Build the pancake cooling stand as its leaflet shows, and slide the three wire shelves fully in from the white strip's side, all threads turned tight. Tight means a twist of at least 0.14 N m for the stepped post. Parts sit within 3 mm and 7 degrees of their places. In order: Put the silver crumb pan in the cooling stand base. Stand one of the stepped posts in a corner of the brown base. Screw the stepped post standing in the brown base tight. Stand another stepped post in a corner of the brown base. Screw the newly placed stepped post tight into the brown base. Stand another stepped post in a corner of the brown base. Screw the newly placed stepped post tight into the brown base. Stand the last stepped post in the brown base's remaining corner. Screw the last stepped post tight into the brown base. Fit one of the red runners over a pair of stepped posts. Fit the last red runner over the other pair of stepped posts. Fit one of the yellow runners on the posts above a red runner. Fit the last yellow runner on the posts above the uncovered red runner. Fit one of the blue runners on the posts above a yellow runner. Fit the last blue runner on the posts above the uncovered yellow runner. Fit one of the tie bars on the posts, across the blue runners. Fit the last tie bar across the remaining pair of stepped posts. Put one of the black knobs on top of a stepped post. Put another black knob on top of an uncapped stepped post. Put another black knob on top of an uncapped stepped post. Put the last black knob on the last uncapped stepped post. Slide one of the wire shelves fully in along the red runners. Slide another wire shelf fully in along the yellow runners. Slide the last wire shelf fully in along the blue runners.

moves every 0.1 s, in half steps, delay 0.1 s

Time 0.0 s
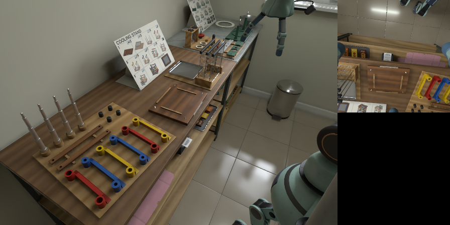C541 R586573427500600500421499439142t500418647i571541647m429541647e622514348

hold
R500494500
R499478501e500480500
R499466501501500501500e501462499
R497466503e501456499
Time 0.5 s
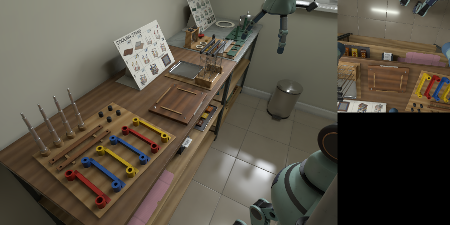C541 R587570426499600500421499439142t500418647i571541647m429541647e622513348

R499486501499500499500e501472501
R501498499
hold
hold
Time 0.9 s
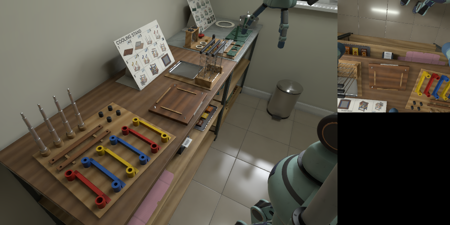C541 R586567427500600499421499439142t500418647i571541647m429541647e622506348

R501498499
R499500501
Rt500499499i501501499m499501499
Rt500492496i507504496m493504496
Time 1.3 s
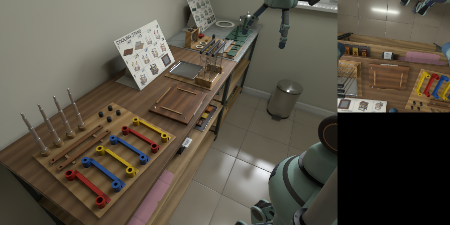C541 R586567427500600500421500439142t500418647i571541647m429541647e623507348

Rt500482489i516509490m484509490
Rt500477484i521512485m479512485
Rt500480484i519511485m481511485
Rt500489490
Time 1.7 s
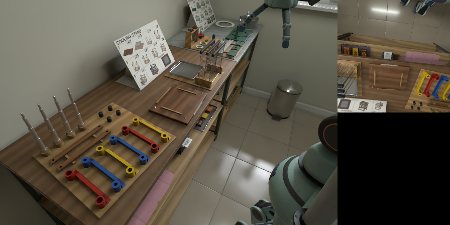C541 R586567427500600500421500439142t500402637i584548639m416548639e623507348

hold
hold
hold
B502500502
B511498510
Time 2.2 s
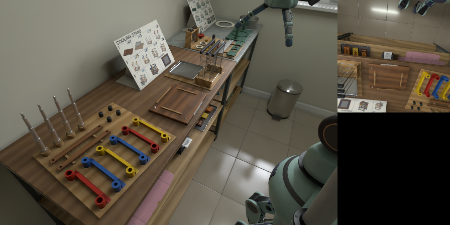C541 R586567427500600500421500439142t500391627i596555629m404555629e623507348

B524497522
B537496534
B548495545
B556494552
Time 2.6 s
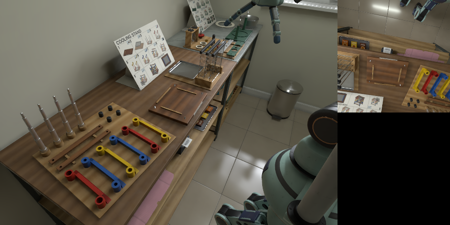C541 R575567433499600500425500433142t500391627i596555629m404555629e618507356

B561494557
B562494558
B561494557
B556495553
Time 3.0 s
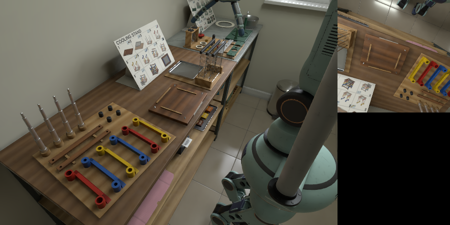C541 R546567446500600500438500422142t500391627i596555629m404555629e603507376

B549495546
B540496538
B528497527
B514498514
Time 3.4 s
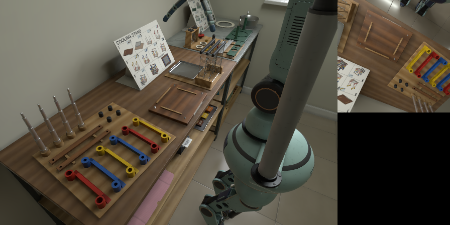C541 R522567453500600500449500414142t500391627i596555629m404555629e587507392

hold
hold
hold
hold
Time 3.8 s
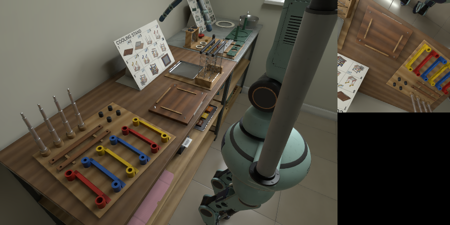C541 R521567452500600500450500413142t500391627i596555629m404555629e584507394

hold
hold
hold
R503500517500514500500t500506505i494496504m506496504
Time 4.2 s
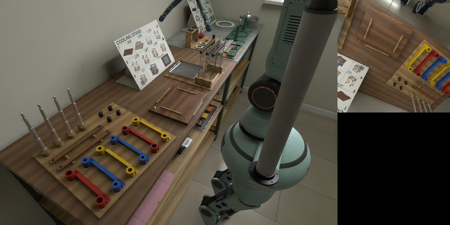C541 R520567453500600500450500413142t500391627i596555629m404555629e584507394

R504504539500528500500t500512510i488493509m512493509
R507520563500544500500
R508536579500556500500t500513510i489494508m511494508
R510548592500564500500t500505504
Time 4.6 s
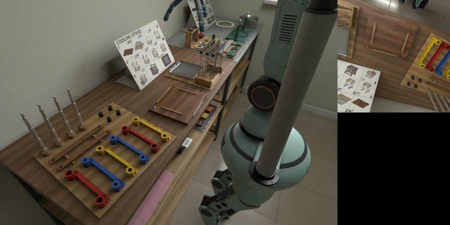C541 R521569460500600499434499425142t500401635i586550636m414550636e581507397

R511554597501568499500t500505503i495497504m505497504
R511554597501570499500t500501500i499500500m501500500
R511554597503570500500t500508504i490494505m510494505
R512554599503570500500t500503502i498499502m502499502
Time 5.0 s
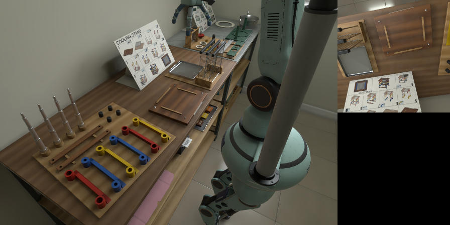C541 R524581483500600499404500473142t500408640i580546640m420546640e572509410

R513554597501570499500t500507503i488493506m512493506
R512554596501570499500t500499500i502501500m498501500
R511556597503568500500t500508503i489494504m511494504
R511556597503570500500t500497499i506503497m494503497
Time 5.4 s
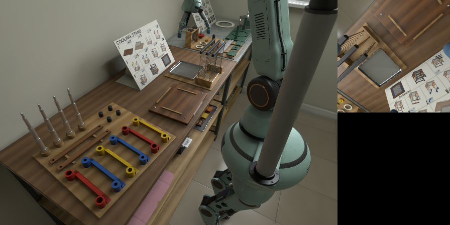C541 R526593504500600498403501525142t500413643i573542645m427542645e565516427

R511556597503570500500
R511554597503570500500
R511554597503570500500
R510558594503568500500
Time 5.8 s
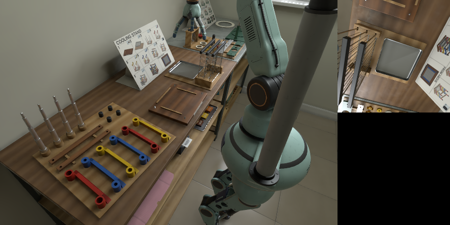C541 R528605526500600499429501571142t500411642i577544642m423544642e561527445

R510562589503562500500
R508576568501548501500
R503592544501532501500
R501602525503520500500
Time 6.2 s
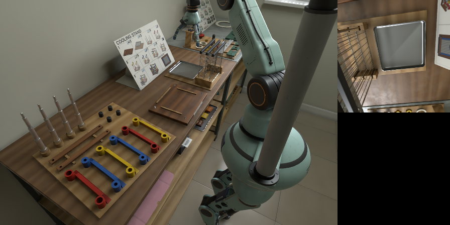C541 R530620543500600498464502593142t500411642i578544642m422544642e559542462

R499606516503510500500
R499610510501506501500
R500610508501506501500
R500602506
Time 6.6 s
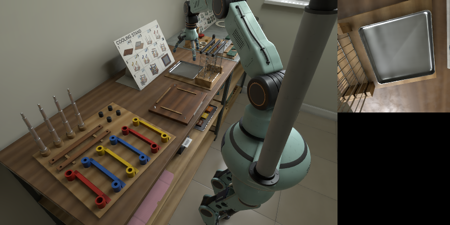C541 R531644546500600499472501596142t500411642i578544642m422544642e558552468

R499586504
R499566501
R500542500
R500520500
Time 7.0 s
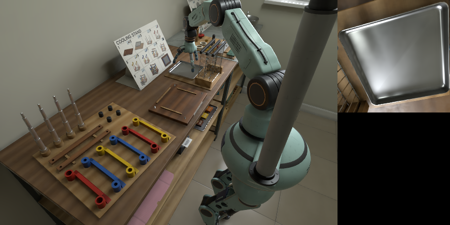C541 R530661547500600499473501596142t500411642i578544642m422544642e556561473

R501506499500502500500
hold
R500498500
hold
hold
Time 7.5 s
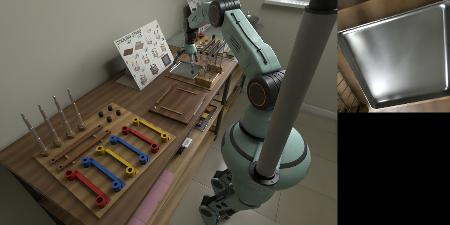C541 R531662547500600499474501597142t500411642i578544642m422544642e556562473

R500514500
R499530499
R499542499
R500544500
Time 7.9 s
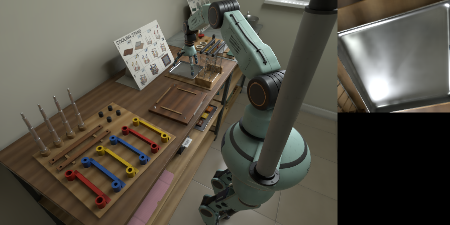C541 R530666547500600499474501597142t500411642i578544642m422544642e556563474

R500536500
R500524500
R500514500
hold
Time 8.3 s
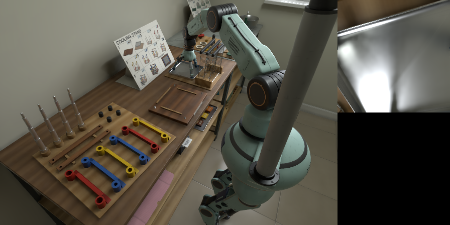C541 R530673547500600499474501597142t500410642i578545642m422545642e555568475

hold
Rt500487490i511507491m489507491
Rt500485488i513508489m487508489
Rt500485488i513508489m487508489
Ri513508489m487508489
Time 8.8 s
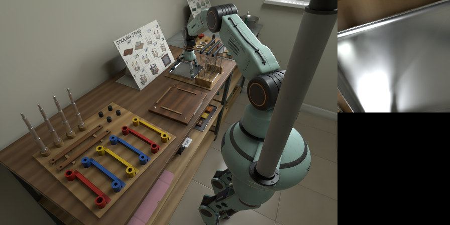C541 R530673547500600499474501597142t500405638i581546639m419546639e555568475

Rt500486491i514509488m486509488
Rt500485490i515510487m485510487
Rt500484490i517511486m483511486
R501504499t500483489i518512485m482512485
Rt500482487i519513483m481513483
Rt500481486i520514482m480514482
R500506500t500479485i521514481m479514481
Rt500478484i522515479m478515479
Rt500477483i523515476m477515476
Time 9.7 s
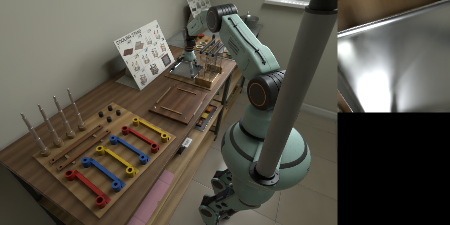C541 R530673547500600500474500597142t500406637i581547639m419547639e555568476

Ri525516472m475516472
Ri526517469m474517469
Rt500477482i527517467m473518467
Rt500476482i525517468m474517468
Ri523516470m476516470
Rt500475482i521514472m478514472
R500498500t500475481i519513474m481513474
R501480499t500475480i517512475m483512475
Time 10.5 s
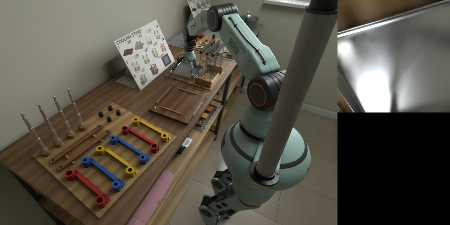C541 R530673547500600501474499597142t500406637i581546642m419546642e555567475

R501450499t500474479i516512475m484512475
R500420500i516513475m484513475
R498402496t500475479i516514475m484514475
R498394493t500475479i516514475m484514475
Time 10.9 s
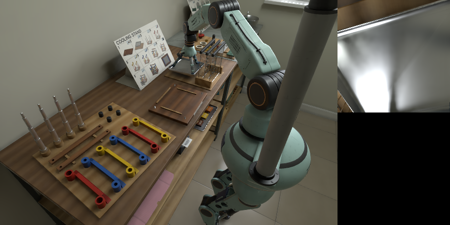C541 R530663546500600500474500597142t500404637i581544643m419544643e556562473

R500392492t500474479i516514475m485515475
R498390490t500474478i516515475m485515475
R498390490t500473477i516515474m485515474
R498390490i515516475m485516475
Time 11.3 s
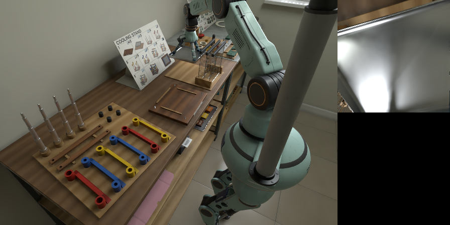C541 R530640545500600500474500597142t500404636i581543643m420544643e558550467

R498398485t500473476i515516474m485516474
R496410477t500472476i515517475m485517475
R493436458t500472475i515517474m485517474
R488464437501500499500i514517474m485517474
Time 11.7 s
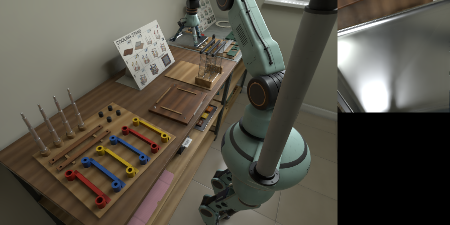C541 R530618541500600500474500597142t500404636i581544643m420544643e559542461

R484486417501498499500i514517474m485517474
R482498402t500472476i514518474m486518474
R482502396500498500500i514518474m486518474
R481504395t500472477i514518474m486518474
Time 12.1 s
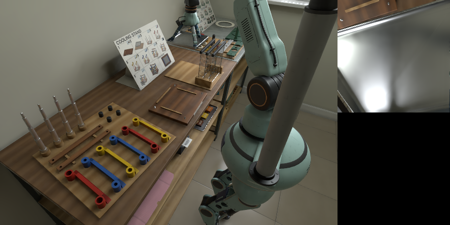C541 R527614524500600501473500596142t500404636i581544643m420544643e560528447

R482504393500498500500t500473477i514518474m486518474
R482506393i514518474m486518474
R482520402499498501500t500473477i513519474m486518474
R483540413i513518474m486518474
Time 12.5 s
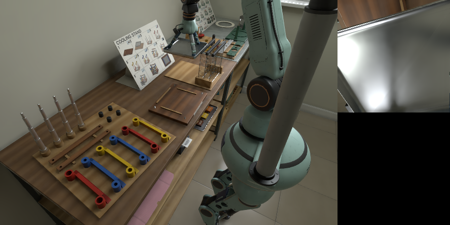C541 R523615501500600502472498596142t500405636i581545643m420545643e562518430

R486562427i513518474m486518474
R488580440500498500500t500471476i513518475m487518475
R488590445501498501500t500471475i513518474m487518474
R490594447t500470474i513518474m487518474
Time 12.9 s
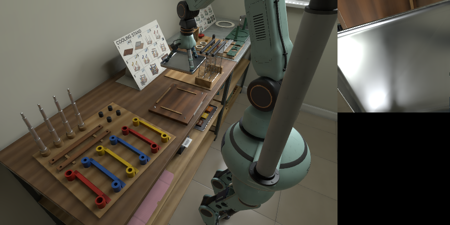C541 R520628484500600502471498596142t500405637i580546643m420546643e561516424

R491596448t500469473i514517474m487517474
R491594451i514517474m486517474
R491590451i514516474m486517474
R491578456i514516474m486517474
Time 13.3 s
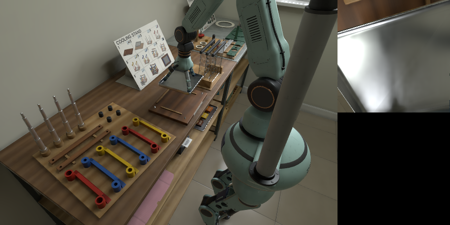C541 R518649473500600502471498596142t500406637i580547643m420547643e554520428

R495562465501498501500i514516475m486517475
R496542477i514516475m486517475
R500522489i514516475m486517475
Ri514516475m486517475
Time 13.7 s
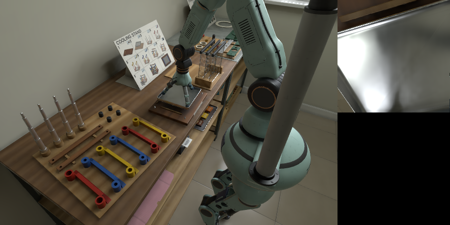C541 R517663465500600503470497595142t500406637i580547643m420546643e547525432

R500500500t500468473i514516475m486517475
Ri514516475m486517475
Ri514516475m486517475
Ri514517474m485517474
Ri514517474m485517474
Ri514517474m486517474
Ri514517474m486517474
Rt500470473i514517474m486517474
Ri514517474m486517474
Ri514517474m486517474
Ri514517474m486517474
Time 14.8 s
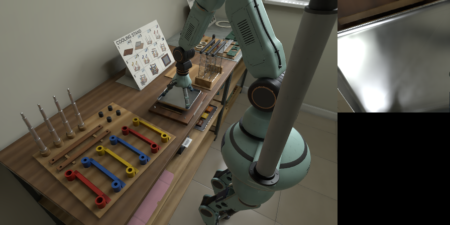C541 R517664465499600503470497595142t500405636i580546643m420546643e546526432

Ri514517474m486517474
Ri514517474m486517474
Rt500470474i514517474m486517474
Ri514517474m486517474
Ri514517474m486517474
Ri514517474m486517474
Ri514517474m486517474
R503506497501500499500i514517474m486517474
R506516497504500496500i514517474m486517474
R506520497505502494500t500470475i514517474m486517474
R506520497507502496500i514517474m486517474
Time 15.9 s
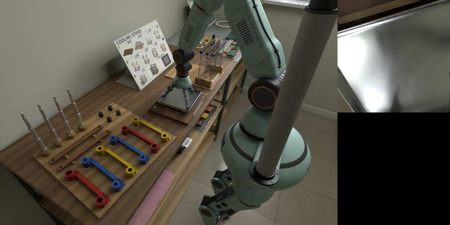C541 R518666464501600505470496595142t500405636i580546643m420546643e545526433

R501512496i514517474m486518474
R498504493i514517474m486518474
R497504492i514517474m485517474
R497504492t500471475i514517474m485517474
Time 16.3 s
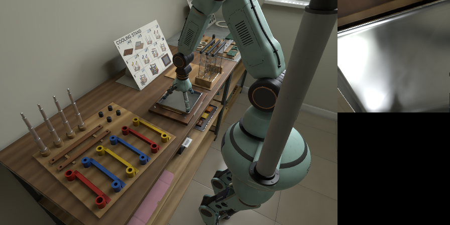C541 R518668463502600507471494595142t500405637i580546643m421546643e543528433

R497504494i514517474m485517474
R499506499499500499500t500471476i514517475m485517474
R499510499497500500500i514516474m485517474
R497510500496500502500i515516474m485517474
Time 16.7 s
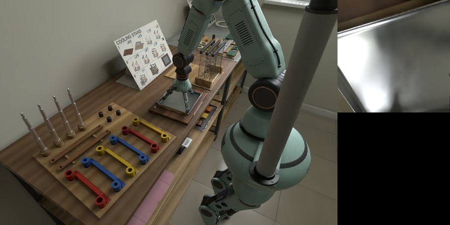C541 R517669463501600505471496596142t500406637i579547643m421546643e543528433

R499510501497500500500t500471476i515516474m486517474
R497510503499500499500i515515474m486516474
R496508504i515515474m485516474
R496508507t500471477i515515475m486516475
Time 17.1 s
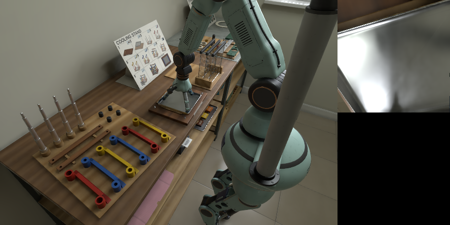C541 R517669463500600502471498596142t500406637i579547643m420547643e543528434

Rt500472477i515515474m485516474
R496508504500500497500i515515474m485516474
Ri515515474m485517474
Rt500472477i515515475m485517474
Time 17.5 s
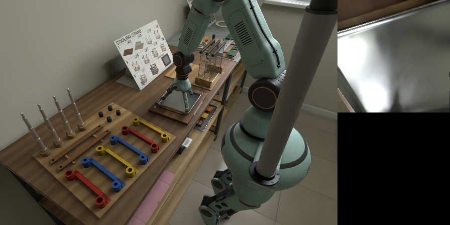C541 R517669463500600502471498596142t500405637i580546643m421546643e543529434

Rt500472476i515515474m485517474
Rt500475480i512513479m488514479
Rt500499502i499502496m500502496
Rt500497499i491495502m509495502
Rt500507504i479488507m521488507
Rt500516507i471482510m529482509
Rt500524509i460477509m538478508
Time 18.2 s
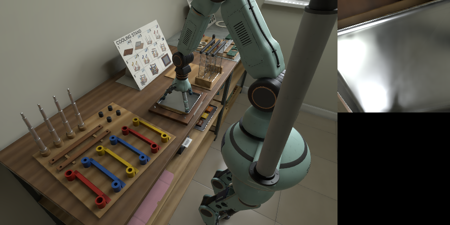C541 R516670464500600503470497595142t500404637i577545642m425544643e543529435

Rt500525508i457475506m541476505
Rt500517506i472484505m525485504
R503522497497500497500t500506503i490495502m507496502
Rt500498501i504503500m493504500
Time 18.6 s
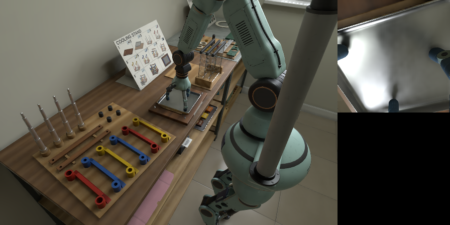C541 R516667464499600504471496595116t500424645i554531650m448530650e544527433

Rt500496500i509505498m488507498
Rt500492498i512507497m485508496
Rt500486494i522511492m476513491
Rt500481490i529515487m474515487
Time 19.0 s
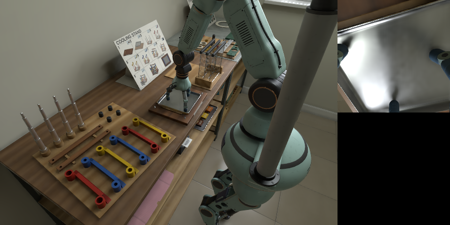C541 R517667464499600504470496595126t500421646i556534649m440535649e544528433

Rt500481489i525514486m477513486
Rt500485490i518511487m482510487
Rt500490492i514508489
Rt500491492i515509488m487508490
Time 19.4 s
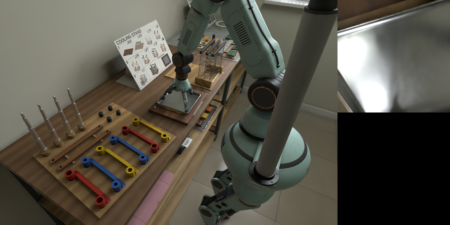C541 R517670464500600502470498596142t500404637i580546639m420546639e543529435

Rt500490492i516510487m485509489
Ri518511485m484510487
Ri519511484m482511486
Ri520512482m481511484
Rt500488493i521513481m479512482
Ri523513480m478512481
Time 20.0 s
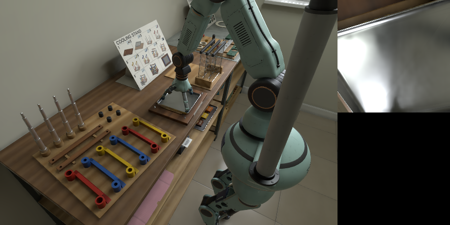C541 R517670464500600502471498596142t500404635i581546639m420546639e543529435

Rt500487493i524514479m477513480
Rt500486492i525515476m475514478
Rt500484491i526515472m475515476
Rt500483489i527516469m474516471
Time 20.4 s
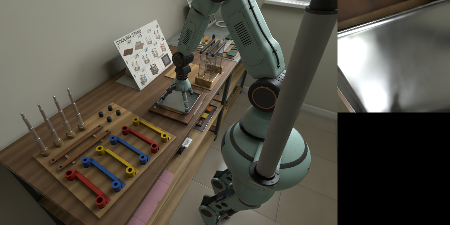C541 R517670463500600502471498596142t500406637i581547642m420546642e543529435

Rt500482488i527516467m473516468
Rt500481488i526515468m472517466
Rt500481487i524514470m473516467
Rt500480486i523513472m475515469
Rt500480485i520512473m477514471
Ri518510475m479513473
R500504503t500479485i517510476m482512475
R500498503i517510475m483512475
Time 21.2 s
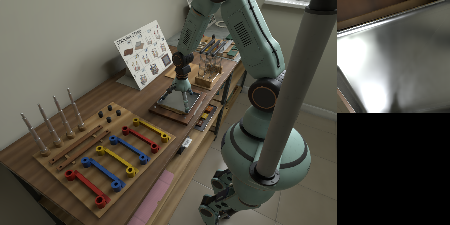C541 R517670463500600502471498596142t500406637i581546642m419545643e543529435

R501490501t500480485i517510475m483512475
R500484500i517511475m483513475
R500486500i517512475m483513475
R500492500i516512475m483513474
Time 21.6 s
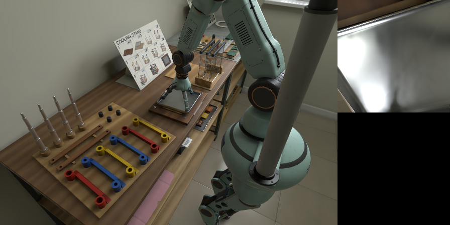C541 R517668464500600503471498596142t500405637i581545643m420544643e544528434

Rt500480485i516512475m483513474
Ri516512475m483513474
Ri516512475m483514474
Ri516512475m484514474
Ri516512476m484514475
Ri516512476m483513475
Ri515512476m483513475
Ri515512476m483513475
Ri515512475m484514474
Rt500479484i515513475m484514474
Ri515513475m484514474
Rt500478484i515513475m484513474
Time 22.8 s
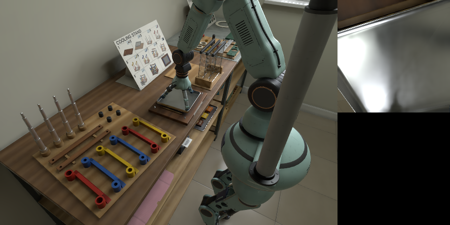C541 R517667464501600503470498596142t500406637i581546642m420546643e544527433

Ri515512476m484513475
Rt500477484i515512476m484513475
Ri515512476m484513475
Rt500477483i515512476m484513475
Rt500476483i515513476m484513475
R501500501t500476482i515513475m484514474
R507506501504502498500i515513476m484514475
R511508502507502498500t500476481i515513475m484514475
R510508501507502498500t500475481i515513476m484514475
R508506500t500475480i515513475m484514474
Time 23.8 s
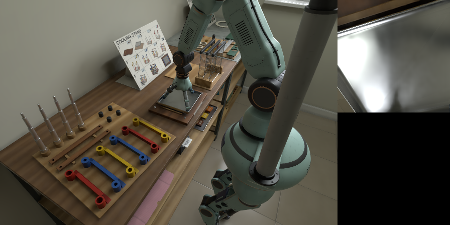C541 R518668464501600505471495596142t500406637i581546642m420546643e544528433

R503504497t500474480i515513476m484514475
R498504496i515514475m484515474
R498502493t500474479i515514475m484515474
R497504492i515514475m484515474
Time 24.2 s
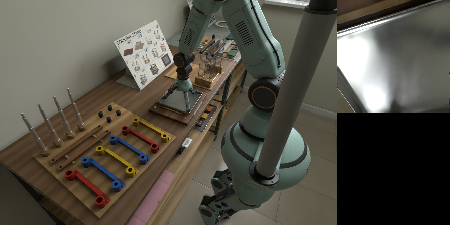C541 R519669464502600506472495596142t500405637i581546643m420545643e544528433

R498506496t500473478i515514475m484515474
R500508500499500501500i515514475m485516474
R499510501497500503500t500473477i515515475m485516474
R499510501497500503500t500472476i514515475m485516474
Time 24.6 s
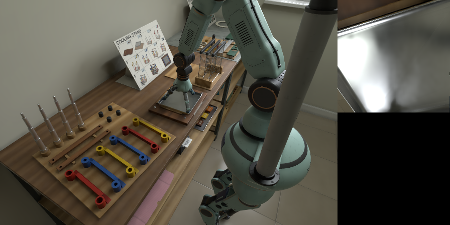C541 R518669463501600505472495596142t500405637i581545643m420545643e544528434

R497510503i514516475m484516474
R497510506499500501500i514516475m485516474
R496510507500500500500t500471475i514516475m485517474
Ri514516475m485517474
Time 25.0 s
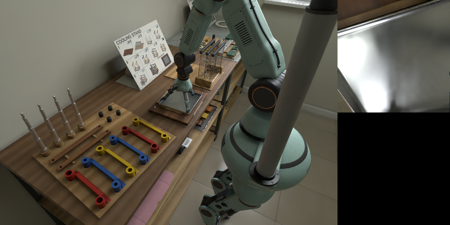C541 R518669463500600503472497596142t500405636i581545643m420544643e544528435

R497510506i514516475m485518474
Rt500472476i514517475m486518474
Ri514517474m486519474
Rt500473477i514517475m486519474
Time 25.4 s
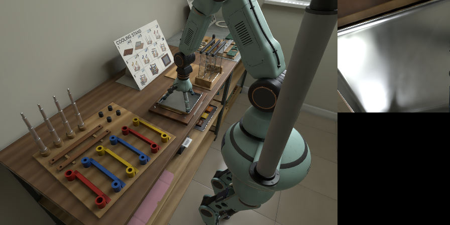C541 R518669464500600503472497596142t500404636i581544643m420544644e544529435

Ri514518475m486519474
R497510503t500492497i500507494m499508493
Rt500501502i497502498m502503497
Rt500501501i489497503m510497502
Rt500509504i484491507m516491507
R500506500t500518508i470483510m529483510
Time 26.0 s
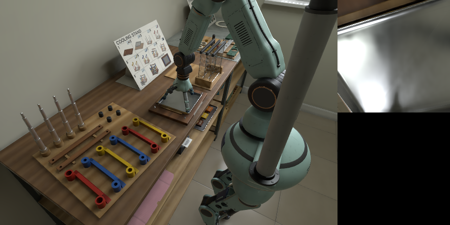C541 R518670464500600503472497596142t500402637i579545641m422545641e543529435

Rt500530511i453473509m546474509
Rt500533510i449471505m550471505
Rt500524508i465480504m535480504
Rt500512504i486492502m514492502
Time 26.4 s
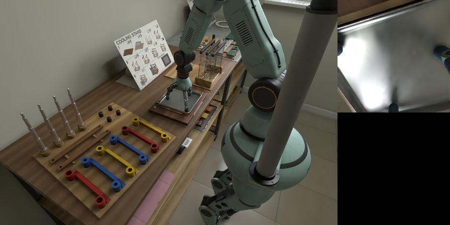C541 R517667465499600504472496596123t500421644i556532650m444532650e545527434

Rt500502502i506504500m495503500
Rt500496500i515509498m486509498
R500526497t500504503i492495496m509495496
R500512497t500519504i474484492m527484492
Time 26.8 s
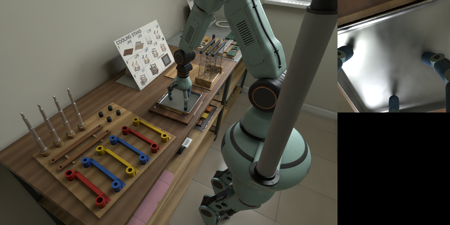C541 R518667464499600504472496596103t500429648i546527651m453528651e545527434

R496490499497498500500t500539500i456473481m546472481
R489460498500498503500t500548493i457475477m544474477
R476440494500496508500t500540486i470483481m530482480
R451448485496490516500t500534483i482490491m518490490
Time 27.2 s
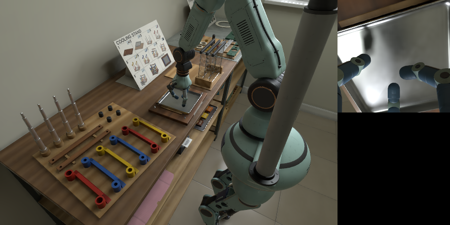C541 R517665464499600502471498596039t500454651i516509640m485509640e547525432

R430466478492486520500t500495503i521515515m480514513
R429478480492488520500i522516514m479515513
R459490489495494512500i521515511m480515511
hold
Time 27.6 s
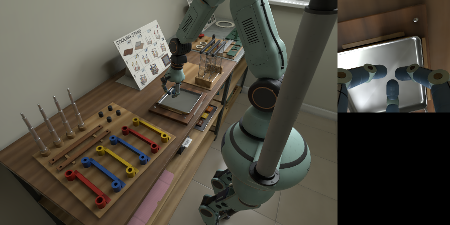C541 R503655460486599497464497593025t500475644i517509643m484508642e549522427

hold
R500500500
Rm499501500
R511502502503502497500
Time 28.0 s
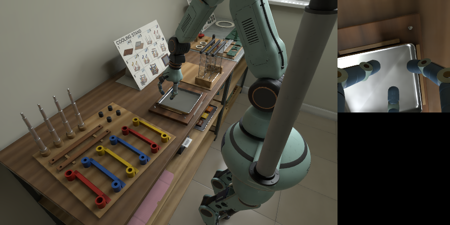C541 R502654459485599496463498593045t500469646i527515647m474515647e548522427

R527506506503504494500
R501502499499500501500
R449490485493490516500
R411484475489484523500
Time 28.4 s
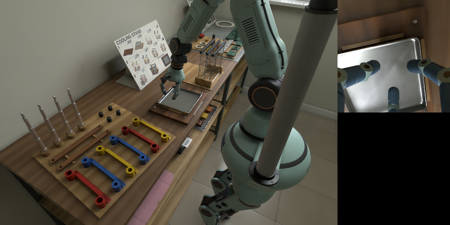C541 R505655460486599497465498594046t500469646i527515647m473515647e549522427

R401482471487482526500
R398482471484480529500
R400480472484482529500
R403482472483482528500
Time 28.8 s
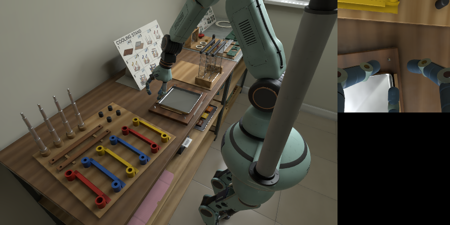C541 R483651454469594485453498588046t500469646i527515647m473516647e544524428

R401482471483482528500
R400482472483482528500
R400482472480482528500
R400482472478482526500
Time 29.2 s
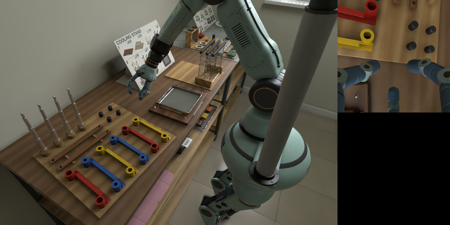C541 R461646447455584469442499582046t500469646i527515647m473516647e537531431

R400482472478482526500
R401482471480482525500
R400482472478482523500
R398484471475482524500
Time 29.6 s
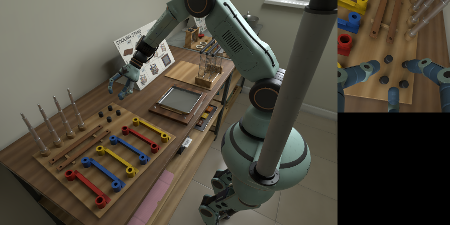C541 R440642440447569451432500573046t500469646i527515647m473516647e527542435

R398484471475482524500
R404488474477484522500
R416494476478486518500
R436502481482490513500
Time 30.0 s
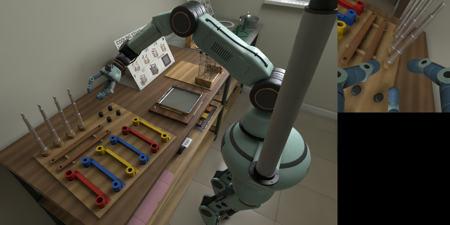C541 R418638434446551433423500563046t500469646i527515647m473516647e515560438

R457508487488492510500
R477508492
R493506496497500503500
hold
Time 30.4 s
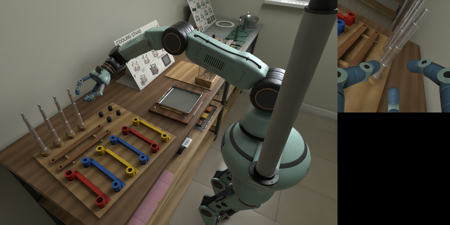C541 R408638431447541426419501558046t500469646i527515647m473516647e509575439

hold
R501498501i499500500m502499500
R514494508503506497500t500504500i495498500m505497500
R533490514505514494500
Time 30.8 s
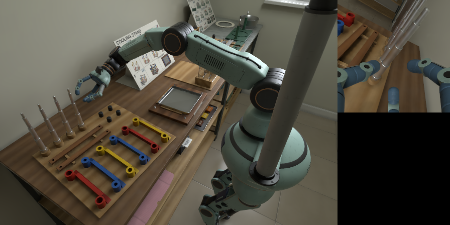C541 R408639430447540426419501559046t500469646i527515647m473515647e509575439

R559496525510524490500t500504500i495497500m505497500
R580506531512532484500t500504501i495497500m505497500
R592514536512536481500t500504501i495497500m505497500
R598520539512538478500t500505500i495497500m505497500
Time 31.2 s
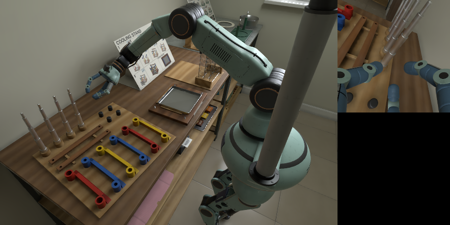C541 R417638435439547436428502569035t500473646i522513647m478513647e518556438

R600522539511540477500t500506500i495497500m505497500
R600520539509538476500t500506500i495497500m505497500
R599522540508538474500t500506500i495497500m505497500
R599522540505540474500t500506500i495497500m505497500
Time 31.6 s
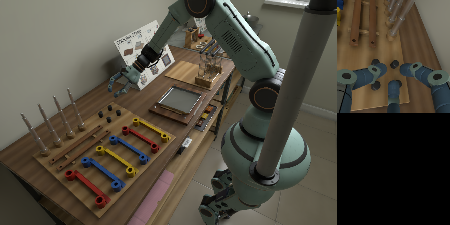C541 R441643445432563462455505589021t500481647i515509647m485509647e530539435

R598522542502540474500t500506500i495497500m506497500
R596522540500540473500t500506500i495497500m506497500
R596522540499540475500t500506499i495497499m506497499
R596522543499540475500t500506499i495497499m506497499
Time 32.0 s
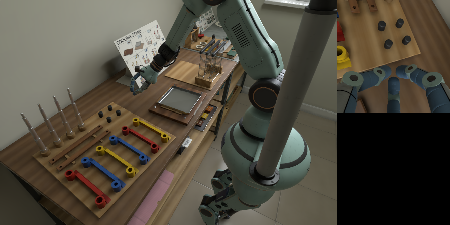C541 R463648455437576483485509598007t500488647i510506647m491506647e540530433

R595522542496540475500t500505500i495497500
R595522542493540475500t500502500i499499499m502499499
R595524545491542475500t500504498i494497497m506496497
R591526543491540478500t500505497i493496496m507495496
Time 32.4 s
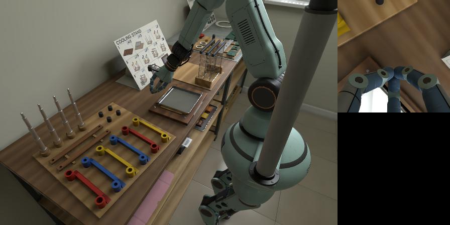C541 R485653464449586498516512598000t500492648i507504648m493504648e547525432

R576536535492532482500
R558544526494524486500
R533544517495516490500
R514536508i494497497
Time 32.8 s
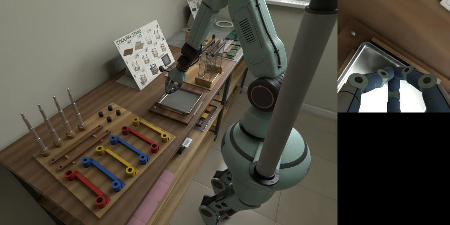C541 R502661472461592504541514590000t500492647i507503647m494503647e550526437

R503520503500502497500
hold
R500500500500500500500
hold
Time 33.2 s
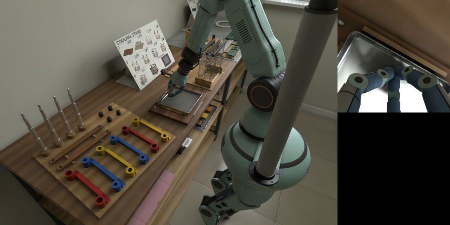C541 R504665473463593504544513589000t500492647i507504647m494503647e548529440

hold
R490506507499500501500t500504498m507497497
R482512513500500503500
R483510512
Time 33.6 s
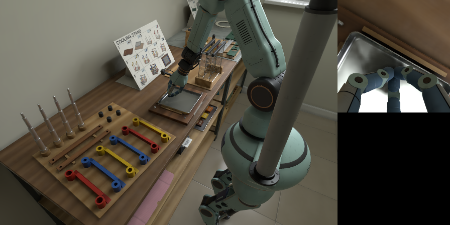C541 R503666474463593504544514589000t500492647i507504647m494504647e548529440

R488502508
R492500506i495497497m506497497
R493500504
R500494500
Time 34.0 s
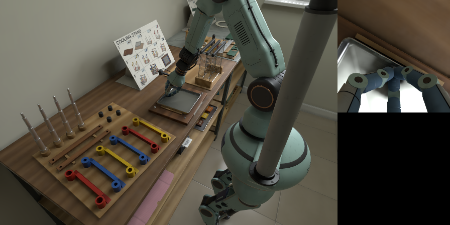C541 R501667476462592504544514589000t500492647i507503647m494504648e546531442

R507488496m506497496
R515484492
R517482491
R511488494t500504498
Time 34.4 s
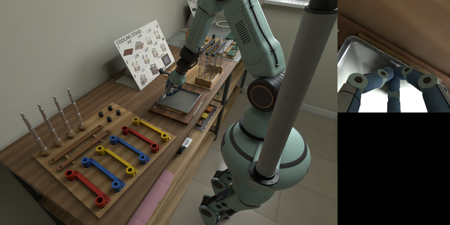C541 R502665475462592504544514589000t500492647i507503647m494504647e548529440

hold
Rm505497497
hold
R499498499t500503498
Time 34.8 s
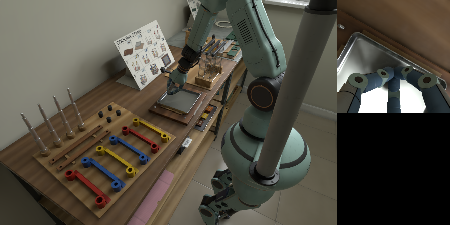C541 R503663474462592504544514589000t500492647i507503647m494504647e549528439

R493486496500496503500t500497499i502501498m499500498
R480472492502490504500t500485500i513507500m487507500
R455466480506482508500t500479500i520512500m479512500
R434466468508474515500t500480500i519511501
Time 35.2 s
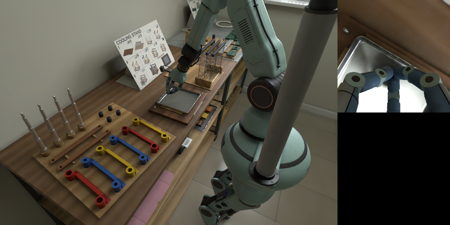C541 R501660473460592503541514590005t500488646i509505646m492504646e550526437

R418470462509466519500i512507500
R411476461509462522500i505503500
R408478458508460524500t500499500
R408478458505462524500i500501500
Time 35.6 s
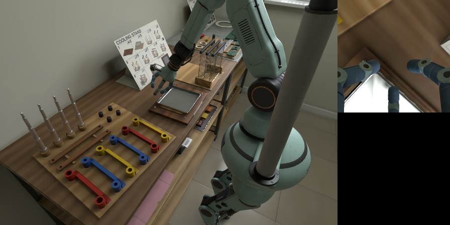C541 R484654465449586499517512598046t500468646i527515647m473515647e547526433

R405476458504460525500t500501500
R407476459501460525500
R407478459501460525500
R407480459498462526500
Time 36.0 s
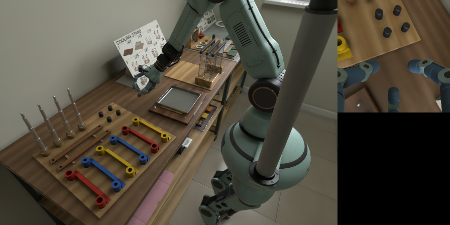C541 R463648456437576484485509599047t500469646i527516647m473515647e540530433

R405478458495460526500
R405478461494460524500
R405480461494462524500
R405480461491460524500
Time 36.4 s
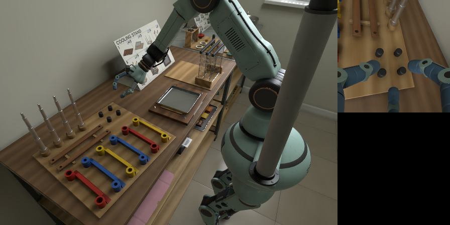C541 R443643446432563463456506590046t500469646i527516647m473516647e531538435

R404480460489460523500
R405480461488462522500
R414486463488464519500
R425494469488468516500
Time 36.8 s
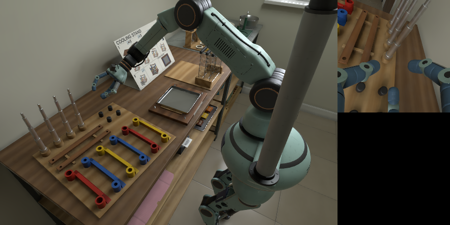C541 R422638436437549440431502573046t500469646i527516647m473516647e519554438

R447504478489478512500
R468510487493488507500
R484508493496494504500
hold
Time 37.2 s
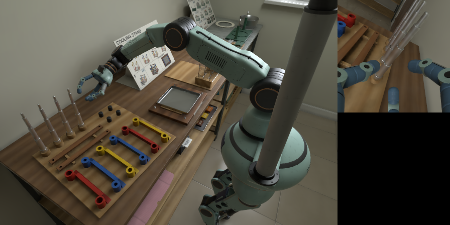C541 R410638431446540426419501559046t500469646i527516647m473516647e510572439

hold
hold
R490504488
R476508473501502499500
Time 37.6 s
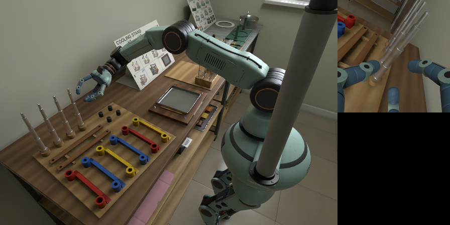C541 R409638430446539425419500558046t500469646i527516647m473516647e510574439

R466512460
R464510456
R470510461
R481508474
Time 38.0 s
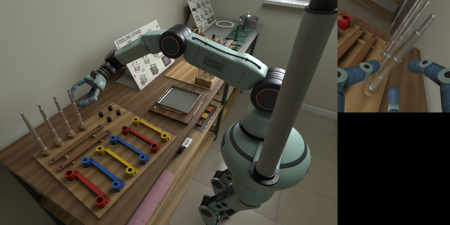C541 R403640423446540426419501559046t500469646i527516647m473516647e507577435

R491502486
hold
hold
hold
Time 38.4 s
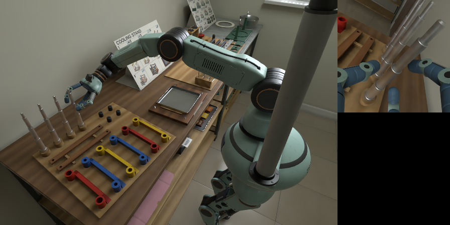C541 R400641419446540426419501559046t500469646i527516647m473516647e505578433

Rt500505500i496497500m505497500
hold
Ri496497500m505497500
Rt500505500i495497500m505497500
Ri495498500m505497500
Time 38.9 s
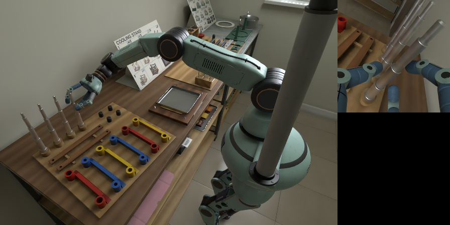C541 R400641419446540426419501559037t500474646i524513647m477513647e505578433

Rt500505500i495498500m505497500
Rt500505500i495497500m506497500
Rt500505500i495497500m505497499
Rt500505500i495497500m506497499
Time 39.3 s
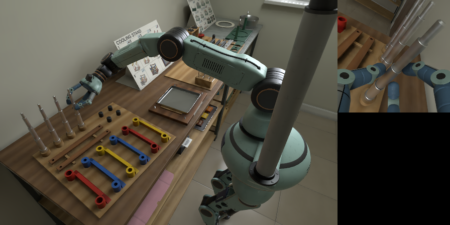C541 R400641419446540426419501559025t500479646i518511647m483510647e505578433

Rt500499500i495497500m501499500
Rt500503499i496497498m504497498
Rt500509496i490493494m510493494
Rt500516493i485491490m517490490
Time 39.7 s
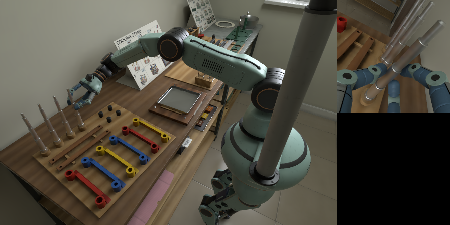C541 R400641419446540426419501559019t500480647i514509647m486509647e505578433

Rt500517492i485490490m516489490
Rt500518491m511489492
Ri492489494m507489495
Rt500517492i493489494m506489495
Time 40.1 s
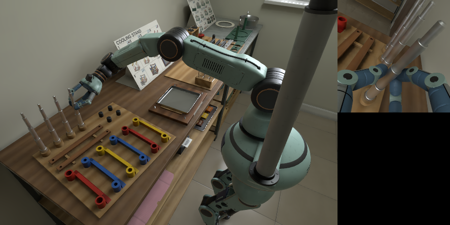C541 R400641419446540426419501559010t500482647i507508644m493507644e505578433

Ri494488494
hold
R500492500i494487494m505488494
R501474501
R506456505500502500500t500518491i495487495m505488495
R515444511500504500500
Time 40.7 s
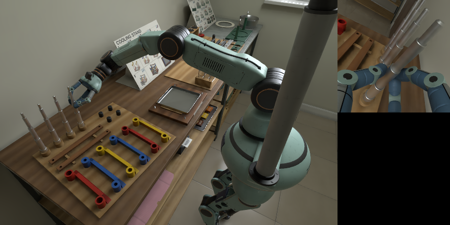C541 R400637419446540426419501559010t500481647i507507644m493506643e506576433

R529448522500510500500i497487495m504488496
R551462536500516500500
R570480548501520499500t500519490m503488496
R580490555501524499500
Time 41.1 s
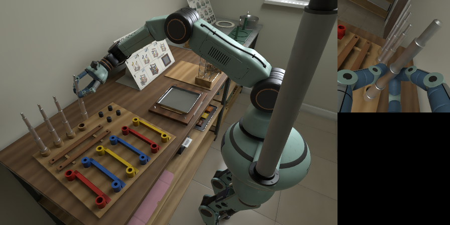C541 R409628425439540432426500567010t500480647i508506644m493506644e512562433

R584494559501526499500i498487495m502488496
R586494561501526499500
R587494562499526499500m501488496
R586494561499526499500
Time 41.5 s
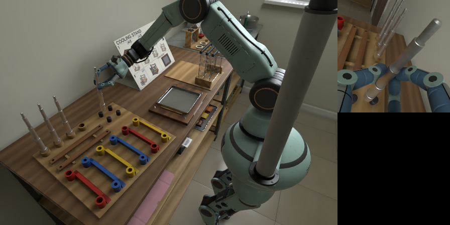C541 R427627439426541446441500581010t500480647i508506644m493505644e525545436

R583494561501526499500
R583494561501526499500
R584494559500526500500
R586496561499526499500t500521489i499488496
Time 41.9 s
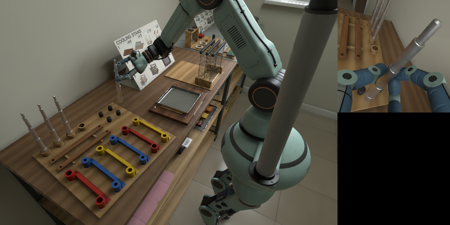C541 R445626453417541462458500591010t500480647i508506644m493505644e537535438

R584496562500526497500
R584494562501526499500
R583494561501526499500
R583494561499528499500
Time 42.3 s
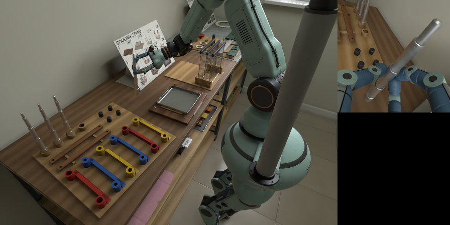C541 R461625465412541477475501597010t500480647i508506644m493505644e548529439

R584494562499528499500
R584494562501528499500
R586496561501526499500
R583494561500526500500
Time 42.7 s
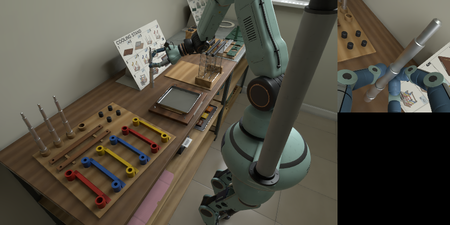C541 R482623481409542498498501600010t500480647i508506644m493505644e557524439

R584494562499528499500
R584494562499528499500
R578496557501526499500
R571498553501524499500
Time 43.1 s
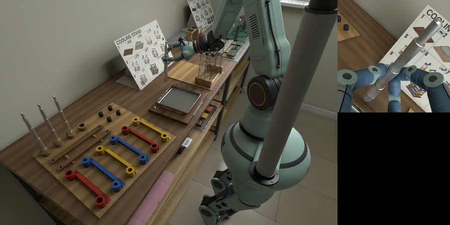C541 R498622493411543514516501599010t500480647i508506644m493505644e566522440

R554500542500518500500
R536502528500512500500
R520504516500508500500
hold
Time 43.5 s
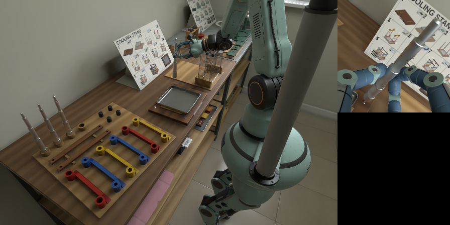C541 R511622503414543527530501595010t500480647i508506644m493505644e571522441

hold
R500498500
hold
R500506500
R499518501499500499500
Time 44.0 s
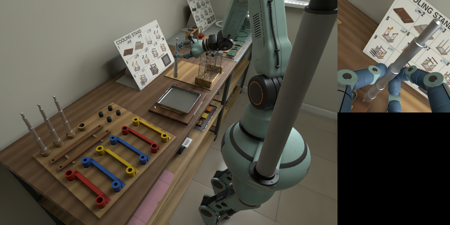C541 R512623503414543528531501595010t500480647i508506644m493505644e571522442

R497530503
R499540504497500500500
R500540503
R500530503497500500500
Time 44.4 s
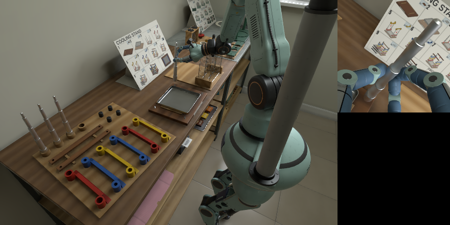C541 R511629504414544527531502595010t500480647i508506644m493505644e570525446

R499516501
R500506500
hold
hold
hold
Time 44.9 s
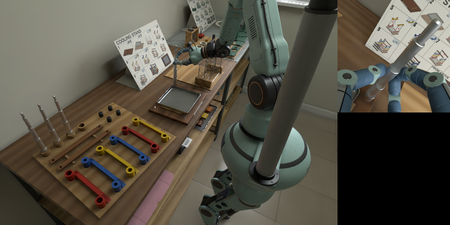C541 R511633504414544526531503595010t500480647i508506644m493505644e569528450

R500506500
R501512499
R500516500
R500514500499500501500
R500512500
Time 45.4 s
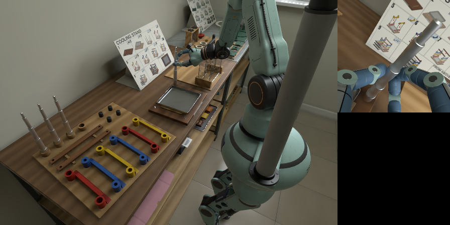C541 R511635504414544526531503595010t500480647i508506644m493505644e569529452

R500510500
R500506500
hold
hold
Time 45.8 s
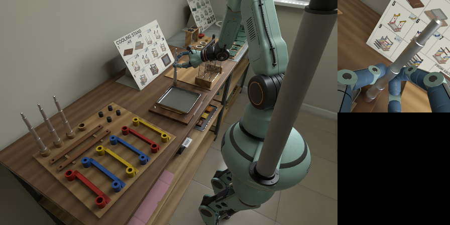C541 R511637504414543526531504595010t500480647i508506644m493505644e568531453

Rt500511495i498495498m501496499
Rt500500501i499500500m500500501
Rt500498500i502501500m498501500
Rt500496500i504502500m496502500
Rt500491499i512506501m486506501
Rt500491499i516507502m482508502
Rt500496499i512505502m487506502
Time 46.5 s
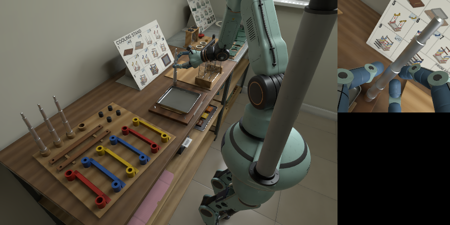C541 R511638504414543526531504595025t500473647i515510645m486509644e568531453

Rt500501499i506503501
Rm498501501
hold
hold
R500498500498500490500t500504500i496498500m503497500
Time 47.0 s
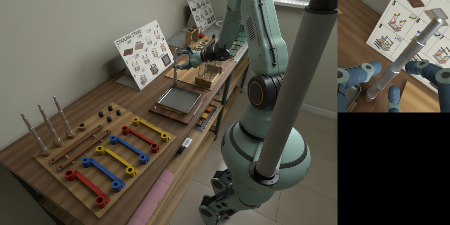C541 R511638504414543526531504595040t500472646i524514646m476514646e568531453

R499496499494500480500m504497500
R494492497488500469500t500504500i496498500
R494492497484500458500t500501500i499499500
R494490497484502450500t500506498i493495497m507496497
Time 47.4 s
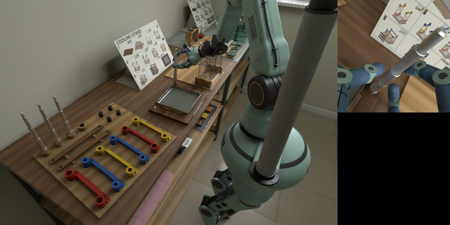C541 R511637504423559522531505595031t500476646i520512646m479512646e568526448

R493488499484502447500t500502500i497498499m503498499
R492488500483502448500t500507498i491494496m509495496
R493490502483502451500t500500501i500500501m500500501
R494492500484502450500t500498501i504502502m497502502
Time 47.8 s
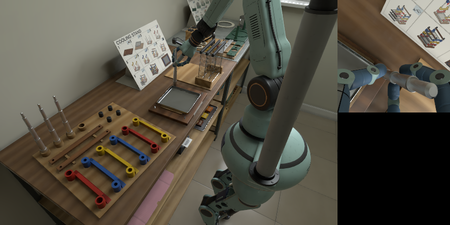C541 R510635503450586514533504594018t500481645i514508644m485508644e564521437

R496492499484502447500m494503503
R496492499483504448500m496502502
R497496500484504452500m499501500
R497498500487502464500
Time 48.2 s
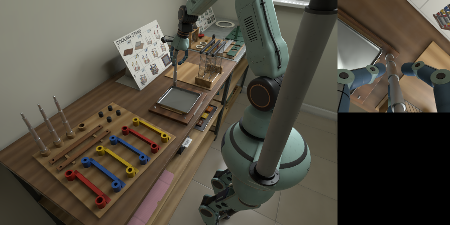C541 R510634503484599504536502593028t500478646i519511646m481511647e557523437

R499498499491500475500
R500500497497466486500
R501500499500420494500
R500500500499394499500
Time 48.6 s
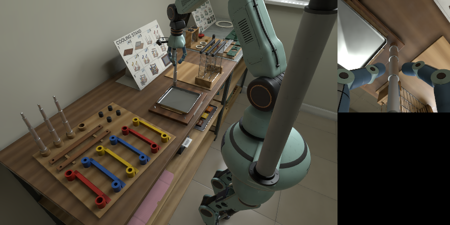C541 R510633503500600499518501598028t500478646i519511646m481511646e552528441

R500500500497388500500
R500502500499388501500
R500500500499388501500
R501500499500388500500
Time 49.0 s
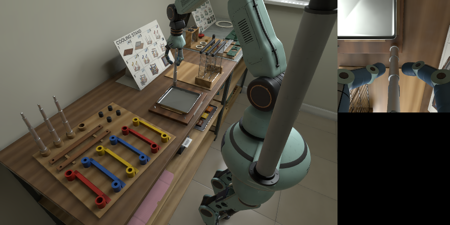C541 R510633503500600499439501579028t500478646i519511646m481511646e551528441

R500500500500386500500
R500500500499384501500
R500500500499386501500
R500500500500388500500
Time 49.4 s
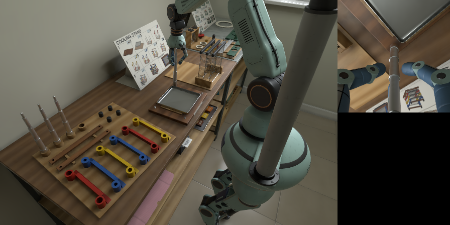C541 R510633503500600499401501515028t500478646i519511646m481511646e551528441

R499500499500386500500
R499500499500386500500
R500500500500386500500
R501500501500386500500
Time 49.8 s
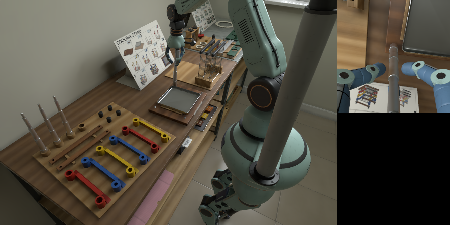C541 R510633503500600499431500428028t500478646i519511646m481511646e551528441

R500500500497386500500
R500500500497388500500
R500500500500388500500
R500500500501420501500
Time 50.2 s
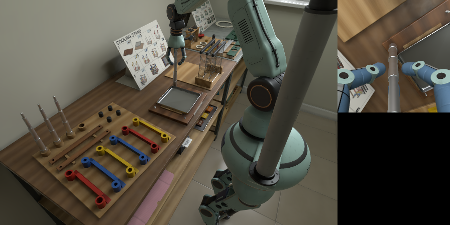C541 R510633503501600498498498400028t500478646i519511646m481511646e551528441

R500500500500466500500
R500500500500492500500
hold
Rt500502500i498499500m501499500
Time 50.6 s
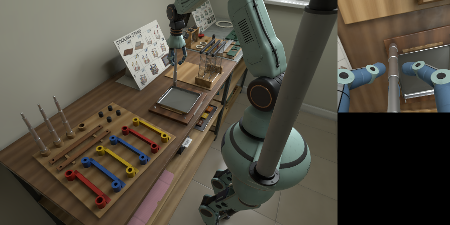C541 R510633503501600499534499406028t500478646i519511646m481511646e551528441

Rt500506500i495498500m504497500
Rt500504499i495497498m504497498
Rt500505500i496498500m504498500
Rt500504500i496498500m503498500
Ri498499501m502499501
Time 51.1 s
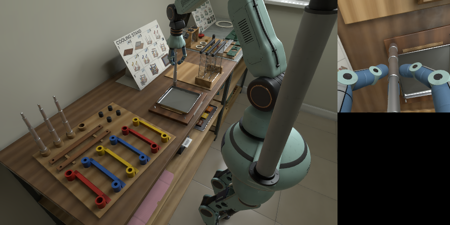C541 R510633503501600499534499406018t500483646i515508646m485508645e551528441

Rt500504500i496498500m503498500
Rt500501500i499500500m501500500
Rt500503498i495497497m504498497
Rt500507496i492495495m508495495
R500500500500502500500t500508496i490494494m510494495
R500500500500532500500
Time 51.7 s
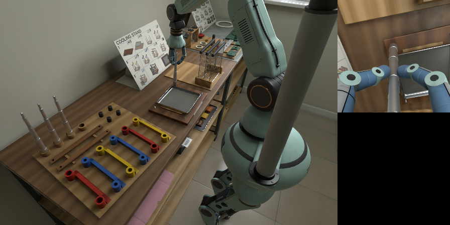C541 R510633503501600499534499406012t500486646i512507646m487507645e551528441

R500500500500576500500
R500500500500604500500m508494495
R500500500501610499500
R501498499501610499500
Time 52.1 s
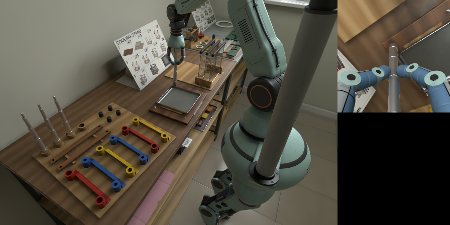C541 R510633503500600499486499401011t500486646i512506646m489508646e551528441

R500498500500608500500
R501500501500610500500
R501498501501610499500i490497495m507493495
R500498500501610499500
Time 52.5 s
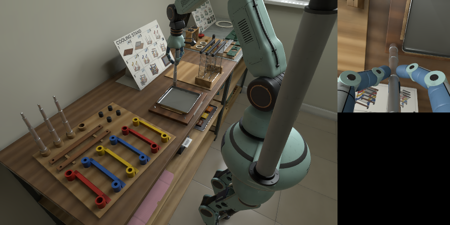C541 R510633503501600499418500443011t500487646i512506646m489508645e551528441

R500500500500610500500
R500498500500610500500
R501498501501610499500
R500498500501612499500m506492496
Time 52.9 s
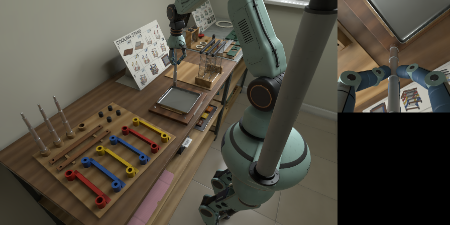C541 R510633503501600499402501522011t500487646i512506646m488508645e551528441

R500498500500610500500
R501498501501610501500
R503498500501608499500
R501498499501610499500
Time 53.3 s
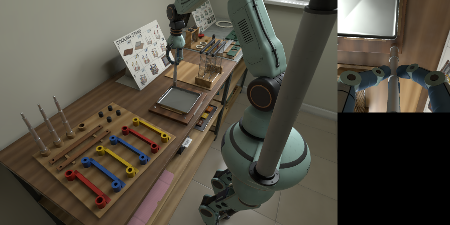C541 R510633503500600499451501587011t500486646i512506646m488507645e551528441

R500498500501610499500
R500498500501610499500
R500498500501608501500
R501498499501610501500
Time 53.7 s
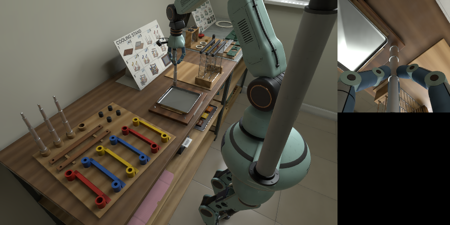C541 R510634503501600499521501598011t500486646i512506646m488507646e551528441

R501498499501610499500
R500498500501610499500
R500498500501610499500
R501498499500610500500
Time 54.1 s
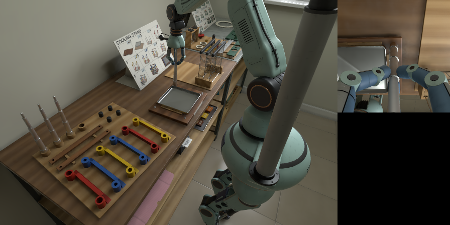C541 R510634503501600499591500542011t500486646i512507646m488507646e551528441

R501498499500610500500
R500498500501610499500
R499498499501608499500
R499498499501576499500
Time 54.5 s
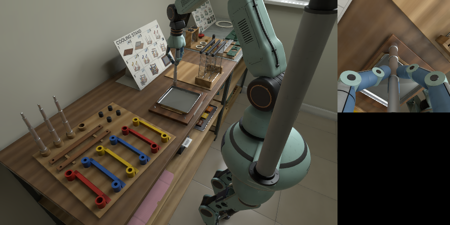C541 R510634503501600499592499461011t500486646i512507646m488507646e551528441

R500498500500534500500
hold
hold
hold
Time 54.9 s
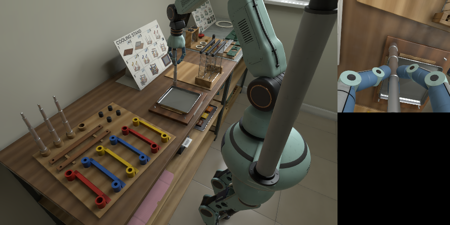C541 R510634503501600499573499432011t500486646i512507646m488507646e551528441

hold
hold
R499496499
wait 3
Rt500505497i494498497m504495497
Rt500501499i499499499m501499499
Rt500498500i501501500m499501500
Rt500497500i503502500m497502500
Rt500497500
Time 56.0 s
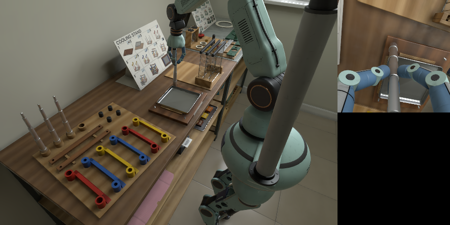C541 R510633503501600499573499432014t500484646i513507646m487508646e551528441

Rm498501500
R500500500500486500500t500498500i502501500
R500500500500446500500
R501500499500408500500i502501501m499501501
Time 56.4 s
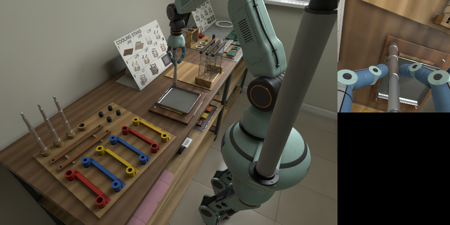C541 R510633503501600499580499439020t500482646i515509646m485509646e551528441

R501500499500392500500
R500500500499392501500
R500502500499390501500
R501502501499390501500
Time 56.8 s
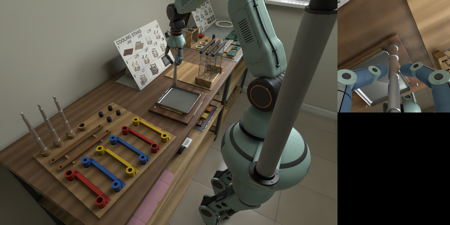C541 R510633503501600499600499504022t500481646i517510647m484510647e551528441

R500500500500390500500
R500500500500390500500
R500500500499390501500
R500500500497390500500
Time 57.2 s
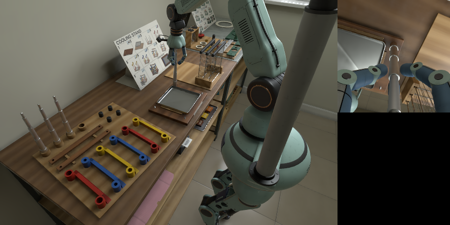C541 R510633503501600499565500576022t500481646i517510647m484510647e551528440

R500500500500388500500
R500500500500390500500
R500498500499392501500
R499500501497392500500
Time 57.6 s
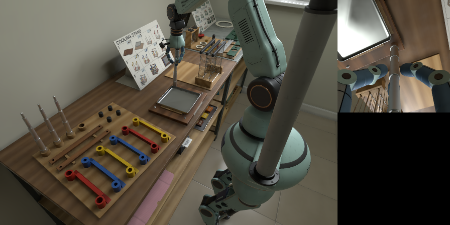C541 R510633503501600499477501597022t500481646i517510647m484510647e551528440

R500500500500392500500
R500500500500390500500
R500500500499390501500
R500500500497390500500
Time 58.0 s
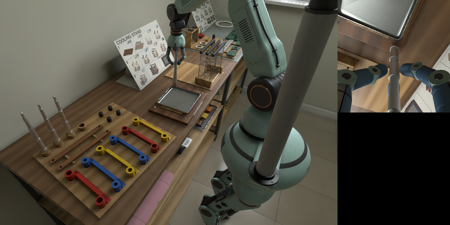C541 R510633503501600499413501549022t500481646i517510647m484510647e552528440

R500500500500388500500
R500500500500390500500
R500500500500390500500
R500500500499390501500
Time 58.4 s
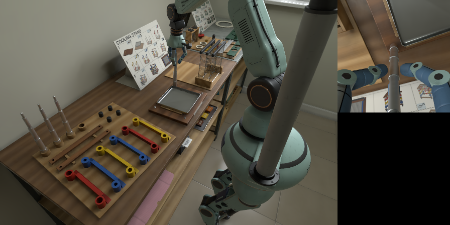C541 R510633503501600499405500469022t500481646i517510647m484510647e551528441

R500500500499390501500
R500500500500392500500
R500500500500392500500
R500500500500390500500
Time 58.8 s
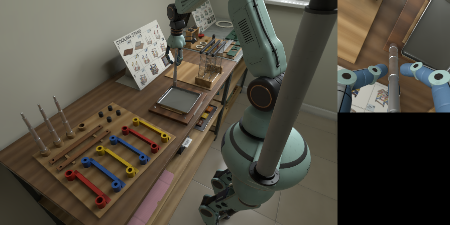C541 R510633503501600499458499409022t500481646i517510647m484510647e551528441

R500500500500390500500
R500500500500404500500
R500500500500444500500
hold
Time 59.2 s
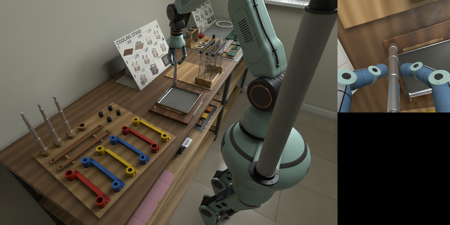C541 R510633503501600499530499405022t500481646i517510647m484510647e551528441

hold
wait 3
R500502500
hold
hold
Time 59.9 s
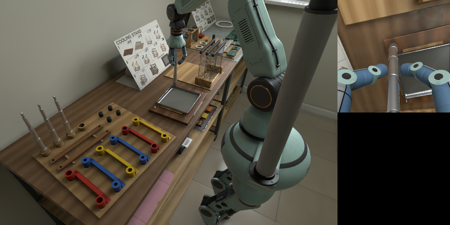C541 R510633503501600499533499406022t500481646i517510647m484510647e551528441

hold
Rt500504501i496498500m504497500
hold
Rt500504500i495497500m505497500
Ri498499499m502499499
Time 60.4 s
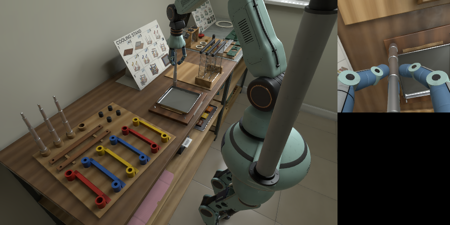C541 R510633503501600499533499406016t500484647i514508647m486508647e551528441

Rt500504498i495497497m506497497
Rt500505498i494497497m507496496
R500500500500514500500t500506497i494496497m508495496
R500500500500554500500
R500498500500592500500
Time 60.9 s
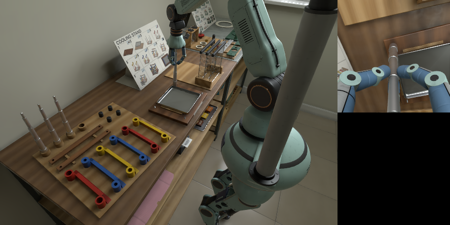C541 R510633503501600499529499404012t500486646i512507646m488507646e551528441

R501498501500608500500i493497496
R501498501500608500500t500507497i491497496m508494495
R501498499501610499500i490496495m509493494
R500498500501610499500m509492494
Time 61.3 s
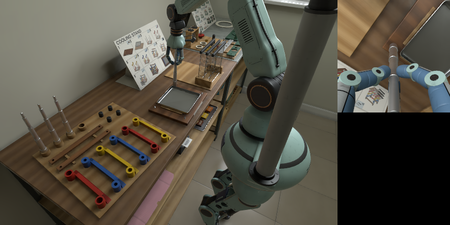C541 R510633503500600499456499410012t500486646i512506646m488508646e551528441

R500498500501610499500
R501498501500610500500
R501498501500610500500i490497495
R501498499500610500500
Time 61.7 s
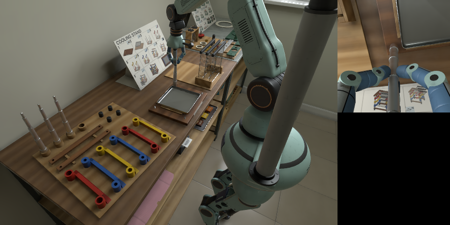C541 R510634503501600499404500471011t500486646i512506646m488507646e551528441

R501498499501610499500
R501498501501610499500
R500498500501610499500
R500498500500610500500
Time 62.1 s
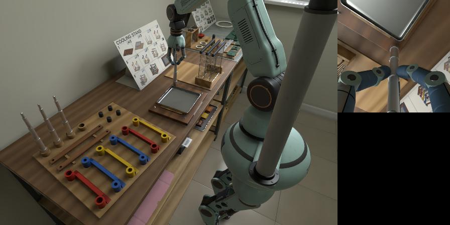C541 R510634503501600499414501551011t500486646i512507646m488507646e551528441

R501498501501610501500
R503498500501610499500
R501498499501610499500
R500498500501610499500
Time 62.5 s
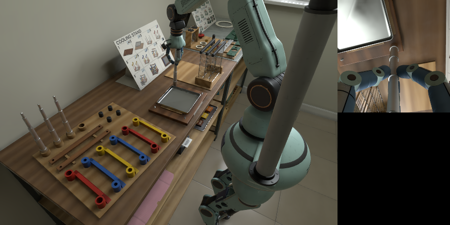C541 R510634503501600499480501598011t500486646i512506646m488507646e551528441

R500498500500610500500
R500498500501610501500
R501498499503610500500
R501498499501610499500
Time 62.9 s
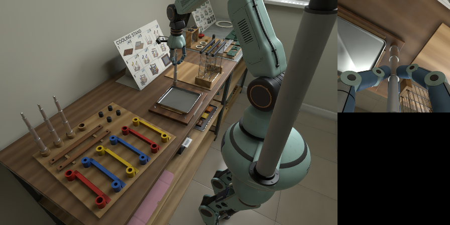C541 R510634503500600499558501581011t500486646i512506646m488507646e551528441

R500498500501608499500
R500498500501608499500
R500498500500610500500
R500498500500610500500
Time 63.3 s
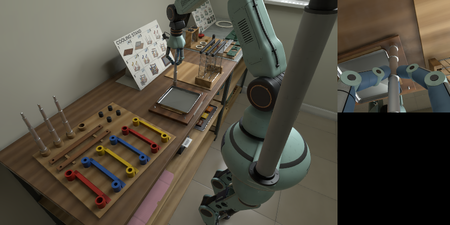C541 R510634503501600499599499512011t500486646i512506646m488507646e551528441

R500498500501610499500t500507496i490498495m509491494
R499498499501598499500
R499498499500556500500
hold
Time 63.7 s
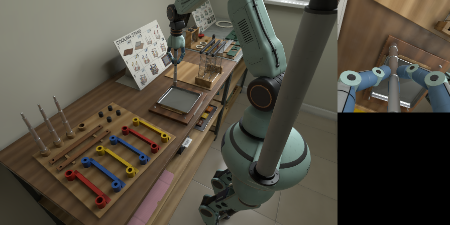C541 R510634503501600499579499438011t500486646i512507646m488507646e551528441

R500496500500502500500t500505498i493499497m506493496
Rm506494496
hold
Ri494499497
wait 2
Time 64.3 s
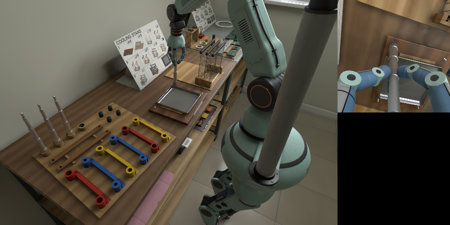C541 R510633503501600499574499432012t500486646i512507646m487506646e551528441

R501496499
hold
R500496500
hold
Rt500504498i495498498m507496497
Rt500502499i498499499m503498499
Rt500499500i501500500m499500500
Rt500497500i502501500m498501500
Rt500496500i503502500m497502500
hold
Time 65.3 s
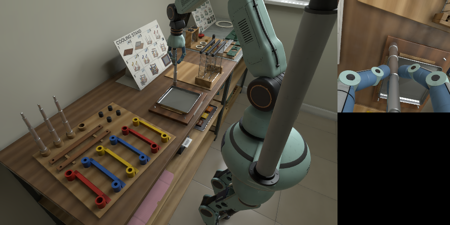C541 R510633503501600499574499432014t500485646i513508646m486506647e551528441

Ri502501500m498502500
Rt500499500
R500500500500498500500t500499500i501500500
R500500500500468500500m500501500
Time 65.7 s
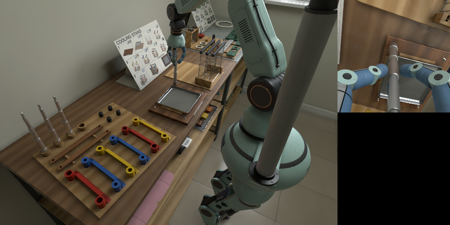C541 R510633503501600499574499433021t500481646i515510646m483508647e551528441

R500500500500424500500i501500500m500501500
R499500499500398500500
R500500500499390501500
R500500500499390501500i501500501
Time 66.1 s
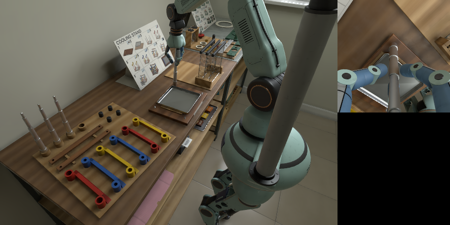C541 R510633503501600499599499484022t500481646i516510646m484509647e551528441

R500500500500392500500
R500500500500390500500
R500500500499390501500
R500500500499390501500
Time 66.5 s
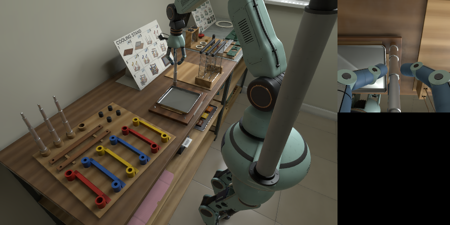C541 R510633503501600499578500562023t500481646i517510647m483509647e551528441

R500500500499390501500
R500500500500390500500
R500500500500390500500
R500500500499390499500
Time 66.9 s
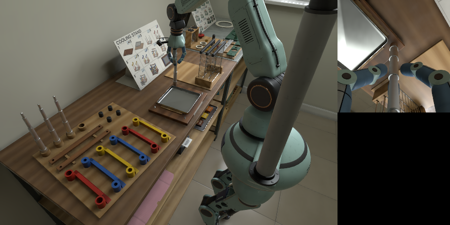C541 R510633503500600499508500600023t500481646i517510647m483509647e552528440

R500500500497390500500
R500500500499392501500
R500500500499390501500
R500500500500390500500
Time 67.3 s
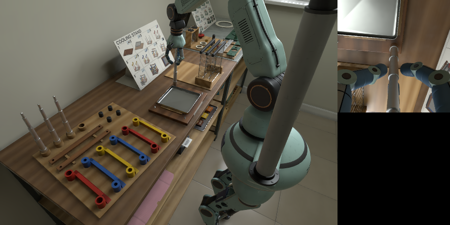C541 R510633503500600499440501580023t500481646i517510647m483509647e551528441

R500500500500390500500
R500500500500390500500
R500500500499390499500
R500500500499390499500
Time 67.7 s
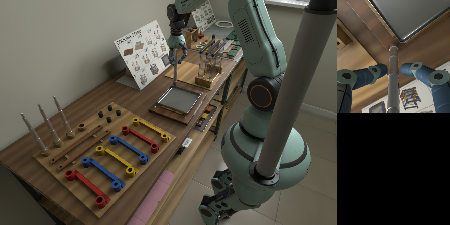C541 R510633503501600499400501499023t500481646i517510647m483509647e552528441

R500500500499390501500
R500500500499390501500
R500500500499392501500
R500500500500390500500
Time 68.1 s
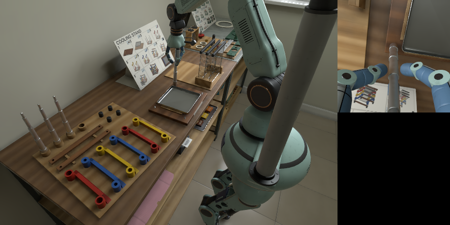C541 R510633503501600499433500426023t500481646i517510647m483509647e551528441

R500500500500390500500
R500500500499390501500
R500500500499392501500
R500500500500424500500
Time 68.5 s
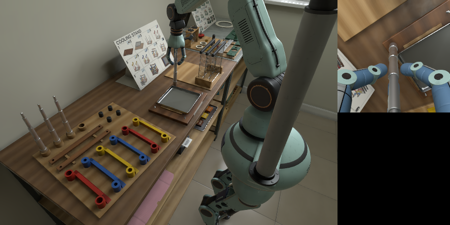C541 R510633503500600499509499400023t500481646i517510647m483509647e551528441

R500500500500468500500
R500500500500492500500
hold
hold
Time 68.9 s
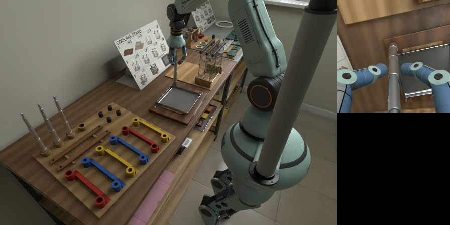C541 R510633503501600499533499406023t500481646i517510647m483509647e551528441

hold
hold
R500502500
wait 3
Rt500504500i495497500m505497500
hold
Rt500504501i495497500
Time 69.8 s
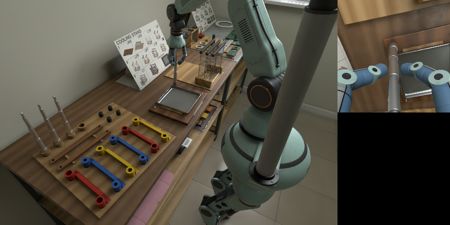C541 R510633503501600499533499406021t500481646i517509647m484509647e551528441

Rt500504500i496498499m503498499
Rt500502498i495497497m504498497
Rt500505497i491495495m508495495
Rt500507496i489494493m511494494
hold
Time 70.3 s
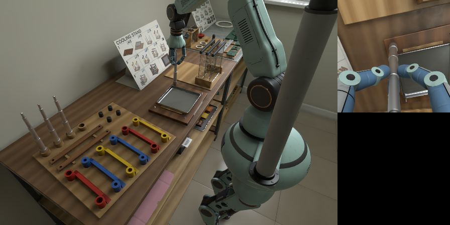C541 R510633503501600499533499406012t500486646i512507647m488507646e551528441

R500500500500514500500i490494494
R500498500500554500500
R500498500501592499500
R500498500501608499500m509494495
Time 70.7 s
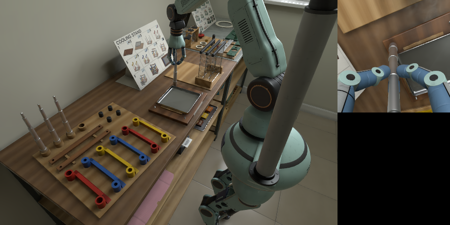C541 R510633503501600499506499400011t500486646i512506646m489507646e551528441

R500498500501610499500
R501498501500612500500
R501498501500610500500
R501498499501608499500i489496495
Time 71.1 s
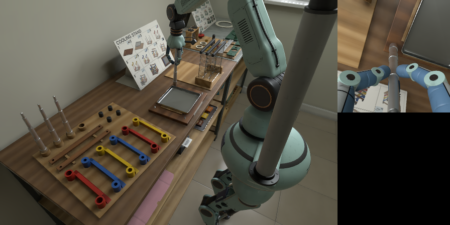C541 R510633503501600499438499421011t500486646i512506646m489507646e551528441

R501498499501610499500
R501498499501610499500
R501498499500610500500
R500498500500610500500
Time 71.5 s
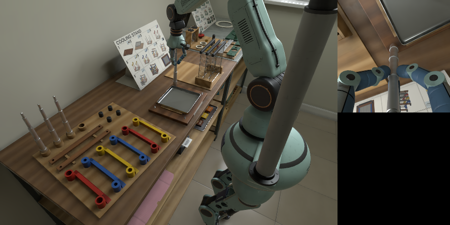C541 R510633503501600499400501502011t500486646i512506646m489507646e551528441

R500498500501610499500
R501498499501610499500i489496494m508493495
R501498499501610499500
R500498500500612500500
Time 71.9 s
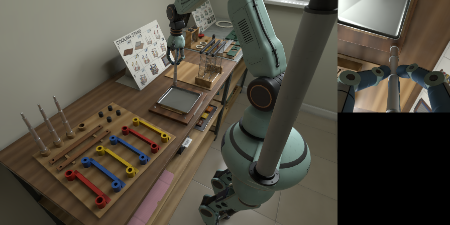C541 R510633503501600499434501575011t500486646i512506646m489507646e551528441

R500498500501610501500
R501498499503610500500
R500498497501610499500
R499498499500610500500
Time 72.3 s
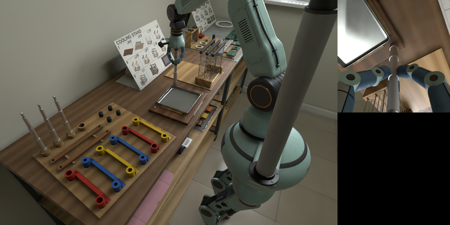C541 R510634503501600499511501599011t500486646i512506646m489507646e551528441

R500498500500610500500
R500498500501610499500
R499498499501610499500
R499498499501608499500
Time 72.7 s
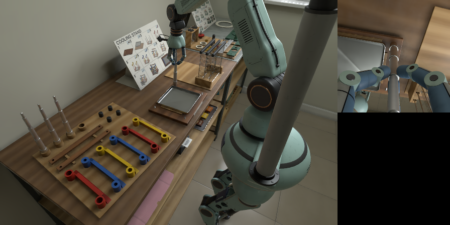C541 R510634503501600499581500559011t500486646i512507646m489507646e551528441

R500498500501610501500
R500498500503610500500
R500498500501608499500
R500498500500608500500
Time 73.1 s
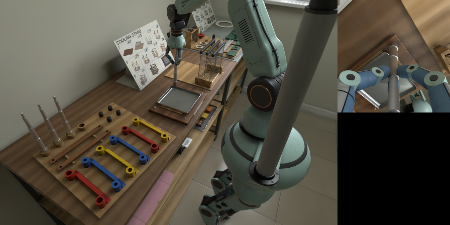C541 R510634503501600499598499481011t500486646i512507646m489507646e551528441

R500498500500598500500
R500498500501556499500
Rm509492495
hold
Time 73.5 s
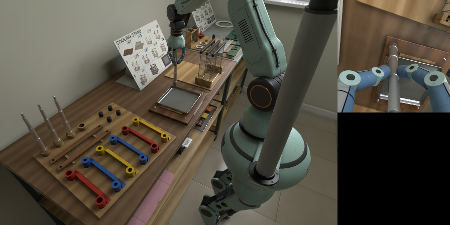C541 R510634503501600499573499432011t500486646i512507646m489507646e551528441

hold
hold
Rt500506497i490496495m508493495
R500496500t500504498i493498497m506494496
hold
Rm506495496
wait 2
Rt500503499i496498498m504496498
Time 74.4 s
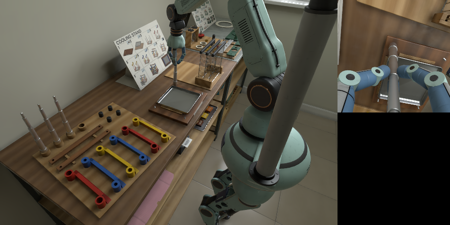C541 R510633503501600499573499432012t500485646i512507646m488506646e551528441

Rt500501500i499499500m501499500
Rt500498500i501501500m499501500
Rt500496500i503502500m497502500
hold
Rt500499500
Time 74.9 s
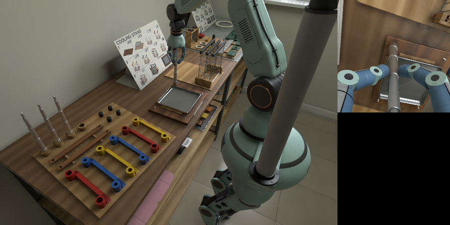C541 R510633503501600499573499432017t500482646i514508647m486508647e551528441

Rt500499500i502501500m498501500
Ri502501500m498501500
R500500500500486500500
R500500500499446501500m499501500
R500500500499408501500
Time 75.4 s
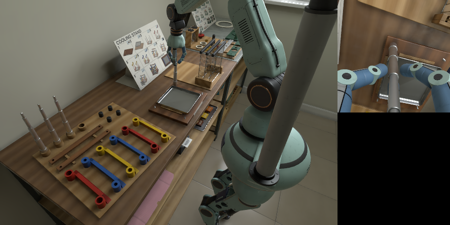C541 R510633503501600499574499433021t500481646i516510647m484509647e551528441

R500500500500392500500
R500500500500390500500
R500500500499392501500
R500500500499390501500
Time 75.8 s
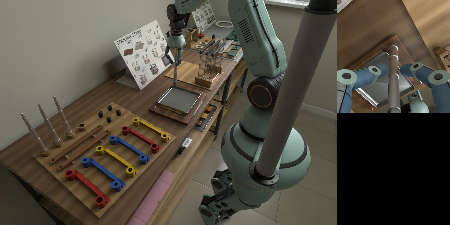C541 R510633503501600499600499505022t500481646i517510647m483510647e551528441

R500500500500390500500
R500500500500390500500
R500500500497390500500
R500500500497390500500
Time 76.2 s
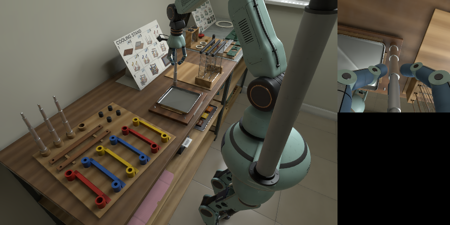C541 R510633503501600500564500577022t500481646i517510647m483510647e552528440

R500500500499392501500
R500500500500390500500
R500500500500390500500
R500500500499390501500
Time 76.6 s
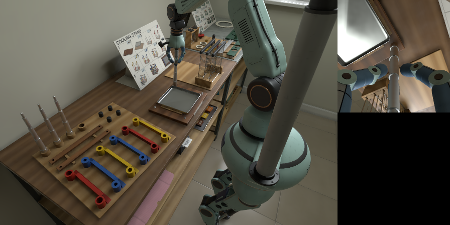C541 R510633503501600499487501599022t500481646i517510647m483510647e551528441

R500500500499390501500
R500500500500390500500
R500500500500388500500
R500500500499390499500
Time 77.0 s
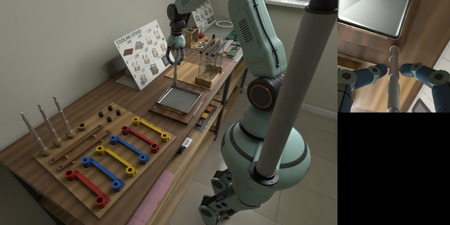C541 R510633503500600499418501557022t500481646i517510647m483510647e552528440

R500500500499390499500
R500500500499392501500
R500500500499390501500
R500500500500390500500
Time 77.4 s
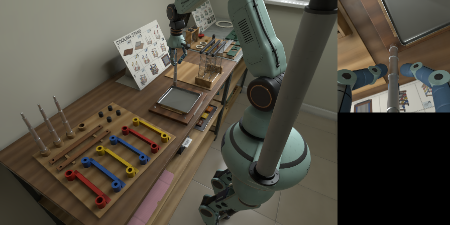C541 R510633503501600499402500479022t500481646i517510647m483510647e551528441

R500500500500390500500
R500500500499390501500
R500500500499390501500
R500500500500390500500
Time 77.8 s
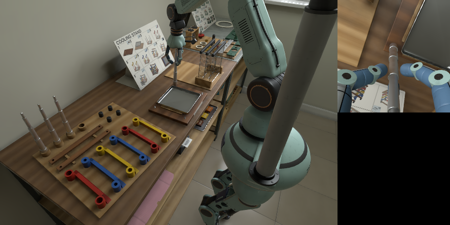C541 R510633503500600499450499413022t500481646i517510647m483510647e551528441

R500500500500390500500
R500500500500404500500
R500500500500446500500
R500500500500484500500
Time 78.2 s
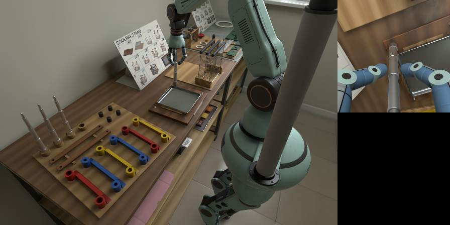C541 R510633503501600499527499404022t500481646i517510647m483510647e551528441

hold
hold
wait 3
R500502500
hold
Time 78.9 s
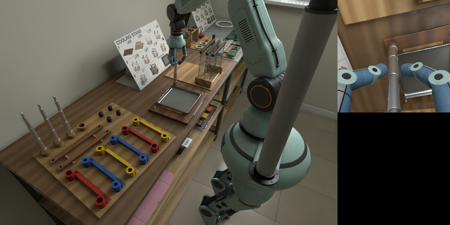C541 R510633503501600499533499406022t500481646i517510647m483510647e551528441

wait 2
Rt500504500i496497500m505497500
hold
Rt500504500i496497500m505497500
Rt500504501i496498500m504498500
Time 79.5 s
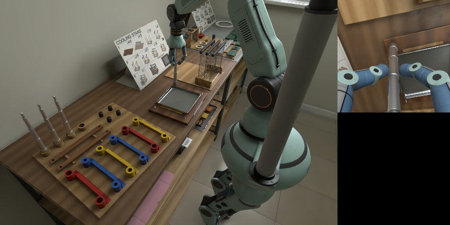C541 R510633503501600499533499406017t500484646i514508647m486508647e551528441

Rt500502499i496498498m505497498
Rt500505497i492496495m508495495
R500500500500514500500
R500500500500554500500
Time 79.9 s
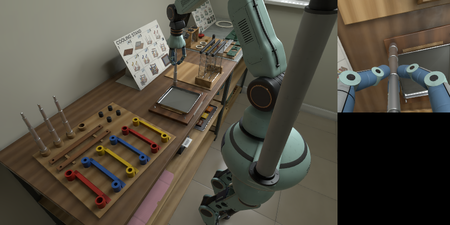C541 R510633503501600499532499405012t500485646i512507646m488507647e551528441

R500498500500592500500
R500498500501606499500t500505497i492497496m508495495
R500498500501608499500t500506497i491496496m509494495
R500498500500610500500t500507497i490496495m510493494
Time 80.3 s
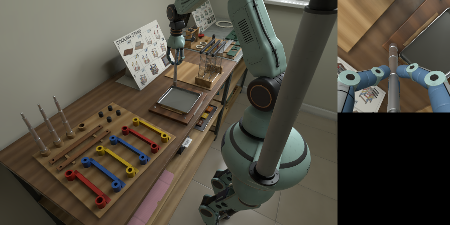C541 R510634503501600499466499406011t500486646i512506646m489507646e551528441

R501498501500610500500m509493494
R500498500501612499500
R500498500501610499500
R500498500501610499500
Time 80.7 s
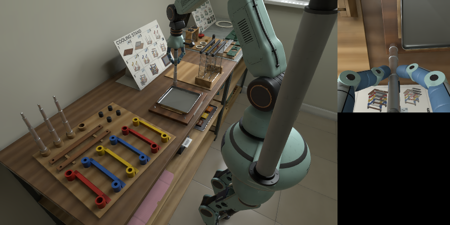C541 R510634503501600499412500452011t500486646i512506646m489507646e551528441

R501498499500610500500
R501498499500610500500
R500498500501610499500
R500498500501608499500
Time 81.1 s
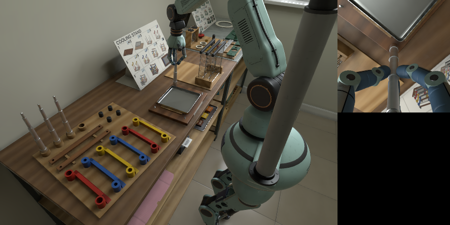C541 R510634503501600499409501542011t500486646i512506646m489507646e551528441

R501498499503608500500
R501498499501610501500
R500498500500610500500
R500498500500610500500
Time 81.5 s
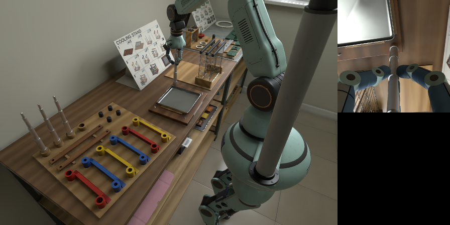C541 R510634503500600499469501595011t500486646i512506646m489507646e551528441

R500498500501610499500
R500496500501610499500
R500496500501610499500i490497495m508492495
R500498500500610500500
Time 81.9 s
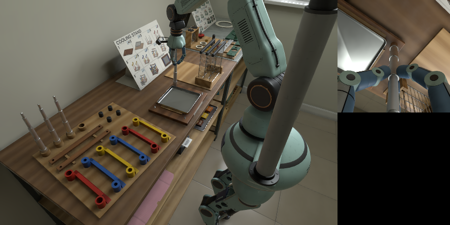C541 R510634503501600499550501587011t500486646i512506646m489507646e551528441

R500498500501610501500
R501496499501610499500
R500496497501610499500
R499498499501610499500
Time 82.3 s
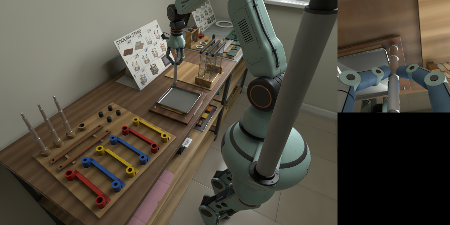C541 R510634503501600499597500522011t500486646i512507646m488507646e551528441

R500498500501610499500
R500496500501610499500
R500496500501596499500
R500498500500556500500
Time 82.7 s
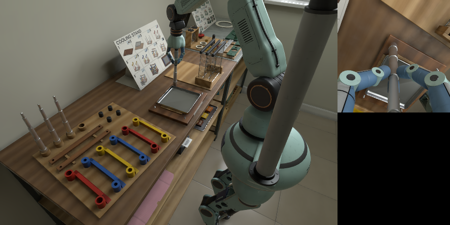C541 R510634503501600499588499452011t500486646i512507646m488507646e551528441

hold
Rt500505498i493498497m507494496
Ri494498497m506494496
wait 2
R500496500
hold
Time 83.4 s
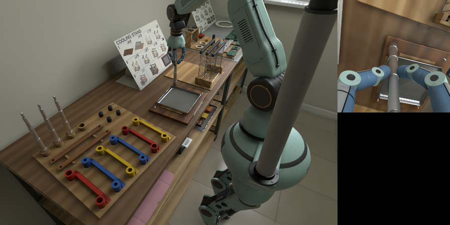C541 R510634503501600498574498433012t500486646i512507646m488507647e551528441

R500496500
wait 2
Rt500503498i496499498m504496497
Rt500501500i499500500m501499500
Rt500498500i501501500m499501500
Rt500496500i503502500m497502500
Ri503501500
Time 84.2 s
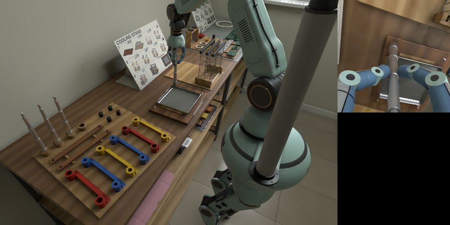C541 R510633503501600499574498433015t500484646i513508646m486507647e551528441

hold
Ri502501500m498501500
Rt500499500i502501500m499501500
R500500500500488500500m499501500
R500500500500448500500
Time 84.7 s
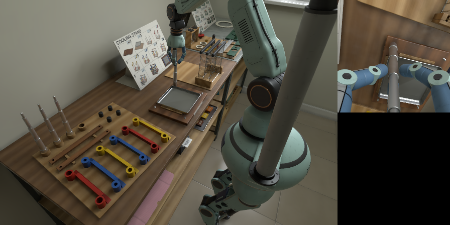C541 R510633503501600499574498433021t500481646i516509646m484509647e551528441

R500500500500410500500
R500500500499396501500
R500500500499396501500
R500500500499396501500
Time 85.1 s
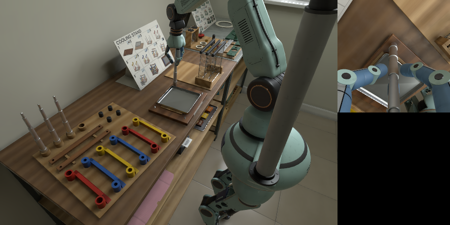C541 R510633503501600499598499482022t500481646i517510646m483509647e551528441

R500500500500394500500
R500500500500394500500
R500500500499394501500
R500500500499396501500
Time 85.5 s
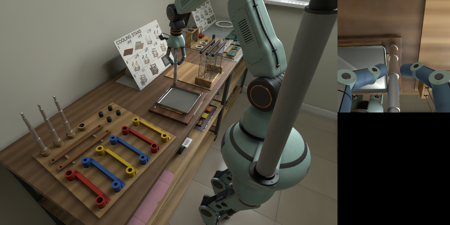C541 R510633503501600499581500558022t500481646i517510646m483509647e551528441

R500500500499394501500
R500500500499394501500
R500500500500394500500
R500500500500394500500
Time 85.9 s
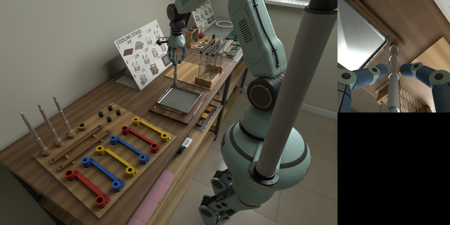C541 R510633503500600499515501599022t500481646i517510646m483509647e552528441

R500500500499394499500
R500500500499396499500
R500500500499396501500
R500500500499394501500
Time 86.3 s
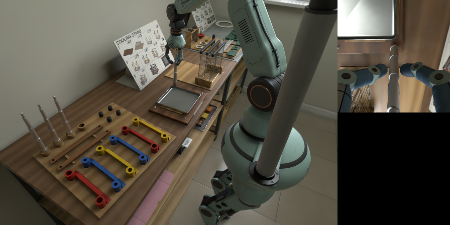C541 R510633503501600499440501580022t500481646i517510646m483509647e551528441

R500500500500394500500
R500500500500394500500
R500500500499394501500
R500500500497394500500
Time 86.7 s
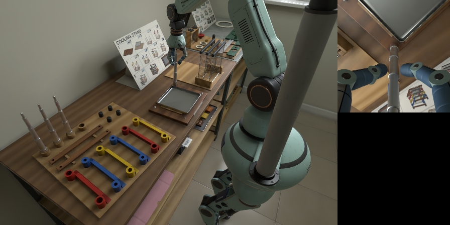C541 R510633503501600499401501513022t500481646i517510646m483509647e551528441

R500500500500408500500
R500500500500448500500
R501500499500484500500
R500500500
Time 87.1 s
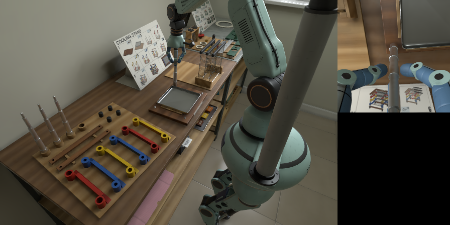C541 R510633503501600499412500453022t500481646i517510646m483509647e551528441

hold
Rt500504500i496498500m505498500
hold
Rt500504500i496498500m505497500
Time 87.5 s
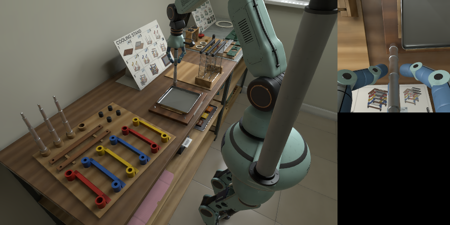C541 R510633503501600499412500452019t500483646i515509646m485509647e551528441

Rt500504500i496497500m504498499
Rt500501500i498498499m503498498
Rt500504498i494496496m507496496
Rt500507496i490494494m511494494
Rm510494494
R500498500500514500500t500506497i491495495
R500498500500554500500
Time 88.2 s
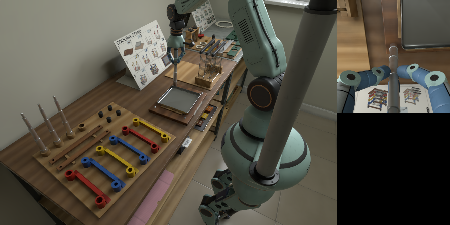C541 R510633503501600499412500452011t500486646i512507646m488507646e551528441

R501498499501588499500i491496495m509494495
R501498499501604499500t500507496i490496494m510493494
R500498500500606500500t500508496i488495493m511492493
R500498500500608500500t500509495i487494493m513491492
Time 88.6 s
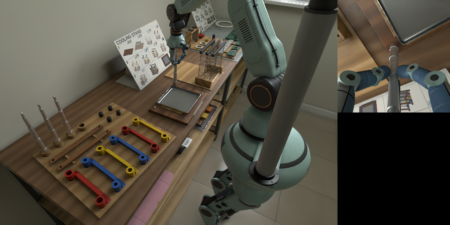C541 R510633503501600499400501506011t500486646i512506646m489507646e551528441

R501498499501608499500
R501498499501606499500
R500498500500606500500m512490492
R500498500500606500500
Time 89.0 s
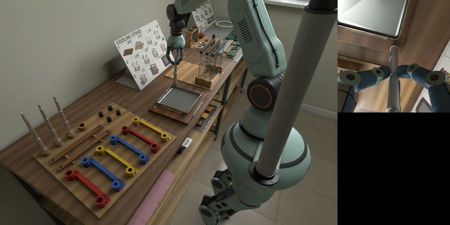C541 R510633503501600499435501576011t500487645i512506645m489507646e551528441

R500498500501594499500
R500498500501554499500
R501498499501516501500t500507497i489498495m509492495
Rm508492495
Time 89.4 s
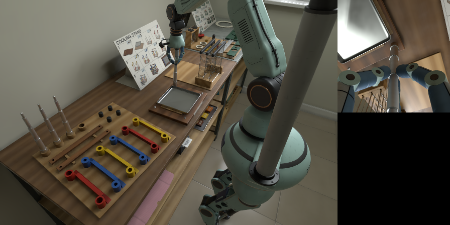C541 R510633503501600499493501600011t500486645i513505645m490507646e551528441

R500498500500500500500t500508496i487498494m509490494
Rt500509495i485497492m511489492
hold
R500498500500510500500
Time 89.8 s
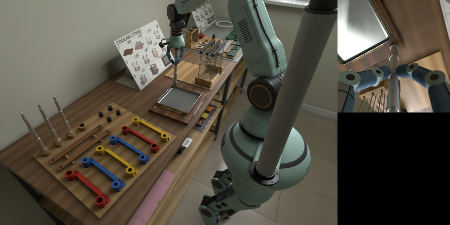C541 R510633503501600499494501600011t500486645i513505646m489507646e551528441

R500498500500540500500i485498493m511489492
R500498500500558500500
R500498500500538500500
Ri484499493m510487492
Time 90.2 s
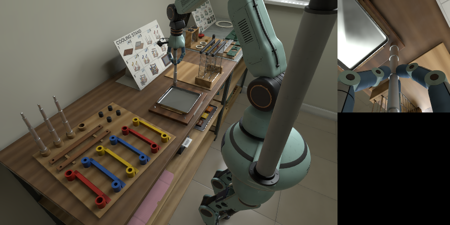C541 R510633503501600499518501598011t500486645i513505645m490508646e551528441

hold
hold
R501498499500534500500
R501498499501562499500i486498493m509486492
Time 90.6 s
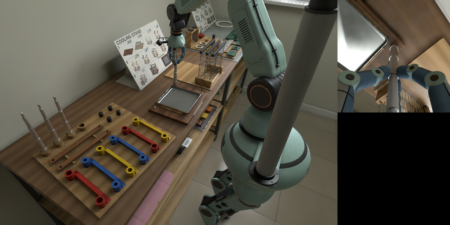C541 R510633503501600499523501597011t500486645i511506645m490508646e551528441

R501498499501546499500
R500498497500518500500
R499498499t500510495i487495493m507485492
hold
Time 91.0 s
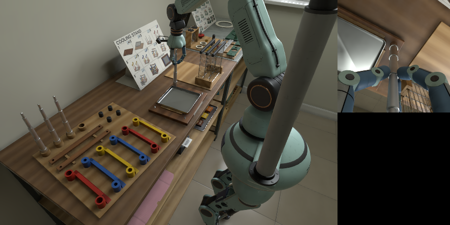C541 R510633503501600499551500586010t500486645i510508645m491508646e551528441

R499498499500504500500
R499500499500532500500i487495493m509489493
R499500499500558500500
R499498499500546500500
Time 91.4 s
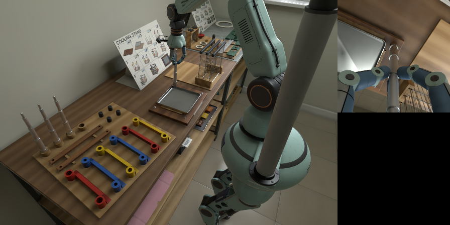C541 R510633503501600499555501584010t500486645i511508645m489505645e551528441

hold
Rt500509496i488496494m509492494
Rt500510495i487495493m511492493
R500500500500506500500
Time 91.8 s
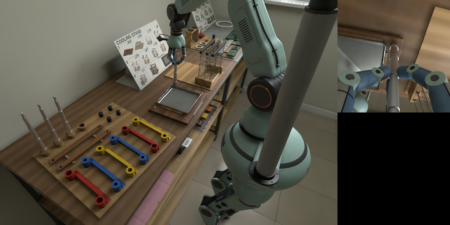C541 R510633503501600499574500567011t500486645i512507645m488504646e551528441

R500500500501534499500
R500500500501558499500
R500500500500544500500
hold
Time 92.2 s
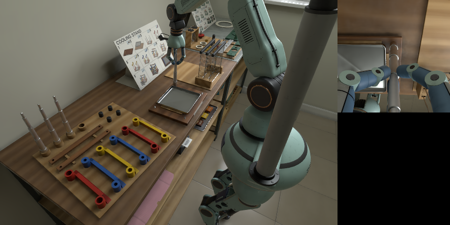C541 R510633503501600499587500549011t500486645i513506646m489506646e551528441

Ri484497492
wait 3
Ri484498492m509489493
hold
R500502500
hold
hold
R500500500500534500500i484499493m509488493
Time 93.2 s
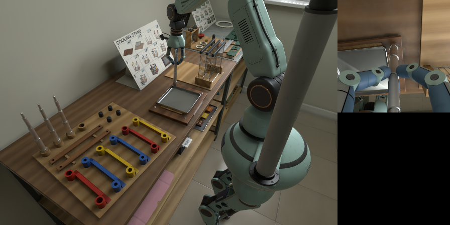C541 R510633503501600499590500543011t500486645i512505645m489507646e551528441

R500500500501562499500
R500502500501546499500
R500500500501518501500t501508496i485501494m508490494
Rt501509495i483501492m509488493
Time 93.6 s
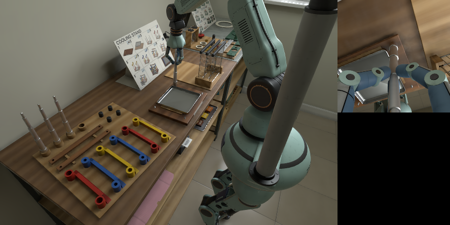C541 R510633503501600499599499514010t500487645i513505645m489506646e551528441

Rt501509495
Rt500507497i489497495m508492495
Rt500503499i497497499m503497499
Rt500499500i503498500m499501500
Rt500497500i504499500m497502500
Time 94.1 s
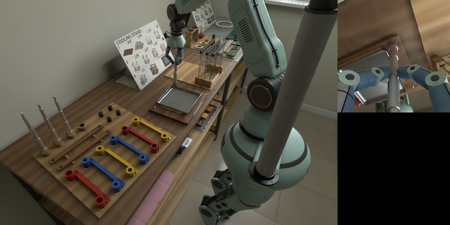C541 R510633503500600499599500514012t500485646i512507646m489507646e552528441

R499502501t500496500i506500500m495503500
Rt500491500i509504500m490505500
Rt500493501i507505501m492504501
Rt500495501
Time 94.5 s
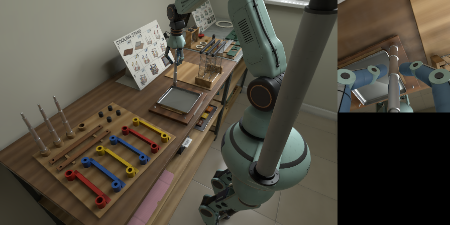C541 R510633503500600499599500514026t500479646i519509646m482510646e551528441

Ri501503501
hold
Rt500499500
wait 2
R500500500500490500500t500496500i504502500m496502500
R500500500499478499500
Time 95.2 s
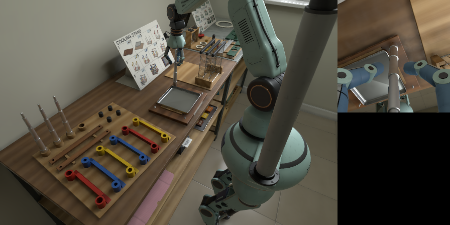C541 R510633503500600499599500514033t500475646i521512647m479512647e551528441

R500500500499464499500m497502500
R500500500500452500500
R500500500500444500500
R500500500499440501500
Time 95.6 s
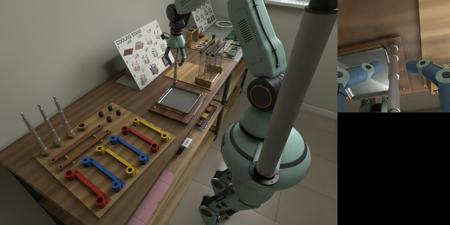C541 R510633503501600499592499538041t500471647i525514647m475514647e551528441

R500500500499440501500
R500500500500438500500
R500500500500438500500
R500500500500438503500
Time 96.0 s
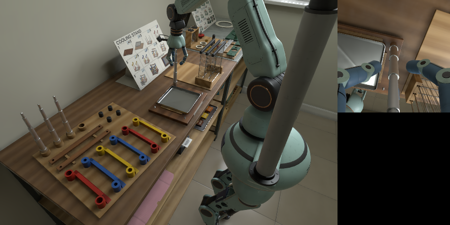C541 R510633503501600499566500575042t500471647i525514647m475514647e551528441

R503502500503442508500
R504504501506450520500
R506506500511468538500
R507510501513486553500
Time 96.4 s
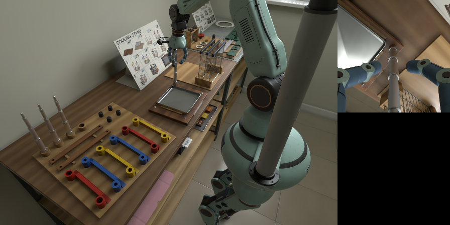C541 R510634503494600501528501596042t500471647i525514647m475514647e553526440

R508514500513496556500
R509516503513500556500
R507532504512502546500
R506552505508502532500
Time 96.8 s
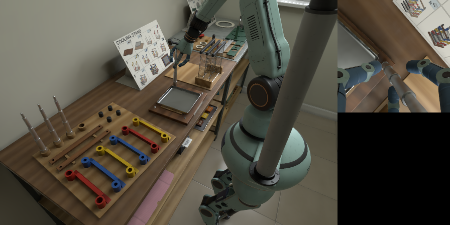C541 R510636503456589508521501598042t500471647i525514647m475514647e562522438

R502564504505500518500
R501564501
R500552500
R500536500
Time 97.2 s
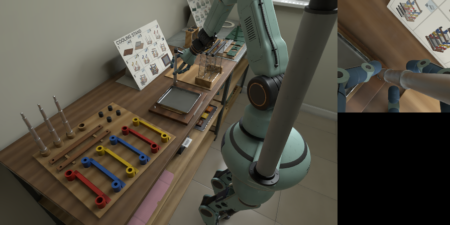C541 R511649504443581512522501598042t500471647i525514647m475514647e562528447

R500522500
hold
hold
hold
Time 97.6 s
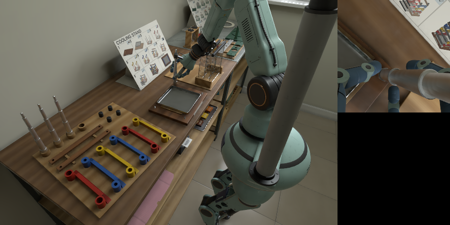C541 R511654504443581512522501598042t500471647i525514647m475514647e561531450

R501498499500502500500
R503498500
hold
hold
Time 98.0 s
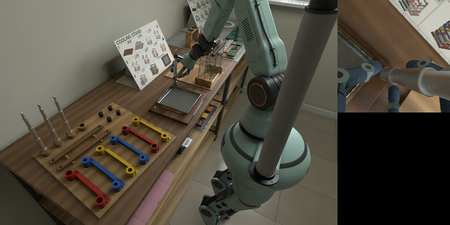C541 R511654504443581513523501597042t500471647i525514647m475514647e561530450

hold
Rt500505500i495497500m505497500
hold
Rt500505500m505497500
Rt500505500i495497500m505497500
Rt500505500i495497500m505497500
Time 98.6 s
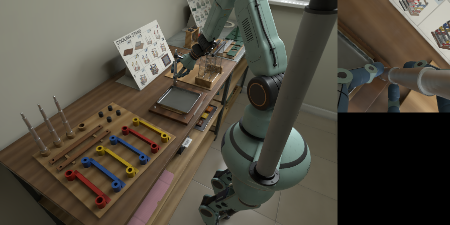C541 R511654504443581513523501597032t500476647i521512647m479512647e561531450

Rt500505500i495497500m505497500
R500500500t500499500i495497500m505497500
Ri495497500m505497500
Ri495497500m505497500
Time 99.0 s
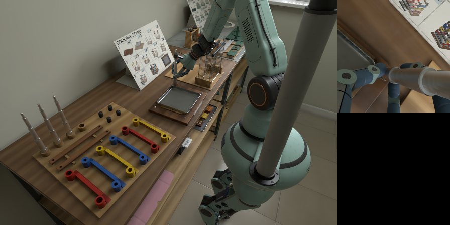C541 R511654504443581513523501597022t500479647i516509647m485509647e561530450

Ri495497499m501499499
Rt500502499i498499498m503498498
Rt500515494i483491489m518490489
Rt500524488i473484479m529483479
Rt500524487i472483478m530482477
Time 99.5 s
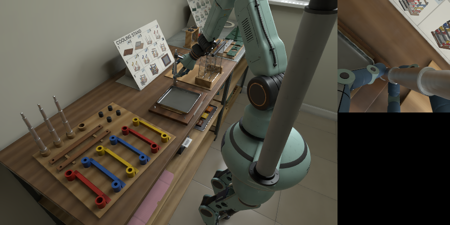C541 R511654504443581513523501597016t500479646i511507646m488508647e561531450

Ri474483479
Rt500523488i475483480
Rt500524487i473482478m530481475
Rt500527485i470480474m533479471
hold
R499498499500506503500t500531480i466478467m537477463
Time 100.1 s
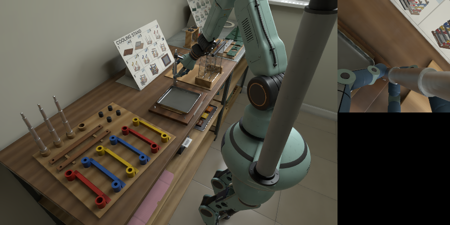C541 R511654504443581513523500597015t500480646i510507646m488508647e561530450

R500498497500516503500i467478467
R500498497501524501500
R500498497501528501500m536476464
R500498497500528503500i467478467m522475475
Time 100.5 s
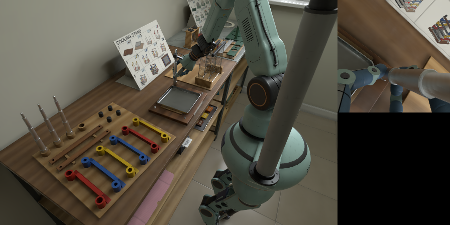C541 R511654504445581519533500595011t500481645i509507645m499509642e560529448

R500496497499526501500t500527484i469479471m518475479
R500496497500526500500t500530481i466478466m521474475
R500496497501528501500m521473475
R500496497501528501500m520473475
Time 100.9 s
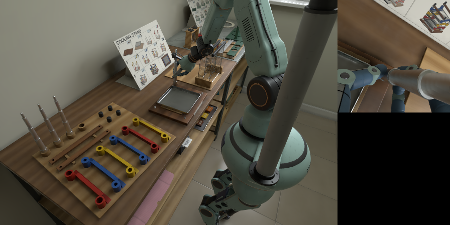C541 R511654504449581529550501586011t500481645i510506645m499509642e558528445

R500496497500528500500i466479467
R498496496501528499500m519472476
R500496497501528499500
R500496497500522500500
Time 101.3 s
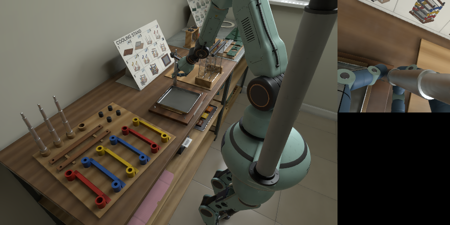C541 R511654503456581539567501575011t500481645i510506645m499509642e556527442

Rt501532480m518470476
Rt501532479
Rt501531480i468481468m518470476
Rt501530480m517470476
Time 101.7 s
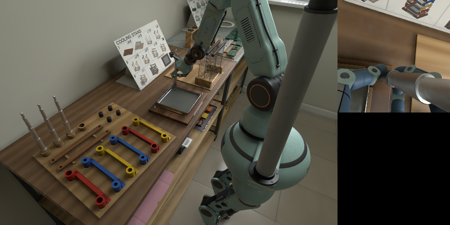C541 R511654503460581542573501568009t500481645i508505645m498509643e555526441

Rt501517492i481489487m513485489
Rt500501500i499500500m501500500
Rt500498500i502501500m498501500
Rt500496500i503502500m496501500
Rt500489500i513507499m484505501
Rt500486501i517510500m478508502
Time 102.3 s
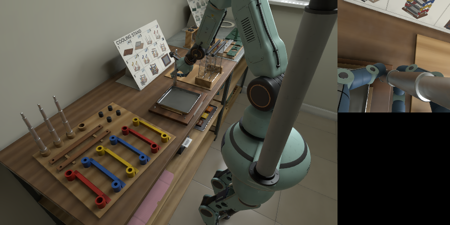C541 R511654503460581543574501568015t500478646i511506646m497512643e555526440

Rt500492500i514508500m477505502
Rt500501501i507504501m488501502
Rt500504500
hold
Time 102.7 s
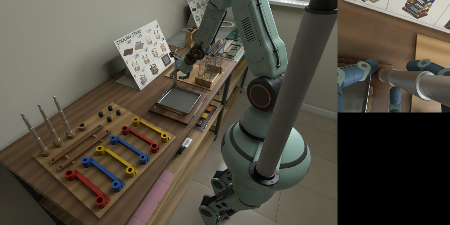C541 R511654503460581543574501568046t500467646i526515646m474517646e555526440

hold
hold
R512496487t500499500m499500500
R525490474
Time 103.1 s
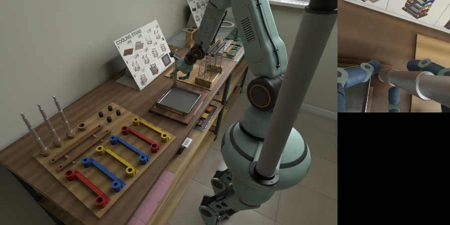C541 R512654503460581542573501568045t500470646i527515647m474516646e555526440

R534484463
R538482459501500501500
R532484472503498503500
R522486488504498501500
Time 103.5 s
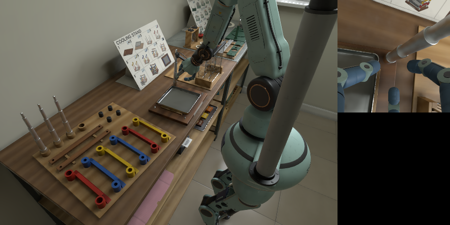C541 R519650495459581543573500568046t500469646i527515647m473516646e559521435

R515486490500500500500
R508488483497502497500
R504498484497502497500
R501510490
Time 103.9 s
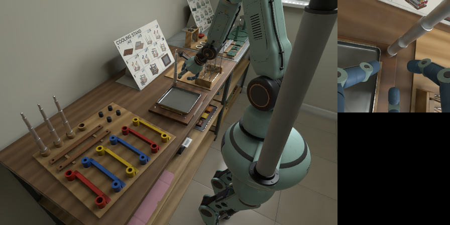C541 R522647492460581543574500568046t500469646i527515647m473516646e562518431

hold
R500504500
hold
hold
B500501501
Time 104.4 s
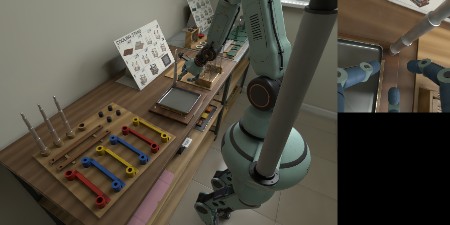C541 R522649491460581543574500568046t500469646i527515647m473516646e562519432

B496504511
B489510528
B483516543
B482518547
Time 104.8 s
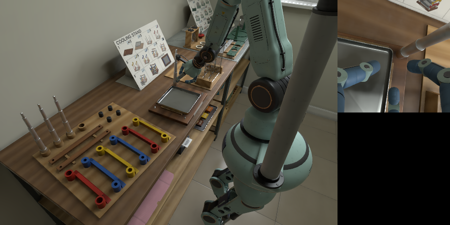C541 R518649484458581541570500572046t500469646i527515647m473516646e561519428

B485515540
B491509523
B496505513
B495508520
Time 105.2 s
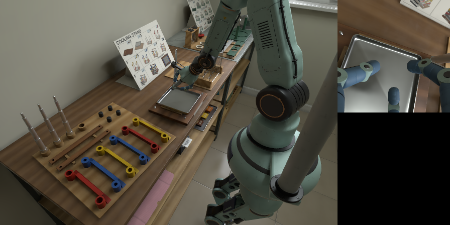C541 R512649468454581537562500578046t500469646i527515647m473516646e560519416

B490515536
B486520546
B486519544
B490514532
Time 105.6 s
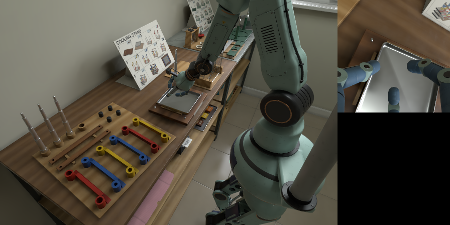C541 R505649452450581531554500584046t500469646i527515647m473516646e558519407

B495507516
B496507514
B494513528
B490520542
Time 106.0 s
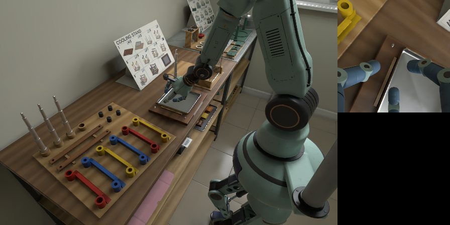C541 R502649444449581528549500587046t500469646i527515647m473516646e558519399

B488522545
B490519537
B495510521
B498505512
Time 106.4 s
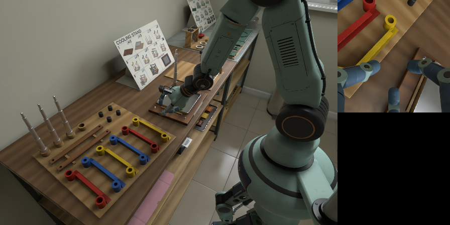C541 R497649421445581522537500593046t500469646i527515647m473516646e558519386

B497509519
B494518534
B492523544
B492522543
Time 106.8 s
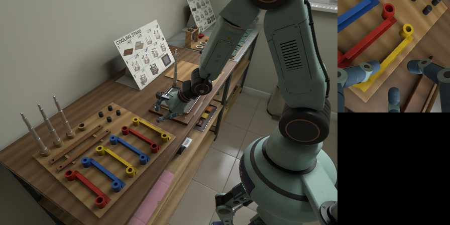C541 R494649409444581517530500595046t500469646i527515647m473516646e558519379

B495516532
B498507515
hold
hold
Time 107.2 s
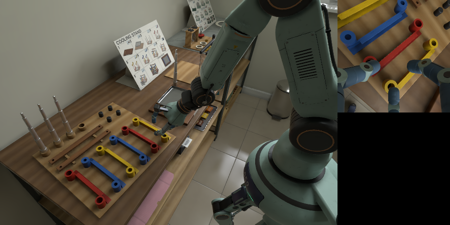C541 R492649394443581513522500597046t500469646i527515647m473516646e558519368

hold
hold
hold
hold
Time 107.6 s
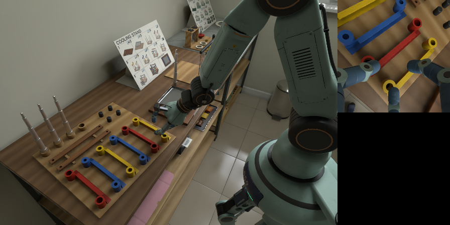C541 R492649395443581513523500597046t500469646i527515647m473516646e558519369

R485490502500500503500
R468480503500498506500
R442478506502498510500
R423480510503496514500
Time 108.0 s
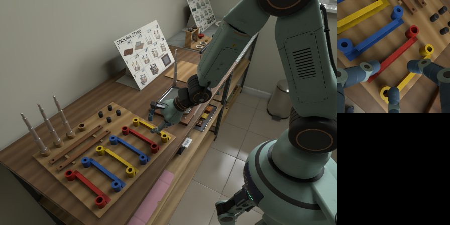C541 R487646396440579513522501598046t500469646i526515647m473516646e558519368

R406484510505496515500
R397486511505496518500
R396486512504496520500
R396486512504496520500
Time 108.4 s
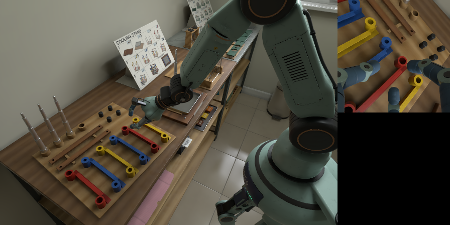C541 R466643398431571513519500598046t500469646i526515647m473516646e551523369

R396486512504494520500
R396486512504494520500
R396486512502496521500
R396486512502496521500
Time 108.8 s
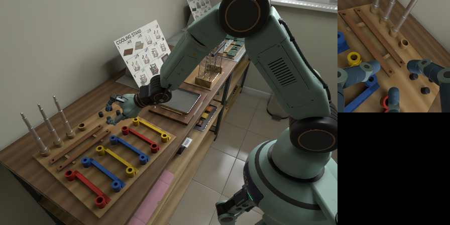C541 R443639401421561512515500599046t500469646i527515647m473516646e541531372

R396486512504496520500
R396488512504496520500
R406492510504496520500
R418498509502496518500
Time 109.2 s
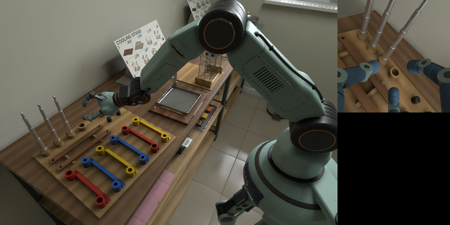C541 R420637403414549510512500599046t500469646i527515647m473516646e531542374

R441506508502498513500
R465510505500498508500
R483508503
hold
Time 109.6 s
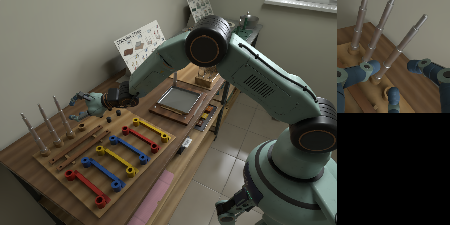C541 R408638404410542509510501599046t500469646i526515647m473516646e525552376

R500500500
hold
R497500500
R483506503
R468512505
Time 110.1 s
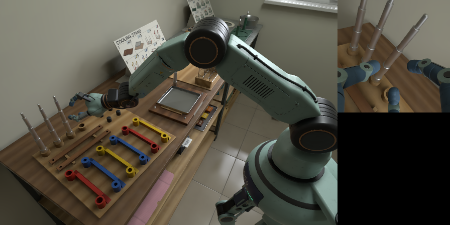C541 R408638404410542509510501599046t500469646i526515647m473516646e524553376

R452514507
R445512506501502501500
R455510504
R469506504
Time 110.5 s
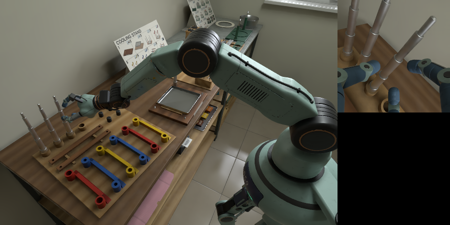C541 R398641405410542509511500599046t500469646i526515647m473516646e520561377

R486502503500500500500
hold
R500500500
hold
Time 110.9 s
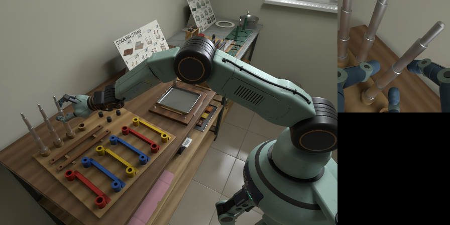C541 R394641406410542510511500599046t500469646i526515647m473516646e518565377

Rt500504500i496498500m504498500
hold
Rt500504500i496498500m504498500
Rt500504500i496498500m504497500
Rt500504500i496498500m504497500
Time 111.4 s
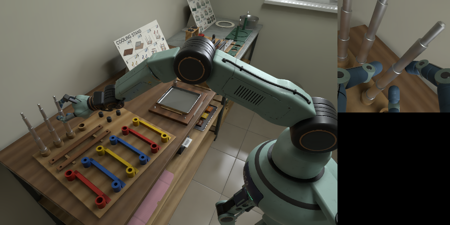C541 R394641406410541510511500599038t500473646i523513647m476514646e518565377

Rt500504500i496497500m504497500
Rt500504500i496497500m504498500
Rt500504500i496497500m504498500
Rt500504500i495498500m504498500
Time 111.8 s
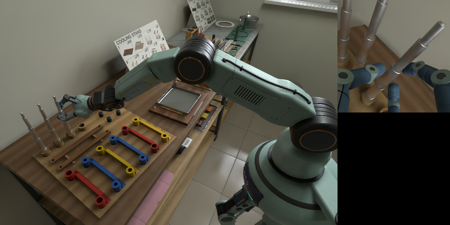C541 R394641406410541510511500599028t500478646i519511647m481511646e518565377

Rt500504500i495498500m504498500
Rt500504500i498499500m504498500
Rt500499500i500500499m504497500
Rt500503499i495497498m503498499
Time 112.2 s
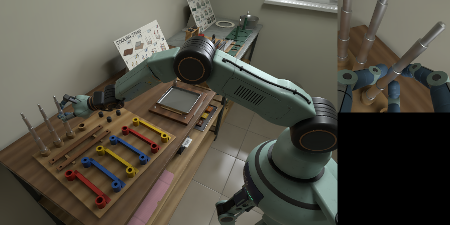C541 R394641406410541510511500599020t500481647i515509647m485509647e518565377

Rt500509496i488492493m509494494
Rt500515493i482489490m515491490
Rt500516492i483488489m515490490
Rt500516492i487488492m511490493
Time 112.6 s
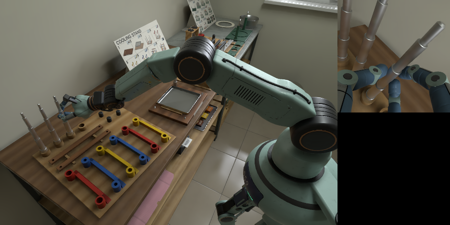C541 R394641406410542510511500599013t500482646i510508645m490508644e518565377

Rt500517492i491488493m507490495
Rt500516492m506490495
Ri492487492
Rm505489495
R500498500i492486493
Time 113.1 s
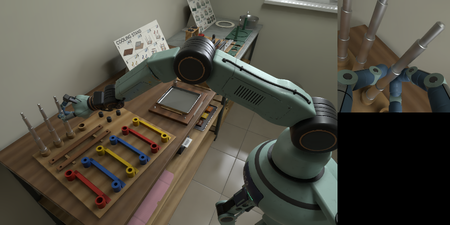C541 R394641406410542510511500599010t500482646i508508644m493507643e518565377

R500484500
R501466501i493486493m504488496
R510448504
R523442511
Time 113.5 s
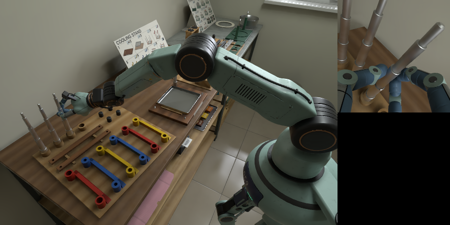C541 R394638406410542510511500599010t500481646i507507645m493507643e519563377

R543454521500502500500t500517491i494486493m503489495
R562472533500504500500
R578484540500506497500t500518491i495486494m502488496
R588490546500506497500
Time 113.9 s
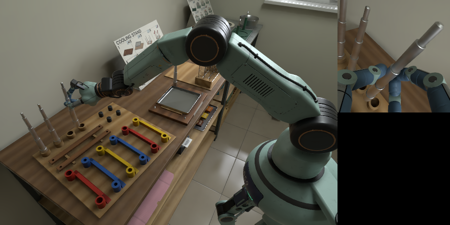C541 R405628412410541512513500599010t500481647i508506644m493506643e525552378

R591492546500506500500i496486494m501489497
R592494548500506500500
R592494548499506499500m500488497
R592494548500506497500
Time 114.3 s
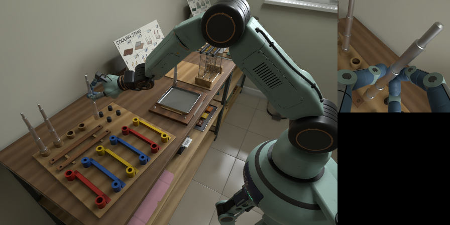C541 R425627422411542516518500598010t500481647i508506645m492506644e535541381

R592494548501506499500
R592494548500506500500
R592494548499506499500
R592494548500506497500
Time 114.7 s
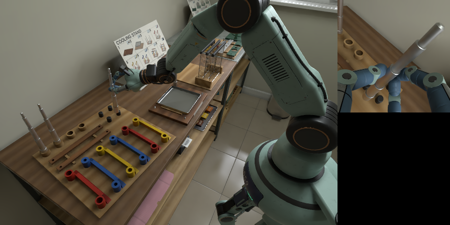C541 R445625432412543520522500598010t500481647i508506645m492506644e544534385

R594494549500508497500t500519490i497486494
R592494548500506500500
R592494548500506500500
R592494548499506499500
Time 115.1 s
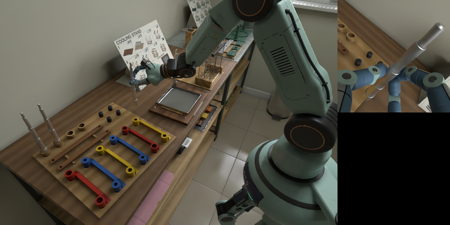C541 R465624443413543524527500596010t500481647i508506644m492506644e554528388

R584496542500506497500
R571498536501504499500
R549502527500504500500
R530502517
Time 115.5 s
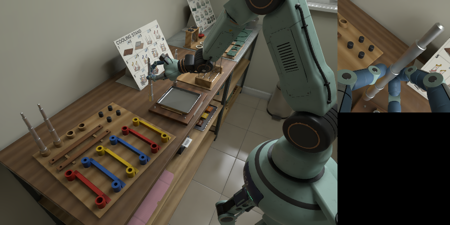C541 R482623451414544527530500595010t500480647i508506644m492506644e562525391

R514502508
R506500503
hold
hold
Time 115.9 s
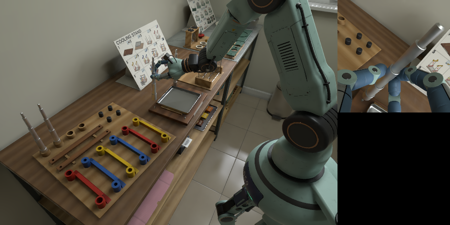C541 R485623453414544528531500595010t500480647i508506644m492506644e564525393

R499512499
R499524499499500499500
R499534501
R499540501500500497500
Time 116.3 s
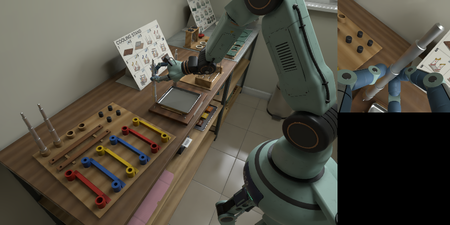C541 R485627453415544528531500595010t500480647i508506644m492506644e563526394

R500534500
R500522500
R500512500
hold
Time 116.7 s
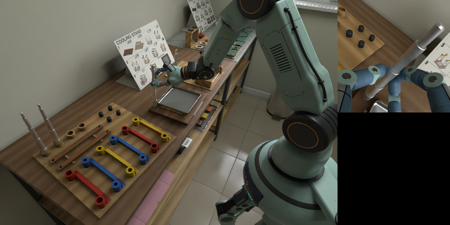C541 R485633453415545528531500595010t500480647i508506644m492506644e560530397

hold
hold
R501504499497500500500
R501510499
R501512499
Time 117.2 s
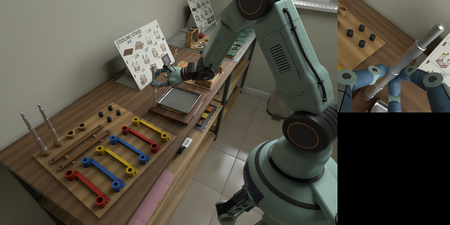C541 R485634453415546527531501595010t500480647i508506644m492506644e560530398

R500512500
R500512500
R500510500
hold
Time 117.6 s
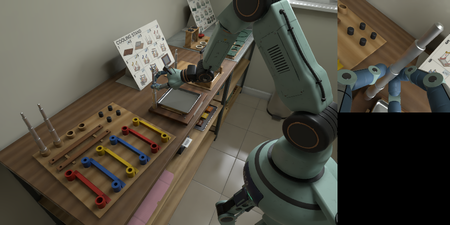C541 R485637453415546527531501595010t500480647i508506644m492506644e559532400

hold
R500502500
hold
Rt500515493i495494497m502495499
Rt500505498i499497499m500497500
Rt500499500i501500500m499500500
Rt500497500i503501500m497501500
Rt500495500i505502500m495502500
Rt500490500i515507501m485507502
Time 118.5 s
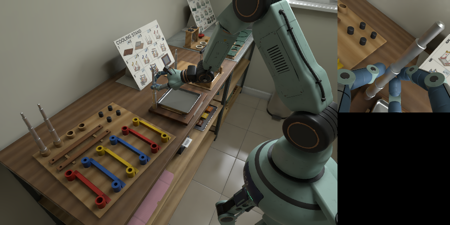C541 R485637453415546527531501595014t500478647i510508645m491507644e558532400

Rt500492499i514506501m485507502
Rt500498499
Rt500502500i504502501m495502501
Rm498501501
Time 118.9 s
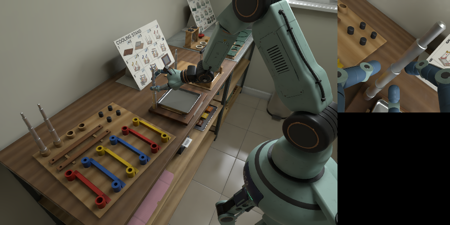C541 R485637453415546527531501595039t500470646i523513646m478513646e558532400

Ri501500501
hold
hold
R500498500497500492500t500505500i495497500m504498500
R497496500494500480500
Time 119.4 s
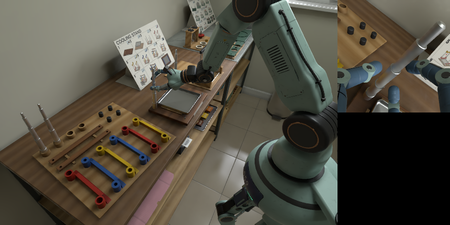C541 R485638453416546527531501595040t500472647i524514647m476514646e558532400

R494494497490500469500t500505500m504498500
R496494496486500459500t500503499i497498499m503498499
R497490497486500459500t500507497i491495496m508495496
R497490500489500465500t500501500i499500500m501499500
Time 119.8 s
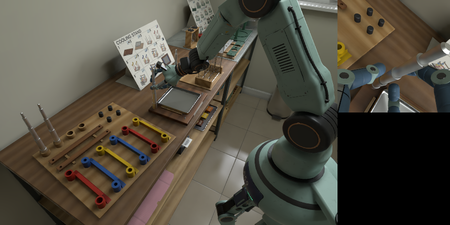C541 R484637452429567522531502595028t500478646i519511646m480512646e560528394

R497494500489500468500t500498501
R496494499489500468500i504502502
R496494499489500465500
R497496500489500465500
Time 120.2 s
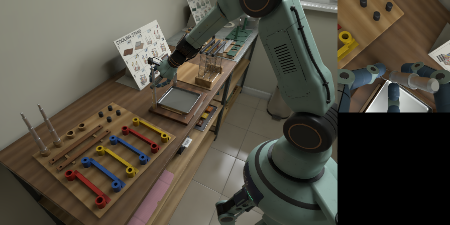C541 R484635452447583516531501595027t500478647i518511647m481511646e559526391

R497496500487500461500
R496496502484500452500
R496494502484502450500
R497496503487502452500
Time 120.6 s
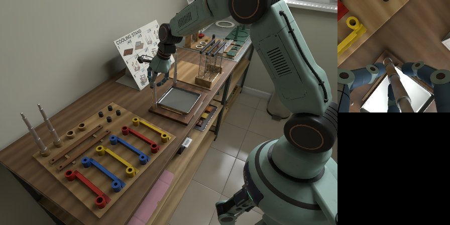C541 R483634452475597506530502595028t500478647i519511647m481511646e553531392

R497496500489500462500
R499498499492500473500
R500498497495476485500
R501500499497434494500
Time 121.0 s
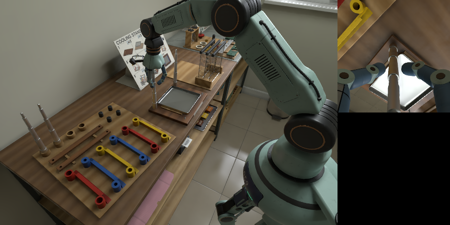C541 R483633452499600499529501596028t500478647i519511647m481511646e545541397

R500500500499404499500
R500500500499394501500
R500500500499392501500
R500500500499394501500
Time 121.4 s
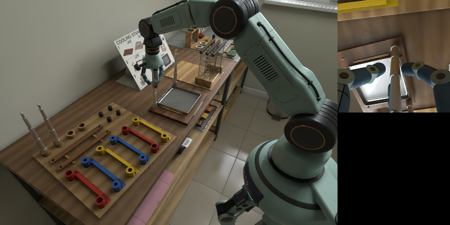C541 R484633451501600498460502592028t500478647i519511647m481511646e544542397

R500500500500392500500
R500500500500394500500
R500500500499394501500
R500500500499392501500
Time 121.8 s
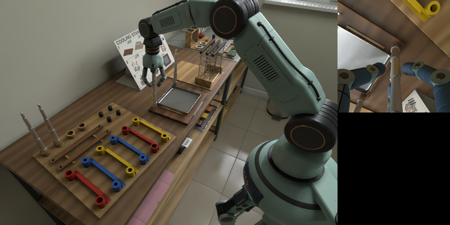C541 R484633452501600499406501534028t500478647i519511647m481511646e544542397

R500500500499392501500
R500500500500394500500
R500500500500394500500
R500500500499392501500
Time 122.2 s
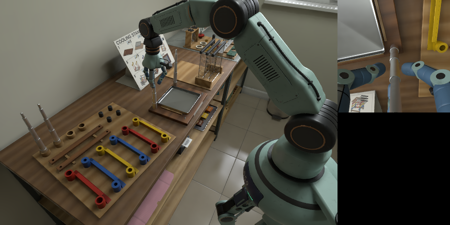C541 R484633452501600499410500456028t500478647i519511647m481511646e544542397

R500500500499394501500
R500500500500394500500
R500500500500394500500
R500500500499394501500
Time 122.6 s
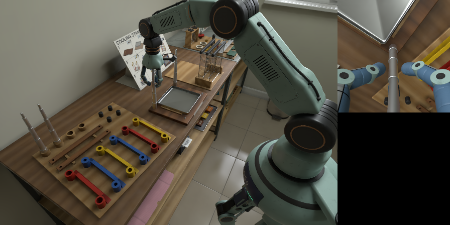C541 R484633452501600499470499405028t500478647i519511647m481511646e544542397

R500500500499394501500
R500500500499394501500
R500500500500416500500
R500500500500460500500
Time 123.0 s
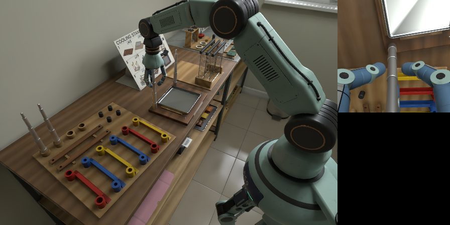C541 R484633452501600498546498411028t500478647i519511647m481511646e544542397

hold
hold
R497502500501502501500
R496502502503502503500
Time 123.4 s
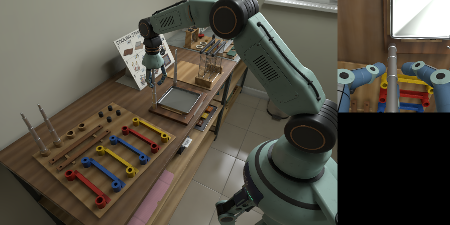C541 R483633452501600498555498416028t500478647i519511647m481511646e544542397

hold
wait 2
Rt500510500i495498500m509495500
hold
Rt500506500i495497500m504498500
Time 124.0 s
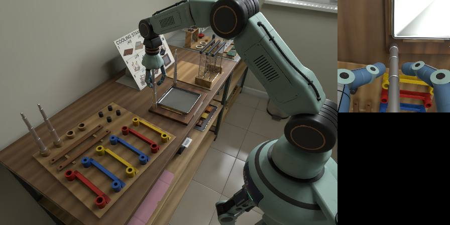C541 R483634452500600500554500416026t500479647i518510647m482510647e544542397

Rt500503500i495497500m501499500
Rt500502499i499499499m502499499
Rt500505498i495497497m507496497
Rt500506497i495497496m509495496
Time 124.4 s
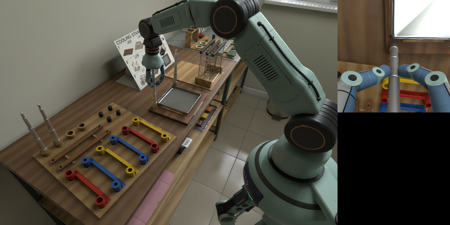C541 R483634452500600500554500416013t500486647i513508646m487508647e544542397

Rt500507497i494496497
R500500500500524500500m508495496
R500500500500568500500
R500500500500598500500i494498497
R500500500500608500500i493498497m508493496
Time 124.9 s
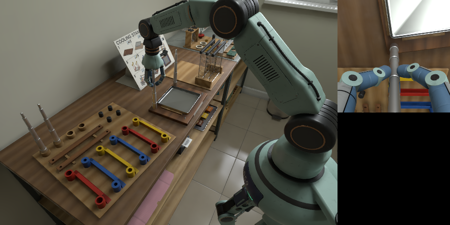C541 R483634452500600500533500405012t500487647i513506646m489508647e544542397

R501498499500610500500t500507496i491498496m508492495
R501498499500608500500t500508496i490497495m509492494
R500500500500610500500t500509496m510491494
R500500500500610500500
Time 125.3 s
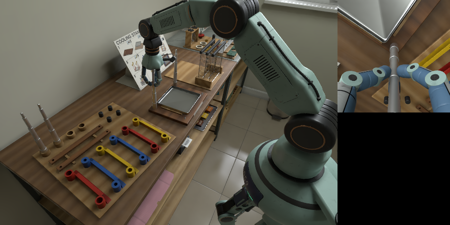C541 R483634452500600500453500412011t500487646i513506646m489508647e544542397

R500498500500610500500
R500498500499608501500
R500498500500608503500
R500498500500610500500
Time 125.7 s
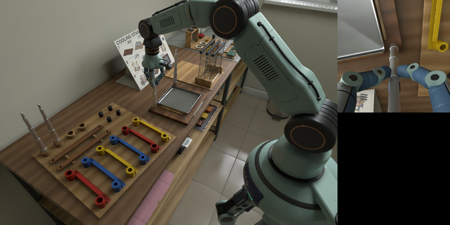C541 R483634452500600500403500474011t500487647i513506646m489508647e544542397

R500498500500610500500
R500500500500610500500i490498496
R500498500499610501500
R499498501499610501500
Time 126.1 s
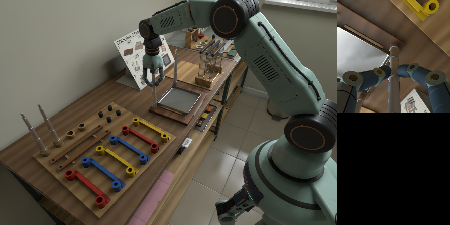C541 R483634452500600500416500554011t500487647i513506646m489508647e544542397

R499498501500610500500
R500498500500610500500
R500500500501610501500
R499498501501610501500i490499495m509491493
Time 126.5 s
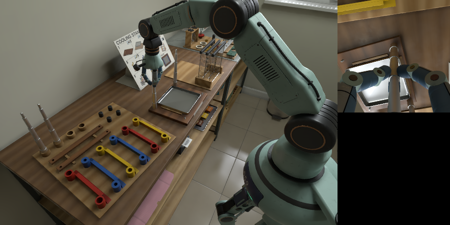C541 R483634452500600499482501598011t500487647i513506646m489507647e544542397

R500498500500610500500
R501498501500610500500
R501498501500612500500
R501498501500610500500
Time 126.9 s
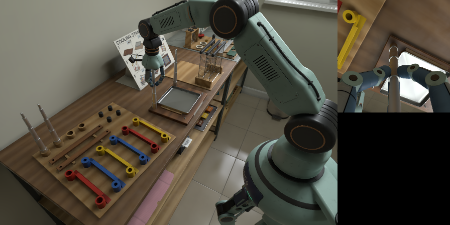C541 R483634452500600500561500580011t500487647i512507646m488507646e544542397

R501498501501610501500
R501498501501610501500
R500498500500610500500t500509495i492498497
R500498500499610501500
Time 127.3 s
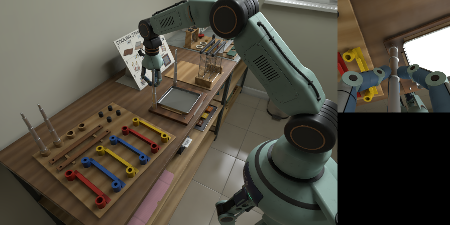C541 R483634452500600500600500509011t500487647i511508645m488507646e544542397

R503498500500586500500
R503498500500542500500
hold
hold
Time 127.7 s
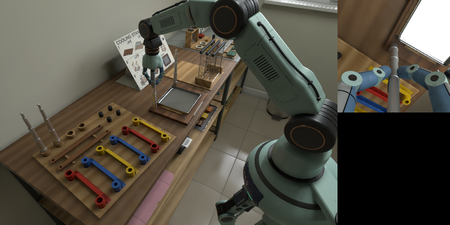C541 R483634452500600500587500452011t500487646i511508646m488507646e544542397

Rt500507496i495498497m508494495
Rt500502499i498499499m503498499
Rt500499500i501501500m499501500
Rt500497500i503502500m497502500
Rt500496500i504503500m496502500
Ri503502500
Rt500497500i501501500m498501500
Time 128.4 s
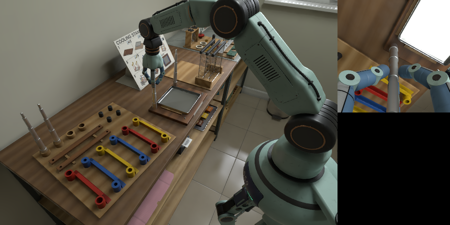C541 R483634452500600500587500452017t500484647i514509646m485508647e544542397

Ri501500501
R500500500500492500500
R500500500500454500500i501500501
R500500500500414500500
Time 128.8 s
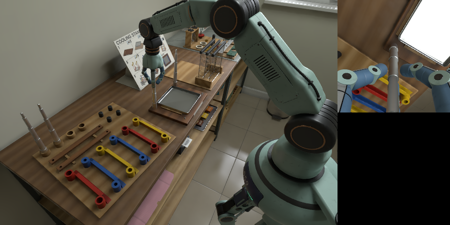C541 R483634452500600500591500458022t500481647i516510647m483509647e544542397

R500500500500394500500
R500500500501392499500
R500500500501390499500
R499500499500390500500
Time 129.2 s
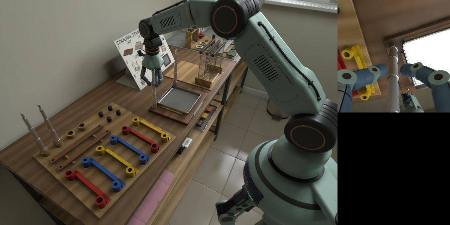C541 R483634452500600500594500534022t500481647i516510647m483509647e544542397

R500500500500390500500
R500500500500390500500
R500500500500390500500
R500500500500392500500
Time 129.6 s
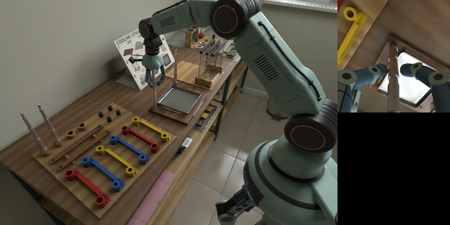C541 R483634452500600500538500592022t500481647i516510647m483509647e544542397

R500500500500390500500
R500500500501390499500
R500500500501390499500
R500500500499390499500
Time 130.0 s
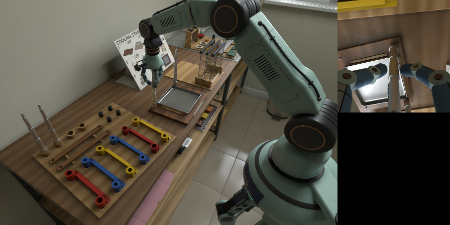C541 R483634452499600500458499591022t500481647i516510647m483509647e544541397

R500500500499390499500
R500500500501392499500
R500500500501390499500
R500500500500390500500
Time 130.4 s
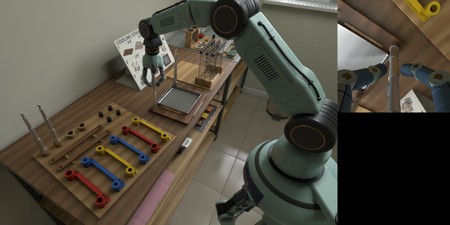C541 R483634452500600500405500531022t500481647i516510647m483509647e544542397

R500500500500390500500
R500500500500390500500
R500500500501390499500
R500500500501390499500
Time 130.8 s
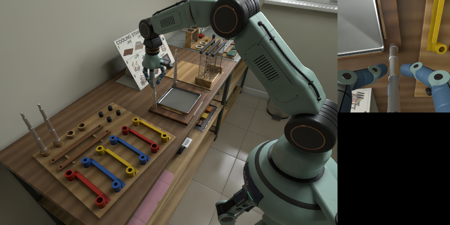C541 R483634452499600500409499459022t500481647i516510647m483509647e544542397

R500500500500390500500
R500500500500390500500
R500500500501390499500
R500500500501390499500
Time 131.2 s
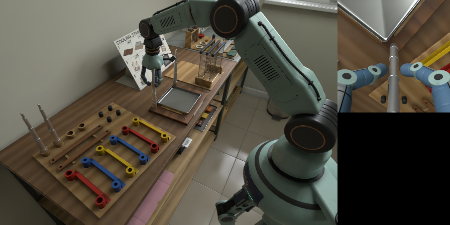C541 R483634452499600500478500403022t500481647i516510647m483509647e544542397

R500500500500390500500
R500500500500398500500
R500500500500436500500
R500500500500478500500
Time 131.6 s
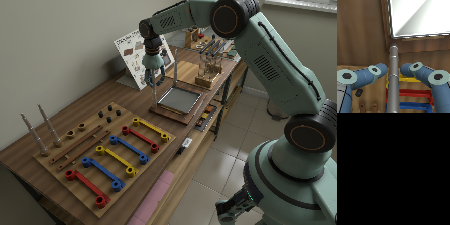C541 R483634452500600500551500414022t500481647i516510647m483509647e544542397

hold
hold
R500500500500500500500t500505500i496497500m504498500
hold
Rt500505500i495497500m505498500
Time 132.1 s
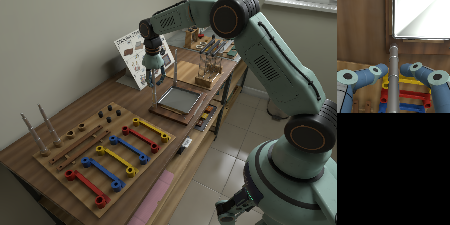C541 R483634452500600500555500416019t500483647i515509647m485509647e544542397

Rt500501499i498499499m501500499
Rt500504498i495497497m505497497
Rt500507497i491495495m509495495
R500500500500524500500t500508497i491495495m510494495
R500498500500568500500i491495495
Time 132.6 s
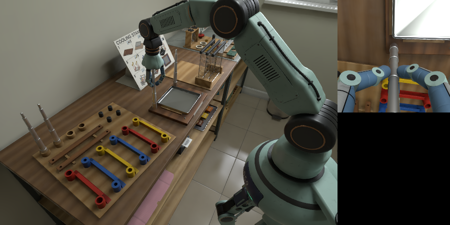C541 R483634452500600500553500415012t500486646i512507646m488507646e544542397

R500498500500600500500
R500498500500608500500i490495494m509494495
R500498500500610500500t500507496m509493495
R500498500500610500500
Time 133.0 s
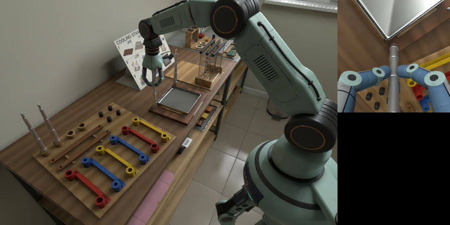C541 R483634452500600500493500400011t500487646i512506646m488508646e544542397

R500498500500610500500
R500498500499610501500
R500498500499610501500
R500498500500612500500
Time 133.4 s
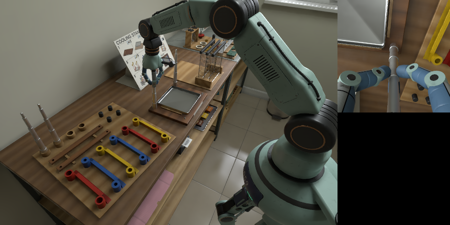C541 R483634452500600500416500446011t500487646i512506646m488507646e544542397

R500498500500610500500
R500498500500610500500i489496495m508493495
R501498501500608500500
R500498500500610500500
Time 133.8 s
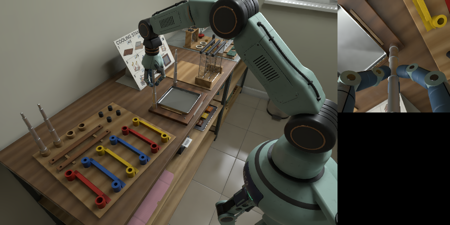C541 R483634452500600500403500526011t500486646i512506646m488507646e544542397

R500498500501610501500
R500498500500610503500
R501498501499608501500
R501498501500610500500
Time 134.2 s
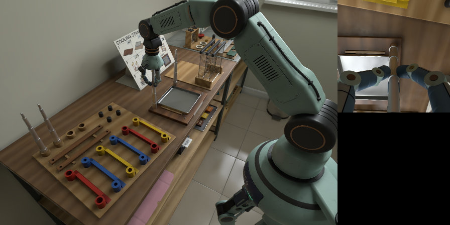C541 R483634452500600500453500588011t500486646i512506646m488507646e544542397

R500498500500610500500
R500498500500610500500
R501498501500612500500
R500498500501610501500
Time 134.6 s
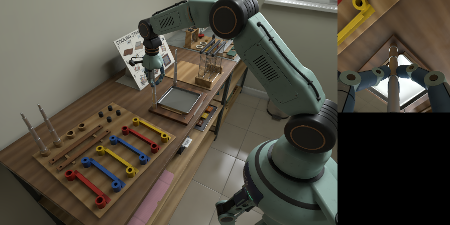C541 R483634452500600500534500594011t500486646i512506646m488507646e543542397

R501498499501610501500
R501498499499610501500
R500498500499610501500
R500498500500610500500
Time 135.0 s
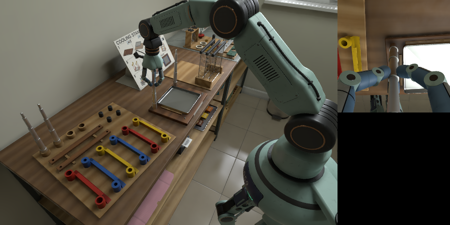C541 R483634452500600499592501538011t500486646i512506646m488507646e544542397

R500498500500610500500
R500498500500608500500
R500498500500586500500
R500496500500542500500
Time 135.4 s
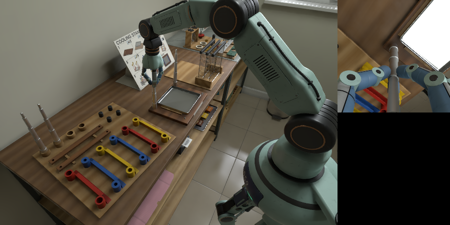C541 R483634452500600500592500460011t500486646i512506646m488507646e544542397

Ri489497495m508493495
hold
hold
hold
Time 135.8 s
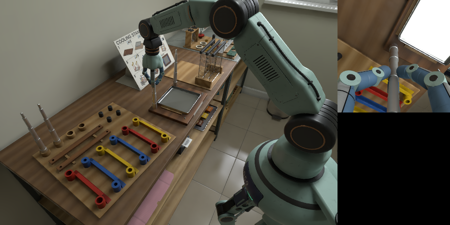C541 R483634452500600500587500451011t500486646i511507646m488507646e544542397

hold
R500494500
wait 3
Rt500504498i495498497m504496497
Rt500499500i499500500m501500500
Rt500498500i502501500m498501500
Rt500496500i503502500m497502500
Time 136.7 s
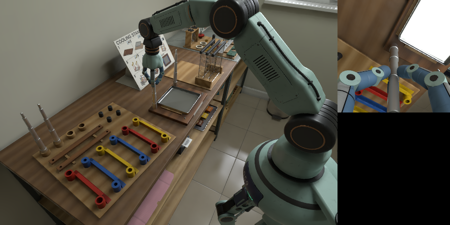C541 R483633452500600500587500451013t500485646i512507647m486507646e544542397

hold
Rt500498500i503502500
Rt500499500m499501500
Rt500499500
R500500500500476500500t500499501
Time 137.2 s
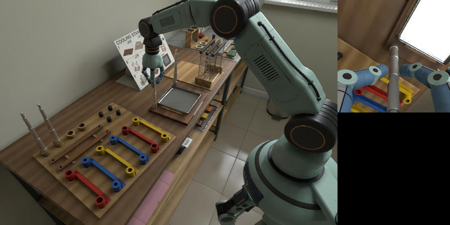C541 R483633452500600500587500451020t500482646i516509647m484509646e544542397

R500500500500432500500t500499501i501500500
R500500500500402500500
R500500500501390499500m499501500
R500500500501390499500
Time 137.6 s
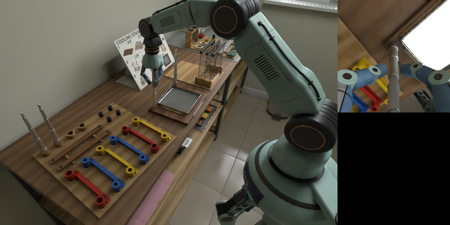C541 R483633452500600500600500493022t500481647i517510647m484509646e544542397

R500500500500390500500
R500500500500390500500
R500500500500390500500
R501500499500390500500
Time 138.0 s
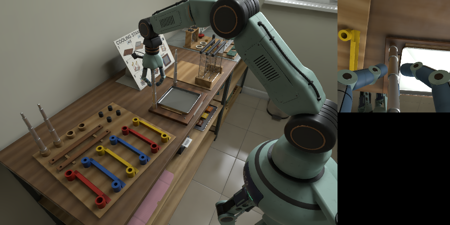C541 R483633452500600500573500568023t500481647i517510647m483510646e544542397

R500500500500390500500
R500500500500390500500
R500500500500388497500
R500500500500390497500
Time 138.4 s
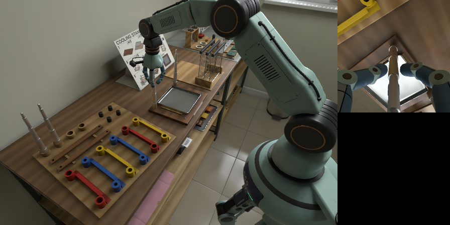C541 R483633452499600500498500600023t500481647i517510647m483510646e544541397

R500500500500390500500
R500500500500390500500
R500500500500390500500
R500500500500392500500
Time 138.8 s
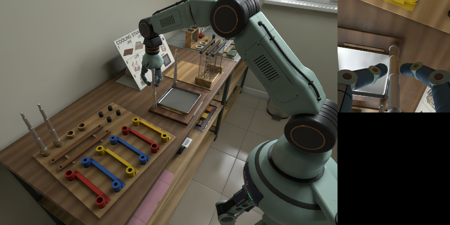C541 R483633452500600500425500566023t500481647i517510647m483510646e544542397

R500500500501390499500
R500500500501390499500
R500500500500390500500
R500500500500390500500
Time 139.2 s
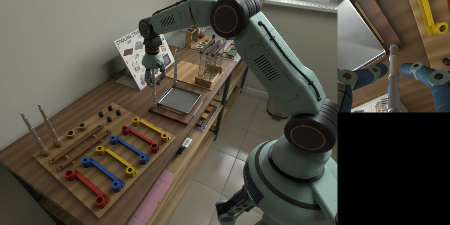C541 R483633452500600500400500490023t500481647i517510647m483510646e544541397

R500500500501390499500
R500500500501390499500
R500500500500392500500
R500500500500392500500
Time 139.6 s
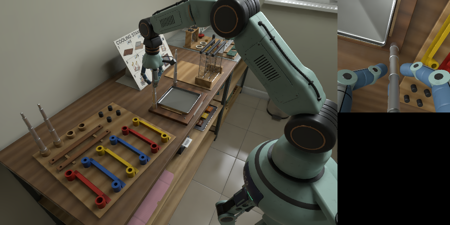C541 R483633452500600500440500420023t500481647i517510647m483510646e544541397

R500500500501390499500
R500500500501390499500
R500500500500390500500
R500500500500416500500
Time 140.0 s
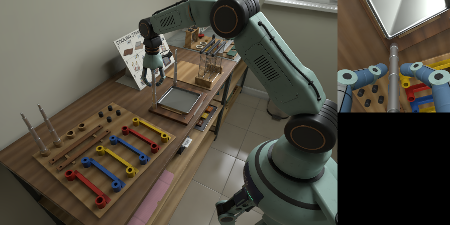C541 R483633452500600500519500402023t500481647i517510647m483510646e544542397

R500500500500458500500
hold
hold
hold
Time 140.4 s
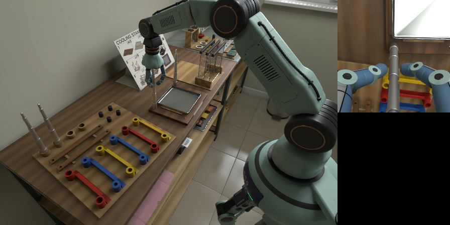C541 R483633452500600500555500416023t500481647i517510647m483510646e544542397

hold
R500502500
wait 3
Rt500505500i496498500m504498500
hold
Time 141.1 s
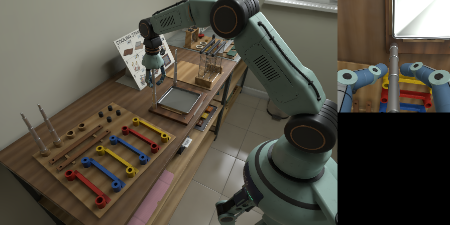C541 R483633452500600500554500416023t500481647i517510647m483510646e544542397

Rt500506500i495498500
Ri496498500m504498500
Rt500502499i498499499m501499500
Rt500505497i495497496m505497497
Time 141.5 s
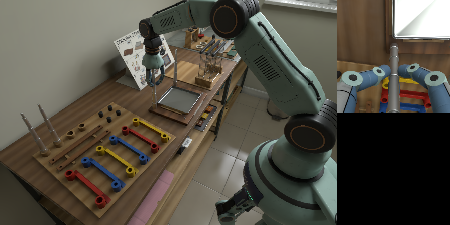C541 R483633452499600500554500416014t500486647i513508647m486508646e544542397

Rt500508496i491494495m509495495
Rt500509495i490494494m510494494
R500500500500524500500t500508496m509495495
R500500500500568500500
R500498500500598500500
R500498500500608500500m508494495
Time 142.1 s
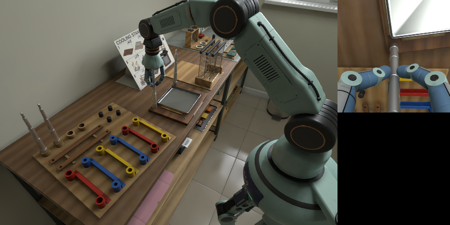C541 R483634452500600500533500406011t500487646i512507646m488508646e544542397

R500500500500610500500
R500500500500612500500
R500498500500610500500
R500498500499610501500
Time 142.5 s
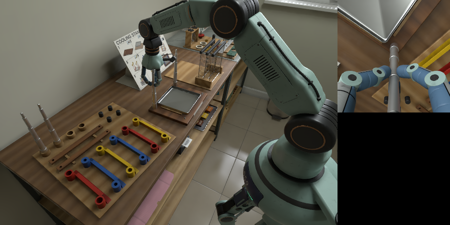C541 R483634452500600500453500412011t500487646i512506646m489508645e544542397

R500498500499610501500m507493496
R500498500500610500500
R500498500500608500500
R500498500500608500500
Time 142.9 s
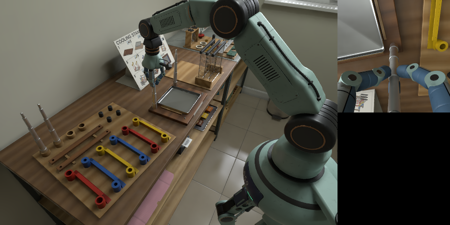C541 R483634452500600500403500475011t500487646i512506646m488508646e544542397

R501498501500610500500
R500498500500610500500
R500498500500610503500
R500498500500610503500i489496495m506492495
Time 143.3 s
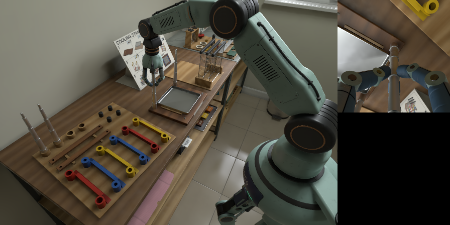C541 R483634452500600500416500554011t500487646i512506646m489508646e544542397

R501498501500610500500
R501498501500610500500
R500498500500610500500
R501498501500610500500
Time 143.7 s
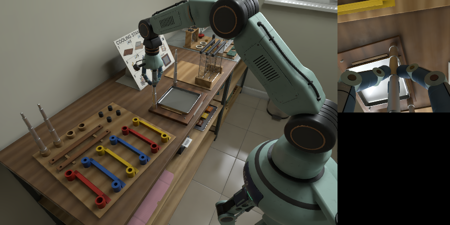C541 R483634452500600500482500598011t500486646i512506646m488507645e544542397

R501498501500610500500
R501498501501610501500
R500498500501610501500
R501498499499608501500
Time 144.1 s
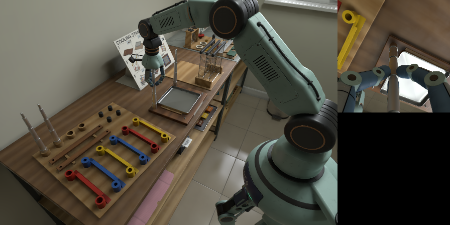C541 R483634452500600500553500585011t500486646i512506646m488506645e544542397

R500498500499610501500
R501498501500610500500
R501498499500610500500
R501498499500610500500i492496495m508494495
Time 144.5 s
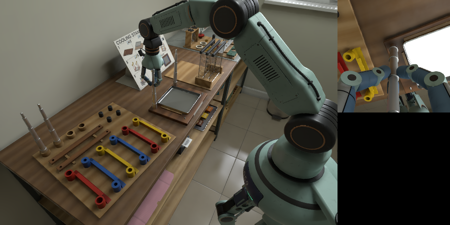C541 R483634452500600500600500509011t500486646i511507646m487506646e544542397

R500498500500584500500
R500498500500542500500
hold
hold
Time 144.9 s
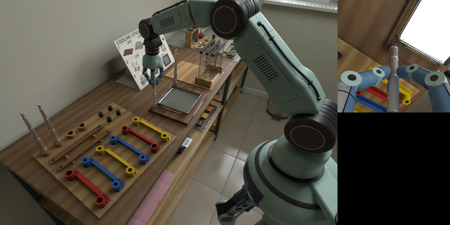C541 R483634452500600500587500451011t500486646i511507646m487506645e544542397

hold
hold
Rt500506497i495497497m505496497
R500496500
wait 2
Rt500504498i496497498m504497498
Rt500501499i499499499m501499499
Rt500499500i501501500m499501500
Rt500497500i503502500m497502500
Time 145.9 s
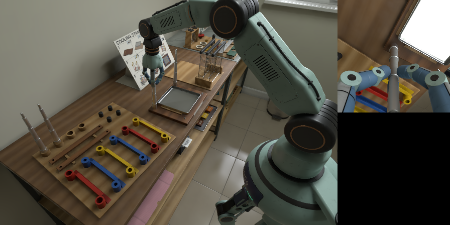C541 R483634452500600500587500451013t500486646i512507646m487507646e544542397

Rt500497500i503502500
Ri502501500m498501500
Rt500497500i502501500
hold
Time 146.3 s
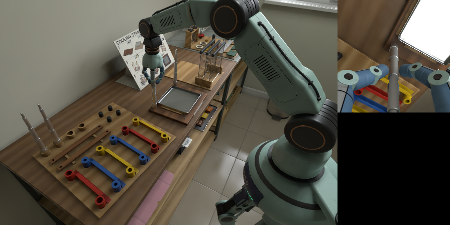C541 R483633452500600500587500451019t500483646i515509646m484509646e544542397

R501500499500492500500m499501500
R501500499500454500500i501500501m499501501
R500500500500414500500
R500500500501396499500
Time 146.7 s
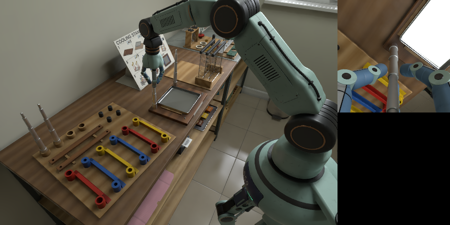C541 R483633452500600500596500473022t500481646i517509646m483509646e544542397

R500500500501390499500
R500500500500390500500
R500500500500390500500
R500500500500392500500
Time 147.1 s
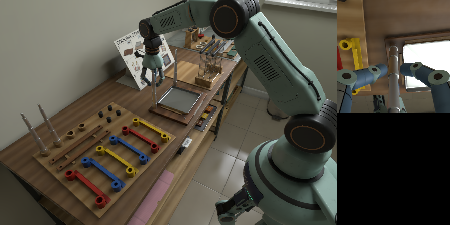C541 R483633452500600500585500552023t500481646i517509647m483510647e544542397

R500500500500388500500
R500500500500390500500
R500500500500392500500
R500500500501390499500
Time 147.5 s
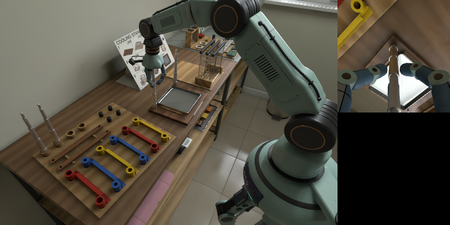C541 R483633452499600500519500598023t500481646i517509647m483510647e544541397

R500500500501390499500
R500500500499390499500
R500500500499392499500
R500500500500390500500
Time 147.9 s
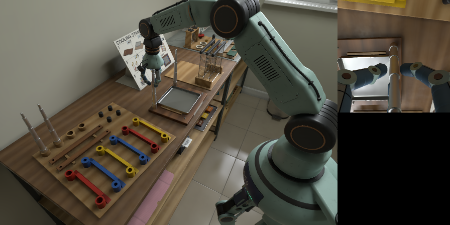C541 R483633452500600500441500581023t500481646i517509647m483510647e544542397

R500500500501388499500
R500500500501390499500
R500500500500390500500
R500500500500390500500
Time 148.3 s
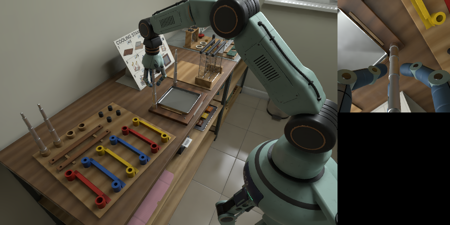C541 R483633452500600500401500511023t500481646i517509647m483510647e544542397

R500500500500390500500
R500500500501390499500
R500500500501390499500
R500500500500390500500
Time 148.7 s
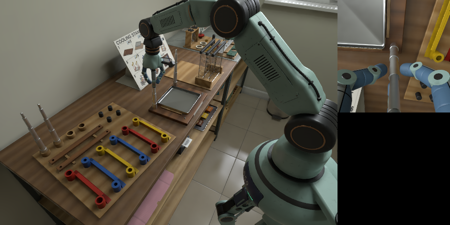C541 R483633452500600500425500434023t500481646i517509647m483510647e544542397

R500500500500392500500
R500500500501390499500
R500500500501388499500
R500500500500388500500
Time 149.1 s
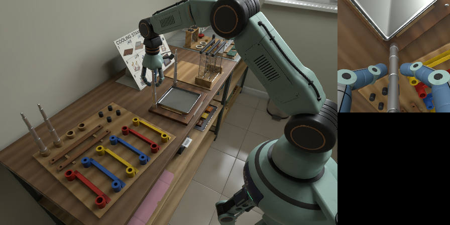C541 R483633452500600500498500400023t500481646i517509647m483510647e544542397

R500500500500398500500
R500500500500438500500
R500500500500478500500
hold
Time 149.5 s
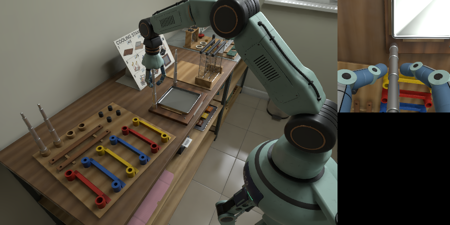C541 R483633452500600500554500416023t500481646i517509647m483510647e544542397

hold
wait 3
R500502500
hold
hold
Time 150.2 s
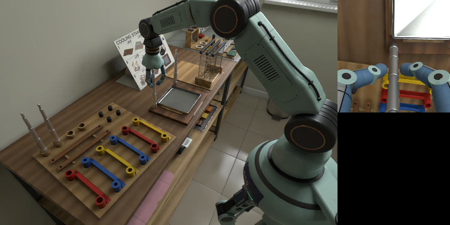C541 R483634452500600500555500416023t500481646i517509647m483510647e544542397

hold
Rt500505500i495497500m505497500
hold
Rt500505500i495497500m505497500
Rt500501500i498499499m502499499
Rt500504498i494497497m506497497
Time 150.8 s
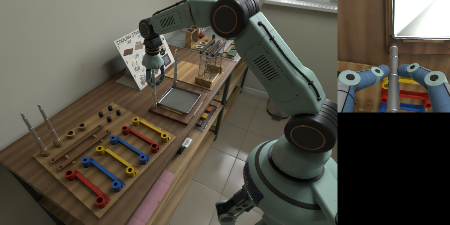C541 R483634452500600500555500416014t500485647i513507647m487507647e544542397

Rt500507496i490495494m510495494
R500500500500524500500m510494494
R500498500500568500500i491495495
R500498500500598500500t500505498i493497496m507495496
R500498500500610500500
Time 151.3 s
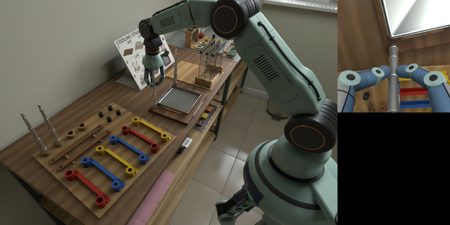C541 R483634452500600500524500403011t500486646i512506646m488508646e544542397

R500498500500610500500i491496496m508494496
R500498500500610500500t500507497i490496495m509493495
R500498500500610500500i489495495
R500498500499608501500m509492494
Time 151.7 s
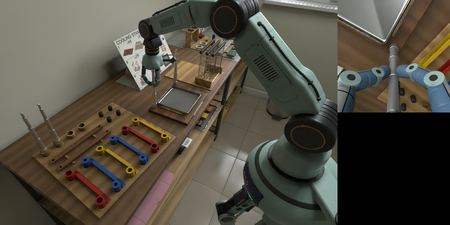C541 R483634452500600500444500417011t500486646i512506646m488508646e544542397

R500498500499610501500
R501498501500612500500
R501498501500612500500
R501498501500610500500
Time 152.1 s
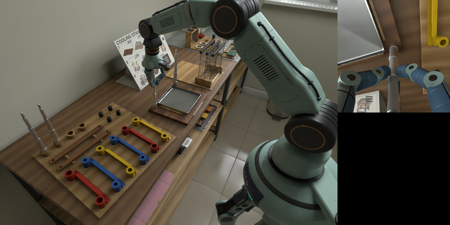C541 R483634452500600500401500485011t500486646i512506646m488507646e544542397

R501498501500610500500
R501498501500610500500
R501498501500610500500
R501498501501612501500i489496494m508492495
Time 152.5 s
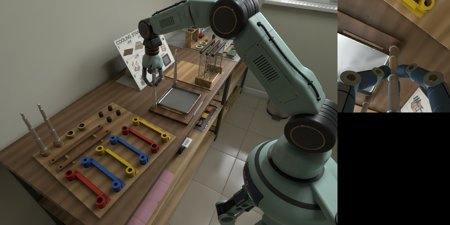C541 R483634452500600500416500554011t500486646i512506646m488507646e544542397

R501498501501608501500
R501498501499610501500
R501498501499610501500
R503498500500610500500
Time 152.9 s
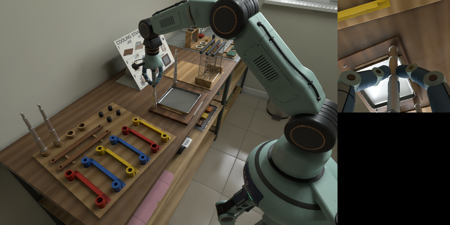C541 R483634452500600500494500600011t500486646i512505646m488507646e544542397

R501498499500610500500
R501498499500610500500
R501498499500610500500t500508496i489497495m508492495
R500498500500610500500
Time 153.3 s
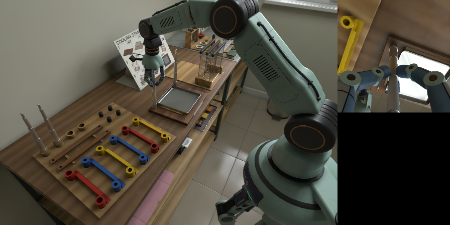C541 R483634452500600500569500573011t500486646i512506646m488507646e544542397

R500498500500610500500
R501498499500610500500
R501498499501610501500
R500498500501610501500
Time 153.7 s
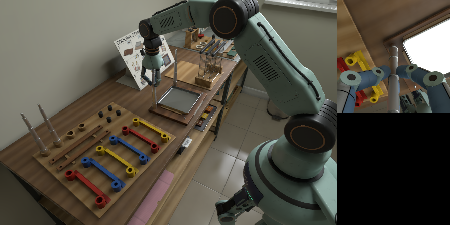C541 R483634452500600500600500498011t500486646i511506646m488507646e544542397

R500498500500584500500
R500498500500542500500
Rt500506497i491498496m507492496
Rm507492495
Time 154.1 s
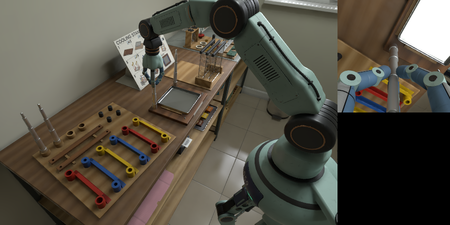C541 R483634452500600500587500451011t500486646i511506646m488507646e544542397

hold
Ri492497496
hold
R500496500
hold
Rt500507496i491496495m509493494
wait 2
Rt500504499i495498498m505496498
Rt500500501i500500501m500500501
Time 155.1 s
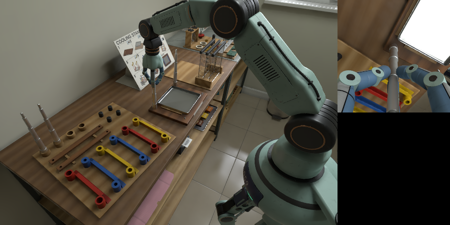C541 R483634452500600500587500451011t500486646i511507646m487506646e544542397

Rt500498500i502501500m498501500
Rt500496499i503502499m497502499
Rm497501499
Rt500498500i502501500
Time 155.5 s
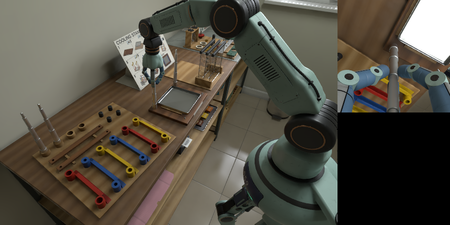C541 R483633452500600500587500451017t500483646i513508646m485508646e544542397

Ri503501500m499501500
Rt500499501
R499500499500476500500i502501500
R499500499500436500500
R500500500500408500500
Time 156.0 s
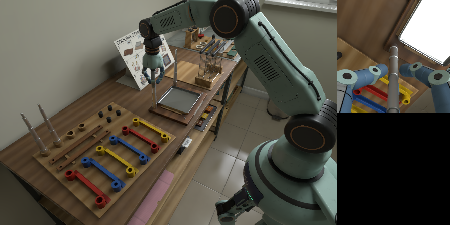C541 R483633452500600500590500457021t500481646i516509646m483509646e544542397

R501500501500398500500
R500500500500398500500
R500500500501396499500
R500500500501398499500
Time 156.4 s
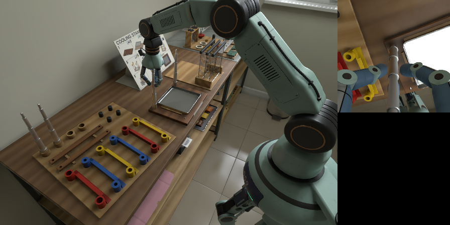C541 R483633452499600500596501528022t500481647i516509646m483509646e544542397

R500500500499398499500
R500500500499396499500
R500500500500398500500
R500500500500398500500
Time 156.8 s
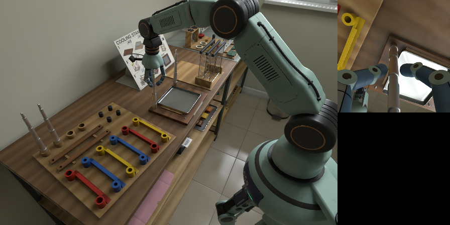C541 R483633452500600500549500587022t500481647i516509646m483509646e544542397

R500500500500396500500
R500500500500396500500
R500500500500398500500
R500500500500398500500
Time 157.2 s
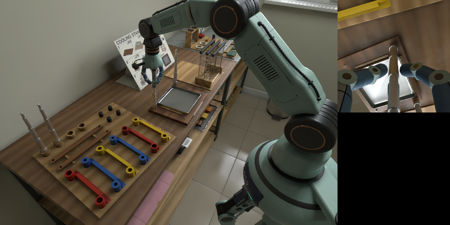C541 R483633452500600500483500598022t500481647i516509646m483509646e544542397

R500500500501398499500
R500500500501398499500
R500500500500398500500
R500500500500398500500
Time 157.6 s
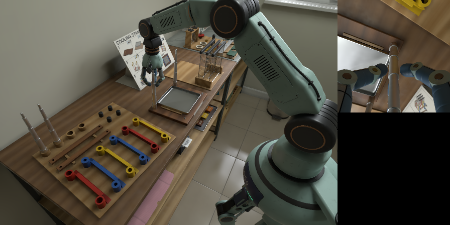C541 R483633452500600500414500550022t500481647i516509646m483509646e544542397

R500500500501398499500
R500500500501398499500
R500500500499396499500
R500500500499396499500
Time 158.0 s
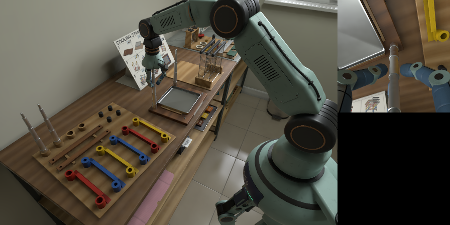C541 R483633452500600500403500476022t500481647i516509646m483509646e544542397

R500500500500398500500
R500500500500398500500
R500500500501398499500
R500500500501420499500
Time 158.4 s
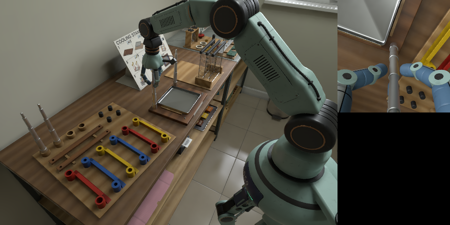C541 R483633452500600499448499415022t500481647i516510646m483509646e544542397

R500500500500462500500
hold
hold
R500500500500500500500
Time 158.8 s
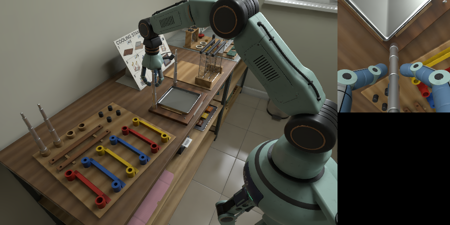C541 R483633452500600500481500402022t500481647i516509646m483509646e544542397

hold
Rt500505500i497498500m504498500
hold
Rt500505500i497498500m504498500
Rt500504500i496498500m504498500
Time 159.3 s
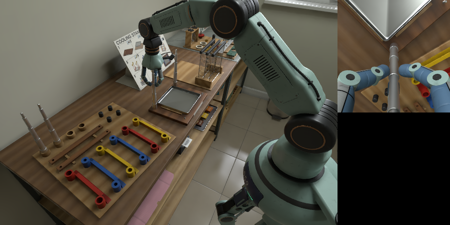C541 R483633452500600500481500402015t500485647i514508646m486508647e544542397

Rt500501500i499500500m501499500
Rt500504498i496498498m506497497
Rt500507496i492495495m510494494
Rt500508495i491494494m511494493
R500498500500524500500t500508496i491495495
R500498500500566500500
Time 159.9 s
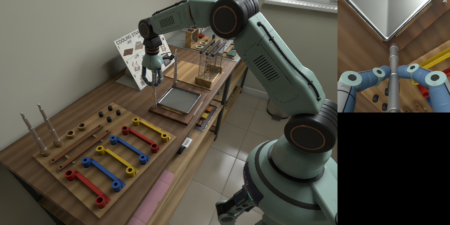C541 R483634452500600500479500402011t500487646i512507645m488507646e544542397

R500498500501596501500t500507497i492496496m509494495
R501498499501604501500i490496495
R501498499499606501500t500509496i488496494m510492494
R500498500499606501500t500510495i487495494m512491493
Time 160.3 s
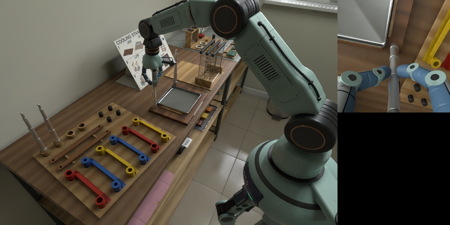C541 R483634452500600500421500439011t500487646i513506645m488508646e544542397

R500498500500606500500i487495493m513491492
R500498500500606500500i486495493m512491492
R500498500499606501500
R500498500499606501500
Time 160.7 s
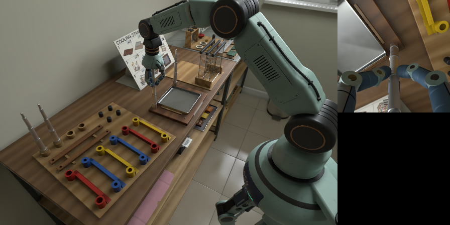C541 R483634452500600500401500514011t500487646i513506646m489507646e544542397

R500498500500584500500
R500498500500540500500
R500498500500510500500t500507497i489499496m506492496
Rt500508496i488499495m507490495
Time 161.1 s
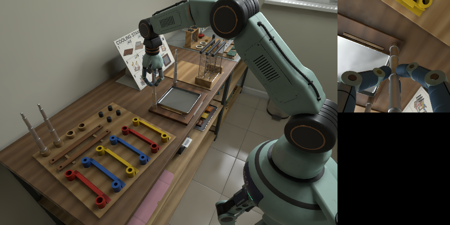C541 R483634452500600500418500558011t500487646i513505646m490508646e544542397

Rt500509495i486498493m508489494
Rt500505498i492499497m505495497
Rt500501500i500499500m500501500
Rt500498500i502501500m498502500
Rt500496500i503502500m497502500
Rt500489500i508506500m491504500
Rt500489500i507507500
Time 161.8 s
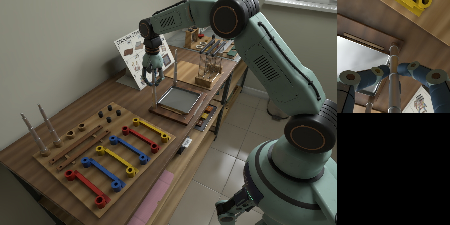C541 R483633452500600500419500558017t500484646i516506646m487510646e544542397

Rt500493500i505505501
hold
Ri500501500m498500500
hold
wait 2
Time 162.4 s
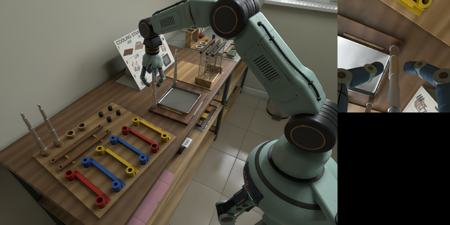C541 R483633452500600500419500558034t500475647i522512646m479512646e544542397

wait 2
R500502500
hold
R500500500
hold
R500500500500502500500t500496500i504502500m496502500
R500500500500510500500
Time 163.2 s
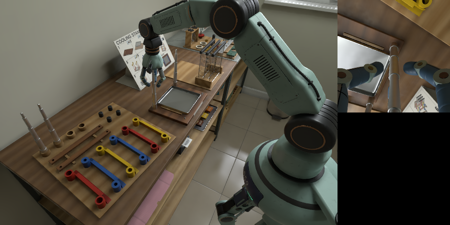C541 R483634452500600500419500558034t500475647i522512646m478512646e544542397

R500500500500520500500
R500500500497532503500
R501502501492540509500
R504506504480532522500
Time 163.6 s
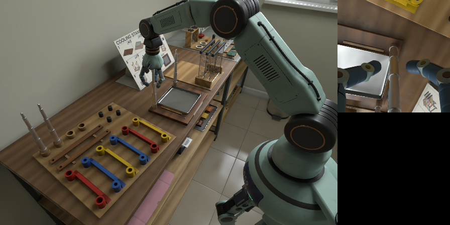C541 R483634452498600498431500572042t500471647i525514646m475514646e544542397

R504508507470516538500
R505510510464506548500
R506510508462500549500
R506516508464498551500
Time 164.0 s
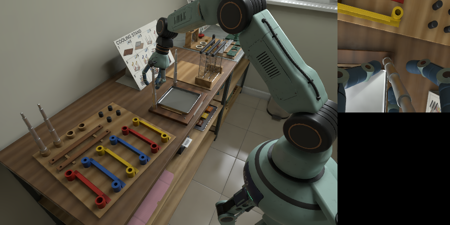C541 R483635452471593477440501580042t500471647i525514646m475514646e550541403

R503522508466498548500
R502540507474500536500
R502556504482500525500
R501562501
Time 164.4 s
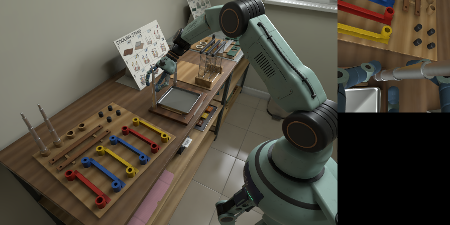C541 R483641453446574459440500580042t500471647i525514646m475514646e555549414

R500562500
R500548500499500501500
R500534500
R500518500
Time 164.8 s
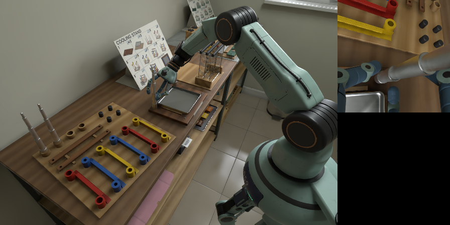C541 R483653453444570457440501580042t500471647i525514646m475514646e553557420

hold
hold
hold
Rt500505500i496498500m504498500
hold
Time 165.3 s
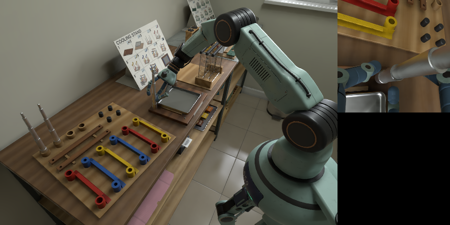C541 R483654453443570457440500580042t500471647i525514646m475514646e553558420

Rt500505500
Rt500505500i496498500m504498500
Rt500505500i496498500
Rt500505500i496498500m504498500
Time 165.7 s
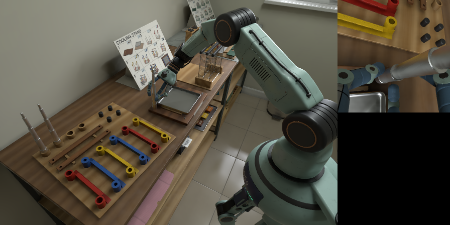C541 R483654453443570457440500580032t500477647i521512646m479512646e553558420

Rt500500499i496498500m504498500
Rt500499499i496498500
Ri496498500m504498500
Ri496498500m504498500
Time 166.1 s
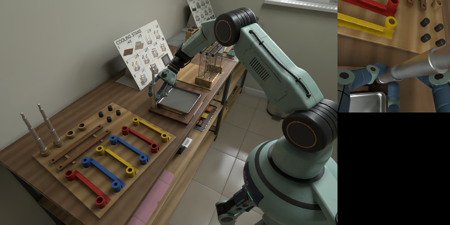C541 R483654453443570457440500580024t500478646i516509646m483510646e553558420

Rt500499500i496498500m504498500
Ri500499500m504498500
Rt500501500i498499499m501499499
Rt500513495i484490490m515491491
Rt500525487i470483477m528483477
Rt500531480i464478466m536478466
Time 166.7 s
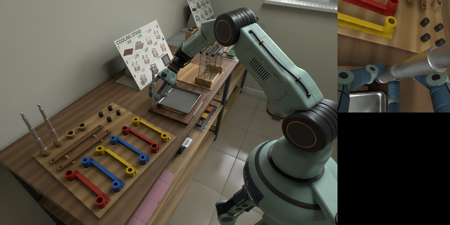C541 R483654453443570457440500580019t500479646i513508646m487508646e553558420

Ri468478469m530477470
Rt500531480i469477469m521477477
Rt500530481m520476478
Rt500530482
hold
R503498500500506500500i470476469m519475478
R504496498500516500500
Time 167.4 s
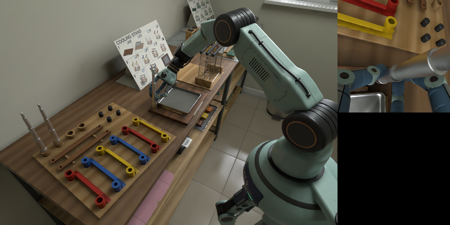C541 R483654453444571457440500580011t500480645i508508645m497509642e553558420

R504496498500524500500
R504496498500528500500t500530481i470476470m518474479
R504496498500528500500
R503496497500528500500
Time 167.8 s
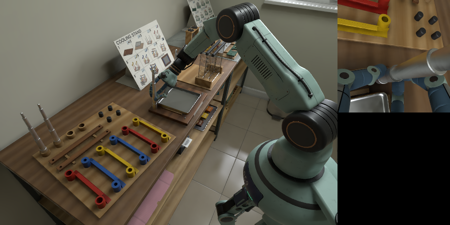C541 R483654453438571466452501588011t500480645i509508645m497509642e554553417

R503496497501526501500m516473480
R501494499501528501500
R501496499500528500500
R503496497500528500500t501531480m515473480
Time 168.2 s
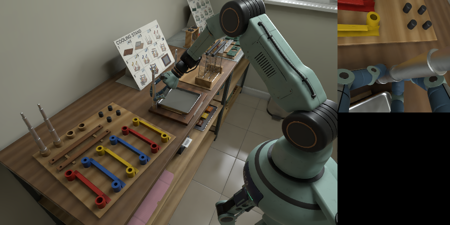C541 R483654453433571479471500596011t500480645i509507645m498508642e555547414

R503496497500528500500
R503496497500528500500t501531480i471477470m514473481
R503496497500522500500
Rt501532480m513472481
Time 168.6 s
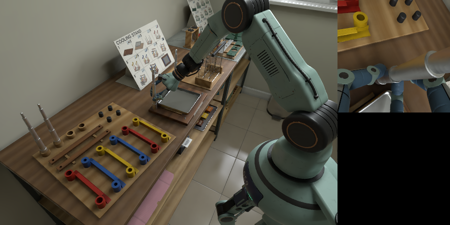C541 R483654453430571493490500600010t500480645i509506645m497508642e555543409

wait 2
Rt500517491i484487487m510487491
Rt500500499i499500500m501500500
Rt500498500i502501500m498501500
Rt500496500i503502500m496502500
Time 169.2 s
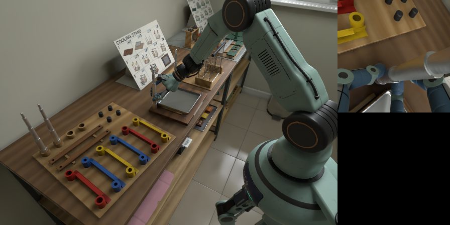C541 R484654453430572496494500600011t500479645i509506645m497508643e555542409

Rt500490501i514507500m484506501
Rt500487501i517509500m479508502
Rt500493501i514507501m481505503
Rt500501500i506503500m490502502
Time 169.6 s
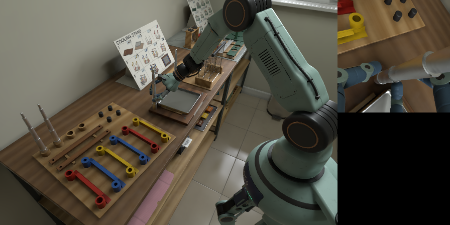C541 R484654453430571496495500600034t500469646i520512646m484514644e555542408

Ri501500501
Rm499499501
Rt500501501
hold
hold
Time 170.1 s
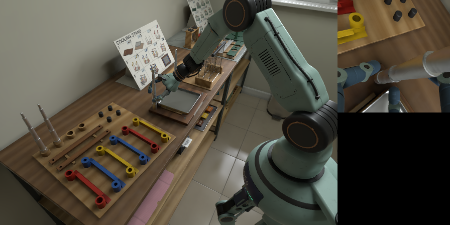C541 R484654453430571496495500600044t500470647i526515647m474515647e555542408

R516494501t500499500i501500500m499500500
R535490500
R551484501
R557484498500500503500
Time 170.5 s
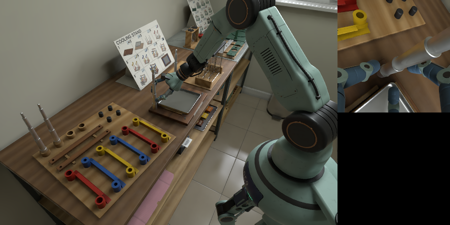C541 R489652453430571496495500600045t500469647i526515647m473515647e557540408

R550488478500498508500
R534490458499496513500
R505492442499492516500
R472494436501490517500
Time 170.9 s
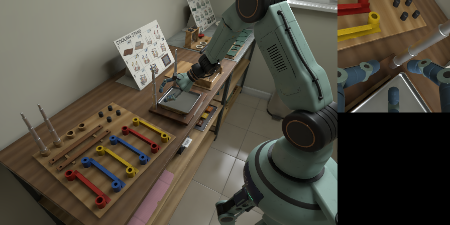C541 R498649447425566495493500600046t500469647i526515647m473515647e563535407

R438494440499488516500
R416494444498488514500
R406492451498490511500
R404490457497492509500
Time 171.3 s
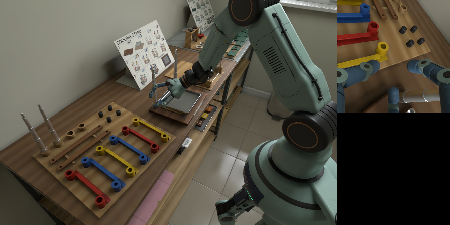C541 R483648434419557488485499599046t500469647i526515647m473515647e557536404

R402486458497494509500
R401486460497496509500
R401484460497498509500
R401482460497500509500
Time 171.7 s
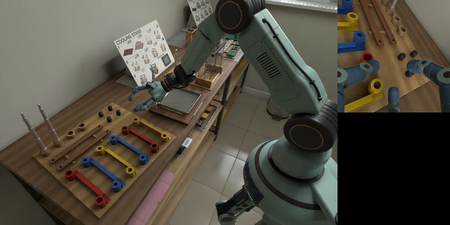C541 R462645425416552484481500598046t500469647i526515647m473515647e548540399

R402482461497500506500
R402482461497498506500
R404482460499498507500
R402482458497498509500
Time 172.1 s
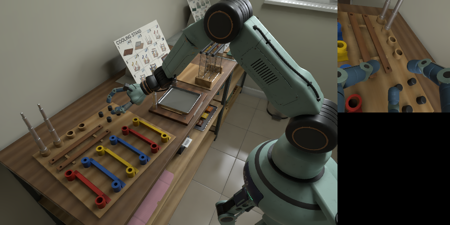C541 R440641416414548482480501598046t500469647i526515647m473515647e539544393

R404482457499498507500
R402486455499498507500
R404488457499498507500
R404492460499498507500
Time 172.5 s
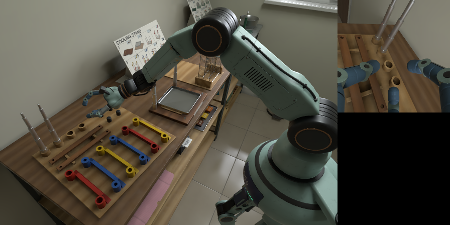C541 R419638406412544479477501597046t500469647i526515647m473515647e531550387

R411498464
R421504470500500503500
R443506482
R464506491
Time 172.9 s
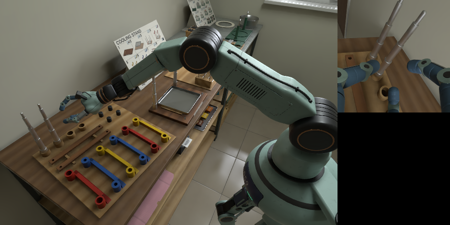C541 R401637398412541478476501597046t500469647i526515647m473515647e522561383

R483502498
R494500500
R499500501501500501500
hold
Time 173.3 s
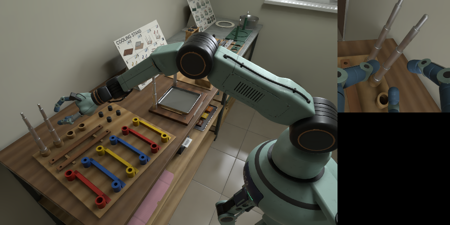C541 R398638397411541478476501597046t500469647i526515647m473515647e520565383

hold
R486506498
R469512495499500499500
R453516492
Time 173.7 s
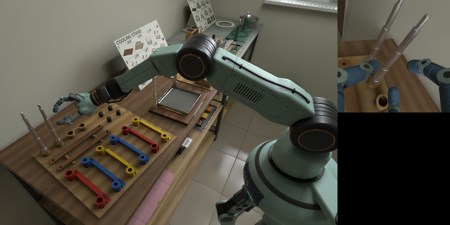C541 R395639397411541478476500597046t500469647i526515647m473515647e519566383

R449514488
R459510489
R471504493
R486502498
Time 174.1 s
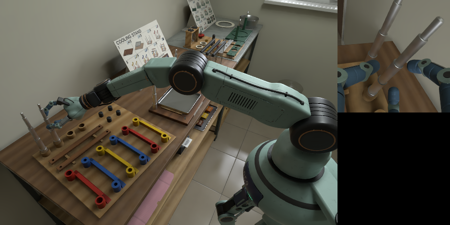C541 R386641395412542478476501597046t500469647i526515647m473515647e515578382

hold
hold
hold
Rt500506500i495497500m505498500
hold
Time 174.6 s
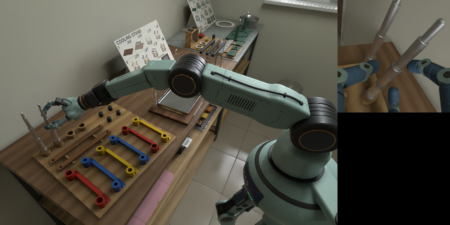C541 R385642395412541478476501597046t500469647i526515647m473515647e515580382

Rt500506500i495497500m505498500
Rt500506500i495497500m504497500
Rt500505500i495497500m504497500
Rt500506500i495497500m504497500
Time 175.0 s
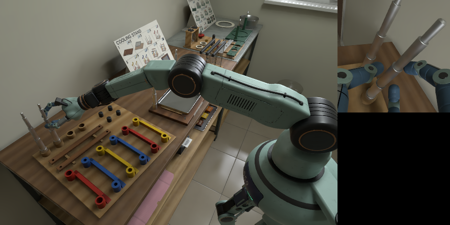C541 R385642395412541478476501597033t500476647i521512647m478513647e515580382

Rt500506500i495497500m505497500
Rt500506500i495497500m505497500
Rt500500499i499499500m505497500
Rt500499499m505497500
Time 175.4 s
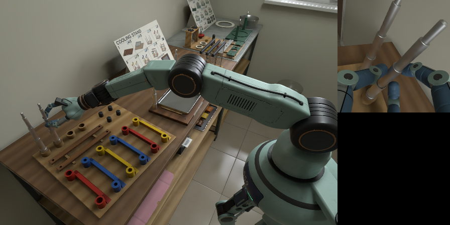C541 R385642395412541478476501597021t500482647i516510648m483509647e515580382

Rt500505498i494496497m503498498
Rt500513496i487492494m509495495
Rt500518492i481489489m515491490
Rt500518491i482487488m516489489
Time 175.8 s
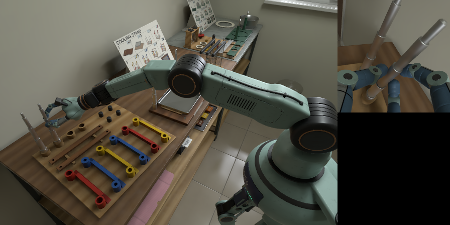C541 R385642395412541478476501597017t500482647i514509647m487508646e515580382

Ri486486490m512488491
Rt500516492i492486493m508487493
Rm507487494
Rt500517492i493485493m507486494
hold
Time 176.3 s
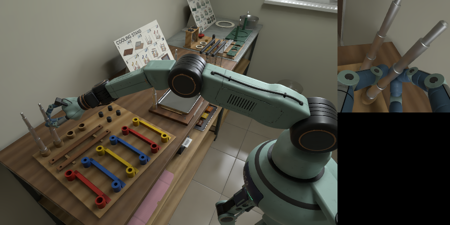C541 R385642395412541478476501597010t500483647i507509645m493508644e515580382

R499490499i493485493m505486494
R499474499
R501462501i494485493
R510464504
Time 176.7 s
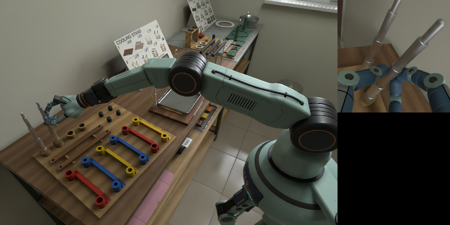C541 R384638394412541478476501597010t500482647i507508645m492508644e515579381

R526468510500502500500t500519490i495485494m504486494
R547476520500506500500
R570480530500508500500i497485494m503486494
R589484536501508499500
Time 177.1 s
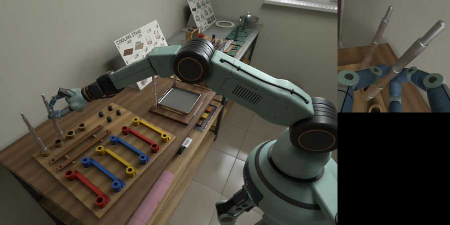C541 R392632398411541481479501598010t500482647i507508645m492507644e518568381

R598486539500508497500m502486495
R602490540500510497500i498485495
R600492539501508499500
R600492539501508499500
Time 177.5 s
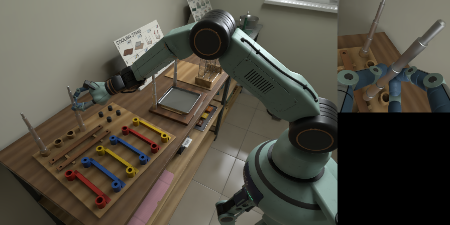C541 R411630405410542487486501599010t500481648i507507645m492507644e528550383

R600492539499510499500
R602492537499508499500
R602494537500508497500t500521489i498486495m501486495
R602494540500510497500
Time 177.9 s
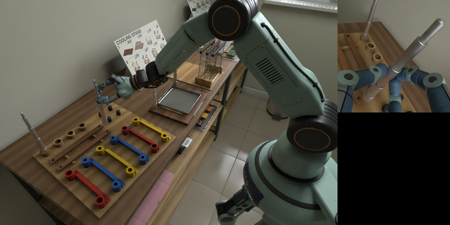C541 R436628415410542494493500600010t500481648i508507645m492507644e539539385

R601494542500510497500
R602494543501508499500
R599494543500508500500
R599496546499508499500
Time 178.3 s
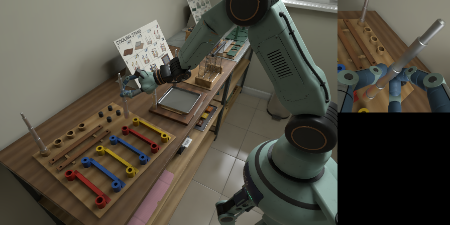C541 R458626424410543500500500600010t500481648i508507645m492507644e550530387

R598496547500510497500
R597496549501510499500
R594496552501510499500
R594498555500510500500
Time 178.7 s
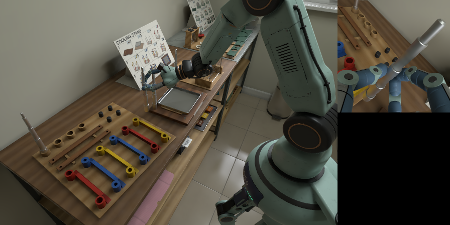C541 R479625435410544507508500600010t500481648i508507645m492507644e560525390

R597498557500510500500
R595498559501510499500
R590498559501510499500
R590496562500510500500
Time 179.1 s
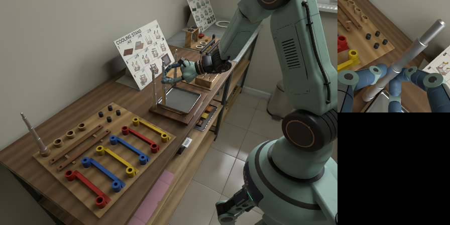C541 R499625447411544514515499599010t500481648i508507645m492507644e570523395

R590496562500508500500
R590496562500508500500
R590496565500510500500
R589494563499510499500
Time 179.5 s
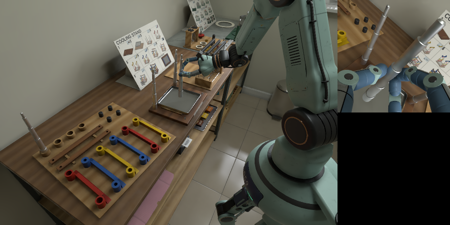C541 R519624461412544520522499598010t500481648i508507645m492507644e579524401

R589494563499508499500
R589492563500508500500
R583494561500508500500
R576496554499506501500
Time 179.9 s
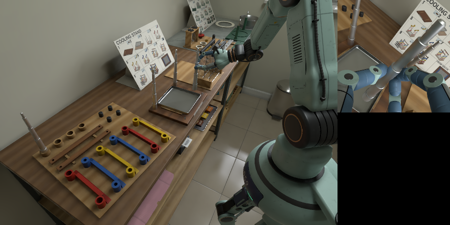C541 R538622476414544525528500596010t500481648i508507645m492507644e589525407

R560502542499504501500
R539508528500504500500
R519508515
hold
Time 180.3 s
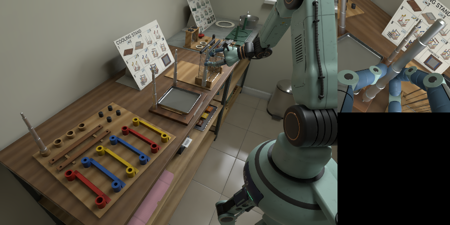C541 R549623484414543527531501595010t500481648i508507645m492507644e596529412

R500500500
hold
R500500500
R500506500
R499518499
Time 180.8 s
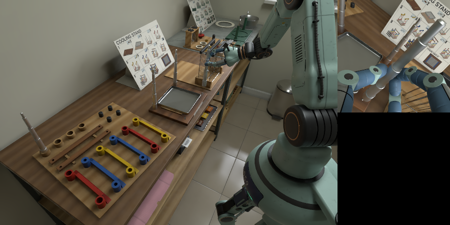C541 R550623484414543528531500595010t500481648i508507645m492507644e596529412

R499530499
R499540499500500503500
R499540499
R500530500
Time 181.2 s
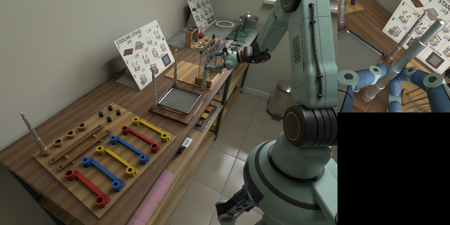C541 R549629484414543528531501595010t500481648i508507645m492507644e596532416

R500516500
R500506500
hold
hold
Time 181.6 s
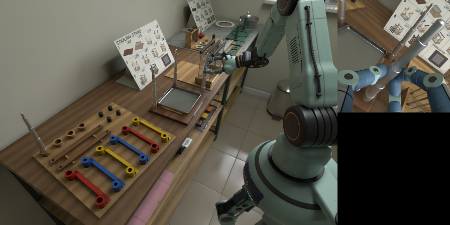C541 R549634484414542528531501595010t500481648i508507645m492507644e596535419

hold
R501504499500500503500
R501510499
R501514499
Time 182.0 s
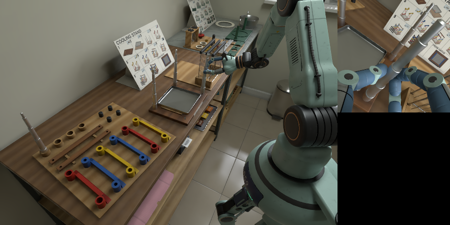C541 R549635484413541528531501595010t500481648i508507645m492507644e596535419

R500512500
R500510500
R500510500
hold
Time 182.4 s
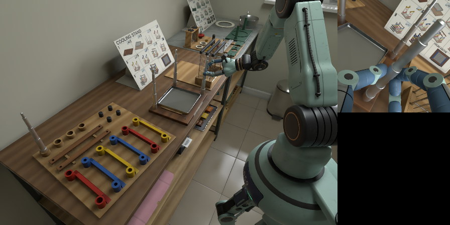C541 R549637484413541528531501595010t500481648i508507645m492507644e596537421

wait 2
Rt500512495i498495498m501495498
Rt500501500i499500500m500500501
Rt500498500i502501500m498501500
Rt500496500i504501500m496502500
Rt500490499i513505500m488506501
Rt500489499i517507501m486506502
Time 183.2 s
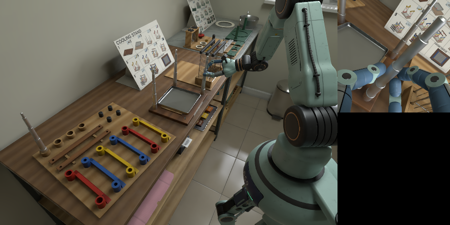C541 R549638484413541528531501595016t500478648i510509645m490508644e597538421

Rt500495499i513505501
Ri506502501m493502501
Rt500502500
Rt500502500m498501501
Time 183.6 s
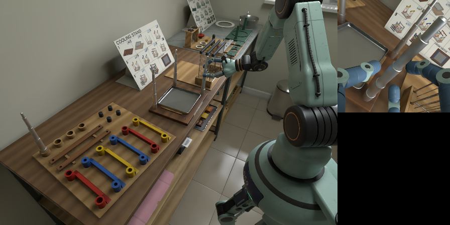C541 R549638484413541528531501595040t500471647i524514646m477513646e596538421

hold
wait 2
R500498500497500492500t500506500i497498500m504497500
R497496500494500480500
R496492499489500468500i497498501m504497500
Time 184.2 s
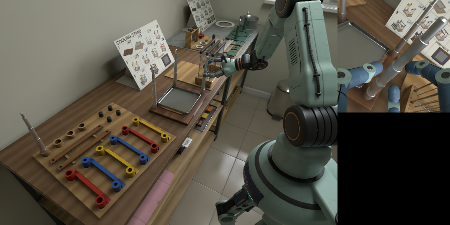C541 R549638484414544527531501595038t500473647i523514646m476514647e596537421

R493490499486500457500t500502499i499499500m502499499
R493490499484500450500t500506498i493496497m508496497
R493488499483500448500t500500499i498499500m501500500
R492488500482500445500t500499501
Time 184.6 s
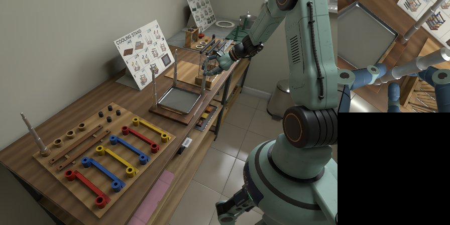C541 R549637483434572520531501595024t500481646i518511645m483510645e590529412

R492488500481500444500t500497501
R490490502481500444500
R492492500482500445500
R493494502484502450500
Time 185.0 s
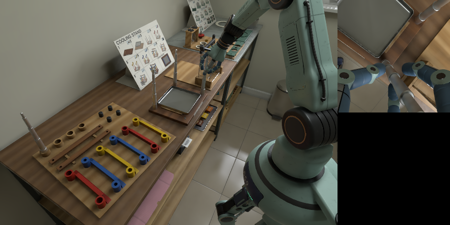C541 R548635483468594509530501595028t500478646i519511647m481511646e582527406

R494494500486502454500
R496496499489500465500
R499498499494492478500
R500500500497452489500
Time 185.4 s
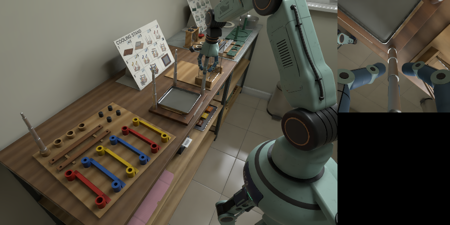C541 R547633483496600501530500595028t500478646i519511647m481511647e574531409

R500500500498408496500
R501500499500388500500
R501500499500384500500
R500500500500384500500
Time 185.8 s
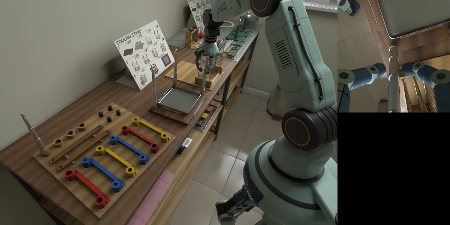C541 R547633483499600499474500597028t500478646i519511647m481511647e573532409

R500502500500382500500
R500502500500384500500
R500500500500384500500
R500500500500384500500
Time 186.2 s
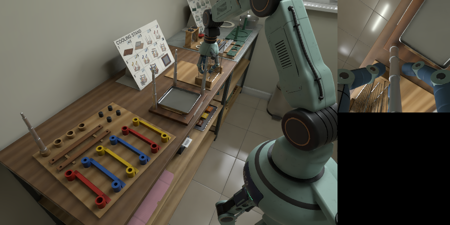C541 R547633483500600499405500532028t500478646i519511647m481511647e573532409

R500500500500384500500
R500500500500384500500
R500500500501384501500
R500500500501384501500
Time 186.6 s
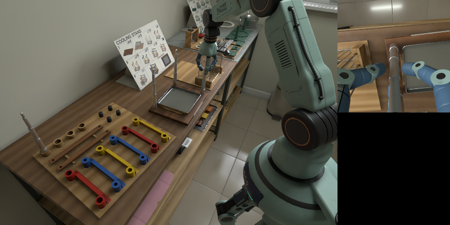C541 R547633483500600499415499448028t500478646i519511647m481511647e573532410

R500500500500384500500
R499500499500384500500
R500500500500392500500
R500498500500432500500
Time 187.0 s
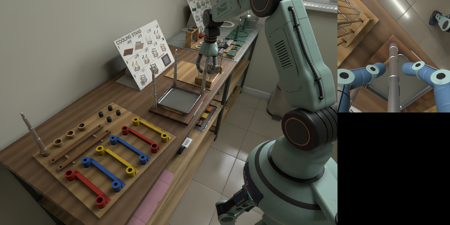C541 R547634483499600499485499401028t500478646i519511647m481511647e573532410

R500500500500476500500
hold
hold
R500500500503500500500
R499500499
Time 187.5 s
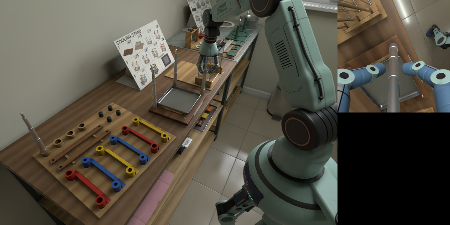C541 R547633483499600499505499400028t500478646i519511647m481511647e573532410

R499500499
hold
hold
Rt500510500i495497500m508495500
hold
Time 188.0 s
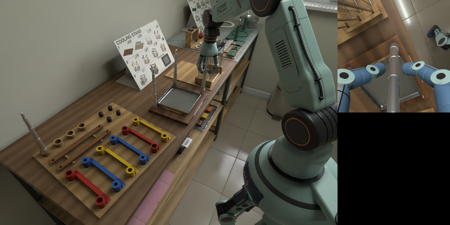C541 R547634483500600500505500400028t500478646i519511647m481511647e573532409

Rt500505500i495497500m505497500
Rt500501500i495497500m504498500
Rt500502499i498499499m503498499
Rt500506497i495497496m507496496
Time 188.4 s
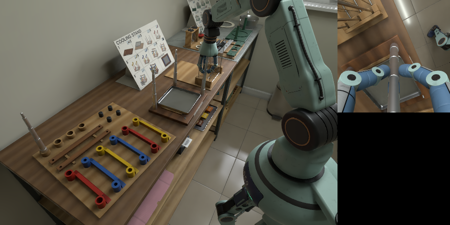C541 R547633483500600500505500400015t500485647i514508647m487508647e573532409

R500500500500524500500t500506498i496497497
R500500500500568500500t500506497i495497497
R500500500500598500500t500506497i494497497m507495496
R500500500500608500500t500507497i493497497m507494496
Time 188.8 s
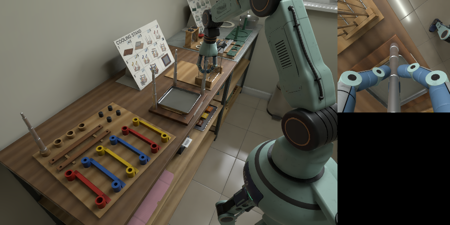C541 R547634483500600500491500400012t500486646i513507646m489508646e572532409

R500498500500610500500i492497496m508493495
R501498499500612500500t500508497i491496496m509492495
R501498499500612500500t500509496i490496495m509492494
R500498500500610503500
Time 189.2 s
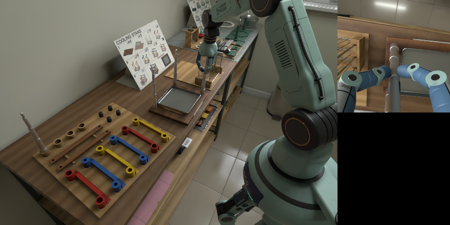C541 R547634483500600500415500447011t500487646i513507646m489508646e572532409

R500500500500608503500
R500498500500610500500
R500498500500610500500
R500498500500608500500
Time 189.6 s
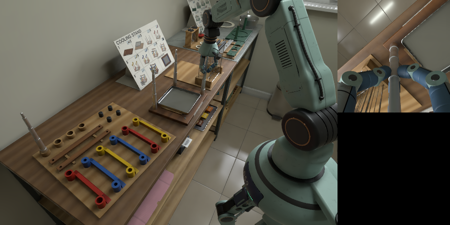C541 R547634483500600500404500526011t500487646i513507646m489508646e572532409

R500498500500610503500
R500498500501610501500
R500498500500610500500
R499498501500610500500
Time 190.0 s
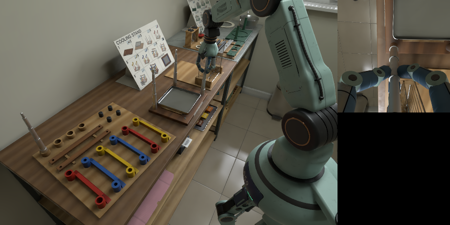C541 R547634482500600500454500589011t500487646i513507646m489507646e572532409

R499498501501610501500
R500498500501610501500
R500498500500610503500
R499498501501610501500i491496496m509491494
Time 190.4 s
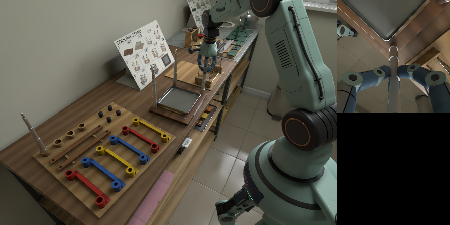C541 R547634482500600500534500594011t500487646i513507646m489507646e572532409

R500498500500610500500
R500498500500608500500
R501498501500608500500
R501498501501610501500
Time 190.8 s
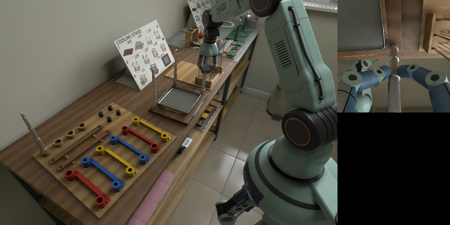C541 R547634482500600500592500539011t500487646i512507646m489507646e572532409

R500498500501612501500
R500498500500608500500
R501498501500608500500
R500498500500610500500
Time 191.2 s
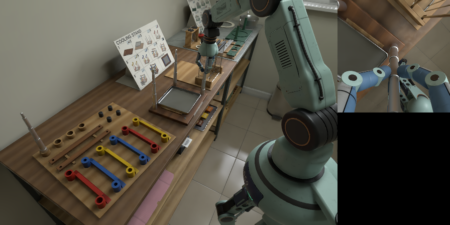C541 R547634482500600500591500459011t500487646i512507646m489507646e572532409

R500498500500586500500
R500498500500542500500
Rt501508496i493497497m508492495
Rt501507497i495498498m506493496
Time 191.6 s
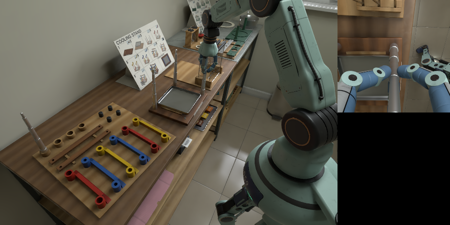C541 R547634483500600500552500415011t500487646i512507646m488507646e572532409

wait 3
R501498499
hold
hold
Rt500505497i496498498m505496497
Rt500502499i499499499m502499499
Rt500499500i501501500m499501500
Rt500497500i503502500m497502500
R501498501t500495500i504503500m496502500
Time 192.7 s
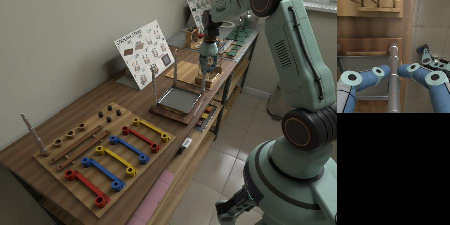C541 R547634482500600500552500415014t500485647i514508646m487507647e572532409

Ri503502500
R500500500
Rm499501500
R500500500500492500500
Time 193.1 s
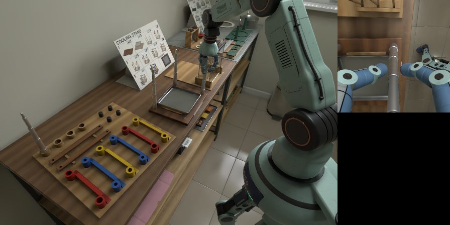C541 R547633483500600500552500415022t500481647i517510646m484509647e572532409

R500500500500454500500
R500500500500414500500
R500500500500394500500
R500500500500390500500
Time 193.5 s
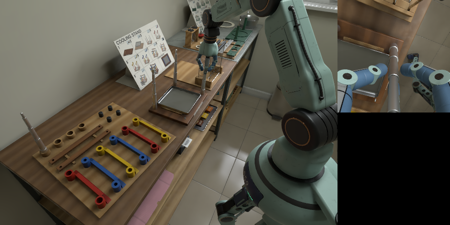C541 R547633483500600500583500445023t500481647i517510646m484509647e572532409

R500500500500390500500
R500500500500390500500
R500500500500390500500
R500500500501390499500
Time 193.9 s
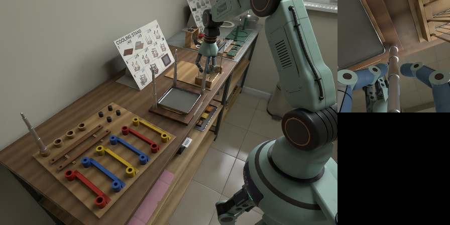C541 R547633483500600500597500524023t500481647i517510646m483509647e573532409

R500500500501390499500
R500500500499390499500
R500500500499390499500
R500500500500392500500
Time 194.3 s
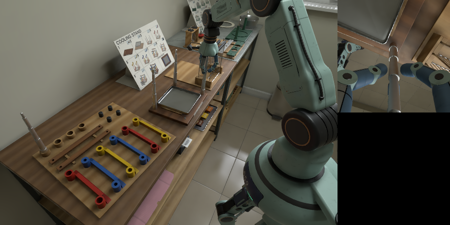C541 R547633483500600500547500588023t500481647i517510646m484509647e572532409

R500500500500390500500
R500500500500388500500
R500500500499392499500
R500500500500392497500
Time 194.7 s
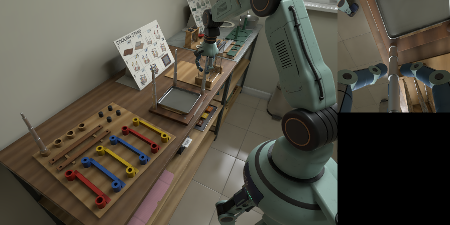C541 R547633482499600500467500594023t500481647i517510646m483509647e573532409

R500500500501390499500
R500500500500388500500
R500500500499388499500
R500500500499390499500
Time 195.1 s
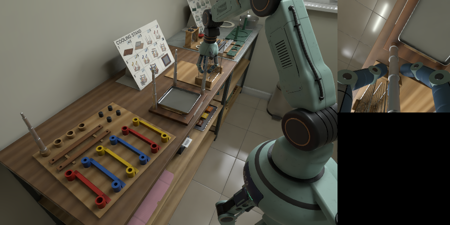C541 R547633483500600500408500539023t500481647i517510646m483509647e573532409

R500500500500392500500
R500500500500392500500
R500500500500390500500
R500500500501388499500
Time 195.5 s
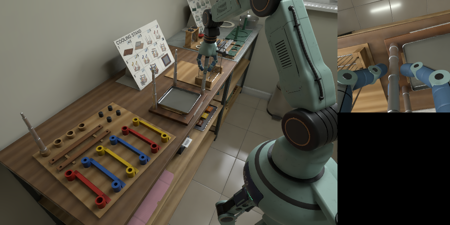C541 R547633482500600500409500459023t500481647i517510646m483509647e573532409

R500500500501390499500
R500500500500390500500
R500500500500390500500
R500500500500396500500
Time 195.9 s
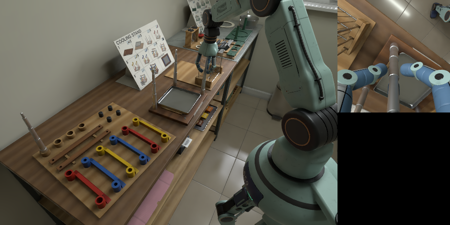C541 R547633483499600500469500405023t500481647i517510646m483509647e573532409

R500500500501436499500
R500500500501478499500
R500500500500496500500
hold
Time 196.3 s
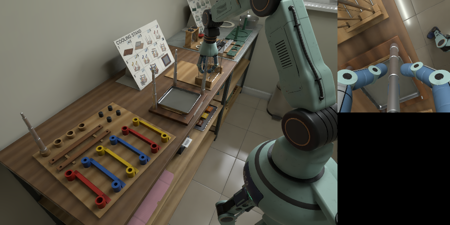C541 R547633483500600501507501400023t500481647i517510646m483509647e572532409

hold
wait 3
R500502500
hold
hold
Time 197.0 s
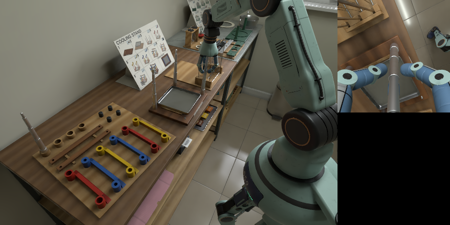C541 R547633483500600500508500400023t500481647i517510646m483509647e573532409

hold
Rt500506500i496498500m504498500
hold
Rt500506500i496498500m504498500
Ri496497500m504498500
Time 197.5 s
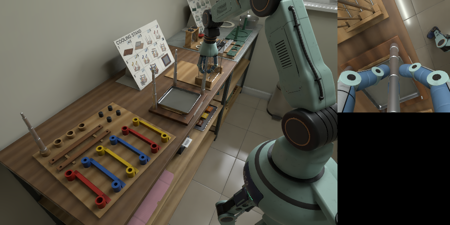C541 R547634483500600500508500400015t500485647i514508647m486508647e572532409

Rt500504498i497498498m504498498
Rt500507496i493496496m507495495
R500500500500526500500
R500500500500570500500m507496496
R501498499500598500500m507495496
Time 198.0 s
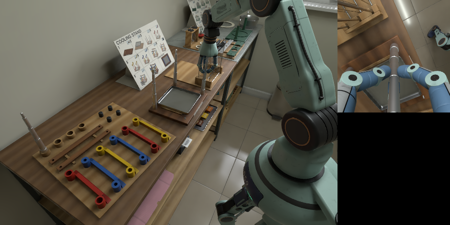C541 R547634483500600500500500400012t500487647i512507646m488508646e572532409

R501498499500608500500
R500498500499610501500t500507497i492497496m507494496
R499498499499610501500t500508496i491496495m508493495
R500498500500610500500i490496495m509492495
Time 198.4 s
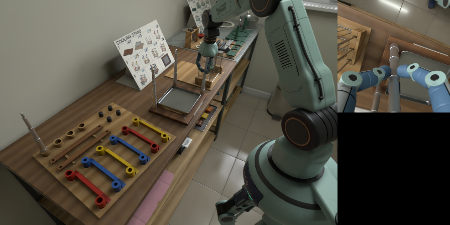C541 R547634483500600500430500429012t500487646i513507646m488508646e572532409

R500498500500610500500
R499498499501610501500m508492495
R500498500501610501500i490497495
R500498500500610500500
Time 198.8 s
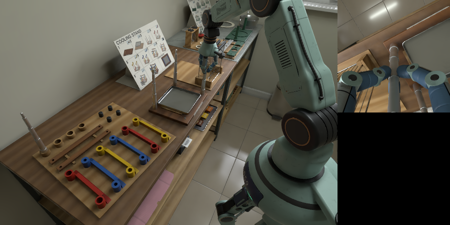C541 R547634483500600500400500504011t500487646i512506646m488507646e572532409

R500498500500612500500
R500498500501610501500
R500498500500610503500
R500498500500612503500
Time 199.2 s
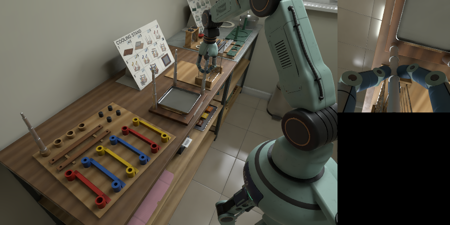C541 R547634482500600500435500576011t500487646i512507646m488507646e572532409

R500498500500610500500
R500498500500610500500
R500498500500610500500
R501498501501610501500
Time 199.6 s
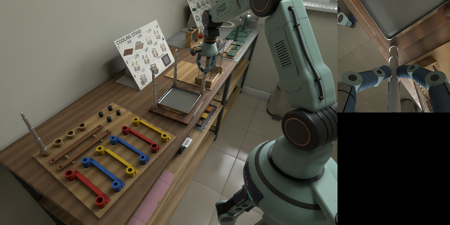C541 R547634482500600500513500599011t500487646i512507646m488507646e572532409

R500498500501610501500
R500498500500610500500
R501498501500610500500
R500498500501610501500
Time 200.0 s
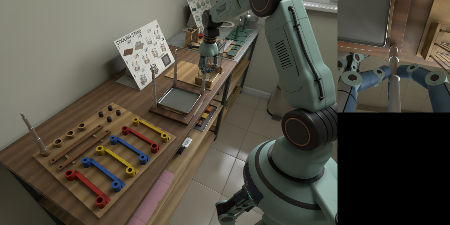C541 R547634482500600500582500558011t500487646i512507646m488507646e572532409

R500498500501610501500
R500498500500610500500
R500498500500612500500
R501496499501612501500
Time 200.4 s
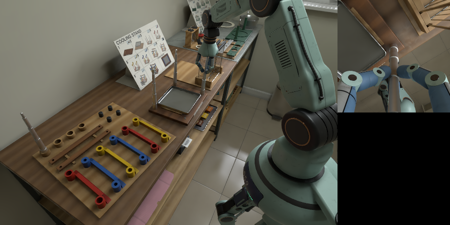C541 R547634483500600500598500479011t500487646i512507646m488507646e572532409

R501496499501610501500i490498495m508491494
R500498500500584500500
R500498500500542500500
hold
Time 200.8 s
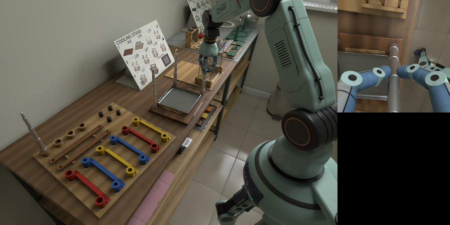C541 R547634483500600500556500417011t500487646i512507645m488507646e572532409

Ri492496496
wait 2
R500496500
hold
R500494500
Rm509493495
hold
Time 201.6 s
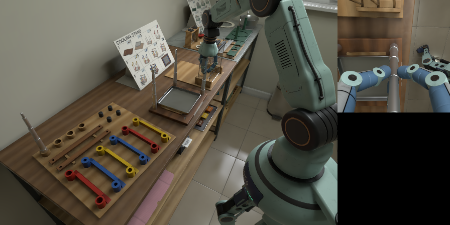C541 R547634483500600500552500415011t500487646i511508646m487506646e572532409

R501496499
Rt500506497i494497497m507495496
Rt500502499i498499499m502498499
Rt500499500i501501500m499500500
Rt500497500i503502500m497501500
Rt500496500i503502500m497502500
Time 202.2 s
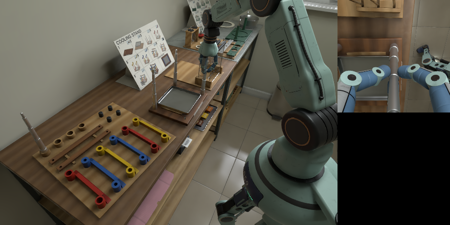C541 R547633483500600500552500415014t500485647i513508646m486507647e572532409

hold
Rt500497500
Ri501500500
R499502499500492500500i501500501
R500500500500454500500i502500501m500501500
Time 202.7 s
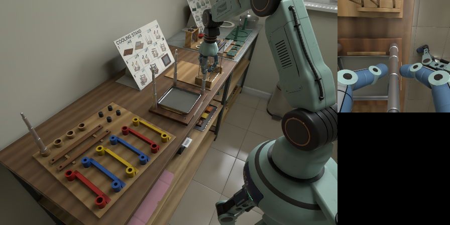C541 R547633483500600500552500415021t500481647i515510646m484509647e573532409

R500500500500412500500
R500500500499394499500
R500500500499390499500
R500500500500390500500
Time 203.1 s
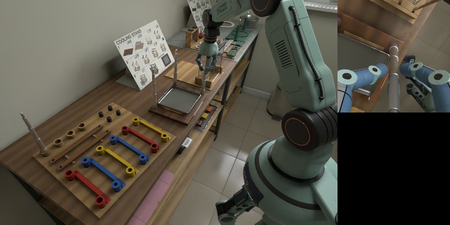C541 R547633482500600500589500454022t500481647i517510647m484510647e572532409

R500500500500392500500
R500500500500390500500
R500500500500390500500
R500500500500390500500
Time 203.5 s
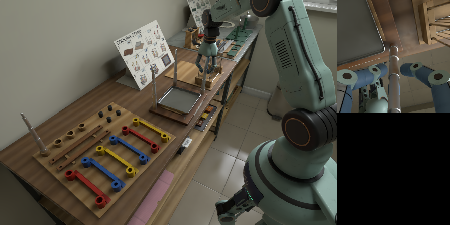C541 R547633482500600500594500534022t500481647i517510647m484510647e572532409

R500500500500390500500
R500500500500390500500
R500500500501390499500
R500500500500390497500
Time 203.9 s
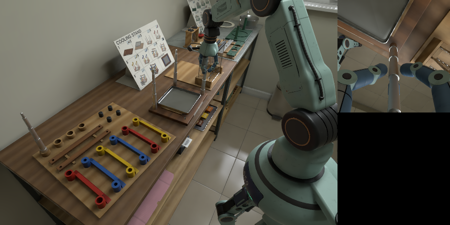C541 R547633482499600500547500588022t500481647i517510647m484510647e573532409

R500500500499390499500
R500500500500390500500
R500500500500390500500
R500500500499390499500
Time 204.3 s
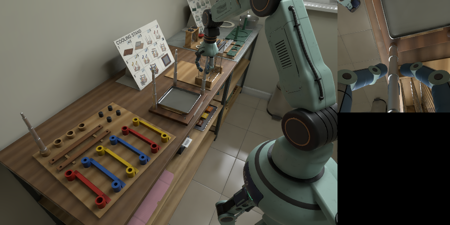C541 R547633482500600500458500591022t500481647i517510647m484510647e573532409

R500500500499390499500
R500500500500390500500
R500500500501390499500
R500500500501390499500
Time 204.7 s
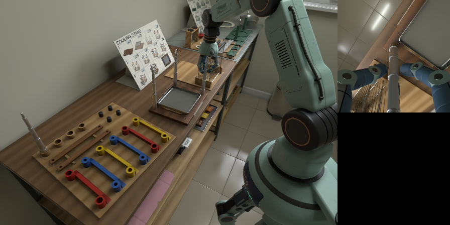C541 R547633482500600500404500529022t500481647i517510647m484510647e573532409

R500500500500390500500
R500500500500390500500
R500500500500390500500
R500500500500390497500
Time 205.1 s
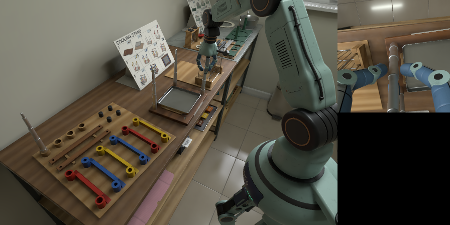C541 R547633482499600500414500450022t500481647i517510647m484510647e573532409

R500500500501390499500
R500500500500390500500
R500500500500398500500
R500500500500436500500
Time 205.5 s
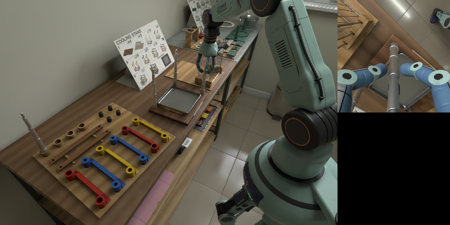C541 R547633482500600500479500402022t500481647i517510647m484510647e573532409

hold
hold
hold
hold
hold
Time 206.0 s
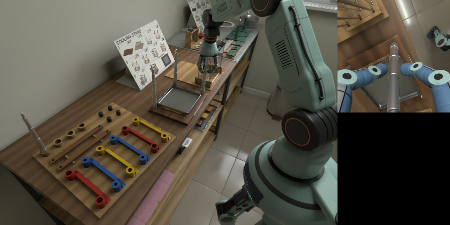C541 R547633482499600500507500400022t500481647i517510647m484510647e573532409

R501502501
hold
R500502500
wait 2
Rt500505500i495497500m504497500
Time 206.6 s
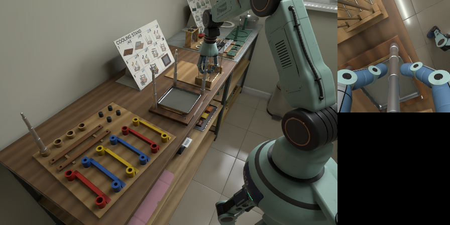C541 R547634482499600500507500400022t500481647i517510647m484510647e573532409

hold
Rt500505500i495497500m505497500
Ri497498499m503498499
Rt500505497i494496496m506496496
Rt500508496i490494494m510494494
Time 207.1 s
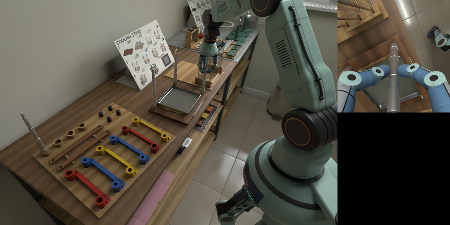C541 R547634482499600500507500400013t500485647i513507647m487507647e573532409

R500500500500506500500t500508496i489494494m511494494
R500498500500546500500
R500498500500588500500
R500498500500606500500
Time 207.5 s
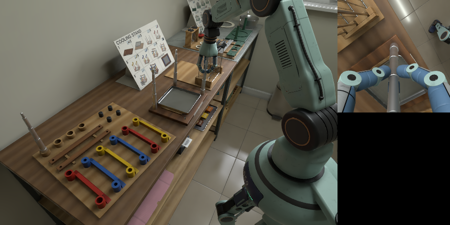C541 R547634482500600500493500400011t500487646i512506646m488507646e573532409

R500498500500608500500
R500498500500610500500
R500498500500610500500
R500498500500610500500
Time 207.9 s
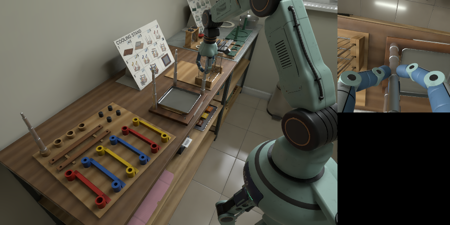C541 R547634482500600500417500445011t500487646i512506646m489507646e572532409

R500498500501612501500i489496494m509493494
R500498500501610501500
R500498500499610501500
R500498500499610501500
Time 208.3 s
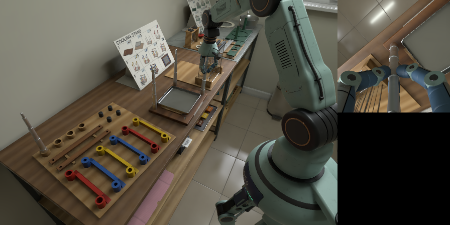C541 R547634482500600500403500524011t500486646i512506646m489507646e572532409

R500498500501610501500
R500498500501610501500
R500498500500610500500
R500498500500610500500
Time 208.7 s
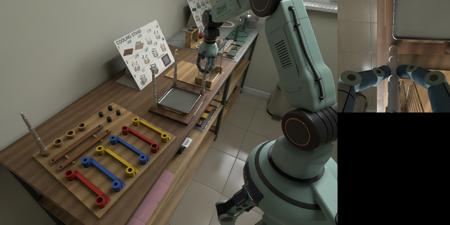C541 R547634482500600500443500582011t500486646i512506646m488507646e572532409

R500498500501612501500i488497494m508493495
R500498500501612501500
R500498500499610501500
R500498500499610501500
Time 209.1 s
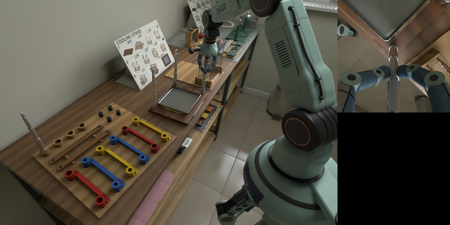C541 R547634482500600500533500595011t500486646i512506646m488507646e572532409

R501498501501610501500
R500498500501610501500
R500498500500610500500
R500498500500610500500
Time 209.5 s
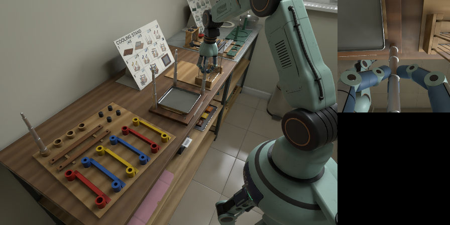C541 R547634482499600500592500540011t500486646i512507646m488506646e573532409

R500498500500610500500
R500496500500610500500
R500498500500610500500
R500498500501610501500
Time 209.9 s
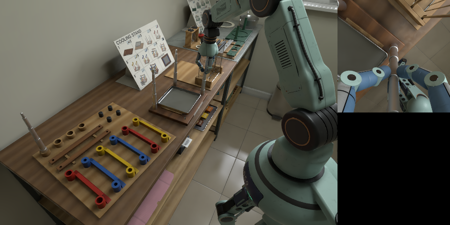C541 R547634483500600500591500459011t500487646i512507646m488507646e572532409

R500496500501602501500
R500496500500564500500
hold
hold
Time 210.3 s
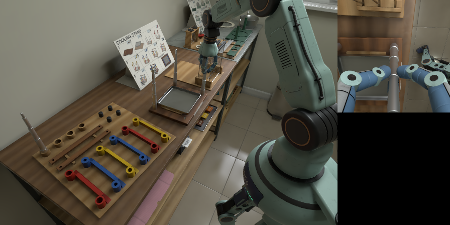C541 R547634483500600500554500416011t500487646i512507646m488507646e573532409

R500498500500500500500
Rt500506497i492497496m507495496
Rt500502499i497499499m502498499
Rt500499500i501501500m499500500
Rt500497500i503502500m497501500
Rt500496500i503502500m497502500
hold
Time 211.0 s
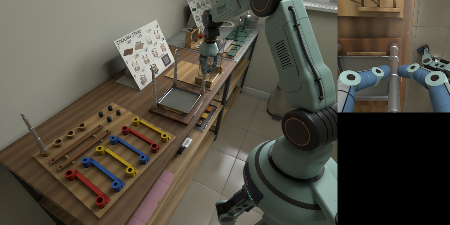C541 R547634483500600500553500415014t500486646i513508647m486507647e572532409

Ri502501500
Rt500498500m499501500
R500500500500492500500
R500500500500454500500i501500500
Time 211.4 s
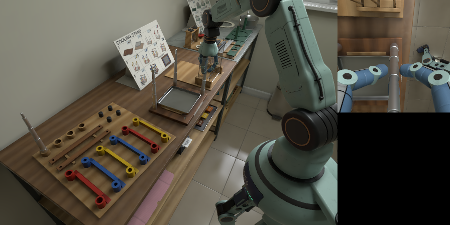C541 R547634483500600500553500415021t500481646i516509646m484509647e573532409

R500500500500414500500
R500500500501394499500
R500500500501390499500
R500500500499388499500
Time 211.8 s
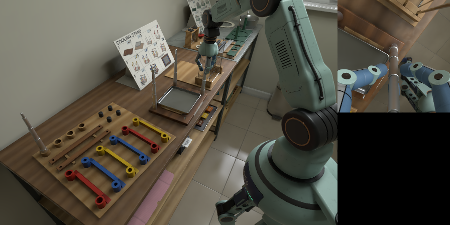C541 R547634483500600501593500463022t500481646i516509646m483510647e572532409

R500500500499390499500
R500500500500390500500
R500500500500390500500
R500500500500390500500
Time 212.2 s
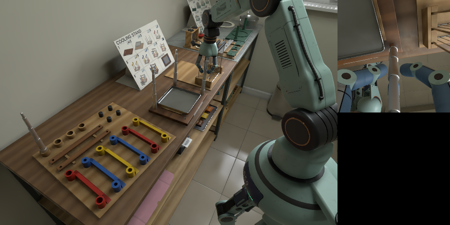C541 R547634483500600500590500544022t500481646i516509646m483510647e572532409

R500500500500390500500
R500500500500390500500
R500500500499390499500
R500500500500390497500
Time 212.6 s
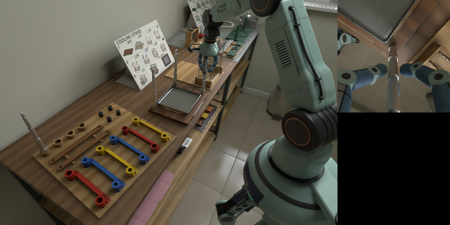C541 R547634483499600500528500596022t500481646i516509646m483510647e573532409

R500500500501392499500
R500500500500390500500
R500500500499390499500
R500500500499390499500
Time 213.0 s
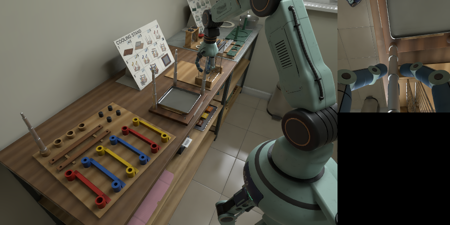C541 R547634483500600500448500586022t500481646i516509646m483510647e572532409

R500500500500390500500
R500500500500390500500
R500500500500392500500
R500500500501392499500
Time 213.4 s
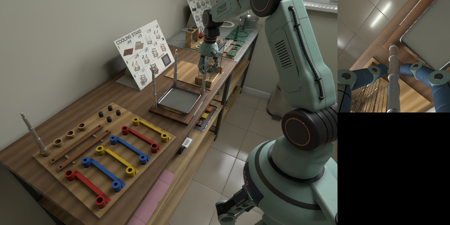C541 R547634483500600500402500520022t500481646i516509646m483510647e573532409

R500500500501390499500
R500500500499388499500
R500500500499388499500
R500500500500392500500
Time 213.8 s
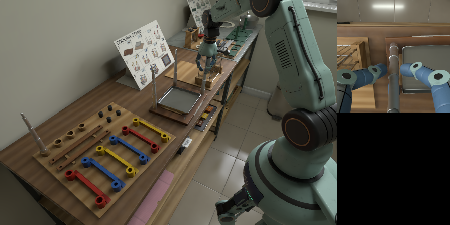C541 R547634483500600500419500441022t500481646i516509646m483510647e572532409

R500500500501390499500
R500500500501390499500
R500500500500398500500
R500500500500436500500
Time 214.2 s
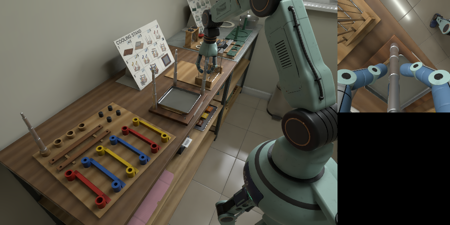C541 R547634483500600500488500401022t500481646i516509646m483510647e572532409

hold
hold
R500500500500500500500
hold
hold
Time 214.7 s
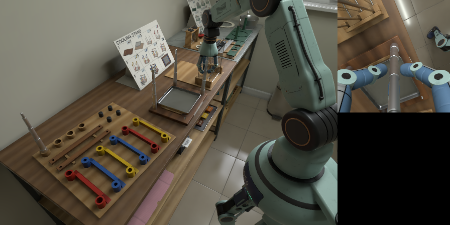C541 R547634483500600500507500400022t500481646i516509646m483510647e572532409

Rt500504500i496498500m504498500
hold
Rt500504500i496498500m504497500
Rt500504500i496498500m504498500
Rt500501500i497498499m503498499
Rt500503498i493496496m507496496
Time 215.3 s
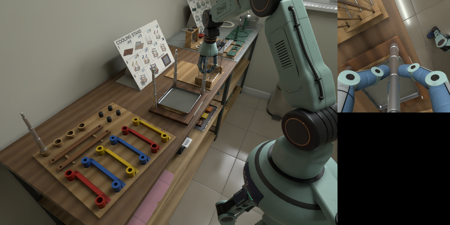C541 R547634483500600500507500400013t500486646i513508647m487507647e572532409

R500500500t500506496i490494493m511494493
Rt500507496
R500498500500508500500i490495495
R500498500500546500500m509495495
R500498500500586500500
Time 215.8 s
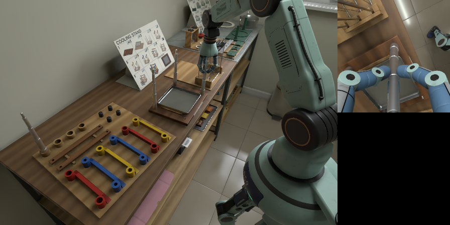C541 R547634482500600500505500400011t500486645i512506646m488506646e572532409

R500498500500606500500i490496495
R500498500501610501500
R500498500501612501500
R500498500499610501500
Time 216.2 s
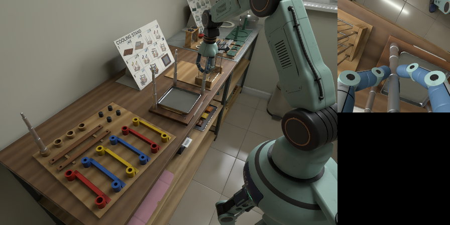C541 R547634483500600500437500422011t500486645i513506646m489507646e572532409

R500498500499610501500
R500498500500608500500
R500498500500610500500
R500498500500610500500
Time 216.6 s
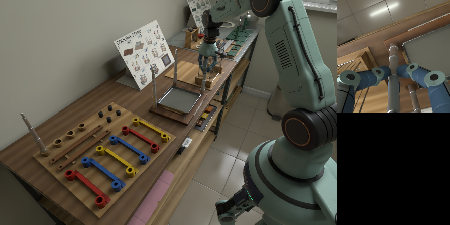C541 R547634483500600500401500483011t500486645i513506646m489507646e572532409

R500498500501612501500
R500498500501610501500
R500498500500610500500
R500498500499608501500
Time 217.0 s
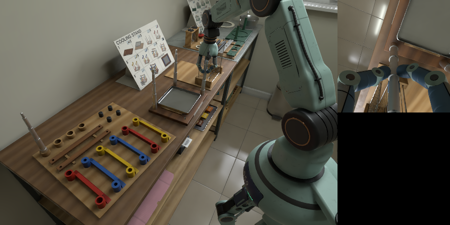C541 R547634482500600500428500570011t500486645i513506646m489507646e572532409

R500498500501610501500i489497494m508494495
R500498500501610501500
R500498500500610500500
R500498500500612500500
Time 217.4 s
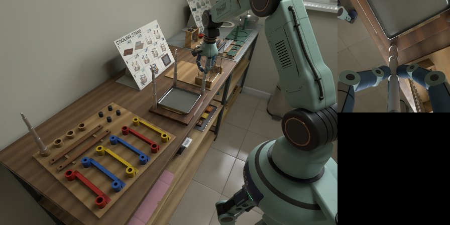C541 R547634482500600500502500600011t500486645i512506646m488506646e572532409

R500496500501610501500
R500496500501610501500
R500498500501610501500
R500498500500610500500
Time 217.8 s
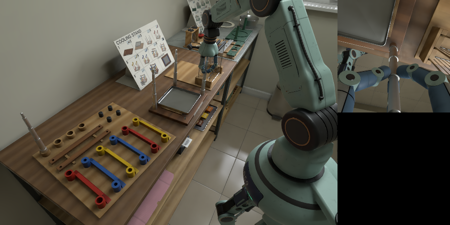C541 R547634482500600500575500566011t500486645i512506646m488506646e572532409

R500496500499612501500
R500496500501608501500
R500496500501610501500
R500496500500610500500
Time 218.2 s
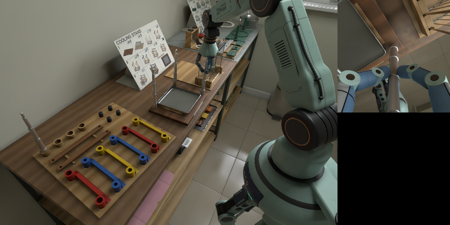C541 R547634483500600500599500489011t500486645i512507646m488506646e572532409

R501498501500610500500
R500498500500604500500
R500496500500564500500
R500496500500522500500
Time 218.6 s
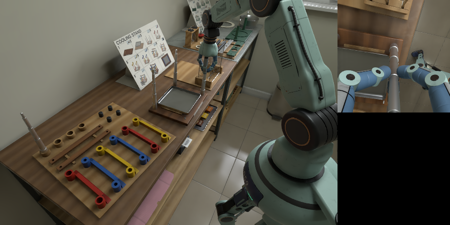C541 R547634483500600500567500426011t500487645i512507646m488507646e572532409

hold
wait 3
R500494500
hold
hold
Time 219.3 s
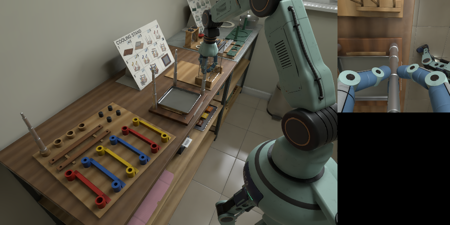C541 R547634483500600500552500415011t500486645i512507646m488507646e572532409

Ri491496495
hold
Rt500504498i493497497m507496496
Rt500501499i498499499m503498499
Rt500499500i501501500m499501500
Rt500497500i502501500m497501500
hold
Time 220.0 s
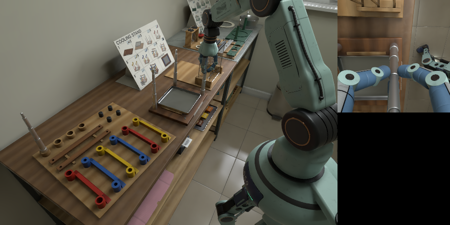C541 R547633483500600500552500415014t500485645i513508646m486507647e572532409

Rt500498500
R500500500500492500500i502501500m498501500
R501500499500454500500t500498501m498502500
R501500499500414500500i502501500
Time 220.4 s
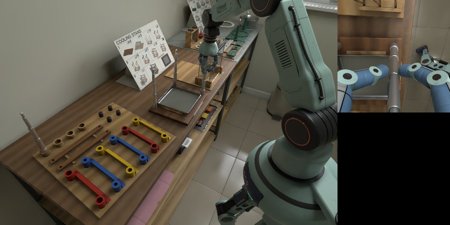C541 R547633483500600500555500416018t500483645i514508646m485508646e572532409

R500500500500396500500t500498501
R500500500500394500500
R500500500500392500500
R500500500501390499500
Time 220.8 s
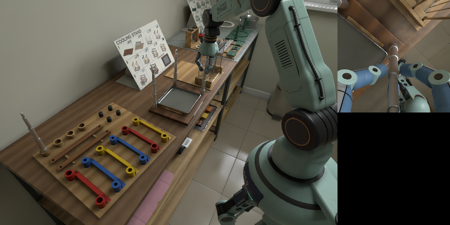C541 R547633482500600500598500482022t500481646i516509646m483510646e573532409

R500500500501390499500
R500500500499392499500
R500500500499392499500
R500502500500392500500
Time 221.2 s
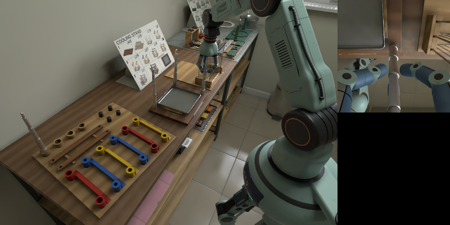C541 R547633482500600500580500560022t500481646i516509646m483510646e573532409

R500500500500392500500
R500500500500394500500
R500500500499392499500
R500500500499392499500
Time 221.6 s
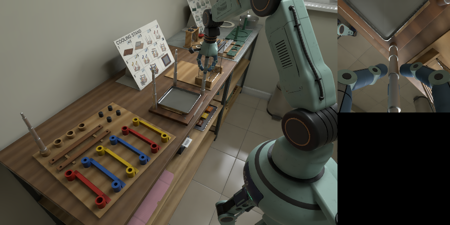C541 R547633482500600500511500599022t500481646i516509646m483510646e573532409

R500500500500392500500
R500500500500392500500
R500500500501392499500
R500500500501392499500
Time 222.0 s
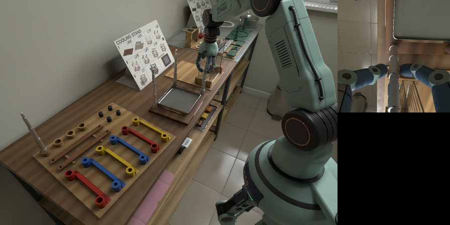C541 R547633482500600500435500576022t500481646i516509646m483510646e573532409

R500500500499392499500
R500500500499390499500
R500500500500392500500
R500500500500400500500
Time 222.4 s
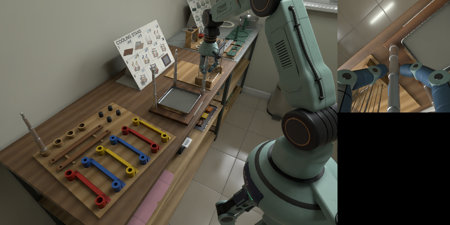C541 R547633482500600500400500504022t500481646i516509646m483510646e573532409

R500500500500438500500
R500500500500478500500
hold
hold
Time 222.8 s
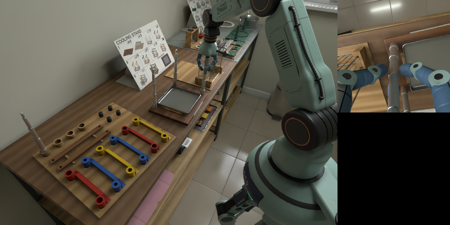C541 R547633482500600500406500467022t500481646i516509646m483510646e573532409

hold
hold
R499502501
R499504501
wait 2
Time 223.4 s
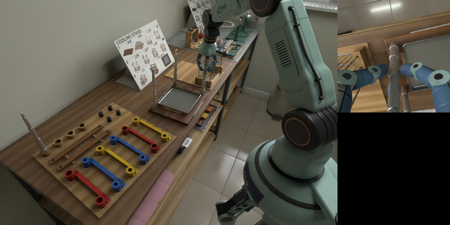C541 R547634483500600500406500467022t500481646i516509646m483510646e572532409

hold
Rt500504500i496498500m504498500
hold
Rt500505500m504498500
Rt500504500i496498500m504498500
Rt500502499i497498499m503498499
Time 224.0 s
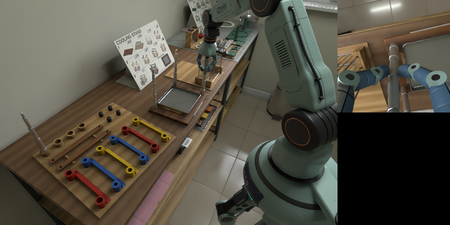C541 R547634483500600500406500467015t500485646i514508646m486508646e572532409

Rt500505497i493496496m506496496
R500500500500524500500t500506496i491494494m508495495
R500500500500566500500t500507496i491494494m508495495
R500498500500596500500i491495495
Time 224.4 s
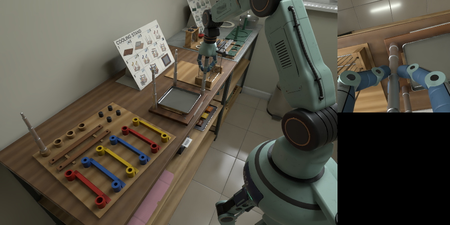C541 R547634483500600500404500473012t500486646i512507646m488507646e572532409

R500498500500606500500i490496495
R500498500500606500500t500508496i488495493m509494494
R500498500501606501500t500509496i487494493m511493494
R500498500501608501500t500510495i486494492m511493493
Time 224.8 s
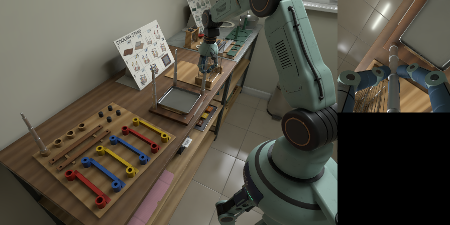C541 R547634483500600500412500547011t500486646i512506646m489507645e572532409

R500498500500606500500
R500498500499606501500
R500498500501606501500
R500498500501584501500
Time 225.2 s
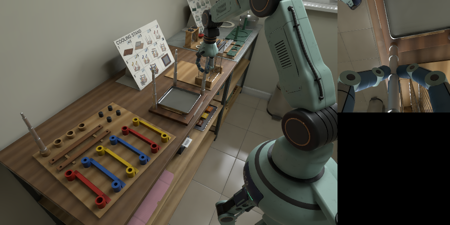C541 R547634483500600500472500596011t500486646i512506645m489507645e572532409

R500498500500540500500
R500498500500510500500t500506497i490498495m505494496
Ri488498495m505493496
Rt500508496i487497494m507492495
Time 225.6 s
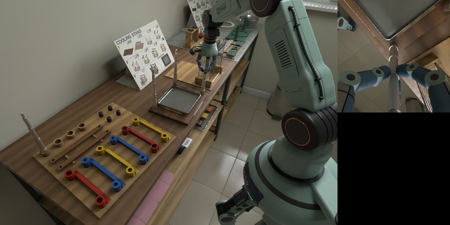C541 R547634482500600500510500599011t500486645i513505646m490508645e572532409

Rt500504498i493498497m504496498
Rt500501500i500499500m501500500
Rt500498500i502501500m498501500
Rt500496500i504502500m497502500
Rt500491500i507505500m492504500
Rt500491500i507506500m492504500
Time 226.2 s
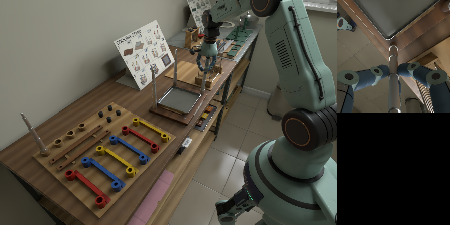C541 R547634483500600500510500599017t500483646i516506646m487509646e572532409

R500500500m493502501
Rt500498501m496501501
Rt500499501i501501501
Ri500501501
Rm499500500
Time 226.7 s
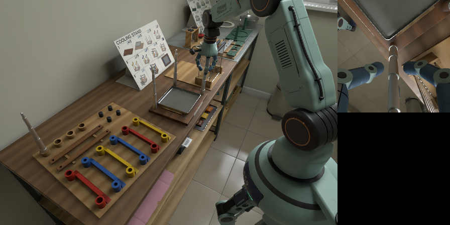C541 R547633483500600500510500599033t500475647i522512646m479512646e572532409

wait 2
R500500500500510500500t500496500i503502500m496502500
R500500500500520500500
R500500500502532504500
R500502500503540511500
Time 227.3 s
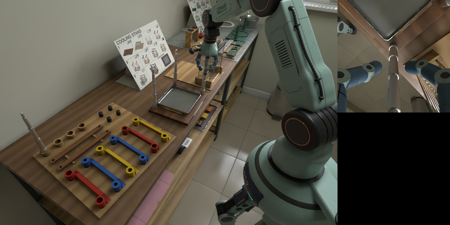C541 R547634483500600500520500598040t500472647i524514647m476514646e572532409

R504504498508530529500
R507508498516514548500
R510508498522504556500
R511510500525500556500
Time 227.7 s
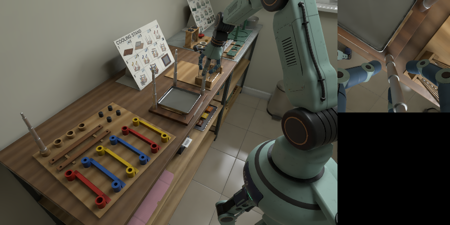C541 R547635483475596510538501592042t500471647i525514647m475514647e578528406

R510514501525500556500
R509522503523500552500
R507538504520500540500
R504554504514500526500
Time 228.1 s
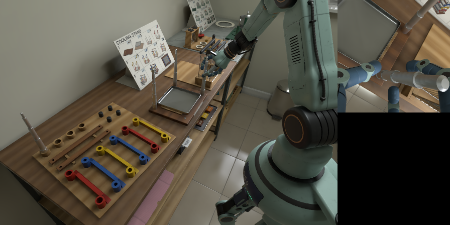C541 R548638483444580523539501592042t500471647i525514647m475514647e586526407

R503562503506500514500
R500560500
R499548499501500501500
R500534500
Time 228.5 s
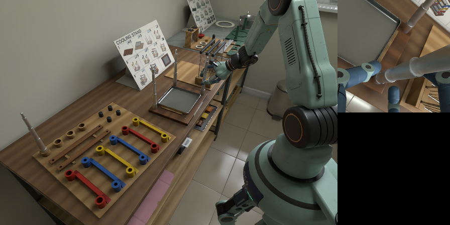C541 R548651483435571527539500592042t500471647i525514647m475514647e588534417

R500516500
R500506500
hold
hold
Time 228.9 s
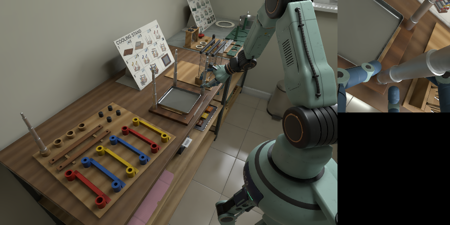C541 R548654483435571528539500592042t500471647i525514647m475514647e588537419

R501498499499500499500
hold
R501498499
hold
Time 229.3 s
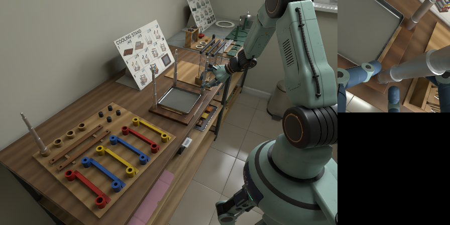C541 R549654483435571527539500592042t500471647i525514647m475514647e588537419

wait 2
Rt500506500i495497500m504498500
hold
Rt500506500i495497500m504498500
Rt500506500i495497500m504498500
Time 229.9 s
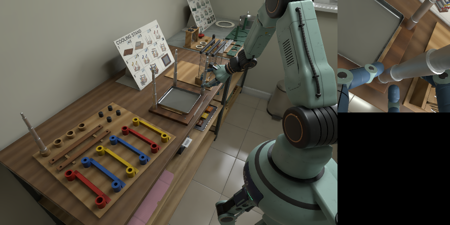C541 R549654483435571527539500592033t500476647i521512647m478513647e588536419

Rt500506500i495497500m504498500
Rt500501500i495497500m504498500
Ri495497499m504497500
Ri495497499m504497500
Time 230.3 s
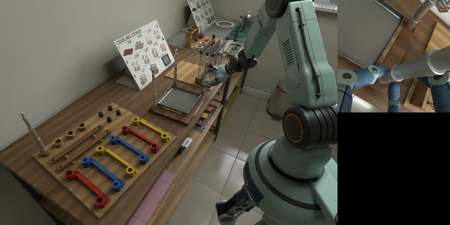C541 R549654483435571527539500592024t500479647i516509647m482511647e588536419

Ri499499499m504497500
Rm505498500
Rm505498500
Rt500514494i484491491m515492491
Rt500526486i470483478m527484478
Rt500528484i469482476m529481475
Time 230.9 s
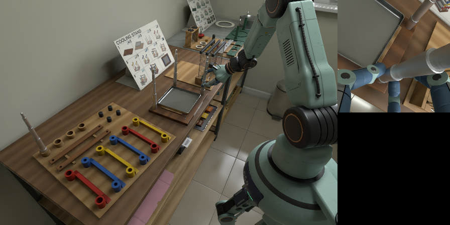C541 R549654483435571527539500592019t500479647i514508646m487509647e588536419

Rt500525486i476482481m521482482
Rt500528484i475480478m516479484
Rt500530482i473478475m517478482
Rt500532479i471476471m520476478
Rt500533478i470476470m521475477
R501498499500506500500m520475477
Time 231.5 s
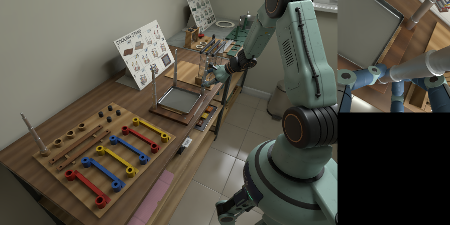C541 R549654483435571527539500592011t500480646i508508644m496509642e588537419

R500498497500516500500t500532479i471476470
R500498497500524500500
R500498497500528500500m519474478
R500498497501528501500
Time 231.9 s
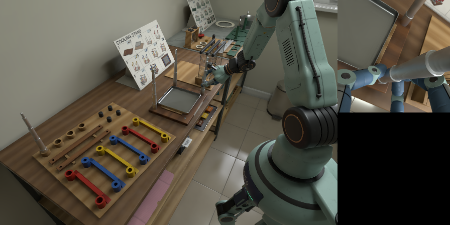C541 R549654483440572535550500586011t500480646i508508644m496509642e586535417

R500498497501526501500t501533479i472476471m518473479
R498498496500526500500
R498498496500528500500t501533478m516473479
R498498496501528501500
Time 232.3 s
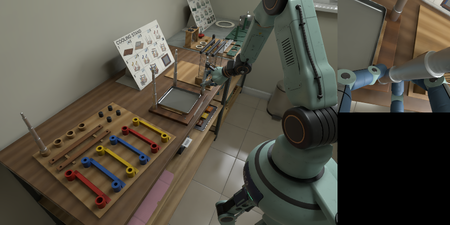C541 R549654483448572546566500575011t500480646i509507644m496509643e583533414

R498498496501528501500t501533478m515473480
R498498496500528500500
R498496496500528500500t501533479m514472481
R498498496500522500500
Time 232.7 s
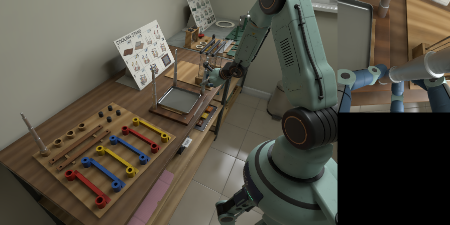C541 R549654483458572556580501560011t500481646i509507644m496509642e579531411

Rt501533479i472477472m513471481
hold
Rt501533479m512470482
Rt501533478m511470482
Rt501518491i484487488m509485491
Rt500500501i499500500m501500500
Rt500498500i502501500m498501500
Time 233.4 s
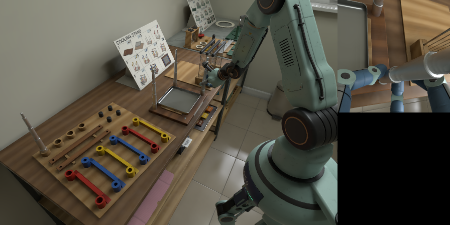C541 R549654482462572558584500555011t500480646i509507645m496509643e577531409

Rt500496500i503502500m496501500
Rt500490499i513506500m485505501
Rt500488500i517507500m480507502
Rt500494501i513505501m478505503
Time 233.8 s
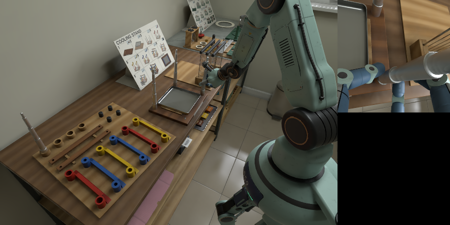C541 R549654482462572558584500554021t500475646i513510645m492512643e577530409

Rt500500501m489502502
Rm496499502
hold
hold
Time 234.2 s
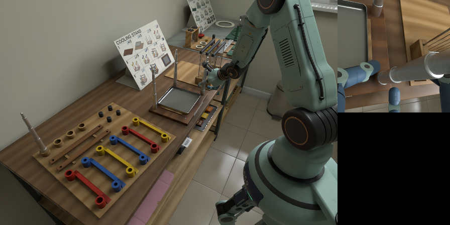C541 R549654482462572558584500554044t500470647i526515646m473516646e577530409

hold
R509494484t500499500m499500500
R520488470
R527484457
R524484448
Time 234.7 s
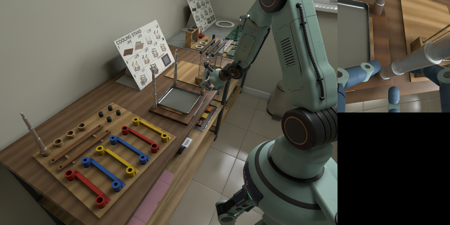C541 R551653479462571559584500554045t500470647i526515646m473515647e578528407

R502486442499494501500
R474490440497488503500
R444494437497482503500
R421496435497478506500
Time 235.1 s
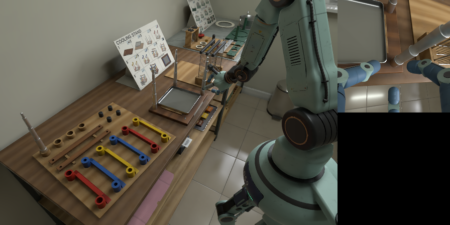C541 R552650467459571556582502558045t500469647i526515646m473516647e579524401

R411494437499474507500
R406492440499472507500
R405490444499472507500
R402488447500472508500
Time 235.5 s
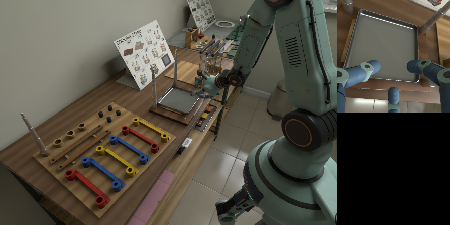C541 R533648453447570547570505571045t500469647i526515646m473516647e573522395

R403488448502474510500
R402490450502474510500
R402490450500474508500
R401488451502474510500
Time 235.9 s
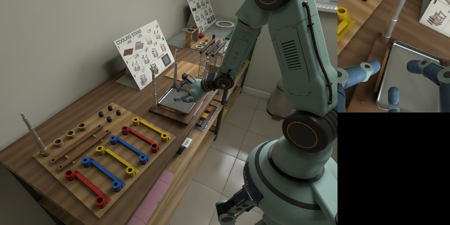C541 R512646441435566537555508583045t500469647i526515646m473516647e565523390

R401488451502474510500
R402490450503476508500
R402490450503478508500
R401490451505478510500
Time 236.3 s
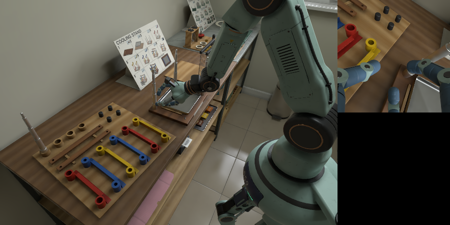C541 R491643430425561525538509592045t500469647i526515646m473516647e558525387

R401490451505480510500
R402492450503482508500
R403490451503482508500
R403490451505482510500
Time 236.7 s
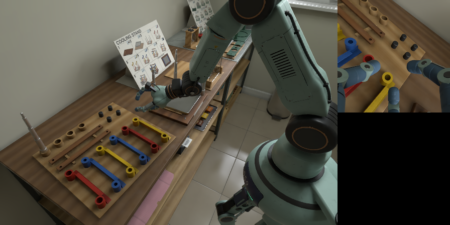C541 R469641418419556515524508597045t500469647i526515646m473516647e550529383

R403490448505484510500
R403492448503484508500
R402492450503486508500
R403492451503488508500
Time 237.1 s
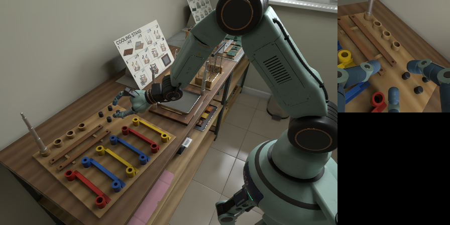C541 R448639407414551506511506599045t500469647i526515646m473516647e541534379

R402492450503488508500
R402492450503488508500
R401494451504488507500
R401496454504490507500
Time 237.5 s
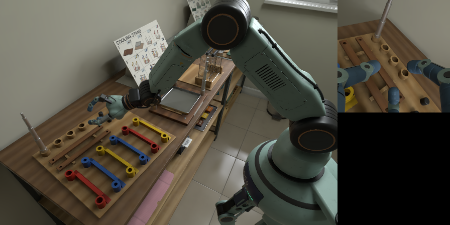C541 R429637397411546500503504600045t500469647i526515646m473516647e532541375

R398498457503492506500
R400500461503494506500
R404504471502496504500
R417508480500498503500
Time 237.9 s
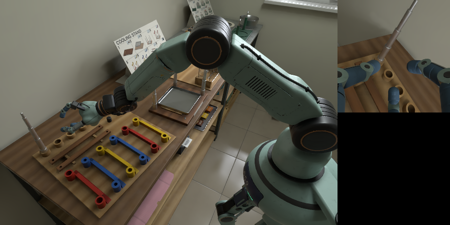C541 R404637386410542495495501600045t500469647i526515646m473516647e523552371

R439508489500498503500
R460506496
R482502502
R494502503
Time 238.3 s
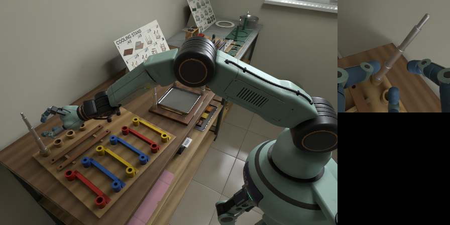C541 R391638382409541493493501600045t500469647i526515646m473516647e517563370

hold
hold
hold
hold
R483504503501500499500
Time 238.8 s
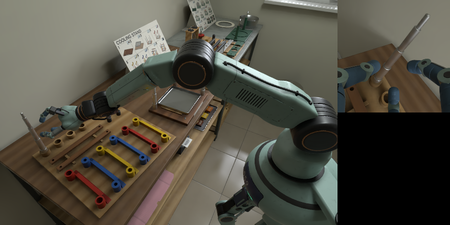C541 R389638382409541493493501600045t500469647i526515646m473516647e517564370

R466508504
R452514502
R448514498
R456510497
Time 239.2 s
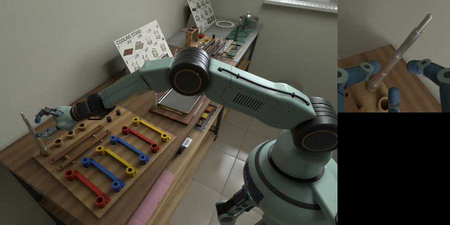C541 R383640383409542493493501600045t500469647i526515646m473516647e514572370

R469506498
R484502499
hold
hold
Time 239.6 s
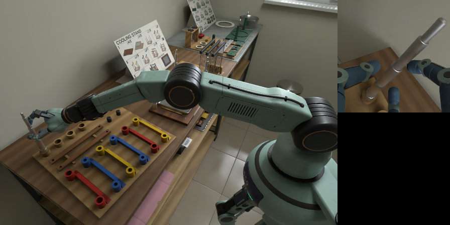C541 R376642382409542493493501600045t500469647i526515646m473516647e511582370

hold
Rt500506500i496498501m505497500
R500500500501500499500
Rt500506500i496498500m505497500
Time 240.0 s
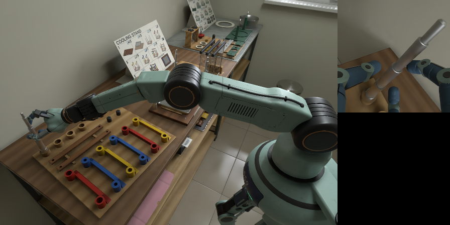C541 R376642382409542494493500600041t500472647i525514647m475514647e511582370

Rt500506500i495497500m505497500
Rt500506500i495497500m505497500
Rt500506500i495497500m505497500
Rt500506500i495497500m505497500
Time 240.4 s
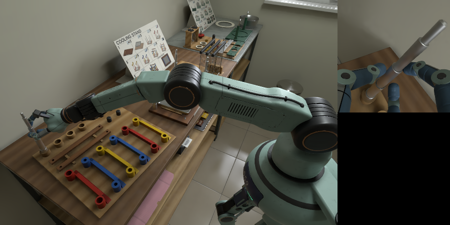C541 R376642382409542494493500600027t500480647i519511647m481511647e511582370

Rt500506500i495497500m505497500
Rt500501499i499499499m505497499
Rt500506497i492495496m507496496
Rt500512494i486491492m514492492
Rt500517491i481488488m517489488
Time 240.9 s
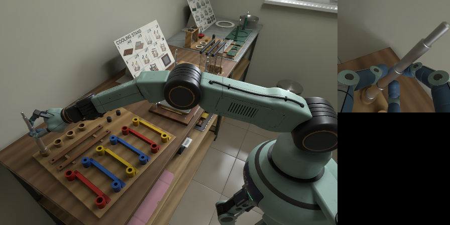C541 R376642382410542494493500600020t500482647i516510647m485509647e511582370

Ri484488490m514489491
Rt500518491i489488492m509489494
Rt500516492i491487493m507488495
Ri492487493
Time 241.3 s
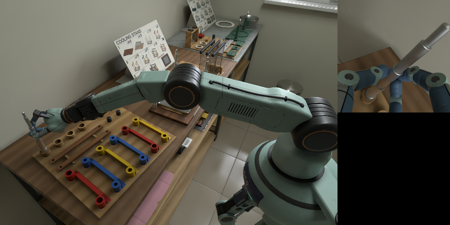C541 R376642382410542494493500600011t500483646i509509644m492509643e511582370

hold
R500496500t500517492i492486493m506487495
R500482500
R501464501
R512446505t500518491i493486493m504487495
R527442509
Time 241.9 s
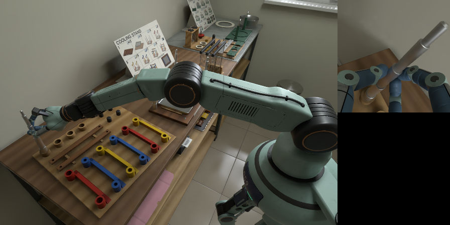C541 R376639382410542494493500600011t500482647i509508645m492508644e512579370

R550454517i494486493
R572476523
R589486531500502500500t500519490i495486494m503487495
R599492535
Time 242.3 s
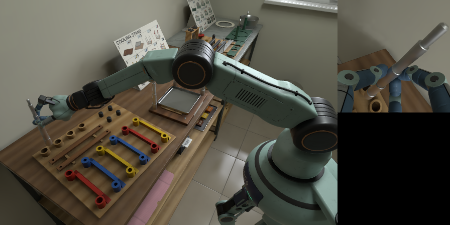C541 R384629385409542494493500600011t500482647i509508645m492507644e518562371

R603496536i496486494m501486496
R605498534
R603498536
R602496535500500497500
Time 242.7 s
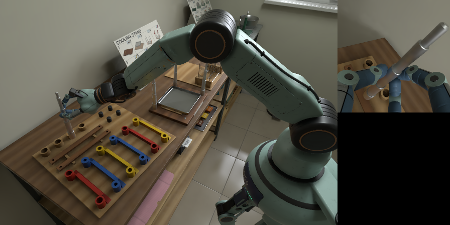C541 R408627394409542495494500600011t500482647i509507645m492507644e528546374

R602496535
R602496535
R602498535
R602496535
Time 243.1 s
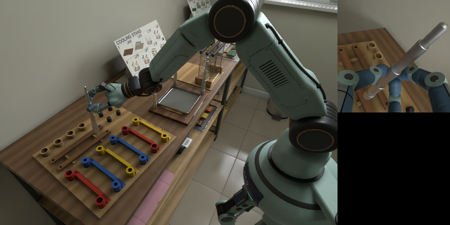C541 R431626401410542495495500600011t500482647i509507645m491507644e539535378

R603496536499500499500
R603496536t500520489i497486494m501487496
R603498536500500497500
R603498536
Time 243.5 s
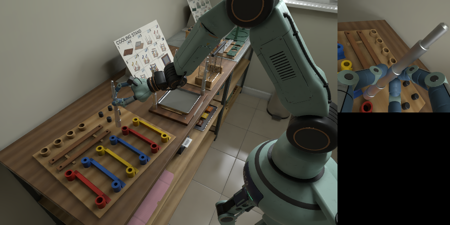C541 R453625409410542495495500600011t500482647i510507645m491507644e549528381

R603498536
R602496535500502500500
R603496536
R603496536
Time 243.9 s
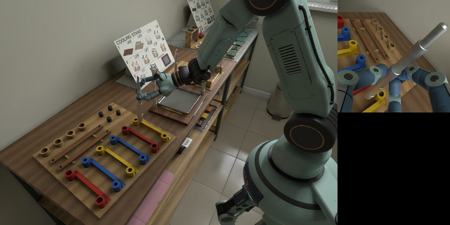C541 R475624417410543497496500600011t500482647i510507645m492507644e560523384

R603498536500500497500
R605498537
R606498536
R602496535
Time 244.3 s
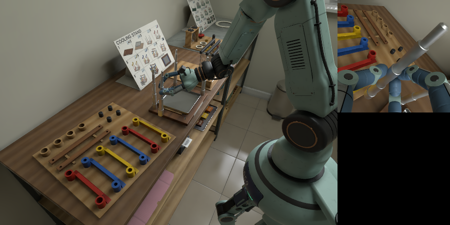C541 R497623425410543497497499600011t500482647i510507644m492507644e571520388

R593498532499500499500
R580502528
R557504521
R537504513
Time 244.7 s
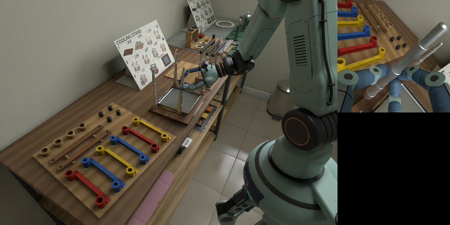C541 R517623431410543497497500600011t500482647i510507644m492507644e580519393

R519502506
hold
hold
hold
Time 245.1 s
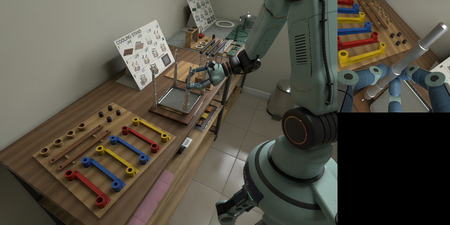C541 R522623433410544497497500600011t500482647i510507644m492507644e582519394

R500512500500500497500
R499526501
R497536500498500496500
R497542500
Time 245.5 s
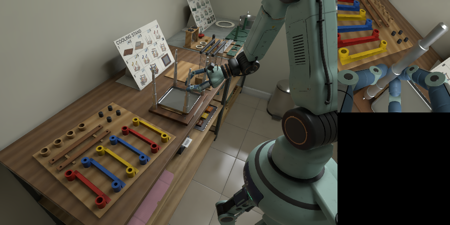C541 R522627433411545497497500600011t500482647i510507644m492507644e582520396

R499534499500500497500
R499524499
R499512499499500499500
R500504500
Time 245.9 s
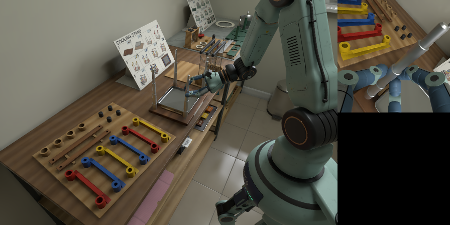C541 R522634433412547497497501600011t500482647i510507644m492507644e579524401

hold
hold
R501504499
R501510499
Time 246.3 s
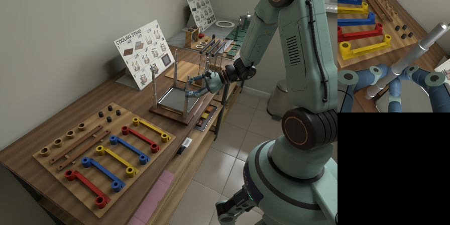C541 R522634433412547496497502600011t500482647i510507644m492507644e579524402

R501514499
R500514500
R500512500
R500508500501502499500
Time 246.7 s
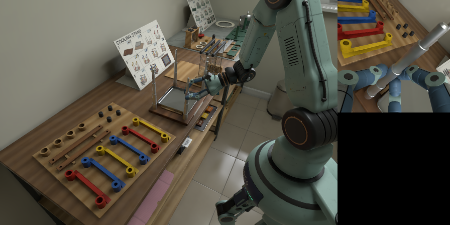C541 R522637433412547496497502600011t500482647i510507644m492507644e579526404

R500504500
R500502500500500500500
hold
hold
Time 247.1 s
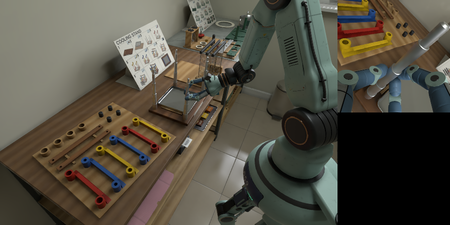C541 R522637433412547497497501600011t500482647i510507644m492507644e578526405

Rt500511495i497495498m501496499
Rt500501500i499500500m500501500
Rt500498500i502501500m498501500
R500502500t500496500i504501500m496502500
Rt500490499i511505500m488505501
Rt500490499i514506501m486506502
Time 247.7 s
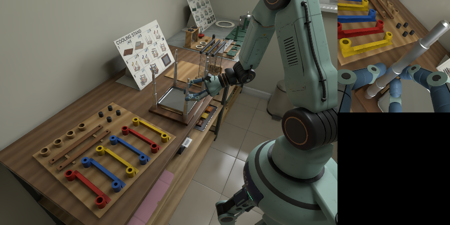C541 R522638433412547497497501600018t500478647i512509645m490509644e578527405

Rt500495499i511505501
Ri505502501
Rm497501501
Ri500500501m498500501
hold
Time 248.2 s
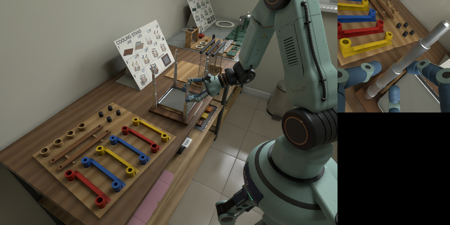C541 R522638433412547497497501600040t500471646i524514646m476514646e578527405

hold
R500498500500500492500t500504500i496497500m504497500
R497496500501500482500
R494492497502500469500i496497500m504497500
R496490496501500457500t500504501m503499500
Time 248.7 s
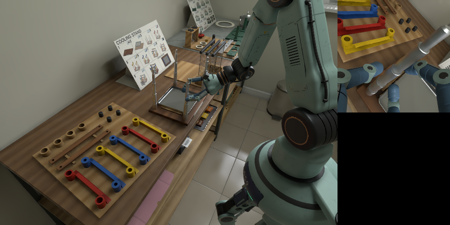C541 R522637433417555497497501600033t500475646i521512647m479512647e578524401

R494490495501500449500t500503499i495497498m505497498
R494490495501500446500t500502500i499500500m501500500
R494488497501500443500
R493488499501502443500
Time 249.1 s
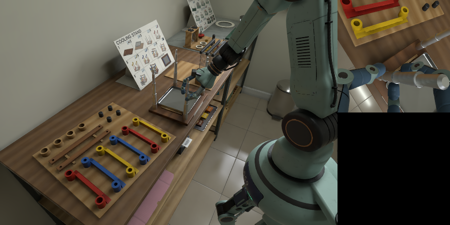C541 R521636431443582497497501600026t500478646i518510646m482510646e577517386

R493490499502502445500
R493490499501502446500
R494492500501502449500
R497494500501500455500
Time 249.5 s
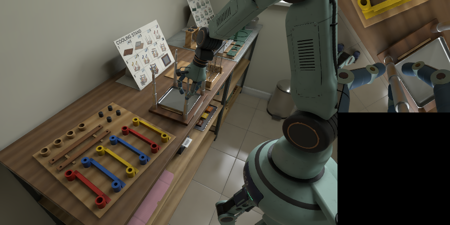C541 R521634431479598499498501600028t500478646i519511647m481511647e572515379

R499496499500500467500
R500498500501494479500
R500500500501458490500
R500502500500418497500
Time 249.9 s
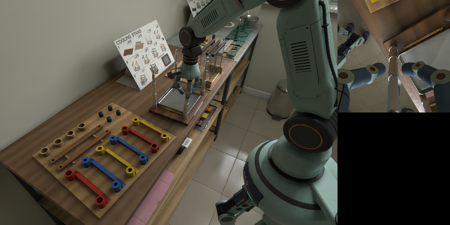C541 R521633431499600499496500600028t500478646i519511647m481511647e567518379

R501502499500398500500
R501500499500396500500
R500500500500396500500
R500500500500396500500
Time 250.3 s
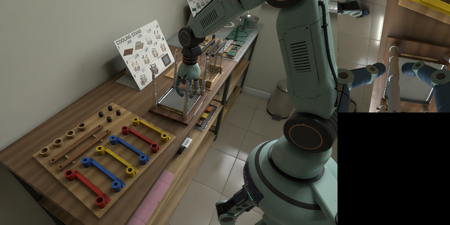C541 R521633431500600500426500567028t500478646i519511647m481511647e566518379

R500500500499396499500
R500500500499396499500
R500500500500394500500
R500500500500394500500
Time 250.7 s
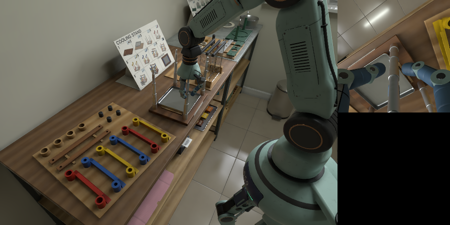C541 R521633431501600499400500494028t500478646i519511647m481511647e566518380

R500500500500396500500
R499500499500396500500
R500500500500396500500
R500500500500394500500
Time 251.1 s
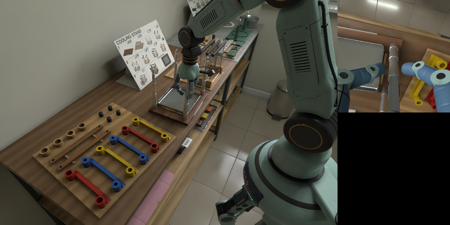C541 R521633431500600500434500425028t500478646i519511647m481511647e566518379

R500500500500396500500
R500500500500394500500
R500500500500394500500
R500500500500402500500
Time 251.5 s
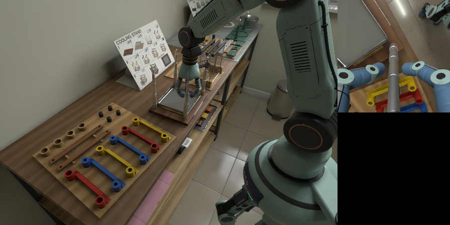C541 R521633431500600500507500400028t500478646i519511647m481511647e566518379

R500500500500438500500
hold
hold
hold
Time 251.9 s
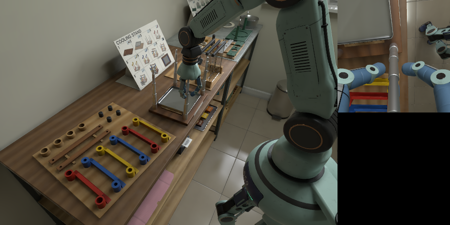C541 R521633431500600500543500410028t500478646i519511647m481511647e566518379

Rt500510500i496497500m504497500
hold
Rt500505500i495497500m504497500
Rt500501500i495498500m505498500
Rt500499500i495498500m505498500
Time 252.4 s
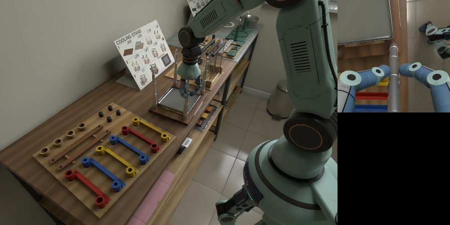C541 R521633431500600500543500410017t500485647i515508647m485508647e566518379

Rt500502499i498499499m502499499
Rt500505498i495497497m505497497
Rt500509496i491495494m508495494
R500500500500524500500t500509496i490494494m509495494
R500500500500568500500i491495495
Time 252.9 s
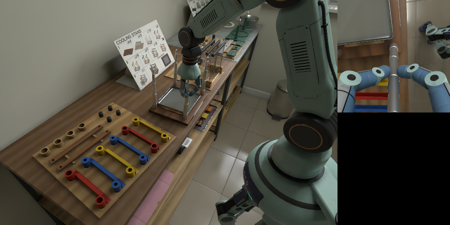C541 R521633431500600500541500409011t500486646i512507646m488507646e566518379

R500498500500598500500
R500498500500610500500m507494496
R500498500500610500500
R500498500500608500500
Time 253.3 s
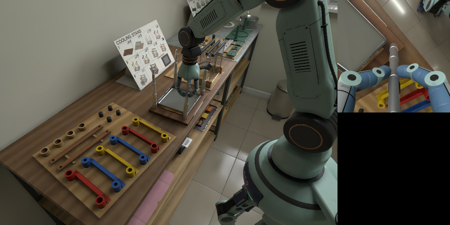C541 R521633431500600500470500405011t500487646i512506646m488508645e566518380

R500498500500610500500
R500498500500610500500
R500498500500610500500
R500498500500610500500
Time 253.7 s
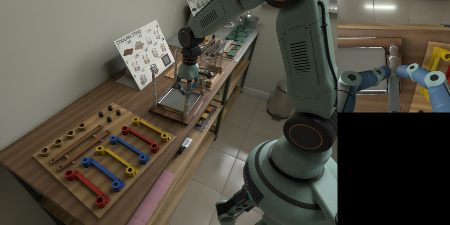C541 R521633431500600500410500457011t500487646i512506646m488508646e566518380

R500498500500610500500
R500498500500608500500
R500498500500610500500
R500498500500610500500
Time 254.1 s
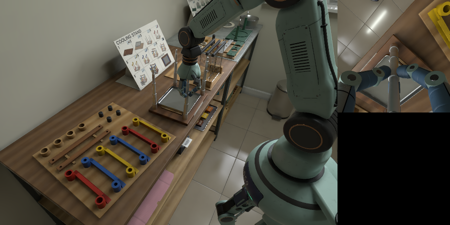C541 R521633431501600499407501537011t500487646i512506646m488508646e566518380

R500498500501610501500i490497495m507493495
R500498500503610500500
R500498500500610500500
R500498500500610500500
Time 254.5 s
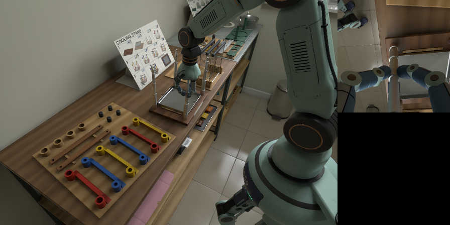C541 R521633431501600500465500594011t500487646i512507646m488507646e566518379

R500498500500610500500
R500498500500608500500
R500498500501610501500
R500498500501610501500
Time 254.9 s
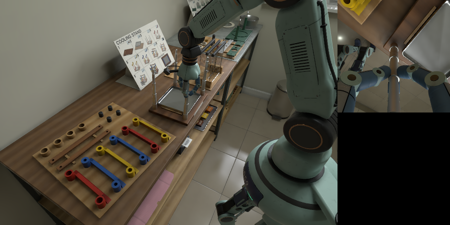C541 R521633431500600499545500589011t500487646i512507646m488507646e566518380

R500498500500610500500
R500498500500610500500
R500498500501610499500
R501498499501608499500
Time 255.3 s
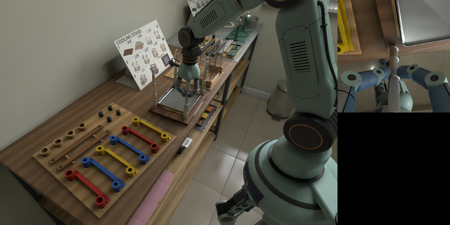C541 R521634431500600500596500527011t500487646i512507646m488507646e566518380

R501498499500610500500
R500498500500610500500
R500498500500586500500
R501498499500542500500
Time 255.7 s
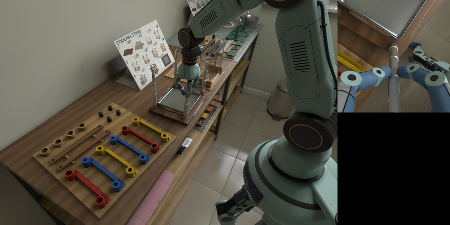C541 R521634431500600499590499457011t500487646i512507646m488507645e566518380

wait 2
Rt500506497i493497496m505495497
Rt500502499i498499499m502498499
Rt500499500i501501500m499501500
R500498500t500497500i503502500m497502500
R500498500t500497500
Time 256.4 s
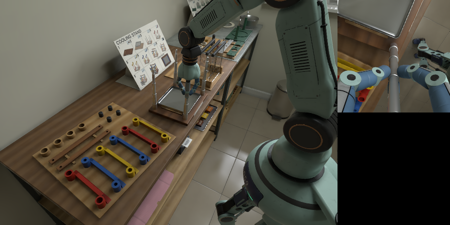C541 R521633431500600499581499441013t500486646i513507646m487507646e566518380

hold
Rt500498500i502501500
Rt500498500
R500500500500492500500i502501501m499501501
R500500500500454500500
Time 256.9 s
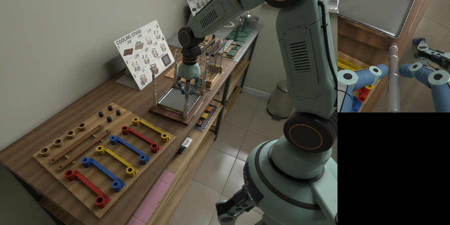C541 R521633431500600499581499441019t500482646i515509646m485509646e566518380

R500500500500414500500
R500500500500394500500m499500500
R500500500500392500500
R500500500500390500500
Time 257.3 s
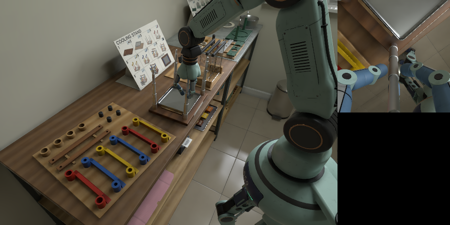C541 R521633431501600500600499491022t500481646i517510647m484510647e566518380

R500500500500388500500
R500500500500390500500
R500500500499390499500
R500500500499390499500
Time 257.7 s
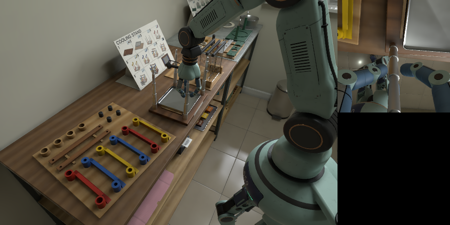C541 R521633431500600500574500568022t500481646i517510647m483510646e566518379

R500500500499390501500
R500500500499390501500
R500500500500392500500
R500500500500390500500
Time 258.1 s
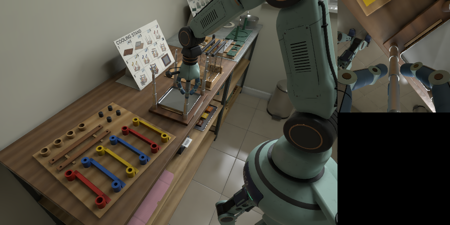C541 R521633431500600500500500600022t500481646i517510647m483510646e566518379

R500500500499390499500
R500500500499390499500
R499500501500390500500
R500500500500392500500
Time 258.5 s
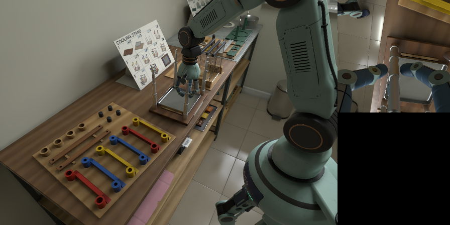C541 R521633431501600499434501575022t500481646i517510647m483510646e566518380

R500500500500392500500
R500500500500390500500
R500500500500390500500
R500500500499388499500
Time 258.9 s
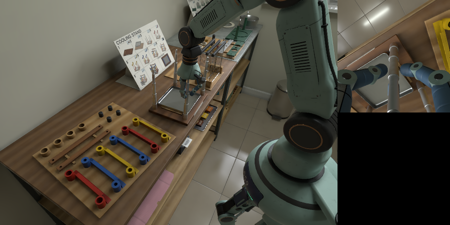C541 R521633431500600500400500492022t500481646i517510647m483510646e566518379

R500500500499390499500
R500500500500392500500
R500500500500392500500
R500500500500390500500
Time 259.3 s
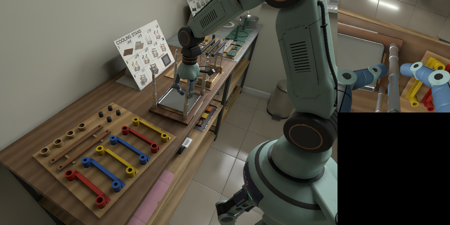C541 R521633431501600499439500421022t500481646i517510647m483510646e566518380

R500500500500388500500
R500500500500390500500
R500500500500398500500
R500500500500438500500
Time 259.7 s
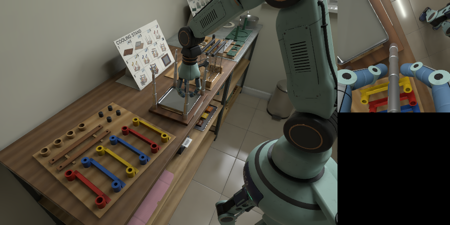C541 R521633431501600500518500402022t500481646i517510647m483510646e566518380

R500500500500478500500
hold
hold
Rt500504500i495497500m504498500
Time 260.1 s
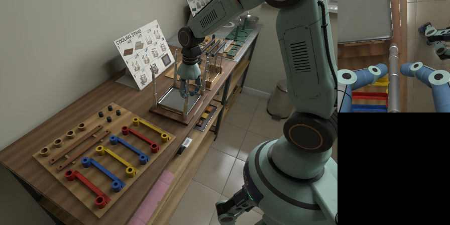C541 R521633431501600500545500411022t500481646i517510647m483510646e566518380

hold
Rt500504500m504498500
Rt500504500i497498499m504498500
Rt500502499i496497498m504498498
Rt500505497i492495495m507496495
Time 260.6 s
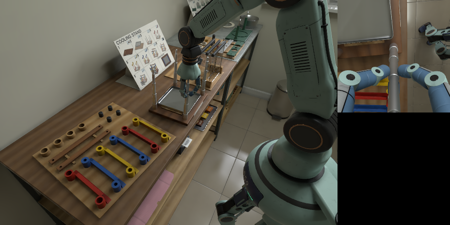C541 R521633431501600500544500410013t500486647i513507647m487508647e566518380

R500500500500508500500
R500500500500546500500t500506497i491495495m508496496
R500498500500586500500t500506498i491496496
R500498500500606500500i490496496m508495497
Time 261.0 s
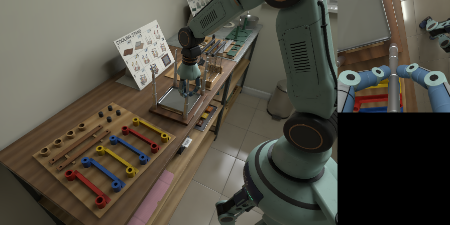C541 R521633431501600500522499402012t500486646i512506646m488507645e566518380

R500498500500610500500t500507497i489495495m509494496
R500500500500610500500i488495494m509493495
R500500500500610500500
R500500500500610500500t500507497
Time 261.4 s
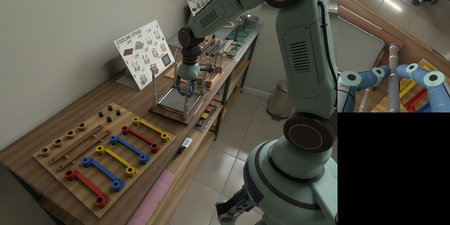C541 R521633431500600499444500417011t500487646i512506646m488507646e566518380

R500500500501612499500
R500498500501612499500
R500498500501610501500
R500500500501610501500
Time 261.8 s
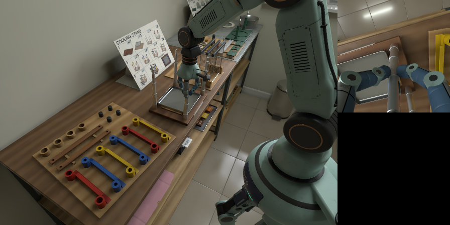C541 R521633431501600500401501486011t500486646i512506646m488507646e566518380

R500500500500610500500
R500498500500610500500
R500498500500610500500
R500500500500610500500
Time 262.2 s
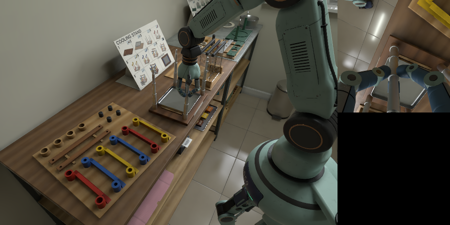C541 R521633431501600500423501564011t500486646i512506646m488507646e566518380

R500500500501610501500
R500498500501610501500
R500498500500610500500
R500498500500610500500
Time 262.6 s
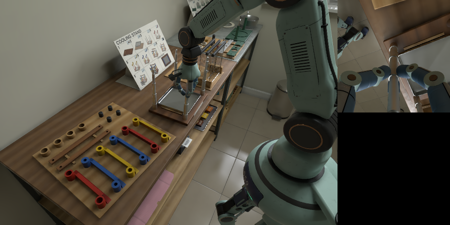C541 R521633431500600500495500600011t500486646i512506646m488507646e566518379

R500498500500610500500t500508496i487496494
R500498500500610500500
R500498500500610500500
R500498500503608500500
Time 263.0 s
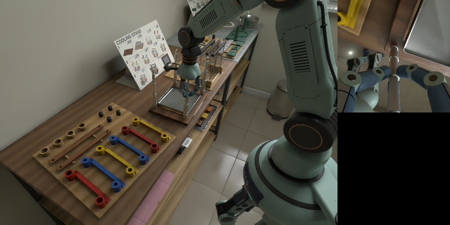C541 R521633431500600499570500572011t500487646i512506647m488507646e566518380

R501498499503610500500
R501498499500612500500
R500498500500610500500
R500498500500608500500
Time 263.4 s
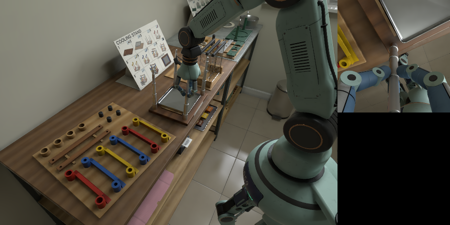C541 R521633431500600499600500496011t500487646i512507647m488507646e566518380

R500498500500602500500
R500498500500564500500
R500498500500524500500
hold
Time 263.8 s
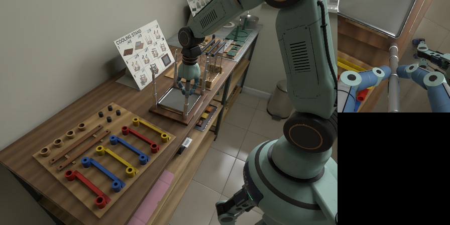C541 R521633431500600499581499441011t500487646i512507647m488507646e566518380

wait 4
R500496500
hold
hold
Rt500506498i491497496m507495496
Rt500502499i497499499m503498499
Rt500499500i501500500m499501500
Rt500497500i503502500m497501500
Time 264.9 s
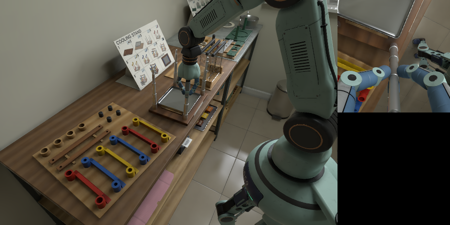C541 R521633431500600499581499441012t500486646i512507647m487507647e566518380

Rt500496499i503502499m496502499
hold
Rt500498500i503502500m498501500
hold
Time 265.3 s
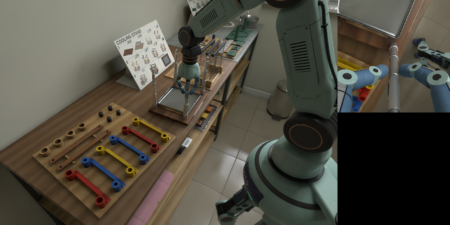C541 R521633432500600499581499441020t500482646i515509646m484509646e566518380

R501500499500492500500t500499501
R501500499500454500500
R500500500500414500500
R499500499500394500500t500499500
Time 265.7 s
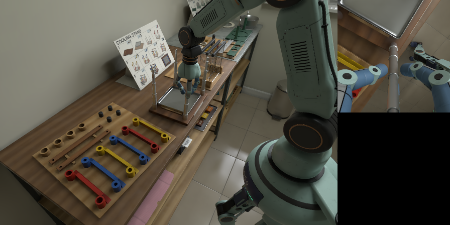C541 R521633431500600499592499461022t500481646i517510647m483509646e566518379

R499500499500390500500
R500500500500390500500
R501500501500388500500
R500500500500390500500
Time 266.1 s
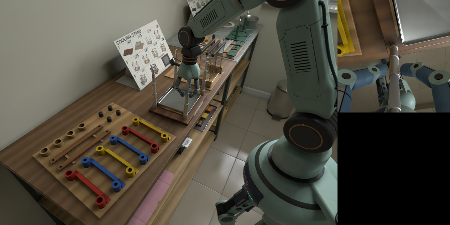C541 R521633431500600500591500542023t500480646i517510647m483509646e566518379

R500500500500392500500
R500500500499390499500
R500500500499390499500
R499500501500390500500
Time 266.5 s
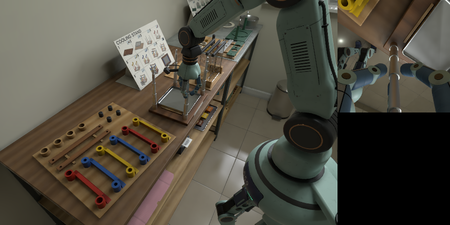C541 R521633431501600500531500595023t500480646i517510647m483509646e566518379

R500500500499390501500
R500500500499390499500
R500500500499390499500
R500500500500390500500
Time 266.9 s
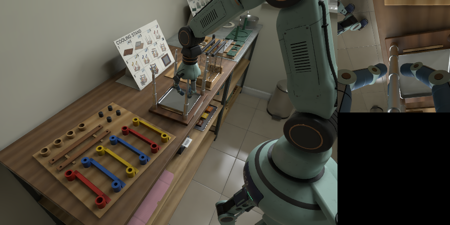C541 R521633431501600500450501587023t500480646i517510647m483509646e566518379

R500500500500390500500
R500500500500392500500
R500500500499392499500
R500500500499390499500
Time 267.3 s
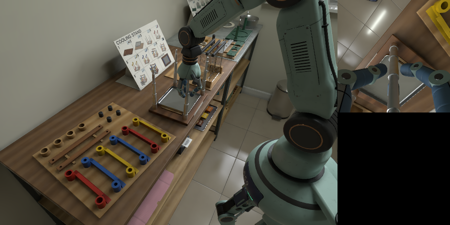C541 R521633431500600500403500523023t500480646i517510647m483509646e566518379

R500500500500388500500
R500500500500390500500
R500500500500390500500
R500500500500390500500
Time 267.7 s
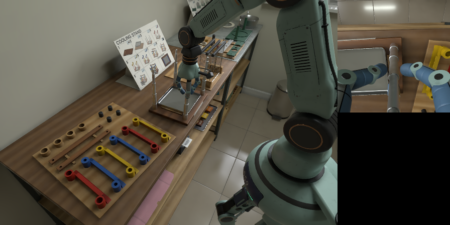C541 R521633431500600500418500443023t500480646i517510647m483509646e566518379

R500500500500390500500
R500500500499390499500
R500500500499390499500
R500500500500390500500
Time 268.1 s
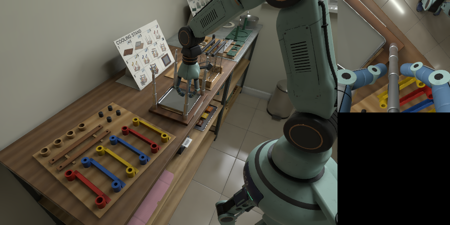C541 R521633431501600499486500401023t500480646i517510647m483509646e566518379

R500500500500398500500
R500500500500436500500
hold
hold
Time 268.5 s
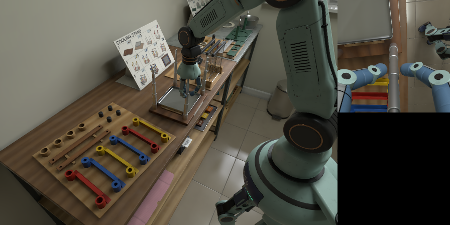C541 R521633431501600500544499410023t500480646i517510647m483509646e566518379

hold
hold
hold
R500502500
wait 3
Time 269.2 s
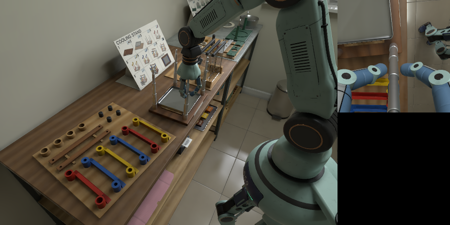C541 R521633431501600500544500410023t500480646i517510647m483509646e566518379

Rt500505500i495497500m504498500
hold
Rt500505500m504498500
hold
Rt500503498i495497497m504498498
Rt500506497i491495495m508495496
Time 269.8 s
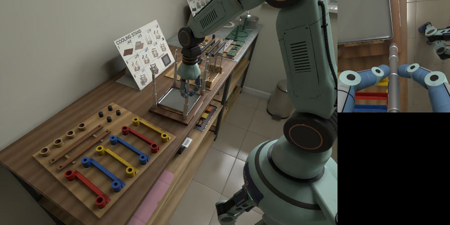C541 R521633431501600500544500410013t500485646i512507647m487507646e566518379

Rt500508496i489493493m511494494
hold
R500500500500524500500i490494495m509495495
R500500500500568500500
R500498500500598500500
R500498500500608500500m508494495
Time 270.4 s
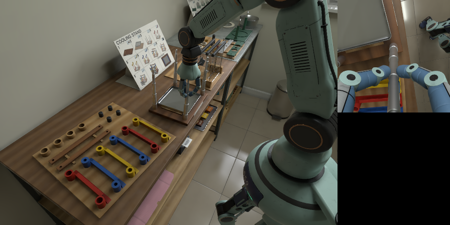C541 R521633431501600500522499402011t500486646i512506646m489507646e566518380

R500500500500610500500
R500500500500610500500
R500498500500610500500
R500498500500610500500i489496494m508493495
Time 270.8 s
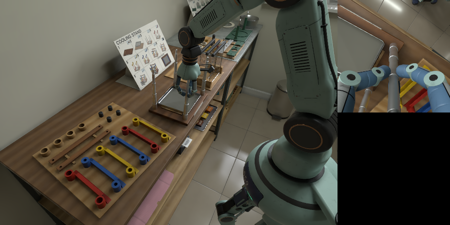C541 R521633431500600499444500417011t500486646i512506646m489507646e566518380

R500500500501610499500
R500498500501610499500
R500498500501610501500
R500498500501612501500
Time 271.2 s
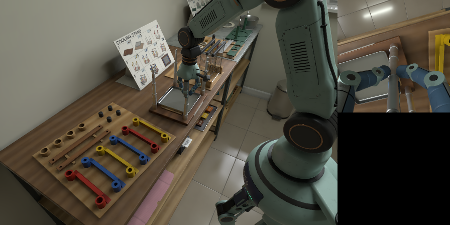C541 R521633431501600500401501485011t500486646i512506646m488507646e566518380

R500498500500610500500
R500498500500608500500
R500498500500610500500
R500498500500610500500
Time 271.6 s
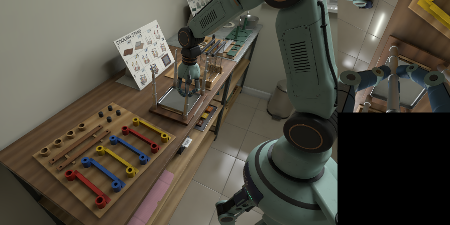C541 R521633431501600500422501563011t500486646i512506646m488507646e566518380

R500498500501610501500
R500498500501610501500i489497495m507492495
R501498499500610500500
R500498500500610500500
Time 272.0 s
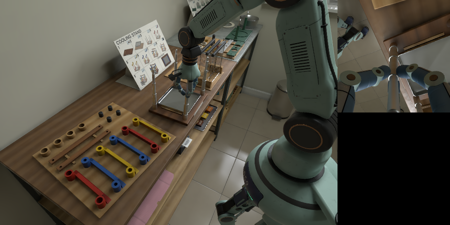C541 R521633431500600500494500600011t500486646i512506646m488507646e566518380

R500498500500608500500
R501498499500608500500
R501498499501610499500
R500498500501610499500
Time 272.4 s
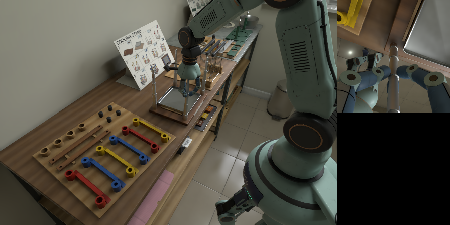C541 R521633431500600499569500572011t500486646i511507646m488506646e566518380

R500498500501610501500
R501498499501610501500i490495495m509494495
R500498500500610500500
R499498499500610500500
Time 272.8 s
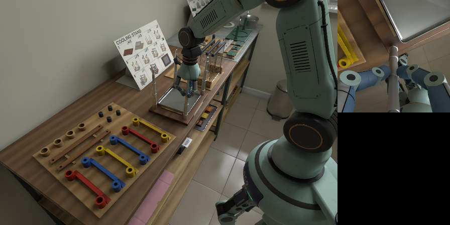C541 R521633431500600500600500508011t500486646i511507646m487506646e566518380

R499498499500586500500
R500498500500542500500
R500498500
hold
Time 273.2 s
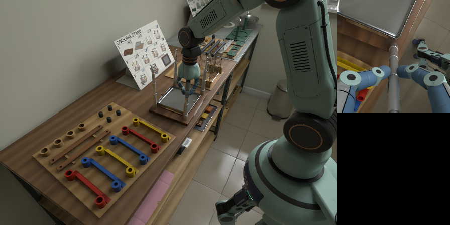C541 R521633431500600499581499442011t500486646i511507646m488507646e566518380

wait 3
R500496500
hold
hold
Rt500506497i493496496m506495496
Rt500502499i497499499m502498499
Rt500499500i501501500m499501500
Rt500497500i503502500m497502500
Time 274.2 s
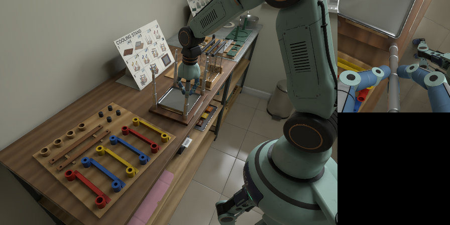C541 R521633431500600499581499442012t500486646i512507647m487507646e566518380

Rt500496500m497502500
Ri502501500
Ri503501500
hold
R499500499500492500500t500499500m499501500
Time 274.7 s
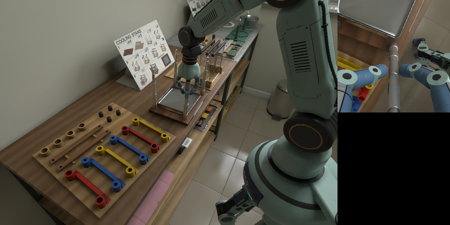C541 R521633431500600499581500442020t500482646i515509647m484509646e566518379

R499500499500454500500
R500500500500414500500
R500500500500394500500
R500500500500390500500
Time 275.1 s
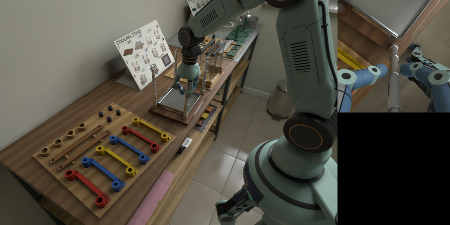C541 R521633431500600500596500472022t500481646i517509647m483510646e566518379

R500500500500390500500
R500500500500390500500
R500500500500390500500
R500500500499392499500
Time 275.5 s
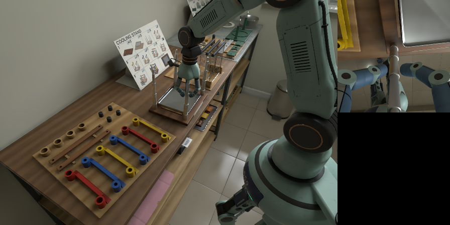C541 R521633431500600500585500552022t500481646i517509647m483510646e566518379

R500500500499390499500
R500500500500390500500
R501500501500392500500
R500500500500390500500
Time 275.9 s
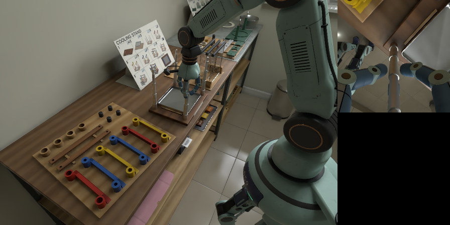C541 R521633431501600500520500598023t500481646i517509647m483510646e566518379

R500500500499390499500
R500500500499390499500
R500500500497390500500
R500500500499390501500
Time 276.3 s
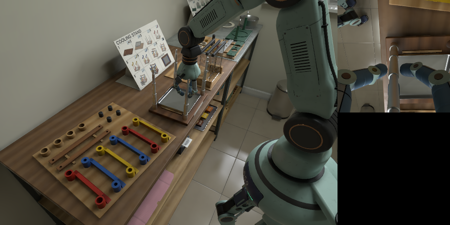C541 R521633431501600500441501581023t500481646i517509647m483510646e566518379

R500500500500390500500
R500500500500392500500
R500500500500390500500
R500500500500390500500
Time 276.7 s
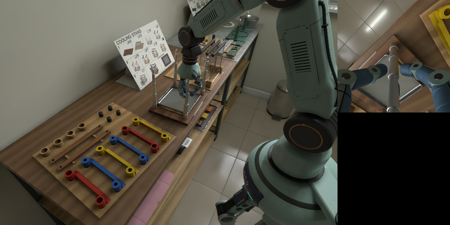C541 R521633431500600499401500512023t500481646i517509647m483510646e566518379

R500500500500390500500
R500500500500392500500
R500500500500392500500
R500500500500390500500
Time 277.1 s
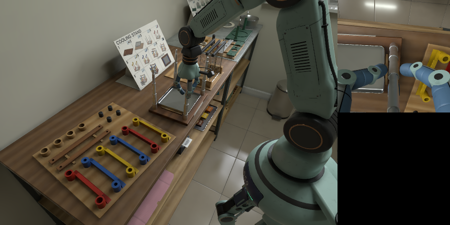C541 R521633431500600499418500443023t500481646i517509647m483510646e566518379

R500500500500390500500
R500500500500392500500
R500500500500390500500
R500500500500398500500
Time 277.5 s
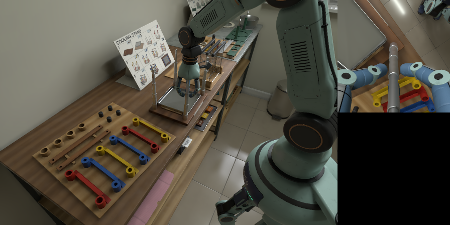C541 R521633431500600499497499400023t500481646i517509647m483510646e566518379

R500500500500436500500
hold
hold
hold
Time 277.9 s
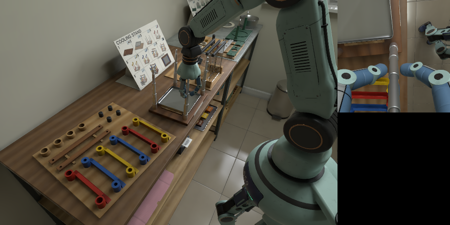C541 R521633431500600499544499410023t500481646i517509647m483510646e566518380

hold
hold
R500502500
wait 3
Rt500504500i496498500m504498500
hold
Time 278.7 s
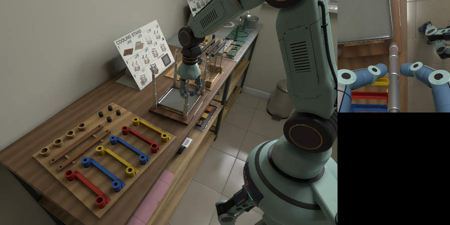C541 R521633431500600499544499410023t500481646i517509647m483510646e566518380

Ri496498500m504498500
Rt500504500i496498500m504497500
Rt500501500i498499499m502499499
Rt500503498i494497497m505497497
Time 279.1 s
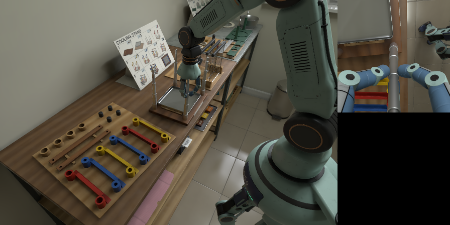C541 R521633431500600499544499410013t500485647i513507647m487508647e566518380

Rt500506496i490494494m509495494
Rt500507496i490494494m510494494
R500500500500524500500
R500498500500568500500
R500498500501598499500
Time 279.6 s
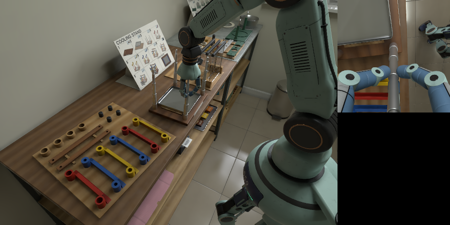C541 R521633431500600499542499409011t500486645i512506646m488507646e566518380

R500498500501608499500i490496495m508494495
R500498500500610500500
R500498500501610501500
R500498500500612500500
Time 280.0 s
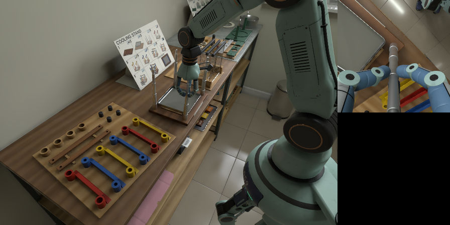C541 R521633431501600499462500407011t500486645i512506646m489507645e566518380

R500498500500610500500
R501498501500610500500
R500498500500608500500
R500498500500608500500
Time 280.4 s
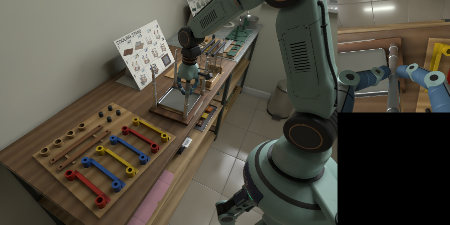C541 R521633431500600500406500466011t500486645i512506646m489507645e566518380

R500498500500610500500
R500498500500610500500
R500498500500612500500
R501498499501610499500
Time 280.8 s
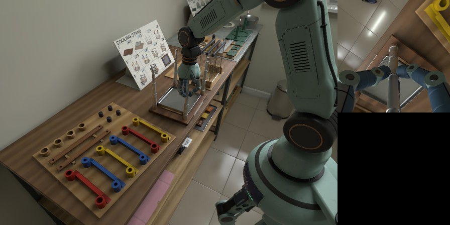C541 R521633431500600499411501546011t500486645i512506646m489507645e566518380

R501498499501610499500
R500498500501612501500
R500498500501612501500
R501498499500608500500
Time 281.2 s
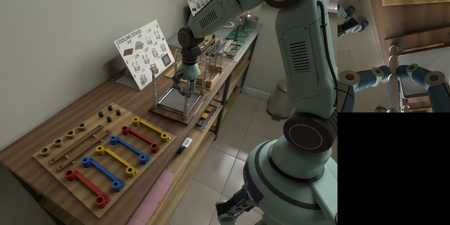C541 R521633431501600500475501597011t500486645i512506646m489507645e566518380

R500498500500610500500
R500498500500610500500
R500498500501610501500i490496495m507493496
R500498500501610501500
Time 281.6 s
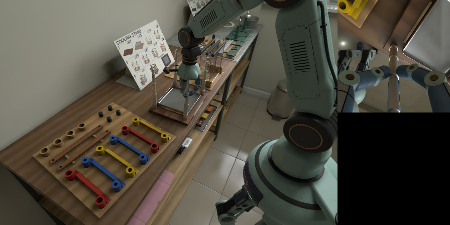C541 R521633431501600499554500584011t500486645i512506646m489507645e566518380

R500498500500610500500
R500498500500608500500
R499498499501610499500
R499498499501610499500
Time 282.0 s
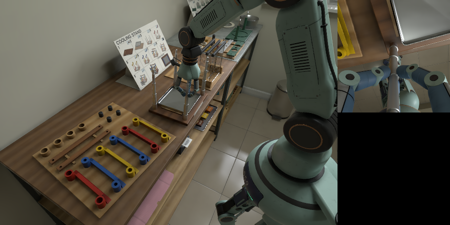C541 R521633431500600499598500518011t500486645i512506646m488507646e566518380

R500498500500610500500
R500498500500586500500
R500498500500542500500
hold
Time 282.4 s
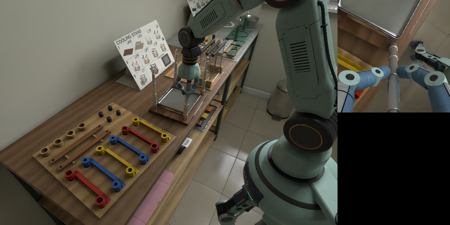C541 R521633431501600499583499445011t500486645i512506646m488507646e566518380

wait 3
R500496500
hold
hold
Rt500505498i493497496m506495496
Rt500502499i497499499m502498499
Rt500499500i501501500m499501500
Rt500497500i503502500m497502500
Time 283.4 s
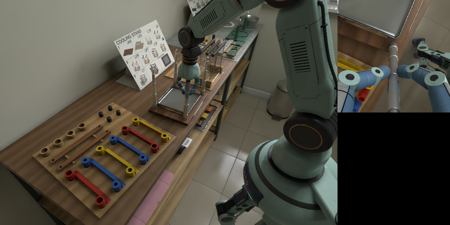C541 R521633431501600499581499441012t500486646i512507646m488507646e566518380

hold
hold
R500500500500492500500i502501500m498501500
R500500500500454500500t500499500i502501500
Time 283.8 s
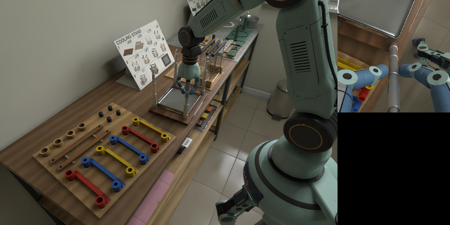C541 R521633431500600499581499442018t500483646i515508646m485509646e566518380

R500500500500412500500t500498501
R500500500500394500500
R500500500500392500500
R500500500500390500500
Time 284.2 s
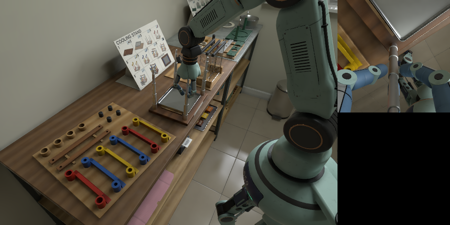C541 R521633431501600500600499491021t500481646i516509646m484509646e566518379

R500500500500390500500
R500500500499388499500
R500500500499390499500
R500500500499390501500
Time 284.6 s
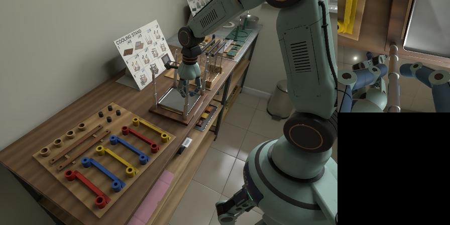C541 R521633431501600500565500576022t500481646i516509646m484509646e566518379

R500500500499390501500
R500500500500390500500
R500500500500390500500
R500500500499390499500
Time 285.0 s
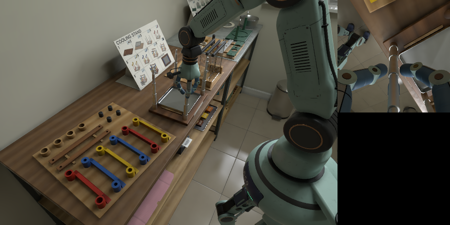C541 R521633431500600500488500599022t500481646i516509646m484509646e566518379

R500500500499390499500
R500500500500390500500
R500500500500390500500
R500500500500388500500
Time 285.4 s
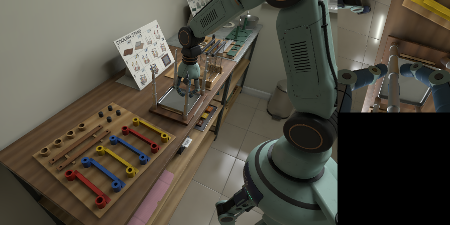C541 R521633431500600500419500558022t500481646i516509646m484509646e566518379

R500500500500390500500
R500500500500390500500
R500500500499390499500
R500500500499390499500
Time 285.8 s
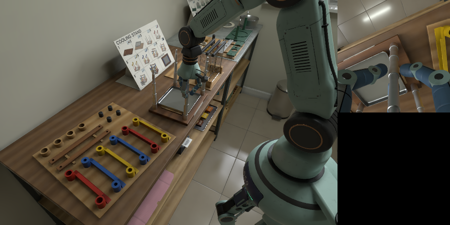C541 R521633431500600500402500479022t500481646i516509646m484509646e566518379

R500500500500390500500
R500500500500390500500
R500500500500398500500
R499500499500436500500
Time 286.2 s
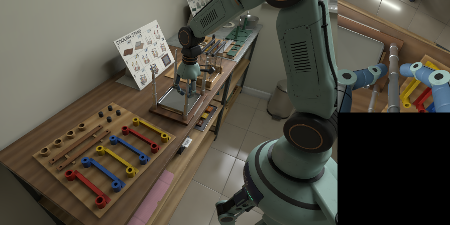C541 R521633431501600500449500414022t500481646i516509646m484509646e566518379

R500500500500478500500
R500500500
hold
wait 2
R500502500
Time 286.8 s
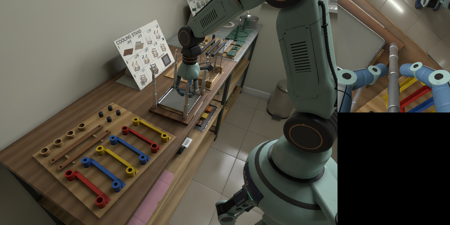C541 R521633431500600500466500406022t500481646i516509646m484509646e566518379

hold
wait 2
Rt500505500i497498500m503498500
hold
Rt500505500
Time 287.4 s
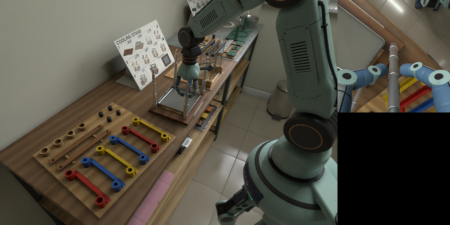C541 R521633431500600500466500406021t500482647i516509646m484509646e566518380

Rt500504500i497498500m503498500
Rt500501500i499500500m501500500
Rt500505497i494497497m506497497
Rt500509495i489494494m511494494
Rt500512494i486492492m513492492
R500500500500524500500i487493492
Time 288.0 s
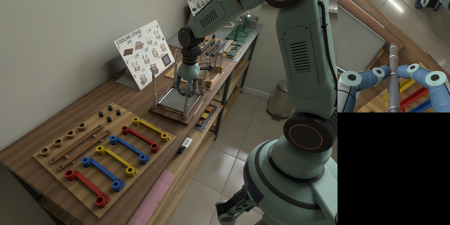C541 R521633431501600500466500406011t500487646i512507646m488507646e566518380

R500500500500566500500t500510495
R500500500500596500500i488493493
R500498500500606500500
R500498500500608500500
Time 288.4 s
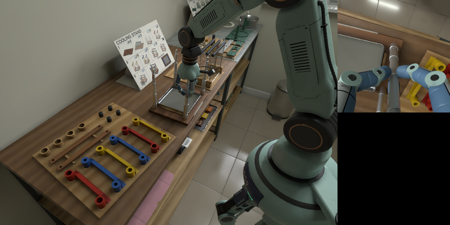C541 R521633431501600499430500428010t500487646i512507645m488507645e566518380

R500500500500608500500
R499500499500606500500
R499498499500608500500
R500498500500608500500
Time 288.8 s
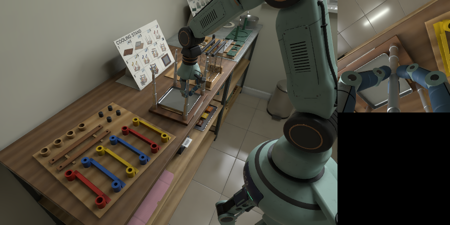C541 R521633431500600499401501511011t500487646i512506645m488507645e566518380

R500498500503608500500
R500498500501582499500
R500498500500538500500
Ri486495493m510490493
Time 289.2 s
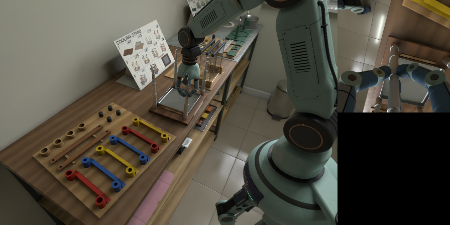C541 R521633431501600500429501570011t500487646i513505645m490508645e566518380

Rt500508496i488497495m507491495
Rt500507496i489498495m505491495
Rt500508496i488497494m507490495
R500500500500502500500t500510495i486497493m509489494
R500498500m509489493
hold
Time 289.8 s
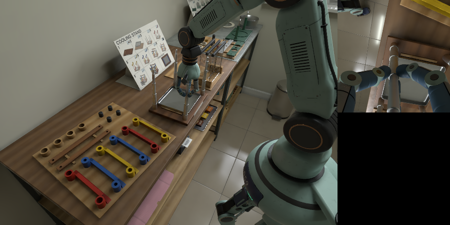C541 R521633431501600500430501571011t500487646i513505645m489508645e566518380

Ri486497493m509488493
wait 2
Rt500505498i493499497m505494497
Rt500501500i500500501m501500500
Rt500498500i502501500m498501500
Rt500496500i503502500m496502500
Rt500490500i508505500m491504500
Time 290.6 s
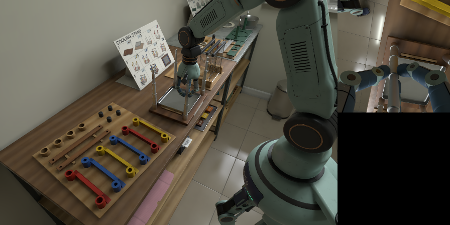C541 R521633431501600500430501571014t500485647i514506646m488509646e566518380

Rt500490500i508506500m491504500
Rt500493500i505505501m494502501
Rt500498500
hold
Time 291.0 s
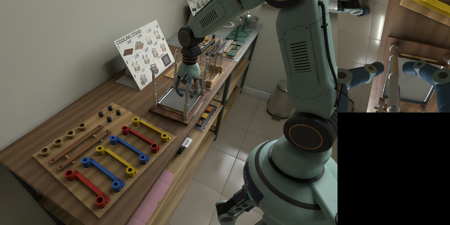C541 R521633431501600500430501572033t500475646i521512647m479512647e566518379

Rm499500500
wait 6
R500502500500508500500t500496500i504502500m496502500
R500502500499520501500
R500500500499534504500m497502500
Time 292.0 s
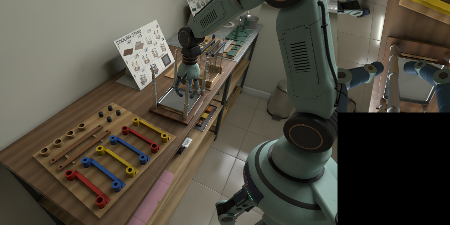C541 R521633431501600500432501573035t500475647i522513647m478513647e566518380

R501502501493540510500
R504506501484528526500
R506508505475514542500
R509510508471506552500
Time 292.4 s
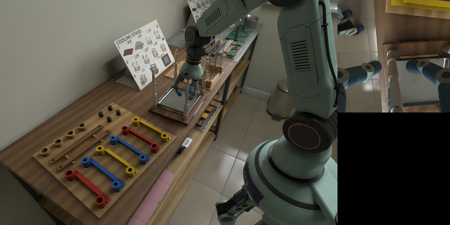C541 R521634431486599492452501588042t500471647i525514647m475515647e568518381

R507512510474502555500
R506516508474500555500
R506522508475500550500
R504540507482502540500
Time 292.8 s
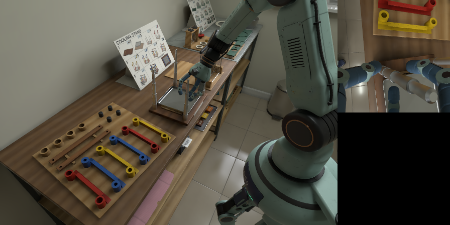C541 R521637432450582473454501589042t500471647i525514647m475515647e573521392

R503556506488500527500
R501564501493500513500
R500560500
R499548499
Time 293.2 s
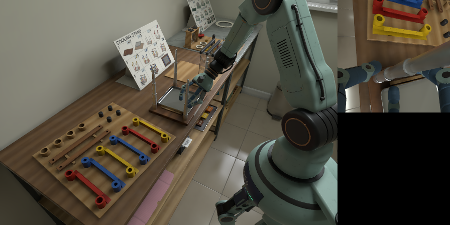C541 R521648433437571467454501589042t500471647i525514647m475515647e573530407

R500532500
R500516500
hold
hold
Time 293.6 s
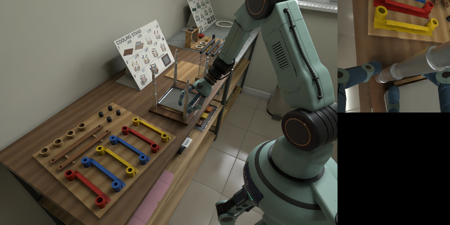C541 R521654433437571467454501589042t500471647i525514647m475515647e571535411

hold
Rt500505500i495497500m504497500
hold
Rt500505500i495497500m504497500
Rt500505500i495497500m505498500
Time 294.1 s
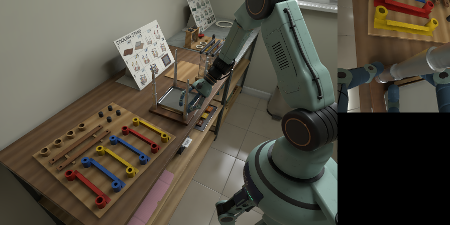C541 R521654433437571467454501589034t500475647i522512647m478513647e571535411

Rt500505500i495497500m505498500
Rt500505500i495497500m505498500
Rt500499500i495497500m504497500
Ri495497500m504497500
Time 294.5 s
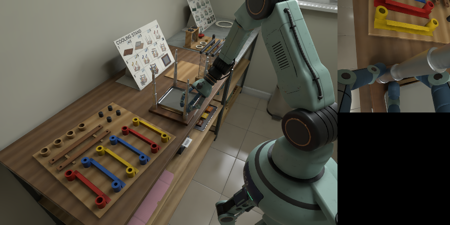C541 R521654433438571467454501589024t500479647i516509647m483510647e571535411

Rt500499499i499499499m504497500
Rm505497500
Rm505497500
Rt500507497i489494495m508495495
Rt500520491i474485484m523487484
Rt500530483i464479470m534480469
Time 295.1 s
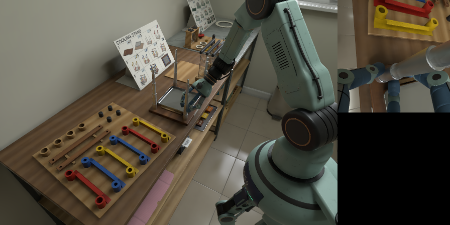C541 R521654433438571467454501589020t500478646i514508646m487508648e571535411

Rt500532480i464478467m534478466
R501500499t500533479i470476469m525477472
Rm524476474
Rt500531481
Ri471475470m523475474
R501498499500506500500
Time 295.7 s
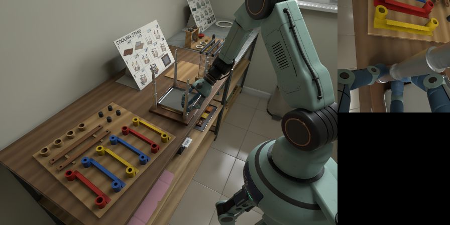C541 R521654433438571467454501589011t500480645i507508645m496509643e571535411

R503496497501518501500
R503496494501524501500
R503496494500526500500t500532480i472475470m522474474
R501496496499528501500
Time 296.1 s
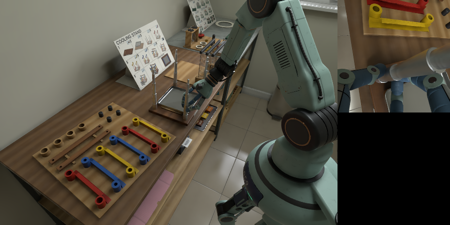C541 R521654433434571475464500593011t500480646i507508645m496509643e571533409

R501496496499528501500
R503496494500528500500i473474471m521474475
R501496496500528500500
R501496496500526500500
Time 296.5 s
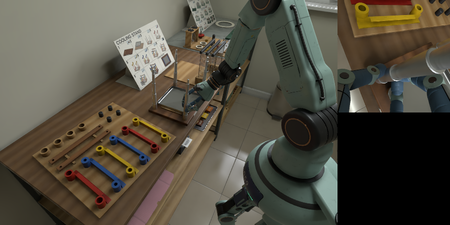C541 R521654433431571488483500599011t500480645i507508645m496509643e572530406

R503496497499528501500i473474471m520473476
R501496496500528503500
R501496496501528501500i473474471m519473477
R503496497500522500500
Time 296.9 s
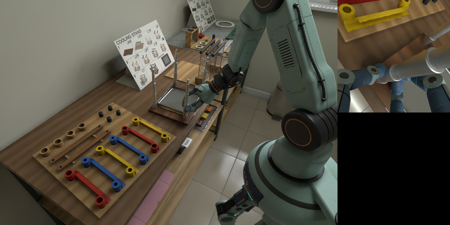C541 R521654433429571502503500600011t500480645i507508645m496508643e571528403

R503496497500512500500i473474471m518472477
hold
Rm516472477
hold
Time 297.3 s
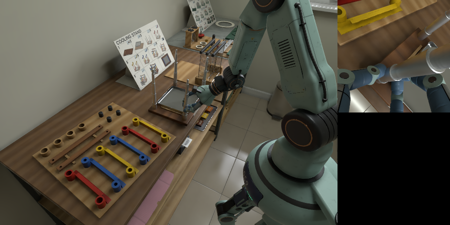C541 R522654433430571508512500599010t500480645i508507645m497508644e570527401

Rt500518491i484487488m509484490
Rt500499500i499500500m501500500
Rt500498500i502501500m498501500
Rt500496500i503501500m497502500
Rt500490500i514506499m484507500
R500498500t500487500i518507499m479508501
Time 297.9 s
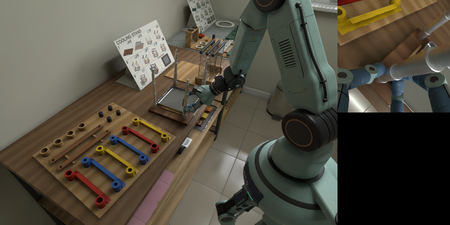C541 R522654432430571509513500599017t500477646i510510646m495510644e570527401

Rt500493501i517506500m482505502
Rt500501501i508502501m490501502
Ri501500501
hold
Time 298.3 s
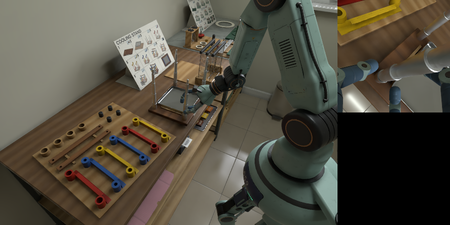C541 R522654432430571509513500599047t500467646i527516646m475516646e571526401

hold
hold
R517496497t500505500i496498500m504497500
R535490495
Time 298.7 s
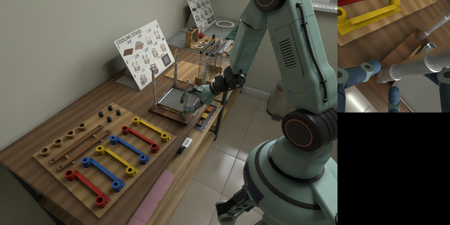C541 R522654432430571509513500599044t500470647i526515646m474515646e571527401

R551486493t500505500i496498500m504497500
R555486491499496499500t500501500i499499500m501499500
R547496481494482500500t500507498i492495497m508496497
R530508468490468502500t500502500i498498500m502499500
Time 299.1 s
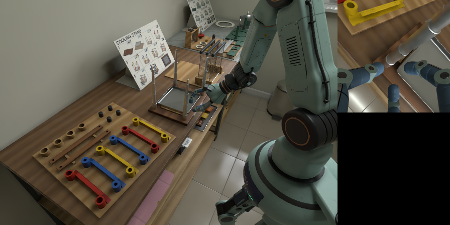C541 R533651430430571507510501599034t500475647i522513646m478512646e577524400

R505518450493452499500t500506497i493496497m508496497
R479518434500442497500t500499500i502501501m498501501
R451512424511444494500t500498501i502501501m498501501
R432504420520448494500
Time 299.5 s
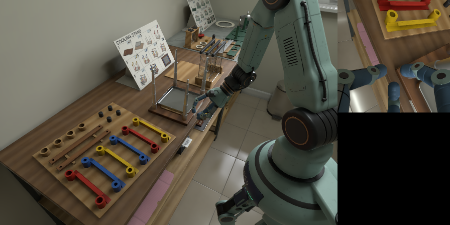C541 R532654418433572480474503597024t500480645i518510645m483510645e577526404

R422498422524452492500
R419496425525454491500
R418496429527456489500
R413496432525456491500
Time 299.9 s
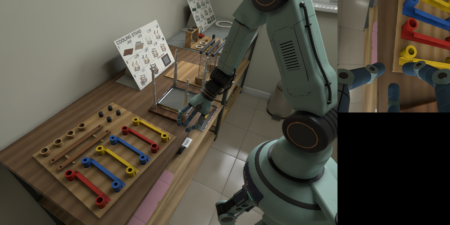C541 R516654401447580472441489580030t500477647i520511646m480511646e565524392

R411496434525456491500
R410496435522454491500
R409496437519452491500
R409498442518450492500
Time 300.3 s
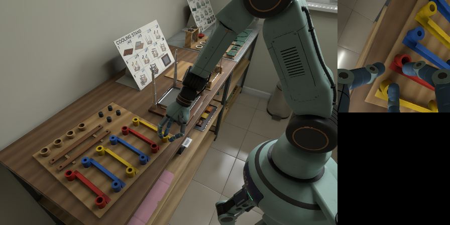C541 R497654386464589472417482553030t500477647i520511646m480511646e556523378

R407500444517446494500
R407502444514444494500
R408504447513442495500
R406504448513442498500
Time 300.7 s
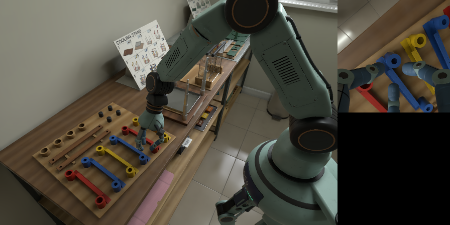C541 R477654374480594471402483513030t500477647i520511646m480511646e544529371

R406504445514440499500
R406506445516442501500
R407506444516442501500
R409506442517444502500
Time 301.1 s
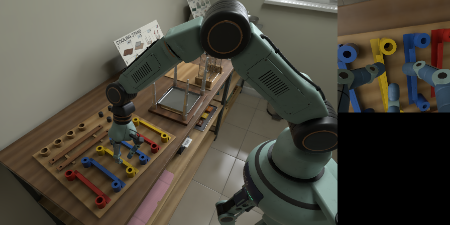C541 R457655362494597476407486467030t500477647i520511646m480511646e531540365

R410506441520446502500
R410508441523450502500
R420510445523456502500
R432512450520462502500
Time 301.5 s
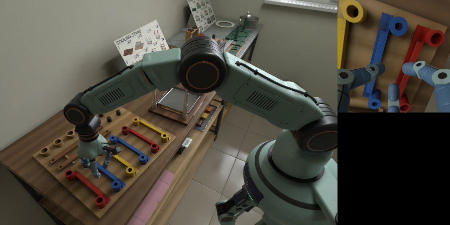C541 R438657349501599490428494431030t500477647i520511646m480511646e518557355

R451514465514474502500
R472514480507486501500
R488508492503494503500
hold
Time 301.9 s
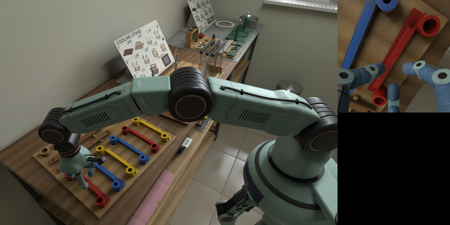C541 R429660343502600499441500419030t500477647i520511646m480511646e512572348

R500500500
R499500501500500500500
hold
R500500500
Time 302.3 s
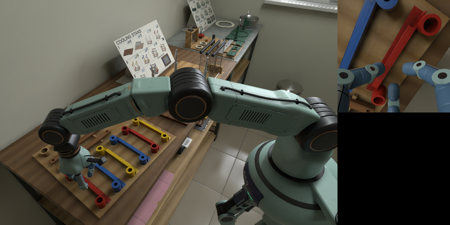C541 R429660343501600499441500419030t500477647i520511646m480511646e512573348

R501502499
R501514499
R501526501500498500500
R501538501
R500544500
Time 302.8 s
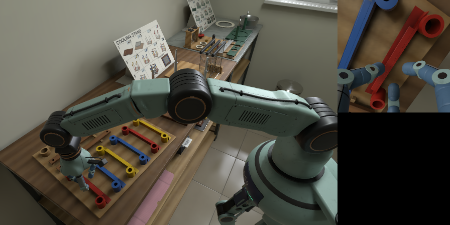C541 R429663343501600499442500419030t500477647i520511646m480511646e511574348

R500536500
R500524500
R500512500
R500504500
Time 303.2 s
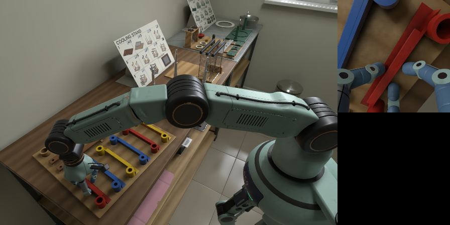C541 R429670343501600499442500419030t500477647i520511646m480511646e510578348

hold
hold
Rt500505500i496498500m504498500
hold
Rt500505500m504498500
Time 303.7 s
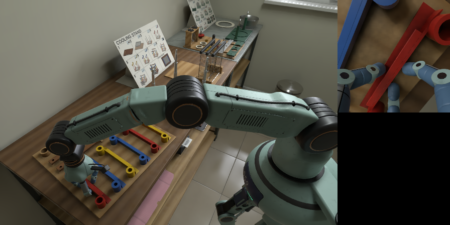C541 R429671343501600499442500419026t500479647i519511646m482511646e510578348

Rt500505500i496498500m504498500
Rt500505500m504498500
Rt500500499i496498500m504497500
Rt500499499i496497500m499500500
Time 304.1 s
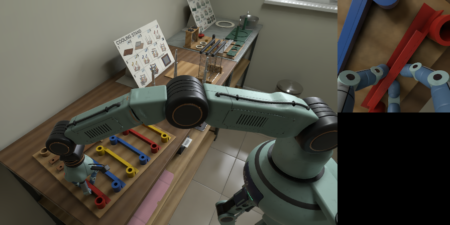C541 R429671343501600499442500419018t500484647i515509647m486509647e510578348

Ri496497500
Ri496497500
Ri499499499m501499499
Rt500506498i494496496m508495497
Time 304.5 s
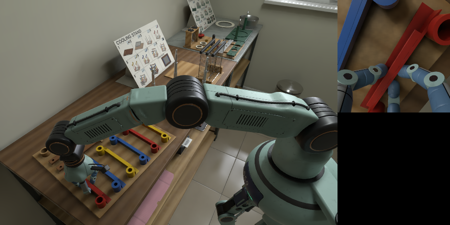C541 R429671343501600499442500419018t500481647i512508647m485509647e510578348

Rt500511495i488492492m514492493
Rt500514493i485490490m516491491
Ri489491492m511492493
Rt500514493i492491494m506492495
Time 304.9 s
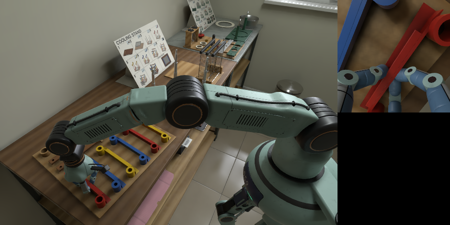C541 R429671343501600499442500419007t500483646i506506644m493506644e510578348

Rt500513494m505492496
Ri493490495
R500496500
R500480500
R501460501500502500500i494489495m505491496
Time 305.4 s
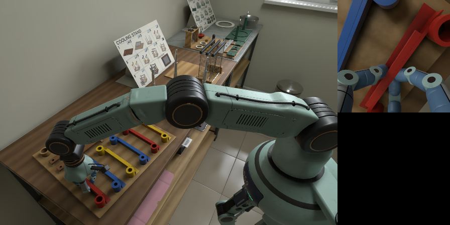C541 R429670343501600499442500419007t500483646i506506644m493506644e510578348

R507440510500506500500
R513428521500512500500
R528432543500526500500t500514493i495489495m504491496
R543444565501538499500
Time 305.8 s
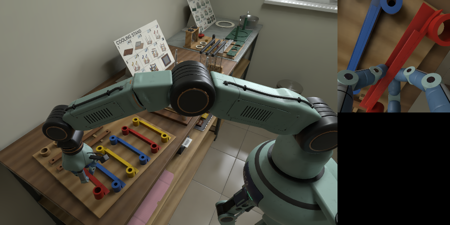C541 R431659345500600499438500422007t500482647i506505644m493505644e513569349

R554452580500544497500
R558456584500548497500t500515493i496489495
R558458584501550499500
R560458586501552499500i497489495m503491496
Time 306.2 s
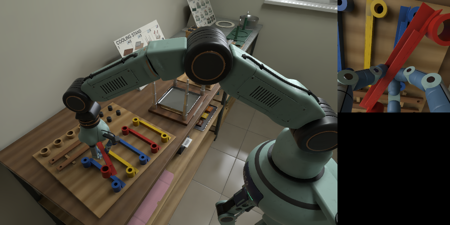C541 R443647364501600499414500449007t500482647i506505644m493505644e521552357

R560458586501552496500
R557458586501550496500
R557458586500550497500t500516492i498489496m502491497
R560458586500550497500t500514493i489493492m510494493
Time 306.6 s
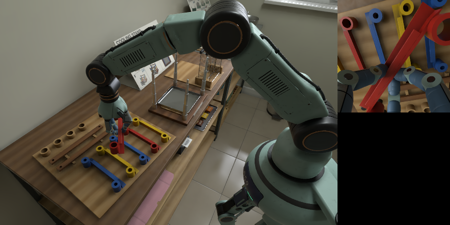C541 R454639380502600499402502481007t500482647i507505644m493505644e531540365

R560458586500550497500
R558458587500552497500
R557458586503552497500
R560458586503550497500t500513494i491491493m508492494
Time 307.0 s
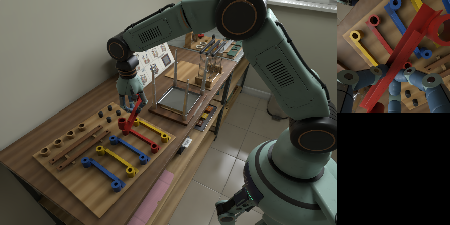C541 R469628402503600498403503525006t500483646i506506644m494506643e540533372

R560458586500550497500
R558458584500550497500
R558458587500550497500
R558458587500550497500
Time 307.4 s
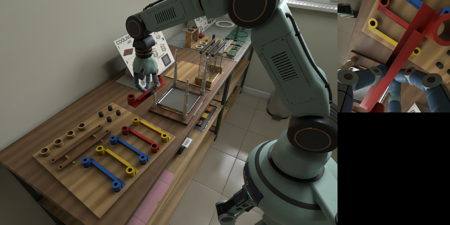C541 R481619420503600497420505559006t500483646i506506644m493506643e548528378

R558460584501550499500
R560460586501552499500
R561466587500552497500
R561474590499552499500
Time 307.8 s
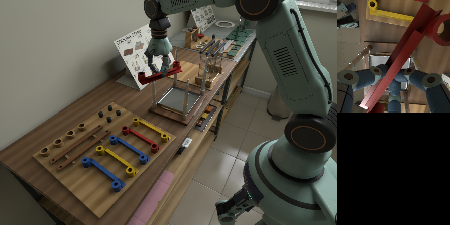C541 R494610439503600495448505585006t500483646i506506644m493506643e554526385

R563484591500552500500
R564492593501554499500
R563496591500554497500
R563498591499554499500
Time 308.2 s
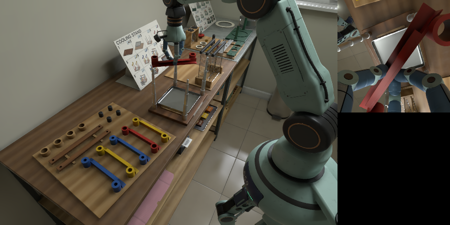C541 R507607459501600494486506599006t500483646i506506644m493506643e559529394

R564498593500556500500
R563498588501554499500
R558500584501550499500
R551502575500542500500
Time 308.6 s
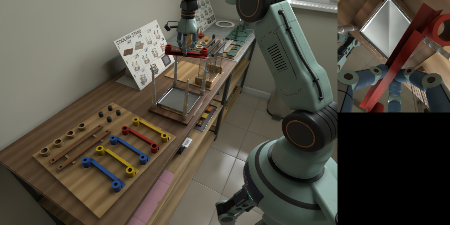C541 R521607479499600493527507596006t500483646i506506644m493506643e563535407

R537504554500532500500
R524506533501520499500
R510504515501510499500i492490493m508492494
hold
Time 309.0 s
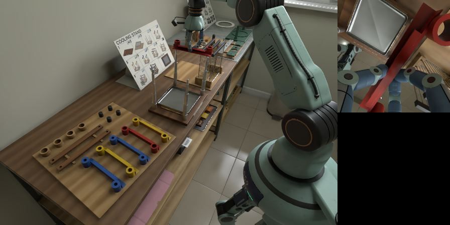C541 R528608490498600493547507588006t500483646i506506644m493506643e566541415

R500498500501500501500
hold
hold
R494516500
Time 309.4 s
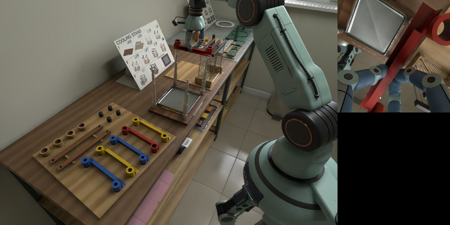C541 R528608490497600493547507588006t500483646i506505644m493505643e566541415

R492532500499500501500
R493550502
R499560501
R500566500
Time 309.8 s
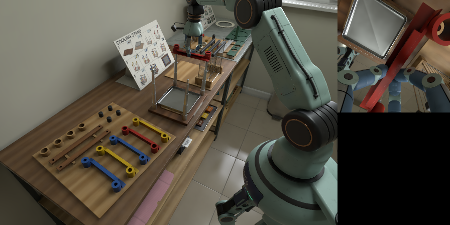C541 R527616490497600493547508588006t500483646i506505644m493505643e565542416

R500566500
R500568500
R499568499
R499568499m507491494
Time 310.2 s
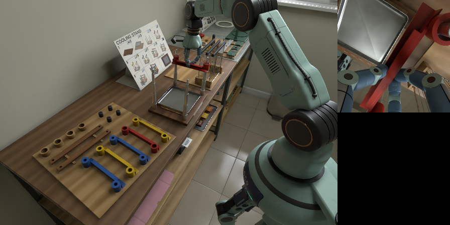C541 R527631490497600493547508588006t500483646i506505644m493505643e564545418

R500560500
R500548500
R500532500
R500514500
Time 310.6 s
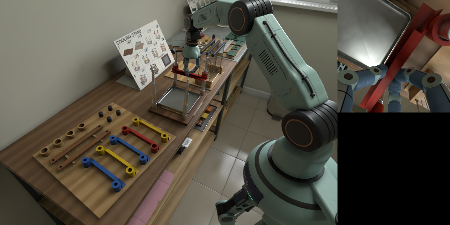C541 R527643490497600493547508588006t500483646i506505644m493505643e563549420

R500504500
R500500500
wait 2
R500504500501498501500
R500506500
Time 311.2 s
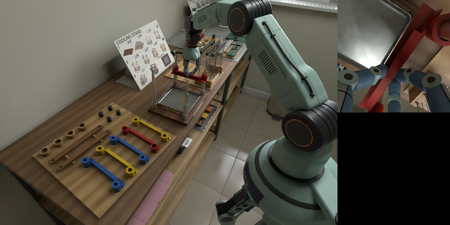C541 R527644490497600493547508588006t500483646i506505644m493505643e563550421

R500504500
R499502499i493489493
R500502497
hold
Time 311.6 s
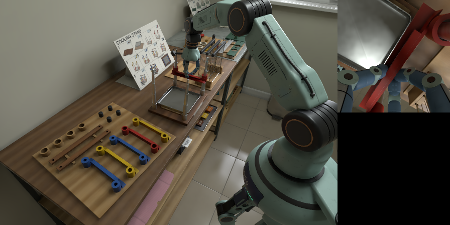C541 R527645490496600494546508588006t500482647i506505644m493505643e563550421

R501500499
R503500500
hold
R503500503i490493493m509494494
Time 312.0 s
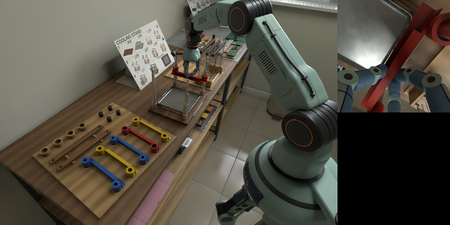C541 R527645489496600494546508588006t500482647i506505644m493505643e563550421

R502502504
R500502503
hold
R497502500
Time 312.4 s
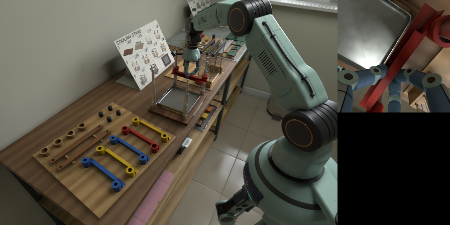C541 R527645490496600493546508588006t500483647i505506644m493505643e563550421

hold
R499502499
hold
R501504499
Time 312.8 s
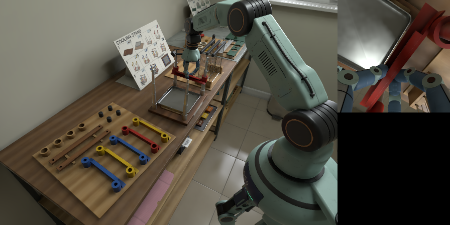C541 R527646490496600494546508588006t500483646i505506644m493506643e563550421

R501506499
R500506500i491491493
hold
hold
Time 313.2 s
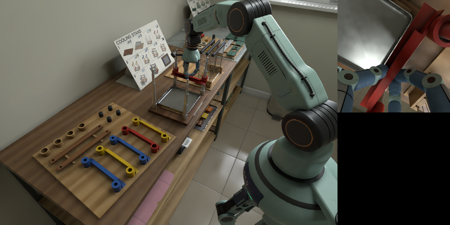C541 R527647490496600493546508588006t500483646i505506644m493506643e562550421

R501500501
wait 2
R500500500
R500508500
R500520500499500499500
R500528500497500497500
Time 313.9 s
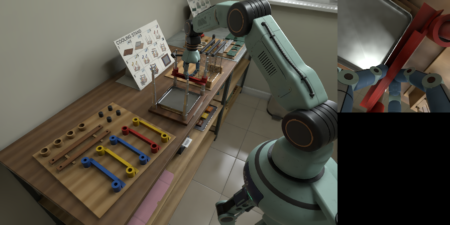C541 R527648490496600493546508588006t500483646i505506644m494506643e562551421

R500528500
R500522500499500499500
hold
hold
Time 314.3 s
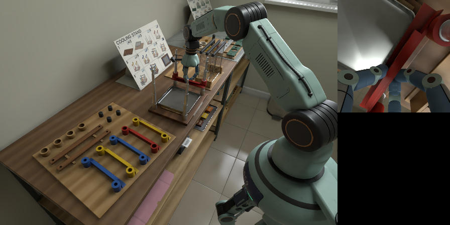C541 R527653490498600492546508588006t500483646i505506644m494506643e561554423

hold
R500510500501500501500
R500520500
R500526500501500501500
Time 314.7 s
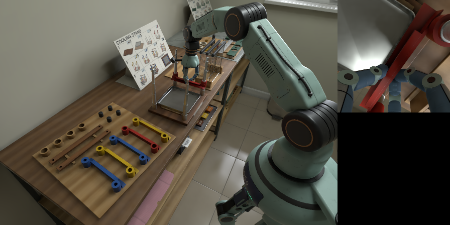C541 R527655490497600492546508588006t500483646i505506644m494506643e561555423

R500524500503500503500
R501520499
R501512501
R500506500
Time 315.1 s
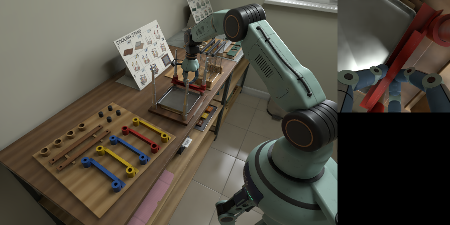C541 R527659490496600493546508588006t500483646i505506644m494506643e561556424

hold
Ri491490493
hold
Rt500510496i493492495m507495496
Rt500503499i498497499m502498499
Rt500499500i501501500m499501500
R500502500t500497500i503502500m497502500
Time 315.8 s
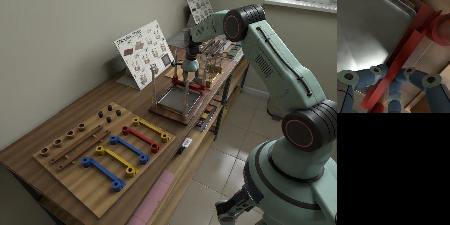C541 R527660490496600494546508588007t500482647i506506644m493506644e561556424

Rt500495500i504502500m496502500
Rt500491499i513506501m490505501
Rt500491500i514505502m489505503
Rt500496500i510504502m490504503
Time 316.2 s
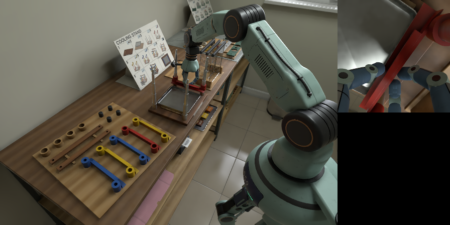C541 R527660490496600493546508588022t500475646i513510645m487509644e561556424

Rt500501501
Rt500503500i502501501
hold
Rm499500500
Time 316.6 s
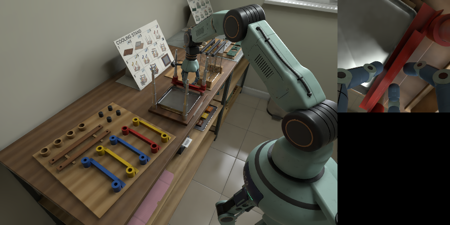C541 R527660490496600493546508588033t500475647i521513646m479512647e561556424

hold
R500496500i500499500m501499500
R500482500t500504499i495496498m506497498
R498464496500496500500t500501500i500499500m501500500
R491446486500486500500t500505499i494497498m506497498
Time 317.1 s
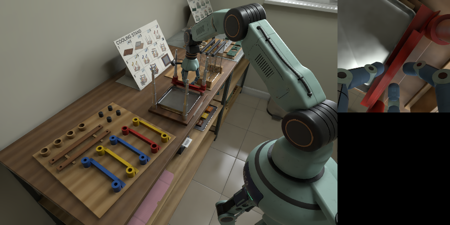C541 R527657490496600494546507588028t500477646i519511646m482511646e561555424

R481434471500472500500t500500501i501501501m498501501
R467438450500452500500
R454446432501434499500
R449452423501426499500t500499500
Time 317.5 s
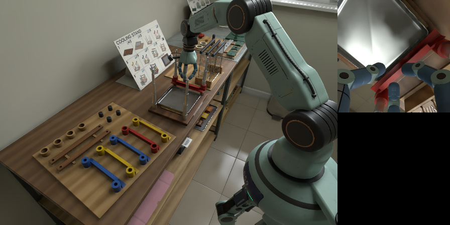C541 R522644481498600493520507598028t500477647i519511646m481511646e560547417

R448454421501426499500
R449456423500426500500
R451456424500424500500
R451456424500424500500
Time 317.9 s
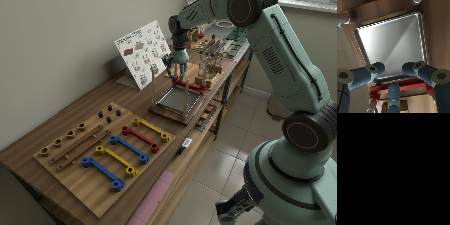C541 R511634464501600495463505593030t500477647i520511646m480512647e556537404

R449456423500426500500
R448456421500426500500
R449456423500424500500
R451464424499426501500
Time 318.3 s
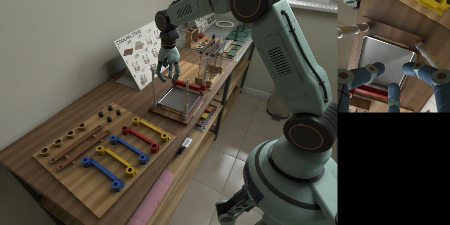C541 R500625447503600498419504558030t500477647i520511646m480512647e554530392

R450476421499426501500
R451502424500428503500
R452528428500430503500
R455556434499434501500
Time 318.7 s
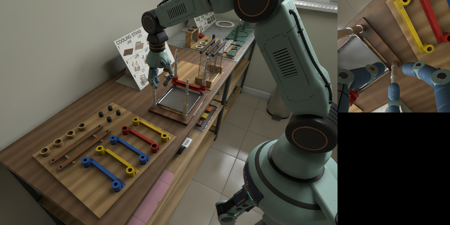C541 R489622430502600500400502506030t500477647i520511646m480512647e552527383

R458572436499438501500
R458578436499438501500
R460576438499438501500
R460578438497440503500
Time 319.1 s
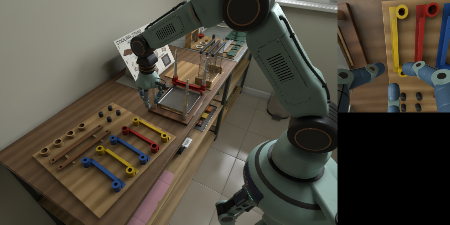C541 R480637416502600500409502459030t500477647i520511646m480512647e545530379

R461578439499442504500
R466574446500448503500
R471564454499456501500
R481548471499470501500
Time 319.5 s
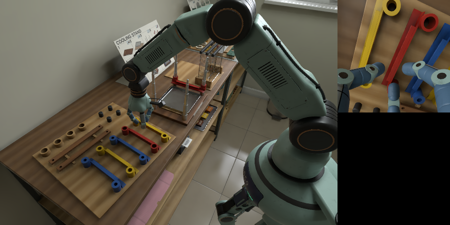C541 R472654404501600500433501426030t500477647i520511646m480512647e536538376

R490532485499484501500
R496516493
hold
R500500500500500500500
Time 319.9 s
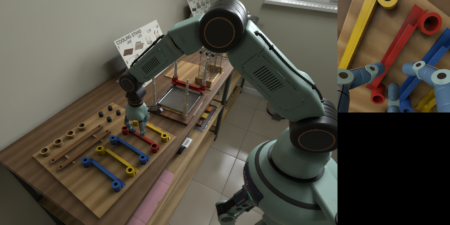C541 R470660400500600499442500419030t500477647i520511646m480512647e532542376

hold
R500502500
R503514500
R506528500
R504538501
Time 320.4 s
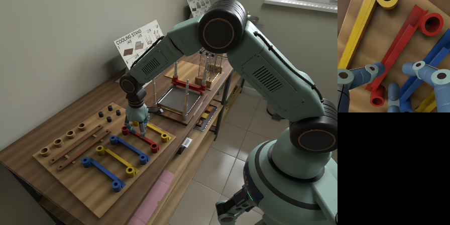C541 R471662400500600499442500419030t500477647i520511646m480512647e532542376

R501542501
R501536501
R500526500
hold
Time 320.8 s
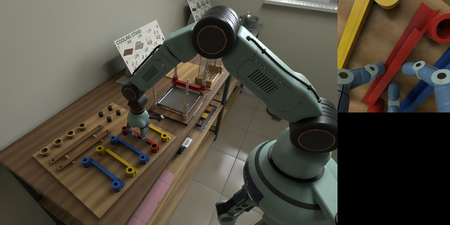C541 R471669401500600499442500419030t500477647i520511646m480512647e529547377

R500504500
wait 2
Rt500505500i496498500m504497500
hold
Rt500505500i496497500m505497500
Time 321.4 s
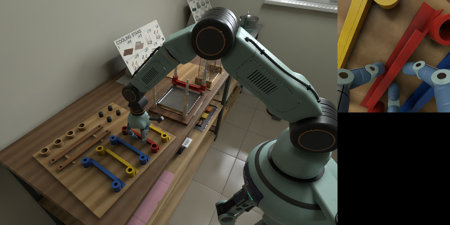C541 R471671401500600499442500419028t500478647i519511647m481511647e528547377

Rt500505500i496497500m505497500
Rt500505500i496497500m505497500
Rt500501500i495497500m505497500
Rt500500499i495497499m500500499
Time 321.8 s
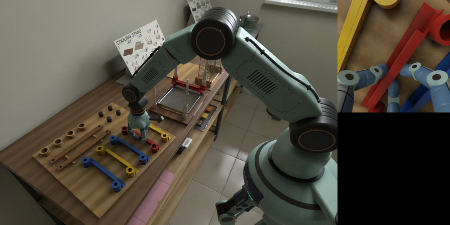C541 R471671401500600499442500419018t500482647i515509647m486508647e528547377

Ri494496499
Ri495496499
Ri495496500
Rt500502499i498498499m501499500
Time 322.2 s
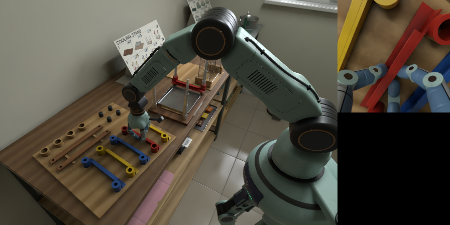C541 R471671401500600499442500419015t500481647i511507647m487508646e528547377

Rt500508497i493495495m507496497
Rt500513494i488492491m513492493
Rt500515493i485489489m515491491
Ri488489491m510492493
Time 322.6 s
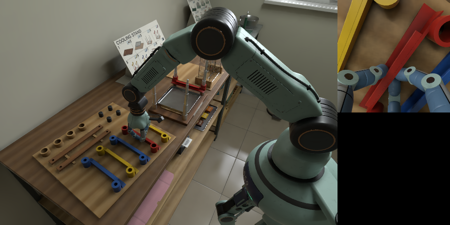C541 R471671401500600499442500419008t500483646i506506645m492506644e528547377

Rm508492495
Ri490489493m507493495
Rm507492495
Ri491488493
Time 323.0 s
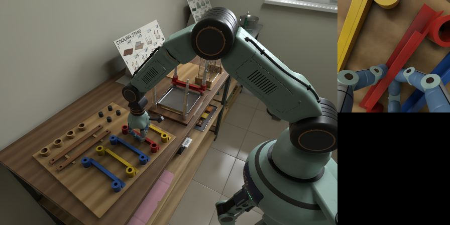C541 R471671401500600499442500419007t500483646i505506645m493506644e528547377

R500490500
R501472501
R506448508i492487492m507492495
R515426519501498499500
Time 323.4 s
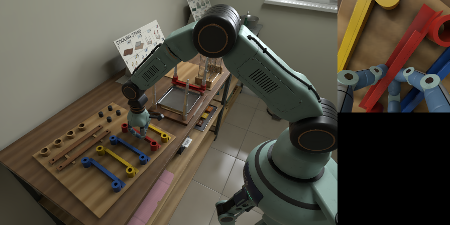C541 R471667401500600499442500419007t500483647i505506645m492506644e529546377

R525410532
R534406543501496499500
R539408550501496499500t500515493i493487493m506492496
R539410552503496497500
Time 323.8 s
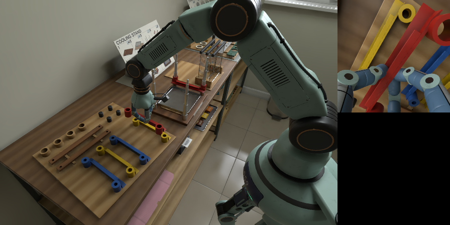C541 R477647409500600500444501417007t500482647i505505645m493505644e538535377

R539410552503496497500
R539410552503496497500
R541410552501494499500i493487493m504492496
R541408552501494499500
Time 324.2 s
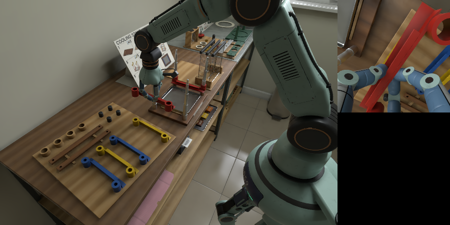C541 R486628420501600502447502416007t500482647i506505645m493505644e549527378

R542410555503496497500
R543418556503496497500t500516492i494486493
R546442562503494497500
R549470565503494497500
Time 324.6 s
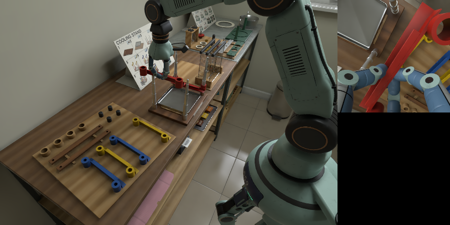C541 R495609432502600504450504413007t500482647i506505645m493505644e558522378

R543492556503496497500
R530502541t500514493i487491491m510494493
R518504525501498499500
hold
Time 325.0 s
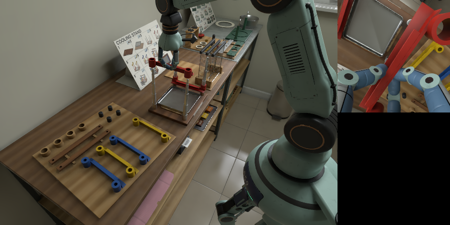C541 R503608443503600505452506412006t500482647i505505645m493505644e561521382

hold
hold
R497516500
R497532500499500501500
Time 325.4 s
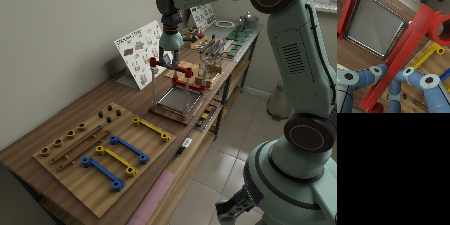C541 R503608444503600505453506412006t500483647i505505645m493505644e561522382

R497550500
R500560500
R500568500
R500568500
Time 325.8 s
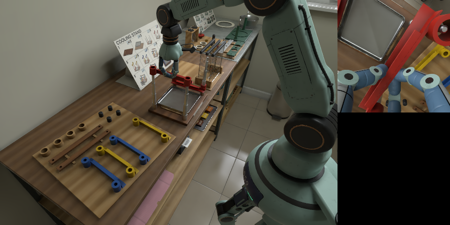C541 R503620444503600504453505412006t500483647i505505645m493505644e559524384

R500568500
R500566500500498500500
R499564499
R499562499500500500500
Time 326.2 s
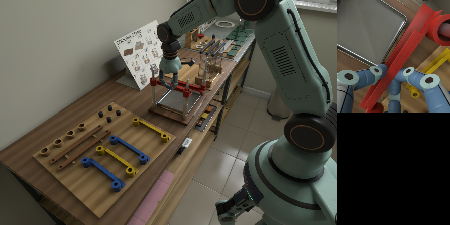C541 R503635444503600504454505412006t500483647i505505645m493505644e555528388

R500548500i488489491m509492494
R500530500
R500514500
R500504500
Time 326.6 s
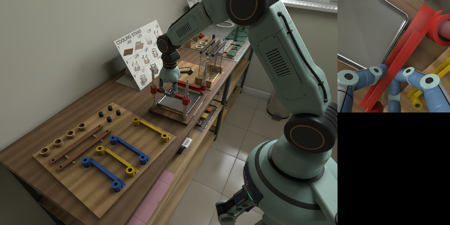C541 R503644444503600504453505412006t500483647i505505645m493505644e551531391

hold
hold
R500502500
R500506500
hold
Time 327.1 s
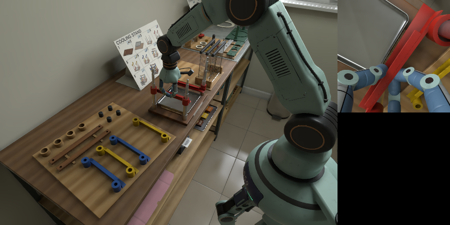C541 R503644444503600504453505412006t500483647i505505645m493505644e551532391

R499502499
hold
R500502497
R503502497
R504502498i489489491
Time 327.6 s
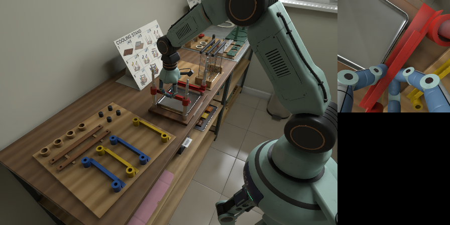C541 R503645443503600504453505412006t500482647i505505645m493505644e551532391

hold
R503500503
R502500504
R500502503
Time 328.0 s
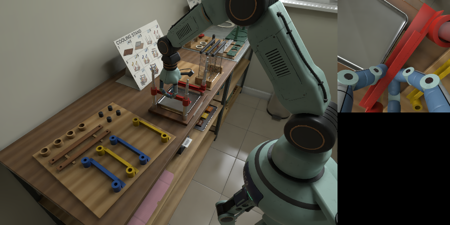C541 R503645443503600504453505412006t500482647i505505645m493505644e551532391

R499502501
R497500500
R497500500
R499502499
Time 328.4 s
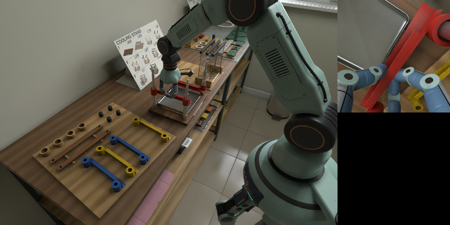C541 R503645444503600504453505412006t500482647i505505645m493505644e551532391

hold
R500504500
R500506500i490488491
R500506500
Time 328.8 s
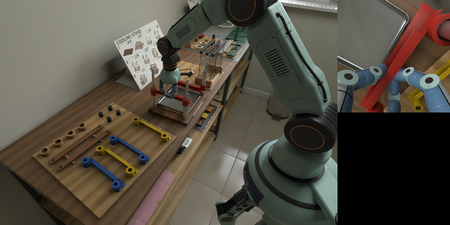C541 R503646444503600504453505412006t500482647i505505645m493505644e551532392

R500504500
hold
hold
hold
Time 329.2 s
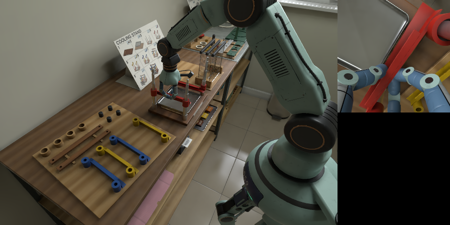C541 R503647444503600504453505412006t500482647i505505645m493505644e550533392

R500514500
R500528500501498501500
R501530501
R501526501
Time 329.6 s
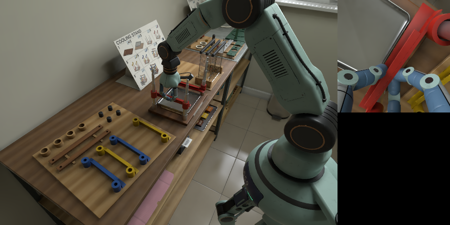C541 R503650444503600505454505411006t500482647i505505645m493505644e550534393

hold
R499506501
hold
hold
R500510500
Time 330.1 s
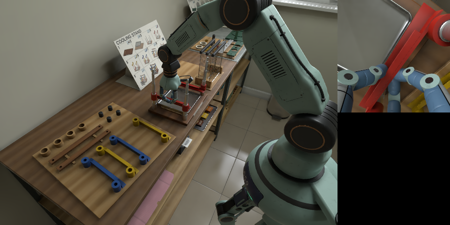C541 R503653444502600505454505411006t500482647i505505645m493505644e549535394

R501520501
R501526501
R499524501
R499520501
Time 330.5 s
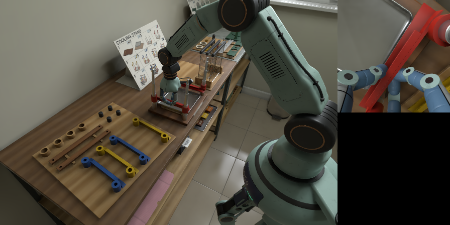C541 R503657444502600505454505411006t500482647i505505645m493505644e547537395

R501514501
hold
hold
R499502501t500511495i491491493m506494495
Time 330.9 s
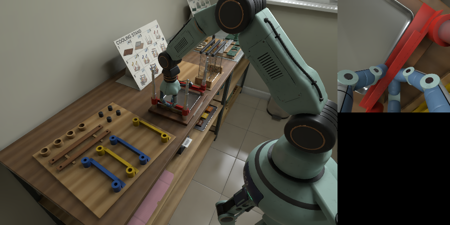C541 R503660444503600505454506411007t500482647i505505645m493505644e547538396

Rt500504499i497496498m502498499
Rt500499500i501501500m499501500
Rt500496500i503501500m497501500
Rt500495500i504502500m496502500
Rt500490500i515507501m487506502
Rt500489500i518508501m486506502
Rt500493500i513505501m490504502
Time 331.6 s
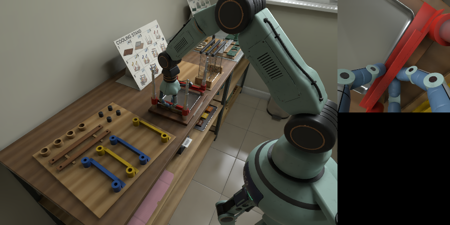C541 R503660444502600505454505411018t500477647i510508645m488508644e546538396

Rt500502500i505501501m496502501
Rt500505500
Ri499499500
hold
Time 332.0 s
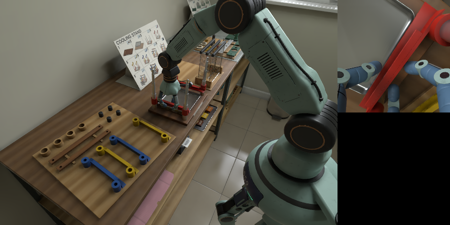C541 R503660444502600505454505411036t500473647i523513647m478512646e546538396

hold
hold
R500482500t500502499i497498499m503498499
R500460500t500506498i492495497m508495497
R501434499t500503499i497498499m503498499
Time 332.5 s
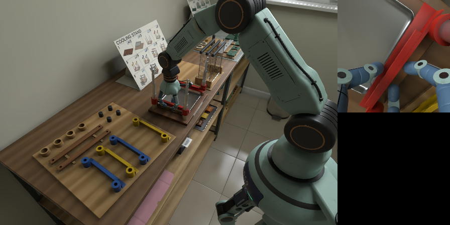C541 R503659444502600505454505411033t500475646i521512646m479512646e547538395

R498414496t500506498i492496497m507496497
R491408486499502501500t500498502i503502502m497502502
R481416474497504500500
R464442456497508500500
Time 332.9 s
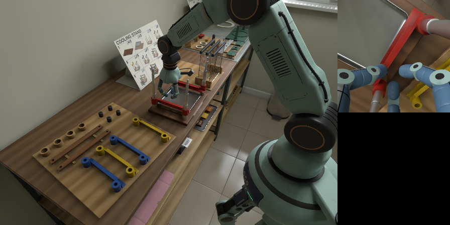C541 R502642443502600505454505412020t500481645i515509644m485509644e552530390

R451474441497510500500
R447510431496510502500
R444536428494510503500
R450562437496510502500
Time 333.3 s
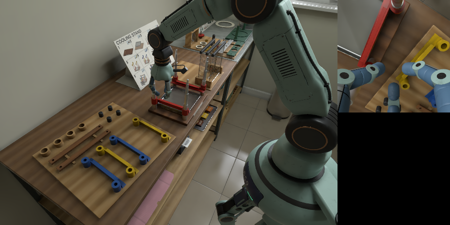C541 R493635430501600503448503415029t500477647i520511647m481511647e551528383

R459580448496508502500
R466584457496506502500
R473576467497504503500
R481558477
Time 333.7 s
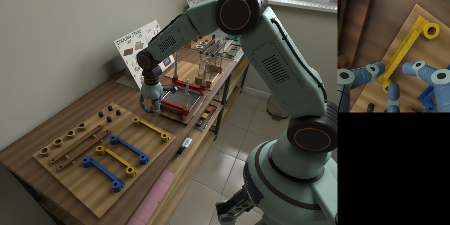C541 R484651418501600500443501418029t500477647i520511647m481511647e541535382

R490536488499502501500
R497516494
hold
R500500500
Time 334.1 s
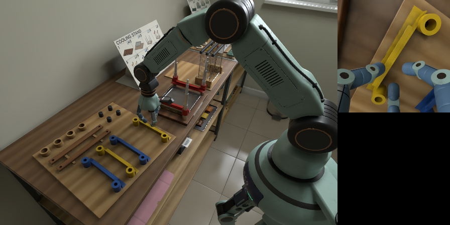C541 R481659415500600499441499419029t500477647i520511647m481511647e537540383

hold
R500504500
R503514500
R503528500503498500500
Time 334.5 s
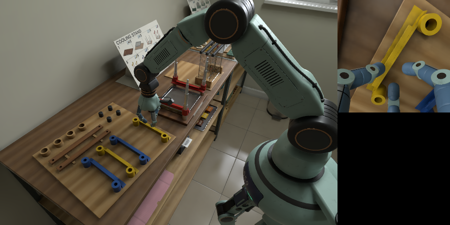C541 R481660415500600499441499419029t500477647i520511647m481511647e537540383

R501540501
R500544500
R500538500
R500526500
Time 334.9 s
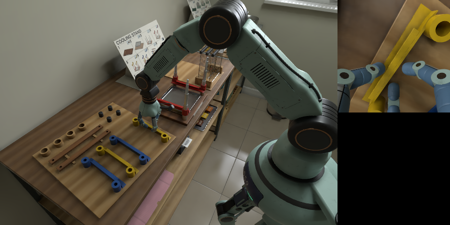C541 R481669415500600500442500419029t500477647i520511647m481511647e534543384

hold
R500502500
R500500500
hold
Rt500506500i496498500m504497500
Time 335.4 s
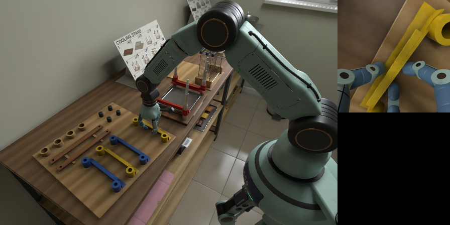C541 R481671415500600500442500419029t500477647i520511647m481511647e533545385

hold
Rt500506500i495497500m505497500
Rt500506500i495497500m505497500
Rt500506500i495497500m500500499
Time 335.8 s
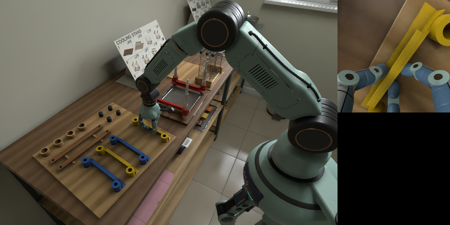C541 R481671415500600500442500419020t500483647i516510647m484509647e533545385

Rt500501499i495497499m499500499
Ri494496499
Ri494495499
Ri494495499
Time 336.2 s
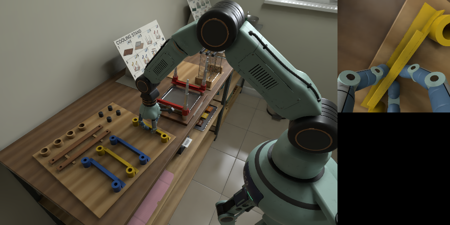C541 R481671415500600500442500419017t500483647i512509648m484509646e533545385

Ri494495499
Ri493495498
Ri497496498
Rt500507497i492493494m506497497
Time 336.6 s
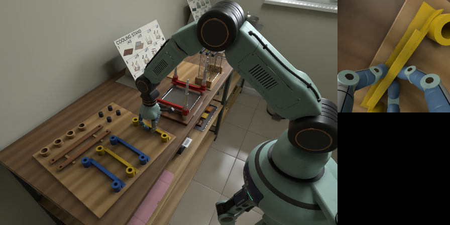C541 R481671415500600500442500419015t500482647i508507648m484509646e533545385

Rt500512495i486490490m512493494
Rt500515493i483488488m515491492
Ri486488490m511493494
Ri489487491m508494495
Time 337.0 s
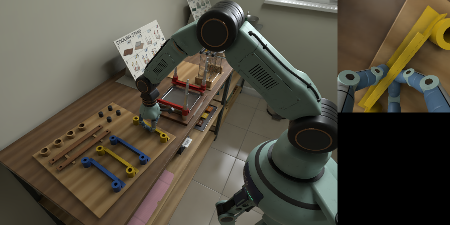C541 R481671415500600500442500419007t500484647i503507645m491506643e533545385

Ri490487491m507494496
hold
R500496500
R501482501500502500500
R503462503500504500500i491486492m506493496
R504434507500508500500
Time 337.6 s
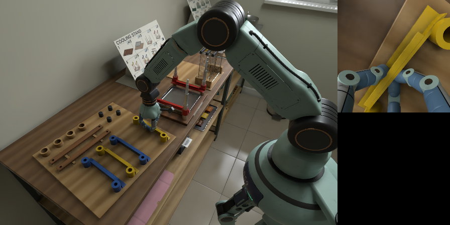C541 R481669415500600500442500419007t500484647i503507645m491506643e534544384

R507412510500512500500
R509400514500516500500
R512394517499520499500t500515492i492485491
R511390518499522499500
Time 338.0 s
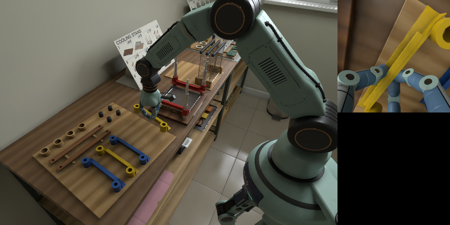C541 R483652417500600500435500424007t500483647i503506645m491506644e541535382

R511394518501520499500
R511392518501520499500
R513392518499522499500i493485492m505494497
R513394521499524499500
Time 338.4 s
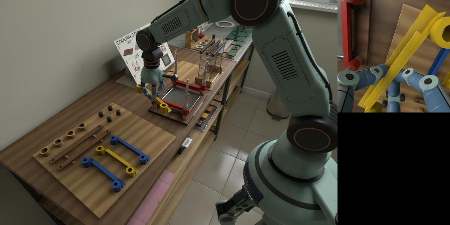C541 R485628421500600501424501435007t500483647i503506645m491506643e550527379

R516404523501528499500
R521428533501540499500
R529454546500554497500
R536480558500566497500t500516492i493484492m504494497
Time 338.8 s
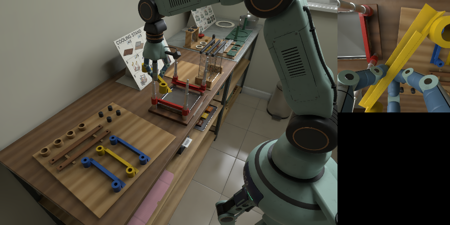C541 R488609425501600501413501451007t500483647i504505645m491506644e556522378

R541494565501574499500
R543500568501578499500
R543502568500578497500
R542502566499578499500i494484492m503494497
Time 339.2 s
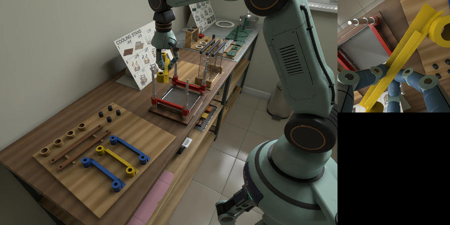C541 R497605440502600500400502507007t500483647i504505646m491506644e558523383

R542502566500576500500
R545504566501578499500
R542502566500578497500
R542502566499578499500t500517491m502493497
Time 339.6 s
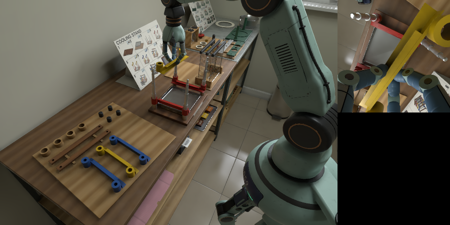C541 R507606455503600497421504561007t500483647i504505646m491505644e560526391

R542502566500576500500
R545502566500578500500
R543504565499578499500
R543504565499578499500
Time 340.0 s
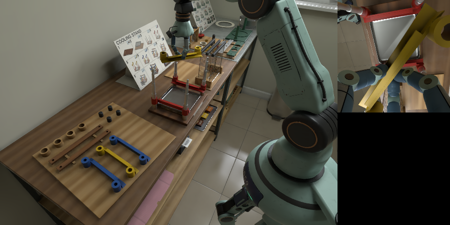C541 R516606469501600495469505595007t500483647i504505645m491505644e562531401

R543504565500576500500i494485493m501493498
R540504562500570500500
R534506554500562500500
R524506539500546500500
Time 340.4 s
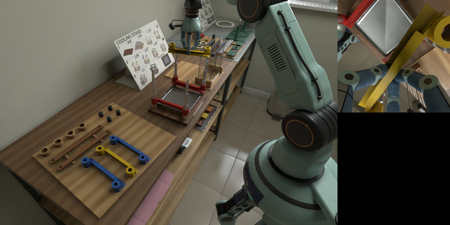C541 R525607483499600493524507597007t500483647i504505646m490505644e565537410

R516504523500530500500
R507502510
hold
hold
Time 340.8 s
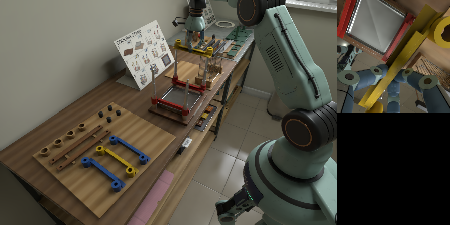C541 R528608489497600493547507588007t500483647i504505646m490505644e567540415

hold
R494510503500496500500
R487524505499494499500t500518491m500492498
R490544505499494499500
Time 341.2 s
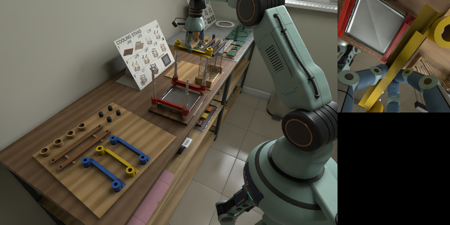C541 R528609490497600493546507589007t500483647i504505646m490505644e566541415

R496558502
R500566500
R500564500
R500552500
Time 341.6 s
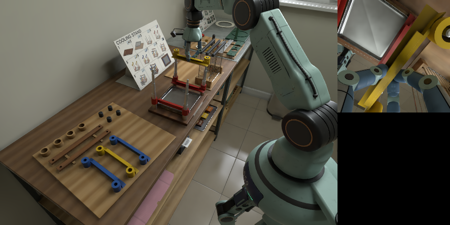C541 R527622490498600493544507590007t500483647i504505646m490505644e565544417

R500534500
R500518500
hold
hold
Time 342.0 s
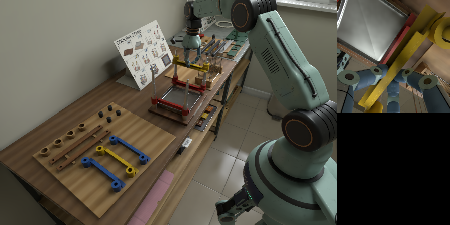C541 R527629490498600493544507590007t500483647i504505646m490505644e564546418

hold
R499502499497500500500
R499506499496498502500
hold
R499502499
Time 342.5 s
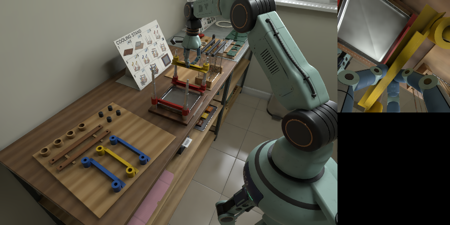C541 R526630490497600491543509590007t500483647i504505646m490505644e564547419

hold
R500500497
R503500497
R503500500
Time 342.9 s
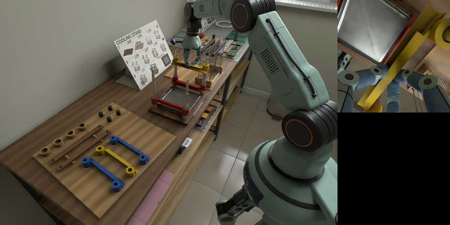C541 R526630489497600491543509590007t500483647i503505645m490505644e564546419

R503502500
R503502503
R500502503
hold
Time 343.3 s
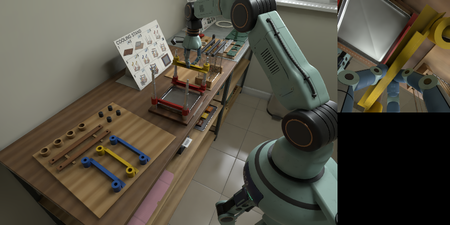C541 R527630490497600491543509590007t500483647i503505645m490505644e564546419

R497502503
R496502502
hold
R499502499
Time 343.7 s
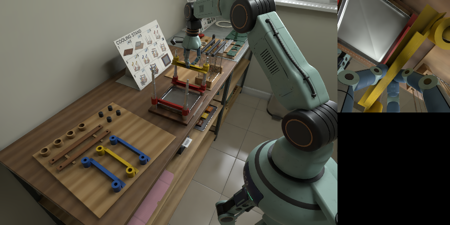C541 R527630490497600491543509590007t500483647i503505645m490505644e564547419

R500504497
R501504499
R500504500
R500506500
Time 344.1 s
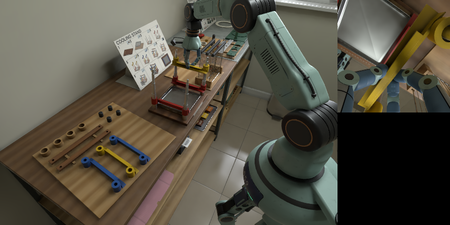C541 R527631490497600491543509590007t500483647i503505646m490505644e564547419

hold
hold
hold
R500514500
R500528500
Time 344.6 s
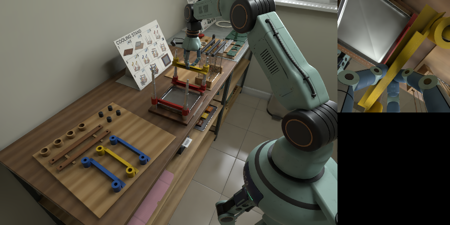C541 R527631490497600491543509590007t500483647i503505646m490505644e564547419

R499530499
R499524499
R500514500
hold
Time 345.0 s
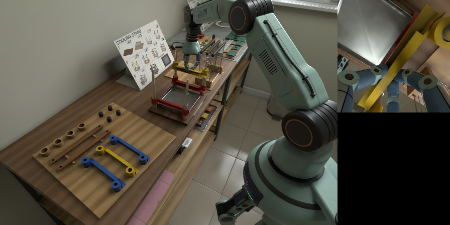C541 R527637490497600491543509590007t500483647i503505646m490505644e563549420

hold
hold
R499510499
R499522499
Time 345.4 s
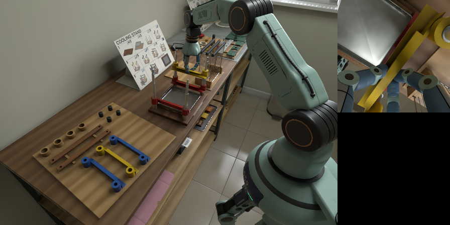C541 R527638490497600491543509590007t500483647i503505646m490505644e563549420

R499528499
R499528499
R499522499
R499516499
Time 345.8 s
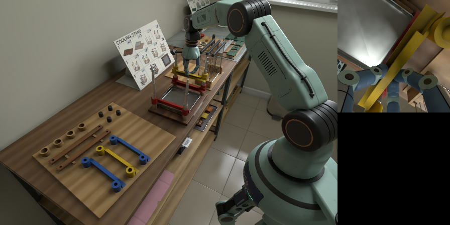C541 R527644490497600491543509590007t500483647i503505646m490505644e562551421

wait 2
Rt500514493i494493495m501496498
Rt500505498i499496499m500498500
Rt500499500i501500500m499500500
R500502500t500496500i503501500m497501500
Rt500494500i505502500m495502500
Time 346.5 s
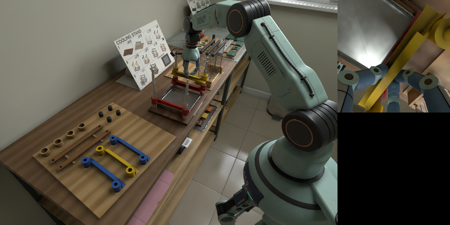C541 R526645490497600491543509590009t500482647i504507646m489506644e562551421

Rt500489500i519507501m488506502
Rt500489500i521507500m487507502
Rt500495500i516505500m493505502
Rt500502500i505502500m499501501
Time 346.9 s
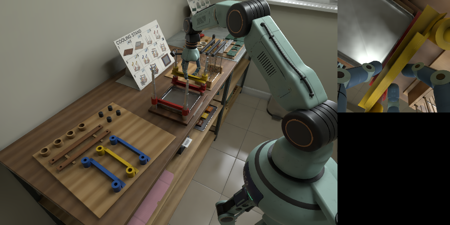C541 R526645489497600491543509590036t500471647i520512646m478512646e562551422

Rt500504500i499500501m501500501
Ri498499501
Rt500502500
Rt500501500
R500498500i499499500m501499500
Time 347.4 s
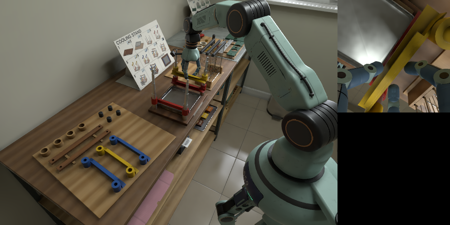C541 R526645489497600491543509590034t500475647i522513647m478513647e562551422

R499482499500498500500t500505499i494496498m506497498
R497462494500496500500t500501500i499499500m501500500
R489446482500488500500t500505498i494497498m506497498
R479438467500476500500t500499500i501501501m499501501
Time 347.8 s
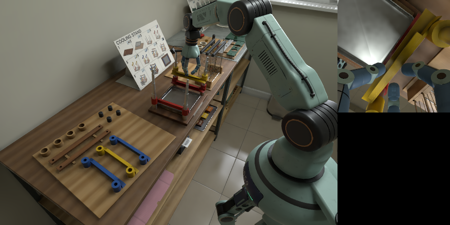C541 R526640489497600491541509591028t500478646i519511646m481511646e562550420

R461444445501460499500
R448454424501446499500
R442460416500438500500
R442464413500438500500m499500500
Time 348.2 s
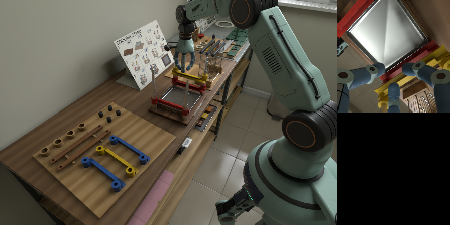C541 R517628475500600492509508599029t500477646i519511647m481512647e560540411

R442466413501438501500
R440466412501436501500
R439476410500434500500
R437490409499434501500
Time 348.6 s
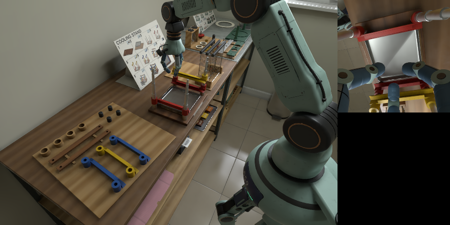C541 R504621456503600495461506592030t500477646i519511647m480512647e556532398

R439510410499436501500
R440526412500436503500
R442538413500436503500
R442540416499438501500
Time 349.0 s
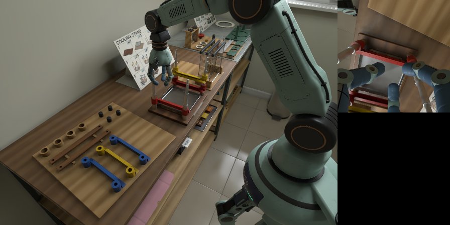C541 R491624436504600497422505562030t500477646i519511647m480512647e552529387

R443544414499438501500
R442544416500440503500
R443544414500440503500
R443544414500438503500
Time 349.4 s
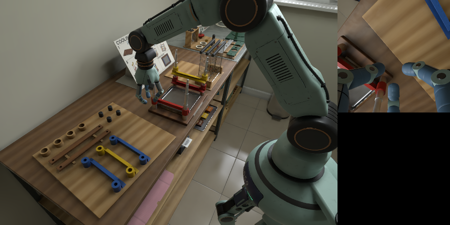C541 R479633417504600499402504520030t500477646i519511647m480512647e545531380

R443544414499438504500
R442544416497440503500
R442544416499438501500
R445544416500438503500
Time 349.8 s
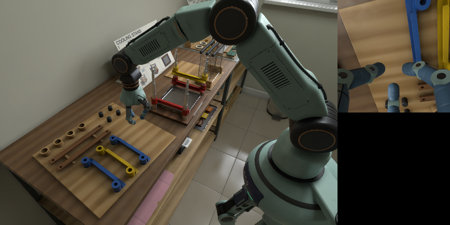C541 R467643399503600500404502474030t500477646i519511647m480512647e537536373

R443544414499438504500
R445544416497440503500
R449544425497446503500
R455544436497454503500
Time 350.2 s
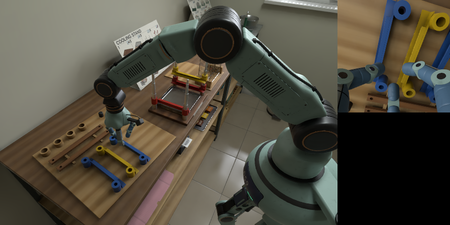C541 R455653380501600500426501433030t500477646i519511647m480512647e528544366

R470536456499468501500
R483526474499482501500
R494514489499492501500
hold
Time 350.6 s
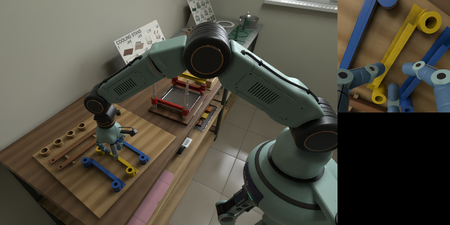C541 R449659372501600499441500419030t500477646i519511647m480512647e522551362

hold
hold
R504512501
R509526503501502501500
R506538503
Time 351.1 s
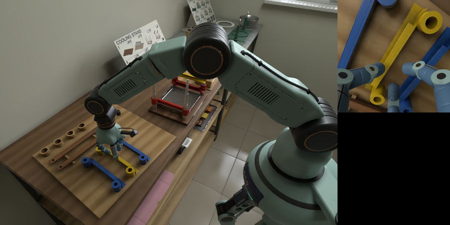C541 R449661372500600499442499419030t500477646i519511647m480512647e522552362

R503542500
R500536500
R500524500
R500512500
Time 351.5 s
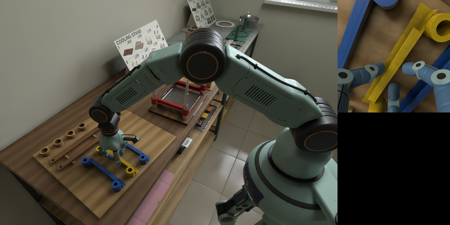C541 R450669372500600499441499419030t500477646i519511647m480512647e520555362

R500504500
hold
hold
Rt500504500i496497500m504498500
hold
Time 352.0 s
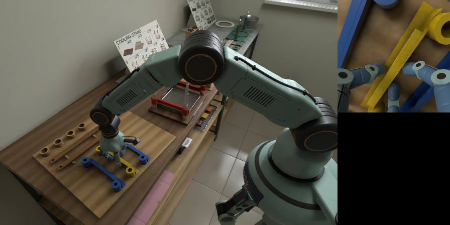C541 R450671372500600499441499419030t500477646i519511647m480511647e519556362

Rt500504500i495497500m505497500
Rt500504501i495497500m505497500
Rt500504500i495497500m505497500
Rt500499500i495497500m505497500
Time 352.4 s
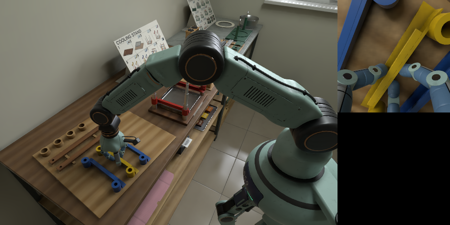C541 R450671372500600499441499419020t500481647i515509647m485509647e519556362

Rt500499499i500500499m505497499
Rm506496499
hold
Rt500504499i495497498m503498498
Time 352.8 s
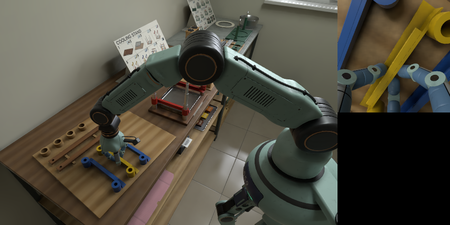C541 R450671372500600499441499419015t500480647i513508646m490506647e519556362

Rt500509496i488493495m508495494
Rt500514494i483490491m513491491
Rt500514494i487491492m512490491
Ri491492494
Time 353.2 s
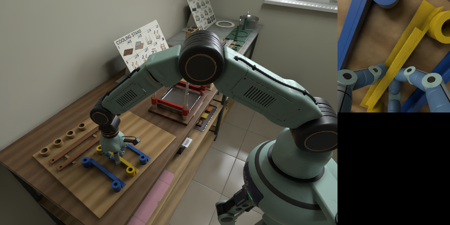C541 R450671372500600499441499419007t500482646i506505644m494505645e519556362

Rt500514494m510491493
Rt500513494i492492494
Rm509490493
R500490500
R501474501
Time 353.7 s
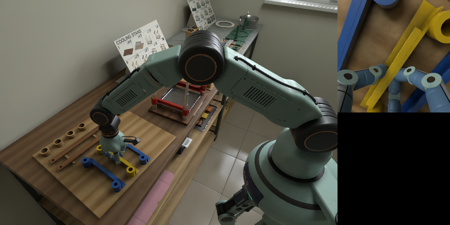C541 R450671372500600499441499419006t500482646i506505644m494505645e519556362

R506454505i492491494m508490493
R512436514501498499500
R522428529
R537430548500498497500i493490494m508489493
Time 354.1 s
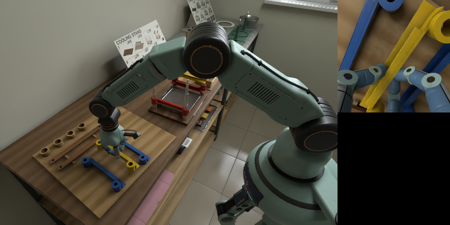C541 R451662374500600500442500419006t500482647i506505644m494505645e523550363

R546434562501496499500
R549440565501496499500
R552440567503496497500t500514493m507489494
R552442567
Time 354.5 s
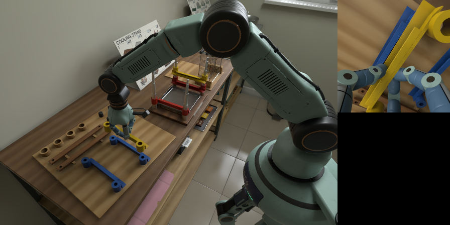C541 R460647386500600500443500418006t500481647i506504644m494504644e532539367

R551440569503498497500
R551440569503496497500i494491495m506489494
R552442567
R552442567501496499500
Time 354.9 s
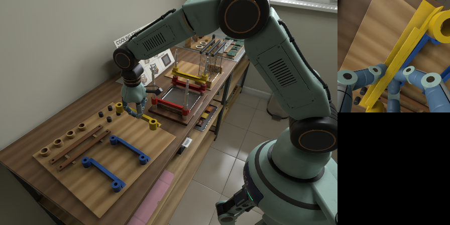C541 R471634401501600502446502416006t500481647i506504644m493504645e542531371

R552442567503496497500
R551442569503496497500
R551440569i495491496m505489495
R552442567501496499500
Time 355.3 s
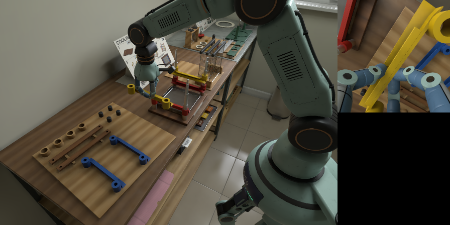C541 R483621416502600503448504415006t500481647i506504644m493504645e551525375

R553444569503496497500
R555452573503496497500
R553466572t500516492i496491495
R549484565501498499500
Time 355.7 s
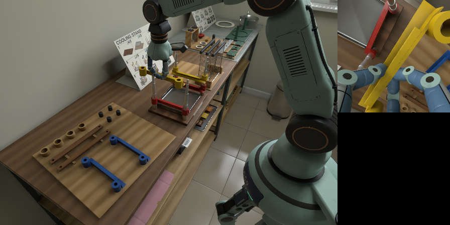C541 R494609431502600504451505413007t500481647i506504644m493503645e558521378

R539496552503498497500
R527502536503498497500
R516502521501498499500i497490496m505490495
R506502508
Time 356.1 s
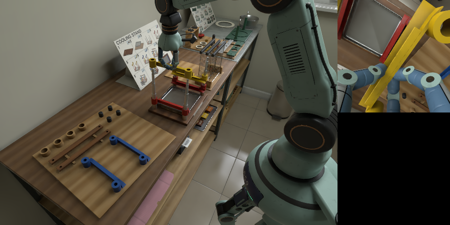C541 R502607442503600505452506413007t500481647i506504644m493503645e561521382

hold
hold
hold
R494514497497500503500
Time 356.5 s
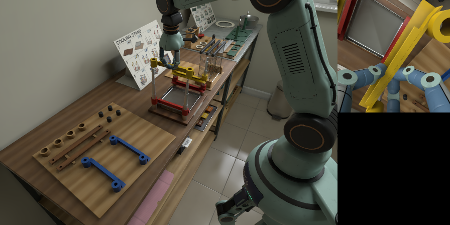C541 R504608444504600505453506412007t500481647i506504644m493503645e561522382

R490530499497500506500
R492546500499500504500
R497558500
R500566500
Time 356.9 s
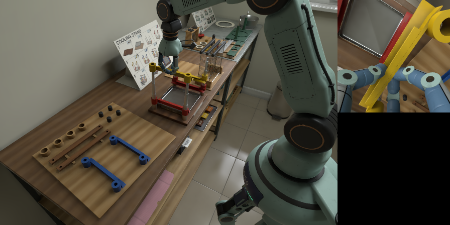C541 R502615444501600504452504412007t500481647i507504644m493503645e560523384

R500564500
R500550500
R500532500
R500514500
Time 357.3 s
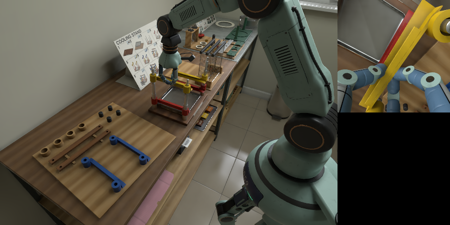C541 R502628444501600504452504412007t500481647i507504644m493503645e557526387

hold
hold
R500504500499500499500
R500508500
R499506499
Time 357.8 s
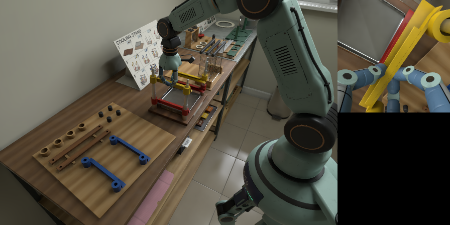C541 R502629444501600503452504412007t500481647i507504644m493503645e556526387

Rt500514493i488494492m512493491
R500500497
hold
R501500499
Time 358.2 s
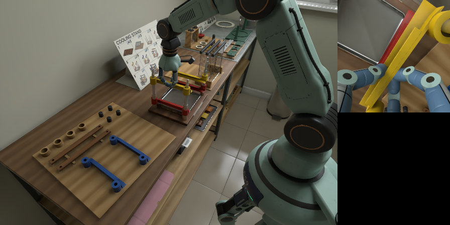C541 R502630443502600503452504412006t500481646i506504644m494504644e556527387

hold
R503502500
hold
R501500501
R500500503
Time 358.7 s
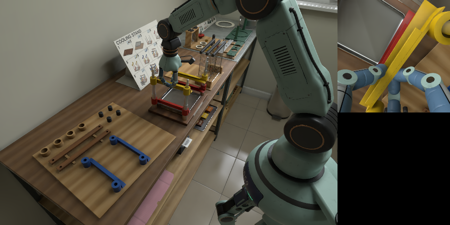C541 R502630444501600503452504412006t500482646i505505644m494504644e556527387

R499502501
R497502500
R496500499
hold
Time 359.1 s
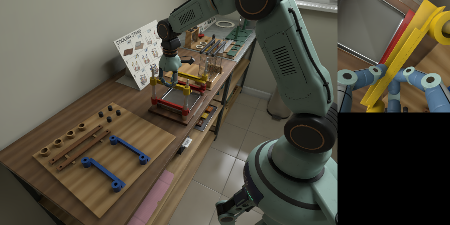C541 R502631444502600503452504412006t500482646i505505644m494505644e555527388

R499502499
R501504499t500513494m512492492
R501506499
R500506500
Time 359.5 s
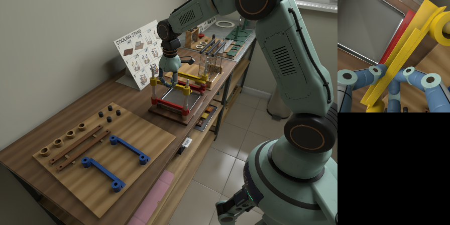C541 R502631444502600503452504412006t500482646i505505644m494504644e555527388

hold
hold
R501496499503498503500
R501490499507498507500
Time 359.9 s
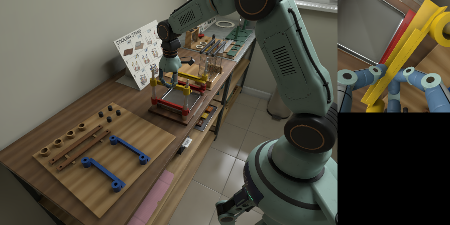C541 R502631444501600503452504412006t500482646i505505644m494504644e555527388

R501488499507498507500
R501488499506500505500
R500492500504500504500
hold
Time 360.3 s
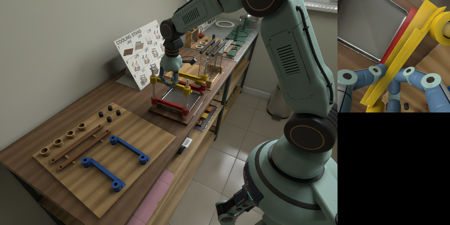C541 R502629444497600508453506412006t500482646i505505644m494505644e558524385

hold
R500504503497500497500
R499508504496500496500
hold
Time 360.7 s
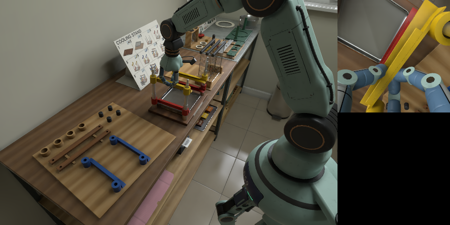C541 R502629444498600507453505412006t500482646i505505644m494505644e558524385

R499502499
hold
R500502497
R501502499
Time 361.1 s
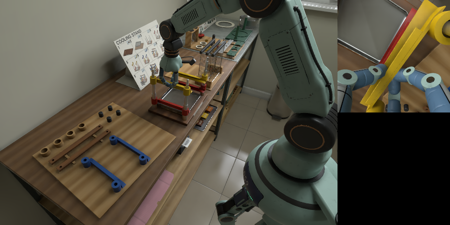C541 R502630444498600507453505412006t500482646i505505644m494505644e557525386

R503500500
hold
R501500501
hold
R500500503
R497500503
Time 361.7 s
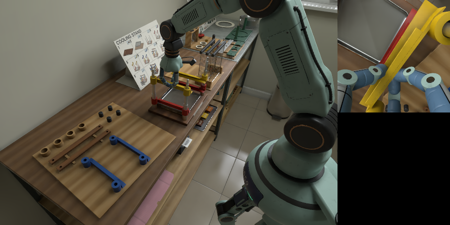C541 R503630444498600507453505412006t500482646i505505644m494505644e557525386

hold
R497500500
R497500497
hold
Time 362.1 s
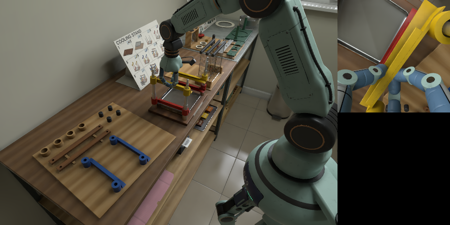C541 R502630444498600507453505412006t500482646i505505644m494505644e557525386

R500502497
R501502499
R503502500
R501502501
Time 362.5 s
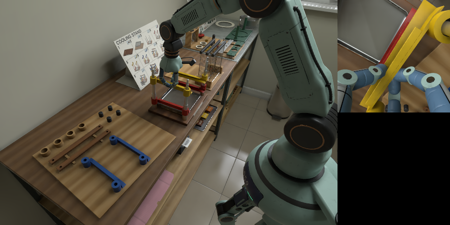C541 R502631444498600507453505412006t500482646i505505644m494505644e557525386

R499504501
R499506501
R500506500
hold
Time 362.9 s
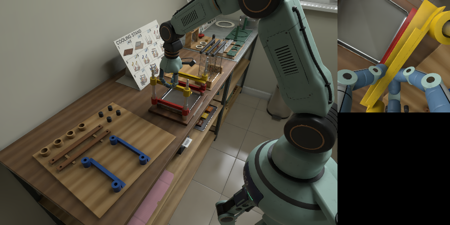C541 R502632444498600507453505412006t500482646i505505644m494505644e557526386

hold
hold
R500514500500500497500
R500528500
R500532500499500499500
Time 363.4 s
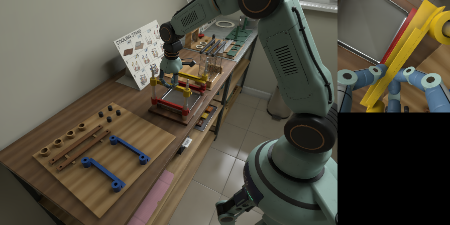C541 R502632444498600507453505412006t500482646i505505644m494505644e556526387

R500526500499498499500
R500514500
hold
R500500500
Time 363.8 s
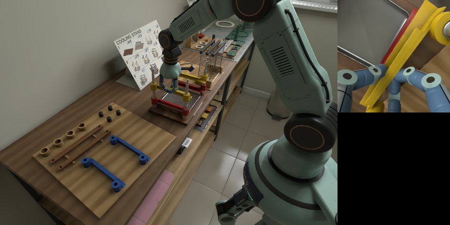C541 R502638444500600506454505411006t500482646i505505644m494505644e554528389

hold
R500502500
R500510500
R500520500
R500524500
R500524500
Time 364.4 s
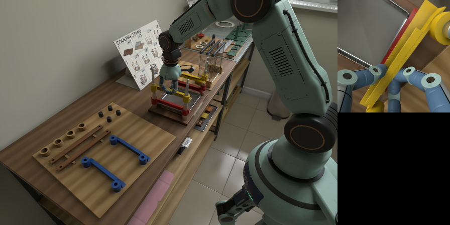C541 R503641444500600506454505411006t500482646i505505644m494505644e553529389

R500518500
R500512500
R500506500
hold
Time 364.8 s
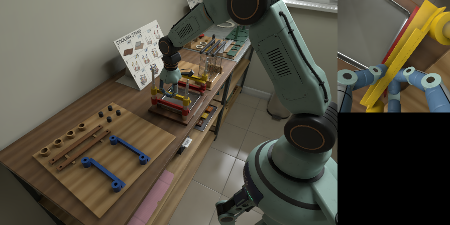C541 R502645444500600506454505411006t500482646i505505644m494505644e552531391

hold
Rt500507498i495496497m506496497
Rt500499500i499500500m501500500
Rt500498500i502501500m498501500
Rt500496500i504502500m496502500
Rt500491500i511506501m489506501
Rt500490500i513506502m487506501
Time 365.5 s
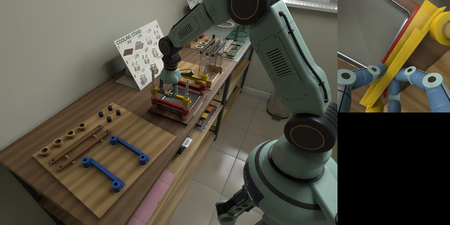C541 R502645444500600506454506411010t500480646i507506644m492506645e552531391

Rt500491500i511505502m489505501
Rt500499500m494503501
R500500500t500504500i503501501
hold
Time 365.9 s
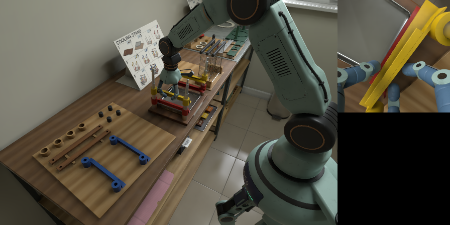C541 R503645444500600506454505411035t500470646i520512646m480512646e552531391

hold
Ri501500500m499500500
hold
R500490500t500501500i497498499m502498499
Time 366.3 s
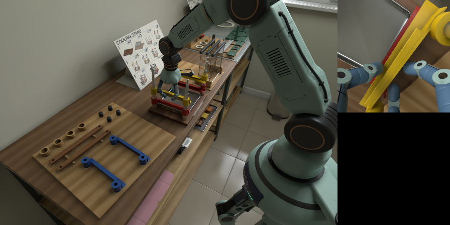C541 R503645444500600506454505411033t500475646i521512647m479512646e552531391

R500472500t500505498i492495497m508495497
R496456493t500502500i497498499m503499499
R490448485t500506498i493496497m507496497
R476456470499502499500t500499501i501501501m499501501
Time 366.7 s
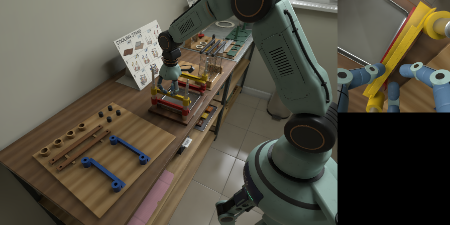C541 R502638443500600506454505411024t500478645i516509645m483510645e553529389

R461480448499504499500t500499501i504502502m496502502
R447502431499504499500
R439514419497504500500
R435520415497504500500
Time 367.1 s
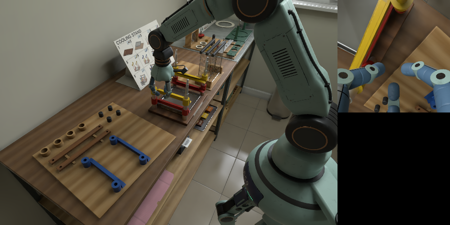C541 R493635431501600505452505413028t500477646i519511646m481511646e552527383

R435524415497504500500i501501500
R436526413497504500500
R436526413497504503500
R435526415497504503500
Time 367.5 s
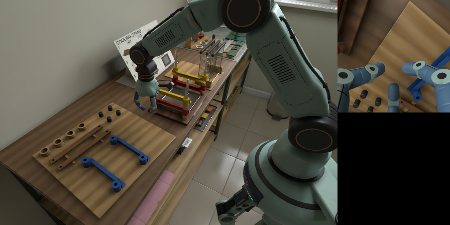C541 R481639414502600504449504414030t500477646i520511647m480511646e544530377

R435528415497504500500
R433528413497504500500
R438526414497504503500
R436526413497504503500
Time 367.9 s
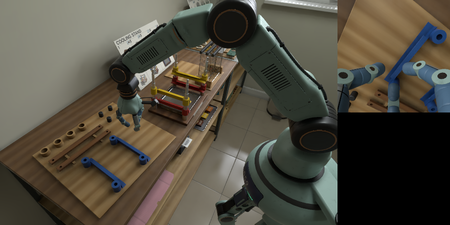C541 R465646393501600503446503416030t500477646i520512647m480511646e535536370

R436526413497504500500
R435528412497504500500
R436528413496504502500
R439528419497504503500
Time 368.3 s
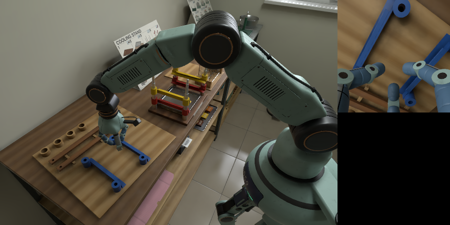C541 R451652373502600501444502417030t500477646i520512647m480511646e526545363

R447530428
R458530445499502501500
R473526464
R485516481
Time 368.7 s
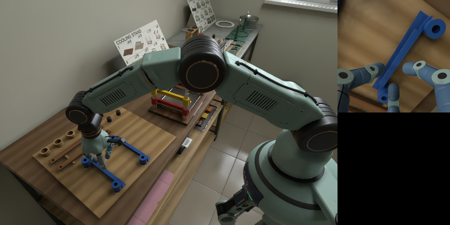C541 R440658359501600500442501419030t500477646i520512647m480511646e518557356

R496508493499500501500
hold
hold
hold
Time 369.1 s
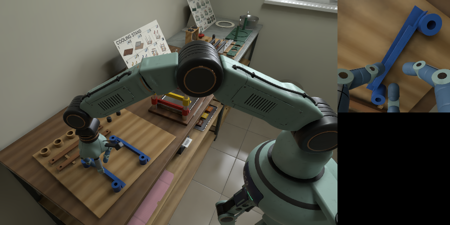C541 R439660358501600500442500419030t500477646i520512647m480511646e517559355

R501514501
R501528501
R501540501
R500544500499502501500
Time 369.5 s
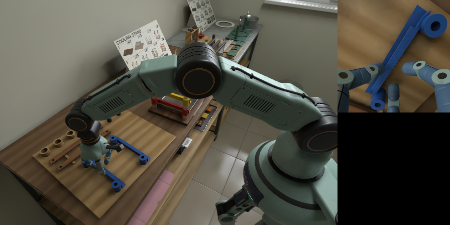C541 R440664358501600500442500419030t500477646i520512647m480511646e516560355

R500536500
R500526500500500500500
R500512500
hold
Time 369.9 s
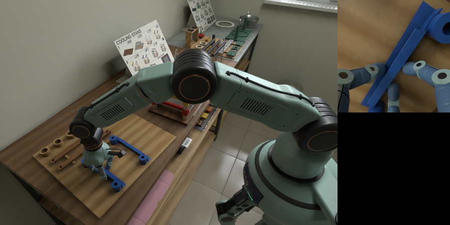C541 R440671358500600499441500419030t500477646i520512647m480511646e515564355

hold
R500500500t500505500i496498500m504498500
hold
Ri496498500m504498500
Rt500505500i496497500m504498500
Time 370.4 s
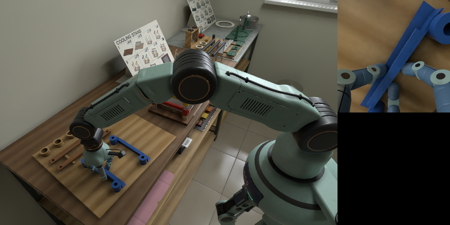C541 R440671358500600499441500419024t500481646i518510647m482510647e515565355

Ri496497500m504498500
Rt500499500i496497500m504497500
Rt500503498i497498498m503498498
Rt500508496i492495495m508495495
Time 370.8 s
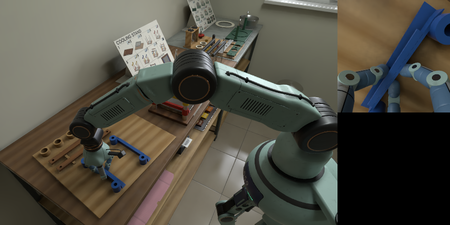C541 R440671358500600499441500419018t500483647i514509647m486509647e515565355

Rt500514494i487492492m512492492
Rt500514493i487491492m512491492
Ri491491494m508491495
Rt500513494i491492494m509492494
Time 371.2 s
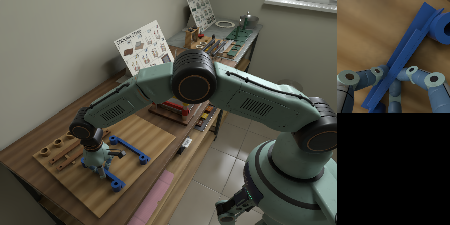C541 R440671358500600499441500419008t500484646i507507644m492507643e515565355

Ri492492494
hold
hold
R504484507500504500500
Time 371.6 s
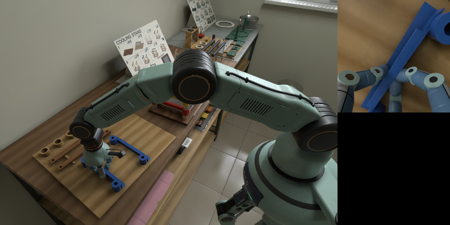C541 R440671358500600499441500419008t500484646i507507643m493507643e515565355

R510468515500510500500
R522454532500522500500
R536448550501532499500
R545446566501542499500
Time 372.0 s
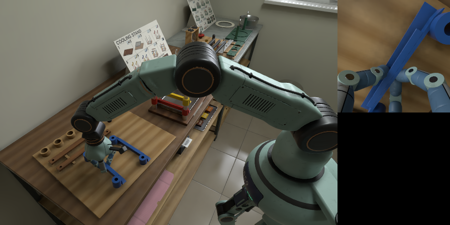C541 R442665361500600499434500424007t500484646i507507643m493507643e517559357

R551446575501548499500
R554448577500550497500
R552448576500552497500
R554450577500552497500
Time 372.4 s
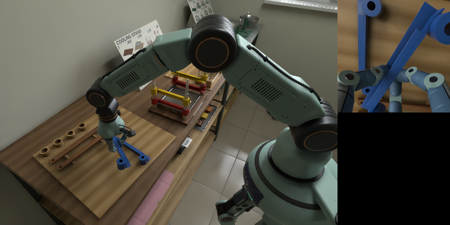C541 R453653377501600500413500451007t500484646i507507643m493507643e526546364

R552450576500550497500
R551450577501550499500
R551450577501550499500
R552450576500550497500
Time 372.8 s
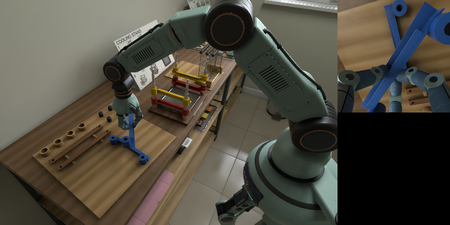C541 R464642394501600499401501488007t500484646i507507643m493507643e535537370

R554448577500550497500
R554448577500550497500
R554448577500552497500
R552450576500550497500
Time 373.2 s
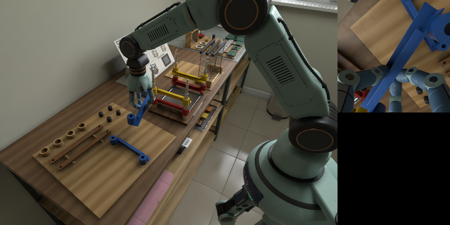C541 R475631411502600498403502526007t500484646i507507643m493507643e544531376

R552450576500550497500
R552452576500550497500
R554450577500550497500
R552448579501550499500
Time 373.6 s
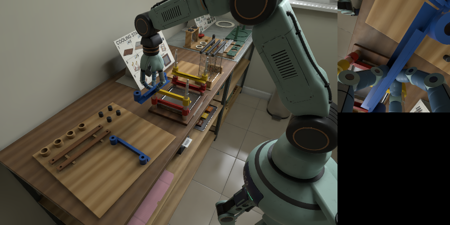C541 R487620427503600497420504560007t500484646i507507643m493507643e551527382

R554452577501552499500
R555462579500554497500
R558470584499554499500
R558482587499556499500
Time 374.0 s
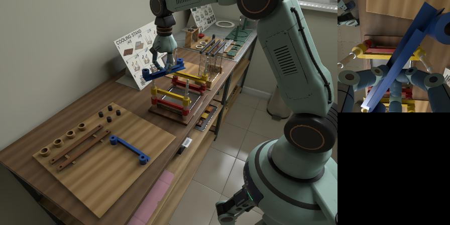C541 R498610444502600495450505586007t500484646i507507643m493507643e557526388

R558492587500556497500
R560498586500556497500
R561498587500558500500
R561498587500558500500
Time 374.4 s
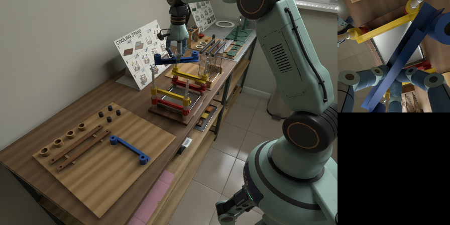C541 R511608464501600493490507599007t500484646i507507643m493507643e560530398

R560498586500556500500
R554500577500552500500
R548504566500544500500
R534506548501532499500
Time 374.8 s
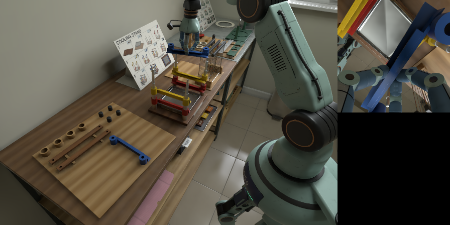C541 R523607482498600493532508594007t500484646i507507643m493507643e565537410

R521504530501520499500
R509502514
hold
R500500500
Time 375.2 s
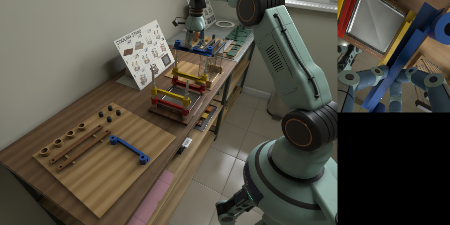C541 R528608489497600493547507588007t500484646i507507643m493507643e567541415

hold
R499502501500502500500
R494510500500502503500
R491518497
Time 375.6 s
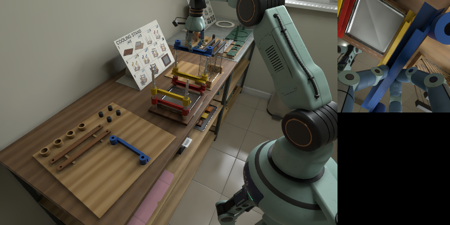C541 R528609490497600493548507587007t500484646i507507643m493507643e566541415

R491528497500500503500
R496536499
R499530499
R500522500
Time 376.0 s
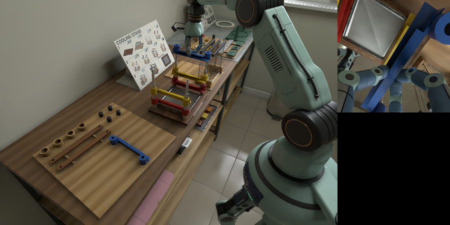C541 R527615489495600493548508587007t500484646i507507643m493507643e566541415

R499512501
R499506501
R497502500
R499502499
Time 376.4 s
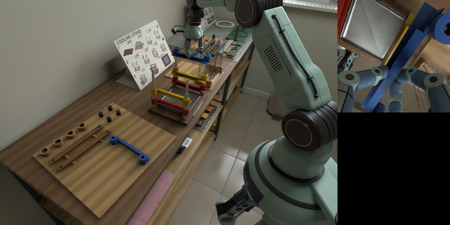C541 R527617489495600493548508587007t500484646i507507643m494507643e566542416

R500502497
hold
R503502497
R504502498
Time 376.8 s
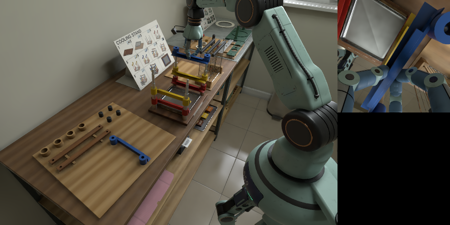C541 R527618489495600494548508587007t500484646i506507643m494507643e566541415

R503502503
hold
R500500503
hold
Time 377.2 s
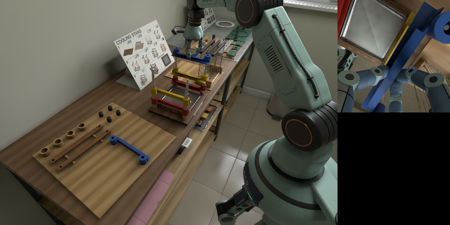C541 R527618489495600493548508587007t500484646i506507643m494507643e566542416

R499500501
R497500503
R497500500
hold
R499502499
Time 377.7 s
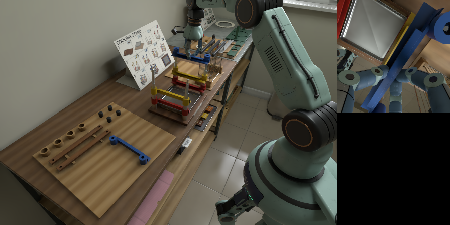C541 R527618489495600493548508587007t500484646i506507643m494507643e566542416

hold
R501500499
hold
R500502500
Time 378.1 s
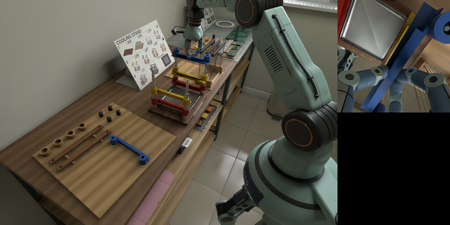C541 R527618489495600493548508587007t500484646i506507643m494507643e566541415

R499504501
R499506501
R500506500
R500504500
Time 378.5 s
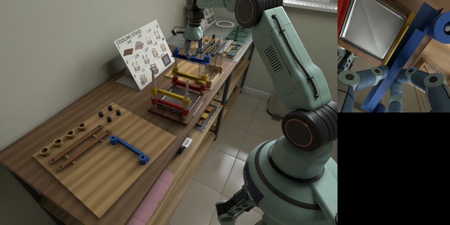C541 R527619489495600493548508587007t500484646i506507643m494507643e566542416

hold
hold
R500512500
R500522500
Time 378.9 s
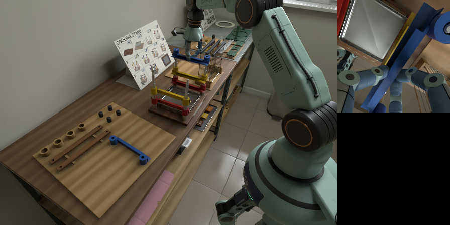C541 R527620489495600493548508587007t500484646i506507643m494507643e566542416

R500524500500500503500
R500522500
hold
hold
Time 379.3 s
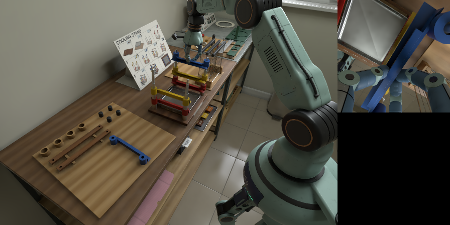C541 R527625489494600493548509587007t500484646i506507643m494507643e566542416

hold
R499516501
R499530501
R499530501
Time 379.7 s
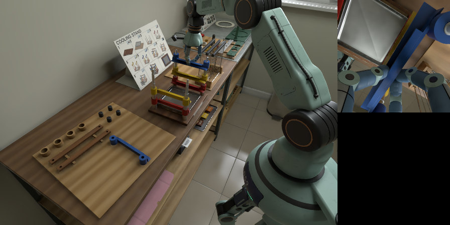C541 R527626489494600493548509587007t500484646i506507643m494507643e565543417

R499520501
R499510501
hold
hold
Rt500507497i496496497m504496497
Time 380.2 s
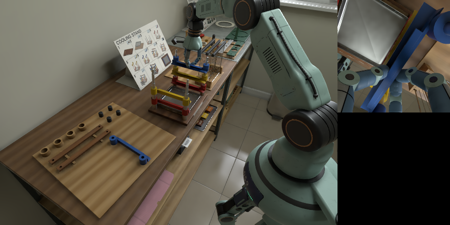C541 R527630489494600493548509587008t500484646i507508643m493508643e565544417

Rt500501500i499500500m501500500
Rt500498500i502501500m498501500
Rt500495500i504502500m496502500
Rt500491500i509504501m491504501
Rt500490501i513504503m487504503
Rt500491501
Rt500497500
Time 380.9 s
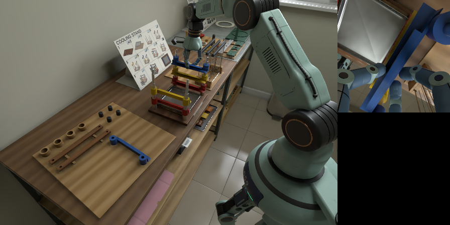C541 R527630489494600493548509587020t500478646i512510644m488510644e565544418

Rt500501500
Ri502500501
Rt500502500m499500501
hold
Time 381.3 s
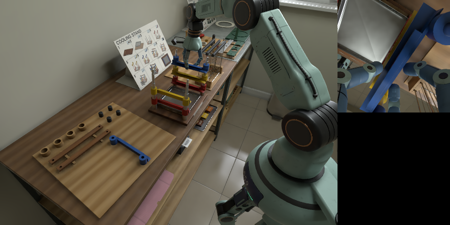C541 R527631489494600493548509587033t500474647i521512646m480513646e565544417

hold
R499482499t500502499i496498499m503498499
R498462496500498500500t500507498i491495497m508495497
R492448488501490499500t500503499i496498498m504498498
R483448474501478499500t500506498i492496497m508495497
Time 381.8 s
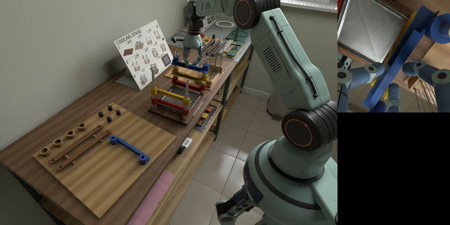C541 R526627489494600494547509588028t500477646i518511646m481511646e565543416

R466464452500458500500t500497502i504502502m496502502
R452482431500442500500
R443494417501430499500i506503502
R439498410501424499500t500499500
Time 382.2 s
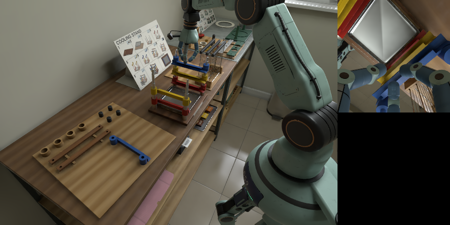C541 R520619479496600493520507598025t500478646i517510646m483510646e563537409

R437500409501424499500
R437502409503424500500
R437502406501422501500
R439500407500422500500
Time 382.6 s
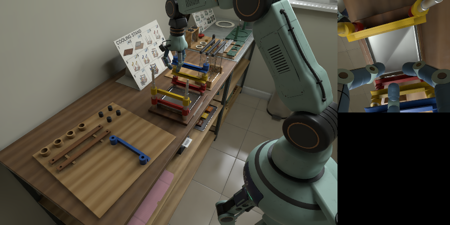C541 R507619459501600495463505593030t500477646i520511646m480511647e558531397

R437500409501422501500
R437504409501422501500
R439514410501424501500
R440528412499426501500
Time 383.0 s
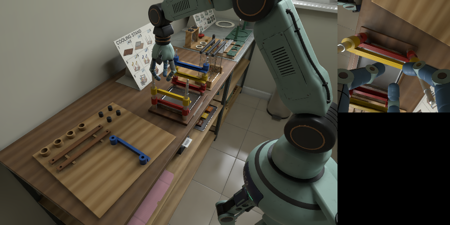C541 R494619439502600497417503556030t500477646i520511646m480511647e553528386

R443544417499430501500
R448556421500434503500
R449564423500436503500
R449564425500436503500
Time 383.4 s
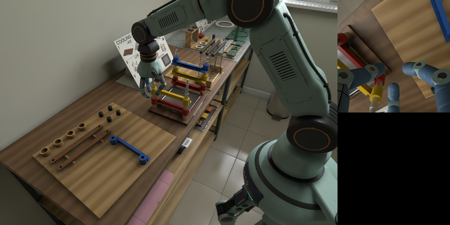C541 R481628420502600499400502506030t500477646i520511646m480511647e547529379

R449564425500436503500
R449564423500436503500
R451562424499436501500
R451562427499438501500
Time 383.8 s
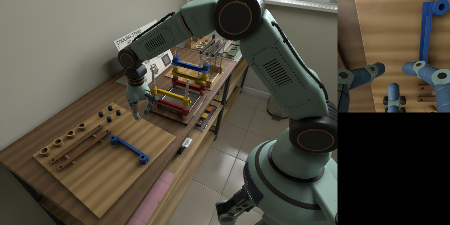C541 R471642404501600500409501458030t500477646i520511646m480511647e538535374

R455562434499444504500
R461558445499454504500
R475544463499468501500
R487532479499482501500
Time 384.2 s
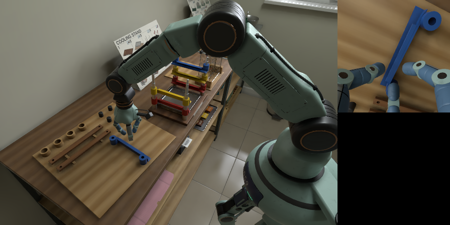C541 R461655389500600500434500425030t500477646i520511646m480511647e529543370

R494516492499492501500
hold
hold
hold
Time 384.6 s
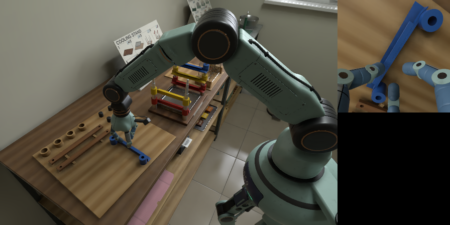C541 R459660386499600499441499419030t500477646i520511646m480511647e527546369

R506514500
R508528500501500499500
R506540500
R503546500
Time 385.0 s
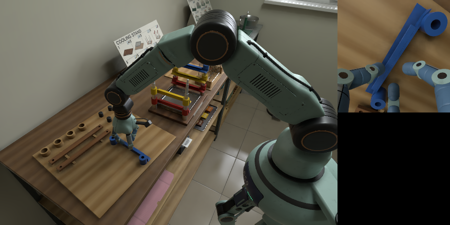C541 R460664387500600500441500419030t500477646i520511646m480511647e526547369

R501540499
R501526499
R500512500
hold
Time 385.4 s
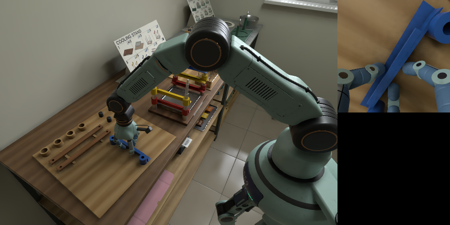C541 R460671386500600500441500419030t500477646i520511646m480511647e524551370

hold
Rt500505500i496498500m504497500
hold
Rt500505500i496498500m505497500
Rt500505500i496498500m505498500
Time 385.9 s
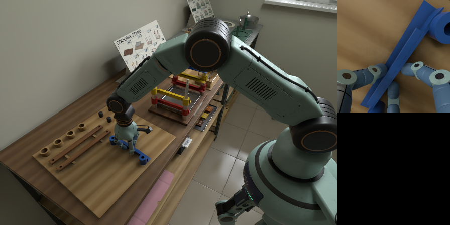C541 R460671386500600500441500419023t500481646i517510647m483509647e523551370

Rt500505500i496498500m505498500
Rt500499500i496497500m505497500
Rt500503499i497498499m504497498
Rt500508496i492494495m509494494
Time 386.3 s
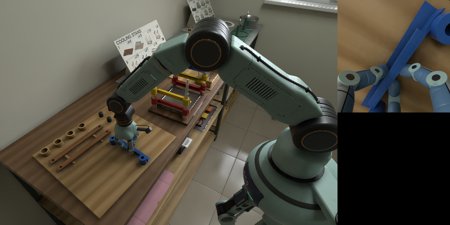C541 R460671386500600500441500419017t500483647i514509647m487508648e524551370

Rt500514494i487492492m513491491
Rt500515493i487491492m512490492
Ri489491492m512491492
Ri492492494m509491493
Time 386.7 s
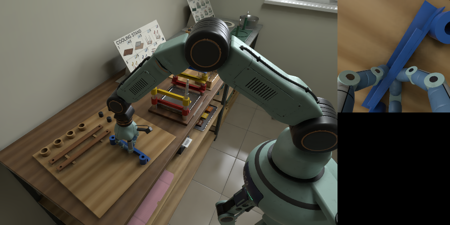C541 R460671386500600500441500419008t500484646i507507644m493507644e523551370

Rm509491494
Ri493492495
hold
R500498500
R504484504i493491495m507490494
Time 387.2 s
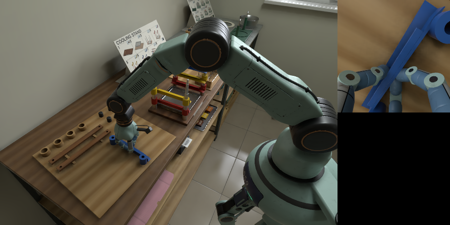C541 R460671386500600500441500419007t500484646i507507644m494507644e523551370

R509464511500498500500
R519444526
R531430540501498499500
R540422551501496499500
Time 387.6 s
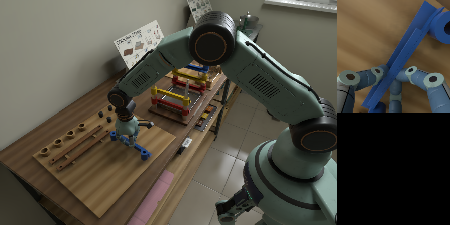C541 R462664389500600500442500419007t500484647i507507644m494507644e527546370

R545422558501496499500i494490495m507489494
R547424561503496497500
R546420562503496497500
R547422561501496499500
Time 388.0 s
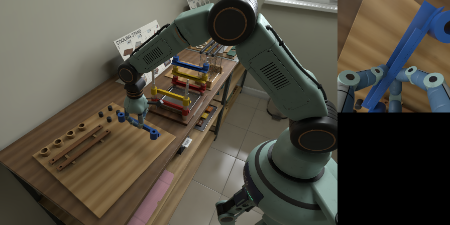C541 R472647401500600501444501417007t500484647i507507644m494507644e538535374

R546424559501496499500
R546422562503496497500
R546420562503496497500
R547422561503496497500t500515492i495490495m506489494
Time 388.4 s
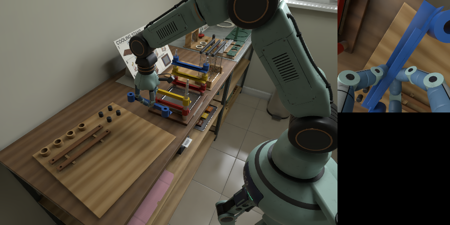C541 R482630415501600502447502415007t500484647i507507644m494507644e548527376

R549422562503496497500
R549428565503496497500
R551438569503496497500
R552462567503496497500
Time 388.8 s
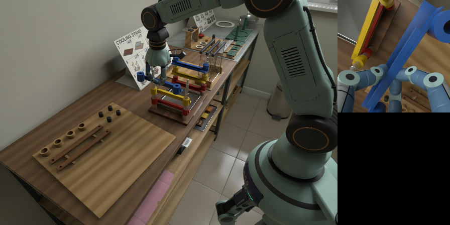C541 R492613428502600504450504414007t500484647i507506644m494506644e557522378

R549484565501496499500
R537496548501496499500i496490495m505489494
R525502532
R510502515
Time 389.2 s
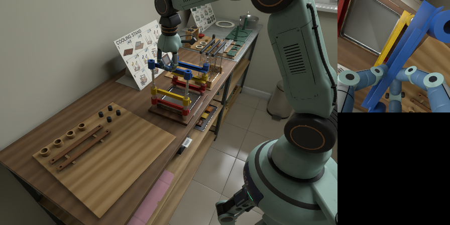C541 R502608442502600505453505412007t500484647i507506644m494506644e561521381

R502500504501500499500
R500500500i497490496m504489495
hold
R500502500
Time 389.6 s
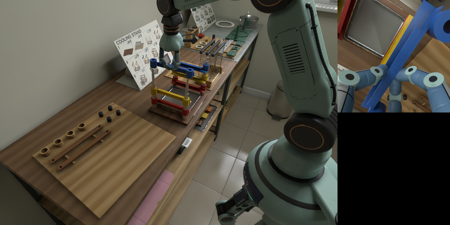C541 R504609444503600506453506412007t500484647i507506644m494506644e561521382

R496510502500502500500
R492520503501504499500
R494530503
R497534500
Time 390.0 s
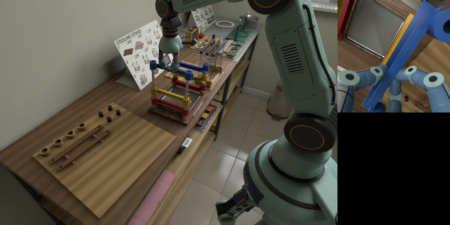C541 R503612444504600506451507413007t500484647i507506644m494506644e560522383

R500530500
R500520500t500516492i498490497m503488496
R499512501
R499506501
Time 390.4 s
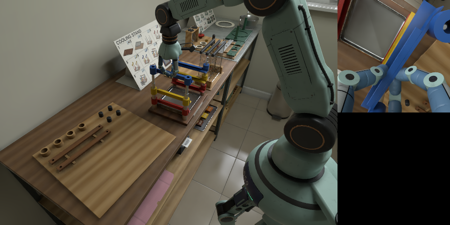C541 R503617444504600506451507413007t500484647i508506644m494506644e558524384

R497502500
R499502499
R500502497
hold
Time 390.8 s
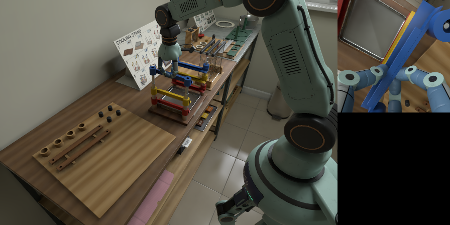C541 R502618444504600506451507413007t500483647i508506644m494506644e558524384

R501500499
R503500500
R504500501
hold
R501500501
R500500503
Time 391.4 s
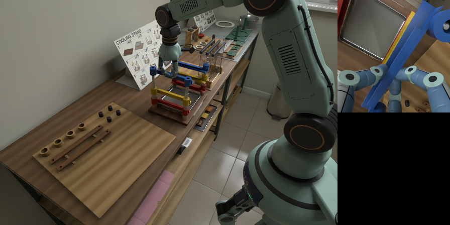C541 R503618444504600506452507413007t500483647i508506644m494506644e558524384

hold
R499500501
hold
R499502499t500517491i498490497m502488496
hold
R500500497
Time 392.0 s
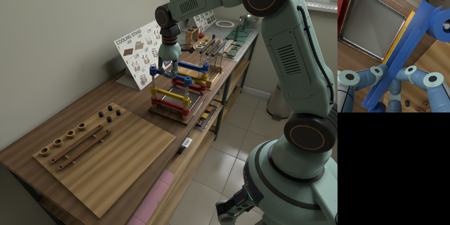C541 R502618444504600506451507413007t500483647i508506644m494506644e558524385

R503500497
R503500500
R501502501
R500504500
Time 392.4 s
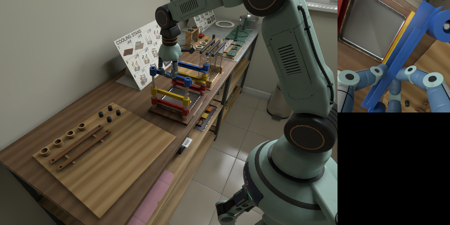C541 R503619444504600506452507413007t500483647i508506644m494506644e558524384

R500506500
R500506500
R500504500
hold
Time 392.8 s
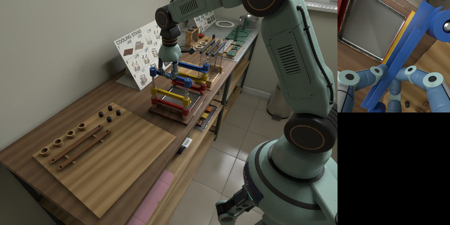C541 R502620444504600506451507413007t500483647i508506644m494506644e558524385

hold
R500512500
R500522500499500499500
R500524500
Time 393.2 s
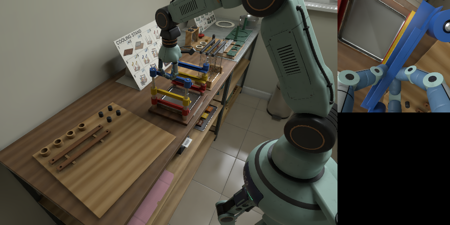C541 R502621444504600506451507413007t500483647i508506644m494506644e558524385

R500518500
R500510500
hold
hold
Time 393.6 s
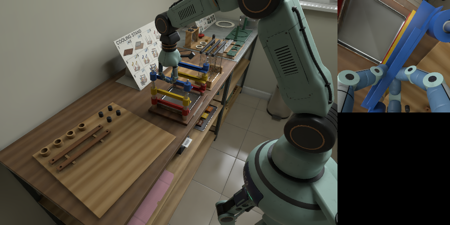C541 R502625444504600506452507413007t500483647i508506644m494506644e556526386

hold
R500512500
R500524500
R500526500
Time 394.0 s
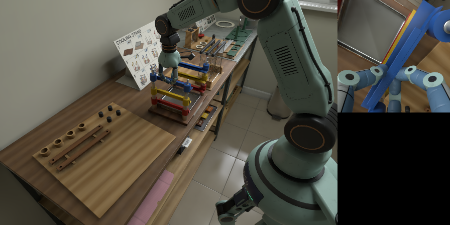C541 R502627444504600506452507413007t500483647i508506644m494506644e556526386

R500518500
R500508500
R500502500
hold
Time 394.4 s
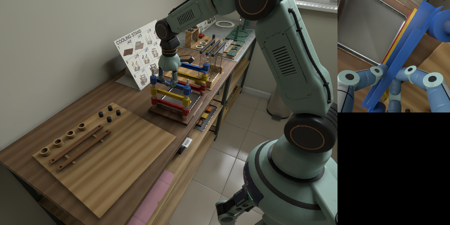C541 R502630444504600506452507413008t500483647i508506644m494506644e555527387

hold
Rt500509496i499496499m502495498
Rt500499500i499500500m501500500
Rt500498500i502501500m498501500
Rt500496500i504502500m496502500
Rt500491500i511505501m488506501
Rt500491500i513506502m485506502
Rt500493500i510504502m489504502
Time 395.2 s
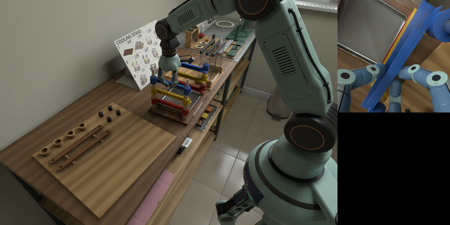C541 R502630444504600506451507413022t500476647i514509645m487510645e555527387

Rt500500499
Rt500502500
hold
hold
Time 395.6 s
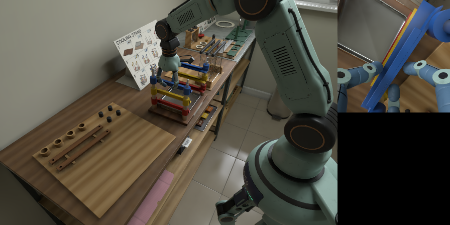C541 R502630444504600506451507413034t500474647i521512646m479512646e555527387

Rt500501500
hold
R500492500t500494500i506503500m494503500
R500478500
R500460500
R501442499
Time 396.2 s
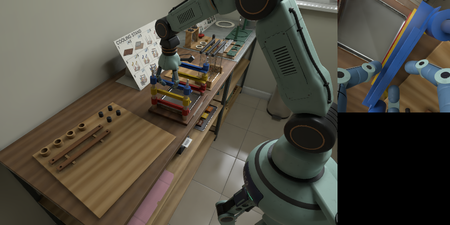C541 R502628444504600506452507413042t500470647i525514647m475514646e556526387

R500432500
R500432500
R500444500
R500460500
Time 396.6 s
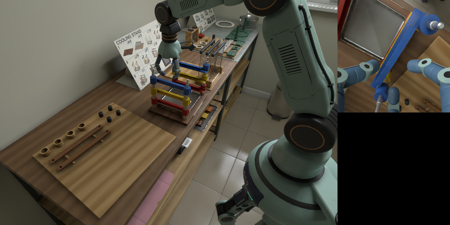C541 R502614444504600506452507413046t500469647i527515647m473515646e559523384

R500478500
R500492500
hold
hold
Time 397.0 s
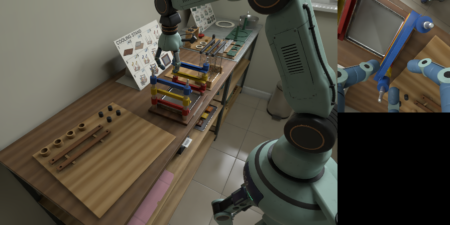C541 R502608444504600506452507413046t500469647i527515647m473515646e560522383

hold
B503496504
B508489511
B514481519
B519475525
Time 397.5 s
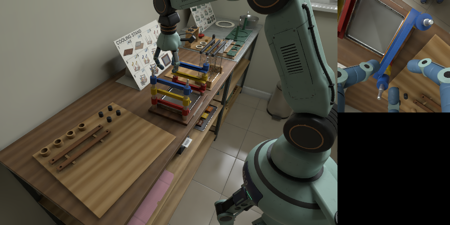C541 R500608444504600506453507412046t500469647i527515647m473515646e558522384

B523471529
B524469532
B524469533
B523471531
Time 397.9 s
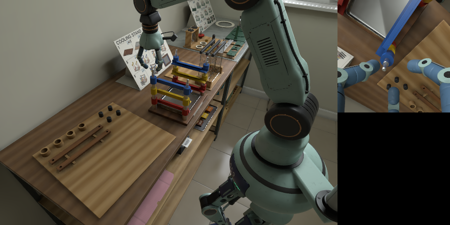C541 R482608447504600506460507408046t500469647i527515647m473515646e545522392

B521474528
B516479522
B511485515
B505493507
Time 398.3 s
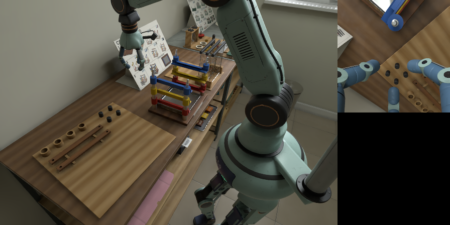C541 R463609448504600506468507405046t500469647i527515647m473515646e532522398

hold
hold
hold
hold
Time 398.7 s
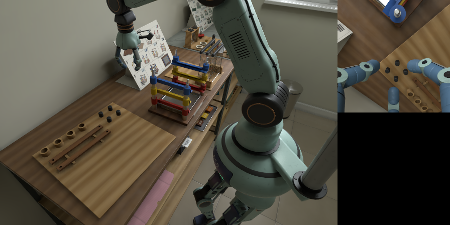C541 R462608447503600506470507405046t500469647i527515647m473515646e530522399

hold
hold
hold
R491502486500492500500
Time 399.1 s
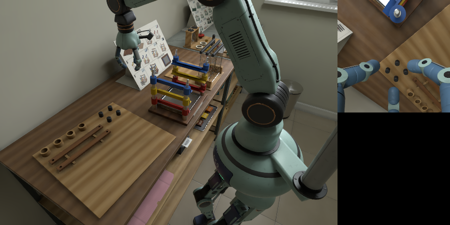C541 R461608448503600506470507405046t500469647i527515647m473515646e530522399

R478506471500484500500
R467520456499474501500
R460538443497468500500
R454550435497464500500
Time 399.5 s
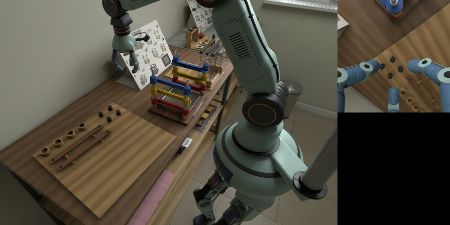C541 R457610442502600506481507402046t500469647i527515647m473515646e528523397

R449556431497460500500
R448558430496460502500
R448558430497460503500
R449558428499460501500
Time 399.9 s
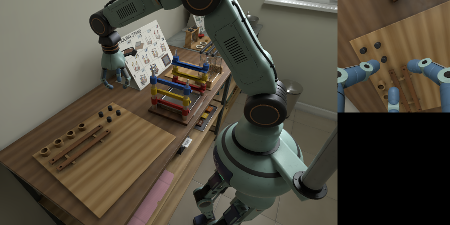C541 R447622427501600505509505401046t500469647i527515647m473515646e521527394

R449558428497460500500
R448558430497460500500
R449556431497460500500
R449558428497460500500
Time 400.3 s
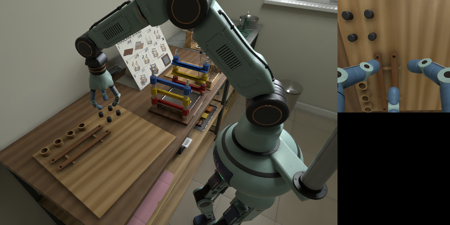C541 R436634412500600503539503408046t500469647i527515647m473515646e511534389

R448558430496460502500
R448558430497458500500
R451556432497460500500
R457554441497466500500
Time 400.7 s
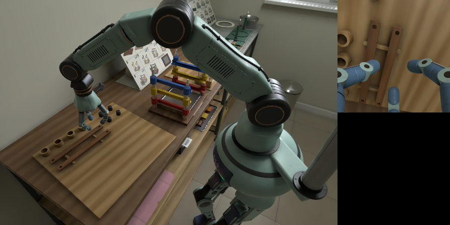C541 R425647396500600501565501424046t500469647i527515647m473515646e501545384

R466550452497474500500
R478540468499482501500
R487528482499488501500
R494514492
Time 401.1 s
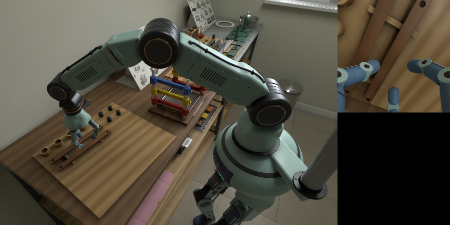C541 R417658385501600500580500440046t500469647i527515647m473515646e494556380

hold
hold
hold
R501514501
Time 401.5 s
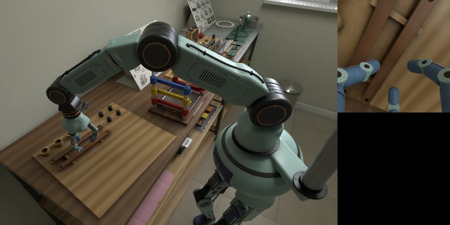C541 R416660384500600500581500442046t500469647i527515647m473515646e493557380

R501528501501502501500
R501540501
R501544501
R500538500
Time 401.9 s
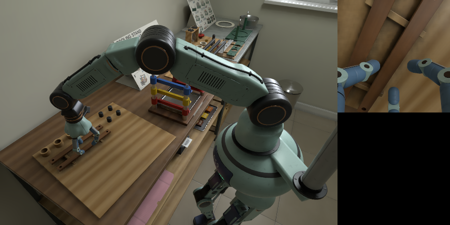C541 R417666384500600500581500441046t500469647i527515647m473515646e492559380

R500524500
R500512500
hold
hold
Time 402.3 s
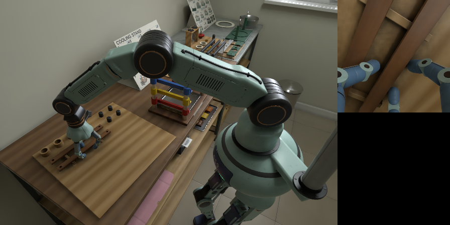C541 R417671384500600500581500441046t500469647i527515647m473515646e491563380

hold
Rt500506500i496498500m504498500
hold
Rt500506500i496498500m504498500
Rt500506500i496498500m504498500
Rt500506500i496498500m504498500
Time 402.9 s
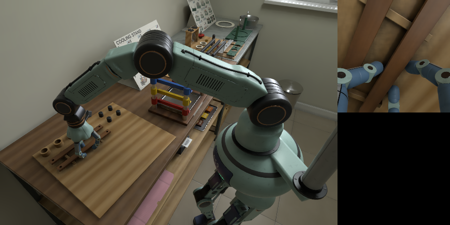C541 R417671384500600500581500441037t500474647i524513647m477514646e491563380

Rt500506500i496498500m504498500
Rt500500499i500499500m504497500
Ri501500500m504496500
Rm505496500
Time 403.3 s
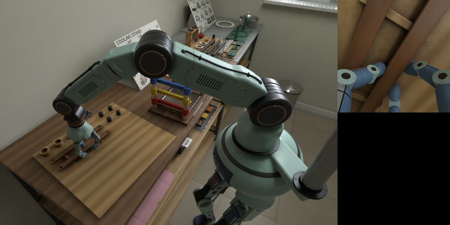C541 R417671384500600500581500441031t500478648i521513647m480513647e491563380

Rm502498500
Rt500508497i491494496m507495496
Rt500515494i483490492m514491491
Rt500520491i478487488m520487487
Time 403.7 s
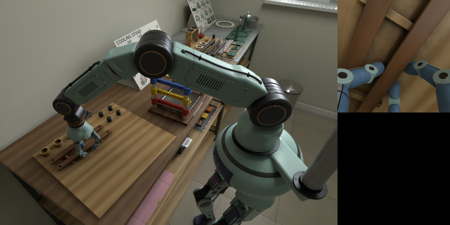C541 R417671384500600500581500441029t500476647i521512646m483511647e491563380

Rt500518492
Rt500519492i491489494m510488493
Ri495490496m506489495
Rt500519491m505489495
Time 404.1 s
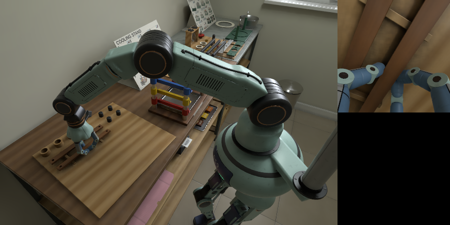C541 R417671384500600500581500441014t500477647i507509641m494509641e491563380

hold
hold
R503482503500502500500i496489496m505487495
R507464507500508500500
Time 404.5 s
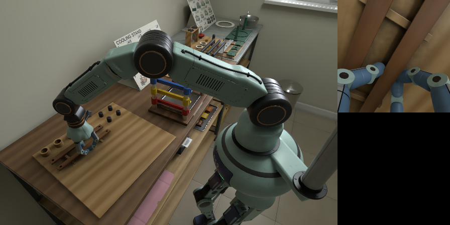C541 R417671384500600500580500441014t500477647i507509642m494509642e491563380

R519446523499520501500
R533436538499534501500
R546434554501550501500i496488496m504486495
R555440562503560500500
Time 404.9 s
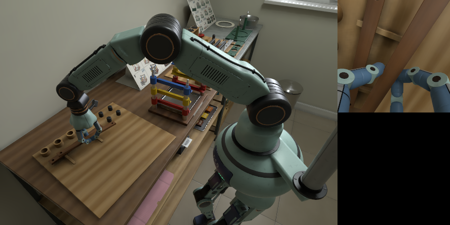C541 R422658391498600500567501426014t500477647i508509642m494509642e496553382

R558440567503562500500
R558440570503564500500t500520490i497488495m503486494
R559442569501564499500
R559442569501564499500
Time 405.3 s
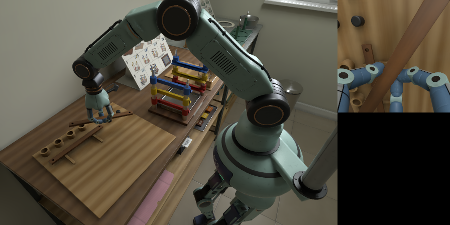C541 R433647403498600502532503405014t500477647i507508642m494508642e506539387

R559440569503564500500t500521490i499488497m502487496
R558442567504564498500
R558442567503564497500
R556442569503564497500
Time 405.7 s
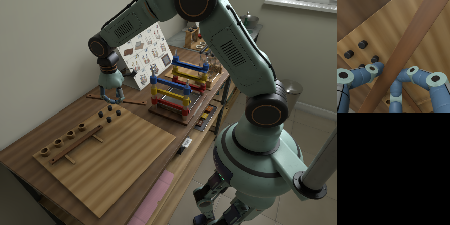C541 R447633420500600505478504403014t500476647i508508642m494508642e517529391

R558440570501564499500
R559442569501562499500t500522489i499488496m501486496
R561442570501564496500
R559444569501564496500
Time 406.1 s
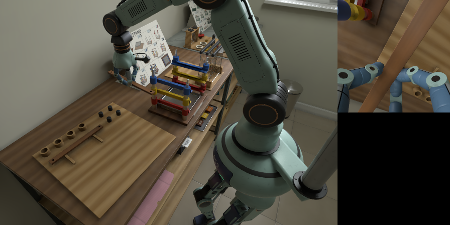C541 R460620435503600505435505424014t500476647i508508642m494508642e527523395

R559450571501566496500i501488497m500486496
R562458574501570496500
R564474578501572496500
R567488581501574496500
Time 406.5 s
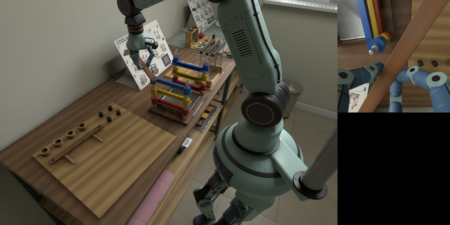C541 R473610451507600502406507466014t500476647i508508642m494508642e534520399

R569500581501574496500i501488498m499486497
R569504581501574496500
R561504573500566497500
R553504563500558497500
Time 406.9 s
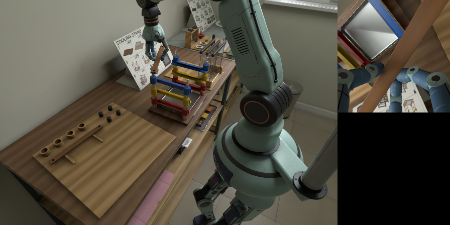C541 R488610469510599497403510521014t500476647i508508642m493508642e537521408

R540506545500542497500
R525506529500526497500
R510504512501512499500
hold
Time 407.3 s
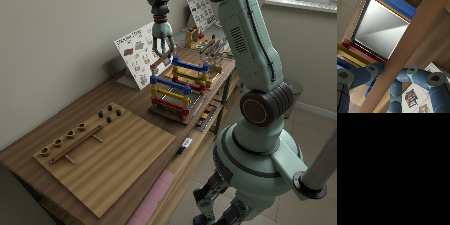C541 R495611477510599494413512547014t500476647i508508642m493508642e538524414

hold
hold
R500500500500500500500
R499502501499500499500
R494506503494502497500t500523488i502488497
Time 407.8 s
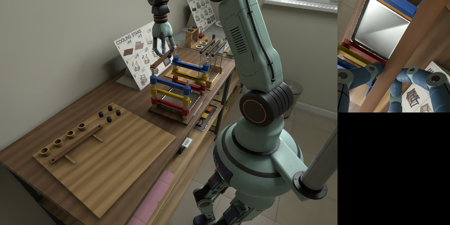C541 R495611477510599494413512547014t500476647i508508642m493508642e538524414

R493510504493502496500
R496516504493502496500
R497514503
R499510501
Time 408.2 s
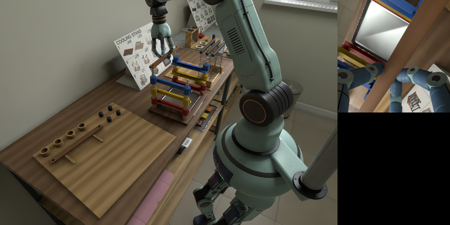C541 R494613478513599490414516548014t500476647i508508642m493508642e536527418

R497504500
R499502499
R499500499
R500500497
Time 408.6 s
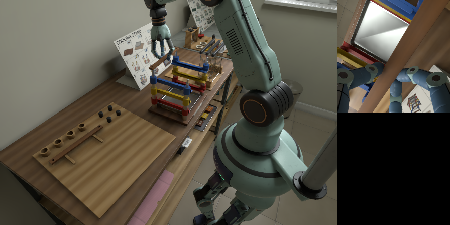C541 R494615478513599489414516548014t500476647i508508642m493508642e536527418

R503500497
hold
R503502500
R503502503
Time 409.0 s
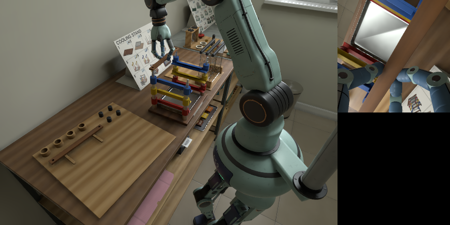C541 R494614478513599489414516548014t500476647i508508642m493508642e536527418

R502502504
hold
R497500503
R496500502
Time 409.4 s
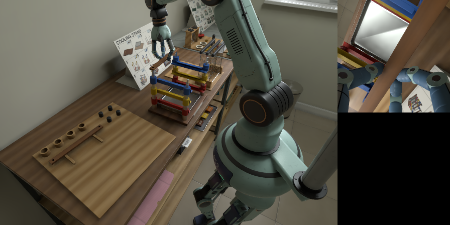C541 R495615478513599489414516548014t500476647i508508642m493508642e536527418

hold
R499500499
R500502497
R501504499
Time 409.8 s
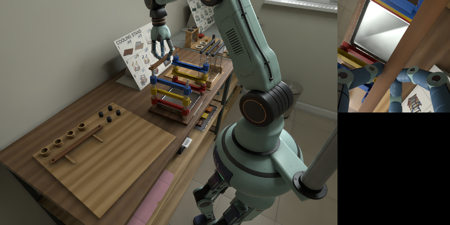C541 R494615478513599489414516548014t500476647i508508642m493508642e535527419

hold
hold
hold
R500510500
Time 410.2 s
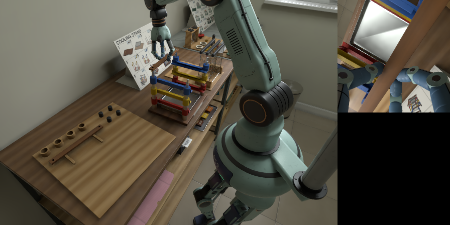C541 R494616478513599489414516548014t500476647i508508642m493508642e536527419

R500518500501500499500
R500520500
R500518500503500500500
hold
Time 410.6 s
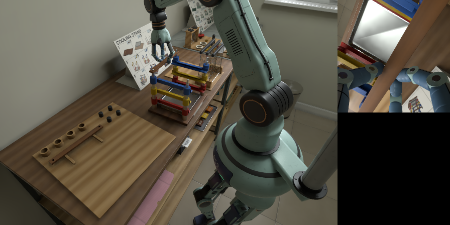C541 R494619478513599490414517548014t500476647i508508642m493508642e535528419

hold
hold
Rt500512495i500496500m501496499
Rt500501500i499500500m501500500
Rt500498500i502501500m498501500
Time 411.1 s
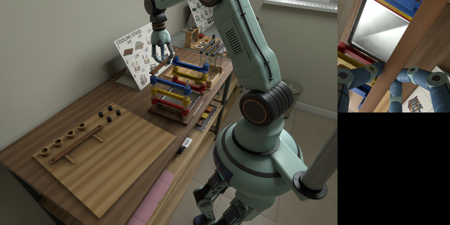C541 R494620478513599491414516548014t500476647i508508642m493508642e535528419

Rt500496500i504501500m496501500
Rt500493499i512504501m486505501
Rt500493499i516506503m482506503
Rt500497499i513505503m486505503
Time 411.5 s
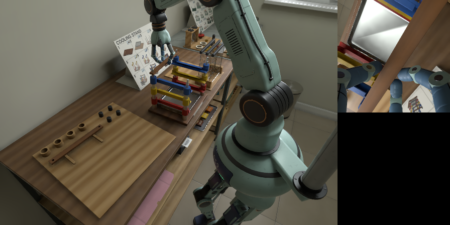C541 R494620478513599491414516548023t500471647i512510642m489510643e535528419

Rt500501500i507503503
Ri503501502m497501502
Rt500502500m498500501
Rt500501500i501500500
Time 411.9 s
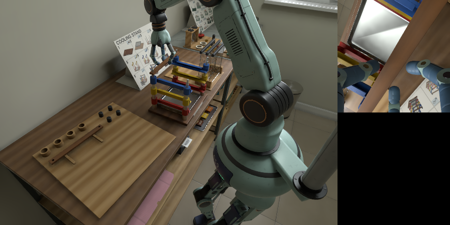C541 R494620478513599491414516548043t500469646i525515646m475515646e535528419

Ri501500500
hold
R499492499t500499500i501501500m499501500
R499472499
R493456493
R485448484m499500500
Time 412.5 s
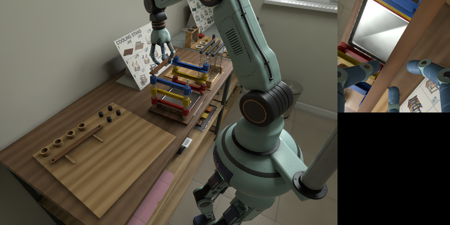C541 R494617478513599491414516548045t500469646i526515646m474515647e535527418

R466456469500502500500
R444476451501502501500
R430494437502502504500
R421502429502502504500
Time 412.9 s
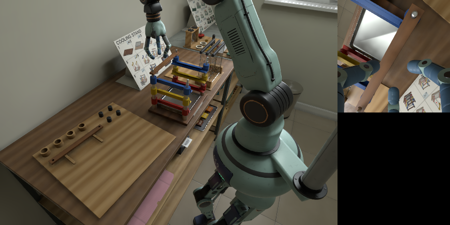C541 R487609471513599491414515549046t500469646i526516646m473515647e534525413

R420510428502504504500
R418518426502504504500
R420528428502502504500
R423538431502502504500
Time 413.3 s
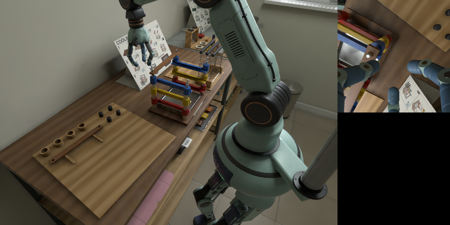C541 R470610456510599493415512551046t500469646i526516646m473515647e528526407

R425546433502504504500
R425552433
R425552433502502504500
R427552435502502504500
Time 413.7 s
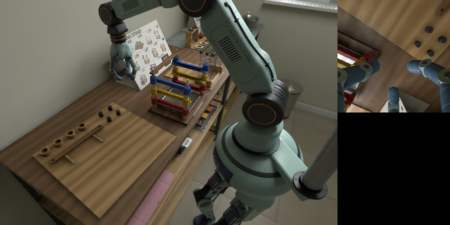C541 R453620441508600494416510553046t500469646i526516646m473515647e519531403

R427552435503502506500
R425552433503502506500
R425552433502504504500
R427552435502504504500
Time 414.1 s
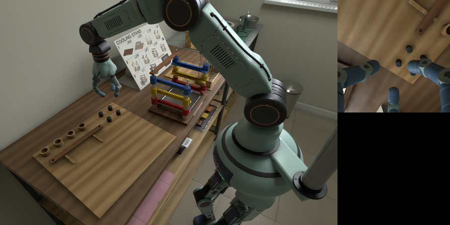C541 R439630428506600496417507555046t500469646i526516646m473515647e509539398

R427552435502502504500
R425552433502502504500
R425552433503502506500
R427552435503502506500
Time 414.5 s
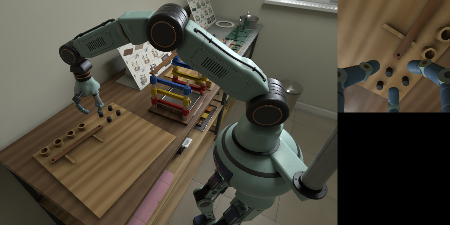C541 R421643411504600498418505557046t500469646i526516646m473515647e498552393

R431552439502502504500
R439552446502502504500
R452546461502502504500
R471536476
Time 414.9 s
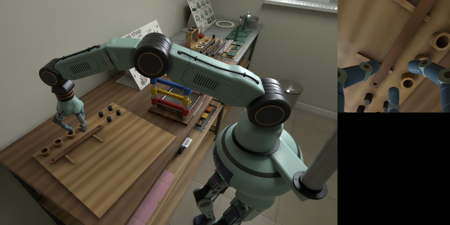C541 R406654398502600500419502558046t500469646i526516646m473515647e488569387

R485520489
R494508495
R499502499
hold
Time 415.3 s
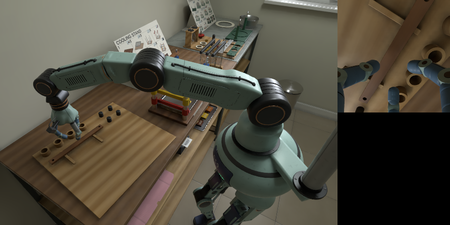C541 R402659394501600500419501559046t500469646i526516646m473515647e486578385

hold
R503514500499500501500
R507528498
R506540500
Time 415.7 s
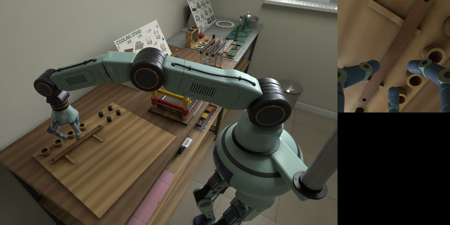C541 R402661394500600500419500559046t500469646i526516646m473515647e486577385

R503546500
R500540500
R500526500
R500512500
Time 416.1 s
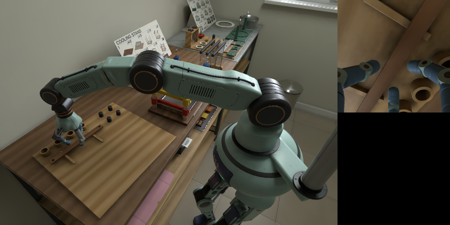C541 R403669394500600499419501559046t500469646i526516646m473515647e485580385

hold
hold
Rt500504500i496497500m504498500
hold
Rt500504500m504498500
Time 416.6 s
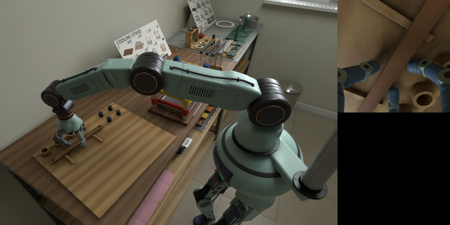C541 R403671394500600499419500559045t500469646i526515646m474515647e485581385

Rt500504500i496498500m504498500
Rt500504500i496498500m504498500
Rt500504500i496498500m504498500
Rt500504500i496498500m504497500
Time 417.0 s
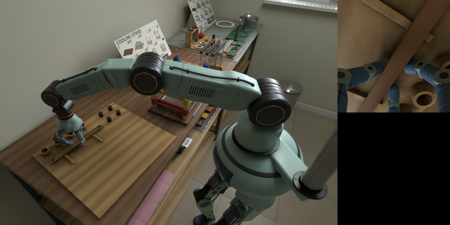C541 R403671394500600499419500559033t500475646i521512646m479512647e485581385

Rt500499500i496497500m504497500
Ri501500500m505497500
Rm505497500
Rt500505498i496497498m503498498
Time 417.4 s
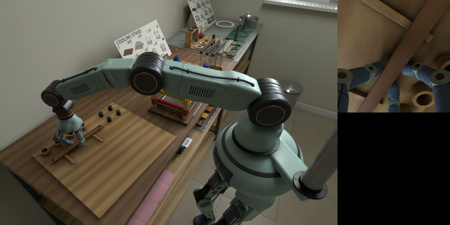C541 R403671394500600499419500559029t500474647i518511647m482511647e485581385

Rt500512496i487492494m510493494
Rt500518493i479488489m517489489
Rt500519492i482488489m517487489
Ri486488491m514488490
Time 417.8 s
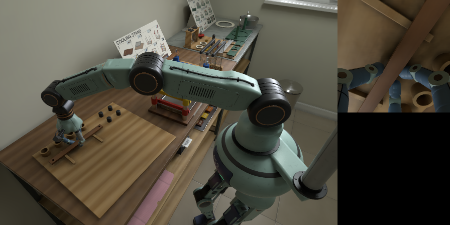C541 R403671394500600499419500559018t500476646i510509644m490509644e485581385

hold
Ri491490493
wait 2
R504484501
R510464504
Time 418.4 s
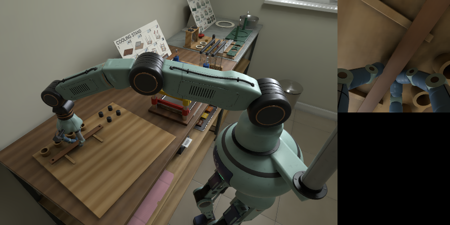C541 R403671394500600499419500559014t500476646i506508642m494508642e485581385

R524442512
R542430520499500499500
R558424529499498499500
R569426534500498497500
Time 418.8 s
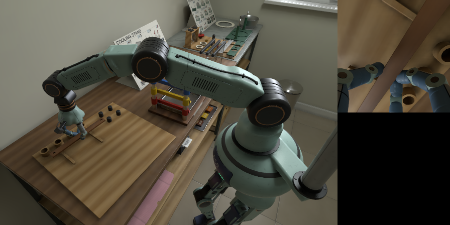C541 R408660396500600499419500559014t500476646i506508642m494508642e489567386

R572430534498498496500
R573428536
R575428537498498496500
R575428537498498496500
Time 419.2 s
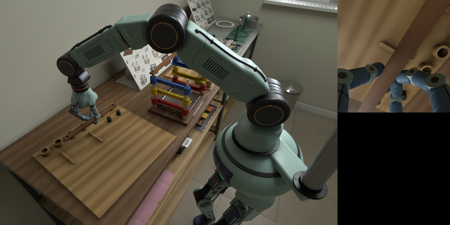C541 R423644404500600498418501557014t500476646i506508642m494508642e501546389

R573430536498498496500
R575428537498498496500
R575430537498498496500
R575428537
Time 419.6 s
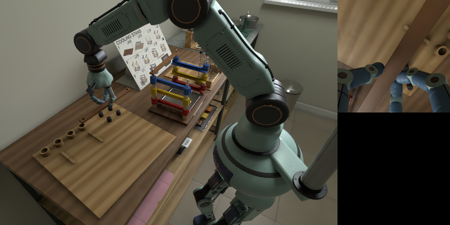C541 R440629412502600497417503556014t500476646i506508642m494508642e515531391

R578430537498496496500
R579436538
R585452541500498494500
R589470545500498494500
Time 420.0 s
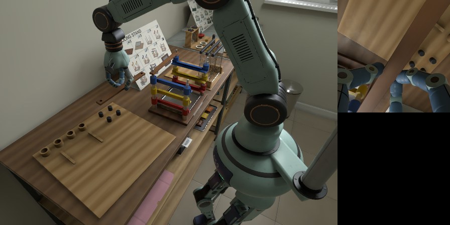C541 R456614420503600496416505554014t500476646i506508642m494508642e529521391

R595484548498496496500
R597494549
R598498547498498496500
R598500547500498494500
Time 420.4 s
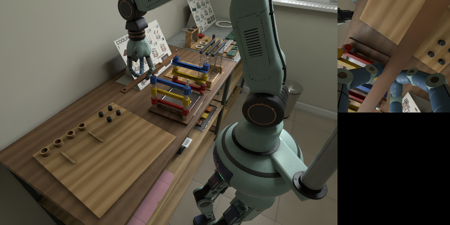C541 R477610430505600495415506552014t500476646i506508642m494508642e542514390

R598500550500496494500
R598500550498496496500
R598500547498498496500
R598498547498498496500
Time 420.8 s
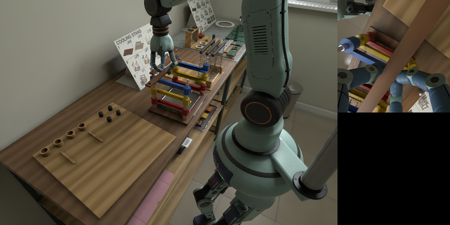C541 R498610440507600494414509550014t500476646i506508642m494508642e551511389

R599498549500496494500
R597500549
R588504544498498496500
R576506538498498496500
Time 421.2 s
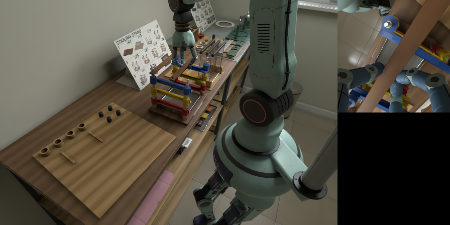C541 R519610451508599494413510548014t500476646i506508642m494508642e557510389

R555506529
R536506520
R516504509
R506502503
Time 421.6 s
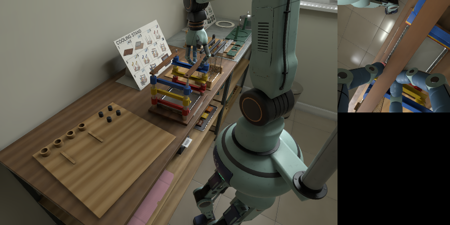C541 R532611457510599493413512548014t500476646i506508642m494508642e559510391

hold
hold
R497506503500498497500
R495512506498496496500
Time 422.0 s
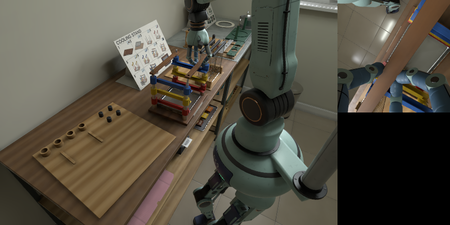C541 R532611457510599493413512547014t500476646i506508642m494508642e559510391

R496514504
R499512504
R500510503
R499506501
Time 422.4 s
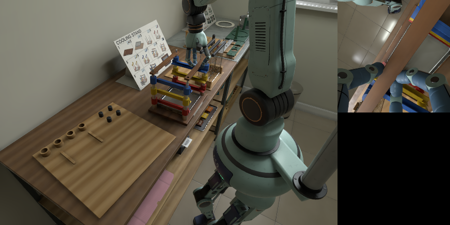C541 R532614458512599493412514546014t500476646i506508642m494508642e557510394

R499502499
R497502497
R500502497
hold
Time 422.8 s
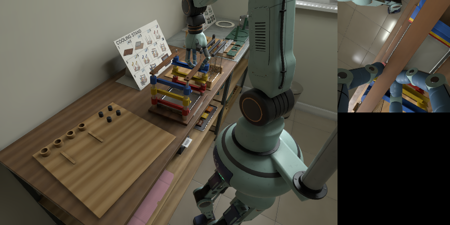C541 R531615458512599493412514546013t500476646i506508642m494508642e557510394

R503500500
R503500500
R503502500
R501502501
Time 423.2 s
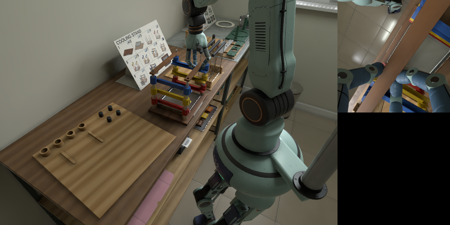C541 R532615458512599493412514546013t500476646i506508642m494508642e557510394

R500500503
R499500504
hold
R497500500
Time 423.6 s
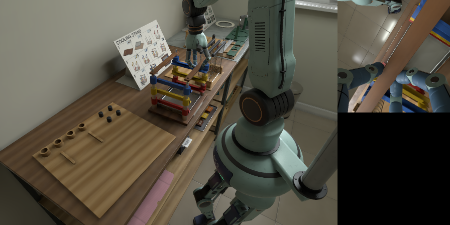C541 R532615458512599493412514546013t500476646i506508642m494508642e557511395

R497502500
R499502499
R499502499
R500504500
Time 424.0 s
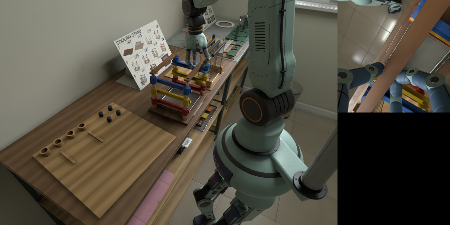C541 R532615458512599493412514546013t500476646i506508642m494508642e557511395

hold
hold
hold
R500510500
R500518500497500500500
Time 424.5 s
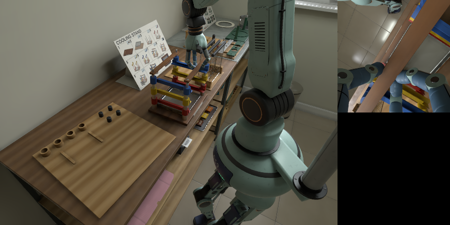C541 R532616458512599493412514546013t500476646i506508642m494508642e557511395

R500520500
R499518501
R500510500500498500500
R500504500
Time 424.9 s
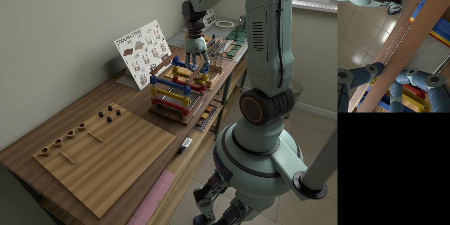C541 R532620458512599491412515546013t500476646i506508642m494508642e556511397

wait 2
Rt500514494i493493495m508492495
Rt500505499i498497499m503497499
Rt500499500i501500500m499500500
Rt500497500i503501500m497501500
Rt500496499i504502500m496502500
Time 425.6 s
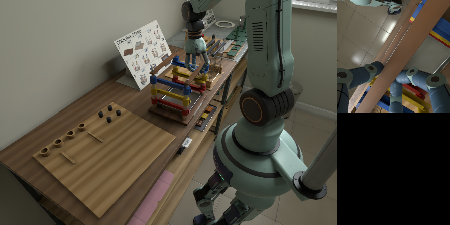C541 R532620458512599492412515545016t500474647i506509642m493509643e556511397

Rt500492499i515506503m485506502
Ri518506504m484506503
Rt500499500i514504504m487504503
Rt500503500m493502502
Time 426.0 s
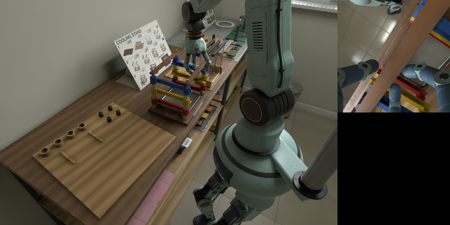C541 R532620458512599492412515545039t500466646i521514645m479514645e555512397

Ri503501501
hold
hold
R499482499t500504500i497498500m502498500
R496462499t500500501i500499500m500499500
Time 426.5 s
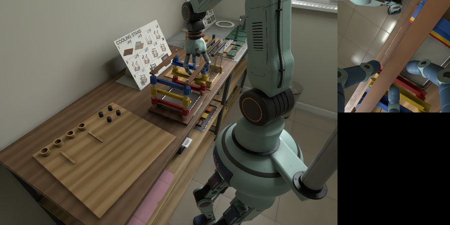C541 R532620458512599492412515545043t500470646i525515646m475515646e556512397

R486450498500502500500t500504499i494496498m506496498
R472448495500504500500t500502500i499499500m502499500
R445462492501504501500t500507498i493496498m507496498
R419482487502506504500t500499500i502501501m498501501
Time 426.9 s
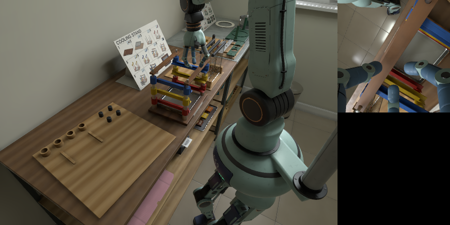C541 R529611457512599492413514546035t500473646i522512645m479512645e557510394

R402494485502508504500t500505498i493496498m506496498
R395498484502508504500t500498501i503502501m497502501
R393500483503508506500i502501501m498502501
R392500484503510506500
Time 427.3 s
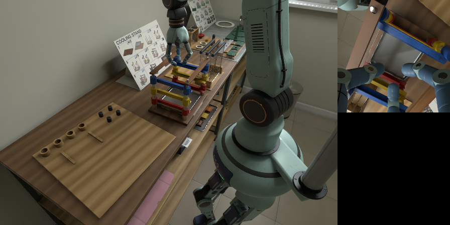C541 R509608454510599493415512551028t500477645i518511645m481510645e551512395

R393500483503510506500i502501501m498501501
R395504484503508506500
R396516485503508506500
R402532485503508506500
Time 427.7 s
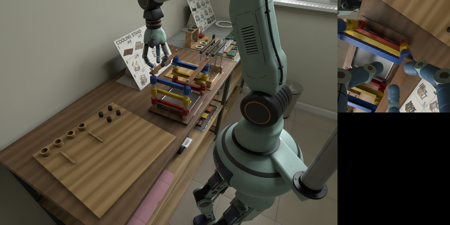C541 R486608450507600495418508557035t500474646i522513646m478513646e541516398

R416556487503506506500
R425576490502506504500
R432586491502506504500
R432588491502506504500
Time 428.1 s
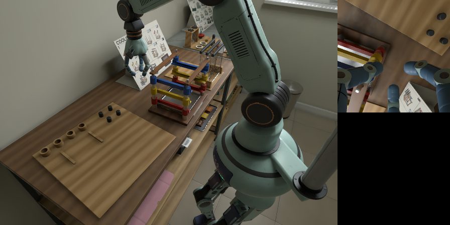C541 R467619447504600496421506561035t500474646i522513646m478513646e529524402

R433588490504506504500
R435588491504504504500
R435588491502504504500
R436588492502504504500
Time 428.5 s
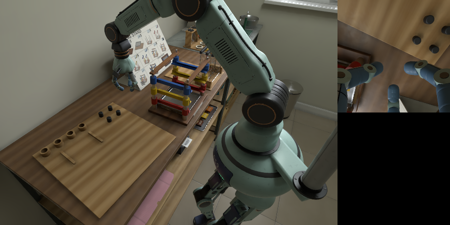C541 R452637445503600498424503564035t500474646i522513646m478513646e516535406

R445582492503504503500
R454572493503504503500
R470554497
R484538499502502504500
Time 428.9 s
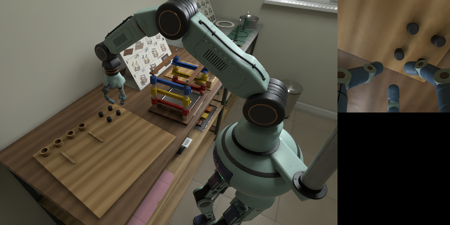C541 R440655443502600499426502567035t500474646i522513646m478513646e505549408

R493520499
hold
R500500500500500500500
hold
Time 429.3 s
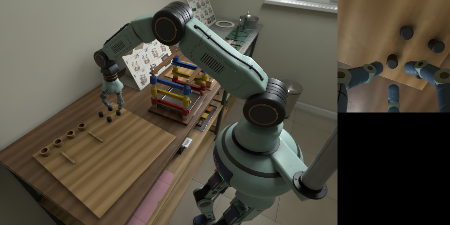C541 R437660443500600500426500568035t500474646i522513646m478513646e503552409

hold
R503514500
R504528498
R503540500
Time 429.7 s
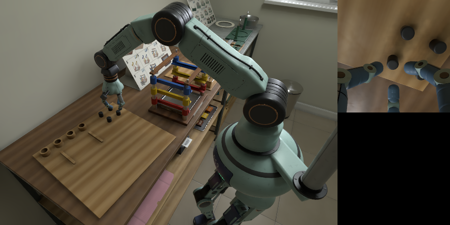C541 R438662443500600500426500568035t500474646i522513646m478513646e503552409

R500544500
R500538500
R501526499
R500512500
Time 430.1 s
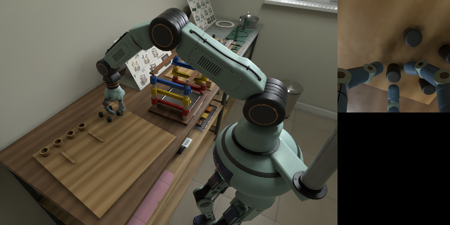C541 R438670443501600500426501568035t500474646i522513646m478513646e500557410

hold
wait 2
Rt500504500i496498500m504498500
hold
Rt500504500i496498500m504498500
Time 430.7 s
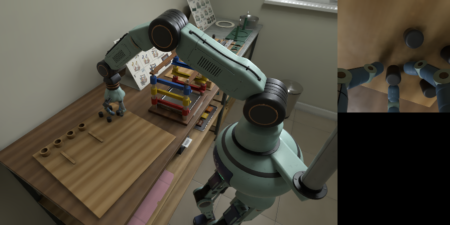C541 R438671443500600500426500568032t500476646i521512647m479512646e500558410

Rt500504500i496498500m504498500
Rt500504500i496498500m504498500
Rt500504500i496497500m504498500
Rt500504500i496497500m504498500
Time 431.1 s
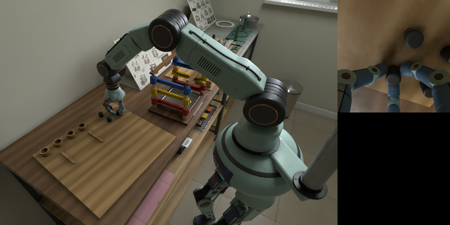C541 R438671443500600500426500568022t500481646i516510647m484510646e500558410

Rt500504500i496497500m504497500
Rt500501500i498499499m502499499
Rt500505498i492496496m507496496
Rt500509495i488493492m512493492
Rt500510494i486492492m513492492
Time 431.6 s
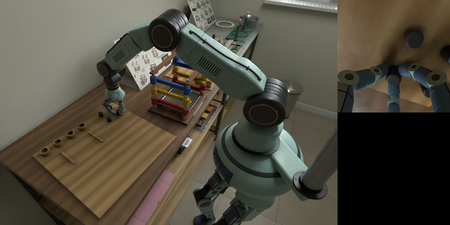C541 R438671443500600500426500568018t500483647i514508647m485508647e500557410

Rt500510495i487493493
hold
Rt500509496
hold
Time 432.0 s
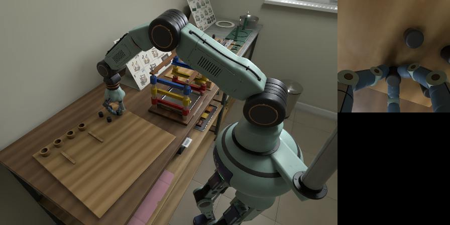C541 R438671443500600500426500568016t500484646i513507646m486508646e500558410

hold
R504484504500502500500
R512464508500504500500
R523444519500506500500
R536434528500510500500
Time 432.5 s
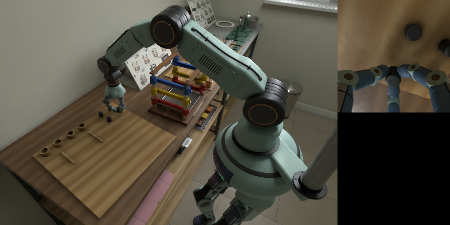C541 R440666444500600500428500569016t500484646i513507646m486508646e502555410

R548428539500516500500
R557426545501518499500
R560426547501518499500
R560424547499518499500
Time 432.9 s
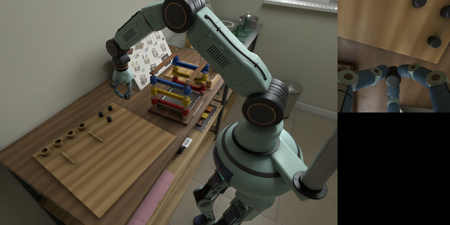C541 R450650453500600501436499577016t500484646i513507646m486508646e511543411

R558424546499518499500
R560426547500518497500
R560426547501518499500i487495494
R560428547500520500500
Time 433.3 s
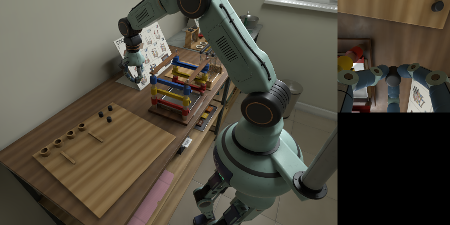C541 R463634463500600500447500585016t500484646i513507646m486508646e521534413

R563432550500520500500
R566436553500520497500
R570442557500522497500
R571450558500524500500
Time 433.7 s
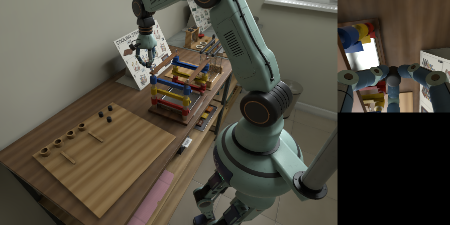C541 R477619474500600500461500592016t500484646i513508646m486508646e531527414

R576458560500524500500
R577462561501524499500
R577466564501524499500
R577470561500524497500
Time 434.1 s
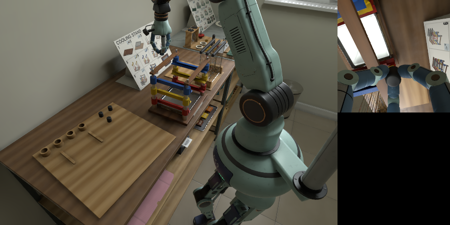C541 R493610488500600500478500598016t500484646i513508646m486508646e539525417

R573474557499522499500
R561478549500518500500
R544486535501514499500
R528492523501510499500
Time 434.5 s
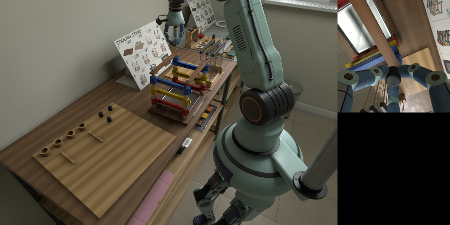C541 R508604500500600500493500600016t500484646i513508646m486508646e545525423

R513498512
R504500504
hold
hold
R497514500
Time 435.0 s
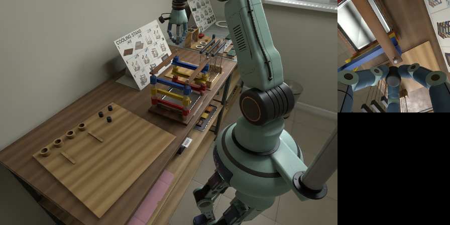C541 R511604502500600500497500600016t500484646i513508646m486508646e546526424

R493528502
R493532502499500499500
R493528502
hold
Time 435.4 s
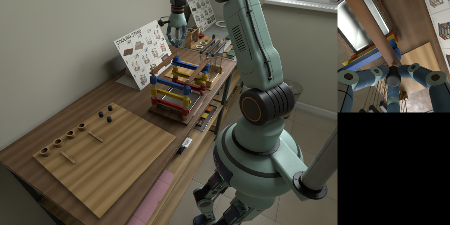C541 R510608502501600500497500600016t500484646i513508646m486508646e545527425

R499504499
R500500500
hold
R500502500499500501500
R500504500
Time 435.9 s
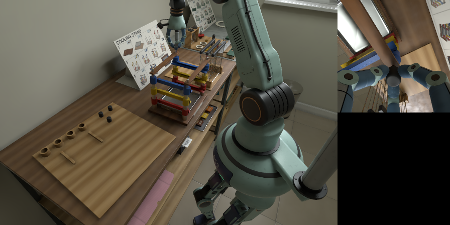C541 R509611502501600499497501600016t500484646i513508646m486508646e544528426

R500508503499502501500
hold
R500502500
R500502497i488494494m513494494
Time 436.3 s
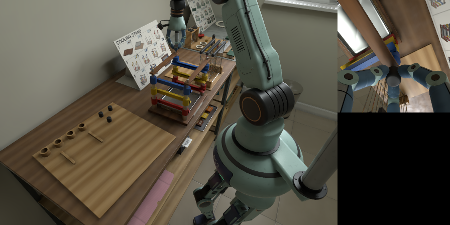C541 R509612502500600498497502600016t500484646i513508646m486508646e544528427

R500502497
R501502499t500508497i490495495m510495495
R503502500t500509496i488494494m512493494
Ri488493493
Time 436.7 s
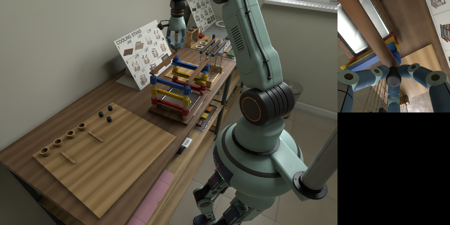C541 R509612502500600499497501600016t500484646i513508646m486508646e545528427

R501502501m513493493
R500502503
R500504503
R499504501
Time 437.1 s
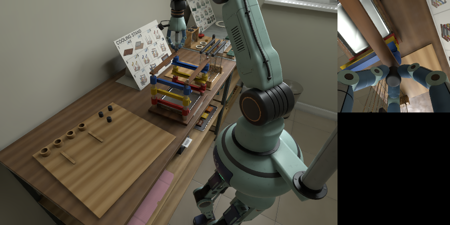C541 R509612502500600498497502600015t500484646i513507646m486508646e545528427

R499504499
hold
Ri487495493
hold
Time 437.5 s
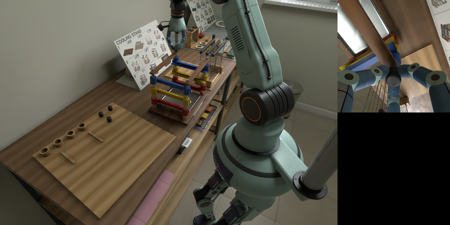C541 R509613502500600499497501600015t500484646i513507646m486508646e545528427

hold
R499508499
R499516499
R500514500
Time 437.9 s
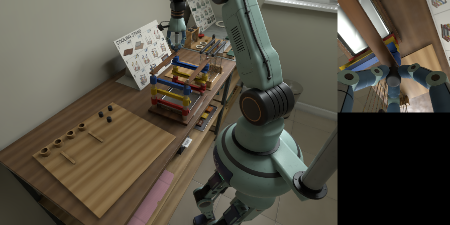C541 R509614502500600499497501600015t500484646i513508646m486508646e544528427

Rt499508496i490495495m511494495
Rt499506497i492496496m509495496
hold
Rt500504498i494497497m507496497
Rt500502499i498499499m502499499
Rt500499500i501500500m499501500
Rt500497500i502502500m497502500
Rt500495500i504502500m496502500
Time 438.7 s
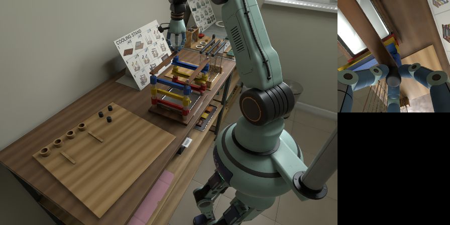C541 R509615502500600499497501600019t500483646i514509646m484509646e544529427

Rt500493500i507504500m494503500
hold
Rm497502500
hold
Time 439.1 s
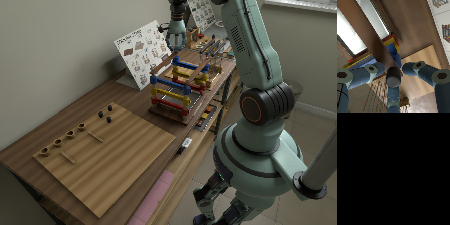C541 R509615502500600498497502600031t500476646i520512646m479512646e544529427

hold
R499482499t500499500i501500500m499501500
R497462497499498499500
R490452490499496499500
R478456482500494500500
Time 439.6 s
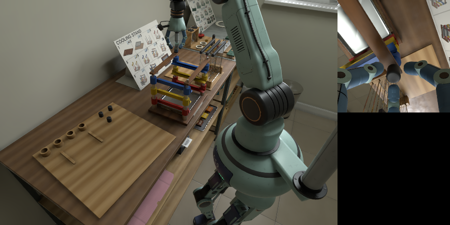C541 R509611502500600498497502600035t500475646i522513646m478513646e544528427

R461478466500490500500
R444502451500484500500
R428518439501480501500
R421528432501478501500
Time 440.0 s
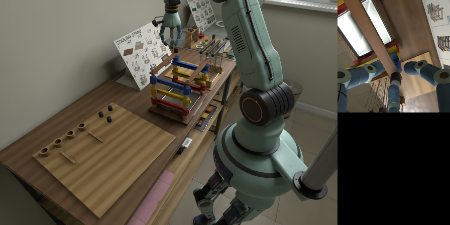C541 R501606495501600498489502599035t500475646i522513646m477513646e542526422

R420530431500478500500
R418530432499478501500
R418536432499478501500
R421540432499478501500
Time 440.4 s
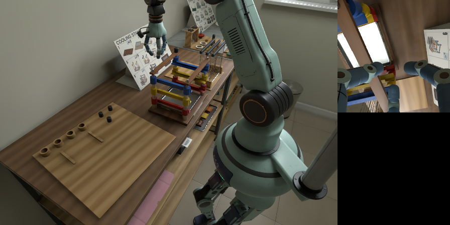C541 R484613480501600499473501596035t500475646i522513646m477513646e536526415

R423546433500478503500
R424552435500480503500
R428556439500480500500
R428560439500480500500
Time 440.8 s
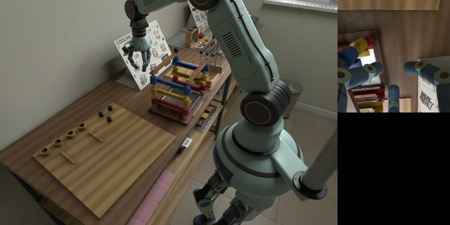C541 R467622465500600499458501591035t500474646i522513646m477513646e527529411

R428562439500480503500
R430562440500480503500
R431562439500480503500
R431562439500482503500
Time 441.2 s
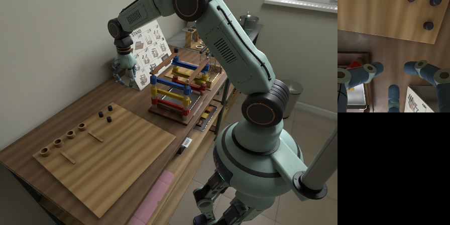C541 R452636452500600500444500583035t500474646i522513646m477513646e517536409

R428562439500482503500
R431562442499480501500
R437560447499482501500
R449556458500486503500
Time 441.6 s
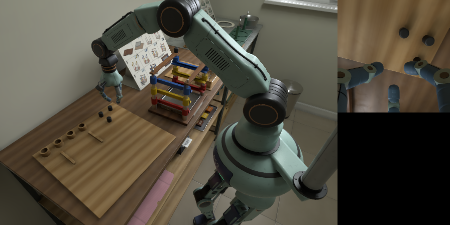C541 R437649438500600499433500574035t500474646i522513646m477513646e506546405

R466544471500490503500
R481530482
R491514492500498500500
hold
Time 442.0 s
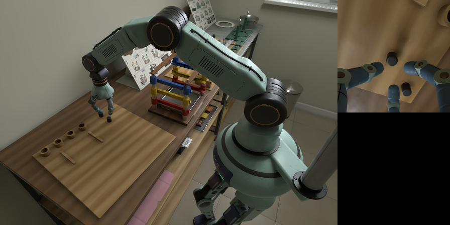C541 R428659431499600499427500569035t500474646i522513646m477513646e499554403

R500500500
hold
R500502500
R503514500
R507528498
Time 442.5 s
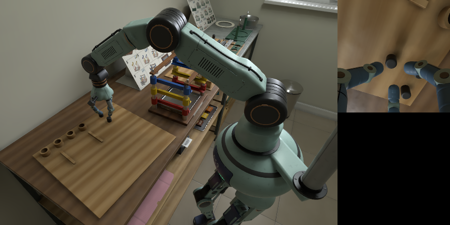C541 R428660431499600499427500568035t500474646i522513646m477513646e499555403

R506540497
R501546499
R500540500
R500526500
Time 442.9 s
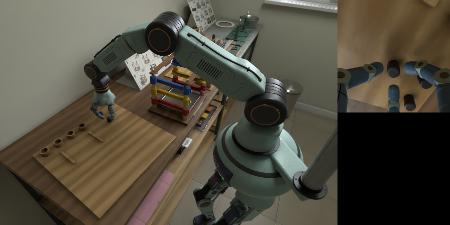C541 R429668431500600499427500568035t500474646i522513646m477513646e497558404

R500512500
hold
R500500500
hold
Rt500503500i496498500m504498500
hold
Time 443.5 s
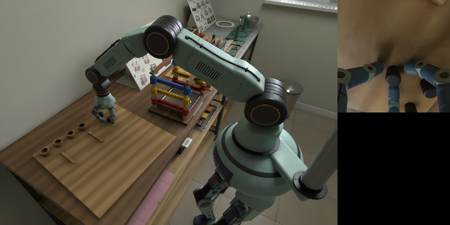C541 R429671431499600499427500568035t500474646i522513646m477513646e496560404

Rt500503501m504497500
Rt500503501i496498500m504497500
Rt500504500i496498500m504497500
Rt500505500i496498500m504498500
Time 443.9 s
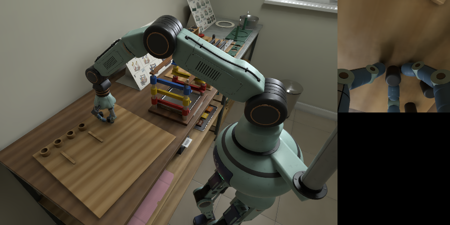C541 R429671431499600499427500568027t500478647i518511646m482511647e496560404

Rt500505500i496498500m504498500
Rt500505500i496498500m504498500
Rt500501500i499499500m501499500
Rt500504498i494496497m506496497
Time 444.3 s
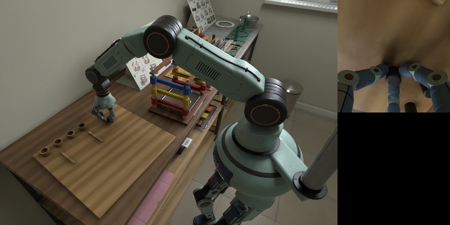C541 R429671431499600499427500568018t500483647i515509647m485509647e496560404

Rt500508495i489493493m511493493
Rt500511495i486492492m514492492
Rt500510495i487493493
hold
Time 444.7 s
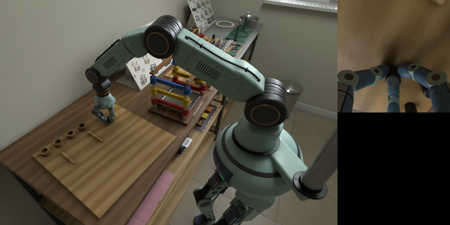C541 R429671431499600499427500568016t500484646i513507646m486508646e496560404

hold
R506482503
R514460505500502500500
R529438510500506500500
R543426515501510499500
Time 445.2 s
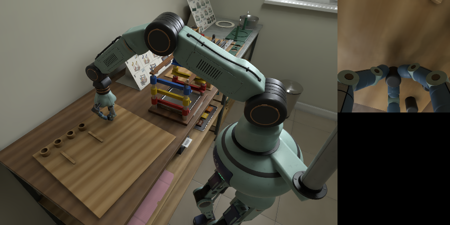C541 R430667431499600499427500569016t500484646i513507646m486508646e498557404

R556416522501514499500
R563412523499516499500
R566414523499516499500
R567414524499514499500
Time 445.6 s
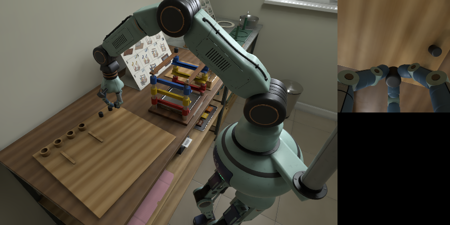C541 R442650435499600500434500575016t500484646i513507646m486508646e509541403

R566414526500514497500
R566412526500516497500i487495494
R567412524500516497500
R567414524499516499500
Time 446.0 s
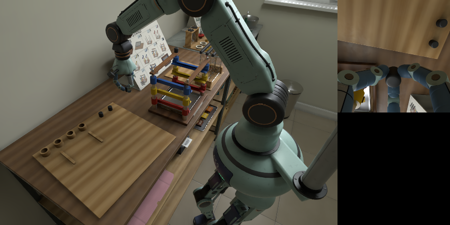C541 R456631441499600500443500582016t500484646i513507646m486508646e522528401

R569414526499516499500
R570418527500518497500
R570432527501518499500
R569450526500516497500
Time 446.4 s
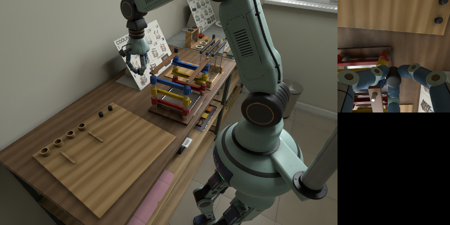C541 R471612447499600500454500589016t500484646i513508646m486508646e536519398

R555468521499512499500
R536482514499508499500
R516492507
R503498503501502499500
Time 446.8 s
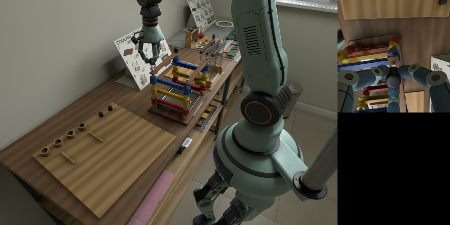C541 R483605451499600499462501593016t500484646i513508646m486508646e544515396

hold
hold
R499514501501500499500
R497528500
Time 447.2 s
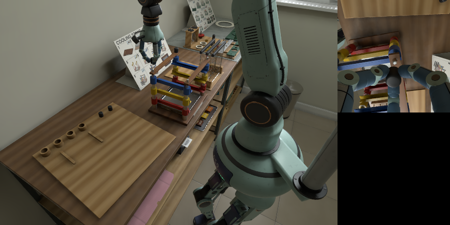C541 R483604451500600500463500593016t500484646i513508646m486508646e544515396

R496532502503500497500
R497526500
R497516500
hold
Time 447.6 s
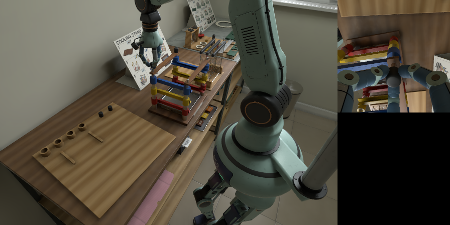C541 R483610452502600501463500593016t500484646i513508646m486508646e542516397

hold
hold
R500502500
R500504500
R500504500
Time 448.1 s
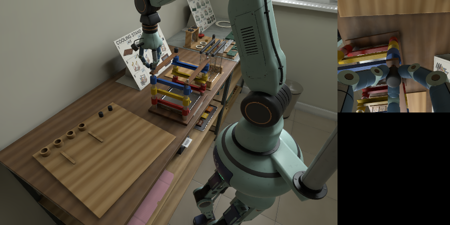C541 R483611452501600501463499593016t500484646i513508646m486508646e542516397

R499502499
R499502499
R501502499
hold
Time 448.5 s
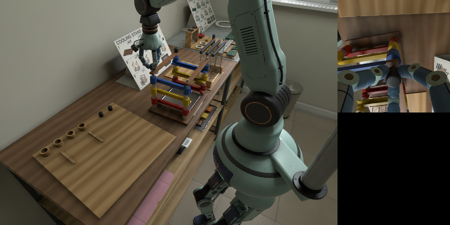C541 R482612451501600501463499593016t500484646i513508646m486508646e541516397

R503500500
hold
R501502501
R500502503
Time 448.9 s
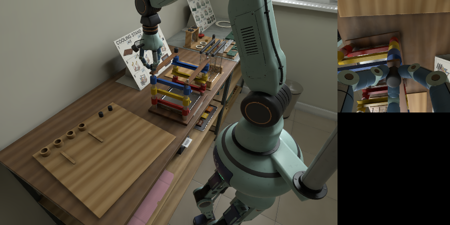C541 R483612451501600501463499593016t500484646i513508646m486508646e542516397

R500502503
R499504501
R499504499
R499504499
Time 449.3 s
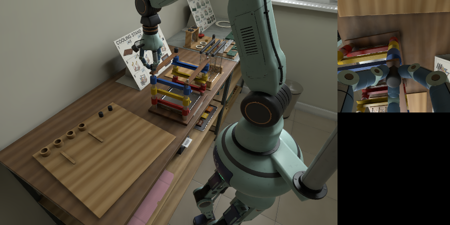C541 R483612452501600501463499593016t500484646i513508646m486508646e541516397

hold
hold
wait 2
R500508500
R500516500i487495493m513492492
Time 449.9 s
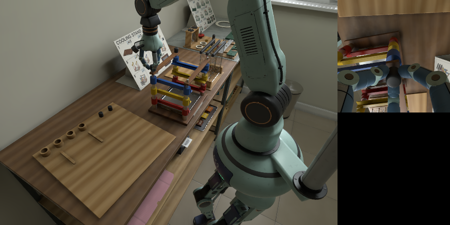C541 R483613452501600501463499593016t500484646i513508646m486508646e541516397

R500514500
hold
hold
hold
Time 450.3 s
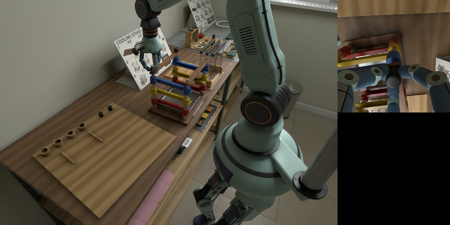C541 R483615452501600501463500593016t500484646i513508646m486508646e540517398

Rt500504498i494497497m507496496
Rt500499500i500499500m501500500
Rt500498500i502501500m498501500
Rt500496500i503502500m497502500
Rt500493500i507504500m494504500
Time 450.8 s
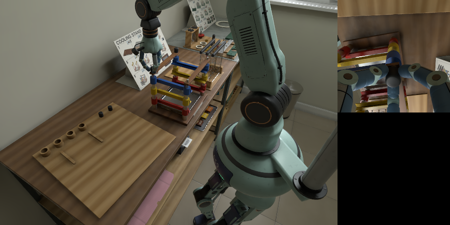C541 R483615452501600501463499593019t500482646i514508646m484508647e541517398

Ri507504500
hold
hold
hold
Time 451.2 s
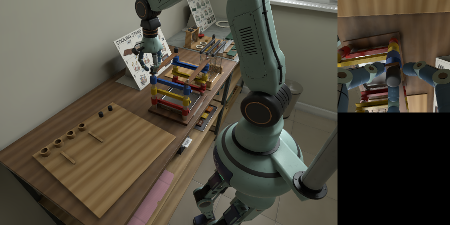C541 R483615452501600501463499593032t500476646i521512646m479512647e541517398

hold
R500482500t500499500m499501500
R497464500
R490454499
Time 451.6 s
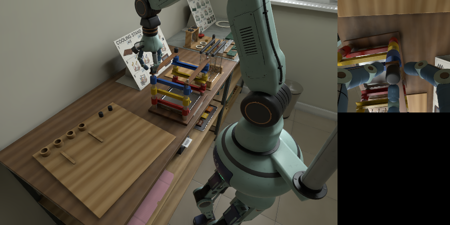C541 R482613452501600501463499593034t500475646i522513646m478513647e541516398

R477456501
R458478502500498500500i501500501
R439508501
R429540500500496500500
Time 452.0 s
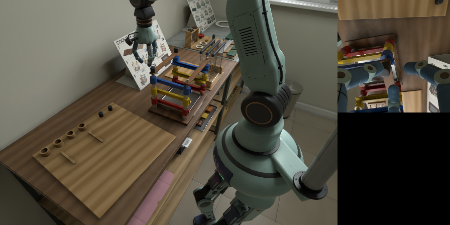C541 R477606452501600501462499593035t500474646i522513646m477513647e540517398

R424562500499496501500
R425574501499496501500
R427578503499496501500
R426580500
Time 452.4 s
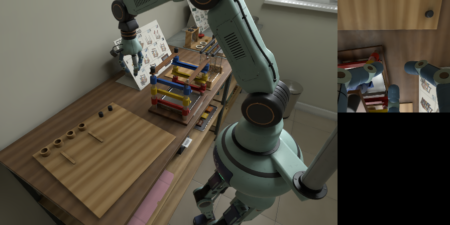C541 R460619452502600500460500591036t500474646i523513647m477513647e527526404

R426580500500496503500
R428580501500496503500
R428580501500496503500
R428580501500496503500
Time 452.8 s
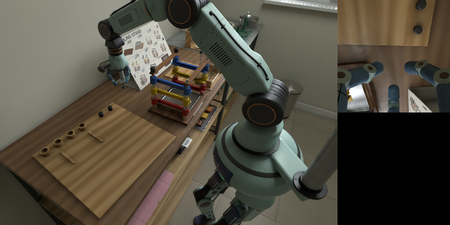C541 R444637451502600500457501590036t500474646i523513647m477513647e513540409

R431580501500496503500
R439576501
R450566500500498503500
R465550500
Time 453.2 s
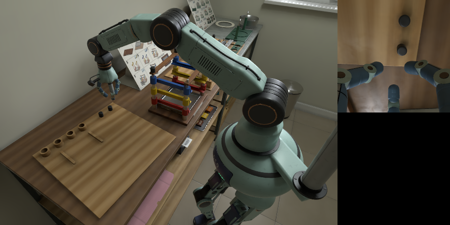C541 R430653451501600499455501589036t500474646i523513647m477513647e501558413

R480534501499498501500
R493518502
hold
hold
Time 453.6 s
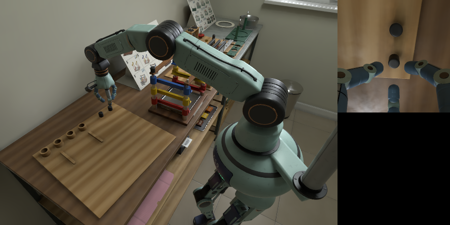C541 R426659451501600499454502589036t500474646i523513647m477513647e497567414

hold
R499514499501500501500
R499530499
R499542499
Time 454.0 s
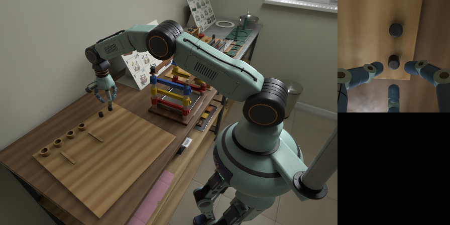C541 R426661451500600499454501589036t500474646i523513647m477513647e497567414

R500546500501502501500
R500538500
R500526500
R500512500
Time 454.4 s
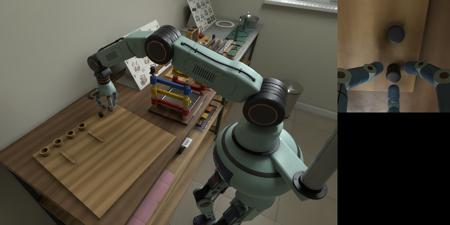C541 R426670451500600500455500589036t500474646i523513647m477513647e496571415

hold
hold
Rt500504501i495497500m504497500
hold
Rt500505500i495497500m504497500
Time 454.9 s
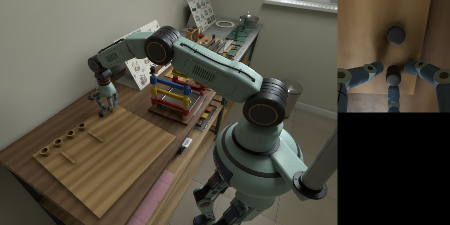C541 R426671451499600500455500589035t500475646i522513647m478513647e496572415

Rt500506500i495497500m505498500
Rt500506500i495497500m505498500
Rt500505500i495497500m505498500
Rt500506500i494497500m505497500
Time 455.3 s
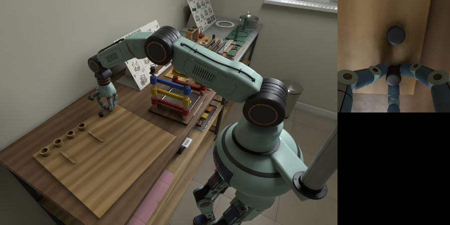C541 R426671451499600500455500589021t500482647i516509647m483510647e496572415

Rt500503498i496498497m503498498
Rt500507496i491495494m508495495
Rt500511494i486491491m513492492
Rm514492492
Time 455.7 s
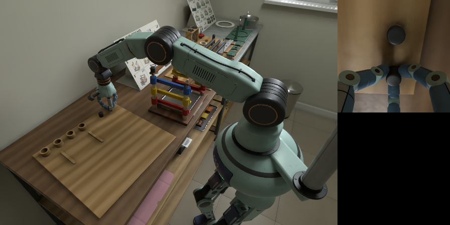C541 R426671451499600500455500589017t500484647i514508646m485509646e496572415

Rt500511495
hold
hold
R504484501
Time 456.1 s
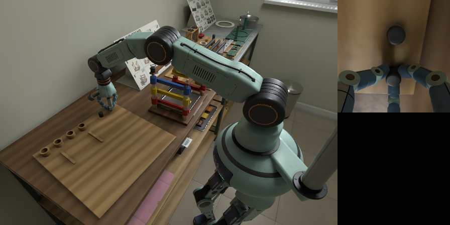C541 R426671451499600500455500589016t500484646i513508646m486508646e496572415

R511464502500502500500
R527444506500504500500
R543432510500508500500
R557422515500510500500
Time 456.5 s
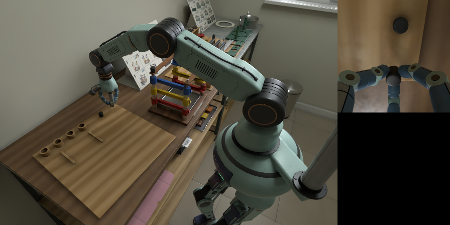C541 R430662452499600500457500590016t500484646i513508646m486508646e498565414

R564420516499512499500
R567418516500512497500
R568418515500514497500
R569420517499514499500
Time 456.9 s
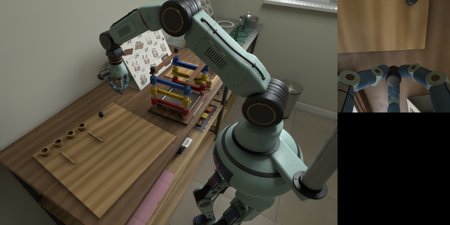C541 R444645456499600500465499594016t500484646i513508646m486508646e509547413

R569420517499512499500
R570420516500512497500
R570418516500514497500
R569420517499514499500
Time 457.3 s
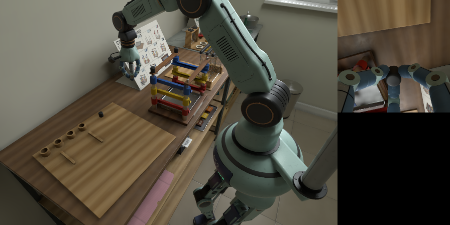C541 R459627459499600500475500597016t500484646i513508646m486508646e521533410

R569424517500514500500
R578436518501514499500
R590452521500516497500
R598470523499518499500
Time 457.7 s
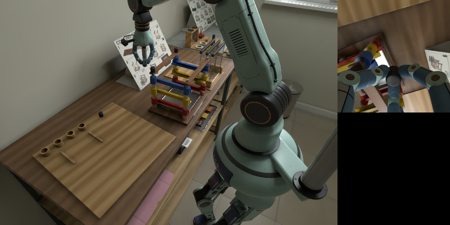C541 R475612463499600501485499599016t500484646i513508646m486508646e534523406

R601482526499520499500i488491493m512492493
R603488525500520497500
R603488525500518497500
R603488525499518499500
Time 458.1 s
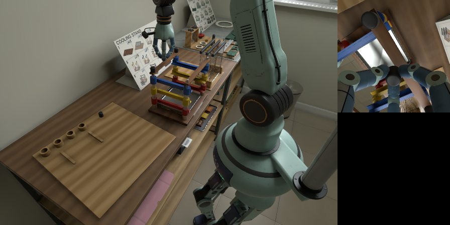C541 R497608469499600500500500600016t500484647i513508646m486508646e545516403

R603490525500520500500
R603490525501520499500
R603490525500520497500
R604490526500520497500
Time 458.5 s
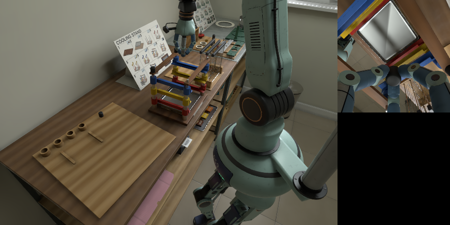C541 R520606474499600500514500599016t500484647i513508646m486508646e554513401

R601490526500518497500
R591492522500516497500
R578496518501514499500
R558498513501512499500
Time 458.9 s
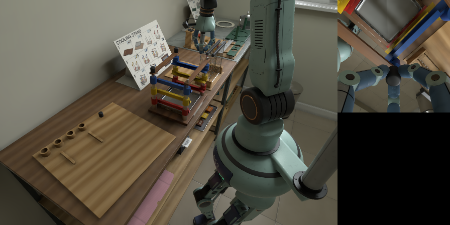C541 R541604479499600500527500596016t500484647i513508646m486508646e560511400

R539500509
R517502505
R504502501499502499500
R499500501
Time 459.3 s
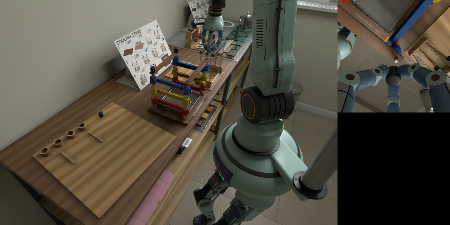C541 R548604481499600500531500595016t500484647i513508646m486508646e563511401

hold
R500502500
R499516501
R496528504499498499500
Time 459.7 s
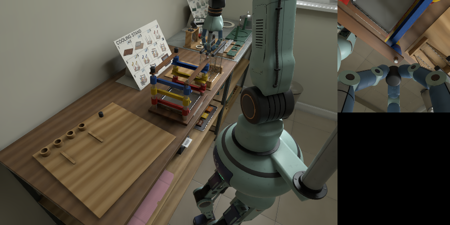C541 R548604481500600500532500595016t500484647i513508646m486508646e562511401

R495532506
R496526504
R497516503499500501500
hold
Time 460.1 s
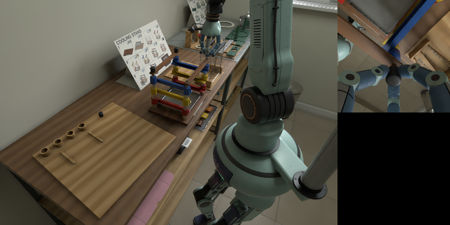C541 R547610482500600499531501595016t500484647i513508646m486508646e561512405

hold
hold
R500502500
R500506500501500499500
R499506499t500512494i489490493m512492494
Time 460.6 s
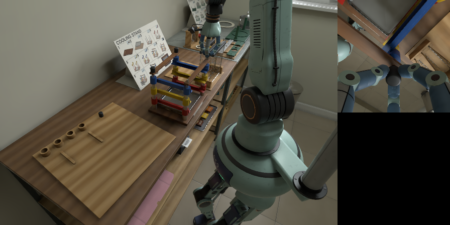C541 R547611482500600498531502595016t500484647i513508646m486508646e561513406

hold
R500502497
R501502496
R501502499
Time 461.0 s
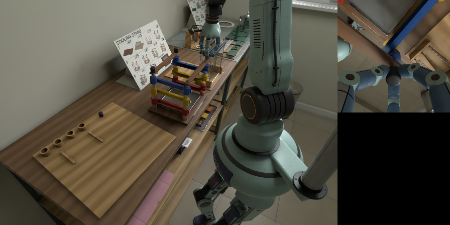C541 R547612482501600499531501595016t500484646i514507646m486508646e561513405

R503502500
hold
R501502501
R500502503
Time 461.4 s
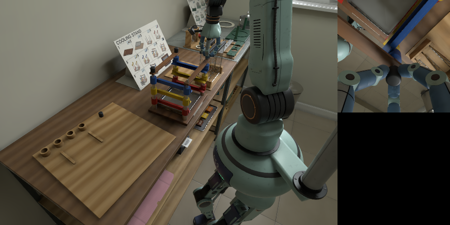C541 R547612482500600499531501595016t500484646i514507646m486508646e561513405

R500502503i488492493
R499502501
R499504499
hold
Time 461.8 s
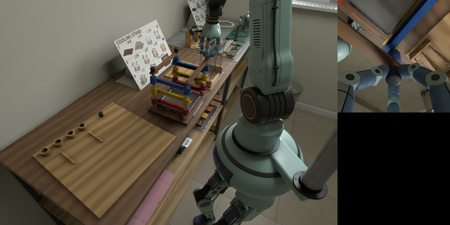C541 R547613482500600499531501595016t500484646i514507646m486508646e561513406

hold
hold
R500510500499500499500
R500518500500500497500
hold
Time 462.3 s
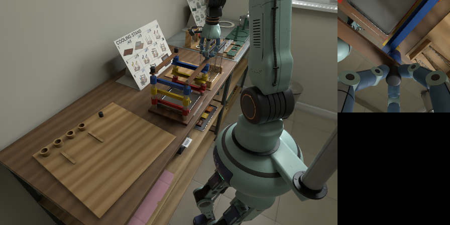C541 R547614482501600498531501595016t500484646i514507646m486508646e561513406

R499504499
hold
hold
Rt500509496i491493495m509493495
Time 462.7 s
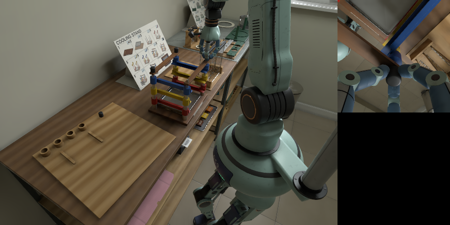C541 R547615482502600499531501595016t500485646i514508646m486508646e561513407

Rt500503499i497498499m503498499
Rt500499500i501501500m499501500
Rt500497500i503501500m497502500
Rt500495500i504502500m496502500
Rt500491500i507504500m493504500
Rt500493500m495502500
Rt500496500
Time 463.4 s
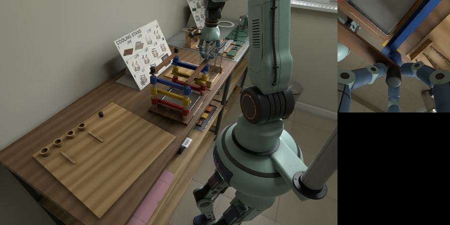C541 R547615482502600499531501595029t500477647i519511647m480512646e561513407

Ri501501500
hold
hold
R500482500t500499500i501500500m499501500
R497462500500498500500
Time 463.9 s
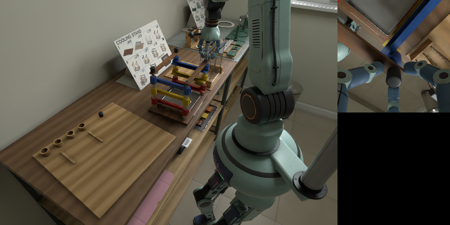C541 R547615482502600499531501595034t500475647i522513647m478512646e561513407

R487448496500496500500
R473448491500494500500
R447464483500488500500
R424484476500480500500
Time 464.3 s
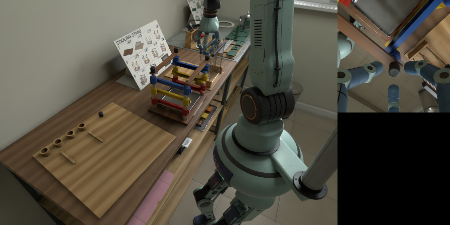C541 R543605481502600499528500596036t500474647i522513647m477513646e561512403

R407496471500476500500
R398502468499476501500
R396506468499474501500
R394506467500474503500
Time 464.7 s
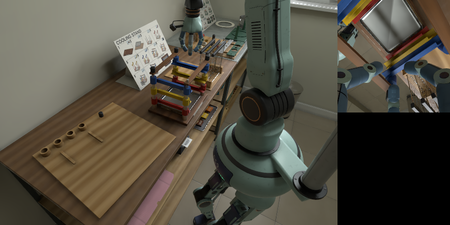C541 R522604474502600499510501599036t500474647i523513647m477513646e556512400

R394506467500474503500
R395506466499474501500
R397506467499474501500
R396504468500474503500
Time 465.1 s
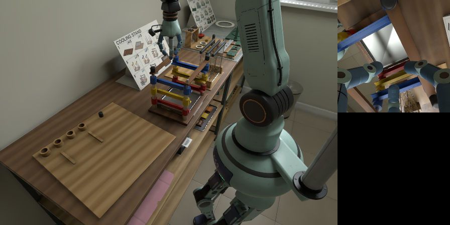C541 R499605466502600500490501600036t500474647i523513647m477513646e548514401

R394506467500474503500
R396508468500474503500
R398520468499474501500
R404534471499476501500
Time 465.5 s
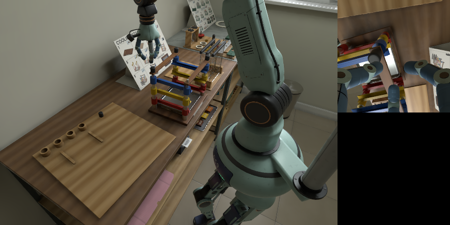C541 R477606459502600500471500596036t500474647i523513647m477513646e538519402

R411552472500478503500
R417566475500478503500
R421572476500480503500
R421574476500480503500
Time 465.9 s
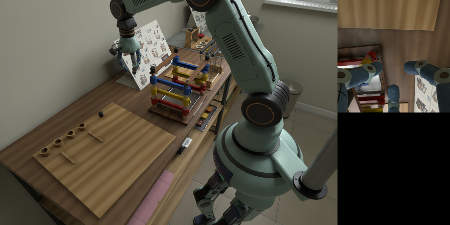C541 R457618453502600500455501589036t500474647i523513647m477513646e526527405

R424574476500480503500
R423574477500482503500
R421574476499482501500
R421574476499480501500
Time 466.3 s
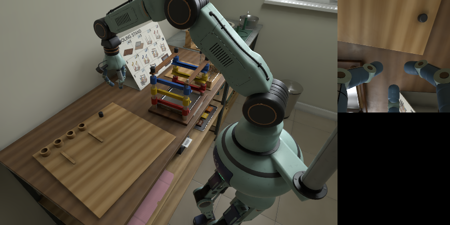C541 R441634447501600500442501582036t500474647i523513647m477513646e512539407

R421576476500480503500
R426574477500480503500
R434570480500484503500
R444564484500486503500
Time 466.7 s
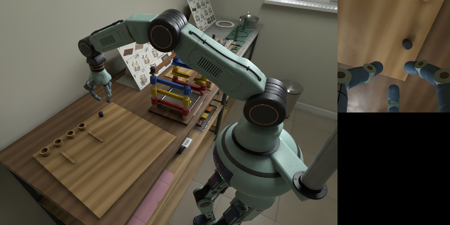C541 R426648442501600500432501573036t500474647i523513647m477513646e500557408

R461550491500490503500
R479534497
R490516499
hold
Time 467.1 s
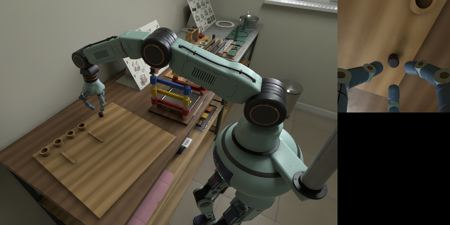C541 R417660439500600500427501568036t500474647i523513647m477513646e493571408

R500500500500500500500
hold
hold
R503514500
R503530500500498500500
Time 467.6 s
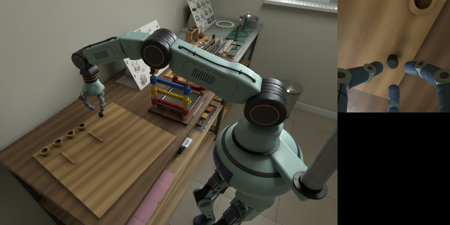C541 R416660439500600500427500568036t500474647i523513647m477513646e493571408

R503542500
R501544499
R500536500
R500526500
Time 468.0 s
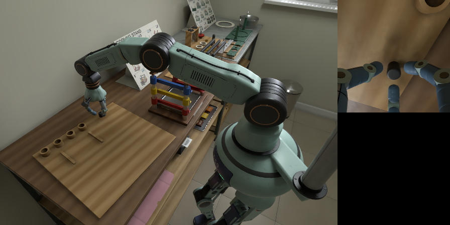C541 R417669439500600500426501567036t500474647i523513647m477513646e492575408

R500514500
hold
hold
Rt500505500i495498500m504498500
hold
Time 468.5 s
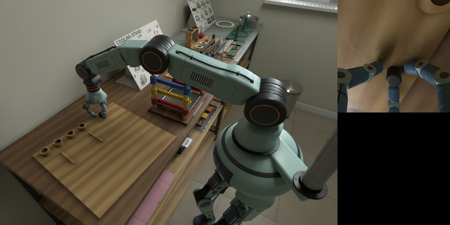C541 R417671439500600500426500567036t500474647i523513647m477513646e492577409

Rt500505500i495498500m504498500
Rt500505500i495497500m504497500
Rt500505500i496497500m504497500
Rt500505500i496497500m504497500
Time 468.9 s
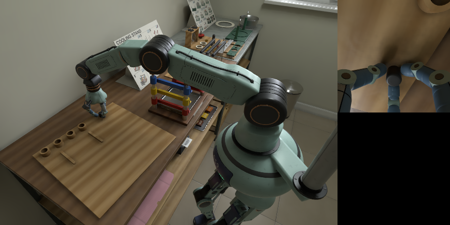C541 R417671439500600500426500567023t500481647i517510647m482510647e492577409

Rt500505500i495497500m504498500
Rt500501500i497499500m501500500
Rt500504498i494497497m506497497
Rt500508496i490494494m511494494
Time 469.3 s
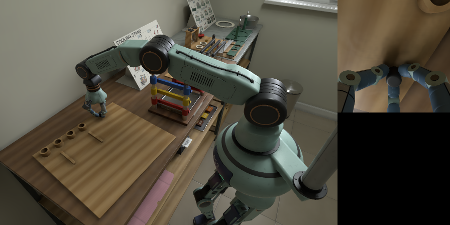C541 R417671439500600500426500567018t500483647i514508648m484509647e492577409

Rt500511494i486492491m515492492
Rm514492492
hold
hold
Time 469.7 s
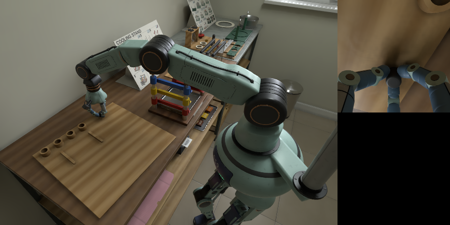C541 R417671439500600500426500567015t500485646i513507646m485509646e492577409

R506484500
R514466499500502500500i487494493
R530446498500504500500
R547436497500506500500
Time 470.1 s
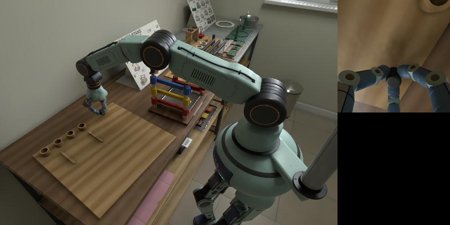C541 R418668439500600500427500568015t500485646i513507646m485508646e493573408

R562428495500508500500
R572428493501508499500
R575428493500510497500
R576428492499510499500
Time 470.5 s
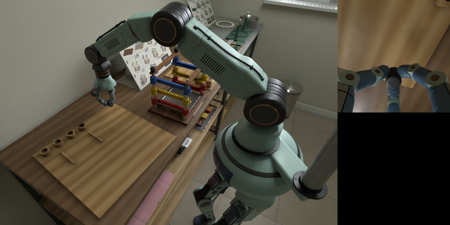C541 R433651438499600501431499572015t500485646i513507646m485508646e502551406

R575428493499510499500
R578426493500510497500
R578426493500508497500
R578428493500508497500
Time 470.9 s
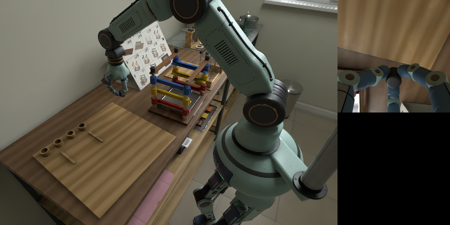C541 R450635437499600500437499577015t500485646i513507646m485508646e516534401

R579428494500510497500
R579432494499510499500
R583438493499510499500
R589450493500510497500
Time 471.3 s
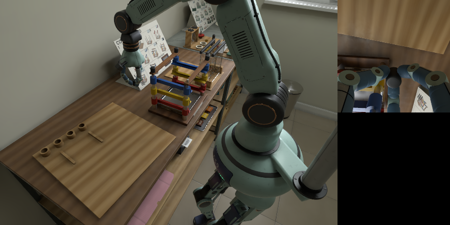C541 R467620435499600500442499582015t500485646i513507646m485508646e532520395

R597460492500512497500
R600468492500512497500
R600470492500512497500
R600472492499512499500
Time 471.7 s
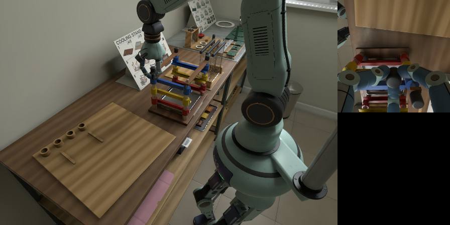C541 R488612434499600500449499586015t500485646i513507646m485508646e548512388

R602472491499512499500
R599472491500514497500
R592476492500512497500
R579480494500510497500
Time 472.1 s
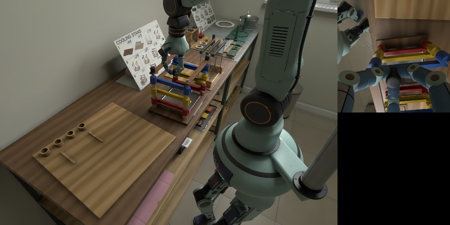C541 R509606432499600500458499591015t500485646i513507646m485508646e564507377

R556488495
R535494497500504497500t500509496i487495493m513491492
R517498502
hold
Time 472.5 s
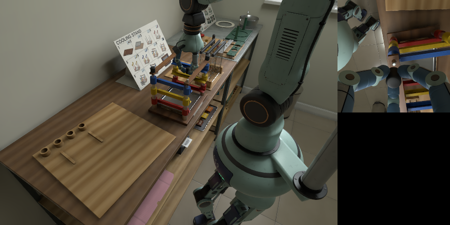C541 R520604431500600500462500593015t500485646i513508646m485508646e572507370

R500500500
hold
hold
hold
R499514501499502499500
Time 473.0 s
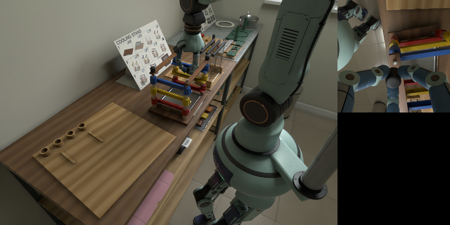C541 R521604431500600500462500593015t500485646i512508646m484508646e572507370

R497530503i488494494m514493493
R494534503
R496526502499502499500
R497514500
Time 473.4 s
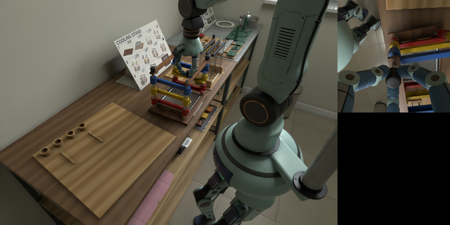C541 R520609431501600499463501593015t500485646i512508646m485508646e569507372

R500506500
hold
hold
R500502500503498500500
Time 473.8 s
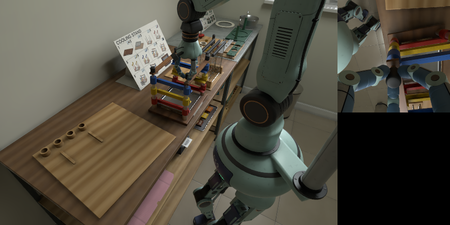C541 R520611431502600499464502593015t500485646i513508646m485508646e568507374

R500506500
R499506499
Ri488493493m515492492
hold
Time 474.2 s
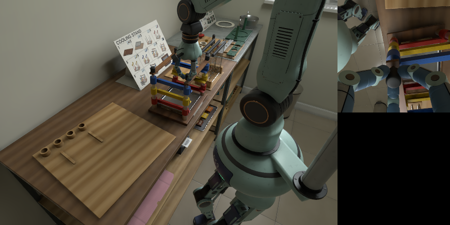C541 R520612431502600500463500593015t500485646i513508646m485508646e568507373

R501502499
R503502497
R503500500
hold
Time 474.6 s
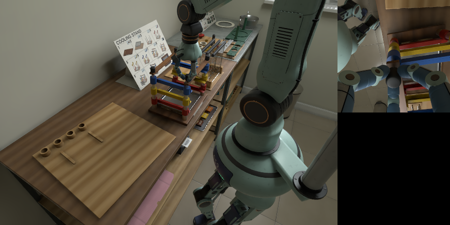C541 R520612431502600500463500593015t500485646i513507646m485508646e568507373

R501502501
R500502503
R500502503
R499504501
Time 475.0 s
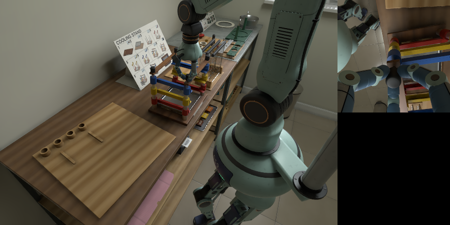C541 R520612431501600500463500593015t500485646i513507646m485508646e568507373

R499506499
Rt499509496i488495494
hold
hold
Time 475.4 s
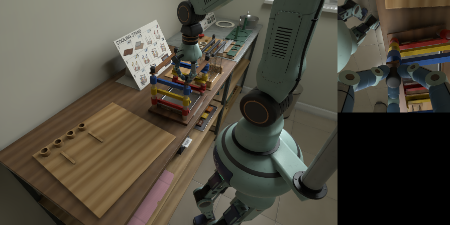C541 R520613431502600500463501593015t500485646i513507646m485508646e568507374

R500508500
R500516500501500499500
R500512500
hold
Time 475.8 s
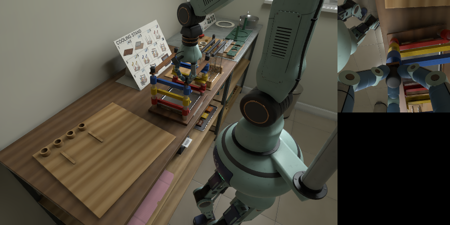C541 R520615431502600500463500593015t500485646i513507646m485508646e567507375

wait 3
Rt500505498i494497497m507496496
Rt500499500i499500500m501500500
Rt500498500i502501500m498501500
Rt500496500i503502500m497502500
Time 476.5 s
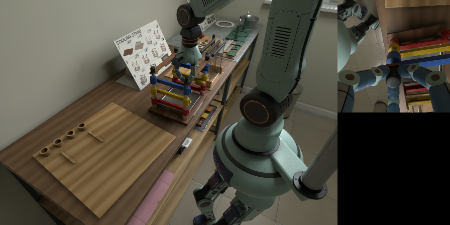C541 R520615431502600501463500593017t500484646i513508646m485509646e567507375

Rt500492500i507504500m494504500
Ri507504500m494504500
Rm497502500
hold
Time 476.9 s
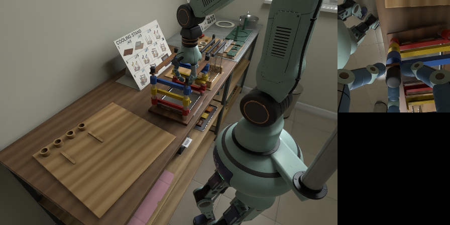C541 R520615431502600501463500593030t500477646i519511646m479512646e567507375

hold
hold
R500490500t500502499i497499499m502499499
R500478500t500506498i493496497m507496497
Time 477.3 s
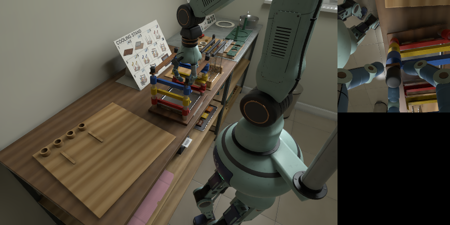C541 R520615431502600501463500593034t500475646i522512646m478512646e567507375

R500468500t500502499i497499499m502499499
R500464500t500504499i494497498m506497498
R500470500t500497502i503502502m497502502
R500480500t500501500i499499500m502499500
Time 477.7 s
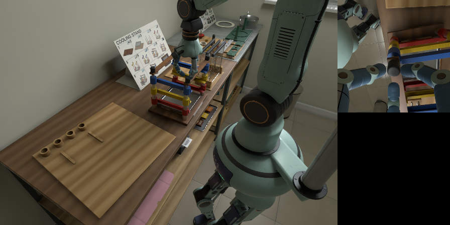C541 R520608431502600501463500593023t500479645i516510644m483510644e569507372

R500490500t500498501i504502502m496502502
R500496500
Rt500498501
hold
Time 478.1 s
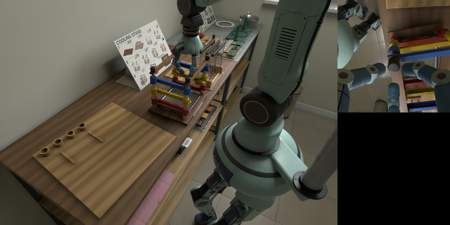C541 R520606431502600501463500593029t500478646i519511646m480511646e570507371

hold
B494497503
B485490508
B475483514
B466477519
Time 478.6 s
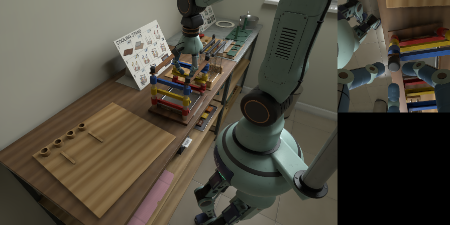C541 R521606432503600501462500592030t500477647i520512646m480512646e572507374

B458472523
B453468525
B450466527
B450465528
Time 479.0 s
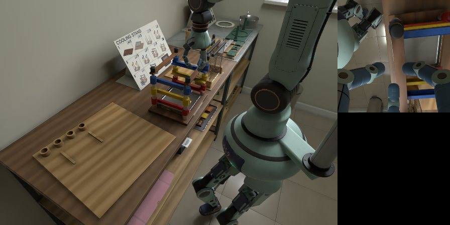C541 R531606445502600501456500590030t500477647i520512646m480512646e586507390

B451466528
B454468526
B459472523
B467477519
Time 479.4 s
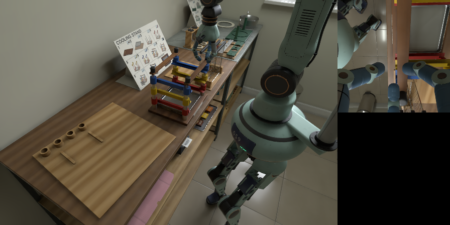C541 R542606462502600501449500586030t500477647i520512646m480512646e601507411

B476484514
B485490508
B494496503
B493496504
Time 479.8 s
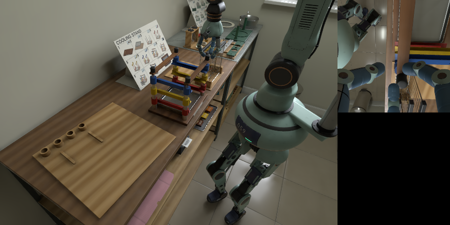C541 R547606472502600501445500583030t500477647i520512646m480512646e608507423

B484490509
B472482515
B462475520
B454470524
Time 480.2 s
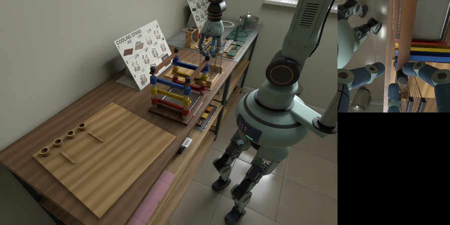C541 R549606475502600502443500582030t500477647i520512646m480512646e612507429

B450467527
B448465529
B448465529
B449466527
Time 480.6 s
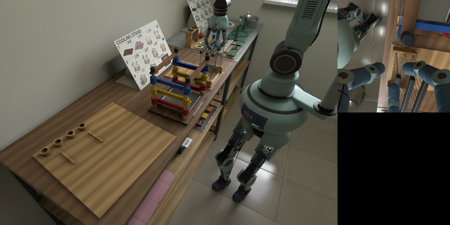C541 R558606493502600501436500577030t500477647i520512646m480512646e624507452

B454469525
B460473522
B468479518
B478486512
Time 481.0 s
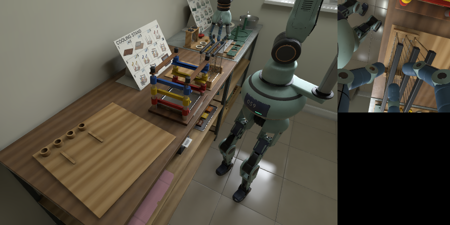C541 R565606512502600501431500572030t500477647i520512646m480512646e634507474

B488493506
hold
hold
hold
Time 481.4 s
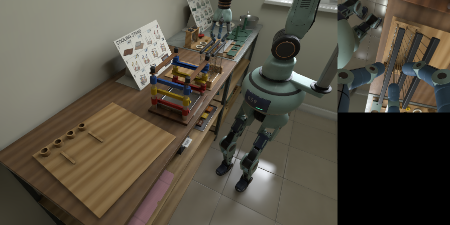C541 R567606517502600501429500570030t500477647i520512646m480512646e637507482

hold
hold
hold
hold
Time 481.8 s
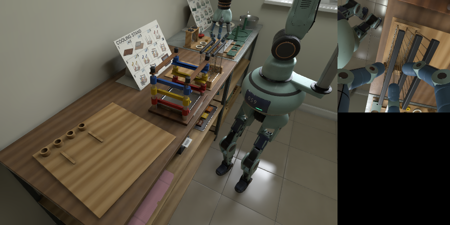C541 R567606516502600501429500570030t500477647i520512646m480512646e636507481

R508500512504490504500
R518504528506480508500
R527518536508472512500
R527532539508470515500
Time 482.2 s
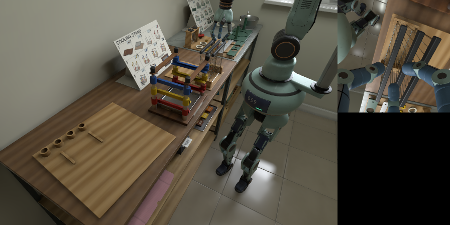C541 R568607519498600504424496565030t500477647i520512646m480512646e639507480

R521532530506476511500
R511524518504486507500
R504512507503492503500
R503504503
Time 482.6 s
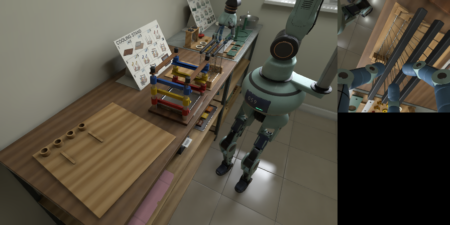C541 R572613526489599506415487551030t500477647i520512646m480512646e640507478

hold
hold
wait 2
R499500499
hold
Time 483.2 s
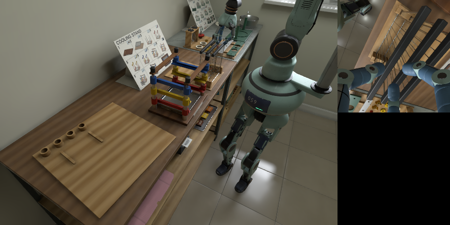C541 R573613526489599507414487549030t500477647i520512646m480512646e641507478

R499500499
hold
hold
hold
R500512503
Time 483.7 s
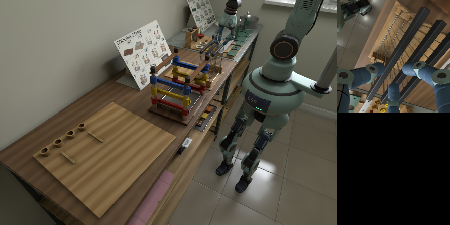C541 R572613526489599507414487549030t500477647i520512646m480512646e640507478

R497526506
R495536506499502501500
R496538504
R497532503
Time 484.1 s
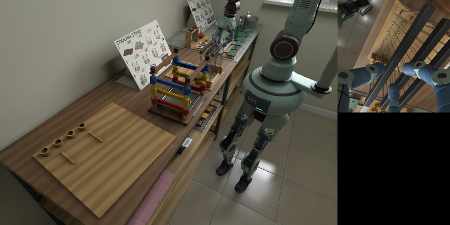C541 R572618527488599506414487550030t500477647i520512646m480512646e637507480

R499522501
R499512501
hold
hold
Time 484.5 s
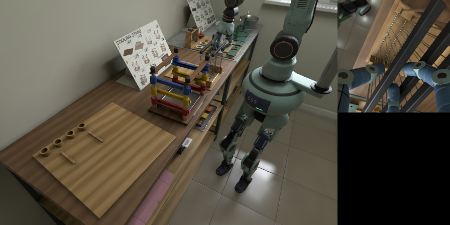C541 R571623527488599506415487550030t500477647i520512646m480512646e633507483

hold
Rt500505500i496498500m504498500
hold
Rt500505500i496498500m504498500
Rt500505500i496497500m504497500
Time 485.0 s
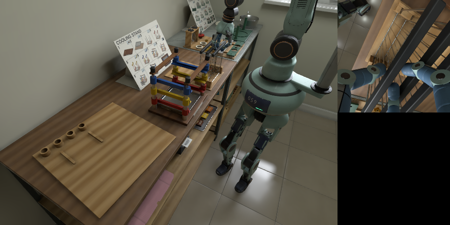C541 R571623527488599506415487550025t500480647i518510647m482511647e633507483

Rt500505500i496497500m504497500
Rt500501500i496497500m504497500
Ri495497500m505497500
Ri495496499m505497499
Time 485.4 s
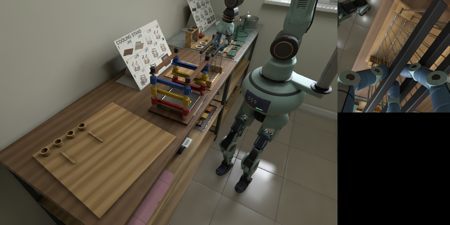C541 R571623527488599506415487550018t500483648i514509647m485509647e633507483

Ri494496499m506496499
Rt500501499i494496499m506496499
hold
Rm505496499
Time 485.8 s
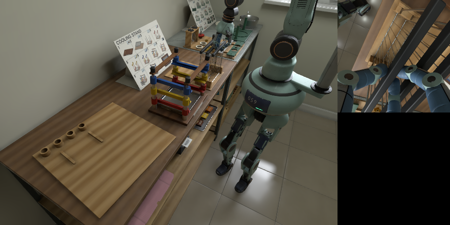C541 R571623527488599506415487550012t500481648i510506647m490507647e633507483

Ri498498499
Rt500511495i489493493m510493493
Rt500519491i480487486m519488486
Rt500524487i474484479m524484479
Ri476484480
hold
Rt500522488i476485480m523485481
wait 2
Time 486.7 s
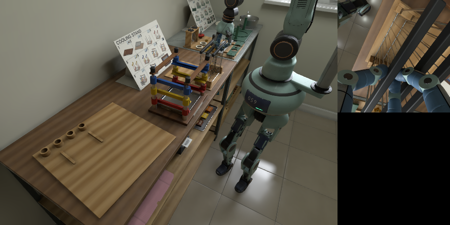C541 R571624527488599506415487550005t500482646i505505646m495505646e633507483

R500480500m524485480
R500460500
R501442499
R501432499
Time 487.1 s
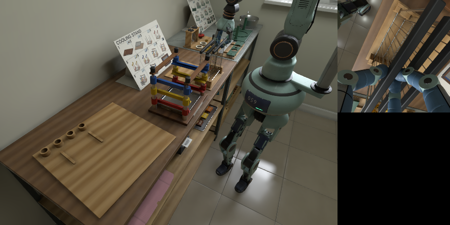C541 R571618527488599506415487550005t500483646i505505646m495505646e636507481

R501442496503498497500
R505462488504494496500
R509480478507492493500
R506490481505494494500
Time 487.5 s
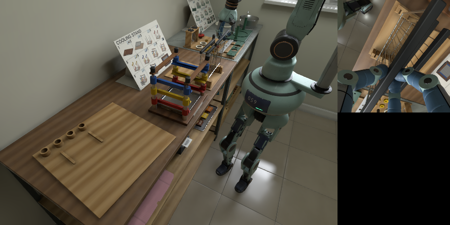C541 R572607525490599508413487547005t500482646i505505646m495505646e643507477

hold
hold
hold
hold
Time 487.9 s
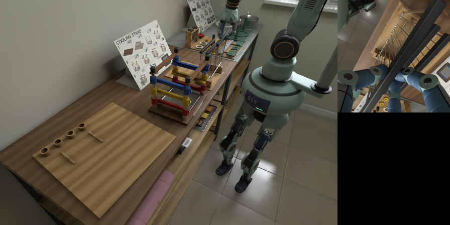C541 R573607524492599510412488545005t500482646i505505646m495505646e645508476

R498494493500496494500
R494492486501492487500
R489498476502486480500
R486506462502480472500
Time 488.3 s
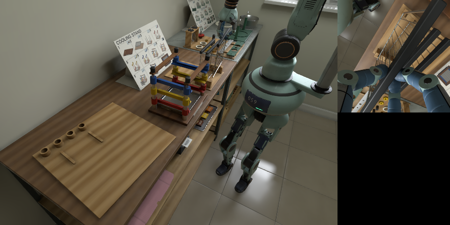C541 R572606522498599510409494541005t500482646i505505646m495505646e644507477

R487516450503474467500
R488522440504470466500
R492526432507468469500
R497530427507464471500
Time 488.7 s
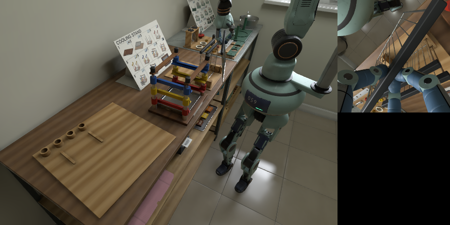C541 R571609512517598514404513525005t500482646i505505646m495505646e634507482

R501532419509464476500
R507532413513464480500
R512532408518462484500
R518534405521462489500
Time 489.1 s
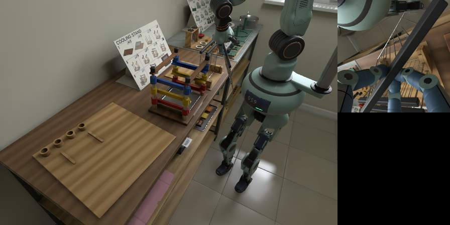C541 R572616493529590533405531498005t500482646i505505646m495505646e624508482

R522534403524462492500
R526534404527464495500
R528536408527466498500
R529536410527466498500
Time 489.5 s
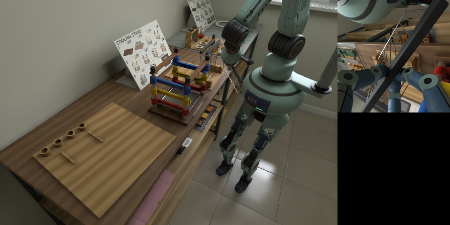C541 R577623473520579558410539478005t500482646i505505646m495505646e616511473

R531538414528466496500
R531538420530466498500
R531540422531466496500
R533540427530468495500
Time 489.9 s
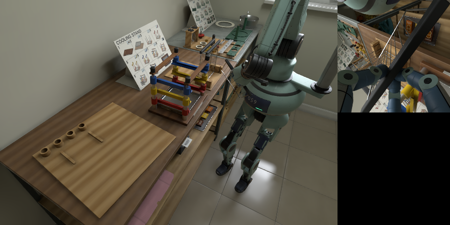C541 R583630456503563577419546465005t500482646i505505646m495505646e610519453

R532540434529468492500
R529538440528468491500
R528538444529466489500
R528536449529466486500
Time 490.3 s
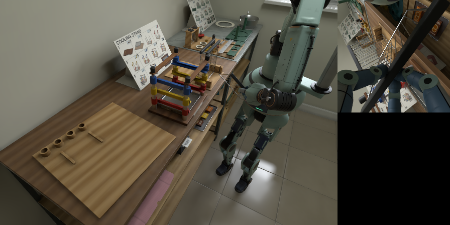C541 R589638442485545588431560458005t500482646i505505646m495505646e611533430

R528536455528466485500
R524534460528466485500
R523532464528466485500
R520530470525466485500
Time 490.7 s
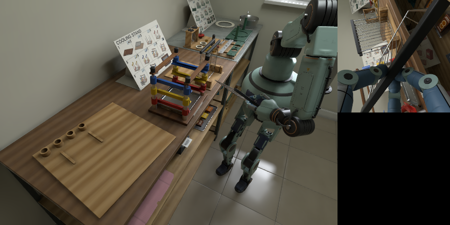C541 R594645432465528590450575457005t500482646i505505646m495505646e618548414

R518528475526464483500
R512528481526464483500
R508528486528466485500
R505526488528466488500
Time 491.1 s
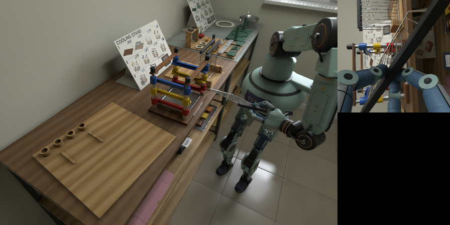C541 R596651427445516582471588463005t500482646i505505646m495504646e627558405

R501526493528464488500
R498526496529466486500
R494526500529466486500
R492526503528466488500
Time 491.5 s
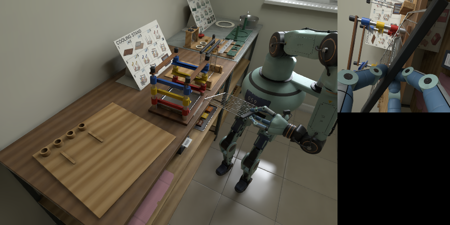C541 R596657425426506568488597478005t500482646i505504646m495504646e635567401

R489526506527470489500
R488526508525474491500
R487524505517480494500
R490518505511488497500
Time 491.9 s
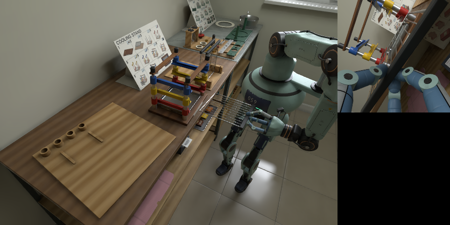C541 R593662426414500551498600496005t500482646i505504646m495504646e639575398

R494510503
R499504501501498499500
hold
hold
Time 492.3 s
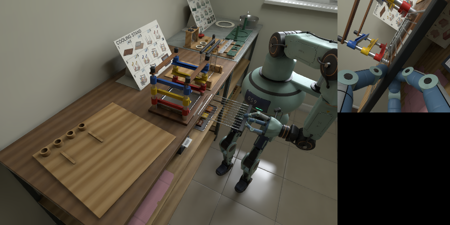C541 R592664426412500548500600500005t500482646i505504646m495504646e640578397

R490496507
R481494515501498501500
R475492518503498500500
R474492517503498500500
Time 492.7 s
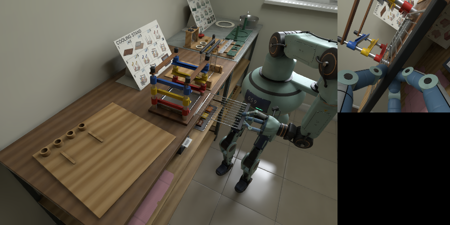C541 R589663428412500547500600500005t500482646i505504646m495504646e638577397

R474494517
R474498517501498499500
R474500517
R472500515
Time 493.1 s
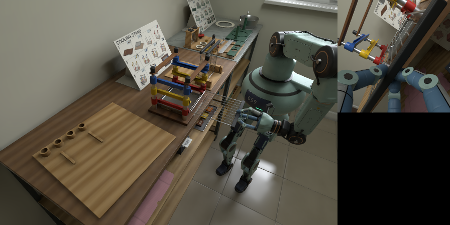C541 R583662432411500545501600502005t500482646i505504646m495504646e633576398

R475500512
R479500511
R489500506
R497500503
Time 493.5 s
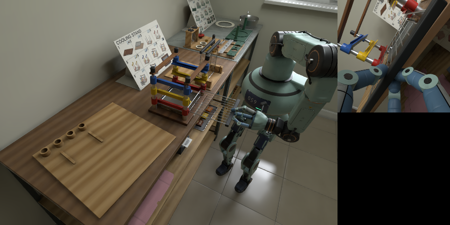C541 R578662434411500546501600502005t500482646i505504646m495504646e627576399

hold
hold
R488500508
R474500514500500503500
R462502520
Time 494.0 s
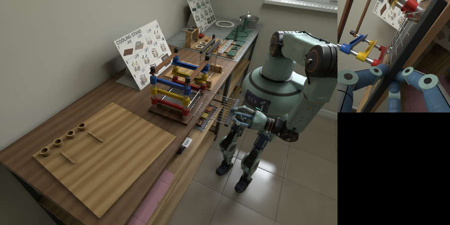C541 R577663435411500546501600502005t500482646i505504646m495504646e626576399

R456502524
R447500530
R438500535
R432500538
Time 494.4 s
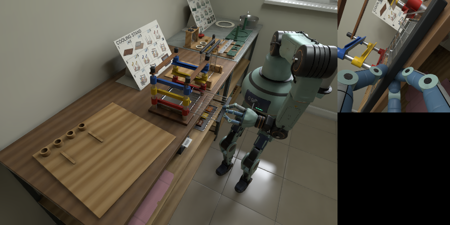C541 R567663440411499546500600502005t500482646i505504646m495504646e615578401

R429500541
R429498541499500501500
R432498538
R444500530
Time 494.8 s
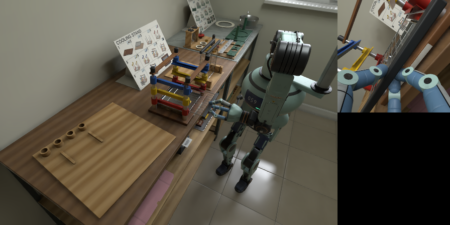C541 R552663448411499546500600501005t500482646i505504646m495504646e598578408

R457500523
R472498515
R482498511
R488500508
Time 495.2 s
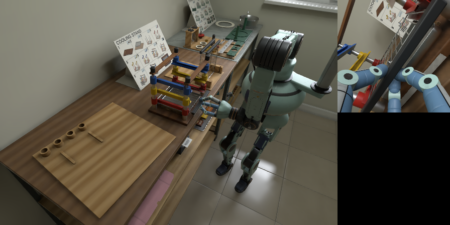C541 R543663453411500546500600501005t500482646i505504646m495504646e587578414

R489500506
R493500504
hold
hold
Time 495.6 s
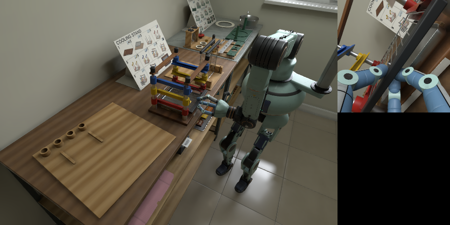C541 R540663455411500546500600501005t500482646i505504646m495504646e585578416

Rt500517491i482488486m518488486
Rt500506498i493496496m507496496
Rt500499500i501500500m499500500
R497500500t500497500i503501500m498501500
Rt500495500i504502500m496502500
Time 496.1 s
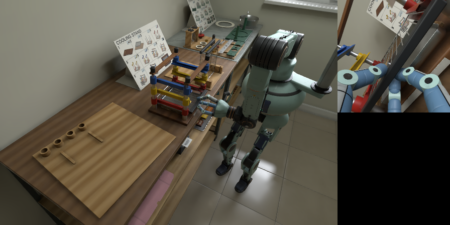C541 R540663455411499546500600501008t500481647i506506646m493506646e585578416

Rt500488499i515507500m485508500
Ri517508500m482509500
Rt500497500i518508500m483508500
Rt500503500i507503500m494502500
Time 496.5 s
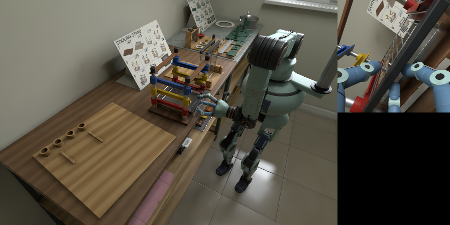C541 R540663455411499546500600501035t500470646i520512646m480513646e585578416

Ri501500500
Rm502498500
Rt500501500
hold
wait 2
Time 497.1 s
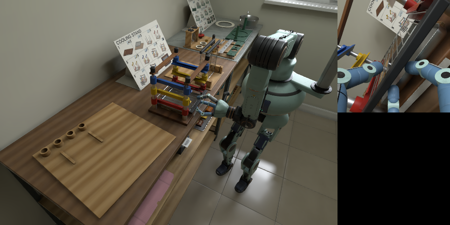C541 R540663455411499546500600501037t500474646i523513646m477513646e585578416

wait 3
R518500492t500502500i498499500m502499500
R535500483t500509497i490494496m511494496
R542500479499502501500t500503499i497498499m503499499
R542496484494506503500t500510496i488493495m512494495
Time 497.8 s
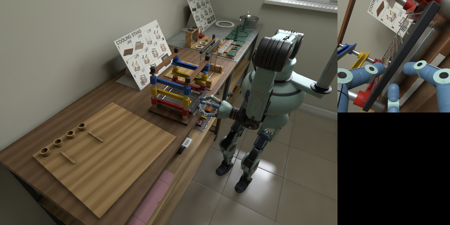C541 R545663453411499546500600501026t500479645i518510644m482510645e588578413

R537484496485516508500t500500501i500500501m500500501
R531472510474526514500t500506498i492496497m508495497
R531464523465534520500t500494503i507504504m493504504
R529456533460540523500i506504503
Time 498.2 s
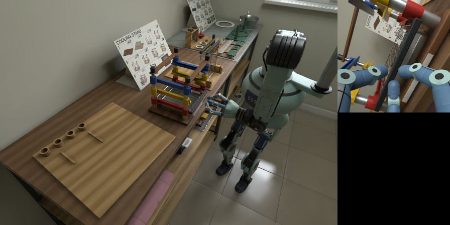C541 R553659453418500558491599487015t500483644i513507643m487507643e596574410

R528452537458544524500
R527450541457544526500
R526448546457544526500
R526446549457544526500
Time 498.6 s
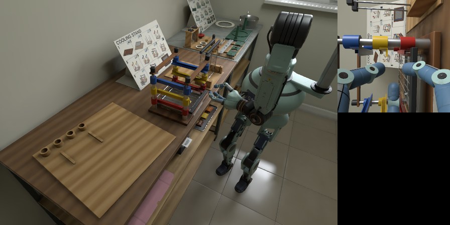C541 R560649462439509579466587464030t500477647i520512646m480512647e597559416

R525444553457546526500
R523444557457546526500
R521444560457544526500
R518444563460544525500
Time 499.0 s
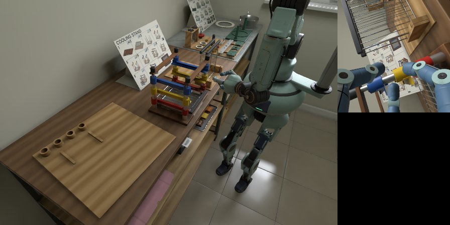C541 R566637474464528589438564455030t500477647i520512646m480512647e598538433

R514444567460544525500
R511444570458544524500
R508446573457544523500
R506448576458544524500
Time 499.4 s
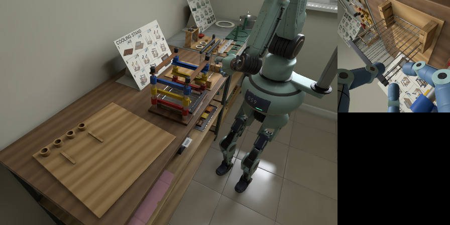C541 R569626489486552584414536463030t500477647i520512646m480512647e606519458

R501450578460544523500
R499452578460544523500
R496456578458544524500
R494460577458542524500
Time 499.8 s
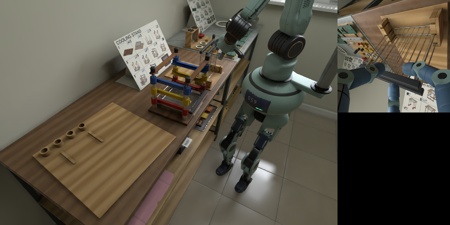C541 R570617505500575566401512487030t500477647i520512646m480512647e625508480

R494466574458542524500
R494474571460540525500
R492482567460540525500
R492486564460540525500
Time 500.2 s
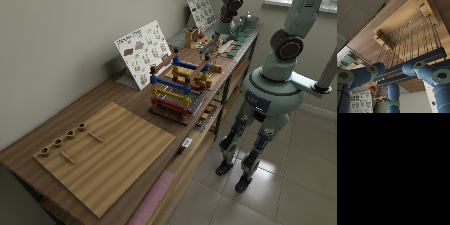C541 R568611520501593537402494518030t500477647i520512646m480512647e639507482

R494494557461536524500
R493502548467530521500
R493508534477522516500
R495514523486514512500
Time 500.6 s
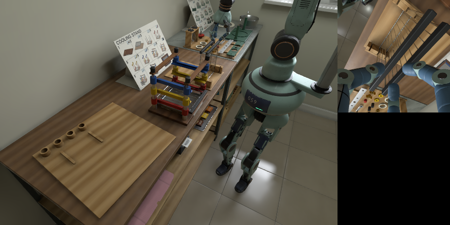C541 R566610530491599511412487545030t500477647i520512646m480512647e636507481

R499510510495506506500
hold
hold
hold
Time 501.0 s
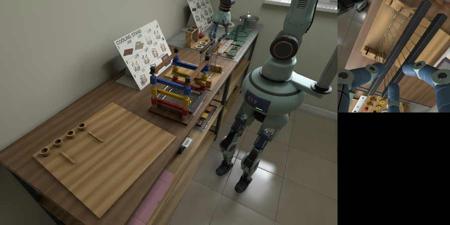C541 R566612532488599508414486550030t500477647i520512646m480512647e634507482

R496514496499500499500
R491530495
R491542497499500499500
R493546499
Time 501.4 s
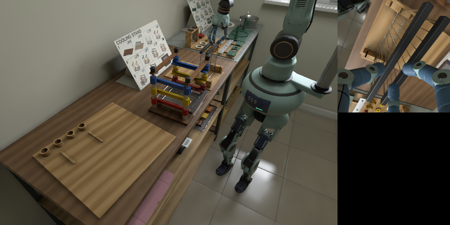C541 R565616531489599507414487550030t500477647i520512646m480512647e632507484

R494538500
R497524500
R499512501
R500504500
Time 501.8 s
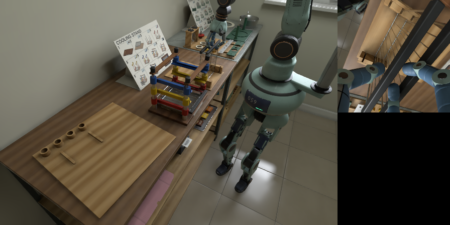C541 R564623531489599507414487550030t500477647i520512646m480512647e626508487

hold
hold
Rt500505500i496498500m505497500
hold
Rt500505500i496498500m505497500
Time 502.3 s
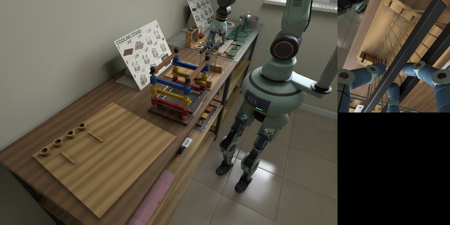C541 R564623531489599507414487550026t500479647i518511646m482511647e626508487

Rt500505500i496497500m505497500
Rt500505500i496497500m505497500
Rt500500499i496497500m505497499
Rt500499499i496497500m506496499
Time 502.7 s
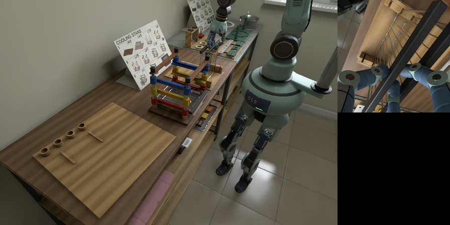C541 R564623531489599507414487550017t500483647i514509647m486509648e626508487

Ri495497500m506496499
Ri495497500
Rt500501500i495497500m505496500
Ri494496499m505496499
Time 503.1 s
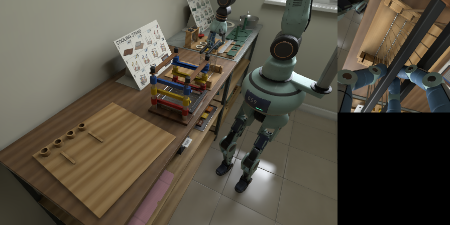C541 R564623531489599507414487550012t500481647i510506647m491506647e626508487

Ri494496499m505496499
Rt500509496i490493493m510493493
Rt500517492i481488486m519488485
Rt500524487i475485478m526484477
Rt500523488
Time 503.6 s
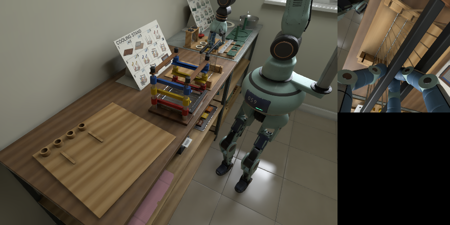C541 R564623531489599507414487550006t500481647i506504647m494504647e626508487

hold
Rm525485479
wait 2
R500480500
R500460500
R500440500
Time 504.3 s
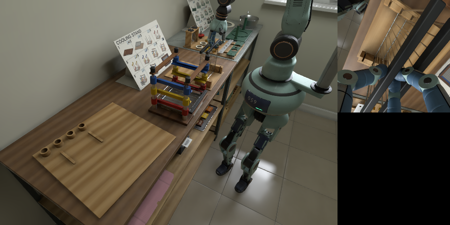C541 R564621531489599507414487550005t500482646i505504646m495504646e627508487

R501432499
R503440494503498497500
R502456486505496494500
R506468470512490487500
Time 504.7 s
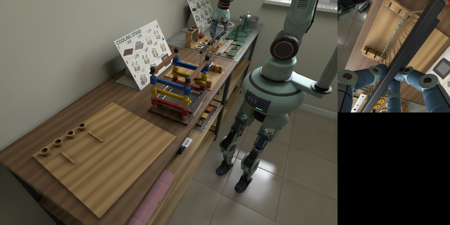C541 R564608530490599508414488549005t500482646i505504646m495504646e634507482

R510472454519484480500
R513476442523480475500
R516478436526476472500
R517484434526474472500
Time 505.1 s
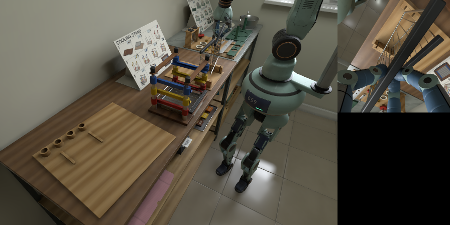C541 R567602520503597523407495536005t500482646i505504646m495504646e640507480

R517488434526474472500
R520492431527474474500
R522496433527474474500
R523500434526472475500
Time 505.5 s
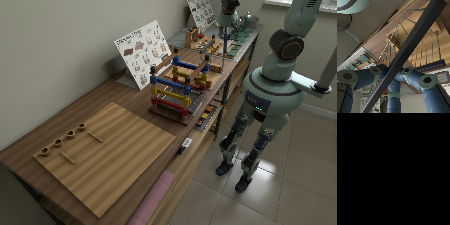C541 R572599507515588545402508516005t500482646i505504646m495504646e641507483

R525504435527472476500
R529508434527472476500
R530512435527472476500
R529514437529472478500
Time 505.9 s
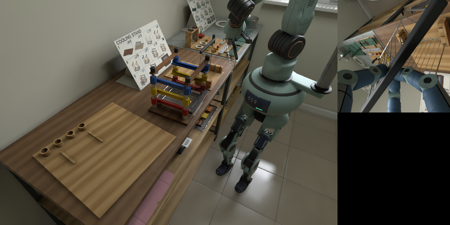C541 R578599494516573566403523498005t500482646i505504646m495504646e635507483

R529518437530472479500
R530522438530472479500
R532526439529472478500
R533528441530472479500
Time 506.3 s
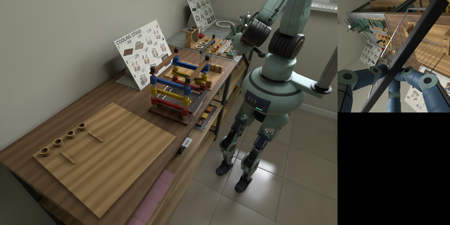C541 R584602481508553584409539484004t500482646i505504646m495504646e624509475

R532530439529472481500
R532534437529472481500
R532538437530472479500
R532542434530470479500
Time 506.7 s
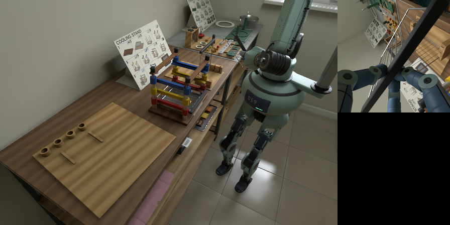C541 R590608468494532594420555476004t500482646i505504646m495504646e617516456

R529544431528470479500
R526546431528470479500
R523548431529470478500
R520548431527470476500
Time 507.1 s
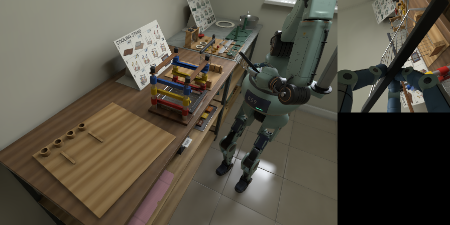C541 R595616453474514596435571472004t500482646i505504646m495504646e618528433

R516550433526468478500
R512550440525468476500
R508550445525468476500
R503548453525468476500
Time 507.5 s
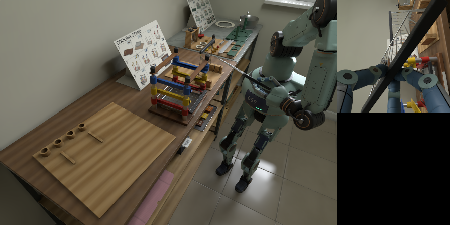C541 R598626438453501588455586475004t500482646i505504646m495504646e625543416

R500544462525468476500
R497542468523466475500
R493540475523466475500
R491540481523466478500
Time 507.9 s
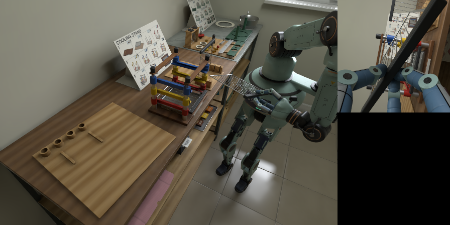C541 R597636429432497573476596483004t500482647i505504646m495504646e633553407

R487540485523466478500
R485538489521468481500
R484536496516472482500
R486532498512480487500
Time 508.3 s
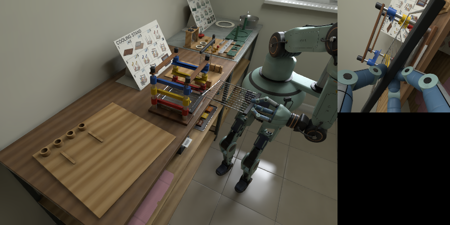C541 R593644426416497554494600495004t500482647i505503646m495504646e638560404

R489526500507488493500
R493516502503494497500
R499506501
hold
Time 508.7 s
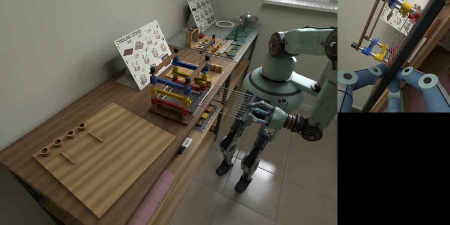C541 R591649426412499548499600500004t500481647i505503646m495504646e639563402

hold
R492498509501498501500
R482496516503496503500
R478496521503496506500
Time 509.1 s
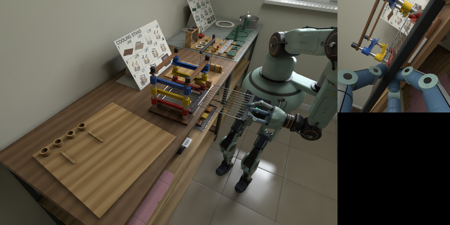C541 R590649426412499547499600500004t500481647i505503646m495504646e639563402

R478498521503496506500
R475500518502498504500
R474500517
R472500518
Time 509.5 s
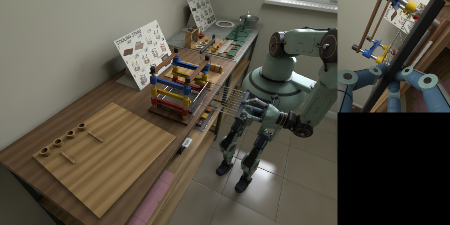C541 R585648431411495544496600502004t500481647i505503646m495504646e635565402

R472500515
R476498514
R481498512
R489500506
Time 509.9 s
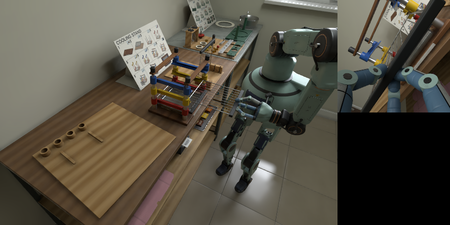C541 R579648434411495545496600502004t500481647i505503646m495504646e629565402

hold
R500500500
hold
R499500501
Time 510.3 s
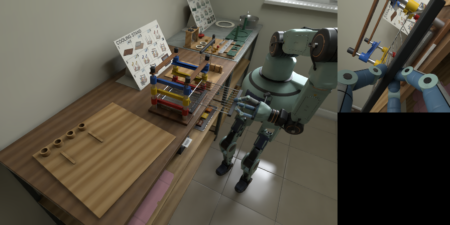C541 R578648435411495544496600502004t500481647i505503646m495504646e627565402

R488500508
R474500514
R462500520
R456498524
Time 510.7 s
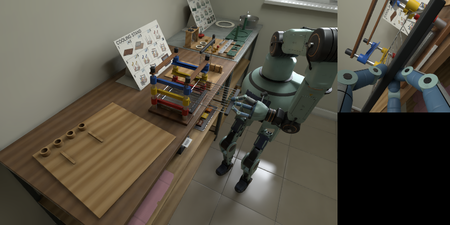C541 R574648437411495545496600502004t500481647i505503646m495504646e624565403

R446498529
R439500533
R432500538
R429500538
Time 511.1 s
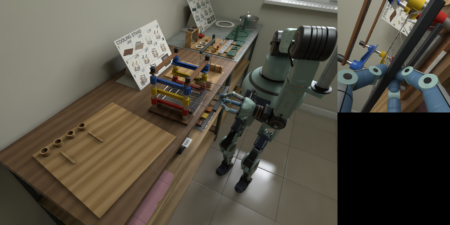C541 R562648443411495545496600502004t500481647i505503646m495504646e612565406

R428500539
R432500538
R445498533
R458498524500500503500
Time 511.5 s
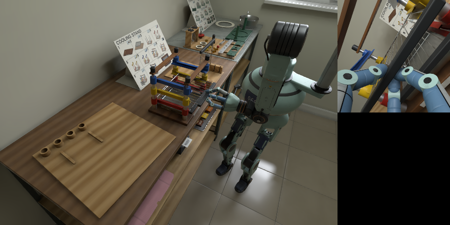C541 R547648451411496545496600502004t500481647i505503646m495504646e596565414

R472500515
R482500511
R488500508
R489500506
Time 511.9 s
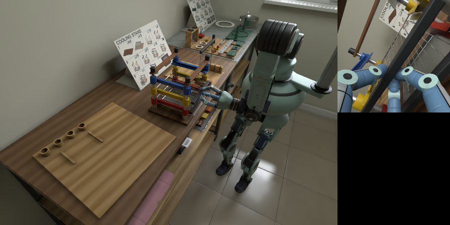C541 R541648455411495545495600502004t500481647i505503646m495504646e588566418

R492500503
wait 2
R499498501t500517492i482489487m519488486
Rt500506498i493496496m507496496
Rt500499500i501500500m499500500
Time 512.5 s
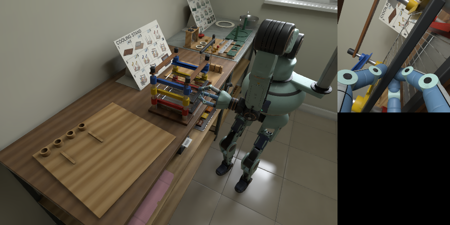C541 R540648455411495545495600502004t500481647i505503645m495503646e587566419

Rt500497500i502501500m497502500
Rt500495500i504502500m496502500
Rt500488499i515508500m484509500
Rt500490499i517509500m481509499
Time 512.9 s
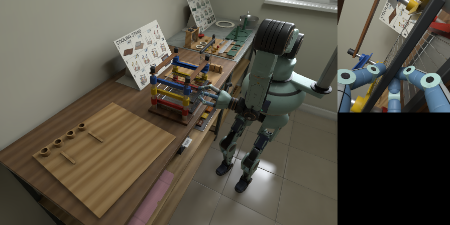C541 R540648455411495545495600502011t500478647i508505646m492506646e587566419

Rt500497500i517509500m481509499
Rt500503500i508504500m492504500
R500502500i502501501m499501501
R503504497
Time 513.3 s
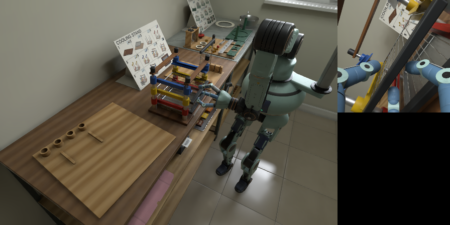C541 R540648455411495545495600502043t500471647i525514646m474515646e587566419

R517504491
R532502483
R542502482497502500500
R542498484494506503500
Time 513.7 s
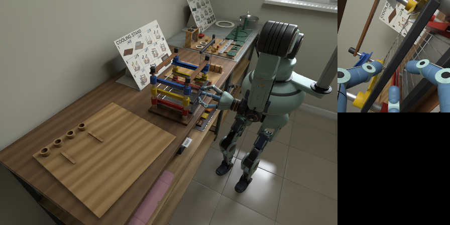C541 R542649454411495545495600502040t500473647i524514647m475514647e590566417

R537490499486514509500
R532482513475524515500
R531472526465534520500
R530466536461540524500
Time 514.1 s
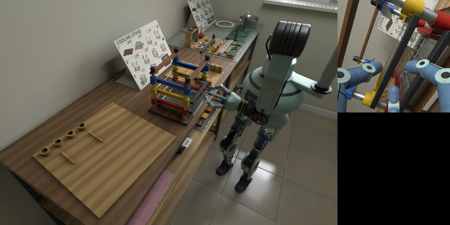C541 R552647453416494554488599492040t500473647i524514647m476514647e597564413

R528464540457542526500
R527462544457542526500
R524460550456544527500
R523460554456544527500
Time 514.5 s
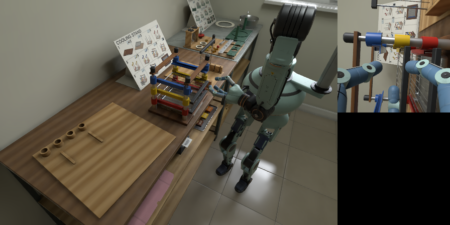C541 R559639462436502577465588469040t500473647i524514647m476514647e598552420

R525458559457542526500
R522458561457542526500
R519458567456542524500
R515458569456542524500
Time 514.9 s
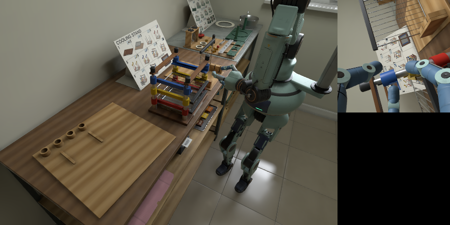C541 R565631475461520590438566459040t500473647i524514647m476514647e599534436

R511458570456542524500
R507460575456540524500
R501460578457540523500
R497462579456540524500
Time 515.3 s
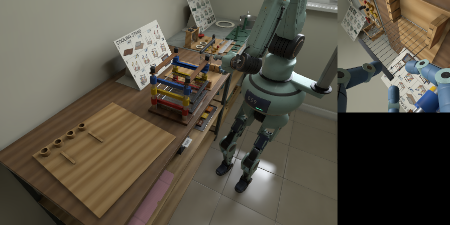C541 R568623491483546587415539463040t500473647i524514647m476514647e608517461

R492464580457540526500
R489466580458540524500
R486470577457540523500
R483472577457540523500
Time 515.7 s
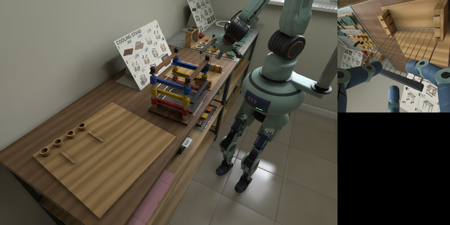C541 R567617507498571570402513484040t500473647i524514647m476514647e625508480

R483476574457540523500
R483480571457540523500
R481482567458540524500
R483486566458540524500
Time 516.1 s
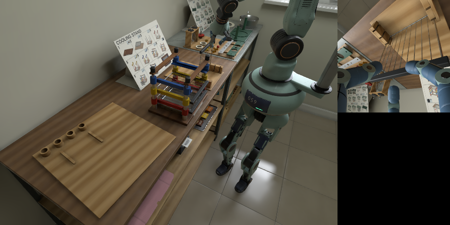C541 R563612522501591542401495514040t500473647i524514647m476514647e633507483

R484494559460536523500
R485500549465532520500
R490508534476522514500
R495512520486514509500
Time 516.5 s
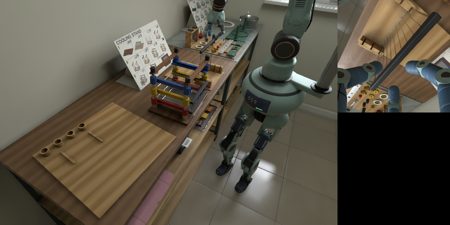C541 R559610534493599513411488543040t500473647i524514647m476514647e628507486

R497508509
R499504501499502501500
hold
hold
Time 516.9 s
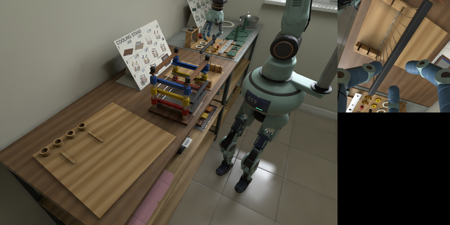C541 R558612536490599507414488550040t500473647i524514647m476514647e626508488

R497514497
R493528496499500501500
R491540497
R493546499499500501500
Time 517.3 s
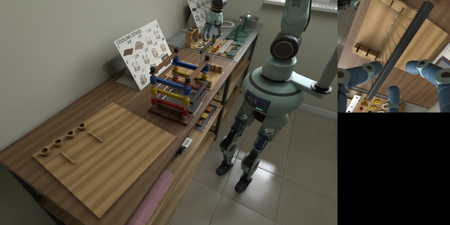C541 R557614536490599507414488550040t500473647i524514647m476514647e624508489

R496538499
R497526500
R499514501
hold
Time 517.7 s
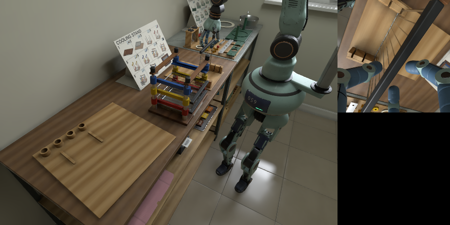C541 R556623536489599506414487550040t500473647i524514647m476514647e620509491

hold
hold
Rt500505500i495497500m504497500
hold
Rt500505500i495497500m504497500
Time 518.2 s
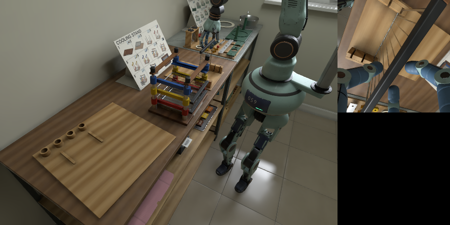C541 R556624536489599506414487550035t500475647i522513647m477513647e619509492

Rt500505500i495497500m504498500
Rt500505500i495497500m504498500
Rt500505500i495497500m504498500
Rt500505500i495497500m504498500
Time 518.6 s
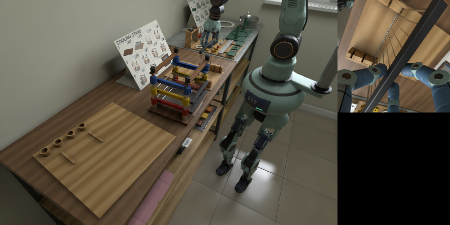C541 R556624536489599506414487550023t500481647i516509647m482510647e619509492

Rt500503500i495497500m504498500
Rt500499500i494497499m505498500
Ri494496499m505497500
Ri494495499m505497500
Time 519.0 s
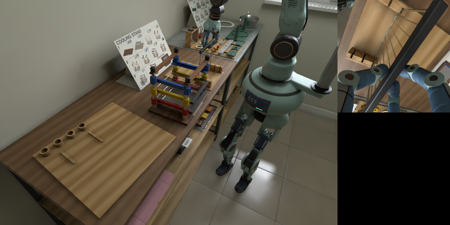C541 R556624536489599506414487550016t500482647i512508647m486509647e619509492

Rt500501499i495496499m505497499
Ri494496499m505496499
Ri495496499m505496499
hold
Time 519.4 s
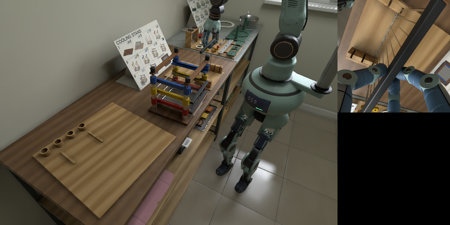C541 R556624536489599506414487550011t500480647i508506648m491506647e619509492

Rm505497500
Rt500506497i493495495m506496496
Rt500514494i483489488m515490489
Rt500521489i474484479m524486480
Rt500523488i473483477m525485479
hold
Ri474484478
hold
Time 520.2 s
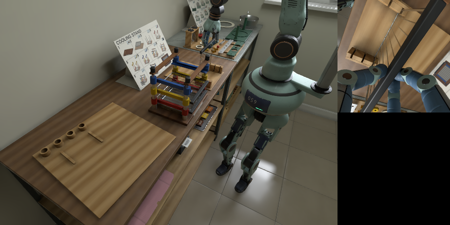C541 R556624536489599506414487550005t500482646i504504647m494504646e619509492

hold
R500482500
R500460500
R501440499
R501430499
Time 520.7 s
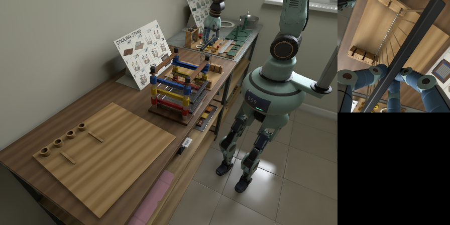C541 R556618536489599506414487550005t500482646i504504647m494504646e621509490

R503436494504496498500
R505452486508492494500
R510464471517486488500
R514468458523480484500
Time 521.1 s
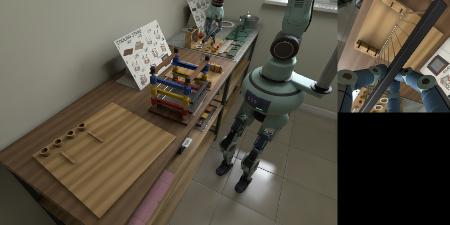C541 R557606534491599511412487545005t500482646i504504647m494504646e628507486

R517474447528476482500
R518480443529474481500
R520486440530474479500
R522488438530474479500
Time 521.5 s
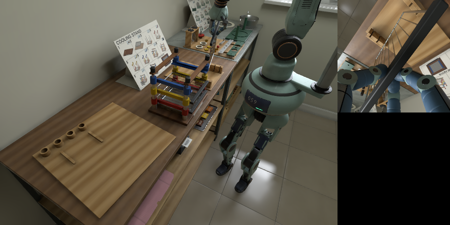C541 R561600523501595531404492526005t500482646i504504647m494504646e637507482

R523492437529474481500
R523496434529472481500
R523500431529472481500
R526502428529472481500
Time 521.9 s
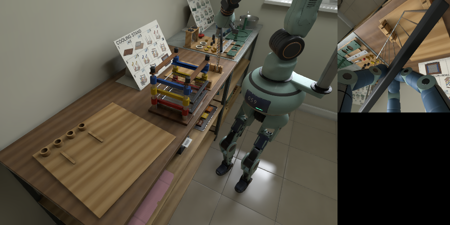C541 R567599510505584553400503504005t500482646i504504647m494504646e641507483

R527506427529472481500
R528510425530472479500
R528514425532472480500
R528516425530474482500
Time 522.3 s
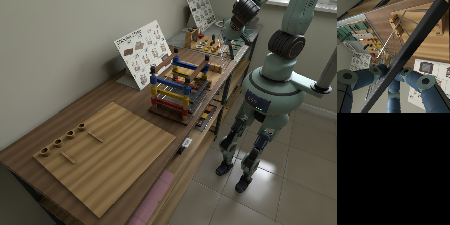C541 R573599495501569573403518485005t500482646i504504647m494504646e636507484

R531516422529474481500
R533518424529474481500
R531520425530474482500
R533522424532474480500
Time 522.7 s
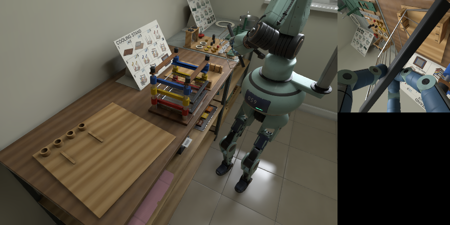C541 R579602479491550586411534471005t500482646i504504647m494504646e625509474

R533522427530474479500
R533522427530474479500
R533522429532474480500
R532524431532474480500
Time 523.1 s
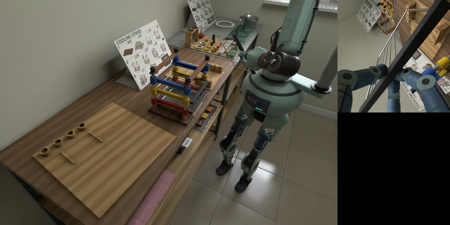C541 R585605463477530592424554464005t500482646i504504647m494504646e619515455

R527526435532474480500
R526528440530474479500
R523530443530474479500
R521528445530472479500
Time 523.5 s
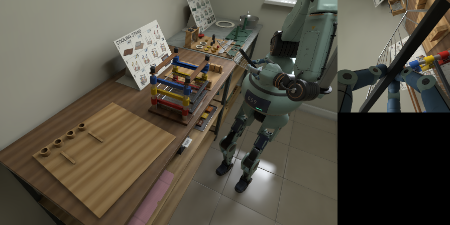C541 R591610448460513591440572464005t500482646i504504647m494504646e621525436

R518530451530472479500
R514532456530472479500
R510534460529472478500
R507534463526472478500
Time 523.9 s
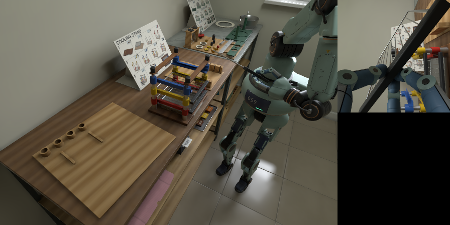C541 R594616438442500582460587472005t500482646i504504647m494504646e627535422

R505534469526472478500
R502536472526470478500
R498536476526470478500
R495538479526470478500
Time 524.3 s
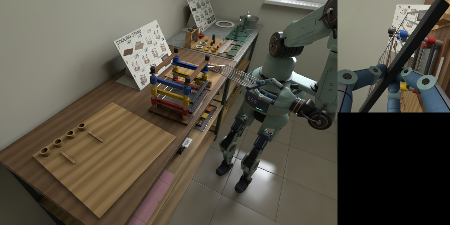C541 R594624430426496567481597484005t500482646i504504647m494504646e634543415

R494536483522472479500
R492534488519474482500
R491530492512482487500
R493524496508488491500
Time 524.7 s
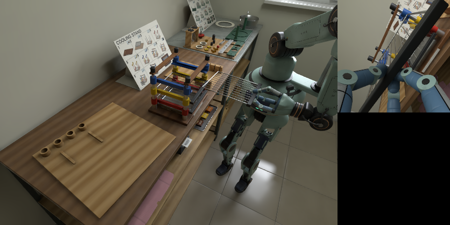C541 R592632426414498550496600498004t500482646i504504647m494504646e638548411

R496512499
hold
hold
R490498507501500499500
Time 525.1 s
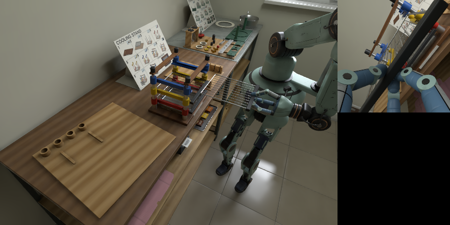C541 R591634426412499547499600500004t500482646i504504647m494504646e639549410

R481498515503500497500
R475496521501500496500
R474496519501500496500
R475496518
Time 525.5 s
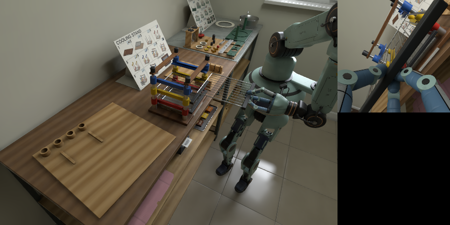C541 R587634429412501547502600501004t500482646i504504647m494504646e636548411

R474498517
R472498515
R472500515
R475500515
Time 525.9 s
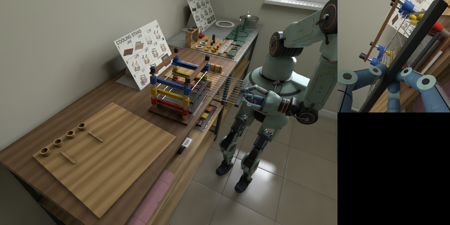C541 R581633433412501547503600502004t500482646i504504647m494504646e631546412

R481500512
R489500506
hold
hold
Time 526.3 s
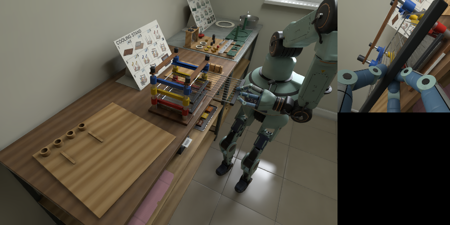C541 R578633435412501547503600502004t500482646i504504647m494504646e628546413

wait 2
R488500508
R472500515
R461500521
R457502526
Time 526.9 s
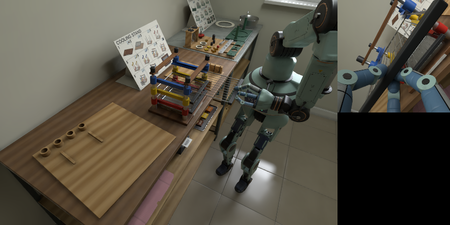C541 R575633436412501547503600502004t500482646i504504647m494504646e625546413

R449500529
R439500533501498501500
R432500538
R429500541
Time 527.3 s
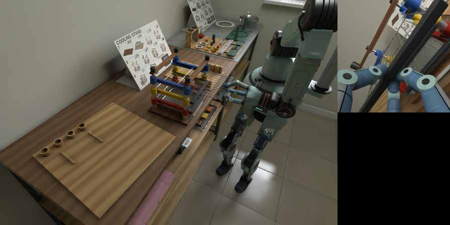C541 R564634442412501547502600502004t500482646i504504647m494504646e615546416

R428498539
R431498539
R443498532
R458500524
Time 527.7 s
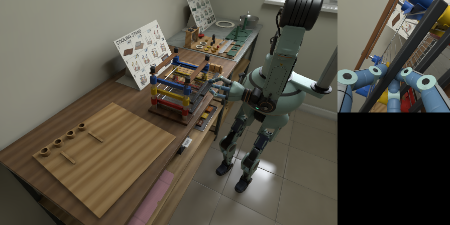C541 R548634451412501547503600502004t500482646i504504647m494504646e600546423

R472500515
R482498511
R488498508
R489500506
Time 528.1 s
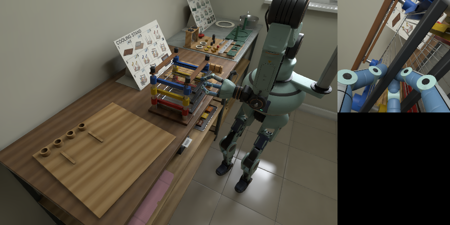C541 R541634455412501547503600502004t500482646i504504647m494504646e595546427

hold
hold
R496500502
hold
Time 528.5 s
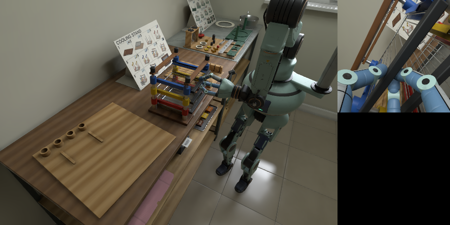C541 R540634455412501547502600502004t500482646i504504646m494503646e593546428

Rt500517492i480488485m519489486
Rt500506498i493495496m507496496
Rt500499500i501500500m499500500
Rt500497500i503501500m498501500
Rt500495500i504502500m496502500
Rt500487500i518509499m486508500
Rt500489500i521510499m484509500
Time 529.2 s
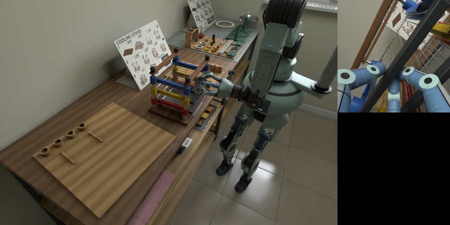C541 R539634455412501547502600502011t500478647i507506647m491505646e593546428

Rt500496500i516508499m487507500
Rt500505500i506503500m495503500
Ri499500501
Ri498499501
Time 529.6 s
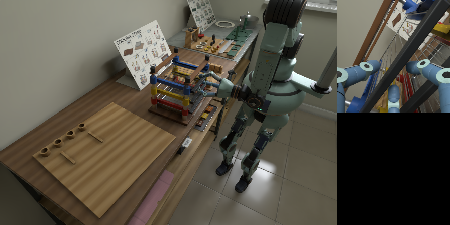C541 R539634455412501547502600502041t500470647i525514646m477513646e593546428

hold
hold
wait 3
R515500492t500498500i501501500m498501501
R532498483
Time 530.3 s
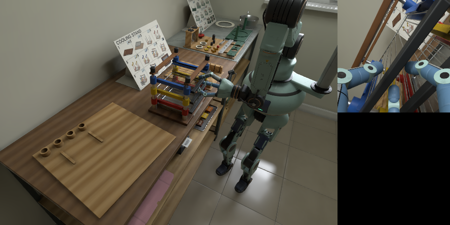C541 R539634455412501547502600502036t500474647i523513647m477513646e593546428

R549496474
R558492470i501500500
R561484467
R557478468
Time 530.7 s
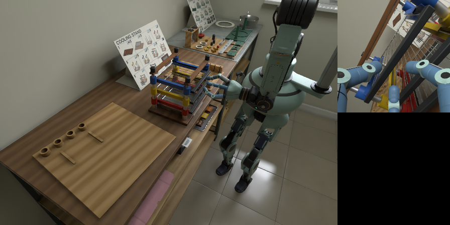C541 R549633450411501546502600502040t500472647i524514647m476514647e602545423

R544480476
R528486485
R512494492
hold
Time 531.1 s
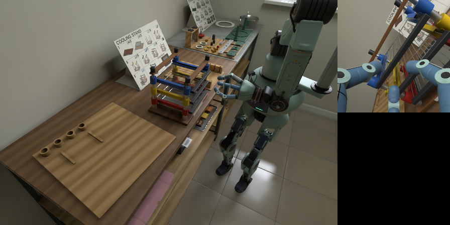C541 R559629445411501546502600502040t500472647i524514647m476514647e611542421

R500500500
hold
hold
hold
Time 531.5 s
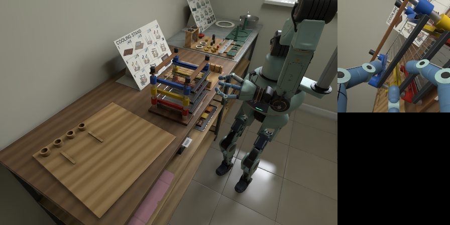C541 R559628445412501547502600502040t500472647i524514647m476514647e612541421

hold
hold
hold
hold
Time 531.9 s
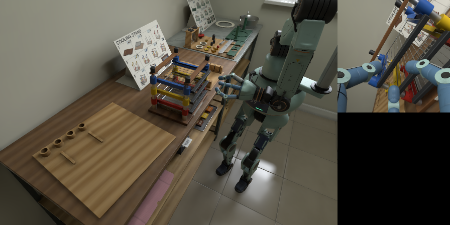C541 R559628445412501547502600502040t500472647i524514647m476514647e612541421

done
